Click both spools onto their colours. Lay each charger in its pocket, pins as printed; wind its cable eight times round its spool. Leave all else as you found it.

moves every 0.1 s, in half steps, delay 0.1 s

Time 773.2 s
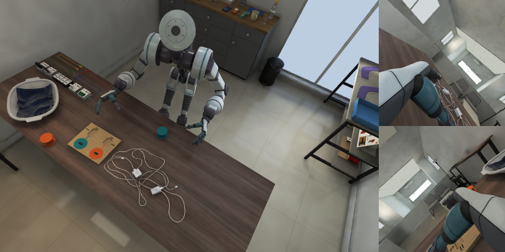C554 R394815501529521407405494470119t521486652i530630654m506630655e421863659 L545831469412516456456503590119t521513652i530370654m506370654e623858618

hold
R500494500e512504493 L500496500
R500482500e532508479 L499482498e486494502
R500464500498500501500e547500469 L499464498e476486502
R502450499e549490465 L500450497498500501500e473478502
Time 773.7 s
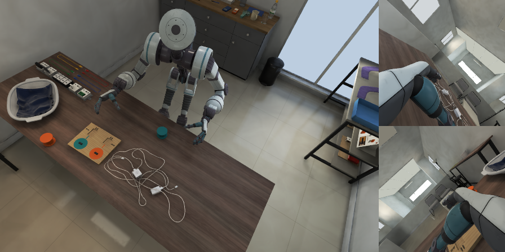C554 R394813501529521406405494470119t521486652i530630654m506630655e423864657 L544828469412516456456503590119t521513652i530370654m506370654e622858618

R499438498e542482460 L502440499e476472499
R499440498e533476465 L500442500e479468500
R500446500500500500500e529470473 L500446500e482466500
R500454500e529466481 L500452500e486464502
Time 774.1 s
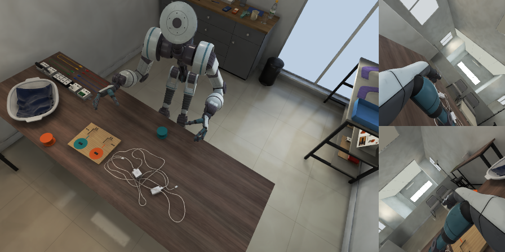C554 R394800501529520406405493470119t521486652i530630654m506630655e432861650 L544816469411515456456504590119t521513652i530370654m506370654e617853617

R500452500e529466481 L500452500497500500500e486464502
R500454500e528464484 L500456500e487462503
R500454500498500501500e530464483 L500456500500500500500e487462503
R500458500e531462484 L500458500e486464502
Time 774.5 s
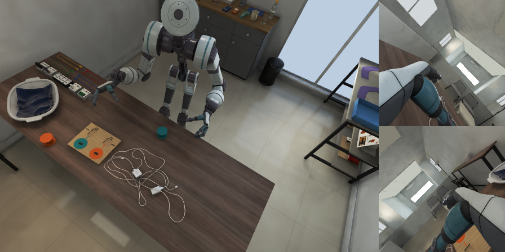C554 R394791501528520406405493470119t521486652i530630654m506630655e437854646 L544806469411514456456505590119t521513652i530370654m506370654e614845618

R501464502502500499500e534464485 L498462501e484464503
R501478502e539464488 L500476503502500499500e485462510
R500494500e540472492 L503492503503500497500e487472513
R500508500503500500500e527488495 L501506502
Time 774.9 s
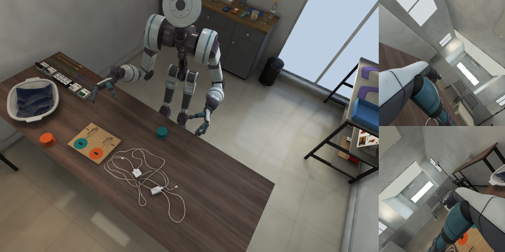C554 R394784501529520406405494470119t521486652i530630654m506630655e444846643 L544799469411514456456504590119t521513652i530370654m506370654e611838619

hold
hold
L500492500500500500500
L500496500
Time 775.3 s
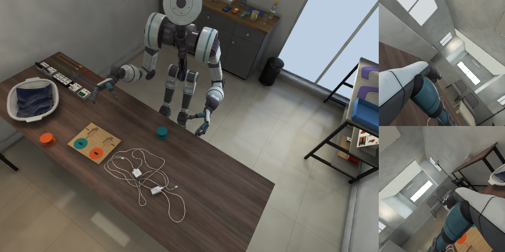C554 R394785501529521407405494469119t521486652i530630654m506630655e448845643 L545801469412516456456503590119t521513652i530370654m506370654e610836620

B503502495
B512506481
B525511463
B537515446
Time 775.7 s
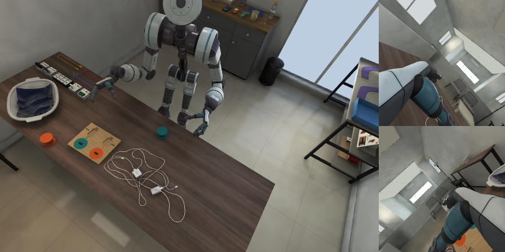C554 R391785503526521406404494473119t521486652i530630654m506630655e449845642 L540800467410516459459503591119t521514652i530370654m506370654e610836616

R500504487502500499500 B544518438
B543518439
B536515449
B523510465
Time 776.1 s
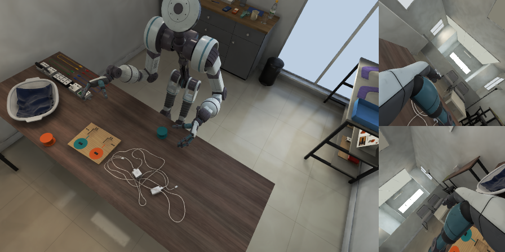C554 R375786506510522403401494489119t521486652i530630654m506630655e455845636 L516801445405516475475503597119t521514652i530370654m506370654e609836584

B509504484
hold
hold
hold
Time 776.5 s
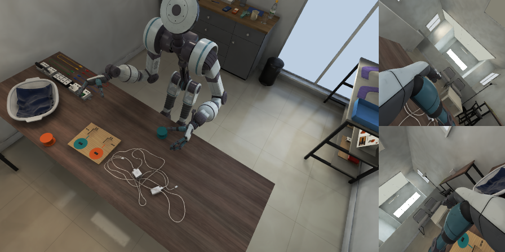C554 R371785510505521402400494493119t521486652i530630654m506630655e457845634 L509800442404516479479503598119t521514652i530370654m506370654e608836572

hold
hold
hold
hold
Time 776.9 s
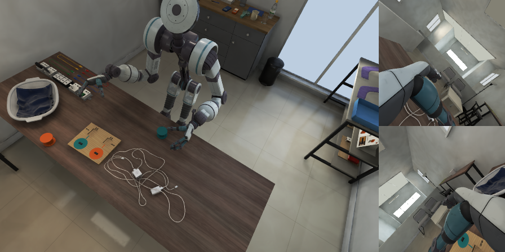C554 R371785509505521402400494493119t521486652i530630654m506630655e457845633 L509801442404516479479503598119t521514652i530370654m506370654e608836573

hold
hold
R495504497 L500502500500502500500
R468516493504498499500m500499500e452488524 L499514511502510493500t500499500i500501500m500501500
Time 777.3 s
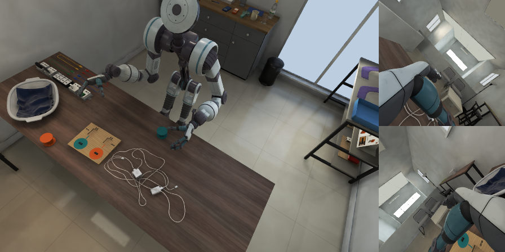C554 R371785509505521402400494493119t521486652i530630654m506630655e457845633 L509801442404516479479503598119t521514652i530370654m506370654e608836573

R440530488510496499500t500501500i500499500 L499526524503520487500m500502500
R420538486513494500500t500504501i500497501m500499500 L500530531502526483500t500495501i500504501m500503500
R419542484513494500500t500501500i500499500m500499500 L500532531502528483500t500499501i500501501m500502500
R419540484513494500500i500499500m500498500 L500532528502528483500
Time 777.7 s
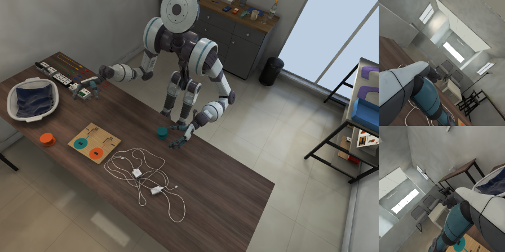C554 R359792506509527404401495490119t521489652i530628654m506629654e444842637 L508806447403525492493503600117t522510653i530373654m506372654e623829567

R421540483513494500500t500500501 L500532528502528483500t500500501i500501500m500501500
R422540484513496500500 L500534531502528483500i500501500
R420540486513496500500t500502501i500499501m500499500 L500532531499528483500i500501500m500502500
R420540486513496503500m500499500 L499532530497528484500
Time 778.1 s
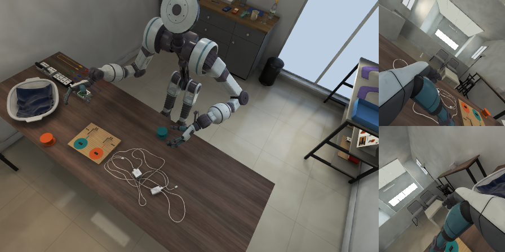C554 R343800503513535407401496485119t521488652i530627654m506628654e427836639 L508813454407536511513502599117t522511653i530374654m506373654e643815554

R419540484513494503500t500501501m500498500 L496530529497530484500t500498501i500501500
R421542483513494500500i500499500 L497532531497528484500t500497501i500503501m500501500
R421540483513496500500t500501500 L497532531496528483500t500493502i500506501m500503500
R422542482513496500500t500503501m500499500 L497534534494528484500t499500500i500501500m500502500
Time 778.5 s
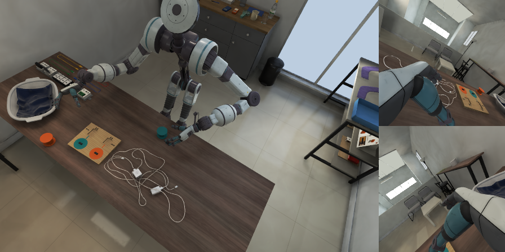C554 R327809499517543411402497480115t522490653i530625655m506626654e412829639 L508820461416546528532501595111t522507654i530376655m506375654e656797537

R422540484513494503500t500508502i500496501m500497500 L497534534493530482500t500496501i500503500m500503500
R421540483513494503500t499500500i500499500m500499500 L494538536493532482500t500503499i500498499m500501500
R421540483513494503500t500505501i500495501m500498500 L492540538492532484500t500500499i500500499m500501500
R422542482513496503500t500496499i500501499m500499500 L492542538490528485500t500496501i500504501m500503501
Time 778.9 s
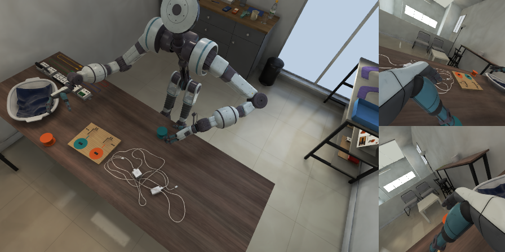C554 R311817496520551416403498476109t521494654i530623655m506624654e398820635 L507828470430558542551501586107t522506654i530379655m506378654e661783519

R421540483513496503500t500501500i500499500m500498500 L491540536491524486500t500502499i500501500m500501500
R423540483513494503500t500508501i500495501m500496500 L489538533494520490500t500502500
R422538482513494503500t500500499i500499500m500499500 L486536527495516494500t500494501i500504501m500502500
R422540482513494503500t500501500i500498500m500498500 L485536523496510495500t500501500i500499500m499500500
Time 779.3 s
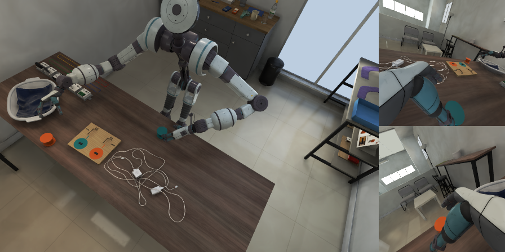C554 R295826492523558422404499471100t521499655i530619656m506621654e387812626 L505837477442566549564500576106t522506654i530380655m506379655e659779510

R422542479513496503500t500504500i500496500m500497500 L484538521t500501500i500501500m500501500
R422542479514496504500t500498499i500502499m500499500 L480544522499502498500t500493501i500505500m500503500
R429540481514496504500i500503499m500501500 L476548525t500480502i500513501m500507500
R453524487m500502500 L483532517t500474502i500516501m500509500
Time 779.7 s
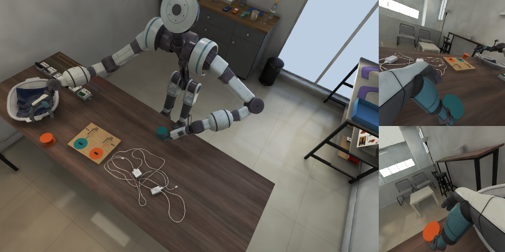C554 R279834488525565428406500467100t521498654i530619655m506619654e379805612 L501845481445567550567500574096t522500655i530385655m506382655e655787512

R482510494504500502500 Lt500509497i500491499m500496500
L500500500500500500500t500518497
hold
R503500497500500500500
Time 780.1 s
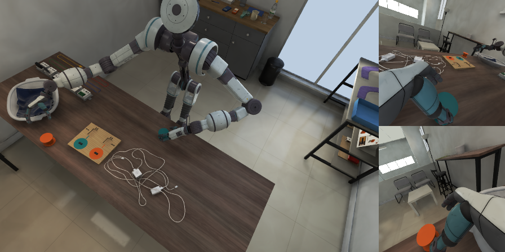C554 R274837488525567430406500466105t521495653i530621654m506621654e376801605 L500848483445567550567500574100t521501654i530381655m506380655e653792514

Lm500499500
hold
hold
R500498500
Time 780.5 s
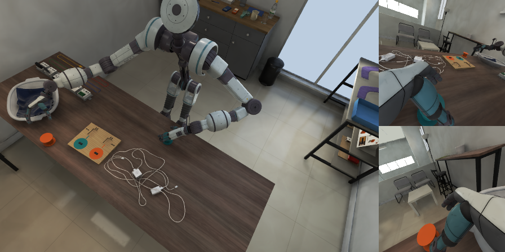C554 R275837487525567430406500466105t521495653i530621654m506621654e376802605 L500848483445567550567500574105t521505653i530379655m506379655e653792514

hold
L503506497t500503500i500497500m500497500
L510524494
L515538490i500498500
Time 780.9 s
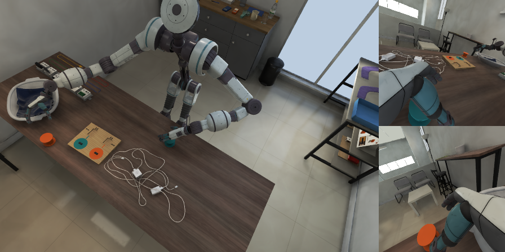C554 R275837487525567430406500466105t521495653i530621654m506621654e376801605 L500849483445567550567500574109t521507653i530377655m506378655e653792514

L516542492t500501500m500499500e500502503
L510540494t500498500i500503500m500502500
L503538500t500494501i500504501
L495536504t500501500i500500499m501500500
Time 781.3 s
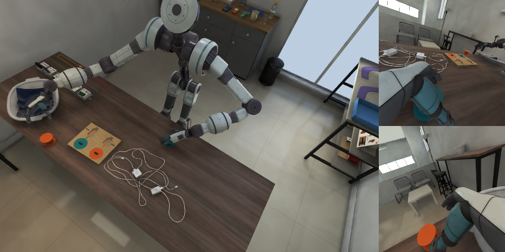C554 R275837487525567430406500466105t521495653i530621654m506621654e376802605 L503858481445567550567500574108t521506654i530378655m506377655e653792514

L494534505t500499500i500502500m500502500
L497528505t500498500i500503500m500504500
L498516504t500498499i500503500
Lt500498499
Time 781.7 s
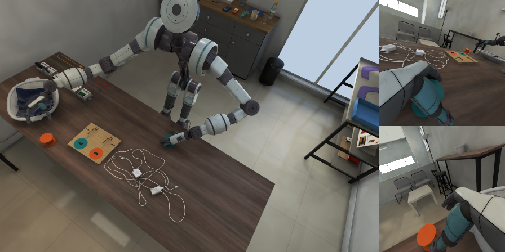C554 R275837487525567430406500466105t521495653i530621654m506621654e376802605 L502864482445567550567500574101t522503654i530382655m506381655e651796515

Lt500492501i500506501m500503500
Lt499500500i500501500m500501500
Lt500498500i500503500m500503500
Lt500499499i500502499m500505500
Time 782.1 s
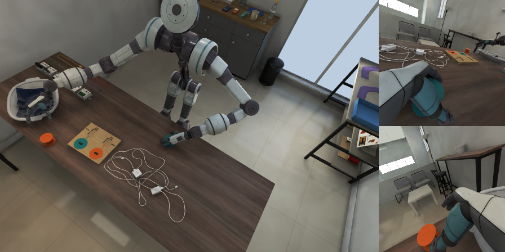C554 R275837487525567430406500466105t521495653i530621654m506621654e376801605 L502864482445567550567500574096t521500654i530385655m506383655e651796516

Li500503500
Lt500496500i500504500m500505500
Lt500495500i500505500m500505500
Lt500495500m500505500
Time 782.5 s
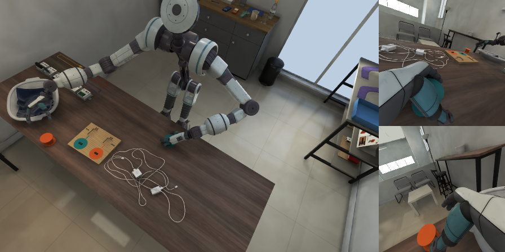C554 R275837487525567430406500466105t521495653i530621654m506621654e376802605 L502864482445567550567500574087t521497653i530389655m506389655e651796516

Lt500496500i500504500m500505500
Lt500496500i500505500m500505500
Lt500496500i500505500m500505500
Lt500496500i500505500m500505500
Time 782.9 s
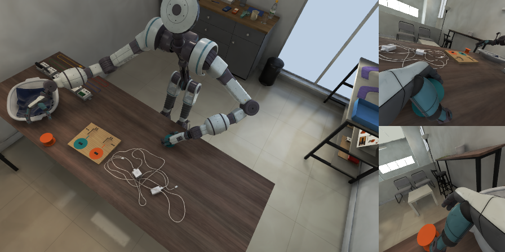C554 R275837487525567430406500466105t521495653i530621654m506621654e376802605 L502864482445567550567500574075t522491653i530395655m506396655e651796515

Lt500496500i500505500m500505500
Lt500496500i500505500m500505500
Lt500496500i500505500m500505500
Lt500496500i500505500m500506500
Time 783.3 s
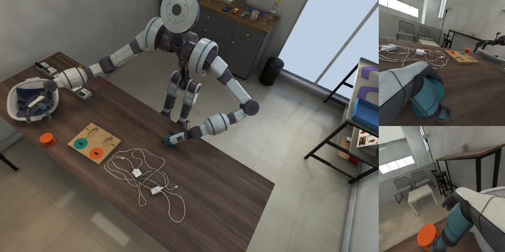C554 R275837487525567430406500466105t521495653i530621654m506621654e376802605 L502864482445567550567500574063t522486653i530402655m506403655e651796515

Lt500496500i500505500m500505500
Lt500495500i500505500m500505500
Lt500495500i500505500m500506500
Lt500495500i500505500m500506500
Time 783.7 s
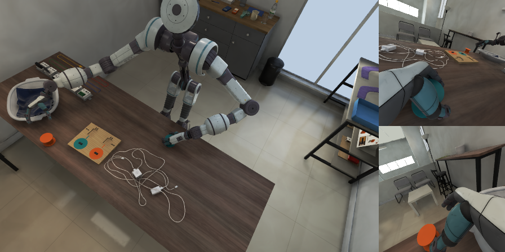C554 R275837487525567430406500466105t521495653i530621654m506621654e376802605 L502864482445567550567500574052t522481653i529408655m506409655e651796515

Lt500495500i500505500m500506500
Lt500501500i501500500m500506500
Lt500494499i500504499m500502499
Lt501477496i500514497m500505498
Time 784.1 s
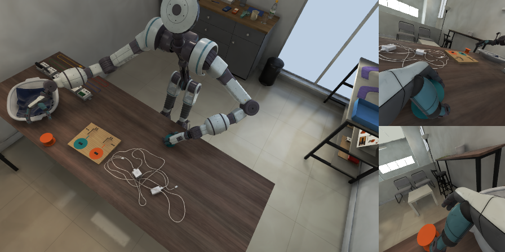C554 R275837487525567430406500466105t521495653i530621654m506621654e376802605 L502864482445567550567500574045t522479653i530411655m506416655e651796515

Lt503462490i499523493m500509496
Lt503460487i499524492m500512495
Lt503465489m500512496
Lt502472492i500517495
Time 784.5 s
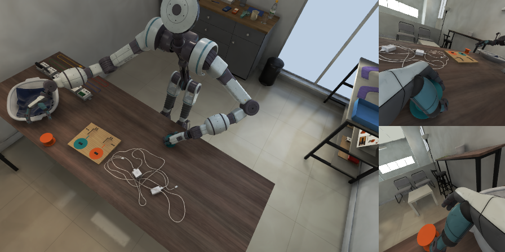C554 R275836487525567430406500466105t521495653i530621654m506621654e376801605 L501863482445567549567501574022t523463649i530424651m506419652e651796516

Lt501476493i500512497m501512497
Lt499478493i500509498m501517496
hold
hold
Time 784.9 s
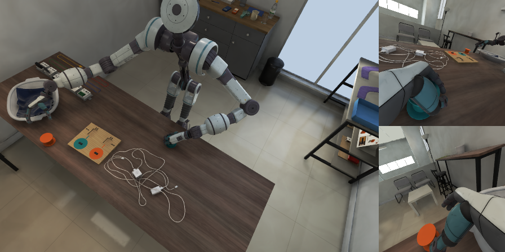C554 R275837487525567430406500466105t521495653i530621654m506621654e376802605 L501863482445568549567501574010t525458649i530434649m506421651e651796516

Lt499488496i500502499m500507498
Lt500505501i500499500m500492502
Lt500508501i500498500m500490502
Li500497500m500493501
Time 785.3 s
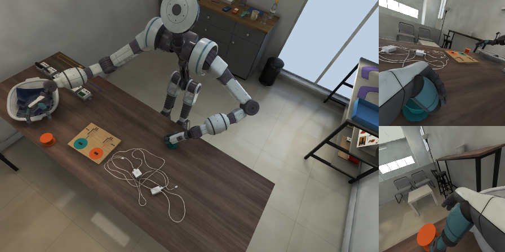C554 R275837487525567430406500466105t521495653i530621654m506621654e376802605 L502864482445568549567501574003t524454648i530435649m507425651e651796516

Lt500505501m500496501
Li500497500
Lt500506501i500493502m500495501
Lt499513502i500483504m499490501
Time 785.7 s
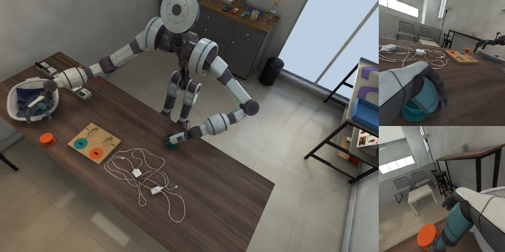C554 R275836487525567430406500466105t521495653i530621654m506621654e376802605 L502864482445567550567500574016t524461650i530430649m507418652e651796516

Lt498517503i500478505m499486502
Lt498518503i500478504m499485502
Lt498516502i500482502m500486501
Lt499514500i500486500m500488500
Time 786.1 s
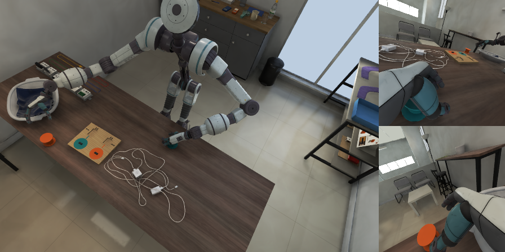C554 R275836487525567430406500466105t521495653i530621654m506621654e376802605 L502864482445567550567500574055t522480653i530405655m506402654e651796515

Lt500512500i500488500m500489500
Lt500512500i500488500m500489500
Lt500511500i500489500m500489500
Lt500511500i500489500m500489500
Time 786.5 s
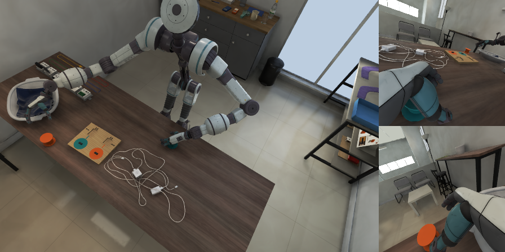C554 R275836487525567430406500466105t521495653i530621654m506621654e376802605 L502864482445567550567500574087t521496653i530389655m506387654e651796515

Lm500493500
Li500496500m500498500
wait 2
L505500496
L516500484
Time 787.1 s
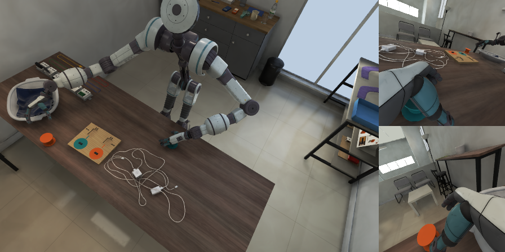C554 R275837487525567430406500466105t521495653i530621654m506621654e376802605 L502864482445567550567500574105t521505653i530379655m506379654e651796515

L525498474
L528498471
L529500473
L529500473
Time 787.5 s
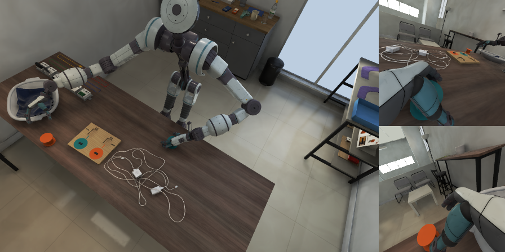C554 R275836487525567430406500466105t521495653i530621654m506621654e376802605 L506864478445567550567500574105t521505653i530379655m506379654e653792513

L529500473
L528498471
L525500477
L514500486
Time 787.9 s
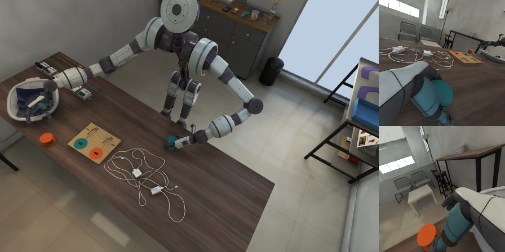C554 R275837487525567430406500466105t521495653i530621654m506621654e376802605 L512863473445567550567500574105t521505653i530379655m506379654e655788512

L505500496
hold
hold
L497502505t500497500i500502500m500503500
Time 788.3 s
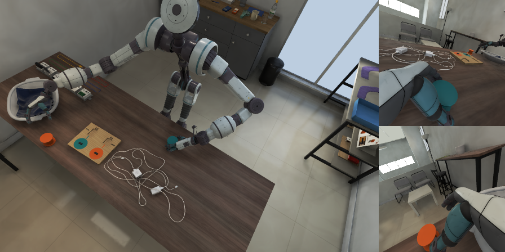C554 R275837487525567430406500466105t521495653i530621654m506621654e376802605 L514863471445567550567500574105t521505653i530379655m506379654e655788512

L494504508t500494500i500504500m500505500
Li500504500m500505500
Lt500495500i500504500m500505500
Lt500495500i500504500m500505500
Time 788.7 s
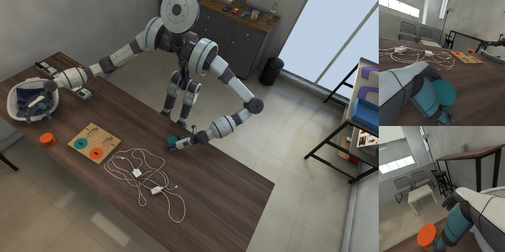C554 R275837487525567430406500466105t521495653i530621654m506621654e376802605 L513864472445567550567500574096t522500653i530383655m506384654e655788512

Lt500495500i500504500m500505500
Lt500495500i500504500m500505500
Lt500495500i500504500m500505500
Lt500495500i500504500m500505500
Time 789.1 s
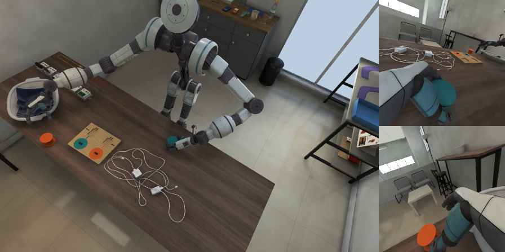C554 R275837487525567430406500466105t521495653i530621654m506621654e376802605 L513864472445567550567500574083t522493653i530389655m506391654e655788512

Lt500495500i500504500m500505500
Lt500496500i500504500m500505500
Lt500496500i500504500m500505500
Lt500496500i500504500m500505500
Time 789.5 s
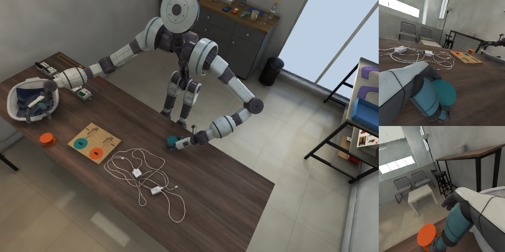C554 R275837487525567430406500466105t521495653i530621654m506621654e376802605 L513864472445567550567500574073t522488653i530393655m506396654e655788512

Lt500496500i500504500m500505500
Lt500496500i500504500m500505500
Lt500496500i500500499m500505500
Lt500502500i500499500m500505500
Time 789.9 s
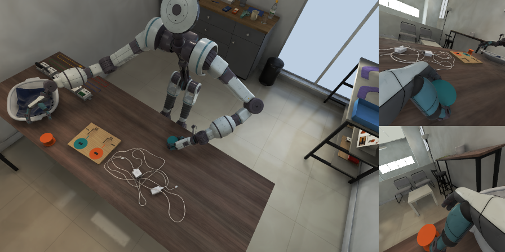C554 R275837487525567430406500466105t521495653i530621654m506621654e376802605 L513864472445567550567500574063t521484653i530398655m506404654e655788512

Lt500502500m500501500
Lt501485499i500511500m500504499
Lt502466494i500522497m500509497
Lt503456489i500528495m500514496
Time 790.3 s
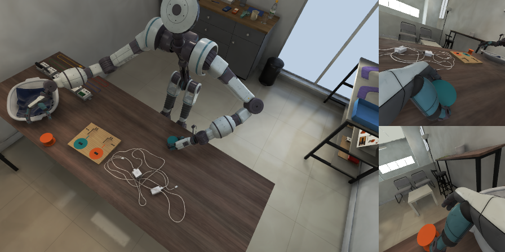C554 R275837487525567430406500466105t521495653i530621654m506621654e376802605 L513864472445567550567500574060t522483653i530399655m506406655e655788512

Lt503462490i499527495m500514496
Lt504461489i499528495m501517496
hold
hold
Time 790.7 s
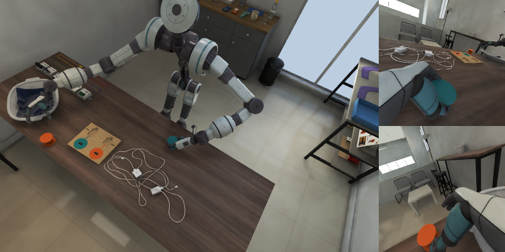C554 R275837487525567430406500466105t521495653i530621654m506621654e376802605 L513864472445567550567500574051t522476652i529402653m506407654e655788512

R511520488 L500464500
R521542475 L500426500
R526564460 L496408498
R518566456 L490416498
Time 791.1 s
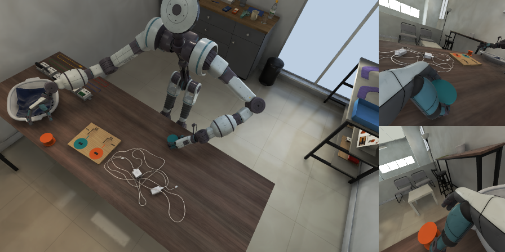C554 R277840485525567430406500466105t521495653i530621654m506621654e378803603 L513857472445567550567500574051t522477652i529402653m506408654e657782510

R511546470 L473430496
R503516487 L456442495
R498502501 L434462495
L415476495501498502500
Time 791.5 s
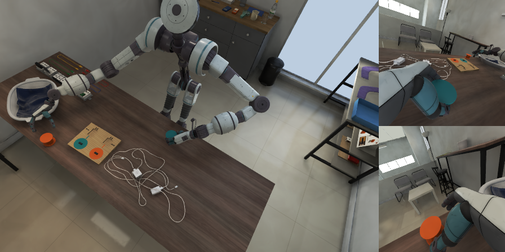C554 R279849479525567430406500466105t521495653i530621654m506621654e380805597 L508842471445567550567500574051t523477652i529402653m506408654e658774502

L400492492
L393498490t502461489
L390502490498498501500
R500500500 L389500491
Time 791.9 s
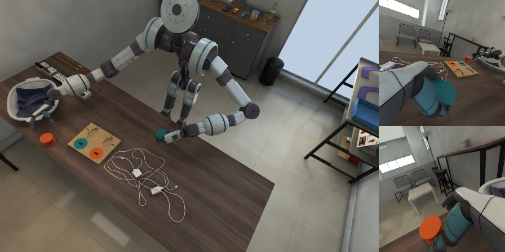C554 R279849479525567430406500466105t521495653i530621654m506621654e380805597 L489839469445567550567499574051t522477652i529402653m506408654e644795501

L389502491
L389500491500498500500
L390502490
L391502492498498501500
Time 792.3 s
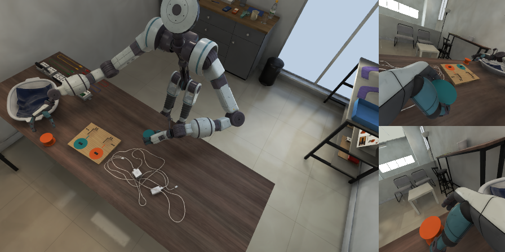C554 R279849479525567430406500466105t521495653i530621654m506621654e380805597 L464840466444566550566500575051t522477652i529402653m506408654e617817497

L391502492
L391502492498498501500
L390500490
L390502493500496500500t501461489i501527496
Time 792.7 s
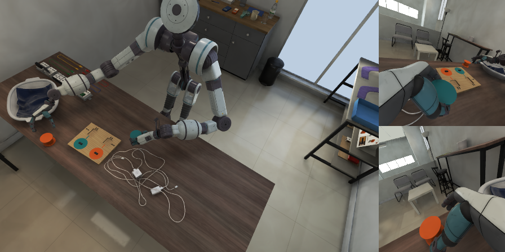C554 R279849479525567430406500466105t521495653i530621654m506621654e380805597 L444840464444566549566500575051t522477652i529402653m506408654e599825495

L390502493
L391502492
L390502490498498501500
L392502489
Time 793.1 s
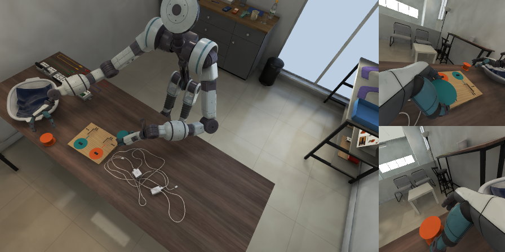C554 R279849479525567430406500466105t521495653i530621654m506621654e380805597 L421840462443566549565500576051t521477652i531402654m507408654e576830493

L391502492
L391502492498496501500
L391502492
L391504492e404474481
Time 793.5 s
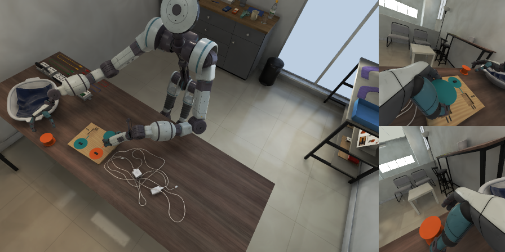C554 R279849479525567430406500466105t521495653i530621654m506621654e380805597 L399841460442566549565500576051t521477652i531402654m507408654e554830491

L392502489e409460466
L392504486498496501500e405460477
L393506488
L393504490
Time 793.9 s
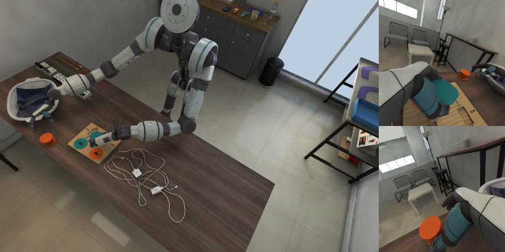C554 R279850479525567430406500466105t521495653i530621654m506621654e380805597 L373841457442565548564500577051t521477652i531402654m507408654e528821486

L393502490
L399502491
L434502493498496501500
hold
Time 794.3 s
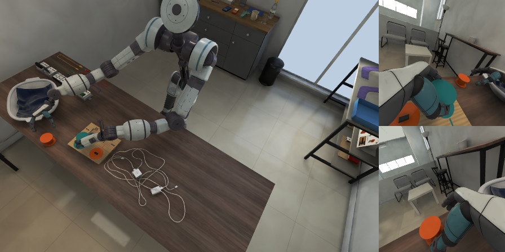C554 R279850479525567430406500466105t521495653i530621654m506621654e380805597 L352841455441565548564500577051t521477652i531402654m507408654e508813487

hold
hold
hold
Lt504461489
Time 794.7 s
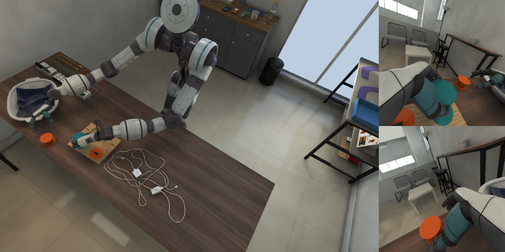C554 R280849479525567430406500466105t521495653i530621654m506621654e380805597 L351841454440565547562501578051t521477652i531402654m507408654e509813487

R498504501 L499504498
R498502501
hold
hold
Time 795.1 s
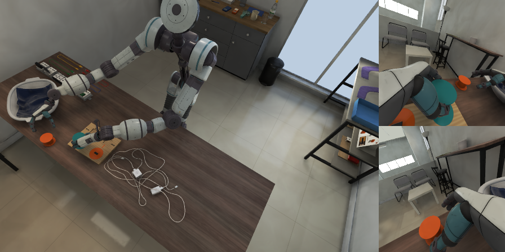C554 R279850479525567430406500466105t521495653i530621654m506621654e380805597 L351842454440565547562501578051t522477652i531402654m507408654e508813487

R500500500
hold
R502510490
R510526471
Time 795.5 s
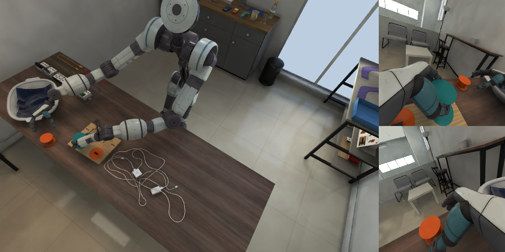C554 R279850479525567430406500466105t521495653i530621654m506621654e380805597 L351842454440565547562501578051t522477652i531402654m507408654e509813487

R515542456
R516548450
R514544454t500503500i500496500m500497500
R514538460t500509501i500494501 L500500500
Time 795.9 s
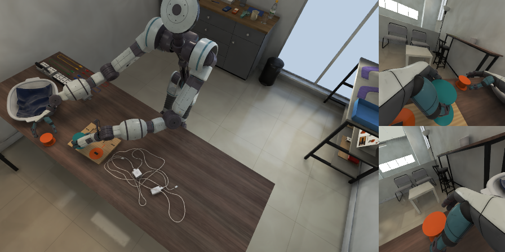C554 R282858471525567430406500466105t521495653i530621654m506621654e382805588 L351842454440565547562501578051t522477652i531402654m507408654e509813487

R511530470t500502500i500499500m500499500
R509524474t500502500i500498500m500497500
R504516483t500503500i500496500m500495500
R504508492t500504500m500495500
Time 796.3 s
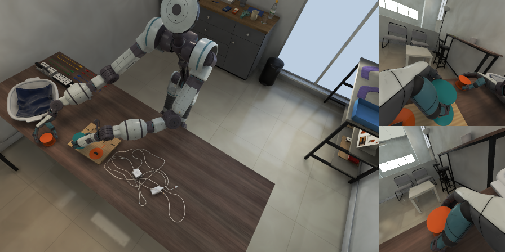C554 R284864465525567430406500466096t521500653i530616655m506617654e384804580 L351842454440565547562501578051t522477652i531402654m507408654e508813487

Rt500505500i500497500m500498500
Rt501521500i500487500m500493500
Rt500501500i500499500m500497500
Rt500499500i500499500m500495500
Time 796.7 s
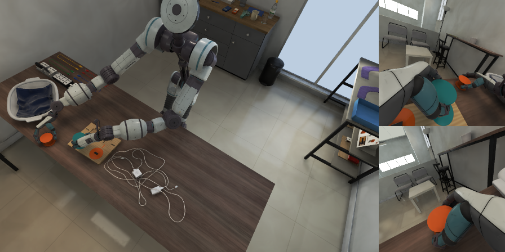C554 R285864464525567430406500466074t522514654i530606655m506610654e384804579 L351842454440565547562501578051t522477652i531402654m507408654e509813487

Rt500497499i500498499m500495500
Ri500497499
Rt500503500i500496500m500495500
R500500500t500505500i500494500m500495500
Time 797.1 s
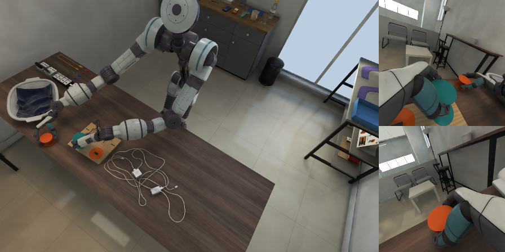C554 R285864464525567430406500466073t522511653i530605654m506605654e384804579 L351842454440565547562501578051t522477652i531402654m507408654e509813487

Rm500495500
Rt500504500i500495500m500495500
Rt500499500i500500501m500495500
Ri500501500m500495500
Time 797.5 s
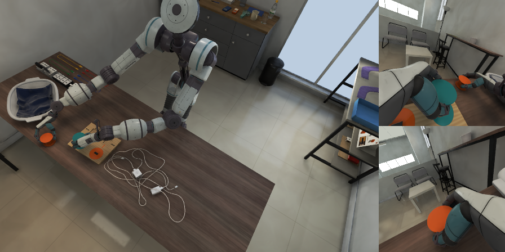C554 R285865464525567430406500466064t522515653i530600654m506599654e384804579 L351842454440565547562501578051t522477652i531402654m507408654e509813487

Rm500495500
Rm500495500
Rm500495500
Rt500509500i500495500m500498500
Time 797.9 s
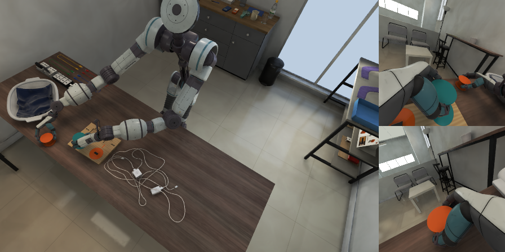C554 R285865464525567430406500466064t522513653i530601654m506593655e384804579 L351842454440565547562501578051t522477652i531402654m507408654e509813487

Rt501526497i500484499m500494498
Rt503540492i500475496m500489496
Rt503540490i500473495m500485495
Rt503539490i500470494m500482495 Lt505460489i499527495m500517495
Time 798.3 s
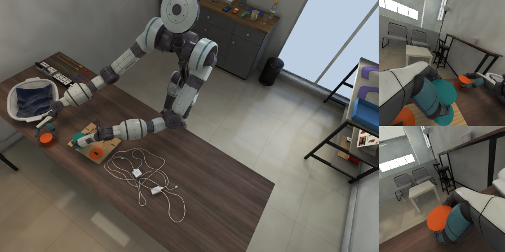C554 R285864464525567430406500466052t522522652i530597654m506592654e384804579 L351842454440565547562501578051t522477652i531402654m507408654e509813487

Rm500482495
hold
hold
hold
hold
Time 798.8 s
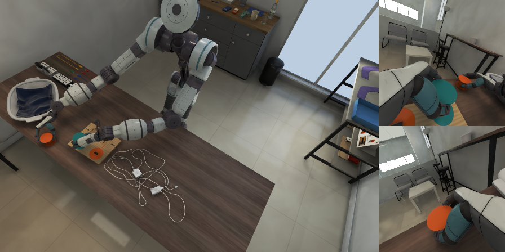C554 R285864464525567430406500466051t522522652i530596654m506591654e384804579 L351842454440565547562501578051t523477652i530403653m506408654e509813487

hold
R502500499
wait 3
R500464500 L480522517t502460489m500516495e484492503
R500428500 L462544532e470482499
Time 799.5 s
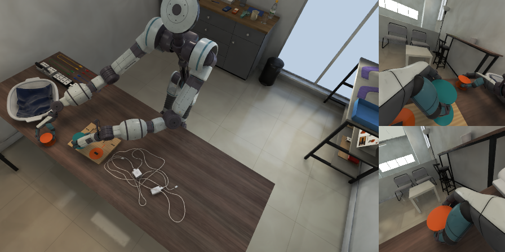C554 R285864464525567430406500466051t522522652i530596654m506591654e384804579 L351842454440565547562501578051t523477652i530403653m506408654e509813487

R501404502 L458560537e467472491
R508412506 L472560526499500498500e474472488
R524420506 L488540510e485482492
R542432509499498498500 L497516503e495494497
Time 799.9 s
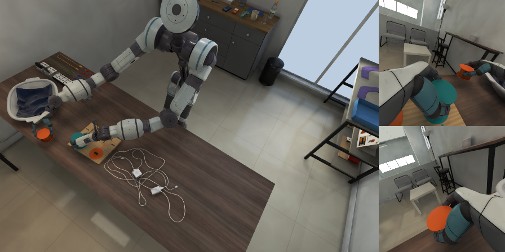C554 R285848464525567430406500467050t522522653i530595654m506590654e382805588 L343852460441565547563501578051t523477652i530403653m506408654e503809486

R564444514497496500500e508522572 L502502499
R579452520
R593464524497496500500
R600470526496494498500
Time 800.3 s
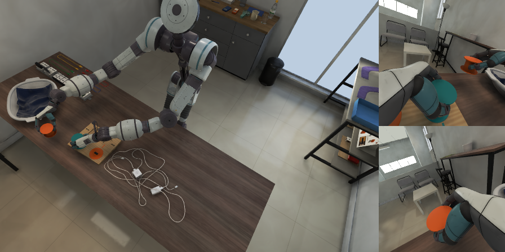C554 R297836467525567430406499466050t522521653i530594654m506590654e383809602 L343854460441566547562501578051t523477652i530403653m506408654e502808485

R604474525496494498500
R604472525496494498500t503540489i499475495
R606472524
R604470525497494500500
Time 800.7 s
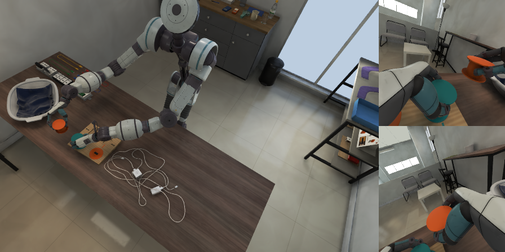C554 R318830473527565429407498464050t522521653i529594654m506590654e390816616 L343855460441566547562501578051t523477652i530403653m506408654e502808486

R604472525496494498500
R596474524
R563484516499496498500
hold
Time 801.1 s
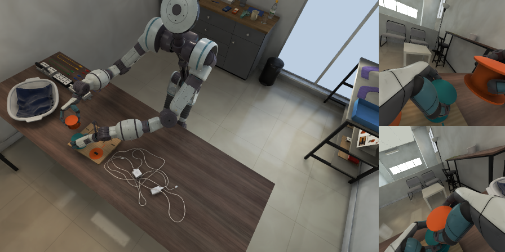C554 R338825478528564428408498462050t523521653i528594653m506589654e398822627 L343854460441566547563501578051t523477652i530403653m506408654e502808486

R502500499
hold
hold
Rt501540489m501485496
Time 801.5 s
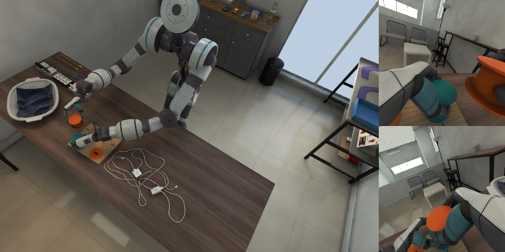C554 R342824479529564429408498461050t523521653i528594653m506589654e399822629 L343855460441566547562501578051t523477652i530403653m506408654e502808486

L501496502
R500498500 L501496502
hold
Lt501460489
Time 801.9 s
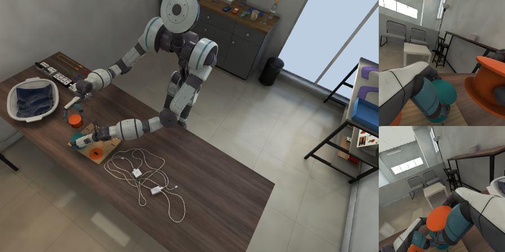C554 R342824479529564429408498460050t523521653i528594653m506590654e399822629 L343854460441566547562501578051t523477652i530403653m506408654e502808486

L498498501
hold
L500502503
L501514502498502504500e502498493
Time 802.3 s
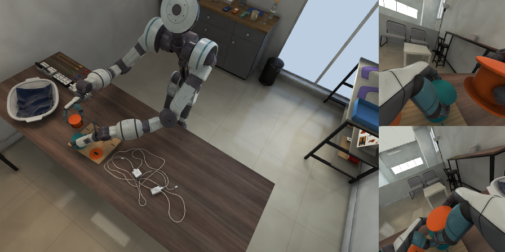C554 R342823479529564429408498460050t523521653i528594653m506590654e399822629 L343854461441566547562501578051t522477652i530403653m506408654e502808486

Rt500540489i501475495 L501522502497504505500e502494490
L502522496498502504500e501492489
L500514497e498492491
Le499494496
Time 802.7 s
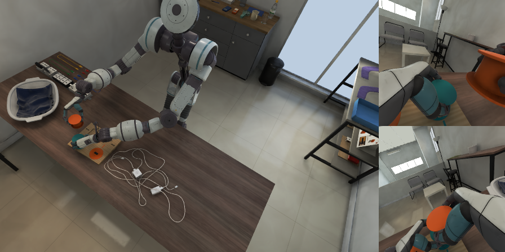C554 R342823479529564429408498460050t522521653i529594653m506590654e399822629 L343857461440565547564504577051t522477652i530403653m506408654e502806484

hold
hold
L501506502
hold
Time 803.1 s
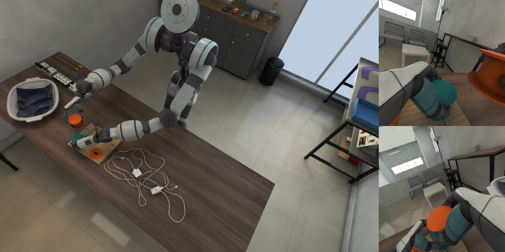C554 R342823479529564429408498460050t522521653i529594653m506590654e399822629 L343857461439564547563504577051t522477652i530403653m506408654e502806484

L500506500499506498500
L500506497499510498500
L499508496500512497500
L499508496502512499500
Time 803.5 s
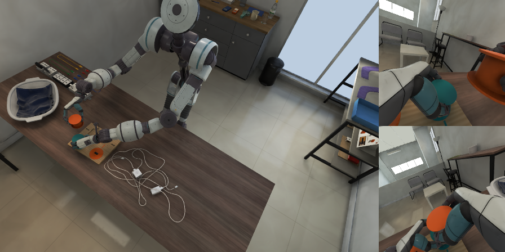C554 R342823479529564429408498460050t522521653i529594653m506590654e399822629 L343857461441565549567504574051t522477652i530403653m506408654e501804482

L497508497502514499500e482478491
L499508498500514497500e482478491
Le488484495
L500506500
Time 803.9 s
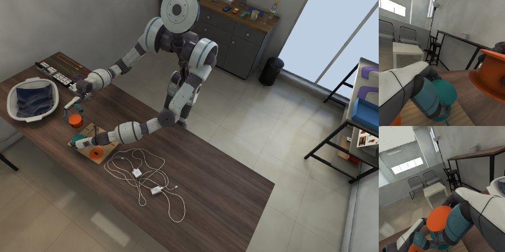C554 R342824479529564429408498460050t522521653i529594653m506590654e399822629 L343857460446564554573504569051t522477652i530403653m506408654e499800480

L500506500500500500500
hold
hold
L503506503
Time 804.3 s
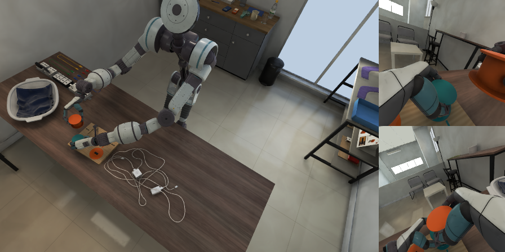C554 R342824479529564429408498460050t522521653i529594653m506590654e399822629 L343857460446564554573504568051t522477652i530403653m506408654e498800480

L505504503
L504506502499506498500
L500508500500510497500e484488503
L500508500502514499500e475482505
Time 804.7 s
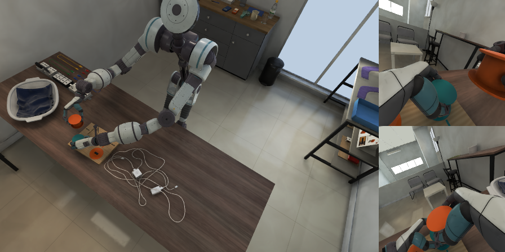C554 R342824479529564429408498460050t522521653i529594653m506590654e399822629 L344857460447565555574504567051t522477652i530403653m506408654e499800480

L500508500502514499500e477482506
L500508500499514498500e475484511
L500508500499512498500e474484509
L500506500e482490507
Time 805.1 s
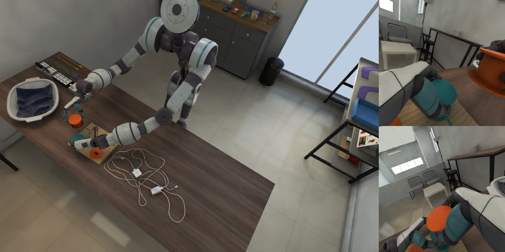C554 R342823479529564429408498460050t522521653i529594653m506590654e399822629 L343857461453565560581504559051t522477652i530403653m506408654e493796481

L500508500502504499500e490496503
Le496500501
hold
L501506502
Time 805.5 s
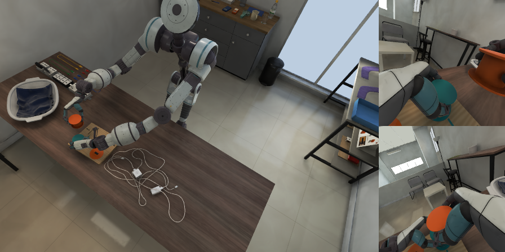C554 R342824479529564429408498460050t522521653i529594653m506590654e399822629 L344857460454564562582504557051t522477652i530403653m506408654e492795481

hold
L503504503
L503504503499496498500e513496487
L505506503499490498500e525498477
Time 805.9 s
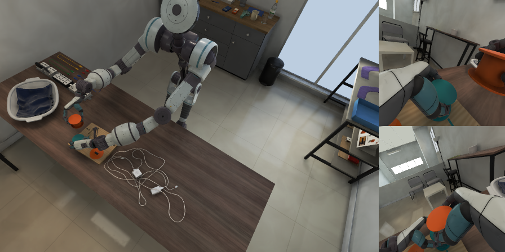C554 R342823479529564429408498460050t522521653i529594653m506590654e399822629 L344857461454564561582504557051t522477652i530403653m506408654e492795481

L507508502499486498500
L507508505502484499500
L505506503502484499500
L504506505500484500500
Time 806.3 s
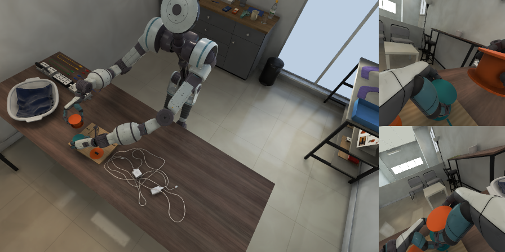C554 R342823479529564429408498460050t522521653i529594653m506590654e399822629 L344857461448565556576504565051t522477652i530403653m506408654e499794475

L504508502499484498500e516488476
L504506505500486500500e513488481
L504508505502486499500
L503506503502486499500e512510498
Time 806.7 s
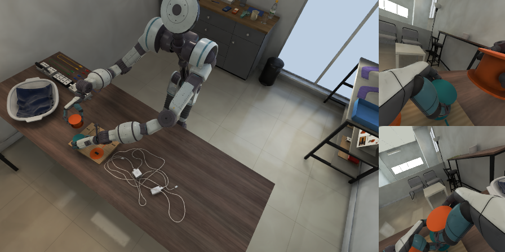C554 R342823479529564429408498460050t522521653i529594653m506590654e399822629 L344858461443564551569504572051t522477652i530403653m506408654e502792471

L503506503499490498500e508512501
L501506502
hold
L500506500502500499500
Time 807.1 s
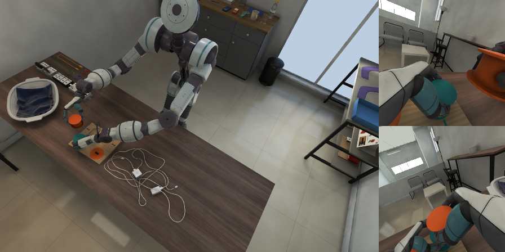C554 R342823479529564429408498460050t522521653i529594653m506590654e399822629 L345858462440565547564504577051t522477652i530403653m506408654e503794471

hold
hold
L502504499
L500504497499498498500
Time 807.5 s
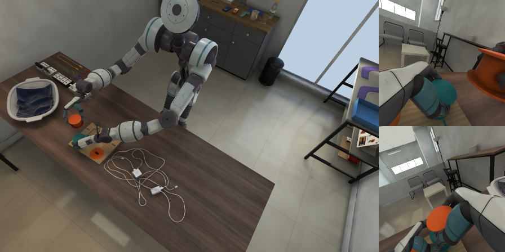C554 R342823479529564429408498460050t522521653i529594653m506590654e399822629 L345858462440564547564504577051t522477652i530403653m506408654e503793471

L500504500500494500500
L501506502500490500500t500460488i500525496
Rt500540489 L501506502500486500500
L500506503500486500500
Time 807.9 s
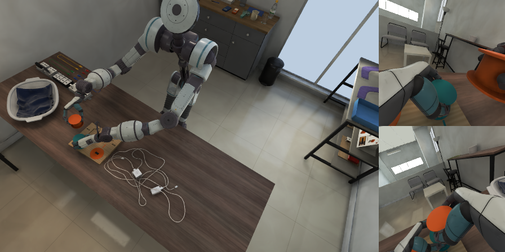C554 R342823479529564429408498460050t522521653i529594653m506590654e399822629 L345857461438564544561504579051t522477652i531403653m506408654e505797473

L500506503500486500500
L501506502499486498500
hold
hold
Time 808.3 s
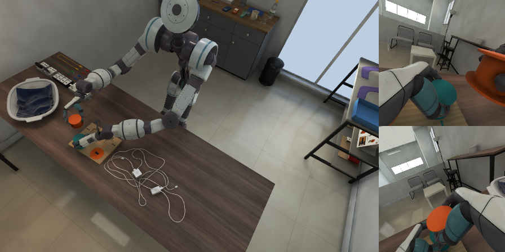C554 R342823479529564429408498460050t521521653i530594653m506590654e399822629 L345858461434565538553504585051t521477652i531403653m506408654e507806480

hold
hold
L499504496502498499500
L501504494502496499500
L500504497500494500500
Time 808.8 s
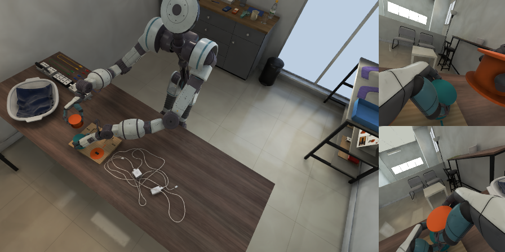C554 R342823479529564429408498460050t521521653i530594653m506590654e399822629 L345858461434564538552504585051t521477652i531403653m506408654e507807481

L500506500499490498500t502460489m500517495
L500506500499486498500
L501506502500486500500
L501506502500486500500e500522528
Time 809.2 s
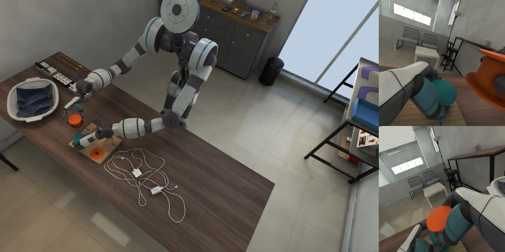C554 R342823479529564429408498460050t521521653i530594653m506590654e399822629 L345858461431565533546503589051t521477652i531403653m506408654e507812487

L500506500500486500500e498514520
L500506500499490498500
L502506499
hold
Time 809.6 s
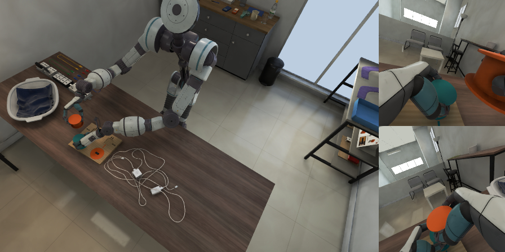C554 R342823479529564429408498460050t521521653i530594653m506590654e399822629 L345858461429564528540504592051t521477652i531403653m506408654e507814490

hold
L502504496500498500500
L501504494500496500500
L502504496502492499500t503460489e498506510
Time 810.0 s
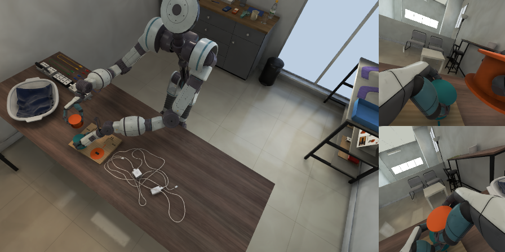C554 R342823479529564429408498460050t521521653i530594653m506590654e399822629 L345858460428564527539504592051t521477652i531403653m506408654e507815490

L502506499500488497500e497506513
L500506500499486498500
L500504500500486500500e496508517
L500504500500486500500e496506511
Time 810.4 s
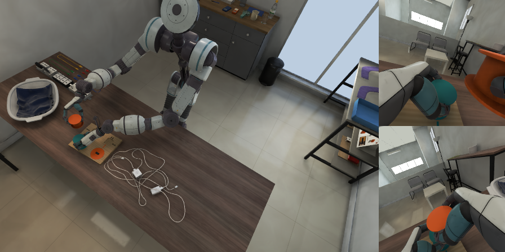C554 R342823479529564429408498460050t521521653i530594653m506590654e399822629 L345858460427564522532504595051t522477652i531403653m506408654e506816492

L502504499499488498500
L500504500499492498500
L502504499
Rt502541488 L500504497500498500500e499498498
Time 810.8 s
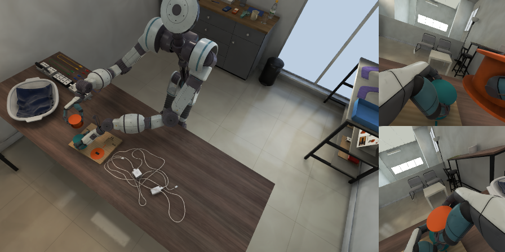C554 R342823479529564429408498460050t521521653i530594653m506590654e399822629 L345858460426565517526504597051t522477652i531403653m506408654e506817495

hold
hold
L502502496e501496494
L503502495e503492485
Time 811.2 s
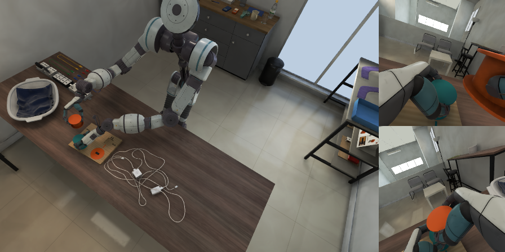C554 R342823479529564429408498460050t521521652i530594653m506590654e399822629 L345858460425564517525504597051t522477652i531403653m506408654e506817494

L502502493500506500500e504482471
L501504494500514500500e505474459
L501504492502518499500
L499504493502520499500
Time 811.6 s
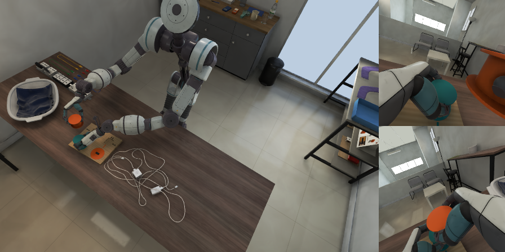C554 R342823479529564429408498460050t521521652i530594653m506590654e399822629 L345858459426564521531504595051t522477652i531403653m506408654e507814489

L499500493502520499500
L501500494500520500500
L501498494500520500500
L501498494500522500500
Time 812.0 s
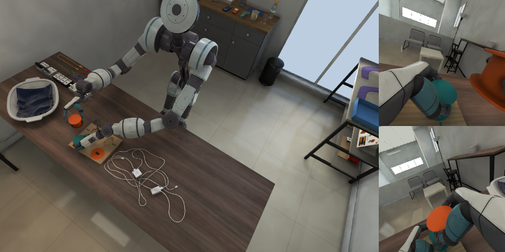C554 R342824479529564429408498460050t521521652i530594653m506590654e399822629 L345859459430564531543504590051t523477652i530403653m506409653e507808482

L499496496500522500500
L501496494499522498500
hold
Lt496458488i500524497m501513496
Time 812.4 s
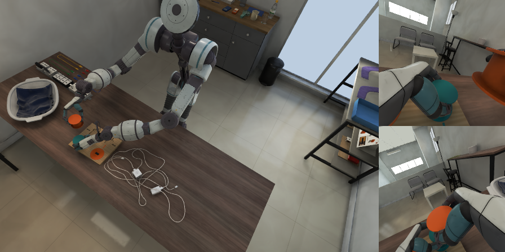C554 R342823479529564429408498460050t521521652i530594653m506590654e399822629 L345859459434565538553504585050t528478653i529404653m506411653e506801475

L503494500500508500500
Lt494458488
hold
hold
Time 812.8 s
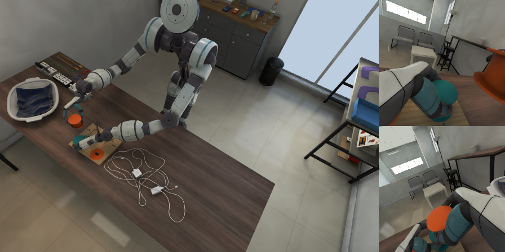C554 R341823479529564429408498460050t521521652i530594653m506590654e399822629 L345859458434564539554504584050t527478653i528404654m506411653e505799474

Lt493458487
hold
hold
L503502500499506498500t493458487i502524496
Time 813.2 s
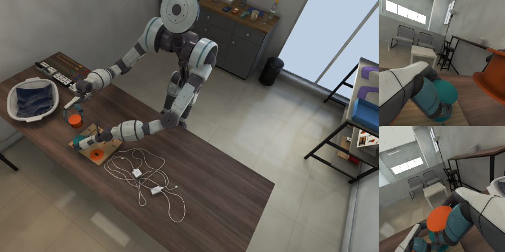C554 R342823479529564429408498460050t521521652i530594653m506590654e399822629 L345859459434564539554504584050t526478653i528404654m506411653e505799474

L503512500499508498500
L503522500500510497500
L503530500500510497500t492458487
L504534499499510496500
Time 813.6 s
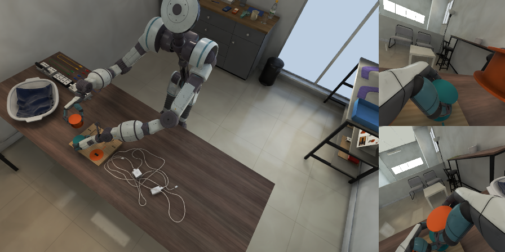C554 R342823479529564429408498460050t521521652i530594653m506590654e399822629 L345860459435564541556504583050t527478653i530405654m507411652e504796473

L504534499t499458488i499524495m499511498
L500522497497506497500
L502510499
L500492500
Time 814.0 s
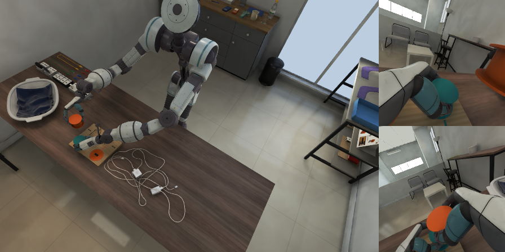C554 R342824479529564429408498460050t521521652i530594653m506590654e399822629 L345861459436564543559504581048t529477652i529408653m506410652e503794472

L500476500
L497472500
hold
hold
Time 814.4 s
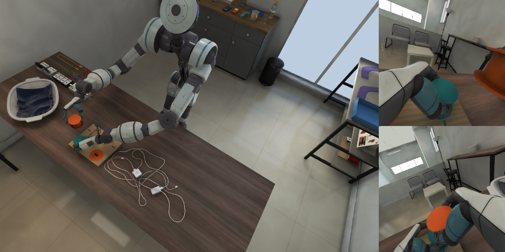C554 R341824479530564429408498460050t521521652i530594653m506590654e398822629 L345859458436564543558504581048t526477652i528408653m506409653e505795470

Lt501460488
hold
L504492502
L504496502t501477496i501512499m500508499
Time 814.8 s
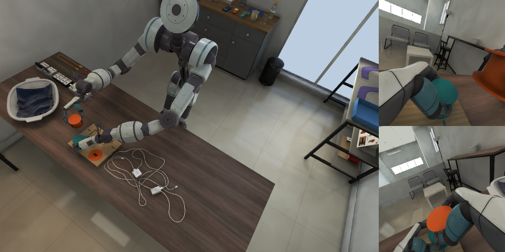C554 R341823479529564429408498460050t521521652i530594653m506590654e398822629 L345858459435563543559505581048t525477652i528408653m506409653e505794471

L504502502t500498500i500501500m500501500
L503506503t500501500i500501500m500499500
L504502502i500501500
Lt501499500i500501500m500499500
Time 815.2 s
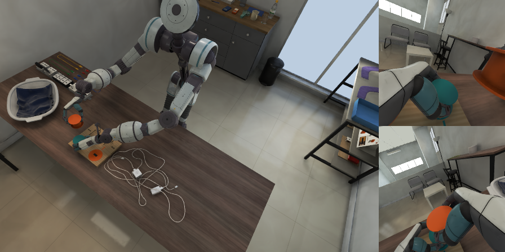C554 R341823479529564429408498460050t521521652i530594653m506590654e399822629 L345860459436564543559504581053t524480653i527406653m505408653e504794471

Rt503541489 Lt501500500i501500500
Lt502503500i501498500m500496500
Lt501507500i502492500m500492500
Lt500509500i502490501m500491501
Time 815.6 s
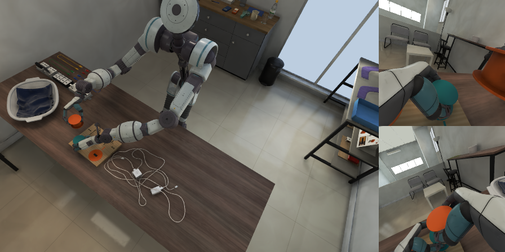C554 R342823479529564429408498460050t522521652i530594653m506590654e399822629 L345859459437565543559504580059t524483653i528402653m505405653e504793470

Lt498507500i503490501
Lt498502501i501497501m500497501
Lt498498500i500502500
Lt499500500i500501500m500496500
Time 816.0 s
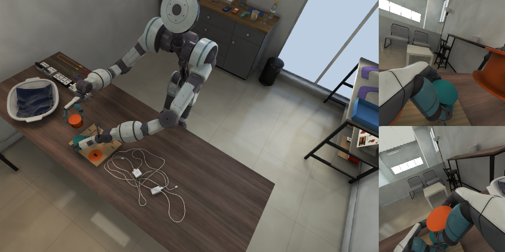C554 R342824479529564429408498460050t522521652i530594653m506590654e399822629 L345859459437565543559504580075t522490653i530392655m505397655e504793470

Lt499503500i500498500m500495500
Li500498500
Lt500502500
Lt500502500i500499500m501498500
Lt500505500i500495500m501495500
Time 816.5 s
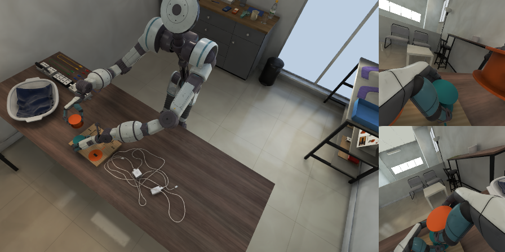C554 R342824479529564429408498460050t522521652i530594653m506590654e399822629 L345859459437565543559504580080t521492653i530392655m506392655e504793470

Lm500495500
Li500497500
hold
hold
L506500495t500503500i500497500m500497500
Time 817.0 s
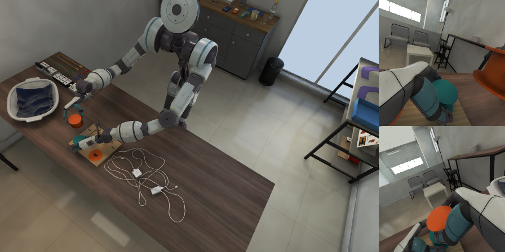C554 R342824479529564429408498460050t522521652i530594653m506590654e399822629 L345859459437565543559504580089t521497653i530387655m506387655e504793470

L517498486t500504500i500496500m500496500e516490482
L527494480t500502500i500498500m500498500
L532486476t500504500i500496500m500496500
L538476474t500505500i500495500m500495500
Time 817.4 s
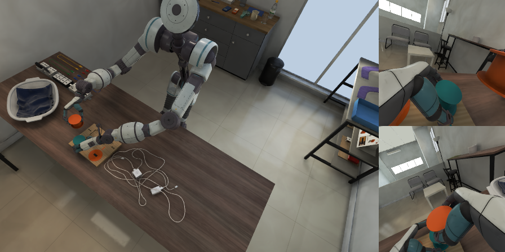C554 R342824479529564429408498460050t522521652i530594653m506590654e399822629 L349859456437565543559504581096t521500653i530384655m506384655e507792467

L541458471
R513506487 L544444468
R539524457500502500500 L547438466
R563540429500504500500 L556446464500502497500
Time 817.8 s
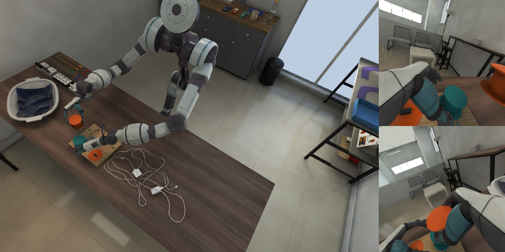C554 R343824478529564429408498460050t522521652i530594653m506590654e399822628 L358850450437565543559504581105t521505653i530379655m505379655e517789460

R573546416500506500500 L574470461495506488500e558434438
R571544417 L590488461490510482500e560418437
R571544420500504500500 L596496462486512480500e559416443
R570544421500504500500 L595496465485512479500e557420450
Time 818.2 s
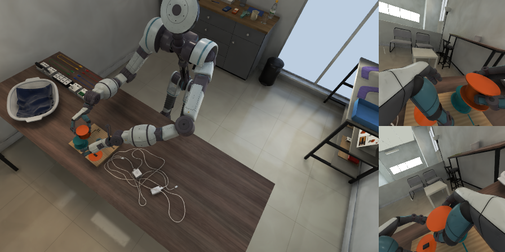C554 R357833461528564428407498463050t522521652i530594653m506590654e410831615 L374844443444572542562503578105t521505653i530379655m506379655e529779449

R572546421501506502500 L597500466486512477500e555424457
R566544424 L597498463486510477500e554426462
R556546433500504500500 L596496462486510480500e554428468
R542552447 L595498465483512480500e555434472
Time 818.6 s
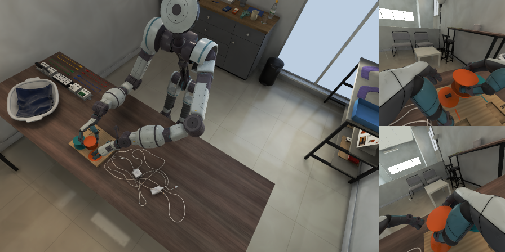C554 R371843446525564427406498466050t522521652i530594653m506590654e423837601 L394844436458583537568501574105t521505653i530379655m506379655e542765441

R526558463500502500500 L595500465483512480500e553438476
R511548475 L578498471486510483500e543450483
R504526489 L543498483e522470492
L513502497
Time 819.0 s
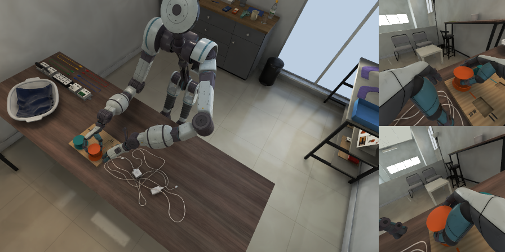C554 R376853439525564427406498467050t522521652i530594653m506590654e430840594 L412844430470590531573501569105t521505653i530379655m506379655e554754437

hold
hold
hold
hold
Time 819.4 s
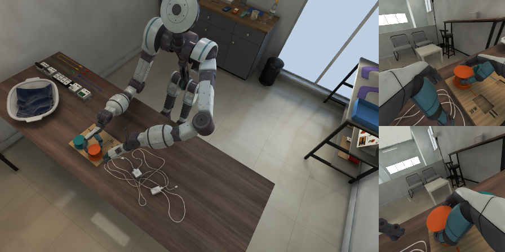C554 R376853439524564427406498467050t522521652i530594653m506590654e431839593 L412844430471591531573500568105t521505653i530379655m506379655e554753437

hold
R500500500 L500502500
hold
hold
hold
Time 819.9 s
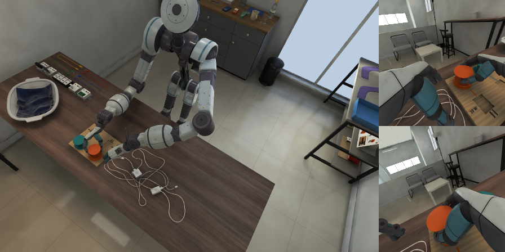C554 R376853439524564427406498467050t522521652i530594653m506590654e431840593 L412845430471591531573500568105t521505653i530379655m506379655e554753437

R493512498494504499500
R486524499490506501500e505504506
R486530499490506501500e496502511
R489522499493504501500e491500511
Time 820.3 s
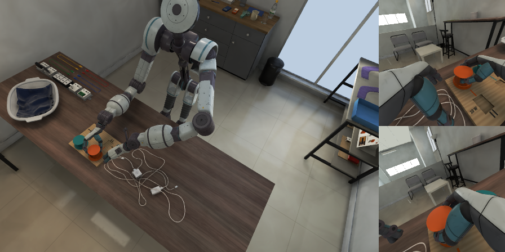C554 R375856438523561424405497469050t522521652i530594653m506590654e432840593 L412845430471591531573500568105t521505653i530379655m506379655e554753437

R496516498e498500504
R498516501499502498500e501500502
hold
R500504500
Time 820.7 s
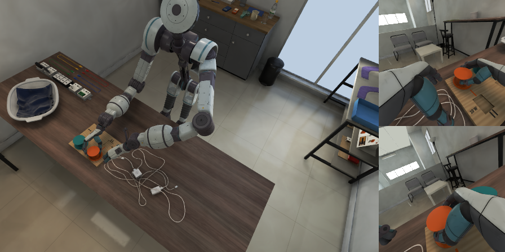C554 R374859438522559422404496471050t522521652i530594653m506590654e431840595 L412844430471591531573500568105t521505653i530379655m506379655e554753436

R500502500
hold
hold
hold
R500510500
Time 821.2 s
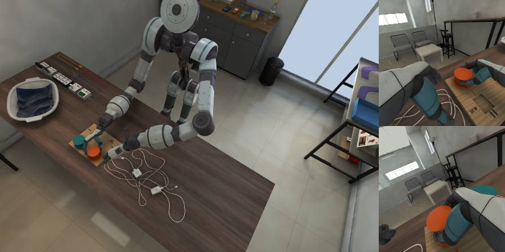C554 R374860438522559422404497471050t522521652i530594653m506590654e431840595 L412845430471591531573500568105t521505653i530379655m506379655e554753437

R500518500
R500528500
R500534500 L499502498
R500536500t499541488i500479496
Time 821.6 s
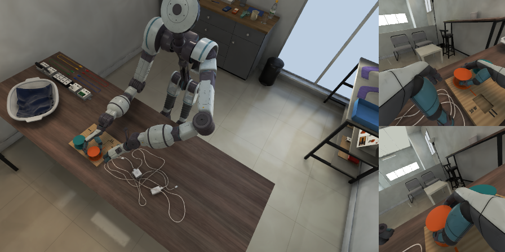C554 R374861438521558421404496471048t525521653i529590653m507589653e431840595 L413844430471591531573500568105t521505653i530379655m506379655e554753437

R502536499t500541489i500479496m499486497
R500526497
R500514497
R500498497
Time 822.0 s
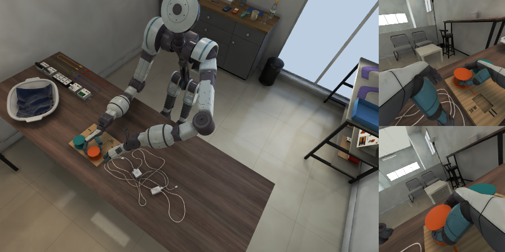C554 R374862438522558421405496470048t527522653i530590653m507590654e431840595 L413845430471591531573500568105t521505653i530379655m506379655e554753437

R500484497
R500482497
hold
hold
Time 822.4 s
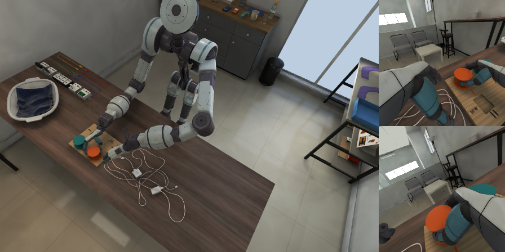C554 R374861438522558422404497471048t524521653i528591653m506590654e431840595 L412845430471591531573500568105t521505653i530379655m506379655e554753436

R502486499
hold
hold
Rt503541488i501478495m501485495
hold
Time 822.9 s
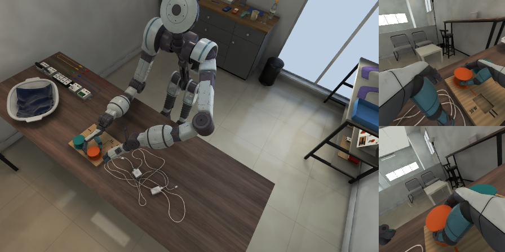C554 R374860438522557421404497471048t524522653i528591653m506590654e432840595 L412844430471591531573500568105t521505653i530379655m506379655e554752436

Rt502533492i501482496m500488496
R501498502t500513498i500493499m500495499
R501500502t500499500i500501500m500500501
R501500502m500501500
Rt501500500i501501500m500501500
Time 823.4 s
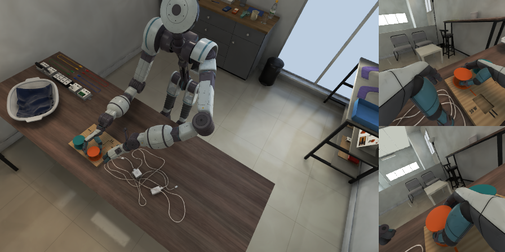C554 R374860438522558421404497471052t523518653i528592653m506591655e432840595 L412844430471591531573500568105t521505653i530379655m506379655e554752436

Rt502501500m500502500
Rt503500500i500502500m500503500
Rt503497500i501506501m500508500
Rt502494500i502512501m500511500
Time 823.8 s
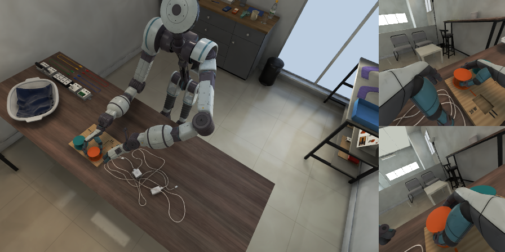C554 R374860438521558422404496471058t521516653i528595653m506593654e432840594 L412844430471591531573500568105t521505653i530379655m506379655e554752436

Rt502494501i502512501
Rt501496501i501507501
Rt499500500i500499500
Rt499500500i500498500m500502500
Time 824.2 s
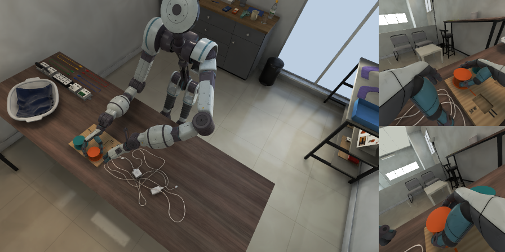C554 R374860438521558422404496471075t523510653i530608655m506603654e432840594 L412845430471591531573500568105t521505653i530379655m506379655e554753437

Rt499498500i500501500m500505500
Rt499497500
hold
Ri500501500
Rt500496500i500504500m500504500
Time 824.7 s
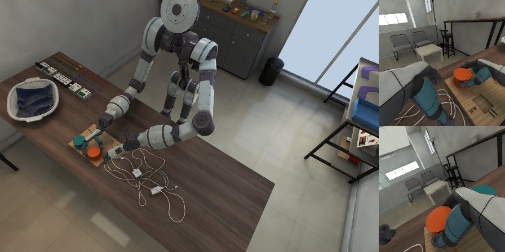C554 R374860438522559422404497471080t522508653i530608655m505608654e432840594 L412845430471591531573500568105t521505653i530379655m506379655e554753437

Rt500495500i500505500m500505500
R500500500
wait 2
R500500503t500499500i500501500m500501500
R496498514t500496500i500504500m500504500
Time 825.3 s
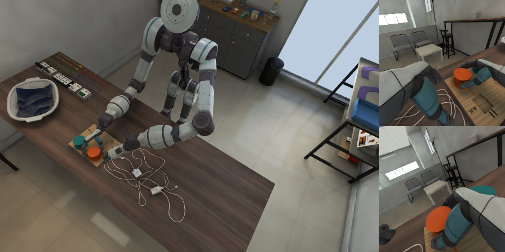C554 R374860438522559422404497471089t522503653i530613655m505613654e432840594 L412845430471591531573500568105t521505653i530379655m506379655e554753437

R492496528t500499500i500501500m500501500
R490490537t500497500i500503500m500503500
R488484541t500494500i500506500m500506500e482498544
R484470550m500508500e477496550
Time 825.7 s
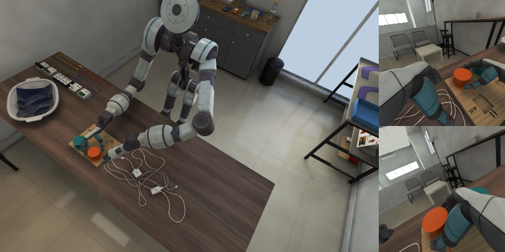C554 R373858443522559422404496471095t521500653i530616655m507615655e431840599 L412844430471591531573500568105t521505653i530379655m506379655e554753437

R479454556t500497500m498508499e477494553
R478440560m498506499e478492555
R481438558m497505499e477490550
R490458537m499501500e484492534
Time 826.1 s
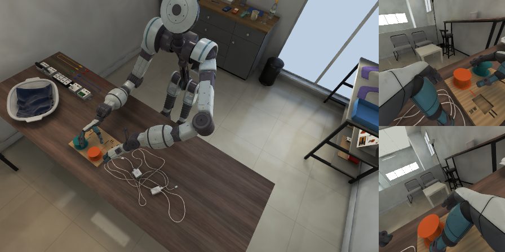C554 R369849454521559422404496471107t521495653i530621655m506623654e425839609 L412844430471591531573500568105t521505653i530379655m506379655e554753436

R497480513m500498500
hold
Rm501498500
hold
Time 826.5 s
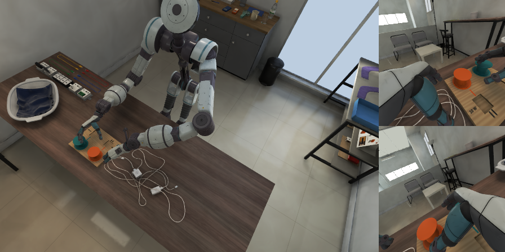C554 R368845457521559422404497471106t521495653i530621655m505622654e423838613 L412845430471591531573500568105t521505653i530379655m506379655e554753437

hold
Rm500499500
Rt500498500i498502500m500483498
R500500500t500495500i495505499m500456484
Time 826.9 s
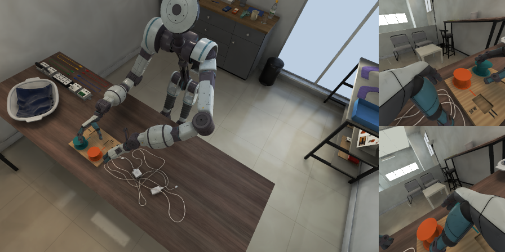C554 R368845457522559422404497471105t521495653i530621655m506620654e423838613 L412844430471591531573500568105t521505653i530379655m506379655e554753437

Rt500493499i493507498m502440456
Rt500494499i494506498m503456447
Rm502481464
hold
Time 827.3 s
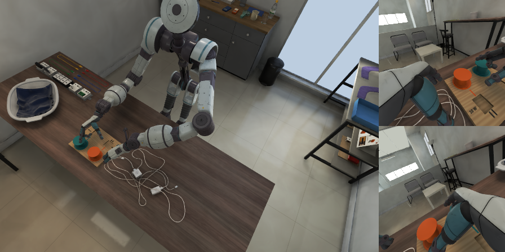C554 R368845457522559422404497471086t521487652i522629653m508556604e423838613 L412844430471591531573500568105t521505653i530379655m506379655e554753437

Rm500499493
hold
hold
Lt500501500i499499500m500504500
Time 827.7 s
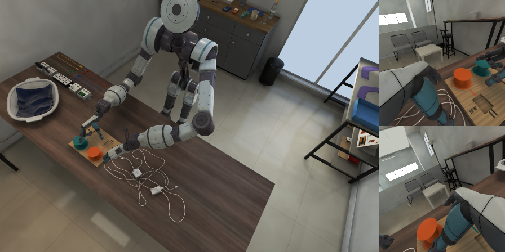C554 R368845457522559422404497471085t521486652i522630653m508555594e423838613 L412844430471591531573500568105t521505653i530379655m506379655e554753437

Lt500503500i496496500m500523493
Lt500506499i494494499m501552474
Lt500507499i493494498m502554452
Lm503536453
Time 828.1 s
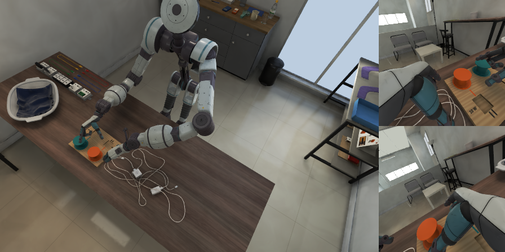C554 R368845457522559422404497471085t521486652i522630653m508554593e423838613 L412844430471591531573500568089t521511652i524373654m507432626e554753437

hold
hold
Lm500501493
hold
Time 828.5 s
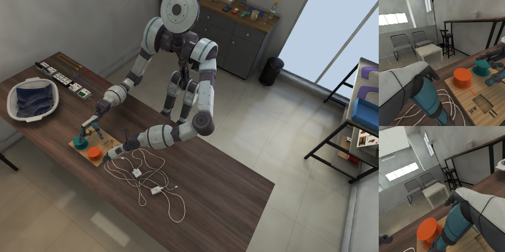C554 R368845457522559422404497471085t521486652i522630653m508554593e423838613 L412844430471591531573500568085t521513652i522371653m509445598e554753437

L504498499t501495501i500507502
L531482487t501491501i500511502
L562464474t500489501i500513501
L578458466500498500500t500490500i500511500e576460491
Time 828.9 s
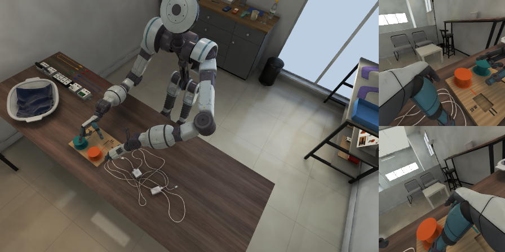C554 R368845457522559422404497471085t521486652i522630653m508554593e423838613 L418841428471591530573500569070t522504653i522383655m508445593e560750436

L575466471500496500500t500490500i500510500e569466495
L570478475499490498500t500490500i500510500e567480499
L569488474499484496500t500490499i500510494
L575498471498478494500t500490495i501510488
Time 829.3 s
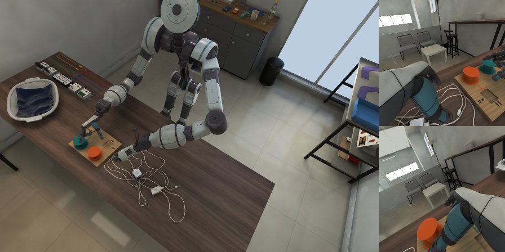C554 R368845457522559422404497471085t521486652i522630653m508554593e423838613 L431836423470591528569501572053t522493653i522395654m508445593e571746436

L582504470495472494500t501489488i502509484
L589514470495466494500t502489482i502508487e571522516
L588520468494462492500i502509493e564520517
L582524470495462491500t501493492i502509497e553518516
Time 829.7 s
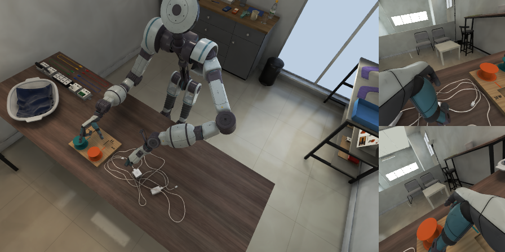C554 R368845457522559422404497471085t521486652i522630653m508554593e423838613 L449838416469593519552500585031t524478638i524408636m508445593e587749439

L575524474495464491500t500492497i501510499e541516515
L572524474497464490500t500491499i501505500e534512513
L572524474498464491500t500493500i500505500e529510510
L573524473498464491500t500494500i500504500e526510509
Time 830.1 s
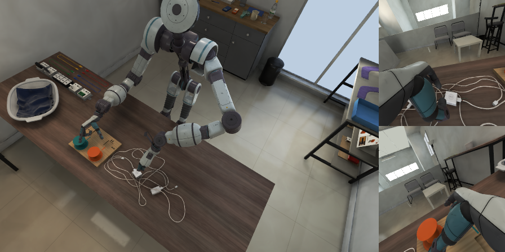C554 R368845457522559422404497471085t521486652i522630653m508554593e423838613 L464842411471595509529500596016t524468633i526418635m508445593e596752442

L572524474497466490500t500501500i500502500e522510508
L569520474497466490500t501495497i502509496m500500497e518506509
L571524472499464490500t500501500i500501500m500501500e514506507
L569522471499464490500t500498501m500500501e512506505
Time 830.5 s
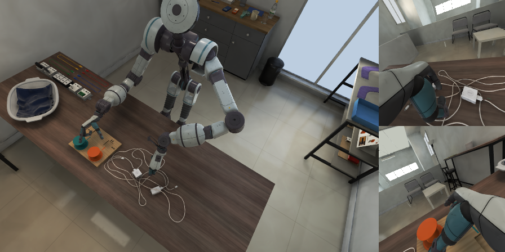C554 R368845457522559422404497471085t521486652i522630653m508554593e423838613 L480847405475597501504500600008t524464632i527425633m508445591e602754444

L571524472501464489500t500498500i500500501m500500501e509506505
L572524471501464489500t501489496i502510496m500500497e509506505
L571520469499464490500t500499500i500499500m501500500e508502504
L572526474502466490500t500502502i499495502m500500501e505506503
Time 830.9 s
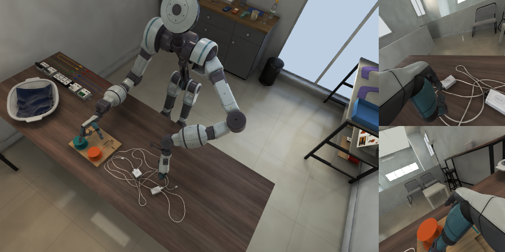C554 R368845457522559422404497471085t521486652i522630653m508554593e423838613 L497852399482598496476500597000t525458631i528429633m509446591e605755446

L571526472502466490500e505506503
L571522469502464490500e504504502
L568522472504466492500
L546516480502478493500
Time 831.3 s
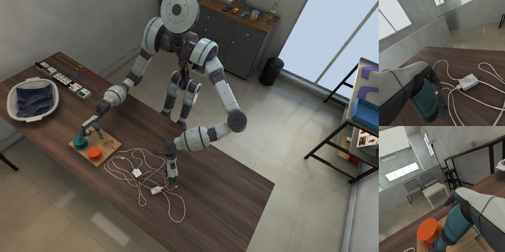C554 R368845457522559422404497471085t521486652i522630653m508554593e423838613 L510857394489599494455500589008t524462634i526422635m508446593e606756447

L518504493502490496500
hold
L498500501
hold
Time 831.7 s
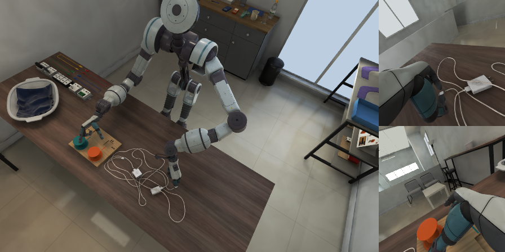C554 R368845457521559422404497471085t521486652i522630653m508554593e423838613 L514858392491599495449500586008t524462634i526422635m508446593e607756447

hold
hold
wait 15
R505496496t500506501i500491502
R531474484t500508501
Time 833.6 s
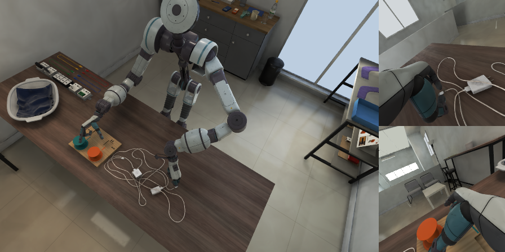C554 R368845457521559422404497471085t521487652i522630653m508554593e423838613 L514858392491599495449500586008t524462634i526422635m508446593e606756447

R559452471t500513503i500486503m500500498
R570444465501500502500t500502500i500497500m500500499
R566450466504498502500t500503500i500497500m500500501
R563458466507496502500t500504499i500496499m500500501e512502461
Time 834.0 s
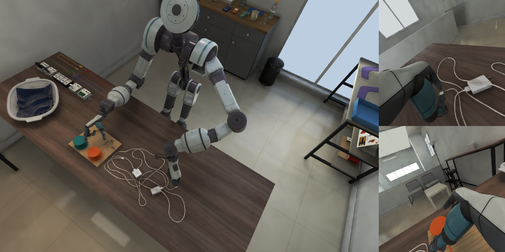C554 R379836452521559422404496471069t521497654i522617655m508554592e428840608 L514858392491599495449500586008t524462634i526422635m508446593e606756447

R563464466511494504500t500508500i500492500e504496458
R570470462517492504500t500510500i500491500e497494450
R578470459524490506500t500505500i500495500e491490437
R586472454530488508500t500504500i500496500e487486422
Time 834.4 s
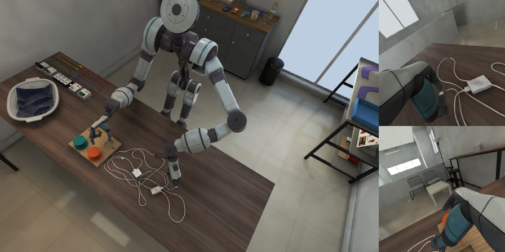C554 R393829446522566429406496467055t521506653i522608655m508554593e431840599 L514858392491599495449500586008t524462634i526422635m508446593e606756447

R591472447535484510500t500503500e478476411
R591478447536482512500t500503500e448460413
R587482451536482515500t500509500i500490500m500500498e448454410
R581486456536484515500t500500499i499500500m501500500e457452408
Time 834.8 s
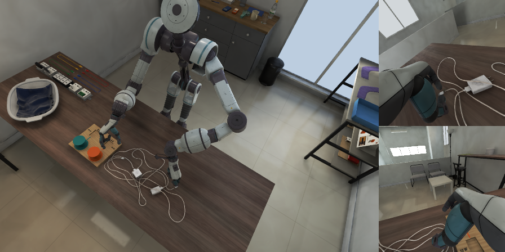C554 R412825436522583448410497457050t522510653i522605655m508554593e426836582 L514858392491599495449500586008t524462634i526422635m508446593e606756447

R581488456533484514500t500499500m500500501e454442408
R579484455531484516500i500505500m500500501e442428405
R578488456531484516500e440416404
R581492456531484516500e464420397
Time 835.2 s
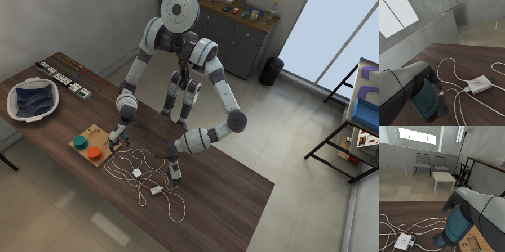C554 R428823429516594470415497447049t522510653i521605655m509554593e417824564 L514858392491599495449500586008t524462634i526422635m508446593e606756447

R581494456533484517500e501434398
R576504460528484515500e528454409
R566512463524486514500e536468428
R549524475517490512500e531480450
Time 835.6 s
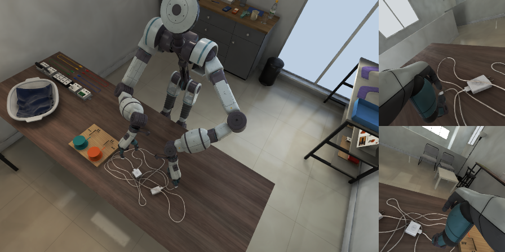C554 R443823422506599492421499438049t522510653i521605655m509554593e416811544 L514858392491599495449500586008t524462634i526422635m508446593e606756447

R536534480512494508500e526490468
R519548489507496505500
R510558494
R504570499
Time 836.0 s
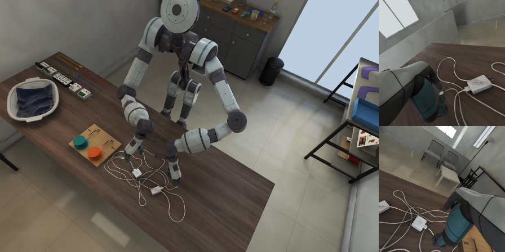C554 R450831419500600500424500435049t522510653i522606655m509554593e421808536 L514858392491599495449500586008t524462634i526422635m508446593e606756447

R503572500
R500548500
R498518501500500500500
hold
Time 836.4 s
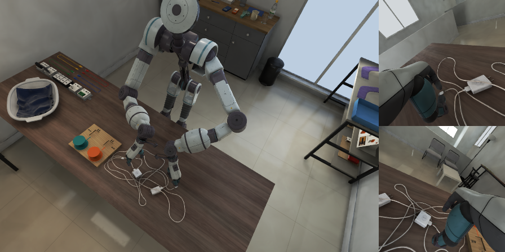C554 R450843418500600500424500435049t522510653i522606655m509554593e424812539 L514858392491599495449500586008t524462634i526422635m508446593e606756447

hold
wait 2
Re483486496
Re463468490
Re449452485
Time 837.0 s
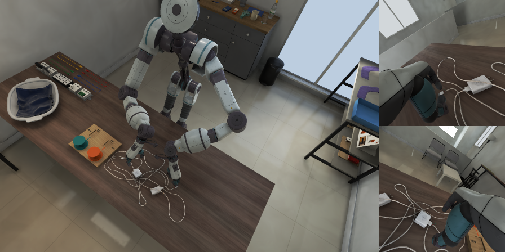C554 R450843419500600500424500435049t522510653i522606655m509554593e423812539 L514858392491599495449500586008t524462634i526422635m508446593e606756447

Re447448484
R500500500e449444483
Re453444482
Re458440481
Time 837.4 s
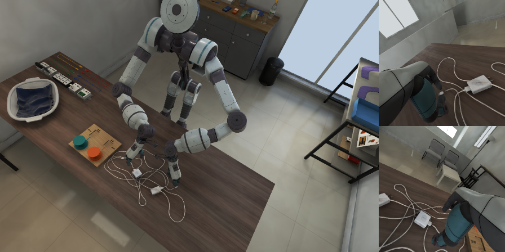C554 R450843419500600500424500435049t522510653i521606655m509554593e413802536 L514858392491599495449500586008t524462634i526422635m508446593e606756447

Re461438481
Re470450483
R497500500
hold
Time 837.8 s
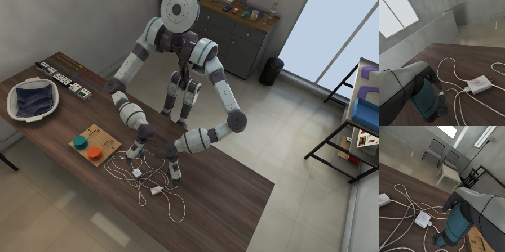C554 R450843418500600500424500435049t522510653i521606655m509554593e405790532 L514858392491599495449500586008t524462634i526422635m508446593e606756447

R500500500
hold
hold
L500518479500516500500
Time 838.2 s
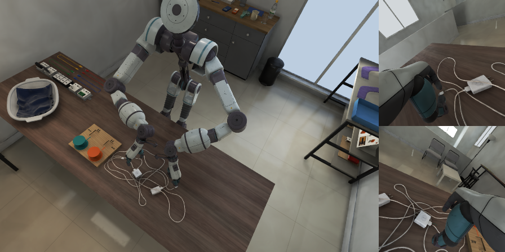C554 R450843418500600500424500435049t522510653i521606655m509554593e405789532 L514858392491599495449500586008t524462634i526422635m508446593e606756447

L501536457500532500500
L503548448500540500500
L503548453500538500500
L503550469498526501500e496508501
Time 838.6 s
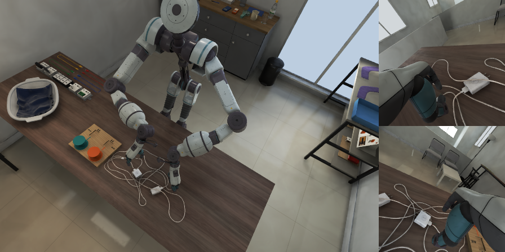C554 R450843418500600500424500435049t522510653i521606655m509554593e405790532 L514865385491600497468500595008t524462634i526422635m508446593e607757447

L502548483498512501500
L501540494498504501500
L500530497
L502516499
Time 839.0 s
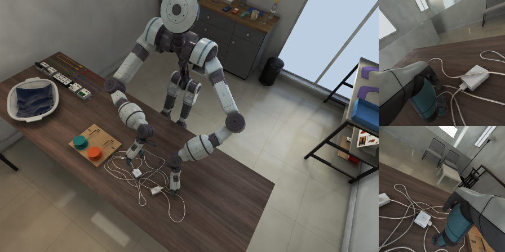C554 R450843418500600500424500435049t522510653i521606655m509554593e405789532 L515874382491600498476500597008t524462634i526422635m508446593e605760447

hold
hold
Lt500497500i500502500
Lt499494500i500505500
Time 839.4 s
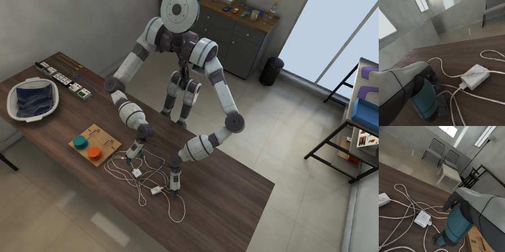C554 R450843419500600500424500435049t522510653i521606655m509554593e405789532 L515874381490599497476500597007t525462633i526422635m508446593e605761447

hold
Li501505500
L500506503t500498500i500504500
Lt500498500i500504500
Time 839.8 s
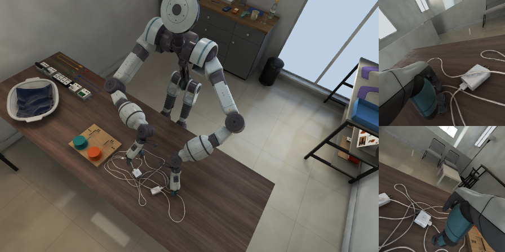C554 R450843419500600500424500435049t522510653i521606655m509554593e405789532 L515874381490599497476501597000t524456633i527427635m508446593e605761447

Lt500497501i500504501
Li500504501
Lt500497500i500505500
Lt500496500i500505500
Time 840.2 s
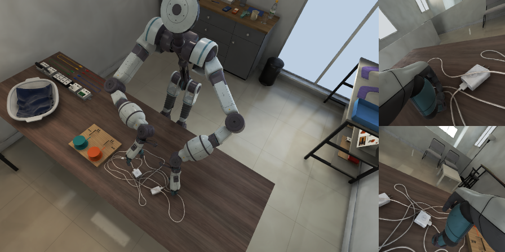C554 R450843419500600500424500435049t522510653i521606655m509554593e405789532 L515874381490599497476501597000t524453633i527431636m508446593e605761448

Li500505500
Lt500496500
Lt500496500i500501500
Lt500495500
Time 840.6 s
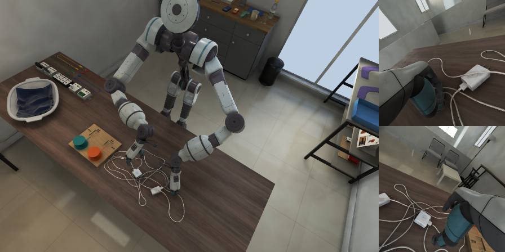C554 R450843419500600500424500435049t522510653i521606655m509554593e405789532 L515874381490599497476501597000t524450634i527434636m508446593e605761448

Lt501498498i501504498
Lt501496497i501507497m500500496
Lt502494496i502509496
Lt501493496m500500496
L500504503m500500496
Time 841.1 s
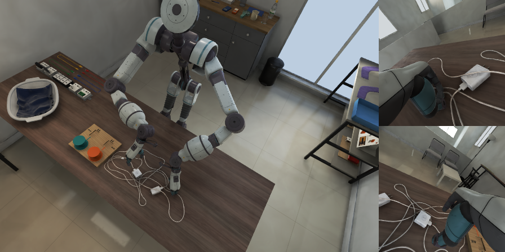C554 R450843419500600500424500435049t522510653i521606655m509554593e405789532 L515874381490599497476501597000t524450633i528434636m509445590e605761448

L498494501i501508496m500500496
L498482501m500500496
L499470498m500500496
L502468499m500500496
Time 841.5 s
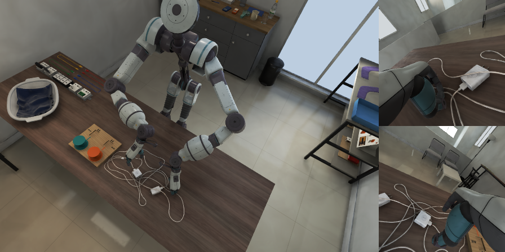C554 R450843418500600500424500435049t522510653i521606655m509554593e405789532 L514873382490599497476500597000t524450634i528434636m509445585e606760448

R501500502 L501482502m500500496
Lm500499497
hold
L499500498m500499499
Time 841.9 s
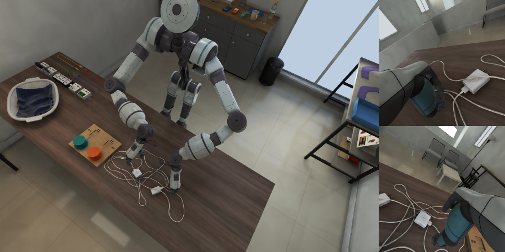C554 R450843419500600500424500435049t522510653i521606655m509554593e405789532 L515869382490599497476500597000t524450634i528434636m509445580e607758448

hold
hold
hold
hold
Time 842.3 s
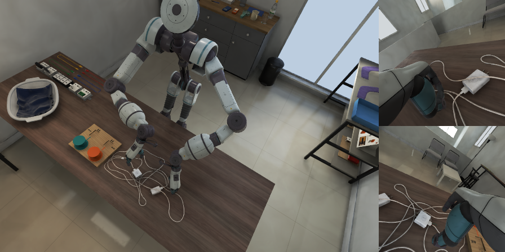C554 R450843418500600500424500435049t522510653i521606655m509554593e405789532 L515869381490599497476500597000t524450634i528434636m509444579e607758448

L498500501
hold
hold
hold
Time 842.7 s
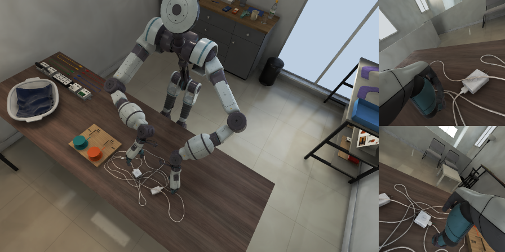C554 R450843418500600500424500435049t522510653i521606655m509554593e405789532 L514868382490599497476500597000t524450634i528434636m509444579e607758448

R504520483500502500500 L535498505498498504500e530488508
R507538465500504500500 L569494510497494505500e559480521
R510550455 L592494514495490507500e575478531
R511544454498504501500 L590490514496490508500
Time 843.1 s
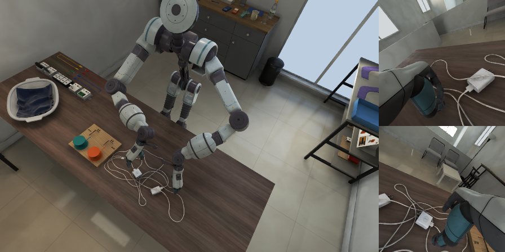C554 R451847415501600500424501436049t522510653i521606655m509554593e408790530 L521868383489599496475501597000t524450634i528434636m509444579e613757450

R506550464 L590494514495492507500
R504554473 L585494515494492505500
R500552484498502501500 L585492515494492505500
R501550494e516512497 L585492515494490505500
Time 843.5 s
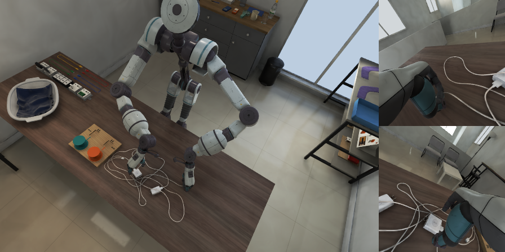C554 R453857408500600501422501437049t522510653i522606655m509554593e417792525 L538866386484598491468504595000t524450634i528434636m509444579e627753457

R502544499 L587492513493490504500
R500534500 L580494514493492504500
R500518500 L552494509
R498508501 L519498505498498501500
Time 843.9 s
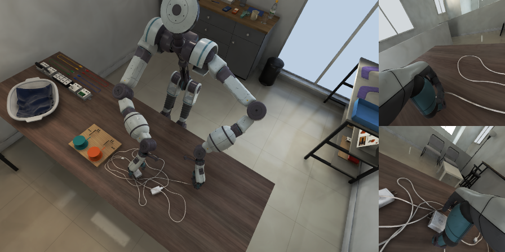C554 R453865407500600500422500437049t522510653i521606655m509554593e420795525 L555864388482597485462508592000t524450634i528434636m509444579e639748466

hold
Rt500502500
Rt500505500i500496500
hold
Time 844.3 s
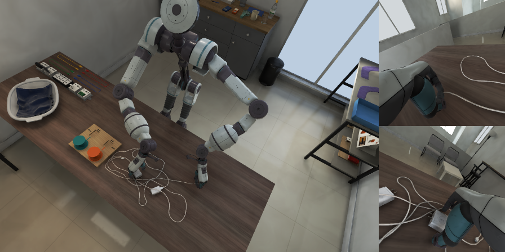C554 R452867407500600500422500438049t521510653i521606655m509554593e420795525 L558864389482597484461508592000t524450634i528434636m509444579e640748467

Rt500504500i500496500
Rt500504500i500496500
Ri500496500
Rt500504500i500495500
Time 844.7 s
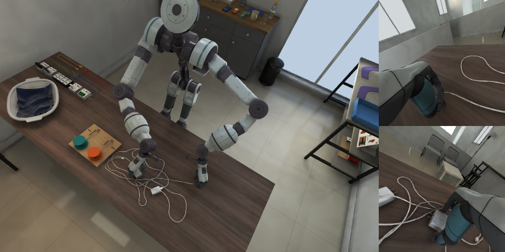C554 R453866407500600500422500438040t521517653i522600655m509554593e420795525 L558864389482597484461508592000t524450634i528434636m509444579e640748467

Rt500504500i500495500
Rt500504500i500495500
Rt500504500i500494500
Rt500504500i501494500
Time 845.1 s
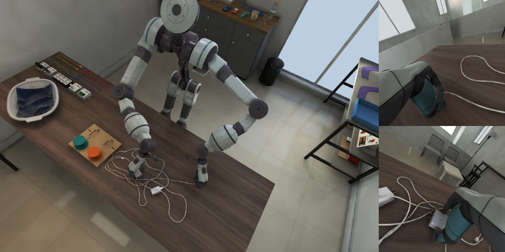C554 R453866407500600500422500438034t521521653i522594655m509554593e420795525 L558864389482597484461508592000t524450634i528434636m509444579e640748467

Rt500504500i501494500
Rt500504500i501494500
Rt501507499i501492499m500500499
Rt502523495i503477494m500500496
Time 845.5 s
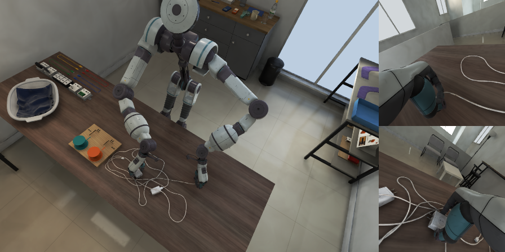C554 R453866407500600500422500438027t521524654i523589655m509554593e420795525 L558864389482597484461508592000t524450634i528434636m509444579e640748467

Rt504538489i506463487
Rt504542486i507459484m500500496
Rt504544485i507458483m500500496
Rm500500496
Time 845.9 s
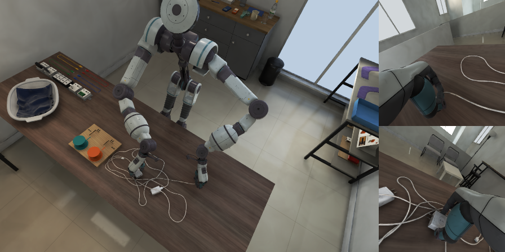C554 R453867407500600500422500438024t521526653i522587655m509555588e420795525 L558864389482597484461508592000t524450634i528434636m509444579e640748467

Rm500500496
Rt505543485i507457483m500500496
hold
Rm500500496
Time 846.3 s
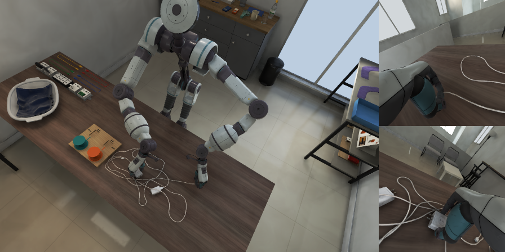C554 R453866407500600500422500438024t521526653i523587655m509555583e420795525 L558864389482597484461508592000t524450634i528434636m509444579e640748467

hold
hold
Rt506543485m500501499
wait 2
R500470500
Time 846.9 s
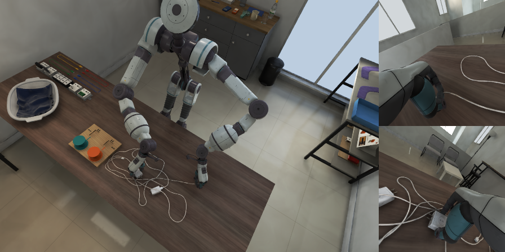C554 R453866407500600500422500438025t521526653i524587655m509555579e420795525 L558864389482597484461508592000t524450634i528434636m509444579e640748467

R500438500 L507500502
R499416498e475468492 L544498512498494501500
R501420502e478468492 L584496526496490501500
R501420502e480470491 L609496534494488502500
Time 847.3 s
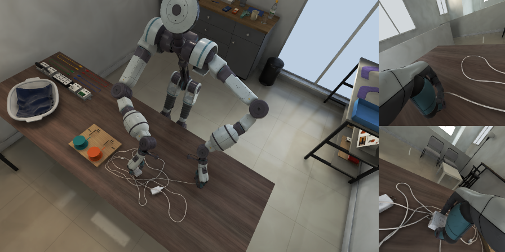C554 R452856407500600500422500438025t521526653i524587655m509556579e417792525 L560864390482597483460508591000t524450634i528434636m509444579e642747468

R503418500e482470491 L610496535494488502500
R500420500e484468490 L610496535494486502500
R497426497e487470490 L606496534494486502500
R499454498502500499500e492480494 L606496534494488502500
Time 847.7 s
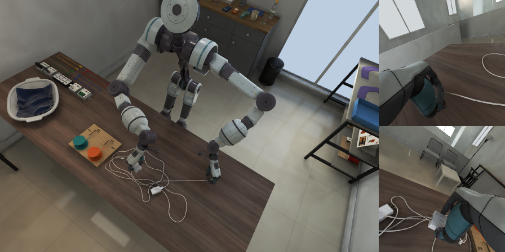C554 R453838407500600499422499437025t521526653i524587655m509556579e412784522 L585863398483596476451512586000t524450634i528434636m509444579e655738481

R500482500 L608496535496488501500
L608494535496486501500
L608496532494486499500
L608496532494488499500
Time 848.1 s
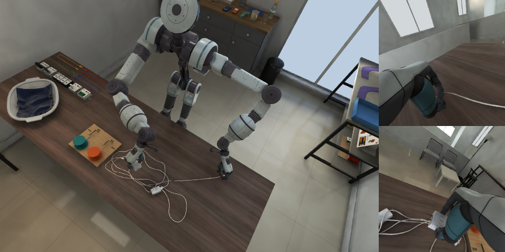C554 R453834407500600500422500438025t521526653i524587655m509556579e412783522 L607862405484594471443515581000t524450634i528434636m509444579e662730490

L608496532494488499500e527466542
Rt507543485e500500500 L606494534494486499500e526470544
L605494532494486499500
L607500538496486498500
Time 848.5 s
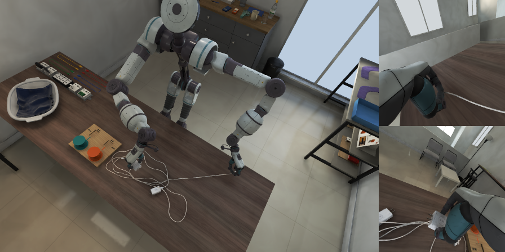C554 R452833407500600500422500438025t522526653i524587655m509556579e412782522 L626860411487593466437518575000t524450634i528434636m509444579e666725497

L607492531493488498500
L606494534493486498500
L606498534493486498500
L598496530493488498500e515488534
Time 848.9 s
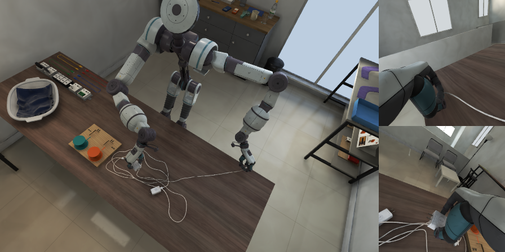C554 R453834407500600500422500438025t523526653i524587655m509556579e412783522 L648860418491592462430522568000t524450634i528434636m509444579e669719504

L591496528495488497500e521498547
L594494528495488497500e528508565
L599496532495488497500e530514577
L606496534495486497500e527516576
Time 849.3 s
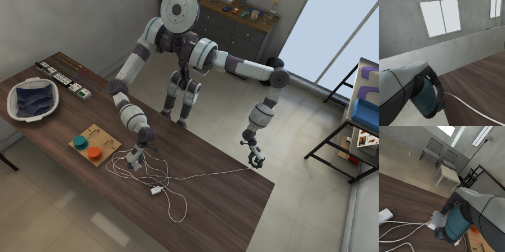C554 R453834407500600500422500438025t523526653i524587655m509556579e412783522 L668859425496590457425526561000t524450634i528434636m509444579e672718513

L606498536495486497500e522516570
L605494535495486497500e521516571
L605494532495486497500e519522576
L607494531493486495500e519536588
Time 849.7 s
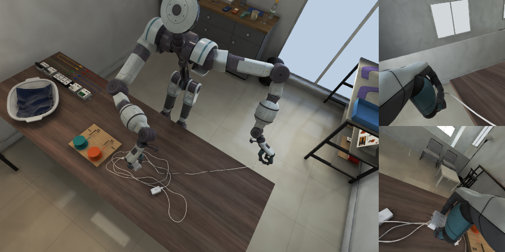C554 R453834407500600500422500438025t523526653i524587655m509556579e412783522 L689858432502589454420529553000t524450634i528434636m509444579e677722528

L606494534495486494500e516552604
L605494535495486494500e512564615
L606496536496486495500e504574611
L605494532493486495500e496580605
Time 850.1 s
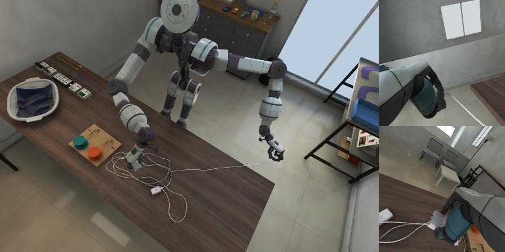C554 R453834407500600500422500438025t523526653i524587655m509556579e412784522 L711857439510587451417534544000t524450634i528434636m509444579e680731548

L605496532495486494500e489586593
L604496531495486494500e483584579
L604494531495486494500e480582561
L605494532496486493500e482566538
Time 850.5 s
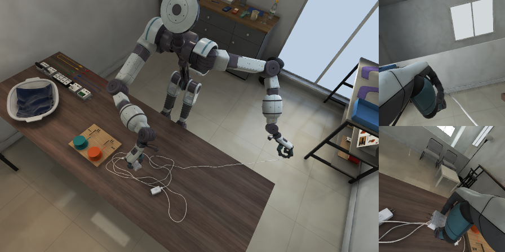C554 R453834407500600500422500438025t523526653i524587655m509556579e412783522 L736856447518584450414538533000t524450634i528434636m509444579e677752569

L605494532496486493500e485550520
L605492529495486491500e492534499
L607494531495486491500e492534491
L605494529496486493500e486550493
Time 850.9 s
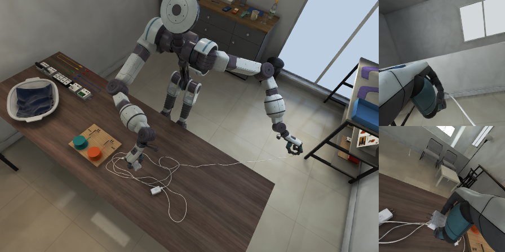C554 R453834407500600500422500438025t523526653i524587655m509556579e412783522 L755855453526583450413543525000t524450634i528434636m509444579e675759571

L605494532496484493500e484552490
L579494526498488494500e490540485
L540494511499494496500e497518487
hold
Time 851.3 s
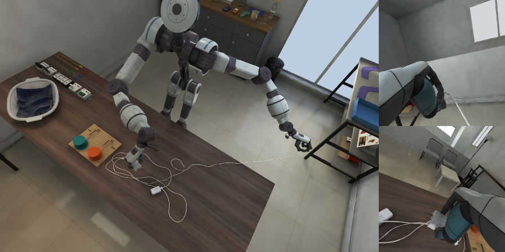C554 R453833407500600500422500438025t523526653i524587655m509556579e412783522 L775854460533580451413546516000t524450634i528434636m509444579e672767569

hold
hold
hold
hold
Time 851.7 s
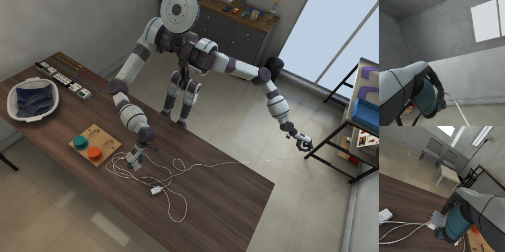C554 R452834407500600500422500438025t523526653i524587655m509556579e412783522 L776854460535580451413547516000t524450634i528434636m509444579e672768568

R502502499
hold
R501502502
hold
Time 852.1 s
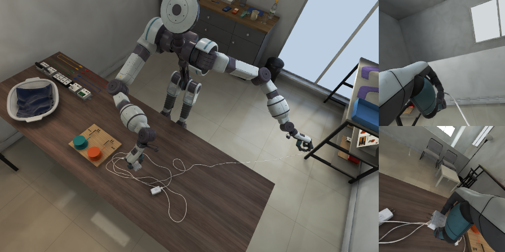C554 R453834407500600500422500438025t523526653i524587655m509556579e412783522 L776854460535580451413547516000t524450634i528434636m509444579e672768568

hold
hold
hold
hold
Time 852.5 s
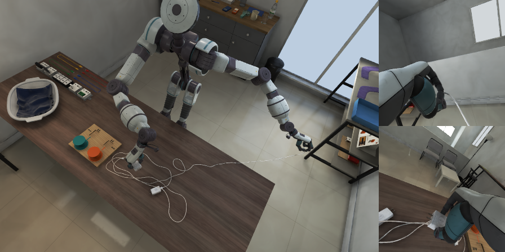C554 R453834407500600500422500438025t523526653i524587655m509556579e412784522 L776854460535580451413547516000t524450634i528434636m509444579e672768568

R474486516500496500500
R452472533500490500500
R434464542500488500500
R437464543500488500500e432484549
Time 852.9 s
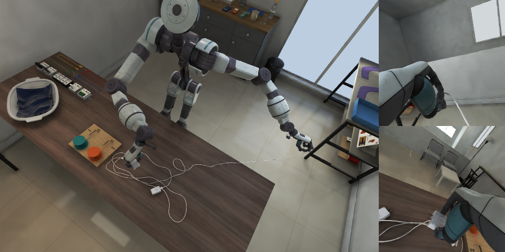C554 R448832410500600500424500435025t523526653i524587655m509556579e407783525 L776854460535580451413547516000t524450634i528434636m509444579e672768568

R438466541500488500500e433480551 L498500501
R440466540502488499500e436480551
R438466541502488499500e440482553
R438464541502488499500e443480553
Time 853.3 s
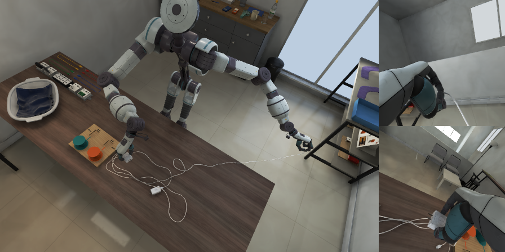C554 R436825418500600500430499429025t523526653i524587655m509556579e393780535 L776854460535580451413547516000t524450634i528434636m509444579e672768568

R438464541500488500500e447478555
R443468537500490500500e451480551
R462480524
R486492509502498499500
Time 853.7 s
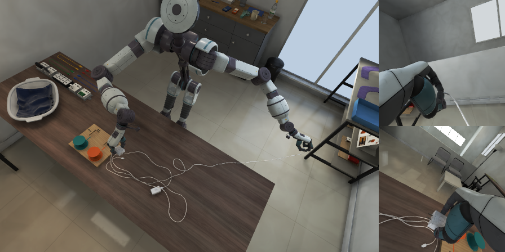C554 R423818426499600499436499423025t523526653i524587655m509556579e382776546 L776854460535580451413547516000t524450634i528434636m509444579e672768568

hold
hold
hold
hold
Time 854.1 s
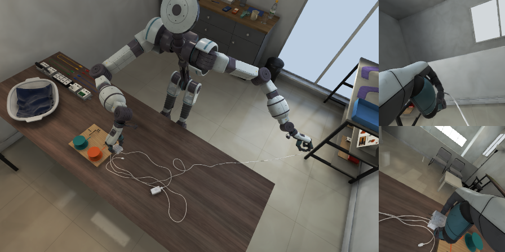C554 R421817427500600500437500423025t523526653i524587655m509556579e380775548 L776854460535580451413547516000t524450634i528434636m509444579e672768568

R498500501
R497500500
hold
hold
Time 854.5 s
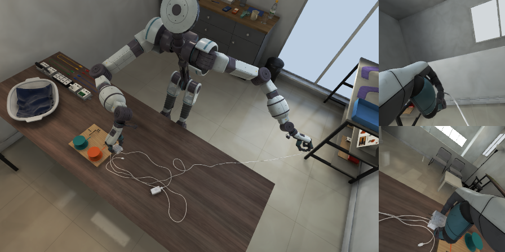C554 R421817427500600500437500423025t523526653i524587655m509556579e380775548 L776854460535580451413547516000t524450634i528434636m509444579e672768568

hold
hold
hold
L486458499496494498500
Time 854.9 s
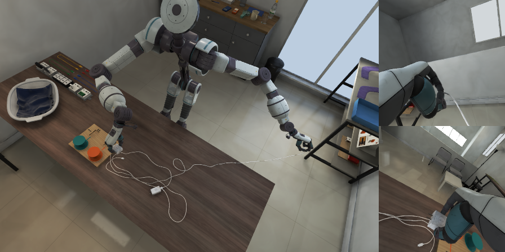C554 R421817427500600500437500423025t523526653i524587655m509556579e380775548 L776854460535580451413547516000t524450634i528434636m509444579e672768568

L469416497493490498500e516434538
L459390498490488498500e517422546
L459390498489488496500e512428539
R500502503 L461394496489488496500
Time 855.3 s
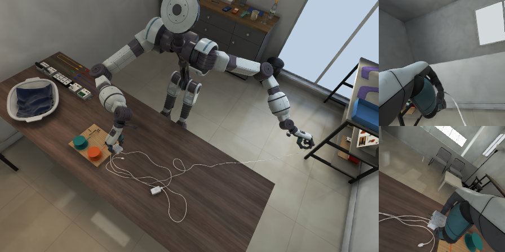C554 R421817427500600500437500423025t523526653i524587655m509556579e380775548 L770838459539577450413549507000t524450634i528434636m509444579e675754577

L461394494490488498500
L461394494490488498500
L461394496489486496500e502454527
L461394496489488496500e501458526
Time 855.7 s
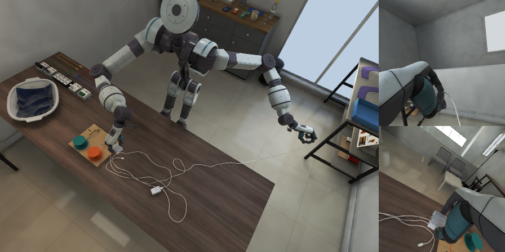C554 R421817427500600500437500423025t523526653i524587655m509556579e380775548 L763819458545573448414551498000t524450634i528434636m509444579e675746582

L461392496489488496500e499460524
L462394498489488496500e498466520
L461392494489488496500
L461392494491488495500
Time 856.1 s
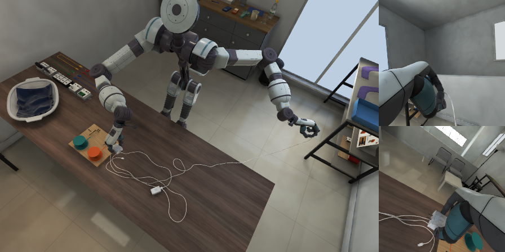C554 R421817427500600500437500423025t523526653i524587655m509556579e380775548 L755797458551568447416553486000t524450634i528434636m509444579e675738587

L462394495491488495500
L461394496491488495500
L461394496489488496500e501474502
L459394495489488496500
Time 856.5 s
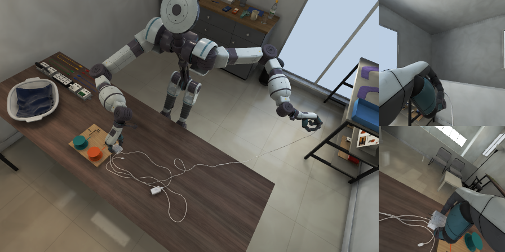C554 R421817427500600500437500423025t523526653i524587655m509556579e380775548 L747772457558562448420554475000t524450634i528434636m509444579e675731589

L458394493491490495500
L455396493492492494500
L454396494491494492500
L452398496491496492500
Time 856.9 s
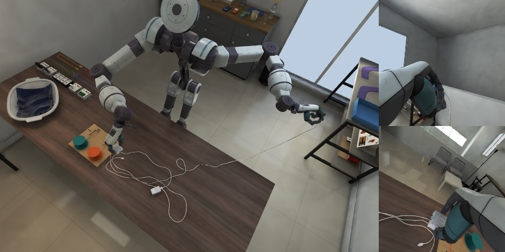C554 R421817427500600500437500423025t523526653i524587655m509556579e380775548 L738751455564557448424555466000t524450634i528434636m509444579e675727589

L449400495494496492500e501474494
L448402494495498491500e501470492
L445404494494500490500e501472492
L444404495494502490500e501476494
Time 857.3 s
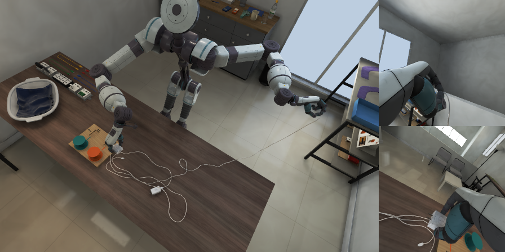C554 R421817427500600500437500423025t523526653i524587655m509556579e380775548 L729733454567551447427557463000t524450634i528434636m509444579e675723588

L442406496495504491500e501476494
L441406495495506491500e499476493
L444412495497506490500e499476493
L462446495e501484494
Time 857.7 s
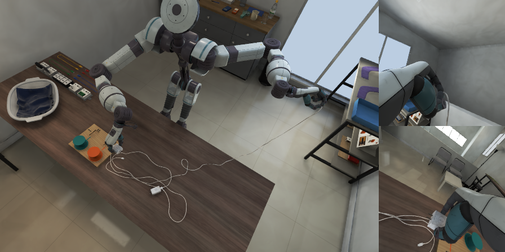C554 R421816427500600500437500423025t523526653i524587655m509556579e380775548 L717713453569545443430560463000t524450634i528434636m509444579e675718587

L485480497497502497500e500494497
hold
hold
hold
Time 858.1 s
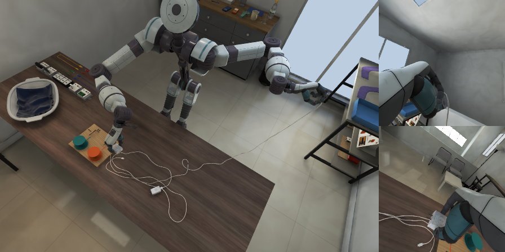C554 R421817427500600500437500423025t523526653i524587655m509556579e380775548 L712705452569542442431562463000t524450634i528434636m509444579e675716586

hold
L475462498499502496500
L449426495498506491500
L434406495497508490500
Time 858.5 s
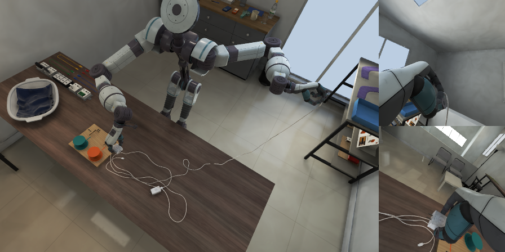C554 R421817427500600500437500423025t523526653i524587655m509556579e380775548 L711703452569541441431563463000t524450634i528434636m509444579e675716586

L434406495497508490500e507512471
L435406494495506488500e509516464
L440408493495506488500
L440410493495506488500
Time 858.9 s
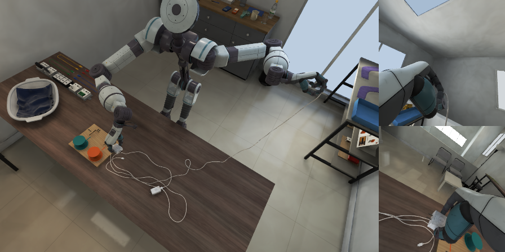C554 R421817427500600500436500423025t523526653i524587655m509556579e380775548 L697684451569535437434567465000t524450634i528434636m509444579e676715581

L436408496495506488500
L434408495495508488500
L435408497495508488500e500466469
L435410497497508490500e500464469
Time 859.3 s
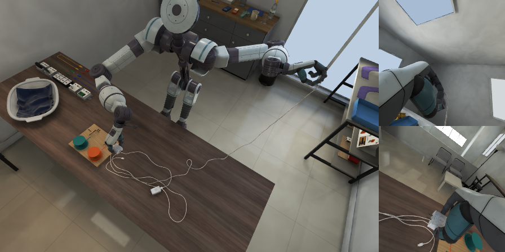C554 R421817427500600500437500423025t523526653i524587655m509556579e380775548 L685665449569528433438571467000t524450634i528434636m509444579e677711574

L436410499497508490500e499464467
L433412498495510488500e497468466
L433412501495510488500e496468467
L432410502497510487500e495466465
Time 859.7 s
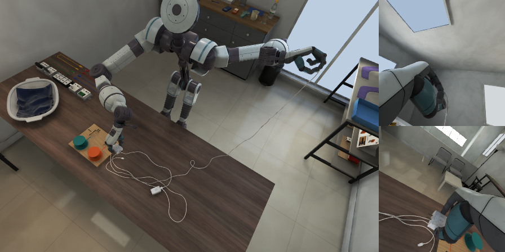C554 R421817427500600500437500423025t523526653i524587655m509556579e380775548 L671646448566523429441575469000t524450634i528434636m509444579e677703567

L432410502497510487500e492464465
L430412504495512488500e492464465
L430414504497512490500e490462466
L433414507497512490500e488458471
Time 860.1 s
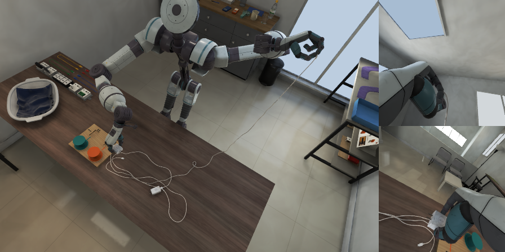C554 R421817427500600500437500423025t523526653i524587655m509556579e380775548 L657628448563516424445579472000t524450634i528434636m509444579e675695559

L430416506497512487500e484456472
L428414508497512487500e482454476
R500500500 L430414506495512488500e479448478
L430414506495514488500e477446482
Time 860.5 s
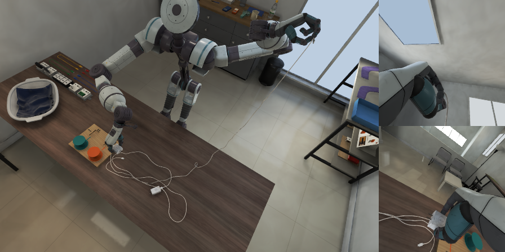C554 R421817427500600500437500423025t523526653i524587655m509556579e380775548 L640608449557511418450583476000t524450634i528434636m509444579e671683551

L430414506495512488500e475442489
L428416508495512488500e470440492
L428414508495512488500e468440496
L428414508495514488500e467442499
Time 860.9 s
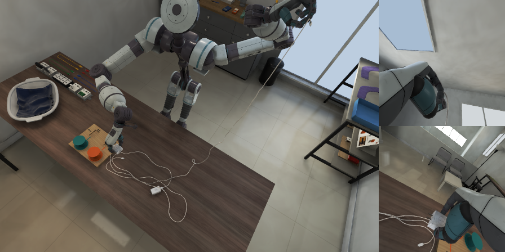C554 R421817427500600500437500423025t523526653i524587655m509556579e380775548 L627593450551506414454586478000t524450634i528434636m509444579e666673550

L435418507494512490500e467444501
L459448503496508493500e479466500
hold
L502500499
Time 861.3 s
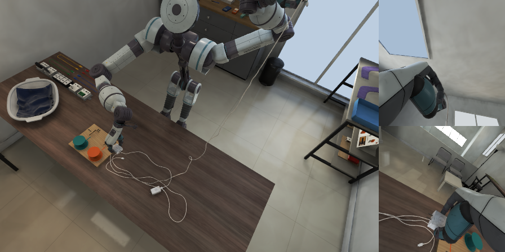C554 R421817427500600500437500423025t523526653i524587655m509556579e380775548 L614577451545501411458588479000t524450634i528434636m509444579e660661550

hold
hold
hold
hold
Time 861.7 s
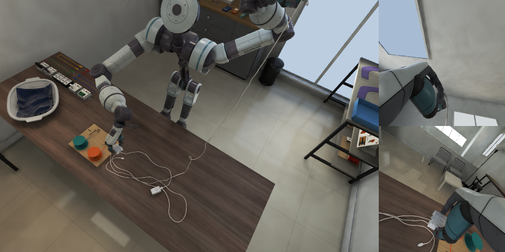C554 R421817427500600500437500423025t523526653i524587655m509556579e380775548 L615577450545500411458588479000t524450634i528434636m509444579e660662549

hold
hold
hold
hold
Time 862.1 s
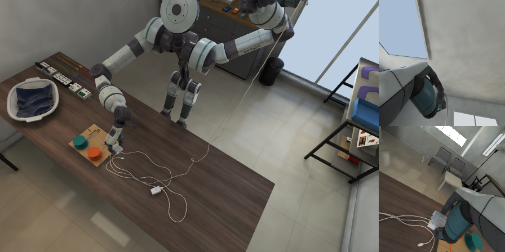C554 R421817427500600500437500423025t523526653i524587655m509556579e380775548 L614577451545500411458588479000t524450634i528434636m509444579e660662549

hold
hold
hold
hold
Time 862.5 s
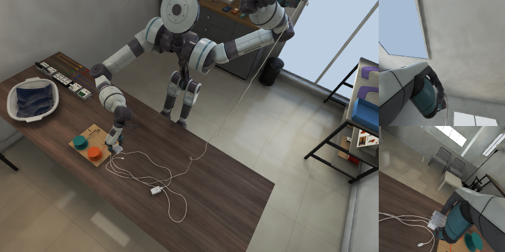C554 R421817427500600500437500423025t523526653i524587655m509556579e380775548 L614577451545500411458588479000t524450634i528434636m509444579e660662549

hold
hold
hold
hold
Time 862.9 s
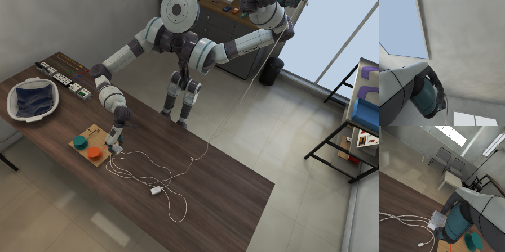C554 R421817427500600500437500423025t523526653i524587655m509556579e380775548 L614577451545500411458588479000t524450634i528434636m509444579e660662549

hold
hold
hold
hold
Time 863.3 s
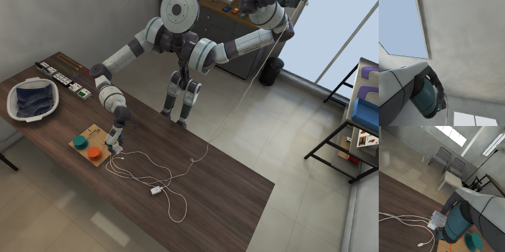C554 R421817427500600500437500423025t523526653i524587655m509556579e380775548 L614577451545500411458588479000t524450634i528434636m509444579e660662549

hold
hold
hold
hold
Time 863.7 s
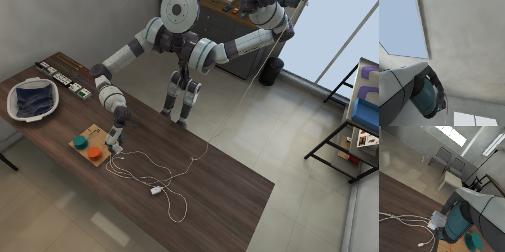C554 R421817427500600500437500423025t523526653i524587655m509556579e380775548 L614577451545500411458588479000t524450634i528434636m509444579e660662549

hold
hold
hold
hold
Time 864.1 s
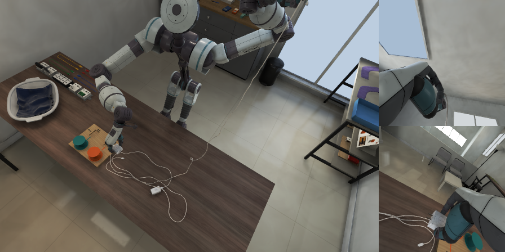C554 R421817427500600500437500423025t523526653i524587655m509556579e380775548 L614577451545500411458588479000t524450634i528434636m509444579e660662549

R528518474500504500500
R556538448500506500500
R577552433500508500500e571524425
R576550432498510501500e572518427
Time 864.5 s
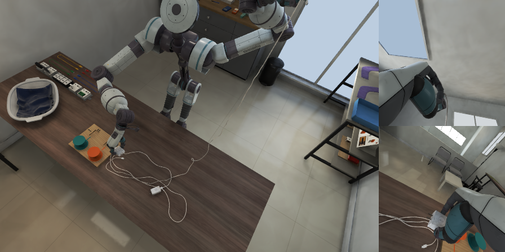C554 R426820423501600500435500424025t523526653i524587655m509556579e385777542 L614577451545500411458588479000t524450634i528434636m509444579e660662550

R574548433498510501500e577516430
R572548437498510501500e583518434
R571548435498510501500e587516435
R571548435498508501500e590514436 L505502503
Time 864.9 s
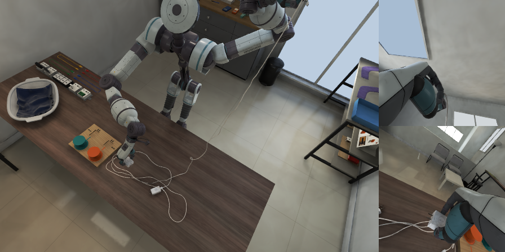C554 R443832408500600500429500429025t523526653i524587655m509556579e406782525 L614577451545500411458588479000t524450634i528434636m509444579e660662549

R570552437500508500500e590510443 L537518498502498496500
R566552442498508501500e588508450 L573536497506494492500
R555556454498506501500e575504458 L596546496508492488500
R544560466498504501500e554490465 L600546498509490489500
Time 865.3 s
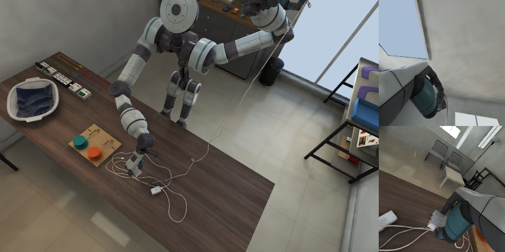C554 R455841397500600501426501433025t523526653i524587655m509556579e420783517 L620580451547501412461590480000t524450634i528434636m509444579e664668551

R523562478e532478473 L594544500509490489500e534572531
R509564489497502500500e523488484 L585542502509492489500e531568537
R499568496e520508496 L584544500509492489500e526566541
R500570500e523522502 L590544498509492489500e520560543
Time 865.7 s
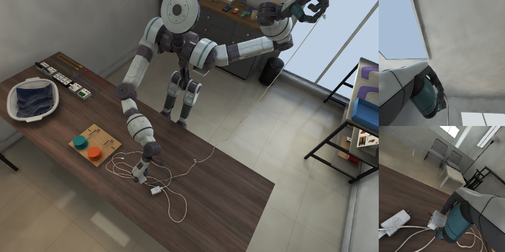C554 R462855392500600500424500435025t523526653i524587655m509556579e430781511 L643591451553502415470594484000t524450634i528434636m509444579e673687559

R500550500 L595546499511490491500e516554547
R500528500 L597546500511490491500e519568526
R501518502 L592546498511492491500e519576510
R500518503 L590546495511492491500
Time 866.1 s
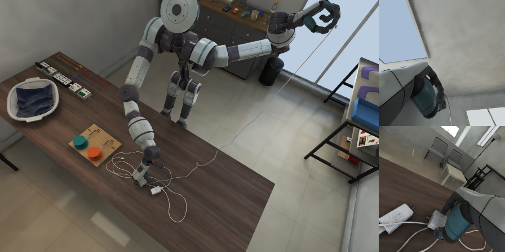C554 R462864392500600500424500435025t523526653i524587655m509556579e433784512 L662600451558504419478597489000t524450634i528434636m509444579e676701565

R500512500 L590544495511492491500
L590544498511492491500e510564515
L590544498512492493500e509564511
L590546492512492493500e502548522
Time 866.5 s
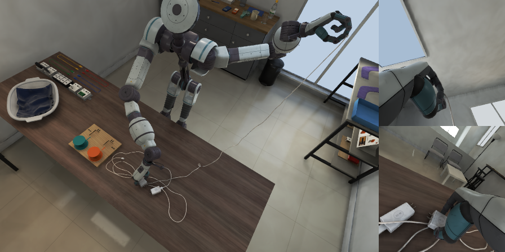C554 R462865392500600500424500435025t524527653i524587655m509556579e434784511 L679608452563506422484599494000t524450634i528434636m509444579e678710569

L591546494512490493500e501546523
L590544498511492491500e502554509
L590542498512492493500
R494510502 L591544497512492493500
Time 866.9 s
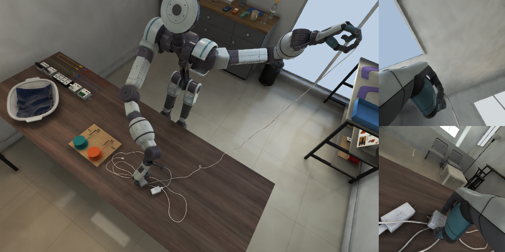C554 R462865392500600499424500435025t524526653i524587655m509556579e434785511 L697617451568508427490600502000t524450634i528434636m509444579e678721571

L590544498512492493500
L588544497512494493500e501540502
L589544494512492493500e502540496
L592546491510492494500e500524503
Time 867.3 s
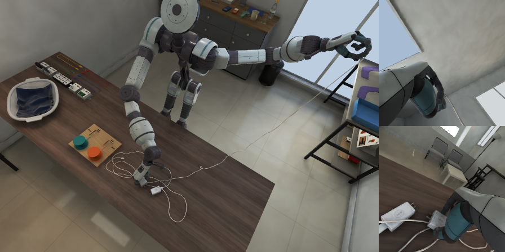C554 R462865392500600500424500435025t524526653i524587655m509556579e434785511 L716626452572510431495599510000t524450634i528434636m509444579e678727575

L590548492512492493500
L590544498512494493500
Rt502543485 L588542499512492493500
L589544494513492494500
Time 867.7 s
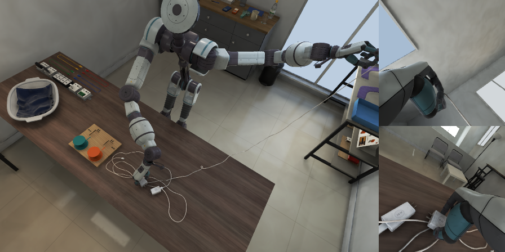C554 R462865392500600500424500435025t524526653i524587655m509556579e434784511 L736636452576512436500598518000t524450634i528434636m509444579e678730577

L590546492513492494500
L590546492513494494500
L590544495510494494500
L588544497513492494500
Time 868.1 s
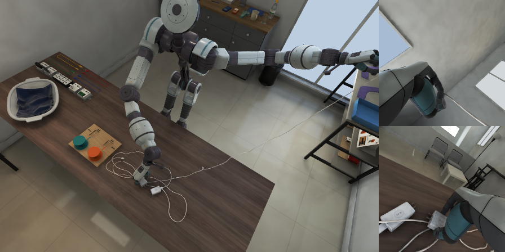C554 R462865392500600500424500435025t523525653i524586655m509556579e434784511 L757646452580514442503596528000t524450634i528434636m509444579e678729577

L589544494513492494500
L589544494513494494500
L590544495512494495500
L591546497512492495500
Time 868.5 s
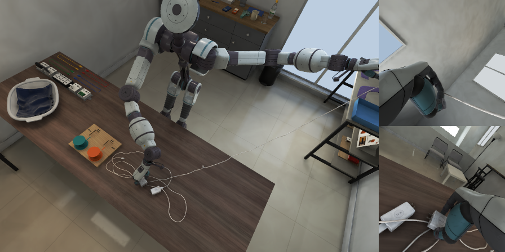C554 R462865392500600500424500435025t523525653i524586655m509556579e434784512 L773654452583515446505594535000t524450634i528434636m509444579e678727574

L590546495513492494500
L581542495512494495500
L551526496509496498500
L519510497
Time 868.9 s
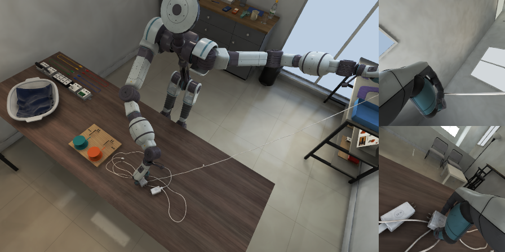C554 R462865392500600500424500435025t523525653i524586655m509556579e434784511 L792663452586517452507590543000t524450634i528434636m509444579e679725567

hold
hold
hold
hold
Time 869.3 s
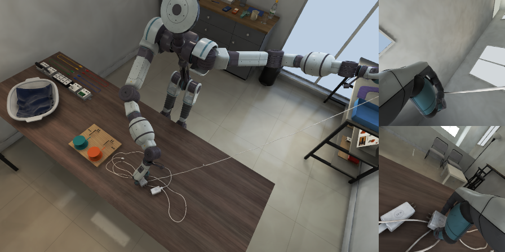C554 R462865392500600500424500435025t523525653i524586655m509556579e434784511 L795665452586517453506589545000t524450634i528434636m509444579e679723566

L501500494
L498500494
hold
hold
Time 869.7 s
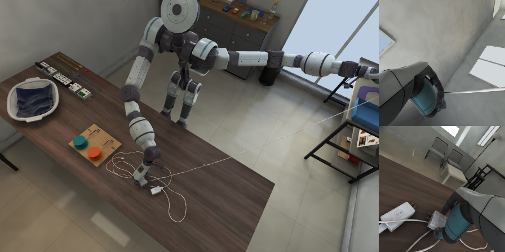C554 R462865392500600500424500435025t523525653i524586655m509556579e434784511 L795665452586518453506589545000t524450634i528434636m509444579e679723566

hold
L500500497
hold
hold
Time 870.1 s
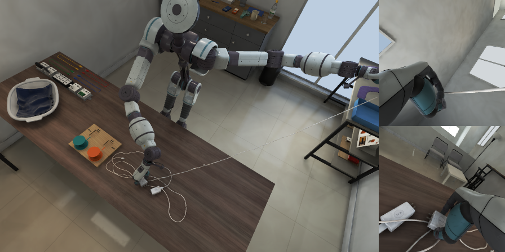C554 R462865392500600500424500435025t523525653i524586655m509556579e434784511 L795665452586518453506589545000t524450634i528434636m509444579e679723566

L510492499
L521484500
L528480503
L527480501
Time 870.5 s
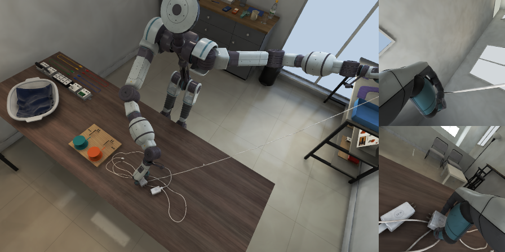C554 R462865392500600500424500435025t523525653i524586655m509556579e434784511 L797663452586518453506589545000t524450634i528434636m509444579e679721564

L528480503
L529480504
L531480503
L528482503499498498500
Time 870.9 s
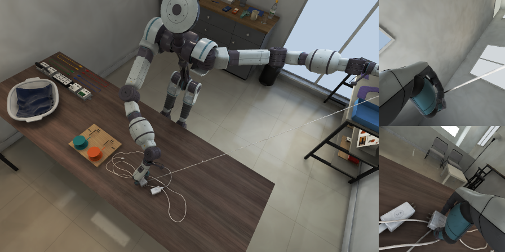C554 R462865392500600500424500435025t523525653i524586655m509556579e434784512 L804659453586518453506589545000t524450634i528434636m509444579e679712558

L517488502
L507496499
hold
Rt503546484i507456482
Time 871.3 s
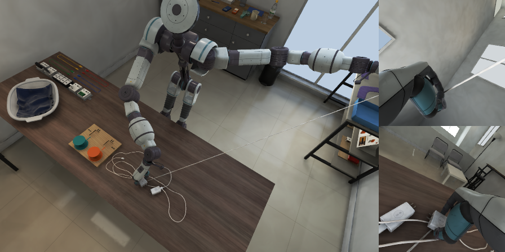C554 R462865392501600500424500435025t523525653i524586655m509556579e434784512 L807657453587517453507589544000t524451634i528435636m509444579e679711556

hold
hold
hold
hold
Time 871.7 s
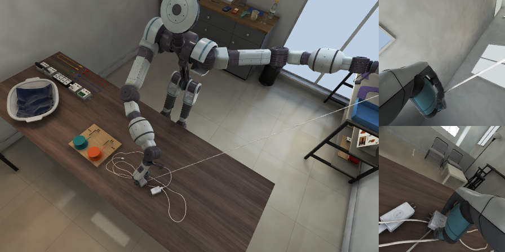C554 R462865392501600500424500435025t522525653i522586655m509556579e434784512 L807657454587517453507589544000t524451634i528435636m509444579e679711556

hold
hold
hold
hold
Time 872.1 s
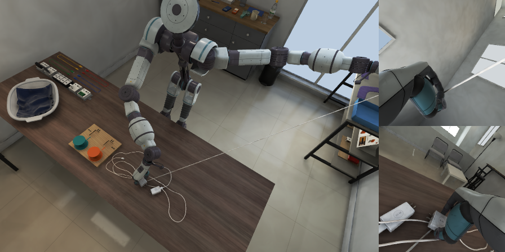C554 R462865392501600500424500435025t522526653i522586655m509556579e434784512 L807657454587517453507589544000t524451634i528435636m509444579e679711556

hold
hold
L496496498
L462482498493504504500
L422468497487508506500
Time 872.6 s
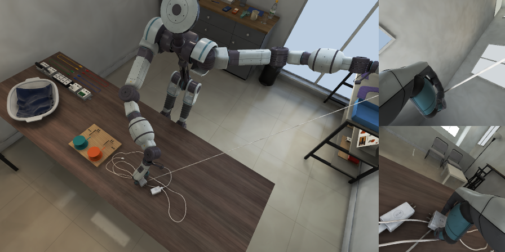C554 R462865392501600500424500435025t522526653i522586655m509556579e434784512 L806657453587517453507589544000t524451634i528435636m509444579e679711556

L398458499482510507500
L388456497481510508500
L388456494481510508500
L390458490481512508500e499532533
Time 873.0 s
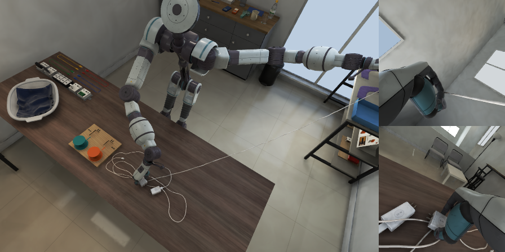C554 R462865392500600500424500435025t522525653i522586655m509556579e434784511 L789649453583515447504594534000t524451634i528435636m509444579e679718567

L391458492481512508500e499526527
L391458494482512510500e498528517
L391456497482512510500
L390456493484512508500
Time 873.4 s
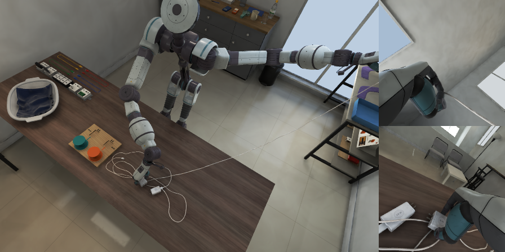C554 R462865392500600500424500435025t522525653i522586655m509556579e434784511 L767640452578512439501598521000t524451634i528435636m509444579e679725572

L391456494482512510500
L393458493483512511500
L393458493483512511500
L393458493483510511500
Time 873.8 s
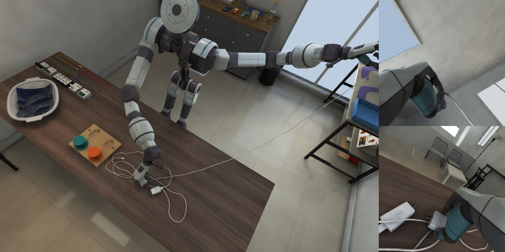C554 R462865392500600500424500435025t522525653i522586655m509556579e433785511 L745632450572510431495599509000t524451634i528435636m509444579e679730570

L393458493483512511500e503508472
L393458493485512513500e503500472
L394456495486512512500
L391456494485512513500
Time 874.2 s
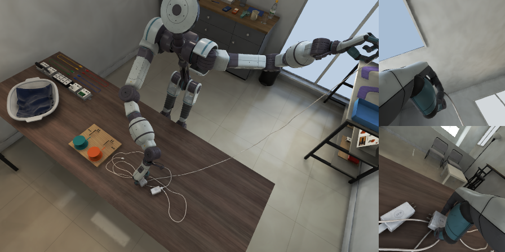C554 R462865392500600500424500435025t522525653i522586655m509556579e434785511 L723623449565507425487599498000t524451634i528435636m509444579e679732565

L393458493485512513500
L394458492486512514500
L394458492486512514500
L394460492487512513500
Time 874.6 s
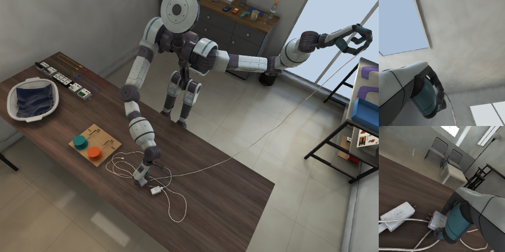C554 R462865392500600500424500435025t522525653i522586655m509556579e434785511 L701614448558504419477597489000t524451634i528435636m509444579e680732554

L396468491487510513500
L400478487490510513500e493478435
L407490482493510514500e491480440
L413502477495510512500e491486445
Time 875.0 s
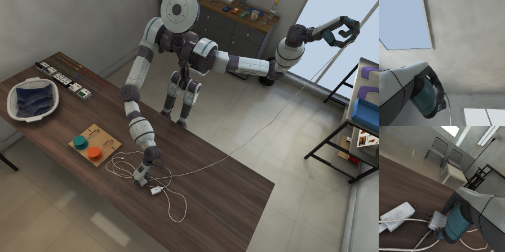C554 R462865392500600500424500435025t522525653i522586655m509556579e434784511 L678607445550502413465592483000t524451634i528435636m509444579e679727538

L419518471499508511500e491492452
L427530469501506510500
L435546463505506509500
L440558459506506508500
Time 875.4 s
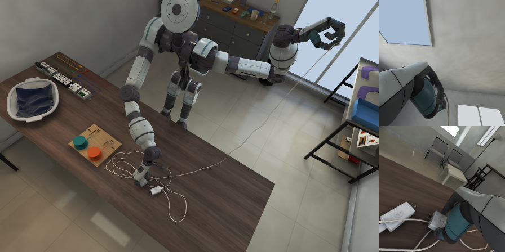C554 R462865392500600500424500435025t522525653i522586655m509556579e434784512 L664610440545505411458589483000t524451634i528435636m509444579e678726531

L447570456508504506500
L452580452509502505500
L459588448512502505500
L467592444514502507500
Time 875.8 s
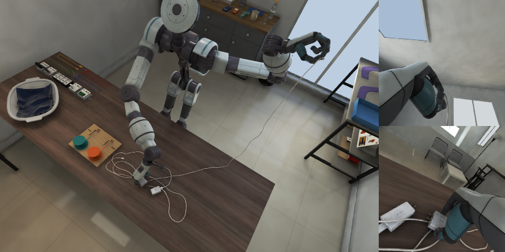C554 R462865392500600500424500435025t522525653i522586655m509556579e434784512 L653624432542510410454588488000t524451634i528435636m509444579e678727530

L478592443514500507500
L485590442512498505500
L495588441512498505500
L501588439514496507500
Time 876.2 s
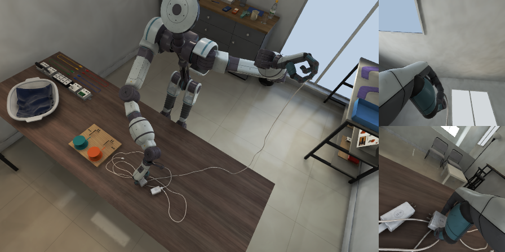C554 R462865392500600500424500435025t522525653i522586655m509556579e434784512 L648643421542519411450586495000t524451634i528435636m509444579e678727532

L513586437514494507500
L519586435514494507500
L526584434512494508500
L526582434511494507500
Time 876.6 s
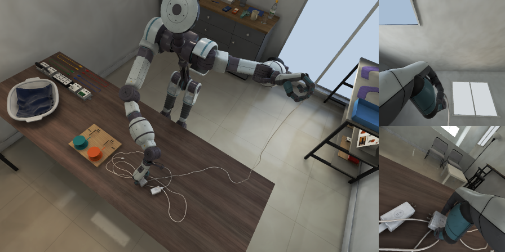C554 R462865392500600500424500435025t522525653i522586655m509556579e434784512 L651661409544528415446584500000t524451634i528435636m509444579e678726532

L523580434511492507500
L515580433511494507500
L503580432511494507500e489502459
L496580430509496508500
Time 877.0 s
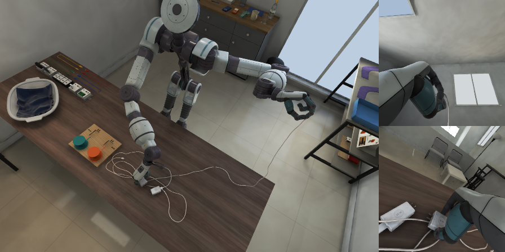C554 R462865392500600500424500435025t522525653i522586655m509556579e434784512 L656678396546536419441581503000t524451634i528435636m509444579e677725528

L484578428508498506500
L479572431509498505500
L484548456
L493518482
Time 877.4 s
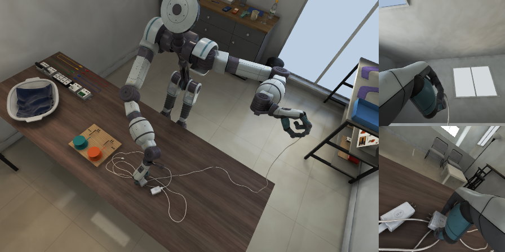C554 R462866392500600500424500435025t522525653i522586655m509556579e434784512 L655694382546543422438578507000t524451634i528435636m509444579e675725518

hold
hold
hold
hold
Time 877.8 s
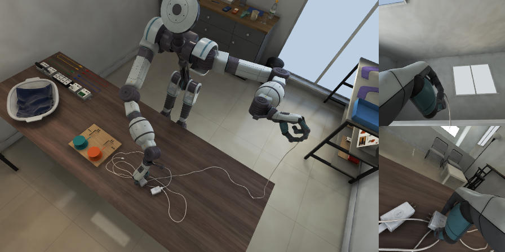C554 R462865392500600500424500435025t522525653i522586655m509556579e434784512 L654696380546544423437577507000t524451634i528435636m509444579e674725516

L496502495
hold
L496502498
hold
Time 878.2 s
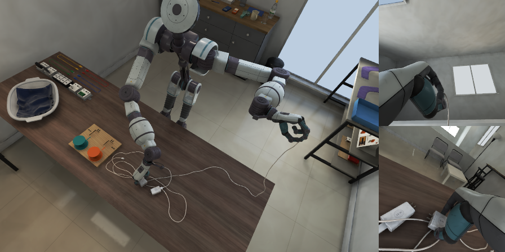C554 R462866392500600500424500435025t522525653i522586655m509556579e434784512 L654696380546544423437577507000t524451634i528435636m509444579e674725516

L497502497500502500500
hold
hold
hold
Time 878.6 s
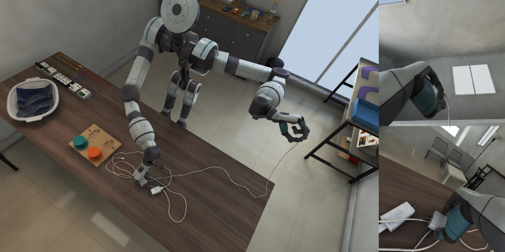C554 R462865392500600500424500435025t522525653i522586655m509556579e434784512 L654697380545544423437577508000t524451634i528435636m509444579e674725516

hold
hold
hold
hold
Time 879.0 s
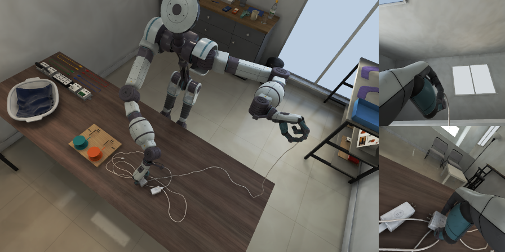C554 R462865392500600500424500435025t522525653i522586655m509556579e434784512 L654697380545544422437577508000t524451634i528435636m509444579e674725517

hold
hold
hold
hold
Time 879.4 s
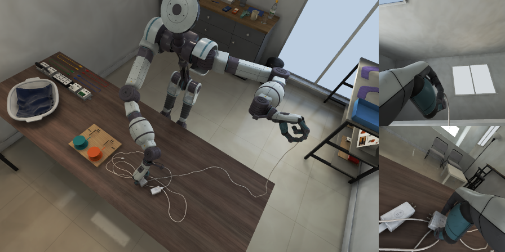C554 R462865392500600500424500435025t522525653i522586655m509556579e434784512 L654697380545544422437577508000t524451634i528435636m509444579e674725517

hold
hold
hold
hold
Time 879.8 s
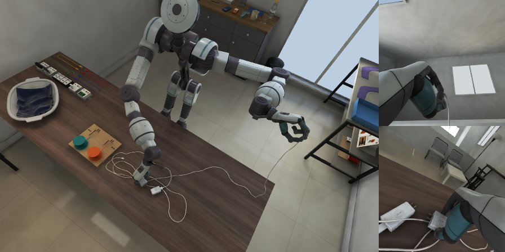C554 R462865392500600500424500435025t522525653i522586655m509556579e434784512 L654697380545544422437577508000t524451634i528435636m509444579e674725517

hold
hold
hold
hold
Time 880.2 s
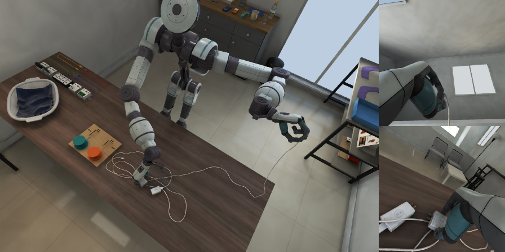C554 R462865392500600500424500435025t522525653i522586655m509556579e434784512 L654697380545544422437577508000t524451634i528435636m509444579e674725517

hold
hold
hold
hold
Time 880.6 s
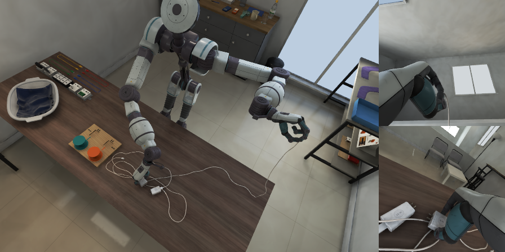C554 R462865392500600500424500435025t522525653i522586655m509556579e434784512 L654697380545544422437577508000t524451634i528435636m509444579e674725517

hold
hold
hold
hold
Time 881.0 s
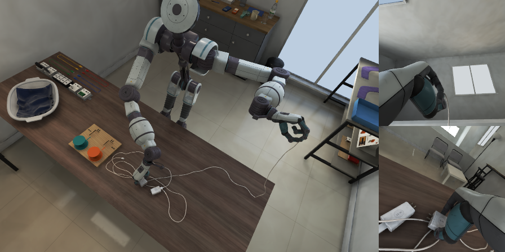C554 R462865392500600500424500435025t522525653i522586655m509556579e434784512 L654697380545544422437577508000t524451634i528435636m509444579e674725517

L482532469503500503500
L464562439507500505500
L450580419507502505500
L450576419507502505500
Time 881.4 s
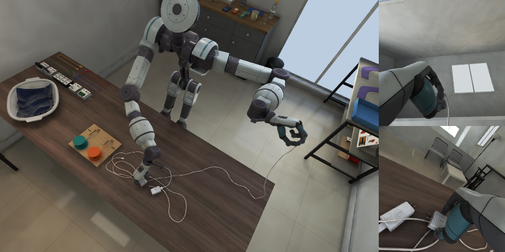C554 R462865392500600500424500435025t522525653i522586655m509556579e434784512 L651702375544547423436576509000t524451634i528435636m509444579e672725511

L450574425507502505500
L450574427508504504500
L448574429508504504500
L448574429508504506500
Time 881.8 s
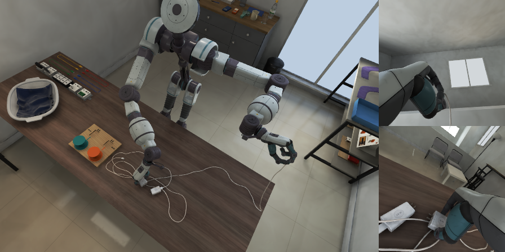C554 R462865392500600500424500435025t522525653i522586655m509556579e434784512 L641718359541552425434573514000t524451634i528435636m509444579e666725497

L445574428508504506500
L444576430507506505500
L444574432507506505500
L443574435505508506500
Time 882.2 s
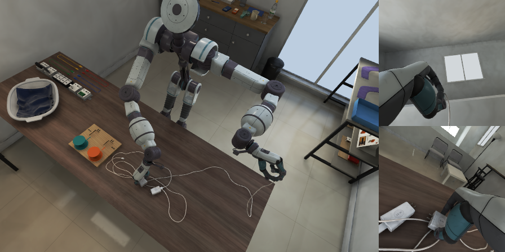C554 R462866392500600500424500435025t522525653i522586655m509556579e434784512 L629735342536558427431569521000t524451634i528435636m509444579e655728481

L440574438505508506500
L439576439505508503500
L436574439507510505500e451516450
L437576440505510506500e450512453
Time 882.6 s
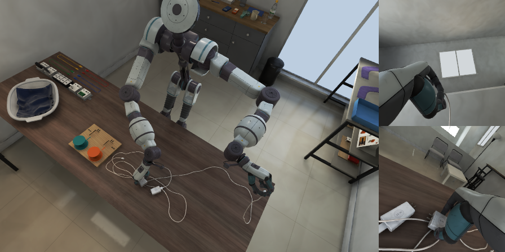C554 R462865392500600500424500435025t522525653i522586655m509556579e434784512 L619748331531561427430566526000t524451634i528435636m509444579e648731473

L436572442505510506500
L434576443507512505500
L433576444507512505500
L433580444505512506500
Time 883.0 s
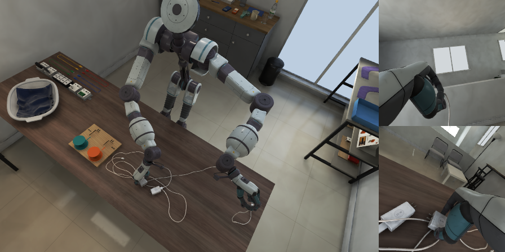C554 R462865392500600500424500435025t522525653i522586655m509556579e434784512 L606764319523565428429562534000t524451634i528435636m509444579e638734463

L431580448504512505500e441524461
L432580456504512505500e442522465
L431578467507512505500e449524470
L431580477507512505500e453528474
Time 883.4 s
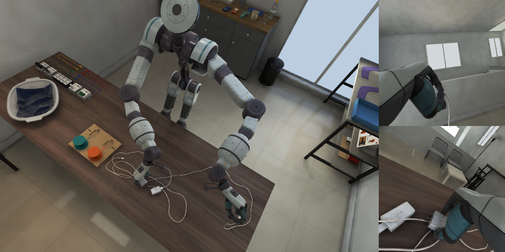C554 R462865392500600500424500435025t522525653i522586655m509556579e434784512 L590782307514569429430558542000t524451634i528435636m509444579e623741453

L432582487504512505500e458530481
L434574493502512506500e464526485
L436576504504512505500e471526490
R496504501 L435580515505512503500e476528494
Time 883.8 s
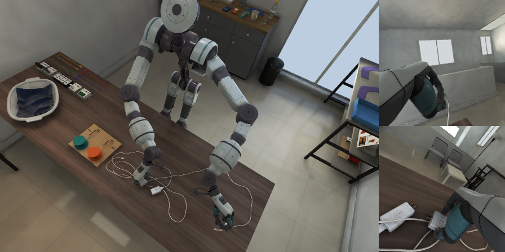C554 R462865392500600500424500435025t522525653i522586655m509556579e434784512 L578796305507571430432554549000t524451634i528435636m509444579e617745450

R494474499 L437580527504512505500e485526497
R494444499 L436584535504512505500e490526501
R497418500 L446584545504512505500e498526504
R498418501 L459574547505512503500e502522506
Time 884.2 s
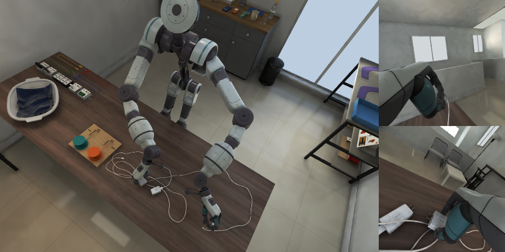C554 R461858392500600500424500435025t522525653i522586655m509556579e429781511 L563815310498573432435551557000t524451634i528435636m509444579e613752449

R500446503 L480550532
L493520514
L498504501501500502500
hold
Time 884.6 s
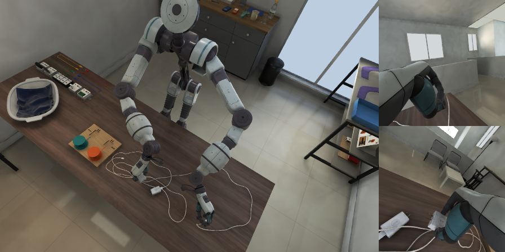C554 R461849392500600500424500435025t522525653i522586655m509556579e427778511 L559823316494574433437549560000t524451634i528435636m509444579e613754449

hold
hold
L503500503
L504500505
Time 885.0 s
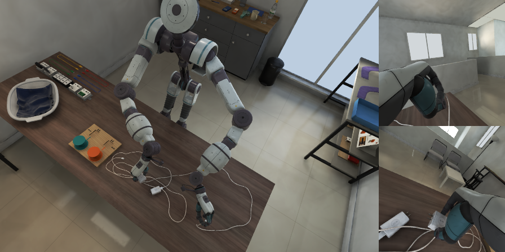C554 R461849392500600500424500435025t522525653i522586655m509556579e427778511 L558823316494575434436548560000t524451634i528435636m509444579e613754449

hold
hold
R500500500
L500500500
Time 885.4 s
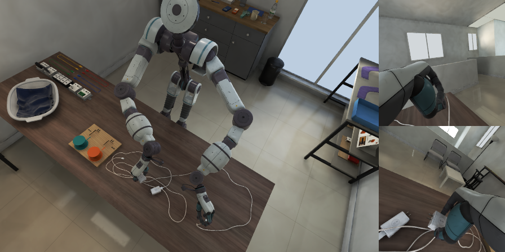C554 R461849392500600500424500435025t522525653i522586655m509556579e427778511 L559823316494575434436548560000t524451634i528435636m509444579e614754450

R500492500 L499506506
R497460505500498500500 L496532527503504500500
R491428511500494500500 L493558550504506502500
R484408516500492500500e448462510 L501570570504506502500
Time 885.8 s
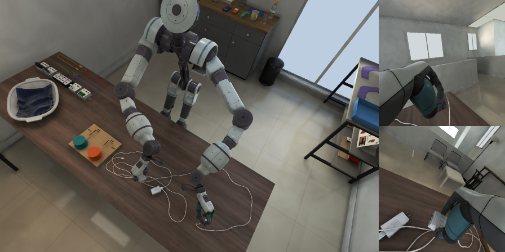C554 R461844393500600500425500434025t522525653i522586655m509556579e423776511 L558827319493575435437548562000t524451634i528435636m509444579e616755451

R480406522500490500500e442458512 L509568576506506501500
R476402528500488500500e437456519 L517564574506506501500
R473404533502486499500e435458523 L521562569506504501500
R470400533502486499500e437456524 L523556565504504499500
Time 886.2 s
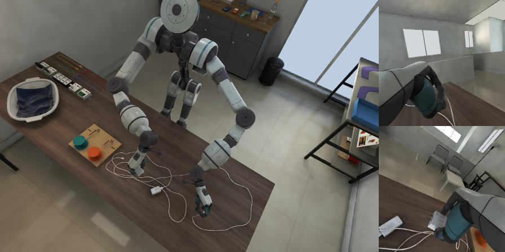C554 R457828396500600499429499430025t522525653i522586655m509556579e414770514 L559839333490577437439545565000t524451634i528435636m509444579e621757455

R469400534503484500500e438456526 L526556562504504499500
R469398534503484500500e441454526 L530552558504502499500
R469398534502484499500e445452528 L533552556506502501500
R470398533502486499500e449452527 L536550553
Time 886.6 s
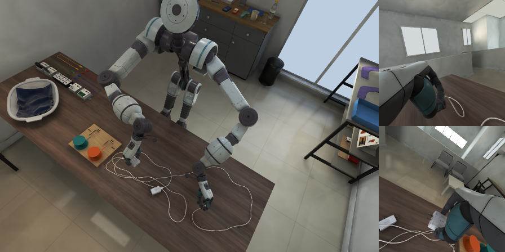C554 R451807403499600499437499422025t522525653i522586655m509556579e401761519 L564851346489579439441544568000t524451634i528435636m509444579e627758459

R470398533502486499500e452452527 L537548550503504500500
R471400534502484499500e455452527 L535550549
R469396534502484499500e456450529 L536540540502502499500
R469394534502484499500e462448529 L535540541503502500500
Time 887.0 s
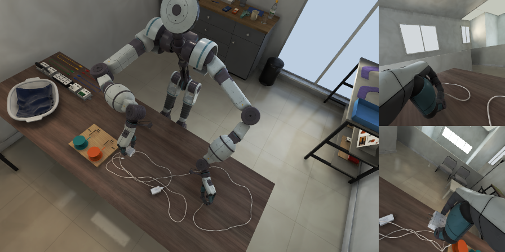C554 R445787410500600499446499416025t522525653i522586655m509556579e391752524 L571861356488580441442543570000t524451634i528435636m509444579e632759462

R469400534503486500500e465454527 L533542540503502500500
R470398533500486500500e468450527 L528536534t500496497i500503497m500501503
R470402533502484499500e468452527 L523530528502502499500t500498499i500500499m500502509
R470398533502484499500e471452527 L513514515t500504500i499494500m500500508
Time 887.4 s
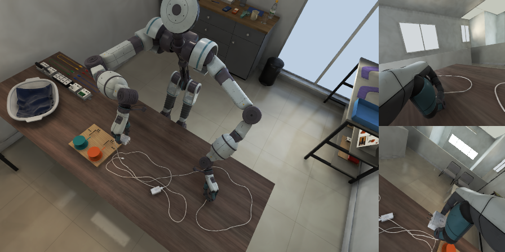C554 R439766417500600499455499411025t522525653i522586655m509556579e383742530 L577869364487581442443542571000t524451633i528435636m509444579e634759465

R469398534502484499500e475452526 Lt500509500i499490500m500500505
R469398534500486500500e478452526 Lt500513501i498488500m500500503
R473408530500486500500e482456523 L500498500t500501500i500499500m500500503
R484444518 L500492503t500499500i500501500m500500503
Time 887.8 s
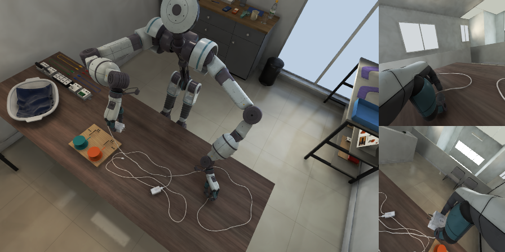C554 R432743424500600499466499406025t522525653i522586655m509556579e376730537 L579870366487581442444542571005t524460634i526423635m509446589e635759466

L501478504t500502500i500499500m500500503
R502500499 L502450506t500507500i499493500
L504428507t500501500i500499500m500500502
L503414510t500502500i500498500
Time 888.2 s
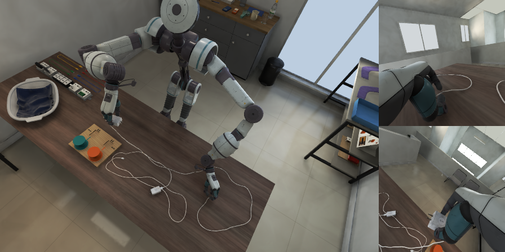C554 R431738426500600500468500405025t522525653i522586655m509556579e376729537 L579864367487581442444542571009t524462633i526421635m509446592e640754468

L503414516t500502500i500498500e537446519
L502414514t500506500i499494500
L503422510t500509501i499492500
L502454506t500510500i498490499
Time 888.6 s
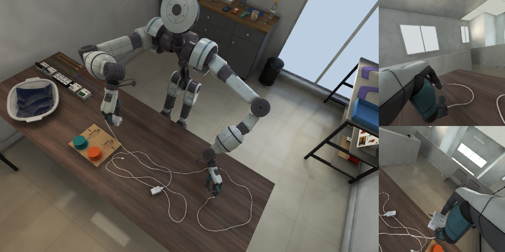C554 R431738426500600500468500405025t522525653i522586655m509556579e376729537 L580846370487581442444542571014t524466633i526417636m509446593e647745473

L501484502t500511503i498490503
Lt499509505i498491506
Lt499505504
Lt499503503
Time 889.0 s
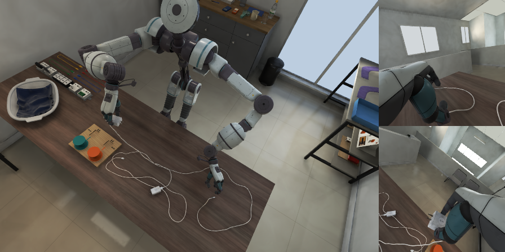C554 R431738426500600500468500405025t522525653i522586655m509556579e376729537 L580842371487581443444542571031t524477637i524406639m509446593e648744473

hold
hold
hold
hold
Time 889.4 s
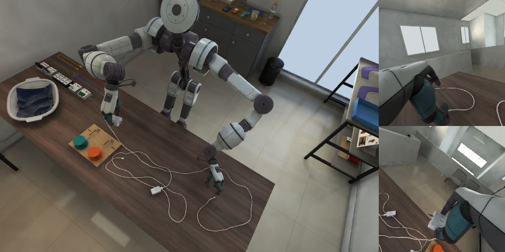C554 R431738426500600500468500405025t522525653i522586655m509556579e376729537 L580842371487581443444542571035t523480640i523403641m509446593e648744473

hold
hold
hold
hold
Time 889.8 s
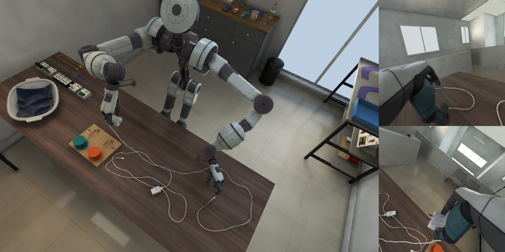C554 R431738426500600500468500405025t522525653i522586655m509556579e376729537 L580842371487581443444542571035t523480640i523403641m509446593e648744473

hold
hold
hold
hold
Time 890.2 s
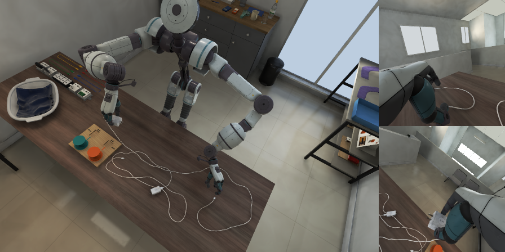C554 R431738426500600500468500405025t522525653i522586655m509556579e376729537 L580842371487581443444542571035t523480640i523403641m509446593e648744473

hold
hold
hold
hold
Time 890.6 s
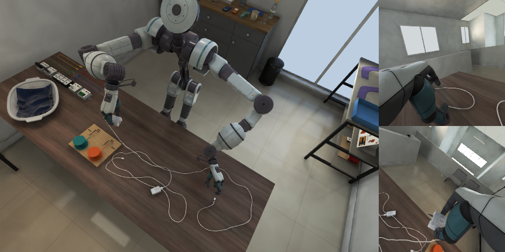C554 R431738426500600500468500405025t522525653i522586655m509556579e376729537 L580842371487581443444542571035t523480640i523403641m509446593e648744473

hold
hold
hold
hold
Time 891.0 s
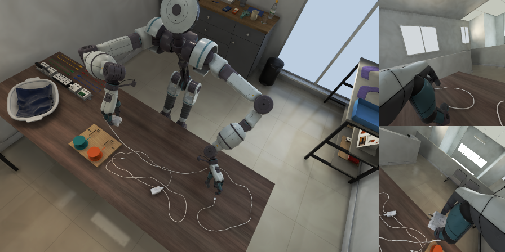C554 R431738426500600500468500405025t522525653i522586655m509556579e376729537 L580842371487581443444542571035t523480640i523403641m509446593e648744473

hold
hold
hold
hold
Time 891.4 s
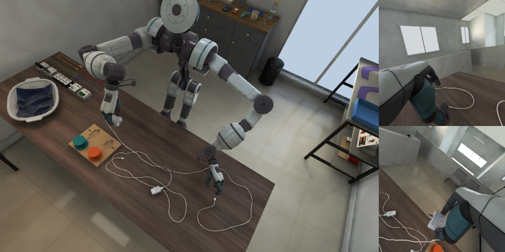C554 R431738426500600500468500405025t522525653i522586655m509556579e376729537 L580842371487581443444542571035t523480640i523403641m509446593e648744473

hold
hold
hold
hold
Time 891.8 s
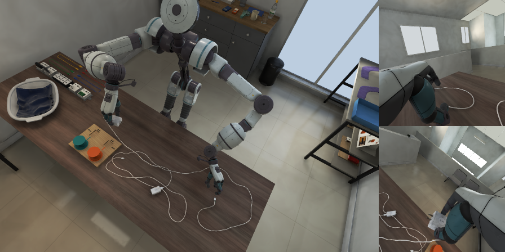C554 R431738426500600500468500405025t522525653i522586655m509556579e376729537 L580842371487581443444542571035t523480640i523403641m509446593e648744473

hold
Lt501501501i500498502m500500501
Lt501508507i501490509m499498516
Lt503519513i503478513m498484541
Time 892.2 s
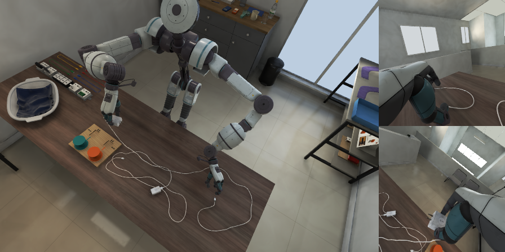C554 R431738426500600500468500405025t522525653i522586655m509556579e376729537 L580842371487581443444542571036t523481640i523403642m509446593e648744473

Lt500527510i504477509m497447555
Lt498523504i506483503m498436540
Li504493500m500447517
Lt498506499i503495499m500472502
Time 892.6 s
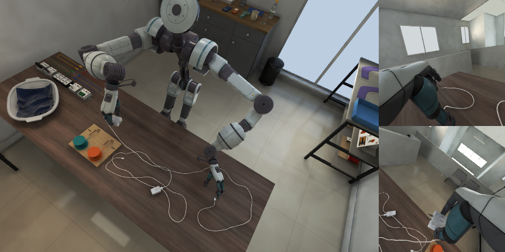C554 R431738426500600500468500405025t522525653i522586655m509556579e376729537 L580842371487581443444542571101t524508653i527375654m505399652e648744473

Li501497499m500488500
Lt499501500
L498498501t500498501i500502501m500501500
L477490514496496511500t500498501i500501501m500501500
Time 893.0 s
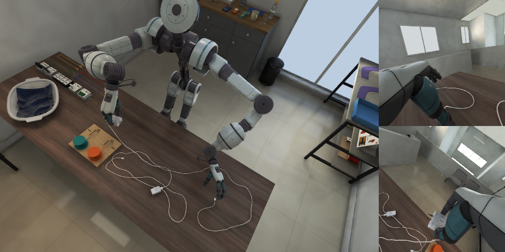C554 R431738426500600500468500405025t522525653i522586655m509556579e376729537 L580842371487581443444542571119t521514652i530371654m506371655e648744473

L452480527492494522500i500502501
L437474534492492530500t500499500i500503501
L434472534493492532500t500494501i500506501m500502500
L434474534494494534500t500499501i500501500
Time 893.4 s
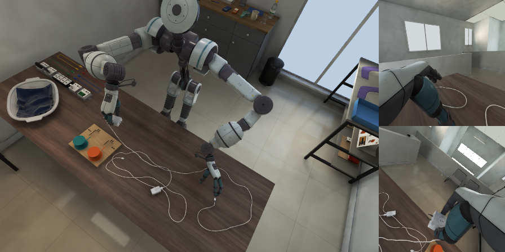C554 R431738426500600500468500405025t522525653i522586655m509556579e376729537 L572839375479576439436537568119t522512652i530373655m506372655e647744473

L434474534494496534500t500499501m500501500
L436474535497496534500i500498499m500502500
L437474534500498534500t500498501i500501500m500501500
L449480527500500528500
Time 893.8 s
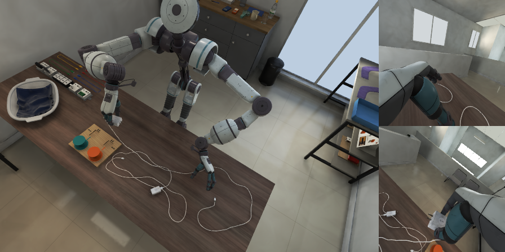C554 R431738426500600500468500405025t522525653i522586655m509556579e376729537 L558833381465567434426524563115t522509653i530375655m506373655e646746472

L466488518501500520500t500494501i500503501m500501500e504516507
L476492512502500514500t500499500i500501500m500502500e507528515
L479492512503500513500t500499500i500502500e510530518
L476490512502500514500t500502499i500500499e507534518
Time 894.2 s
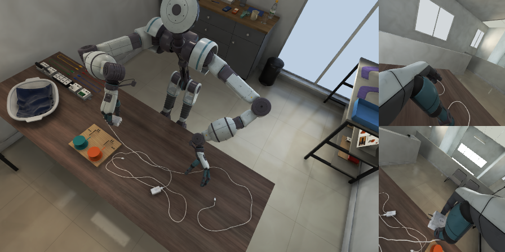C554 R431738426500600500468500405025t522525653i522586655m509556579e376729537 L549829385455561434423511563108t522505654i530377655m506375655e646749473

L472490513503500516500t499500500i499500500e507534518
L470490514504500517500t500502500i500499500e507538520
L469490516504500520500t500499500i500502500e504540520
L463488521506498523500t500494501i500505501m500502500e504548523
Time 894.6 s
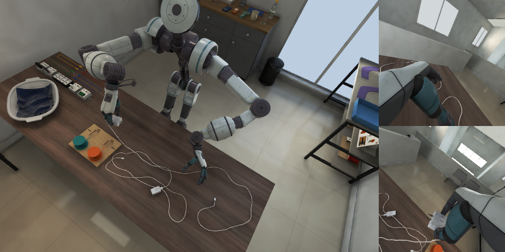C554 R431738426500600500468500405025t522525653i522586655m509556579e376729537 L543827388449557436422501563110t521507654i529377655m506376655e647756477

L455484524507498528500t500500499i500501500e502558527
L449484527510498531500t500502500i501500500m500501500e499564530
L448484528514498533500t500497500i500502500m500502500e496564529
L445486528517500533500t500501500i500499500m500501500e491562526
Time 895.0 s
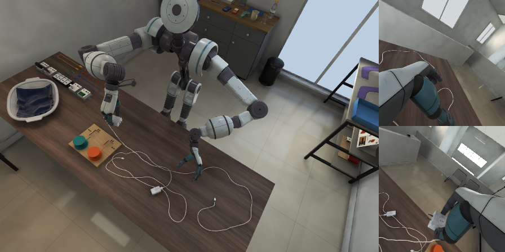C554 R431738426500600500468500405025t522525653i522586655m509556579e376729537 L534824393440550438423484562106t521506654i530380655m506377655e648768482

L443490529517500533500t500496500i500501500m500501500e486560524
L445488528518500531500t500493501i500504501m500503500e481562524
L445488528521498532500t500489501i500507501m500504500e477572529
Rt506546484i508457483 L445494531524500532500t500504499i500497499m500499500e467590538
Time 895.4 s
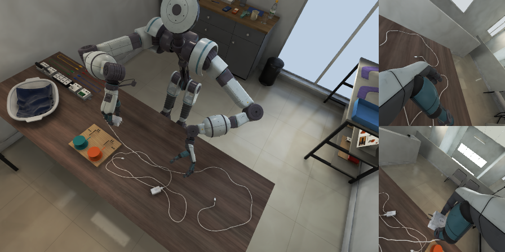C554 R431738426500600500468500405025t522525653i522586655m509556579e376728537 L522820398429542443429459558100t522501654i530382655m506379654e645780487

L443492529524500532500m500498500e458598543
L445490528526500531500e452592540
L448494528526500528500e449584535
L449494527526500525500e443578532
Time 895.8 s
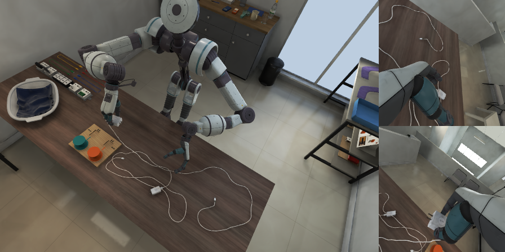C554 R431738426500600500468500405025t523525653i522586655m509556579e376729537 L511819404421534449441435548104t521504654i530380654m506379654e637799495

L451496525526500525500e440574532
L451494523526500525500e435570531
L452496524528502524500e432568531
L452494524526504522500e426564530
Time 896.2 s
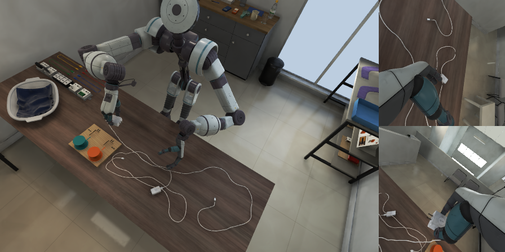C554 R431738426500600500468500405025t523525653i522586655m509556579e376729537 L500817409415528454455418534105t521504653i530379654m506379654e624814501

L452496524528504521500e421562530
L451496523528504521500e415560529
L452496524531504521500e411556528
L452496524531504521500e408550527
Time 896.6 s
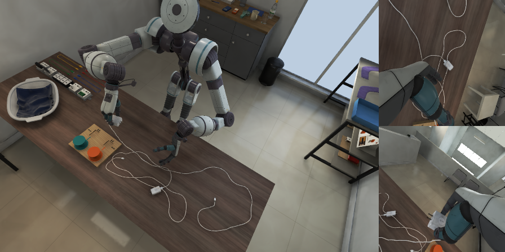C554 R431738426500600500468500405025t523525653i522586655m509556579e376729537 L490816414410522461470406518105t521504653i530379654m506379654e608827506

L452494524529504520500e420536517
L452496524529506520500
L452496524531506518500
L451494523533506517500
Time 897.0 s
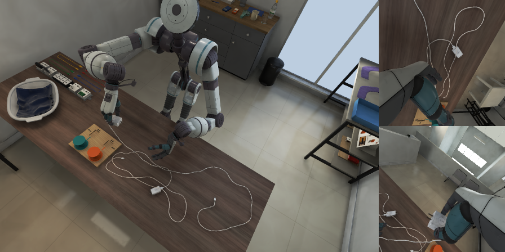C554 R431738426500600500468500405025t523525653i522586655m509556579e376729537 L480815420406515468485401498105t521504653i530379654m506379654e592835510

L452496524533508517500
L452496524533508517500
L452496524534510516500
L451494523534510516500
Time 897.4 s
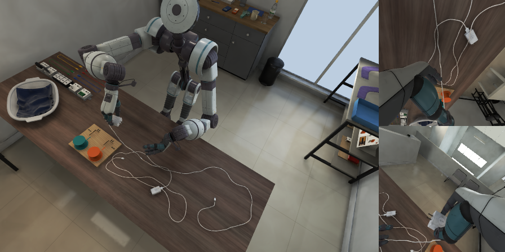C554 R431738426500600500468500405025t523525653i522586655m509556579e376729537 L470814425403509476497403476105t521504653i530379654m506379654e582837509

L452496524533510514500
L452496524533510514500
L454496523534510513500
Rt504546484 L466496515523508509500
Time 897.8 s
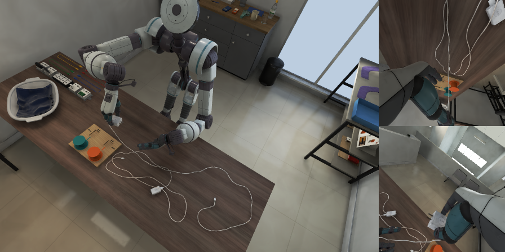C554 R431738426500600500468500405025t523525653i522586655m509556579e376729537 L460812429401503484505411454105t521504653i530379654m506379654e571838508

hold
hold
L503500500500500500500
L500500500
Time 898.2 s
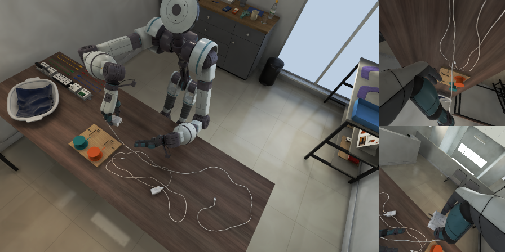C554 R431738426500600500468500405025t522526653i522586655m509556579e376729537 L456812431401500487507417445105t521504653i530379654m506379654e566838507

L473502502
L440500503i500502500m500501500
L419500503
L415498498t500493501i500505501m500503500
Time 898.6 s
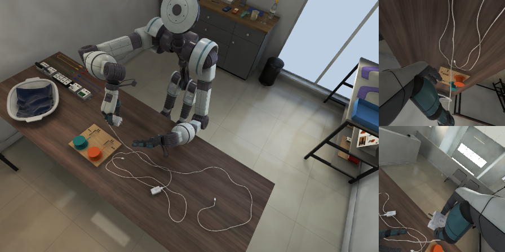C554 R431738426500600500468500405025t522526653i522586655m509556579e376729537 L450812432401500487507417445105t521504653i530380654m506379654e563838506

L418500495t500498500i500503500m500502500
L424500493t500497500i500504500m500505500
L430500494t500498499i500504500m500505500
L430500494i500504500m500505500
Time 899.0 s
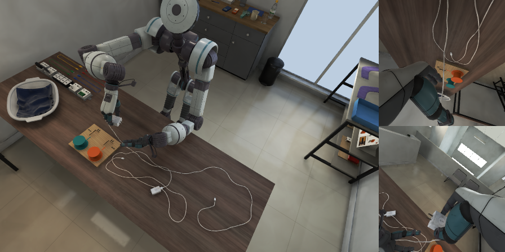C554 R431738426500600500468500405025t522526653i522586655m509556579e376729537 L434812430401500488507417445097t522501654i530385655m506383654e551836503

L452500496t500497500m500503500
L479500500t500496500i500502500
L500500500t500489501i500507501m500504500
Lt500499500i500501500m500502500
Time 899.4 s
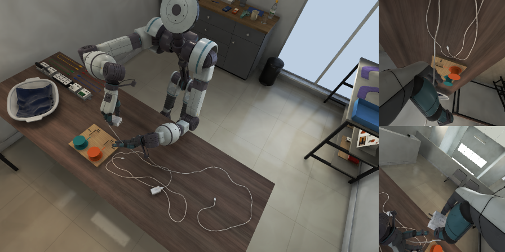C554 R430738426500600500468500405025t522526653i522586655m509556579e376729537 L423812429401500488507417445089t522497653i530389655m506387654e544834501

Lt500498500i500502500m500504500
Lt500499499i500502499m500505500
Lm500505500
Lt500496500i500504500m500505500
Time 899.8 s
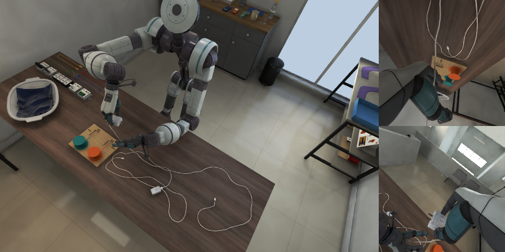C554 R431738426500600500468500405025t522526653i522586655m509556579e376729537 L424812429401500487507417445079t522492653i530393655m506392654e544834501

Lt500495500i500506500m500505500
Lt500495500m500505500
Lt500496500i500505500m500505500
Lt500496500i500505500m500505500
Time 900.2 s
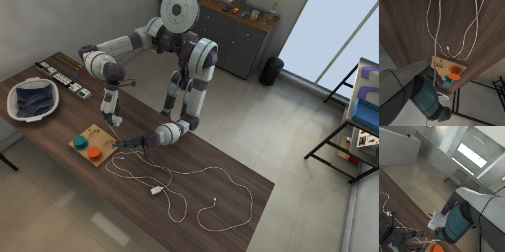C554 R431738426500600500468500405025t522526653i522586655m509556579e376729537 L424812429401500487507417445066t522486653i530400654m506399655e544834501

Lt500496500i500505500m500505500
Lt500496500i500505500m500505500
Lt500496500i500505500m500505500
Lt500496500i500505500m500505500
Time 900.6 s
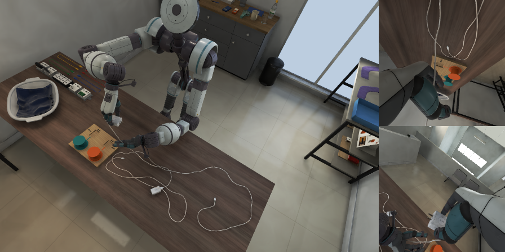C554 R431738426500600500468500405025t522526653i522586655m509556579e376729537 L424812429401500487507417445057t522482653i530405654m506405655e544834501

Lt500496500i500505500m500505500
Lt500496500i500505500m500505500
Lt500496500i500505500m500505500
Lt500496500i500505500m500505500
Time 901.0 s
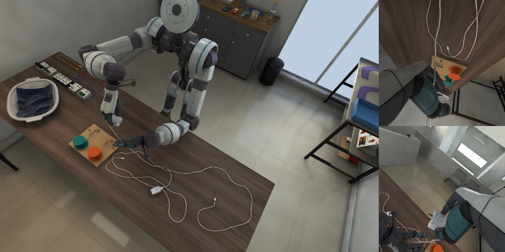C554 R431738426500600500468500405025t522526653i522586655m509556579e376729537 L424812429401500487507417445045t522477653i530412654m506412655e544834501

Lt499496500i500505500m500505500
Lt499495500i500505500m500505500
Lt500495500i500505500m500505500
Lt500495500i500505500m500505500
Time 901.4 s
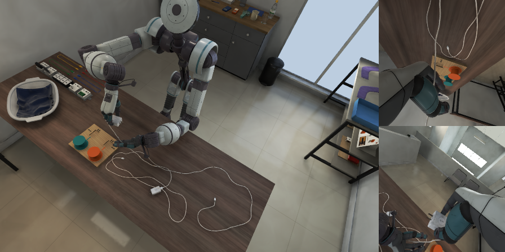C554 R431738426500600500468500405025t522526653i522586655m509556579e376729537 L424812429401500487507417445034t521473653i530418655m506418655e544834501

Lt500495500i500505500m500505500
Lt500495500i500505500m500505500
Lt500495500i500505500m500505500
Lt500495500i500505500m500505500
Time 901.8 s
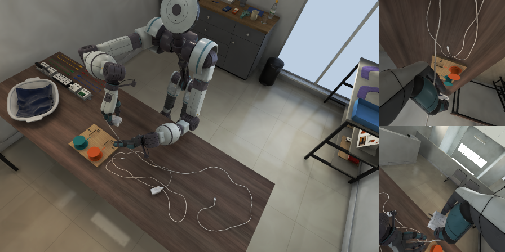C554 R431738426500600500468500405025t522526653i522586655m509556579e376729537 L424812429401500487507417445020t521466653i529425655m506425655e544834501

Lt500495500i500505500m500505500
Lt500495500i500505500m500505500
Lt500495500i500506500m500505500
Lt500495500i500505500m500505500
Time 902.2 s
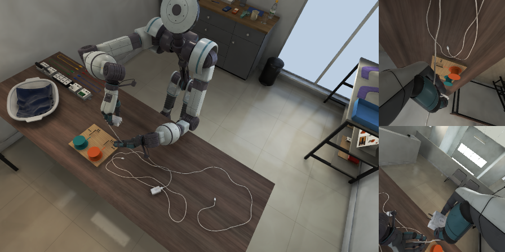C554 R431738426500600500468500405025t522526653i522586655m509556579e376729537 L424812429401500487507417445009t522460653i529431655m506431655e544834501

Lt500495500
Lt500495500
Lt500495500
Lt500495500
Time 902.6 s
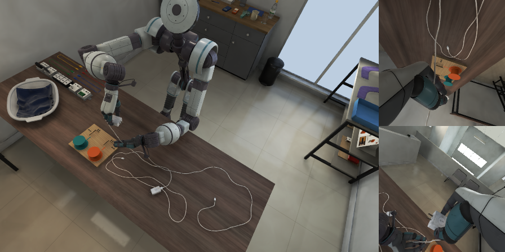C554 R431738426500600500468500405025t522526653i522586655m509556579e376729537 L424812429401500487507417445000t522454653i529436655m506436655e544834501

Lt500496499i500503499m500501499
Lt501490496i500507497m500503498
Lt500494498i500505498m500502499
Lt500498499i500502499m499500500
R498502501 Lm500499500
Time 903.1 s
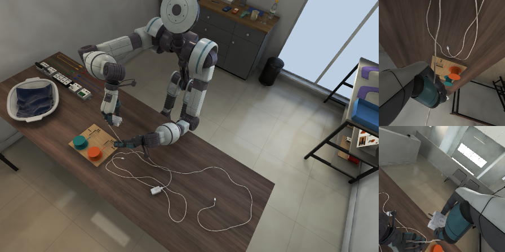C554 R431738426500600500468500405025t522526653i522586655m509556579e376729537 L424812429401500487507417445000t521450653i530436655m506437654e544834501

R492528512500490500500 L508496491493492501500
R481560527500478500500 L516492479484482503500
R471584537500470500500 L522490474478476502500t501495499i500506499m500503500
R470586538500468500500e463558568 L521486472476474502500t501487496i499511497m500505499
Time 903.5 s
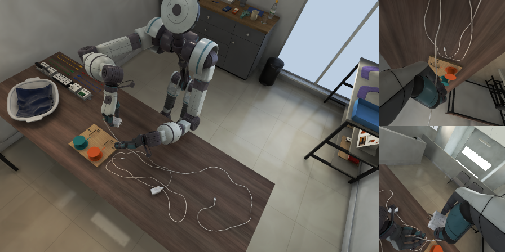C554 R428746429500600500478500403025t522526653i522586655m509556579e373733541 L426811426402498480512414451000t521451653i530436655m506437653e545835502

R471584537500468500500e467552569 L521484472477474501500t502479492i499517493m500508497
R474586537502468499500t503546484i508456482e471552568 L524488472477474501500t503478491i499517493
R474588537500468497500e475554567 L524488472476472499500
R474588537500468497500e480552566 L524490472477472498500t503479492
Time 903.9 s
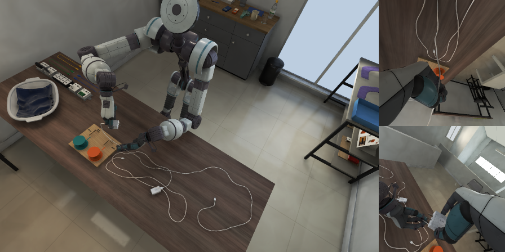C554 R422764437499600500500500400025t521526653i523586655m509556579e366744554 L431808420407493463519407469000t521448652i531438655m506442652e549838507

R470590538500466500500e483550567 L521486472477472498500e485514538
R469594541500466500500e485548567 L521486472478472495500e472514547
R468604543502466499500e487548566 L519490473478470495500t503479492e464514551
R469598541500466497500e490542563 L520486471476470494500i497517493e463510546
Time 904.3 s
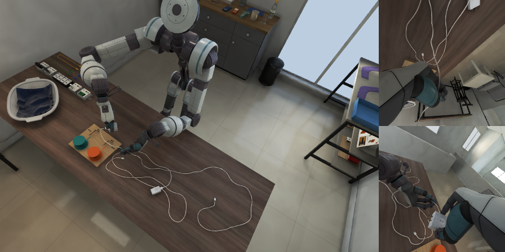C554 R415785446499600500527500404025t520526653i523586655m509556579e361757571 L437805412417488446520402490000t521448652i531437655m506443652e546841516

R471594540500468497500 L523486465478470492500m501504499e459508545
R472592539500468500500t507546484 L528486461478468492500m501504498e458504540
R473586536500470500500 L531484456481472493500t504478491i501519492e467500523
R474584535500472500500 L531484453486480493500
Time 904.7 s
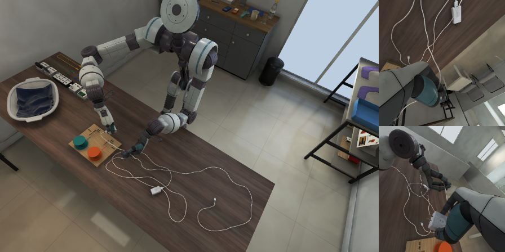C554 R410802453500600500546500411025t520526653i524586655m509556579e360763579 L442802405427484434515401507000t520448653i527437655m506443653e540842522

R476582533502476499500 L536482444493488498500
R477576529500478500500 L541480434497494500500
R484552518500484500500 L533488449
R494522508
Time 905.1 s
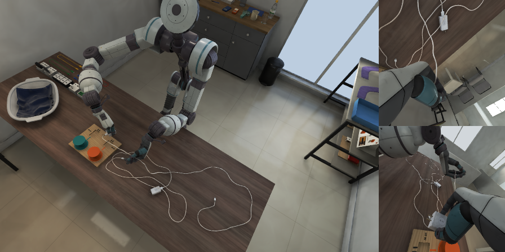C554 R405818459500600500561500420025t520526653i524586655m509556579e361769586 L450798394431482429512402513000t520448653i526436655m506443652e539841519

Rt508546484 L503500497
L500500503
hold
R500500500
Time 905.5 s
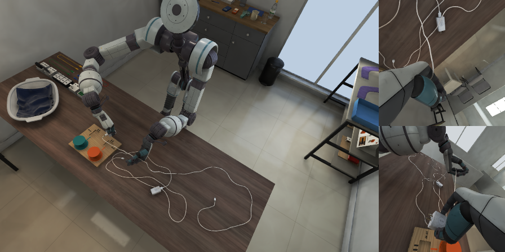C554 R405819459500600500562500421025t521526653i524586655m509556579e361770587 L451798393431482429512402513000t520448653i526436655m506443652e539840516

hold
L500502500
hold
hold
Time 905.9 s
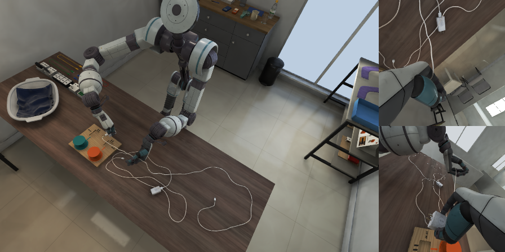C554 R405819459500600500562500421025t521526653i524586655m509556579e361770587 L451798393432482429512402513000t520448653i526436655m506443652e539840517

hold
hold
hold
hold
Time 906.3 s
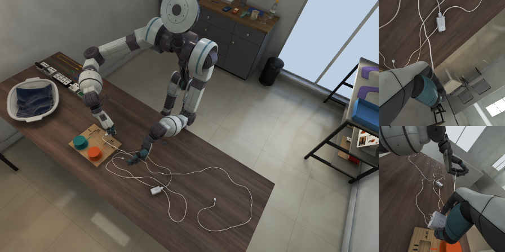C554 R405819459500600500562500421025t521526653i524586655m509556579e361770587 L451798393432482429512402513000t520448653i526436655m506443652e539840517

hold
hold
Rt508546484i507457483
hold
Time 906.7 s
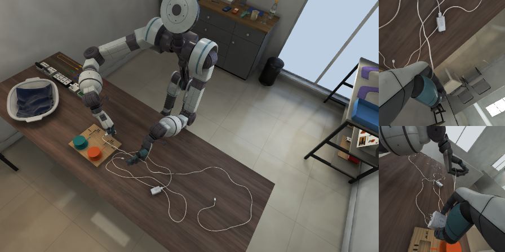C554 R405819459500600500562500421025t522526653i523586655m509556579e361770587 L451798393432482429512402513000t520448653i526436655m506443652e539840517

hold
hold
hold
hold
hold
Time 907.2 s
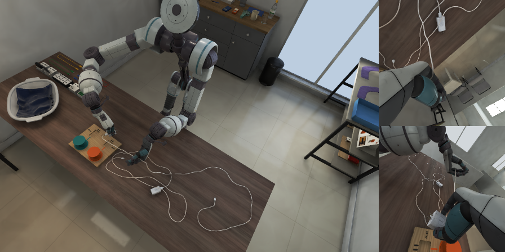C554 R405819459500600500562500421025t525525653i522586655m509556579e361770587 L451798393432482429512402513000t520448653i526436655m506443652e539840517

hold
hold
Rt503546484
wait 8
R492528512500492500500 L521490466e516492469
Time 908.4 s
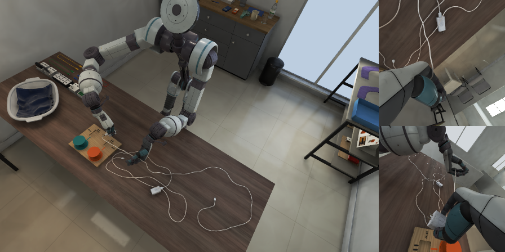C554 R405819459500600500562500421025t524525653i522586655m509556579e361770587 L451798393432482429512402513000t520448653i526436655m506443652e539840517

R482560523500484500500 L543480433e527482441
R476584531500480500500 L556474411e531476427
R474586532500478500500 L555474413e528474430
R474588535501476502500 L556476417e527474433
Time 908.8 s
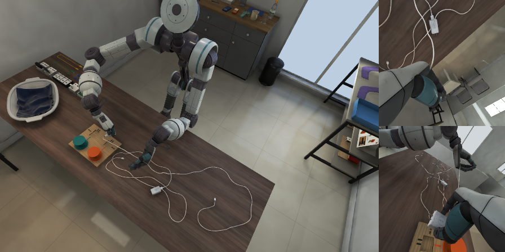C554 R402831464500600500570500429025t522526653i522587655m509556579e362775591 L459794380432482429513402513000t520448653i526436655m506443652e545836504

R474582535503478500500 L556474417e527472433
R484552521 L556472417e527468433
R494522508500496500500 L557472416e527464436
L557472416e518464438
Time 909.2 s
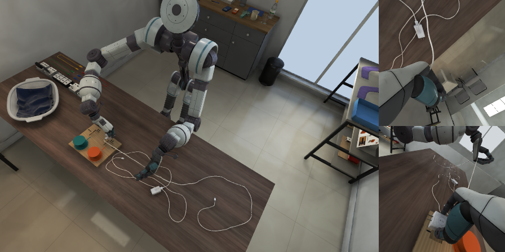C554 R397845469500600500578500438025t520526653i522587655m509556579e364778592 L470789364432482429513402513000t520448653i526436655m506443652e550830492

R501500502 L557474416e489466449
R500502503 L556478414500500497500e485464450
R496502501 L547476425e512460446
R488518492 L513494466e523480468
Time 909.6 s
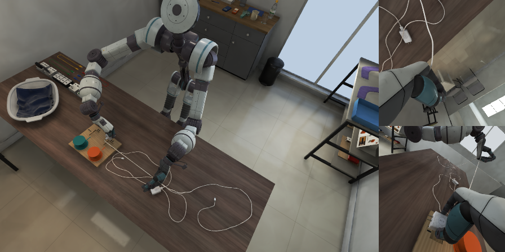C554 R398845469500600500579500439025t519526653i522587655m509556579e364778592 L481784349432482429513402513000t520448653i526436655m506443652e549825484

R486534483 L476514512e504506505
R482542476 L451526541e482520528
R478540474 L443522545e476520533
R478542474 L443524545e474520535
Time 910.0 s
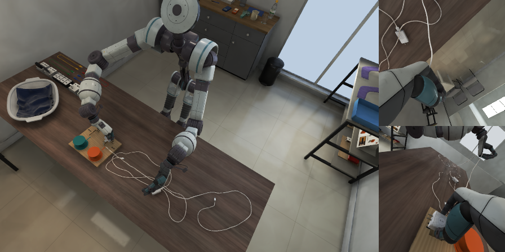C554 R395850466500600500579500438025t521526653i522587655m509556579e365781589 L479786347432483429512402513000t520448653i526436655m506443652e550824483

R482540476 L451526541e476520533
R492524484 L471514527
R496506493
hold
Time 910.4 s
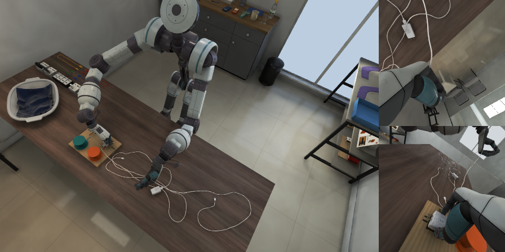C554 R391858461500600500579500438025t522526653i522587655m509556579e368784584 L469790355432483429512401513000t520448653i526436655m506443652e545828489

L500502500
hold
hold
R500500500
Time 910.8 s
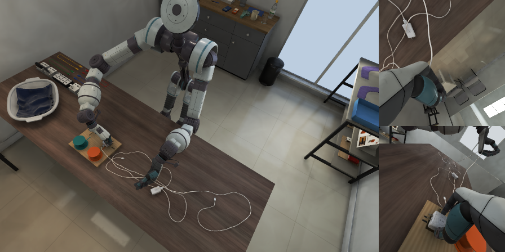C554 R391858461500600500579500438025t522526653i522587655m509556579e368784584 L469790355432483429512402513000t520448653i526436655m506443652e545828489

hold
hold
hold
hold
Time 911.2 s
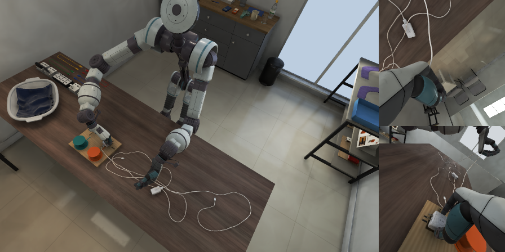C554 R391858461500600500579500438025t522526653i522587655m509556579e368784584 L469790355432483429512402513000t520448653i526436655m506443652e545828489

hold
hold
hold
hold
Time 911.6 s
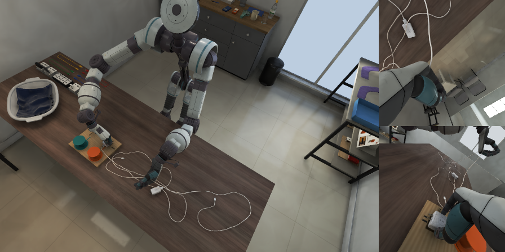C554 R391858461500600500579500438025t522526653i522587655m509556579e368784584 L469790355432483429512402513000t520448653i526436655m506443652e545828489

hold
hold
hold
hold
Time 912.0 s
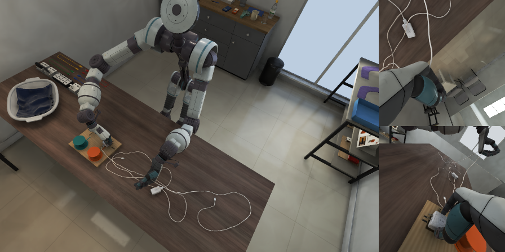C554 R391858461500600500578500438025t522526653i522587655m509556579e368784584 L469790355432483429512402513000t520448653i526436655m506443652e545828489

hold
hold
hold
hold
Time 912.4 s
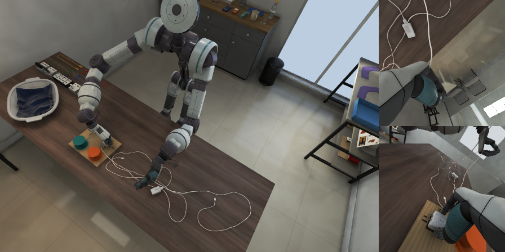C554 R391858461500600500579500438025t522526653i522587655m509556579e368784584 L469790355432483429512402513000t520448653i526436655m506443652e545828489

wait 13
R503510497501496502500
R506520495501494502500
R507526496501494502500
R504522499
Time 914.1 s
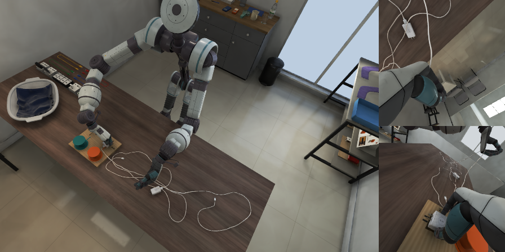C554 R392861461499600501580501440025t522526653i522587655m509556579e369785582 L469790355432483429512402513000t520448653i526436655m506443652e545828489

R500518500498498501500
R500514500
R502512499
hold
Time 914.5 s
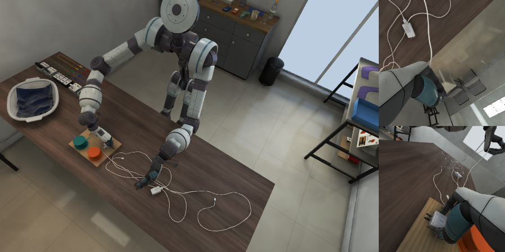C554 R392863461499600500581501441025t522526653i522586655m509556579e370786581 L469790355432483429512402513000t520448653i526436655m506443652e545828489

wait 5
Rt503527494i504475493
R502504499t500503500i500497500
Rt500499500i500501500
R500502500
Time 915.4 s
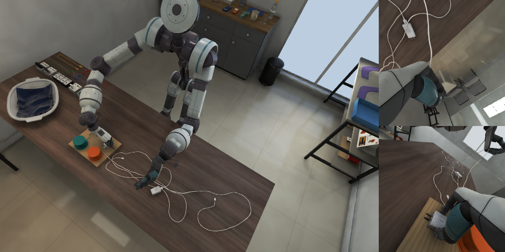C554 R392863461498600500581502441027t522524654i522587655m509556579e370786581 L469790355432483429512402513000t520448653i526436655m506443652e545828489

R500502500t500501500i500501500
Rt500501500i500501500
Rt500497500i499504500
Rt500495499i499508499m500499506
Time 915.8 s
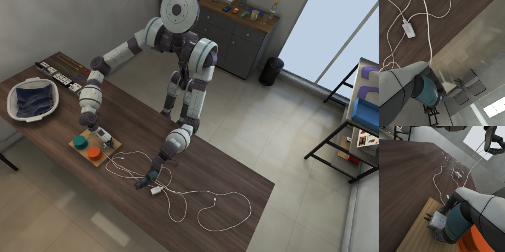C554 R392864461499600500581501441030t522522654i522589655m509556579e370787581 L469790355432483429512402513000t520448653i526436655m506443652e545828489

Rt500493499i499509499m500498509
Rt500493500i500509500m500498509
Rt500493500i500509500m500500507
Rm500501505
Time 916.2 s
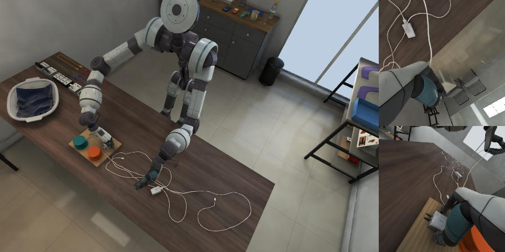C554 R392864460499600500581501441042t521514653i521600655m509553589e370787581 L469790355432483429512402513000t520448653i526436655m506443652e545828489

hold
hold
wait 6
R500492500
R500482500
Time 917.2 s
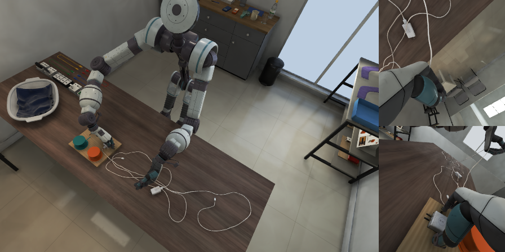C554 R392863461499600500581501441048t522511653i521605654m509554592e370786582 L469790355432483429512402513000t520448653i526436655m506443652e545828489

R498464501e488480505
R494452505e484472506
R486438509
R482438515
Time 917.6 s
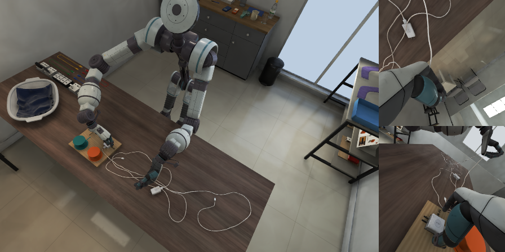C554 R392856461498600500581501441048t522511653i521605654m509554592e368783582 L469790355432483429512402513000t520448653i526436655m506443652e545828489

R486458512
R494484505
hold
hold
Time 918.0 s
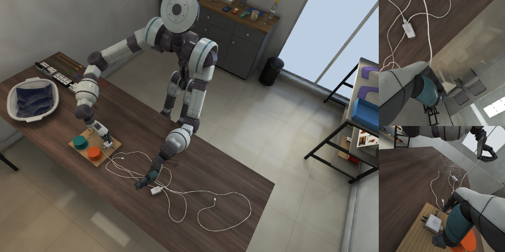C554 R389849463499600500581501441049t522511653i521605654m509554592e366780585 L469790355432483429512402513000t520448653i526436655m506443652e545828489

hold
hold
hold
hold
hold
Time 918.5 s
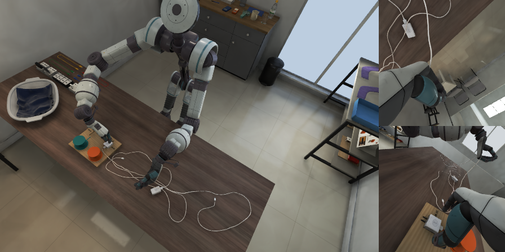C554 R389849463499600500581501441049t522511653i521605654m509554592e366779585 L469790355432483429512402513000t520448653i526436655m506443652e545827489

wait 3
R500478500
R500458500
R500456497502502499500
R502476496503504497500
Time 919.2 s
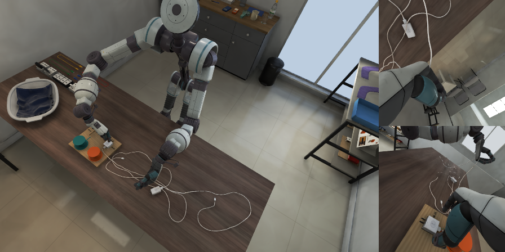C554 R389843463498600500581501441049t522511653i521605654m509554592e365778585 L469790355432483429512402513000t520448653i526436655m506443652e545828489

R504486492503506497500
R504486489505510496500
R507486486506514495500
R509488482508518494500
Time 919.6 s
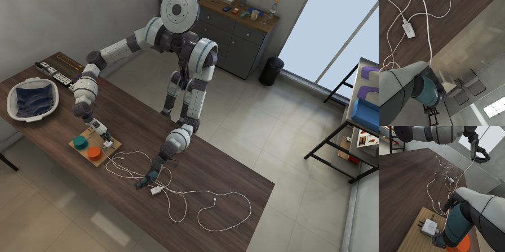C554 R390840461501600503577501437049t522511653i521605654m509554592e365777584 L469790355432483429512402513000t520448653i526436655m506443652e545828489

R510490478509522492500
R512490477509526489500e500494484
R514492473510530487500
R514494470510532487500
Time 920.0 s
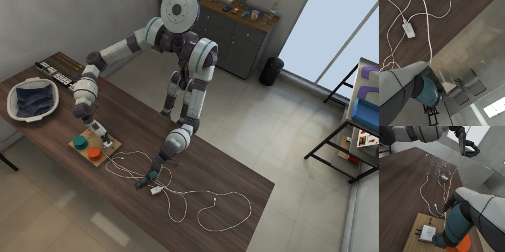C554 R393838456510599510564501423049t522511653i521605654m509554592e365776580 L469790355432483429512401513000t520448653i526436655m506443652e545828489

R516496469508532485500
R515498472508532485500
R512500477507528486500
R510498478505526488500
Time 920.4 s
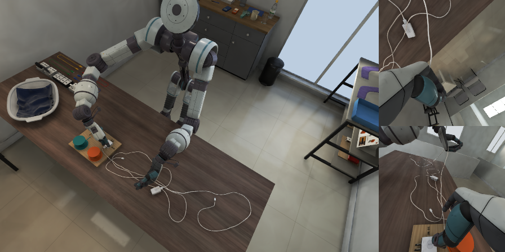C554 R397837451522597513546501411049t522511653i521605654m509554592e367777577 L469790355432483429512402513000t520448653i526436655m506443652e545828489

R510498478504524489500
R510498478503524487500
R512500480503524487500
R510500481503524487500e501504502
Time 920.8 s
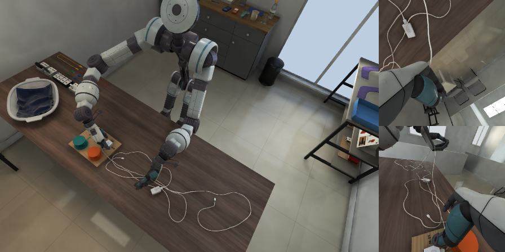C554 R399837447532594512532501405049t522511653i521605654m509554592e367779577 L469790355432483429512402513000t520448653i526436655m506443652e545828489

R512500480503524487500e501502502
R510500481501524486500
R512502480501524486500
R510504481501524486500
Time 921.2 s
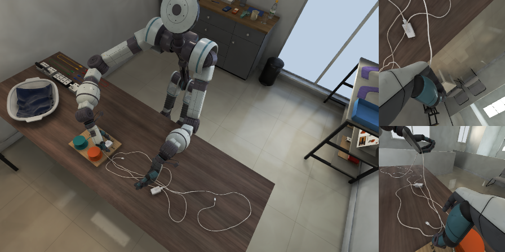C554 R402836443542590507515501401049t522511653i521605654m509554592e368780577 L469790355432483429512402513000t520448653i526436655m506443652e545828489

R512502480500524487500
R512500483500524487500t500501500i500499500
R512500483500526487500
R512502483497526487500t500502500
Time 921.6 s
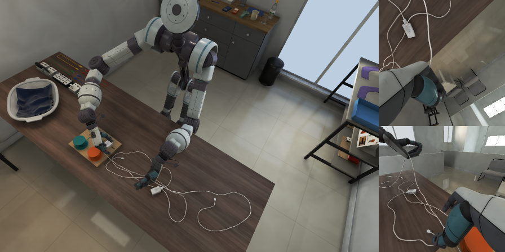C554 R405836438552585499496501400048t521511653i521604654m509554592e369783578 L469790355432483429512402513000t520448653i526436655m506443652e545828489

R512504483497524487500i500499500
R512504483497524487500t500502500i500498500
R512502480497524487500t500504500i500495500
R513504481497524487500t500502500i500498500e504510507
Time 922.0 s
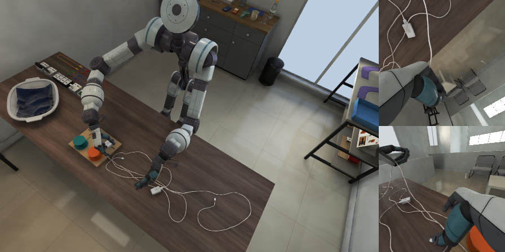C554 R408837434558581489481501402045t522513653i521603654m509554592e370785579 L469790355432483429512402513000t520448653i526436655m506443652e545828489

R514504483495524488500e504510507
R513502484495524488500t500501500i500500501
R513504484494524487500
R513504481493524488500i500498500
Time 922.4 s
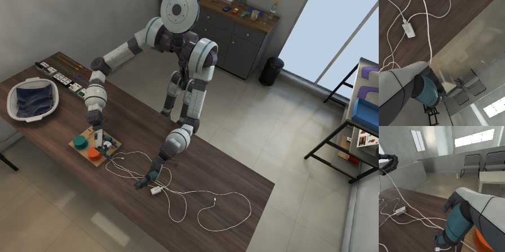C554 R411837430562575477465501406042t522515653i521601655m509554592e371787580 L469790355432483429512402513000t520448653i526436655m506443652e545828489

R516506482494524490500t500504500i501496499
R515504480494526490500t500501500i500500499
R516506482493526488500t500501500i499500500
R517506483491524489500t500501500i499500500
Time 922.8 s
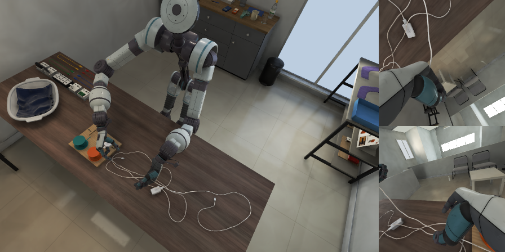C554 R414838425563567461447501415039t522517653i521599654m509554592e376796582 L469790355432483429512402513000t520448653i526436655m506443652e545828489

R514504483491524489500t500503500i501496500
R516504482491524489500t500501500i501499500
R516506482491526489500t500503500i501496500
R516506482489526491500t500501500i500499500
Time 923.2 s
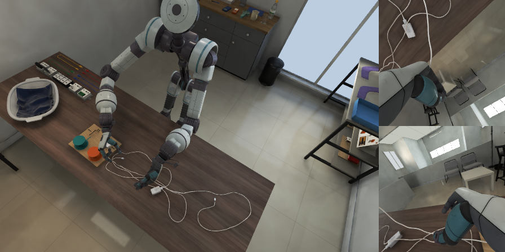C554 R417838422561561449436501423036t522519653i522597654m509554592e383805583 L469790355432483429512402513000t520448653i526436655m506443652e545828489

R516504482491526492500t500502500i500498500e574572501
R514504483489524493500t500500501i499501500e574564498
R511502488493516495500e554544499
Rt500499500
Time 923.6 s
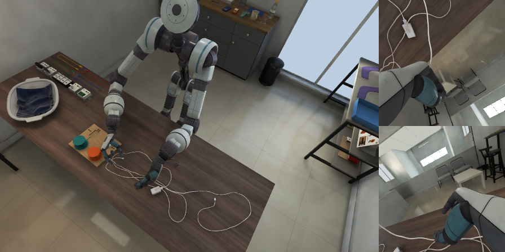C554 R419839418555553436424500435034t521520654i521595654m509554592e397818584 L469790355432483429512402513000t520448653i526436655m506443652e545828489

hold
hold
R500502500
hold
hold
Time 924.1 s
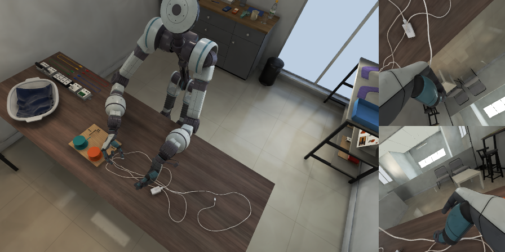C554 R419839417554553435423500436035t521519653i521596654m509554592e400821584 L469790355432483429512402513000t520448653i526436655m506443652e545828489

hold
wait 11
R526508491
R554518484
R573524478
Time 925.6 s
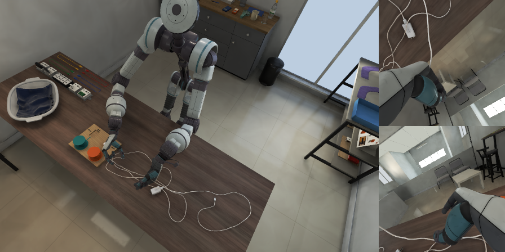C554 R423840416554553435423500436035t521519653i521596654m509554592e401822584 L469790355432483429512402513000t520448653i526436655m506443652e545828489

R569524476
R559524471e548522473
R550528469e542516470
R540530467e540512467
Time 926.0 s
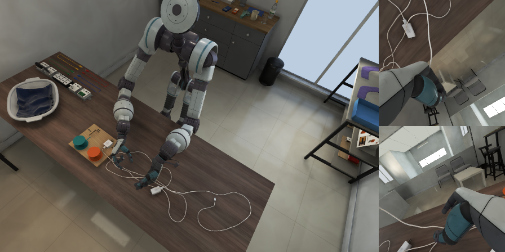C554 R436845411554553435423500436035t521519653i521596654m509554592e412828579 L469790355432483429512402513000t520448653i526436655m506443652e545828489

R536530462e540510464
R532532460e539506462
R529530463e536504465
R519518476
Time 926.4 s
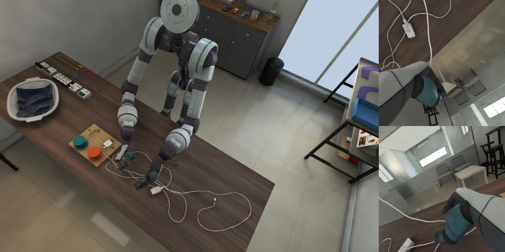C554 R443851404554553435423500436035t521519653i521596654m509554592e420829571 L469790355432483429512402513000t520448653i526436655m506443652e545828489

hold
hold
Rt500502500i500498500
Rt500505500i501495500
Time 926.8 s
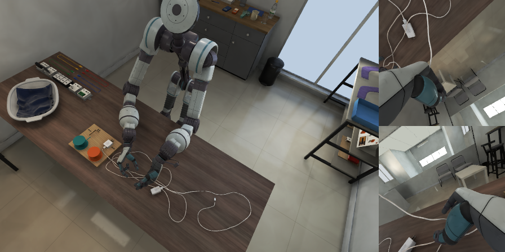C554 R445853402554553435423500436035t521519653i521596654m509554592e423830569 L469790355432483429512402513000t520448653i526436655m506443652e545828489

Rt500505500
Rt500505500i501496500
Rt500504500i500496500
Rt500504500i500496500
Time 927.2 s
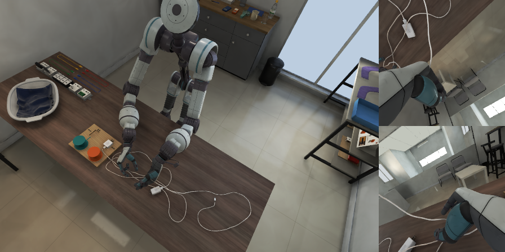C554 R445853402554553435423500436027t522525653i522591654m509554592e423830569 L469790355432483429512402513000t520448653i526436655m506443652e545828489

Rt500504500i500496500
Rt500504500i501496500
Rt500504500i501496500
Rt499504500i500496500
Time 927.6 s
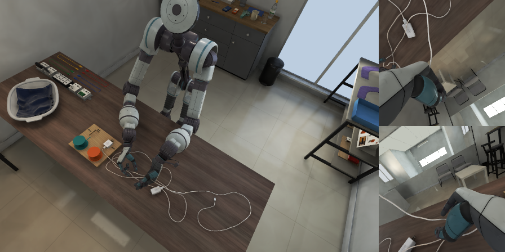C554 R445853402554553435423500436020t522530653i523586654m509554592e423830569 L469790355432483429512402513000t520448653i526436655m506443652e545828489

Rt500505500i500496500
Rt500505500i500496500
Rt500505500i500496500
Rt500505500i500496500
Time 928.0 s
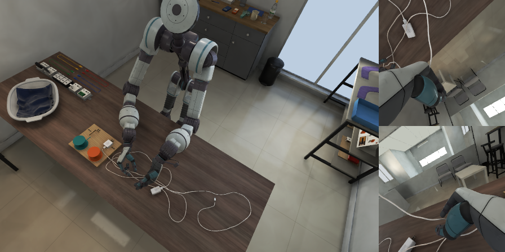C554 R445853402554553435423500436012t522535653i523581655m509554592e423830569 L469790355432483429512402513000t520448653i526436655m506443652e545828489

Rt500505500i501496500
Rt500505500i501496500
Rt500505500i501496501
Rt500505500i500496501
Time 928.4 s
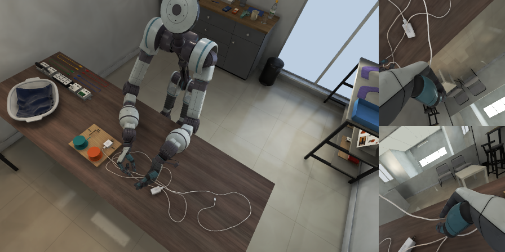C554 R445853402554553435423500436002t522542653i524575655m509554592e423830569 L469790355432483429512402513000t520448653i526436655m506443652e545828489

Rt499505500i500495500
Rt500505500i501493500
Rt500505500i501493500
hold
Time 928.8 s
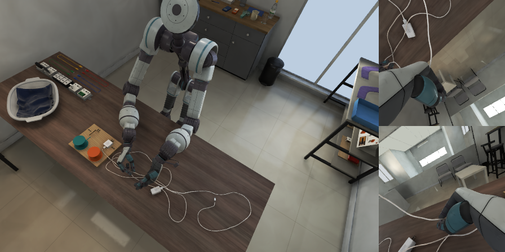C554 R445853402554553435423500436000t522548654i525570656m509554592e423830569 L469790355432483429512402513000t520448653i526436655m506443652e545828489

Rt500505499i501494498
Rt500510497i501489497m500500497
Rt501514495i502486495m500499496
Rm500500496
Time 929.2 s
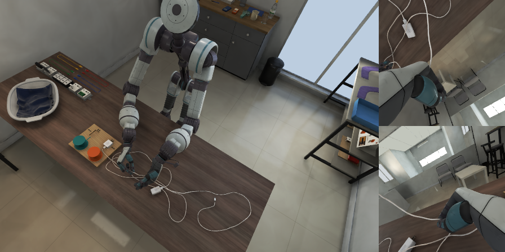C554 R445853402554553435423500436000t522551653i525565655m509554590e423830569 L469790355432483429512402513000t520448653i526436655m506443652e545828489

Rm500500496
Rm500500496
Rm500500496
Rm500500496
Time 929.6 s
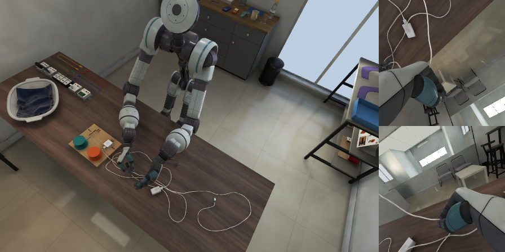C554 R445853402554553435423500436000t522551653i525565655m509554585e423830569 L469790355432483429512402513000t520448653i526436655m506443652e545828489

Rm500500496
Rm500500496
Rm500501497
hold
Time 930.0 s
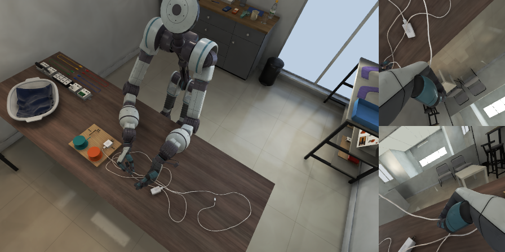C554 R445853402554553435423500436000t522551653i525565655m509554580e423830569 L469790355432483429512402513000t520448653i526436655m506443652e545828489

Rm500501499
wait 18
R466490471501506502500 L490502501
R431480446501514502500 L480504501
R408474431501518502500e499468436 L469508503
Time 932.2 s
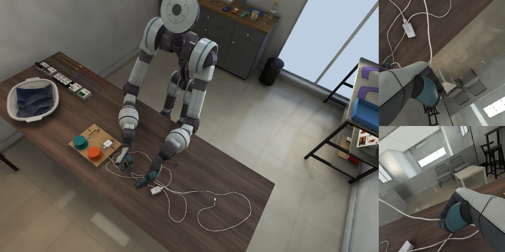C554 R440851399552554434421500438000t522551653i525565655m509556579e423829567 L468790355432483429512402513000t520448653i526436655m506443652e544828489

R407484439503518503500e496466439 L463514505
R401484444503518503500e494466440 L457516507
R401486450501518502500e497466443 L454516510
R396492454501518502500 L449520514
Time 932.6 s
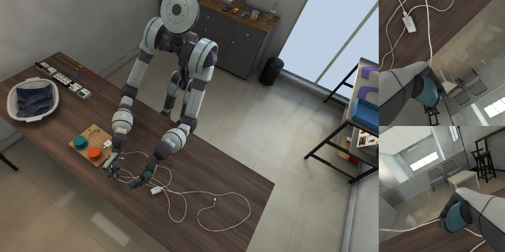C554 R421848385544555429415500448000t522551653i525565655m509556579e422822555 L460793356432483429512401513000t520448653i526436655m506443652e540827490

R393494459501518502500 L443524516
R391498466501518502500 L439530517e466502518
R389504473501520502500 L434536518500498500500e467504520
R390510477501520502500 L430548522e464504525
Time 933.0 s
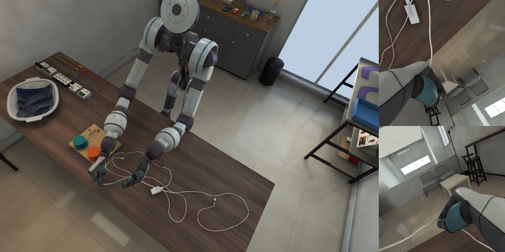C554 R399847377535555424409500458000t522551653i525565655m509556579e421814544 L448798359432483429512402513000t520448653i526436655m506443652e533828493

R391520485501518502500 L424558524e460504531
R388526494501512502500 L421566527e459502532
R390530503 L418566530e462502526
R390524519 L417556535e482500513
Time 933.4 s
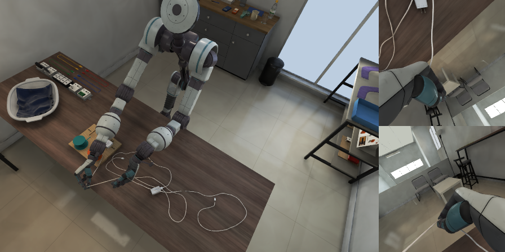C554 R377851373527556422406500467000t521550653i525565655m509556579e419805534 L432810363432482428512402513000t520448653i526436655m506442653e525828498

R395518536500502500500 L421538540e487498506
R404506560494502499500 L431510542
R418500579490500498500 L438490541
R430498595488500495500 L444474542e446490529
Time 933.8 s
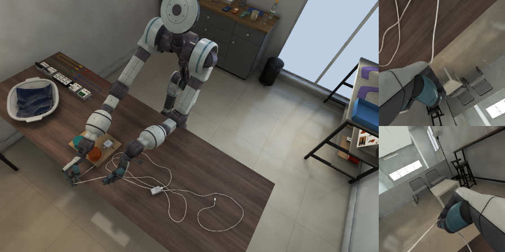C554 R356854381527554420405500468000t521550653i525565655m509556579e410797534 L417816370433482428512402513000t520448653i526436655m506442653e520828502

R440492600485500494500 L445468541e443488532
R455488602483500496500 L448468541e444488536
R466484606485500494500 L452470543e450490534
R480480608485498494500 L455470546500506500500e471492522
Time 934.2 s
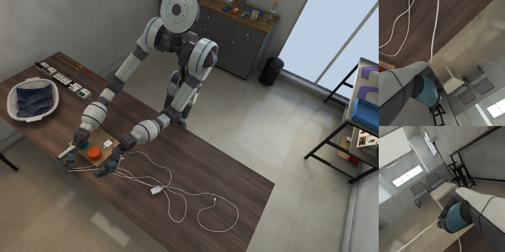C554 R344852401528545415405500469000t521550653i525565655m509556579e398806556 L405811378432483428512401513000t520448653i526436655m506442653e509826508

R493478610486498496500 L456468547500512500500e493496504
R513486612489498496500 L463470546500516500500e513500484
R531496609490498498500 L472470544500518500500e527504473
R544496606492498496500 L481470539500518500500e531504469
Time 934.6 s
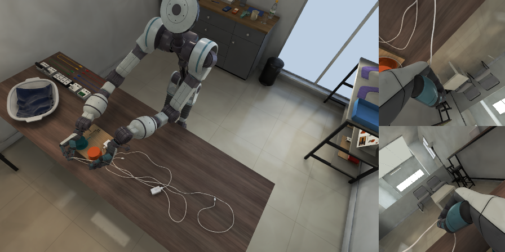C554 R343848423529538412405500469000t521551653i525565655m509556579e393814582 L397804388427483434512401512000t520448653i526436655m506442653e506825509

R555498603493498498500 L487474534500516500500e529502473
R564498598 L496484527500510500500e524504485
R573500590e547538604 L504494517500506500500
R582500583503500500500e553536594 L509502511
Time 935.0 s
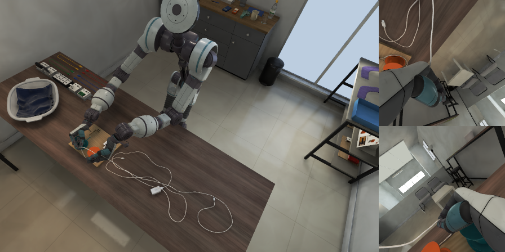C554 R353848444529535411405499468000t521551653i525565655m509556579e399824605 L394800395421483441513401511000t520448653i526436655m506442653e511826505

R583500571506500501500e554530583 L509506508
R557496543e535518551 L507502505
Re512504521
R506500501
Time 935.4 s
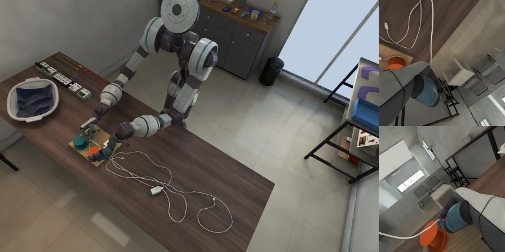C554 R365847456529538412405500469000t521551653i525565655m509556579e409830621 L396800397421483441514402511000t520448653i526436655m506442653e513827506

hold
R501502502500498500500
R501500502
L501498502
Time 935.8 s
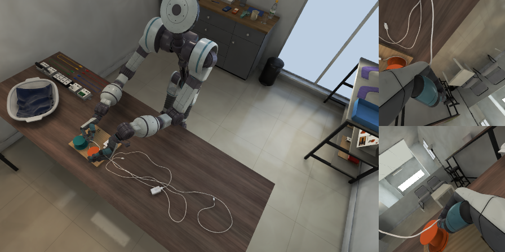C554 R366848456530538412405500468000t521551653i525565655m509556579e408830622 L395801396421483441514401510000t520448653i526436655m506442653e513827506

L501498502
hold
hold
hold
hold
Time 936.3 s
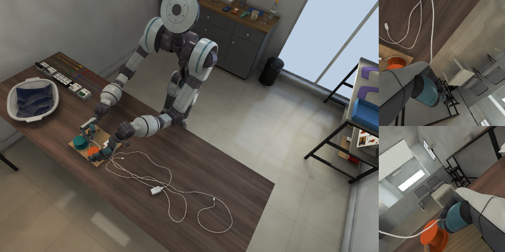C554 R366848456530537412405500468000t521551653i525565655m509556579e408829622 L396800397421483441514401510000t520448653i526436655m506442653e513827506

hold
hold
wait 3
R529510513504500502500 L537496482500486500500e481508537
R556520523507500502500 L576496466500472500500e467512564
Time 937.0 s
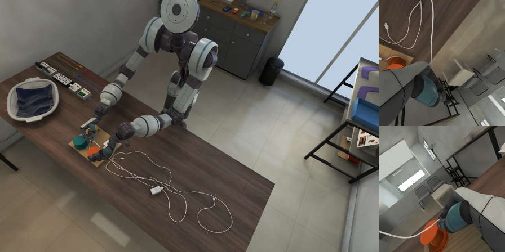C554 R366848456530538412405500468000t521551653i525565655m509556579e408829622 L396800396421483441513401511000t520448653i526436655m506442653e513827506

R573526522510500502500 L596498459500472500500
R572518508511500504500 L595494457498480501500
R568514490515500506500 L592498451e544512484
R565512475517500504500 L585506449e563514463
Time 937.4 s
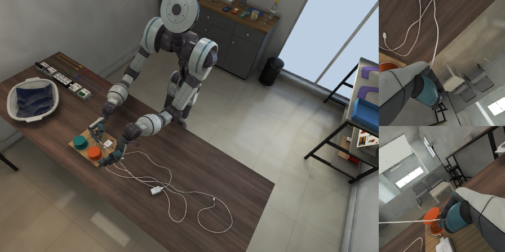C554 R380852460529545415405500468000t521551653i525565655m509556579e417834626 L415799388432482429512402513000t520448653i526436655m506442653e511830514

R562506456517500504500 L583510449e574512454
R562504443518500506500 L578518450e572510458
R557498431521500506500 L575522450e567506465
R551494424521500506500 L571526448e558504470
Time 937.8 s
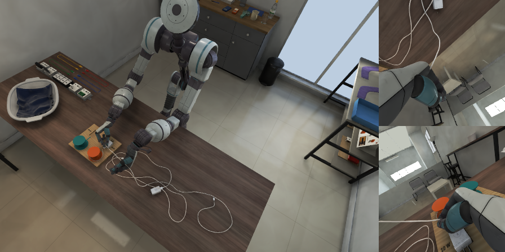C554 R392854451526556421405500468000t521551653i525565655m509556579e425839617 L432802379432482428512402513000t520448653i526436655m506442653e524833507

R534484419521500506500 L564526446e550502469
R516470416519498507500 L556520445e541496468
R501464413515500506500 L544514447e531492469
R495474410511500504500 L532512455e523490471
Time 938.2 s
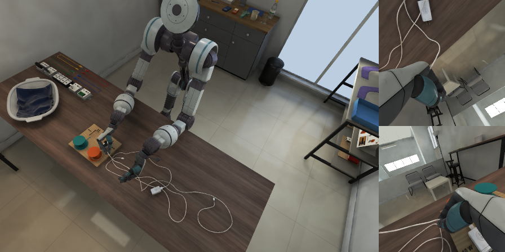C554 R398851435523567430405499468000t521551653i525565655m509556579e426839598 L445806368432482429512402513000t520448653i526436655m506442653e535833502

R491490408508500501500 L521518459502500499500e514490473
R489494405e476466406 L513514463e508490475
R496494402501500502500e465456412 L501510470
R503498404e458448415 L495514481
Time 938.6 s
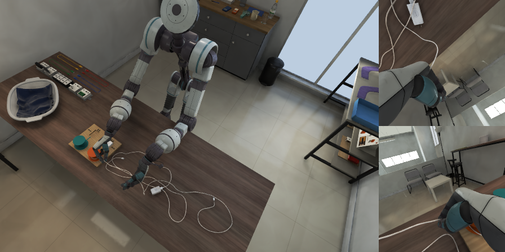C554 R397848417523570433405500468000t520551653i525565655m509556579e423833577 L449809360432483429512402513000t520448653i526436655m506442653e538831496

R510498406e478452414 L488510489
R512498409e503460414 L486506496
R520502408 L484506500
R522500408500500500500 L484506503
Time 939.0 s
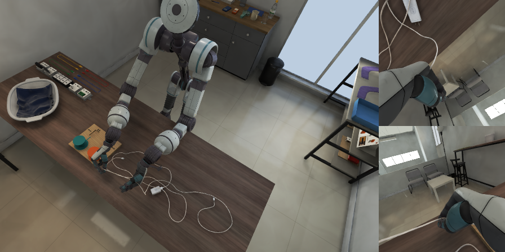C554 R400849395523571433405500468000t520551653i525565655m509556579e421822555 L446811358432483429512402513000t520448653i526436655m506442653e536829494

R525502409 L480504504
R527506407 L478504508
R530512408e535444408 L473504512
R532512413e519434414 L475504513
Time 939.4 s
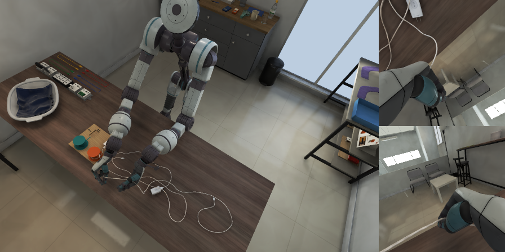C554 R405850377523571433405500468000t520551653i525565655m509556578e429813537 L441812359432483429512402513000t520448653i526436655m506442653e533829495

R521506444e507450442 L482502510
R509502477t503512496
L501500502
hold
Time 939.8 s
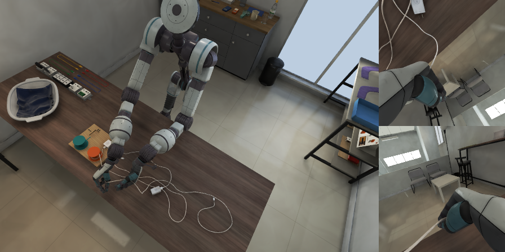C554 R408851369523571433405500468000t520551653i525565655m509556579e430806530 L439812360432483428512401513000t520448653i526436655m506442653e531829496

hold
hold
L500502497
hold
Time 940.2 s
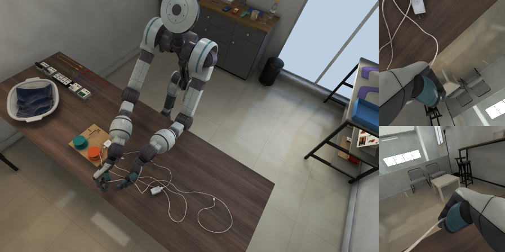C554 R408851370523571433405500468000t520551653i525565655m509556579e430806530 L439812360432483429512401513000t520448653i526436655m506442653e532829496

hold
R500498500
L500500500
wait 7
R470504489497500500500 L543498480e531500487
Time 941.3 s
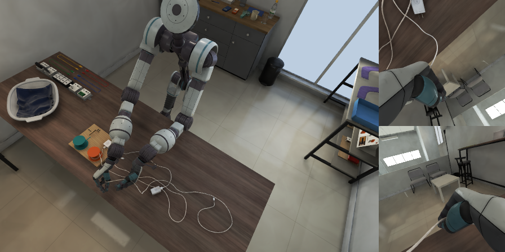C554 R408851370523571433405500468000t520551653i525565655m509556579e430806530 L439812360432483429512401513000t520448653i526436655m506442653e531829496

R441508479496500498500e478458474 L586496459e559500474
R410512476493500498500e465438464 L611494446e577498467
R398514481492500496500e471434459 L604494450e571496469
R382512497490500498500e476440465 L576490466e550496476
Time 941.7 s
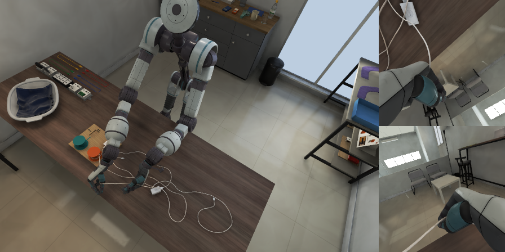C554 R399852366523569431405500468000t520551653i525565655m509556579e427799525 L453811354432483428512402513000t520448653i526436655m506442653e541829492

R381506511489500496500e477444472 L534486485e524496488
R385506528490502498500e468462490 L475486513e483498501
R394504539492502496500 L424486534e451500513
R405506545492500496500 L395488549e430500522
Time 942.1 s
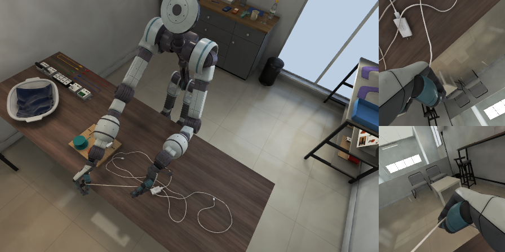C554 R376854366525563426405500468000t520551653i525565655m509556579e422788519 L461809351432483429512402513000t520448653i526436655m506442653e546828490

R410502549490500498500 L389488551e424498527
R412500557490500498500 L390488555e423496530
R412500566489500496500 L394488557e428496532
R418498564489500496500 L407488554e436496530
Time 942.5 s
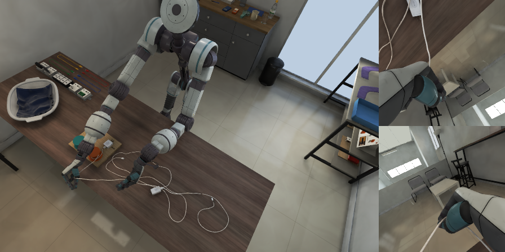C554 R357854376526558423405500468000t520551653i525565655m509556579e411788526 L439807360432483429512401513000t520448653i526436655m506442653e531828494

R430496556489500496500 L420490548e447496526
R434494555489500496500 L429492546e451496528
R430492569489500496500 L426486554e438494541
R430490585489500496500 L418480564e427490553
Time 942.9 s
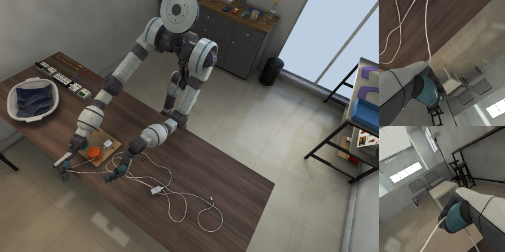C554 R341853387527551418405500468000t520551653i525565655m509556579e399788536 L422805370432483429512401513000t520448653i526436655m506442653e519827500

R446490597489500496500 L422476565e427488556
R458488600489498496500 L432478559e436488551
R472484604489498496500 L444480555500506500500e469494526
R485478609490498498500 L447476555500518500500e508500491
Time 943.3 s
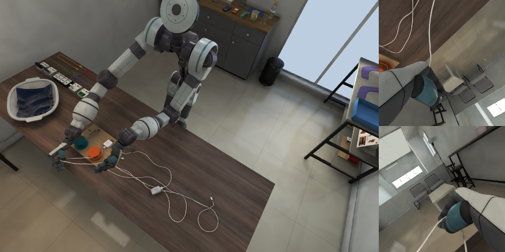C554 R328851407528544415405500468000t520551653i525565655m509556579e383794563 L404801384432483429511401512000t520448653i526436655m506442653e504825511

R502488618493500498500 L460482555500524500500e537506466
R512490620493500498500 L471484556500524500500e546510464
R523488619 L481484552500522500500e544508468
R532490616495498497500 L489486549500520500500e539508475
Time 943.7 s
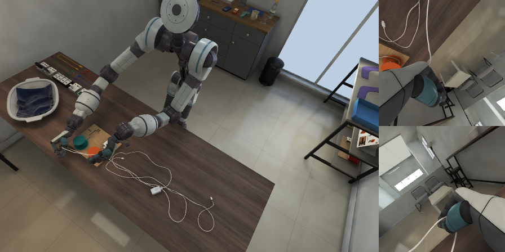C554 R327848428529540413405500469000t520551653i525565655m509556579e382805585 L396797394423483438513401511000t520448653i526436655m506442653e509826507

R548496611 L498492538500514500500e533508486
R559498605 L505496527500508500500e525508495
R575500593 L513498513500502500500e511508507
R587502579 L523500499500496500500e500510518
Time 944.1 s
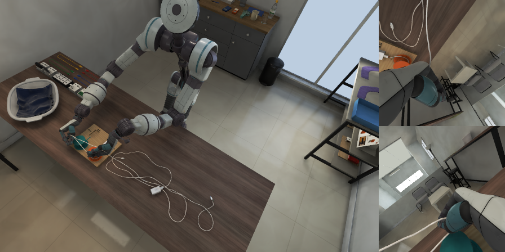C554 R335847451529539412405500469000t520551653i525565655m509556579e388815612 L394795402418483446514401510000t520448653i526436655m506442653e515827504

R567502556 L520500493500494500500e495508519
R530500527
R504498507500498500500
hold
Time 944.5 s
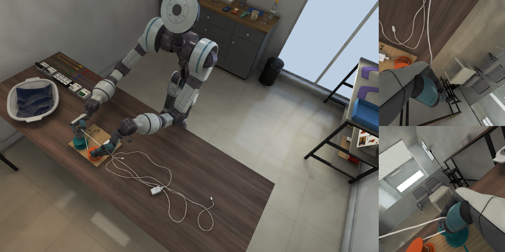C554 R348846462529538412405500469000t521551653i525565655m509556579e399823625 L398794402419483444514402510000t520448653i526436655m506442653e515829507

hold
L501498502
hold
hold
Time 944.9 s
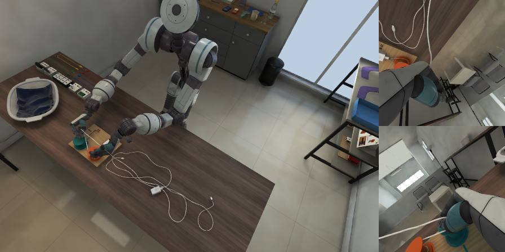C554 R348847463529538412405500468000t521551653i525565655m509556579e398822625 L398795402419483444514401510000t520448653i526436655m506442653e515829507

L501498502
hold
hold
hold
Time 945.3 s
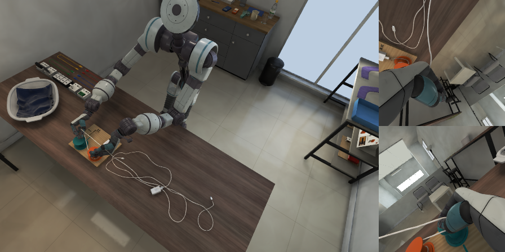C554 R347847463530538412405500468000t521551653i525565655m509556579e398822625 L398795402419483444514401510000t520448653i526436655m506442653e515829507

hold
hold
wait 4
R541504518 L519498489500492500500e490504519
R588506533503500500500 L538498476500482500500e477506538
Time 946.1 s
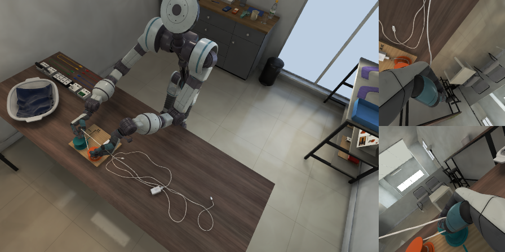C554 R348846463530538413405500468000t521551653i525565655m509556579e398822625 L398795402419483443514401510000t520448653i526436655m506442653e515829507

R617512530506500501500 L558502467500474500500e465506555
R617510512507500502500 L569502461500470500500e464504556
R613522486508500504500 L575510456500478500500e496506529
R611532467511500504500 L577522452500488500500e536514493
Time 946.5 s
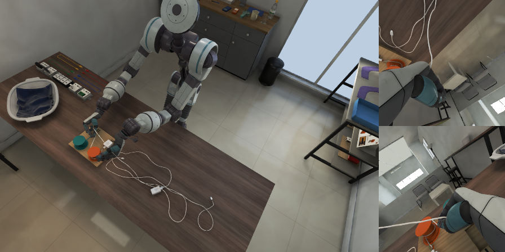C554 R370849468529542414405500468000t521551653i525565655m509556579e414832631 L411795394430483431512401512000t520448653i526436655m506442653e509830516

R607526447515500506500 L583528444e567518465
R600518432519498505500 L588530437e581516450
R583506412521498506500 L590532430e584510448
R562498399524500506500 L586532425e575504450
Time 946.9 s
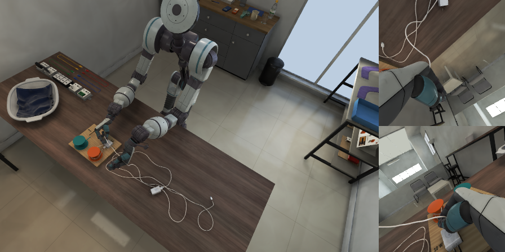C554 R391854457527552419405500468000t520552652i525566655m509556579e432841622 L428801383432483428512402513000t520448653i526436655m506442653e520833511

R542484392526500507500 L581530425e564500455
R523468387526500507500e466482369 L573526426e554496455
R506464386521498506500e440466375 L559518433e542490460
R493474386515500506500e431454383 L542520438e530488464
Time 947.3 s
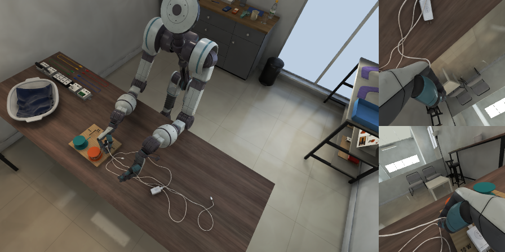C554 R399851436524566429405500468000t520552653i525566655m509556579e435842597 L444806369432482428512402513000t520448653i526436655m506442653e534833502

R489488384510500502500e436448389 L521518451
R488494382e439440392 L511516460
R499498381e448438395 L495516475
R511498382e470440392 L486512486
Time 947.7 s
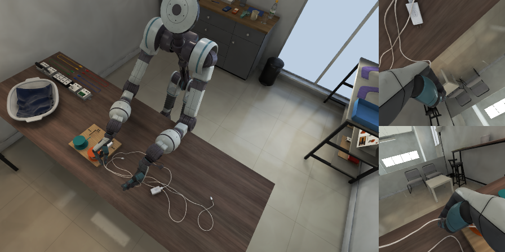C554 R397849412523571433405500468000t520552653i525566655m509556579e422831574 L449810359432482429512402513000t520448653i526436655m506442653e538830496

R522500383500500500500e504448390 L479508497
R529500385e530452389 L477504501
R540504386e545452389 L474504509
R543510389e552448391 L472506513
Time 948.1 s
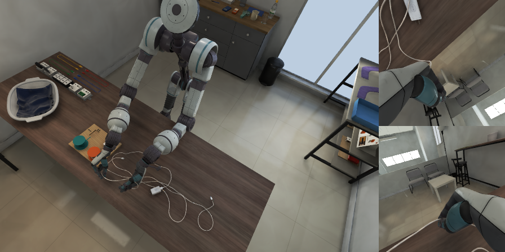C554 R402848388523571433405500468000t520552653i525566655m509556579e421820551 L444811358432482429512402513000t520448653i526436655m506442653e536829495

R519516395e541436393
R489518405497500500500e513412398 L504500499
R446518433494500499500e480408423 L547498479
R415512461492502499500e472420445 L586492459
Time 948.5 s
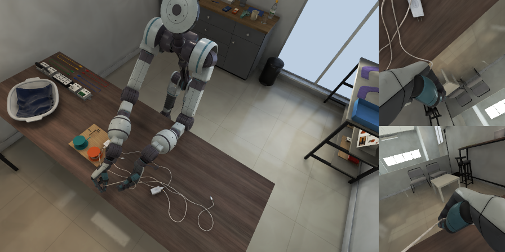C554 R404852368523570433405500468000t519552653i525565655m509556578e429806530 L443812359433482428512402513000t520448653i526436655m506442653e533830496

R395514486490502498500 L610492447
R389512499491500495500 L601488452
R386508517489500496500 L545486478
R388506531490500498500 L479486509e495496497
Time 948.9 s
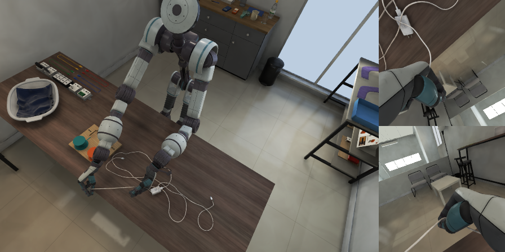C554 R384853364525565428405500468000t520551653i525565655m509556579e424792520 L463810350433482428512402513000t520448653i526436655m506442653e545829491

R397510542492500496500 L423488536e458498509
R405502543492502496500 L399486548e436498520
R415500551490502498500 L391488554e424498527
R414502559490500498500 L394490554e426498530
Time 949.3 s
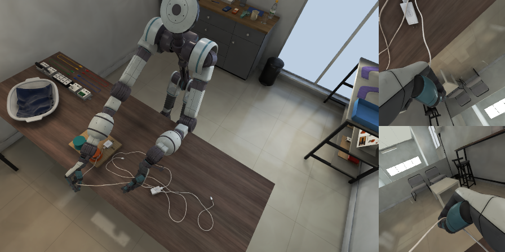C554 R363854372526560424405500468000t520551653i525565655m509556579e417787521 L447807357432483429512402513000t520448653i526436655m506442653e539828492

R413502565489500496500 L398490556e429496531
R413494565486500496500 L400486555e432494531
R422496565489500496500 L411488553e444494526
R430498563489500496500 L424490553e448496531
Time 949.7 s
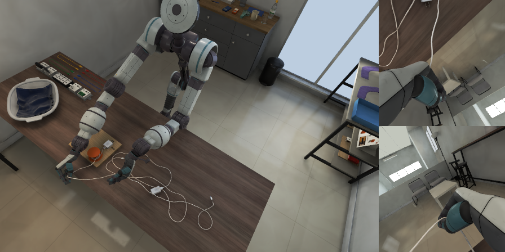C554 R345853384527553419405500468000t520551653i525565655m509556579e404789532 L426805367432483429512402513000t520448653i526436655m506442653e524828498

R439492558489498496500 L435486549e443494537
R447492568490498498500 L436484551e438492544
R451490582492500496500 L434484552e438490547
R461492597491500495500 L435482557500504500500
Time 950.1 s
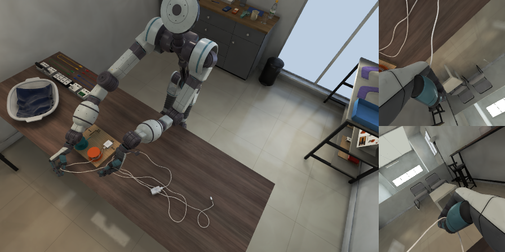C554 R332852399528546416405500468000t520551653i525565655m509556579e388789548 L411803378432483429512401512000t520448653i526436655m506442653e509826507

R466480606489500496500 L435474559500508500500e468492524
R480480616490500498500 L443474560500516500500e496496501
R498486619492498496500 L457480557500520500500e523504478
R511488619493498498500 L471484553500524500500e540508467
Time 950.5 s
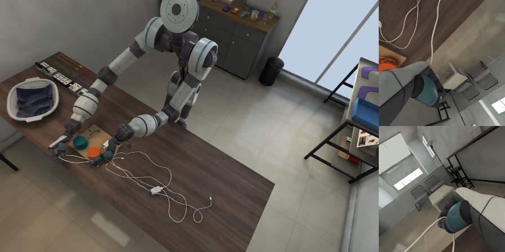C554 R326849421529541413405500468000t520551653i525565655m509556579e382801577 L398798391426483435513402511000t520448653i526436655m506442653e507825508

R522488617493498498500 L483486551500522500500e544508468
R535494617 L489486549500520500500e539508475
R544496615496500498500 L495490544500516500500e533508483
R540498589 L499494530500510500500e524506488
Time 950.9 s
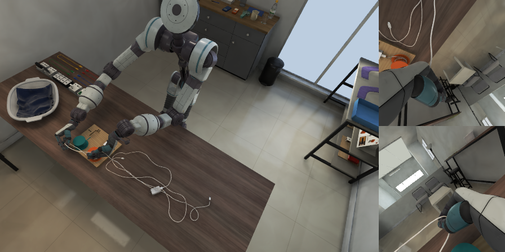C554 R330847442529539413405500468000t520551653i525565655m509556579e384809598 L395795400419483444514402510000t520448653i526436655m506442653e513827505

R524498545
hold
R502504496499498498500
hold
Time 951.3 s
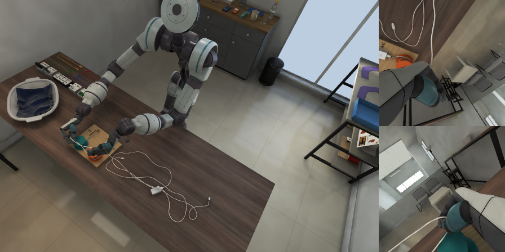C554 R334846451529538412405500469000t520551653i525565655m509556579e388815611 L394794403417483447515402509000t520448653i526436655m506442653e516827503

hold
hold
hold
hold
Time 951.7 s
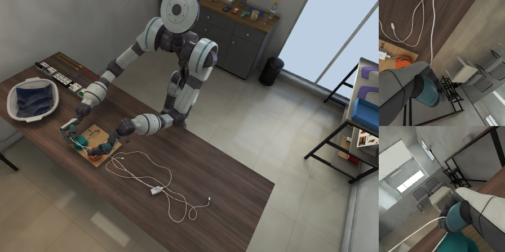C554 R334846451530537412405500468000t520551653i525565655m509556579e387814611 L394794403417483447515402509000t520448653i526436655m506442653e516827503

R500502500
hold
hold
hold
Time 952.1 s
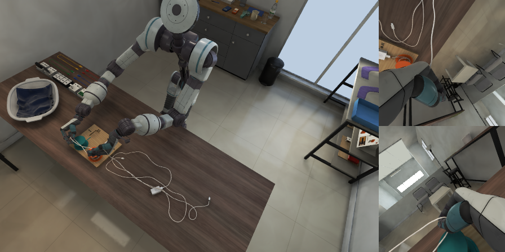C554 R334846451530537412405500468000t520551653i525565655m509556579e387814611 L394795403417483447515402509000t520448653i526436655m506442653e516827503

hold
hold
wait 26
R539500525 L507500496500498500500
R579500548e561550564 L515500490500494500500e491504518
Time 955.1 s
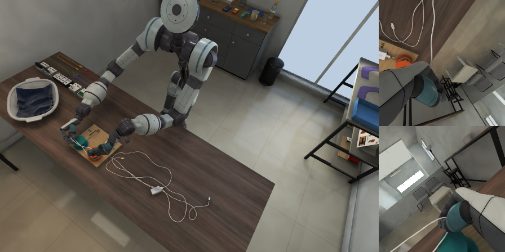C554 R334846451530537412405500468000t520551653i525565655m509556579e387814611 L394795403417483447515402509000t520448653i526436655m506442653e516827503

R608506561503500500500 L528498484500488500500e482506531
R610498551501500502500 L536494480500484500500e475506539
R615502534504500502500 L547496472500478500500e470506546
R616510518506500501500 L556504464500474500500e468506553
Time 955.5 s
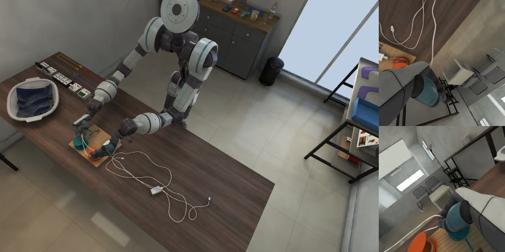C554 R355847463529539413405500468000t520551653i525565655m509556579e402825624 L401794399422483440514402511000t520448653i526436655m506442653e513828508

R615518500507498502500 L566510460500476500500e483508543
R613526486510498502500 L576516457500480500500e508512522
R611530470514498504500 L587526451e543518493
R606524453515500506500 L590532446e571520469
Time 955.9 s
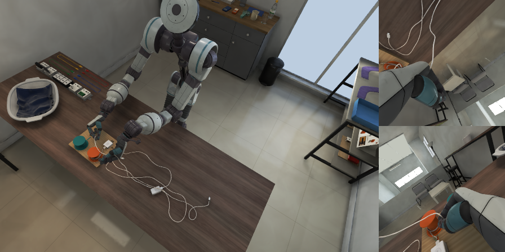C554 R378851463529545415405500468000t520551653i525565655m509556579e420835627 L415797391431483429512401512000t520448653i526436655m506442653e511830515

R591512432519500507500 L591532434e585514452
R576502413524500506500 L586532428e574508454
R552488400525500508500 L582528424e551502465
R535482398525500508500 L578530425e543500467
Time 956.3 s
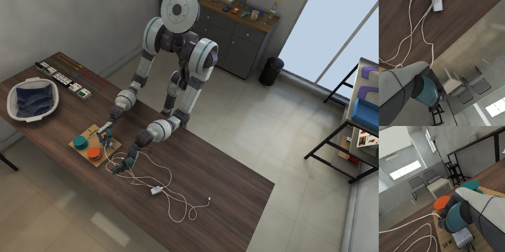C554 R396854449526558423405500468000t520551653i525565655m509556579e434842613 L434803378432482429512402513000t520448653i526436655m506442653e525833508

R517470395522498508500e467478376 L566524432e540496464
R501464392518498506500e443462381 L552518438e536492462
R489474390513500503500e432452387 L535516445e523488465
R486492387508500501500e439446392 L517518452e511488470
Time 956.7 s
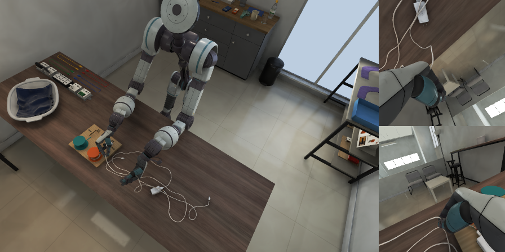C554 R398848425523570432405500468000t520551653i525565655m509556579e427836583 L448808363432482429512402513000t520448653i526436655m506442653e535832499

R492500384e438440398 L503516466e500490479
R503498382e444434398 L491512479e494492487
R514498386e475440398 L484510490e489494493
R523498387e512450393 L480508498e487494497
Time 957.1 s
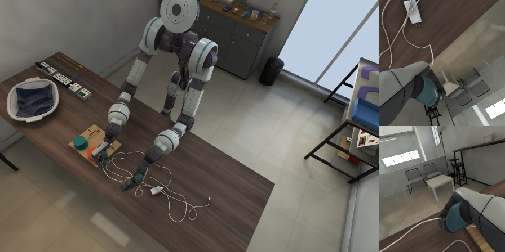C554 R398848404523571433405500468000t520551653i525565655m509556579e419827566 L447810358432482429512402513000t520448653i526436655m506442653e535830496

R529502388e537454391 L480506504e484496503
R533506387e545452389 L477506506e484498506
R534512388e551444390 L471506512e481500508
R529516395e539430394 L467504517e479500509
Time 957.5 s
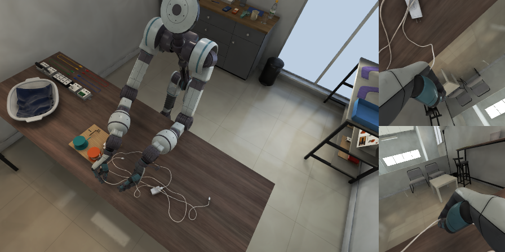C554 R404849381523571433405501467000t519551653i525565655m509556579e424816544 L443812359432482429512402513000t520448653i526436655m506442653e532829496

R479516429494502499500e504430424 L460498521e473498512
R422514463492502499500e478440455 L464492520e476496509
R388514494490502498500e466456479 L504490499e502498496
R390512506492500496500 L556490474e536502480
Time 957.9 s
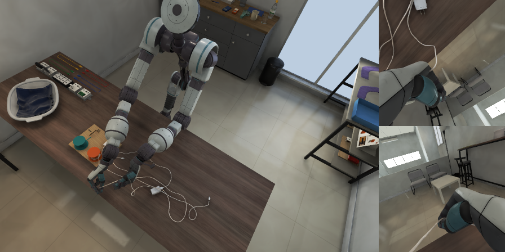C554 R395852367523568430405500468000t519551653i525565655m509556579e425800526 L436811362432483429512402513000t520448653i526436655m506442653e527829498

R399510514492500496500 L596490453e562502469
R408508514492500496500 L602490454e565500469
R402508527490500498500 L561488473e537498479
R397504536490500498500 L500486500e501496494
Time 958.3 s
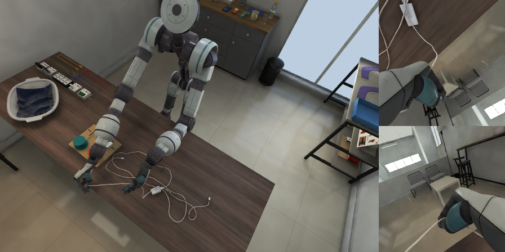C554 R377853369525564427405500468000t519551653i525565655m509556579e420795525 L453809354432482428512402513000t520448653i526436655m506442653e536829494

R402510545489502496500 L438490528e462496511
R411504546489502496500 L407488544e440496522
R420504554489500496500 L394490554e429496531
R418500564487500497500 L398488556e435494528
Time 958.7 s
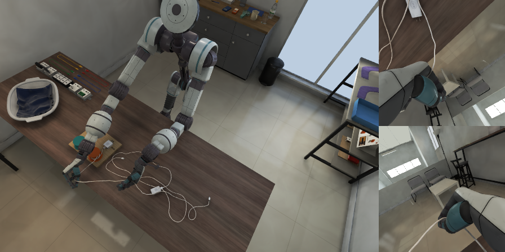C554 R356854379526557422405500468000t519551653i525565655m509556579e409793531 L438807361432483429512401513000t520448653i526436655m506442653e528828497

R415494573486500496500 L401484559e450492521
R417494582486500496500 L404482562e450492524
R425492591488500495500 L410484567e437494540
R439490598488498495500 L414478569e424492553
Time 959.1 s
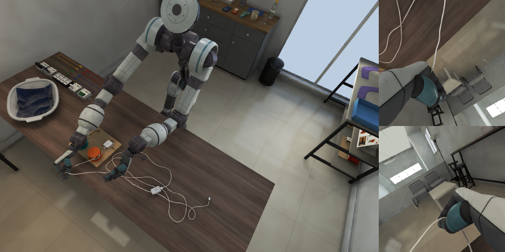C554 R341853391527550418405500469000t519551653i525565655m509556579e398794542 L420804371432483429512402513000t520448653i526436655m506442653e520827500

R452484605486498496500 L423474567e425490557
R467482611486498496500 L433472564
R486486614491500495500 L445478562500508500500e475496523
R498484613492500496500 L453476560500518500500e512502490
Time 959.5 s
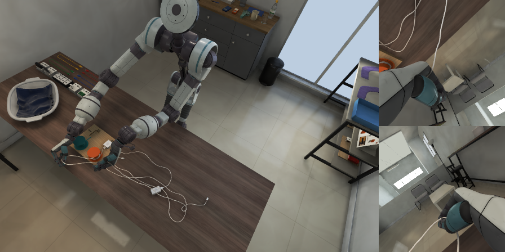C554 R331850413529542414405500468000t519551653i525565655m509556579e386800565 L405800385432483429512401512000t520448653i526436655m506442653e505825510

R517488614493498498500 L467482554500522500500e537508472
R523492606494498499500 L479486549500522500500e540510469
R518494568 L489492530500514500500e530506477
Le515502487
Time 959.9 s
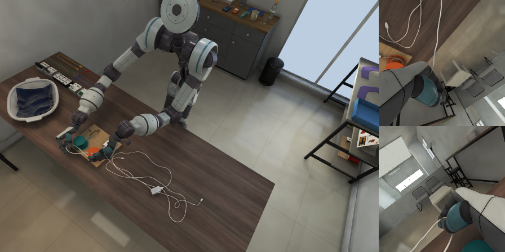C554 R333847435529539413405500469000t519551653i525565655m509556579e385810593 L397796396423483439514402511000t520448653i526436655m506442653e510827508

hold
hold
R500502500 L502502499500502500500
hold
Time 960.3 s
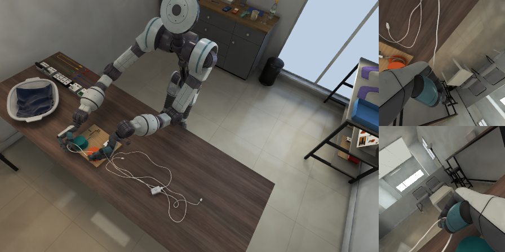C554 R333847436529539413405500468000t519551653i525565655m509556579e385811596 L397796396422483440514401511000t520448653i526436655m506442653e511827506

hold
hold
L499502498
hold
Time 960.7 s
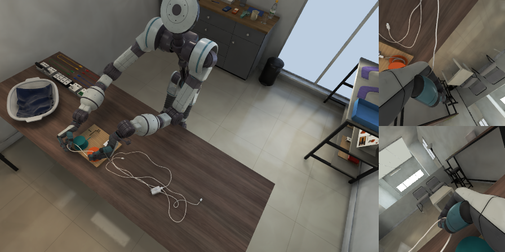C554 R333847436529539413405500468000t519551653i525565655m509556579e385810597 L397795396421483441514402511000t520448653i526436655m506442653e512827506

hold
hold
hold
hold
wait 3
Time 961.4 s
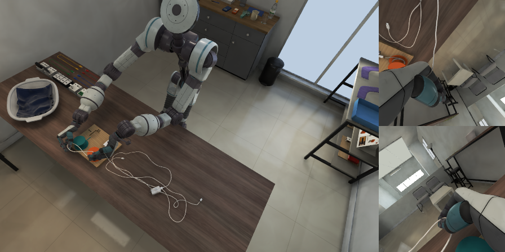C554 R333847436529539413405500468000t519551653i525565655m509556579e385810597 L397796396422483441514402511000t520448653i526436655m506442653e512827506

hold
hold
hold
hold
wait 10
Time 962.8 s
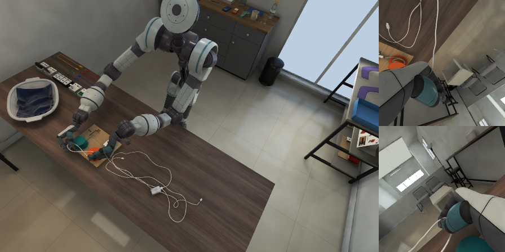C554 R333847436529539413405500468000t519551653i525565655m509556579e385810597 L397796396422483441514402511000t520448653i526436655m506442653e512827506

hold
R519498541499500498500 L499496514500504500500
R541498583 L497494528500508500500e516504494
R560500603 L503494526
R576494591 L513492513500500500500
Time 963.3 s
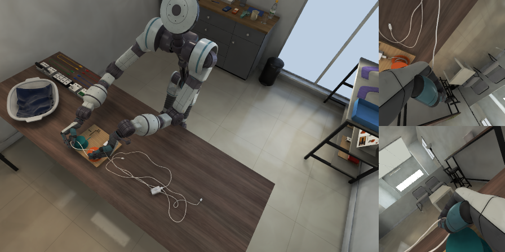C554 R338847446529539413405500468000t519551653i525565655m509556579e387814606 L396795400420483443514401510000t520448653i526436655m506442653e513827506

R590500573 L522498495500492500500e491506520
R600504560501500502500 L530502480500486500500e481506534
R607504544504500502500 L542500473500480500500e472504544
R612506529506498501500 L554498468500478500500e472504547
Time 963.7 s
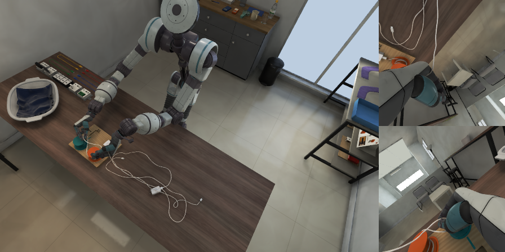C554 R356847461529540413405500469000t519551653i525565655m509556579e401825624 L402795398423483438513402511000t520448653i526436655m506442653e513829509

R616518508507498502500 L567510465500478500500
R613528489511498504500 L576520460500484500500
R607528466514500504500 L585528449500490500500e549518487
R601520447517500504500 L589532441e576518463
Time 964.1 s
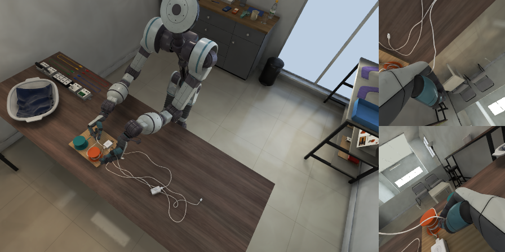C554 R379851463528546416405500468000t519551653i525565655m509556579e418834628 L416797391431483429512402513000t520448653i526436655m506442653e511830516

R589514428521500506500 L589534431e585514449
R572500411522498508500 L586532428e572508453
R550486401525498508500 L582528426e551502465
R532478398525500508500 L576528426e543498467
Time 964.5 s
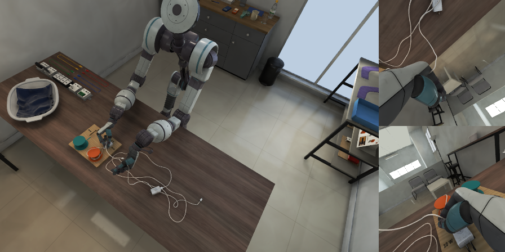C554 R397854446526560424405500468000t519551653i525565655m509556579e431841608 L437804376432483429512402513000t520448653i526436655m506442653e528833506

R512468396521500506500 L563522432e537494464
R501468392517500504500 L552520438e533492462
R490476388511500504500e457460383 L535516445e521490466
R488490385507500502500e440446394 L518516453e511488470
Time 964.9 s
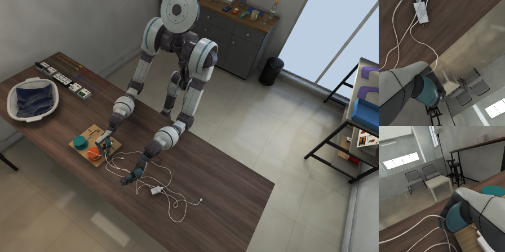C554 R399848427523569432405500468000t519551653i525565655m509556579e430838588 L447807364432482429512402513000t520448653i526436655m506442653e534832501

R490500388e442440400 L500516469e500488479
R502502387e455438399 L487514482e493492488
R514500386e484446396 L482508491e488494495
R521500388e512452393 L482508497e486496499
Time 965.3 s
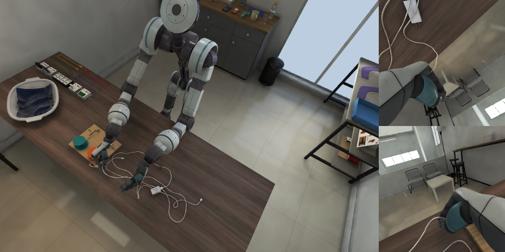C554 R398848404523571433405500468000t519551653i525565655m509556579e420827566 L447810358432482429512402513000t520448653i526436655m506442653e535830496

R529502388e535454392 L478506502e486496502
R530506389e544448390 L475504508
R535512390e548442389 L472504513
R529518398e535430395 L467504517
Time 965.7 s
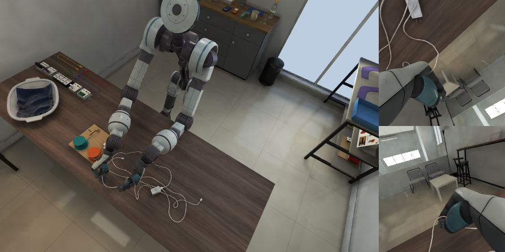C554 R405849378523571433405501468000t519551653i525565655m509556579e428813538 L442812359432483429512402513000t520448653i526436655m506442653e531829497

R478518427496500501500e501430423 L461500519
R420514463492502499500e476440455 L464492517
R386514494490502498500 L504490499
R390512506491500495500 L555490475
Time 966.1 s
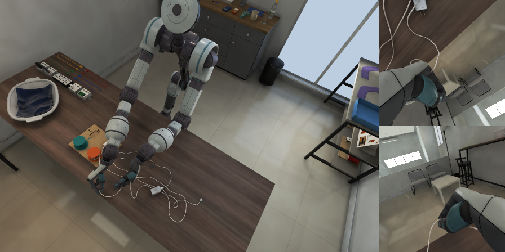C554 R398852367523569431405500468000t519552653i525565655m509556579e427802527 L436811362432483429512402513000t520448653i526436655m506442653e527829498

R399510514492500496500 L596490456e562502472
R408506517492502499500 L599490454e567500468
R402508527490502498500 L558490473
R396508538489500496500 L497488500
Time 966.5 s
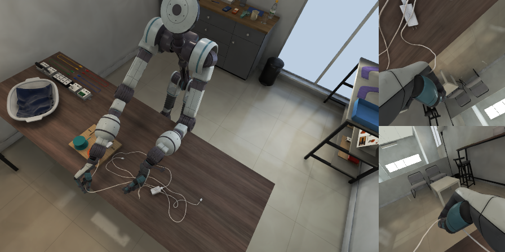C554 R375853370525563427405500468000t519551653i525565655m509556579e419795525 L454809354432483428512402513000t520448653i526436655m506442653e539829493

R401508544489500496500 L438488528
R411504546489500496500 L407488544e440496522
R417502554489500496500 L394490554e431496529
R416498565487500497500 L398486556e437494527
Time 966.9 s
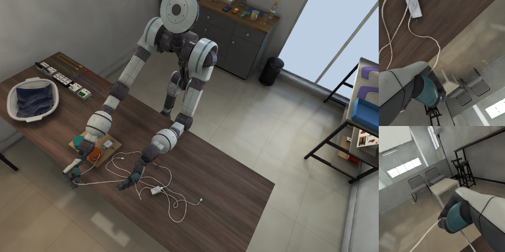C554 R358854377526558423405500468000t519551653i525565655m509556579e412793529 L440807360432483429512402513000t520448653i526436655m506442653e532829495

R417498575487500497500 L401486562e448494522
R417494582486500496500 L403484565e449492527
R425490588488500495500 L409480566e437492540
R439490598488500495500 L416478568e424490553
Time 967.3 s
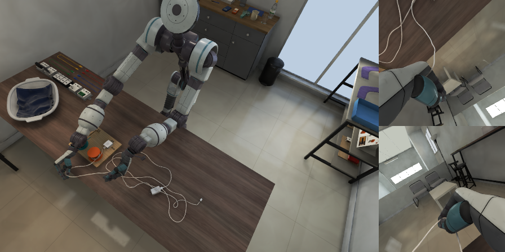C554 R341852391527550418405499468000t519551653i525565655m509556579e399795542 L420804372432483429512402513000t520448653i526436655m506442653e520827500

R454488607488500495500 L424478568e425492557
R467482611488500495500 L432472565e437490553
R484480612489498496500 L443474560500508500500e474494522
R498484606490498498500 L454478554500518500500e511500491
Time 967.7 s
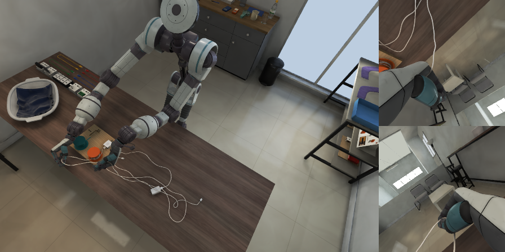C554 R331849416529542414405500469000t519551653i525565655m509556579e386803572 L403798386431483430512402512000t520448653i526436655m506442653e504825511

R504492570 L477490532e521504482
L492498512500508500500e512504490
Le506502495
hold
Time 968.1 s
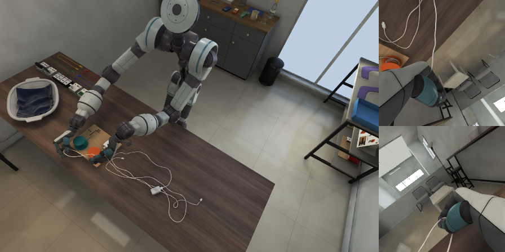C554 R331847425529540413405500468000t519551653i525565655m509556579e385807583 L400797391426483435513402512000t520448653i526436655m506442653e507826509

hold
hold
hold
L500502500
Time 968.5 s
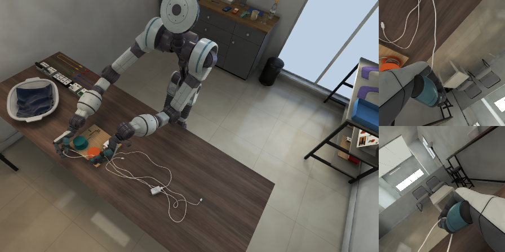C554 R331848424529540413405500468000t519551653i525565655m509556579e384806583 L399797391426483435513402512000t520448653i526436655m506442653e507826509

hold
R500500500
hold
hold
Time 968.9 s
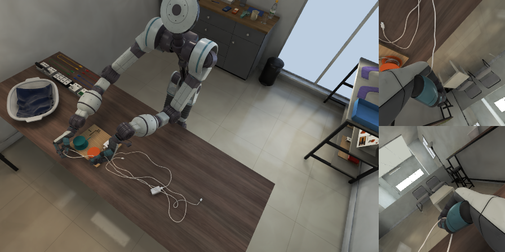C554 R331848424529540413405500468000t519551653i525565655m509556579e384806583 L399797391426483435513402512000t520448653i526436655m506442653e507826509

hold
hold
hold
hold
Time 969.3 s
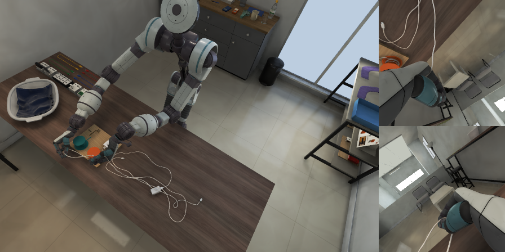C554 R331848424529540413405500468000t519551653i525565655m509556579e384806583 L399797391426483435513402512000t520448653i526436655m506442653e507826509

hold
hold
R480502538 L469494528500516500500e519498473
R465502576499500498500 L441492554500530500500e540494445
R481502605496500498500 L450490562500530500500e546496443
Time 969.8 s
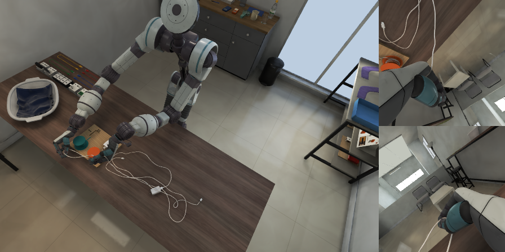C554 R330848426530540413405500468000t519551653i525565655m509556579e383806585 L397797392424483438513402511000t520448653i526436655m506442653e508826507

R522496607 L477488553500522500500e542500463
R552498605 L498492541500514500500e531506482
R562490596497500500500 L507490528500508500500e520506493
R575498586 L515498511500502500500e509508505
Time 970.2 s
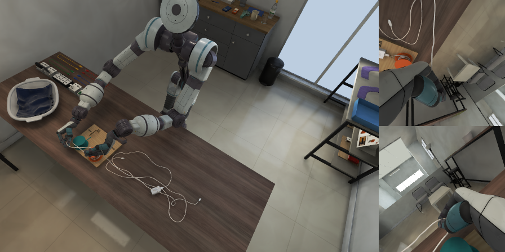C554 R331848447529538412405500468000t519551653i525565655m509556579e384810607 L390795404415482450515402509000t520448653i526436655m506442653e516826500

R584502576500498500500 L519502497500496500500e498508517
R594502562 L524500488500490500500e489508527
R600500552503500500500 L531498482500486500500e481508534
R609506540504500502500 L541502474500480500500e476510543
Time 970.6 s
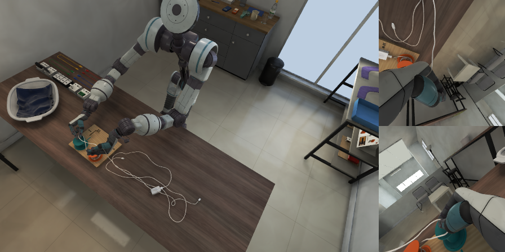C554 R347847464529539413405500468000t519552653i525565655m509556579e396821626 L394794404416483448515402509000t520448653i526436655m506442653e517827503

R611506527504500502500 L550504466500476500500e470510551
R612514506507498502500 L559506458500472500500e462506560
R603522489510498502500 L563516457500470500500e459504566
R567516486 L542514470500476500500
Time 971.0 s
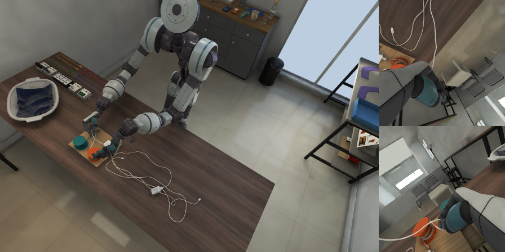C554 R371850470529544415405500468000t519552653i525565655m509556579e419833633 L406796396426483435513401511000t520448653i526436655m506442653e509830515

hold
R502500499
L498500501
hold
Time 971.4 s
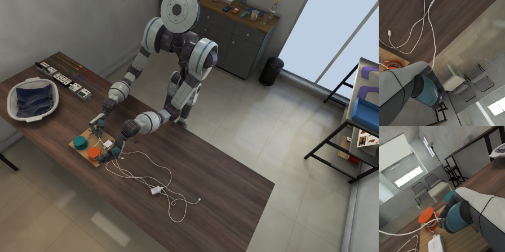C554 R377851469528545415405500468000t519552653i525565655m509556579e421835633 L410797393431483429512401512000t520448653i526436655m506442653e507829518

hold
L502498499
R500502497 L500500497
hold
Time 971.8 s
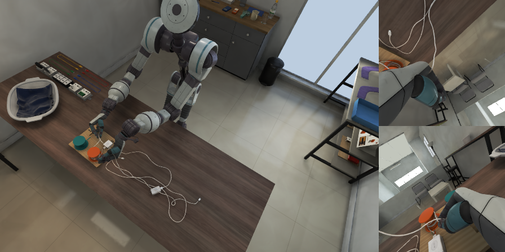C554 R377851469529545416405500468000t519552653i525565655m509556579e421835633 L410797393432483429512401512000t520448653i526436655m506442653e507829518

hold
hold
hold
hold
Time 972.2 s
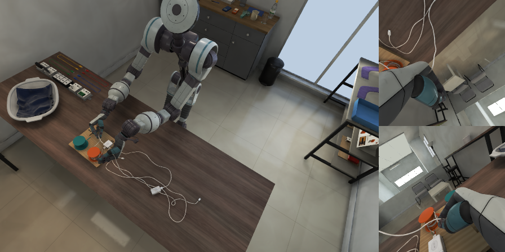C554 R377852468529545416405500468000t519552653i525565655m509556579e421835632 L410797393432483429512401512000t520448653i526436655m506442653e507829518

hold
hold
hold
hold
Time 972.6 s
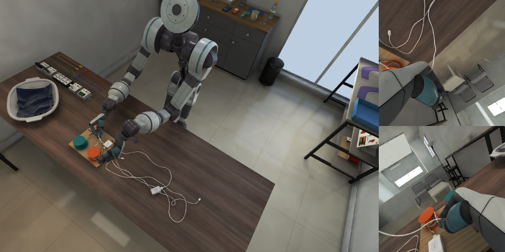C554 R377852468529545416405500468000t519552653i525565655m509556579e421835632 L410797393432483429512401512000t520448653i526436655m506442653e507829518

hold
R536510478504500502500 L536506480e530510486
R571518454510500502500 L573514460500498500500e560518468
R590516433514500504500 L596524440e581520453
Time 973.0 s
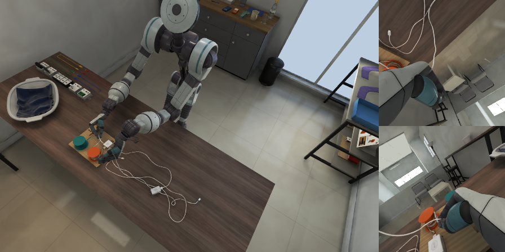C554 R379852467529546416405500468000t519552653i525565655m509556579e423836631 L412797393432483429512401513000t520448653i526436655m506442653e509830517

R579504423515500506500 L594524432e580514449
R559498412518500506500 L587526430e572508453
R541494403522500508500 L579530432e565504459
R523476400524500506500 L573526431e558500460
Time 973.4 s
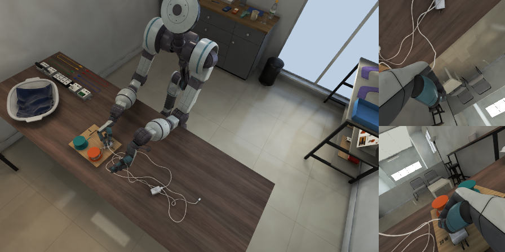C554 R396855450527557422405500468000t519552653i525565655m509556579e435842609 L433803378432483428512402513000t520448653i526436655m506442653e528833506

R512464399524500506500 L569522432e549496459
R502466397518500506500e458472381 L557518437e539492462
R495476395514500504500e446460389 L540516445e527490467
R487488394508500504500e440452397 L523516452e515488472
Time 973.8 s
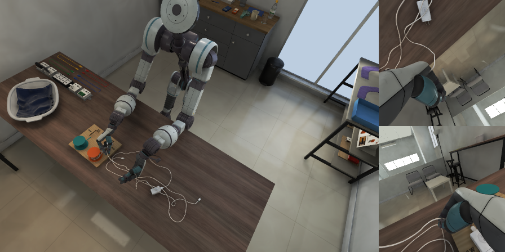C554 R399849430523568431405500468000t519552653i525565655m509556579e429837585 L446807365432482429512402513000t520448653i526436655m506442653e536832499

R487496391504500502500e445448400 L509516461e506488476
R496500392e443440404 L497516474
R507498390e449434405 L487512485
R515498393e478442401 L482508494
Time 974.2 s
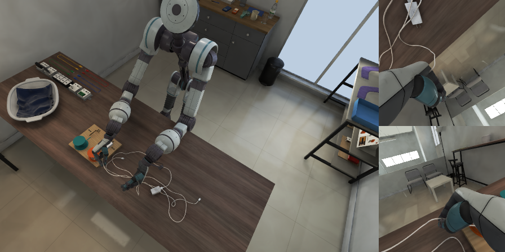C554 R398848410523571433405500468000t519552653i525565655m509556579e421829569 L448810359432483429512402513000t520448653i526436655m506442653e537830496

R521500394e512452396 L479506500
R528506393e535456395 L478506505
R530506392e544452393 L478504508
R534510394e551444392 L475504511
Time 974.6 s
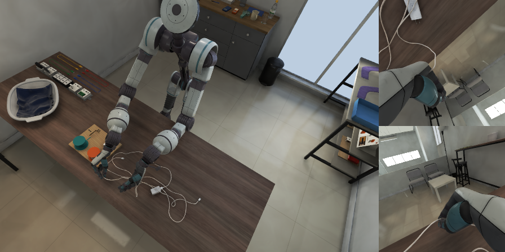C554 R402849385523571433405500468000t519552653i525565655m509556579e423815543 L443811358432483429512402513000t520448653i526436655m506442653e533829495

R536516402e546438399 L473506515
R524510438e526454434 L481500511
R509506477
hold
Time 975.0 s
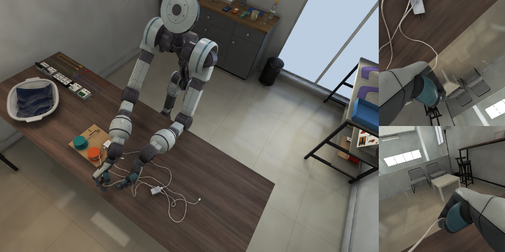C554 R408850369523571433405500467000t519552653i525565655m509556579e429806530 L439812360432483428512402513000t520448653i526436655m506442653e531829497

R501498502
hold
R500502500
R468506493497500500500 L487500506
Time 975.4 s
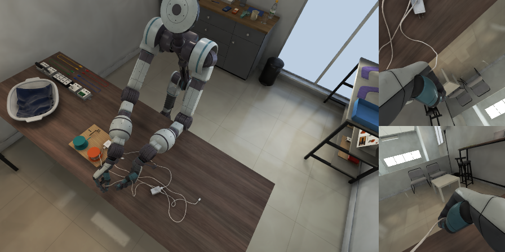C554 R408851370523570433405500468000t519552653i525565655m509556579e430806530 L439812360432483429512402513000t520448653i526436655m506442653e531829497

R422510484493500498500 L470494514
R391510485492500496500 L493490504
R387512493492500496500 L540490479e530500483
R395510505493502498500 L589492457m500505498e561502470
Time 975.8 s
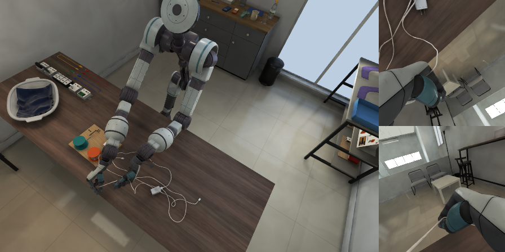C554 R396852367524568430405500468000t519551653i525565655m509556579e427800526 L436811362432482429512402513000t520448653i526436655m506442653e528829498

R404506510493502498500 L607492450e571500467
R402504517490500498500 L572488468
R396506525490500498500 L513488494
R410508526492500496500 L467492514
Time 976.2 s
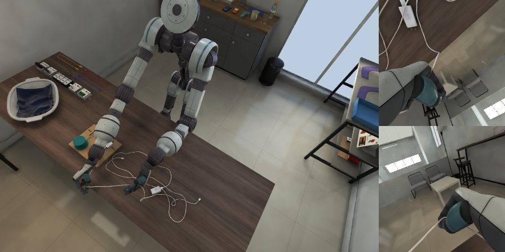C554 R376853367525563427405500468000t519551653i525565655m509556579e421791521 L454809354432482428512402513000t520448653i526436655m506443653e540829492

R437504521493500498500 L453494521
R459502516 L455496522
R470502514497500500500 L457496520e471498509
R466496515496502498500 L451494523e471496509
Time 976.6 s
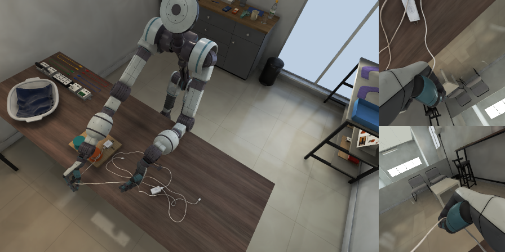C554 R361855372526559424405500467000t519552653i525565655m509556579e417783518 L444808358432483429512401513000t520448653i526436655m506443653e533829494

R446500535493502498500 L431492536e457496517
R425504557490502498500 L409492550e441496529
R416502571489500496500e435544578 L403486558e447494524
R421496568488498495500e445536572 L408484556e451492523
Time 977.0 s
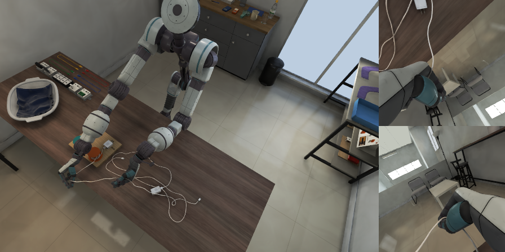C554 R351854378526556421405499469000t519552653i525565655m509556579e411785524 L433807364432483429512402513000t520448653i526436655m506443653e526828497

R428490573488500495500e448540578 L418486555e440492534
R433494582489500496500e446548595 L419486560e426492552
R436490595487500497500e443552616 L419478565e422490557
R445486606486500496500 L420474569e427488556
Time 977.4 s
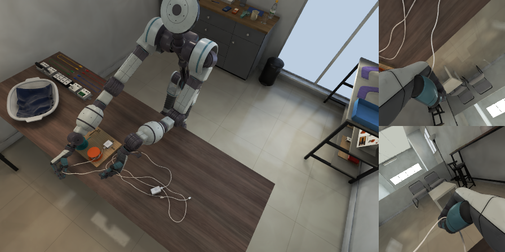C554 R335853392528549417405500468000t519552653i525565655m509556579e400793539 L415804375432483429512401513000t520448653i526436655m506443653e513826504

R460486614489500496500 L427476566500510500500e463492528
R477484616490498498500 L436478564500522500500e510498484
R495484616492498496500 L452478555500528500500e542502454
R512488615492498496500 L465482555500528500500e550504451
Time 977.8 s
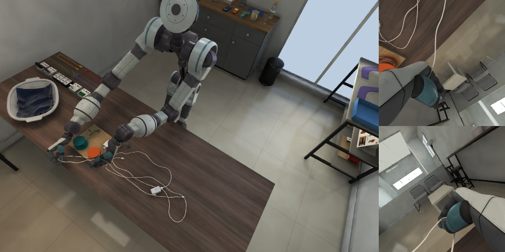C554 R324850417528542414405499469000t519552653i525565655m509556579e388806573 L397798390426483435513402512000t520448653i526436655m506443653e507825507

R524492616 L475488555500526500500e548504457
R529490616 L481488552500522500500e544504466
R540492613496498498500 L490490545500518500500e537504472
R553496607 L498494535500514500500e529504481
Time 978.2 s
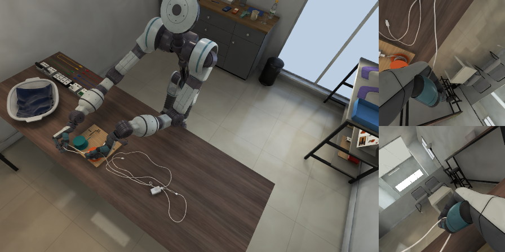C554 R327848437529540413405500469000t519552653i525565655m509556579e391815593 L391795400418483446514402510000t520448653i526436655m506443653e514825502

R568500597 L507498520e517506496
R583500584 L514498504500500500500e506506508
R596504571 L522502492500492500500e495508519
R602504560502500499500 L528500484500488500500e486510530
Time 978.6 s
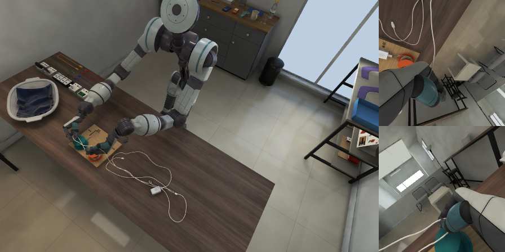C554 R339847458529539413405500468000t519552653i525565655m509556579e400825616 L392795405415483451515401509000t520448653i526436655m506443653e518827501

R609504547503500500500 L538500476500484500500e479510541
R613508533504500502500 L545502470500478500500e473510549
R615514513507498502500 L557506463500472500500e466508559
R615522495508498501500 L565514456500468500500e458506569
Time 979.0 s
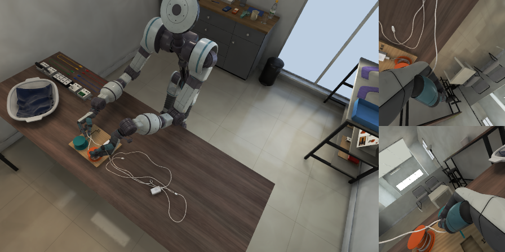C554 R360848469528541413405499469000t519552653i525565655m509556579e420835627 L400795400420483442514402510000t520448653i526436655m506443653e514829508

R588520487507500502500 L553518464500474500500e464504556
R545514491 L527510480500484500500
hold
hold
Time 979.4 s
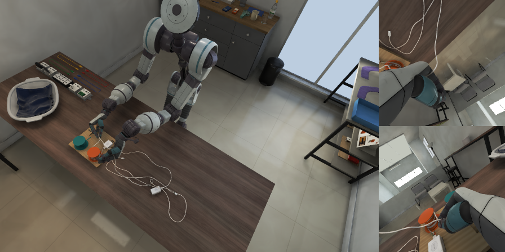C554 R377851469528545415405499469000t519552653i525565655m509556579e436842626 L410797393431483430512401512000t520448653i526436655m506443653e508830517

hold
R500500500
hold
hold
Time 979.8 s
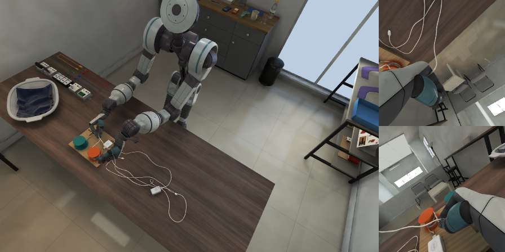C554 R377851469528545415405499468000t519552653i525565655m509556579e436842627 L410797393431483429512401513000t520448653i526436655m506443653e507830518

hold
hold
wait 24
R536510478506500501500 L536508480e530508486
R572520453508500501500 L572516458500498500500e558516470
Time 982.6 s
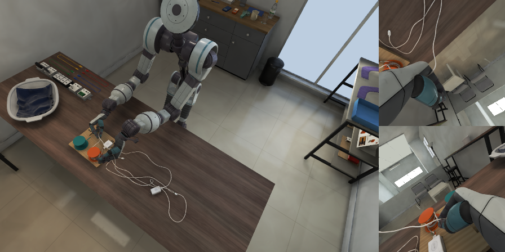C554 R377851468528545415405499468000t519552653i525565655m509556579e436842627 L410797393432483429512402513000t520448653i526436655m506443653e507830518

R590516430513498503500e560522434 L595524439e581520453
R581506422515500506500e516510437 L594524432e580514449
R559496412519500507500e480498426 L587526430e572508453
R540494404522500508500e457490414 L577526433e565504459
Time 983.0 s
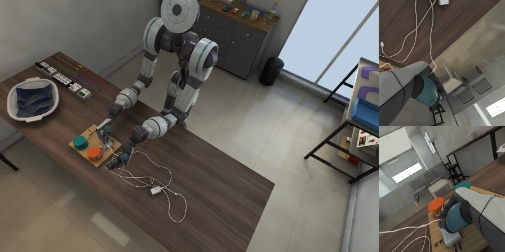C554 R392854457527552419405500468000t519552653i525565655m509556579e445845616 L427801383432483428512402513000t520448653i526436655m506443653e521833510

R525478399524500506500e432478400 L574526433e558500460
R512464399524500506500e426470395 L569522432e550496461
R501462398518498506500e439464389 L557518437e539492462
R494476396514498504500e439458392 L540520445e527490467
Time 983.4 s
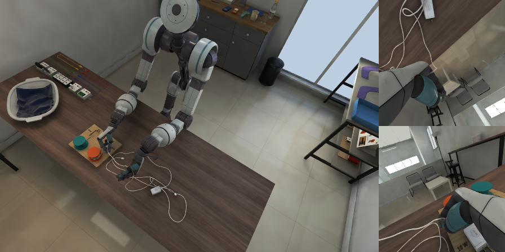C554 R398851438524565428405500469000t519552653i525565655m509556579e434841596 L442805370432482429512402513000t520448653i526436655m506443653e533833502

R490488394510500502500e433448397 L523516452e515488472
R487494391e435444400 L509514461e505488475
R494500390e448442403 L497514474e497490481
R507502390e475448401 L488516486
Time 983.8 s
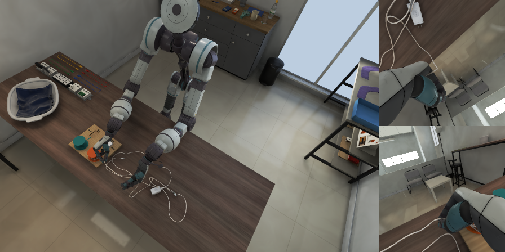C554 R397848416522571433405500468000t519552653i525565655m509556579e422831574 L448809360432482429512402513000t520448653i526436655m506443653e537830496

R518498391 L482506494
R525498393 L480506498
R530502392 L480506504
R530506392 L477506506
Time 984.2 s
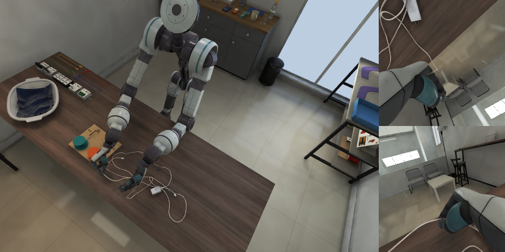C554 R400848394523571433405500468000t519552653i525565655m509556579e422822554 L445811358432482429512402513000t520448653i526436655m506443653e535829495

R535512392e539438394 L473504512
R536516402e523428403 L473504515
R524510438e510446437 L481502511
hold
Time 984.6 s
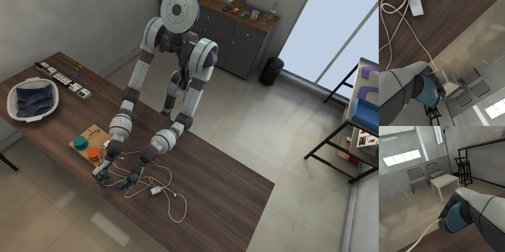C554 R407850372523571433405500468000t519552653i525565655m509556579e429809532 L440812360432482429512402513000t520448653i526436655m506443653e531829496

R501502502500500500500
R501500502
R502500499
R500502497
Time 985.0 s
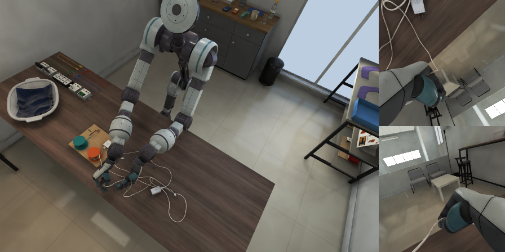C554 R408851370523571433405500468000t519552653i525565655m509556579e430806530 L439812360432482429512402513000t520448653i526436655m506443653e531829497

R468506493497500500500 L487498506
R423508483493500498500 L470494514
R392510486492500496500 L493490504e497498497
R388510494492500496500 L541490481e533500483
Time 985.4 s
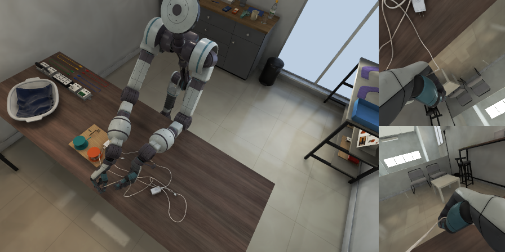C554 R402852368523569432405500468000t519552653i525565655m509556579e429803527 L437812361432482429512402513000t520448653i526436655m506443653e529829497

R395512505493500498500 L590492458e561502470
R404504507492500499500 L605490451e568500469
R402504517490502498500 L571490467
R396508525489502496500 L513488494
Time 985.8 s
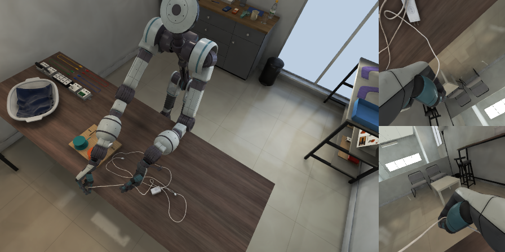C554 R381853367525565428406500467000t519552653i525565655m509556579e423793522 L450810356433482428512402513000t520448653i526436655m506443653e537829493

R410508526492500496500 L469490513
R437502521494500499500 L456492519
R463500515496500498500 L459498519
R475502513 L461498519e475500508
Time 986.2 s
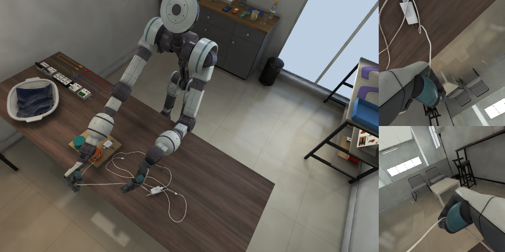C554 R363854371526560424405500468000t519552653i525565655m509556579e418785519 L448808356432483429512402513000t520448653i526436655m506443653e536829493

R473498512497500500500e498476486 L461494519e477498506
R461502522494502499500e487492503 L449494527e468496511
R437500543490502498500e458522543 L424492540e448496522
R420504564491500495500e437546574 L406490553e439494527
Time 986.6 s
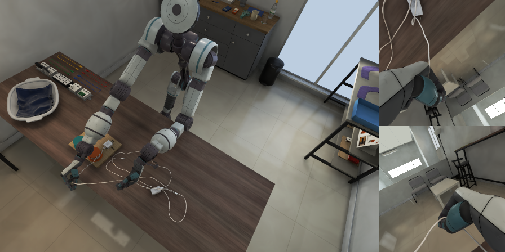C554 R356853374526557422405499468000t519552653i525565655m509556579e414783521 L438807361432482429512402513000t520448653i526436655m506443653e528828496

R418502571491500495500e439546577 L403486558e450494521
R424492568489500496500e448538572 L413484555e448492525
R431492576487500497500 L420486557e435492541
R434492586487500497500 L419484565e421492555
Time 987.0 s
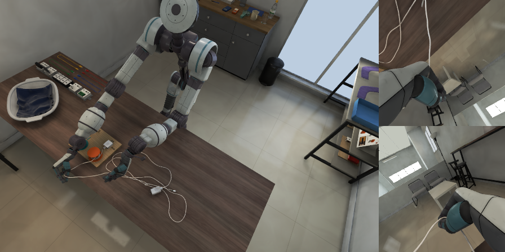C554 R339853388527551418405500468000t519552653i525565655m509556579e402792536 L419804372432483429512402513000t520448653i526436655m506443653e516827502

R438490601487500497500 L419478568e424488558
R449486610488500495500 L423474567500504500500
R467484616488498495500 L430474563500514500500e482494510
R485486617490498498500 L442480562500524500500e524502469
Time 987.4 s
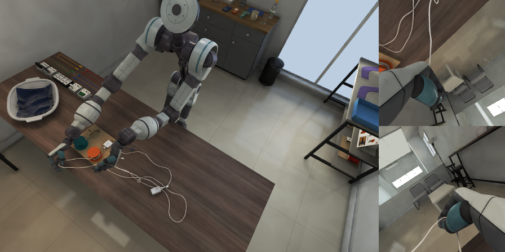C554 R328851404528544415405500469000t519552653i525565655m509556579e394800554 L404801383431483429512402513000t520448653i526436655m506443653e505825510

R502488615493498498500 L458482556500528500500e547504453
R515486615493500498500 L468482555500528500500e550502453
R524488616 L478486552500524500500e545502460
R535496617495498497500 L485492551500522500500e541506468
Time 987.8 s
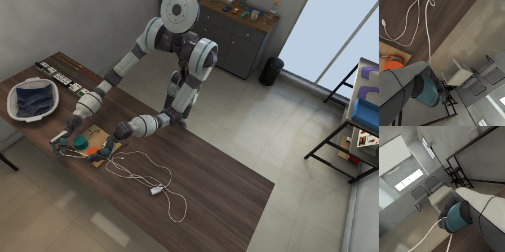C554 R325848428529540413405499469000t519552653i525565655m509556579e390811582 L393796395421482442514402511000t520448653i526436655m506443653e511825504

R545494611 L493492542500516500500e533506477
R557494603 L500494528500512500500e524504485
R574500589 L509498514500504500500e513504500
R587502579 L519500497500498500500e503508513
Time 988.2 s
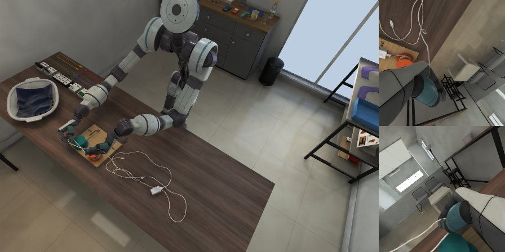C554 R333847451529538412405500469000t519552653i525565655m509556579e396822608 L390794405415483451515402509000t520448653i526436655m506443653e517826500

R599502566500498500500 L527498488500490500500e492508525
R604506556503500500500 L533500480500486500500e484510534
R610506541504500502500 L539500475500480500500e476510543
R614512527506500501500 L548506467500476500500e470510554
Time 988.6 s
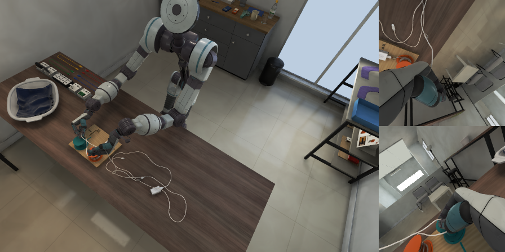C554 R354847467529540413405500469000t519552653i525565655m509556579e418834626 L397794402418483445514402510000t520448653i526436655m506443653e515828506

R617518506508498501500 L562510459500470500500e462508563
R609522490508498501500 L565516456500468500500e459506566
R569518486 L545514470500478500500e469502547
R528508493503500500500 Le484500521
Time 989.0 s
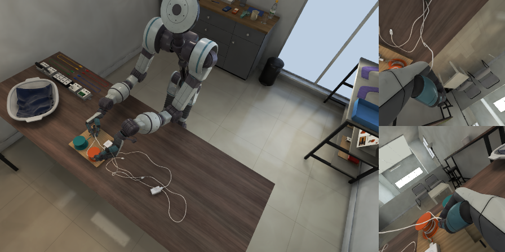C554 R374850469528544415405500468000t519552653i525565655m509556579e433841627 L408796395428483433512402512000t520448653i526436655m506443653e510830515

L500500497500496500500
hold
hold
hold
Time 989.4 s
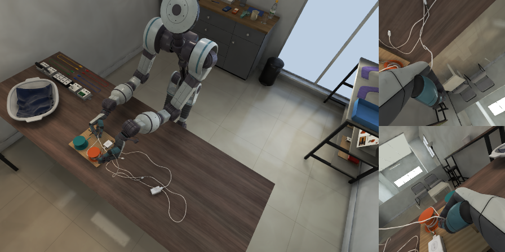C554 R377851468528545416405500468000t519552653i525565655m509556579e436842626 L410797393431483430512401513000t520448653i526436655m506443653e507830518

hold
hold
L500500500
hold
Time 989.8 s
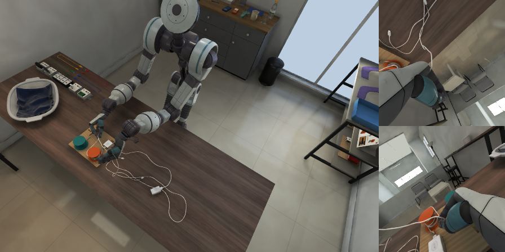C554 R377851468528545416405500468000t519552653i525565655m509556579e436842626 L410797393431483429512401513000t520448653i526436655m506443653e507830518

hold
R491514505501500502500 L487506506500506500500e512502490
R482528510504500502500 L473514515500512500500e523504478
R476536512 L464522520500516500500e529504473
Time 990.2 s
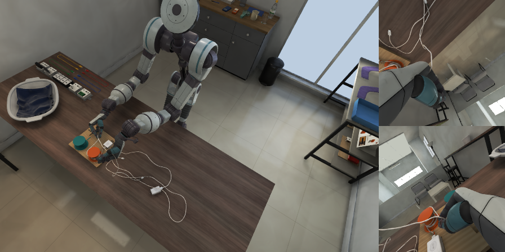C554 R376853469528546416405500468000t519552653i525565655m509556579e436842626 L409798394430483431512402512000t520448653i526436655m506443653e508830517

R475534511504500502500 L463522521500516500500e530502470
R476534512506500501500 L464520520500516500500e529500466
R478530511506500501500 L467518517500516500500e527500467
R488520507 L481514511e518500477
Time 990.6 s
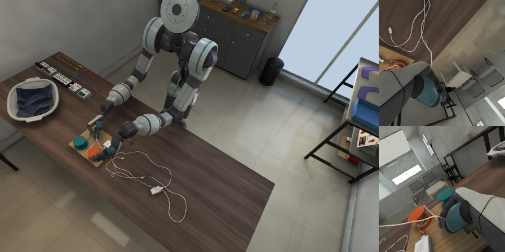C554 R371860471528549417405500468000t519552653i525565655m509556579e432840628 L401802398423483439513402511000t520448653i526436655m506443653e514830512

R496506501
hold
hold
hold
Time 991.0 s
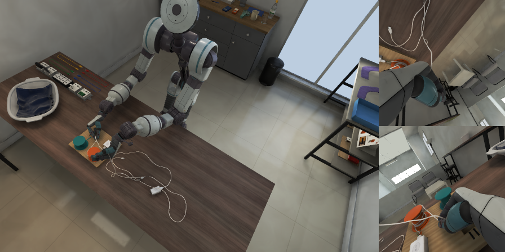C554 R370862472528550418405500468000t519552653i525565655m509556579e430839628 L399803399421482441514402511000t520448653i526436655m506443653e516830509

L499500498
hold
hold
hold
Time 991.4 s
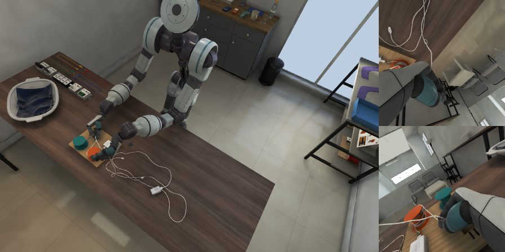C554 R370862472528550418405500468000t519552653i525565655m509556579e430839628 L399803399421483441514402511000t520448653i526436655m506443653e516830509

hold
R514496488501500502500 L521498491500494500500
R528490477504500502500 L542498478500488500500e492506522
R538486468504500502500 L554496471500484500500e487506532
R537486469504500502500 L554496471500484500500e484504531
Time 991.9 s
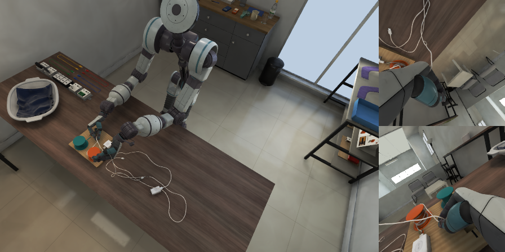C554 R372861470528551418405500468000t519552653i525565655m509556579e433841626 L403803397423483438513402511000t520448653i526436655m506443653e516831511

R536488468504500502500 L552498472500482500500e486504527
R531490472506500501500 L548498473500484500500e486504524
R521492482 L530498483500488500500
L512498493
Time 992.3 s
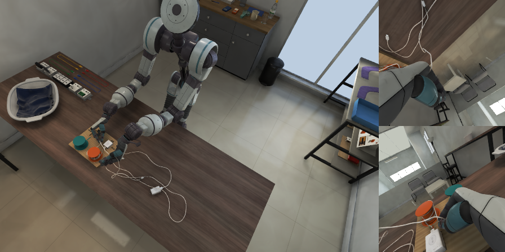C554 R380859464527554420405500468000t519552653i525565655m509556579e439843619 L414802391430483430512402512000t520448653i526436655m506443653e513832516

R500500500
hold
hold
hold
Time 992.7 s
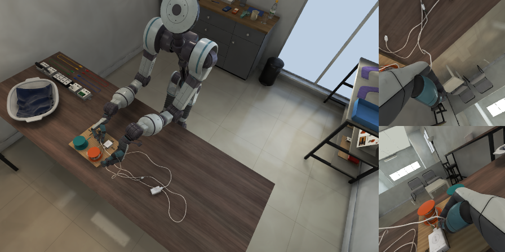C554 R381858463527554420405500468000t519552653i525565655m509556579e440844618 L415802391432483429512402513000t520448653i526436655m506443653e512832517

L500502500
hold
hold
L499500498
hold
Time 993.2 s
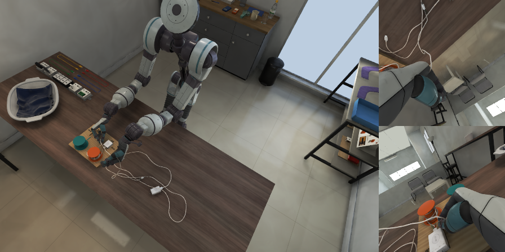C554 R381858463527554420405500468000t519552653i525565655m509556579e440844618 L415802391432483428512402513000t520448653i526436655m506443653e512832517

hold
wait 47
R540498485504500502500 L540508477e536508478
R575496468505500503500e548512476 L580516452e575514456
R589496438508500504500e520506462 L603524430e595514442
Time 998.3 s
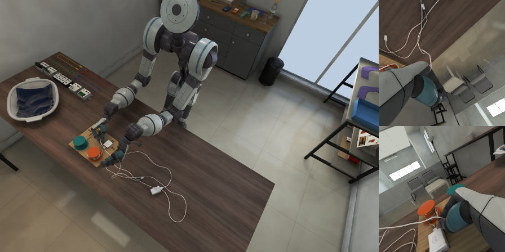C554 R385858462527555421405500468000t519552653i525565655m509556579e445845616 L420803388433483428511401513000t520448653i526436655m506443653e519833513

R573496416510500502500e475496448 L597524426e572508455
R552498400513500503500e456490422 L585528427
R538502393517500504500e443482407 L576530432
R526496387521498506500e426470393 L567524434
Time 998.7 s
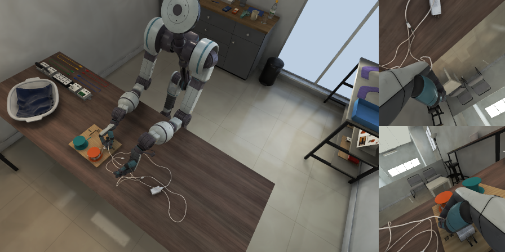C554 R399858447525561425405500468000t519552653i525565655m509556579e442844607 L437808376432482428512402513000t520448653i526436655m506443653e530834507

R513492385521498506500e417456385 L557520437
R493498386515500506500e429452384 L532526447
R479504387508500504500e440446388 L509532458
R478512386e456446391 L493534470
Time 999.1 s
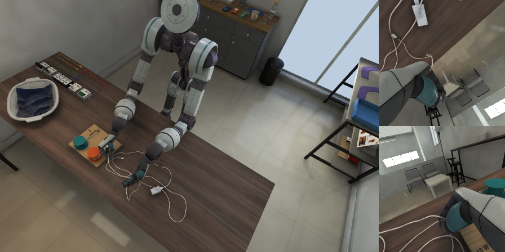C554 R402858424522570433405500468000t518552653i525565655m509556579e428837584 L449812363432482429512402513000t520448653i526436655m506443653e538833500

R483512386e482450388 L485526479
R499516386e513458388 L480522488
R514516386497500500500e533460387 L478516495
R526514384e540452383 L476510502
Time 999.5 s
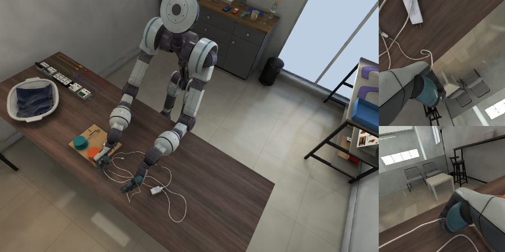C554 R399861401523572434405500468000t518552653i525565655m509556579e424826561 L446818358432482429512402513000t520448653i526436655m506443653e537831497

R530512386 L474508509
R536510387e538424377 L470506514
R538508395e526410382 L470502514
R526504431e514434423 L481500511
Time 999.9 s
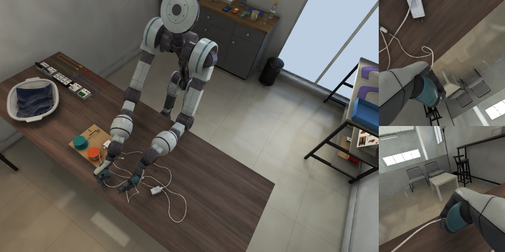C554 R406864375523571433405500468000t518552652i525565655m509556579e433809531 L440820360432482428512402513000t520448653i526436655m506443653e532830498

Re507472468
L500502503
hold
hold
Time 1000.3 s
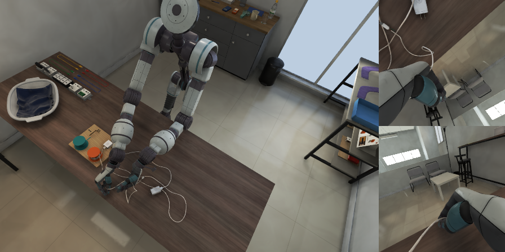C554 R408864369522571433405500468000t518552652i525565655m509556579e434806527 L438821361432483428512402513000t520448653i526436655m506443653e531831499

hold
R502502499 L502504499
R502502499
L500502500
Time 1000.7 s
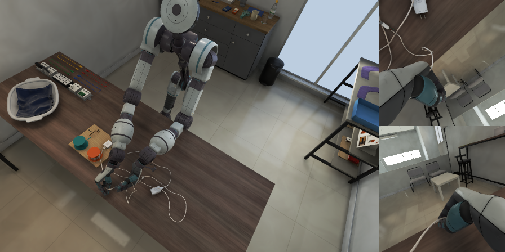C554 R408864369522571433405500468000t518552652i525565655m509556579e434806527 L438820361432483428512402513000t520448653i526436655m506443653e531831499

hold
hold
hold
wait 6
R457502492496500498500e472468485 L485494507
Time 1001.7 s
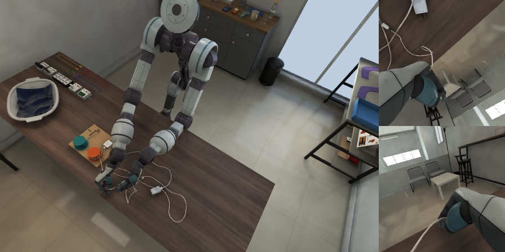C554 R408864369523571433405500468000t518552652i525565655m509556579e434805527 L438821361432483428512402513000t520448653i526436655m506443653e531831499

R412502488492500496500e452436467 L476488512
R381494495492500496500e449428467 L509484495
R389496507495500497500e462448480 L559486471
R400496518496500498500e467466491 L604486453
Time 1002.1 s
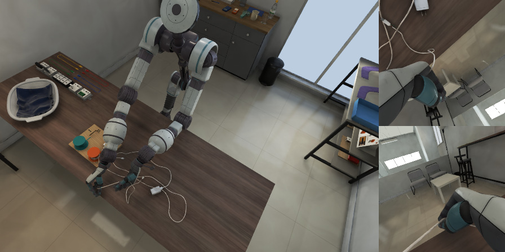C554 R392864367524567430405500468000t518552653i525565655m509556579e428796522 L438818360433482428512402513000t520448653i526436655m506443653e530830499

R413492521496500498500e467476499 L606484453
R403488531493502498500e459482511 L567480468
R394494542493502498500 L510486494
R399500548493500498500 L448490522
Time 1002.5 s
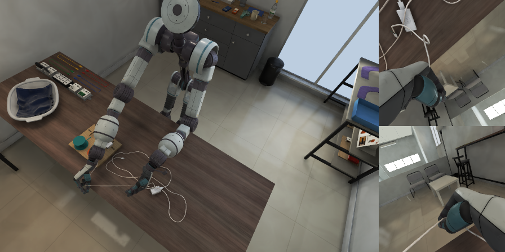C554 R373862372524564427405500468000t518552653i525565655m509556579e421790521 L455815353432482428512402513000t520448653i526436655m506443653e541830494

R409498547 L410492542
R416500552496500498500 L394494554
R412498557 L395492559e429496533
R412498563 L399492563e447496526
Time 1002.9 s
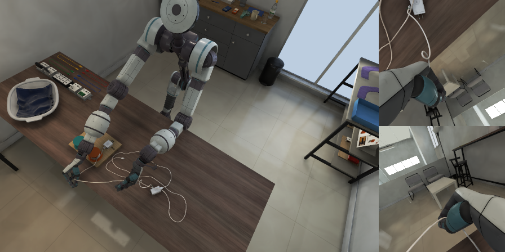C554 R354862381525561425405500468000t518552653i525565655m509556579e411789527 L437814361432482429512402513000t520448653i526436655m506443653e530830498

R412498566 L400490565e455496522
R418498574 L402484566e442494533
R425496581 L406476568e423490548
R435490594496500498500 L409466568e414484556
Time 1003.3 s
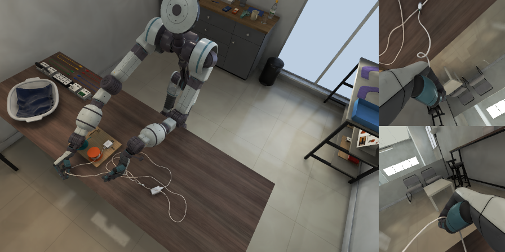C554 R336862395525561425405500468000t518552653i525565655m509556579e398788537 L417812374432483428512402513000t520448653i526436655m506443653e519829503

R445482603493498498500 L416464568500502500500e426482552
R460480611489498496500 L430466566500512500500e472492516
R476470611488500495500 L443466566500524500500e521500475
R497470615485500494500 L459472560500530500500e547504453
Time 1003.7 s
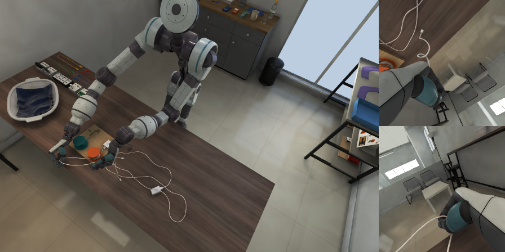C554 R325858415526557422405500468000t518552653i525565655m509556579e383793561 L400804388429482432512402512000t520448653i526436655m506443653e506826511

R510466612482498494500 L468474555500528500500e549502449
R525470612482498494500 L480478551500524500500e542502460
R538478611484498493500 L490484545500518500500e535504473
R551484608485498494500 L500488534500512500500e527506488
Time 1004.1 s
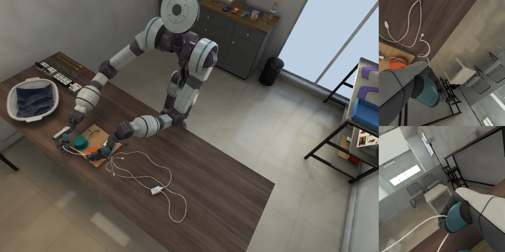C554 R328851441528547416405500468000t518552653i525565655m509556579e379805599 L392799400418482446515402510000t520448653i526436655m506443653e516827503

R561486601489498496500 L508492522e517506496
R577496589496498498500 L513498510500500500500e508508506
R588502580503500500500 L517502496500496500500e498508517
R596510568510500502500 L525504487500490500500e491508526
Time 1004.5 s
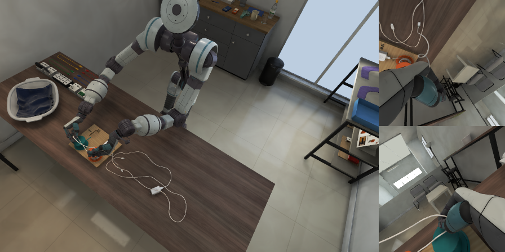C554 R340849458529544415405500468000t518552653i525565655m509556579e385811618 L394798403417483447514402510000t520448653i526436655m506443653e518828503

R601516556511498504500 L531506482500486500500e485510536
R607528538511498504500 L540516477500482500500e483512545
R612542521511500501500e567546530 L548524470500478500500e478512552
R612544500508500501500 L553526464500474500500e471508558
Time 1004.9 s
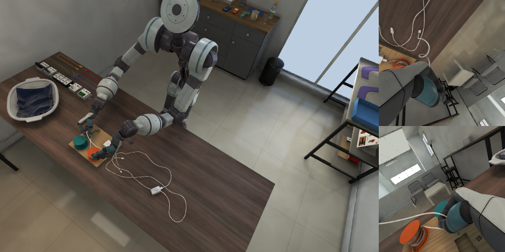C554 R360853469527552419405500468000t519552653i525565655m509556579e397820632 L402800399422483440513401511000t520448653i526436655m506443653e515830509

R603540487 L553522461500474500500e465504558
R567528486 L536516475500480500500e474500540
R526512494 L515506490e485500520
hold
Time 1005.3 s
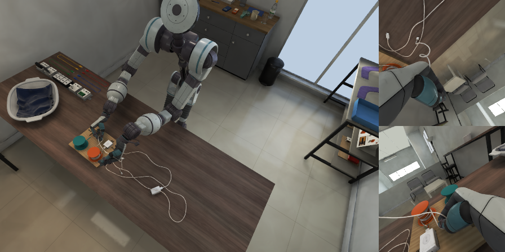C554 R377860468526554420405500468000t518552653i525565655m509556579e411830633 L411804393432483429512401513000t520448653i526436655m506443653e510831519

hold
hold
L502500499
R500498500 L502498499
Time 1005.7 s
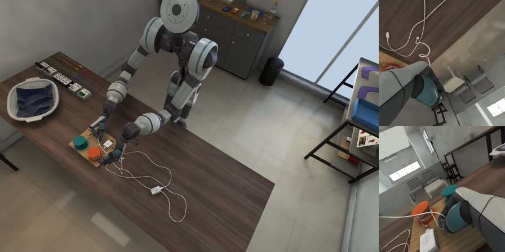C554 R377860468527554420405500468000t518552653i525565655m509556579e411830633 L411804393432483428512401513000t520448653i526436655m506443653e509831520

R498496501 L502496499
hold
hold
hold
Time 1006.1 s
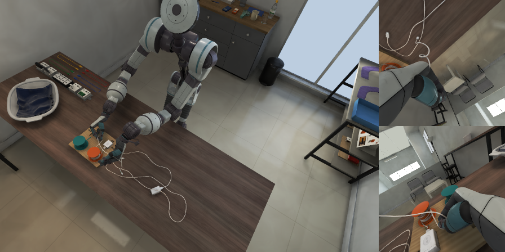C554 R377859468527554420405500468000t518552653i525565655m509556579e411829633 L411803393432483428512401513000t520448653i526436655m506443653e509831520

hold
hold
hold
hold
hold
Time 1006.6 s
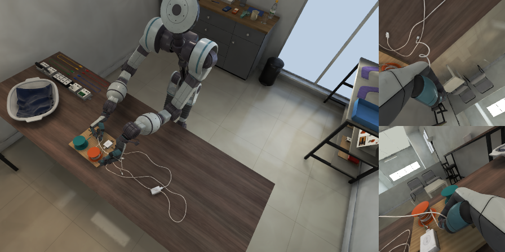C554 R377859468527554420405500468000t518552653i525565655m509556579e411829633 L411803393432483428512401513000t520448653i526436655m506443653e509831520

hold
hold
hold
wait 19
R536494478503500500500 L537502479e533508480
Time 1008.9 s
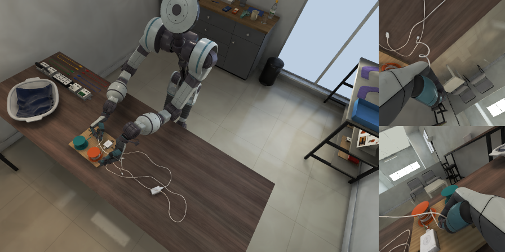C554 R377859468527554420405500468000t518552653i525565655m509556579e411829633 L411803393432483428512401513000t520448653i526436655m506443653e509831520

R572488455504500502500 L575502458e565516459
R590488436504500502500 L598506439e583516444
R583494428507500502500 L594512435e583510441
R565498419508500504500 L584518432e571506451
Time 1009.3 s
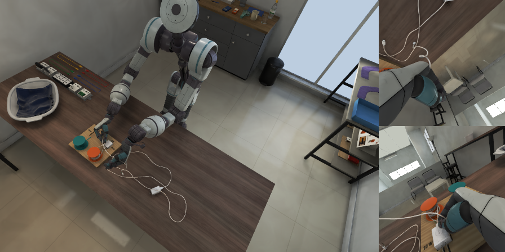C554 R390858459526556422405500468000t518552652i525565655m509556579e419836622 L426804385433483428512401513000t520448653i526436655m506443653e523834511

R552500412511500504500 L578526435e550504469
R544502403515498503500 L574528436e542502473
R538496395519498505500 L571522435e544496466
R528494390519498505500t505507498 L559520440
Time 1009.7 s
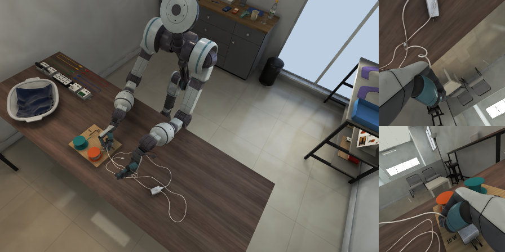C554 R398858444524562426405500469000t517556651i525568656m509556579e423838608 L439808373432483429512402513000t520448653i526436655m506443653e531834506

R519498388517500504500 L543522446
R500502385511498504500 L521528456
R483504386507498502500e486464384 L503530463
R479510387e466450393 L490530472
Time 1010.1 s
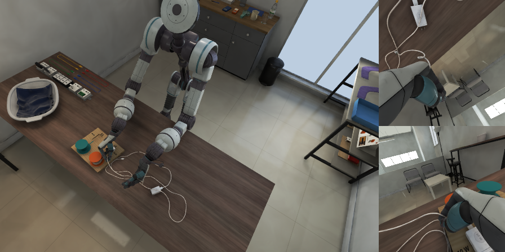C554 R401858423522571433405499469000t516557651i524568656m509555577e425835583 L449813363432482429512402513000t520448653i526436655m506443653e537833500

R486516389e475448396 L485524479
R500520388497498497500e502454394 L480522488
R513526385e524458391 L479520494
R525528383e534454388 L477516498
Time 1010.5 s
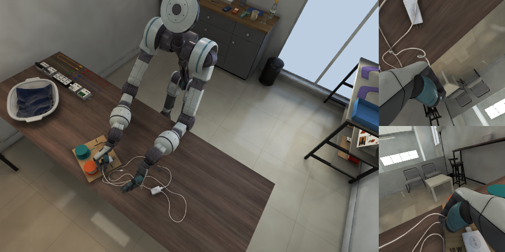C554 R398859402520572433405499469000t515558650i524568656m509555577e422826562 L447817358432482429512402513000t520448653i526436655m506443653e536831498

R529526382e539444384 L477512501
R535524382498496494500e540432383 L475508505
R531524388e523416384 L475506508
R483520420494496492500e485412413 L468500511
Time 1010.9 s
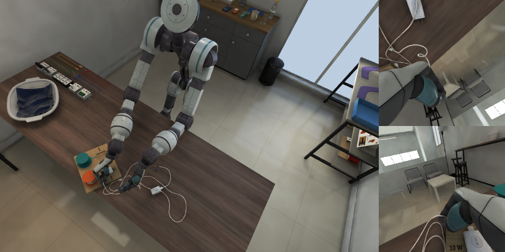C554 R403861381520572434405498469000t512561648i525567656m509555576e430815539 L442820359432482429512402513000t520448653i526436655m506443653e533831498

R423518455489496491500e464422441 L465492511
R380514491488498489500e454442470 L490486498
R365512513490500488500e450458490 L526486484
R365508532488500489500e444472508 L548484476
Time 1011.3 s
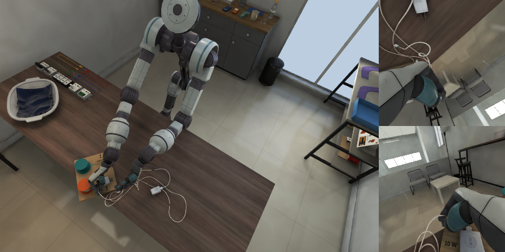C554 R392862369521569431405497468000t513558650i525565655m508555577e425798524 L439818360433483428512402513000t520448653i526436655m506443653e531830499

R375498537488498492500 L537484482
R385496544488500492500 L488486502
R398496543491500492500 L441492523e465492508
R433502532 L438496526e466494510
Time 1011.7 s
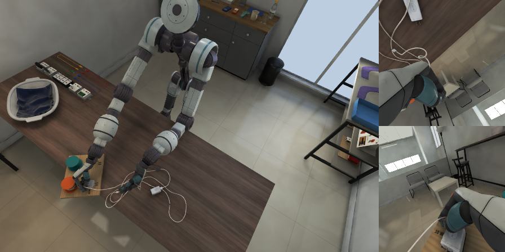C554 R371861374523564427405498468000t514557650i525565655m509555578e417795526 L444816358432483428512402513000t520448653i526436655m506443653e533830497

R463506521 Le485498504
hold
hold
hold
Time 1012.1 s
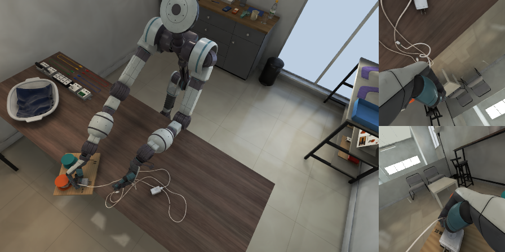C554 R363861378525562426405500468000t514557650i525565655m509555578e413793528 L435815361432483428512402513000t520448653i526436655m506443653e528829498

hold
L497500503
L497500503
hold
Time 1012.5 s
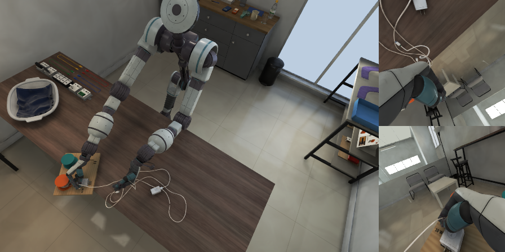C554 R363861377525562426405500468000t514557650i525565655m509556578e413793528 L436815361432483428512402513000t520448653i526436655m506443653e528829498

hold
hold
hold
hold
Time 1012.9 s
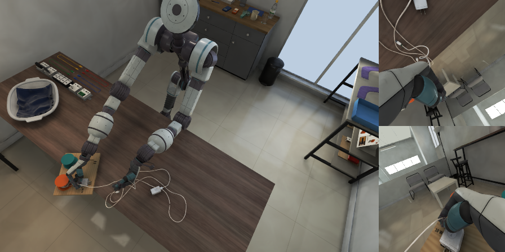C554 R363861377525562426405500468000t514557650i525565655m509556578e413793528 L436815361432483428512402513000t520448653i526436655m506443653e528829498

hold
hold
hold
hold
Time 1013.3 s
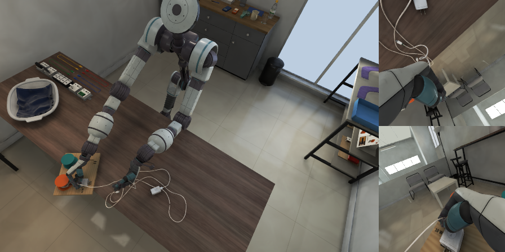C554 R363861377525562426405500468000t514557650i525565655m509556578e413793528 L436815361432483428512402513000t520448653i526436655m506443653e528829498

hold
hold
hold
hold
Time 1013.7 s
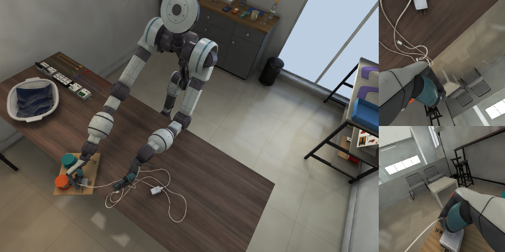C554 R363861377525562426405500468000t514557650i525565655m509556578e413793528 L436815361432483428512402513000t520448653i526436655m506443653e528829498

hold
hold
hold
hold
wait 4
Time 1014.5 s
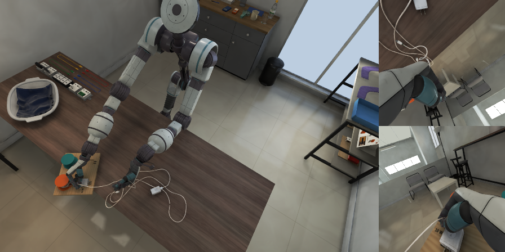C554 R363861377525562426405500468000t514557650i525565655m509556578e413793528 L436815361432483428512402513000t520448653i526436655m506443653e528829498

hold
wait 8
R500494503
R504486505
R507480505
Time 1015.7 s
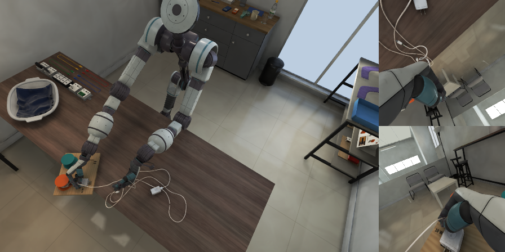C554 R363860378525562426405500468000t514557650i525565655m509556578e412795530 L436815361432483428512402513000t520448653i526436655m506443653e528829498

R508478506
R511478507i502488496
R515482506
R518482506
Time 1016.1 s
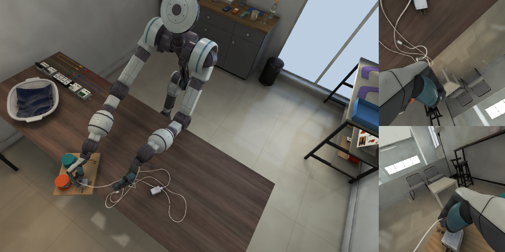C554 R365856379525562426405500468000t514557650i526564655m509556579e410797534 L435815361432483428512402513000t520448653i526436655m506443653e528829498

R520482509t508505499i501490496
R523484512t508502501i501493498
R523482512t508501501i500495498m500500501
R515490508t508502501i501493498
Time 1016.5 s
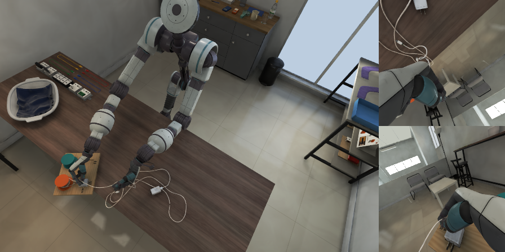C554 R369852381525562426405500468000t514556651i526564655m509556579e409802539 L435815361432483428512402513000t520448653i526436655m506443653e528829498

Rt507501500i500494498
Rm500500501
Rt507503500i500493498m500499502
Rt508504500
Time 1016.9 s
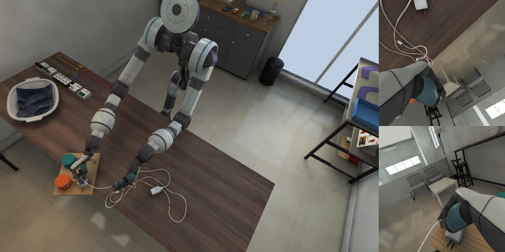C554 R371851382525562426405500468000t514554651i525563655m509555580e408803541 L436815361432483428512402513000t520448653i526436655m506443653e528829498

Ri501494498
hold
hold
hold
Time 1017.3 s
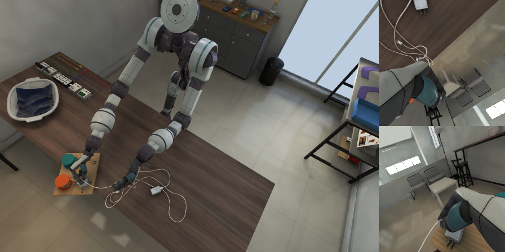C554 R371851382525562426405500468000t514555651i526564655m509555581e408803541 L436815361432483428512402513000t520448653i526436655m506443653e528829498

hold
hold
hold
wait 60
Rt507500501i500496499m500500502
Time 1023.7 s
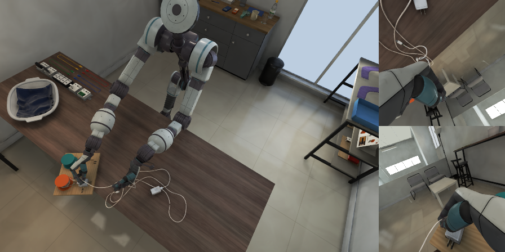C554 R371851382525562426405500468000t514555651i526564655m509555581e408803541 L436815361432483428512402513000t520448653i526436655m506443653e528829498

Rt507487502i498510501m500501504
Rt507474503i496524501m500499509
Rt506471502i496528500m500499509
Rt502479500i498522498m500500507
Ri499510498
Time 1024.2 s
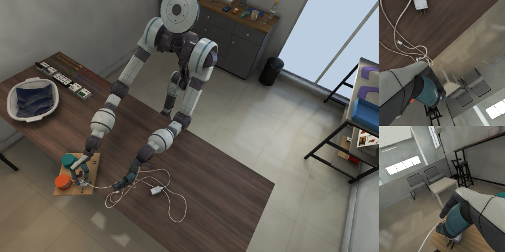C554 R371851382525562426405500468021t521529654i522588656m509554591e408803541 L436815361432483428512402513000t520448653i526436655m506443653e528829498

hold
hold
hold
hold
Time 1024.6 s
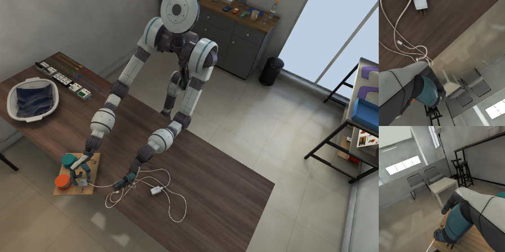C554 R371851382525562426405500468032t521522654i522594655m509555593e408803541 L436815361432483428512402513000t520448653i526436655m506443653e528829498

Rt500498500i500502500
hold
hold
hold
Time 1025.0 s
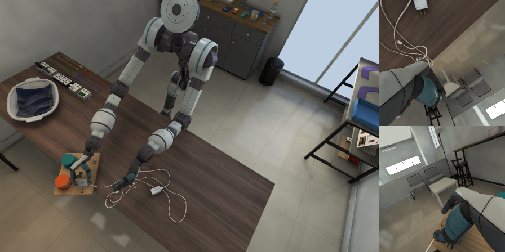C554 R371851382525562426405500468034t521521654i522595655m509555593e408803541 L436815361432483428512402513000t520448653i526436655m506443653e528829498

hold
hold
hold
hold
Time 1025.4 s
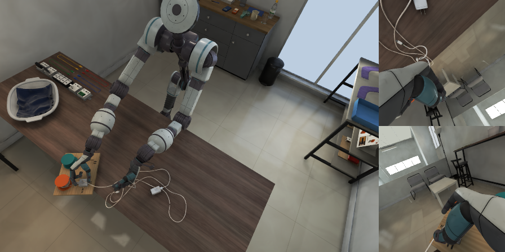C554 R371851382525562426405500468034t521521654i522596655m509555593e408803541 L436815361432483428512402513000t520448653i526436655m506443653e528829498

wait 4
R500498503t500498500i500501500
R498492507
R496484514t500497500i500503500e481502521
R494474521
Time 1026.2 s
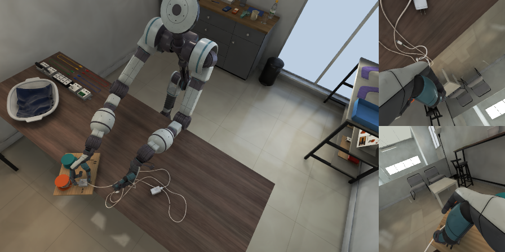C554 R370850383525562426405500468037t521519654i522597655m509555593e407804543 L436815361432483428512402513000t520448653i526436655m506443653e528829498

R492470525t500498500i500503500
R492468525t500498500i500502500
R492466525500500500500t500497500i500502500
R491466526501502502500t500497500i500503500
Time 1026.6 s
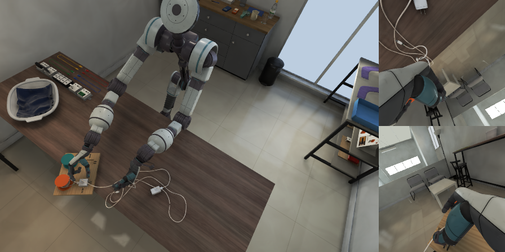C554 R368843388525562426405500468041t521516654i521600655m509555593e402805550 L435815361432483428512402513000t520448653i526436655m506443653e528829498

R492466528503506500500t500497500
R493464526506512501500t500497500i500503500
R495460525508516501500e492502512
R495456525510520502500t500497500i500503500e494498505 L500500500
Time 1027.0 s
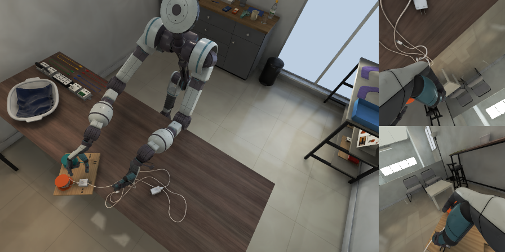C554 R367837393520564426403500474046t521513654i521603655m509555593e400807554 L435815361432483429512402513000t520448653i526436655m506443653e528829498

R495464522510518502500
R499480511
hold
hold
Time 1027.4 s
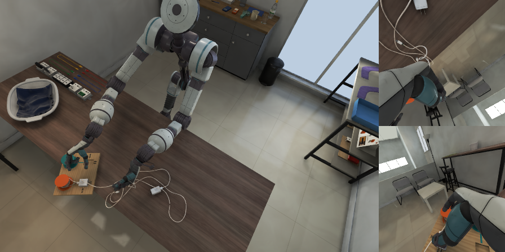C554 R366831397512568428401500483049t521511654i521605655m509555593e399806555 L436815361432483428512402513000t520448653i526436655m506443653e528829498

hold
hold
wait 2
R499498498 L500498500
R499496498 L500496500
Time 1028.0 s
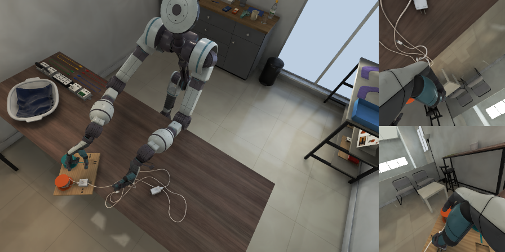C554 R366831397512568428401500483049t521511654i521605655m509555593e399806554 L435815361432483428512402513000t520448653i526436655m506443653e528829498

R499494498e493512498 L500494500e496512495
R500496500e489524499 L500496500e495524491
Re484536500 Le494536490
Re482538497 L497490497e490538485
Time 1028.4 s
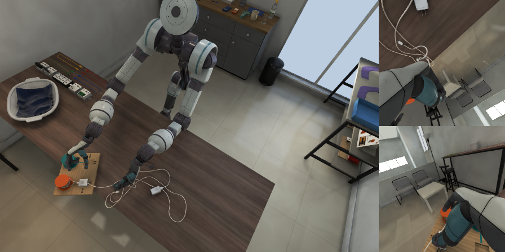C554 R366832397512569428401500483049t521511654i521605655m509555593e398808554 L436816362432483428511401512000t520448653i526436655m506443653e527832498

Re481540495 Le489542483
Re482546494 Le489546483
R499494498e481544493 Le487546482
Re482542491 L500496500e487544482
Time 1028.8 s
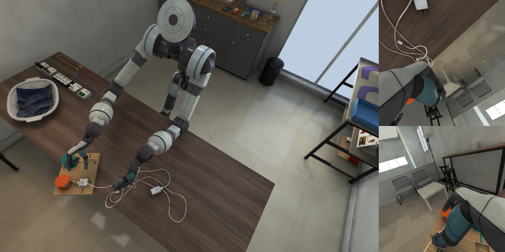C554 R366831396512568428401500483049t521511654i521605655m509555593e395817553 L435815361432483428511401513000t520448653i526436655m506443653e526840495

R500500500e484542493 Le489542483
Re486538493 Le489538483
R500500500e489532493 L500500497e490532485
Re492524494 Le493526488
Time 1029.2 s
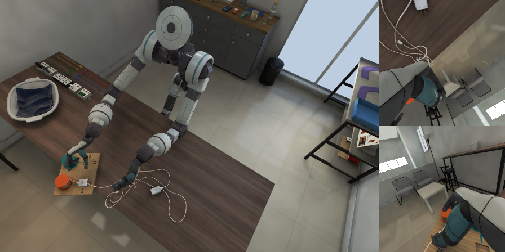C554 R366831397512568428401500483049t521511654i521605655m509555593e392825552 L435815361432483429512401513000t520448653i526436655m506443653e523849491

R500502500e493518495 L500504500e496518493
Re497512497 Le497512497
hold
hold
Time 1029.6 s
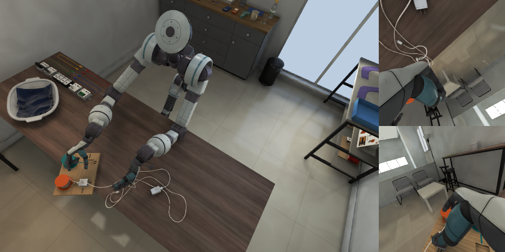C554 R366831397512568428401500483049t521511654i521605655m509555593e390830551 L435815361432483429512402513000t520448653i526436655m506443653e522853489

hold
hold
Rt500497500i501504501m499500505
Rt500490500i503512501m499502524
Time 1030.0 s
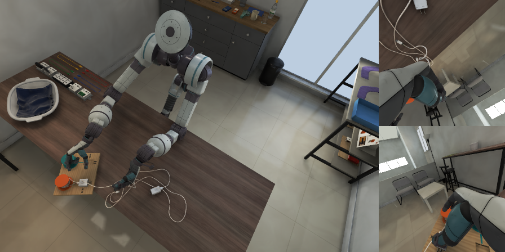C554 R366831396512568428401500483049t521511654i521606655m509555593e390830551 L435815361432483429512402513000t520448653i526436655m506443653e522853489

Rt500482500i506515501m498527550
Rt500480498i507518498m498566552
Rt500486498m499563532
Rm500543509
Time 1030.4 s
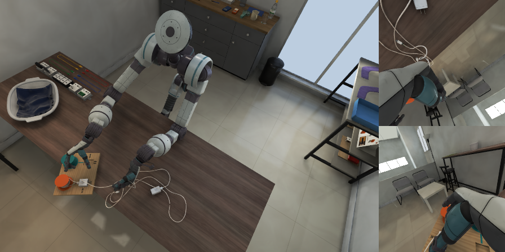C554 R366831396512568428401500483102t521490653i528626655m506600653e390830551 L435815361432483429512402513000t520448653i526436655m506443653e522853489

Ri501504499m500519500
hold
Rm500504499
R492504499500502500500
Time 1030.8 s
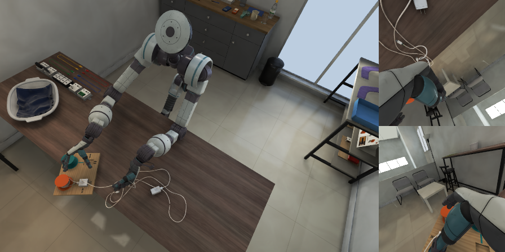C554 R366831397512568428401500483119t521486652i530629654m506630655e390830551 L435815361432483429512402513000t520448653i526436655m506443653e522853489

R472510500503508500500
R456516500503512500500
R449520501503514500500
R449522501503514500500
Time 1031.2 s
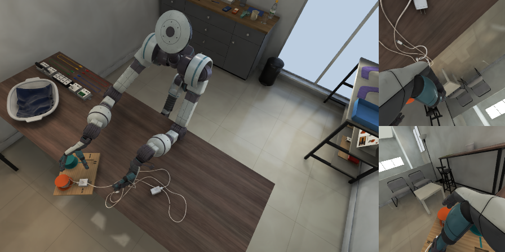C554 R359833396508569428401500489119t521486652i530630654m506630654e391829549 L435815361432483429512402513000t520448653i526436655m506443653e522853489

R449520501503514500500e498490488
R449518501503514500500e497488487
R447518502504514502500e498488486
R449518501504514502500e502490483
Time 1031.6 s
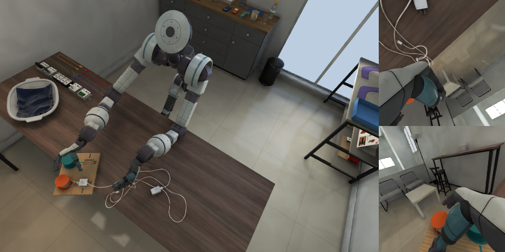C554 R348837396501571429400500498119t521486652i530630654m506630654e391827547 L435815361432483429512402513000t520448653i526436655m506443653e522853489

R450520500503516500500e502488483
R459518501503512500500
hold
hold
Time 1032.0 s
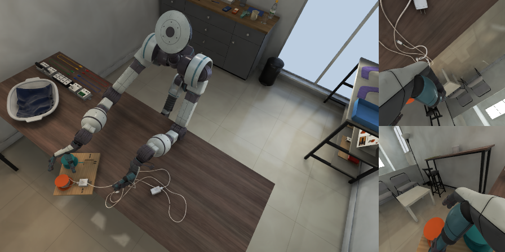C554 R339841396495572431400500507119t521486652i530630654m506630654e391825544 L435815361432483428512402513000t520448653i526436655m506443653e522853489

R501500502498502501500
R500500500
hold
hold
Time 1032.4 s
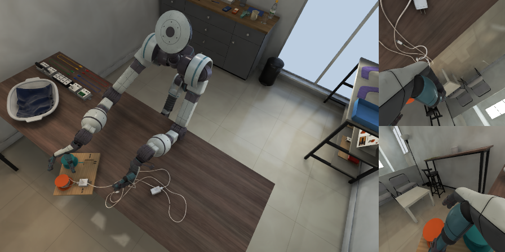C554 R339841396494572430400500508119t521486652i530630654m506630654e391825544 L435815361432483429512402513000t520448653i526436655m506443653e522853489

hold
hold
R500516487t500502501i500498501m500498500
R498534473t500504501i500497501m500497500
R496546464t500503501m500497500
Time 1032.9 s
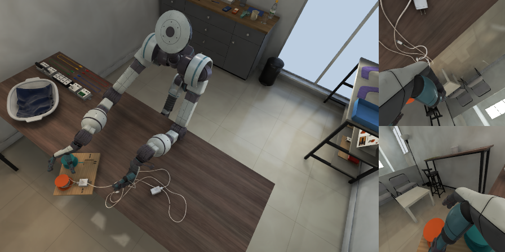C554 R339843395494572431400500508119t521487652i530628654m506629654e391825543 L435815361432483429512402513000t520448653i526436655m506443653e522853489

R496544464
R497540469t500503501
R497534471500500500500t500509502i500497501m500497501
R497530474t500501500i500499500m500498500
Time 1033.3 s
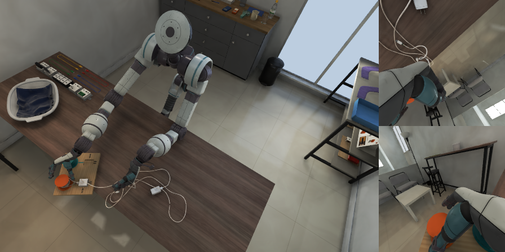C554 R338852388495572431400500508115t521491653i530625655m506627654e396823536 L435815361432483428512402513000t520448653i526436655m506443653e522853489

R498526476t500503501m500498500
R499524477t500510502i500495501m500495500
R499520480t500498499i500504498m500499500
R500512487t500499500m500499500
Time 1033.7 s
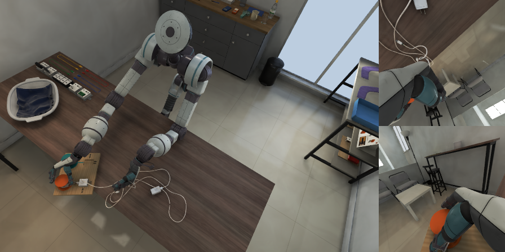C554 R338857383495572431400500508099t521499655i529616657m506622655e399821530 L435815361432483428512402513000t520448653i526436655m506443653e522853489

Rt500506500i500502499m500497500
R498500501t500496499i500506498m500502500
Rt500495499i500509498m500499500
Rt500496498i501507497m500496500
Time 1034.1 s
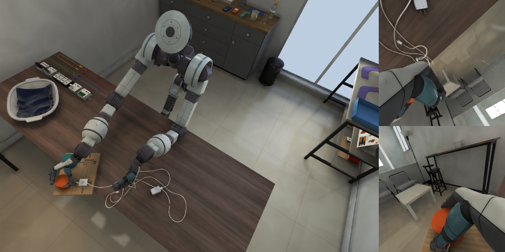C554 R338858382495572431400500508102t521497654i529617657m506622655e401820528 L435815361432483429512402513000t520448653i526436655m506443653e522853489

Rt500502499i501504498
Rm500495500
Rt500504500i500504498m500495500
Rt500505500i500505498m500495500
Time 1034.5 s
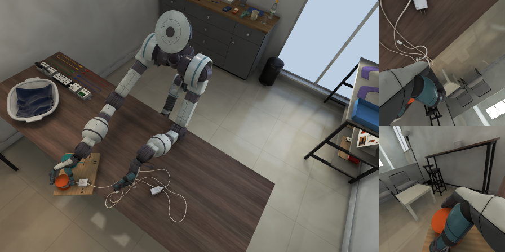C554 R338858382495572431400500508099t521497653i530618657m506615655e401820528 L435815361432483429512402513000t520448653i526436655m506443653e522853489

Rt500505500i500510497m500495500
Rt500505500m500495500
Rt500505500m500495500
Rt500505500m500495500
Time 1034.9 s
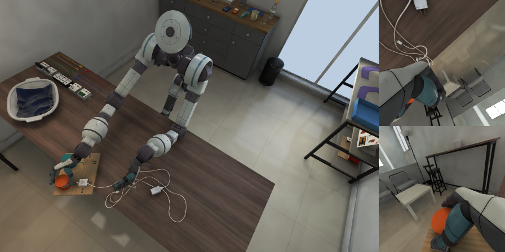C554 R338858382495572431400500508093t521503653i530623656m506610655e401820528 L435815361432483429512402513000t520448653i526436655m506443653e522853489

Rt500504500m500495500
Rt500504500m500495500
Rt500504500m500495500
Rt500504500m500495500
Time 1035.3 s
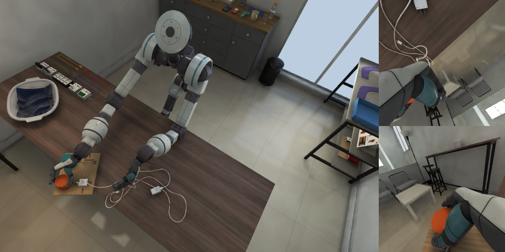C554 R338858382495572431400500508084t521509653i530623655m506603655e401820528 L435815361432483429512402513000t520448653i526436655m506443653e522853489

Rt500504500m500495500
Rt500504500m500495500
Rt500499500m500495500
Rt500498500m500495500
Rm500494500
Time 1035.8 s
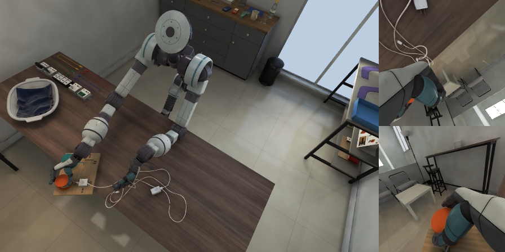C554 R338858382494572431400500508079t521511653i530624655m506597655e401820528 L435815361432483429512402513000t520448653i526436655m506443653e522853489

hold
Rt500503500i500503499m500498499
Rt501512500i500496501m500495498
Rt501523498i500489502m500492497
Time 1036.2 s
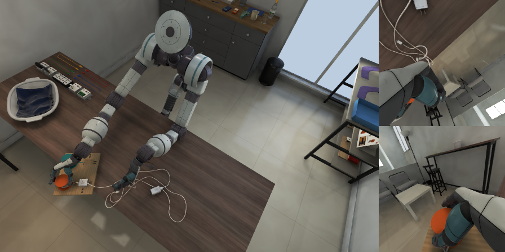C554 R337858382494572431400500508079t521511653i530623656m506596655e401820528 L435815361432483429512402513000t520448653i526436655m506443653e522853489

Rt502530496i500485503m500488497
Rt502528496i500490501m500486497
Ri499491501
Rt502526496i499492500m501485497
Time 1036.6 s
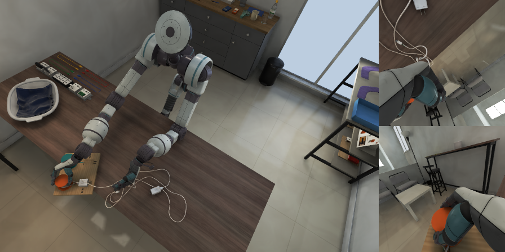C554 R338859382494572431400499508066t521518653i530611658m505598655e401820528 L436815361432483428512402513000t520448653i526436655m506443653e522853489

Ri499492500m501484497
hold
Rt502526496m500483496
hold
Ri500493500
Rm501482496
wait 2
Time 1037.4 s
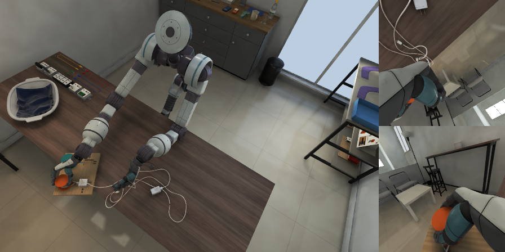C554 R338859381494572431400499508062t521520652i530608657m505599656e401820528 L435815361432483429512402513000t520448653i526436655m506443653e522853489

hold
Rt503526496
Rm501481496
hold
R497490505497500497500i500493500
R499486508496500498500
R499484511493500498500
R500484513493500498500e487508522
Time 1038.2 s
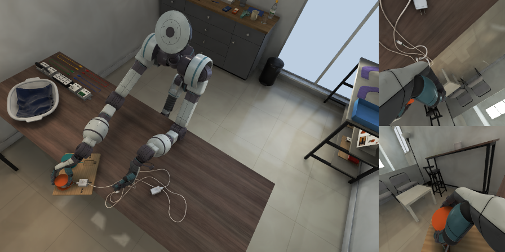C554 R338858382493571430400498508062t521521653i530608657m506599656e401821529 L435815361432483429512402513000t520448653i526436655m506443653e522853489

R500478513493500498500
R502476512493498498500
R503476510490498498500t502525495i499492500m501479495
R505478512
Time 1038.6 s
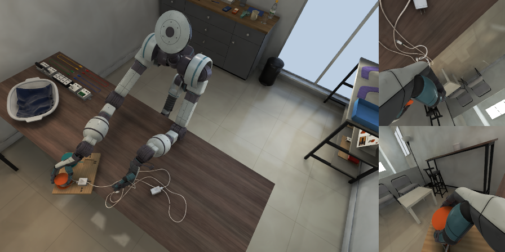C554 R338856383493567426400498508062t521522652i530608657m506600657e399823533 L435815361432483429512401513000t520448653i526436655m506443653e522853489

R511480519495498497500t502525495
R516484526496496498500t503525495
R523488530497494497500m500478494
R526488531497492497500i500491500
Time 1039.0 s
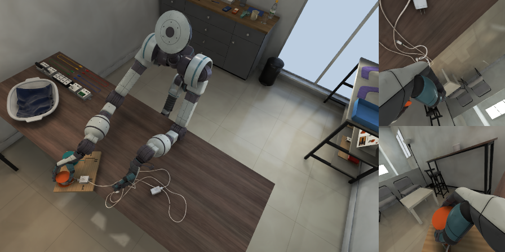C554 R341855387493566425400498507061t521523652i530608657m506600657e398826537 L435816361432483429512402513000t520448653i526436655m506443653e522853489

R527486532497492497500
R525488534500494497500m501477494e483518543
R526488531500494497500t504525495e484514540
R524490532500494497500
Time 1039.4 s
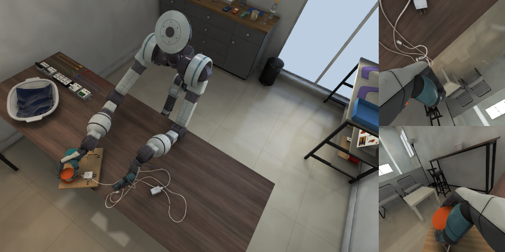C554 R346855392497566425400498502060t520524652i530608656m505600657e396831545 L435816361432483429512402513000t520448653i526436655m506443653e522853489

R527488532499492496500
R524488532499494496500i499491500
R515488521
R506490510500498497500
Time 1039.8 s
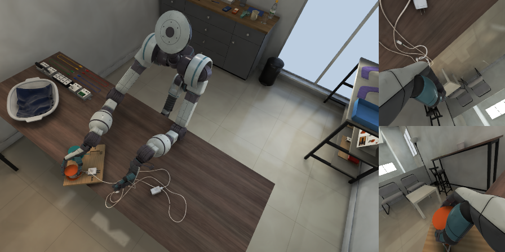C554 R351854398500565424400498498059t519524652i530608656m505600657e395835552 L435815361432483429512402513000t520448653i526436655m506443653e522853489

hold
Ri500491500m501476494
hold
hold
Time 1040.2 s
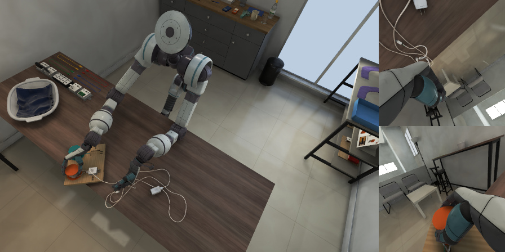C554 R351855398501566425400498497059t519524652i530607656m505600657e394835553 L435816361432483429512401513000t520448653i526436655m506443653e522853489

Rt504525495i500491500
hold
R504490507500498497500 L503496503
R510490515500492497500 L505496506
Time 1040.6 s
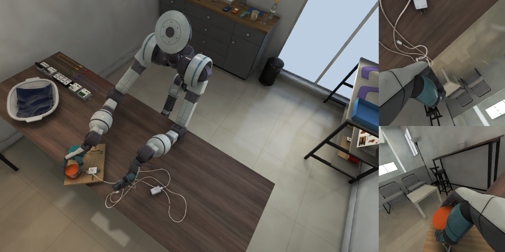C554 R351855398501566425400498497059t519524652i530607656m505601657e394835554 L435815361432483429512401513000t520448653i526436655m506443653e522853489

R515490524500486497500 L506496508
R516490528499484498500 L508496509500498500500
R516490528499482498500e471494543 L506494508
R515492527500482497500i500490500m502475493 L506496508
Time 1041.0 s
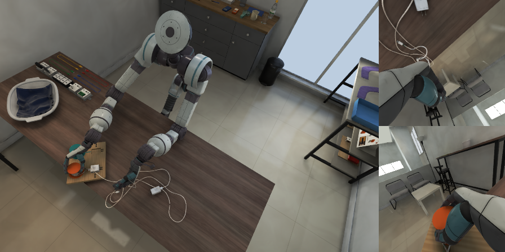C554 R355855402508565425401498487059t521524652i530607656m504600657e391836561 L436815362433483428511401513000t520448653i526436655m506443653e522854490

R513490528500482497500 L508496506
R516490528500480497500t503526495 L508496506500498500500
R516490531500480497500t502526495 L506494508
R516490528499480496500 L505494509
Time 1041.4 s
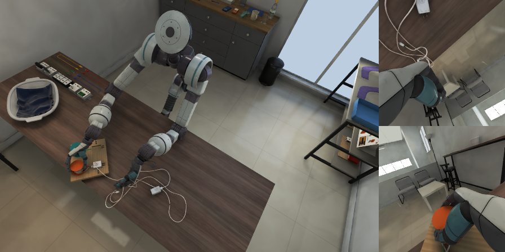C554 R358854407515566426403497477059t522524652i530606655m505600657e388836566 L438815363433483427511401513000t520448653i526436655m506443653e523854491

R514492530501480494500 L506496508
R514492530502480496500 L506496508500498500500
R513490531500480497500 L506496508
R516490531500480497500 L505496509
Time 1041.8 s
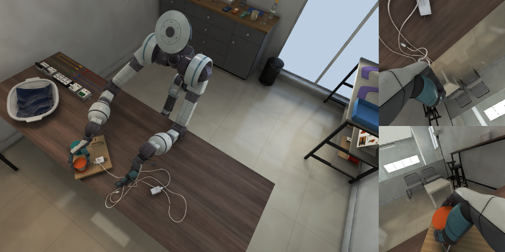C554 R361854412524566429406498466059t522524652i530606655m505600657e383834574 L439814364434483427511401513000t520448653i526436655m506443653e523855492

R514490533500480497500e461470541 L506496508
R516490531500478497500e460466539 L506496508500498500500
R514492533502480496500 L508498506
R514492533502480496500 L506498508
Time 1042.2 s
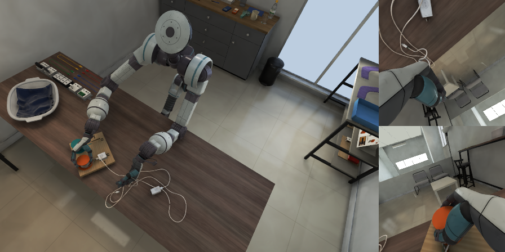C554 R366854418533566432411497454058t522524652i529606655m506599657e377831583 L440814366435483426511401513000t520448653i526436655m506443653e523856494

R514492533502480496500 L506496508
R514492533503480497500 L506496508498498501500
R514492533503480497500 L506494508
R515496534503480497500 L506496508
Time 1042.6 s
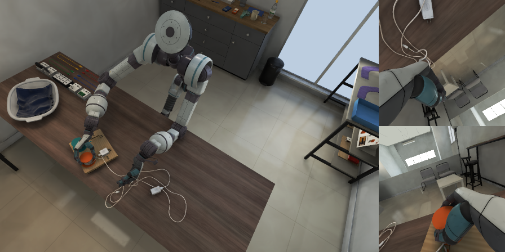C554 R369855423540566437417498445058t521524652i529606655m506598657e374828587 L441814367435483426511402513000t520448653i526436655m506443653e523856494

R515494534502480499500m500476494 L506496508500498500500e506502501
R515492534503480497500 L506498508
R513490534503480497500 L506496508
R511490535503480497500t503527495 L506494508
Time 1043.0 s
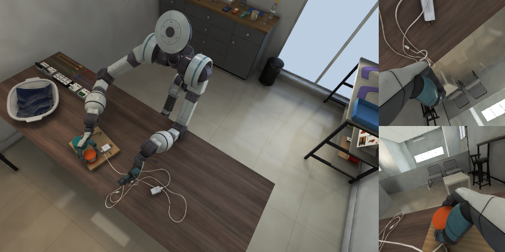C554 R373855430547567442424498435058t521524652i530606655m505598657e369823593 L442813368436483425511402513000t520448653i526436655m506443653e524857495

R514492535503480497500e469454526 L506496508500498500500
R513492534503482497500i500490500e471456524 L506498508
R510492531503484497500e475462521 L506498508
R506488523503488497500e482470513 L506498508
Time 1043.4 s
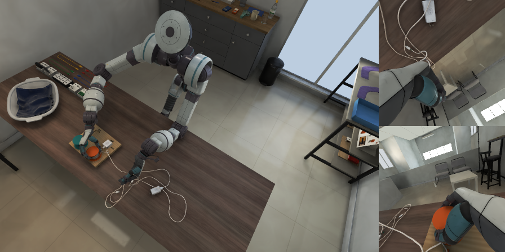C554 R377855436554567448432498426058t521524652i529606655m505598657e364816599 L443813369437483425511402513000t520448653i526436655m506443653e524857496

R504490517503492500500e487478506 L506494508500498500500
R502492509504494502500 L506496508
R502498506505496503500 L506496508
R500496500 L507496505
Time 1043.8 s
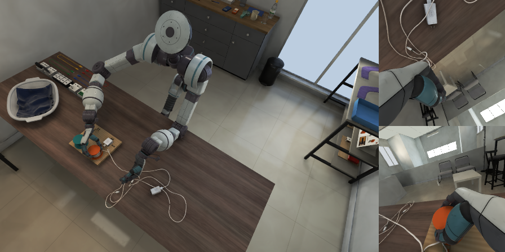C554 R378856439555568452436497423058t520524652i529607655m505598658e362813601 L445813371437483424511401513000t520448653i526436655m506443653e524858498

R500496500504500502500 L507496505
L504498505500498500500
Rm501476493
hold
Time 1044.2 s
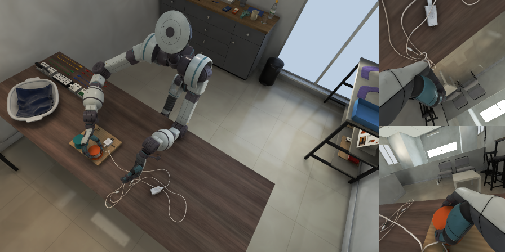C554 R378857439554569452436497423058t520524652i529607655m505598658e363814600 L445812371438483423511401513000t520448653i526436655m506443653e524859498

hold
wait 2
L503496500
hold
hold
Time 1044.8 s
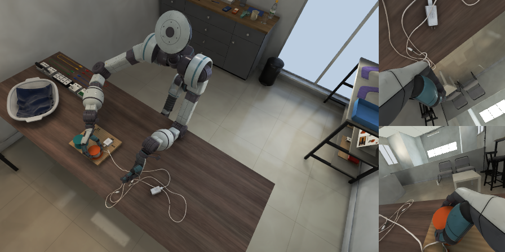C554 R378856439554569452436497423058t520524652i529606655m505598658e363814600 L446812371438483423511401513000t520448653i526436655m506443653e524858498

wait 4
R500496503m501478494
R501502502t503520497i500490500m501482495
Rt502503501i500494500m501494497
Rt501487501i501500499m501507497
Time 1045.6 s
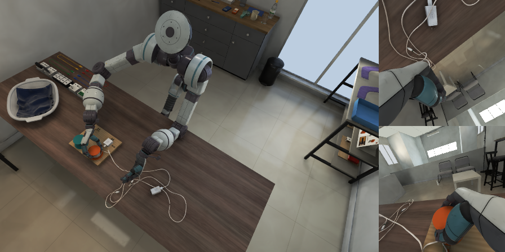C554 R378857439554569452436497423058t520524652i529607655m505598658e363814600 L446812371438483423511401513000t520448653i526436655m506443653e524858498

Rt501482501i501504500m500513497
Rt502479499i501509499m500517497
Rt501483499i500513499m500514499
R500504500t500489500i500511500m500510500
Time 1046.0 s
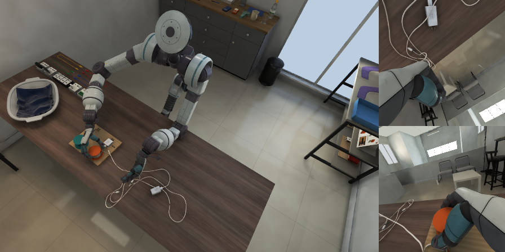C554 R378856439554570453436498423096t521500653i530616654m506616654e362813600 L446812372438483423511401513000t520448653i526436655m506443653e524858498

Rt500492500i500509500m500509500
Rt500495500i500505500m500507500
Rt500497500
hold
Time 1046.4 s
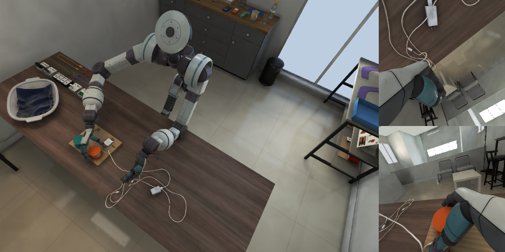C554 R378857439554570453436498423114t521491653i530625654m506625654e362813600 L446812371438483423511401513000t520448653i526436655m506443653e524858498

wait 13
R498498501
R492488506
R485476513
R479468518
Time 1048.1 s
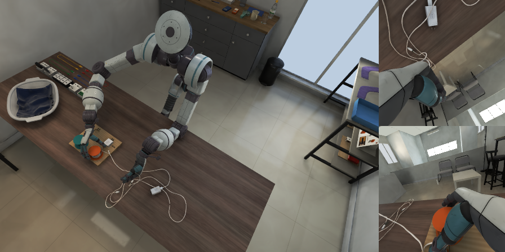C554 R378856439554570453436498423114t521491653i530625654m506625654e362813600 L446812371438483423511401513000t520448653i526436655m506443653e524858498

R478468521
R477464522
R475458523
R475452521
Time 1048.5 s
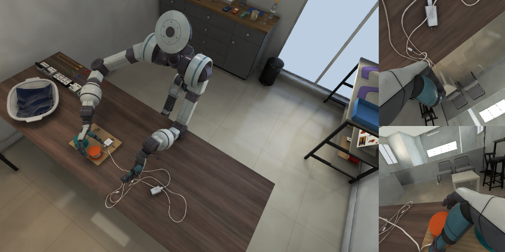C554 R373849443554570453436498423114t521491653i530625654m506625654e360808604 L446812371438483423511401513000t520448653i526436655m506443653e524858498

R475448521
R475440521e483458520
R475440523
R483458514
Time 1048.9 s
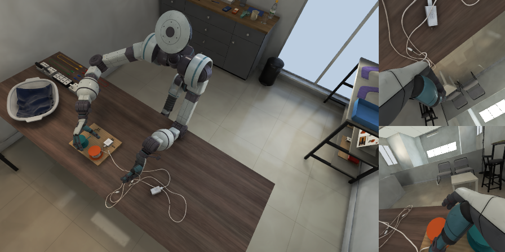C554 R368839448554570453436498423114t521491653i530625654m506625654e357802609 L446812371438483423511401513000t520448653i526436655m506443653e524858498

hold
R500500500
hold
R500500500
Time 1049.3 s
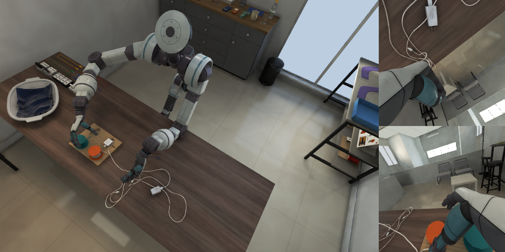C554 R366834450554570453436498423114t521491653i530625654m506625654e355798611 L446812371438483423511401513000t520448653i526436655m506443653e524858498

hold
hold
R500502500 L500502500
R500504500e503494497 L500504500e502494509
Re506486498 Le504486515
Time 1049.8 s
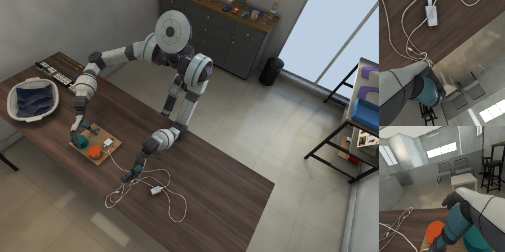C554 R366834450554570453436498423114t521491653i530625654m506625654e355798611 L446812371438483423511401513000t520448653i526436655m506443653e524858498

Re506480498 L501502502e508476516
R501506502e509478498 L501508502e513474518
R503506500502500499500e510474497 Le514468520
Re513470497 L500504500e515460521
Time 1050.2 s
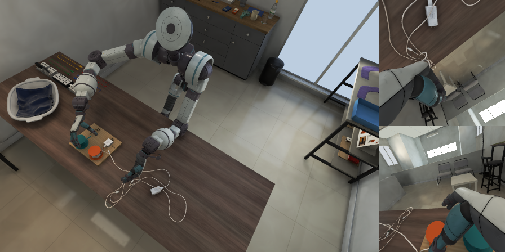C554 R366834450554570453436498423114t521491653i530625654m506625654e356795610 L446812371438483423511402514000t520448653i526436655m506443653e525854501

Re515466496 Le515458524
Re515464496 Le515456524
Re516466494 Le515456521
R498502501e516468494 L501502502e513454518
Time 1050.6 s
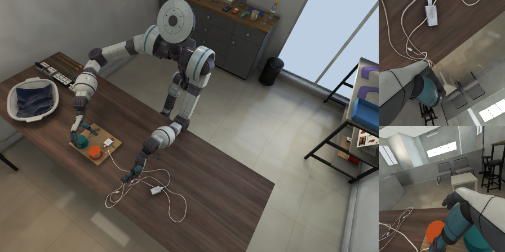C554 R366834450555570454437499423114t521491653i530625654m506625654e359788609 L446813371438482423511402514000t520448653i526436655m506443653e528846506

R498500501e516470494 L501500502e511458517
R500500500e515472496 Le509462514
R500498500e512478495 L500500500e508468509
R500498500e509484498 L500498500e505476506
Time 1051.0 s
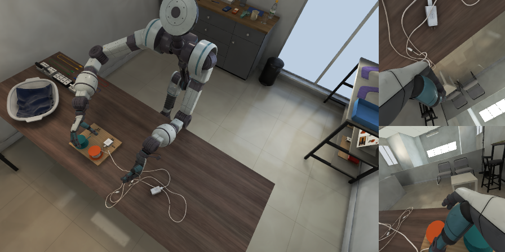C554 R366834450555570454436499423114t521491653i530625654m506625654e362782608 L446812371438483423511402514000t520448653i526436655m506443653e530837509

Re504490499 L500496500e503486503
L500498500
R499496498498500501500
hold
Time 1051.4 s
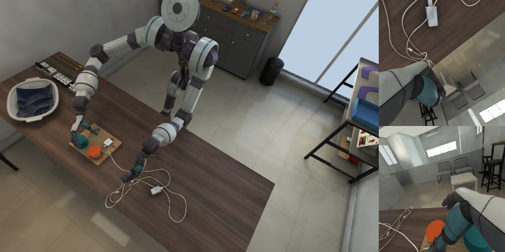C554 R366834450555570454436499423114t521491653i530625654m506625654e364780608 L446813371438483423511401513000t520448653i526436655m506443653e531834510

hold
hold
hold
hold
hold
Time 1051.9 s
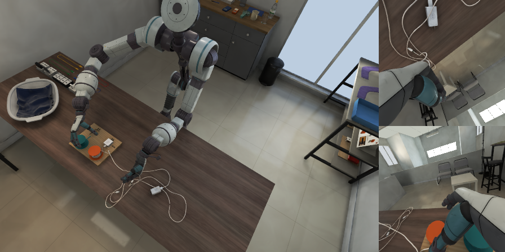C554 R366834450555570454436498423114t521491653i530625654m506625654e364780608 L446812371438483423511401513000t520448653i526436655m506443653e531834510

hold
Ri499500500m500497500
Rt500499500i497502500m500478496
Rt500497499i494503499m501447478
Rt500496499i493503499m502438451
Rm502458448
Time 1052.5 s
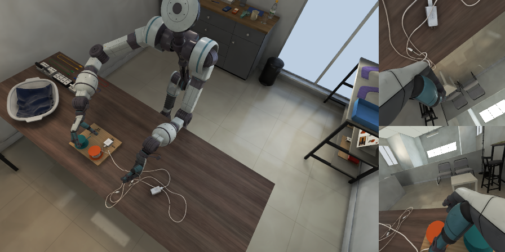C554 R366834450555570454436498423102t521490653i527628654m506596647e364780608 L446812371438483423511401513000t520448653i526436655m506443653e531834510

Rm502485466
Rm501497487
Rm500499495
hold
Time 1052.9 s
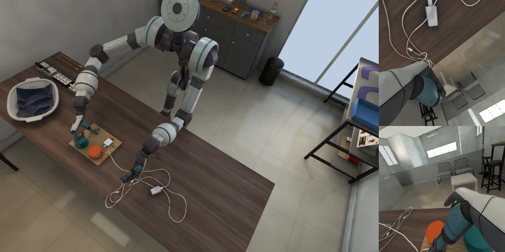C554 R366834450555570453436498423085t521486652i522629653m509555595e364780608 L446812371438483423511401513000t520448653i526436655m506443653e531834510

R504500499t500501501i499494502m500500499
R530500486497504497500t500504501
R558498473495506494500t501506501i500494501
R577498464492508491500t500508501i500495500
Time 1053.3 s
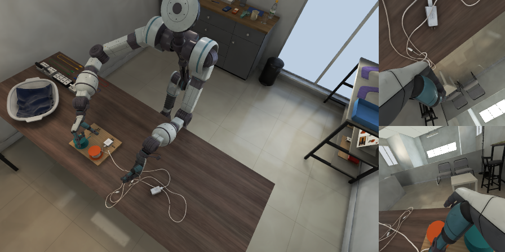C554 R368833449555569453436498423081t521488652i521625654m508554593e364780608 L446812371438483423511401513000t520448653i526436655m506443653e531834510

R578498466492510491500t500507501i500495500
R578500466492510491500t500507500i500493500
R577500464492510491500t500508500i500491500
R577498464492508491500t500509499i500490500
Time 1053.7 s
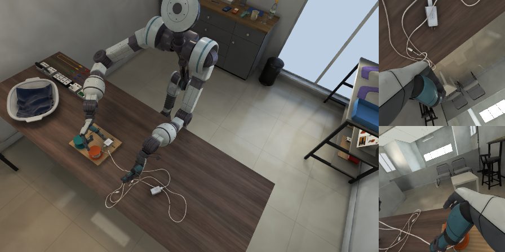C554 R384833442556563446431499428067t521498654i521617655m508554593e370791605 L446812371438483423511401513000t520448653i526436655m506443653e531834510

R578500466492508491500t500510500i500490500
R577498464491510492500t500510500i500490500e559570477
R574500467491510492500t500510500i500489500
R547498479493506495500t500510500i500495500
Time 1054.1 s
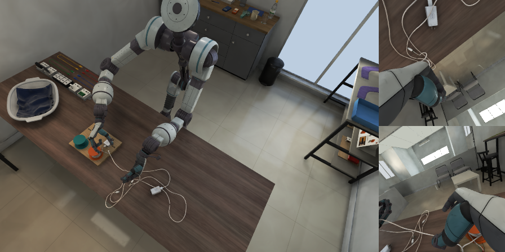C554 R400833435556556440427500432049t521510653i521604655m508554593e381805600 L446812371438483423511401513000t520448653i526436655m506443653e531834510

Rt500503500i500496500
Rt500502500
Ri500497500
R500502500t500511499i501488499m500500497
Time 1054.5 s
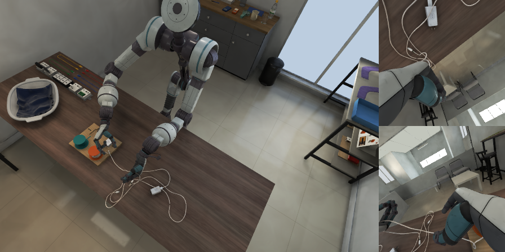C554 R406832432556554436425500434038t521517653i521597655m508554593e386810599 L446812371438483423511401513000t520448653i526436655m506443653e531834510

Rt500502500i500499500m500501500
R502500499i500503500m500500501
R502502499
hold
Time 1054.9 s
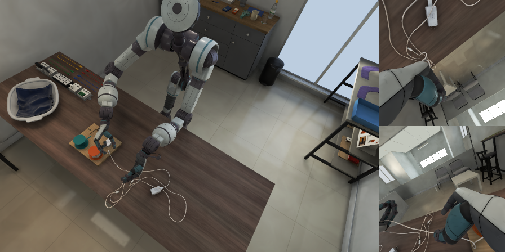C554 R406832432556553437425500434033t521521653i522595655m508554593e387811599 L446812371438483423511401513000t520448653i526436655m506443653e531834510

hold
hold
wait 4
R516522479
R533546459
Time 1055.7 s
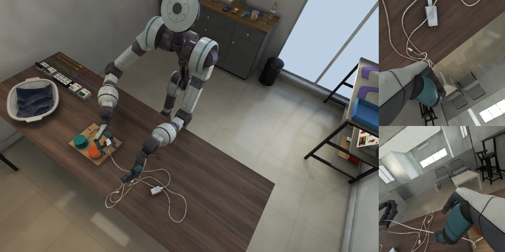C554 R406833432556553437425500434035t521520653i522596655m508554593e387811599 L446812371438483423511401513000t520448653i526436655m506443653e531834510

R543562446
R540558445
R540554448
R538552452 L498498501
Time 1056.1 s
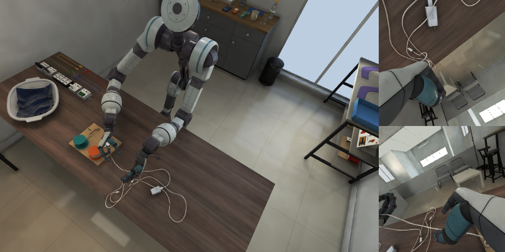C554 R414844421556553437425500434035t521520653i522596655m508554593e398818587 L446812371438483423511401513000t520448653i526436655m506443653e531834510

R537546454e544520453
R538540452e543516451
R540538454e544516453
R538536458e543516458
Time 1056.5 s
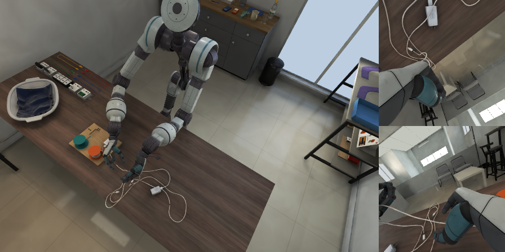C554 R421853413556553437425500434035t521520653i522596655m508554593e404821579 L446812371438483423511401513000t520448653i526436655m506443653e531834510

R522520474
hold
R498500501
Rt500502500i500499500
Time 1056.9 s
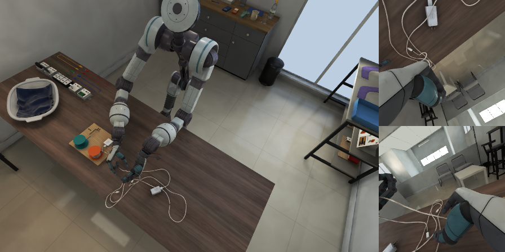C554 R426857407556553437425500434035t521520653i522596655m508554593e410823574 L446812371438483423511401513000t520448653i526436655m506443653e531834510

Rt500506500i500495500
hold
Rt500505500i500495500
Rt500504500i501495500
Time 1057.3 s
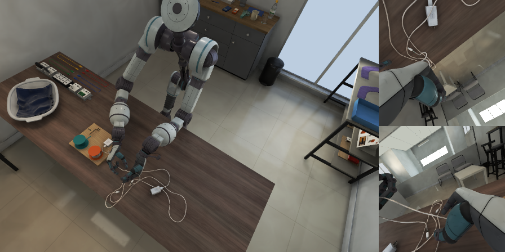C554 R426857407556553437425500434028t522524653i522592655m508554593e410823574 L446812371438483423511401513000t520448653i526436655m506443653e531834510

Rt500504500
Rt500504500i501495500
Rt500505500i500496500
Rt500505500i500496500
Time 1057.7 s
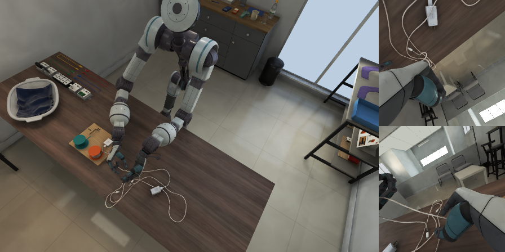C554 R426857407556553437425500434021t522529654i523587655m508554593e410823574 L446812371438483423511401513000t520448653i526436655m506443653e531834510

Rt500505500i500496500
Rt499505500i500496500
Rt499505500i500496500
Rt500505500i501496500
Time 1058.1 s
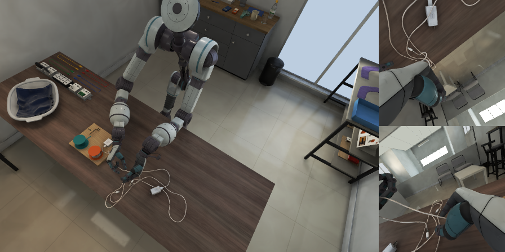C554 R426858407556553437425500434012t522535654i523582655m508554593e410823574 L446812371438483423511401513000t520448653i526436655m506443653e531834510

Rt500505500i500496500
Rt500505499i500496500
Rt500505499i500496500
Rt500505500i501495500
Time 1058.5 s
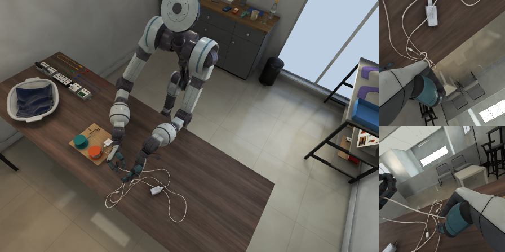C554 R426858407556553437425500434004t521541653i523577655m508554593e410823574 L446812371438483423511401513000t520448653i526436655m506443653e531834510

Rt500503500i501495500
Rt500503500i501495500
Rt500504500i500495500
Ri500495500
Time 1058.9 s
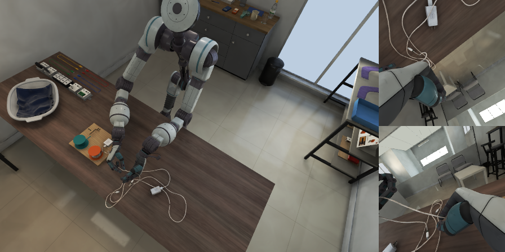C554 R426858407556553437425500434000t522546653i525571655m508554593e410823574 L446812371438483423511401513000t520448653i526436655m506443653e531834510

Rt500504500i501495500
Rt500504500i501495499
Rt500505500i501494499
Rt500506500
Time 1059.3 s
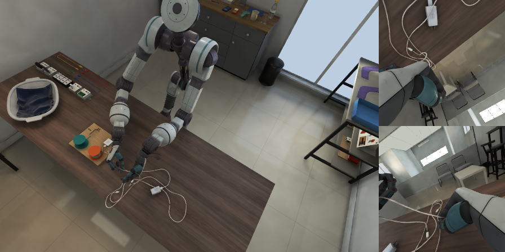C554 R426858407556553437425500434000t522549654i525566655m508554593e410823574 L446812371438483423511401513000t520448653i526436655m506443653e531834510

Rt500504498i500497499
Rt500509497i501492498m500500498
Rt501513496i502487496m500499496
Rt501514495i502485495
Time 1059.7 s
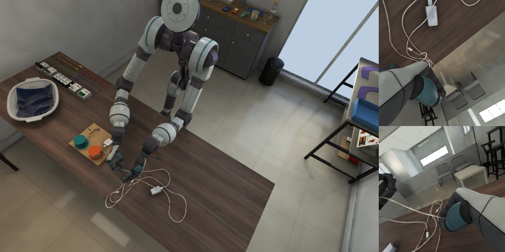C554 R426858407556553437425500434000t521551654i525566656m508554592e410823574 L446812371438483423511401513000t520448653i526436655m506443653e531834510

Rm500500496
Rt502515495m500500496
Rm500500496
R497498500m500500496
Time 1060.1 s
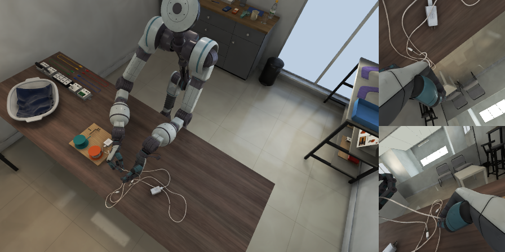C554 R426858407556553437425500434000t521551654i525565655m508554586e410823574 L446812371438483423511401513000t520448653i526436655m506443653e531834510

Rm500500496
Rm500500496
Rm500500497
Rm500501497
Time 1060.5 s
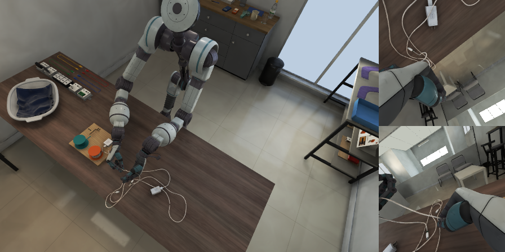C554 R426857407556553437425500434000t521551654i525565655m509554582e410823574 L446812371438483423511401513000t520448653i526436655m506443653e531834510

hold
Rm500502499
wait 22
R493504467505510503500 L503508482500502500500
R486510433509520508500 L507516465500504500500
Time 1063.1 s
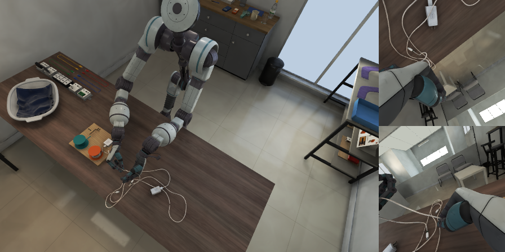C554 R426857407556553437425500434000t521551654i525565655m509556579e410823574 L446812371438483423511401513000t520448653i526436655m506443653e531834510

R484512412512526508500 L507522458
R472514414513528510500e578492403 L500524469501504502500
R463512419513528510500e567478400 L487520485
R457510424513528510500e560466398 L479516497500504500500
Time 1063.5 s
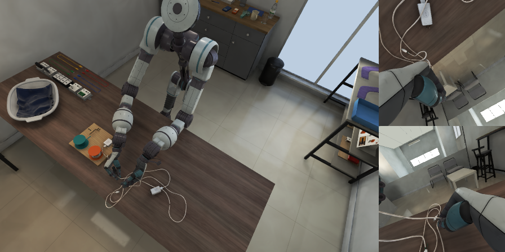C554 R421860390541562433415500448000t521551654i525565655m509556579e427822553 L446816364436482425512402513000t520448653i526436655m506443653e533832504

R457514427514528507500e551452395 L469516510500504500500
R458510431514526507500e530438399 L467516514500504500500
R472504453509518505500e513450432 L478510511
Re507478471 L491506505
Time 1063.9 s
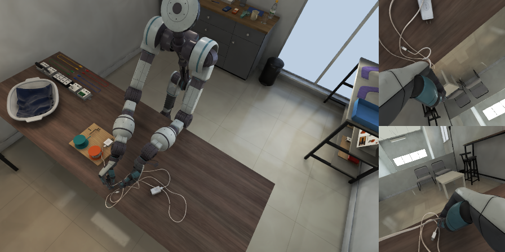C554 R413863377529568433408501461000t521551654i525565655m509556579e433814538 L441819365435482426512402513000t520448653i526436655m506443653e531832505

R498502501501504502500
hold
R502498499
hold
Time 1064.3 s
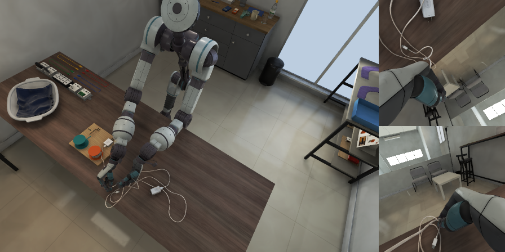C554 R411863375525570433406500465000t521551654i525565655m509556579e434811535 L440819366434482427512402513000t520448653i526436655m506443653e530832505

hold
R499500498 L499502498
R499500498 L499502498
hold
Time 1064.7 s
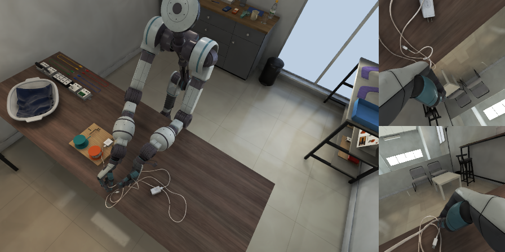C554 R411863375525570433406500465000t521551654i525565655m509556579e434811534 L440820366434482427512402513000t520448653i526436655m506443653e530832505

hold
hold
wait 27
R457504489497500500500e467468483 L496496501
R414506481496500498500e455442465 L496490501
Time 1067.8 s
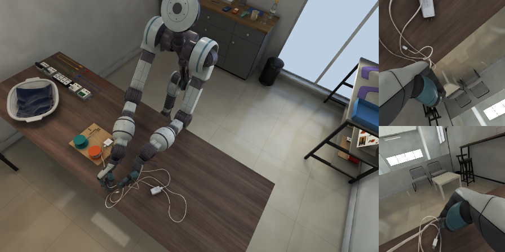C554 R411863375525570433406500465000t521551654i525565655m509556579e434811534 L440820366434482427512402513000t520448653i526436655m506443653e530832505

R379498486496500498500e451438466 L510486494
R382498502495500497500e456452479 L534488485
R379498520493500498500e452464496 L553486479
R379494530493500498500i502487495e449466504 L551478480
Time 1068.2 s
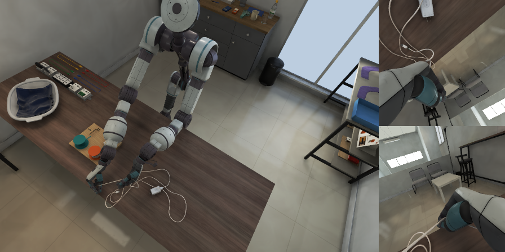C554 R390863372526567430406500465000t522550654i525564655m509556579e424799528 L442818364435481426513402513000t520448653i526436655m506442653e532832504

R383496538495500497500e446470511 L510482497
R382506546495500497500e443472516 L465488514
R386510551495500494500e440476522 L431488529e464490501
R393510559i502489496 L420488541e472488495
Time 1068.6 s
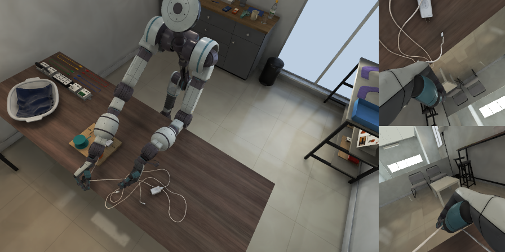C554 R373860375525564427406498466000t523547655i525562654m509556579e418795529 L441816365437479425515402514000t520448653i526436655m506442653e529831505

R400508565 L417490551e472490500
R403504571497496497500 L420486557e458490515
R401504578 L418484561e440488532
R402504585 L415484563e437486537
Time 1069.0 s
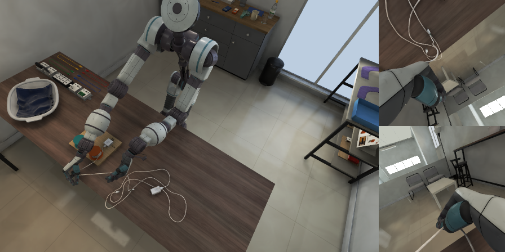C554 R352861386525563426406499467000t523547655i526562654m509556579e405791535 L419814376437479425515402514000t520448653i526436655m506442653e513829513

R406498594497496497500 L415478563501512492500
R417494603496496495500 L422474563501518492500e475488505
R432488612493496495500 L432472562502530493500e514496467
R443478618492494496500 L442470559502538493500e549500433
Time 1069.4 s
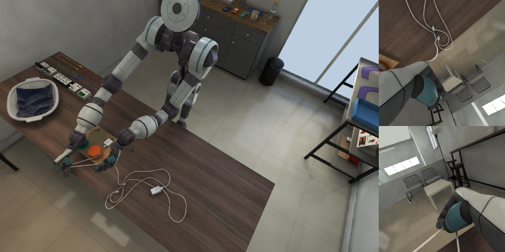C554 R336861399525562425405499468000t523547655i526562654m509556579e395792545 L402812387435479427515402514000t520448653i526436655m506442653e504826518

R462478626490492498500 L457476554501540492500e565500419
R476474627489490499500e436514660 L470478551501536492500e565498422
R494474627488488502500 L483480548502530490500e554498437
R506472625486488502500 L495484544502524490500e542500454
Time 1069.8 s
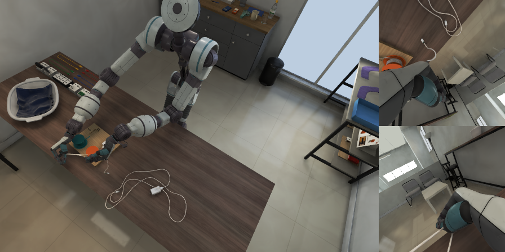C554 R327855420526554420404503471000t523547655i526562654m509556579e386801572 L388807400422478441518402512000t520448653i526436655m506442653e511826510

R516468619483488501500 L507484536
R525468614482488500500 L513486528
R552474603483488496500 L513492525502510493500
R570488596 L509496521
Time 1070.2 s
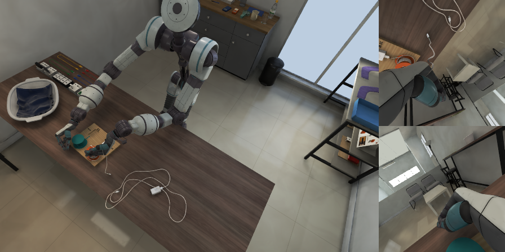C554 R329850444527548416405499469000t521550654i525564655m509556579e384808601 L387804408417481448517402510000t520448653i526436655m506442653e516828508

R579496588497494497500 L516500510
R588498577503496500500t500504498i500497499m500499501 L521500503
R596508568508496504500t500502499i500499500m500498505e552532584 L526502497500500500500
R601516556511498504500i500499500m500499508e556534570 L529506491500496500500
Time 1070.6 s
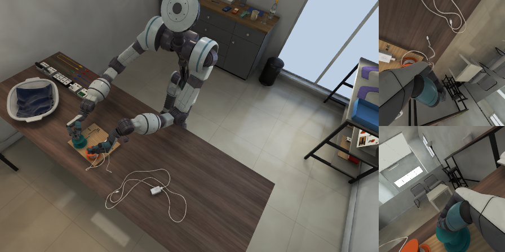C554 R343849462530545416406500466000t521550654i525565655m509556579e391815624 L390803411415482450515402509000t520448653i526436655m506442653e519829509

R605524538511498504500t500503498i501498499m500499507e564538548 L533508483500490500500e504512523
R607536522510498502500t500502499i500499500m500500506 L538516476500484500500e491512542
R608540504507498502500t501505498i501497499m500500503 L547518469500478500500e478512558
R603540492506498501500i501496499m500501500 L550520466500476500500e472510560
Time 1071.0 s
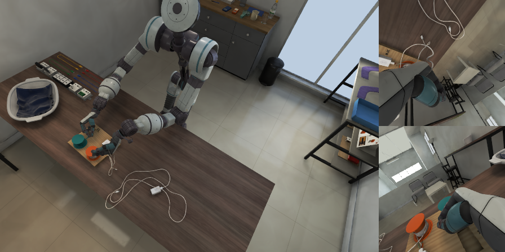C554 R366855472529553420406500466000t521549653i525566655m509554589e409826635 L399806407419482444515402510000t520448653i526436655m506442653e519832515

R568524490m500500498 L533512477500482500500e478506542
R525508495t500504499m500500497 L512504490e488500520
R500500500500500500500 Le494498505
Ri500497499
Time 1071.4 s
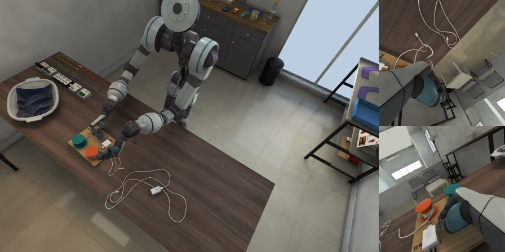C554 R378859471529555421406500465000t521549653i526566655m509554587e415830634 L405808403425482436514402511000t520448653i526436655m506442653e516833520

Rm500500499 L500504500
hold
hold
L500498500
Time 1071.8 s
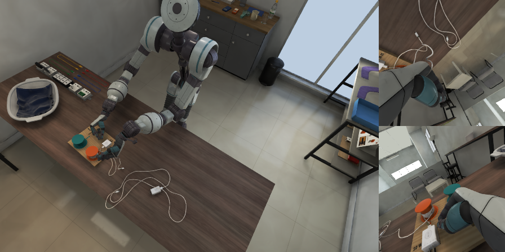C554 R377859471529555421406500465000t521549653i525566655m509554586e415830634 L405808403425482436513402511000t520448653i526436655m506442653e516833520

R501498502 L500496500
hold
hold
Ri501498499
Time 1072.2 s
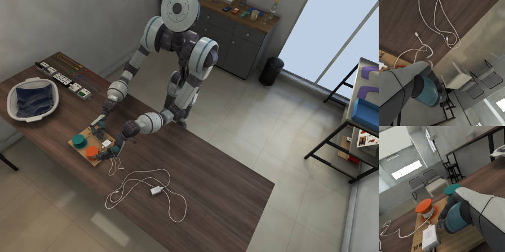C554 R377859471529555421406500465000t521549653i525566655m509554585e415830634 L405808403425482436513402511000t520448653i526436655m506442653e516833520

Rt500503498
hold
hold
Rt500503499
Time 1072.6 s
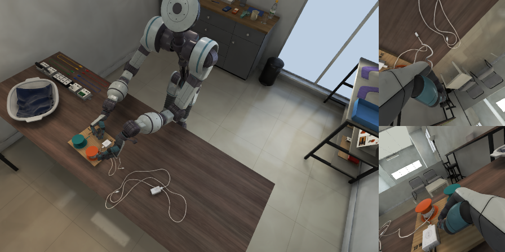C554 R378859471529555422406500465000t521549652i526566655m509554585e415830634 L405808403425482436513402511000t520448653i526436655m506442653e516833520

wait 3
R500466500 L520502478
R499434498t500501500i500499500m500500502 L542502454500498500500e533502465
R502420493t500495500i499506501m500500505 L557502437e546500452
R510434487500498500500m500500507 L555504438500498500500e547498450
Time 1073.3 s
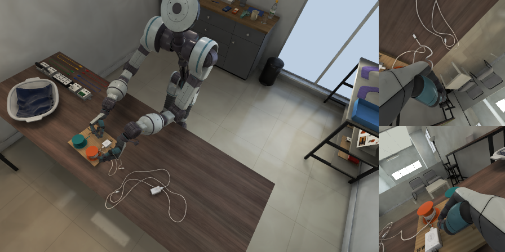C554 R377850471529555421406500466000t521549653i526567655m509554587e412828635 L410808398426482435513402512000t520448653i526436655m506442653e521833515

R518448472500496500500t500493500i499508500 L554506440500498500500e542498454
R525460458500492500500t500492500i498508499 L552504441500498500500e539498459
R537478441500490500500t500490500i498509499 L554504440500498500500e535496463
R542486429499488498500t500490501i498510500 L554502440500498500500e532494463
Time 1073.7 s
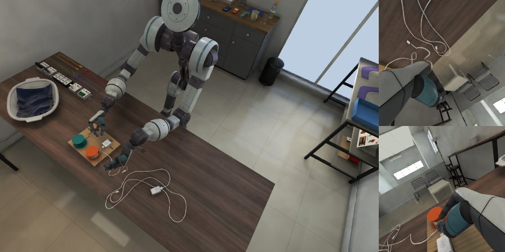C554 R381841466531555422407500463002t521542652i524575655m509554593e410828631 L420809387427482434513402512000t520448653i526436655m506442653e528832508

R550498419499488498500t501490501i499511500 L554502440500498500500e533492465
R549502418500488500500t501490500i499511500 L554504440500498500500e531492466
R550502419498486501500t500489500i498511500 L555502441500498500500e531490466
R548502421500486500500t500490500i499509500 L555506441e531490466
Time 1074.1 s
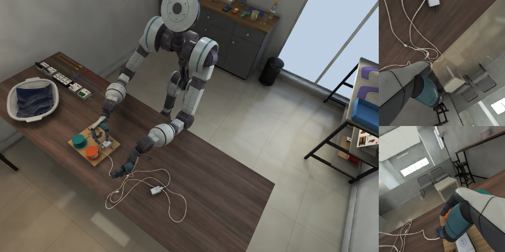C554 R392840449538554425411500454024t521527653i522590655m509554593e408829613 L433809373428482433514402512000t520448653i526436655m506442653e536830500

R550504419499488498500 L553502442500496500500e530488464
R550502419499488498500t500497500 L552502441
R550504419500488500500 L554502440
R548502421500488500500 L552504444500498500500
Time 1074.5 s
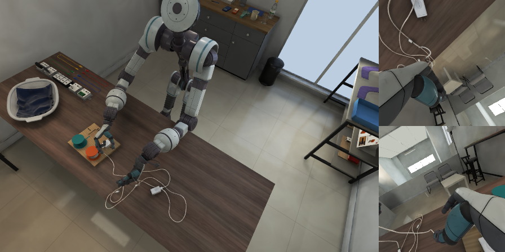C554 R402841435545554428415500447035t521520653i522597655m509554593e409829602 L443810363429482432513402512000t520448653i526436655m506442653e541829495

R550504419500488500500i500499500 L533502465
R547504425498488501500e501486429
R528500453
R510498484
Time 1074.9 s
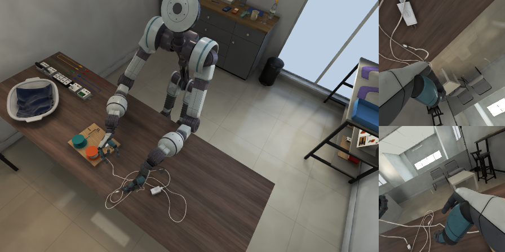C554 R414841417551554433421500439036t521519653i522596655m509554593e410826584 L450810355430482431513402512000t520448653i526436655m506442653e544827491

hold
hold
hold
hold
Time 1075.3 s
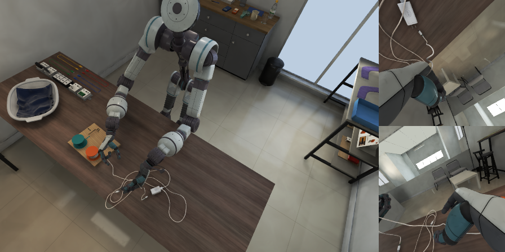C554 R414841417551553433421499439036t521519653i522596655m509554593e410826584 L450810356430482431513402513000t520448653i526436655m506442653e544827491

R499502498 L499504498
R497502500
L500502500
hold
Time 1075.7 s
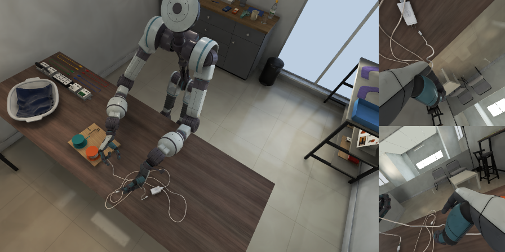C554 R414842416551554433421499439036t521519653i522596655m509554593e410826584 L450810356430482431513402512000t520448653i526436655m506442653e544827491

hold
hold
hold
hold
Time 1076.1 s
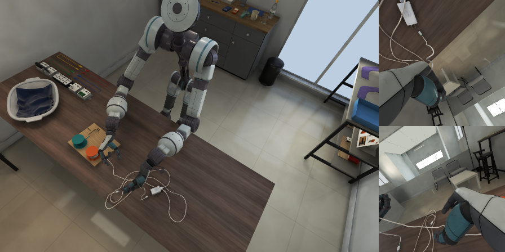C554 R414842416551554433421499439036t521519653i522596655m509554593e410826584 L450810356430482431513402513000t520448653i526436655m506442653e544827491

hold
hold
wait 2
R506520479
R514538460
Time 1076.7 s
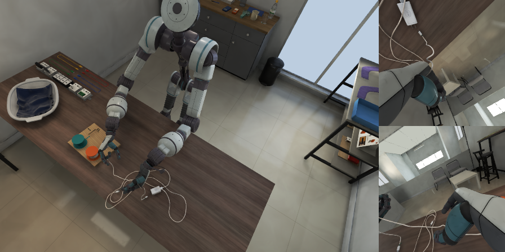C554 R414842416551553433421499439036t521519653i522596655m509554593e411826583 L450810356430482431513402513000t520448653i526436655m506442653e544827491

R519548448
R516546450500500500500
R518542453
R522536458
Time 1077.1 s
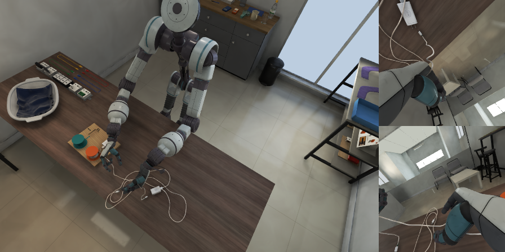C554 R417850407552553433421500439036t521519653i522596655m509554593e415826575 L450811355430482431513402512000t520448653i526436655m506442653e544827491

R528534461
R529532460
R529530460
R527526464
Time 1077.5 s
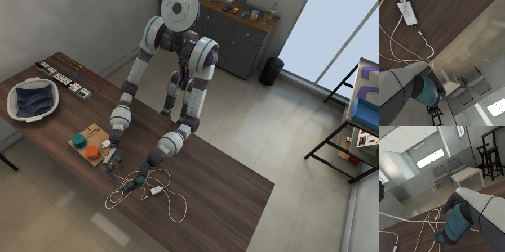C554 R422857399552553433421500439036t521519653i522596655m509554593e422826566 L450810356430482431513402512000t520448653i526436655m506442653e544827491

R516518479e515496477
R506508492
hold
Rt500502500i500498500
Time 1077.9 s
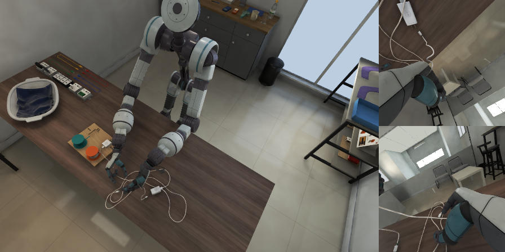C554 R426861394551553433421500439036t521519653i522596655m509554593e425825561 L450810355430482431513402512000t520448653i526436655m506442653e544827491

Rt500505500i500494500
hold
Rt500504500i500494500
Rt500504500i501494500
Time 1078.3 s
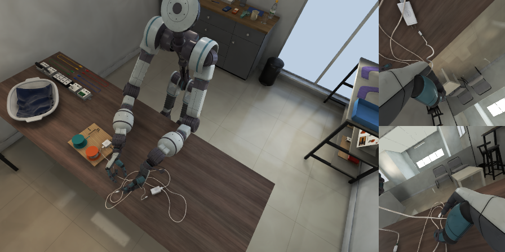C554 R426861394551553433421500439029t521523653i522591655m509554593e425825561 L450810356430482431513402512000t520448653i526436655m506442653e544827491

Ri501494500
Rt500504500i501494500
Rt500504500i500494500
Rt500504500i500494500
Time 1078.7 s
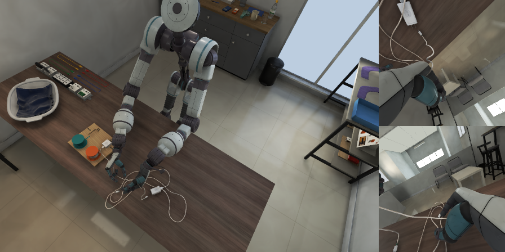C554 R426861394551553433421500439022t521527653i523584655m509554593e425825561 L450810356430482431513402513000t520448653i526436655m506442653e544827491

Rt500504500i501494500
Rt500505500i501494500
Rt500505500i501494500
Rt500505500i501494500
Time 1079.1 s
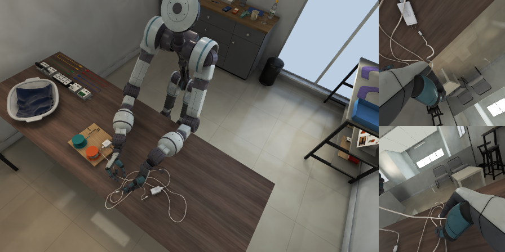C554 R426861394551553433421500439013t522532653i524577655m509554593e425825561 L450810356430482431513402513000t520448653i526436655m506442653e544827491

Rt500505500i501494500
Rt500505500i501494500
Rt499505500i500494500
Rt500505500i500495500
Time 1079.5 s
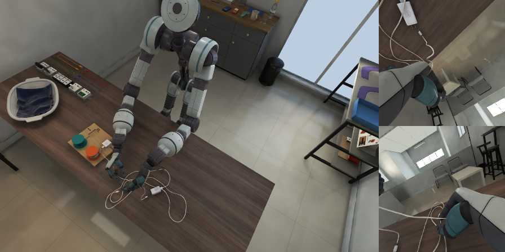C554 R426861394551553433421500439003t522538653i525569655m509554593e425825561 L450810356430482431513402513000t520448653i526436655m506442653e544827491

Rt500505500
Rt500505500i501496499
Rt500505500i501496499
Rt500505500
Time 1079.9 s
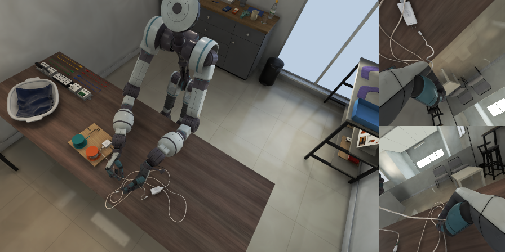C554 R426861394551553433421500439000t522545653i525564655m509554593e425825561 L450810356430482431513402513000t520448653i526436655m506442653e544827491

Rt500506499
Rt500507499
hold
Rt500506499
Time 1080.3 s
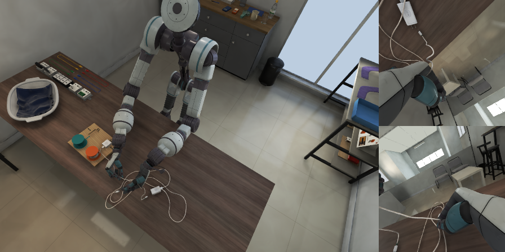C554 R426861394551553433421500439000t522548654i526563655m509554593e425825561 L450810356430482431513402513000t520448653i526436655m506442653e544827491

Rt500507499
Rt500506498i500495498
Rt501510497i501490497m500500497
Rt501514495i502485495m500499496
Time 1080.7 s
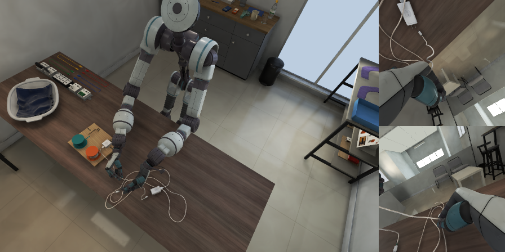C554 R426861394551553433421500439000t521550654i525565655m509554593e425825561 L450810356430482431513402513000t520448653i526436655m506442653e544827491

Rm500500496
R487500490503506500500m500500496 L494502499
R465500474507514505500t502515495i503486495m500500496 L484506503
R448502460511522507500m500500496 L474510503e487498500
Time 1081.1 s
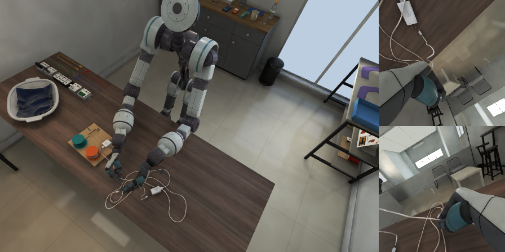C554 R424861393550554432419500441000t521549654i525563655m509554587e426825561 L449811356430482431513402513000t520448653i526436655m506442653e544827491

R444504455511526507500i502486495m500500496 L471514503e484498500
R443506457514528507500m500500496 L471514503e483498501
R444506455514528507500m500500496e530466430 L471514506e481498503
R444500455514528507500m500501497e505450428 L474512506
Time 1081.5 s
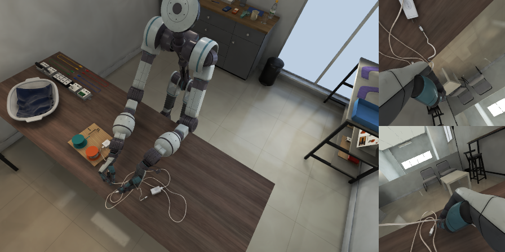C554 R412862384535562430410501456000t520549654i525563655m509554582e435823549 L443813356430482431513402512000t520448653i526436655m506442653e540826491

R443502457514528507500m500501498e488438427 L474514503
R431502464509522505500e470432433 L470508507
R413500474m500501499e459434448 L460498515
R394500489500504500500e455440462 L452492524
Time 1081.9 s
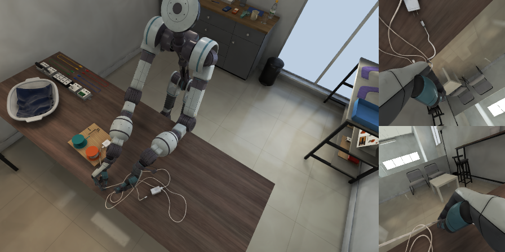C554 R399863375522567429404500470000t520549654i525563654m509555579e434811535 L437815357430482431514402512000t520448653i526436655m506442653e537826492

R391500500497502500500e459446469 L442492530
R390498509496502498500 L434490534
R394492513494500499500 L427490537
R396494522494500499500 L420492541e444490521
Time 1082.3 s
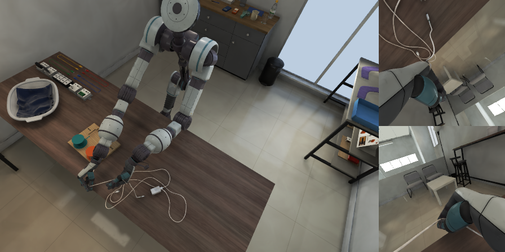C554 R377862375522566428404500471000t520549654i525562654m509556579e425799528 L425813363430481431514402513000t520448653i526436655m506442653e528825494

R400496526494500499500 L411494543e443486516
R403496534496500498500 L408492546e434484524
R408498543496500498500 L407492551e423484539
R414500553 L411492559e425486544
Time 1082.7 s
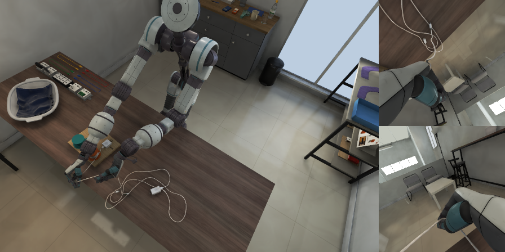C554 R357861380523563426404500471000t520549654i525562654m509556579e417790525 L407812371430481431514402513000t520448653i526436655m506442653e516823498

R418500561 L413492565502504499500e437486543
R423498567 L416490568500514500500e466490518
R425498573 L417490569500526500500e508492475
R433500579499500498500 L423492567502534499500e540490435
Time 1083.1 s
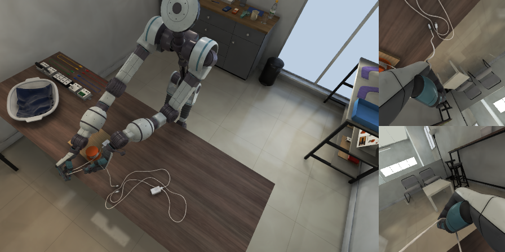C554 R338861394522562425404500471000t520549654i525562654m509556579e403792538 L386810386424482438515402511000t520448653i526436655m506442653e504820504

R443494584497500500500 L432488565500538497500e551482418
R455488592496500498500 L443488560500532497500e540480430
R463482599493500498500 L457484554502522499500e516484463
R474476603489500496500 L467478551502512499500
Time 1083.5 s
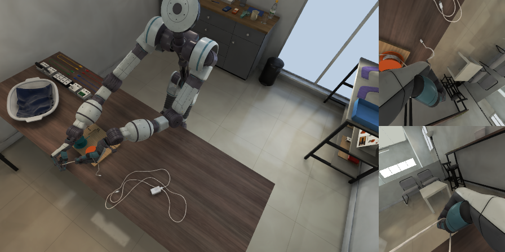C554 R329859409522561424404500472000t520548654i525562654m509556579e394798553 L373808397414482452516402509000t520448653i526436655m506442653e510817494

R485466601486498496500 L477472548
R498466601485498494500 L489474543e485510528
R508464600485498494500 L496478539e487514534
R521470600484498493500 L503484534e493514532
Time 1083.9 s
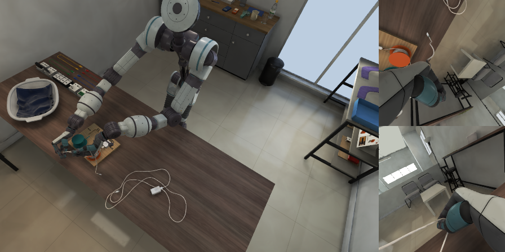C554 R326853429523554419404499473000t520547654i525562654m509556579e388807579 L369803407412482455516402508000t520448653i526436655m506442653e508817496

R532470598482498494500 L510488531e502516527
R545478595485498494500 L513492525e508516522
R553484591489496496500 L515496521e509516521
R562488584 L516496516
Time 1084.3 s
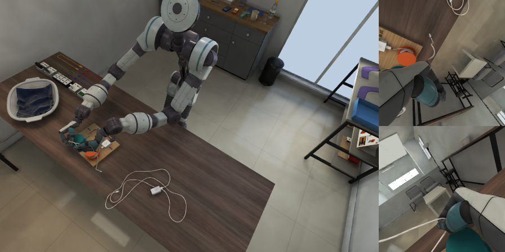C554 R335848450525544414404500473000t521548654i525562654m509556579e392817609 L371800413412483455516402508000t520448653i526436655m506442653e508821503

R571496579501498502500 L515500508
R580504568508498501500 L513504503
R587508558513498503500 L514506498
R590518545513498503500 L516512494
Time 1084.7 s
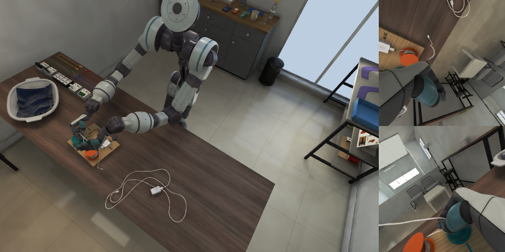C554 R349848462525547415404500472000t521548654i525562654m509556579e400823622 L374800414412483455516402508000t520448653i526436655m506442653e509823504

R595534533511498504500 L516520492e525508489
R592542517510498502500 L520526486e531508482
R595546501 L526532478e537508479
R575538492503500500500 L525530479e531506484
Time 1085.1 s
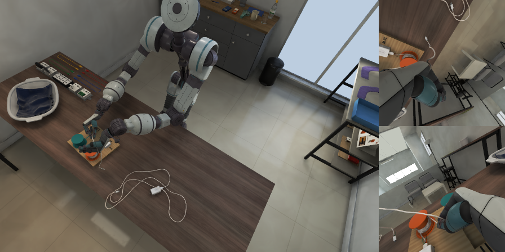C554 R367855469524554419404500472000t520548654i525562654m509556579e413830630 L378805413412482455516402508000t520448653i526436655m506442653e513824503

R540520495 L513516487
hold
hold
hold
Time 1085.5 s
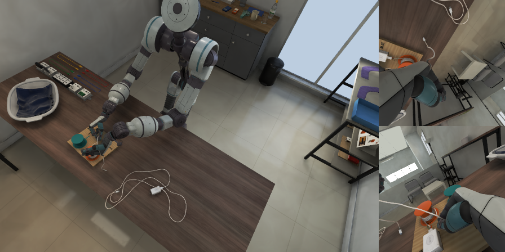C554 R375859468524555420404500472000t520548654i525562654m509556579e422834629 L380808410412482455516402508000t520448653i526436655m506442653e518825501

hold
hold
R502500499 L503498500
R502500499
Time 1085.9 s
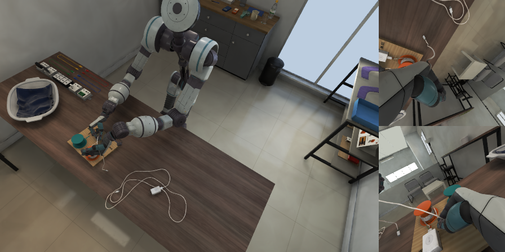C554 R375859468524555420404500472000t520548654i525562654m509556579e421834629 L380808410412482455516402508000t520448653i526436655m506442653e517825501

L500498500
hold
hold
hold
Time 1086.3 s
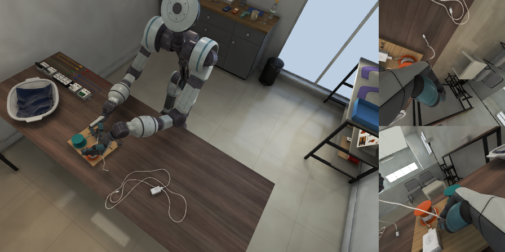C554 R375859468524555420404500472000t520548654i525562654m509556579e422834629 L380807410412482455516402508000t520448653i526436655m506442653e517825501

hold
hold
hold
hold
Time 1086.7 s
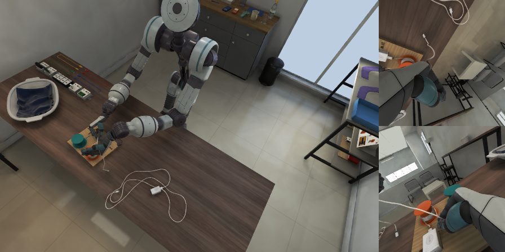C554 R375859468524555420404500472000t520548654i525562654m509556579e422834629 L380808410412483455516402508000t520448653i526436655m506442653e517825501

hold
hold
R535492486 L505502481
R568484469503500500500e544522474 L514506460
R584486451504500502500e552528456 L536510444500490500500
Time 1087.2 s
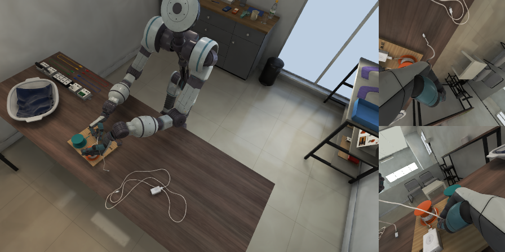C554 R379858466524555420404500471000t520548654i525562654m509556579e426836627 L381808408412483455516402508000t520448653i526436655m506442653e518824499

R575492440505500503500e546524443 L557512440498478501500e496512527
R563498435507500502500 L571520438500468500500e473524567
R547496435507500502500 L578516437500464500500e454520585
R537498432508500501500 L581520438500466500500e467514564
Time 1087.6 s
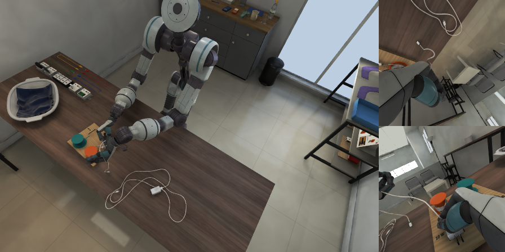C554 R392857456523558422404500472000t520548654i525562654m509556579e433840618 L391810397419482445515402510000t520448653i526436655m506442653e517826504

R533500428510500502500 L581524438500474500500e494510531
R529500416514500504500 L575528434e525508492
R522502408517500504500e472482404 L568530435500494500500e547504466
R512500402515500506500e454470401 L556528443e552502456
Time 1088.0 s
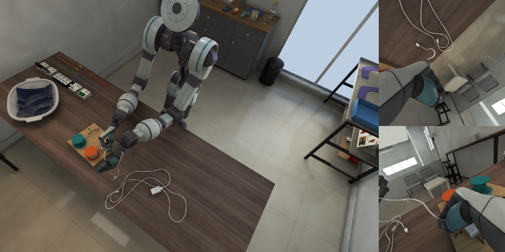C554 R399857442522564426404500472000t520548654i525562654m509556579e437841602 L408815384429482432513402512000t520448653i526436655m506442653e515829510

R497502403512500505500e440460404 L543524451e542498463
R487506407508500501500e450460406 L527522464e524498475
R478506414506500501500e445454416 L518516472e504496489
R485504445e461466447 L508508485e493498498
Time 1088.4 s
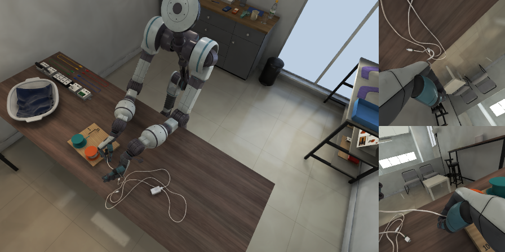C554 R400858422520570432404500472000t520548654i525562654m509556579e427834582 L418820374430482431513402513000t520448653i526436655m506442653e524829503

R491500479
hold
hold
R500498500 L500496500
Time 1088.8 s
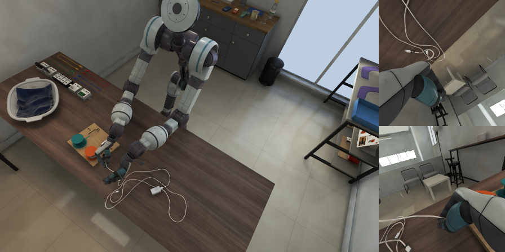C554 R398859415520571433404500472000t520548654i525562654m509556579e422830575 L419822372429482431513402513000t520448653i526436655m506442653e523828503

hold
R500504500 L499504498
R500504500 L499502498
hold
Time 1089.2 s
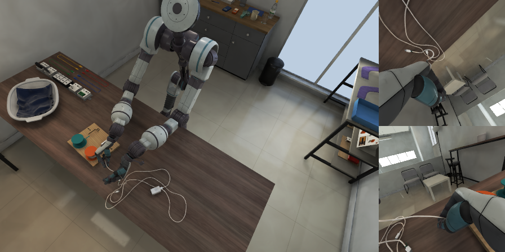C554 R398859415520571433404500472000t520548654i525562654m509556579e423830575 L419821372430482431513402513000t520448653i526436655m506442653e523828503

R500500500 L500500500
hold
hold
hold
hold
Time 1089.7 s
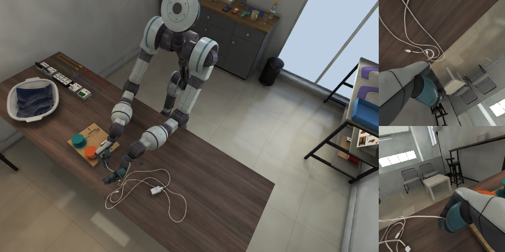C554 R398859415520571433404500472000t520548654i525562654m509556579e423830575 L418822372430482431513402513000t520448653i526436655m506442653e523828503

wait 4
Lt502485495i503516494
Lt512479493i503506498m501500500
Lt535468486i502471504m498475508
Lt550456472i504429495m497425508
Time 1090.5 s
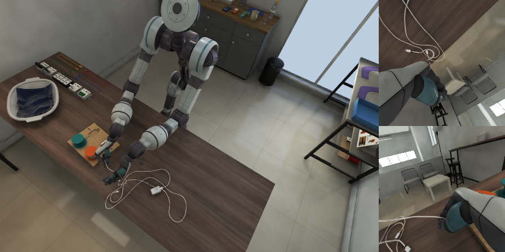C554 R398859415520571433404500472000t520548654i525562654m509556579e423830575 L418822372430482431513402513000t531440651i530425658m506436656e523828503

Lt548449458i507404469m500386481
Lt521455454i507423462m502408470
Lt499466464
Lt498484481m501486488
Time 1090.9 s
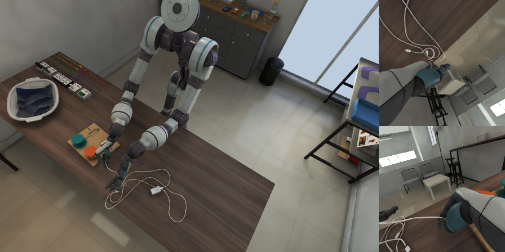C554 R398859415520571433404500472000t520548654i525562654m509556579e423830575 L418822372430482431513402513037t581384603i537330628m505324639e523828503

Lt494492493i500496495m501490490
hold
Lt496499501
Lt498500501
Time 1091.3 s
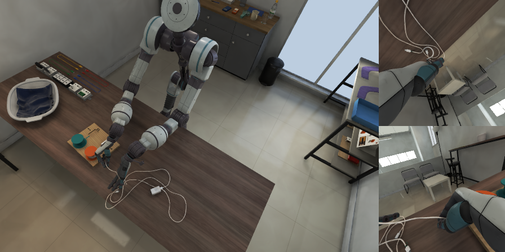C554 R398859415520571433404500472000t520548654i525562654m509556579e423830575 L418822372430482431513402513035t573372591i537323620m506311626e523828503

hold
hold
L499506506511500488500e495492488
L499512514522500476500
L498512517527498470500
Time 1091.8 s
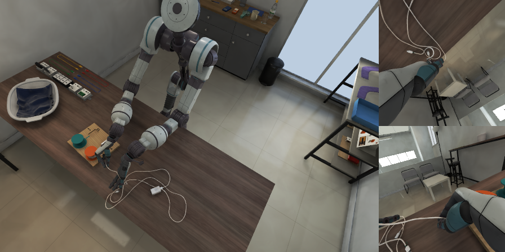C554 R398859415520571433404500472000t520548654i525562654m509556579e423830575 L418823373429489431508401508035t572372592i537323620m506310626e523828502

L497518518530498470500
L497516518530500470500e452468483
L501512520528500468500e452468486
L505508525524500472500e458474491
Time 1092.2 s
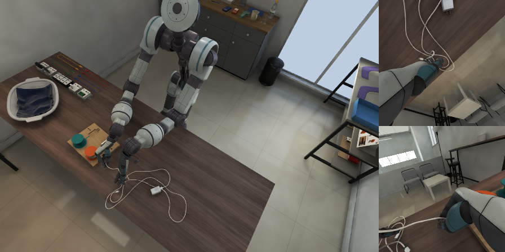C554 R398859415520571432404500472000t520548654i525562654m509556579e423830575 L418827377430520432486402486035t572372592i537323620m506310626e514821498

L513506528520500478500e472484495
L518502531516500484500e485494504
L524496535511500488500
R500500500 L528494539508498491500
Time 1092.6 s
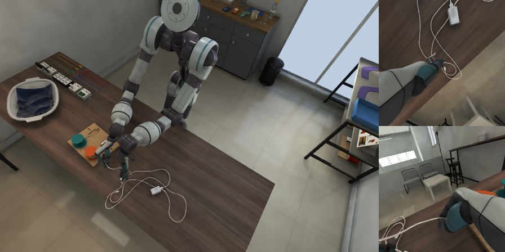C554 R398859415520571432404500472000t520548654i525562654m509556579e423830575 L421828383433535435475406475035t572372592i537323620m506310626e510820498

L533492543508498491500
L534492544508500494500
L533490543506500495500
L522496529505500496500
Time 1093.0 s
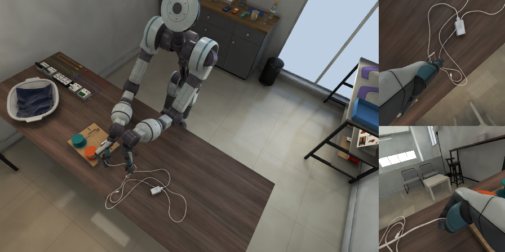C554 R398859415520571432404500471000t520548654i525562654m509556579e423830575 L427827392435542436471409470035t572372592i537323620m506310626e511822502

hold
hold
hold
hold
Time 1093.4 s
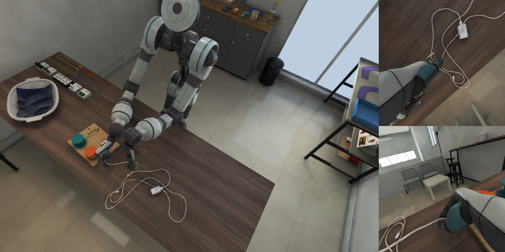C554 R398859415520571433404500472000t520548654i525562654m509556579e423830575 L429827394436543437470410469035t572372592i537323620m506310626e512824504

hold
hold
hold
hold
L502498506495514504500e532512492
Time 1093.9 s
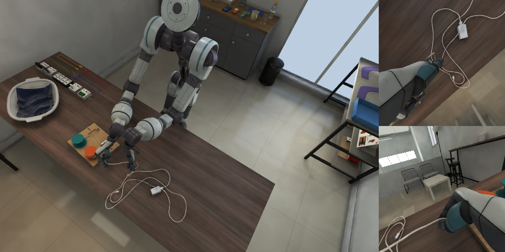C554 R398859415520571433404500472000t520548654i525562654m509556579e423830575 L429827394436543437470410469035t572372592i537323620m506310626e512824504

L503494513492528509500e561520483
L506494516490534513500e567524486
L503490516492536515500
L501494517493536514500
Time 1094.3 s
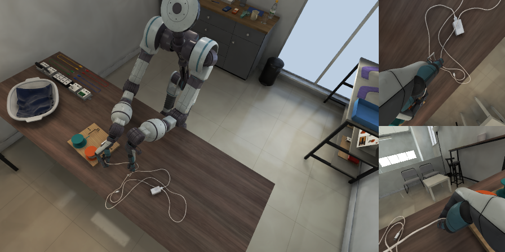C554 R398859415520571433404500471000t520548654i525562654m509556579e423830575 L429825396425537445470407478035t572372592i537323620m506310626e521827502

L501494517493536514500
L500494516494536515500
L502492514494536515500
L503492513496536517500e546504480
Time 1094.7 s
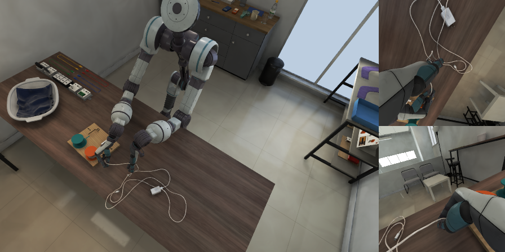C554 R398859415520571433404500472000t520548654i525562654m509556579e423830575 L428823401409525466477403491035t572372592i537323620m506310626e529830502

L503492513496536517500e568498459
L505490512497534515500e575490450
L509486508497528513500e568486451
L511484504501522510500e552484459
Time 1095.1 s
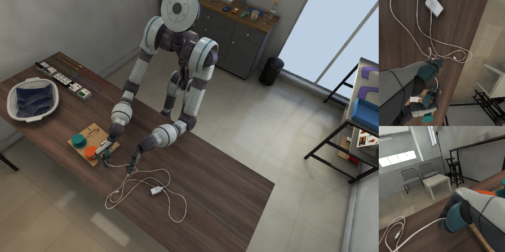C554 R398859415520571433404500471000t520548654i525562654m509556579e423830575 L428821405402516485485401498035t572372592i537323620m506310626e540829496

L514486501501516507500e540488467
L516482497501510504500e525490477
L519480495
L522476492500502500500
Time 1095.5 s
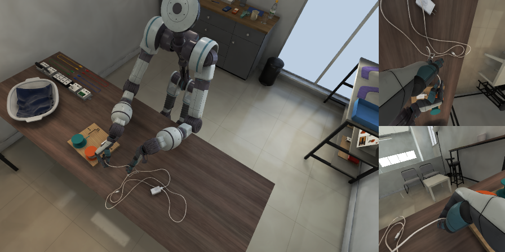C554 R398859415520571433404500472000t520548654i525562654m509556579e423830575 L430817406401510497490401499035t572372592i537323620m506310626e548827490

L522474492
L524476491
L522476492
L515484493
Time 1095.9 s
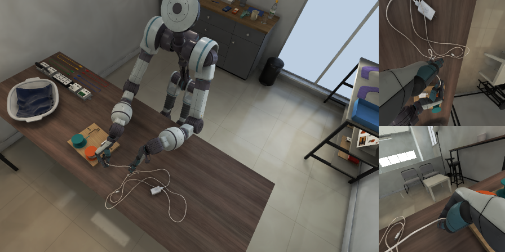C554 R398859415520571433404500471000t520548654i525562654m509556579e423830575 L435812404401510498490401499035t572372592i537323620m506310626e550826488

hold
hold
hold
hold
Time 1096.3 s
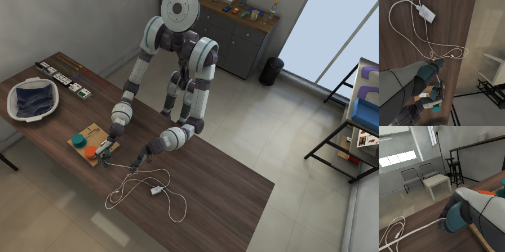C554 R398859415520571433404500472000t520548654i525562654m509556579e423830575 L437810403401510498490401499035t572372592i537323620m506310626e551825487

hold
L501498502
Li501499499
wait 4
Li500501501
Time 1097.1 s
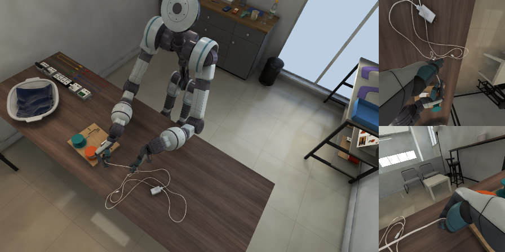C554 R398859415520571433404500472000t520548654i525562654m509556579e423830575 L437810404401510498490401499035t572372592i537323620m506310626e551825487

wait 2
Li499500500
hold
L518496500
L544488500
L567482499
L572478499
R497504481 L575478500i501500500
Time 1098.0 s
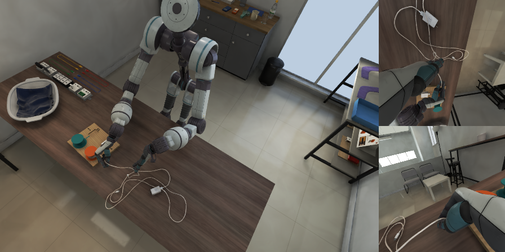C554 R398859415520571433404500471000t520548654i525562654m509556579e423830575 L444808404401510497490401499035t572372592i537323620m506310626e556826487

R491510452 L576476497
R485512429 L576476494
R484514425e502468425 L572474489
R484512428e502464425 L566472489
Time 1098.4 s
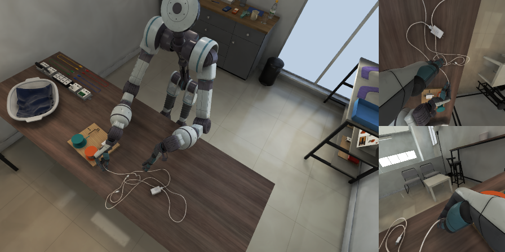C554 R396861405520571433404500471000t520548654i525562654m509556579e424826563 L462802404401510497490401499035t572372592i538323620m506310626e568826488

R482510432e505462425 L559468490
R465508446 L558464488
R443506467 L561460483
R420506486 L550468485
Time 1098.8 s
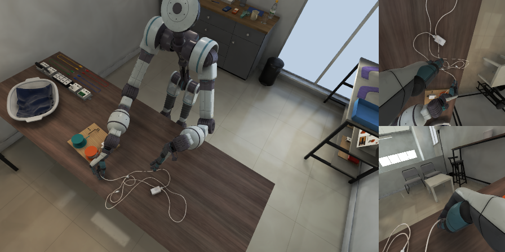C554 R393863393520571433404500471000t520548654i525562654m509556579e425820552 L473797402401510497490401499035t572372592i538323620m506310626e574824486

R413504492 L523484494
R410506502
R411504512e456468495
R414504522
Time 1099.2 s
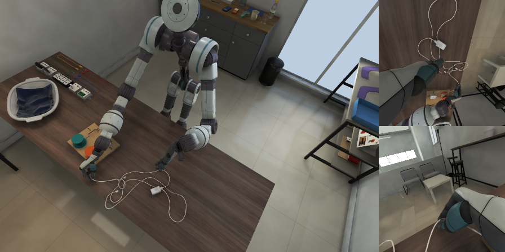C554 R376864391520571433404500471000t520548654i525562654m509556579e419812546 L479793400401510498490401500035t572372592i538323620m506310626e577822484

R417504528 L500498500
R420504535
R425502544
R433502551
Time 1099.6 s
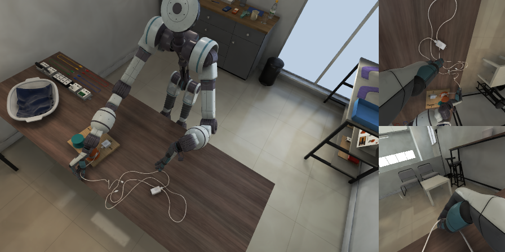C554 R359865396520571433404500471000t520548654i525562654m509556579e410808547 L479792400401510498490401500035t572372592i538323620m506310626e577822484

R440502556e459500547
R448502556e460502552
R455502558e464504554
R471502543
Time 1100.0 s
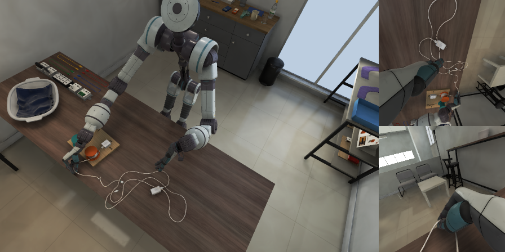C554 R346866406520571433404500472000t520548654i525562654m509556579e402808556 L479792400401510498490401500035t572372592i538323620m506310626e577823484

R484500521
hold
hold
hold
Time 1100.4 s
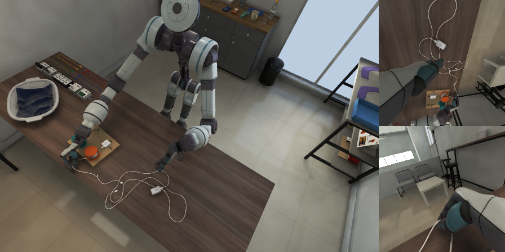C554 R342866412520571432404500471000t520548654i525562654m509556579e399808561 L479792400401510498490401500035t572372592i538323620m506310626e577822484

hold
R498498501
R497496503 L498500501
hold
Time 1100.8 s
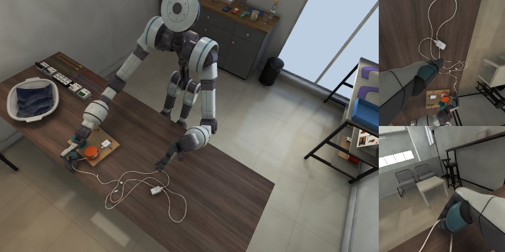C554 R342866412520571432404500472000t520548654i525562654m509556579e399808561 L479792400401510498490401500035t572372592i538323620m506310626e577822484

hold
hold
hold
hold
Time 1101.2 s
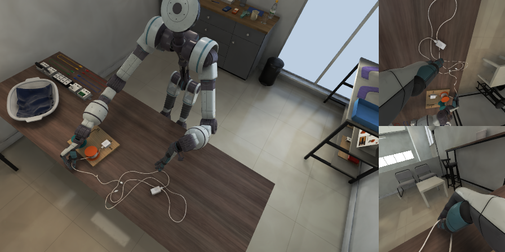C554 R342865412520571433404500472000t520548654i525562654m509556579e399808562 L479792400401510498490401500035t572372592i538323620m506310626e577823484

hold
hold
hold
hold
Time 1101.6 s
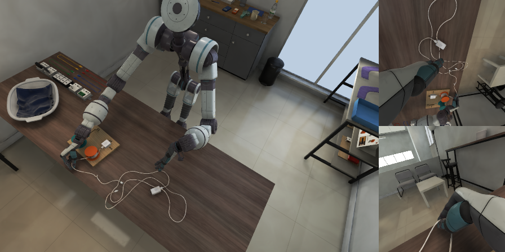C554 R342865412520571433404500472000t520548654i525562654m509556579e399808562 L479792400401510498490401500035t572372592i538323620m506310626e577823484

hold
Rt503513496i502491497m500499501
Rt502498499i499507501m500499506
Rt502481500i497523502m500500507
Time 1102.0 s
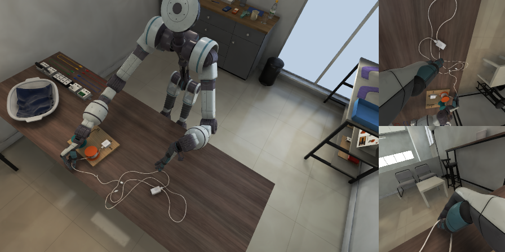C554 R342865412520571433404500472000t520548654i526562654m509555579e399808562 L479792400401510498490401500035t572372592i538323620m506310626e577823484

Rt501476500i496527501m500499510
Rt500481500i497523499m500499509
Ri499511498m500498505
Rm500500503
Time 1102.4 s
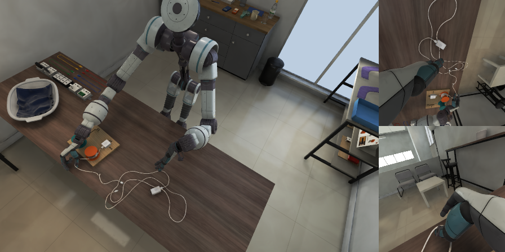C554 R341865412520571433404500472024t521527654i522587656m509554590e399808562 L479792400401510498490401500035t572372592i538323620m506310626e577823484

hold
hold
hold
Rt500499500i499502500
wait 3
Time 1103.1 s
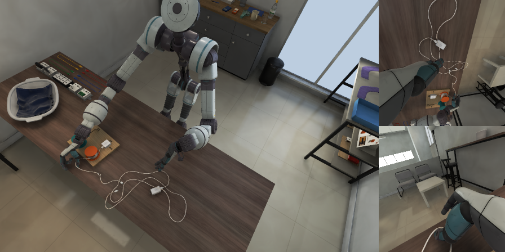C554 R342865412520571433404500471030t521524654i522593655m509554593e399808562 L479792400401510498490401500035t572372592i538323620m506310626e577823484

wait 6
R500494503t501498500i500501500
R499482511
R495470519t500497500i500502500
R493460526t500497500i500503500
R490452529
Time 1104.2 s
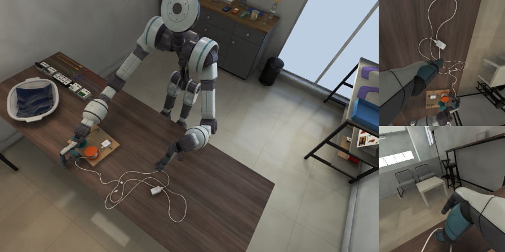C554 R341861415520571433404500472033t521521654i522595655m509554593e396809567 L479792400401510498490401500035t572372592i538323620m506310626e577823484

R490448529t500497500i500503500
R492444528
R493438526t500496499i500503500e471488537
R492428525e468482537
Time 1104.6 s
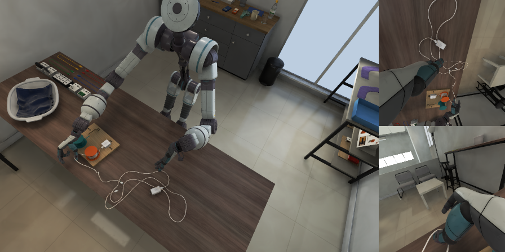C554 R339852420520571433404500472037t521518654i522598654m509554593e393809573 L479792400401510498490401500035t572372592i538323620m506310626e577823484

R494420524t500497500i500502500e467480533
R494414524t500497500i500502500
R491410523i500502500
R494428518
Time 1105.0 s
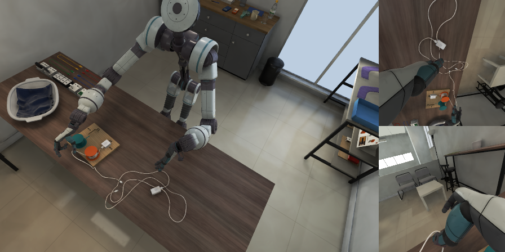C554 R338836425519571432404500472043t521513653i522600654m509554593e387806580 L479793400401510498490401500035t572372592i538323620m506310626e577823484

R498466510t500501500
R500496503
R499500498
hold
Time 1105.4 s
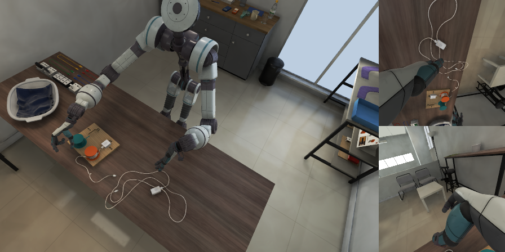C554 R337827428520571433404500472044t521513653i521601654m509554593e384804582 L479793401401510498490401500035t572372592i538323620m506310626e577823484

hold
hold
hold
hold
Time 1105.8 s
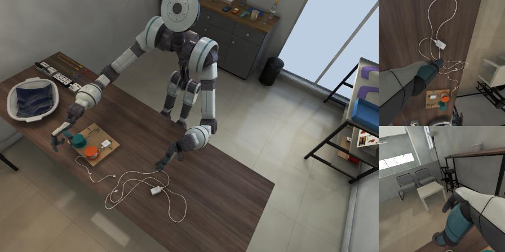C554 R337827427520571433404500472044t522514653i521601654m509554593e384803582 L479792400401510498490401500035t572372592i538323620m506310626e577823484

hold
Lt504502501i499502502
Lt522521513i498507509m500506506
Lt526556536i495524523m499524519
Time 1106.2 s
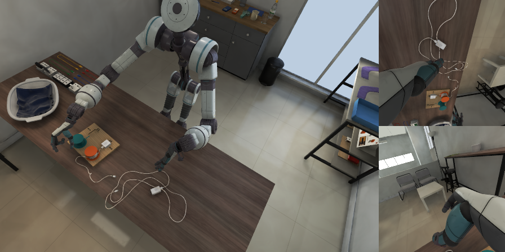C554 R337827427520571433404500472044t522514653i521601654m509554593e384803582 L479792400401510498490401500035t573372592i538324620m506310626e577823484

Lt500589553i494536527m499538522
Lt449606549i495535522m499541518
Lt427587525m500528510
Li499509504m500518505
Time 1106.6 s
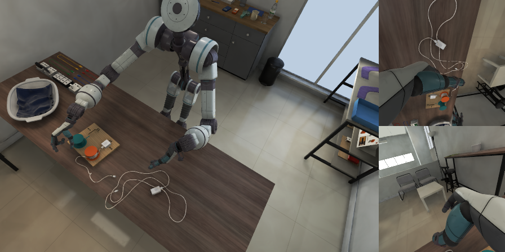C554 R337827427520571433404500472044t522514653i521601654m509554593e384803582 L479792400401510498490401500086t579462648i531361650m506350650e577822484

Lt478520497m500511502
Lt491508498
R520500493 L513500497t495496500i500504501m500506499
R558500483e515514493 L535500495i500507501m500506499
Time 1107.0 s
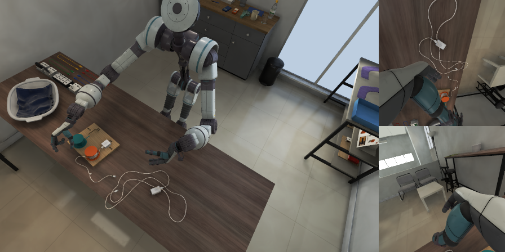C554 R337827427520571433404500472044t522514653i521601654m509554593e384803582 L479792400401510498490401500119t526512653i530370653m506369655e577823484

R589500472 L548502491503498500500t498494501i500508501
R599498469 L548506491507496502500m500505500
R593500471500498500500 L545510491511496504500t500495501m500502501
R580502475502496499500e524518482 L546516493515494503500t500488502i499505502m500504501
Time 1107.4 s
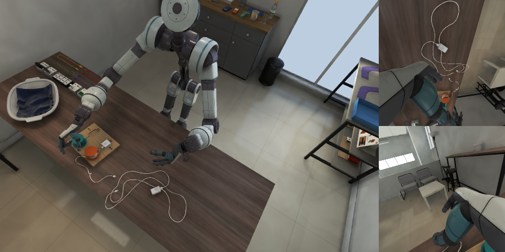C554 R355827423520571432404500472044t522514653i521601654m509554593e391809579 L488793399401509496491400496107t521505653i530379655m506376654e582823486

R572500477503492500500e514508483 L550518492521490503500t501500500i500501500m500501500
R572496477504490502500e510502481 L559524493525488505500t500496500i500504500m500503500
R576498476507486502500e507498481 L566530492529486507500t500491501i500507500m500504500e528508521
R578496474507480502500e502494477 L570534491532484507500t500504499i500497499m500501500e552498519
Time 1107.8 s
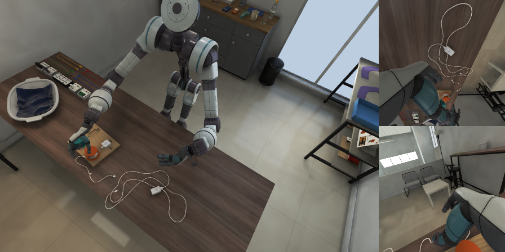C554 R370827418523573435406500467044t522514653i521601654m509554593e393810575 L499797398401507491495402481097t522499654i530383655m506379655e586824490

R578496471508476504500e498488476 L566532489532484507500t500508499m500499500e560492515
R581496472509472505500 L558528491529486507500
R581494472512468505500 L552524493525490508500
R581494472512464505500 L547524494525490508500
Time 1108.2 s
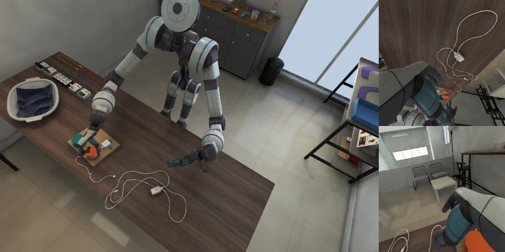C554 R385827414530577443412499453044t522514653i521601654m509554593e393809571 L511803396402504482503408462104t521504654i530380654m506380655e594824493

R578496471512464508500 L549524493523490509500e521502516
R575496471512464508500 L549524493523490509500e540494514
R571494472509466508500 L550524492523490509500e546492514
R568496475509466508500 L550524492523490509500
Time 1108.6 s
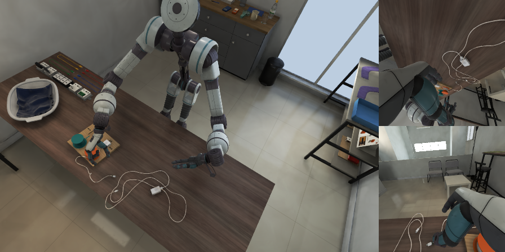C554 R403826408538583460428499431044t522514653i521601654m509554593e393802562 L522808394403501475513417446105t521505654i530379654m506379655e601823497

R569496476509466508500 L539518496518492506500
R566492476509466511500e500466456 L519510497508496504500
R568494475509466511500e504468455
R568494475506468510500e508470454 L500500500500500500500
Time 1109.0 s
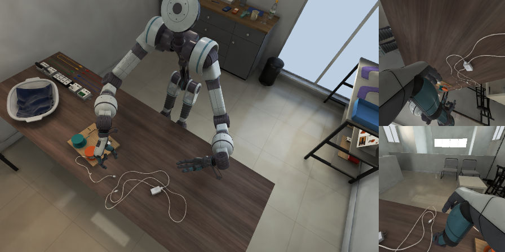C554 R416825405540588473444500417044t522514653i521601654m509554593e393798555 L529811393405499470519423439105t521505654i530379654m506379655e603824499

R570498475506468510500
R570494475505466512500
R569494476505466512500 L500500500
R572496477505468512500
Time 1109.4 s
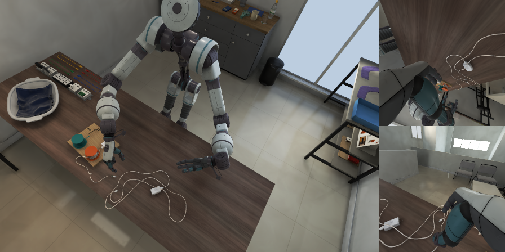C554 R430824401537592486465499406044t522514653i521601654m509554593e396792545 L529811393405499470520423439105t521505654i530379654m506379655e603824499

R572496477505468512500
R570496475503468513500
R572494477500466513500
R572496477500466513500
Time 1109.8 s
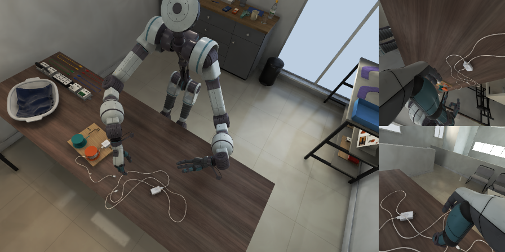C554 R444824397530595496487500401044t522514653i521601654m509554593e402788535 L529811393405499470519423439105t521505654i530379654m506379655e603824499

R570496478500468513500e531472453
R570496478500468513500
R573494478497466513500
R577496477497466513500
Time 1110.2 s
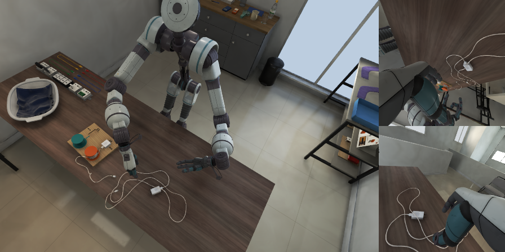C554 R460823392520598503514500401044t522514653i521601654m509554593e411781523 L529811393405500470519423439105t521505654i530379654m506379655e603824499

R577500477496466514500
R576506478496466514500
R567512480496470511500e542476463
R557518484496474508500e530470467
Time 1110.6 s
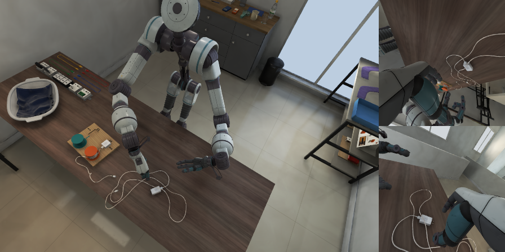C554 R474824389511599504535500406044t522514653i521601654m509554593e419779517 L529811393405500470519423439105t521505654i530379654m506379655e603824499

R544524487495480507500e519470473
R532532492497484505500e515478480
R525542495498490504500e510482487
R512552498e502482490
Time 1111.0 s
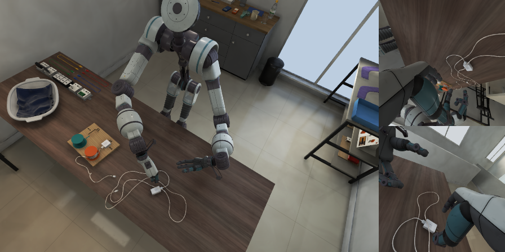C554 R484828386505600503549500413044t522514653i522601654m509554593e424773511 L529811393405500470519423439105t521505654i530379654m506379655e603824499

R507560499e502486493
R501568502499500498500e510502497
R503560503e514516501
R501532502
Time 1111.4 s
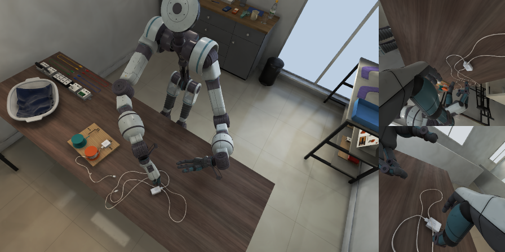C554 R485840386504600503551500414043t522514653i521601654m509554593e426770509 L529811393405500470519423439105t521505654i530379654m506379655e603824499

hold
hold
hold
Re496490495
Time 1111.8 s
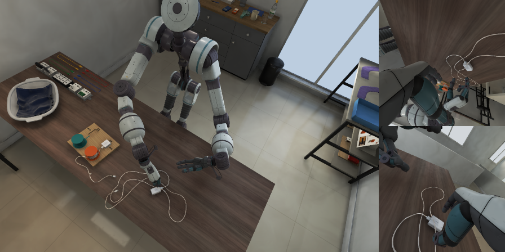C554 R486844386504600502551500414043t522514653i521601654m509554593e427772510 L529811393405499470520423439105t521505654i530379654m506379655e603824498

Re491470489
Re488452486
R500500500e492446484
Re494448484
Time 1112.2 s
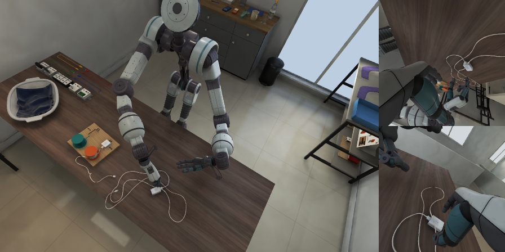C554 R486844386504600502551500414043t522514653i522601654m509554593e426767508 L529811393405499470520423439105t521505654i530379654m506379655e603824499

Re496448483
Re499448483
Re504450483
Re508452485
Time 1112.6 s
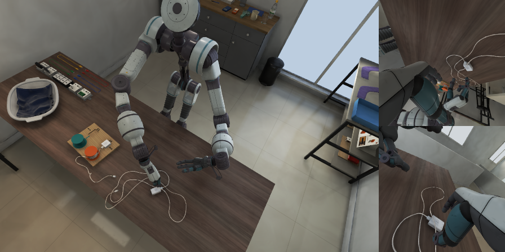C554 R486845386504600502551500414043t522514653i522601654m509554593e425756505 L529811393405500470519423439105t521505654i530379654m506379655e603824499

Re511454485
R500500500e510466487
hold
hold
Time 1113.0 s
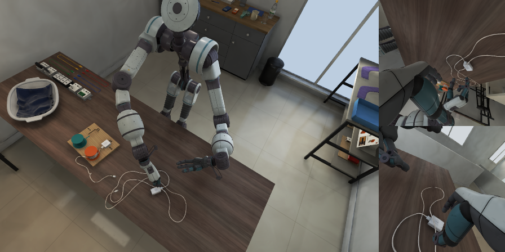C554 R486844386505600502551499414043t522514653i522601654m509554593e427747502 L529811393405499470520423439105t521505654i530379654m506379655e603824499

hold
hold
R498502501t500501500
R496502501502506499500t500503500i500497500m500500499
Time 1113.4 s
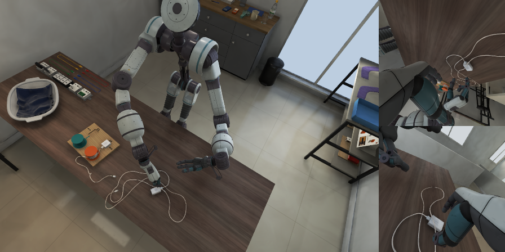C554 R486844386504600502551500414043t522514653i521601654m509554593e427747502 L529811393405499470519423439105t521505654i530379654m506379655e603824498

R493504501503514497500t500507500i500494500m500500497e494494502
R493504501502520496500t500501500i500499500m499500500
R491508502502520496500t500504500i500496500m499500500e491496505
R491504502500518497500t499500500i499500500m500500502e491496505
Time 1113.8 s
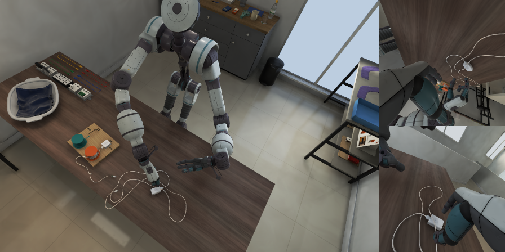C554 R485845386506600503544500410037t522518653i522597655m508554591e426746502 L529811393405500470519423439105t521505654i530379654m506379655e603824498

R491506502500518497500t500501500i500499500e493498504
R493506501502518496500t500501500i500498500e494494502
R493506501502520496500t501505500i501494500m500500498e493496501
R493506501500520497500t500502500i500498500m500501500
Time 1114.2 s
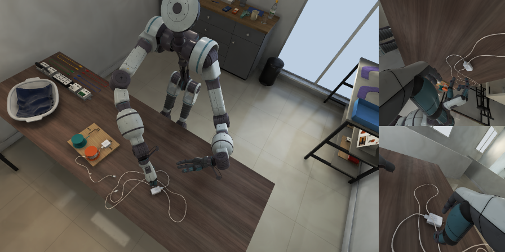C554 R483846386510599503531500405036t521519653i521596655m508554593e424745502 L529811393405500470519423439105t521505654i530379654m506379655e603824499

R491504502500518497500t500503500i500497500m500500499e494496502
R491504502500518497500t500500501i499500500m500500501e494500505
R493508504502518496500t500501500i500497500e491506505
R491508502501520494500t501506499i501493499m500500498e493504504
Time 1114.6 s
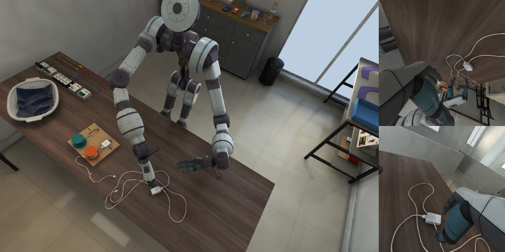C554 R481847386512599502518500402031t521522653i522593655m508554592e423744503 L529811393405499470520423439105t521505654i530379654m506379655e603824498

R490506501499520496500t500503500i500498500m500500501e491506505
R492500499500518497500t500503500i500498500m500501500e491508508
R494506502500518497500t500499500i500501500m500500501
R494508502500518497500t500501500i500499500e491518508
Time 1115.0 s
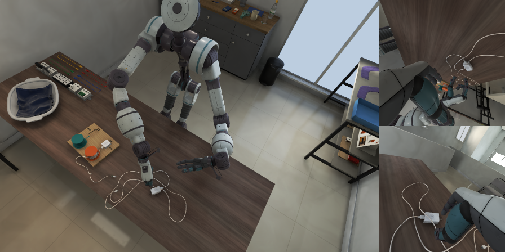C554 R480849387516599501503500400025t522526653i522589654m509554592e421746504 L529811393405500470519423439105t521505654i530379654m506379655e603824499

R491504502500520497500t500505499i501495499m500500499e489518509
R493508504501520494500t500502500i500499500m500500501e489524512
R491508502499520496500t500502500i500498500m500501500e489522512
R491506502499522496500t499499501i499502501m500500501
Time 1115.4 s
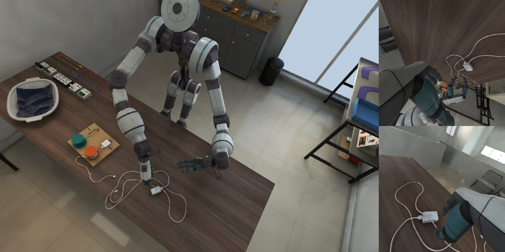C554 R478850387518598498491500400021t522529653i523587654m509554592e419749506 L529811393405500470519423439105t521505654i530379654m506379655e603824499

R490510503499526496500t500502500i500498500
R490510503498528494500t500503500
R490512503498526494500t500501500i500499500
R491514502499522496500
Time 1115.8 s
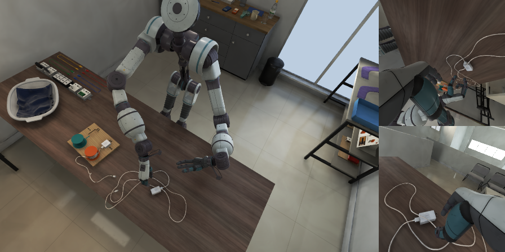C554 R476851387522597494474500404020t522530653i522587654m509554593e417753507 L529811393405499470519423439105t521505654i530379654m506379655e603824499

R493512501497520497500t500503500i500497500m500500499
R496510501497518497500t500501500i500499500m500501500
R497514503499516498500t499504500i500496500
R498514501499512498500t500501500i500499500m500500501e507508499
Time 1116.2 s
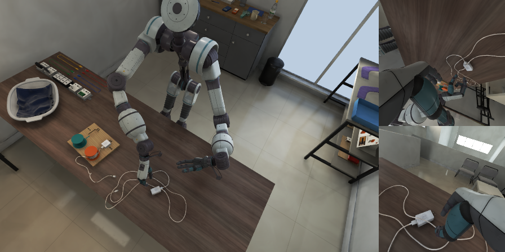C554 R475854387523597489459500409018t522532653i523585655m509554592e417757509 L529811393405499470519423439105t521505654i530379654m506379655e603824498

R500514500499510498500t500505499i501495499m500500498
R499514498499508498500t500502500i500498500m500499500
R500518500t500501500
R503528497500502500500t500504499i500496499m500500499e513532503
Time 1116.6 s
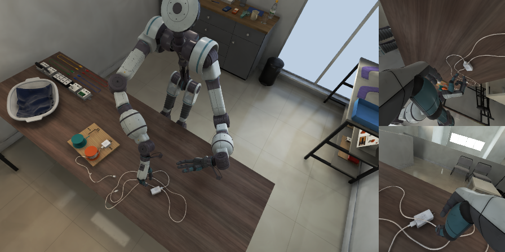C554 R475856387524596487453500412012t522535653i523582654m509554592e419759509 L529811393405499470519423439105t521505654i530379654m506379655e603824499

R507538496t499500500i500499500m500501501e519550507
R510544497t500502500i500498500m500501500e523562512
R508536494t500498501i500502501m500500501e522556513
R509530495t500501500i500499500e522548510
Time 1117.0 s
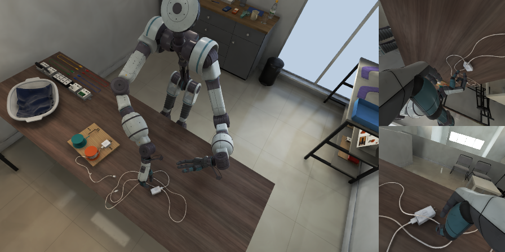C554 R476863387524596487452500412011t521537653i523580654m509555592e422768510 L529811393405500470519423439105t521505654i530379654m506379655e603824499

R509528498t500499500i500501500e519538507
R503516497t500499500
hold
hold
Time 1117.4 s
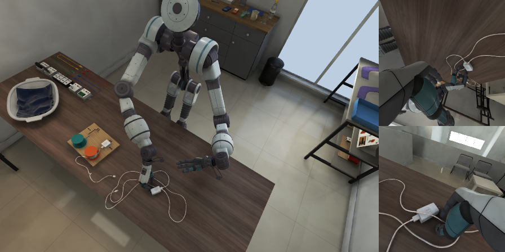C554 R477869386524596487452500412011t521536653i523581655m509554593e426776512 L529811393405500470519423439105t521505654i530379654m506379655e603824499

Rt500501500i500499500
Rt500504500i500496500
hold
Rt500504500i500496500
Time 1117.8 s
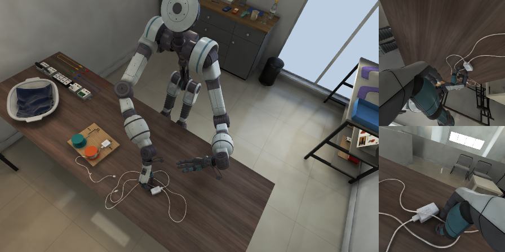C554 R477869386524596487452500412008t521538653i523579655m509554593e426776512 L529811393405499470519423439105t521505654i530379654m506379655e603824499

Rt500504500i500496500
Ri501496500
Rt500504500i501496500
Rt500504500i501496500
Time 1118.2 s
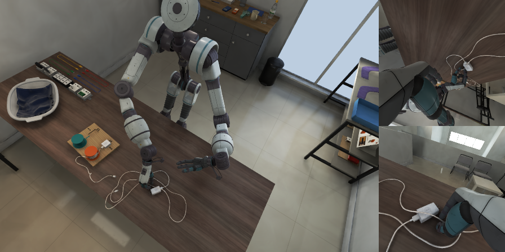C554 R477869386524596487452500412001t522542653i524574655m509554593e426776512 L529811393405499470519423439105t521505654i530379654m506379655e603824499

Rt500504500i500496500
Rt500504500i500496500
Rt500504500i500496500
Rt500504500i501496500
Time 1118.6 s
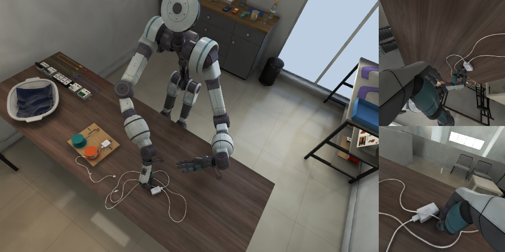C554 R477869386524596487452500412000t522547653i524569655m509554593e426776512 L529811393405499470519423439105t521505654i530379654m506379655e603824499

Rt500504500i501495500
Rt500506500i501495500
Rt500507499i501493498
Rt500505499i501495499
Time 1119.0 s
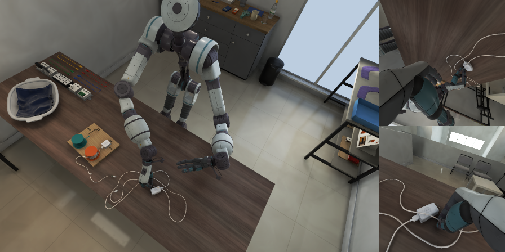C554 R477869386524596487452500412000t522549654i525567656m509554593e426776512 L529811393405499470519423439105t521505654i530379654m506379655e603824499

Rt500508497i501491497m500500498
Rt501513495i502486495m500499496
Rt501514495i502485495
Rm500500496
Rm500500496
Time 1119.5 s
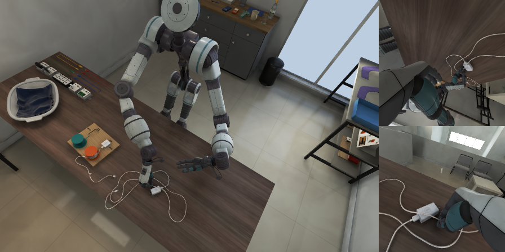C554 R477869386524596487452500412000t522550654i525565655m509554589e426776512 L529811393405499470519423439105t521505654i530379654m506379655e603824499

Rm500500496
Rm500500496
Rm500500496
Rm500500496
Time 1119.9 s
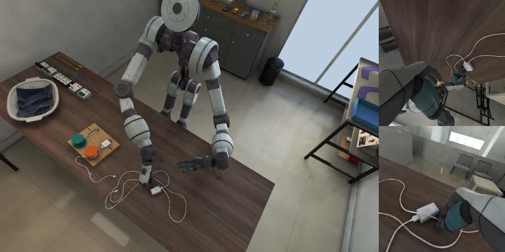C554 R477869386524596487452500412000t522550654i525565655m509554584e426776512 L529811393405499470519423439105t521505654i530379654m506379655e603824499

R502496499m500501497
R502476496497500497500m500501498e492510509
R501452492498500494500m500502498e480508514
R498440488496500493500e476496509
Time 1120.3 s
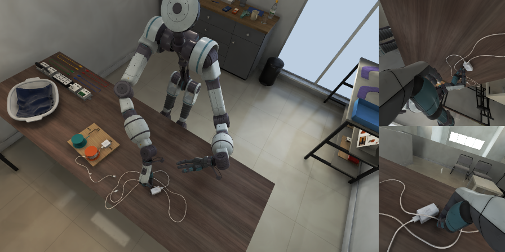C554 R477866385525596486452500412000t522550654i525565655m509555580e424777513 L529811393405499470520423439105t521505654i530379654m506379655e603824498

R500438484495500491500e478482502
R500440479494500490500e486478499
R498448470494500490500e495480494
R496454461494500490500
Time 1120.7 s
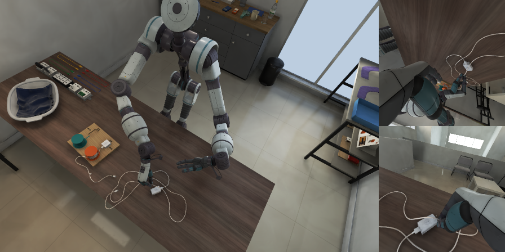C554 R477854382530594483452500412000t522550654i525565655m509556578e421774513 L529811393405499470520423439105t521505654i530379654m506379655e603824498

R491462455494500490500
R480478457494500490500
R468494459495500491500
R456512466495500494500
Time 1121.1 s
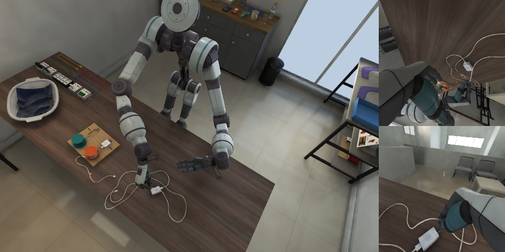C554 R476847374537591480452500412000t522550654i525565655m509556578e423771511 L529811393405499470520423439105t521505654i530379654m506379655e603824499

R450524469496500495500
R452536477497502497500
R463540484e523510494
R474546493e523514496
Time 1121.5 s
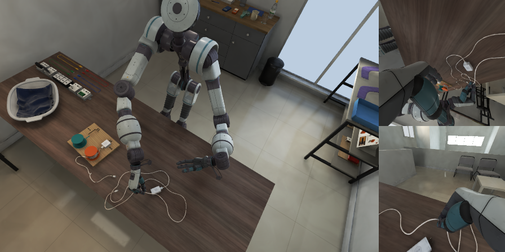C554 R467851367541589478452501412000t522550654i525565655m509556578e428773510 L529811393405500470519423439105t521505654i530379654m506379655e603824499

R480546498497500500500e524516498
R492530499e517514502
hold
hold
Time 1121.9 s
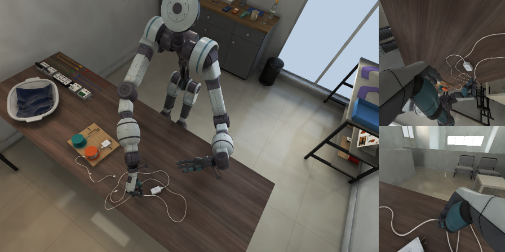C554 R463859366541588477452500412000t522550654i525565655m509556578e432776509 L529811393405499470520423439105t521505654i530379654m506379655e603824498

hold
hold
hold
hold
hold
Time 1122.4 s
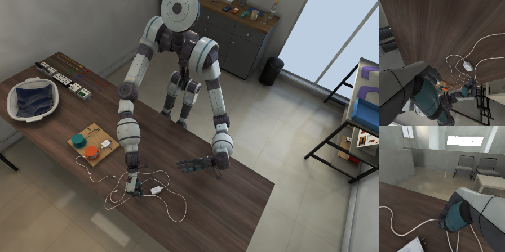C554 R463859366541588477452500412000t522550654i525565655m509556578e432776509 L529811393405499470519423439105t521505654i530379654m506379655e603824499

R500500500
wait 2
R500508500t500511496i501490497m500499501
R500514500t500508497i501494498m500499506
Rt500500499i500503500m500501509
R500504500t499495499i498512501m500499511
Rt499491499i498517500m500499509
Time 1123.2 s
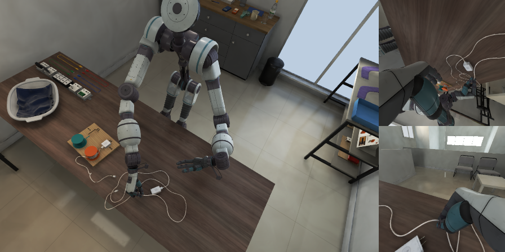C554 R463861366541588477452500412000t522547654i525563655m509555584e434777509 L529811393405500470519423439105t521505654i530379654m506379655e603824499

R500502500t500488499i498519497
Rt500488500i499513499
Rt500499500i500499500
R503492500501500502500t500500501i500497501
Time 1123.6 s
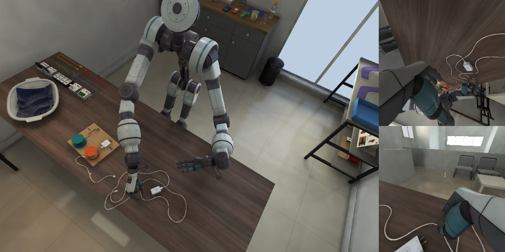C554 R463861366541588477452500412014t521535653i523584654m509554593e434777509 L529811393405499470519423439105t521505654i530379654m506379655e603824499

R504480502504500505500t500496500i499502500
R505462503505500509500t500491500i499508500
R508452506507500512500t500499500i500501501
R511454507507496512500t500499500i500501500
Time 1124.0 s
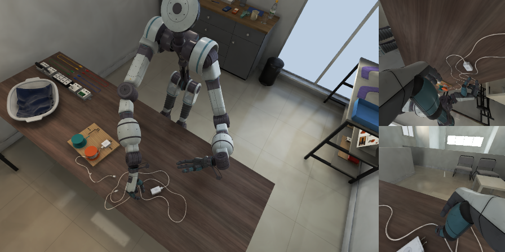C554 R464858367538590479452500412018t521531653i523585654m509554593e432775509 L529811393405499470520423439105t521505654i530379654m506379655e603824498

R514464507506492510500t500499500i500501500
R515472508506488510500t500494500i499506500
R516478510506484510500t500491500i499509500e489474493
R511484507t500489500i499511500e493478495
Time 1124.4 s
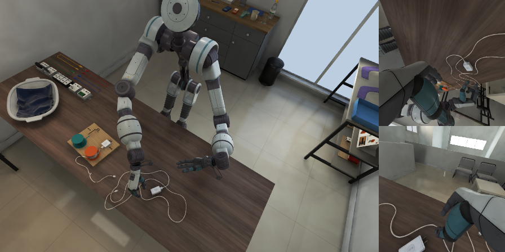C554 R466850368531594484456499410022t521529653i522588655m509554593e428770508 L529811393405499470519423439105t521505654i530379654m506379655e603824499

Rt500489500i499511500
R498500501502498499500
hold
hold
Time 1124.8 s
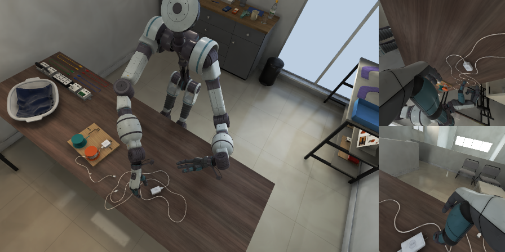C554 R467848370529595487460500408041t521516653i521601655m509554593e428767507 L529811393405499470519423439105t521505654i530379654m506379655e603824499

R509494505501488504500
R520488512503474510500
R527488517503466513500
R528492518503464513500
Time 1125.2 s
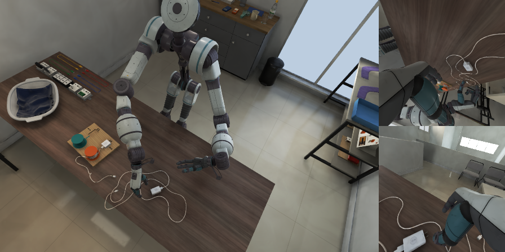C554 R469847371527596491468500405043t521515653i521601655m509554593e427766507 L529811393405499470519423439105t521505654i530379654m506379655e603824499

R525496518503464510500
R526494515503466510500
R524496516501466510500
R527498517501466510500e500494497
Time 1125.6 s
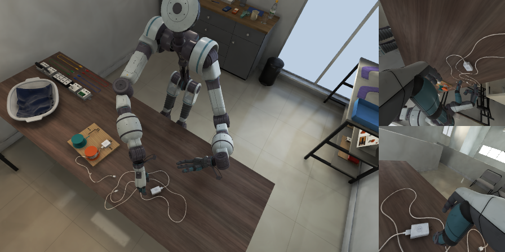C554 R474846375520598498493500400043t521515653i521601655m509554593e427765507 L529811393405499470519423439105t521505654i530379654m506379655e603824499

R524498516501466510500e500494497
R524496516501466510500e503496497
R525496518499468508500
R525496518499468508500
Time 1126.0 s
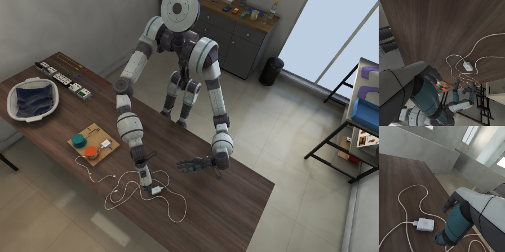C554 R478845378512599502517500401043t521515653i521601655m509554593e427764506 L529811393405499470519423439105t521505654i530379654m506379655e603824498

R525498518498466510500
R524498516496468508500
R515498511498480504500
R504500505
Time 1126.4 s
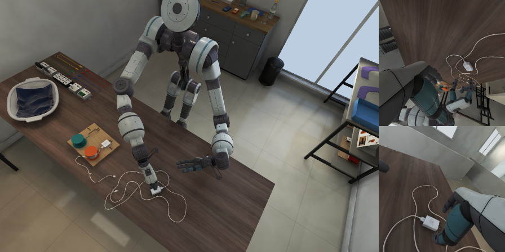C554 R484844382505600502541499409043t521515653i521601655m509554593e427765507 L529811393405499470519423439105t521505654i530379654m506379655e603824499

hold
R500500500500500500500
R500500500
R502504499
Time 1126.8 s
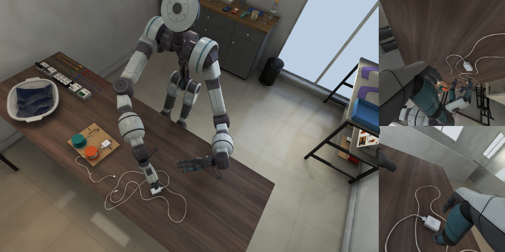C554 R484845383505600502542500409043t521515653i521601655m509554593e427765507 L529811393405499470519423439105t521505654i530379654m506379655e603824499

R507526489
R513548478
R515564474e574528483
R514564476e575526484
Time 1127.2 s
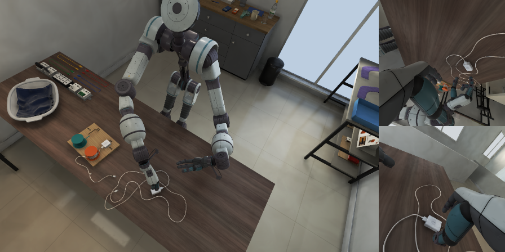C554 R485849381505600502543500410043t521515653i521601655m509554593e432768505 L528811394405500470519423439105t521505654i530379654m506379655e603824499

R508560485e563526491
R506558498
R500548500
R501536502
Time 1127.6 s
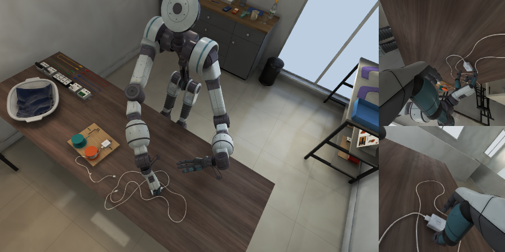C554 R487862378505600502543500410043t521515653i521602655m509554593e446773504 L529811393405500470519424439105t521505654i530379654m506379655e603824499

R500522500
R502508499
hold
Rt500504500i500499500
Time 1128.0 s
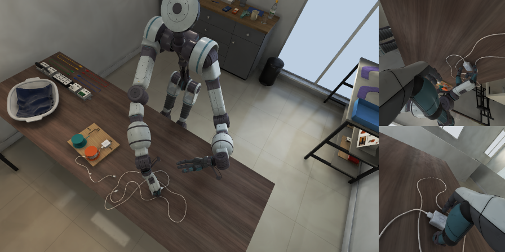C554 R487867378505600502543500410043t521515653i521602655m509554593e450776504 L529811393405499470519423439105t521505654i530379654m506379655e603824498

Rt500507500i500495500
hold
Rt500505500i500495500
Ri500494500
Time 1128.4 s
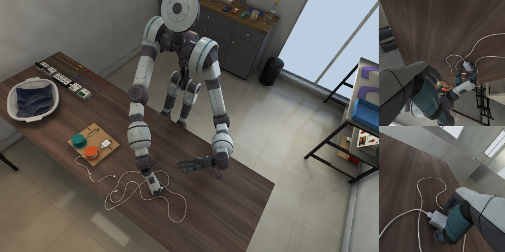C554 R487867378505600502543500410034t521521653i521597655m509554593e450776504 L529811393405499470519423439105t521505654i530379654m506379655e603824499

Rt500503500i501494500
Rt500503500i501493500
Rt500504500i501493500
Rt501504500i501493500
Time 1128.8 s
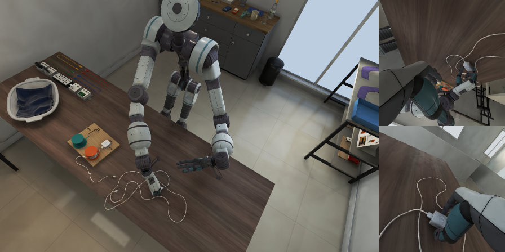C554 R487867378505600502543500410027t521525653i522590655m509554593e450776504 L529811393405499470519423439105t521505654i530379654m506379655e603824499

Rt501504500i501493500
Rt500505500i500493500
Rt500508499i501491498m500500499
Rt502524494i504477493m500500496
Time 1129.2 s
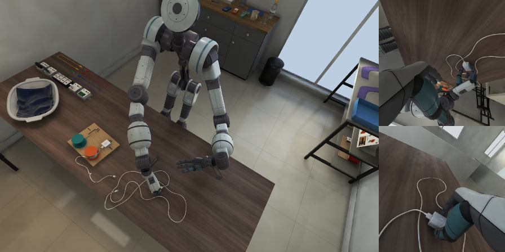C554 R487867378505600502543500409021t521527654i523584656m509554593e450776504 L529811393405499470519423439105t521505654i530379654m506379655e603824499

Rt504539487i507464485
Rt505543484i507461482m500500496
Rt505544484i508458482m500500496
Ri508459482m500500496
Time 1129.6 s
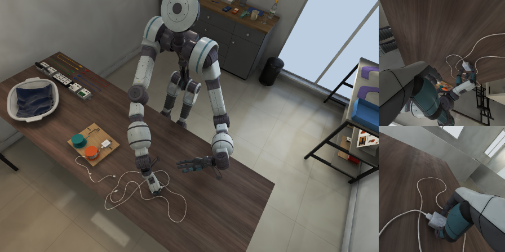C554 R487867378505600502543500409019t521529653i523582655m509555588e450776504 L529811393405499470519423439105t521505654i530379654m506379655e603824499

Rm500500496
Rt506544483m500500496
hold
Rm500500496
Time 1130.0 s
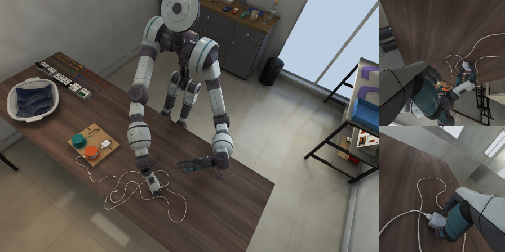C554 R487867378505600502543500409019t521529653i523582655m509555583e450776504 L529811393405499470519423439105t521505654i530379654m506379655e603824499

R500494500
R500464500
R500430500m500501498
R500408500e436450499
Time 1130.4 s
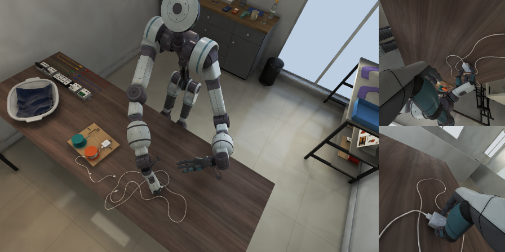C554 R487863378504600502542500409019t521530653i523582655m509555580e448775504 L529811393405499470520424439105t521505654i530379654m506379655e603824499

R498406501e443446498
R498406501e451448497
R501406502502502499500e455450499
R500402503502506499500e455446499
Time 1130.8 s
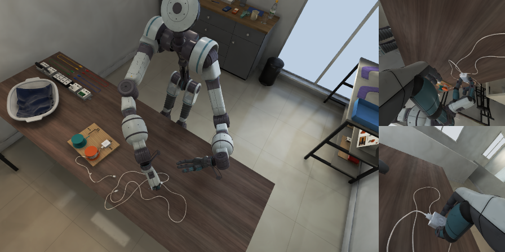C554 R487844378504600501542499409019t521530653i523582655m509556578e435765503 L529811393405499470519423439105t521505654i530379654m506379655e603824499

R498400507502510499500e455440499
R498400510502514499500e454438502
R497400513500518500500e457436505
R497400515500524500500e460432505
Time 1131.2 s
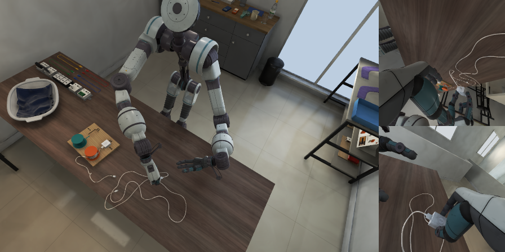C554 R487823379505600501535500406019t521530653i523582655m509556578e426753503 L529811393404499470519423439105t521505654i530379654m506379655e603824498

R496396517500528500500e463426505
R498396520502530499500e470428504
R497394521503532500500e475428505
R498390520503532500500e483426504
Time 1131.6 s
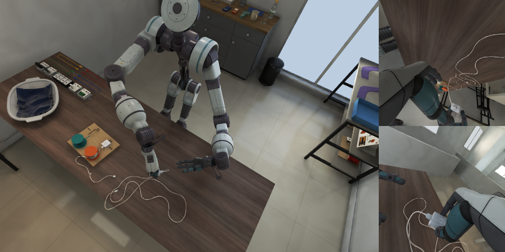C554 R486803383505600500515499401019t521530653i523582655m509556578e418739505 L529811393404499470519424439105t521505654i530379654m506379655e603824499

R495390519501532502500e487426503
R497392518500532500500e493428504
R497390518500532500500e498428504
R498390520503532500500e505428503
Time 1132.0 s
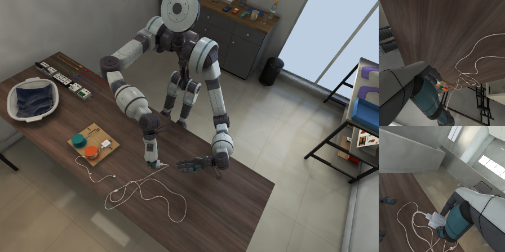C554 R485777387505600498489499401019t521530653i523582655m509556578e414720506 L529811393405499470520423439105t521505654i530379654m506379655e603824498

R498392520503532500500e510430502
R497392518501532502500e514430501
R498398517501530502500e515434503
R500434513501520502500e514456501
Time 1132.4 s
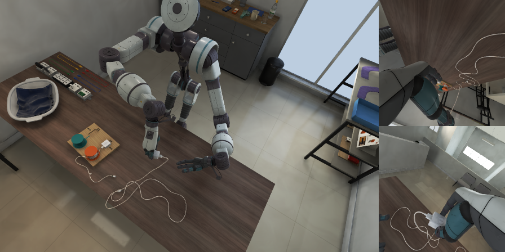C554 R484758391505600498470499405019t521530653i523582655m509556578e415710507 L529811393405499470520423439105t521505654i530379654m506379655e603824499

R501476504e508480501
hold
hold
hold
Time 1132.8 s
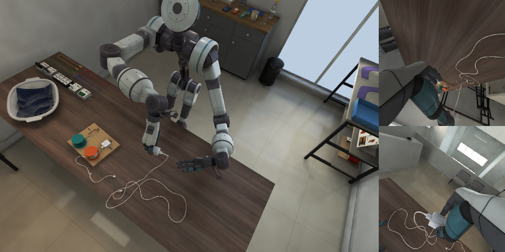C554 R484753392504600498464500407019t521530653i523582655m509556578e417704507 L529811393405500470519424439105t521505654i530379654m506379655e603824499

hold
R501496502t507544483
hold
R500498500
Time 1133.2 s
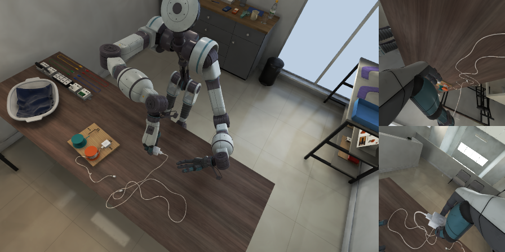C554 R484752392504600498464500407019t521530653i523582655m509556578e417704507 L529811393405499470519423439105t521505654i530379654m506379655e603824498

hold
hold
hold
hold
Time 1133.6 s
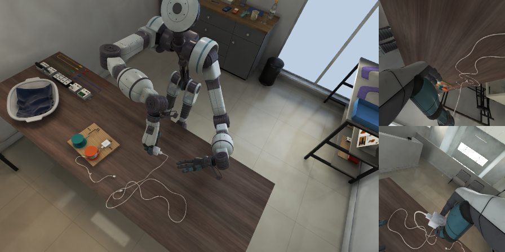C554 R484752392504600498464500407019t521530653i523582655m509556578e417703507 L529811393405500470519423439105t521505654i530379654m506379655e603824499

hold
hold
hold
L455500496
L410500492
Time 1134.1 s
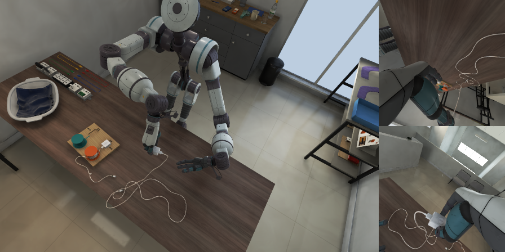C554 R484752392504600498464500407019t521530653i523582655m509556578e417703507 L529811393405499470519423439105t521505654i530379654m506379655e603824499

L383500488
L383502488
L386500488
L390500490i500502500m500501500
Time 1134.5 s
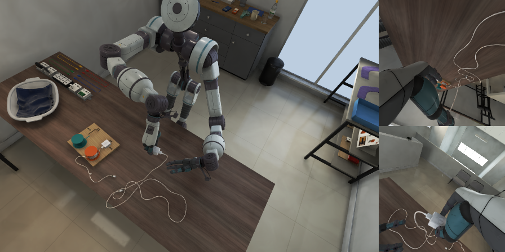C554 R484752392504600498464500407019t521530653i523582655m509556578e417703507 L509811391404499471519424439105t521505654i530379654m506379655e593825493

L399498488t500499500
L402500486t500492501i500506501m500503500
L408500480t500499500i500503500
L411500478t500498499i500504500m500505500
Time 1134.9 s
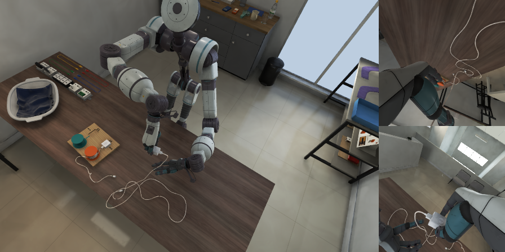C554 R484752392504600498464500407019t521529653i523582655m509556578e417703507 L485811387404499471519424438098t522501654i530384655m506381655e577824486

L417500476t500499499i500504500m500505500
L424500480t500497500m500505500
L453500487i500500499m500500499
L483498496t500493501i500504500m500502500
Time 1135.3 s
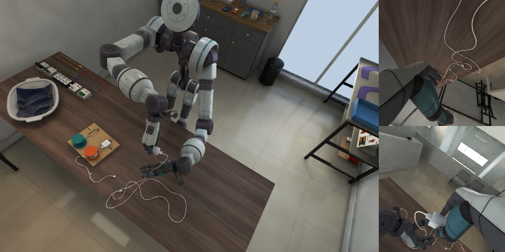C554 R484752392504600498464500407019t521529653i523582655m509556578e417703507 L470811382404499471519424438092t522499653i530388655m506387655e568821481

L500500500t500500499i500501500
Lt500498499i500502500m500503500
Lt500498499i500504500m500505500
Lt500494500i500505500m500505500
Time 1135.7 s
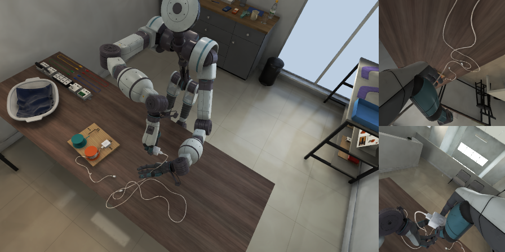C554 R485752392504600498464500407019t521529653i523582655m509556578e417703507 L468811382405499470520424438086t522496653i530390654m506389654e566821481

Lt500494500i500506500m500505500
Lt500494500i500505500m500505500
Lt500495500i500505500m500505500
Lt500495500i500505500m500505500
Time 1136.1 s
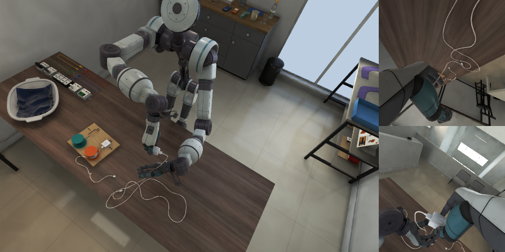C554 R484752392504600498464500407019t521529653i523582655m509556578e417703507 L468811382405499470520424438073t522489653i530397654m506395654e566821481

Lt500495500i500505500m500505500
Lt500496500i500505500m500505500
Lt500496500i500505500m500505500
Rt508544483i508459483 Lt500496500i500505500m500505500
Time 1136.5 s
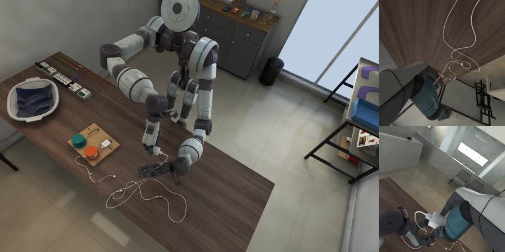C554 R484752392504600498464500407019t521529653i523582655m509556578e417703507 L468811382405499470520424438061t522484653i530403655m506401655e566821481

Lt500496500i500505500m500505500
Lt500496500i500505500m500505500
Lt500496500i500505500m500505500
Lt500496500i500505500m500505500
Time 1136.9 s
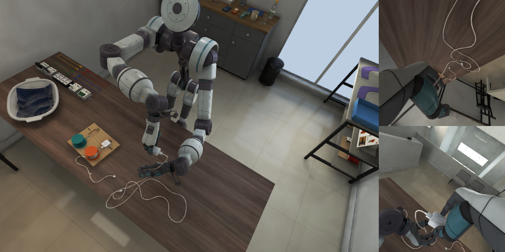C554 R484752392504600498464500407019t523530653i523583655m509556578e417703507 L468811382405499470520424438050t522479653i530409655m506408654e566821481

Lt500496500i500505500m500505500
Lt500496500i500505500m500505500
Lt500496500i500505500m500505500
Lt500496500i500505500m500505500
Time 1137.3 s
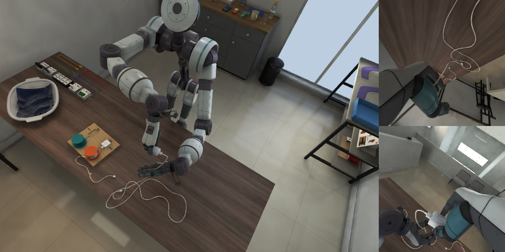C554 R484752392504600498464500407019t523530653i523583655m509556578e417703507 L468811382405499470520424438037t522474653i530417655m506415654e566821481

Lt500496500i500505500m500505500
Lt500496500i500505500m500505500
Rt504543483i508458482 Lt499496500i500505500m500505500
Lt499496500i500505500m500505500
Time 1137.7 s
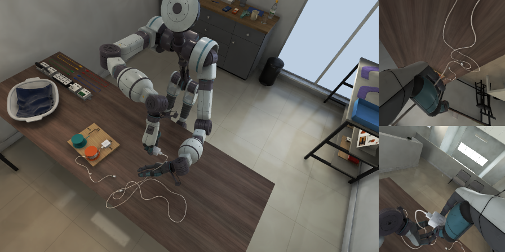C554 R484752392504600498464500407019t523530653i523583655m509556578e417703507 L468811382405499470520424438028t522470653i530422655m506421655e566821481

Lt500495500i500505500m500505500
Lt500495500i500505500m500505500
Lt500495500i500505500m500505500
Lt500495500i500506500m500505500
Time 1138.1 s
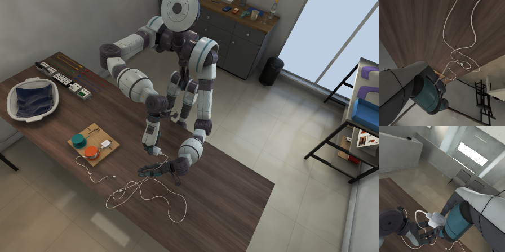C554 R484752392504600498464500407019t523530653i523583655m509556578e417703507 L468811382405499470520424438016t522464653i530429655m506427655e566821481

Lt500495500i500506500m500505500
Lt500495500m500505500
Lt500495500
Lt500495500i500503500m500505500
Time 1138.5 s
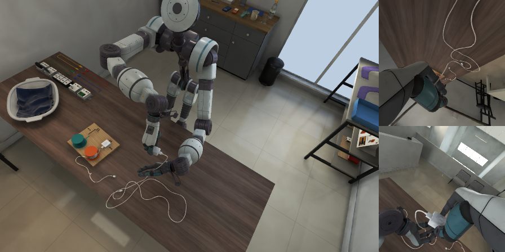C554 R484752392504600498464500407019t523530653i523583655m509556578e417703507 L468811382405499470520424438003t522458653i530435655m506434655e566821481

Lt500495500i500504499m500505500
Lt500495500
Lt500495500
Lt500494500
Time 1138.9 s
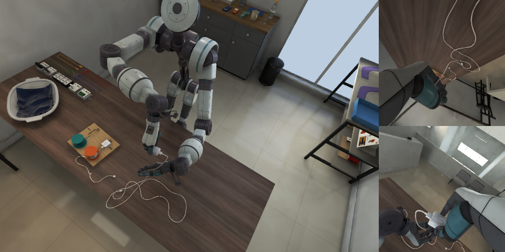C554 R484752392504600498464500407019t523530653i523583655m509556578e417703507 L468811382405499470520424438000t522453654i530438655m506439655e566821481

Lt500493499
Lm500501499
Lt501487496i500509497m500504498
Lt502479492i499515494m500507496
Lt503474489i499518492m501508495
L502500499m501507496
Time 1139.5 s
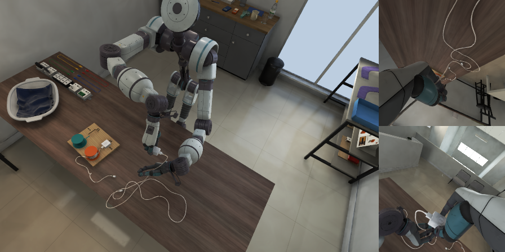C554 R484752392504600498464500407019t523530653i523583655m509556578e417703507 L468811382405499470520424438000t521449654i530437655m506441654e566821481

hold
hold
hold
hold
Lt502478491 B500496500
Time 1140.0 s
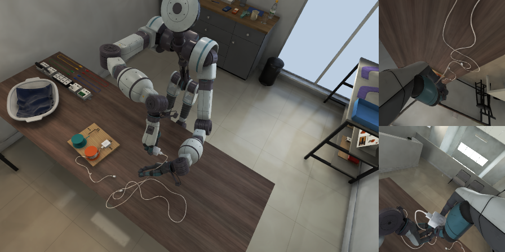C554 R484752392504600498464500407019t523530653i523583655m509556578e417703507 L468811381405499470520424438000t522447653i534438655m506441654e566821481

B499490500
Rt503543484 B498483500
B497477500
R494496505499500498500 B497471500
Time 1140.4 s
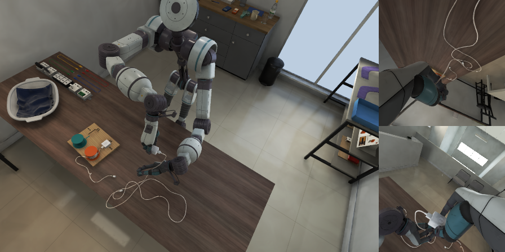C554 R481753394504600498464500407019t522530653i523583655m509556578e415704509 L465811384405499470520424438000t522447653i534438655m506441653e564821483

B497467500
B497464500
B497464500
B497464500
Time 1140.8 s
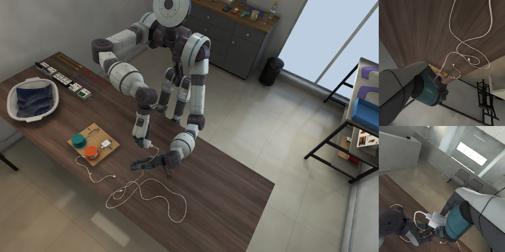C554 R470752403504600498464500407019t521530653i523583655m509556578e404704517 L454811393405499470520424438000t522447653i534438655m506441653e554821491

B497467500
B497471501
B497476501
B498482500
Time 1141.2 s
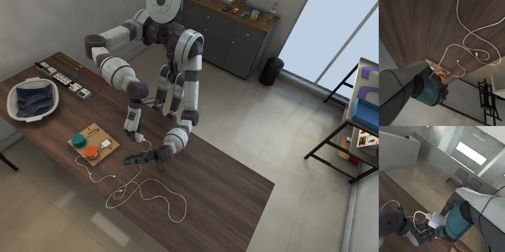C554 R459752411505600498464499407019t521530653i523583655m509556578e393704525 L443811401405500470520424439000t522447653i534438655m506441653e543821499

B499489500
R503500497
hold
hold
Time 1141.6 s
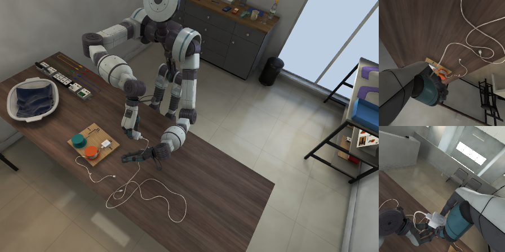C554 R456752414505600498464500407019t521530653i523583655m509556578e389704528 L440811403405500470520424439000t522447653i534438655m506441653e539821503

hold
hold
Rt506543484
hold
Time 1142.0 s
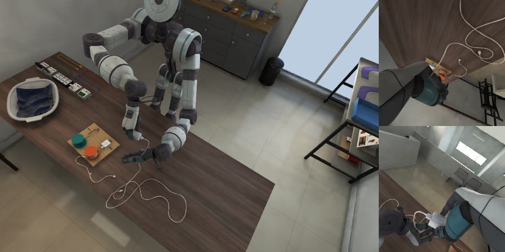C554 R457752414504600498464500407019t521530653i523583655m509556578e389704528 L441811403405499470520424439000t522447653i534438655m506441653e539821502

hold
hold
hold
hold
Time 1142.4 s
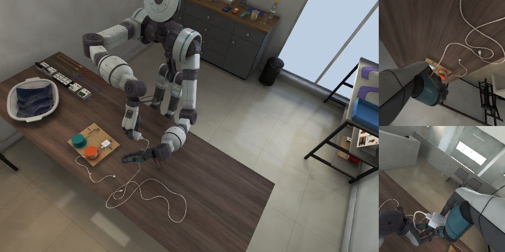C554 R457752413504600498464500407019t521530653i523583655m509556578e389704528 L441811403405499470520424438000t522447653i534438655m506441653e539821502

hold
hold
hold
hold
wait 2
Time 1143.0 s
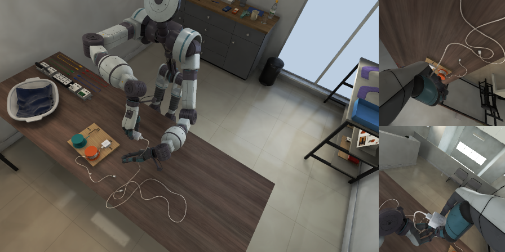C554 R457752414504600498464500407019t521530653i523583655m509556578e389704528 L441811403405499470520424438000t522447653i534438655m506441653e539821502

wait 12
Rt507543483
hold
hold
hold
hold
R477520522500514500500 L499496496492496499500
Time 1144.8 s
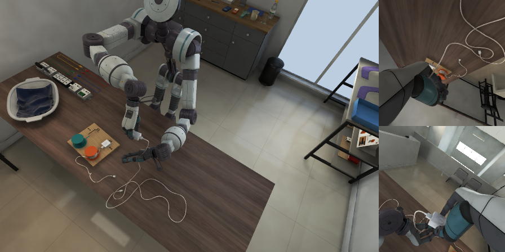C554 R457752414504600498464500407019t522530653i523583655m509556578e389704528 L441811403405499470520424438000t522447653i534438655m506441653e539821502

R453542544500530500500 L499492490483490498500
R440554556500538500500e454512526 L499490490477488498500
R440552556500538500500e460510523 L499488490477488498500
R441552554500538500500e462510524 L501488489477486498500
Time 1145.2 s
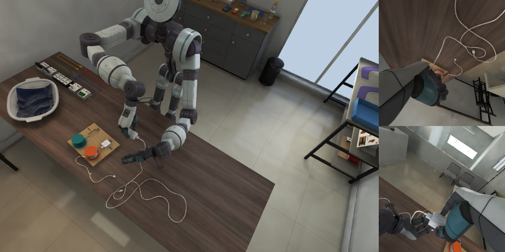C554 R449759420504600497449499414019t522530653i523583655m509556578e383705531 L441810401406498465522418447000t522447653i534438655m506441653e540822504

R443554553503538500500e465516521 L501490489477486498500
R443554553503538500500e467518520 L501492489479486497500
R441554554503538500500e469520518 L500490487479486497500
R441554554501538502500e470522520 L500488487479486497500
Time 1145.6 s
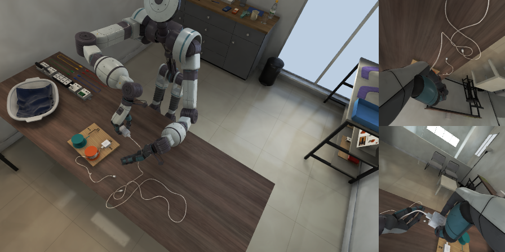C554 R437770431504600496429500430019t522530653i523583655m509556578e375708536 L441807399410494458524410463000t522447653i534438655m506441653e541825508

R441552554501538502500e473524520 L498488488478486495500
R442554556501538502500e473526520 L500488487476484494500
R441556554503538500500e473528520 L500490484472482492500
R440558556503540500500e470532520 L499486480472480492500e475520523
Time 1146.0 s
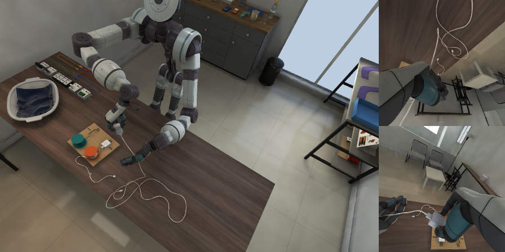C554 R423782443502600494411499454019t522530653i523583655m509556578e367715541 L441804395415489449523404482000t522447653i534438655m506441653e542827511

R435556557503540500500e470532523 L498482478475482492500e449522530
R435562559503540500500e469536526 L496484480479484494500e435520531
R435562559501540502500e472532526 L495484478481486493500e437514527
R438560560501540502500e477508522 L496486477485486494500e453506516
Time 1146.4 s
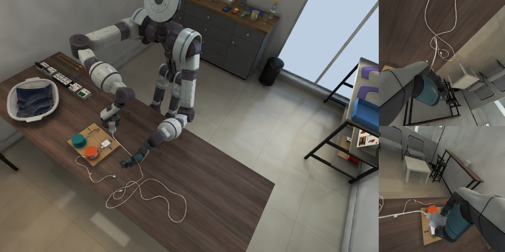C554 R412792453501600495403500477019t522530653i523583655m509556578e362720545 L441802391420486442518402499000t522447653i534438655m506441653e534830515

R439562558501538502500e478506524 L498486476488488495500
R441558554501536502500e475518526 L499484474490492498500
R443562553503534500500e473536527 L498486473493496498500
R443564553503534500500e473540530 L495486463
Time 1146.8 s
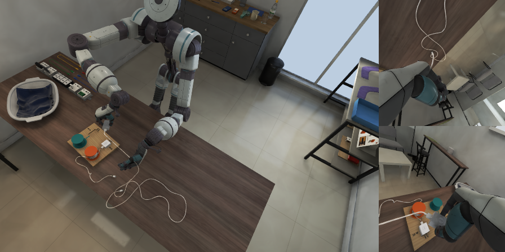C554 R398806466499600495400500507019t522530653i523583655m509556578e355726552 L441798385424483438514402510000t522447653i534438655m506442653e527830515

R441560552501534502500e474538532 L492474450499498498500
R444560549500532500500e476538533 L491468440
R449558545502528499500e477536532 L494474440i495515494
R468536530501518502500 L498480457
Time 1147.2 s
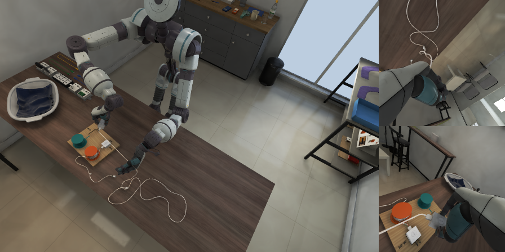C554 R387818475498600495404500526019t519529653i523582655m509556578e351732557 L439794377425482437514402511000t522447653i534438655m506442653e524825509

R487514513501508502500 Li495516493
Li497517493
Rt513545484i507461483
hold
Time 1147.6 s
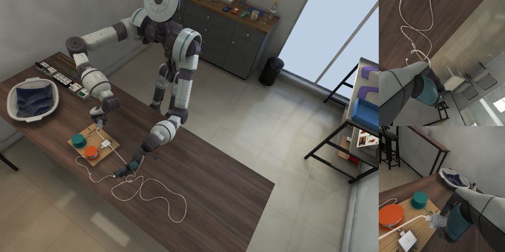C554 R383822478498600495406500534019t517529653i524581655m509556578e349735560 L439792371425482436513402511000t521447653i532438655m506441653e523822504

hold
Li494514494
hold
hold
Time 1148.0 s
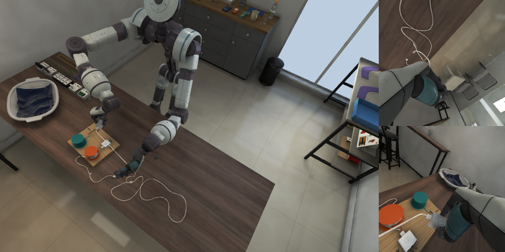C554 R383822478498600495406500534020t520528653i523581655m509556578e349735560 L439792371425483436513402511000t521447653i533439654m506442653e523822504

Lt505477491i500517493
hold
hold
hold
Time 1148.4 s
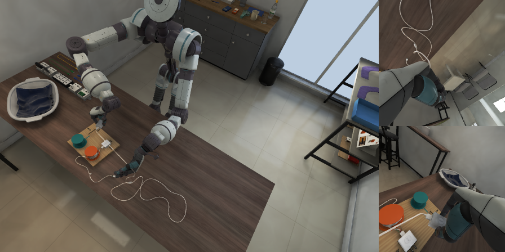C554 R383822478498600495406500534020t521528653i523581655m509556578e349735560 L439792371425483436513402511000t519448653i529438655m506442654e523822504

hold
R500500500
hold
hold
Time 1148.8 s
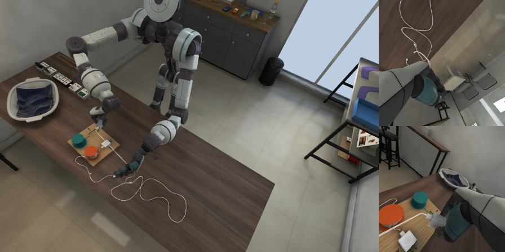C554 R383822478498600495406500534020t521528653i523581655m509556578e349735560 L439792371425483437513402511000t519448653i529438655m506442654e523822504

hold
hold
hold
hold
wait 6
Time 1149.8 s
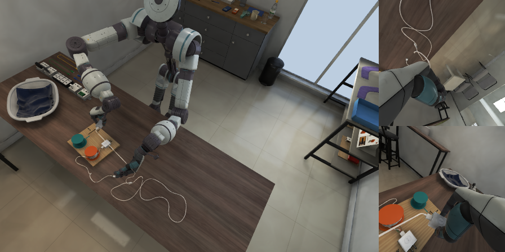C554 R383822478498600495406500534020t521528653i523581655m509556578e349735560 L439792371425483436513402511000t519448653i529438655m506442654e523822504

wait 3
R478526521500512500500 L495488473
R455554540500522500500 L492476447
R438574554500530500500e476542540 L491466430
R434576558502532499500t516548482i507466485e478540542 L492466428
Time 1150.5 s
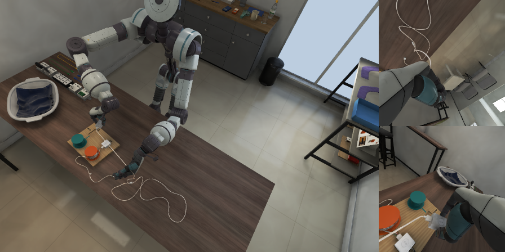C554 R379827481498600495408500540020t516526653i523578654m509556578e347738562 L438790367425482436514402511000t519448653i529438655m506442654e520819501

R435576559503534500500e479540544 L495464429
R441572554501532502500e484542540 L494468437
R455562527501522502500e495534519 L481490477
R469552497e507526499 L467510520
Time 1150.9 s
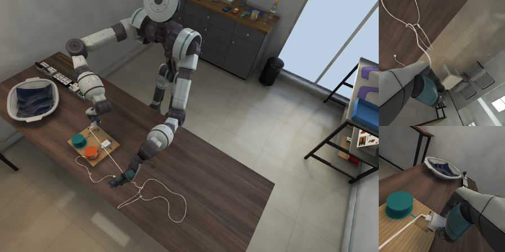C554 R367842492497600496419500558021t520526654i523579654m509556578e343746570 L437783353425482436514402511000t519448653i529438655m506442654e516809490

R478544480e514522486 L455524546
R479542475e514522483 L454524548
R480540473e516520482 L454524551
R482540476t502546483i507462484e516520484 L457524549
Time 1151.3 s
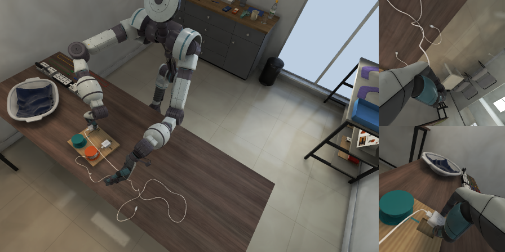C554 R361852490497600497421499562020t528528653i523581655m509556578e345751569 L429786359425483437513401511000t519448653i529438655m506442654e513812494

R489524483e511512491 L472512532
R496508493 L489504512
hold
Rt501545483i507460483
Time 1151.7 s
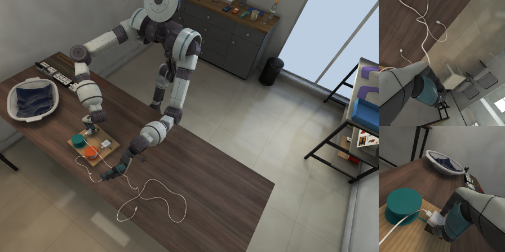C554 R358857486497600497421499562019t528529653i524582655m509556578e348754566 L422789366424483437513401511000t519448653i529438655m506442654e510815498

hold
R500500500497500500500
hold
Rt501545483
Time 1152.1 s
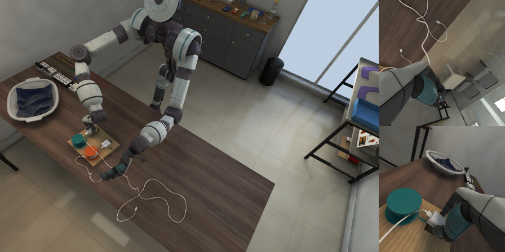C554 R358857486496600496421500562019t527529653i523582655m509556578e347754567 L423790366424483437513401511000t519448653i529438655m506442654e510815498

hold
hold
Rt500544483
hold
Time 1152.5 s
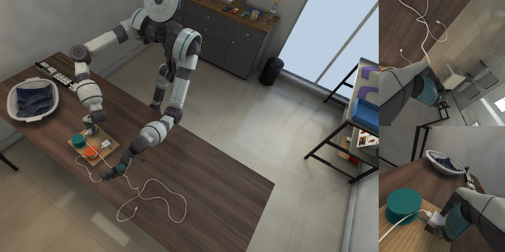C554 R358857486497600495421500562019t526529653i523582655m509556578e347754567 L423790366424483437513401511000t519448653i529438655m506442654e510815498

hold
hold
hold
hold
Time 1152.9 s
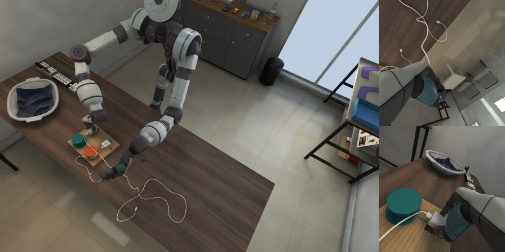C554 R358857486497600495421500562019t523529653i523582655m509556578e347754567 L423790366424483437513401511000t519448653i529438655m506442654e510815498

hold
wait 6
Rt503544483i508459481
hold
hold
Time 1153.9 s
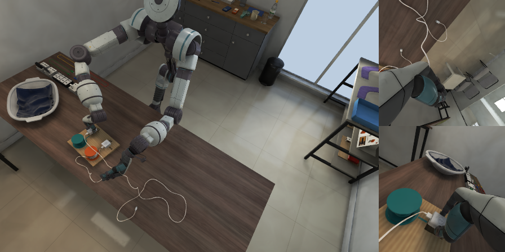C554 R358857486497600495421500562019t522529653i523582655m509556578e347754567 L423790366424483437513401511000t519448653i529438655m506442654e510815498

hold
hold
hold
hold
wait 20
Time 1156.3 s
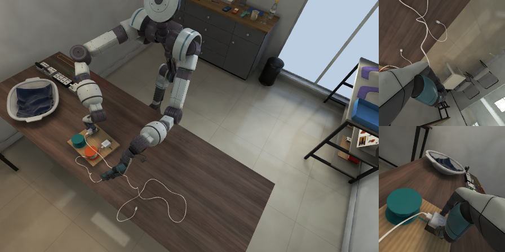C554 R358857486497600495421500562019t521530653i523582655m509556578e347754567 L423790366424483437513401511000t519448653i529438655m506442654e510815498

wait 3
R503510500503498500500
R507520499504498499500
R507524499504498499500
R503518497
R502516499
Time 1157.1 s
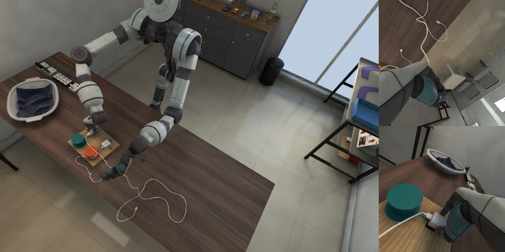C554 R359860486497600498421499561019t521530653i523582655m509556578e349756565 L423790366424483437513401511000t519448653i529438655m506442654e510815498

R502514499
R501510502
hold
hold
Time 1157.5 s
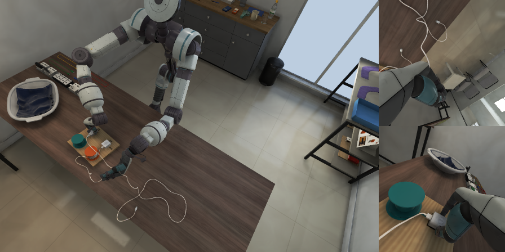C554 R359862486497600498421499561019t521530653i523582655m509556578e350757565 L423790366424483437513401511000t519448653i529438655m506442654e510815498

hold
hold
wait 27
R503504500
R504502499
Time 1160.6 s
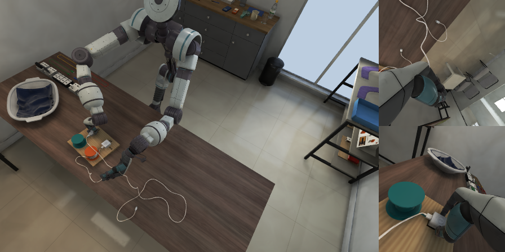C554 R359862486497600498421499561019t522530653i523582655m509556578e350758565 L423790366424483437513401511000t519448653i529438655m506442654e510815498

R504504499
R503506497
R502504499
hold
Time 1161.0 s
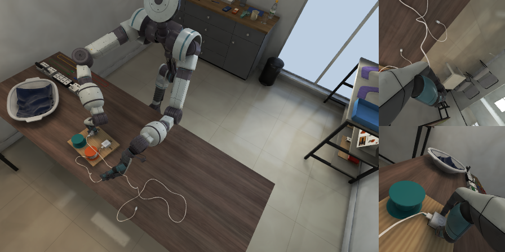C554 R360863486497600498421499561019t521530653i523582655m509556578e350758564 L423789366424483437513401511000t519448653i529438655m506442654e510815498

hold
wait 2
R500504500
hold
hold
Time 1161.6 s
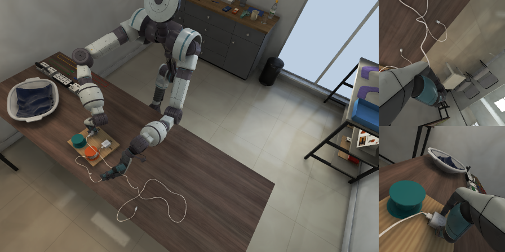C554 R360863486497600498421499561019t521530653i523582655m509556578e350758564 L423789366424483437513401511000t519448653i529438655m506442654e510815498

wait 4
R500502500t504537487i507463485
Rt501516497i502484496
Rt500499500i500501500
hold
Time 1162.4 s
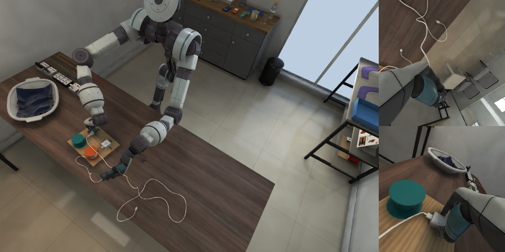C554 R360864486497600498421499561020t521529653i523583655m509556578e350758564 L423789366424483437513401511000t519448653i529438655m506442654e510815498

hold
Rt500500499i500499500
Rt500498500i500501500
Rt500495500i499504499m500499503
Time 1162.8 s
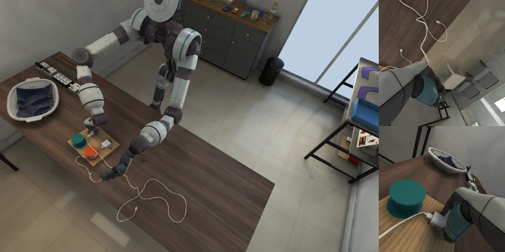C554 R360864486497600498421499561023t521528653i522586655m509556578e350758564 L423790366424483437513401511000t519448653i529438655m506442654e510815498

Rt500493500i499508499m500499507
Rt500493500i499510499m500500507
Rt500495500i499508500m500500508
Ri500504500m500500507
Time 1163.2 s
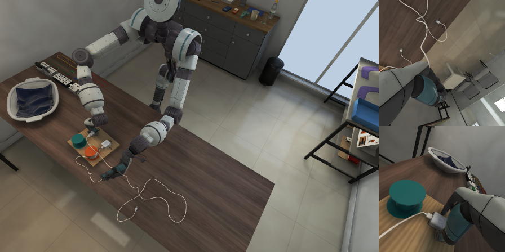C554 R360864486497600498421499561033t521521653i522593654m509555584e350758564 L423790366424483437513401511000t519448653i529438655m506442654e510815498

Rm500499506
hold
hold
Rt500496500i500504500
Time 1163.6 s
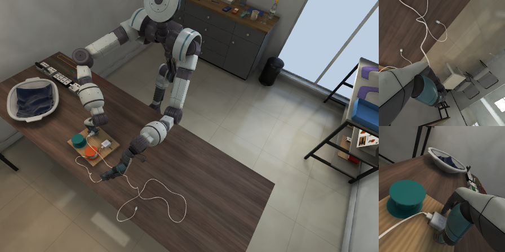C554 R360864486497600498421499561037t521518653i521597654m509554592e350758564 L423790366424483437513401511000t519448653i529438655m506442654e510815498

hold
hold
hold
Ri500501500
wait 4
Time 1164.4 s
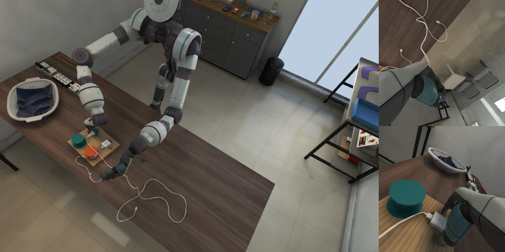C554 R360864486497600498421499561043t521514653i521602654m509554593e350758564 L423790366424483437513401511000t519448653i529438655m506442654e510815498

hold
R500494500
R500484500e496486498
R502468499e494476499
R505454496e493472501
R511440491e493470498
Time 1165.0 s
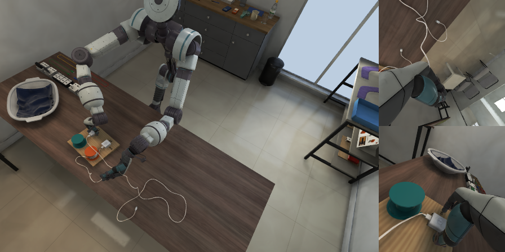C554 R360861486497600498421499561043t521514653i521602654m509554593e349756564 L423790366424483437513401511000t519448653i529438655m506442654e510815498

R518438487e496470493
R517454489
hold
R502500499
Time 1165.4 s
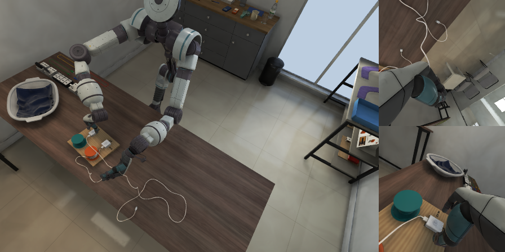C554 R363849483497600497421499561043t521514653i521602654m509554593e348750564 L423789366424483437513402511000t519448653i529438655m506442654e510815499

hold
hold
hold
hold
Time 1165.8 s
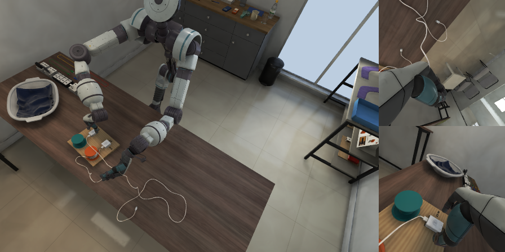C554 R363849483497600498421499561043t521514653i521602654m509554593e349750563 L423790366424483437513401511000t519448653i529438655m506442654e510815498

hold
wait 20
R500478500
R500458500
R502456496498496501500
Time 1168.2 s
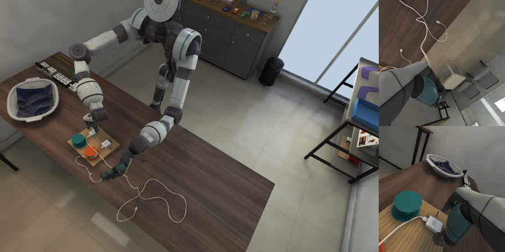C554 R363846483497600498421499561043t521514653i521602654m509554593e348750564 L423790366424483437513401511000t519448653i529438655m506442654e510815499

R503472495498494501500
R505484491495490504500
R507484484492488506500
R509486477488482507500e497482497
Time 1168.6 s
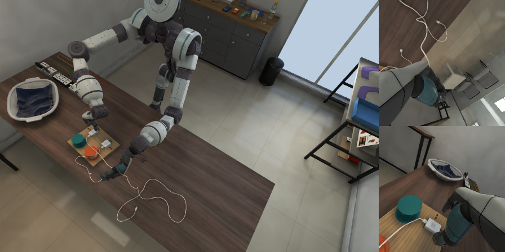C554 R364840482495600495417499556043t521514653i521602654m509554593e347746564 L423790366424483437513401511000t519448653i529438655m506442654e511815499

R511488473486478509500e497480497
R513490468482474510500e496484501
R516494466479470509500e495488507
R516494466478470508500
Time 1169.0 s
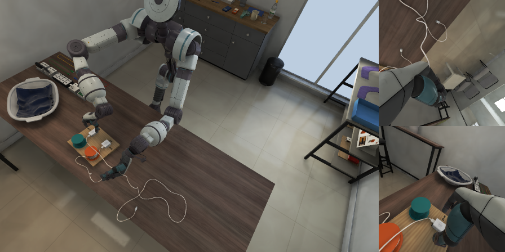C554 R366838475491598483410499543043t521514653i521602654m509554593e347743564 L423790366424483437513401511000t519448653i529438655m506442654e510815498

R514496467480472507500
R513500471480474507500
R510500471481476505500
R510500471481476503500
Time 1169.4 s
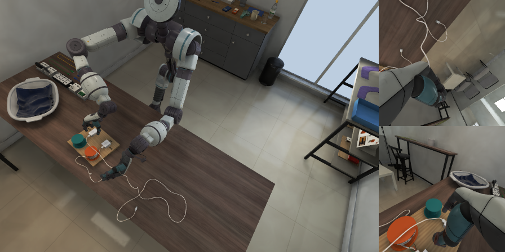C554 R369837468491594468403499524043t521514653i521602654m509554593e345742566 L423790366424483437513401511000t519448653i529438655m506442654e511815499

R511500473481476503500e488514520
R509502474481476503500e487528529
R508502472480478501500e487528529
R508500472480478501500e488518526
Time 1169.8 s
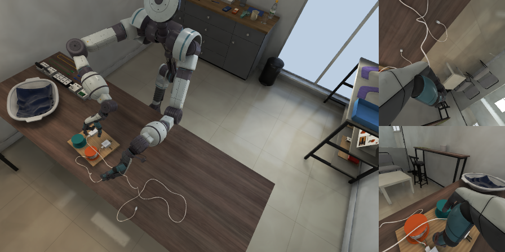C554 R371837462496590456400499508043t521514653i521602654m509554593e343744569 L423790366424483437513401511000t519448653i529438655m506442654e511815499

R509504474480476498500t500501500e487524529
R508504472480476498500i500499500e489528533
R507502471480476498500t500502500i500498500e491536536
R507504471480476498500t500505500i500496500e491544539
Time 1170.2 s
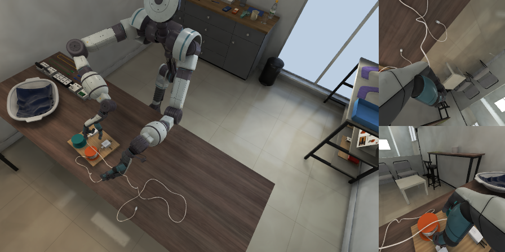C554 R374837454506582443401499489042t521515653i521601654m509554593e341750576 L423789366424483437513402511000t519448653i529438655m506442654e510815498

R507508474481476495500t500501500i500499500e491552542
R505506472481478495500t500504500i500496500e492544538
R504502471481478495500t500499500i500499500e495538535
R506504469479476494500t500500501e499536530
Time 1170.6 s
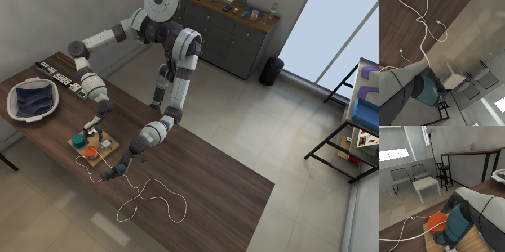C554 R376838449516576436403500475037t521518653i521597655m509554593e339757581 L423789366424483437513401511000t519448653i529438655m506442654e511815498

R507508471481476493500e500542531
R504506471481476493500t500501500e504550533
R506506469481478493500i500499500e508556532
R504508471482478491500t500504499i500496500e509548524
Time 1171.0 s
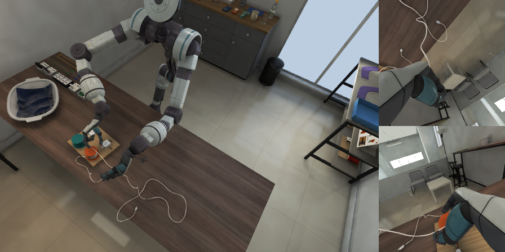C554 R378838443531567432409500459037t521518654i521598655m509554593e339765587 L423790366424483437513401511000t519448653i529438655m506442654e511815498

R506508469482476491500t500501500i500499500e513548518
R506506469481476490500t500503500i500497500e518552519
R505506472484478490500t500499500i500501500e521556516
R503504482489488493500t500499500
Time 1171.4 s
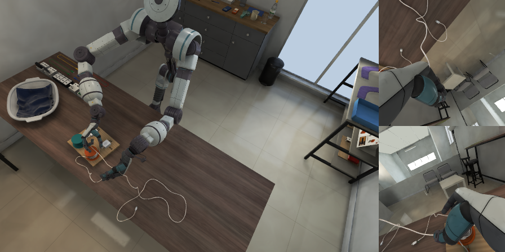C554 R381839436546556431417500444033t521521653i521595655m509554593e342774591 L423789366424483437513401511000t519448653i529438655m506442654e510815498

R499504493495496497500t500499500
hold
hold
hold
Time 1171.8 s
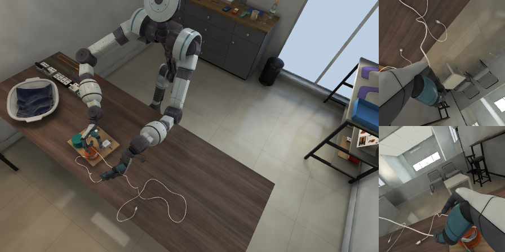C554 R381839435550553431419500441035t521520653i521596655m509554593e344779592 L423789366424483437513401511000t519448653i529438655m506442654e510815498

hold
hold
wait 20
R527498483
R551498465
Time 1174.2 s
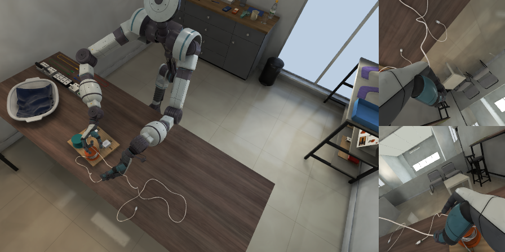C554 R381839435549553431419500442035t521520653i521596655m509554593e344780591 L423790366424483437513401511000t519448653i529438655m506442654e510815498

R567498455e529510447
R562500456e527506448
R555504457
R546518459
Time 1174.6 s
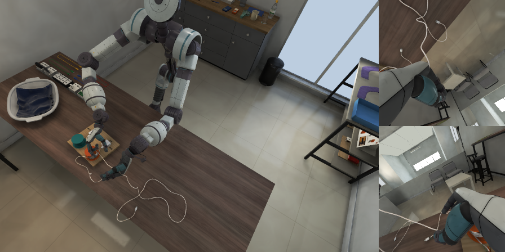C554 R392839427550553431419500441035t521520653i521596655m509554593e349781583 L423790365424483437513401511000t519448653i529438655m506442654e510815499

R538524458
R532528457500500500500e539518457
R529530457e539516457
R529528460e539518459
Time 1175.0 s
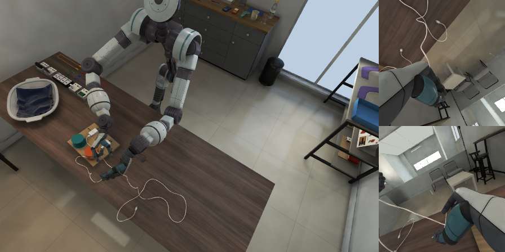C554 R401843419550553431419500441035t521520653i521596655m509554593e357786574 L422790366424483437513401511000t519448653i529438655m506442654e510815499

R519520476
hold
R497498500
Rt500502500i500498500
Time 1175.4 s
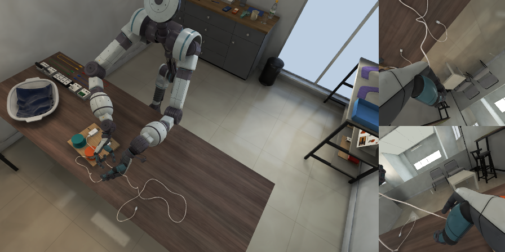C554 R405847413550553431419500441035t521520653i521596655m509554593e362788569 L423790365424483437513401511000t519448653i529438655m506442654e510815498

Rt500505500i500495500
hold
Rt500504500i500495500
Rt500504500i500495500
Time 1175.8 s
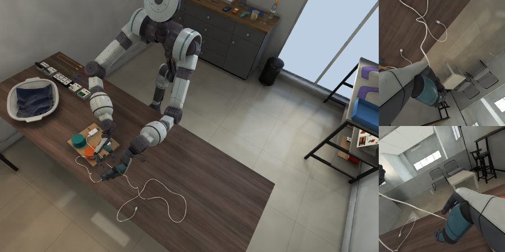C554 R405847413550553431419500441028t521524653i522592655m509554593e363788569 L423790366424483437513401511000t519448653i529438655m506442654e510815498

Ri501495500
Rt500504500i501495500
Rt500504500i501496500
Rt500504500i500496500
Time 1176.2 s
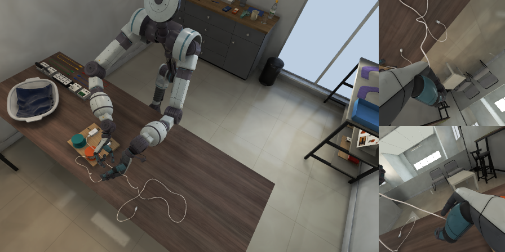C554 R405847414550553431419500441022t521528653i523586655m509554593e363788569 L423790366424483437513401511000t519448653i529438655m506442654e510815498

Rt500504500i500496500
Rt500504500i500496500
Rt500505500i501496500
Rt500505500i501496500
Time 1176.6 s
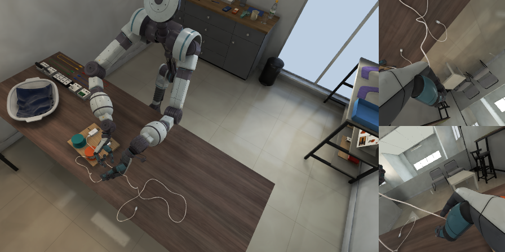C554 R405847414550553431419500441015t522532653i523581655m509554593e363788569 L423790366424483437513401511000t519448653i529438655m506442654e510815498

Rt500505500i501496500
Rt500505500i500496500
Rt500505500i500496500
Rt500505500i500496500
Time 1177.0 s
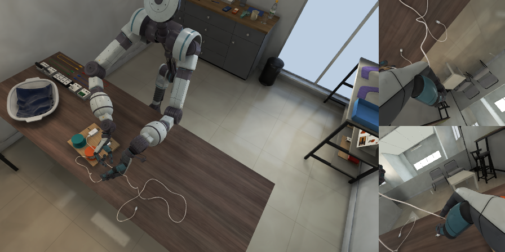C554 R405847414550553431419500441006t522539653i524576655m509554593e363788569 L423790366424483437513401511000t519448653i529438655m506442654e510815498

Rt499505500i500496500
Rt499505500i500496500
Rt500505500i501495500
Rt500505500i500495500
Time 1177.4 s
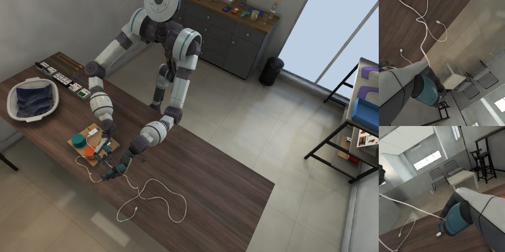C554 R405847414550553431419500441000t521545653i524571655m509554593e363788569 L423790366424483437513401511000t519448653i529438655m506442654e510815498

Rt500505500i500495500
Rt500505500i501495500
Rt500506500i501494499
Rt500504499i501496499
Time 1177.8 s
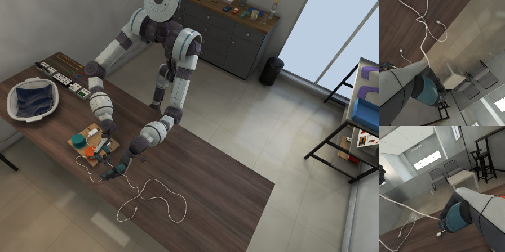C554 R405847414550553431419500441000t521549654i525567656m509554593e363788569 L423790366424483437513401511000t519448653i529438655m506442654e510815498

Rt500510497i501491497m500500498
Rt501514495i502486495m500499496
Rt501515495i502485495
Rm500500496
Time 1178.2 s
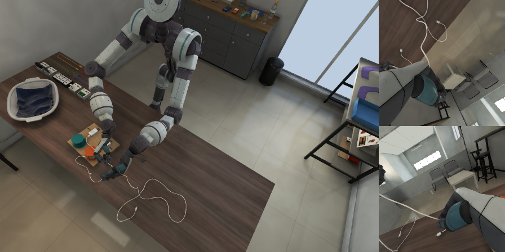C554 R405847414550553431419500441000t522551654i525566655m509553590e363788569 L423790366424483437513401511000t519448653i529438655m506442654e510815498

Rm500500496
Rm500500496
Rm500500496
R499500498m500500496
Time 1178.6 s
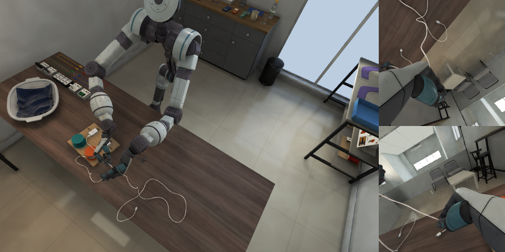C554 R405847414550553431419500441000t522550654i525565655m509553585e363788569 L423790366424483437513401511000t519448653i529438655m506442654e510815498

Rm500500496
Rm500501497
hold
Rm500502499
Rm500502499
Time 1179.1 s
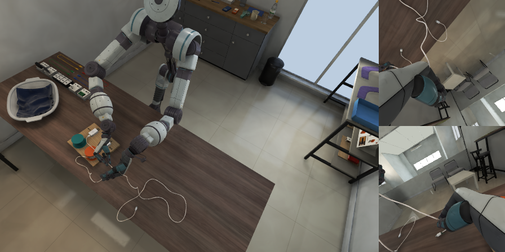C554 R405847413550553431419500441000t522550654i525565655m509555579e363788569 L423790366424483437513401511000t519448653i529438655m506442654e510815498

hold
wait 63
R477464519500508500500 L498508507
R455428537501516502500e451462535 L494518515
R440406550503520500500e439448543 L491524523
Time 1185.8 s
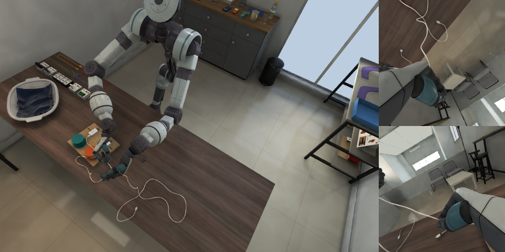C554 R402843415547553430417500444000t522550654i525565655m509556579e361788570 L423791366424483437513401511000t519448653i529438655m506442654e511816499

R443408550503520500500e445450541 L489522525
R440418550504520502500e449456542 L489528525500502500500
R436418548504520502500e452456543 L487526522
R429424549503520500500e455456546 L479522525
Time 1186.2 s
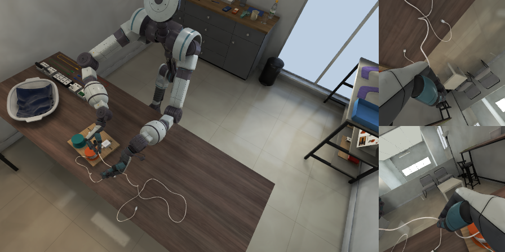C554 R389825425536555425410500457000t522550654i525565655m509556579e350778579 L420796371424483438513402511000t519448653i529438655m506442654e510819503

R422438547503520500500e462464545 L472522532
R413474518501520502500e481480521 L464512532
R405504480500520500500e502496490 L465504527
R408530449500520500500e522508464 L470504517
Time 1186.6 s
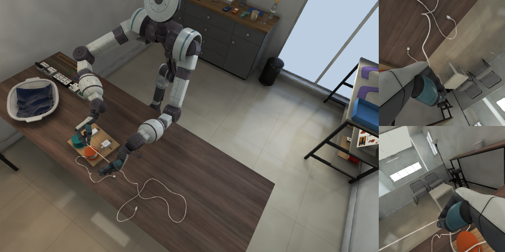C554 R369816430523556420404500472000t522550654i525565655m509556579e343771585 L413799378424482438514402511000t519448653i529438655m506442654e507822508

R412540435500520500500e530514449 L473506512
R415544436500514500500e533512446 L471500512500502500500
R414550441e531512450 L463504521
R415558451e534514456 L448504531
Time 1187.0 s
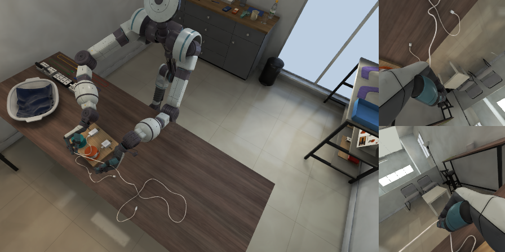C554 R354824418517556419402501480000t522550654i525565655m509556579e348773578 L408800380424483438514402511000t519448653i529438655m506442654e504822510

R417570460e538520455 L435512541
R419582466e545526454 L428520542
R422582466e552528446 L425530542
R431582467e562528440 L432544531
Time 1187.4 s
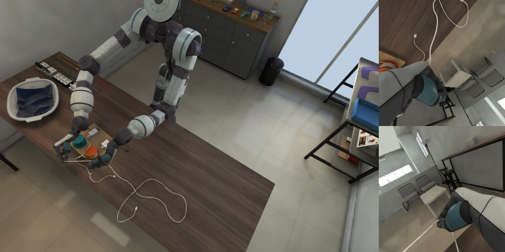C554 R338838409517556419402501480000t522550654i525565655m509556579e355776569 L394803387424482438514402511000t519448653i529438655m506442654e497822514

R434576471e574532433 L441554520
R436562489498502501500e567534452 L444556518e487496506
R436548514 L443552522e496496495
R436532551493502501500e500542534 L445530531e495494494
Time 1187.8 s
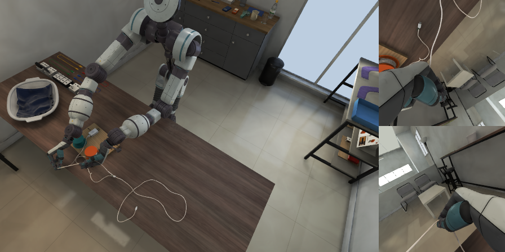C554 R325852404517556419402501480000t522550654i525565655m509556579e369782557 L381813391424482438514402511000t519448653i529438655m506442654e491822518

R436514579487502497500e471560587 L444494539e495492491
R436502601485502497500 L445472546e485490497
R444498607482502497500 L446470551e467494517
R456496610482500497500e477568629 L446474553502506499500
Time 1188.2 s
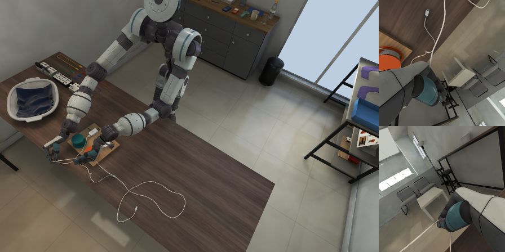C554 R312854420517549415402500481000t522550654i525565655m509556579e364791570 L369813399424482438514402511000t519448653i529438655m506442654e489821517

R466498612483500498500e487568631 L446476553502510499500
R478492614483500498500 L448474554500516500500e495494491
R495490616486500499500 L451472557500524500500e519490466
R512488615487500497500 L460472555500526500500e526488460
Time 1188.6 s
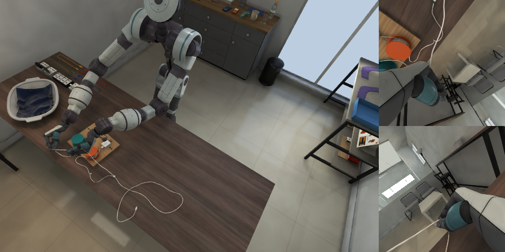C554 R305853442517540410402500481000t522550654i525565655m509556579e358803596 L358808410419483444515402510000t519448653i529438655m506442654e483820520

R527480610e511540632 L467468551500526500500e517488467
R542484606493498498500e517536629 L478474545500522500500
R552486603e517528624 L487480537500518500500e500500500
R567492593e521520613 L498486525e498506510
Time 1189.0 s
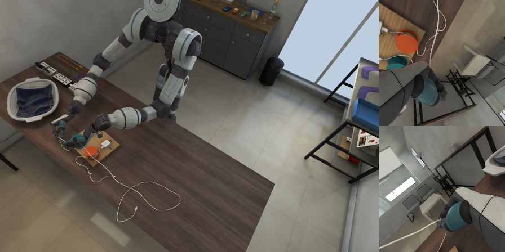C554 R311850464517536408402500482000t522550654i525565655m509556579e358810623 L351802421411482457516402507000t519448653i529438655m506442654e487818514

R581498581e525518602 L507496515e503508510
R596508568502498499500e529518585 L515508506e511512507
R600510554504498502500e529516569 L520512499500498500500
R574508532e520512543 L514508498
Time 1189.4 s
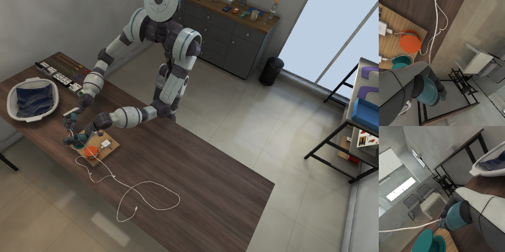C554 R329850482517537409402500481000t522550654i525565655m509556579e363814648 L353802424410483459516402507000t519448653i529438655m506442654e488820516

R534504513
R508502501 L499502498
hold
hold
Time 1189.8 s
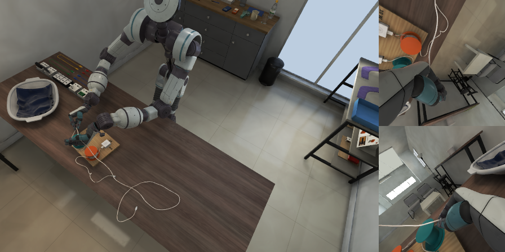C554 R333851484517537409402500481000t522550654i525565655m509556579e364815650 L354802424410482459516402507000t519448653i529438655m506442654e489821517

hold
hold
R503500500
hold
hold
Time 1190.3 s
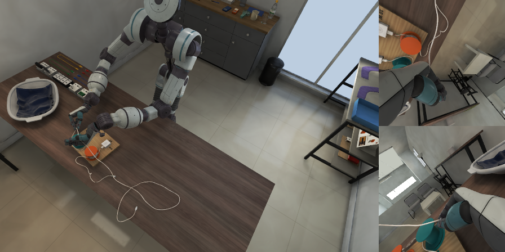C554 R334851484518537409402500481000t522550654i525565655m509556579e364815650 L354802424410482459516402507000t519448653i529438655m506442654e489821517

hold
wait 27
R536510515507500499500 L542498485500484500500
R570518528514500501500 L584494469500470500500
R589520525515500503500e505500519 L608496457500464500500e510536559
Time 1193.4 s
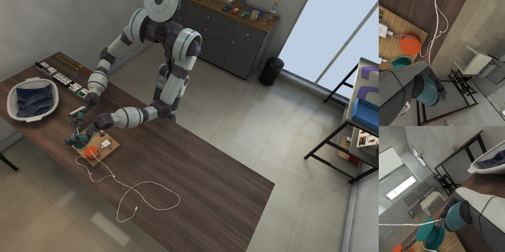C554 R338853486518540410402501481000t522550654i525565655m509556579e365815653 L359802421413483453515401508000t519448653i529438655m506442654e490824520

R585514508515500503500e503502500 L606490453498468501500e498526557
R574512485518500503500e499504477 L597498445500478500500e519518523
R565512469518500503500e499508459 L591502437e541510487
R559504446518500503500e499512436 L586506428e542504473
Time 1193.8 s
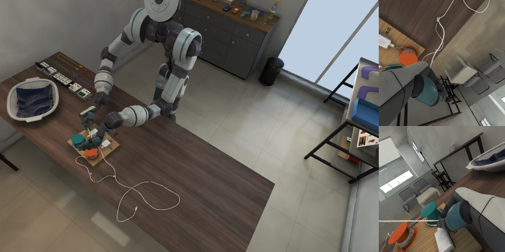C554 R353855488516549414402500481000t522550654i525565655m509556579e366816652 L378801414423482439514402511000t519448653i529438655m506442654e492828527

R552496425515500503500e502514415 L583508425
R541490411517498502500 L576516426
R529484403517498502500 L570518428
R513470400518500503500 L564518431
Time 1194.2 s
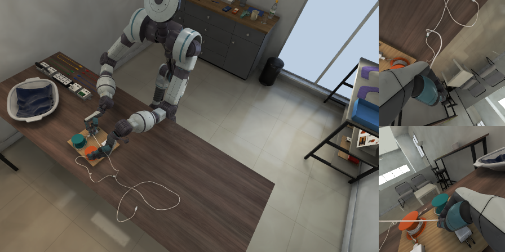C554 R364855472515560421402500481000t522550654i525565655m509556579e367819630 L397804398424482438514402511000t519448653i529438655m506442654e503828520

R502460402519500505500e489480381 L555518435e539488459
R489464402517500504500e489472384 L544516440e532486460
R485478401513500503500e500476388 L530518446
R483496399e514482395 L515520456
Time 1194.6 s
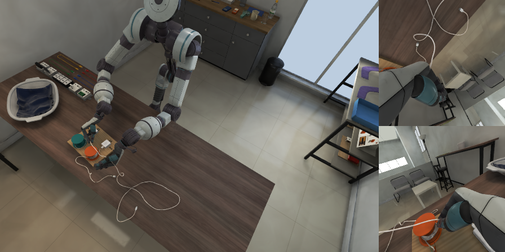C554 R365849454513568428402500481000t522550654i525565655m509556579e366816612 L406806387424482438514402511000t519448653i529438655m506442654e509826514

R482496395503500500500 L505514465
R491498396 L494510477
R501498395 L490512488
R512500396e539478397 L483508496
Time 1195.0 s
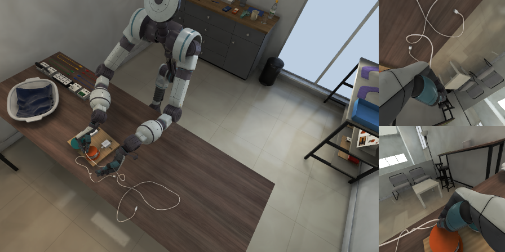C554 R362849433514571431402500481000t522550654i525565655m509556579e371812591 L408810379423482438514402511000t519448653i529438655m506442654e509823510

R515498396e541470396 L482504500
R522502398 L480506504
R529506400 L481506508
R532510401 L479504512
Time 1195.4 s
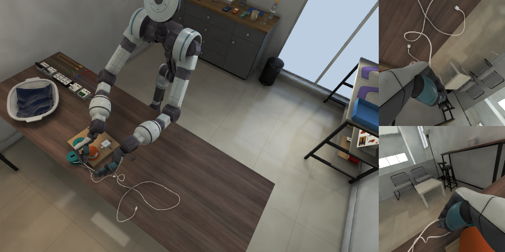C554 R366849412514571431402501481000t522550654i525565655m509556579e380807570 L405811379424482438514402511000t519448653i529438655m506442654e507822509

R521514404 L474502516
R483514426497500500500e548446413 L465500521
R439514452494500499500e522446440 L460496523
R405516483492502499500e500456463 L484494508
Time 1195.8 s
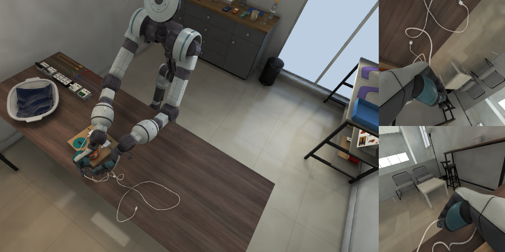C554 R370851393514570431402501480000t522550654i525565655m509556579e393798550 L399812381424482438514402511000t519448653i529438655m506442654e503823511

R401518500492502499500 L521494488
R405516511492502499500 L564496465e551498473
R418512514492500499500 L585498455e573494463
R418516524492500499500 L586500454e571494464
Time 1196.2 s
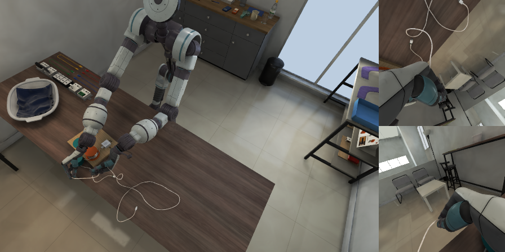C554 R350854391515566427402501481000t522550654i525565655m509556579e393789544 L401811380424483438514402511000t519448653i529438655m506442654e505822510

R417514528493502501500 L572500461e553494474
R438514526 L542498475
L516496492
R500500500500500500500
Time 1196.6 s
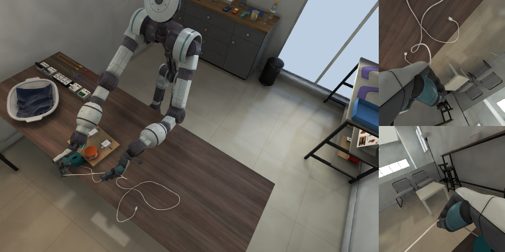C554 R335856395515563424402500481000t522550654i525565655m509556579e391786543 L416811373424482438514402511000t519448653i529438655m506441654e516821505

hold
hold
hold
hold
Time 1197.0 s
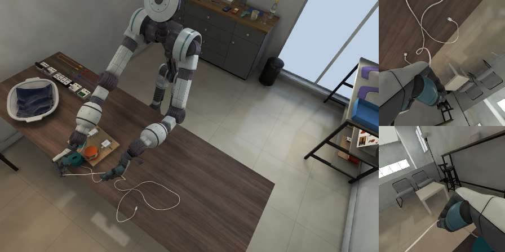C554 R335856395515563424402500481000t522550654i525565655m509556579e391785543 L417811373424482438514402511000t519448653i529438655m506441654e516821505

R496500501 L497500500
R496500501 L497500500
R497500500
hold
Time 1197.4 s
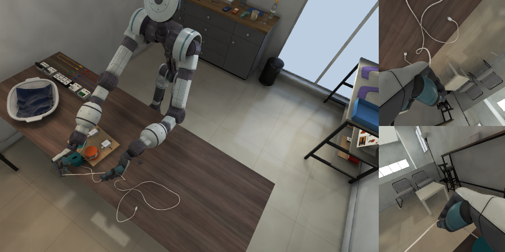C554 R334856395514563424402500481000t522550654i525565655m509556579e391785542 L416810373424482438514402511000t519448653i529438655m506441654e516821505

hold
hold
R466506518497500500500 L472500516
R433512535496500498500 L440502532
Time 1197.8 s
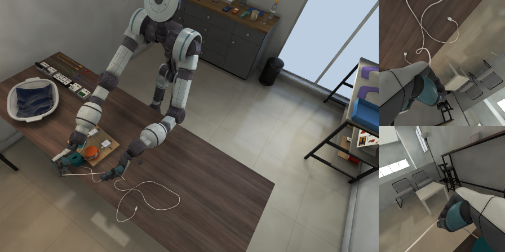C554 R335857395515563424402500481000t522550654i525565655m509556579e392785542 L416811373424482438514402511000t519448653i529438655m506441654e516821505

R416514549496500498500 L414502546
R425510550494500499500 L406500553e444502523
R427512559 L407498557
R426508564497500500500 L412496560
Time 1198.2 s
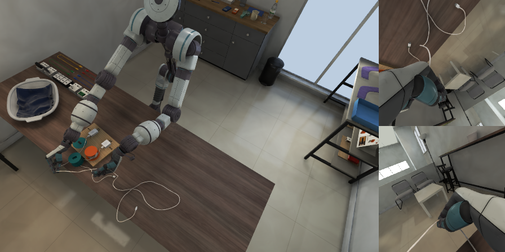C554 R320859403515561422402500481000t522550654i525565655m509556579e386784545 L401811380423483438514402511000t519448653i529438655m506441654e506822509

R423502567496500498500 L415492561e443502535
R425504573 L416494565e446500535
R430502579497500500500 L417490566e450500531
R438498585497500500500e428522601 L420484567e460496523
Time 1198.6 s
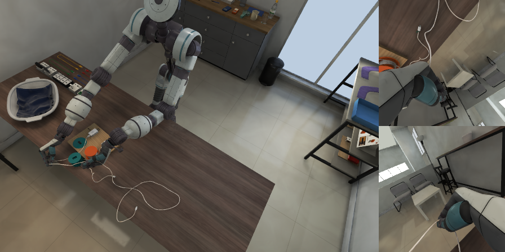C554 R303860418515559421402500481000t522550654i525565655m509556579e370790562 L381810394423483438514402511000t519448653i529438655m506441654e492822517

R449500595496500498500 L426480564e456496526
R457492596494498499500 L432474562500502500500e450496534
R471488600493498498500 L440474563500510500500e472496516
R480482600492498499500 L449474564500520500500e508494485
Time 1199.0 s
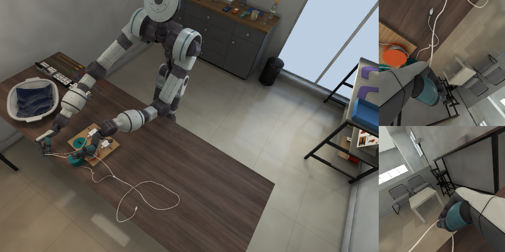C554 R293859434515557419402500482000t522550654i525565655m509556579e360794580 L367806405423483438514402511000t519448653i529438655m506441654e485822521

R492476603490500498500 L459472560500524500500e527492467
R507478601487498497500 L468476558500526500500e524494469
R518482602487498497500 L477482553500524500500
R525480599486498496500 L484480547500522500500
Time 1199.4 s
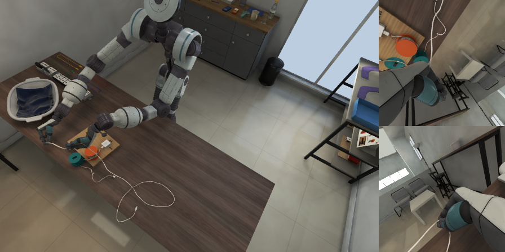C554 R291854454516552416402500482000t522550654i525565655m509556579e353800607 L357801418415483450515401509000t519448653i529438655m506441654e487821518

R537482594486500496500 L494482539500516500500
R550488591487500497500 L503488531500510500500
R563494585490500498500 L508496519500506500500
R568496579e536528600 L511496509500502500500
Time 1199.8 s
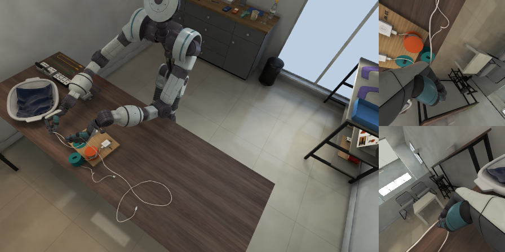C554 R297851474516545412402500482000t522550654i525565655m509556579e356808632 L355798427410483459516401507000t519448653i529438655m506441654e489821517

R576502569500498500500 L513498497500498500500
R586506559503498500500 L515500490500494500500
R594512547506498501500 L523504484500488500500
R599516537508500501500e541522552 L530508480500486500500e510512512
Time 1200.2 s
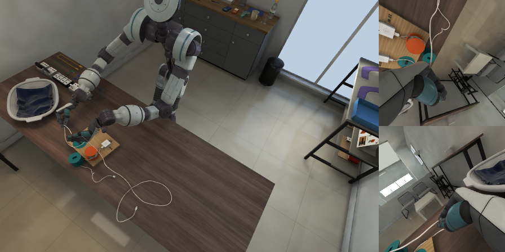C554 R312850489517545412402500481000t522550654i525565655m509556579e363813650 L358797427410483459516401507000t519448653i529438655m506441654e491822518

R602520522508500501500e539524535 L541514474500482500500e508516519
R603524508508500501500 L547516466500478500500e497518537
R603526489508498501500 L550516461500474500500e477518556
R594522479508498501500 L551510458500474500500e466514559
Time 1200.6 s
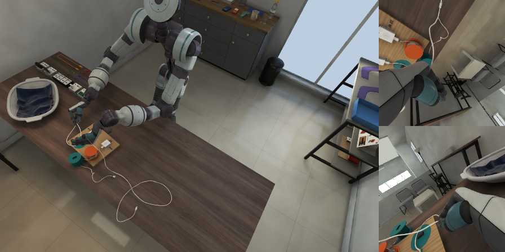C554 R333854495516550415402500482000t522550654i525565655m509556579e371819659 L366800422416483449515401509000t519448653i529438655m506441654e492825522

R561516483 L534508472500480500500
L514506488
hold
hold
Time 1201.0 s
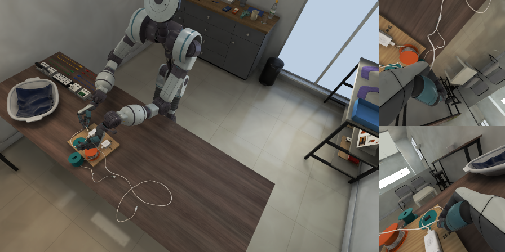C554 R346857493516553417402500481000t522550654i525565655m509556579e377823657 L374801416423483438513401511000t519448653i529438655m506441654e487827530

R500500500
hold
hold
hold
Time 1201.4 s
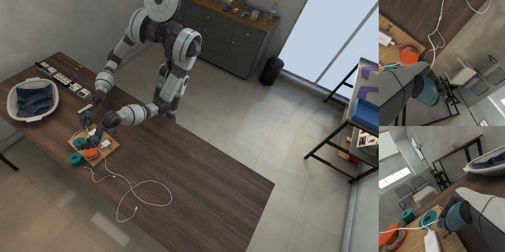C554 R345857493516553417402500481000t522550654i525565655m509556579e377823657 L373801416423483438513401511000t519448653i529438655m506441654e487827530

hold
hold
hold
hold
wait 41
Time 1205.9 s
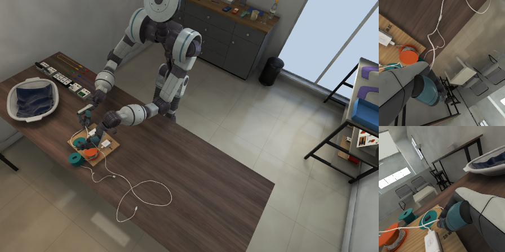C554 R345857493516553417402500481000t522550654i525565655m509556579e377823657 L373801416423483438513401511000t519448653i529438655m506441654e487827530

R471466487 L508488494
R446430472503500500500 L516474484
R433402460504500502500 L525462474e513490468
R443408454506500501500 L530464467e520490462
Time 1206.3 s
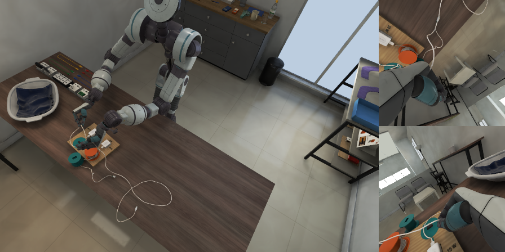C554 R339848489516554417402500481000t522550654i525565655m509556579e372820654 L376797414423483438513402511000t519448653i529438655m506441654e487827529

R453410443506500501500 L538462461e524488457
R463408434506500501500 L542456457e522486455
R481414424 L544458453e512484464
R499424415504500502500 L546464449e504486471
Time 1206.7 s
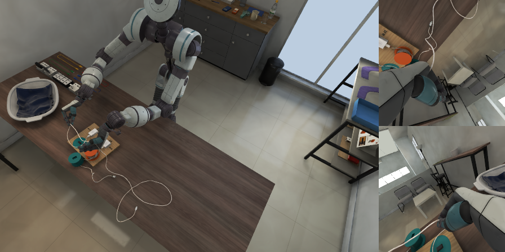C554 R330827475516557419402500481000t522550654i525565655m509556579e357810638 L385789405424483438513401511000t519448653i529438655m506441654e492824519

R522438408504500502500 L552460441e510482463
R542452410 L563466432e524480451
R567472418 L572468421e536478444
R583488428 L577474417e541476443
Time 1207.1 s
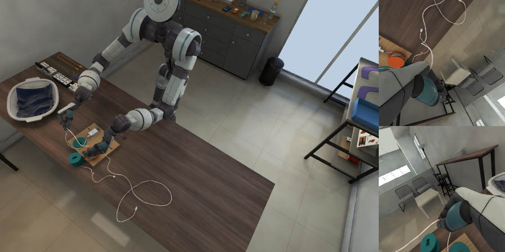C554 R336818459516558420402500481000t521550654i525565655m509556579e357810623 L395782394423483438514402511000t519448653i529438655m506441654e494821513

R593498433e541526427 L581480416e543476446
R595500433e545524426 L583480418e543474448
R597502432e549522425 L582484421e544476453
R596510430e555522425 L582486426e542476457
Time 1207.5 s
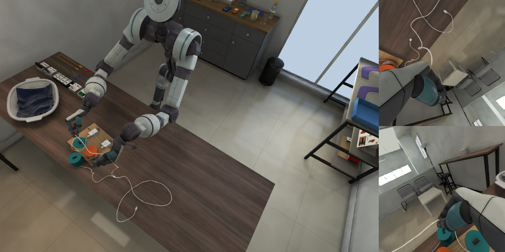C554 R355817446515558420402500481000t521550654i525565655m509556579e366814608 L412778377423483438514402511000t519448653i529438655m506441654e503816502

R591522432e559522427 L577488433e540478461
R590534433e561522433 L572488437e537478464
R585548437e564520439 L566490442
R581554435500500500500e565518441 L564494446
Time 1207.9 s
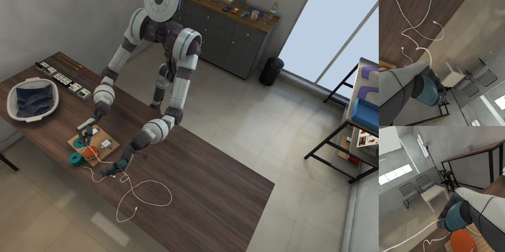C554 R376824431515559420402500481000t521550654i525565655m509556579e381820591 L429775363423482438514402511000t519448653i529438655m506441654e513810492

R580560436e566514442 L561496449
R577564436e568512444 L560498450
R575566437e569508445 L555500454
R568564444e564506449 L548500460
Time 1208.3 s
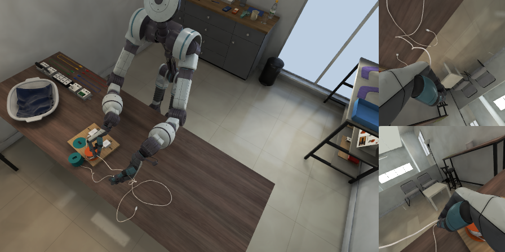C554 R390835419516559421402500481000t521550654i525565655m509556579e391822582 L440774354423482438514402511000t519448653i529438655m506441654e518807488

R544544466 L529502476
R515518487 L511498491
hold
hold
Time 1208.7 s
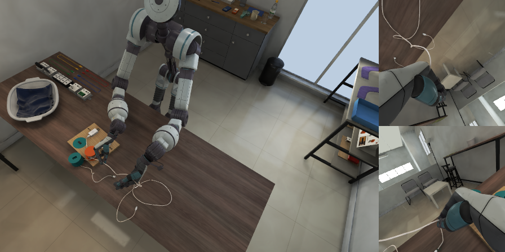C554 R398842413515559420402500481000t521550654i525565655m509556579e401823575 L446775350423482438514402511000t519448653i529438655m506441654e521804486

R500500503
hold
R502500499 L503502497
R502500499 L503502497
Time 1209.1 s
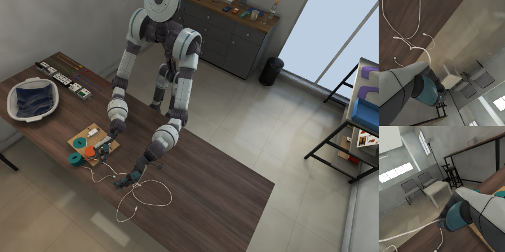C554 R398842414515559420402500481000t521550654i525565655m509556579e400823575 L446775350423482438514402511000t519448653i529438655m506441654e521804486

hold
hold
hold
hold
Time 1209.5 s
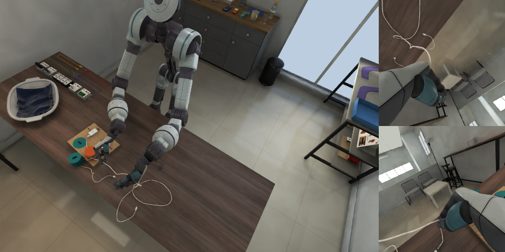C554 R398842413515559420402500481000t521550654i525565655m509556579e401823575 L446775350423482438514402511000t519448653i529438655m506441654e521804486

hold
hold
hold
hold
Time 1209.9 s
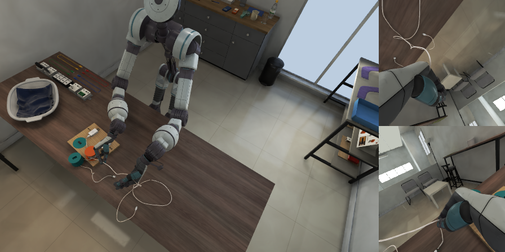C554 R398842413515559420402500481000t521550654i525565655m509556579e401823575 L446775350423482438514402511000t519448653i529438655m506441654e521804486

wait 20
R500510500t501512496i502489496m500499501
R500518500t500509497i501492497m500499506
R501520502t500500499i500501499m500500507
R500514500t500493500i499506500m500499510
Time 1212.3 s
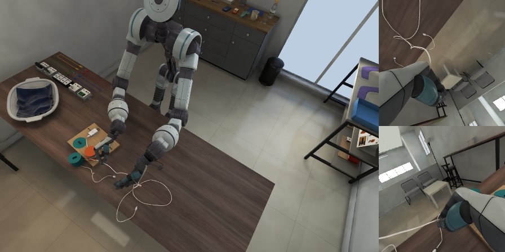C554 R398845413515559421402500481000t521551654i525566655m509555583e401823575 L446775350423483438514402511000t519448653i529438655m506441654e521804486

R500508500t501488499i499511499m499499509
Rt501485499i499514499
Rt500488500i498512500
R500498500t500499501i500501501
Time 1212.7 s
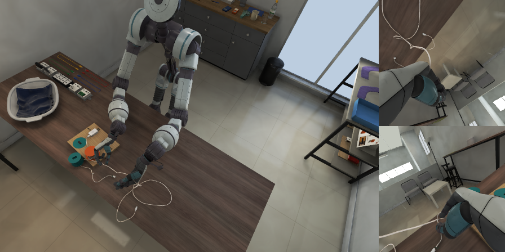C554 R398846413515559420402500481008t522538653i524578654m508554593e402823576 L446775350423482438514402511000t519448653i529438655m506441654e521804486

R499492506t500500501i500500501
R499482511t500498500i500502500
R495468522t500493500i499507500e480500517
R494452531t500500499i499500500e472498523
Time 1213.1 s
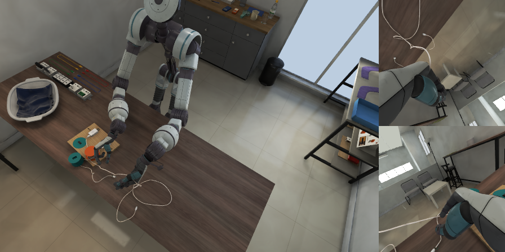C554 R398844415515559420402500481013t521535654i523581655m508554593e401824576 L446775350423482438514402511000t519448653i529438655m506441654e521804486

R487446537500498500500t500499500i499501500e466498528
R478446536503494500500t500499500e460496531
R458458530503490500500t500495500i500505500e443486529
R440466522503484500500t500499500i500501500
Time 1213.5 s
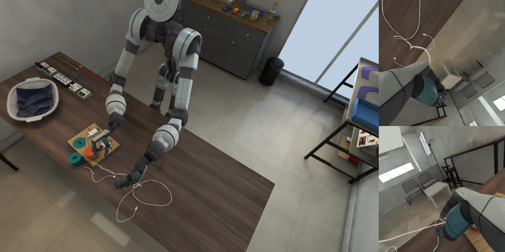C554 R394833422517559421402500479016t521532653i523584655m508554593e395823582 L446775350423482438514402511000t519448653i529438655m506441654e521804486

R413476515506474501500t500497500i500503500
R394480513507468502500t500499500i500501500e388438534
R381480513507466502500t500496500i499504500e379422533
R387482514507468502500t500493500i499507500e391418529
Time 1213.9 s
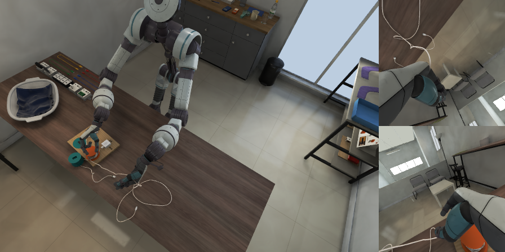C554 R377828425529562428407500462021t521529653i523586655m508554593e377816587 L446775350423482438514402511000t519448653i529438655m506441654e521804486

R425488510503478500500t500490500i499510500e430442519
R470494504t500489500i499511500e471474509
Rt500489500i499510500e496496501
Rt500489500i499510500
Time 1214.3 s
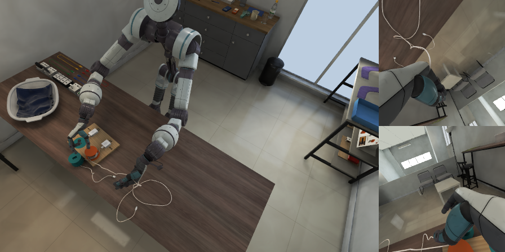C554 R365826427538564433413500451038t521518653i522599655m508554593e362804591 L446775350423483438514402511000t519448653i529438655m506441654e521804486

R499498498t500491500i500509500
hold
R496502501t500497500
R496500501
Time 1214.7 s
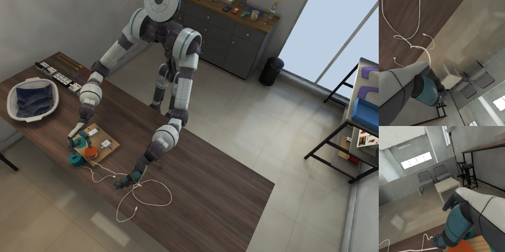C554 R365826427538564433413500451053t521508653i521609655m508554593e362804591 L446775350423482438514402511000t519448653i529438655m506441654e521804486

R497500500
hold
hold
hold
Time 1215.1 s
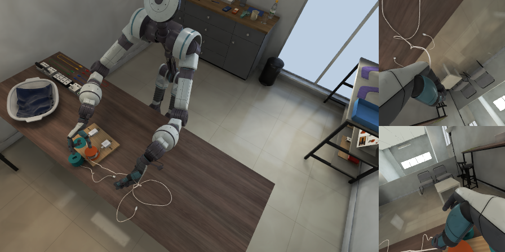C554 R365826427538564433413500451054t521507653i521609655m508554593e362804591 L446775350423482438514402511000t519448653i529438655m506441654e521804486

hold
hold
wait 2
Rt500498500i501503500m500500504
Rt500492500i503509500m499505523
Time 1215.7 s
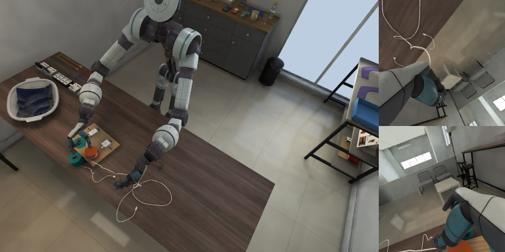C554 R365826427538564433413500451054t521507653i521609655m508554593e362804591 L446775350423482438514402511000t519448653i529438655m506441654e521804486

Rt500485500i506516499m498531550
Rt500483499i507515499m498560552
Rt501488498i505511498m499567532
Rm500537510
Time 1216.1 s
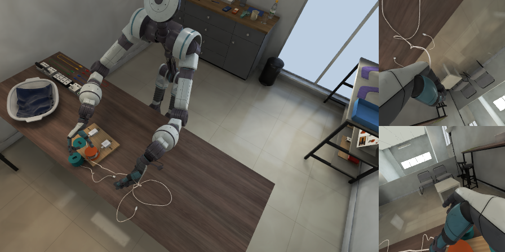C554 R365826427538564433413500451093t521492653i527625654m506584645e362804591 L446775350423482438514402511000t519448653i529438655m506441654e521804486

Rm500520501
hold
hold
R463516518500490500500t500501500i500496501m500501499
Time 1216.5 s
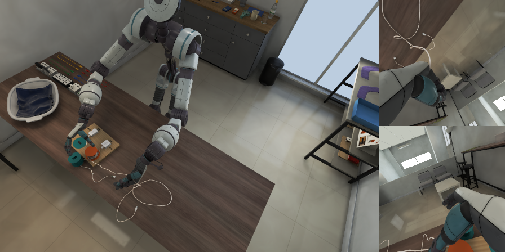C554 R365826427538564433413500451119t522486652i530630653m506629655e362804591 L446775350423482438514402511000t519448653i529438655m506441654e521804486

R426530533500482500500t500504501i500493501m500496499
R398540546499478498500t499507501i500491501m500493499
R404538544497478497500t500509501i500492500m500490500e434436537
R411534540497480497500t500510500i500494500m500490500e441432526
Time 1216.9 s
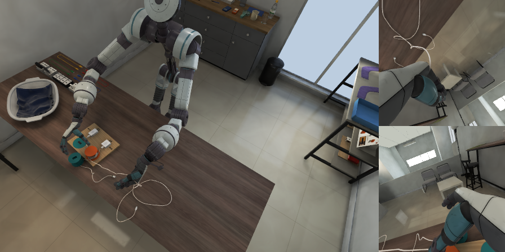C554 R354831432544564437418500442113t522490653i530622654m506626654e355798596 L446775350423482438514402511000t519448653i529438655m506441654e521804486

R422528534499482498500t500506500i500494500m500494500e459448516
R428528529499484498500t500505500i500494500m500494500e481474505
R434538527499486498500t500507500i500494500m500494500e497496497
R447546521499488498500i500495500
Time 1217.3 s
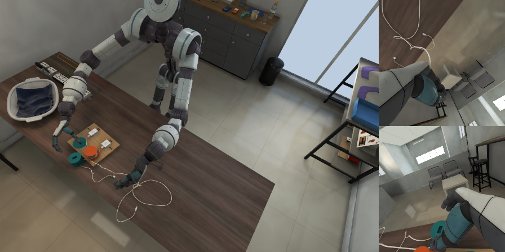C554 R337837439553562443426500432094t522500653i529614654m506616654e346788600 L446775350423482438514402511000t519448653i529438655m506441654e521804486

R475552505497492500500t500503500m500499500
R501552492t500506500i500495500m500497500
R509532489500498500500t500501500i501500500m500498500
Ri500501500
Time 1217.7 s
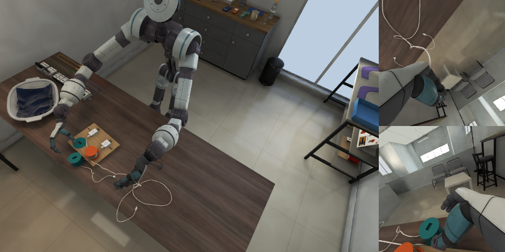C554 R331848440557561445431500428083t522506653i529608654m506611654e350793596 L446775350423483438513402511000t519448653i529438655m506441654e521805486

R500498500i500502500
R501502502
hold
hold
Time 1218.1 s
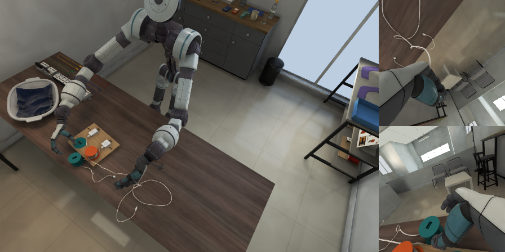C554 R332849440558561446431500427082t522507653i530609654m506610654e351794595 L446775350423482438514402511000t519448653i529438655m506441654e521804486

R503498497
hold
hold
hold
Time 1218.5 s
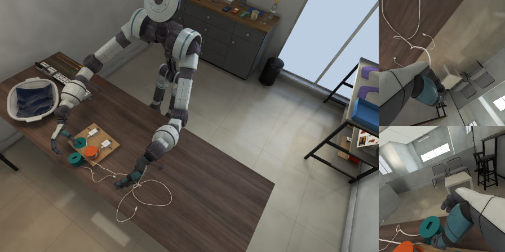C554 R332849440557561446431500427082t522507653i530609654m506610654e351793595 L446775350423482438514402511000t519448653i529438655m506441654e521804486

hold
hold
hold
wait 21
R513522487496504498500
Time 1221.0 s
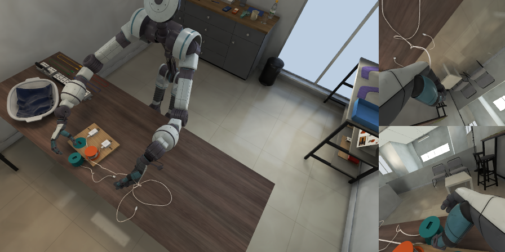C554 R332849440557561446431500427082t522507653i530609654m506610654e351793595 L446775350423482438514402511000t519448653i529438655m506441654e521804486

R526542475492508494500
R540556464
R539546459497504497500t500501500m500499500
R538536458
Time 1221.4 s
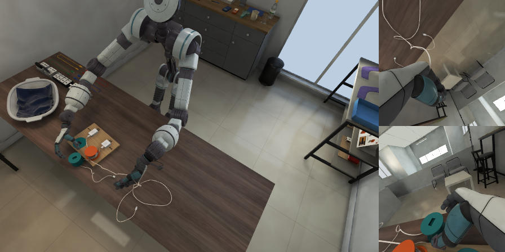C554 R338857433558557442429500430082t522507653i530609654m506609654e359800589 L446775350423482438514402511000t519448653i529438655m506441654e521805486

R535536463t500503500i500498500m500498500e534508456
R527530470t500503500i500497500m500499500e528506461
R522522476t500509500i500493500m500497500e523504471
R513516487t499500500i500499500m500499500
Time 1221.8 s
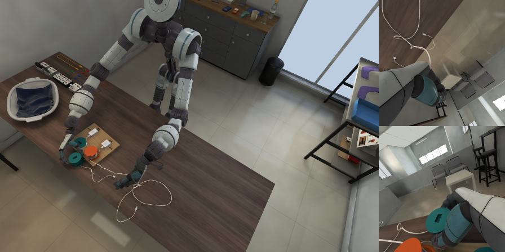C554 R345863427558557442429500430075t522511653i530605654m506608654e365802581 L446775350423482438514402511000t519448653i529438655m506441654e521804486

hold
hold
Rt500502500i500497500m500498500
Rt500505500i500494500m500495500
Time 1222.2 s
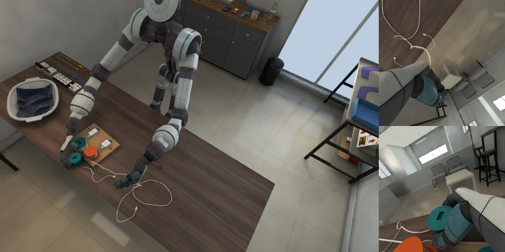C554 R345864426557557441428500430076t521509653i530606654m506607654e366802580 L446775350423482438514402511000t519448653i529438655m506441654e521804486

Rt500505500
Rt500505500i500495500m500495500
Rt500504500i500495500m500495500
Rt500499500i500500501m500495500
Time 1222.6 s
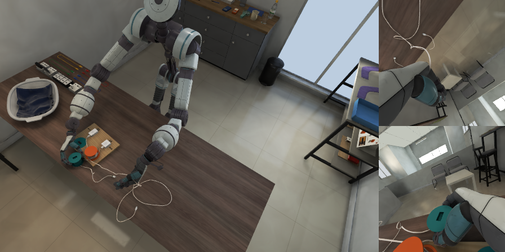C554 R345864426557557441428500430065t521515653i530600654m506601654e366802580 L446775350423482438514402511000t519448653i529438655m506441654e521804486

Ri500501500m500495500
Rt500499500m500495500
Rm500496500
Rm500496500
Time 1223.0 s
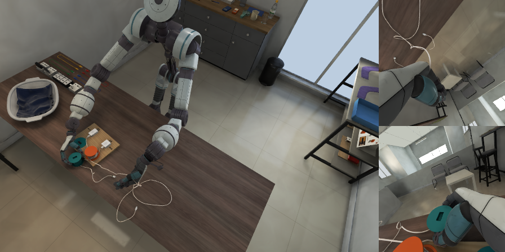C554 R345864426557557441428500430063t521514653i530601654m506594654e366802580 L446775350423482438514402511000t519448653i529438655m506441654e521804486

Rt500501500m499500500
Rt501517499i500490499m500496499
Rt502533494i500479497m500491497
Rt503542490i500472495m500486496
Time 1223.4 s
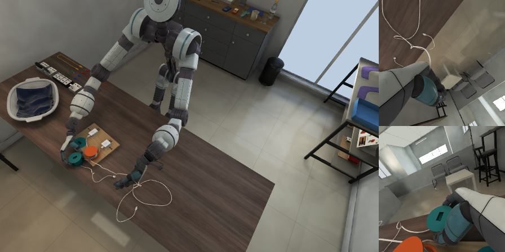C554 R345864426557557441428500430055t521520653i530598654m506593654e366802580 L446775350423482438514402511000t519448653i529438655m506441654e521804486

Rm500486496
Rt504539490i500471495m500483496
hold
Ri500473495
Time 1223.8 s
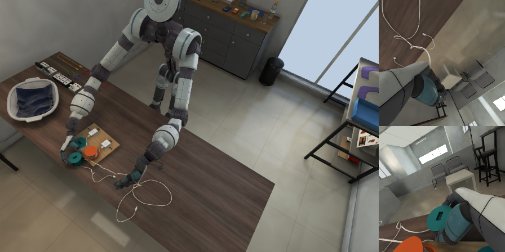C554 R345864426557557441428500430051t521522653i530595654m506591654e366802580 L446775350423482438514402511000t519448653i529438655m506441654e521804486

hold
hold
hold
hold
R501500502
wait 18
Rt505540489
hold
hold
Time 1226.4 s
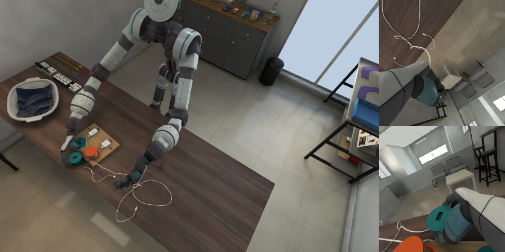C554 R345864426557557441428500430051t521522653i530595654m505591654e366802581 L446775350423482438514402511000t519448653i529438655m506441654e521804486

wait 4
R500464500504500505500
R500430500509500508500
R497414503512500511500
R496430511515500511500
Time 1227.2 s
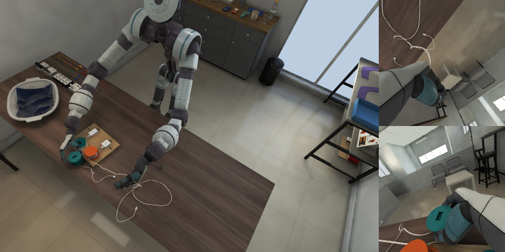C554 R345855426555561443428500430051t521522652i530595654m505591654e356792584 L446774349423482438514402511000t519448653i529438655m506441654e521804486

R495448519517500514500
R489454525520500517500
R483468535525502521500
R478480545528504524500
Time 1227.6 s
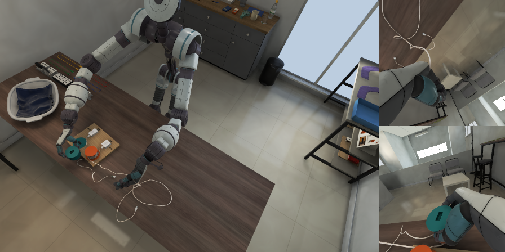C554 R343846430548572450428500431051t522522652i530595654m505591654e350786587 L446775350423482438514402511000t519448653i529438655m506441654e521804486

R473490552529504525500
R475496552529504525500
R475500552531504524500e478468511
R476500549531504524500e480466507
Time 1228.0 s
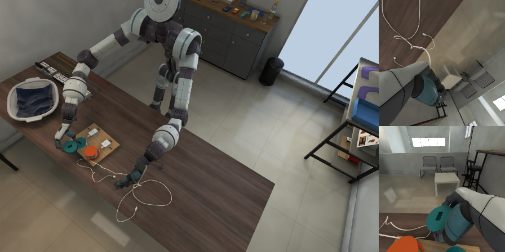C554 R338844440532587463425500434051t522522652i530595654m505591654e345781592 L446775350423482438514402511000t519448653i529438655m506441654e521804486

R474498550531504524500
R477500550532504526500
R475500552533504524500
R474502550533504524500
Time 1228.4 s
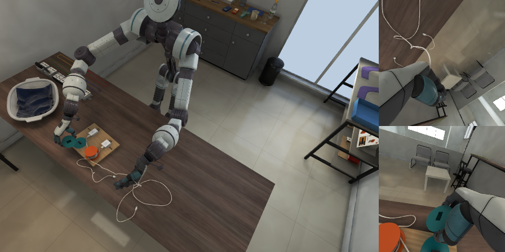C554 R331844451515597481423499436051t522522652i530595654m505591654e341775593 L446775350423482438514402511000t519448653i529438655m506441654e521804486

R474502550532504523500
R476504549534504521500e496476485
R476504549534504521500e497476481
R476504549534504521500e500478479
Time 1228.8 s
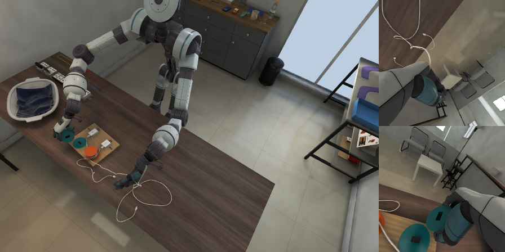C554 R325845462498600502421499439051t522522652i530595654m505591654e340771592 L446775350423482438514402511000t519448653i529438655m506441654e521804486

R475506552535504523500
R474506550535504523500
R474508550536504522500
R474512550535504520500
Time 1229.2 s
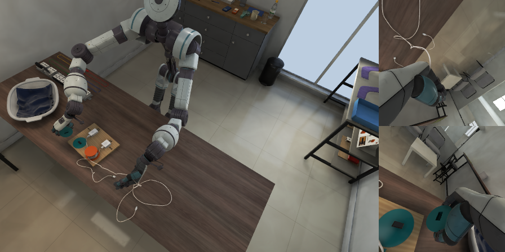C554 R319845473482595524419499442051t522522652i530595654m505591654e340768589 L446775350423482438514402511000t519448653i529438655m506441654e521804486

R479516544531504518500
R482526538526504515500
R488536526519502510500
R493544516514502507500e513512481
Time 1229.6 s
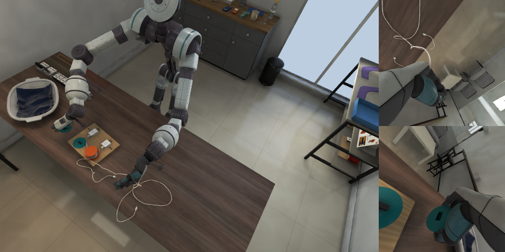C554 R313848483470585543417499444051t522522652i530595654m505591654e342768585 L446775350423482438514402511000t519448653i529438655m506441654e521804486

R498554507e514518483
R498556501e515522487
R500540500
hold
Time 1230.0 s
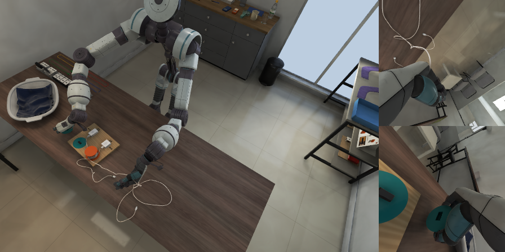C554 R312858486468581549416500445051t522522652i530595654m505591654e345772582 L446775350423483438514402511000t519448653i529438655m506441654e521804486

hold
hold
hold
hold
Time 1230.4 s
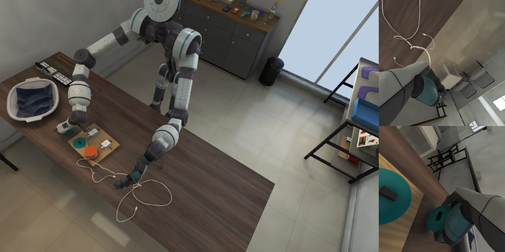C554 R312860486468582548416500445051t522522652i530595654m505591654e345773582 L446775350423482438514402511000t519448653i529438655m506441654e521804486

R500500500
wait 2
R500508500
R500518500
R500522500t503540489i499474494m501484495
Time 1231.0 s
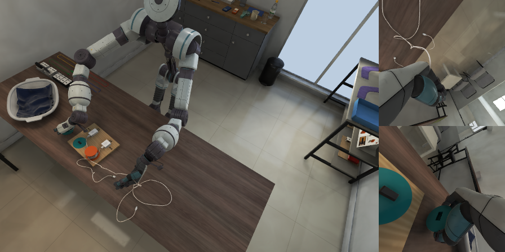C554 R312862486468582548416500445051t522522652i530595654m505591654e346774581 L446775350423482438514402511000t519448653i529438655m506441654e521804486

R500516500t502531493i499480497m501488497
R502508499t500511499i500493500m500496499
Rt501500500i501501501m499500500
Rt501500500m500501500
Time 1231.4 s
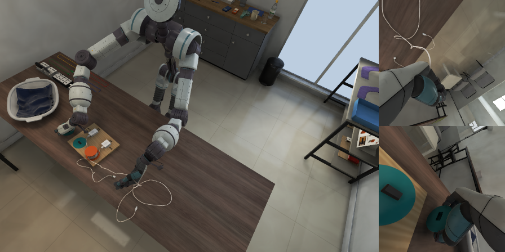C554 R312863486468582548416500445053t521520652i529596654m506591654e347774581 L446775350423482438514402511000t519448653i529438655m506441654e521804486

Rt501500500i501499500
R500504500i500499500m500501500
Rt501499500i500501500m500503500
Rt501495500i500506500m500510500
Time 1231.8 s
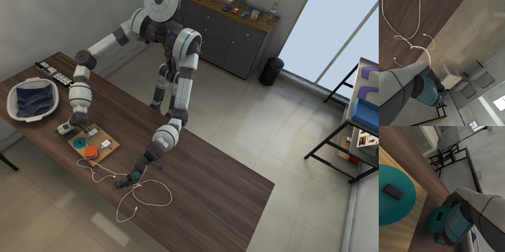C554 R312864486468582548416500445057t521518652i530598654m505593654e347775581 L446775350423482438514402511000t519448653i529438655m506441654e521804486

Rt501491501i501511500m500512501
Rt501487501i500513500m500512501
Rt500489500i500511500m500511500
Rt500492500i500508500m500510500
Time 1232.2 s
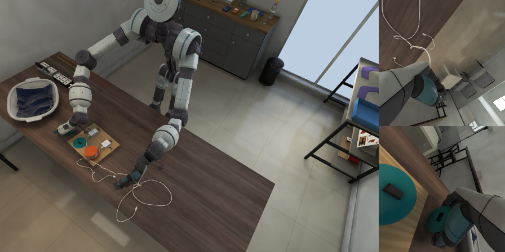C554 R312864486468582548416500445082t522507653i530611654m505607655e347775581 L446775350423482438514402511000t519448653i529438655m506441654e521804486

Ri500503500
hold
Ri500499500
Ri500499500
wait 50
R500500500499500498500
R500496503487500490500
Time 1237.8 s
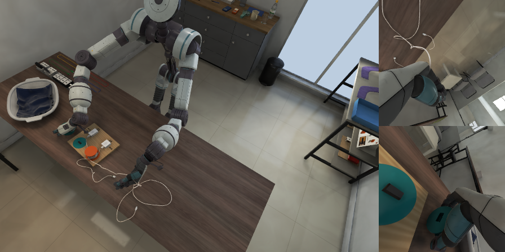C554 R312864486468582548416500445094t522501653i530615654m505615655e347775581 L446775350423482438514402511000t519448653i529438655m506441654e521804486

R498494507473500483500
R495492512466502479500
R495496512466502479500e468494574
R495496509465502480500e472492573
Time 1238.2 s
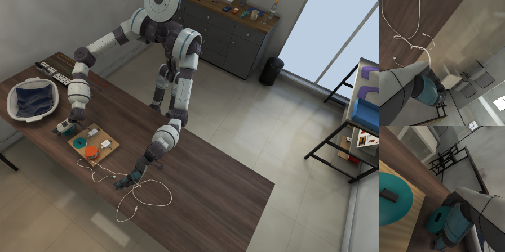C554 R312864486478592533416500445094t522501653i530615654m505615655e340774594 L446775350423482438514402511000t519448653i529438655m506441654e521804486

R496496508465502480500
R496496508465500477500
R496498511465500477500t500501500i500499500
R496498511465502477500m500499500
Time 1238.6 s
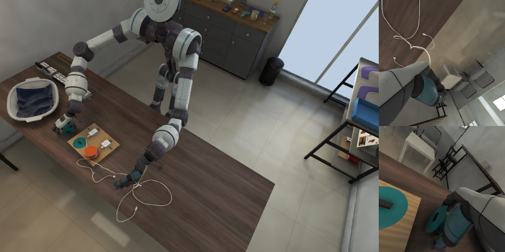C554 R312863487491599514416500446094t522501653i530615654m505615655e337774604 L446775350423482438514402511000t519448653i529438655m506441654e521804486

R495498509465502480500i500499500
R496502511464502478500t499501500
R496504511464502478500t499502500i500499500m500499500
R495504509464500478500t500504501i500497501e498504559
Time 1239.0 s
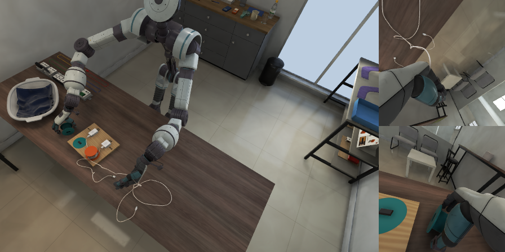C554 R312863488508599487415500447092t521502653i530614654m505614655e335776621 L446775350423482438514402511000t519448653i529438655m506441654e521804486

R496504508464500478500t500501500i500498500e498504554
R496506511464502478500t500503500i500498500m500499500
R496508511464502478500t500508500i500495500m500497500
R495506509464502478500t500499500i500499500m501500500
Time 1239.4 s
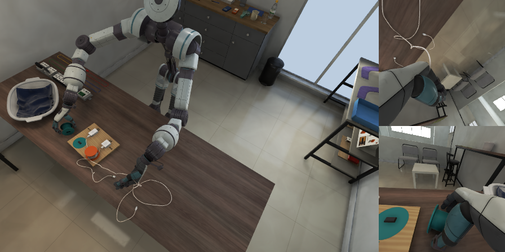C554 R312863488523590464415500447086t521505654i530611655m505613655e335777632 L446775350423483438514402511000t519448653i529438655m506441654e521805486

R496506508468500480500t500497500i500501500m500499500
R499508506478500487500
hold
Ri500501500
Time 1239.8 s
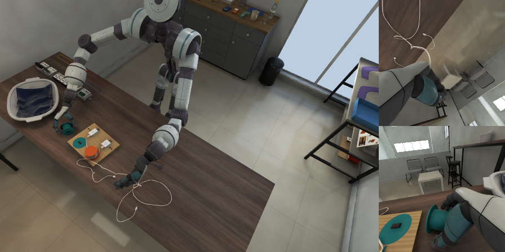C554 R312864489533579449415500447086t521505654i530611655m506612655e336779636 L446775350423482438514402511000t519448653i529438655m506441654e521805486

hold
R500500500
hold
hold
hold
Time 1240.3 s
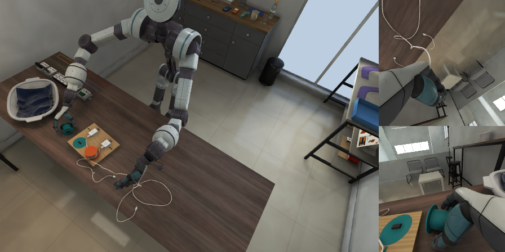C554 R312864489533579448415500447087t521504654i530611655m506612655e336780636 L446775350423482438514402511000t519448653i529438655m506441654e521804486

hold
R501500502500502500500i500499500m500499500
R501500504500506500500t500503500i500496500m500495500
hold
Rt500503500i500496500m500495500
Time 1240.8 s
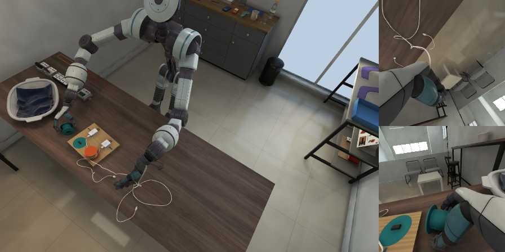C554 R312864489532579447414500449083t521506654i530609655m506609655e336781637 L446775350423482438514402511000t519448653i529438655m506441654e521804486

Rt500503500i500496500m500495500
Rt500503500i500496500m500495500
Rt500503500i500496500m500495500
Rt500503500i500495500m500495500
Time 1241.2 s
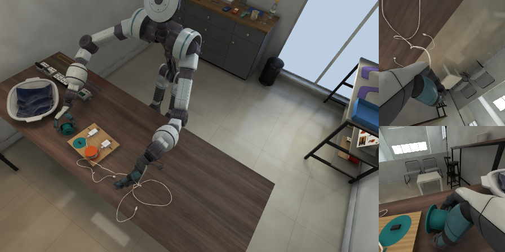C554 R312864489531579447414500449074t521509654i530604655m506603655e337781637 L446775350423482438514402511000t519448653i529438655m506441654e521804486

Rt500504500i500495500m500495500
Ri500495500m500494500
Rt500504500i500495500m500494500
Rt500504500i500495500m500494500
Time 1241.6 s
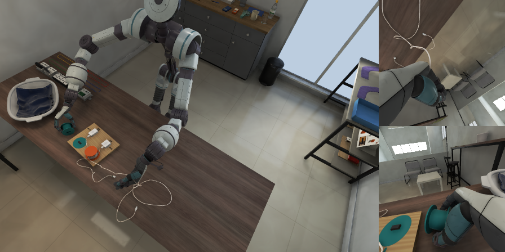C554 R312864489531579447414500449064t521513654i530598655m506596655e337781637 L446775350423482438514402511000t519448653i529438655m506441654e521804486

Rt500504500i500495500m500494500
Rt500500499i500495500m500494500
Rt500507499i500495499m500498499
Rt501525496i500486497m500494497
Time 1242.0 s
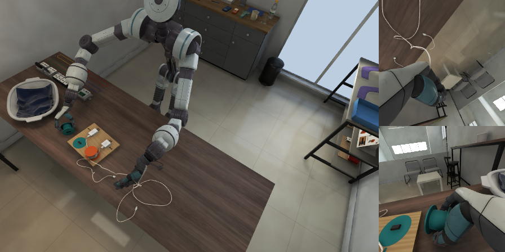C554 R312864489531579447414500449056t522515653i530593655m506590655e337781637 L446775350423482438514402511000t519448653i529438655m506441654e521804486

Rt503540492i500478494m500489496
Rt503539490i500475493m500487496
Rt504541489i500472492m501484496
Ri499471492m501484496
hold
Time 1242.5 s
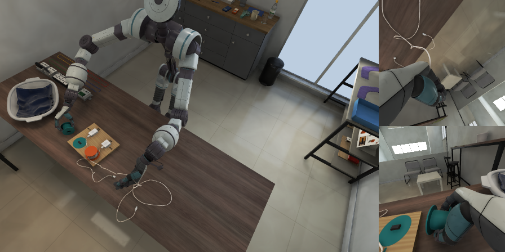C554 R312864489531579447414500449047t522522653i530590654m506588654e337781637 L446775350423482438514402511000t519448653i529438655m506441654e521804486

hold
hold
hold
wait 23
R500472497507492505500
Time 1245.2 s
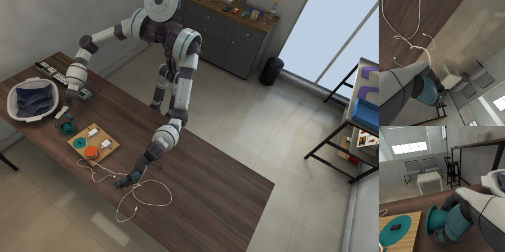C554 R312864489531579447414500449047t522522653i529590654m506588654e337781637 L446775350423482438514402511000t519448653i529438655m506441654e521804486

R500446497515484508500
R498432494517482512500
R503448497517482512500e476438486
R503460497515484511500
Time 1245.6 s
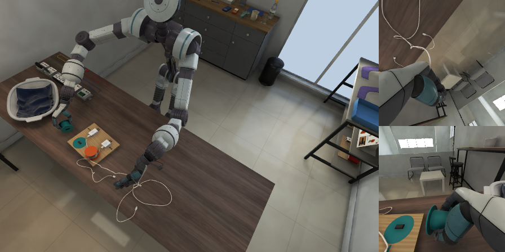C554 R312855489531585457419500441047t522522653i529590654m506588654e333773636 L446775350423482438514402511000t519448653i529438655m506441654e521804486

R501462494513486510500
R506474492512484508500
R508476488513482510500
R510478487513482513500
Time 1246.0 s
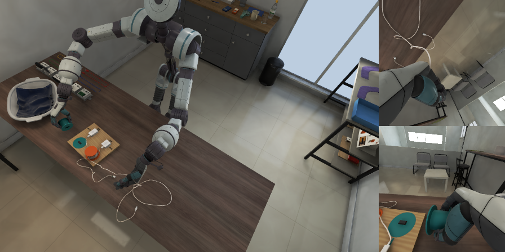C554 R313849489528590468426500433047t522522653i529590654m506588654e330765633 L446775350423482438514402511000t519448653i529438655m506441654e521804486

R511480485514480514500
R514484486516476516500
R514484483515474518500
R517490480514474520500
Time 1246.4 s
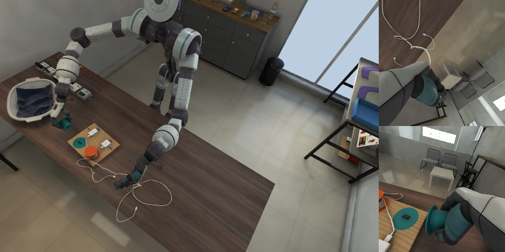C554 R315845486521596483439499421047t522522653i529590654m506588654e329760626 L446775350423482438514402511000t519448653i529438655m506441654e521804486

R520492478515472521500
R522496479515470521500e498482460
R522494476514470523500
R520498481511474522500
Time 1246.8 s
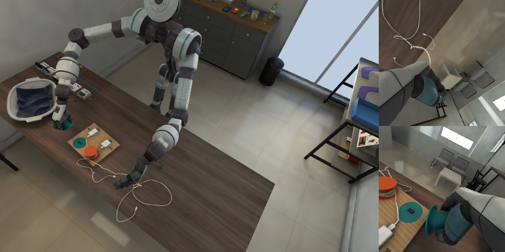C554 R319844483509599494454499411047t522522653i529590654m506588654e328758620 L446775350423482438514402511000t519448653i529438655m506441654e521804486

R521500482508476519500
R518500485505478519500
R517498486505478519500
R518502485505478519500
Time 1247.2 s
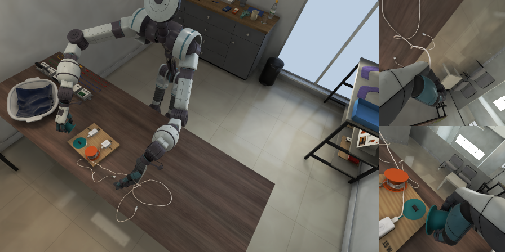C554 R322844479495600500470498405047t522522653i529590654m506588654e329757615 L446775350423482438514402511000t519448653i529438655m506441654e521804486

R520502483505478519500
R520500483504478520500t503541488
R517498486504478520500
R518500487501478520500e500492484
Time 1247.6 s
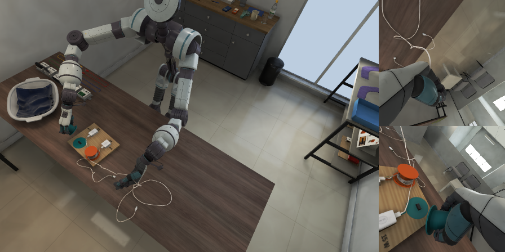C554 R326844476479598501487498401047t522522653i529590654m506588654e330756610 L446775350423482438514402511000t519448653i529438655m506441654e521804486

R518502487501478520500
R520502486501478520500
R520500486500478518500
R518500487498478520500
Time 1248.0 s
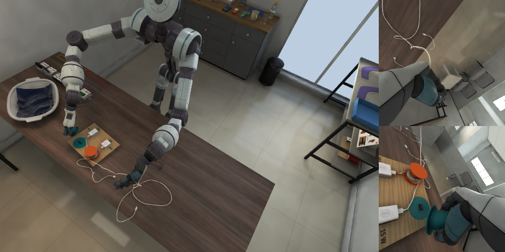C554 R328844473467594498501498400047t522522653i529590654m506588654e330756608 L446775350423482438514402511000t519448653i529438655m506441654e521804486

R517502489498478520500
R518504487498478520500
R518502487495478519500
R519502489495478519500
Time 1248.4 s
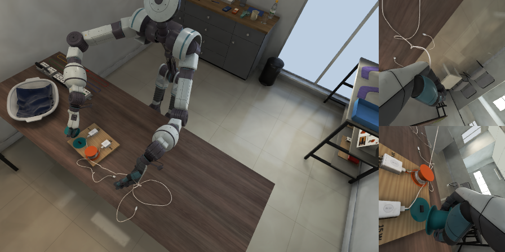C554 R332844471455589490517498402047t522522653i529590654m506588654e330756607 L446775350423482438514402511000t519448653i529438655m506441654e521804486

R518502490495478519500
R517502489494478518500
R517504489493476519500
R518504487491474520500
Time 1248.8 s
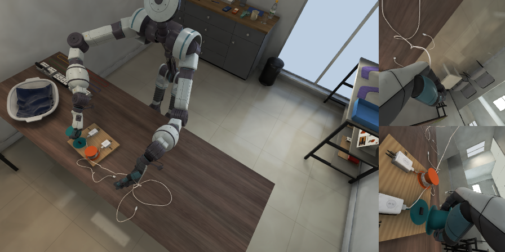C554 R335844468446581479533497406047t522522653i529590654m506588654e331758607 L446775350423482438514402511000t519448653i529438655m506441654e521804486

R519504489490474522500
R518506487490474522500
R518510487488474520500
R515510487488476517500e506524510
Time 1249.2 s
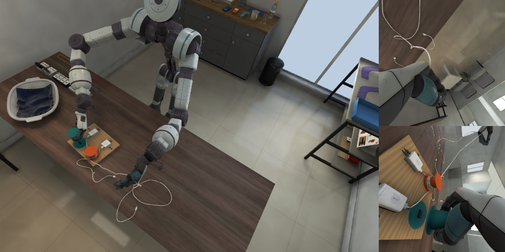C554 R338845465440570463550497414047t522522653i529590654m506588654e331762609 L446775350423482438514402511000t519448653i529438655m506441654e521804486

R514516491489480515500e506526510
R509514492490484513500e508528509
R509518495492488509500
R505516496494492505500
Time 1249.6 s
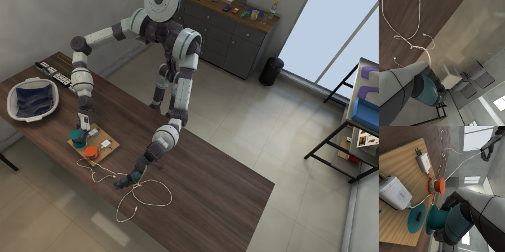C554 R341848462439561450561497421047t522522653i529590654m506588654e333767610 L446775350423483438514402511000t519448653i529438655m506441654e521804486

R504524499497496503500
R503534500498498501500
R502540499
R500530500
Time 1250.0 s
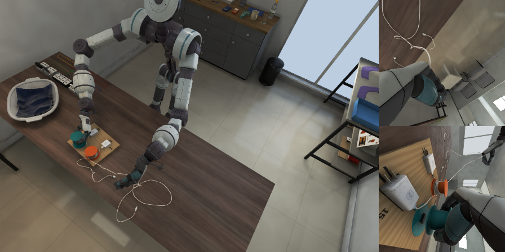C554 R342853462439559447564496423047t522522653i529590654m506588654e335773611 L446775350423482438514402511000t519448653i529438655m506441654e521804486

R498512501
hold
hold
hold
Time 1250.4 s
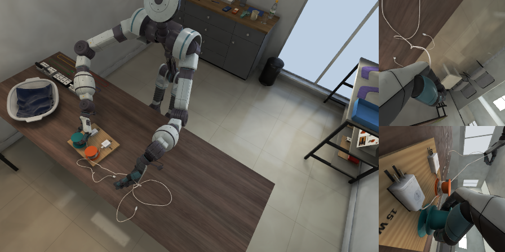C554 R341856462439559447564496423047t522522653i529590654m506588654e336776612 L446775350423482438514402511000t519448653i529438655m506441654e521804486

hold
hold
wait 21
R497506497503500500500
R493514495507500499500
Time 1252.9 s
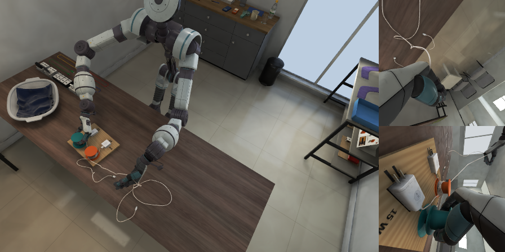C554 R341856462439559447564496423047t522522653i529590654m506588654e336776612 L446775350423482438514402511000t519448653i529438655m506441654e521804486

R493516495
R499516498t502541489i501471492m500485496
R501514502
R501510502
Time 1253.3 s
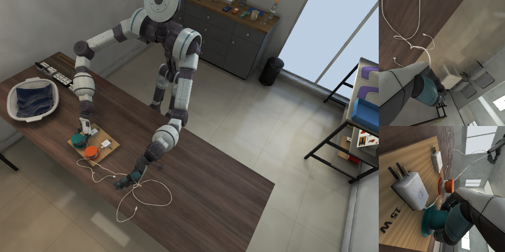C554 R341859461440561449564498423047t522522653i531590654m506588654e336775609 L446775350423483438514402511000t519448653i529438655m506441654e521804486

hold
R500504500
hold
hold
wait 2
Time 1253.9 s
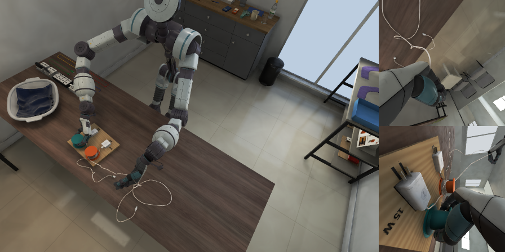C554 R341860461440561448564498423047t521522653i531590654m506588654e337776609 L446775350423482438514402511000t519448653i529438655m506441654e521804486

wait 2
R500508500
R500516500
R498524501
R498528501
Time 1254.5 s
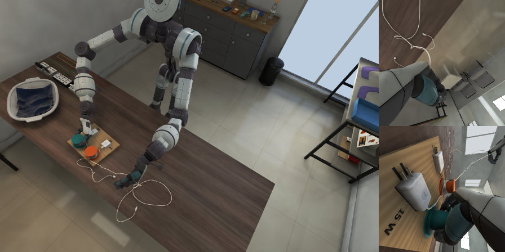C554 R341861461440560448564498423047t520522653i531590654m506588654e337777609 L446775350423482438514402511000t519448653i529438655m506441654e521804486

R498528501t506541488
hold
hold
hold
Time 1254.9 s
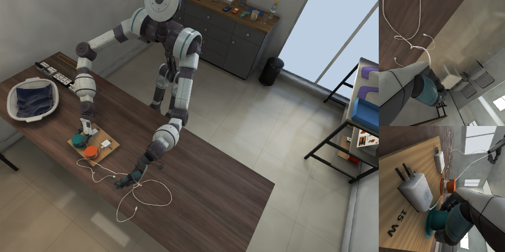C554 R341861461439560448564497423046t518522653i530590654m505587654e338779610 L446775350423482438514402511000t519448653i529438655m506441654e521804486

hold
hold
hold
hold
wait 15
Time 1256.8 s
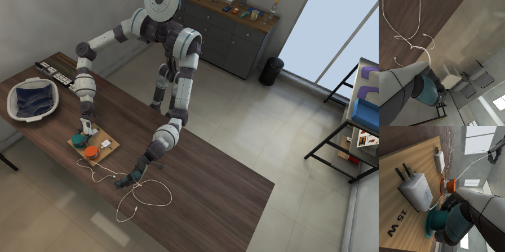C554 R341861461439560448564497423046t518522652i530590654m505587654e338779610 L446774350423482438514402511000t519448653i529438655m506441654e521804486

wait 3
R497532500
R497540500
R497546500
R497552500
R497550500
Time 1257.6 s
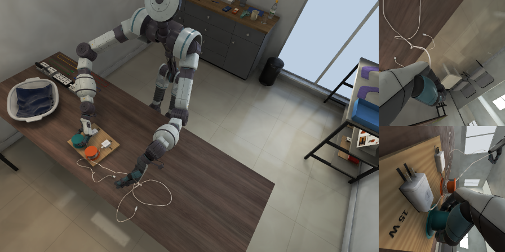C554 R341862461439560448563497423045t516522652i530589654m505586654e339781609 L447774351423482438514402511000t519448653i529438655m506441654e521804486

R497546500506498501500
hold
hold
hold
hold
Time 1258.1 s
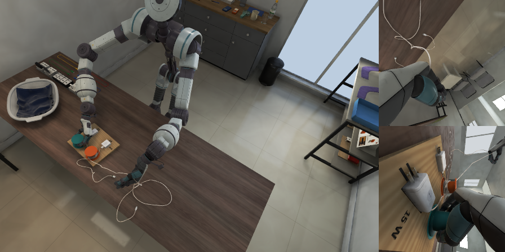C554 R341863461439559447563497423045t514522652i530589654m505586654e339781610 L447774351423482438514402511000t519448653i529438655m506441654e521804486

R497532500
R497522500
R497510500
R497498500
R497488500
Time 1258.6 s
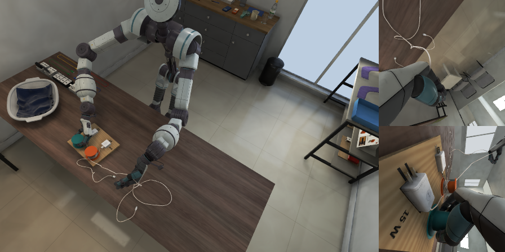C554 R341862461439560448563497423045t516522652i531589654m505586654e338780610 L446775350423482438514402511000t519448653i529438655m506441654e521805486

R497480500
R500480500t506541488i498472492e492474494
Re494478492
hold
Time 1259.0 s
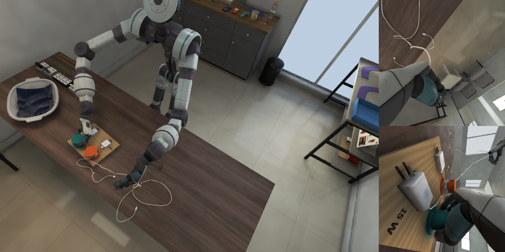C554 R340860461439560448564499423045t519522652i533590655m506586655e337776609 L446774349423482438514402511000t519448653i529438655m506441654e521804485

hold
hold
Rt504541489m500486495
hold
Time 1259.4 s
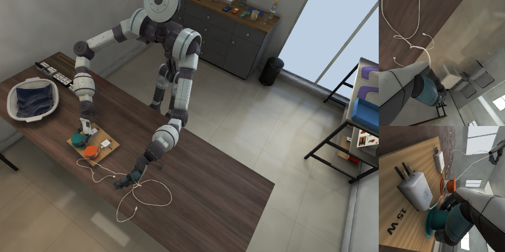C554 R341860461439560448564499423045t519523652i532590655m506586655e336775609 L446774349423482438514402511000t519448653i529438655m506441654e521804485

hold
hold
hold
hold
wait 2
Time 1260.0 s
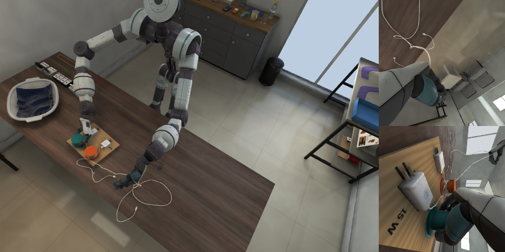C554 R341860461439560448564499423045t519523652i532590655m506586655e336775609 L446774349423482438514402511000t519448653i529438655m506441654e521804485

hold
Rt503540489
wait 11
Rt502540489
hold
hold
R501500502
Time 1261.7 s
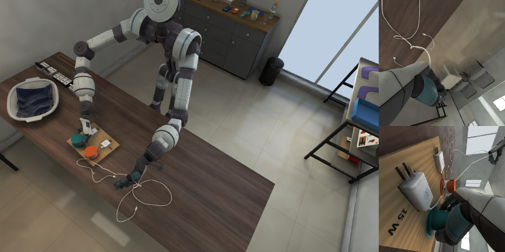C554 R341860461439560448564499423045t518523652i532590655m506586655e337776609 L446775349423482438514402511000t519448653i529438655m506441654e521804486

R501506502t501531493i498479494m501489496
R501506502t500511499i499493499m500496499
R501500502t499500500i501500500m500501500
Rt499500500i500501500
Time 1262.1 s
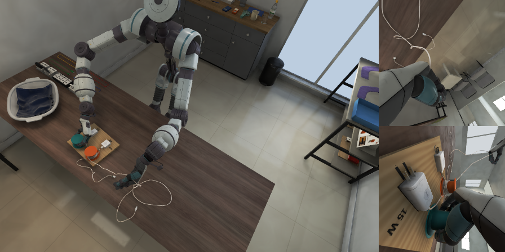C554 R340862461440560448564498423047t518521653i532590655m506586655e337777609 L446775350423483438514402511000t519448653i529438655m506441654e521804486

Rm500501500
Rt499500500i499500500m500501500
Rt498499499i500502500m500503500
Rt499496499i500507500m500509499
Rt501494500i499510500m500512500
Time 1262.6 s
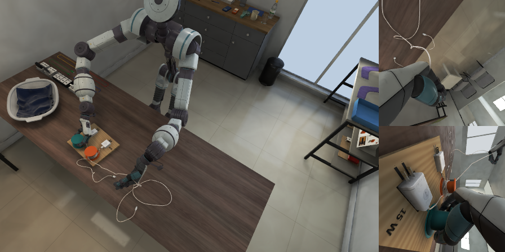C554 R340861461439560448564498423052t519519653i532593655m506589655e337777609 L446775350423482438514402511000t519448653i529438655m506441654e521804486

Rt502491500i498510500m500512500
Rt502490501i498510500m500510500
Rt501491501i499510500m500510500
Rt501492501i500510500m500510500
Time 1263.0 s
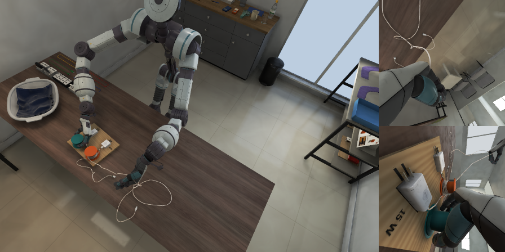C554 R341861461439561449564499423075t521509653i530605655m506604655e337776608 L446775350423483438514402511000t519448653i529438655m506441654e521804486

Rt501493500i500509500m500509500
Rt500496500i500504500
hold
Rt500498500i500502500m500503500
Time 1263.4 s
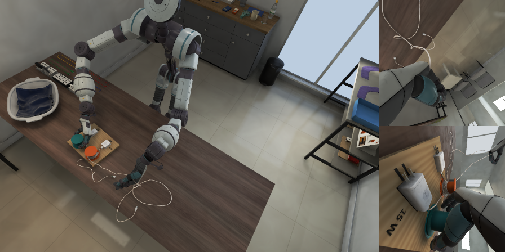C554 R341861461439561449564499423095t521500654i530616655m506615655e337776608 L446775350423483438514402511000t519448653i529438655m506441654e521804486

Rt500496500i500504500m500505500
hold
hold
hold
hold
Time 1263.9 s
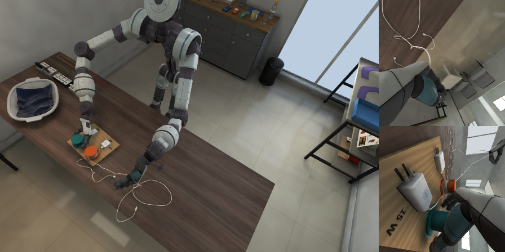C554 R341861461439561449564499423104t521495653i530620655m506620655e337776608 L446775350423482438514402511000t519448653i529438655m506441654e521804486

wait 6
R500498500
R504492505
R509482508
R516472513
R523462515
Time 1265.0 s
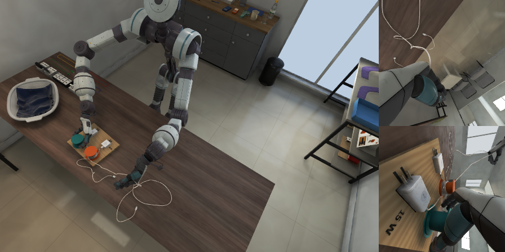C554 R342859462439561449564499423104t521495653i530620655m506620655e336775609 L446775350423482438514402511000t519448653i529438655m506441654e521804486

R525456518
R525450521
R531444524
R535436526
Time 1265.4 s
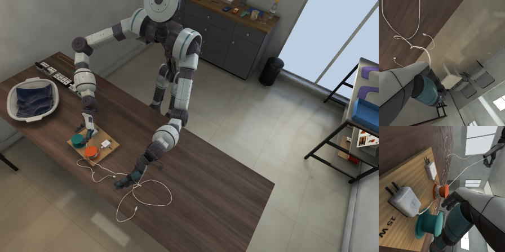C554 R347850466439561449564499423104t521495653i530620655m506620655e333770613 L446775350423482438514402511000t519448653i529438655m506441654e521804486

R537434529e482458523
R533436527e485458520
R521458516
hold
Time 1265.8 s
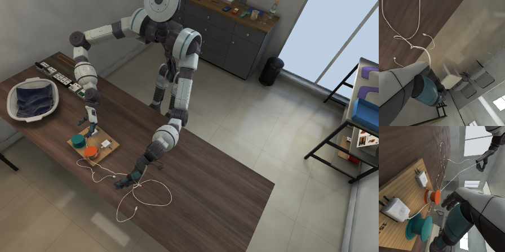C554 R354835472439560448564499423104t521495653i530620655m506620655e330761618 L446774350423482438514402511000t519448653i529438655m506441654e521804486

R501504502
hold
hold
hold
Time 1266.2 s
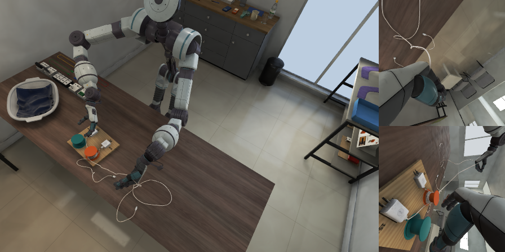C554 R354836472439561449564499423104t521495653i530620655m506620655e330762618 L446775350423482438514402511000t519448653i529438655m506441654e521804486

Rt500499500i499501500m500498500
Rt500497500i497504500m500475494
Rt500494499i494507499m501450476
Rt500493499i493507498m502443449
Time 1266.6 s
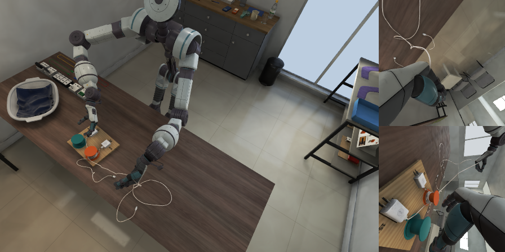C554 R354836473439561449564499423096t521492653i527625655m506591646e330762618 L446775350423482438514402511000t519448653i529438655m506441654e521804486

Rt501494498m502464448
Rt501497499
hold
Rm500499497
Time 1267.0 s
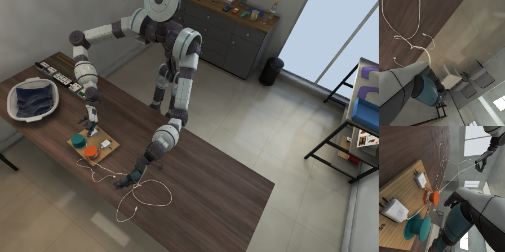C554 R354836473439561449564499423085t522487652i522629653m508555595e330762618 L446775350423482438514402511000t519448653i529438655m506441654e521804486

hold
R500498497502502499500t500502501i500498501
R505494488507510489500
R511488475515520480500t500503501
R513484468516526476500t500504501i500498501m500500499
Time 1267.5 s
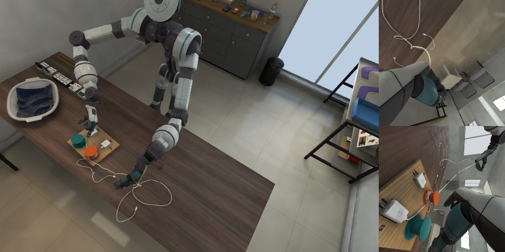C554 R354836472440563451562498421083t522487652i522627654m508554594e330761617 L446775350423482438514402511000t519448653i529438655m506441654e521804486

R513484468518526475500i499497501
R513486471517526473500
R510482471514526473500t500502500
R511484473513526471500i500499500
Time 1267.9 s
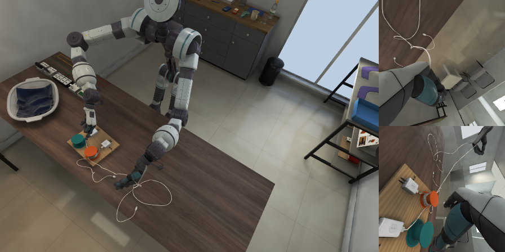C554 R357833467445578470546499411077t522491653i521624654m508554593e331756605 L446775350423482438514402511000t519448653i529438655m506441654e521804486

R508486472511524473500t500509502i501491502m500500498
R510486471510524471500t499501500i500499500m501500500e508486460
R511488473507526471500t499503499i500498499m500500501e508490462
R510486471507526471500i500499499
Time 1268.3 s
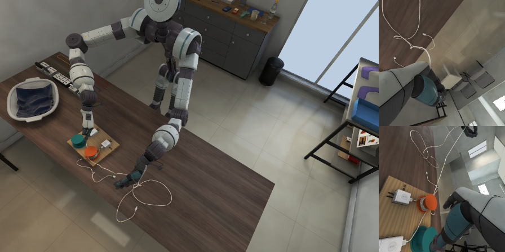C554 R360831461460591488528499404070t522496654i521620655m509554592e333753594 L446775350423483438514402511000t519448653i529438655m506441654e521804486

R509490474507526471500t500503500i500497500
R508488472504524471500t500506501i500494501m500500499
R508494475501526470500t501516501i501484501m500500496
R509496474500526472500t500502500i500499500m501500500
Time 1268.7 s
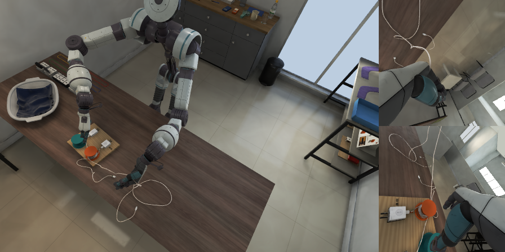C554 R363829457476597497512500401065t521500654i522616655m508554593e335753590 L446775350423482438514402511000t519448653i529438655m506441654e521804486

R509498474500526472500t500501500i500499500m500500501
R508498475498524470500t500514499i500487499m500500499
R508502475496524470500t500501499i500500499m500500501
R508502475494526471500t500500499i500501499
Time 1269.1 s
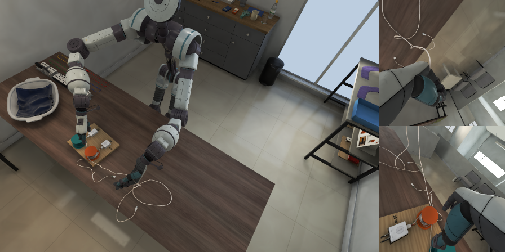C554 R366829452497600500493500400050t522509654i522606656m508554592e337757587 L446775350423482438514402511000t519448653i529438655m506441654e521804486

R509504474494526471500
R511506475494524471500t500497500i500501500e509520495
R511508475491526471500t500501500i500499500e509522498
R511510475490526472500t500501500
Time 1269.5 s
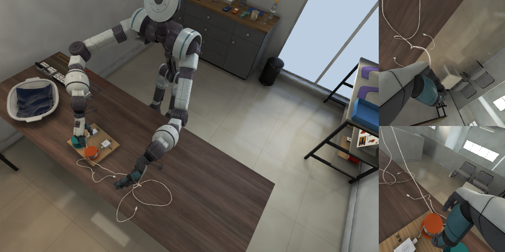C554 R369830446520598495474500404052t522509653i522607655m509554593e339762585 L446775350423482438514402511000t519448653i529438655m506441654e521804486

R511512475488526473500t500502500
R511512475487526472500t500503500i500497500
R512514477485526473500t500511500i500490500m500500497
R512518477484526474500t500502500i500497500m500501500
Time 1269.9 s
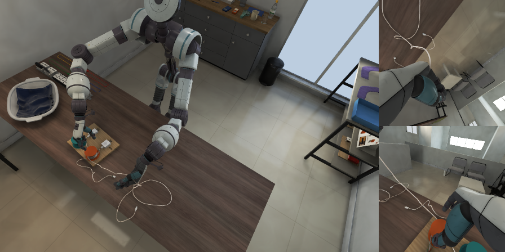C554 R372831441535592484458500409049t522511653i522605655m509554593e341768586 L446775350423482438514402511000t519448653i529438655m506441654e521804486

R515518477484526474500t500508500i500493500m500500499
R516520476482526476500t500498500i500502500m500500502
R516518476481526477500t499500500i499500500
R516520476481526477500t500498500
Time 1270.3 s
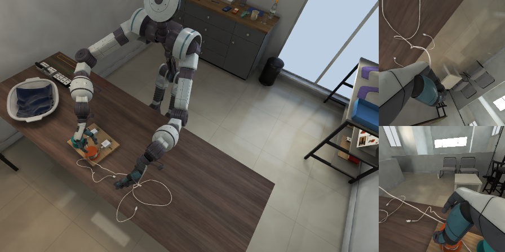C554 R375834435547582467443500418038t522518653i522598655m509554592e345778588 L446775350423483438514402511000t519448653i529438655m506441654e521804486

R515520477479526478500t500502500i500498500
R516520476478526480500t500506500i501494500m500500499
R519522476476526481500t500501500i500498500m499500500
R521520475475526479500t500503500i500497500m500500499
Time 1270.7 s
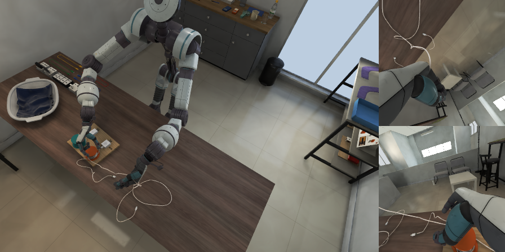C554 R379837430552568448429501430037t521518653i521597655m509554593e353793590 L446775350423483438514402511000t519448653i529438655m506441654e521804486

R518520477477524482500t500500499i499500500m500500501
R510512487485516492500t500501500e555558504
R503504495493508498500t500499500
R499498498
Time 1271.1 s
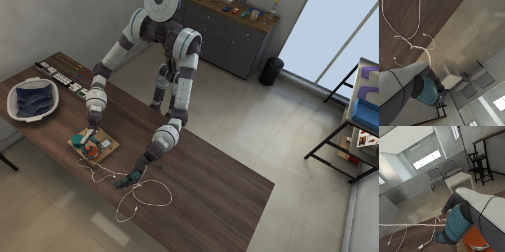C554 R382841425550554432419501441034t521520653i521596655m508554593e366809592 L446775350423483438514402511000t519448653i529438655m506441654e521804486

hold
hold
hold
hold
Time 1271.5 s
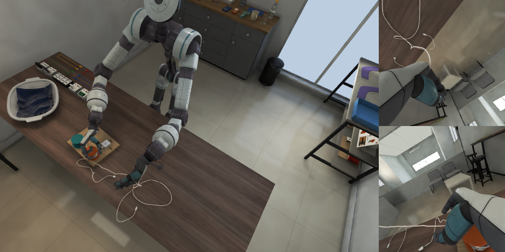C554 R382840425549553431419500442035t521520653i521596655m508554593e367810592 L446775350423482438514402511000t519448653i529438655m506441654e521804486

hold
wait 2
R514512483
R526524465
R537532454
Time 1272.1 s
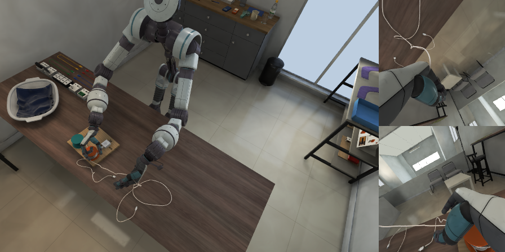C554 R383842423550553431419500442035t521520653i521596655m508554593e368810591 L446775350423482438514402511000t519448653i529438655m506441654e521804486

R532532455
R531530459
R526528463e533504459
R526528463
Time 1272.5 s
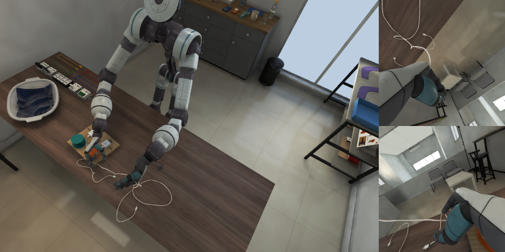C554 R390848414550553431419500441035t521520653i521596655m508554593e377812582 L446775350423482438514402511000t519448653i529438655m506441654e521804486

R525526464
R518518477
hold
R498500501
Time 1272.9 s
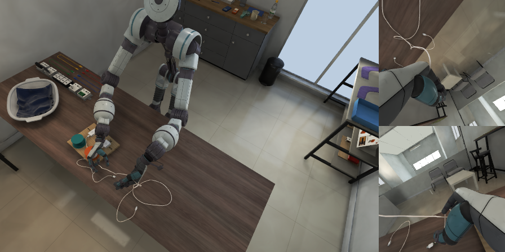C554 R394853408550553431419500442035t521520653i521596655m508554593e384813575 L446775349423482438514402511000t519448653i529438655m506441654e521804486

Rt500502500i500498500
Rt500505500i501494500
hold
Rt500504500i501494500
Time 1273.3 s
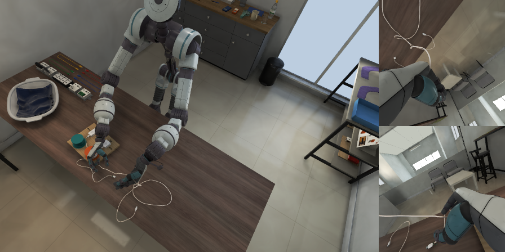C554 R394853408549553431419500442030t521523653i522593655m508554593e384813575 L446775350423482438514402511000t519448653i529438655m506441654e521804486

Rt500504500i501494500
Ri500494500
Rt500504500i500494500
Rt500504500i500494500
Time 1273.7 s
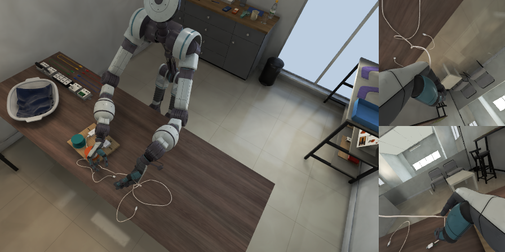C554 R394853408549553431419500442022t522527653i523585655m508554593e384813575 L446775350423482438514402511000t519448653i529438655m506441654e521804486

Rt500504500i501494500
Rt500504500i501494500
Rt500504500i501494500
Rt500505500i501494500m500500499
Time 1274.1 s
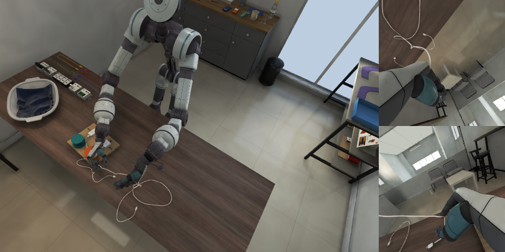C554 R394853408549553431419500442014t522532653i524578655m508554593e384813575 L446775350423482438514402511000t519448653i529438655m506441654e521804486

Rt500505500i501494500
Rt499505500i500494500
Rt499505500i500494500
Rt500505500i501494500
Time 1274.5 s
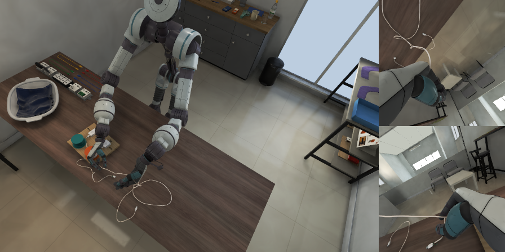C554 R394853408549553431419500442003t521538653i524570655m508554593e384813575 L446775350423482438514402511000t519448653i529438655m506441654e521804486

Rt500505500i501494500
Rt500505500i501494499
Rt500505500i501495499
Rt500505500i500497499
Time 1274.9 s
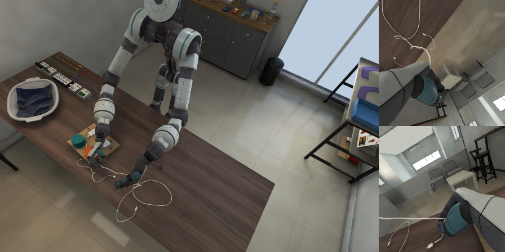C554 R394853408549553431419500442000t521544653i526562655m508554593e384813575 L446775350423482438514402511000t519448653i529438655m506441654e521804486

Rt500506500
Rt500507500
Rt500508499
Rt500510499
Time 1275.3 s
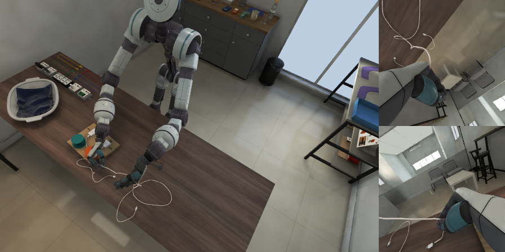C554 R394853408549553431419500442000t521546655i525562654m508554593e384813575 L446775350423482438514402511000t519448653i529438655m506441654e521804486

Rt501508498i501495499
Rt502511496i502490497m500500497
Rt502515495i503485495m500499496
Rt502515495m500500496
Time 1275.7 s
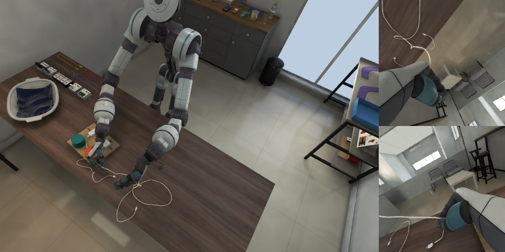C554 R394853408549553431419500442000t521549654i526564655m508554591e384813575 L446775350423482438514402511000t519448653i529438655m506441654e521804486

Ri502485494m500500496
Rm500500496
Rm500500496
Rm500500496
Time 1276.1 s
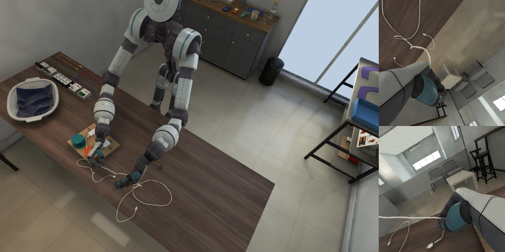C554 R394853408549553431419500442000t521549654i526563655m508554585e384813575 L446775350423482438514402511000t519448653i529438655m506441654e521804486

Rm500500496
Rm500500496
Rm500501497
hold
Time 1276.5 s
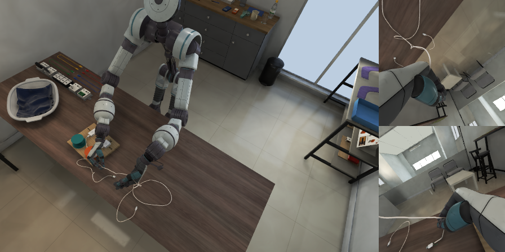C554 R394853408549553431419500442000t521549654i526563655m509554580e384813575 L446775350423482438514402511000t519448653i529438655m506441654e521804486

Rm500501499
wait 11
R464492485500506500500 L510528534
R427486472501512502500 L518556566
R404484466504516502500 L517578582
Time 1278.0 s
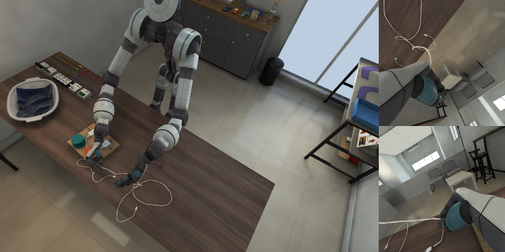C554 R390852406548553430417500444000t521549654i526563655m509555579e384812574 L447778354423483438513401511000t519448653i529438655m506441654e522806487

R398488468504518502500e494464458 L506570579
R390490472503518503500e494462458 L488568567
R387498477503518503500e498462457 L471566553
R387508483504518502500e504462455 L450556534
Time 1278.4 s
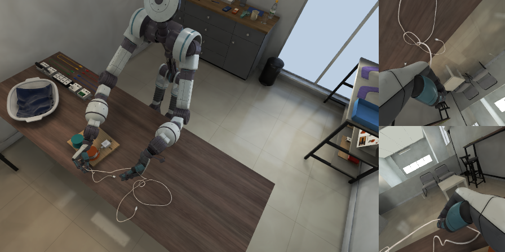C554 R369849399539555426411500454000t521549654i526563655m509555579e382805566 L447792368423483438513402511000t519448653i529438655m506441654e526820502

R388514487504520502500e507460452 L436548517
R390524496505520503500 L421544506
R390526503505518503500 L412542503
R389528514505518503500 L407538510500498500500e444496511
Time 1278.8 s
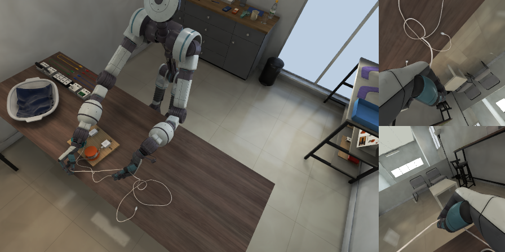C554 R346853397529558424406500465000t521549654i526563655m509555579e383796556 L433802371423482438514402511000t519448653i529438655m506441654e520824507

R391526526504520502500 L404540523e446500516
R397526539504520502500 L405538535e445504525
R402522551503518500500 L402526545e441504529
R407512560 L404510554e439502533
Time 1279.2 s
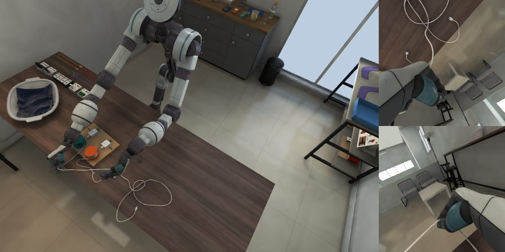C554 R324858402519560422403500477000t521549654i526563655m509555579e385788548 L413810376424482438514402511000t519448653i529438655m506441654e508824510

R410510570500506500500 L404500562e441502536
R415506576497502500500 L406494568e442504540
R422502581 L410490570e454502533
R431500589497500500500 L417486569e476500518
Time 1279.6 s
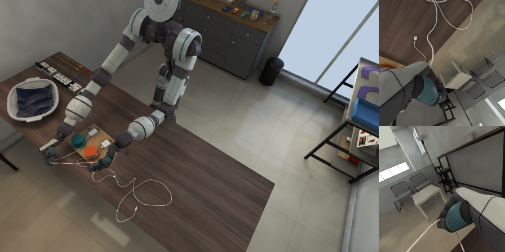C554 R305860416516559421402500481000t521549654i526563655m509555579e376789556 L393810388424483437514402511000t519448653i529438655m506441654e496824517

R442496593497500500500 L421480568e490496503
R454496601494498499500 L429476567e488496502
R465488605493498498500 L435472565
R477484610490500498500 L445472562
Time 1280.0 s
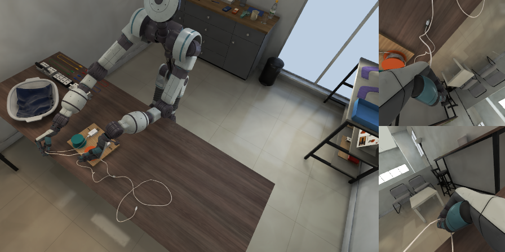C554 R293859435516557420402500480000t521549654i526563655m509555579e363796577 L378806401424483437513402511000t519448653i529438655m506441654e492824520

R489478611489500496500 L455472561500502500500
R504476611487498497500 L467472557500508500500
R516472607486498499500e489528640 L474472553500514500500e507502499
R535480604485498497500 L486478546500514500500e523504486
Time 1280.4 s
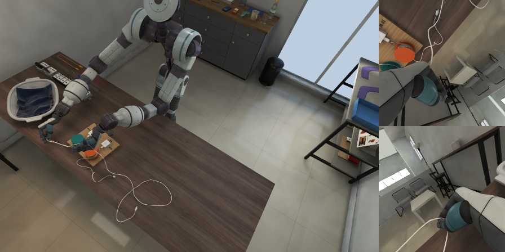C554 R291854457516551416402500481000t521549654i526563655m509555579e356804606 L368800413422483440514401510000t519448653i529438655m506441654e485824525

R545484601486498496500 L498486535500512500500e525508489
R557490596487498497500 L506492526e520508499
R564492590490500498500 L508494519e514508504
R578498581496500498500 L512496505500498500500e502506512
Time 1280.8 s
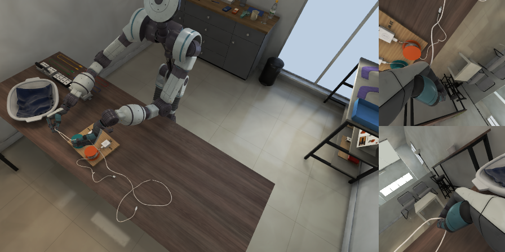C554 R300850478517544412402500480000t521549654i526563655m509555579e358811633 L367798420418483445514401510000t519448653i529438655m506441654e489825524

R589504569502498499500 L519502492500494500500e493508519
R597508557506498501500 L527502483500488500500e486508527
R602514545508498501500 L535506479500486500500e486508533
R608520530508500501500 L544514474500488500500e504510520
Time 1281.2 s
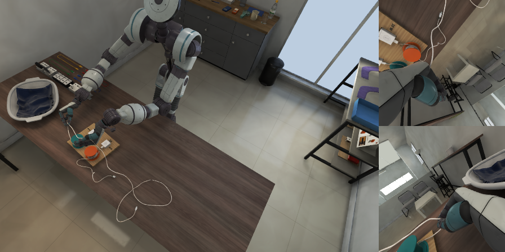C554 R317850492517546413402500480000t521549654i526563655m509555579e367818652 L372798419421483441514401510000t519448653i529438655m506441654e488827528

R611524511508500501500 L550520469e527512501
R613528492508500501500 L558518460500496500500e546510480
R603524477508498501500 L558512457e549506472
R566516482 L538508471
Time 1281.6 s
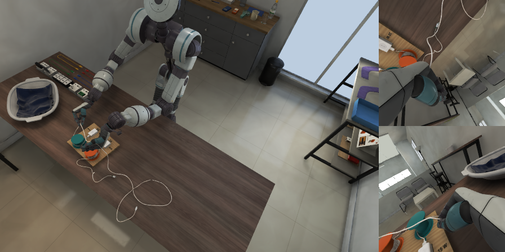C554 R340855494517552416402500481000t521549654i526563655m509555579e380825658 L383801412424483437513401511000t519448653i529438655m506441654e492829528

R525508492 L515506490
R500502500500500500500
L497498503500500500500
hold
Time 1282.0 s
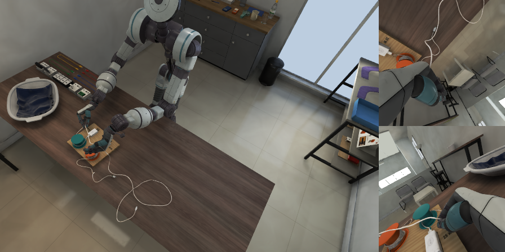C554 R345857493517553417402500480000t521549654i526563655m509555579e384828656 L386801410424483438513401511000t519448653i529438655m506441654e497829526

hold
hold
R500500500
R500500500
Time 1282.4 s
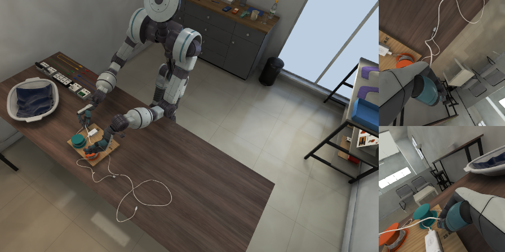C554 R345857493517553417402500480000t521549654i526563655m509555579e384828656 L386802410424483437513401511000t519448653i529438655m506441654e496829526

R502500499
hold
hold
hold
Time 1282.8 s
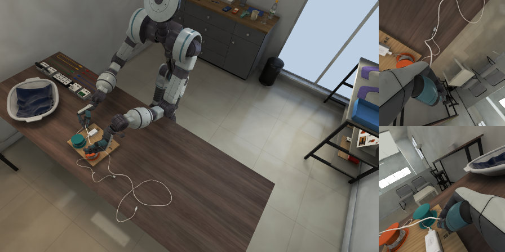C554 R345857493517553417402500480000t521549654i526563655m509555579e385828656 L386801410424483437513401511000t519448653i529438655m506441654e496829526

hold
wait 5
R539498475 L526502481
R576496447 L554502462e538502476
R592494420504500502500 L578506440e554500465
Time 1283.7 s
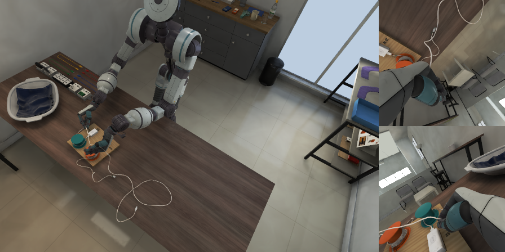C554 R350857490517553417402501480000t521549654i526563655m509555579e386829655 L389802408424483437513401511000t519448653i529438655m506441654e497829526

R576490407510500502500 L583510428e558496460
R555488397515500503500 L581516422e556492458
R532484392521500503500 L575524424e555492459
R513468390522500505500 L566522426e548488460
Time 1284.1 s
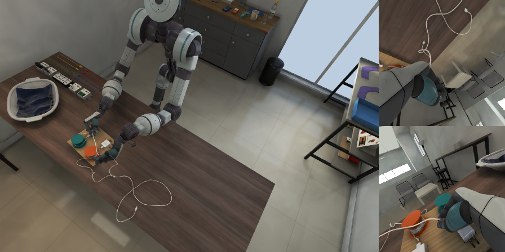C554 R364855471516559421402500480000t520549654i526563655m509555579e394836637 L406804394424483437513402511000t519448653i529438655m506441654e508829518

R500456393522500505500 L556520430e536484462
R488466392517500502500 L541516437e523482465
R483484389511500501500 L523518447e511482470
R482498385 L508520460
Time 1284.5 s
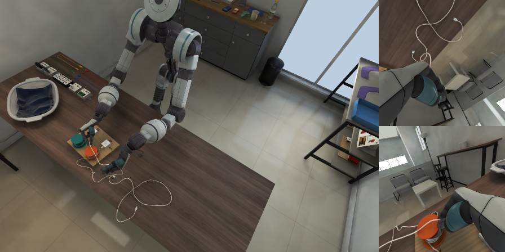C554 R364849450514570430402500480000t520550654i526563655m509555579e391832610 L416808381424482438514402511000t519448653i529438655m506441654e516826511

R488498382e503462385 L494514471
R501500382500500500500e489448390 L487510485
R509500386e494446390 L482510494
R520500387e519450388 L480510501
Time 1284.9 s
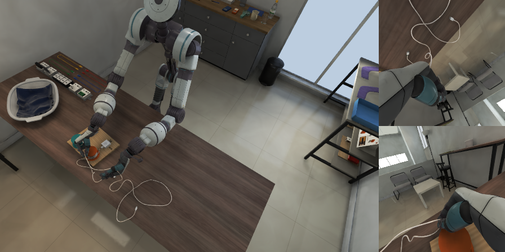C554 R363849425514571431402500480000t520550654i526563655m509555579e390824586 L415811375424482438514402511000t519448653i529438655m506441654e516823507

R529504388e540452389 L480506504
R534506388e549444387 L482502507
R531512393e550436388 L481502511
R498518410498500501500e533430402 L467502520
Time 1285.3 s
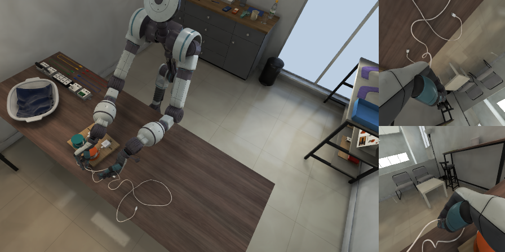C554 R370850400514571431402500480000t519550654i526563655m509555579e400809558 L411812377424482438514402511000t519448653i529438655m506441654e512823508

R455518431494500499500e502420418 L454500526
R409518466492502499500e476428447 L467494517
R386516494490502498500 L502492499
R379522515490500498500 L546494474
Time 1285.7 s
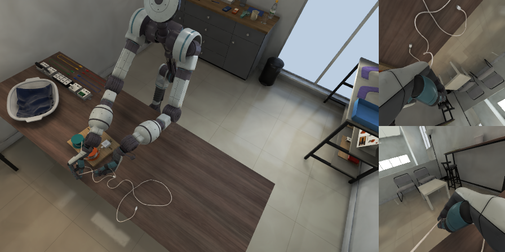C554 R359852390514568428402500480000t519550654i526563655m509555579e399797546 L404812380424482437514402511000t519448653i529438655m506441654e508823509

R384520524490500498500 L573496463
R389520535492500499500 L555498469
R397518542492502499500 L516498492
R430514532
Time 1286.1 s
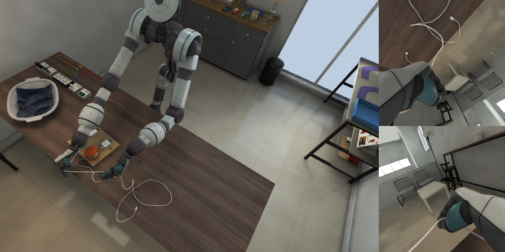C554 R337856394516563424402500480000t519550654i526563655m509555579e394788543 L415811374424482437514402511000t519448653i529438655m506441654e514823507

R470506514
hold
hold
hold
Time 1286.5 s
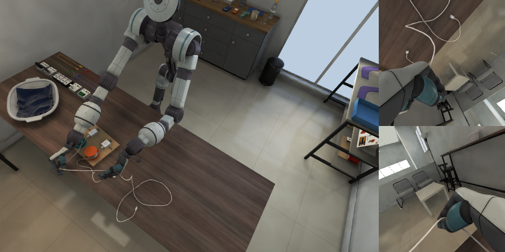C554 R330857397516562423402500480000t519550654i526563655m509555579e391786542 L414811375424483437514402511000t519448653i529438655m506441654e513822507

R500500500
L496500501
L497498503
L498498501e505498496
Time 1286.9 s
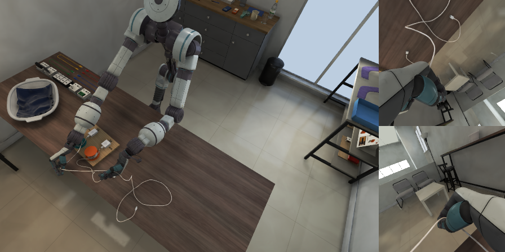C554 R330857397515562423402500481000t519550654i526563655m509555579e392786542 L413811375424483438513402511000t519448653i529438655m506441654e513822507

hold
hold
hold
R469506518497500500500 L458500522
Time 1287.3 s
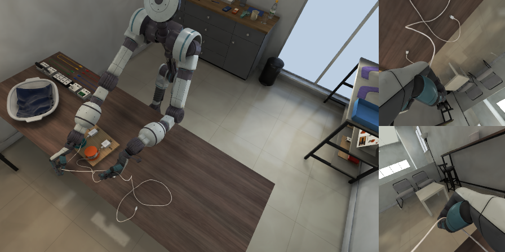C554 R330857397515562423402500481000t519550654i526563655m509555579e392786542 L414811375424483437514402511000t519448653i529438655m506441654e514822507

R438510538 L417500544
R414512559496500498500 L391500563e430504532
R410510567496500498500 L393500566e434502534
R412510576496500498500 L400498568e437502537
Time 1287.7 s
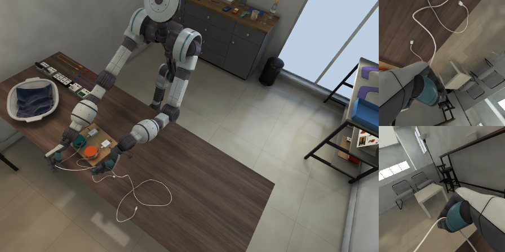C554 R318859405516560422402500481000t519550654i526563655m509555579e387786546 L398811383424483438514402511000t519448653i529438655m506441654e505823510

R419500575 L404492570e434500540
R424502584497498500500e426528593 L411488572e443500537
R431500592496498501500e427530606 L411484574e453498528
R438498604494500499500e429536624 L417476572e447494534
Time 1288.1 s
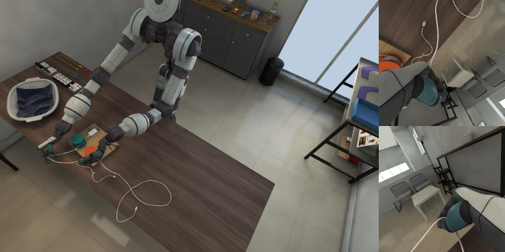C554 R301859420516559421402500480000t519550654i526563655m509555579e373792561 L378809397424483437513401511000t519448653i529438655m506441654e492823517

R452492608493500498500e440538634 L423472570500502500500e442494540
R467486611493500498500 L434472571500512500500e475496513
R480478613490498498500 L446470569500524500500e517494473
R497474615487498497500 L459472563500528500500e537492456
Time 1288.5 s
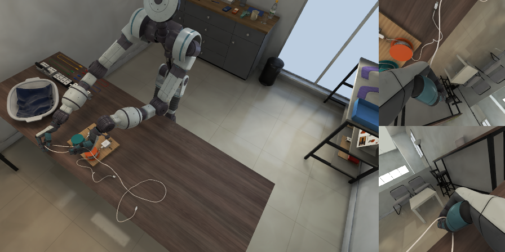C554 R291858442516556418402500481000t519550654i526563655m509555579e360800587 L362804411421483441514401510000t519448653i529438655m506441654e483822523

R510472612486498496500 L469472560500528500500e530492464
R527478610486498496500 L478478555500524500500
R539482609485500497500 L490484547500520500500
R553488604486500499500 L501488536500514500500
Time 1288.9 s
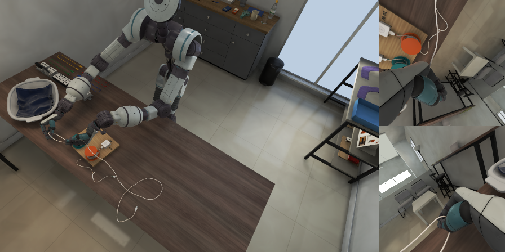C554 R295851468517547414402500481000t519550654i526563655m509555579e358810623 L355798425411483457516402507000t519448653i529438655m506441654e489821517

R565490597487498497500 L509490524
R576494585494498499500e543532608 L512494508
R588502575502500499500 L515498496500496500500
R597508563506500501500 L523504486500490500500
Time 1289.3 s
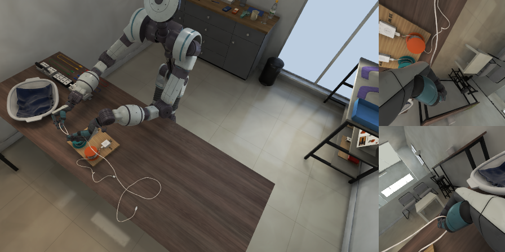C554 R307850485517544412402499480000t519550654i526563655m509555579e364816641 L357797428410483459516401507000t519448653i529438655m506441654e491822518

R603512552507498499500 L529506481500486500500
R611520533508498501500e558532548 L539512475500482500500
R614526514508500501500e564536527 L548516467500478500500e495520538
R614530493508500501500 L556518458500474500500e476520559
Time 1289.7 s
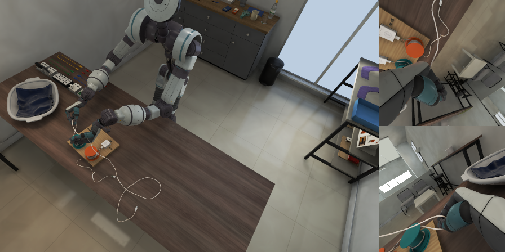C554 R328852495517549415402500480000t519550654i526563655m509555579e376823656 L364799424415483450515401509000t519448653i529438655m506441654e492824520

R605524480508500501500 L555514454500472500500e463516565
R568514482 L538508468500478500500e472508544
R528508493 L515506487e485504523
R502502499500498500500
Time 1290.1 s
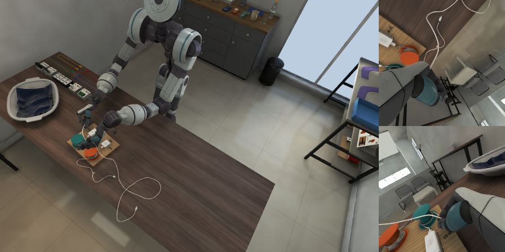C554 R345857493516553417402500481000t519550654i526563655m509555579e388831655 L374801416423483438513401511000t519448653i529438655m506441654e487827530

hold
hold
hold
hold
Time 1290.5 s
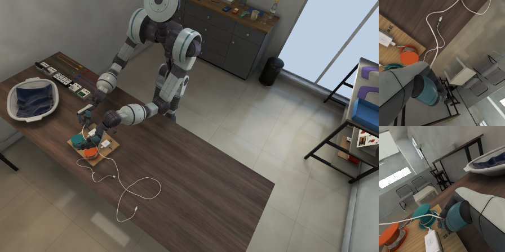C554 R345857493517553417402500480000t519550654i526563655m509555579e388830656 L374801416424483437513401511000t519448653i529438655m506441654e486827531

hold
L500500500
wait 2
R539498472 L538500476e535504479
R577496446 L574502451e565508456
R594492419504500502500 L597506426e566508458
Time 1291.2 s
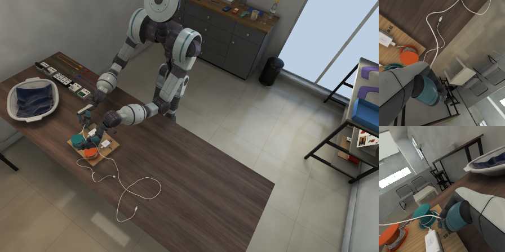C554 R347857492517553417402500480000t519550654i526563655m509555579e389831654 L375801415424483437513401511000t519448653i529438655m506441654e488828530

R578492406510500502500 L595512421e554504462
R552484394515500503500 L585516421e553498461
R530482392521500503500 L578522422e556494458
R511466392522500505500 L571524423e549490459
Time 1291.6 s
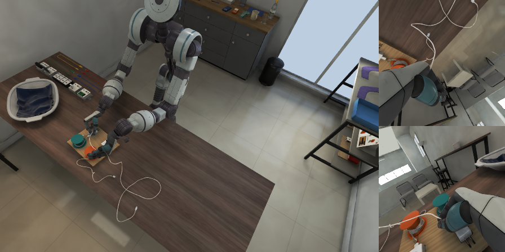C554 R364855474516558420402500480000t519550654i526563655m509555579e397837636 L395803400424483437513401511000t519448653i529438655m506441654e501829522

R500458391522500505500 L561518426e541488458
R489468390518500503500 L546520436e529486463
R483484386511500501500 L528520446
R482496385e498464382 L508516460
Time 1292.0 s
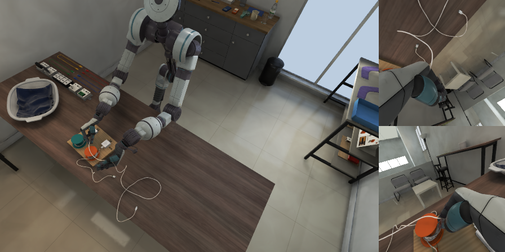C554 R365849452514569429402500480000t519550654i526562655m509555579e393833609 L408807386424483437513402511000t519448653i529438655m506441654e509826514

R491500383e482452388 L494514471
R499500383e487448388 L486512486
R509498383e509450386 L482512494
R523500384500500500500e530452386 L480508501
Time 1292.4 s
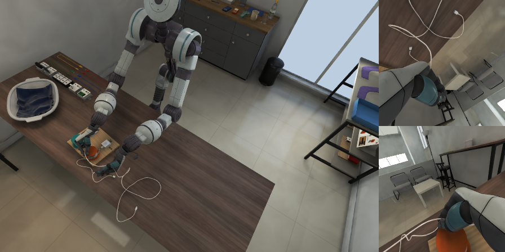C554 R363849428514571431402500480000t519550654i526562654m509555579e392824585 L408810379424483437513402511000t519448653i529438655m506441654e509824510

R529502385e540448386 L480504504
R536510387e546442386 L478502511
R530516392e535428390 L473504515
R491518414496500501500e508418407 L461502522
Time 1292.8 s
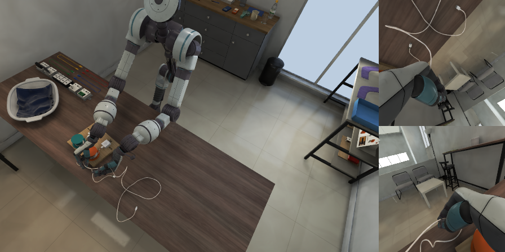C554 R370850401515571431402501480000t518550654i526562654m509555579e401809556 L403812380424483437513401511000t519448653i529438655m506441654e505823511

R440516441493500501500e484414428 L457496523
R400516474492502499500e469426453 L485494510
R387518498490502498500e467444470 L530498486
R392520512492500496500 L576496460e555500472
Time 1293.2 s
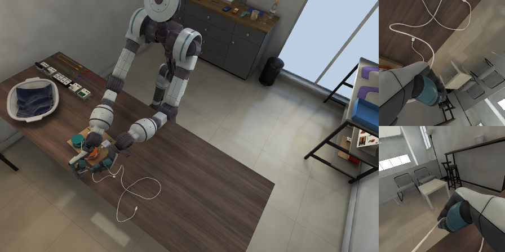C554 R361852390515568428402500480000t518550654i526562654m509555579e399796546 L397811383424482437513402511000t519448653i529438655m506441654e501823512

R405516517493500498500 L597494448e579494460
R405516530492500499500 L582498458e568492466
R404518538492502499500 L551500473
R430514532 L519498489
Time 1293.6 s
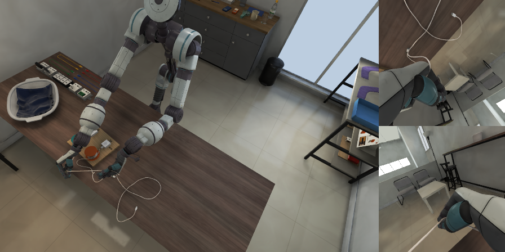C554 R339856394516563424402500480000t518550654i526562654m509555579e393786542 L414811375424482437514402511000t519448653i529438655m506441654e515822506

R469506513
hold
hold
hold
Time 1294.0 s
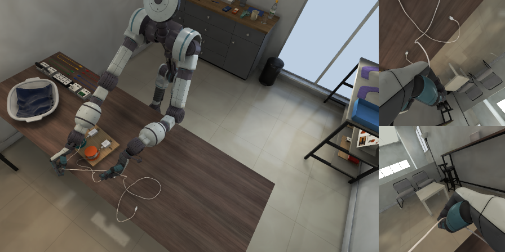C554 R332857396515562423402500480000t518550654i526562654m509555579e392785541 L415811374424483437513402511000t519448653i529438655m506441654e515822506

hold
hold
R498502501
hold
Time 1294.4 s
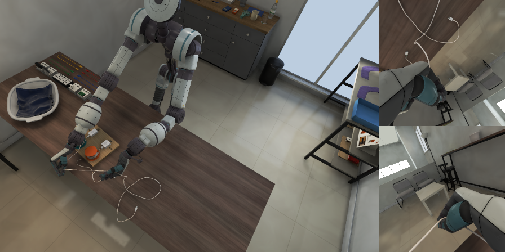C554 R332857396515562423402500481000t518550654i526562654m509555579e392785541 L415810374424483437513401511000t519448653i529438655m506441654e515822506

hold
hold
hold
R467506520497500500500 L458500522
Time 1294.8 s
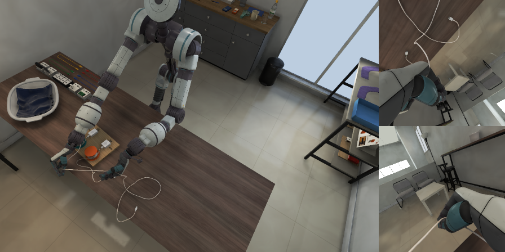C554 R332857396515562423402500481000t518550654i526562654m509555579e392785541 L415810374424483437513402511000t519448653i529438655m506441654e515822506

R432510541e467502520 L418502545
R411514559496500498500 L391500563
R409510566496498498500 L392498564e433504532
R414508572496498498500 L397494567e437500534
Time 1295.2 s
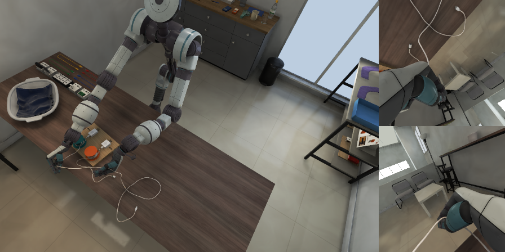C554 R321859403515561422402500481000t518550654i526562654m509555579e387785545 L402811381424483438513401511000t519448653i529438655m506441654e506823510

R416504578496500498500 L404496570e437500537
R421500584 L408490571e441500539
R426502593497500500500 L408486574e449498532
R436498601494500499500 L414478572e444496536
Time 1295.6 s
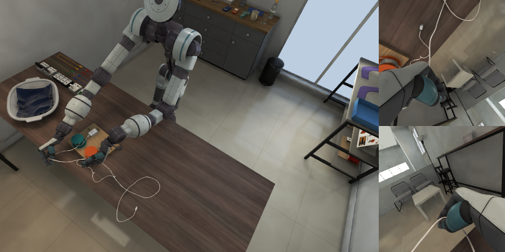C554 R302860420516559421402501481000t518550654i526562654m509555579e370793565 L380810396424483437513401511000t519448653i529438655m506441654e491823518

R448494606 L421472571500502500500e441494542
R464488613493498498500 L432472572500512500500e470496517
R478478614490498498500 L442470572500522500500e509494482
R495474616487498497500 L456472566500528500500e529492463
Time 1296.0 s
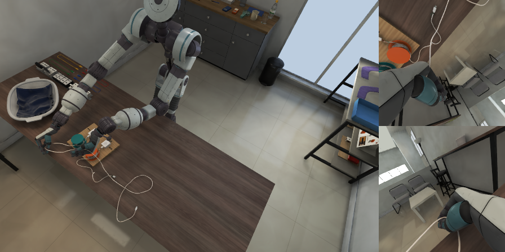C554 R292858438516557419402500481000t518550654i526562654m509555579e360799585 L365805409422483440513401511000t519448653i529438655m506441654e483822523

R511474613485500497500 L465472561501528502500e527494467
R524478613485500497500 L478476555500524500500
R537484610485498497500 L489482549500520500500
R549482605485498497500e524534631 L498484538500514500500
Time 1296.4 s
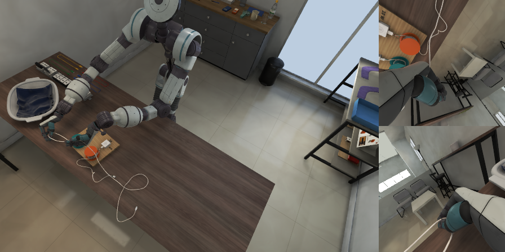C554 R293853462517550415402500481000t518550654i526562654m509555579e357808615 L356799422413483454515401508000t519448653i529438655m506441654e488821518

R562488599487498497500 L506490526500508500500
R577496589 L512496511500502500500
R591504578502500499500 L516500497500498500500
R598506564506500501500e553532586 L523502486500492500500
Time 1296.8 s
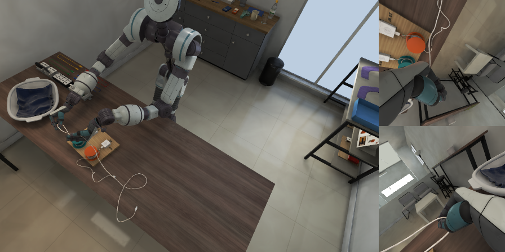C554 R304850482518543412402500480000t518550654i526562654m509555579e363815641 L356797428410483459516401507000t519448653i529438655m506441654e490822518

R603510552508500501500 L530506480500486500500
R610520535508498501500 L539514475500482500500
R616526518508498501500 L547516469500478500500e498518538
R615528495508500501500 L556516458500472500500e479518556
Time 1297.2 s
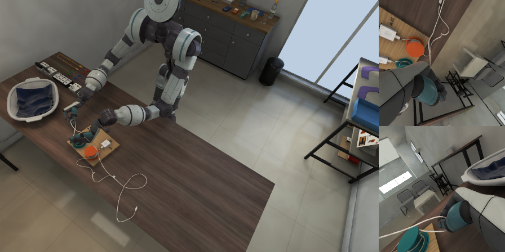C554 R325852494517548414402500481000t518550654i526562654m509555579e375822656 L363798425414483452515401508000t519448653i529438655m506441654e491825521

R607524481508500501500 L558514454500470500500e466516565
R570518484 L540512467500480500500e473508546
R528508493 L515506487500490500500e487504522
Le494500508
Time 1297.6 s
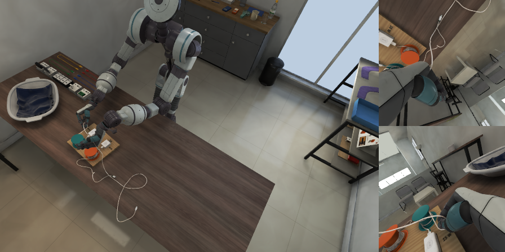C554 R345857493516553417402500481000t518550654i526562654m509555579e387830655 L374801416423483439513401510000t519448653i529438655m506441654e487828530

L498500501
hold
hold
hold
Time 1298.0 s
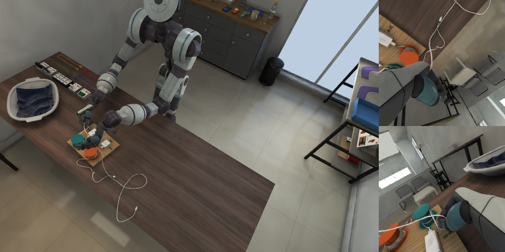C554 R345857493517553417402500480000t518550654i526562654m509555579e388830655 L374801416424483437513401511000t519448653i529438655m506441654e486827531

hold
hold
hold
hold
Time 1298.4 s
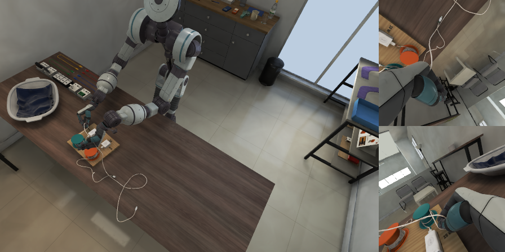C554 R345857493517553417402500480000t518550654i526562654m509555579e388830655 L374801416424483437513401511000t519448653i529438655m506441654e486827531

hold
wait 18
R539498475e519514479 L538500476e533506477
R576496447e542530454 L574500451e565508456
R592494420504500502500e549536425 L597506426e566508458
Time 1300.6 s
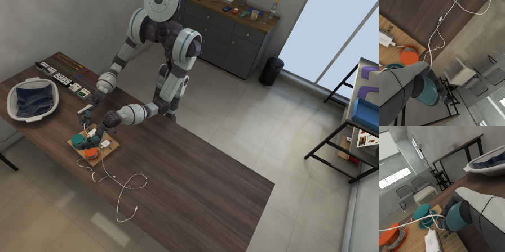C554 R347857492517553417402500480000t518550654i526562654m509555579e388831655 L375801415424483437513401511000t519448653i529438655m506441654e488828530

R581490406510500502500 L595510421
R559486396517498502500 L586518423
R544482390521498503500 L579520423e558496457
R523466387524498504500 L572520424e552490456
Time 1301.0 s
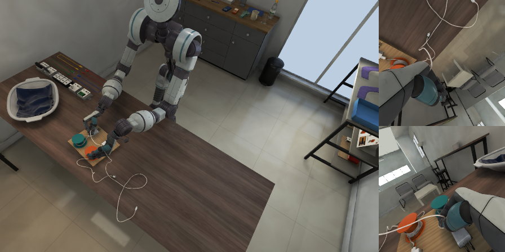C554 R362856474516558420402500481000t518554652i526565655m509555579e396837637 L395803400424483437513401511000t519448653i529438655m506441654e500829522

R512456386524498504500 L563518426e542488457
R498462382517498502500 L546520433e527486464
R492484379510498499500 L528522443e516484469
R489494374 L509518458e504486476
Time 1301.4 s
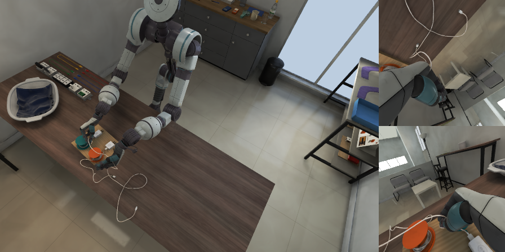C554 R364850453514569429402500480000t515554652i526564655m509555579e392833611 L408807386424483437513402511000t519448653i529438655m506441654e509826514

R494494372501500502500e491452377 L497512471
R506498373e488444382 L487516485
R513494375e503444382 L482510491
R524498379e528450383 L479508500
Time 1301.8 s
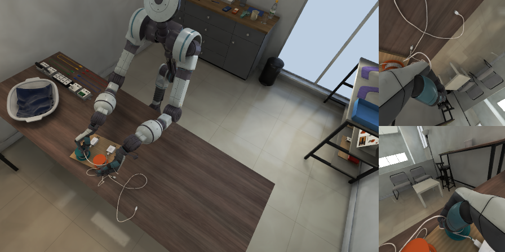C554 R363849429514571431402500480000t515553653i526563655m509555579e391824586 L408810379424483437513402511000t519448653i529438655m506441654e509824510

R531500381e542448384 L480508507
R536502381e547440382 L478504511
R532508385 L475504513
R496516404494500499500i501487495e522422401 L463504521
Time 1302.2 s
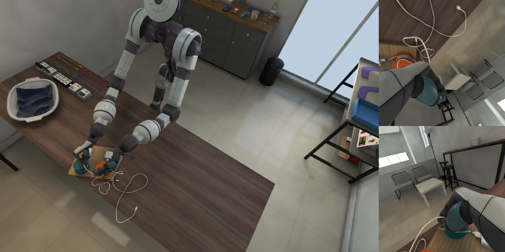C554 R368850405514571431402500480000t514553652i526562654m509555579e398813563 L404811380424483437513402511000t519448653i529438655m506441654e506823510

R449518433e484410422 L457500523
R402522470492502499500e463420450 L485498507
R380528496490502498500e467438467 L526498481
R381534513493502498500e473458481 L571502457e553500474
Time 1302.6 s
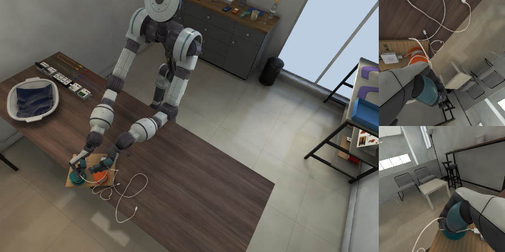C554 R363851390515568428402500479000t517549654i526560654m509555579e398796546 L398811384424482437513402511000t519448653i529438655m506441654e502823512

R387536521494502499500 L589500447e576498463
R388540534496502501500 L574500454e566496466
R388540544496502501500 L542498470
R417536538498502501500 L513498487
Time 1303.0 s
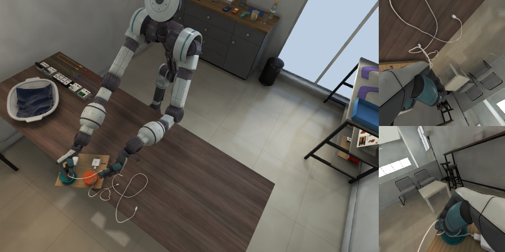C554 R340853393517562424402501479000t526543656i526558653m509555579e392786542 L415811375424483437513402511000t519448653i529438655m506441654e515822506

L499498496
R483522514503502503500
hold
R486522512
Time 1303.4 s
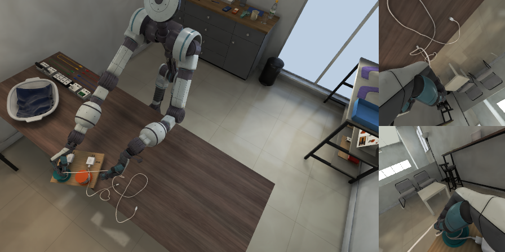C554 R333854395517561422402501479000t528543656i526558653m509555579e392785542 L415811375424483437513402511000t519448653i529438655m506441654e515822506

hold
hold
hold
hold
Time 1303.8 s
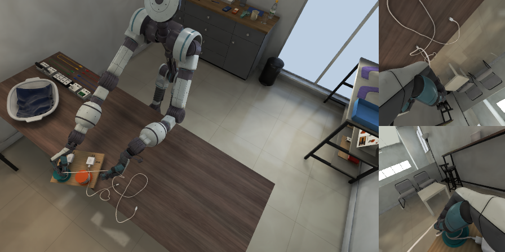C554 R333854395517561422402501480000t528543656i526558653m509555579e392785542 L416810375424483437513402511000t519448653i529438655m506441654e515822506

L495500497
L493502495
hold
hold
hold
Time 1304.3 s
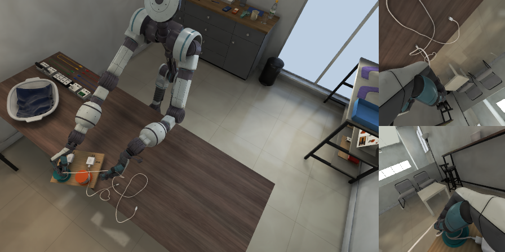C554 R333854395517561422402501480000t528543656i526558653m509555579e392785542 L415810374424482437514402511000t519448653i529438655m506441654e515822506

hold
R455528530501502502500 L456502519
R422532550500502500500 L414504541
R396536572500502500500 L387502561e432504531
R390538584500502500500 L388502565e436502533
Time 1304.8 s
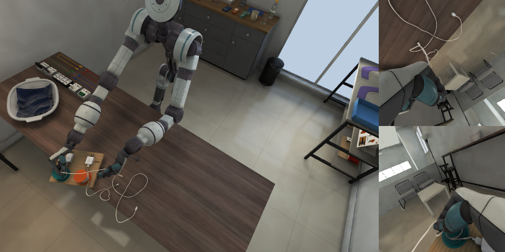C554 R329855397517560421402500480000t529541656i526557653m509555579e390784542 L408810378424482438514402511000t519448653i529438655m506441654e510822508

R395538593501500502500 L392500567e436502535
R397536599 L397496567e433502538
R404536606503500500500 L403492571e440502537
R409536615 L404486572e449498532
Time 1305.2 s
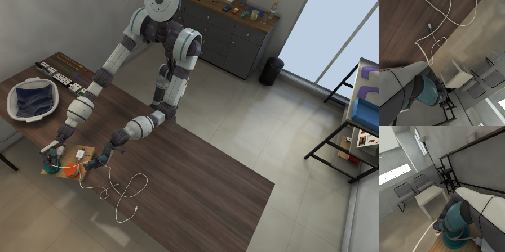C554 R308855412517557420402500480000t530542656i526557653m509555579e374789558 L384810392424483437513401511000t519448653i529438655m506441654e493823516

R419536628503500500500 L410478570e446496535
R431536636503500500500 L416474568500502500500e440494540
R450534640502500499500 L423474570500512500500e470496517
R465530642500500497500 L433472566500522500500e507494481
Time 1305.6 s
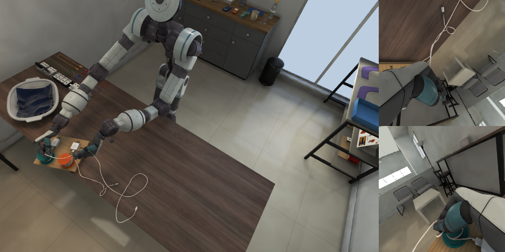C554 R296853429516554417402499480000t528539656i527555652m509555579e364796576 L369806405424483438513401511000t519448653i529438655m506441654e485822522

R484522636497498497500 L448474562500528500500e528494461
R501512632495496497500 L458472559500528500500e524494467
R519504632492496496500 L472472554500524500500
R534496628492498496500e504528651 L486474548500520500500
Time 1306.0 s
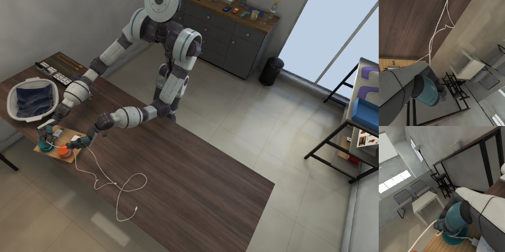C554 R292852457516549414402500481000t529544656i526559653m509555579e357808615 L356800420414483452515402508000t519448653i529438655m506441654e487821517

R554492614490498498500 L499482540500514500500
R565488602490498498500 L508490525500508500500
R581500591 L513502510500502500500
R591504581503498500500e546528602 L516506497500498500500
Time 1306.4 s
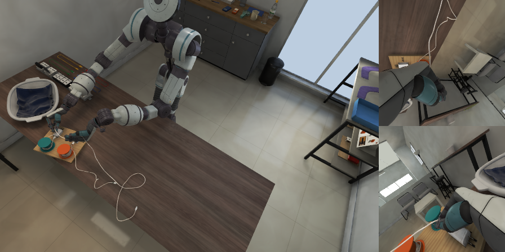C554 R302850480517543411402500481000t527545655i526560654m509555579e363816640 L356796428410483459516402507000t519448653i529438655m506441654e490822518

R600508570507498502500e549526590 L521506488500492500500
R608512561508498501500e553526579 L529508481500486500500
R618520545508498501500e562534558 L540516477500482500500
R621522524510498502500e564536536 L551520470500478500500e498520538
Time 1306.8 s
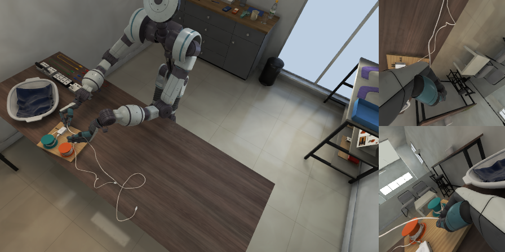C554 R318851491517547413402500481000t524550654i525565655m509555579e371820653 L360797425412483455515402508000t519448653i529438655m506441654e491823519

R622528500510500502500e567542512 L559522458500472500500e479522559
R612528485508500501500e565542493 L558518454500470500500e466516568
R575520487e545528491 L541514468500478500500e472510547
R535508495e519512497 Le485504523
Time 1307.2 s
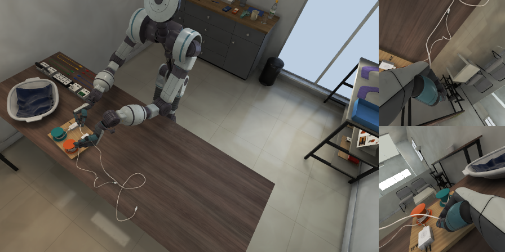C554 R341856493516552416402500481000t524550654i525565655m509555579e383828656 L371800417421483441514402511000t519448653i529438655m506441654e488827528

Re503502500
R506502501502498499500
hold
hold
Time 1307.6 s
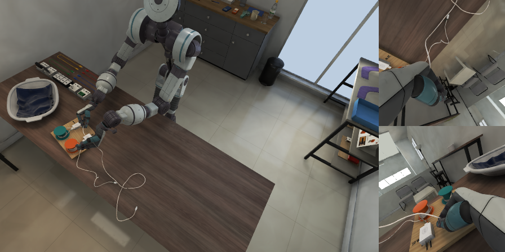C554 R344857493517553417402500480000t524550654i525565655m509555579e385829656 L374801416424483438513402511000t519448653i529438655m506441654e486827531

hold
R506502501
L501502502
L504502502
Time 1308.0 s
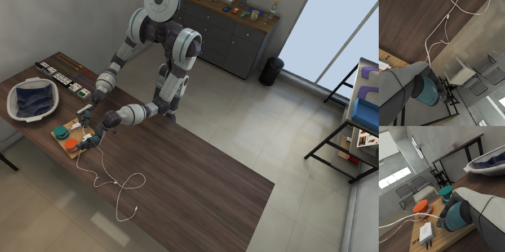C554 R345857493517553417402500480000t524550654i525565655m509555579e385829656 L374801416424483437513402511000t519448653i529438655m506441654e486827531

hold
hold
hold
hold
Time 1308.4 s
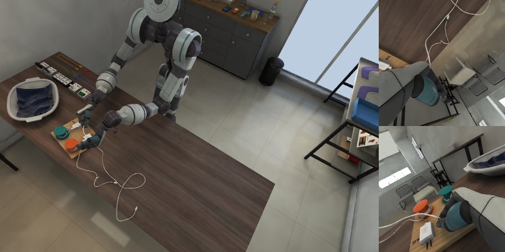C554 R345857493517553417402500480000t524550654i525565655m509555579e385829656 L374801416424483437513402511000t519448653i529438655m506441654e486828531

hold
hold
hold
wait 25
R496492480503496500500 L523486496
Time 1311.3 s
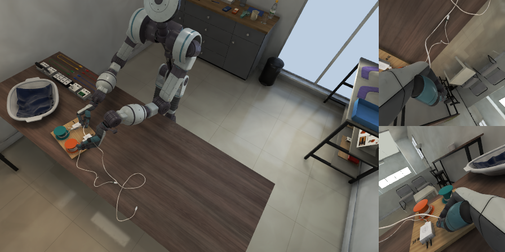C554 R345857493517553417402500480000t524550654i525565655m509555579e385829656 L374801416424483437513402511000t519448653i529438655m506441654e486828531

R488486458504492502500 L546472496t504480492i500515494m500505497e528506487
R482478444504488502500 L559464493t504482494i500513495m500504498e539508481
R484484446507488502500 L558468491t504484494i500512495e539506481
R483482449507488502500 L558468491t503485495i499511496e534506485
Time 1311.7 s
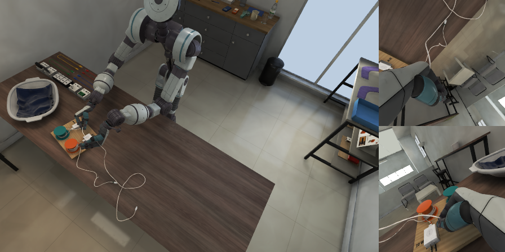C554 R344855486521555419403500475000t524550654i525564655m509555579e378826650 L381796415424483437513402511000t519447653i530438655m505441654e491829530

R483480449507488502500 L556464492t503486495m501503498e531504484
R482482450507488502500 L555466494t503487495i498511496e531504484
R482480447506488501500 L556466492i498510496
R482480447506488501500 L558464491t503487496i499510496
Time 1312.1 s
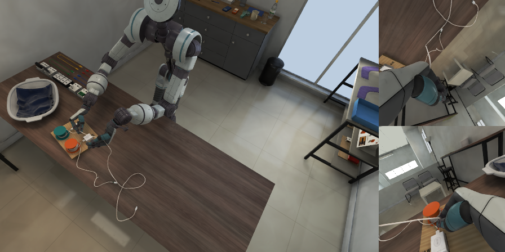C554 R341851475526559424406500467000t524550654i525564655m509555579e368819640 L393790414424483437513402511000t520447653i530438655m506441654e498830527

R483484452507488502500t499514495i503485495 L555468491t503487496m500503499
R488490471t498504497i500497498m500500503 L535478495t503487496
R494496490t498484500i498519502m500500507
Rt498472499i496533500m500497510 L503496500
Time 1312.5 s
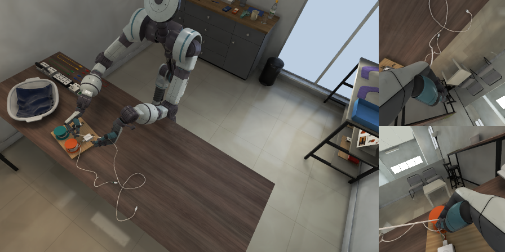C554 R338848466531562428408500460000t523548654i526563655m509555580e360812630 L403784413424482437514402511000t520448653i531439654m506441654e502830525

Rt499472500i497531500m500499510 Li499508497
Rm500500509
Rm500502506
Rm500501504
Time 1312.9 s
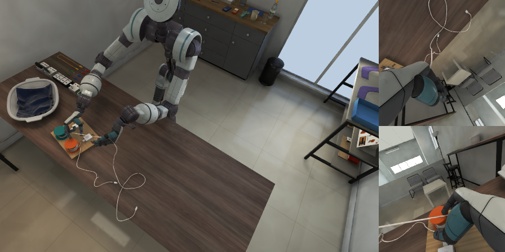C554 R338848466531562428408500460034t521520654i522596655m509554592e360813630 L403783413424482437514402511000t520448653i531439654m506441654e502830525

Rm500501502 L502500499
hold
hold
Rt500499500i500501500m500500499
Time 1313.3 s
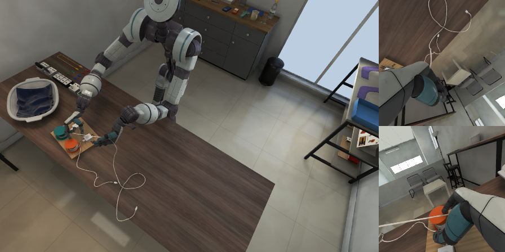C554 R338848466531562428408500460038t522518654i522598655m509555595e360813630 L403783413424482437514402512000t520448653i531439654m506441654e502830525

hold
Rm500500499
Rm500500499
hold
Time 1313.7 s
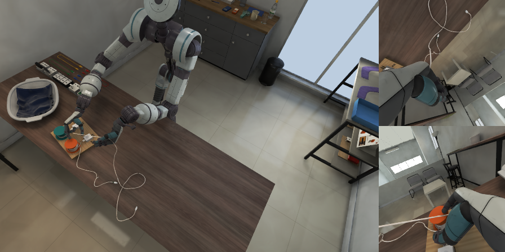C554 R338848466531562428408500460039t522517654i522599655m509555594e360813630 L403783413424482437514402512000t520448653i531439654m506441654e502830525

Rm500500499 Lt503487496
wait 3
R501498502t500498500i500502500
R496486511t500497500i500503500
R491472523t500499500i500501500
R486458533t500496500i500504500
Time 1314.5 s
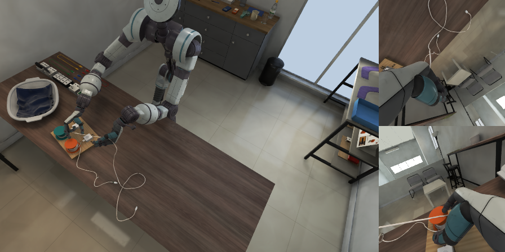C554 R338846467531562428408500460042t522515654i522601655m509555593e360812631 L403784413424482437514402511000t520448653i531439654m506441654e502830525

R484454537t500498500i500502500
R482454538t500495500i500505500e468464540
R478458536503498500500t500498500i500502500
R470468530504498502500t500495500i500504500
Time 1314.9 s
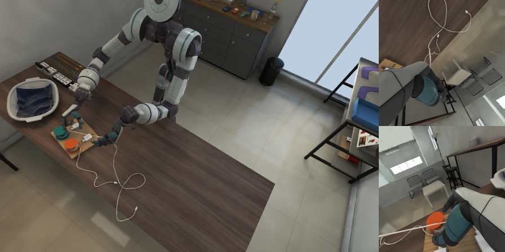C554 R334837475531562428408500461048t522512654i522605655m509555593e355807638 L403783413424482437514402511000t520448653i531439654m506441654e502830525

R461478522507496502500t500497500
R453496516511494504500t500495500i500505500
R445506509512494505500t500497500i500503500
R440512506515494506500t500495500i500505500
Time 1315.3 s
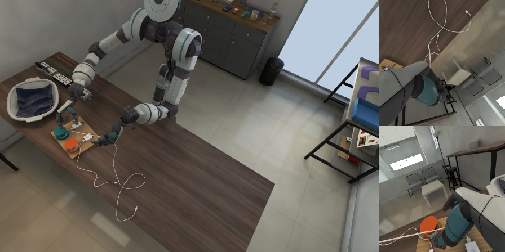C554 R326834479531567432409500458054t522507654i522609655m509555593e348799642 L403783413424482437514402511000t520448653i531439654m506441654e502830525

R439514504516494507500t500497500i500503500
R436512504516494507500t500494500i500505500
R439516504515494508500t500496500
R437516503515494508500t500494500i500505500
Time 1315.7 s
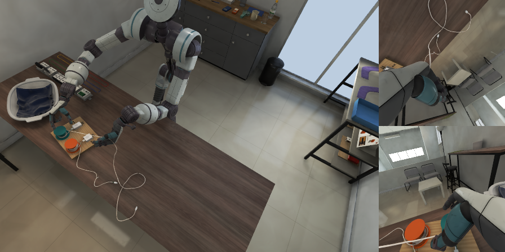C554 R313838480531575441411501454063t521501654i521614655m509555593e342791638 L403783413424482437513402511000t520448653i531439654m506441654e502830525

R443516503515494508500t500493500i500507500e480468473
R463508502511496507500t500491499i500509499e485476482
R486502502t500490499i500509498e494490492
Ri500506498e502502499
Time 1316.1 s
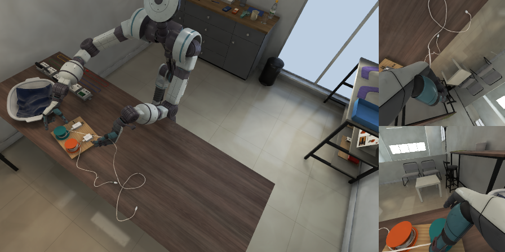C554 R303840480529581449413500451077t521492653i521624654m509555593e339785633 L403783413424482437513402511000t520448653i531439654m506441654e502830525

R501498502500500500500t500496499
hold
R500502500
hold
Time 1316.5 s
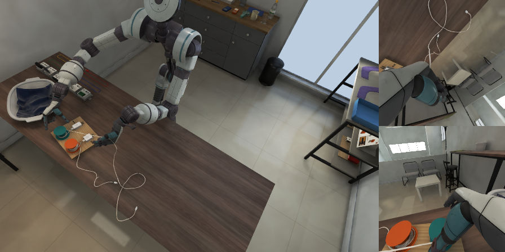C554 R304840481529581449413500451084t521486652i521627654m509555593e339785633 L403783413424482437514402511000t520448653i531439654m506441654e502830525

hold
L502498499
R502498499
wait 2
R500500500
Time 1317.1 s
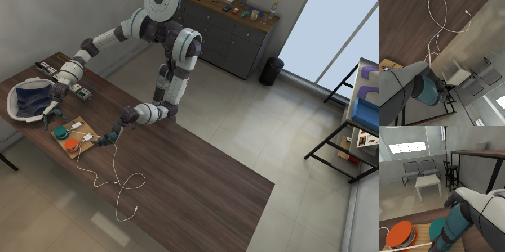C554 R304840480529581449413500451084t521486652i521627654m509555593e339785633 L403783413424482437514402511000t520448653i531439654m506441654e502830525

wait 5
R503520495t500502501i500501500
R507540489t500504501i500496501
R508554485t500514504i500484504m500500497
R507548486t500505501i500498501m500499500
R507542486i500501500m500500501
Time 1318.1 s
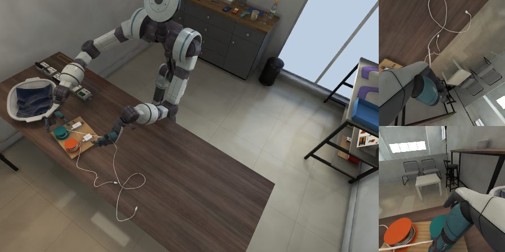C554 R305847479529581449413500451076t521492653i521621655m509555592e341788630 L403783413424482437513402511000t520448653i531439654m506441654e502830525

R508538488t500506501i500496501m500500499
R504532489t500499499i500503499m500500501
R505530491t500501499i500500499m500500501
R503518495t500506501i500496501m500500499
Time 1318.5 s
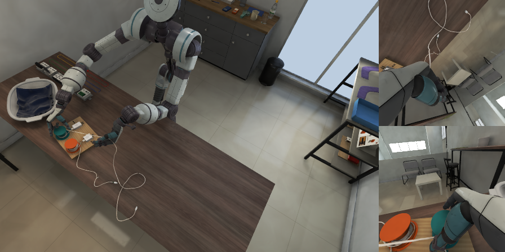C554 R306855476529581449413500451068t522498654i521617656m509554592e343792627 L403783413424482437514402511000t520448653i531439654m506441654e502830525

Rt500523502i501478502m500500496
Rt500524501i501477501
Rt501529499i502473499m500500496
Rt501528497i502476497m500500496
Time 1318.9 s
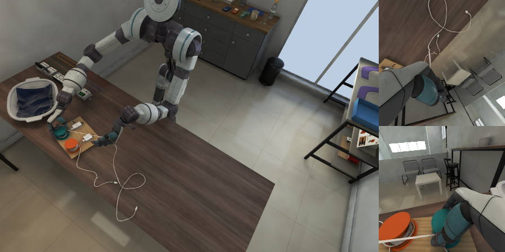C554 R306856475528581449413500451050t522509655i522603657m508555590e344793626 L403783413424482437514402511000t520448653i531439654m506441654e502830525

Rt501529497i502477497
Rt501529496i503477496m500500496
Rt501536493i503469493
Rt501542491i504466491m501500496
hold
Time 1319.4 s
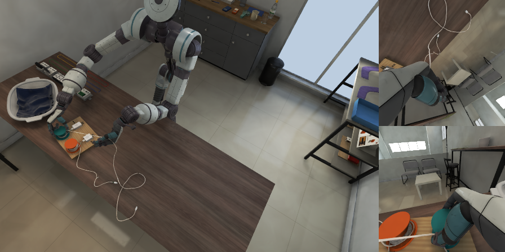C554 R306857475528582449413499451046t524511654i523598656m508557587e344793626 L403783413424482437514402511000t520448653i531439654m506441654e502830525

Rm500500497
hold
hold
hold
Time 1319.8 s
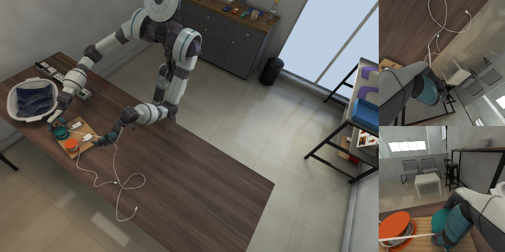C554 R306857475527582450413498451046t524511653i523597655m508559585e344794625 L403783413424482437514402511000t520448653i531439654m506441654e502830525

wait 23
R519502495498496494500 L518498500e516502492
R537502488498494494500 L537496498e529506491
R550504482495492494500 L549496496e535506492
R555504478495492494500 L551496496e533506496
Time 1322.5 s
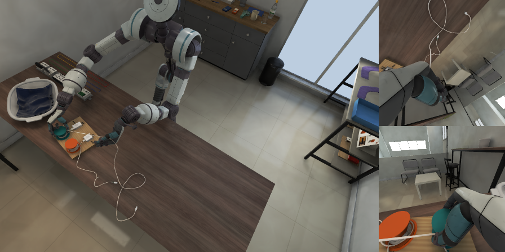C554 R308857475527583451413499450046t523512653i522598654m508560585e344794625 L406783413424482437514402512000t520448653i531439654m506441654e504831524

R553504479498492494500 L551498496e533506496
R553504479498492494500 L549498496502502499500e535506495
R549504480498492494500t503541492i504466492m501499497 L546496496e535504495
R549504480495492494500 L547498497e535504495
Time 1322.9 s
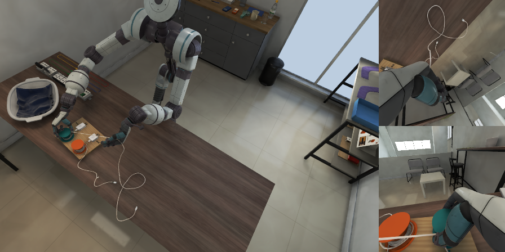C554 R317857471530583452416499446045t521513653i522598654m508559585e345795623 L416782413424482437514402511000t520448653i531439654m506441654e511833524

R549504480495492494500 L549498496
R551504480498494494500e504506492 L549498496
R553504479498494494500e504504489 L550496495
R552504478496494493500 L551498496
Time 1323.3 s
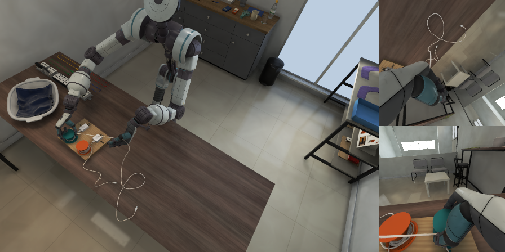C554 R325856468532583454419499441045t519514653i521599654m508560584e346796622 L425782413424482437514402511000t520448653i531439654m506441654e517834525

R550504479496492493500 L550498497
R551504480496492493500m501499498 L549496496
R551504480496492495500 L549496496
R553504479496494495500 L549498496e540500495
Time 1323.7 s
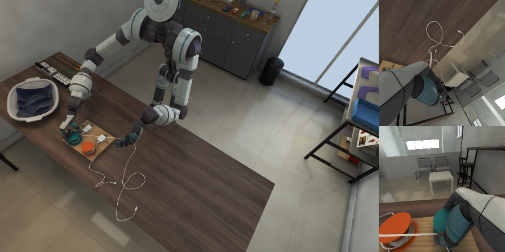C554 R334856465535583456422499437044t518515653i521599654m508559583e347797619 L434781413424482437514402511000t520448653i531439654m506441654e523835525

R553504479498494494500 L550498497e540500495
R549504480496494493500 L549498496e537500495
R535504486 L531500497e523500496
L513498497
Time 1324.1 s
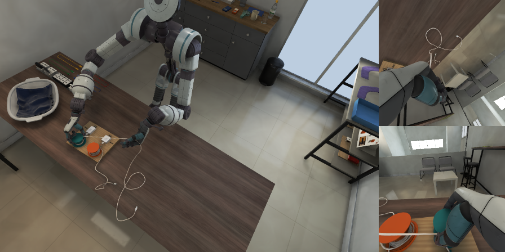C554 R342856461537583457425499434044t518515653i521599654m508559583e349798617 L444781413424482437514402511000t520448653i531439654m506441654e530835526

hold
R509504498498500494500 L502500499
hold
hold
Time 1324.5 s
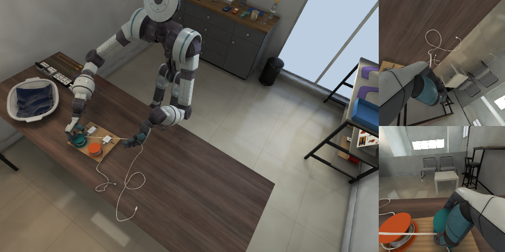C554 R344856461537583457426499433044t518515653i521599654m508559583e349799616 L445780412424482437514402511000t520448653i531439654m506441654e531835525

hold
hold
hold
hold
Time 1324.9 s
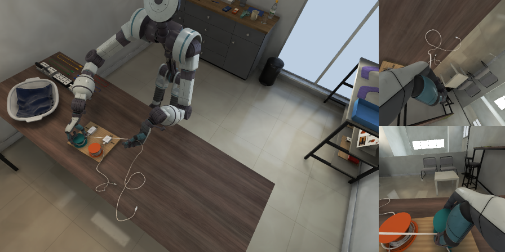C554 R344856461537583458426499433044t518515653i521599654m508559583e349799616 L445781412424482437514402511000t520448653i531439654m506441654e531835526

hold
hold
hold
hold
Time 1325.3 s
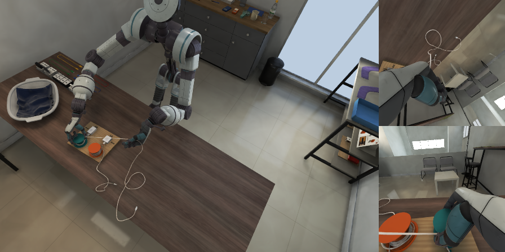C554 R344856461537583458426499433044t518515653i521599654m508559583e349799616 L445781412424482437514402511000t520448653i531439654m506441654e531835526

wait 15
Rt505537493i505466493
Rt504521500i503482500m500497501
Rt503494503i501508503m500499503
Rt503480501i501522501m500497506
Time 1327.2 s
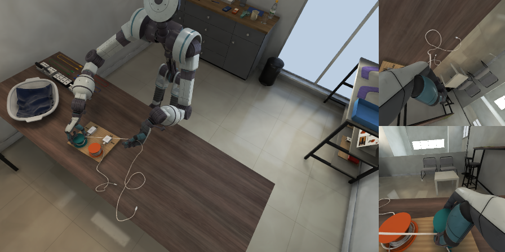C554 R344856461537583457426499433044t518514653i521600655m508558584e349799616 L445781412424482437514402511000t520448653i531439654m506441654e531835526

R507506496t504478499i501522498
Rt504483498i501515497m500499505
Rt501495499i500503499m501500505
Rt500501500m501500506
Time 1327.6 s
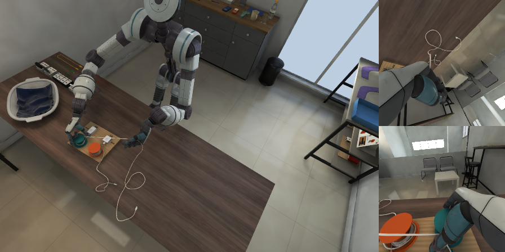C554 R344856461538582456425499434076t522492653i522622655m508555589e349799616 L445780412424482437514402511000t520448653i531439654m506441654e531835526

Rm500500506
hold
hold
Rm500501503
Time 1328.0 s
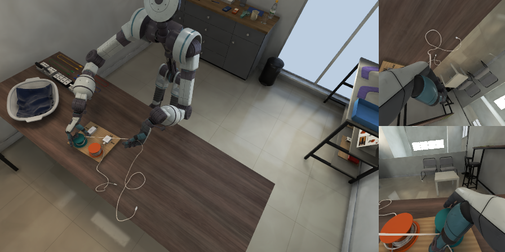C554 R345856461538581456425499434075t522493653i522623655m508553595e349799617 L445781413424482437514402511000t520448653i531439654m506441654e531835526

Rm500501502
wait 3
Rm500502501
Rm500502500
R498500501
R494480505m500502500
R489458509m500502499
R487440513m500500498
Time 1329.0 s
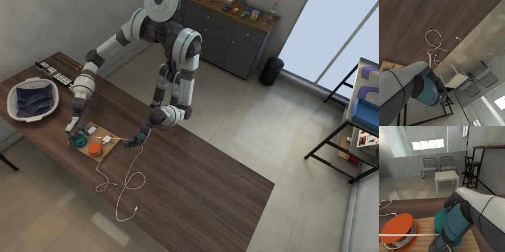C554 R344854461539581456425500434076t522493653i522623655m508555595e349799617 L445781412424482437514402511000t520448653i531439654m506441654e531835526

R492440515t500502500i500497500e477468516
R495438509t500505501i500494501m500499498
R498436504t500499500i499500500m500499500
R507438499499500498500t500501500i500499500
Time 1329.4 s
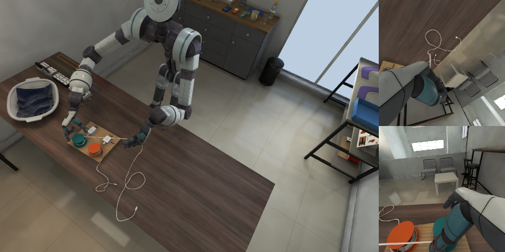C554 R342841463539581456425500434070t522496654i522619655m508555593e344793620 L445780412424482437514402512000t520448653i531439654m506441654e531835526

R520444499497502497500t499504499i500495499
R538454502493506495500t499509500i500491500
R556468508491508492500t500510500i500491500
R570482512488510489500t500510500i500495500e518532524
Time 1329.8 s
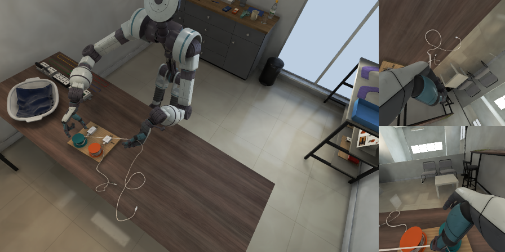C554 R347830464540579453423500436061t521502654i521613655m508554593e343791622 L445781412424482437514402511000t520448653i531439654m506441654e531835526

R576486512487512490500t500509500i500495500e526538525
R578492513487512490500t500509500i500496500e533548524
R578490513485512489500t500508500i500494500e542552522
R580494514485512489500t500508500i500493500e546558521
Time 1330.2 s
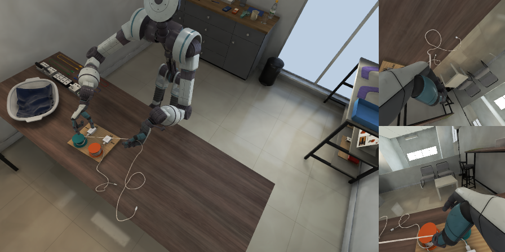C554 R362827466541571443418500442046t521513654i521606655m508554593e348799627 L445780412424482437514402511000t520448653i531439654m506441654e531835526

R571490511485512492500t500502500i500496500e545552517
R542498507t500502500i500496500e528532508
R514500501t500502500i500495500
Rt500502499m500500499
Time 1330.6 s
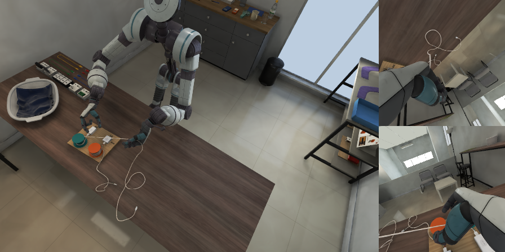C554 R374825468540564435415500448038t521518654i521600655m508554593e356809630 L445780412424482437514402511000t520448653i531439654m506441654e531835526

Rt501512498i502487498m500500497
Rt500500499i500499500m500500499
Rt499497500m500500501
R503500500t499495501
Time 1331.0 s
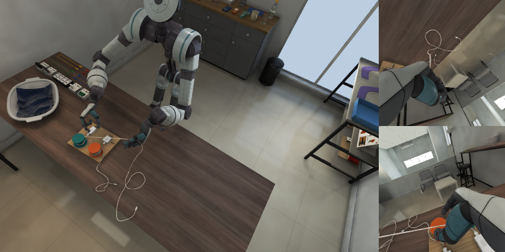C554 R374826468540564435415500448030t522523652i522593654m508554592e356809630 L445781412424482437514402511000t520448653i531439654m506441654e531835526

R503502500
hold
hold
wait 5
R511516485
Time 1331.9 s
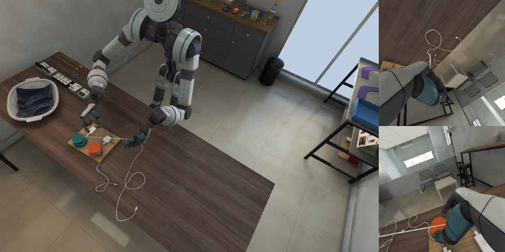C554 R374826468540564435415500448034t521520653i522596655m508554593e356809630 L445781412424482437514402511000t520448653i531439654m506441654e531835526

R523534471
R528544461
R525542461
R523538462
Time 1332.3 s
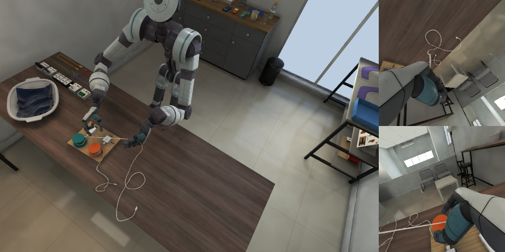C554 R377831463541564435415500447034t521520653i522596655m508554593e360813626 L445781412424482437514402511000t520448653i531439654m506441654e531835526

R525536464
R522534464e523516465
R521532466
R513520478
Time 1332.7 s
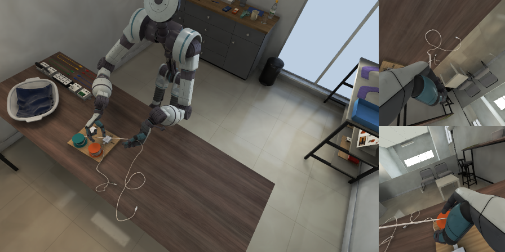C554 R382839456540564435415500447034t521520653i522596655m508554593e366817619 L445781412424482437514402511000t520448653i531439654m506441654e531835526

hold
R500500500
Rt501504500i500498500
Rt500507500i500495500
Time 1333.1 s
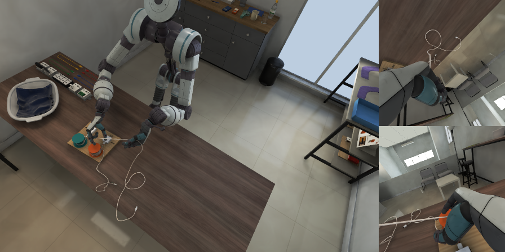C554 R384841453540564435415500448034t521520653i522596655m508554593e368819616 L445781412424482437514402511000t520448653i531439654m506441654e531835526

Rt500506500i500495500
Rt500505500i500494500
Rt500504500i501494500
Rt500504500i501494500
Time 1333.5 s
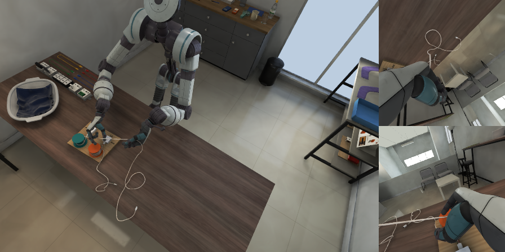C554 R384842453540564435415500448024t521528653i522590655m508554593e368819616 L445781412424482437514402511000t520448653i531439654m506441654e531835526

Rt500504500i501494500
Rt500504500i500494500
Rt500504500i500494500
Rt500505500i501494500
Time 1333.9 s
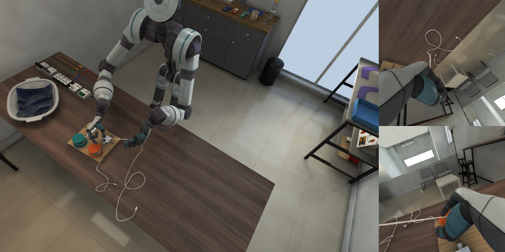C554 R384842453540564435415500448016t521532653i523583655m508554593e368819616 L445781412424482437514402511000t520448653i531439654m506441654e531835526

Rt500505500i501494500
Rt500505500i501494500
Rt500505500i501494500
Rt500505500i501494500
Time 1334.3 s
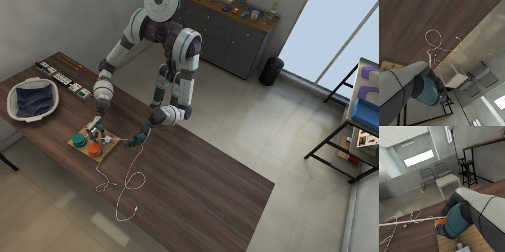C554 R384842453540564435415500448006t522538653i524574655m508554593e368819616 L445781412424482437514402511000t520448653i531439654m506441654e531835526

Rt499505500i500494500
Rt499505500i500494500
Rt500505500i501494500
Rt500506500i501494499
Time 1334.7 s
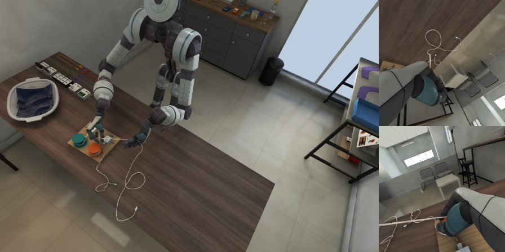C554 R384842453540564435415500448000t521544654i524568656m508554593e368819616 L445781412424482437514402511000t520448653i531439654m506441654e531835526

Rt500506500i501494499
Rt500506500
Rt500507499
Rt500505498i500498499
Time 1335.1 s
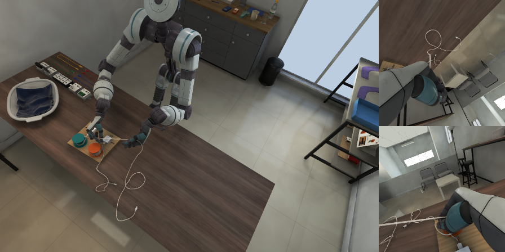C554 R384842453540564435415500448000t521548654i525565655m508554593e368819616 L445781412424482437514402511000t520448653i531439654m506441654e531835526

Rt501508497i501493498m500500498
Rt502512496i502488497m500499496
Rt502513496i502486496
Rm500500496
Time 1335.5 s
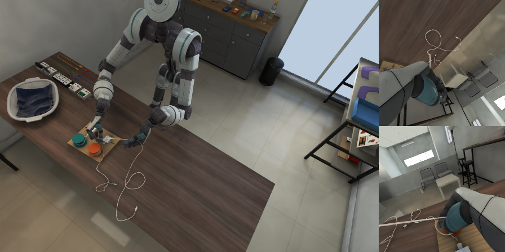C554 R384842453540564435415500448000t521550654i525565655m508554590e368819616 L445781412424482437514402511000t520448653i531439654m506441654e531835526

Rt502515495i502487495m500500496
Rm500500496
R499498498m500500496
Rm500500496
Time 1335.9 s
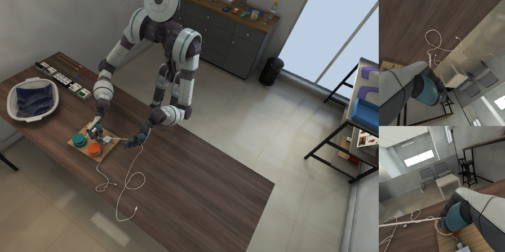C554 R384841453540564435415500448000t521551653i525565655m508554584e368819616 L445781412424482437514402511000t520448653i531439654m506441654e531835526

R500500500m500500496
Rm500500497
Rm500501497
R500498500
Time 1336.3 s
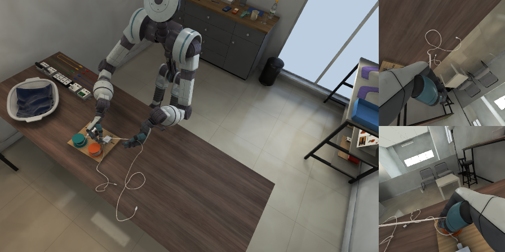C554 R384842453540564435415500448000t521551653i525565655m509554580e368819616 L445781412424482437514402511000t520448653i531439654m506441654e531835526

Rm500502499
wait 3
R497506459501504502500 L473522471
R495512419504510502500 L443544444
R496516389505512503500e540502389 L423562426502504499500e459482469
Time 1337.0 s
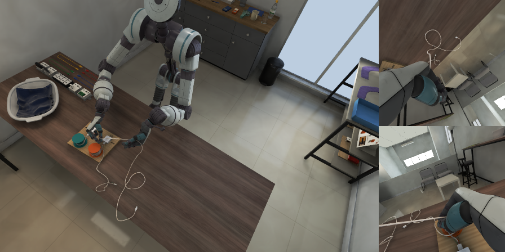C554 R383842451539565435414500448000t520551653i525565655m508556579e369819614 L444781411424482437514402512000t520448653i531439654m506441654e530835525

R494520387505512503500e541494387 L422566425e462480470
R497518390505512503500e546490386 L422566432500504500500e459480469
R502518397505512503500e553488388 L424566441e454480473
R508518400505510503500e555482391 L427568441502502499500
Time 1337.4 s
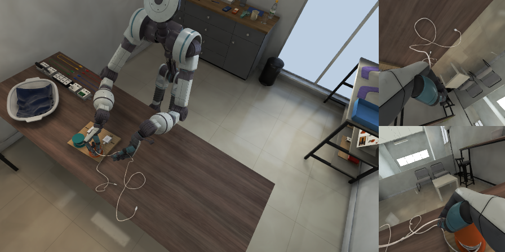C554 R382846429534567434411501455000t520551653i525565655m508556579e378818592 L428794395423482439514402511000t520448653i531439654m506441654e521831519

R512518399504510505500e556476393 L429570440502502499500
R505520397503510503500e557466390 L430568447
R489526397503510503500e554456390 L435560463502502499500
R449518420498508501500e532452413 L449528485
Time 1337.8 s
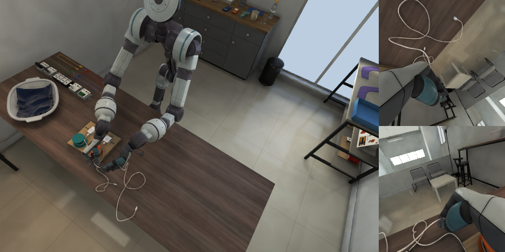C554 R384851406528570435408501461000t520551653i525565655m508556579e392811565 L413809382422482440514402510000t520448653i531439654m506441654e510825512

R413512452493508498500e507454442 L474506501500502500500
R390512480490508498500e489462468 L521496491
R391512492490508498500e485464473 L565494469500502497500
R396518501493508498500 L595498449502502499500
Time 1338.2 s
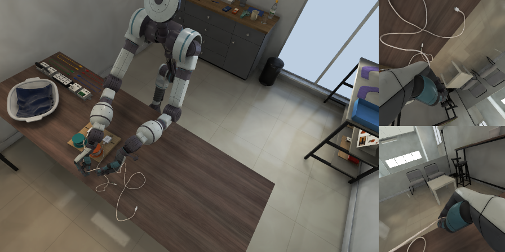C554 R370853396526567431406501465000t520551653i525565655m508556579e392804557 L409811380421482441515402511000t520448653i531439654m506441654e509824511

R396520506493508498500 L600498445502504499500
R393518516492508499500 L552502472
R391518529490508498500 L491500505
R396516535490508498500 L433498538
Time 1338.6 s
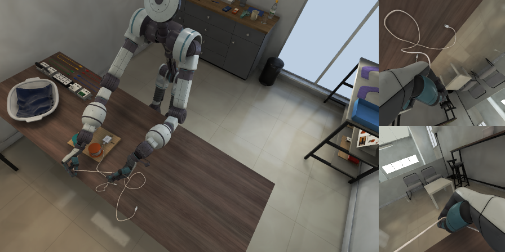C554 R350856396524563426405500469000t520550653i525565655m509556579e390798553 L426811372420483442515402510000t520448653i531439654m506441654e519823506

R406510537493508498500 L405498551e448506522
R414510541496508498500 L395500559e441506529
R413510549496510498500 L399500561e440506532
R411506553496510498500 L402496566e438506538
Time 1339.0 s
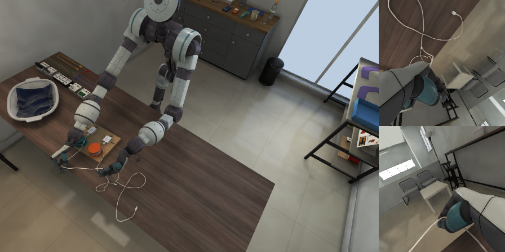C554 R329859403521559422403501474000t520551653i525565655m509556579e385795554 L409811381420483443514401510000t520448653i531439654m506441654e510824510

R410504557497508497500 L403492571e440504540
R413500565496510495500 L404488572e438502541
R418498574498510494500 L404482572e444500536
R428500586496508493500 L410480573e464498520
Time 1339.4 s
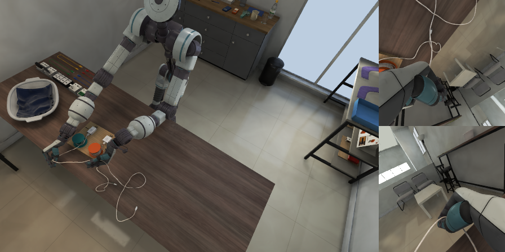C554 R309859416517556419402503482000t520551653i525565655m509556579e374796564 L386809396420483443514401510000t520448653i531439654m506441654e494825519

R432490593494506492500e438524604 L415472573498500501500e481494505
R448484603492504491500 L425470573498504501500e492492494
R460480609491500489500 L434474574500510500500e492494496
R474478613490498488500 L445472572500520500500e496494493
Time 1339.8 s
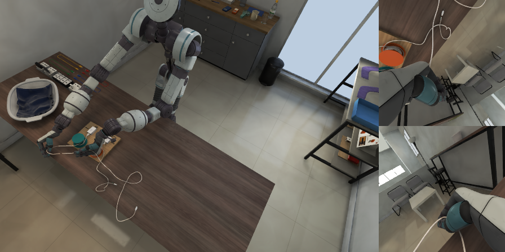C554 R296857435516553416401508486000t520551653i525565655m509556579e362801587 L369804410419483444514402510000t520448653i531439654m506441654e491823519

R486474614490498488500 L452470571500528500500e498494491
R507478614487498487500 L466476562500528500500e497498500
R522480614486496486500 L478482555500524500500
R535486611483492486500 L489488543500518500500
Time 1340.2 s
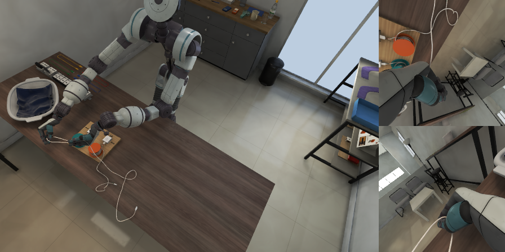C554 R293853455520546413402514485000t520551653i525565655m509556579e355804608 L360799423412483456516402508000t520448653i531439654m506441654e490823519

R546488608483490486500 L496490532500512500500
R562498599483488486500 L503496516
R574500592485486489500 L507500502500500500500
R585506580491484492500 L511502491500496500500
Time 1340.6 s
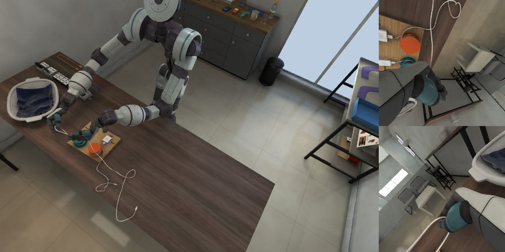C554 R302850477528534410405521478000t520551653i525565655m509556579e353805636 L358797430408483464516401506000t520448653i531439654m506441654e491824520

R595510570496484498500e505486590 L517506489500492500500
R605518553504484507500e516500572 L527510483500488500500
R612524537510484515500e531518555 L535516476500484500500
R617526515516484523500e540532532 L544518466500478500500
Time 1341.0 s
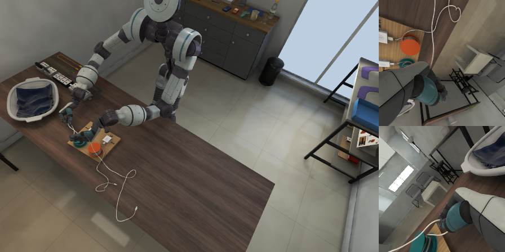C554 R320851492537532413407522469000t520551653i525565655m509556579e356805655 L362798428410483460516401507000t520448653i531439654m506441654e492825521

R609524500518486524500e540536514 L545516460500476500500
R570514494511490517500e527524504 L531508472500484500500
R527508495e510508499
Re497498500 L500500500500498500500
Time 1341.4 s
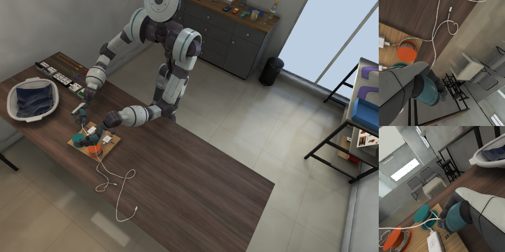C554 R341857495538547420408511463000t520551653i525565655m509556579e364812660 L371801421416483448514401509000t520448653i531439654m506441654e493827525

R498502501500500500500
L498504501
hold
hold
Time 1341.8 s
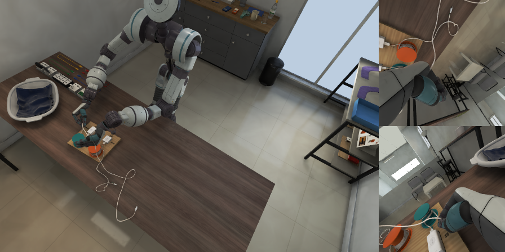C554 R341857495538547420408511462000t520551653i525565655m509556579e364812660 L371801421417483447514401509000t520448653i531439654m506441654e493828525

hold
R500504500 L498502501
R500504500 L498502501
L500504500
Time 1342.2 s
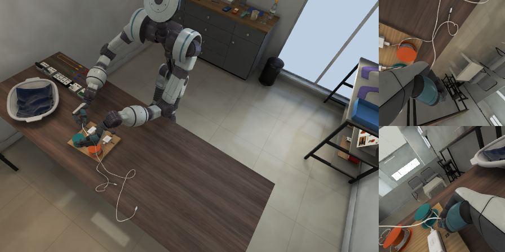C554 R341857495538547420408511462000t520551653i525565655m509556579e364812660 L371801421417483447514401509000t520448653i531439654m506441654e493828525

hold
hold
hold
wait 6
R541498481505498506500 L532500479500494500500
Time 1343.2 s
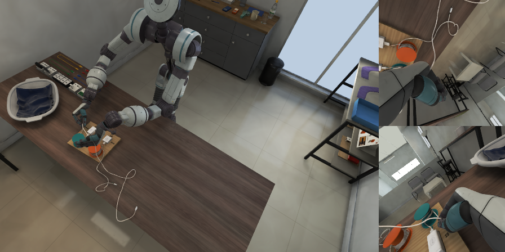C554 R341857495538547420408511462000t520551653i525565655m509556579e364812660 L371802421417483447514401509000t520448653i531439654m506441654e493828525

R583496462509498511500e538540471 L564500455500488500500e530506493
R603494440512498514500 L587504435e549506477
R591490424513500513500 L589508428e557500465
R571488410512500511500 L586518423e562498462
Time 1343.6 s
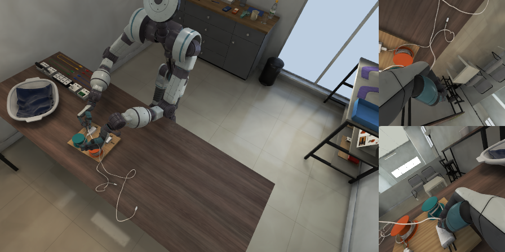C554 R354857489536553423408507462000t520551653i525565655m509556579e370819655 L381802414420483443514401510000t520448653i531439654m505441654e498829523

R551484402513500513500 L581522419e559494458
R533470399517500514500 L577522420e555492459
R521458397520502515500 L571518423e549488459
R508462391517502512500 L560516429e540484461
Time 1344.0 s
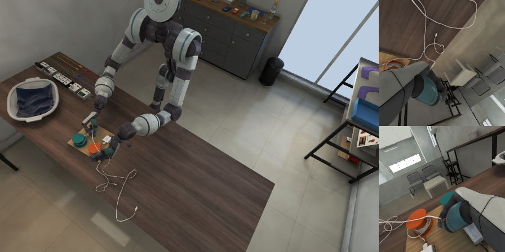C554 R366854470531563429407502462000t520551653i525565655m509556579e375825634 L398806398420483443514401510000t520448653i531439654m505441654e510828516

R503484388511500507500 L549520433e529482466
R503496385505500503500 L530520446e517486473
R504498392 L516514460e508488478
R505498431 L506508479
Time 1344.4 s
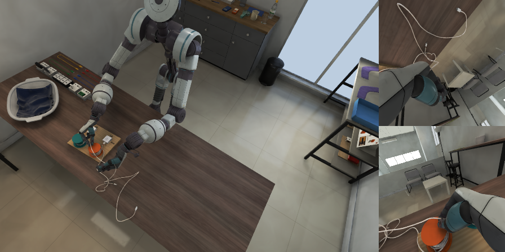C554 R367849448527570434407500463000t520551653i525565655m509556579e376823609 L409809385420483443514402510000t520448653i531439654m505441654e517824509

hold
hold
R499500506500500500500
L498500501
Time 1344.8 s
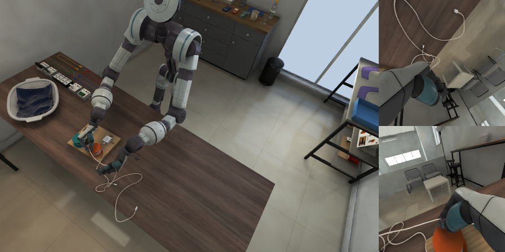C554 R368849439526571434407500463000t520551653i525565655m509556579e378822600 L410810382420483443514402510000t520448653i531439654m505441654e517823507

hold
hold
hold
R498498501
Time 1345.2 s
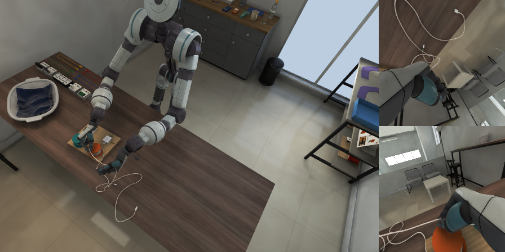C554 R368849439526571435407500463000t520551653i525565655m509556579e378822600 L410810382420483443514401510000t520448653i531439654m505441654e517824507

R498496501 L500496500
hold
hold
hold
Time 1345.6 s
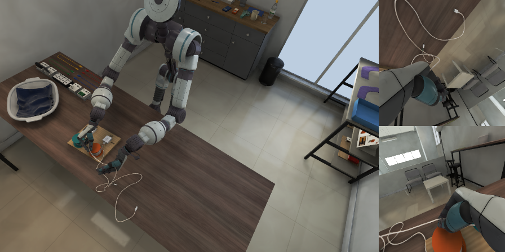C554 R368849439526571434407500463000t520551653i525565655m509556579e378822600 L410810382420483443514402510000t520448653i531439654m505441654e517823507

hold
hold
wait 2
R512500456 L498504494
R528500412 L497508490
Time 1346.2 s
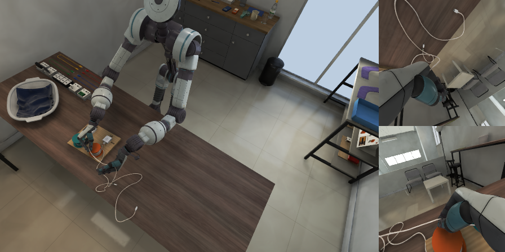C554 R368849439526571435407500463000t520551653i525565655m509556579e378822600 L410810382420483443514402510000t520448653i531439654m505441654e517823507

R542500384 L498510488
R547504388e548476392 L501510489
R552506394e551472395 L500506497
R550506401e556468399 L497500503
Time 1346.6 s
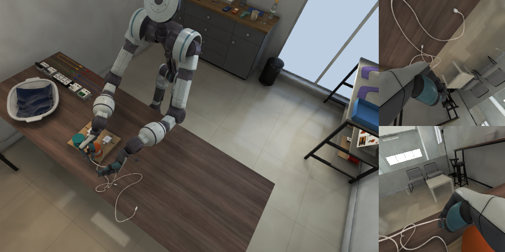C554 R378850414527571435407501463000t519551653i525565655m509556579e389817576 L409812380420483443514402510000t520448653i531439654m505441654e516823506

R525512406498502501500t503514496e550462404 L492500506
R488514414497504500500e533452412 L491498505
R437516438494504499500e509452433 L496498501
R405516465490506498500e490456456 L510496494
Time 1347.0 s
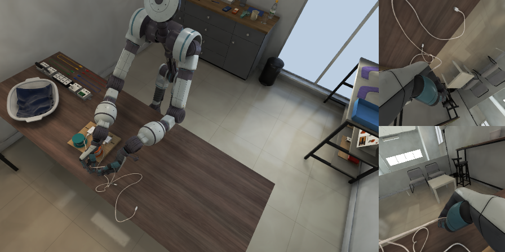C554 R379852399526570434407501464000t519551654i525565655m509556579e396811562 L408812381420483443514402510000t520448653i531439654m505441654e516823507

R395514486490506498500 L546494474
R399514498492508496500 L582494458
R401516507493508498500 L597496450e562490474
R398518512492508499500 L582498458e556490477
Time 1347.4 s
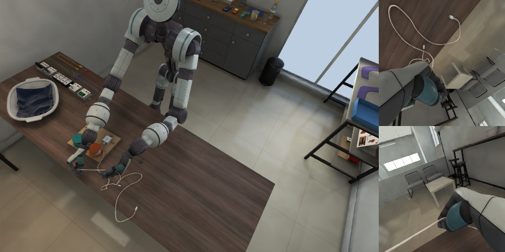C554 R359855395525565429405501467000t519551654i525565655m509556579e394802555 L418811376420482442514402510000t519448653i531439654m505441654e520822505

R394518523492508499500 L524500488e518494490
R397516529490508498500 L457502523e477502506
R405512535492508496500 L408500549e447508521
R413514539495508497500 L397500557e437510524
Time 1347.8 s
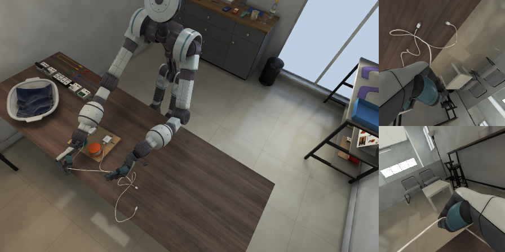C554 R338858399522560424404500472000t519551654i525565655m509556579e389797552 L420811375420482443514402510000t519448653i531439654m505441654e525821503

R414508543496508498500 L399498561e435510528
R415506548497508500500 L404496562e435508531
R413506555499508498500 L405496564e437508534
R414504559497510497500 L404492570e436506535
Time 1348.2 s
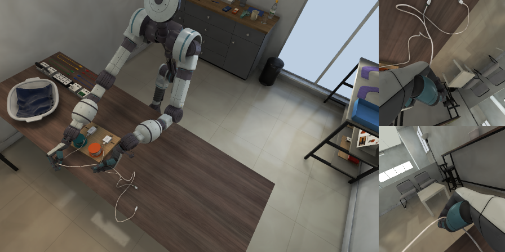C554 R320859408519558421403501477000t519551654i525565655m509556579e383795555 L399811387420483443514401510000t519448653i531439654m505441654e511823508

R416500568496510495500 L406486571e437504537
R424498577496510493500 L408480571e436502538
R431494589495508491500 L414476572e438500538
R440490594492504491500 L419474575e449498532
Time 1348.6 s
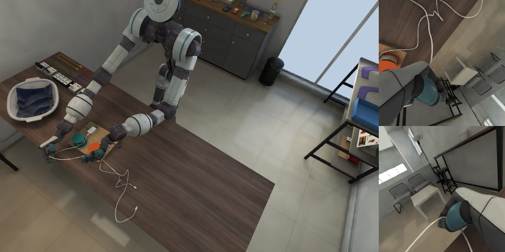C554 R303859421516556419401504484000t519551654i525565655m509556579e374797565 L380808400420483443514401510000t519448653i531439654m505441654e498824515

R452484602492502491500 L428472573500506500500e470496514
R465478608491500489500 L437470571500512500500e483494504
R480478610490500488500 L450472568500520500500e495494494
R491474611488498489500 L457474567500526500500
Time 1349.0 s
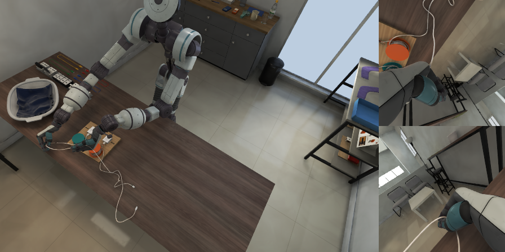C554 R293855445518549415402511486000t519551654i525565655m509556579e360804595 L363801417416483449515401509000t519448653i531439654m505441654e490823519

R510480612487496487500 L471480558500526500500
R523482611486494486500 L480484551500524500500
R537488607483492486500e478498639 L491488539500518500500
R547490604483490486500 L497492528500510500500
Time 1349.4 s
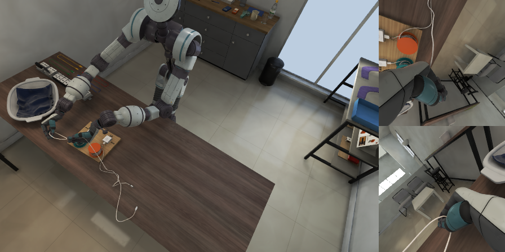C554 R295851465523541412403517483000t519551654i525565655m509556579e356807617 L358798428409483462516401507000t519448653i531439654m505441654e491823518

R564498598484488487500 L503496513
R574502589487486487500 L507500502500500500500
R587508579492484494500 L514502491500496500500
R594510565497484500500 L518508487500492500500
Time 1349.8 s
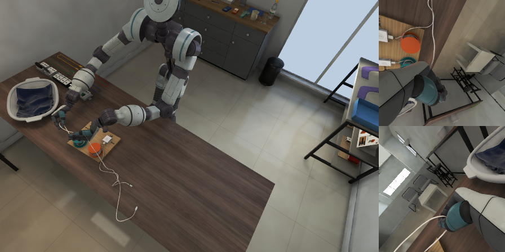C554 R308850484532531411406523474000t519551654i525565655m509556579e355807642 L359797430409483463516401506000t519448653i531439654m505441654e492824518

R604518549504484507500 L526512481500488500500e513510510
R609522534510484515500 L535516476500484500500e514514514
R614526514515484521500e538528530 L544516466500478500500e511514519
R607524500516486526500e540532514 L545516463500476500500e505514525
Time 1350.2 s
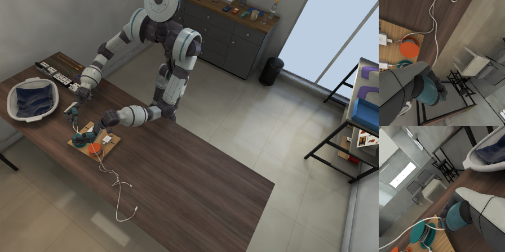C554 R332855495539540417408516465000t519551654i525565655m509556579e362811659 L367800425413483453515401508000t519448653i531439654m505441654e495826521

R567514493510492518500 L529508473
R527508495505496506500 L511502488500494500500
R502502499
L497502503500498500500
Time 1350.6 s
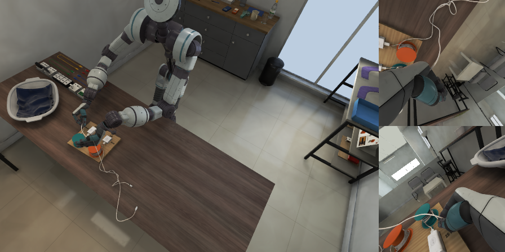C554 R341857494538547420408511462000t519551654i525565655m509556579e366815659 L371801421417483448514401509000t519448653i531439654m505441654e495827523

L498502501
hold
hold
hold
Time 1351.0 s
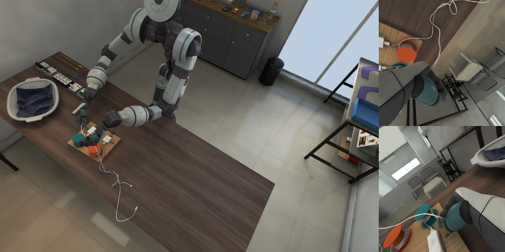C554 R341857495539547421408511462000t519551654i525565655m509556579e366814659 L371801421417483447514401509000t519448653i531439654m505441654e495827523

hold
R498500501
hold
hold
hold
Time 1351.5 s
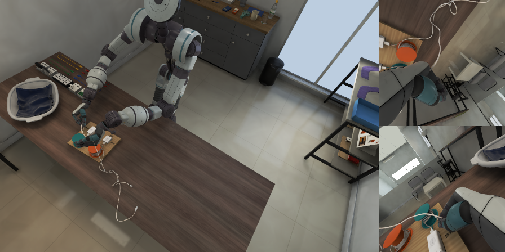C554 R341857495539547421408511462000t519551654i525565655m509556579e365814660 L371801421417483447514401509000t519448653i531439654m505441654e495827523

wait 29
R543498483505500506500 L532500479500494500500
R584496461509498511500 L564500455500490500500
R605494438512498514500e557560447 L587506435500490500500
R591490424512500514500e546550430 L589508428
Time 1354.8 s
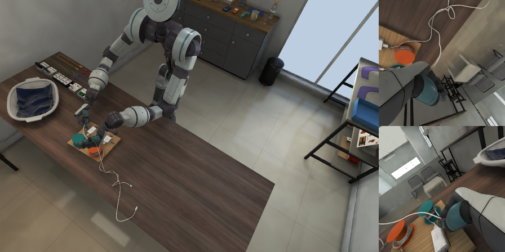C554 R348857492538550422408509461000t519551654i525565655m509556579e370818657 L376801417419483444514401510000t519448653i531439654m505441654e497828523

R571488410512500511500 L586516423
R553484401513500510500 L580520421e560494460
R532470398517500514500 L575522422e558490457
R521460397521502516500 L571520423e552486459
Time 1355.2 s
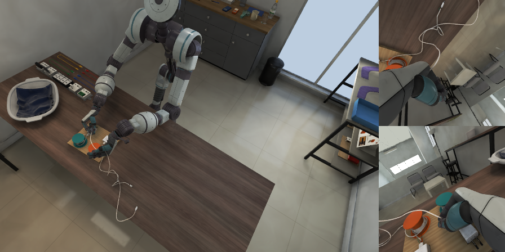C554 R364855475533560427408504462000t519551654i525565655m509556579e378827640 L394804402420483442514401510000t519448653i531439654m505441654e508828517

R510464393516502513500 L562518427
R506482388511502507500 L549520433
R502498387e512488380 L532520447
R504498392504500502500 L515514462
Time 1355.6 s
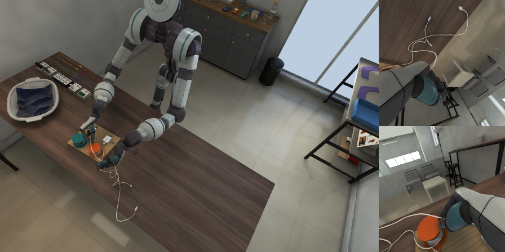C554 R367849454527570433407500463000t519551653i525565655m509556579e380826615 L408808388420483442514402510000t519448653i531439654m505441654e517825510

R502498431501500502500 L505508478
hold
hold
L501496504500500500500
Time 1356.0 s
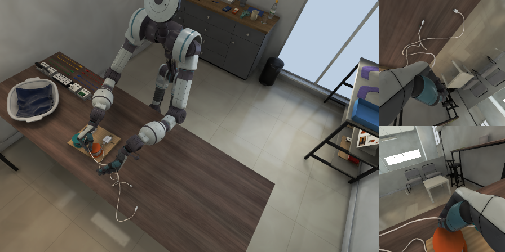C554 R368849438526571435407500463000t519551653i525565655m509556579e382824599 L410810382420483443514402510000t519448653i531439654m505441654e517823507

hold
hold
hold
hold
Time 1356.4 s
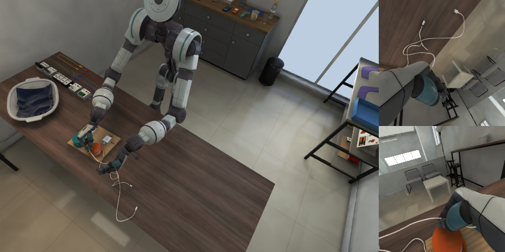C554 R368849439526571434407500463000t519551653i525565655m509556579e382824600 L410810382420483443514402510000t519448653i531439654m505441654e518823507

hold
hold
hold
hold
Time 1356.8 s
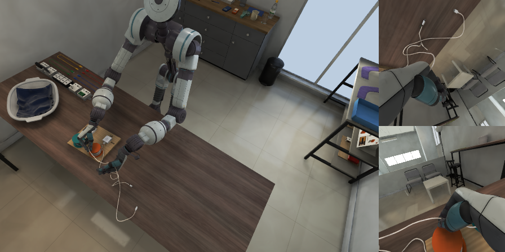C554 R368849439526571434407500463000t519551653i525565655m509556579e382824600 L410810382420483443514402510000t519448653i531439654m505441654e518823507

hold
hold
hold
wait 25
R512500456 L498504494
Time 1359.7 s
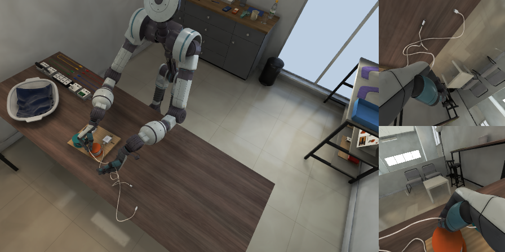C554 R368849439526571434407500463000t519551653i525565655m509556579e382824600 L410810382420483443514402510000t519448653i531439654m505441654e518823507

R528500412 L497508487
R542500384e540476389 L497510487
R545504389e542472392 L499510490
R552504394e549472396 L499506498
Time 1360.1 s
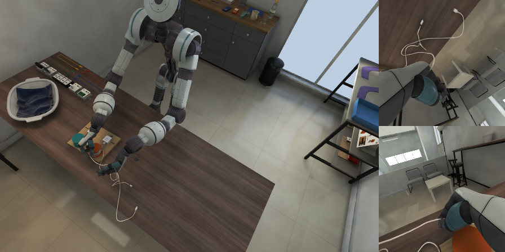C554 R374849422526571435407501463000t518551653i525565655m509556579e387822586 L409811380420483442514402510000t519448653i531439654m505441654e517823506

R552508400e554470400
R525512406e545460405 L494500505
R487514412497502500500e531448412 L491498505
R437514438493504498500e505446434 L494498502
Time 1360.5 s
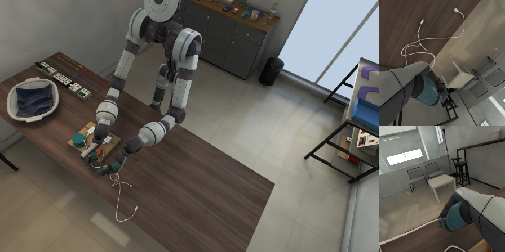C554 R381851403527571434407500463000t518551653i525565655m509556579e397815566 L409812381420482443514402510000t519448653i531439654m505441654e516823506

R404516466490506498500e487454456 L510496494
R395514486490508498500e480462473 L548494476e518498493
R402514496493508498500 L582494458e525500492
R404516504493508498500 L597498450
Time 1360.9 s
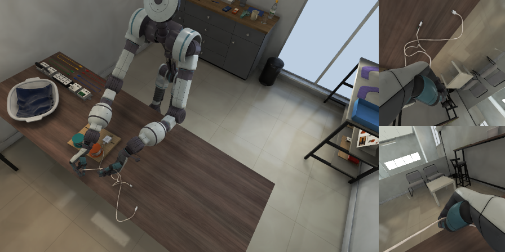C554 R363854395526566430406501466000t518551654i525565655m509556579e396805555 L413811378420482442514402510000t519448653i531439654m505441654e517823506

R401516512492506499500 L582498458
R397518523490508498500 L521500488
R398516531490508498500 L455500522
R403514534493508498500 L410500549
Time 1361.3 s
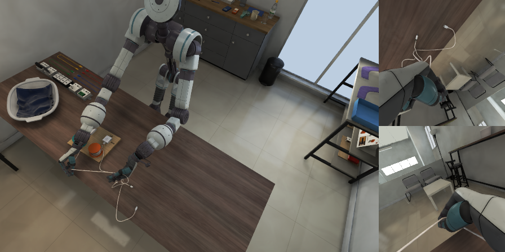C554 R344857397523562425404500471000t518551654i525565655m509556579e392799552 L424811373420482443514402510000t519448653i531439654m505441654e523822505

R410510539493508498500 L398498556e442506525
R417508544496508498500 L399498561e441504526
R415506551497508497500 L404498562e439506530
R411504553497508497500 L405496567e439506536
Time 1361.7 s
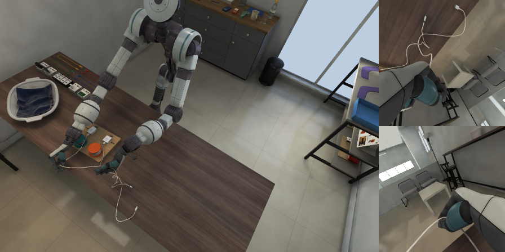C554 R325859405520559421403501476000t518551653i525565655m509556579e386796554 L404811384420483443514402510000t519448653i531439654m505441654e511823509

R411504559497510497500 L404492570e439504536
R417500566497510497500 L406486571e437502537
R424498577498510494500 L408482571e438500538
R432498588495508491500 L415478573e451498528
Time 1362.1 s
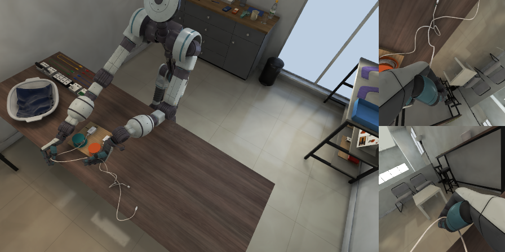C554 R307860417516557419402503482000t518551653i525565655m509556579e378796560 L384809397420483443514401510000t519448653i531439654m505441654e499824516

R439488595492504491500e442530608 L420470572e469494513
R454484604492502491500e440530625 L430472572500506500500e484494500
R465480608491500489500 L437472571500514500500e495494491
R482476609490500488500 L448470569500522500500e503492485
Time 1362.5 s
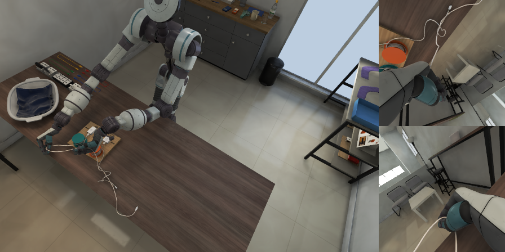C554 R295857437517552416401509486000t518551653i525565655m509556579e366803581 L368804412419483444514401510000t519448653i531439654m505441654e491824520

R491476611487498487500 L457474567500528500500e509492482
R510478612487496487500 L469478560500528500500e511496485
R523482611486494486500 L483484551500522500500e511498488
R539488609484492487500 L491490539500516500500
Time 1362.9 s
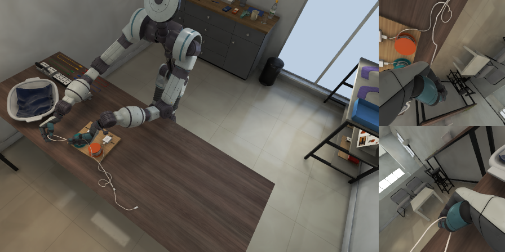C554 R295852462522543412403517484000t518551653i525565655m509556579e357808616 L359798426410483460516401507000t519448653i531439654m505441654e492823517

R546490605483490486500 L497490528500510500500
R561498598484488487500 L503496513
R574502589485486489500 L507500502500500500500
R588508577491484492500 L512504493500496500500
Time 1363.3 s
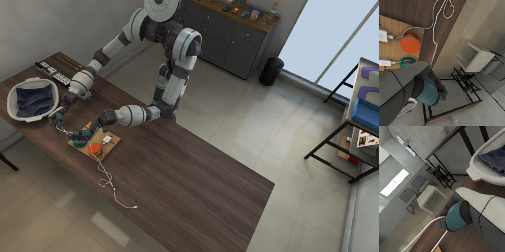C554 R304850480530533410405522477000t518551653i525565655m509556579e356809636 L359797430408483464516401506000t519448653i531439654m505441654e493823517

R595510567499484498500 L518508487500492500500
R602516550505484509500e518500571 L526512481500488500500
R609522534510484515500e529516554 L535516476500484500500
R614524514514484523500 L544516466500478500500
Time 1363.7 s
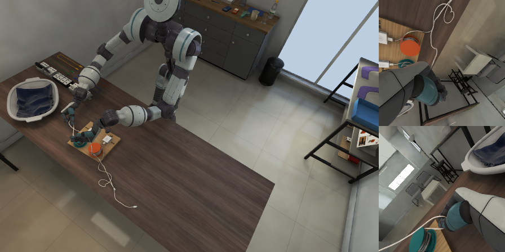C554 R323852493538534414408520468000t518551653i525565655m509556579e359809655 L363799427411483458515401507000t519448653i531439654m505441654e494824519

R607524500516486526500 L546518462500476500500
R569514495511490517500 L529508473
R526504497505496506500
L499500498500498500500
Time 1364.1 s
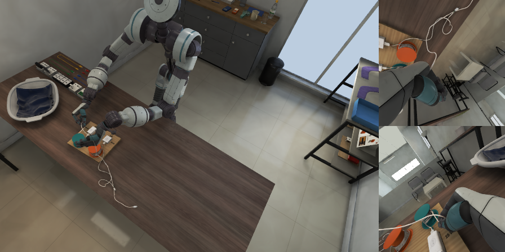C554 R341856495538547420408511462000t518551653i525565655m509556579e368816659 L371801421416483448515402509000t519448653i531439654m505441654e495827523

hold
hold
hold
hold
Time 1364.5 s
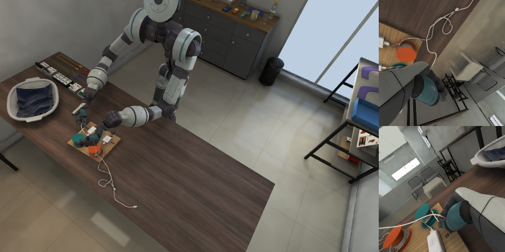C554 R341857495538547421408511462000t518551653i525565655m509556579e368816659 L370801421417483447514401509000t519448653i531439654m505441654e495827523

hold
hold
hold
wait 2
R534486482494500515500 L536500478500494500500
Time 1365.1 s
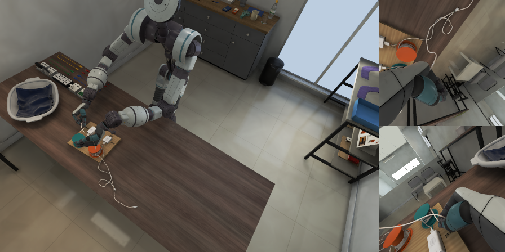C554 R341857494538547421408511462000t518551653i525565655m509556579e368816659 L371801421417483447514401509000t519448653i531439654m505441654e495827523

R567472462489500527500 L571500454500488500500
R590474443493500529500 L592504436
R587478430499502524500e585566439 L591504432e555502472
R576488416510502518500e557546416 L585514424e562494462
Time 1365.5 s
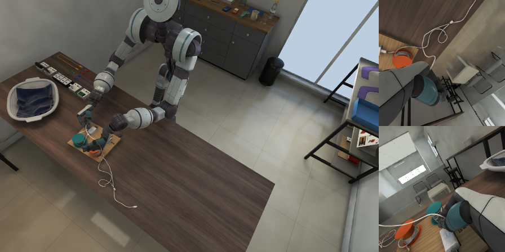C554 R354852487531549419408494461000t518551653i525565655m509556579e381827655 L385801412420483443514402510000t519448653i531439654m505441654e500829523

R560494403522502513500 L575524422e558492460
R542484394530504508500 L570524421e550488461
R527478392534506503500 L567522421e545486460
R514478389527504498500 L558518426e538484461
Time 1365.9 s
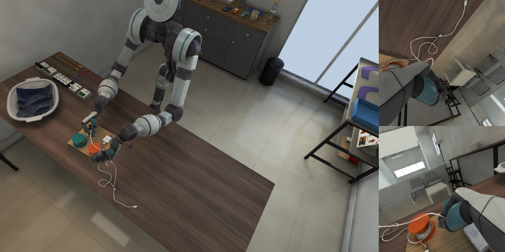C554 R365851468525563426408492463000t518551653i525565655m509556579e389833635 L400806397420483443514402510000t519448653i531439654m505441654e512827515

R507490387519502495500 L547520435e529484466
R504498387510500494500 L532520447e517486473
R504498392505500496500 L516514460e506486479
R503498432 L506508476e501492489
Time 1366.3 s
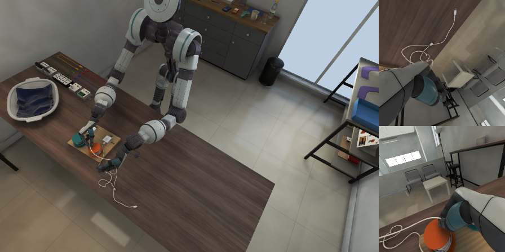C554 R367849445526571434407500463000t518551653i525565655m509556579e388830608 L409809384420482443514402510000t519448653i531439654m505441654e518824508

R502498475 Le499496496
hold
R498498504 L499496506500498500500
hold
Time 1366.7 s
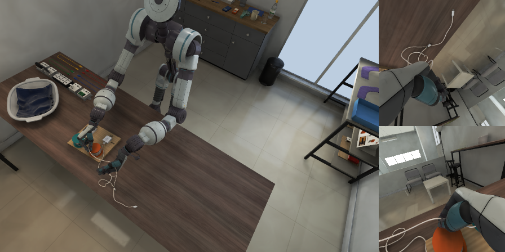C554 R368848439526571434407500463000t518551653i525565655m509556579e389828599 L410809382420482443514402510000t519448653i531439654m505441654e518823507

hold
hold
hold
hold
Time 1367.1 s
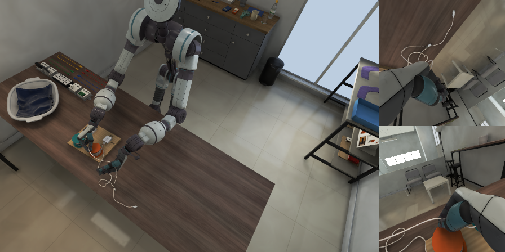C554 R368849439526571434407500463000t518551653i525565655m509556579e389828599 L410810382420483442514402510000t519448653i531439654m505441654e518823507

hold
hold
R512500456 L499504493
R528500412e510474416 L497508487
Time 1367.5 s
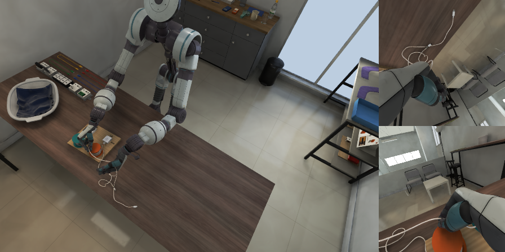C554 R368849439526571434407500463000t518551653i525565655m509556579e389828599 L410810382420483442514402510000t519448653i531439654m505441654e518823507

R542500384e508460394 L497510487
R543504389e518460397 L498510491
R553506395e540466399 L499506498
R553506401e550466401 L498500501
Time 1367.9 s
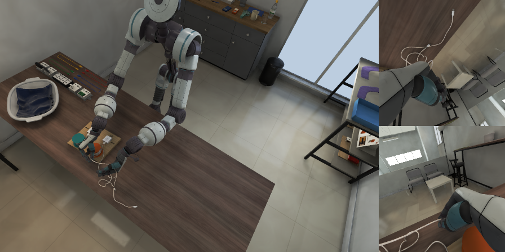C554 R376850417526571434407500463000t518551653i525564655m509556579e392822581 L409812380420483442514402510000t519448653i531439654m505441654e517823506

R528510406e543456404 L495500504
R488518414497502500500e527448410 L492502506
R439516436493504498500e502446433 L494496502
R405516465492506496500e484452456 L506496495
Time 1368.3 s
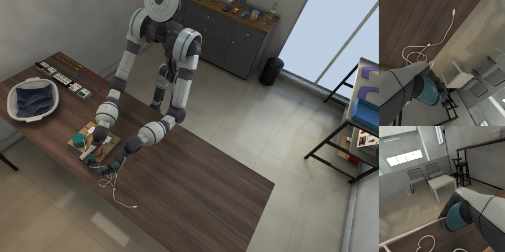C554 R379852399526570433407500463000t518551653i525564655m509556578e400813562 L408811381420482442514402510000t519448653i531439654m505441654e516823506

R395514486492506496500e476460471 L545494476e516498494
R401516497493506498500e477464475 L583494456e525500492
R403518505493508498500e476468484 L598496449
R400516511492508499500e474468485 L582498458
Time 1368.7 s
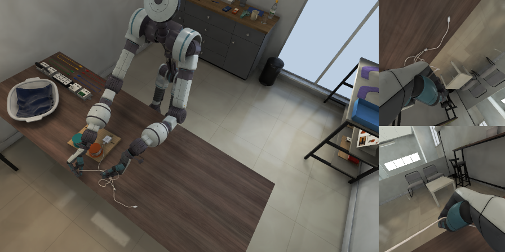C554 R359855395526565429406501467000t518551653i525564655m509556579e397804554 L419811376420482442514402510000t519448653i531439654m505441654e518823506

R397516521492508499500e472472492 L521500488
R396518532492508499500e472476497 L460498521
R403516537492508496500e471482503 L414498546
R411510537493508498500e472486507 L398498556
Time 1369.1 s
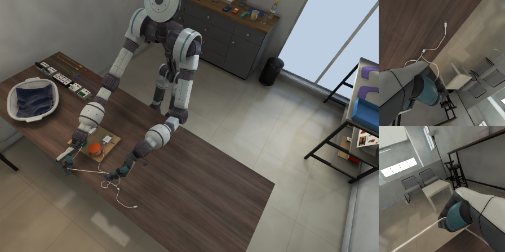C554 R339858399522561424404500472000t518551654i525564655m509556579e391798552 L420811375420482442515402510000t519448653i531439654m505440654e521822505

R417510544496508498500e469492516 L399500561
R416506549497508497500e464494522 L404498562
R410502554497510497500e461494528 L405494564
R411502559497510497500 L404492570
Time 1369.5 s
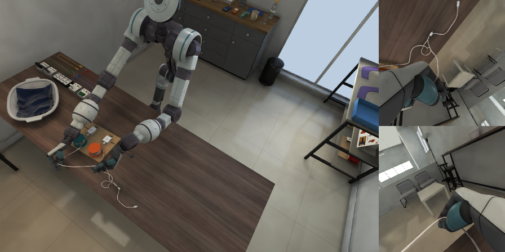C554 R321859407519558421403501477000t518551654i525564655m509556579e384796555 L399810386420482442514402510000t519448653i531439654m505440654e509824511

R417504566498510494500 L406490571
R425502576496510493500 L408482571e438500538
R431494586495508494500 L414476572e454496526
R439492595494504492500 L421472574500502500500e471494512
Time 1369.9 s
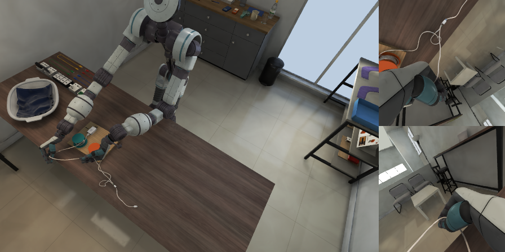C554 R304859421516556418401505484000t518551654i525564655m509556579e376798564 L380808400420483442514402510000t519448653i531439654m505440654e495824518

R450484602492502491500 L428472573500506500500e480496507
R464478606491500489500 L437470571500512500500e492494494
R480476610490498488500 L446472569500520500500e504492483
R491474611488498489500e469528638 L456474566500528500500e510492478
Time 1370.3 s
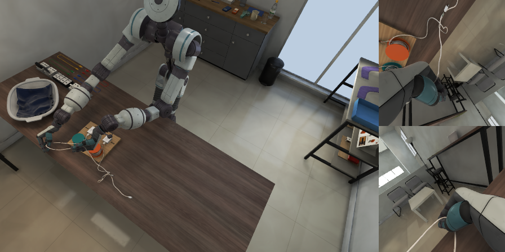C554 R293855445518550415402511486000t518551654i525564655m509556579e363807594 L364801417416483448515401509000t519448653i531439654m505440654e491823519

R507476611487496487500 L469478560500528500500e512494483
R523484611486496486500 L483484551500524500500e514500488
R534486610483492486500 L492486540500516500500e512502493
R546492605483490486500 L497492531500512500500
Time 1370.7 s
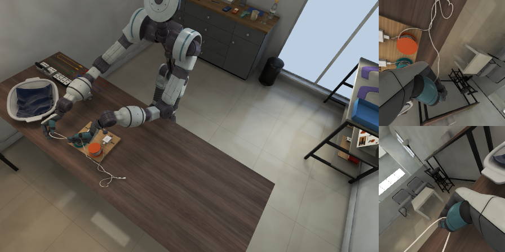C554 R295851464522542412403517483000t518551654i525564655m509556579e360811615 L359798427409483461516402507000t519448653i531439654m505440654e492823517

R558496597484488487500 L500496516500506500500
R574502589487486487500 L506500501500500500500
R587506579491484492500 L514504491500496500500
R593506568494484499500 L521506488500492500500
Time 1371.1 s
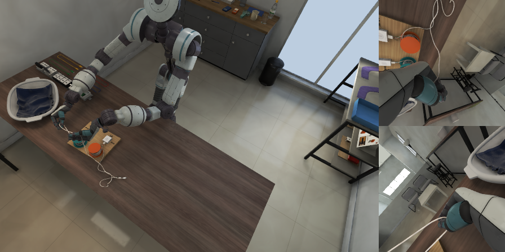C554 R308850484532531411406523474000t518551654i525564655m509556579e358811641 L359797430409483463516402506000t519448653i531439654m505440654e494823517

R603508552496484511500 L532512479500486500500
R610510535498486520500 L544516471500478500500
R615510513502486527500 L556518458500472500500
R608506498504488530500e571550516 L558514454500470500500e491518542
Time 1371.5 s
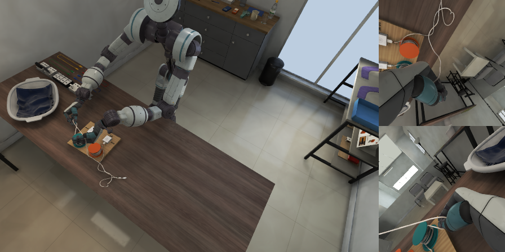C554 R332852494537535414407512465000t518551654i525564655m509556579e370818658 L368800424414483451515401508000t519448653i531439654m505440654e495827522

R569504495502492522500e545530507 L540508467500480500500e487510534
R527504498e515510503 Le490504519
Re496498501
L496500501500498500500
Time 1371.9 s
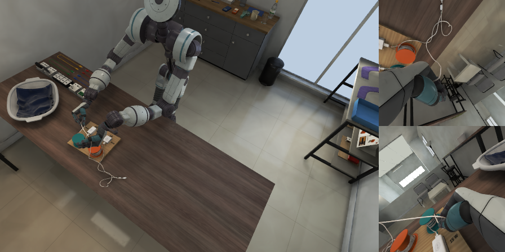C554 R341852494536539416408503462000t518551653i525564655m509556579e376822659 L374801419419483444514401510000t519448653i531439654m505440654e494828526

R500500500
hold
hold
hold
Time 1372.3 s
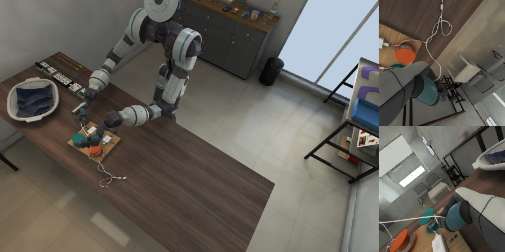C554 R341852494537539416408503461000t518551653i525564655m509556579e376822660 L373801419419483444514401510000t519448653i531439654m505440654e493828526

hold
R502502499
hold
hold
hold
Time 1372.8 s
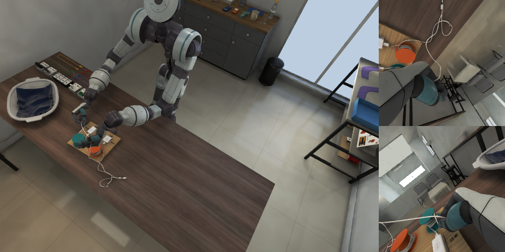C554 R341853493537539416408503461000t518551653i525564655m509556579e376822659 L373801419419483444514401510000t519448653i531439654m505440654e493828526

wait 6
R543496480505500512500 L535500476500498500500
R583494456509500526500 L568502454e546504477
R604492434515502527500e600570435 L590506433e563502463
R591490419518502521500e577554417 L591510424e565498459
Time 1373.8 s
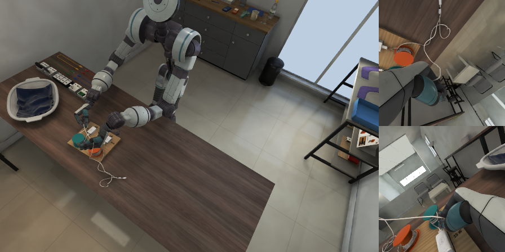C554 R348853490534544417408497461000t518552653i525564655m509556579e384828656 L379802415420483443514401510000t519448653i531439654m505440654e497829525

R572490406521502516500e551538395 L584518419e561496457
R557492397526502512500e529524379 L575526422e558492460
R534478388529504504500e504506361 L570520421e551488458
R520474384531506497500e489490353 L564518423e542484460
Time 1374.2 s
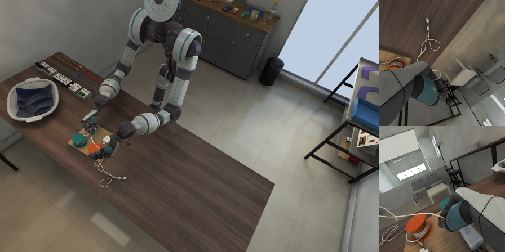C554 R364852473526559424408491462000t518552653i525565655m509556579e396837637 L397805400420483443514401510000t519448653i531439654m505440654e510828516

R509484383525504495500e487480357 L553522427e532484463
R503494382515502496500e493474367 L538520437e523482468
R506500383507500496500e500472378 L521518454e511486475
R513498390e484462396 L507512471e500490484
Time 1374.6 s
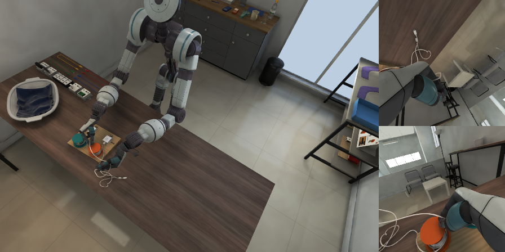C554 R367849449525570434407499463000t518552653i525565655m509556579e395833608 L409809386420483443514402510000t519448653i531439654m505440654e517824509

R512500430e480470439 L501508486e498494494
Le499498498
hold
hold
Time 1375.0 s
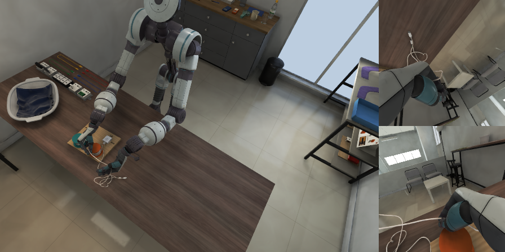C554 R369849434526571435407500463000t518552653i525565655m509556579e393828594 L410811381420483443514402510000t519448653i531439654m505440654e517823507

hold
R499500498
R497502497 L499504498
L499502498
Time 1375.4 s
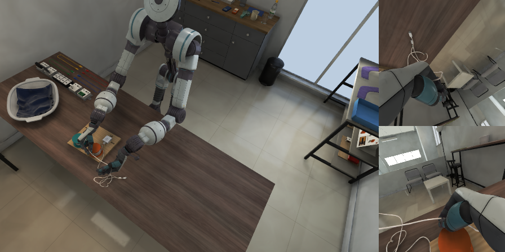C554 R369849434526571435407500463000t518552653i525565655m509556579e393828594 L410810382420483443514402510000t519448653i531439654m505440654e517823507

hold
hold
hold
hold
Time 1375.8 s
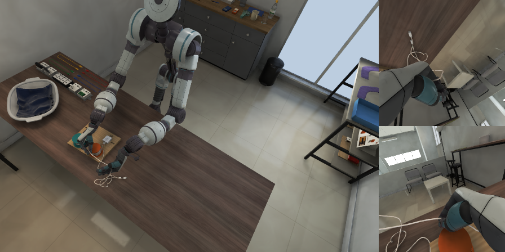C554 R369849434526571435407500463000t518552653i525565655m509556579e393828593 L409810382420483443514402510000t519448653i531439654m505440654e517823507

hold
R515500456e486476462 L499504496
R532500411e496462420 L498506491
R546498386e522460395 L498508491
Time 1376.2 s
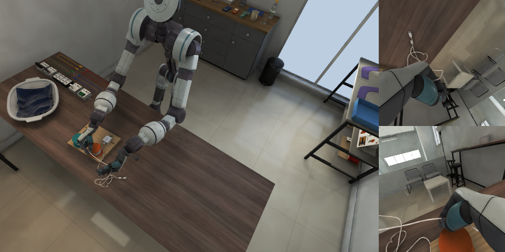C554 R370849432526571435407500463000t518552653i525565655m509556579e392827591 L409811381420483443514402510000t519448653i531439654m505440654e517823507

R552512391e545468398 L501512494
R555512394500500500500e552464397 L500506500
R540510399e549456399 L497498503
R489512418496502498500e524448417 L488496507
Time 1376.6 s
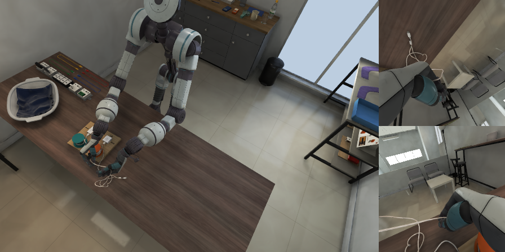C554 R380850409527571435407501463000t518552653i525565655m509556579e399819570 L409812380420483443514402510000t519448653i531439654m505440654e516823506

R433518441493504498500e497446437 L485498507
R397516467490506498500e477450457 L514494491
R394518482490508498500e475454466 L554494471
R398520497493508498500 L591498453
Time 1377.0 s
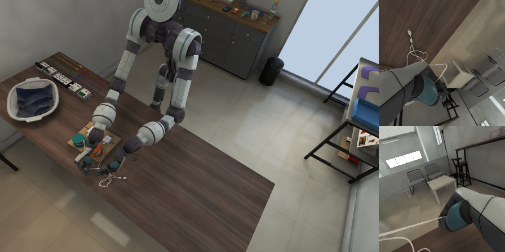C554 R368853395526567431406501465000t518552653i525565655m509556579e399806555 L409811380420483443514402510000t519448653i531439654m505440654e518822506

R404514504493508498500 L600496448500500500500e562490474
R399514517493508498500 L564498467
R390520527492508499500 L510500494
R389520535490508498500 L451500525
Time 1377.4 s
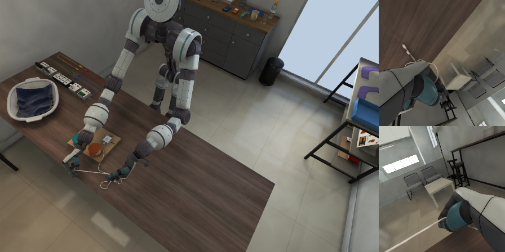C554 R352856395524564427405500469000t518551653i525564655m509556579e395800552 L425811372420482442514402510000t519448653i531439654m505440654e526821503

R401516538492508496500 L412500547e435512528
R412512542495508497500 L394498560
R412508547496510498500 L396498563
R410504552497510500500 L400496565e434508534
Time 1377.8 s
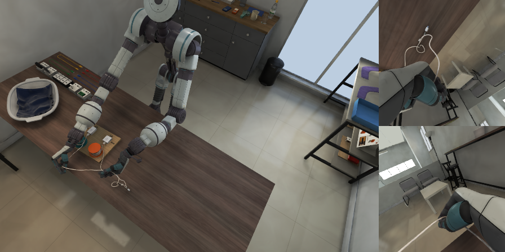C554 R330859402521559422403501474000t518552653i525564655m509556579e388796552 L410811380420483443514402510000t519448653i531439654m505440654e515823507

R410504557499508498500 L401496569e439506536
R412502563497508497500 L403490571e437504537
R416500571495510494500 L403484574e436502538
R424502584495510491500 L407480575e437500540
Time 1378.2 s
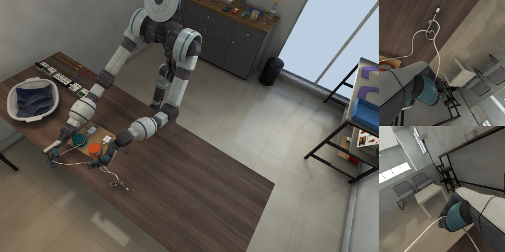C554 R312859413517557420402502480000t518552653i525564655m509556579e380795558 L390810393420483443514402510000t519448653i531439654m505440654e502824514

R432494593495508491500 L414474575e449498530
R443484600492504491500 L422468575500502500500e464494517
R456482607492500491500 L431472573500506500500e481494505
R471478612491500489500 L442472572500518500500e493494495
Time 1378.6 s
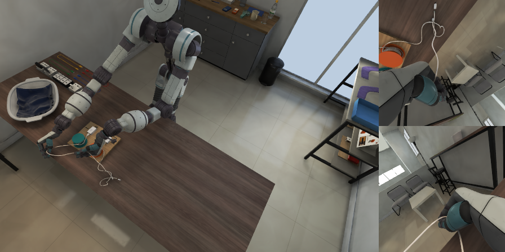C554 R296858433516553417401508486000t518552653i525564655m509556579e368805583 L370805409419483443514401510000t519448653i531439654m505440654e491824520

R487474615488498489500 L450470571500528500500e503494487
R504478617487498487500 L464476564500530500500e508496485
R517478614486496486500 L475480557500526500500e513498487
R533484611484492484500 L488486544500520500500e514500491
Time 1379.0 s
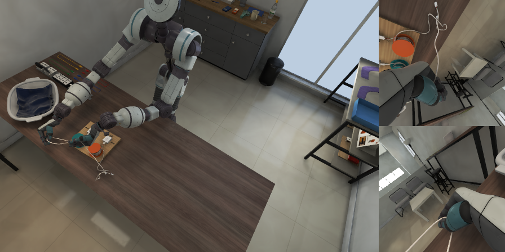C554 R293852456520545413402515485000t518551653i525564655m509556579e362812612 L360799424411483457516402508000t519448653i531439654m505440654e491823518

R543488610483490486500 L495492535500514500500e512502495
R559496605483488486500 L503496519
R572500596484486487500 L505498506500500500500
R585504583488484492500 L510502494500496500500
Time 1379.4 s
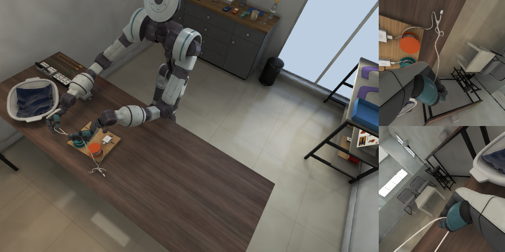C554 R301850476528535411405521479000t518551653i525564655m509556579e359812633 L358797430408483464516401506000t519448653i531439654m505440654e493823518

R594506572493484498500 L518506487500492500500
R606510555498484510500 L532512479500486500500
R615510537500484518500 L545516470500480500500
R621510514502486527500 L556516458500472500500e511518525
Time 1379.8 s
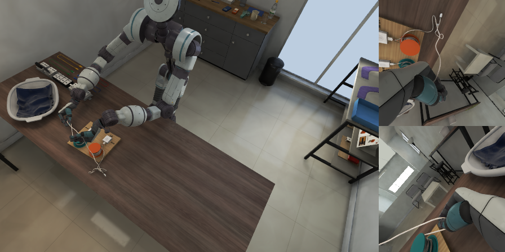C554 R319851491536531412407520469000t518551653i525564655m509556579e363813654 L362798427410483459516401507000t519448653i531439654m505440654e494825520

R611506499503488531500 L560516453500470500500e500518534
R573506494502492522500 L540508467500478500500e492512528
R527502498 L515504487e491506518
hold
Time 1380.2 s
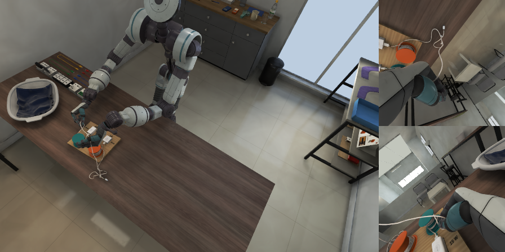C554 R341852493536539415407503462000t518552653i525564655m509556579e378824659 L374801419419483444514401510000t519448653i531439654m505440654e494828525

hold
hold
hold
L503498500
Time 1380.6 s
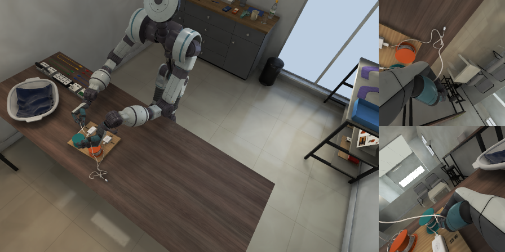C554 R340853493537539416408504462000t518552653i525564655m509556579e377823659 L373802419419483443514401510000t519448653i531439654m505440654e493828526

L501496502
hold
hold
hold
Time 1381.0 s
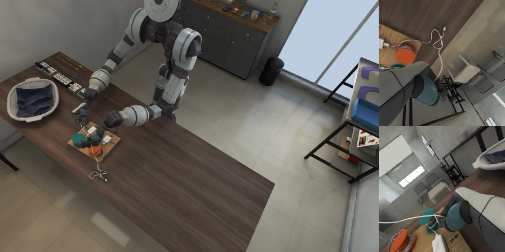C554 R340853493537539416408504462000t518552653i525564655m509556579e377823659 L374801419419483443514401510000t519448653i531439654m505440654e493828526

hold
hold
hold
hold
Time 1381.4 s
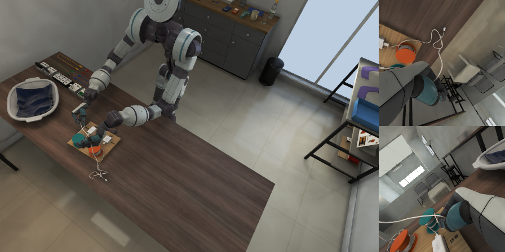C554 R340853493537539416408504462000t518552653i525564655m509556579e377823659 L374801419419483443514401510000t519448653i531439654m505440654e493828526

hold
hold
hold
hold
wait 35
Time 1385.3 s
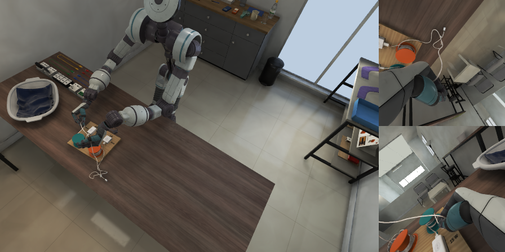C554 R340853493537539416408504462000t518552653i525564655m509556579e377823659 L374801419419483443514401510000t519448653i531439654m505440654e493828526

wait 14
R507500496501500502500 L505500496
R543498480503500513500 L533500477
R579494460508500525500e580556465 L565500456500498500500e543504480
R598492439513500525500 L584506438e558504470
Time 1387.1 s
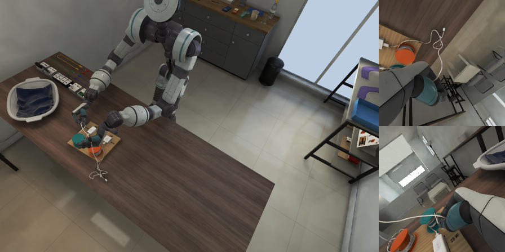C554 R345853491535542416408499461000t518552653i525564655m509556579e385829656 L377801417419483443514401510000t519448653i531439654m505440654e497829524

R588488424516502523500 L587508430e560500463
R573494410521502516500 L582518424e559496461
R557492400525502511500 L574522423e556494461
R544480393529504504500 L568520422e549488459
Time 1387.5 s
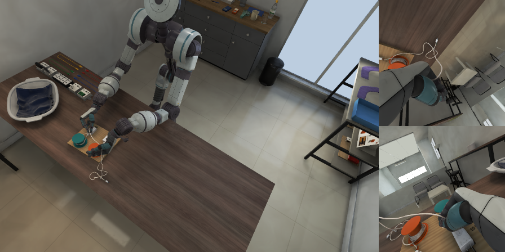C554 R360852478527555421408490462000t517555652i525567656m509556579e396836643 L393803405420483443514401510000t519448653i531439654m505440654e507828519

R533476389533504499500 L565522425e543486461
R513476385525504495500 L558516428e536484465
R503492385516502494500 L544518437e526482468
R506504388 L523522452e514486476
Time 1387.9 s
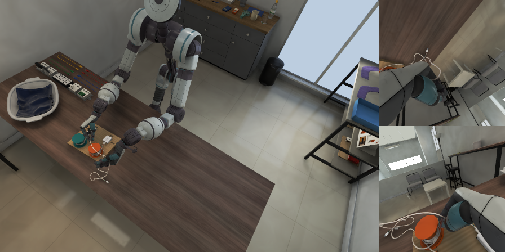C554 R367848457525569432407497463000t517553653i525565655m509556579e397836616 L407806390420482443514402510000t519448653i531439654m505440654e516825511

R508498394503500497500e479464400 L506514466
R507500434e474470441 L499506480
R499498474
hold
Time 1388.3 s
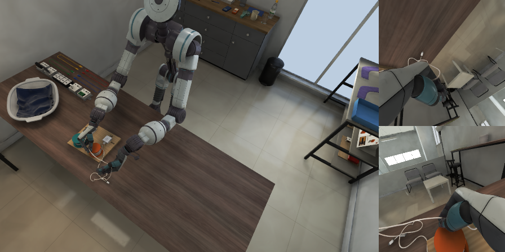C554 R368849437526571435407500463000t517553653i525565655m509556579e394829596 L409810382420483443514402510000t519448653i531439654m505440654e517823507

hold
hold
hold
L499504498
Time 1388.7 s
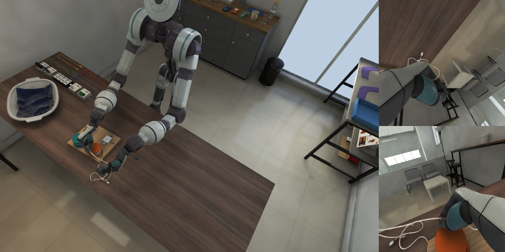C554 R368849437526571435407500463000t517553653i525565655m509556579e394829596 L409810382420483443514401510000t519448653i531439654m505440654e517823507

hold
hold
hold
hold
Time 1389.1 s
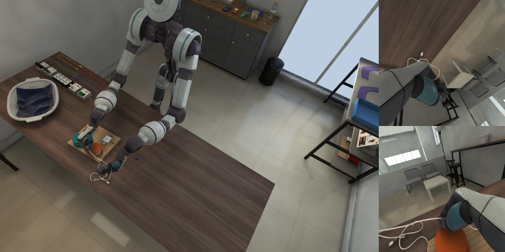C554 R368849437526571434407500463000t517553653i525565655m509556579e394829596 L409810382420483443514401510000t519448653i531439654m505440654e517823507

hold
hold
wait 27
R510500468e482482476 L493504495
R513500437e481470446 L489506491
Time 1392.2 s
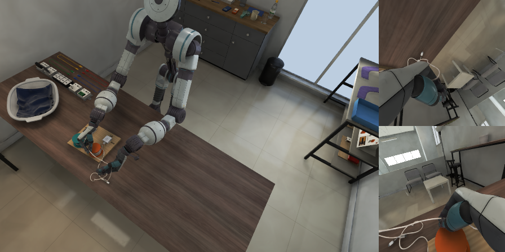C554 R368849436526571434407501463000t517553653i525565655m509556579e394829596 L409810382420483443514401510000t519448653i531439654m505440654e517823507

R499500420e488464427 L490510482
R478510424e497464427 L496516477
R459514432e495462431 L508516475
R448516444e491460437 L522516474t503488496i499507497m501503498
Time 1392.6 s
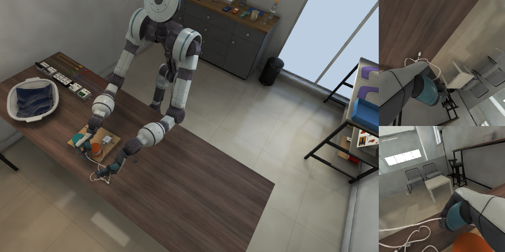C554 R367850421526571435407501463000t517553653i525565655m509556579e392823583 L408813378420483443514401510000t519448653i531439654m505440654e515822505

R435524466503504503500e487464453 L544520468t503500499i500496501m500491501
R426522483504506502500 L560518463t502524501i501474503m499474502
R422524494507506502500 L570518462t502540501i502460502m499458501
R420526504508506504500 L573524463t501536500i498463498m500467499
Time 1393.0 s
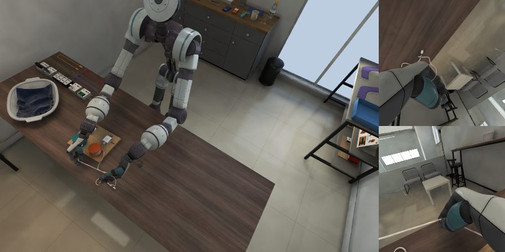C554 R354854415525572435406501465000t517552653i525565655m509556579e389815573 L416816372420482442514402510018t521461654i531424658m505422656e519820503

R419528513509508505500 L574528467i497472494m501480498
R422528519511510504500 L575524471i497483494e552498490
R428528523514510504500 L575524474i499489496
R438528528517508504500 L576524473i500500501
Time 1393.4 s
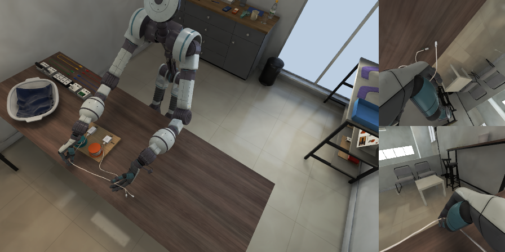C554 R338860417519577439404501470000t517552653i525565655m509556579e386810569 L431821366420483443514402510078t521489653i528388651m506395654e528820501

R446528532517508504500 L576524473i501506503
R453530531517508504500 L576520473i501508503
R468520521514506504500 L576516473i501507502
R482508513510504502500e491488495 L578512471i501504501
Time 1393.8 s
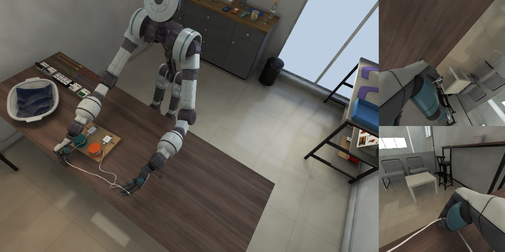C554 R327866423514584447403501476000t517552653i525565655m509556579e383807567 L447825361420483443514402510076t521490653i529392654m506394654e537819500

R492504506507502502500 L579508473i500501500
R494504505t505511496i502489496 L580508475
R498502501504500502500t505510497i502490497 L580504477e545488491
R498500501t505511496i502489496 L576500478
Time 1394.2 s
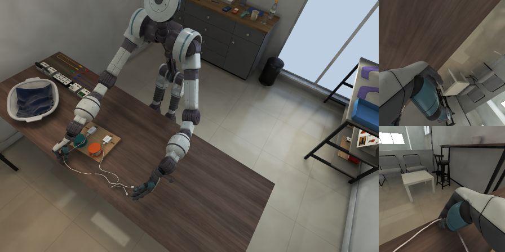C554 R325867425512586451403500477000t517552653i525565655m509556579e382805566 L465827356420483443514402510075t521490653i529395654m506394654e547817499

Rt505512496i502487495 L548500486
Rt505511497i501489496 L519502495
Rt505510497i501491497
Rt505506498i501494498
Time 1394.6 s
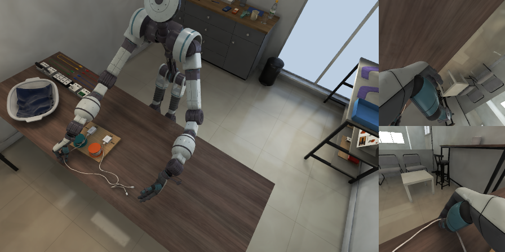C554 R325867425512587452403500477000t517551653i525564655m509556579e382805566 L472827354420483443514402510075t521490653i529394654m506394654e550816498

Rm500499501
Rt504508498i501493498
R503498500t504510497i501492497
Rt504511497i501490496m500500499
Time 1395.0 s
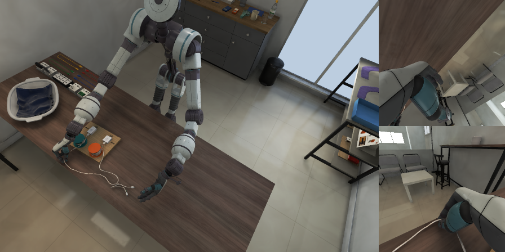C554 R325867425512587451403500477000t518551653i525564655m509555580e382805566 L472827354420483443514402510075t521490653i529394654m506394654e550816498

R501500502t504509497i501492497
Rt505507498i501494498
Rm500500501
Rt504509498i501492498
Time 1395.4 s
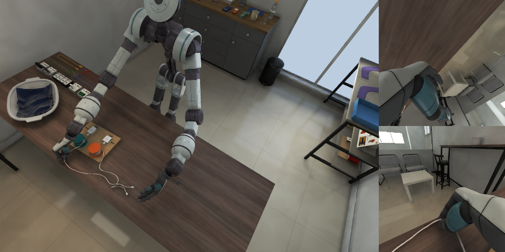C554 R325867425512587451403500477000t518551653i525564655m509555579e382805567 L472827354420483443514402510075t521490653i529394654m506394654e550816498

Rt504510498i501491497
Rt505511497i502489496m500500499
Rt505510497i502491497
Rt505507498i501494498
Rt504506498m500500501
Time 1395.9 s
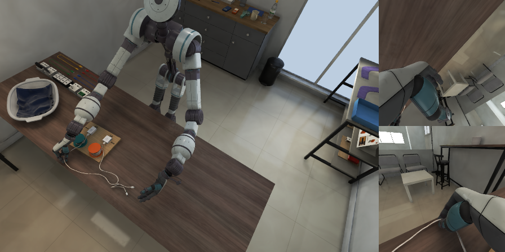C554 R325867425512587451403500477000t518552653i526564655m509555579e382805567 L472827354420483443514402510075t521490653i529394654m506394654e550816498

Rm500500502
Rt504508498i501492498
Rt504510497i501491497m501500500
Rt504511497i501490496m500500499
Rt504508498i501494498
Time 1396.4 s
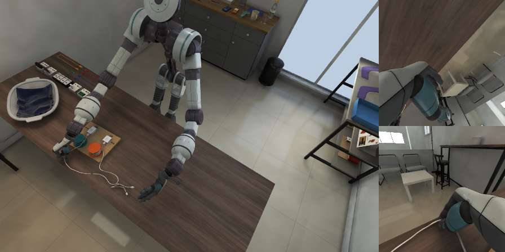C554 R325867425512587451403500477000t518550653i525563655m509555580e382805567 L472827354420483443514402510075t521490653i529394654m506394654e550816498

hold
Rm500500501
hold
Rm500500502
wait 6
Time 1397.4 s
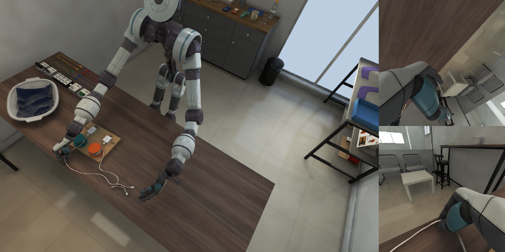C554 R325867425512587451403500477000t517550654i526562654m509555582e382805567 L472827354420483443514402510075t521490653i529394654m506394654e550816498

hold
hold
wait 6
L517482520t500501500i500499500m500499500
Rt504508498i500496499m500499502 L533466540t500502500i500498500m500498500
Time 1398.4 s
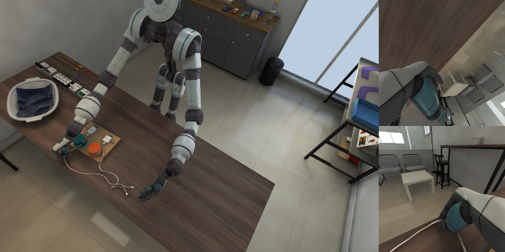C554 R325867425512587451403500477000t517550654i526562654m509555582e382805567 L472827354420483443514402510075t521490653i529394654m506394654e551817499

Rt504503499i499501500m500499506 L546458552t500505500i500495500m500495500
Rt504496499i498510501m500499509 L545458551t500502500i500498500m500498500
Rt504491500i498514501m500501508 L544460549t500504500i500496500m500496500
Rt503489500i498512500m500500505 L543460548t500502500i500498500m500498500
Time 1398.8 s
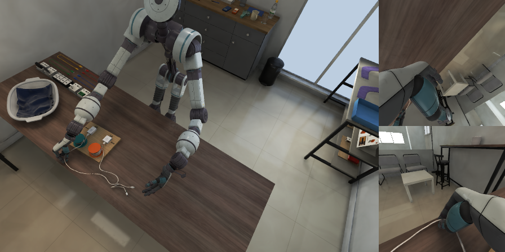C554 R325867425512587451403500477000t518549653i525566655m509554588e382805567 L479820363420483442514401510082t521493653i529391654m506391654e560819505

Rt501488500i499511499 L543460548t500505500i500495500m500495500
Rt500489500i499509499m500500501 L544458549t500502500i500499500m500498500
R503496500507500502500t500489500i499511500 L544458549t500504500i500496500m500496500e557500533
R505496503515500503500t500489500i499511500 L542460551t500502500i500498500m500498500e557498533
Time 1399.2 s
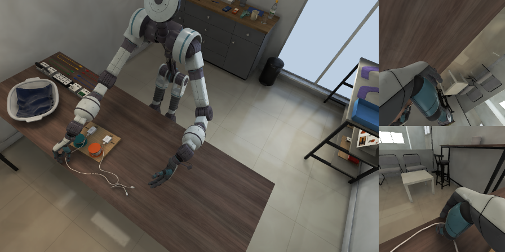C554 R325867425512587451403500477012t521535653i523581654m509554593e382805567 L488811373420483442513401510090t521497654i530387654m506387654e571821512

R505494503519500505500t500490500i499510500 L544458549t500505500i500495500m500495500
R505496503522500505500i499506500 L541464546t500506500i500494500m500494500
R505498503522500505500 L527476529
R505492503521500503500
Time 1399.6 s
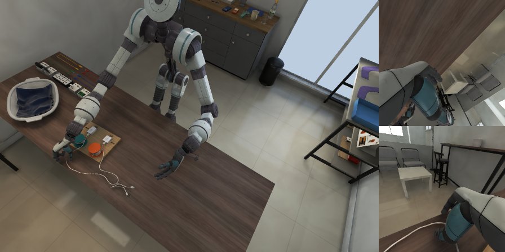C554 R326867426509592462403500477030t521523653i522594655m509554593e382802563 L496803384420483442513401510101t521503653i530381655m506381654e581820519

R504480502515500503500 L500500500
R503464500510500502500
R501446502
R500436503503500500500
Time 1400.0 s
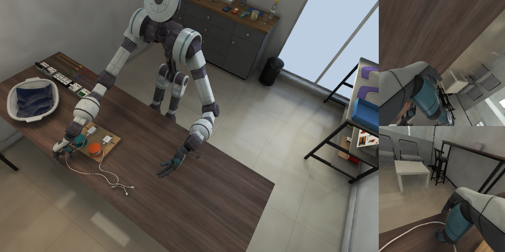C554 R327863427507596472403500477032t521522653i522594655m509554593e382799560 L497802385420483443514401510105t521505653i530379654m505379654e583820520

R500434500
R503436497e483488504
R512444498
R523454499i500499500
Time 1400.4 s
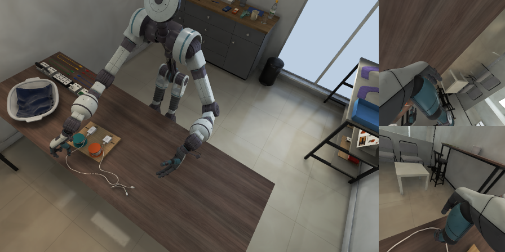C554 R327850427506596473403500477032t521522653i522594655m509554593e379798561 L497802385420483443514402510105t521505653i530379654m505379654e583820520

R538470499
R551482496502502499500t500501500i500498500
R564496496503502500500t500504500i500497500m500500499 L500500500
R576502494503502500500t500501500i500499500m499500500
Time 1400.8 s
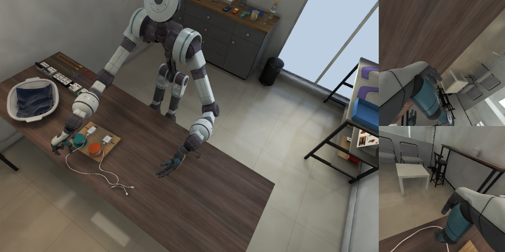C554 R336842427506596473403500478031t521523653i522593655m509554593e381800562 L497802385420483443514401510105t521505653i530379654m505379654e583820520

R581510495503502500500t500502500i500498500m499500500
R584510495m500500501e529520497
R584508495500502500500t500502500i500497500m501500500e529518497
R583510496500504500500t501506499i501493499m501500497e532518494
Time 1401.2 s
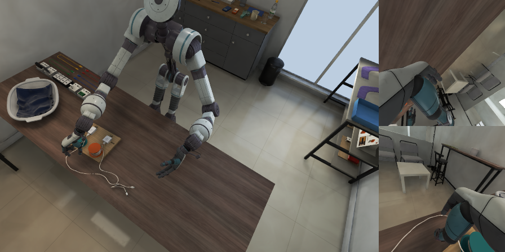C554 R350844427506596474402500479028t521525653i522591655m508554593e385804562 L497802385420483443514401510105t521505653i530379654m505379654e583820520

R584512495503504500500t500499500i500499500m500500501e536518490
R584510495t500503500i500497500m499500500e537516488
R584508495503502500500t500500501i500502501m500500502e538516489
R586510496502502499500t500500501i499500500e539514488
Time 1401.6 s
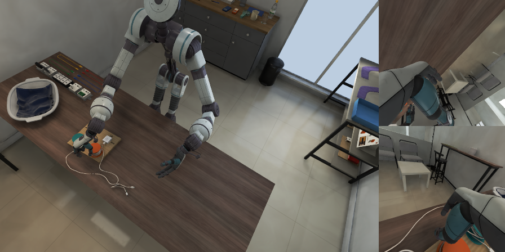C554 R367846426504597475402500481024t522527653i522588655m508554592e392807561 L497802385420483443514401510105t521505653i530379654m505379654e583820520

R586512496502502499500t499500500i500501500e541514487
R586510493502502499500t500502500i500499500e542512485
R579518494503502500500t500502500e541510487
R567526496t500501500
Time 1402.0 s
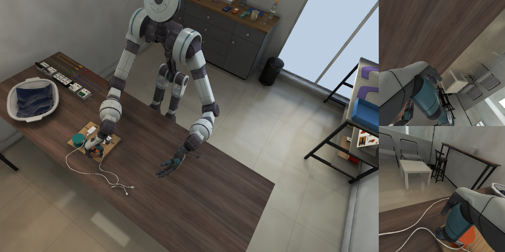C554 R385848426504597475402500483023t521528653i522588655m509554593e401810559 L497802385420483443514402510105t521505653i530379654m505379654e583820520

R540536498500502500500
R518546500
R501534502
R500512500
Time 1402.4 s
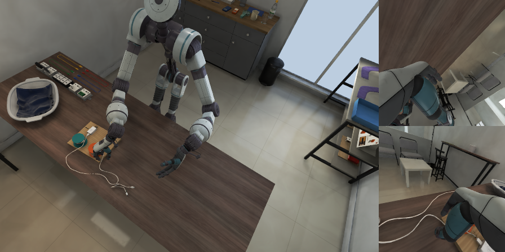C554 R394856425504597476401500484021t522529653i522587655m509554593e407813558 L497802385420483443514401510105t521505653i530379654m505379654e583820520

R500500500500500500500
hold
hold
hold
R482508484493498498500
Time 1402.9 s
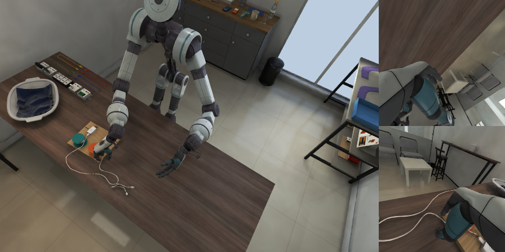C554 R394856426504597476401500484021t522529653i522587655m509554593e407813558 L497802385420483443514401510105t521505653i530379654m505379654e583820520

R466518471486494499500
R463526468485494497500
R475528474487496497500
R488530479
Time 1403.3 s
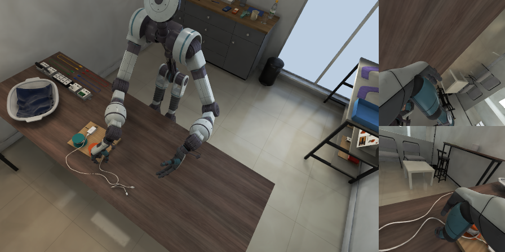C554 R390859421506595470402500481021t521529653i522587655m509554593e406812558 L497802385420483443514401510105t521505653i530379654m505379654e583820520

R496534483496498501500e501492492
R501536486e493486488
R501534489e487484487
R499520493e491488492
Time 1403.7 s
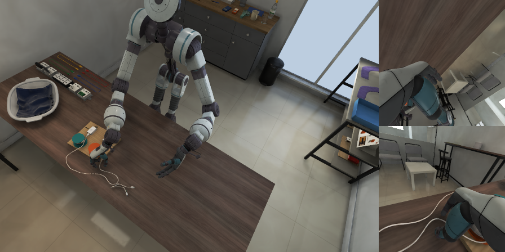C554 R388866417507594467402500480021t521529653i522587655m509554593e406811556 L498802385420483443514401510105t521505653i530379654m505379654e583820520

hold
R500498500
Rt500502500i500497500
Rt500505500i501494500
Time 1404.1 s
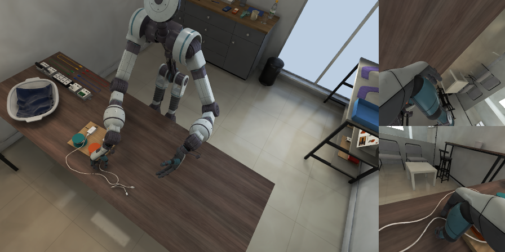C554 R388869416507594467402500480021t521529653i522587655m509554593e405809555 L497802385420483443514402510105t521505653i530379654m505379654e583820520

Rt500505500i501494500
Rt500505500i501494500
Rt500504500i501494500
Rt500504500i501494500
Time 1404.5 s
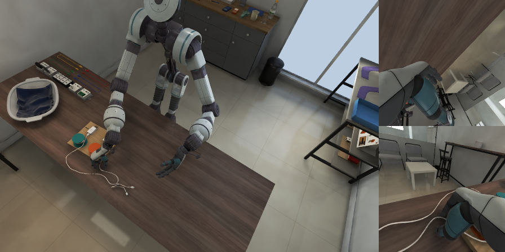C554 R388869416507594467402500480012t522535653i524580655m509554593e405809555 L497802385420483443514401510105t521505653i530379654m505379654e583820520

Rt499505500i500494500
Rt499505500i500494500
Rt500505500i501494500
Rt500505500i501494500
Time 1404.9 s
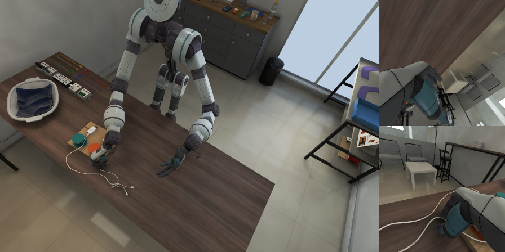C554 R388869416507594467402500480003t521540653i524573655m509554593e405809555 L497802385420483443514401510105t521505653i530379654m505379654e583820520

Rt500505500i501494500
Rt500505500i501494499
Rt500505500i501493499
Rt500506500
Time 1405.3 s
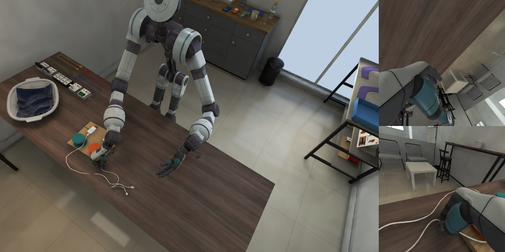C554 R388869416507594467402500480000t521546654i525566655m509554593e405809555 L497802385420483443514401510105t521505653i530379654m505379654e583820520

Rt500507500
Rt500506498
Rt500511497i501490497m500500497
Rt501515495i502485495m500499496
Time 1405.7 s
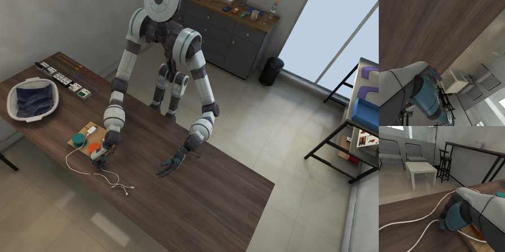C554 R388869416507594467402500480000t521547655i525566655m509554593e405809555 L497802385420483443514401510105t521505653i530379654m505379654e583820520

Rt501517494i502485494m500499496
R497498500m500500496
R488490495m500500496
R474482491m500500496
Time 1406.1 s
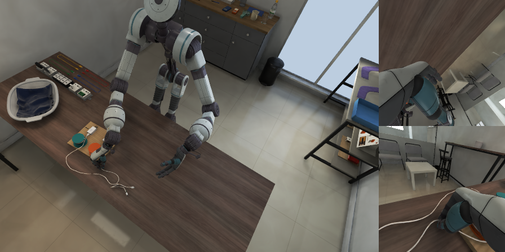C554 R388868416507594467402500480000t521548654i525565655m509554587e404809555 L497802385420483443514401510105t521505653i530379654m505379654e583820520

R463480487500504500500m500500496
R458486491500506500500m500500496
R455494493500508500500m500500496
R451498497500510500500m500501497
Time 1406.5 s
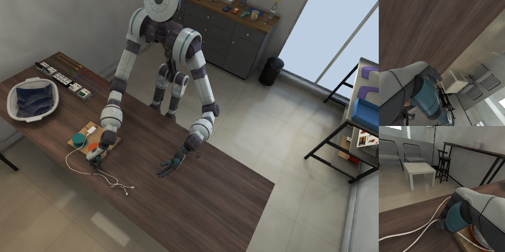C554 R381865413506594466402500482000t521548654i525565655m509554582e403805552 L497802385420483443514401510105t521505653i530379654m505379654e583820520

R450500500500512500500m500501498
R454504504500510500500m500501498
R457508507500510500500m500501499
R456508510500510500500m500501499
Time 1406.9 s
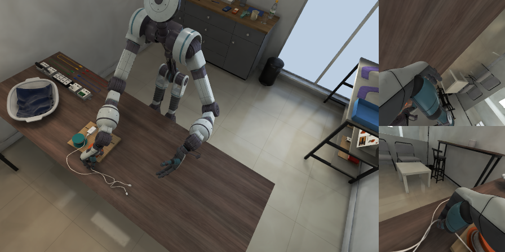C554 R372865413504594466401501489000t521548654i525565655m509555579e402803550 L497802385420483443514401510105t521505653i530379654m505379654e583820520

R456510513500512500500
R462510514501510502500
R476508509
R490502503
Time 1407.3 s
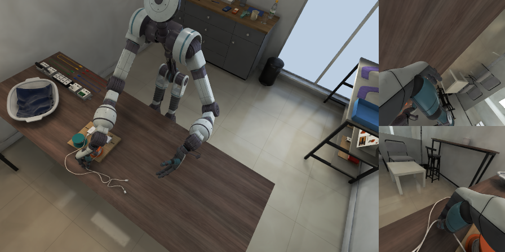C554 R362868416502594466400501497000t521548654i525565655m509556579e400801549 L497802385420483443514401510105t521505653i530379654m505379654e583820520

Re493498501
hold
hold
hold
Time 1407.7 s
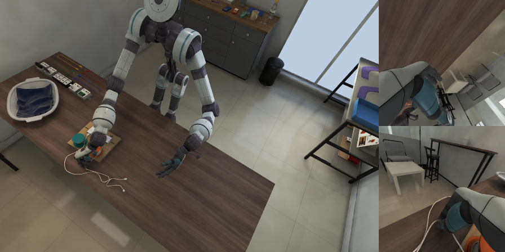C554 R362868416501594467400500497000t521548654i525565655m509556579e400801550 L497802385420483443514401510105t521505653i530379654m505379654e583820520

hold
hold
hold
hold
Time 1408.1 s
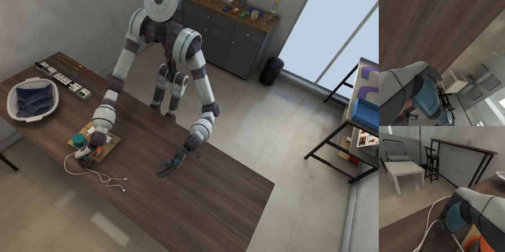C554 R362868416501594466400500497000t521548654i525565655m509556579e400801549 L497802385420483443514401510105t521505653i530379654m505379654e583820520

hold
hold
hold
Rt501511496i502488496m500500501
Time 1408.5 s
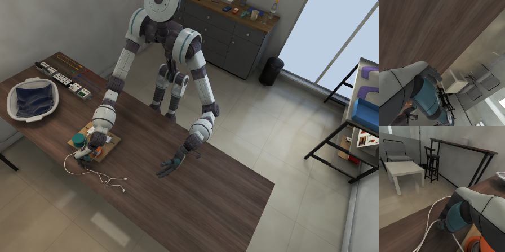C554 R362868416501594466400500497000t521548654i525565655m509556579e400801549 L497802385420483443514401510105t521505653i530379654m505379654e583820520

Rt501499498i500501499m500499506
Rt500488499i498515500m500497510
Rt500485500i498520500m500499510
Rt500486501i498517500m500501508
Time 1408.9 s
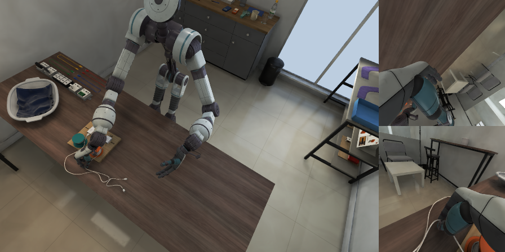C554 R362868416501594466400500497000t521545653i525568654m509554585e400801549 L497802385420483443514401510105t521505653i530379654m505379654e583820520

Rt500493500i499507500m500500503
Rt500498500m500500502
Rt500501500i500499500
Rt500499500i500501500
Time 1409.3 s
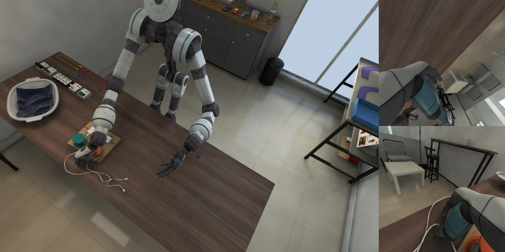C554 R362868416501594466400500497017t521532653i523584655m509554592e400801549 L497802385420483443514401510105t521505653i530379654m505379654e583820520

hold
Rt500499500i500501500
hold
hold
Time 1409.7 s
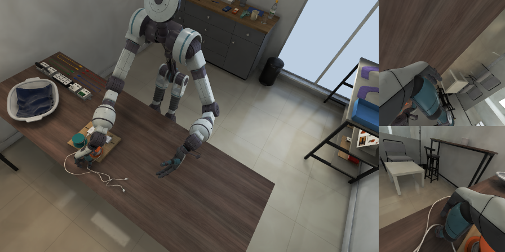C554 R362868416501594466400500497018t521531653i523585655m509554592e400801549 L497802385420483443514401510105t521505653i530379654m505379654e583820520

hold
hold
Rt500499500
R500490503
R499476506
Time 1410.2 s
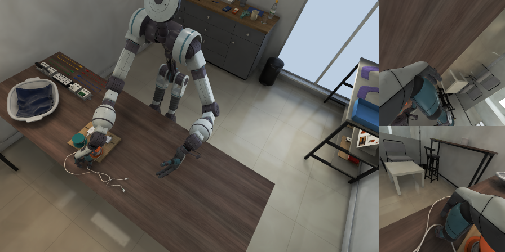C554 R362867416501594466400500497018t521531653i523585655m509554592e400801549 L497802385420483443514401510105t521505653i530379654m505379654e583820520

R501460510t500499500i499502500
R502452512i499501500
R503446513t500497500i499503500
R503442510t500499500i500501500
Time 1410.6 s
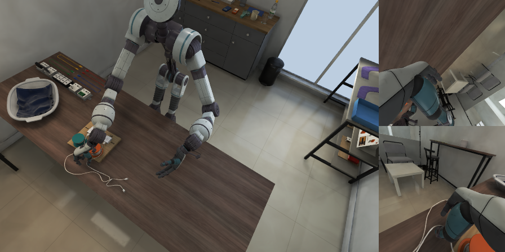C554 R362859418501594466400500497020t521530653i522586655m509554592e397802552 L497802385420483443514402510105t521505653i530379654m505379654e583820520

R508436509t500497500i499503500e479498512
R512426511t501500500i500501500e478494511
R511422517497500500500t500497500i499503500e477500516
R511426525t501500500i500500499e478508524
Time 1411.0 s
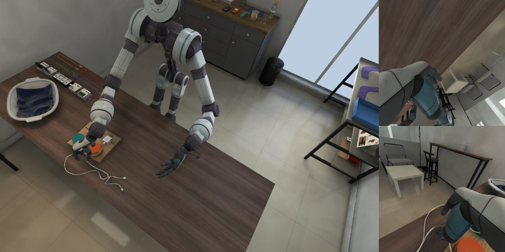C554 R364845420501594466400500497023t521528653i522588655m509554592e393803555 L497802385420483443514402510105t521505653i530379654m505379654e583820520

R503444541494498499500t500497500i500503500e472520542
R496458555492496499500t500499500i500501500
R491478573486496499500t500496500i499504500
R485494588482494497500t500498500i500501500
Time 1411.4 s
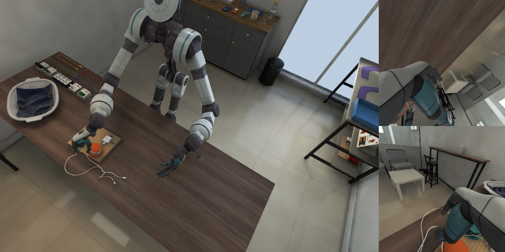C554 R364833431502591459400500495028t521525653i522591655m509554592e385809568 L497802385420483443514402510105t521505653i530379654m505379654e583820520

R481508599479492497500t500495500i499503500
R478508605477492498500t500499500i500501500e462548639
R479512606477492498500t500497500i500504500e464540644
R478512607477492498500t500501500i500501500e470532648
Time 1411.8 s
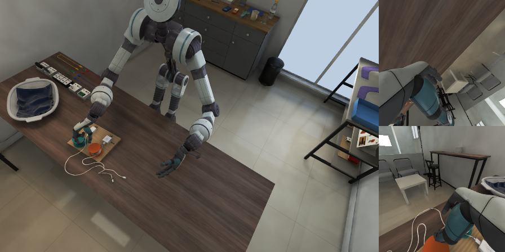C554 R360834449505585448400500491032t521522653i522593655m509554592e380817588 L497802385420483443514402510105t521505653i530379654m505379654e583820520

R479514606476492496500t500497500i500503500e477526650
R478512607476492496500t501500500i500501500e481516652
R479514609476492496500t500496500i500503500e485508651
R478512607476492496500t500499500i500501500e488498651
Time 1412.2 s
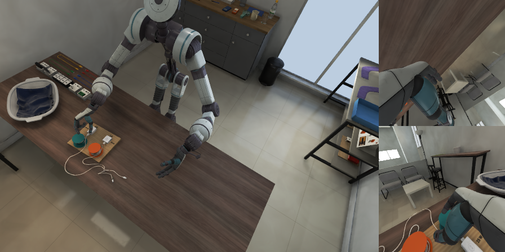C554 R355836472510574434401500484035t521520653i522596655m509554592e373823625 L497802385420483443514402510105t521505653i530379654m505379654e583820520

R479514606478492495500t500496500i500503500e491488648
R478512605478492495500t500499500i499500500e496480644
R476512606478492495500t500497500i500503500e501474642
R476512606476492494500t500494500i500506500e506468638
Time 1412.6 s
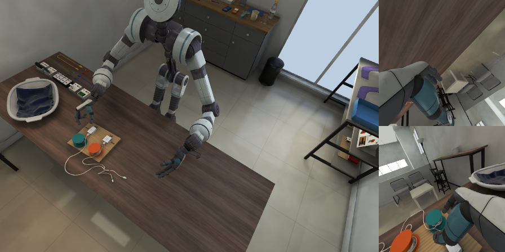C554 R350838493516563424402500479039t521517653i521598655m509554592e371819655 L497802385420483443514401510105t521505653i530379654m505379654e583820520

R483508579481494495500t500493500i500507500e508472603
R494506539e505486550
Rt500498500
hold
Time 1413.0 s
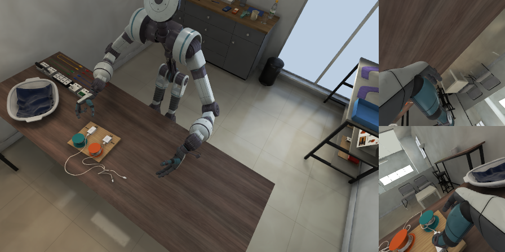C554 R348838504520556419403500476048t521511653i521605655m509554592e371816668 L497802385420483443514402510105t521505653i530379654m505379654e583820520

hold
hold
R498500501
R497502503
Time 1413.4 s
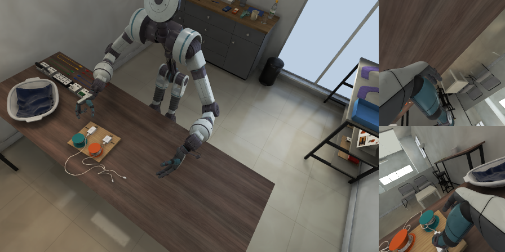C554 R348839503520556419403500476049t521510653i521605655m509554592e371816668 L497802385420483443514401510105t521505653i530379654m505379654e583820520

hold
hold
hold
R499498493503502500500t500501500i500499500
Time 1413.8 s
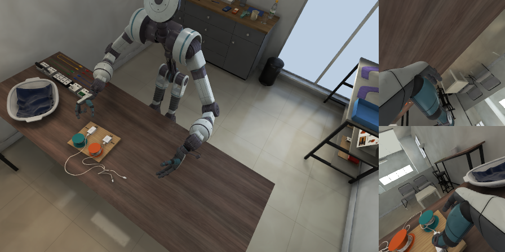C554 R348839503520556420403500476049t521510653i521605655m509554592e371816668 L497802385420483443514401510105t521505653i530379654m505379654e583820520

R498492454513508503500t500504500i500496500
R501486411525514505500t500504500e487528372
R502482381534518506500t500501500i500499500e485528330
R502482378536518506500t500503500i500497500e491520315
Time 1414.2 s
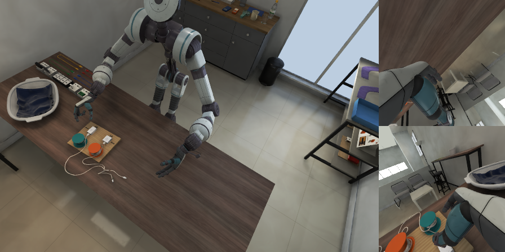C554 R348837492513565425402500483044t521514653i521602655m509554592e371819656 L497802385420483443514402511105t521505653i530379654m505379654e583820520

R500486385537518503500t500505500i500495500e501510314
R500490391535518502500t500506500i500493500e508498319
R495498395533520501500t500508500e514486324
R495514397534520500500t500505500i500495500e522476330
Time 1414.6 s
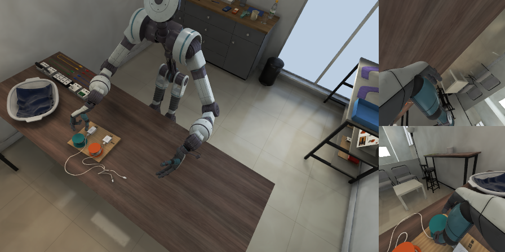C554 R348836470503581441400501496036t521519653i521596655m509554592e371821619 L497802385420483443514402510105t521505653i530379654m506379654e583820520

R492528400534520500500t500506500i501495500e529468338
R490534404533522499500i500495500e534456341
R488542411533522499500t500506500i500495500
R489538418531520497500t500503500i500495500
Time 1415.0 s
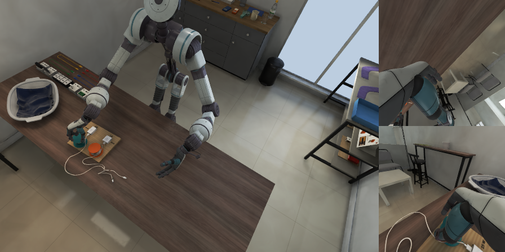C554 R346842450497592462401501511026t521525653i522590655m509554592e378815586 L497802385420483443514401510105t521505653i530379654m505379654e583820520

R493526448520512499500t500504500i500495500
R496512480507506499500t500504500i500497500
Ri500497500
Rt500501500i500499500
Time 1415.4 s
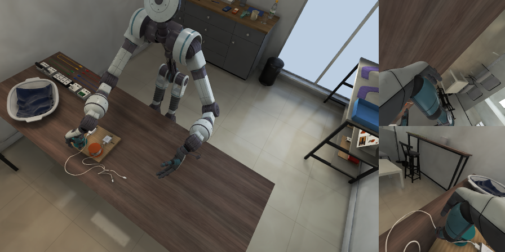C554 R345847441495596474402500518019t521530653i522585655m509554592e384806566 L497803385420483443514401510105t521505653i530379654m506379654e583820520

Rt500501500i500498500
Ri500501500
R502504499i500501500
R502502499
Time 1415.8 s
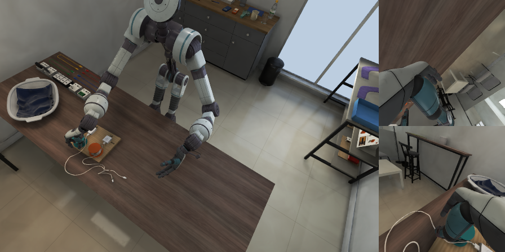C554 R345846442495596473402500518018t521531653i523584655m509554592e384807566 L497802385420483443514401510105t521505653i530379654m506379654e583820520

R502502499
hold
hold
hold
R489522493500502500500
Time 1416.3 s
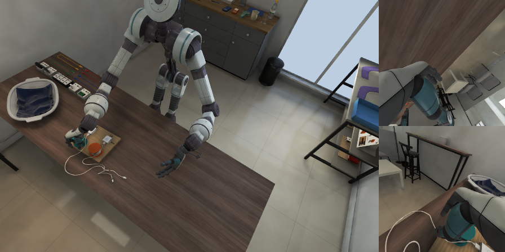C554 R345847442495596473402500518018t521531653i523585655m509554592e384807566 L497802385420483443514401510105t521505653i530379654m506379654e583820520

R481544487500504500500
R477556485500506500500
R479552484498506501500
R481548487
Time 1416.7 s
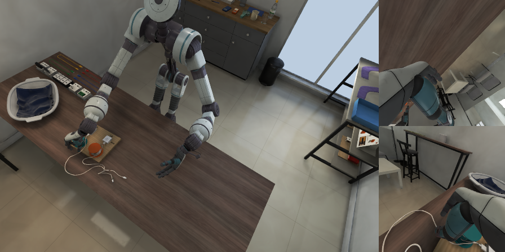C554 R342854440495596473402501521018t521531653i523585655m509554592e387806563 L497802385420483443514401510105t521505653i530379654m506379654e583820520

R488544486500504500500
R493538488
R495536488e507490484
R498538491e505492488
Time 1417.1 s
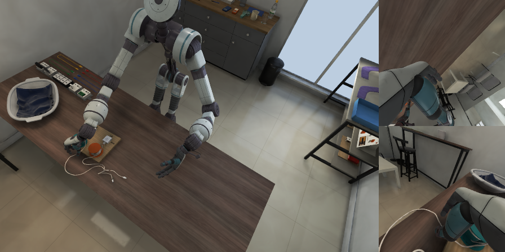C554 R339864436494596474403501524018t521531653i523585655m509554592e390803558 L497802385420483443514401510105t521505653i530379654m506379654e583820520

R498534491
R498518494
hold
hold
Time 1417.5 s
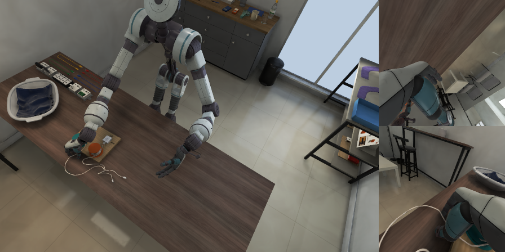C554 R339869435494596473403501523018t521531653i523585655m509554592e391802556 L497802385420483443514402510105t521505653i530379654m506379654e583820520

Rt500502500i500498500
Rt499505500i500495500
hold
Rt500506500i501495500
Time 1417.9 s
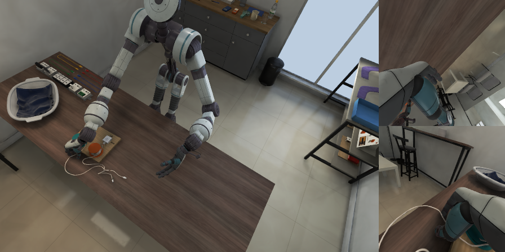C554 R339869435494596473403501523016t522532654i523583655m509554592e391802556 L497802385420483443514401510105t521505653i530379654m506379654e583820520

Rt500506500i501495500
Rt500506499i501495500
Rt499507499i500495500
Rt499506499i500495500
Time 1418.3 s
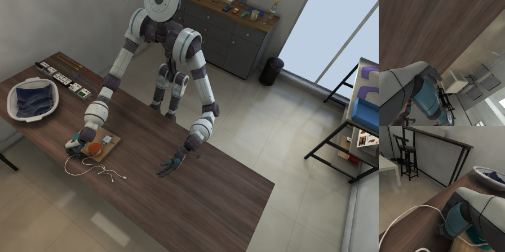C554 R339869435494596473403501523008t522537654i524576655m509554592e391802556 L498802385420483443514401510105t521505653i530379654m506379654e583820520

Rt499505500i500495500
Rt499505500i500495500
Rt500505500i501495500
Rt500507500i501494500
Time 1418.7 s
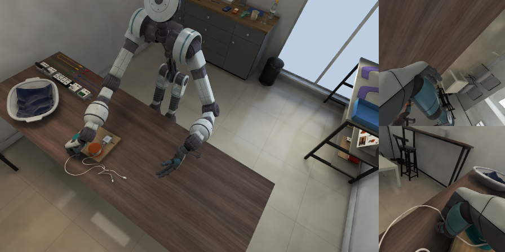C554 R339869435494596473403501523001t522541654i524570655m509554592e391802556 L497802385420483443514402510105t521505653i530379654m506379654e583820520

Rt499507499i501494499
Rt499507499i501494499
Rt499507499
Ri500497499
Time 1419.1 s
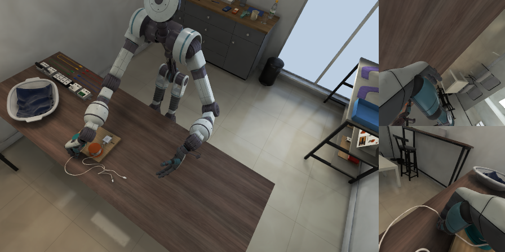C554 R339869435494596473403501523000t522547654i525564655m509554592e391802556 L497802385420483443514401510105t521505653i530379654m506379654e583820520

Rt499507499
Rt500504499i499500500
Rt500508498i501495499m500500499
Rt501512496i502490497m500500496
Rt501514495i502487496
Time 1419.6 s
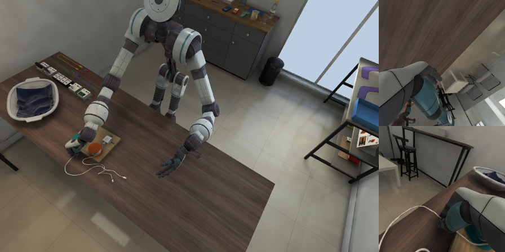C554 R339869435494596473403501524000t522549654i525564655m509554592e391802556 L497802385420483443514401510105t521505653i530379654m506379654e583820520

Rt501515495m500500496
Ri502487495m500500496
Rm500500496
Rm500500496
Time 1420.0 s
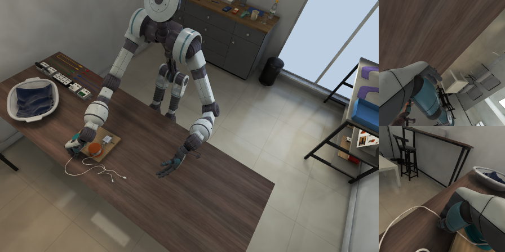C554 R339869435494596473403501524000t522550654i525564655m509554586e391802556 L497802385420483443514402510105t521505653i530379654m506379654e583820520

Rm500500496
Rm500500496
Rm500500497
R493502501m500501497
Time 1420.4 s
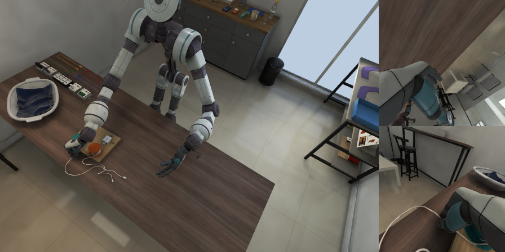C554 R339869435494596473403501524000t522550654i525564655m509554581e391802556 L497802385420483443514402510105t521505653i530379654m506379654e583820520

R479496500501502502500
R467490501501506502500m500501499
R466488503500506500500t501513496i502489496
R467494507502506499500t500509497i501492497
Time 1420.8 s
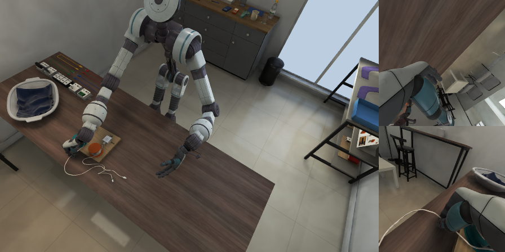C554 R334867435493596474404500526000t521550654i525565655m509556579e390799554 L497802385420483443514402510105t521505653i530379654m506379654e583820520

R466500513503506500500t500508498i501493498m500500501
R465504514503506500500m500500502
R464508517504506499500
R472506513504506499500m500500502
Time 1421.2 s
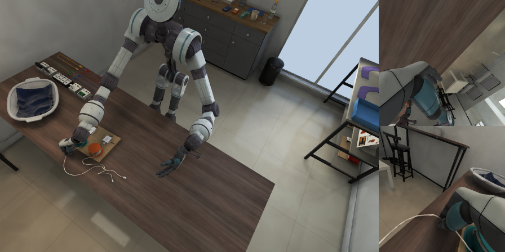C554 R327868437493597476405500530000t521550654i525565655m509556580e389797553 L497802385420483443514401510105t521505653i530379654m506379654e583820520

hold
hold
hold
R500500500
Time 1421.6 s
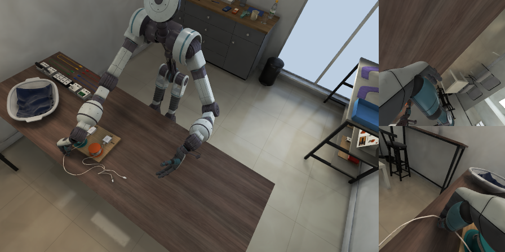C554 R325868438492597477405500532000t521550654i525565655m509556581e389795551 L497802385420483443514401510105t521505653i530379654m506379654e583820520

hold
hold
R498500501
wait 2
R500500500
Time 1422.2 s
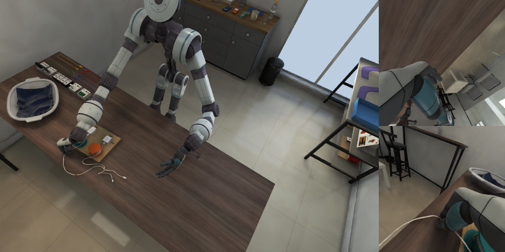C554 R324868439492597477405500532000t521550654i525565655m509556581e388795551 L497802385420483443514401510105t521505653i530379654m506379654e583820520

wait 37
R500500503
R492500512502502499500
R484502524
R479504531503504497500
R479506534504504499500
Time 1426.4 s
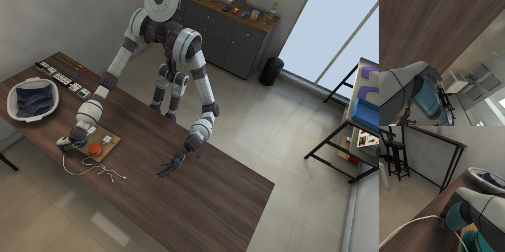C554 R323868441492597478405500533000t521550654i525565655m509556581e387796553 L497802385420483443514402510105t521505653i530379654m506379654e583820520

R484500521t501503498i501498499m500499503
R489502515502502499500m500499507
R495502507502502499500t500499499i499504500m500500508
Rt500496499i498510500m499500507
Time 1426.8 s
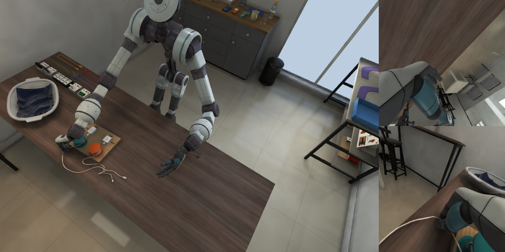C554 R319869446493598480406500535000t521548654i526563654m509554587e385798556 L497802385420483443514401510105t521505653i530379654m506379654e583820520

Rt500492499i497520501m499500505
R500500500t500490500m500500503
Rt500489500i499511499
Rt500491500i499507499
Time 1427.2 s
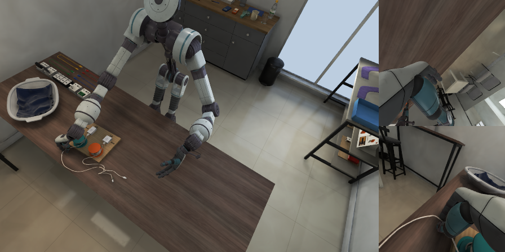C554 R319869446493598481406500535006t521541653i523579655m508555593e385797556 L497802385420483443514401510105t521505653i530379654m506379654e583820520

Ri499503500
hold
hold
hold
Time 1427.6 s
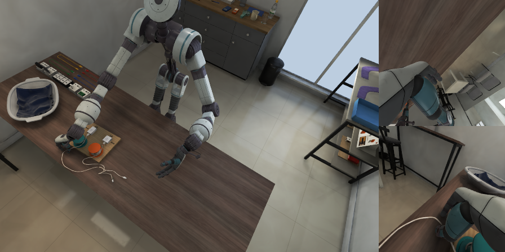C554 R319869446493598481406500535017t521532653i522585655m509555593e385797556 L497802385420483443514401510105t521505653i530379654m506379654e583820520

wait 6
R500498500
R500488500
R500474500t500498501i500501500
R500460500
R500450500t500499500
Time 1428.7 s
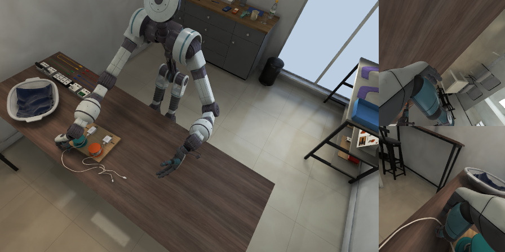C554 R319866446493598481406500535018t521531653i522585655m509555593e384798557 L497802385420483443514401510105t521505653i530379654m506379654e583820520

R500442500t501499500i500501500e479494512
R501438502t501500500e479492512
R502436506t500497500i499503500e479496515
R508434509t500499500i500501500e483500517
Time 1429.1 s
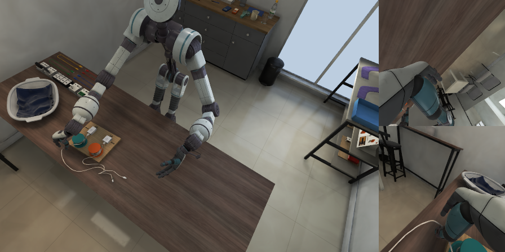C554 R319855447492598481406500535020t522530654i523586655m509555593e380797559 L497802385420483443514401510105t521505653i530379654m506379654e583820520

R511432519t500497500i500503500
R515426524500498500500t500500499i500500499
R521432535496496501500t500497500i499503500
R523444546491492502500t500499500i500501500
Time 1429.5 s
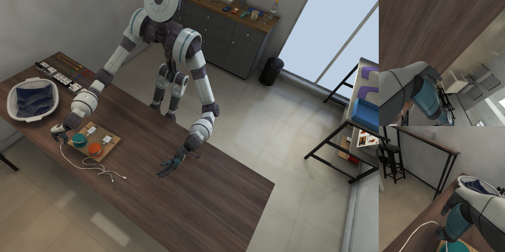C554 R322841450493598480406500535024t521527653i522588655m509555593e377798564 L497802385420483443514402510105t521505653i530379654m506379654e583820520

R527462561487488503500t500496500i499504500
R531474571483482504500t500499500i500501500e473552614
R536490584478476505500t500495500i499504500e475558641
R539498593474474506500t501498500i500501500e479556659
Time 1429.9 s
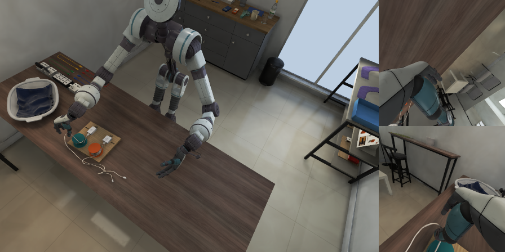C554 R327832461492595471404500527028t521524653i522591655m509555593e372807581 L497802385420483443514401510105t521505653i530379654m506379654e583820520

R541504596471474503500t500495500i499504500e486550668
R540502594470472502500t500499500i500501500e490538670
R540504594470472502500t500497500i500504500e495524671
R540506594472472500500t500501500i500501500e497512674
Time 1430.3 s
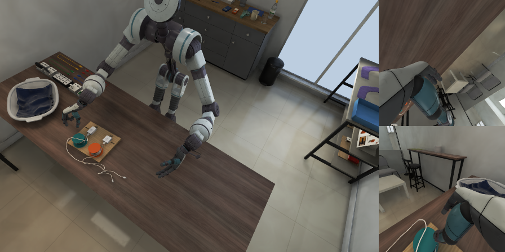C554 R335831479496588452400500509034t521520653i521594655m509555593e367817613 L497802385420483443514402510105t521505653i530379654m506379654e583820520

R539504593470472499500t500497500i500504500e499496673
R539504593469472497500t500499500i500501500e501482673
R539504593469472494500t500496500i500504500e505468671
R535504588472474495500t500494500i500507500e506458657
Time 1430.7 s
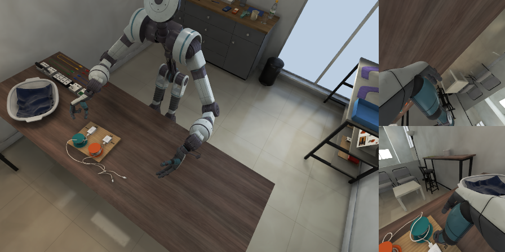C554 R344831499508575434401500487037t521518653i522597655m509555593e366816656 L497802385420483443514401510105t521505653i530379654m506379654e583820520

R523502556481482495500t500491500i500510500
R511502522t500489500i500511500
Rt500489500i500510500
Rt500489500i500510500
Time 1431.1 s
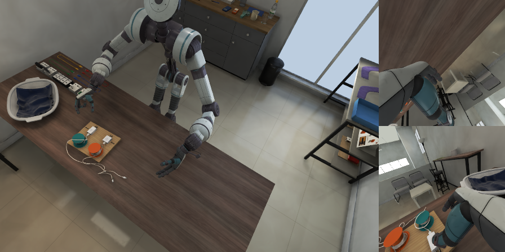C554 R348831509517567428403500477054t521507653i521609655m509555593e367811669 L497802385420483443514402510105t521505653i530379654m506379654e583820520

Rt500489500i500510500
Rt500493500
R500498503
hold
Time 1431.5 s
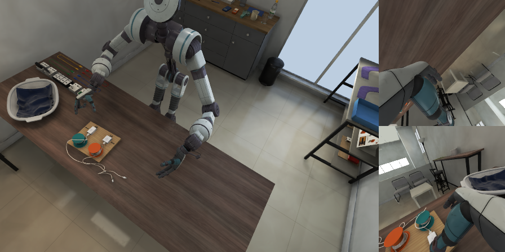C554 R348831509518567428403500477072t521495653i521621655m509555593e367811669 L497802385420483443514401510105t521505653i530379654m506379654e583820520

R498500501
hold
hold
hold
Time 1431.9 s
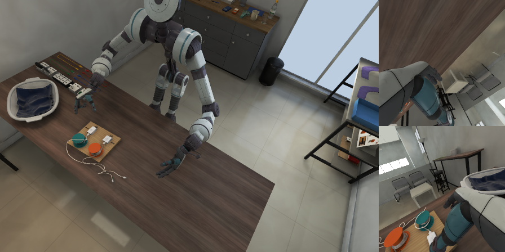C554 R348831509518567428403500477073t521495653i521621655m509555593e366811669 L497802385420483443514401510105t521505653i530379654m506379654e583820520

R492500468510512502500t500502500i500498500
R481498437518524503500t500506500i500494500
R479496416524530504500t500509500i500492500e509550349
R476498416525532502500t500510500i500491500e507536343
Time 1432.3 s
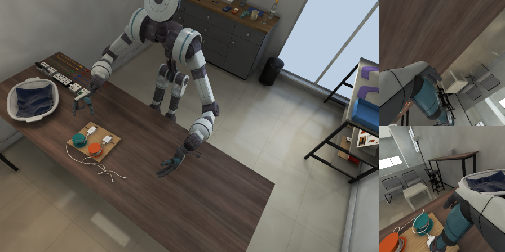C554 R345831502509572432401500487066t521499654i521616655m509555593e368816659 L497802385420483443514401510105t521505653i530379654m506379654e583820520

R476496416527534501500t500510500i500490500e509526336
R476498418526534499500t500510500i500490500e513514335
R477498420524534498500t500510500i500491500e514502339
R479502421523534496500t500499500i500501500
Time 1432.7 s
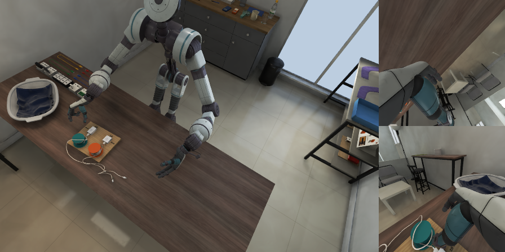C554 R340832486495583444400501510047t521512654i521604655m509555593e371822627 L497802385420483443514401510105t521505653i530379654m506379654e583820520

R481504424523534496500t500503500i500496500m500500498
R481504427520534496500t500500499i500498500m500499500
R479506429519534495500t500505500i500494500
R479510431519534495500t500507500i500493500m500500501e523456369
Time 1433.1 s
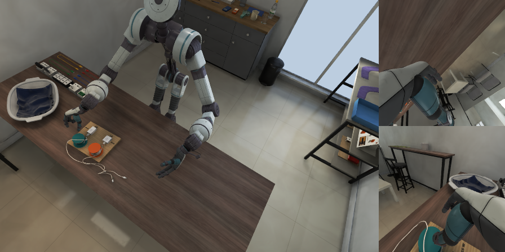C554 R336833471487590459406501533042t521515653i521600655m509554593e376819598 L497802385420483443514401510105t521505653i530379654m506379654e583820520

R481510430518534493500t500509500i501490500e523446369
R480508436516534494500t500510500i500494500e525440377
R488504458509522495500t500508500i500494500
R496500483t500503500
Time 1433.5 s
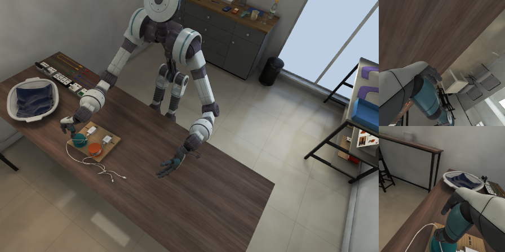C554 R332835458484595474416500554027t521525653i522591655m509554593e382809572 L497802385420483443514401510105t521505653i530379654m506379654e583820520

Rt500499500
Rt500503499i501494499m500500499
Rt500502500i500499500m499500500
hold
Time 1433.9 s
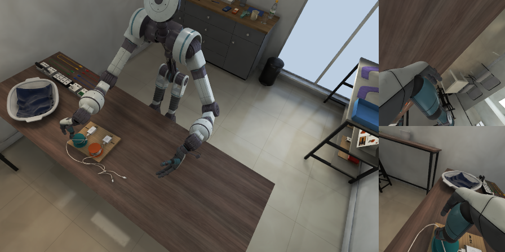C554 R332835458483595474417501555021t521528653i523585655m509554593e383807568 L497802385420483443514402510105t521505653i530379654m506379654e583820520

R500502497i500502500
R500502497
Rm501500500
hold
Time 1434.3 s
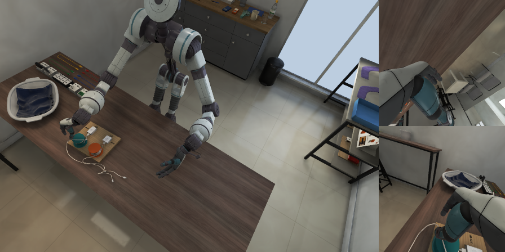C554 R332835457483595474417501555021t521529653i523587655m508554593e383807568 L497802385420483443514401510105t521505653i530379654m506379654e583820520

hold
R492522499
R484544500
R482554500
R483544498
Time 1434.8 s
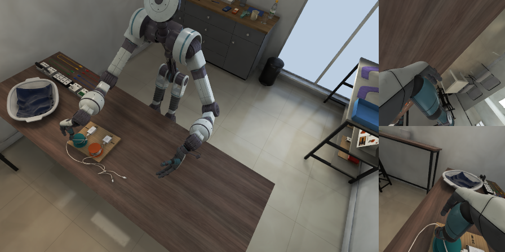C554 R330841457484595474417500555022t521529653i523587655m509554593e384808568 L497802385420483443514401510105t521505653i530379654m506379654e583820520

R486540496
R489542493
R494538492
R495530491
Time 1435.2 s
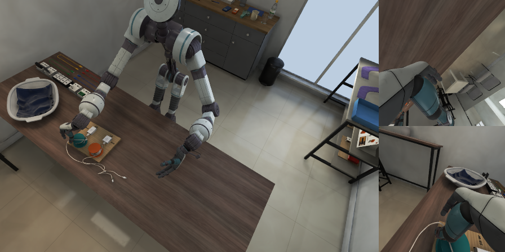C554 R327849457484595474417501555022t521529653i523587655m509554593e385808567 L497802385420483443514401510105t521505653i530379654m506379654e583820520

R498518494
hold
hold
Rt500502500i500498500
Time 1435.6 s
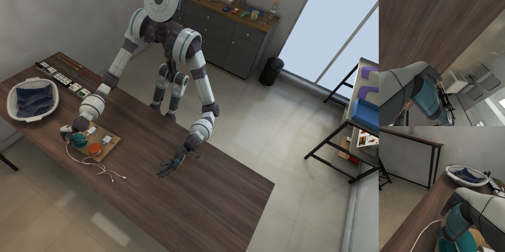C554 R327853455483595474417501555022t521529653i523587655m509554593e386808566 L497802385420483443514401510105t521505653i530379654m506379654e583820520

Rt500506500i500495500
Ri500495500
Rt500505500i501495500
Rt500504500i501495500
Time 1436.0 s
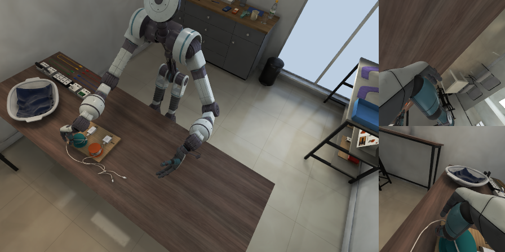C554 R327853455483595474417500555013t522535653i523582655m509554593e386808566 L497802385420483443514401510105t521505653i530379654m506379654e583820520

Rt500504500i501495500
Rt500505500i500495500
Rt500505500i500495500
Rt499505500i500495500
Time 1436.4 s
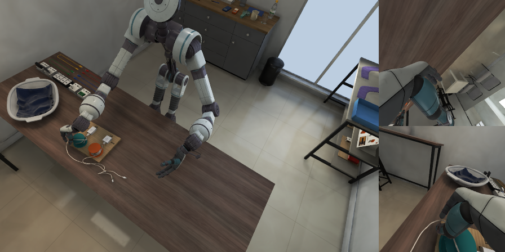C554 R327853455483595474417501555004t522540653i524575655m509554593e386808566 L497802385420483443514401510105t521505653i530379654m506379654e583820520

Rt500505500i501495500
Rt500505500i501495500
Rt500505500i501495500
Rt500505500i501495500
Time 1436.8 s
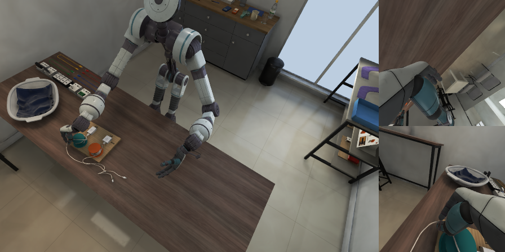C554 R327853455483595474417500555000t522546654i525569655m509554593e386808566 L497802385420483443514401510105t521505653i530379654m506379654e583820520

Rt500505500i501495500
Rt500506500i501494499
Rt500507499i501494498
Rt500506498
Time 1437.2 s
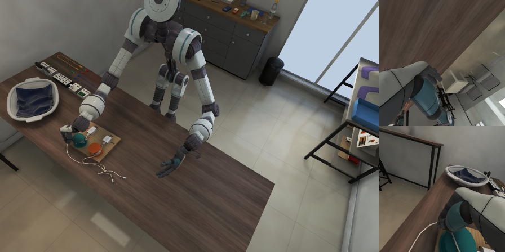C554 R327853455483595474417500555000t522549654i525566656m509554593e386808566 L497802385420483443514401510105t521505653i530379654m506379654e583820520

Rt501510496i501491497m500500497
Rt501514495i502486495m500499496
Ri502486495m500499496
Rm500500496
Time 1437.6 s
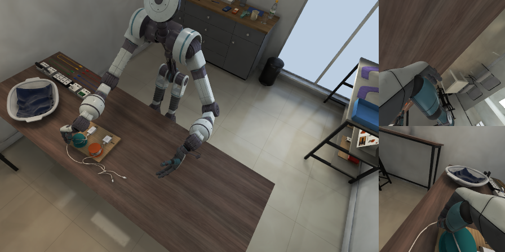C554 R327853455483595474417500555000t522550654i526566655m509554590e386808566 L497802385420483443514401510105t521505653i530379654m506379654e583820520

Rm500500496
Rm500500496
Rm500500496
Rm500500496
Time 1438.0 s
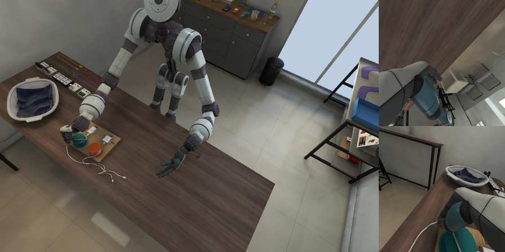C554 R327853455483595474417500555000t522551654i526566655m509554585e386808566 L497802385420483443514401510105t521505653i530379654m506379654e583820520

Rm500500496
Rm500501497
Rm500501498
Rm500502498
hold
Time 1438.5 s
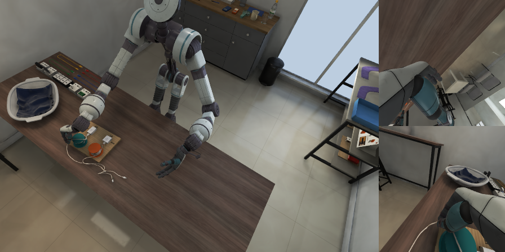C554 R327853455483595474417500555000t522551654i526566655m509556578e386808566 L497802385420483443514401510105t521505653i530379654m506379654e583820520

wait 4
Rt501509497i501491497m500499502
Rt500497499i499503500m500498508
Rt500488500i498512500m500499508
Rt500486500i498515500m500498510
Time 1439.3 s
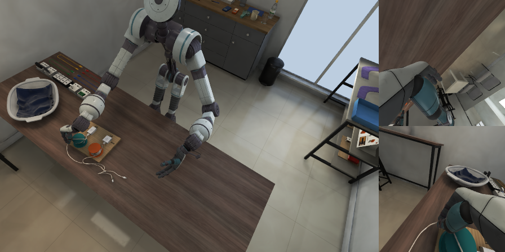C554 R327853455483595474417500555000t521548653i525567655m509554584e386808566 L497802385420483443514401510105t521505653i530379654m506379654e583820520

Rm499500507
Ri499505500m500500503
Rt500499500i500501500m500501502
Rt500501500i500499500
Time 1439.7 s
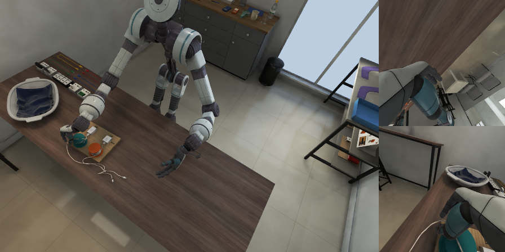C554 R327853455483595474417500555010t522536653i523580655m509554592e386808566 L497802385420483443514401510105t521505653i530379654m506379654e583820520

Rt500498500i500502500
hold
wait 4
R498502501
R499506498
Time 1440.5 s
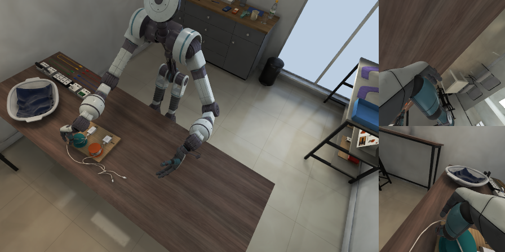C554 R327853455483595474417500555013t521534653i523582655m509554593e386808566 L497802385420483443514401510105t521505653i530379654m506379654e583820520

R497514497
R498518494
R497516497
hold
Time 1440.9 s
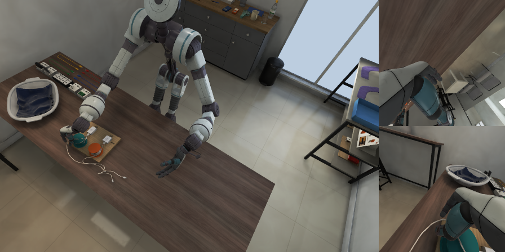C554 R326855455484595474417501555014t521534653i523582655m509554593e386808566 L497802385420483443514401510105t521505653i530379654m506379654e583820520

hold
Rt500502500i500498500
Rt500506500i500495500
Ri500494500
Rt500505500i501494500
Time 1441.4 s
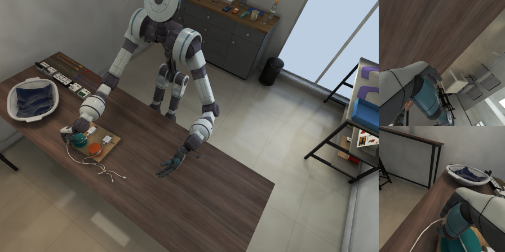C554 R326856455483595474417501555008t522538653i523579655m509554593e386808565 L497802385420483443514401510105t521505653i530379654m506379654e583820520

Rt500505500i501494500
Rt500505500i501494500
Rt500505500i501494500
Rt500505500i501494500
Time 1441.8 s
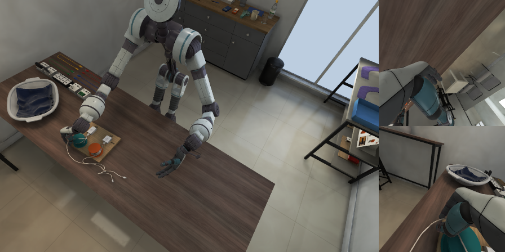C554 R326856455483595474417501555000t522544654i524571655m509554593e386808565 L497802385420483443514401510105t521505653i530379654m506379654e583820520

Rt500505500i501494500
Rt500505500i501494499
Rt500507499i501493498
Rt499505499i500496499
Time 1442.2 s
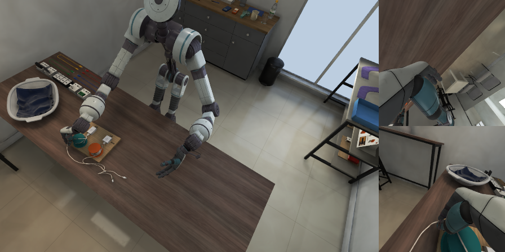C554 R326856455483595474417500555000t522547654i525566656m509554593e386808565 L497802385420483443514401510105t521505653i530379654m506379654e583820520

Rt500508498i501492498m500500499
Rt500513496i502488496m500500496
Rt501516495i503484494
Rm500500496
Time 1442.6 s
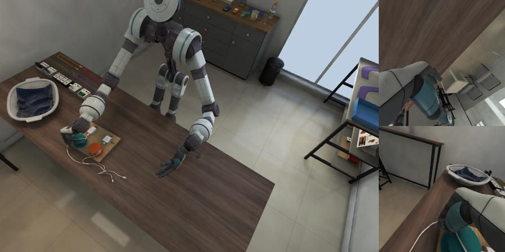C554 R326856455483595474417500555000t523549654i525566655m509554590e386808565 L497802385420483443514401510105t521505653i530379654m506379654e583820520

Rt500514495m500500496
Rm500500496
Rm500500496
Rm500500496
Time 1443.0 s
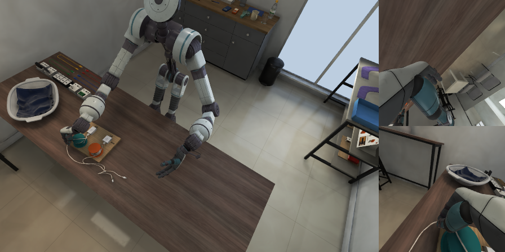C554 R326856455483595474417500555000t523550654i526566655m509555585e386808565 L497802385420483443514401510105t521505653i530379654m506379654e583820520

Rm500500496
Rm500500496
Rm500501497
hold
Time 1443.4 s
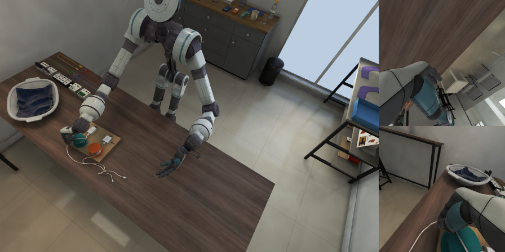C554 R326856455483595474417500555000t523550654i526565655m509555580e386808565 L497802385420483443514401510105t521505653i530379654m506379654e583820520

hold
hold
R506492485498494501500
R513484468497488503500e496492493
R525482458495484504500e499494493
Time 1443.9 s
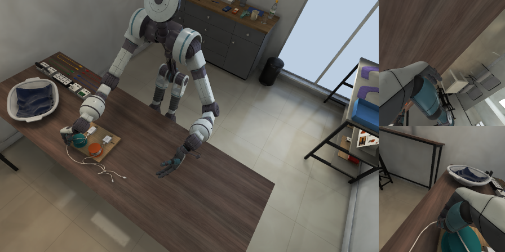C554 R327855453484595473415500553000t523550654i526565655m509556579e386808565 L497802385420483443514401510105t521505653i530379654m506379654e583820520

R533490459495482504500e504500499
R542500460494478502500
R545502460494476502500
R548506460491476502500
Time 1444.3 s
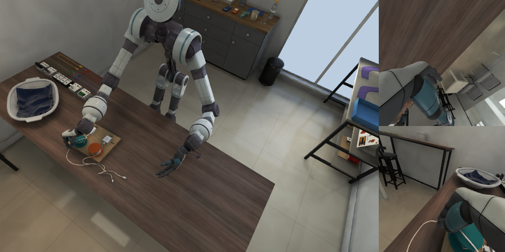C554 R334853444485594468409500541000t523550654i526565655m509556579e387807564 L497802385420483443514401510105t521505653i530379654m506379654e583820520

R549508462491478502500
R549512465491478502500
R548516467493478501500
R540518469493480501500
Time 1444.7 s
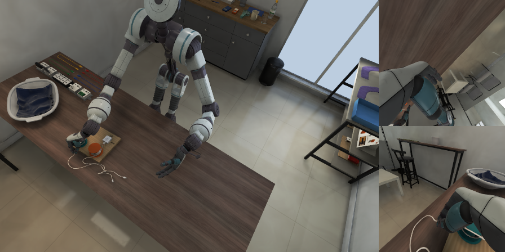C554 R346856436491591461403500524000t523550654i526565655m509556579e391811566 L497802385420483443514401510105t521505653i530379654m506379654e583820520

R525518474496484501500e501502502
R503522479
R486524483
R471522487502502499500
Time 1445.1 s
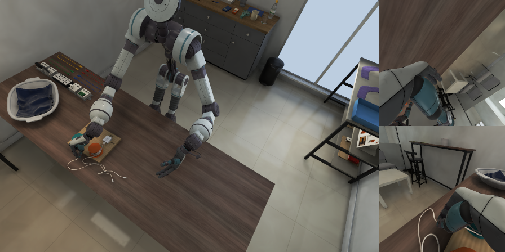C554 R348860431493591459401500517000t523550654i526565655m509556579e391811565 L497802385420483443514401510105t521505653i530379654m506379654e583820520

R465522495504504499500
R462516501507506499500
R460512505507508499500
R456510510509508498500
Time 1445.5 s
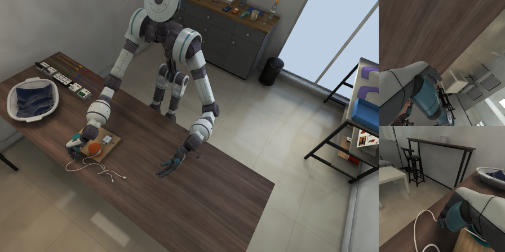C554 R340864431492592463402500521000t523550654i526565655m509556579e392806559 L497802385420483443514401510105t521505653i530379654m506379654e583820520

R455512514509510498500
R458510515509510498500
R463510515509510498500
R467508517510510497500
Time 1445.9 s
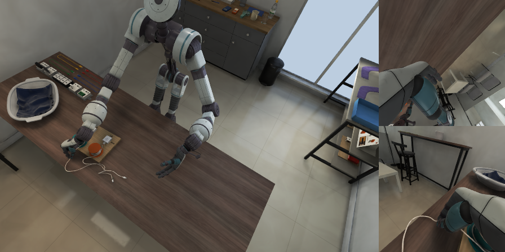C554 R332866433492594468403500526000t523550654i526565655m509556579e391802556 L497802385420483443514401510105t521505653i530379654m506379654e583820520

R472510516510510497500
R482506510
hold
hold
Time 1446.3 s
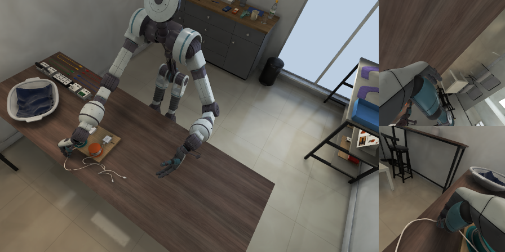C554 R327868436492596474405501531000t523550654i526565655m509556579e391797551 L497802385420483443514401510105t521505653i530379654m506379654e583820520

hold
hold
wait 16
R492502509503506500500
R483506517504510499500
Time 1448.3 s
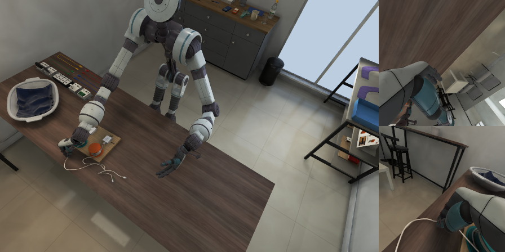C554 R327868436491596474405500531000t523550654i526565655m509556579e391797552 L497802385420483443514401510105t521505653i530379654m506379654e583820520

R478508524504512499500
R480508522503512497500t499513496i501485495
R484506518503510497500t499504498i500494498m500500503
R489502512502508499500t499504498i500496498m500500507
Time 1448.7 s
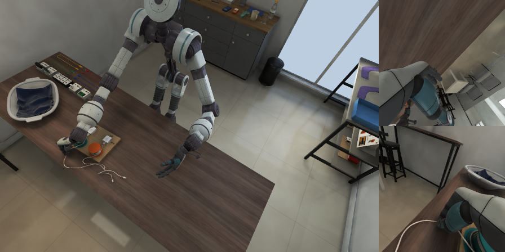C554 R323869440491597477408501539000t523549654i525565655m509556579e390795550 L497802385420483443514401510105t521505653i530379654m506379654e583820520

R495502507503504500500t499497499i499505499m500497511
Rt499493500i499509500m500499510
Rt499488500i498512499m500500507
Rt500484500i498514499
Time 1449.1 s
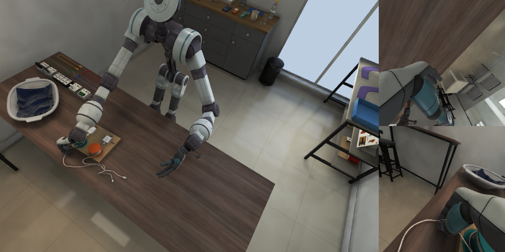C554 R322869442490597478409500542000t521546653i524572655m509554591e390794549 L497802385420483443514401510105t521505653i530379654m506379654e583820520

Rt500481500i499511500
Rt500480499i499509500
Rt500481499i499508501
Rt500483498i499510500
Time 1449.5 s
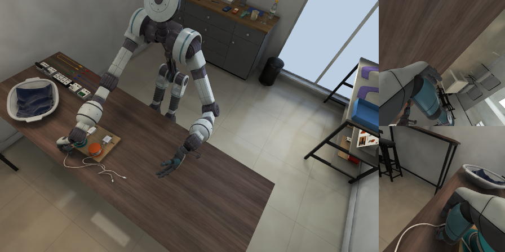C554 R322869442490597478409500542027t521523652i523586654m509554593e390794549 L497802385420483443514401510105t521505653i530379654m506379654e583820520

Rt500494500i498514500
Rt500498501i499516499
Rt500498502i499517499
Rt500496501i500514499
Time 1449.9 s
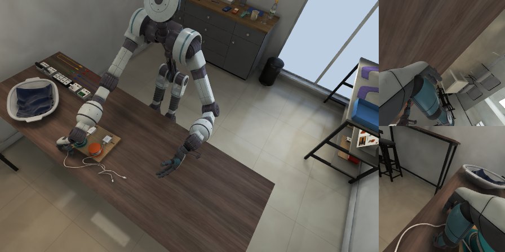C554 R322869442490597478409500542047t521512653i521606654m509554593e390794549 L497802385420483443514401510105t521505653i530379654m506379654e583820520

Ri500503501
Ri501496501
hold
Ri500497500
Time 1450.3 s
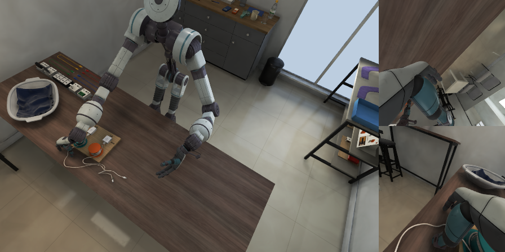C554 R322869442490597478409500542051t521509653i521608655m509554593e390794549 L497802385420483443514401510105t521505653i530379654m506379654e583820520

hold
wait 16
R500474500
R500448500t500499501
R499430498e475502521
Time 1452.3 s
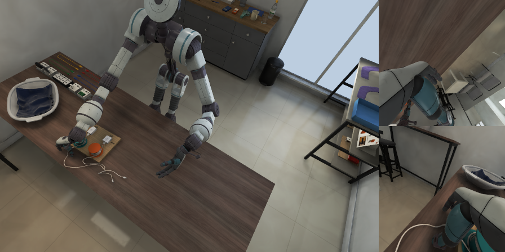C554 R322866442490597478409500542051t521509653i521607655m509554593e390794550 L497802385420483443514401510105t521505653i530379654m506379654e583820520

R501434502t500501500e477498516
R503432503t500501499
R504428505t500497499i500504500
R510428512t500496500
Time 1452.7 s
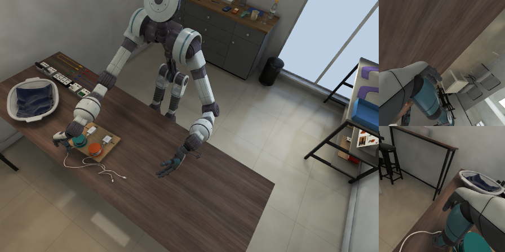C554 R322851442490597478409500542051t521509653i521607655m509554593e385795553 L497802385420483443514402510105t521505653i530379654m506379654e583820520

R514428523t500499500i500501500
R515432534498496501500t500497500i500502500
R516440544494492502500t500498500i500501500
R517460564490486503500t500495500i500505500e466550591
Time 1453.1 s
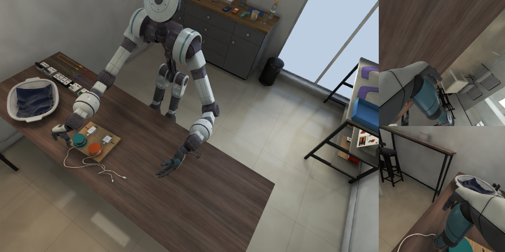C554 R325837447489597477408500540057t521505653i521611655m509554593e381798559 L497802385420483443514402510105t521505653i530379654m506379654e583820520

R517474580487482503500t500499500i500501500e462560617
R517490595483476504500t500497500i500504500e464568647
R519504607478470505500i500502500e469568669
R517506611475468505500t500495500i500505500e472556682
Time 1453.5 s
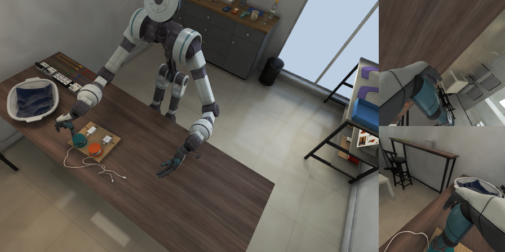C554 R329832463490593465404500527062t521502653i521614655m509554593e374810582 L497802385420483443514401510105t521505653i530379654m506379654e583820520

R515504612474468503500t500498500i500501500e478540685
R515508612476468502500t500496500i500503500e482524687
R515508612474468501500t500498500e484508690
R514508611473468499500t500495500i500505500e487490691
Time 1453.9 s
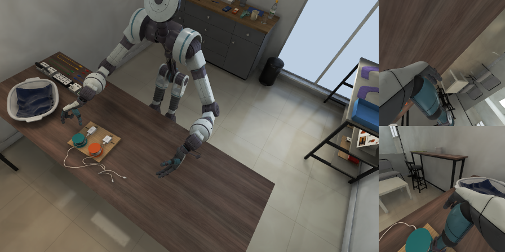C554 R332833485497586449400500505068t521497653i521618655m509554593e368819618 L497802385420483443514402510105t521505653i530379654m506379654e583820520

R514508611475468498500t500499500i500501500e490472691
R514506611473468496500t500496500i500503500e492454687
R513506603475470495500t500494499i500506499e492440671
R510506568483480496500t501492499i501508498
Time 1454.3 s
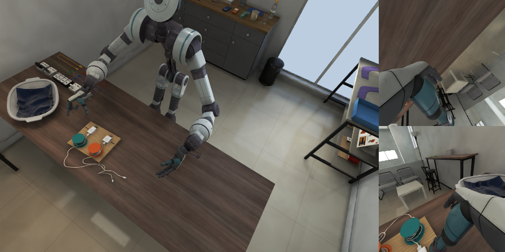C554 R335834507511576435401500483075t521493653i521623655m509554593e365814656 L497802385420483443514402510105t521505653i530379654m506379654e583820520

hold
hold
Rt500499500
hold
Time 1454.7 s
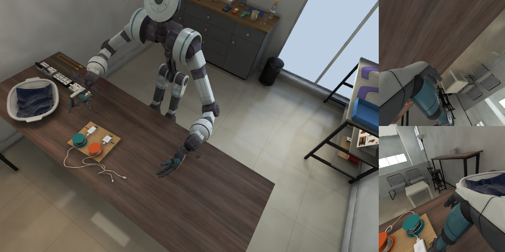C554 R336834512516572433403500477084t522486652i522627654m509554593e364809670 L497802385420483443514401510105t521505653i530379654m506379654e583820520

hold
R498500504
R500500503
hold
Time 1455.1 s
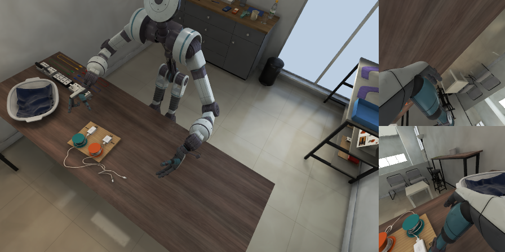C554 R336834513516572433403500477084t521486652i522627654m509554593e364808670 L497802385420483443514402510105t521505653i530379654m506379654e583820520

R500500500
hold
hold
hold
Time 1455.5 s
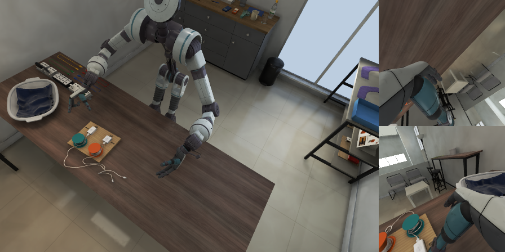C554 R336834513516572433403500477084t521486652i522627654m509554593e364808670 L497802385420483443514401510105t521505653i530379654m506379654e583820520

hold
hold
hold
hold
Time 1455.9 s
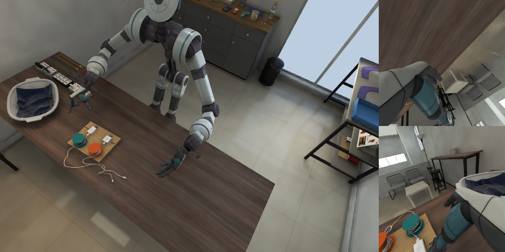C554 R336834513516572433403500477084t521486652i522627654m509554593e364808670 L497802385420483443514401510105t521505653i530379654m506379654e583820520

done
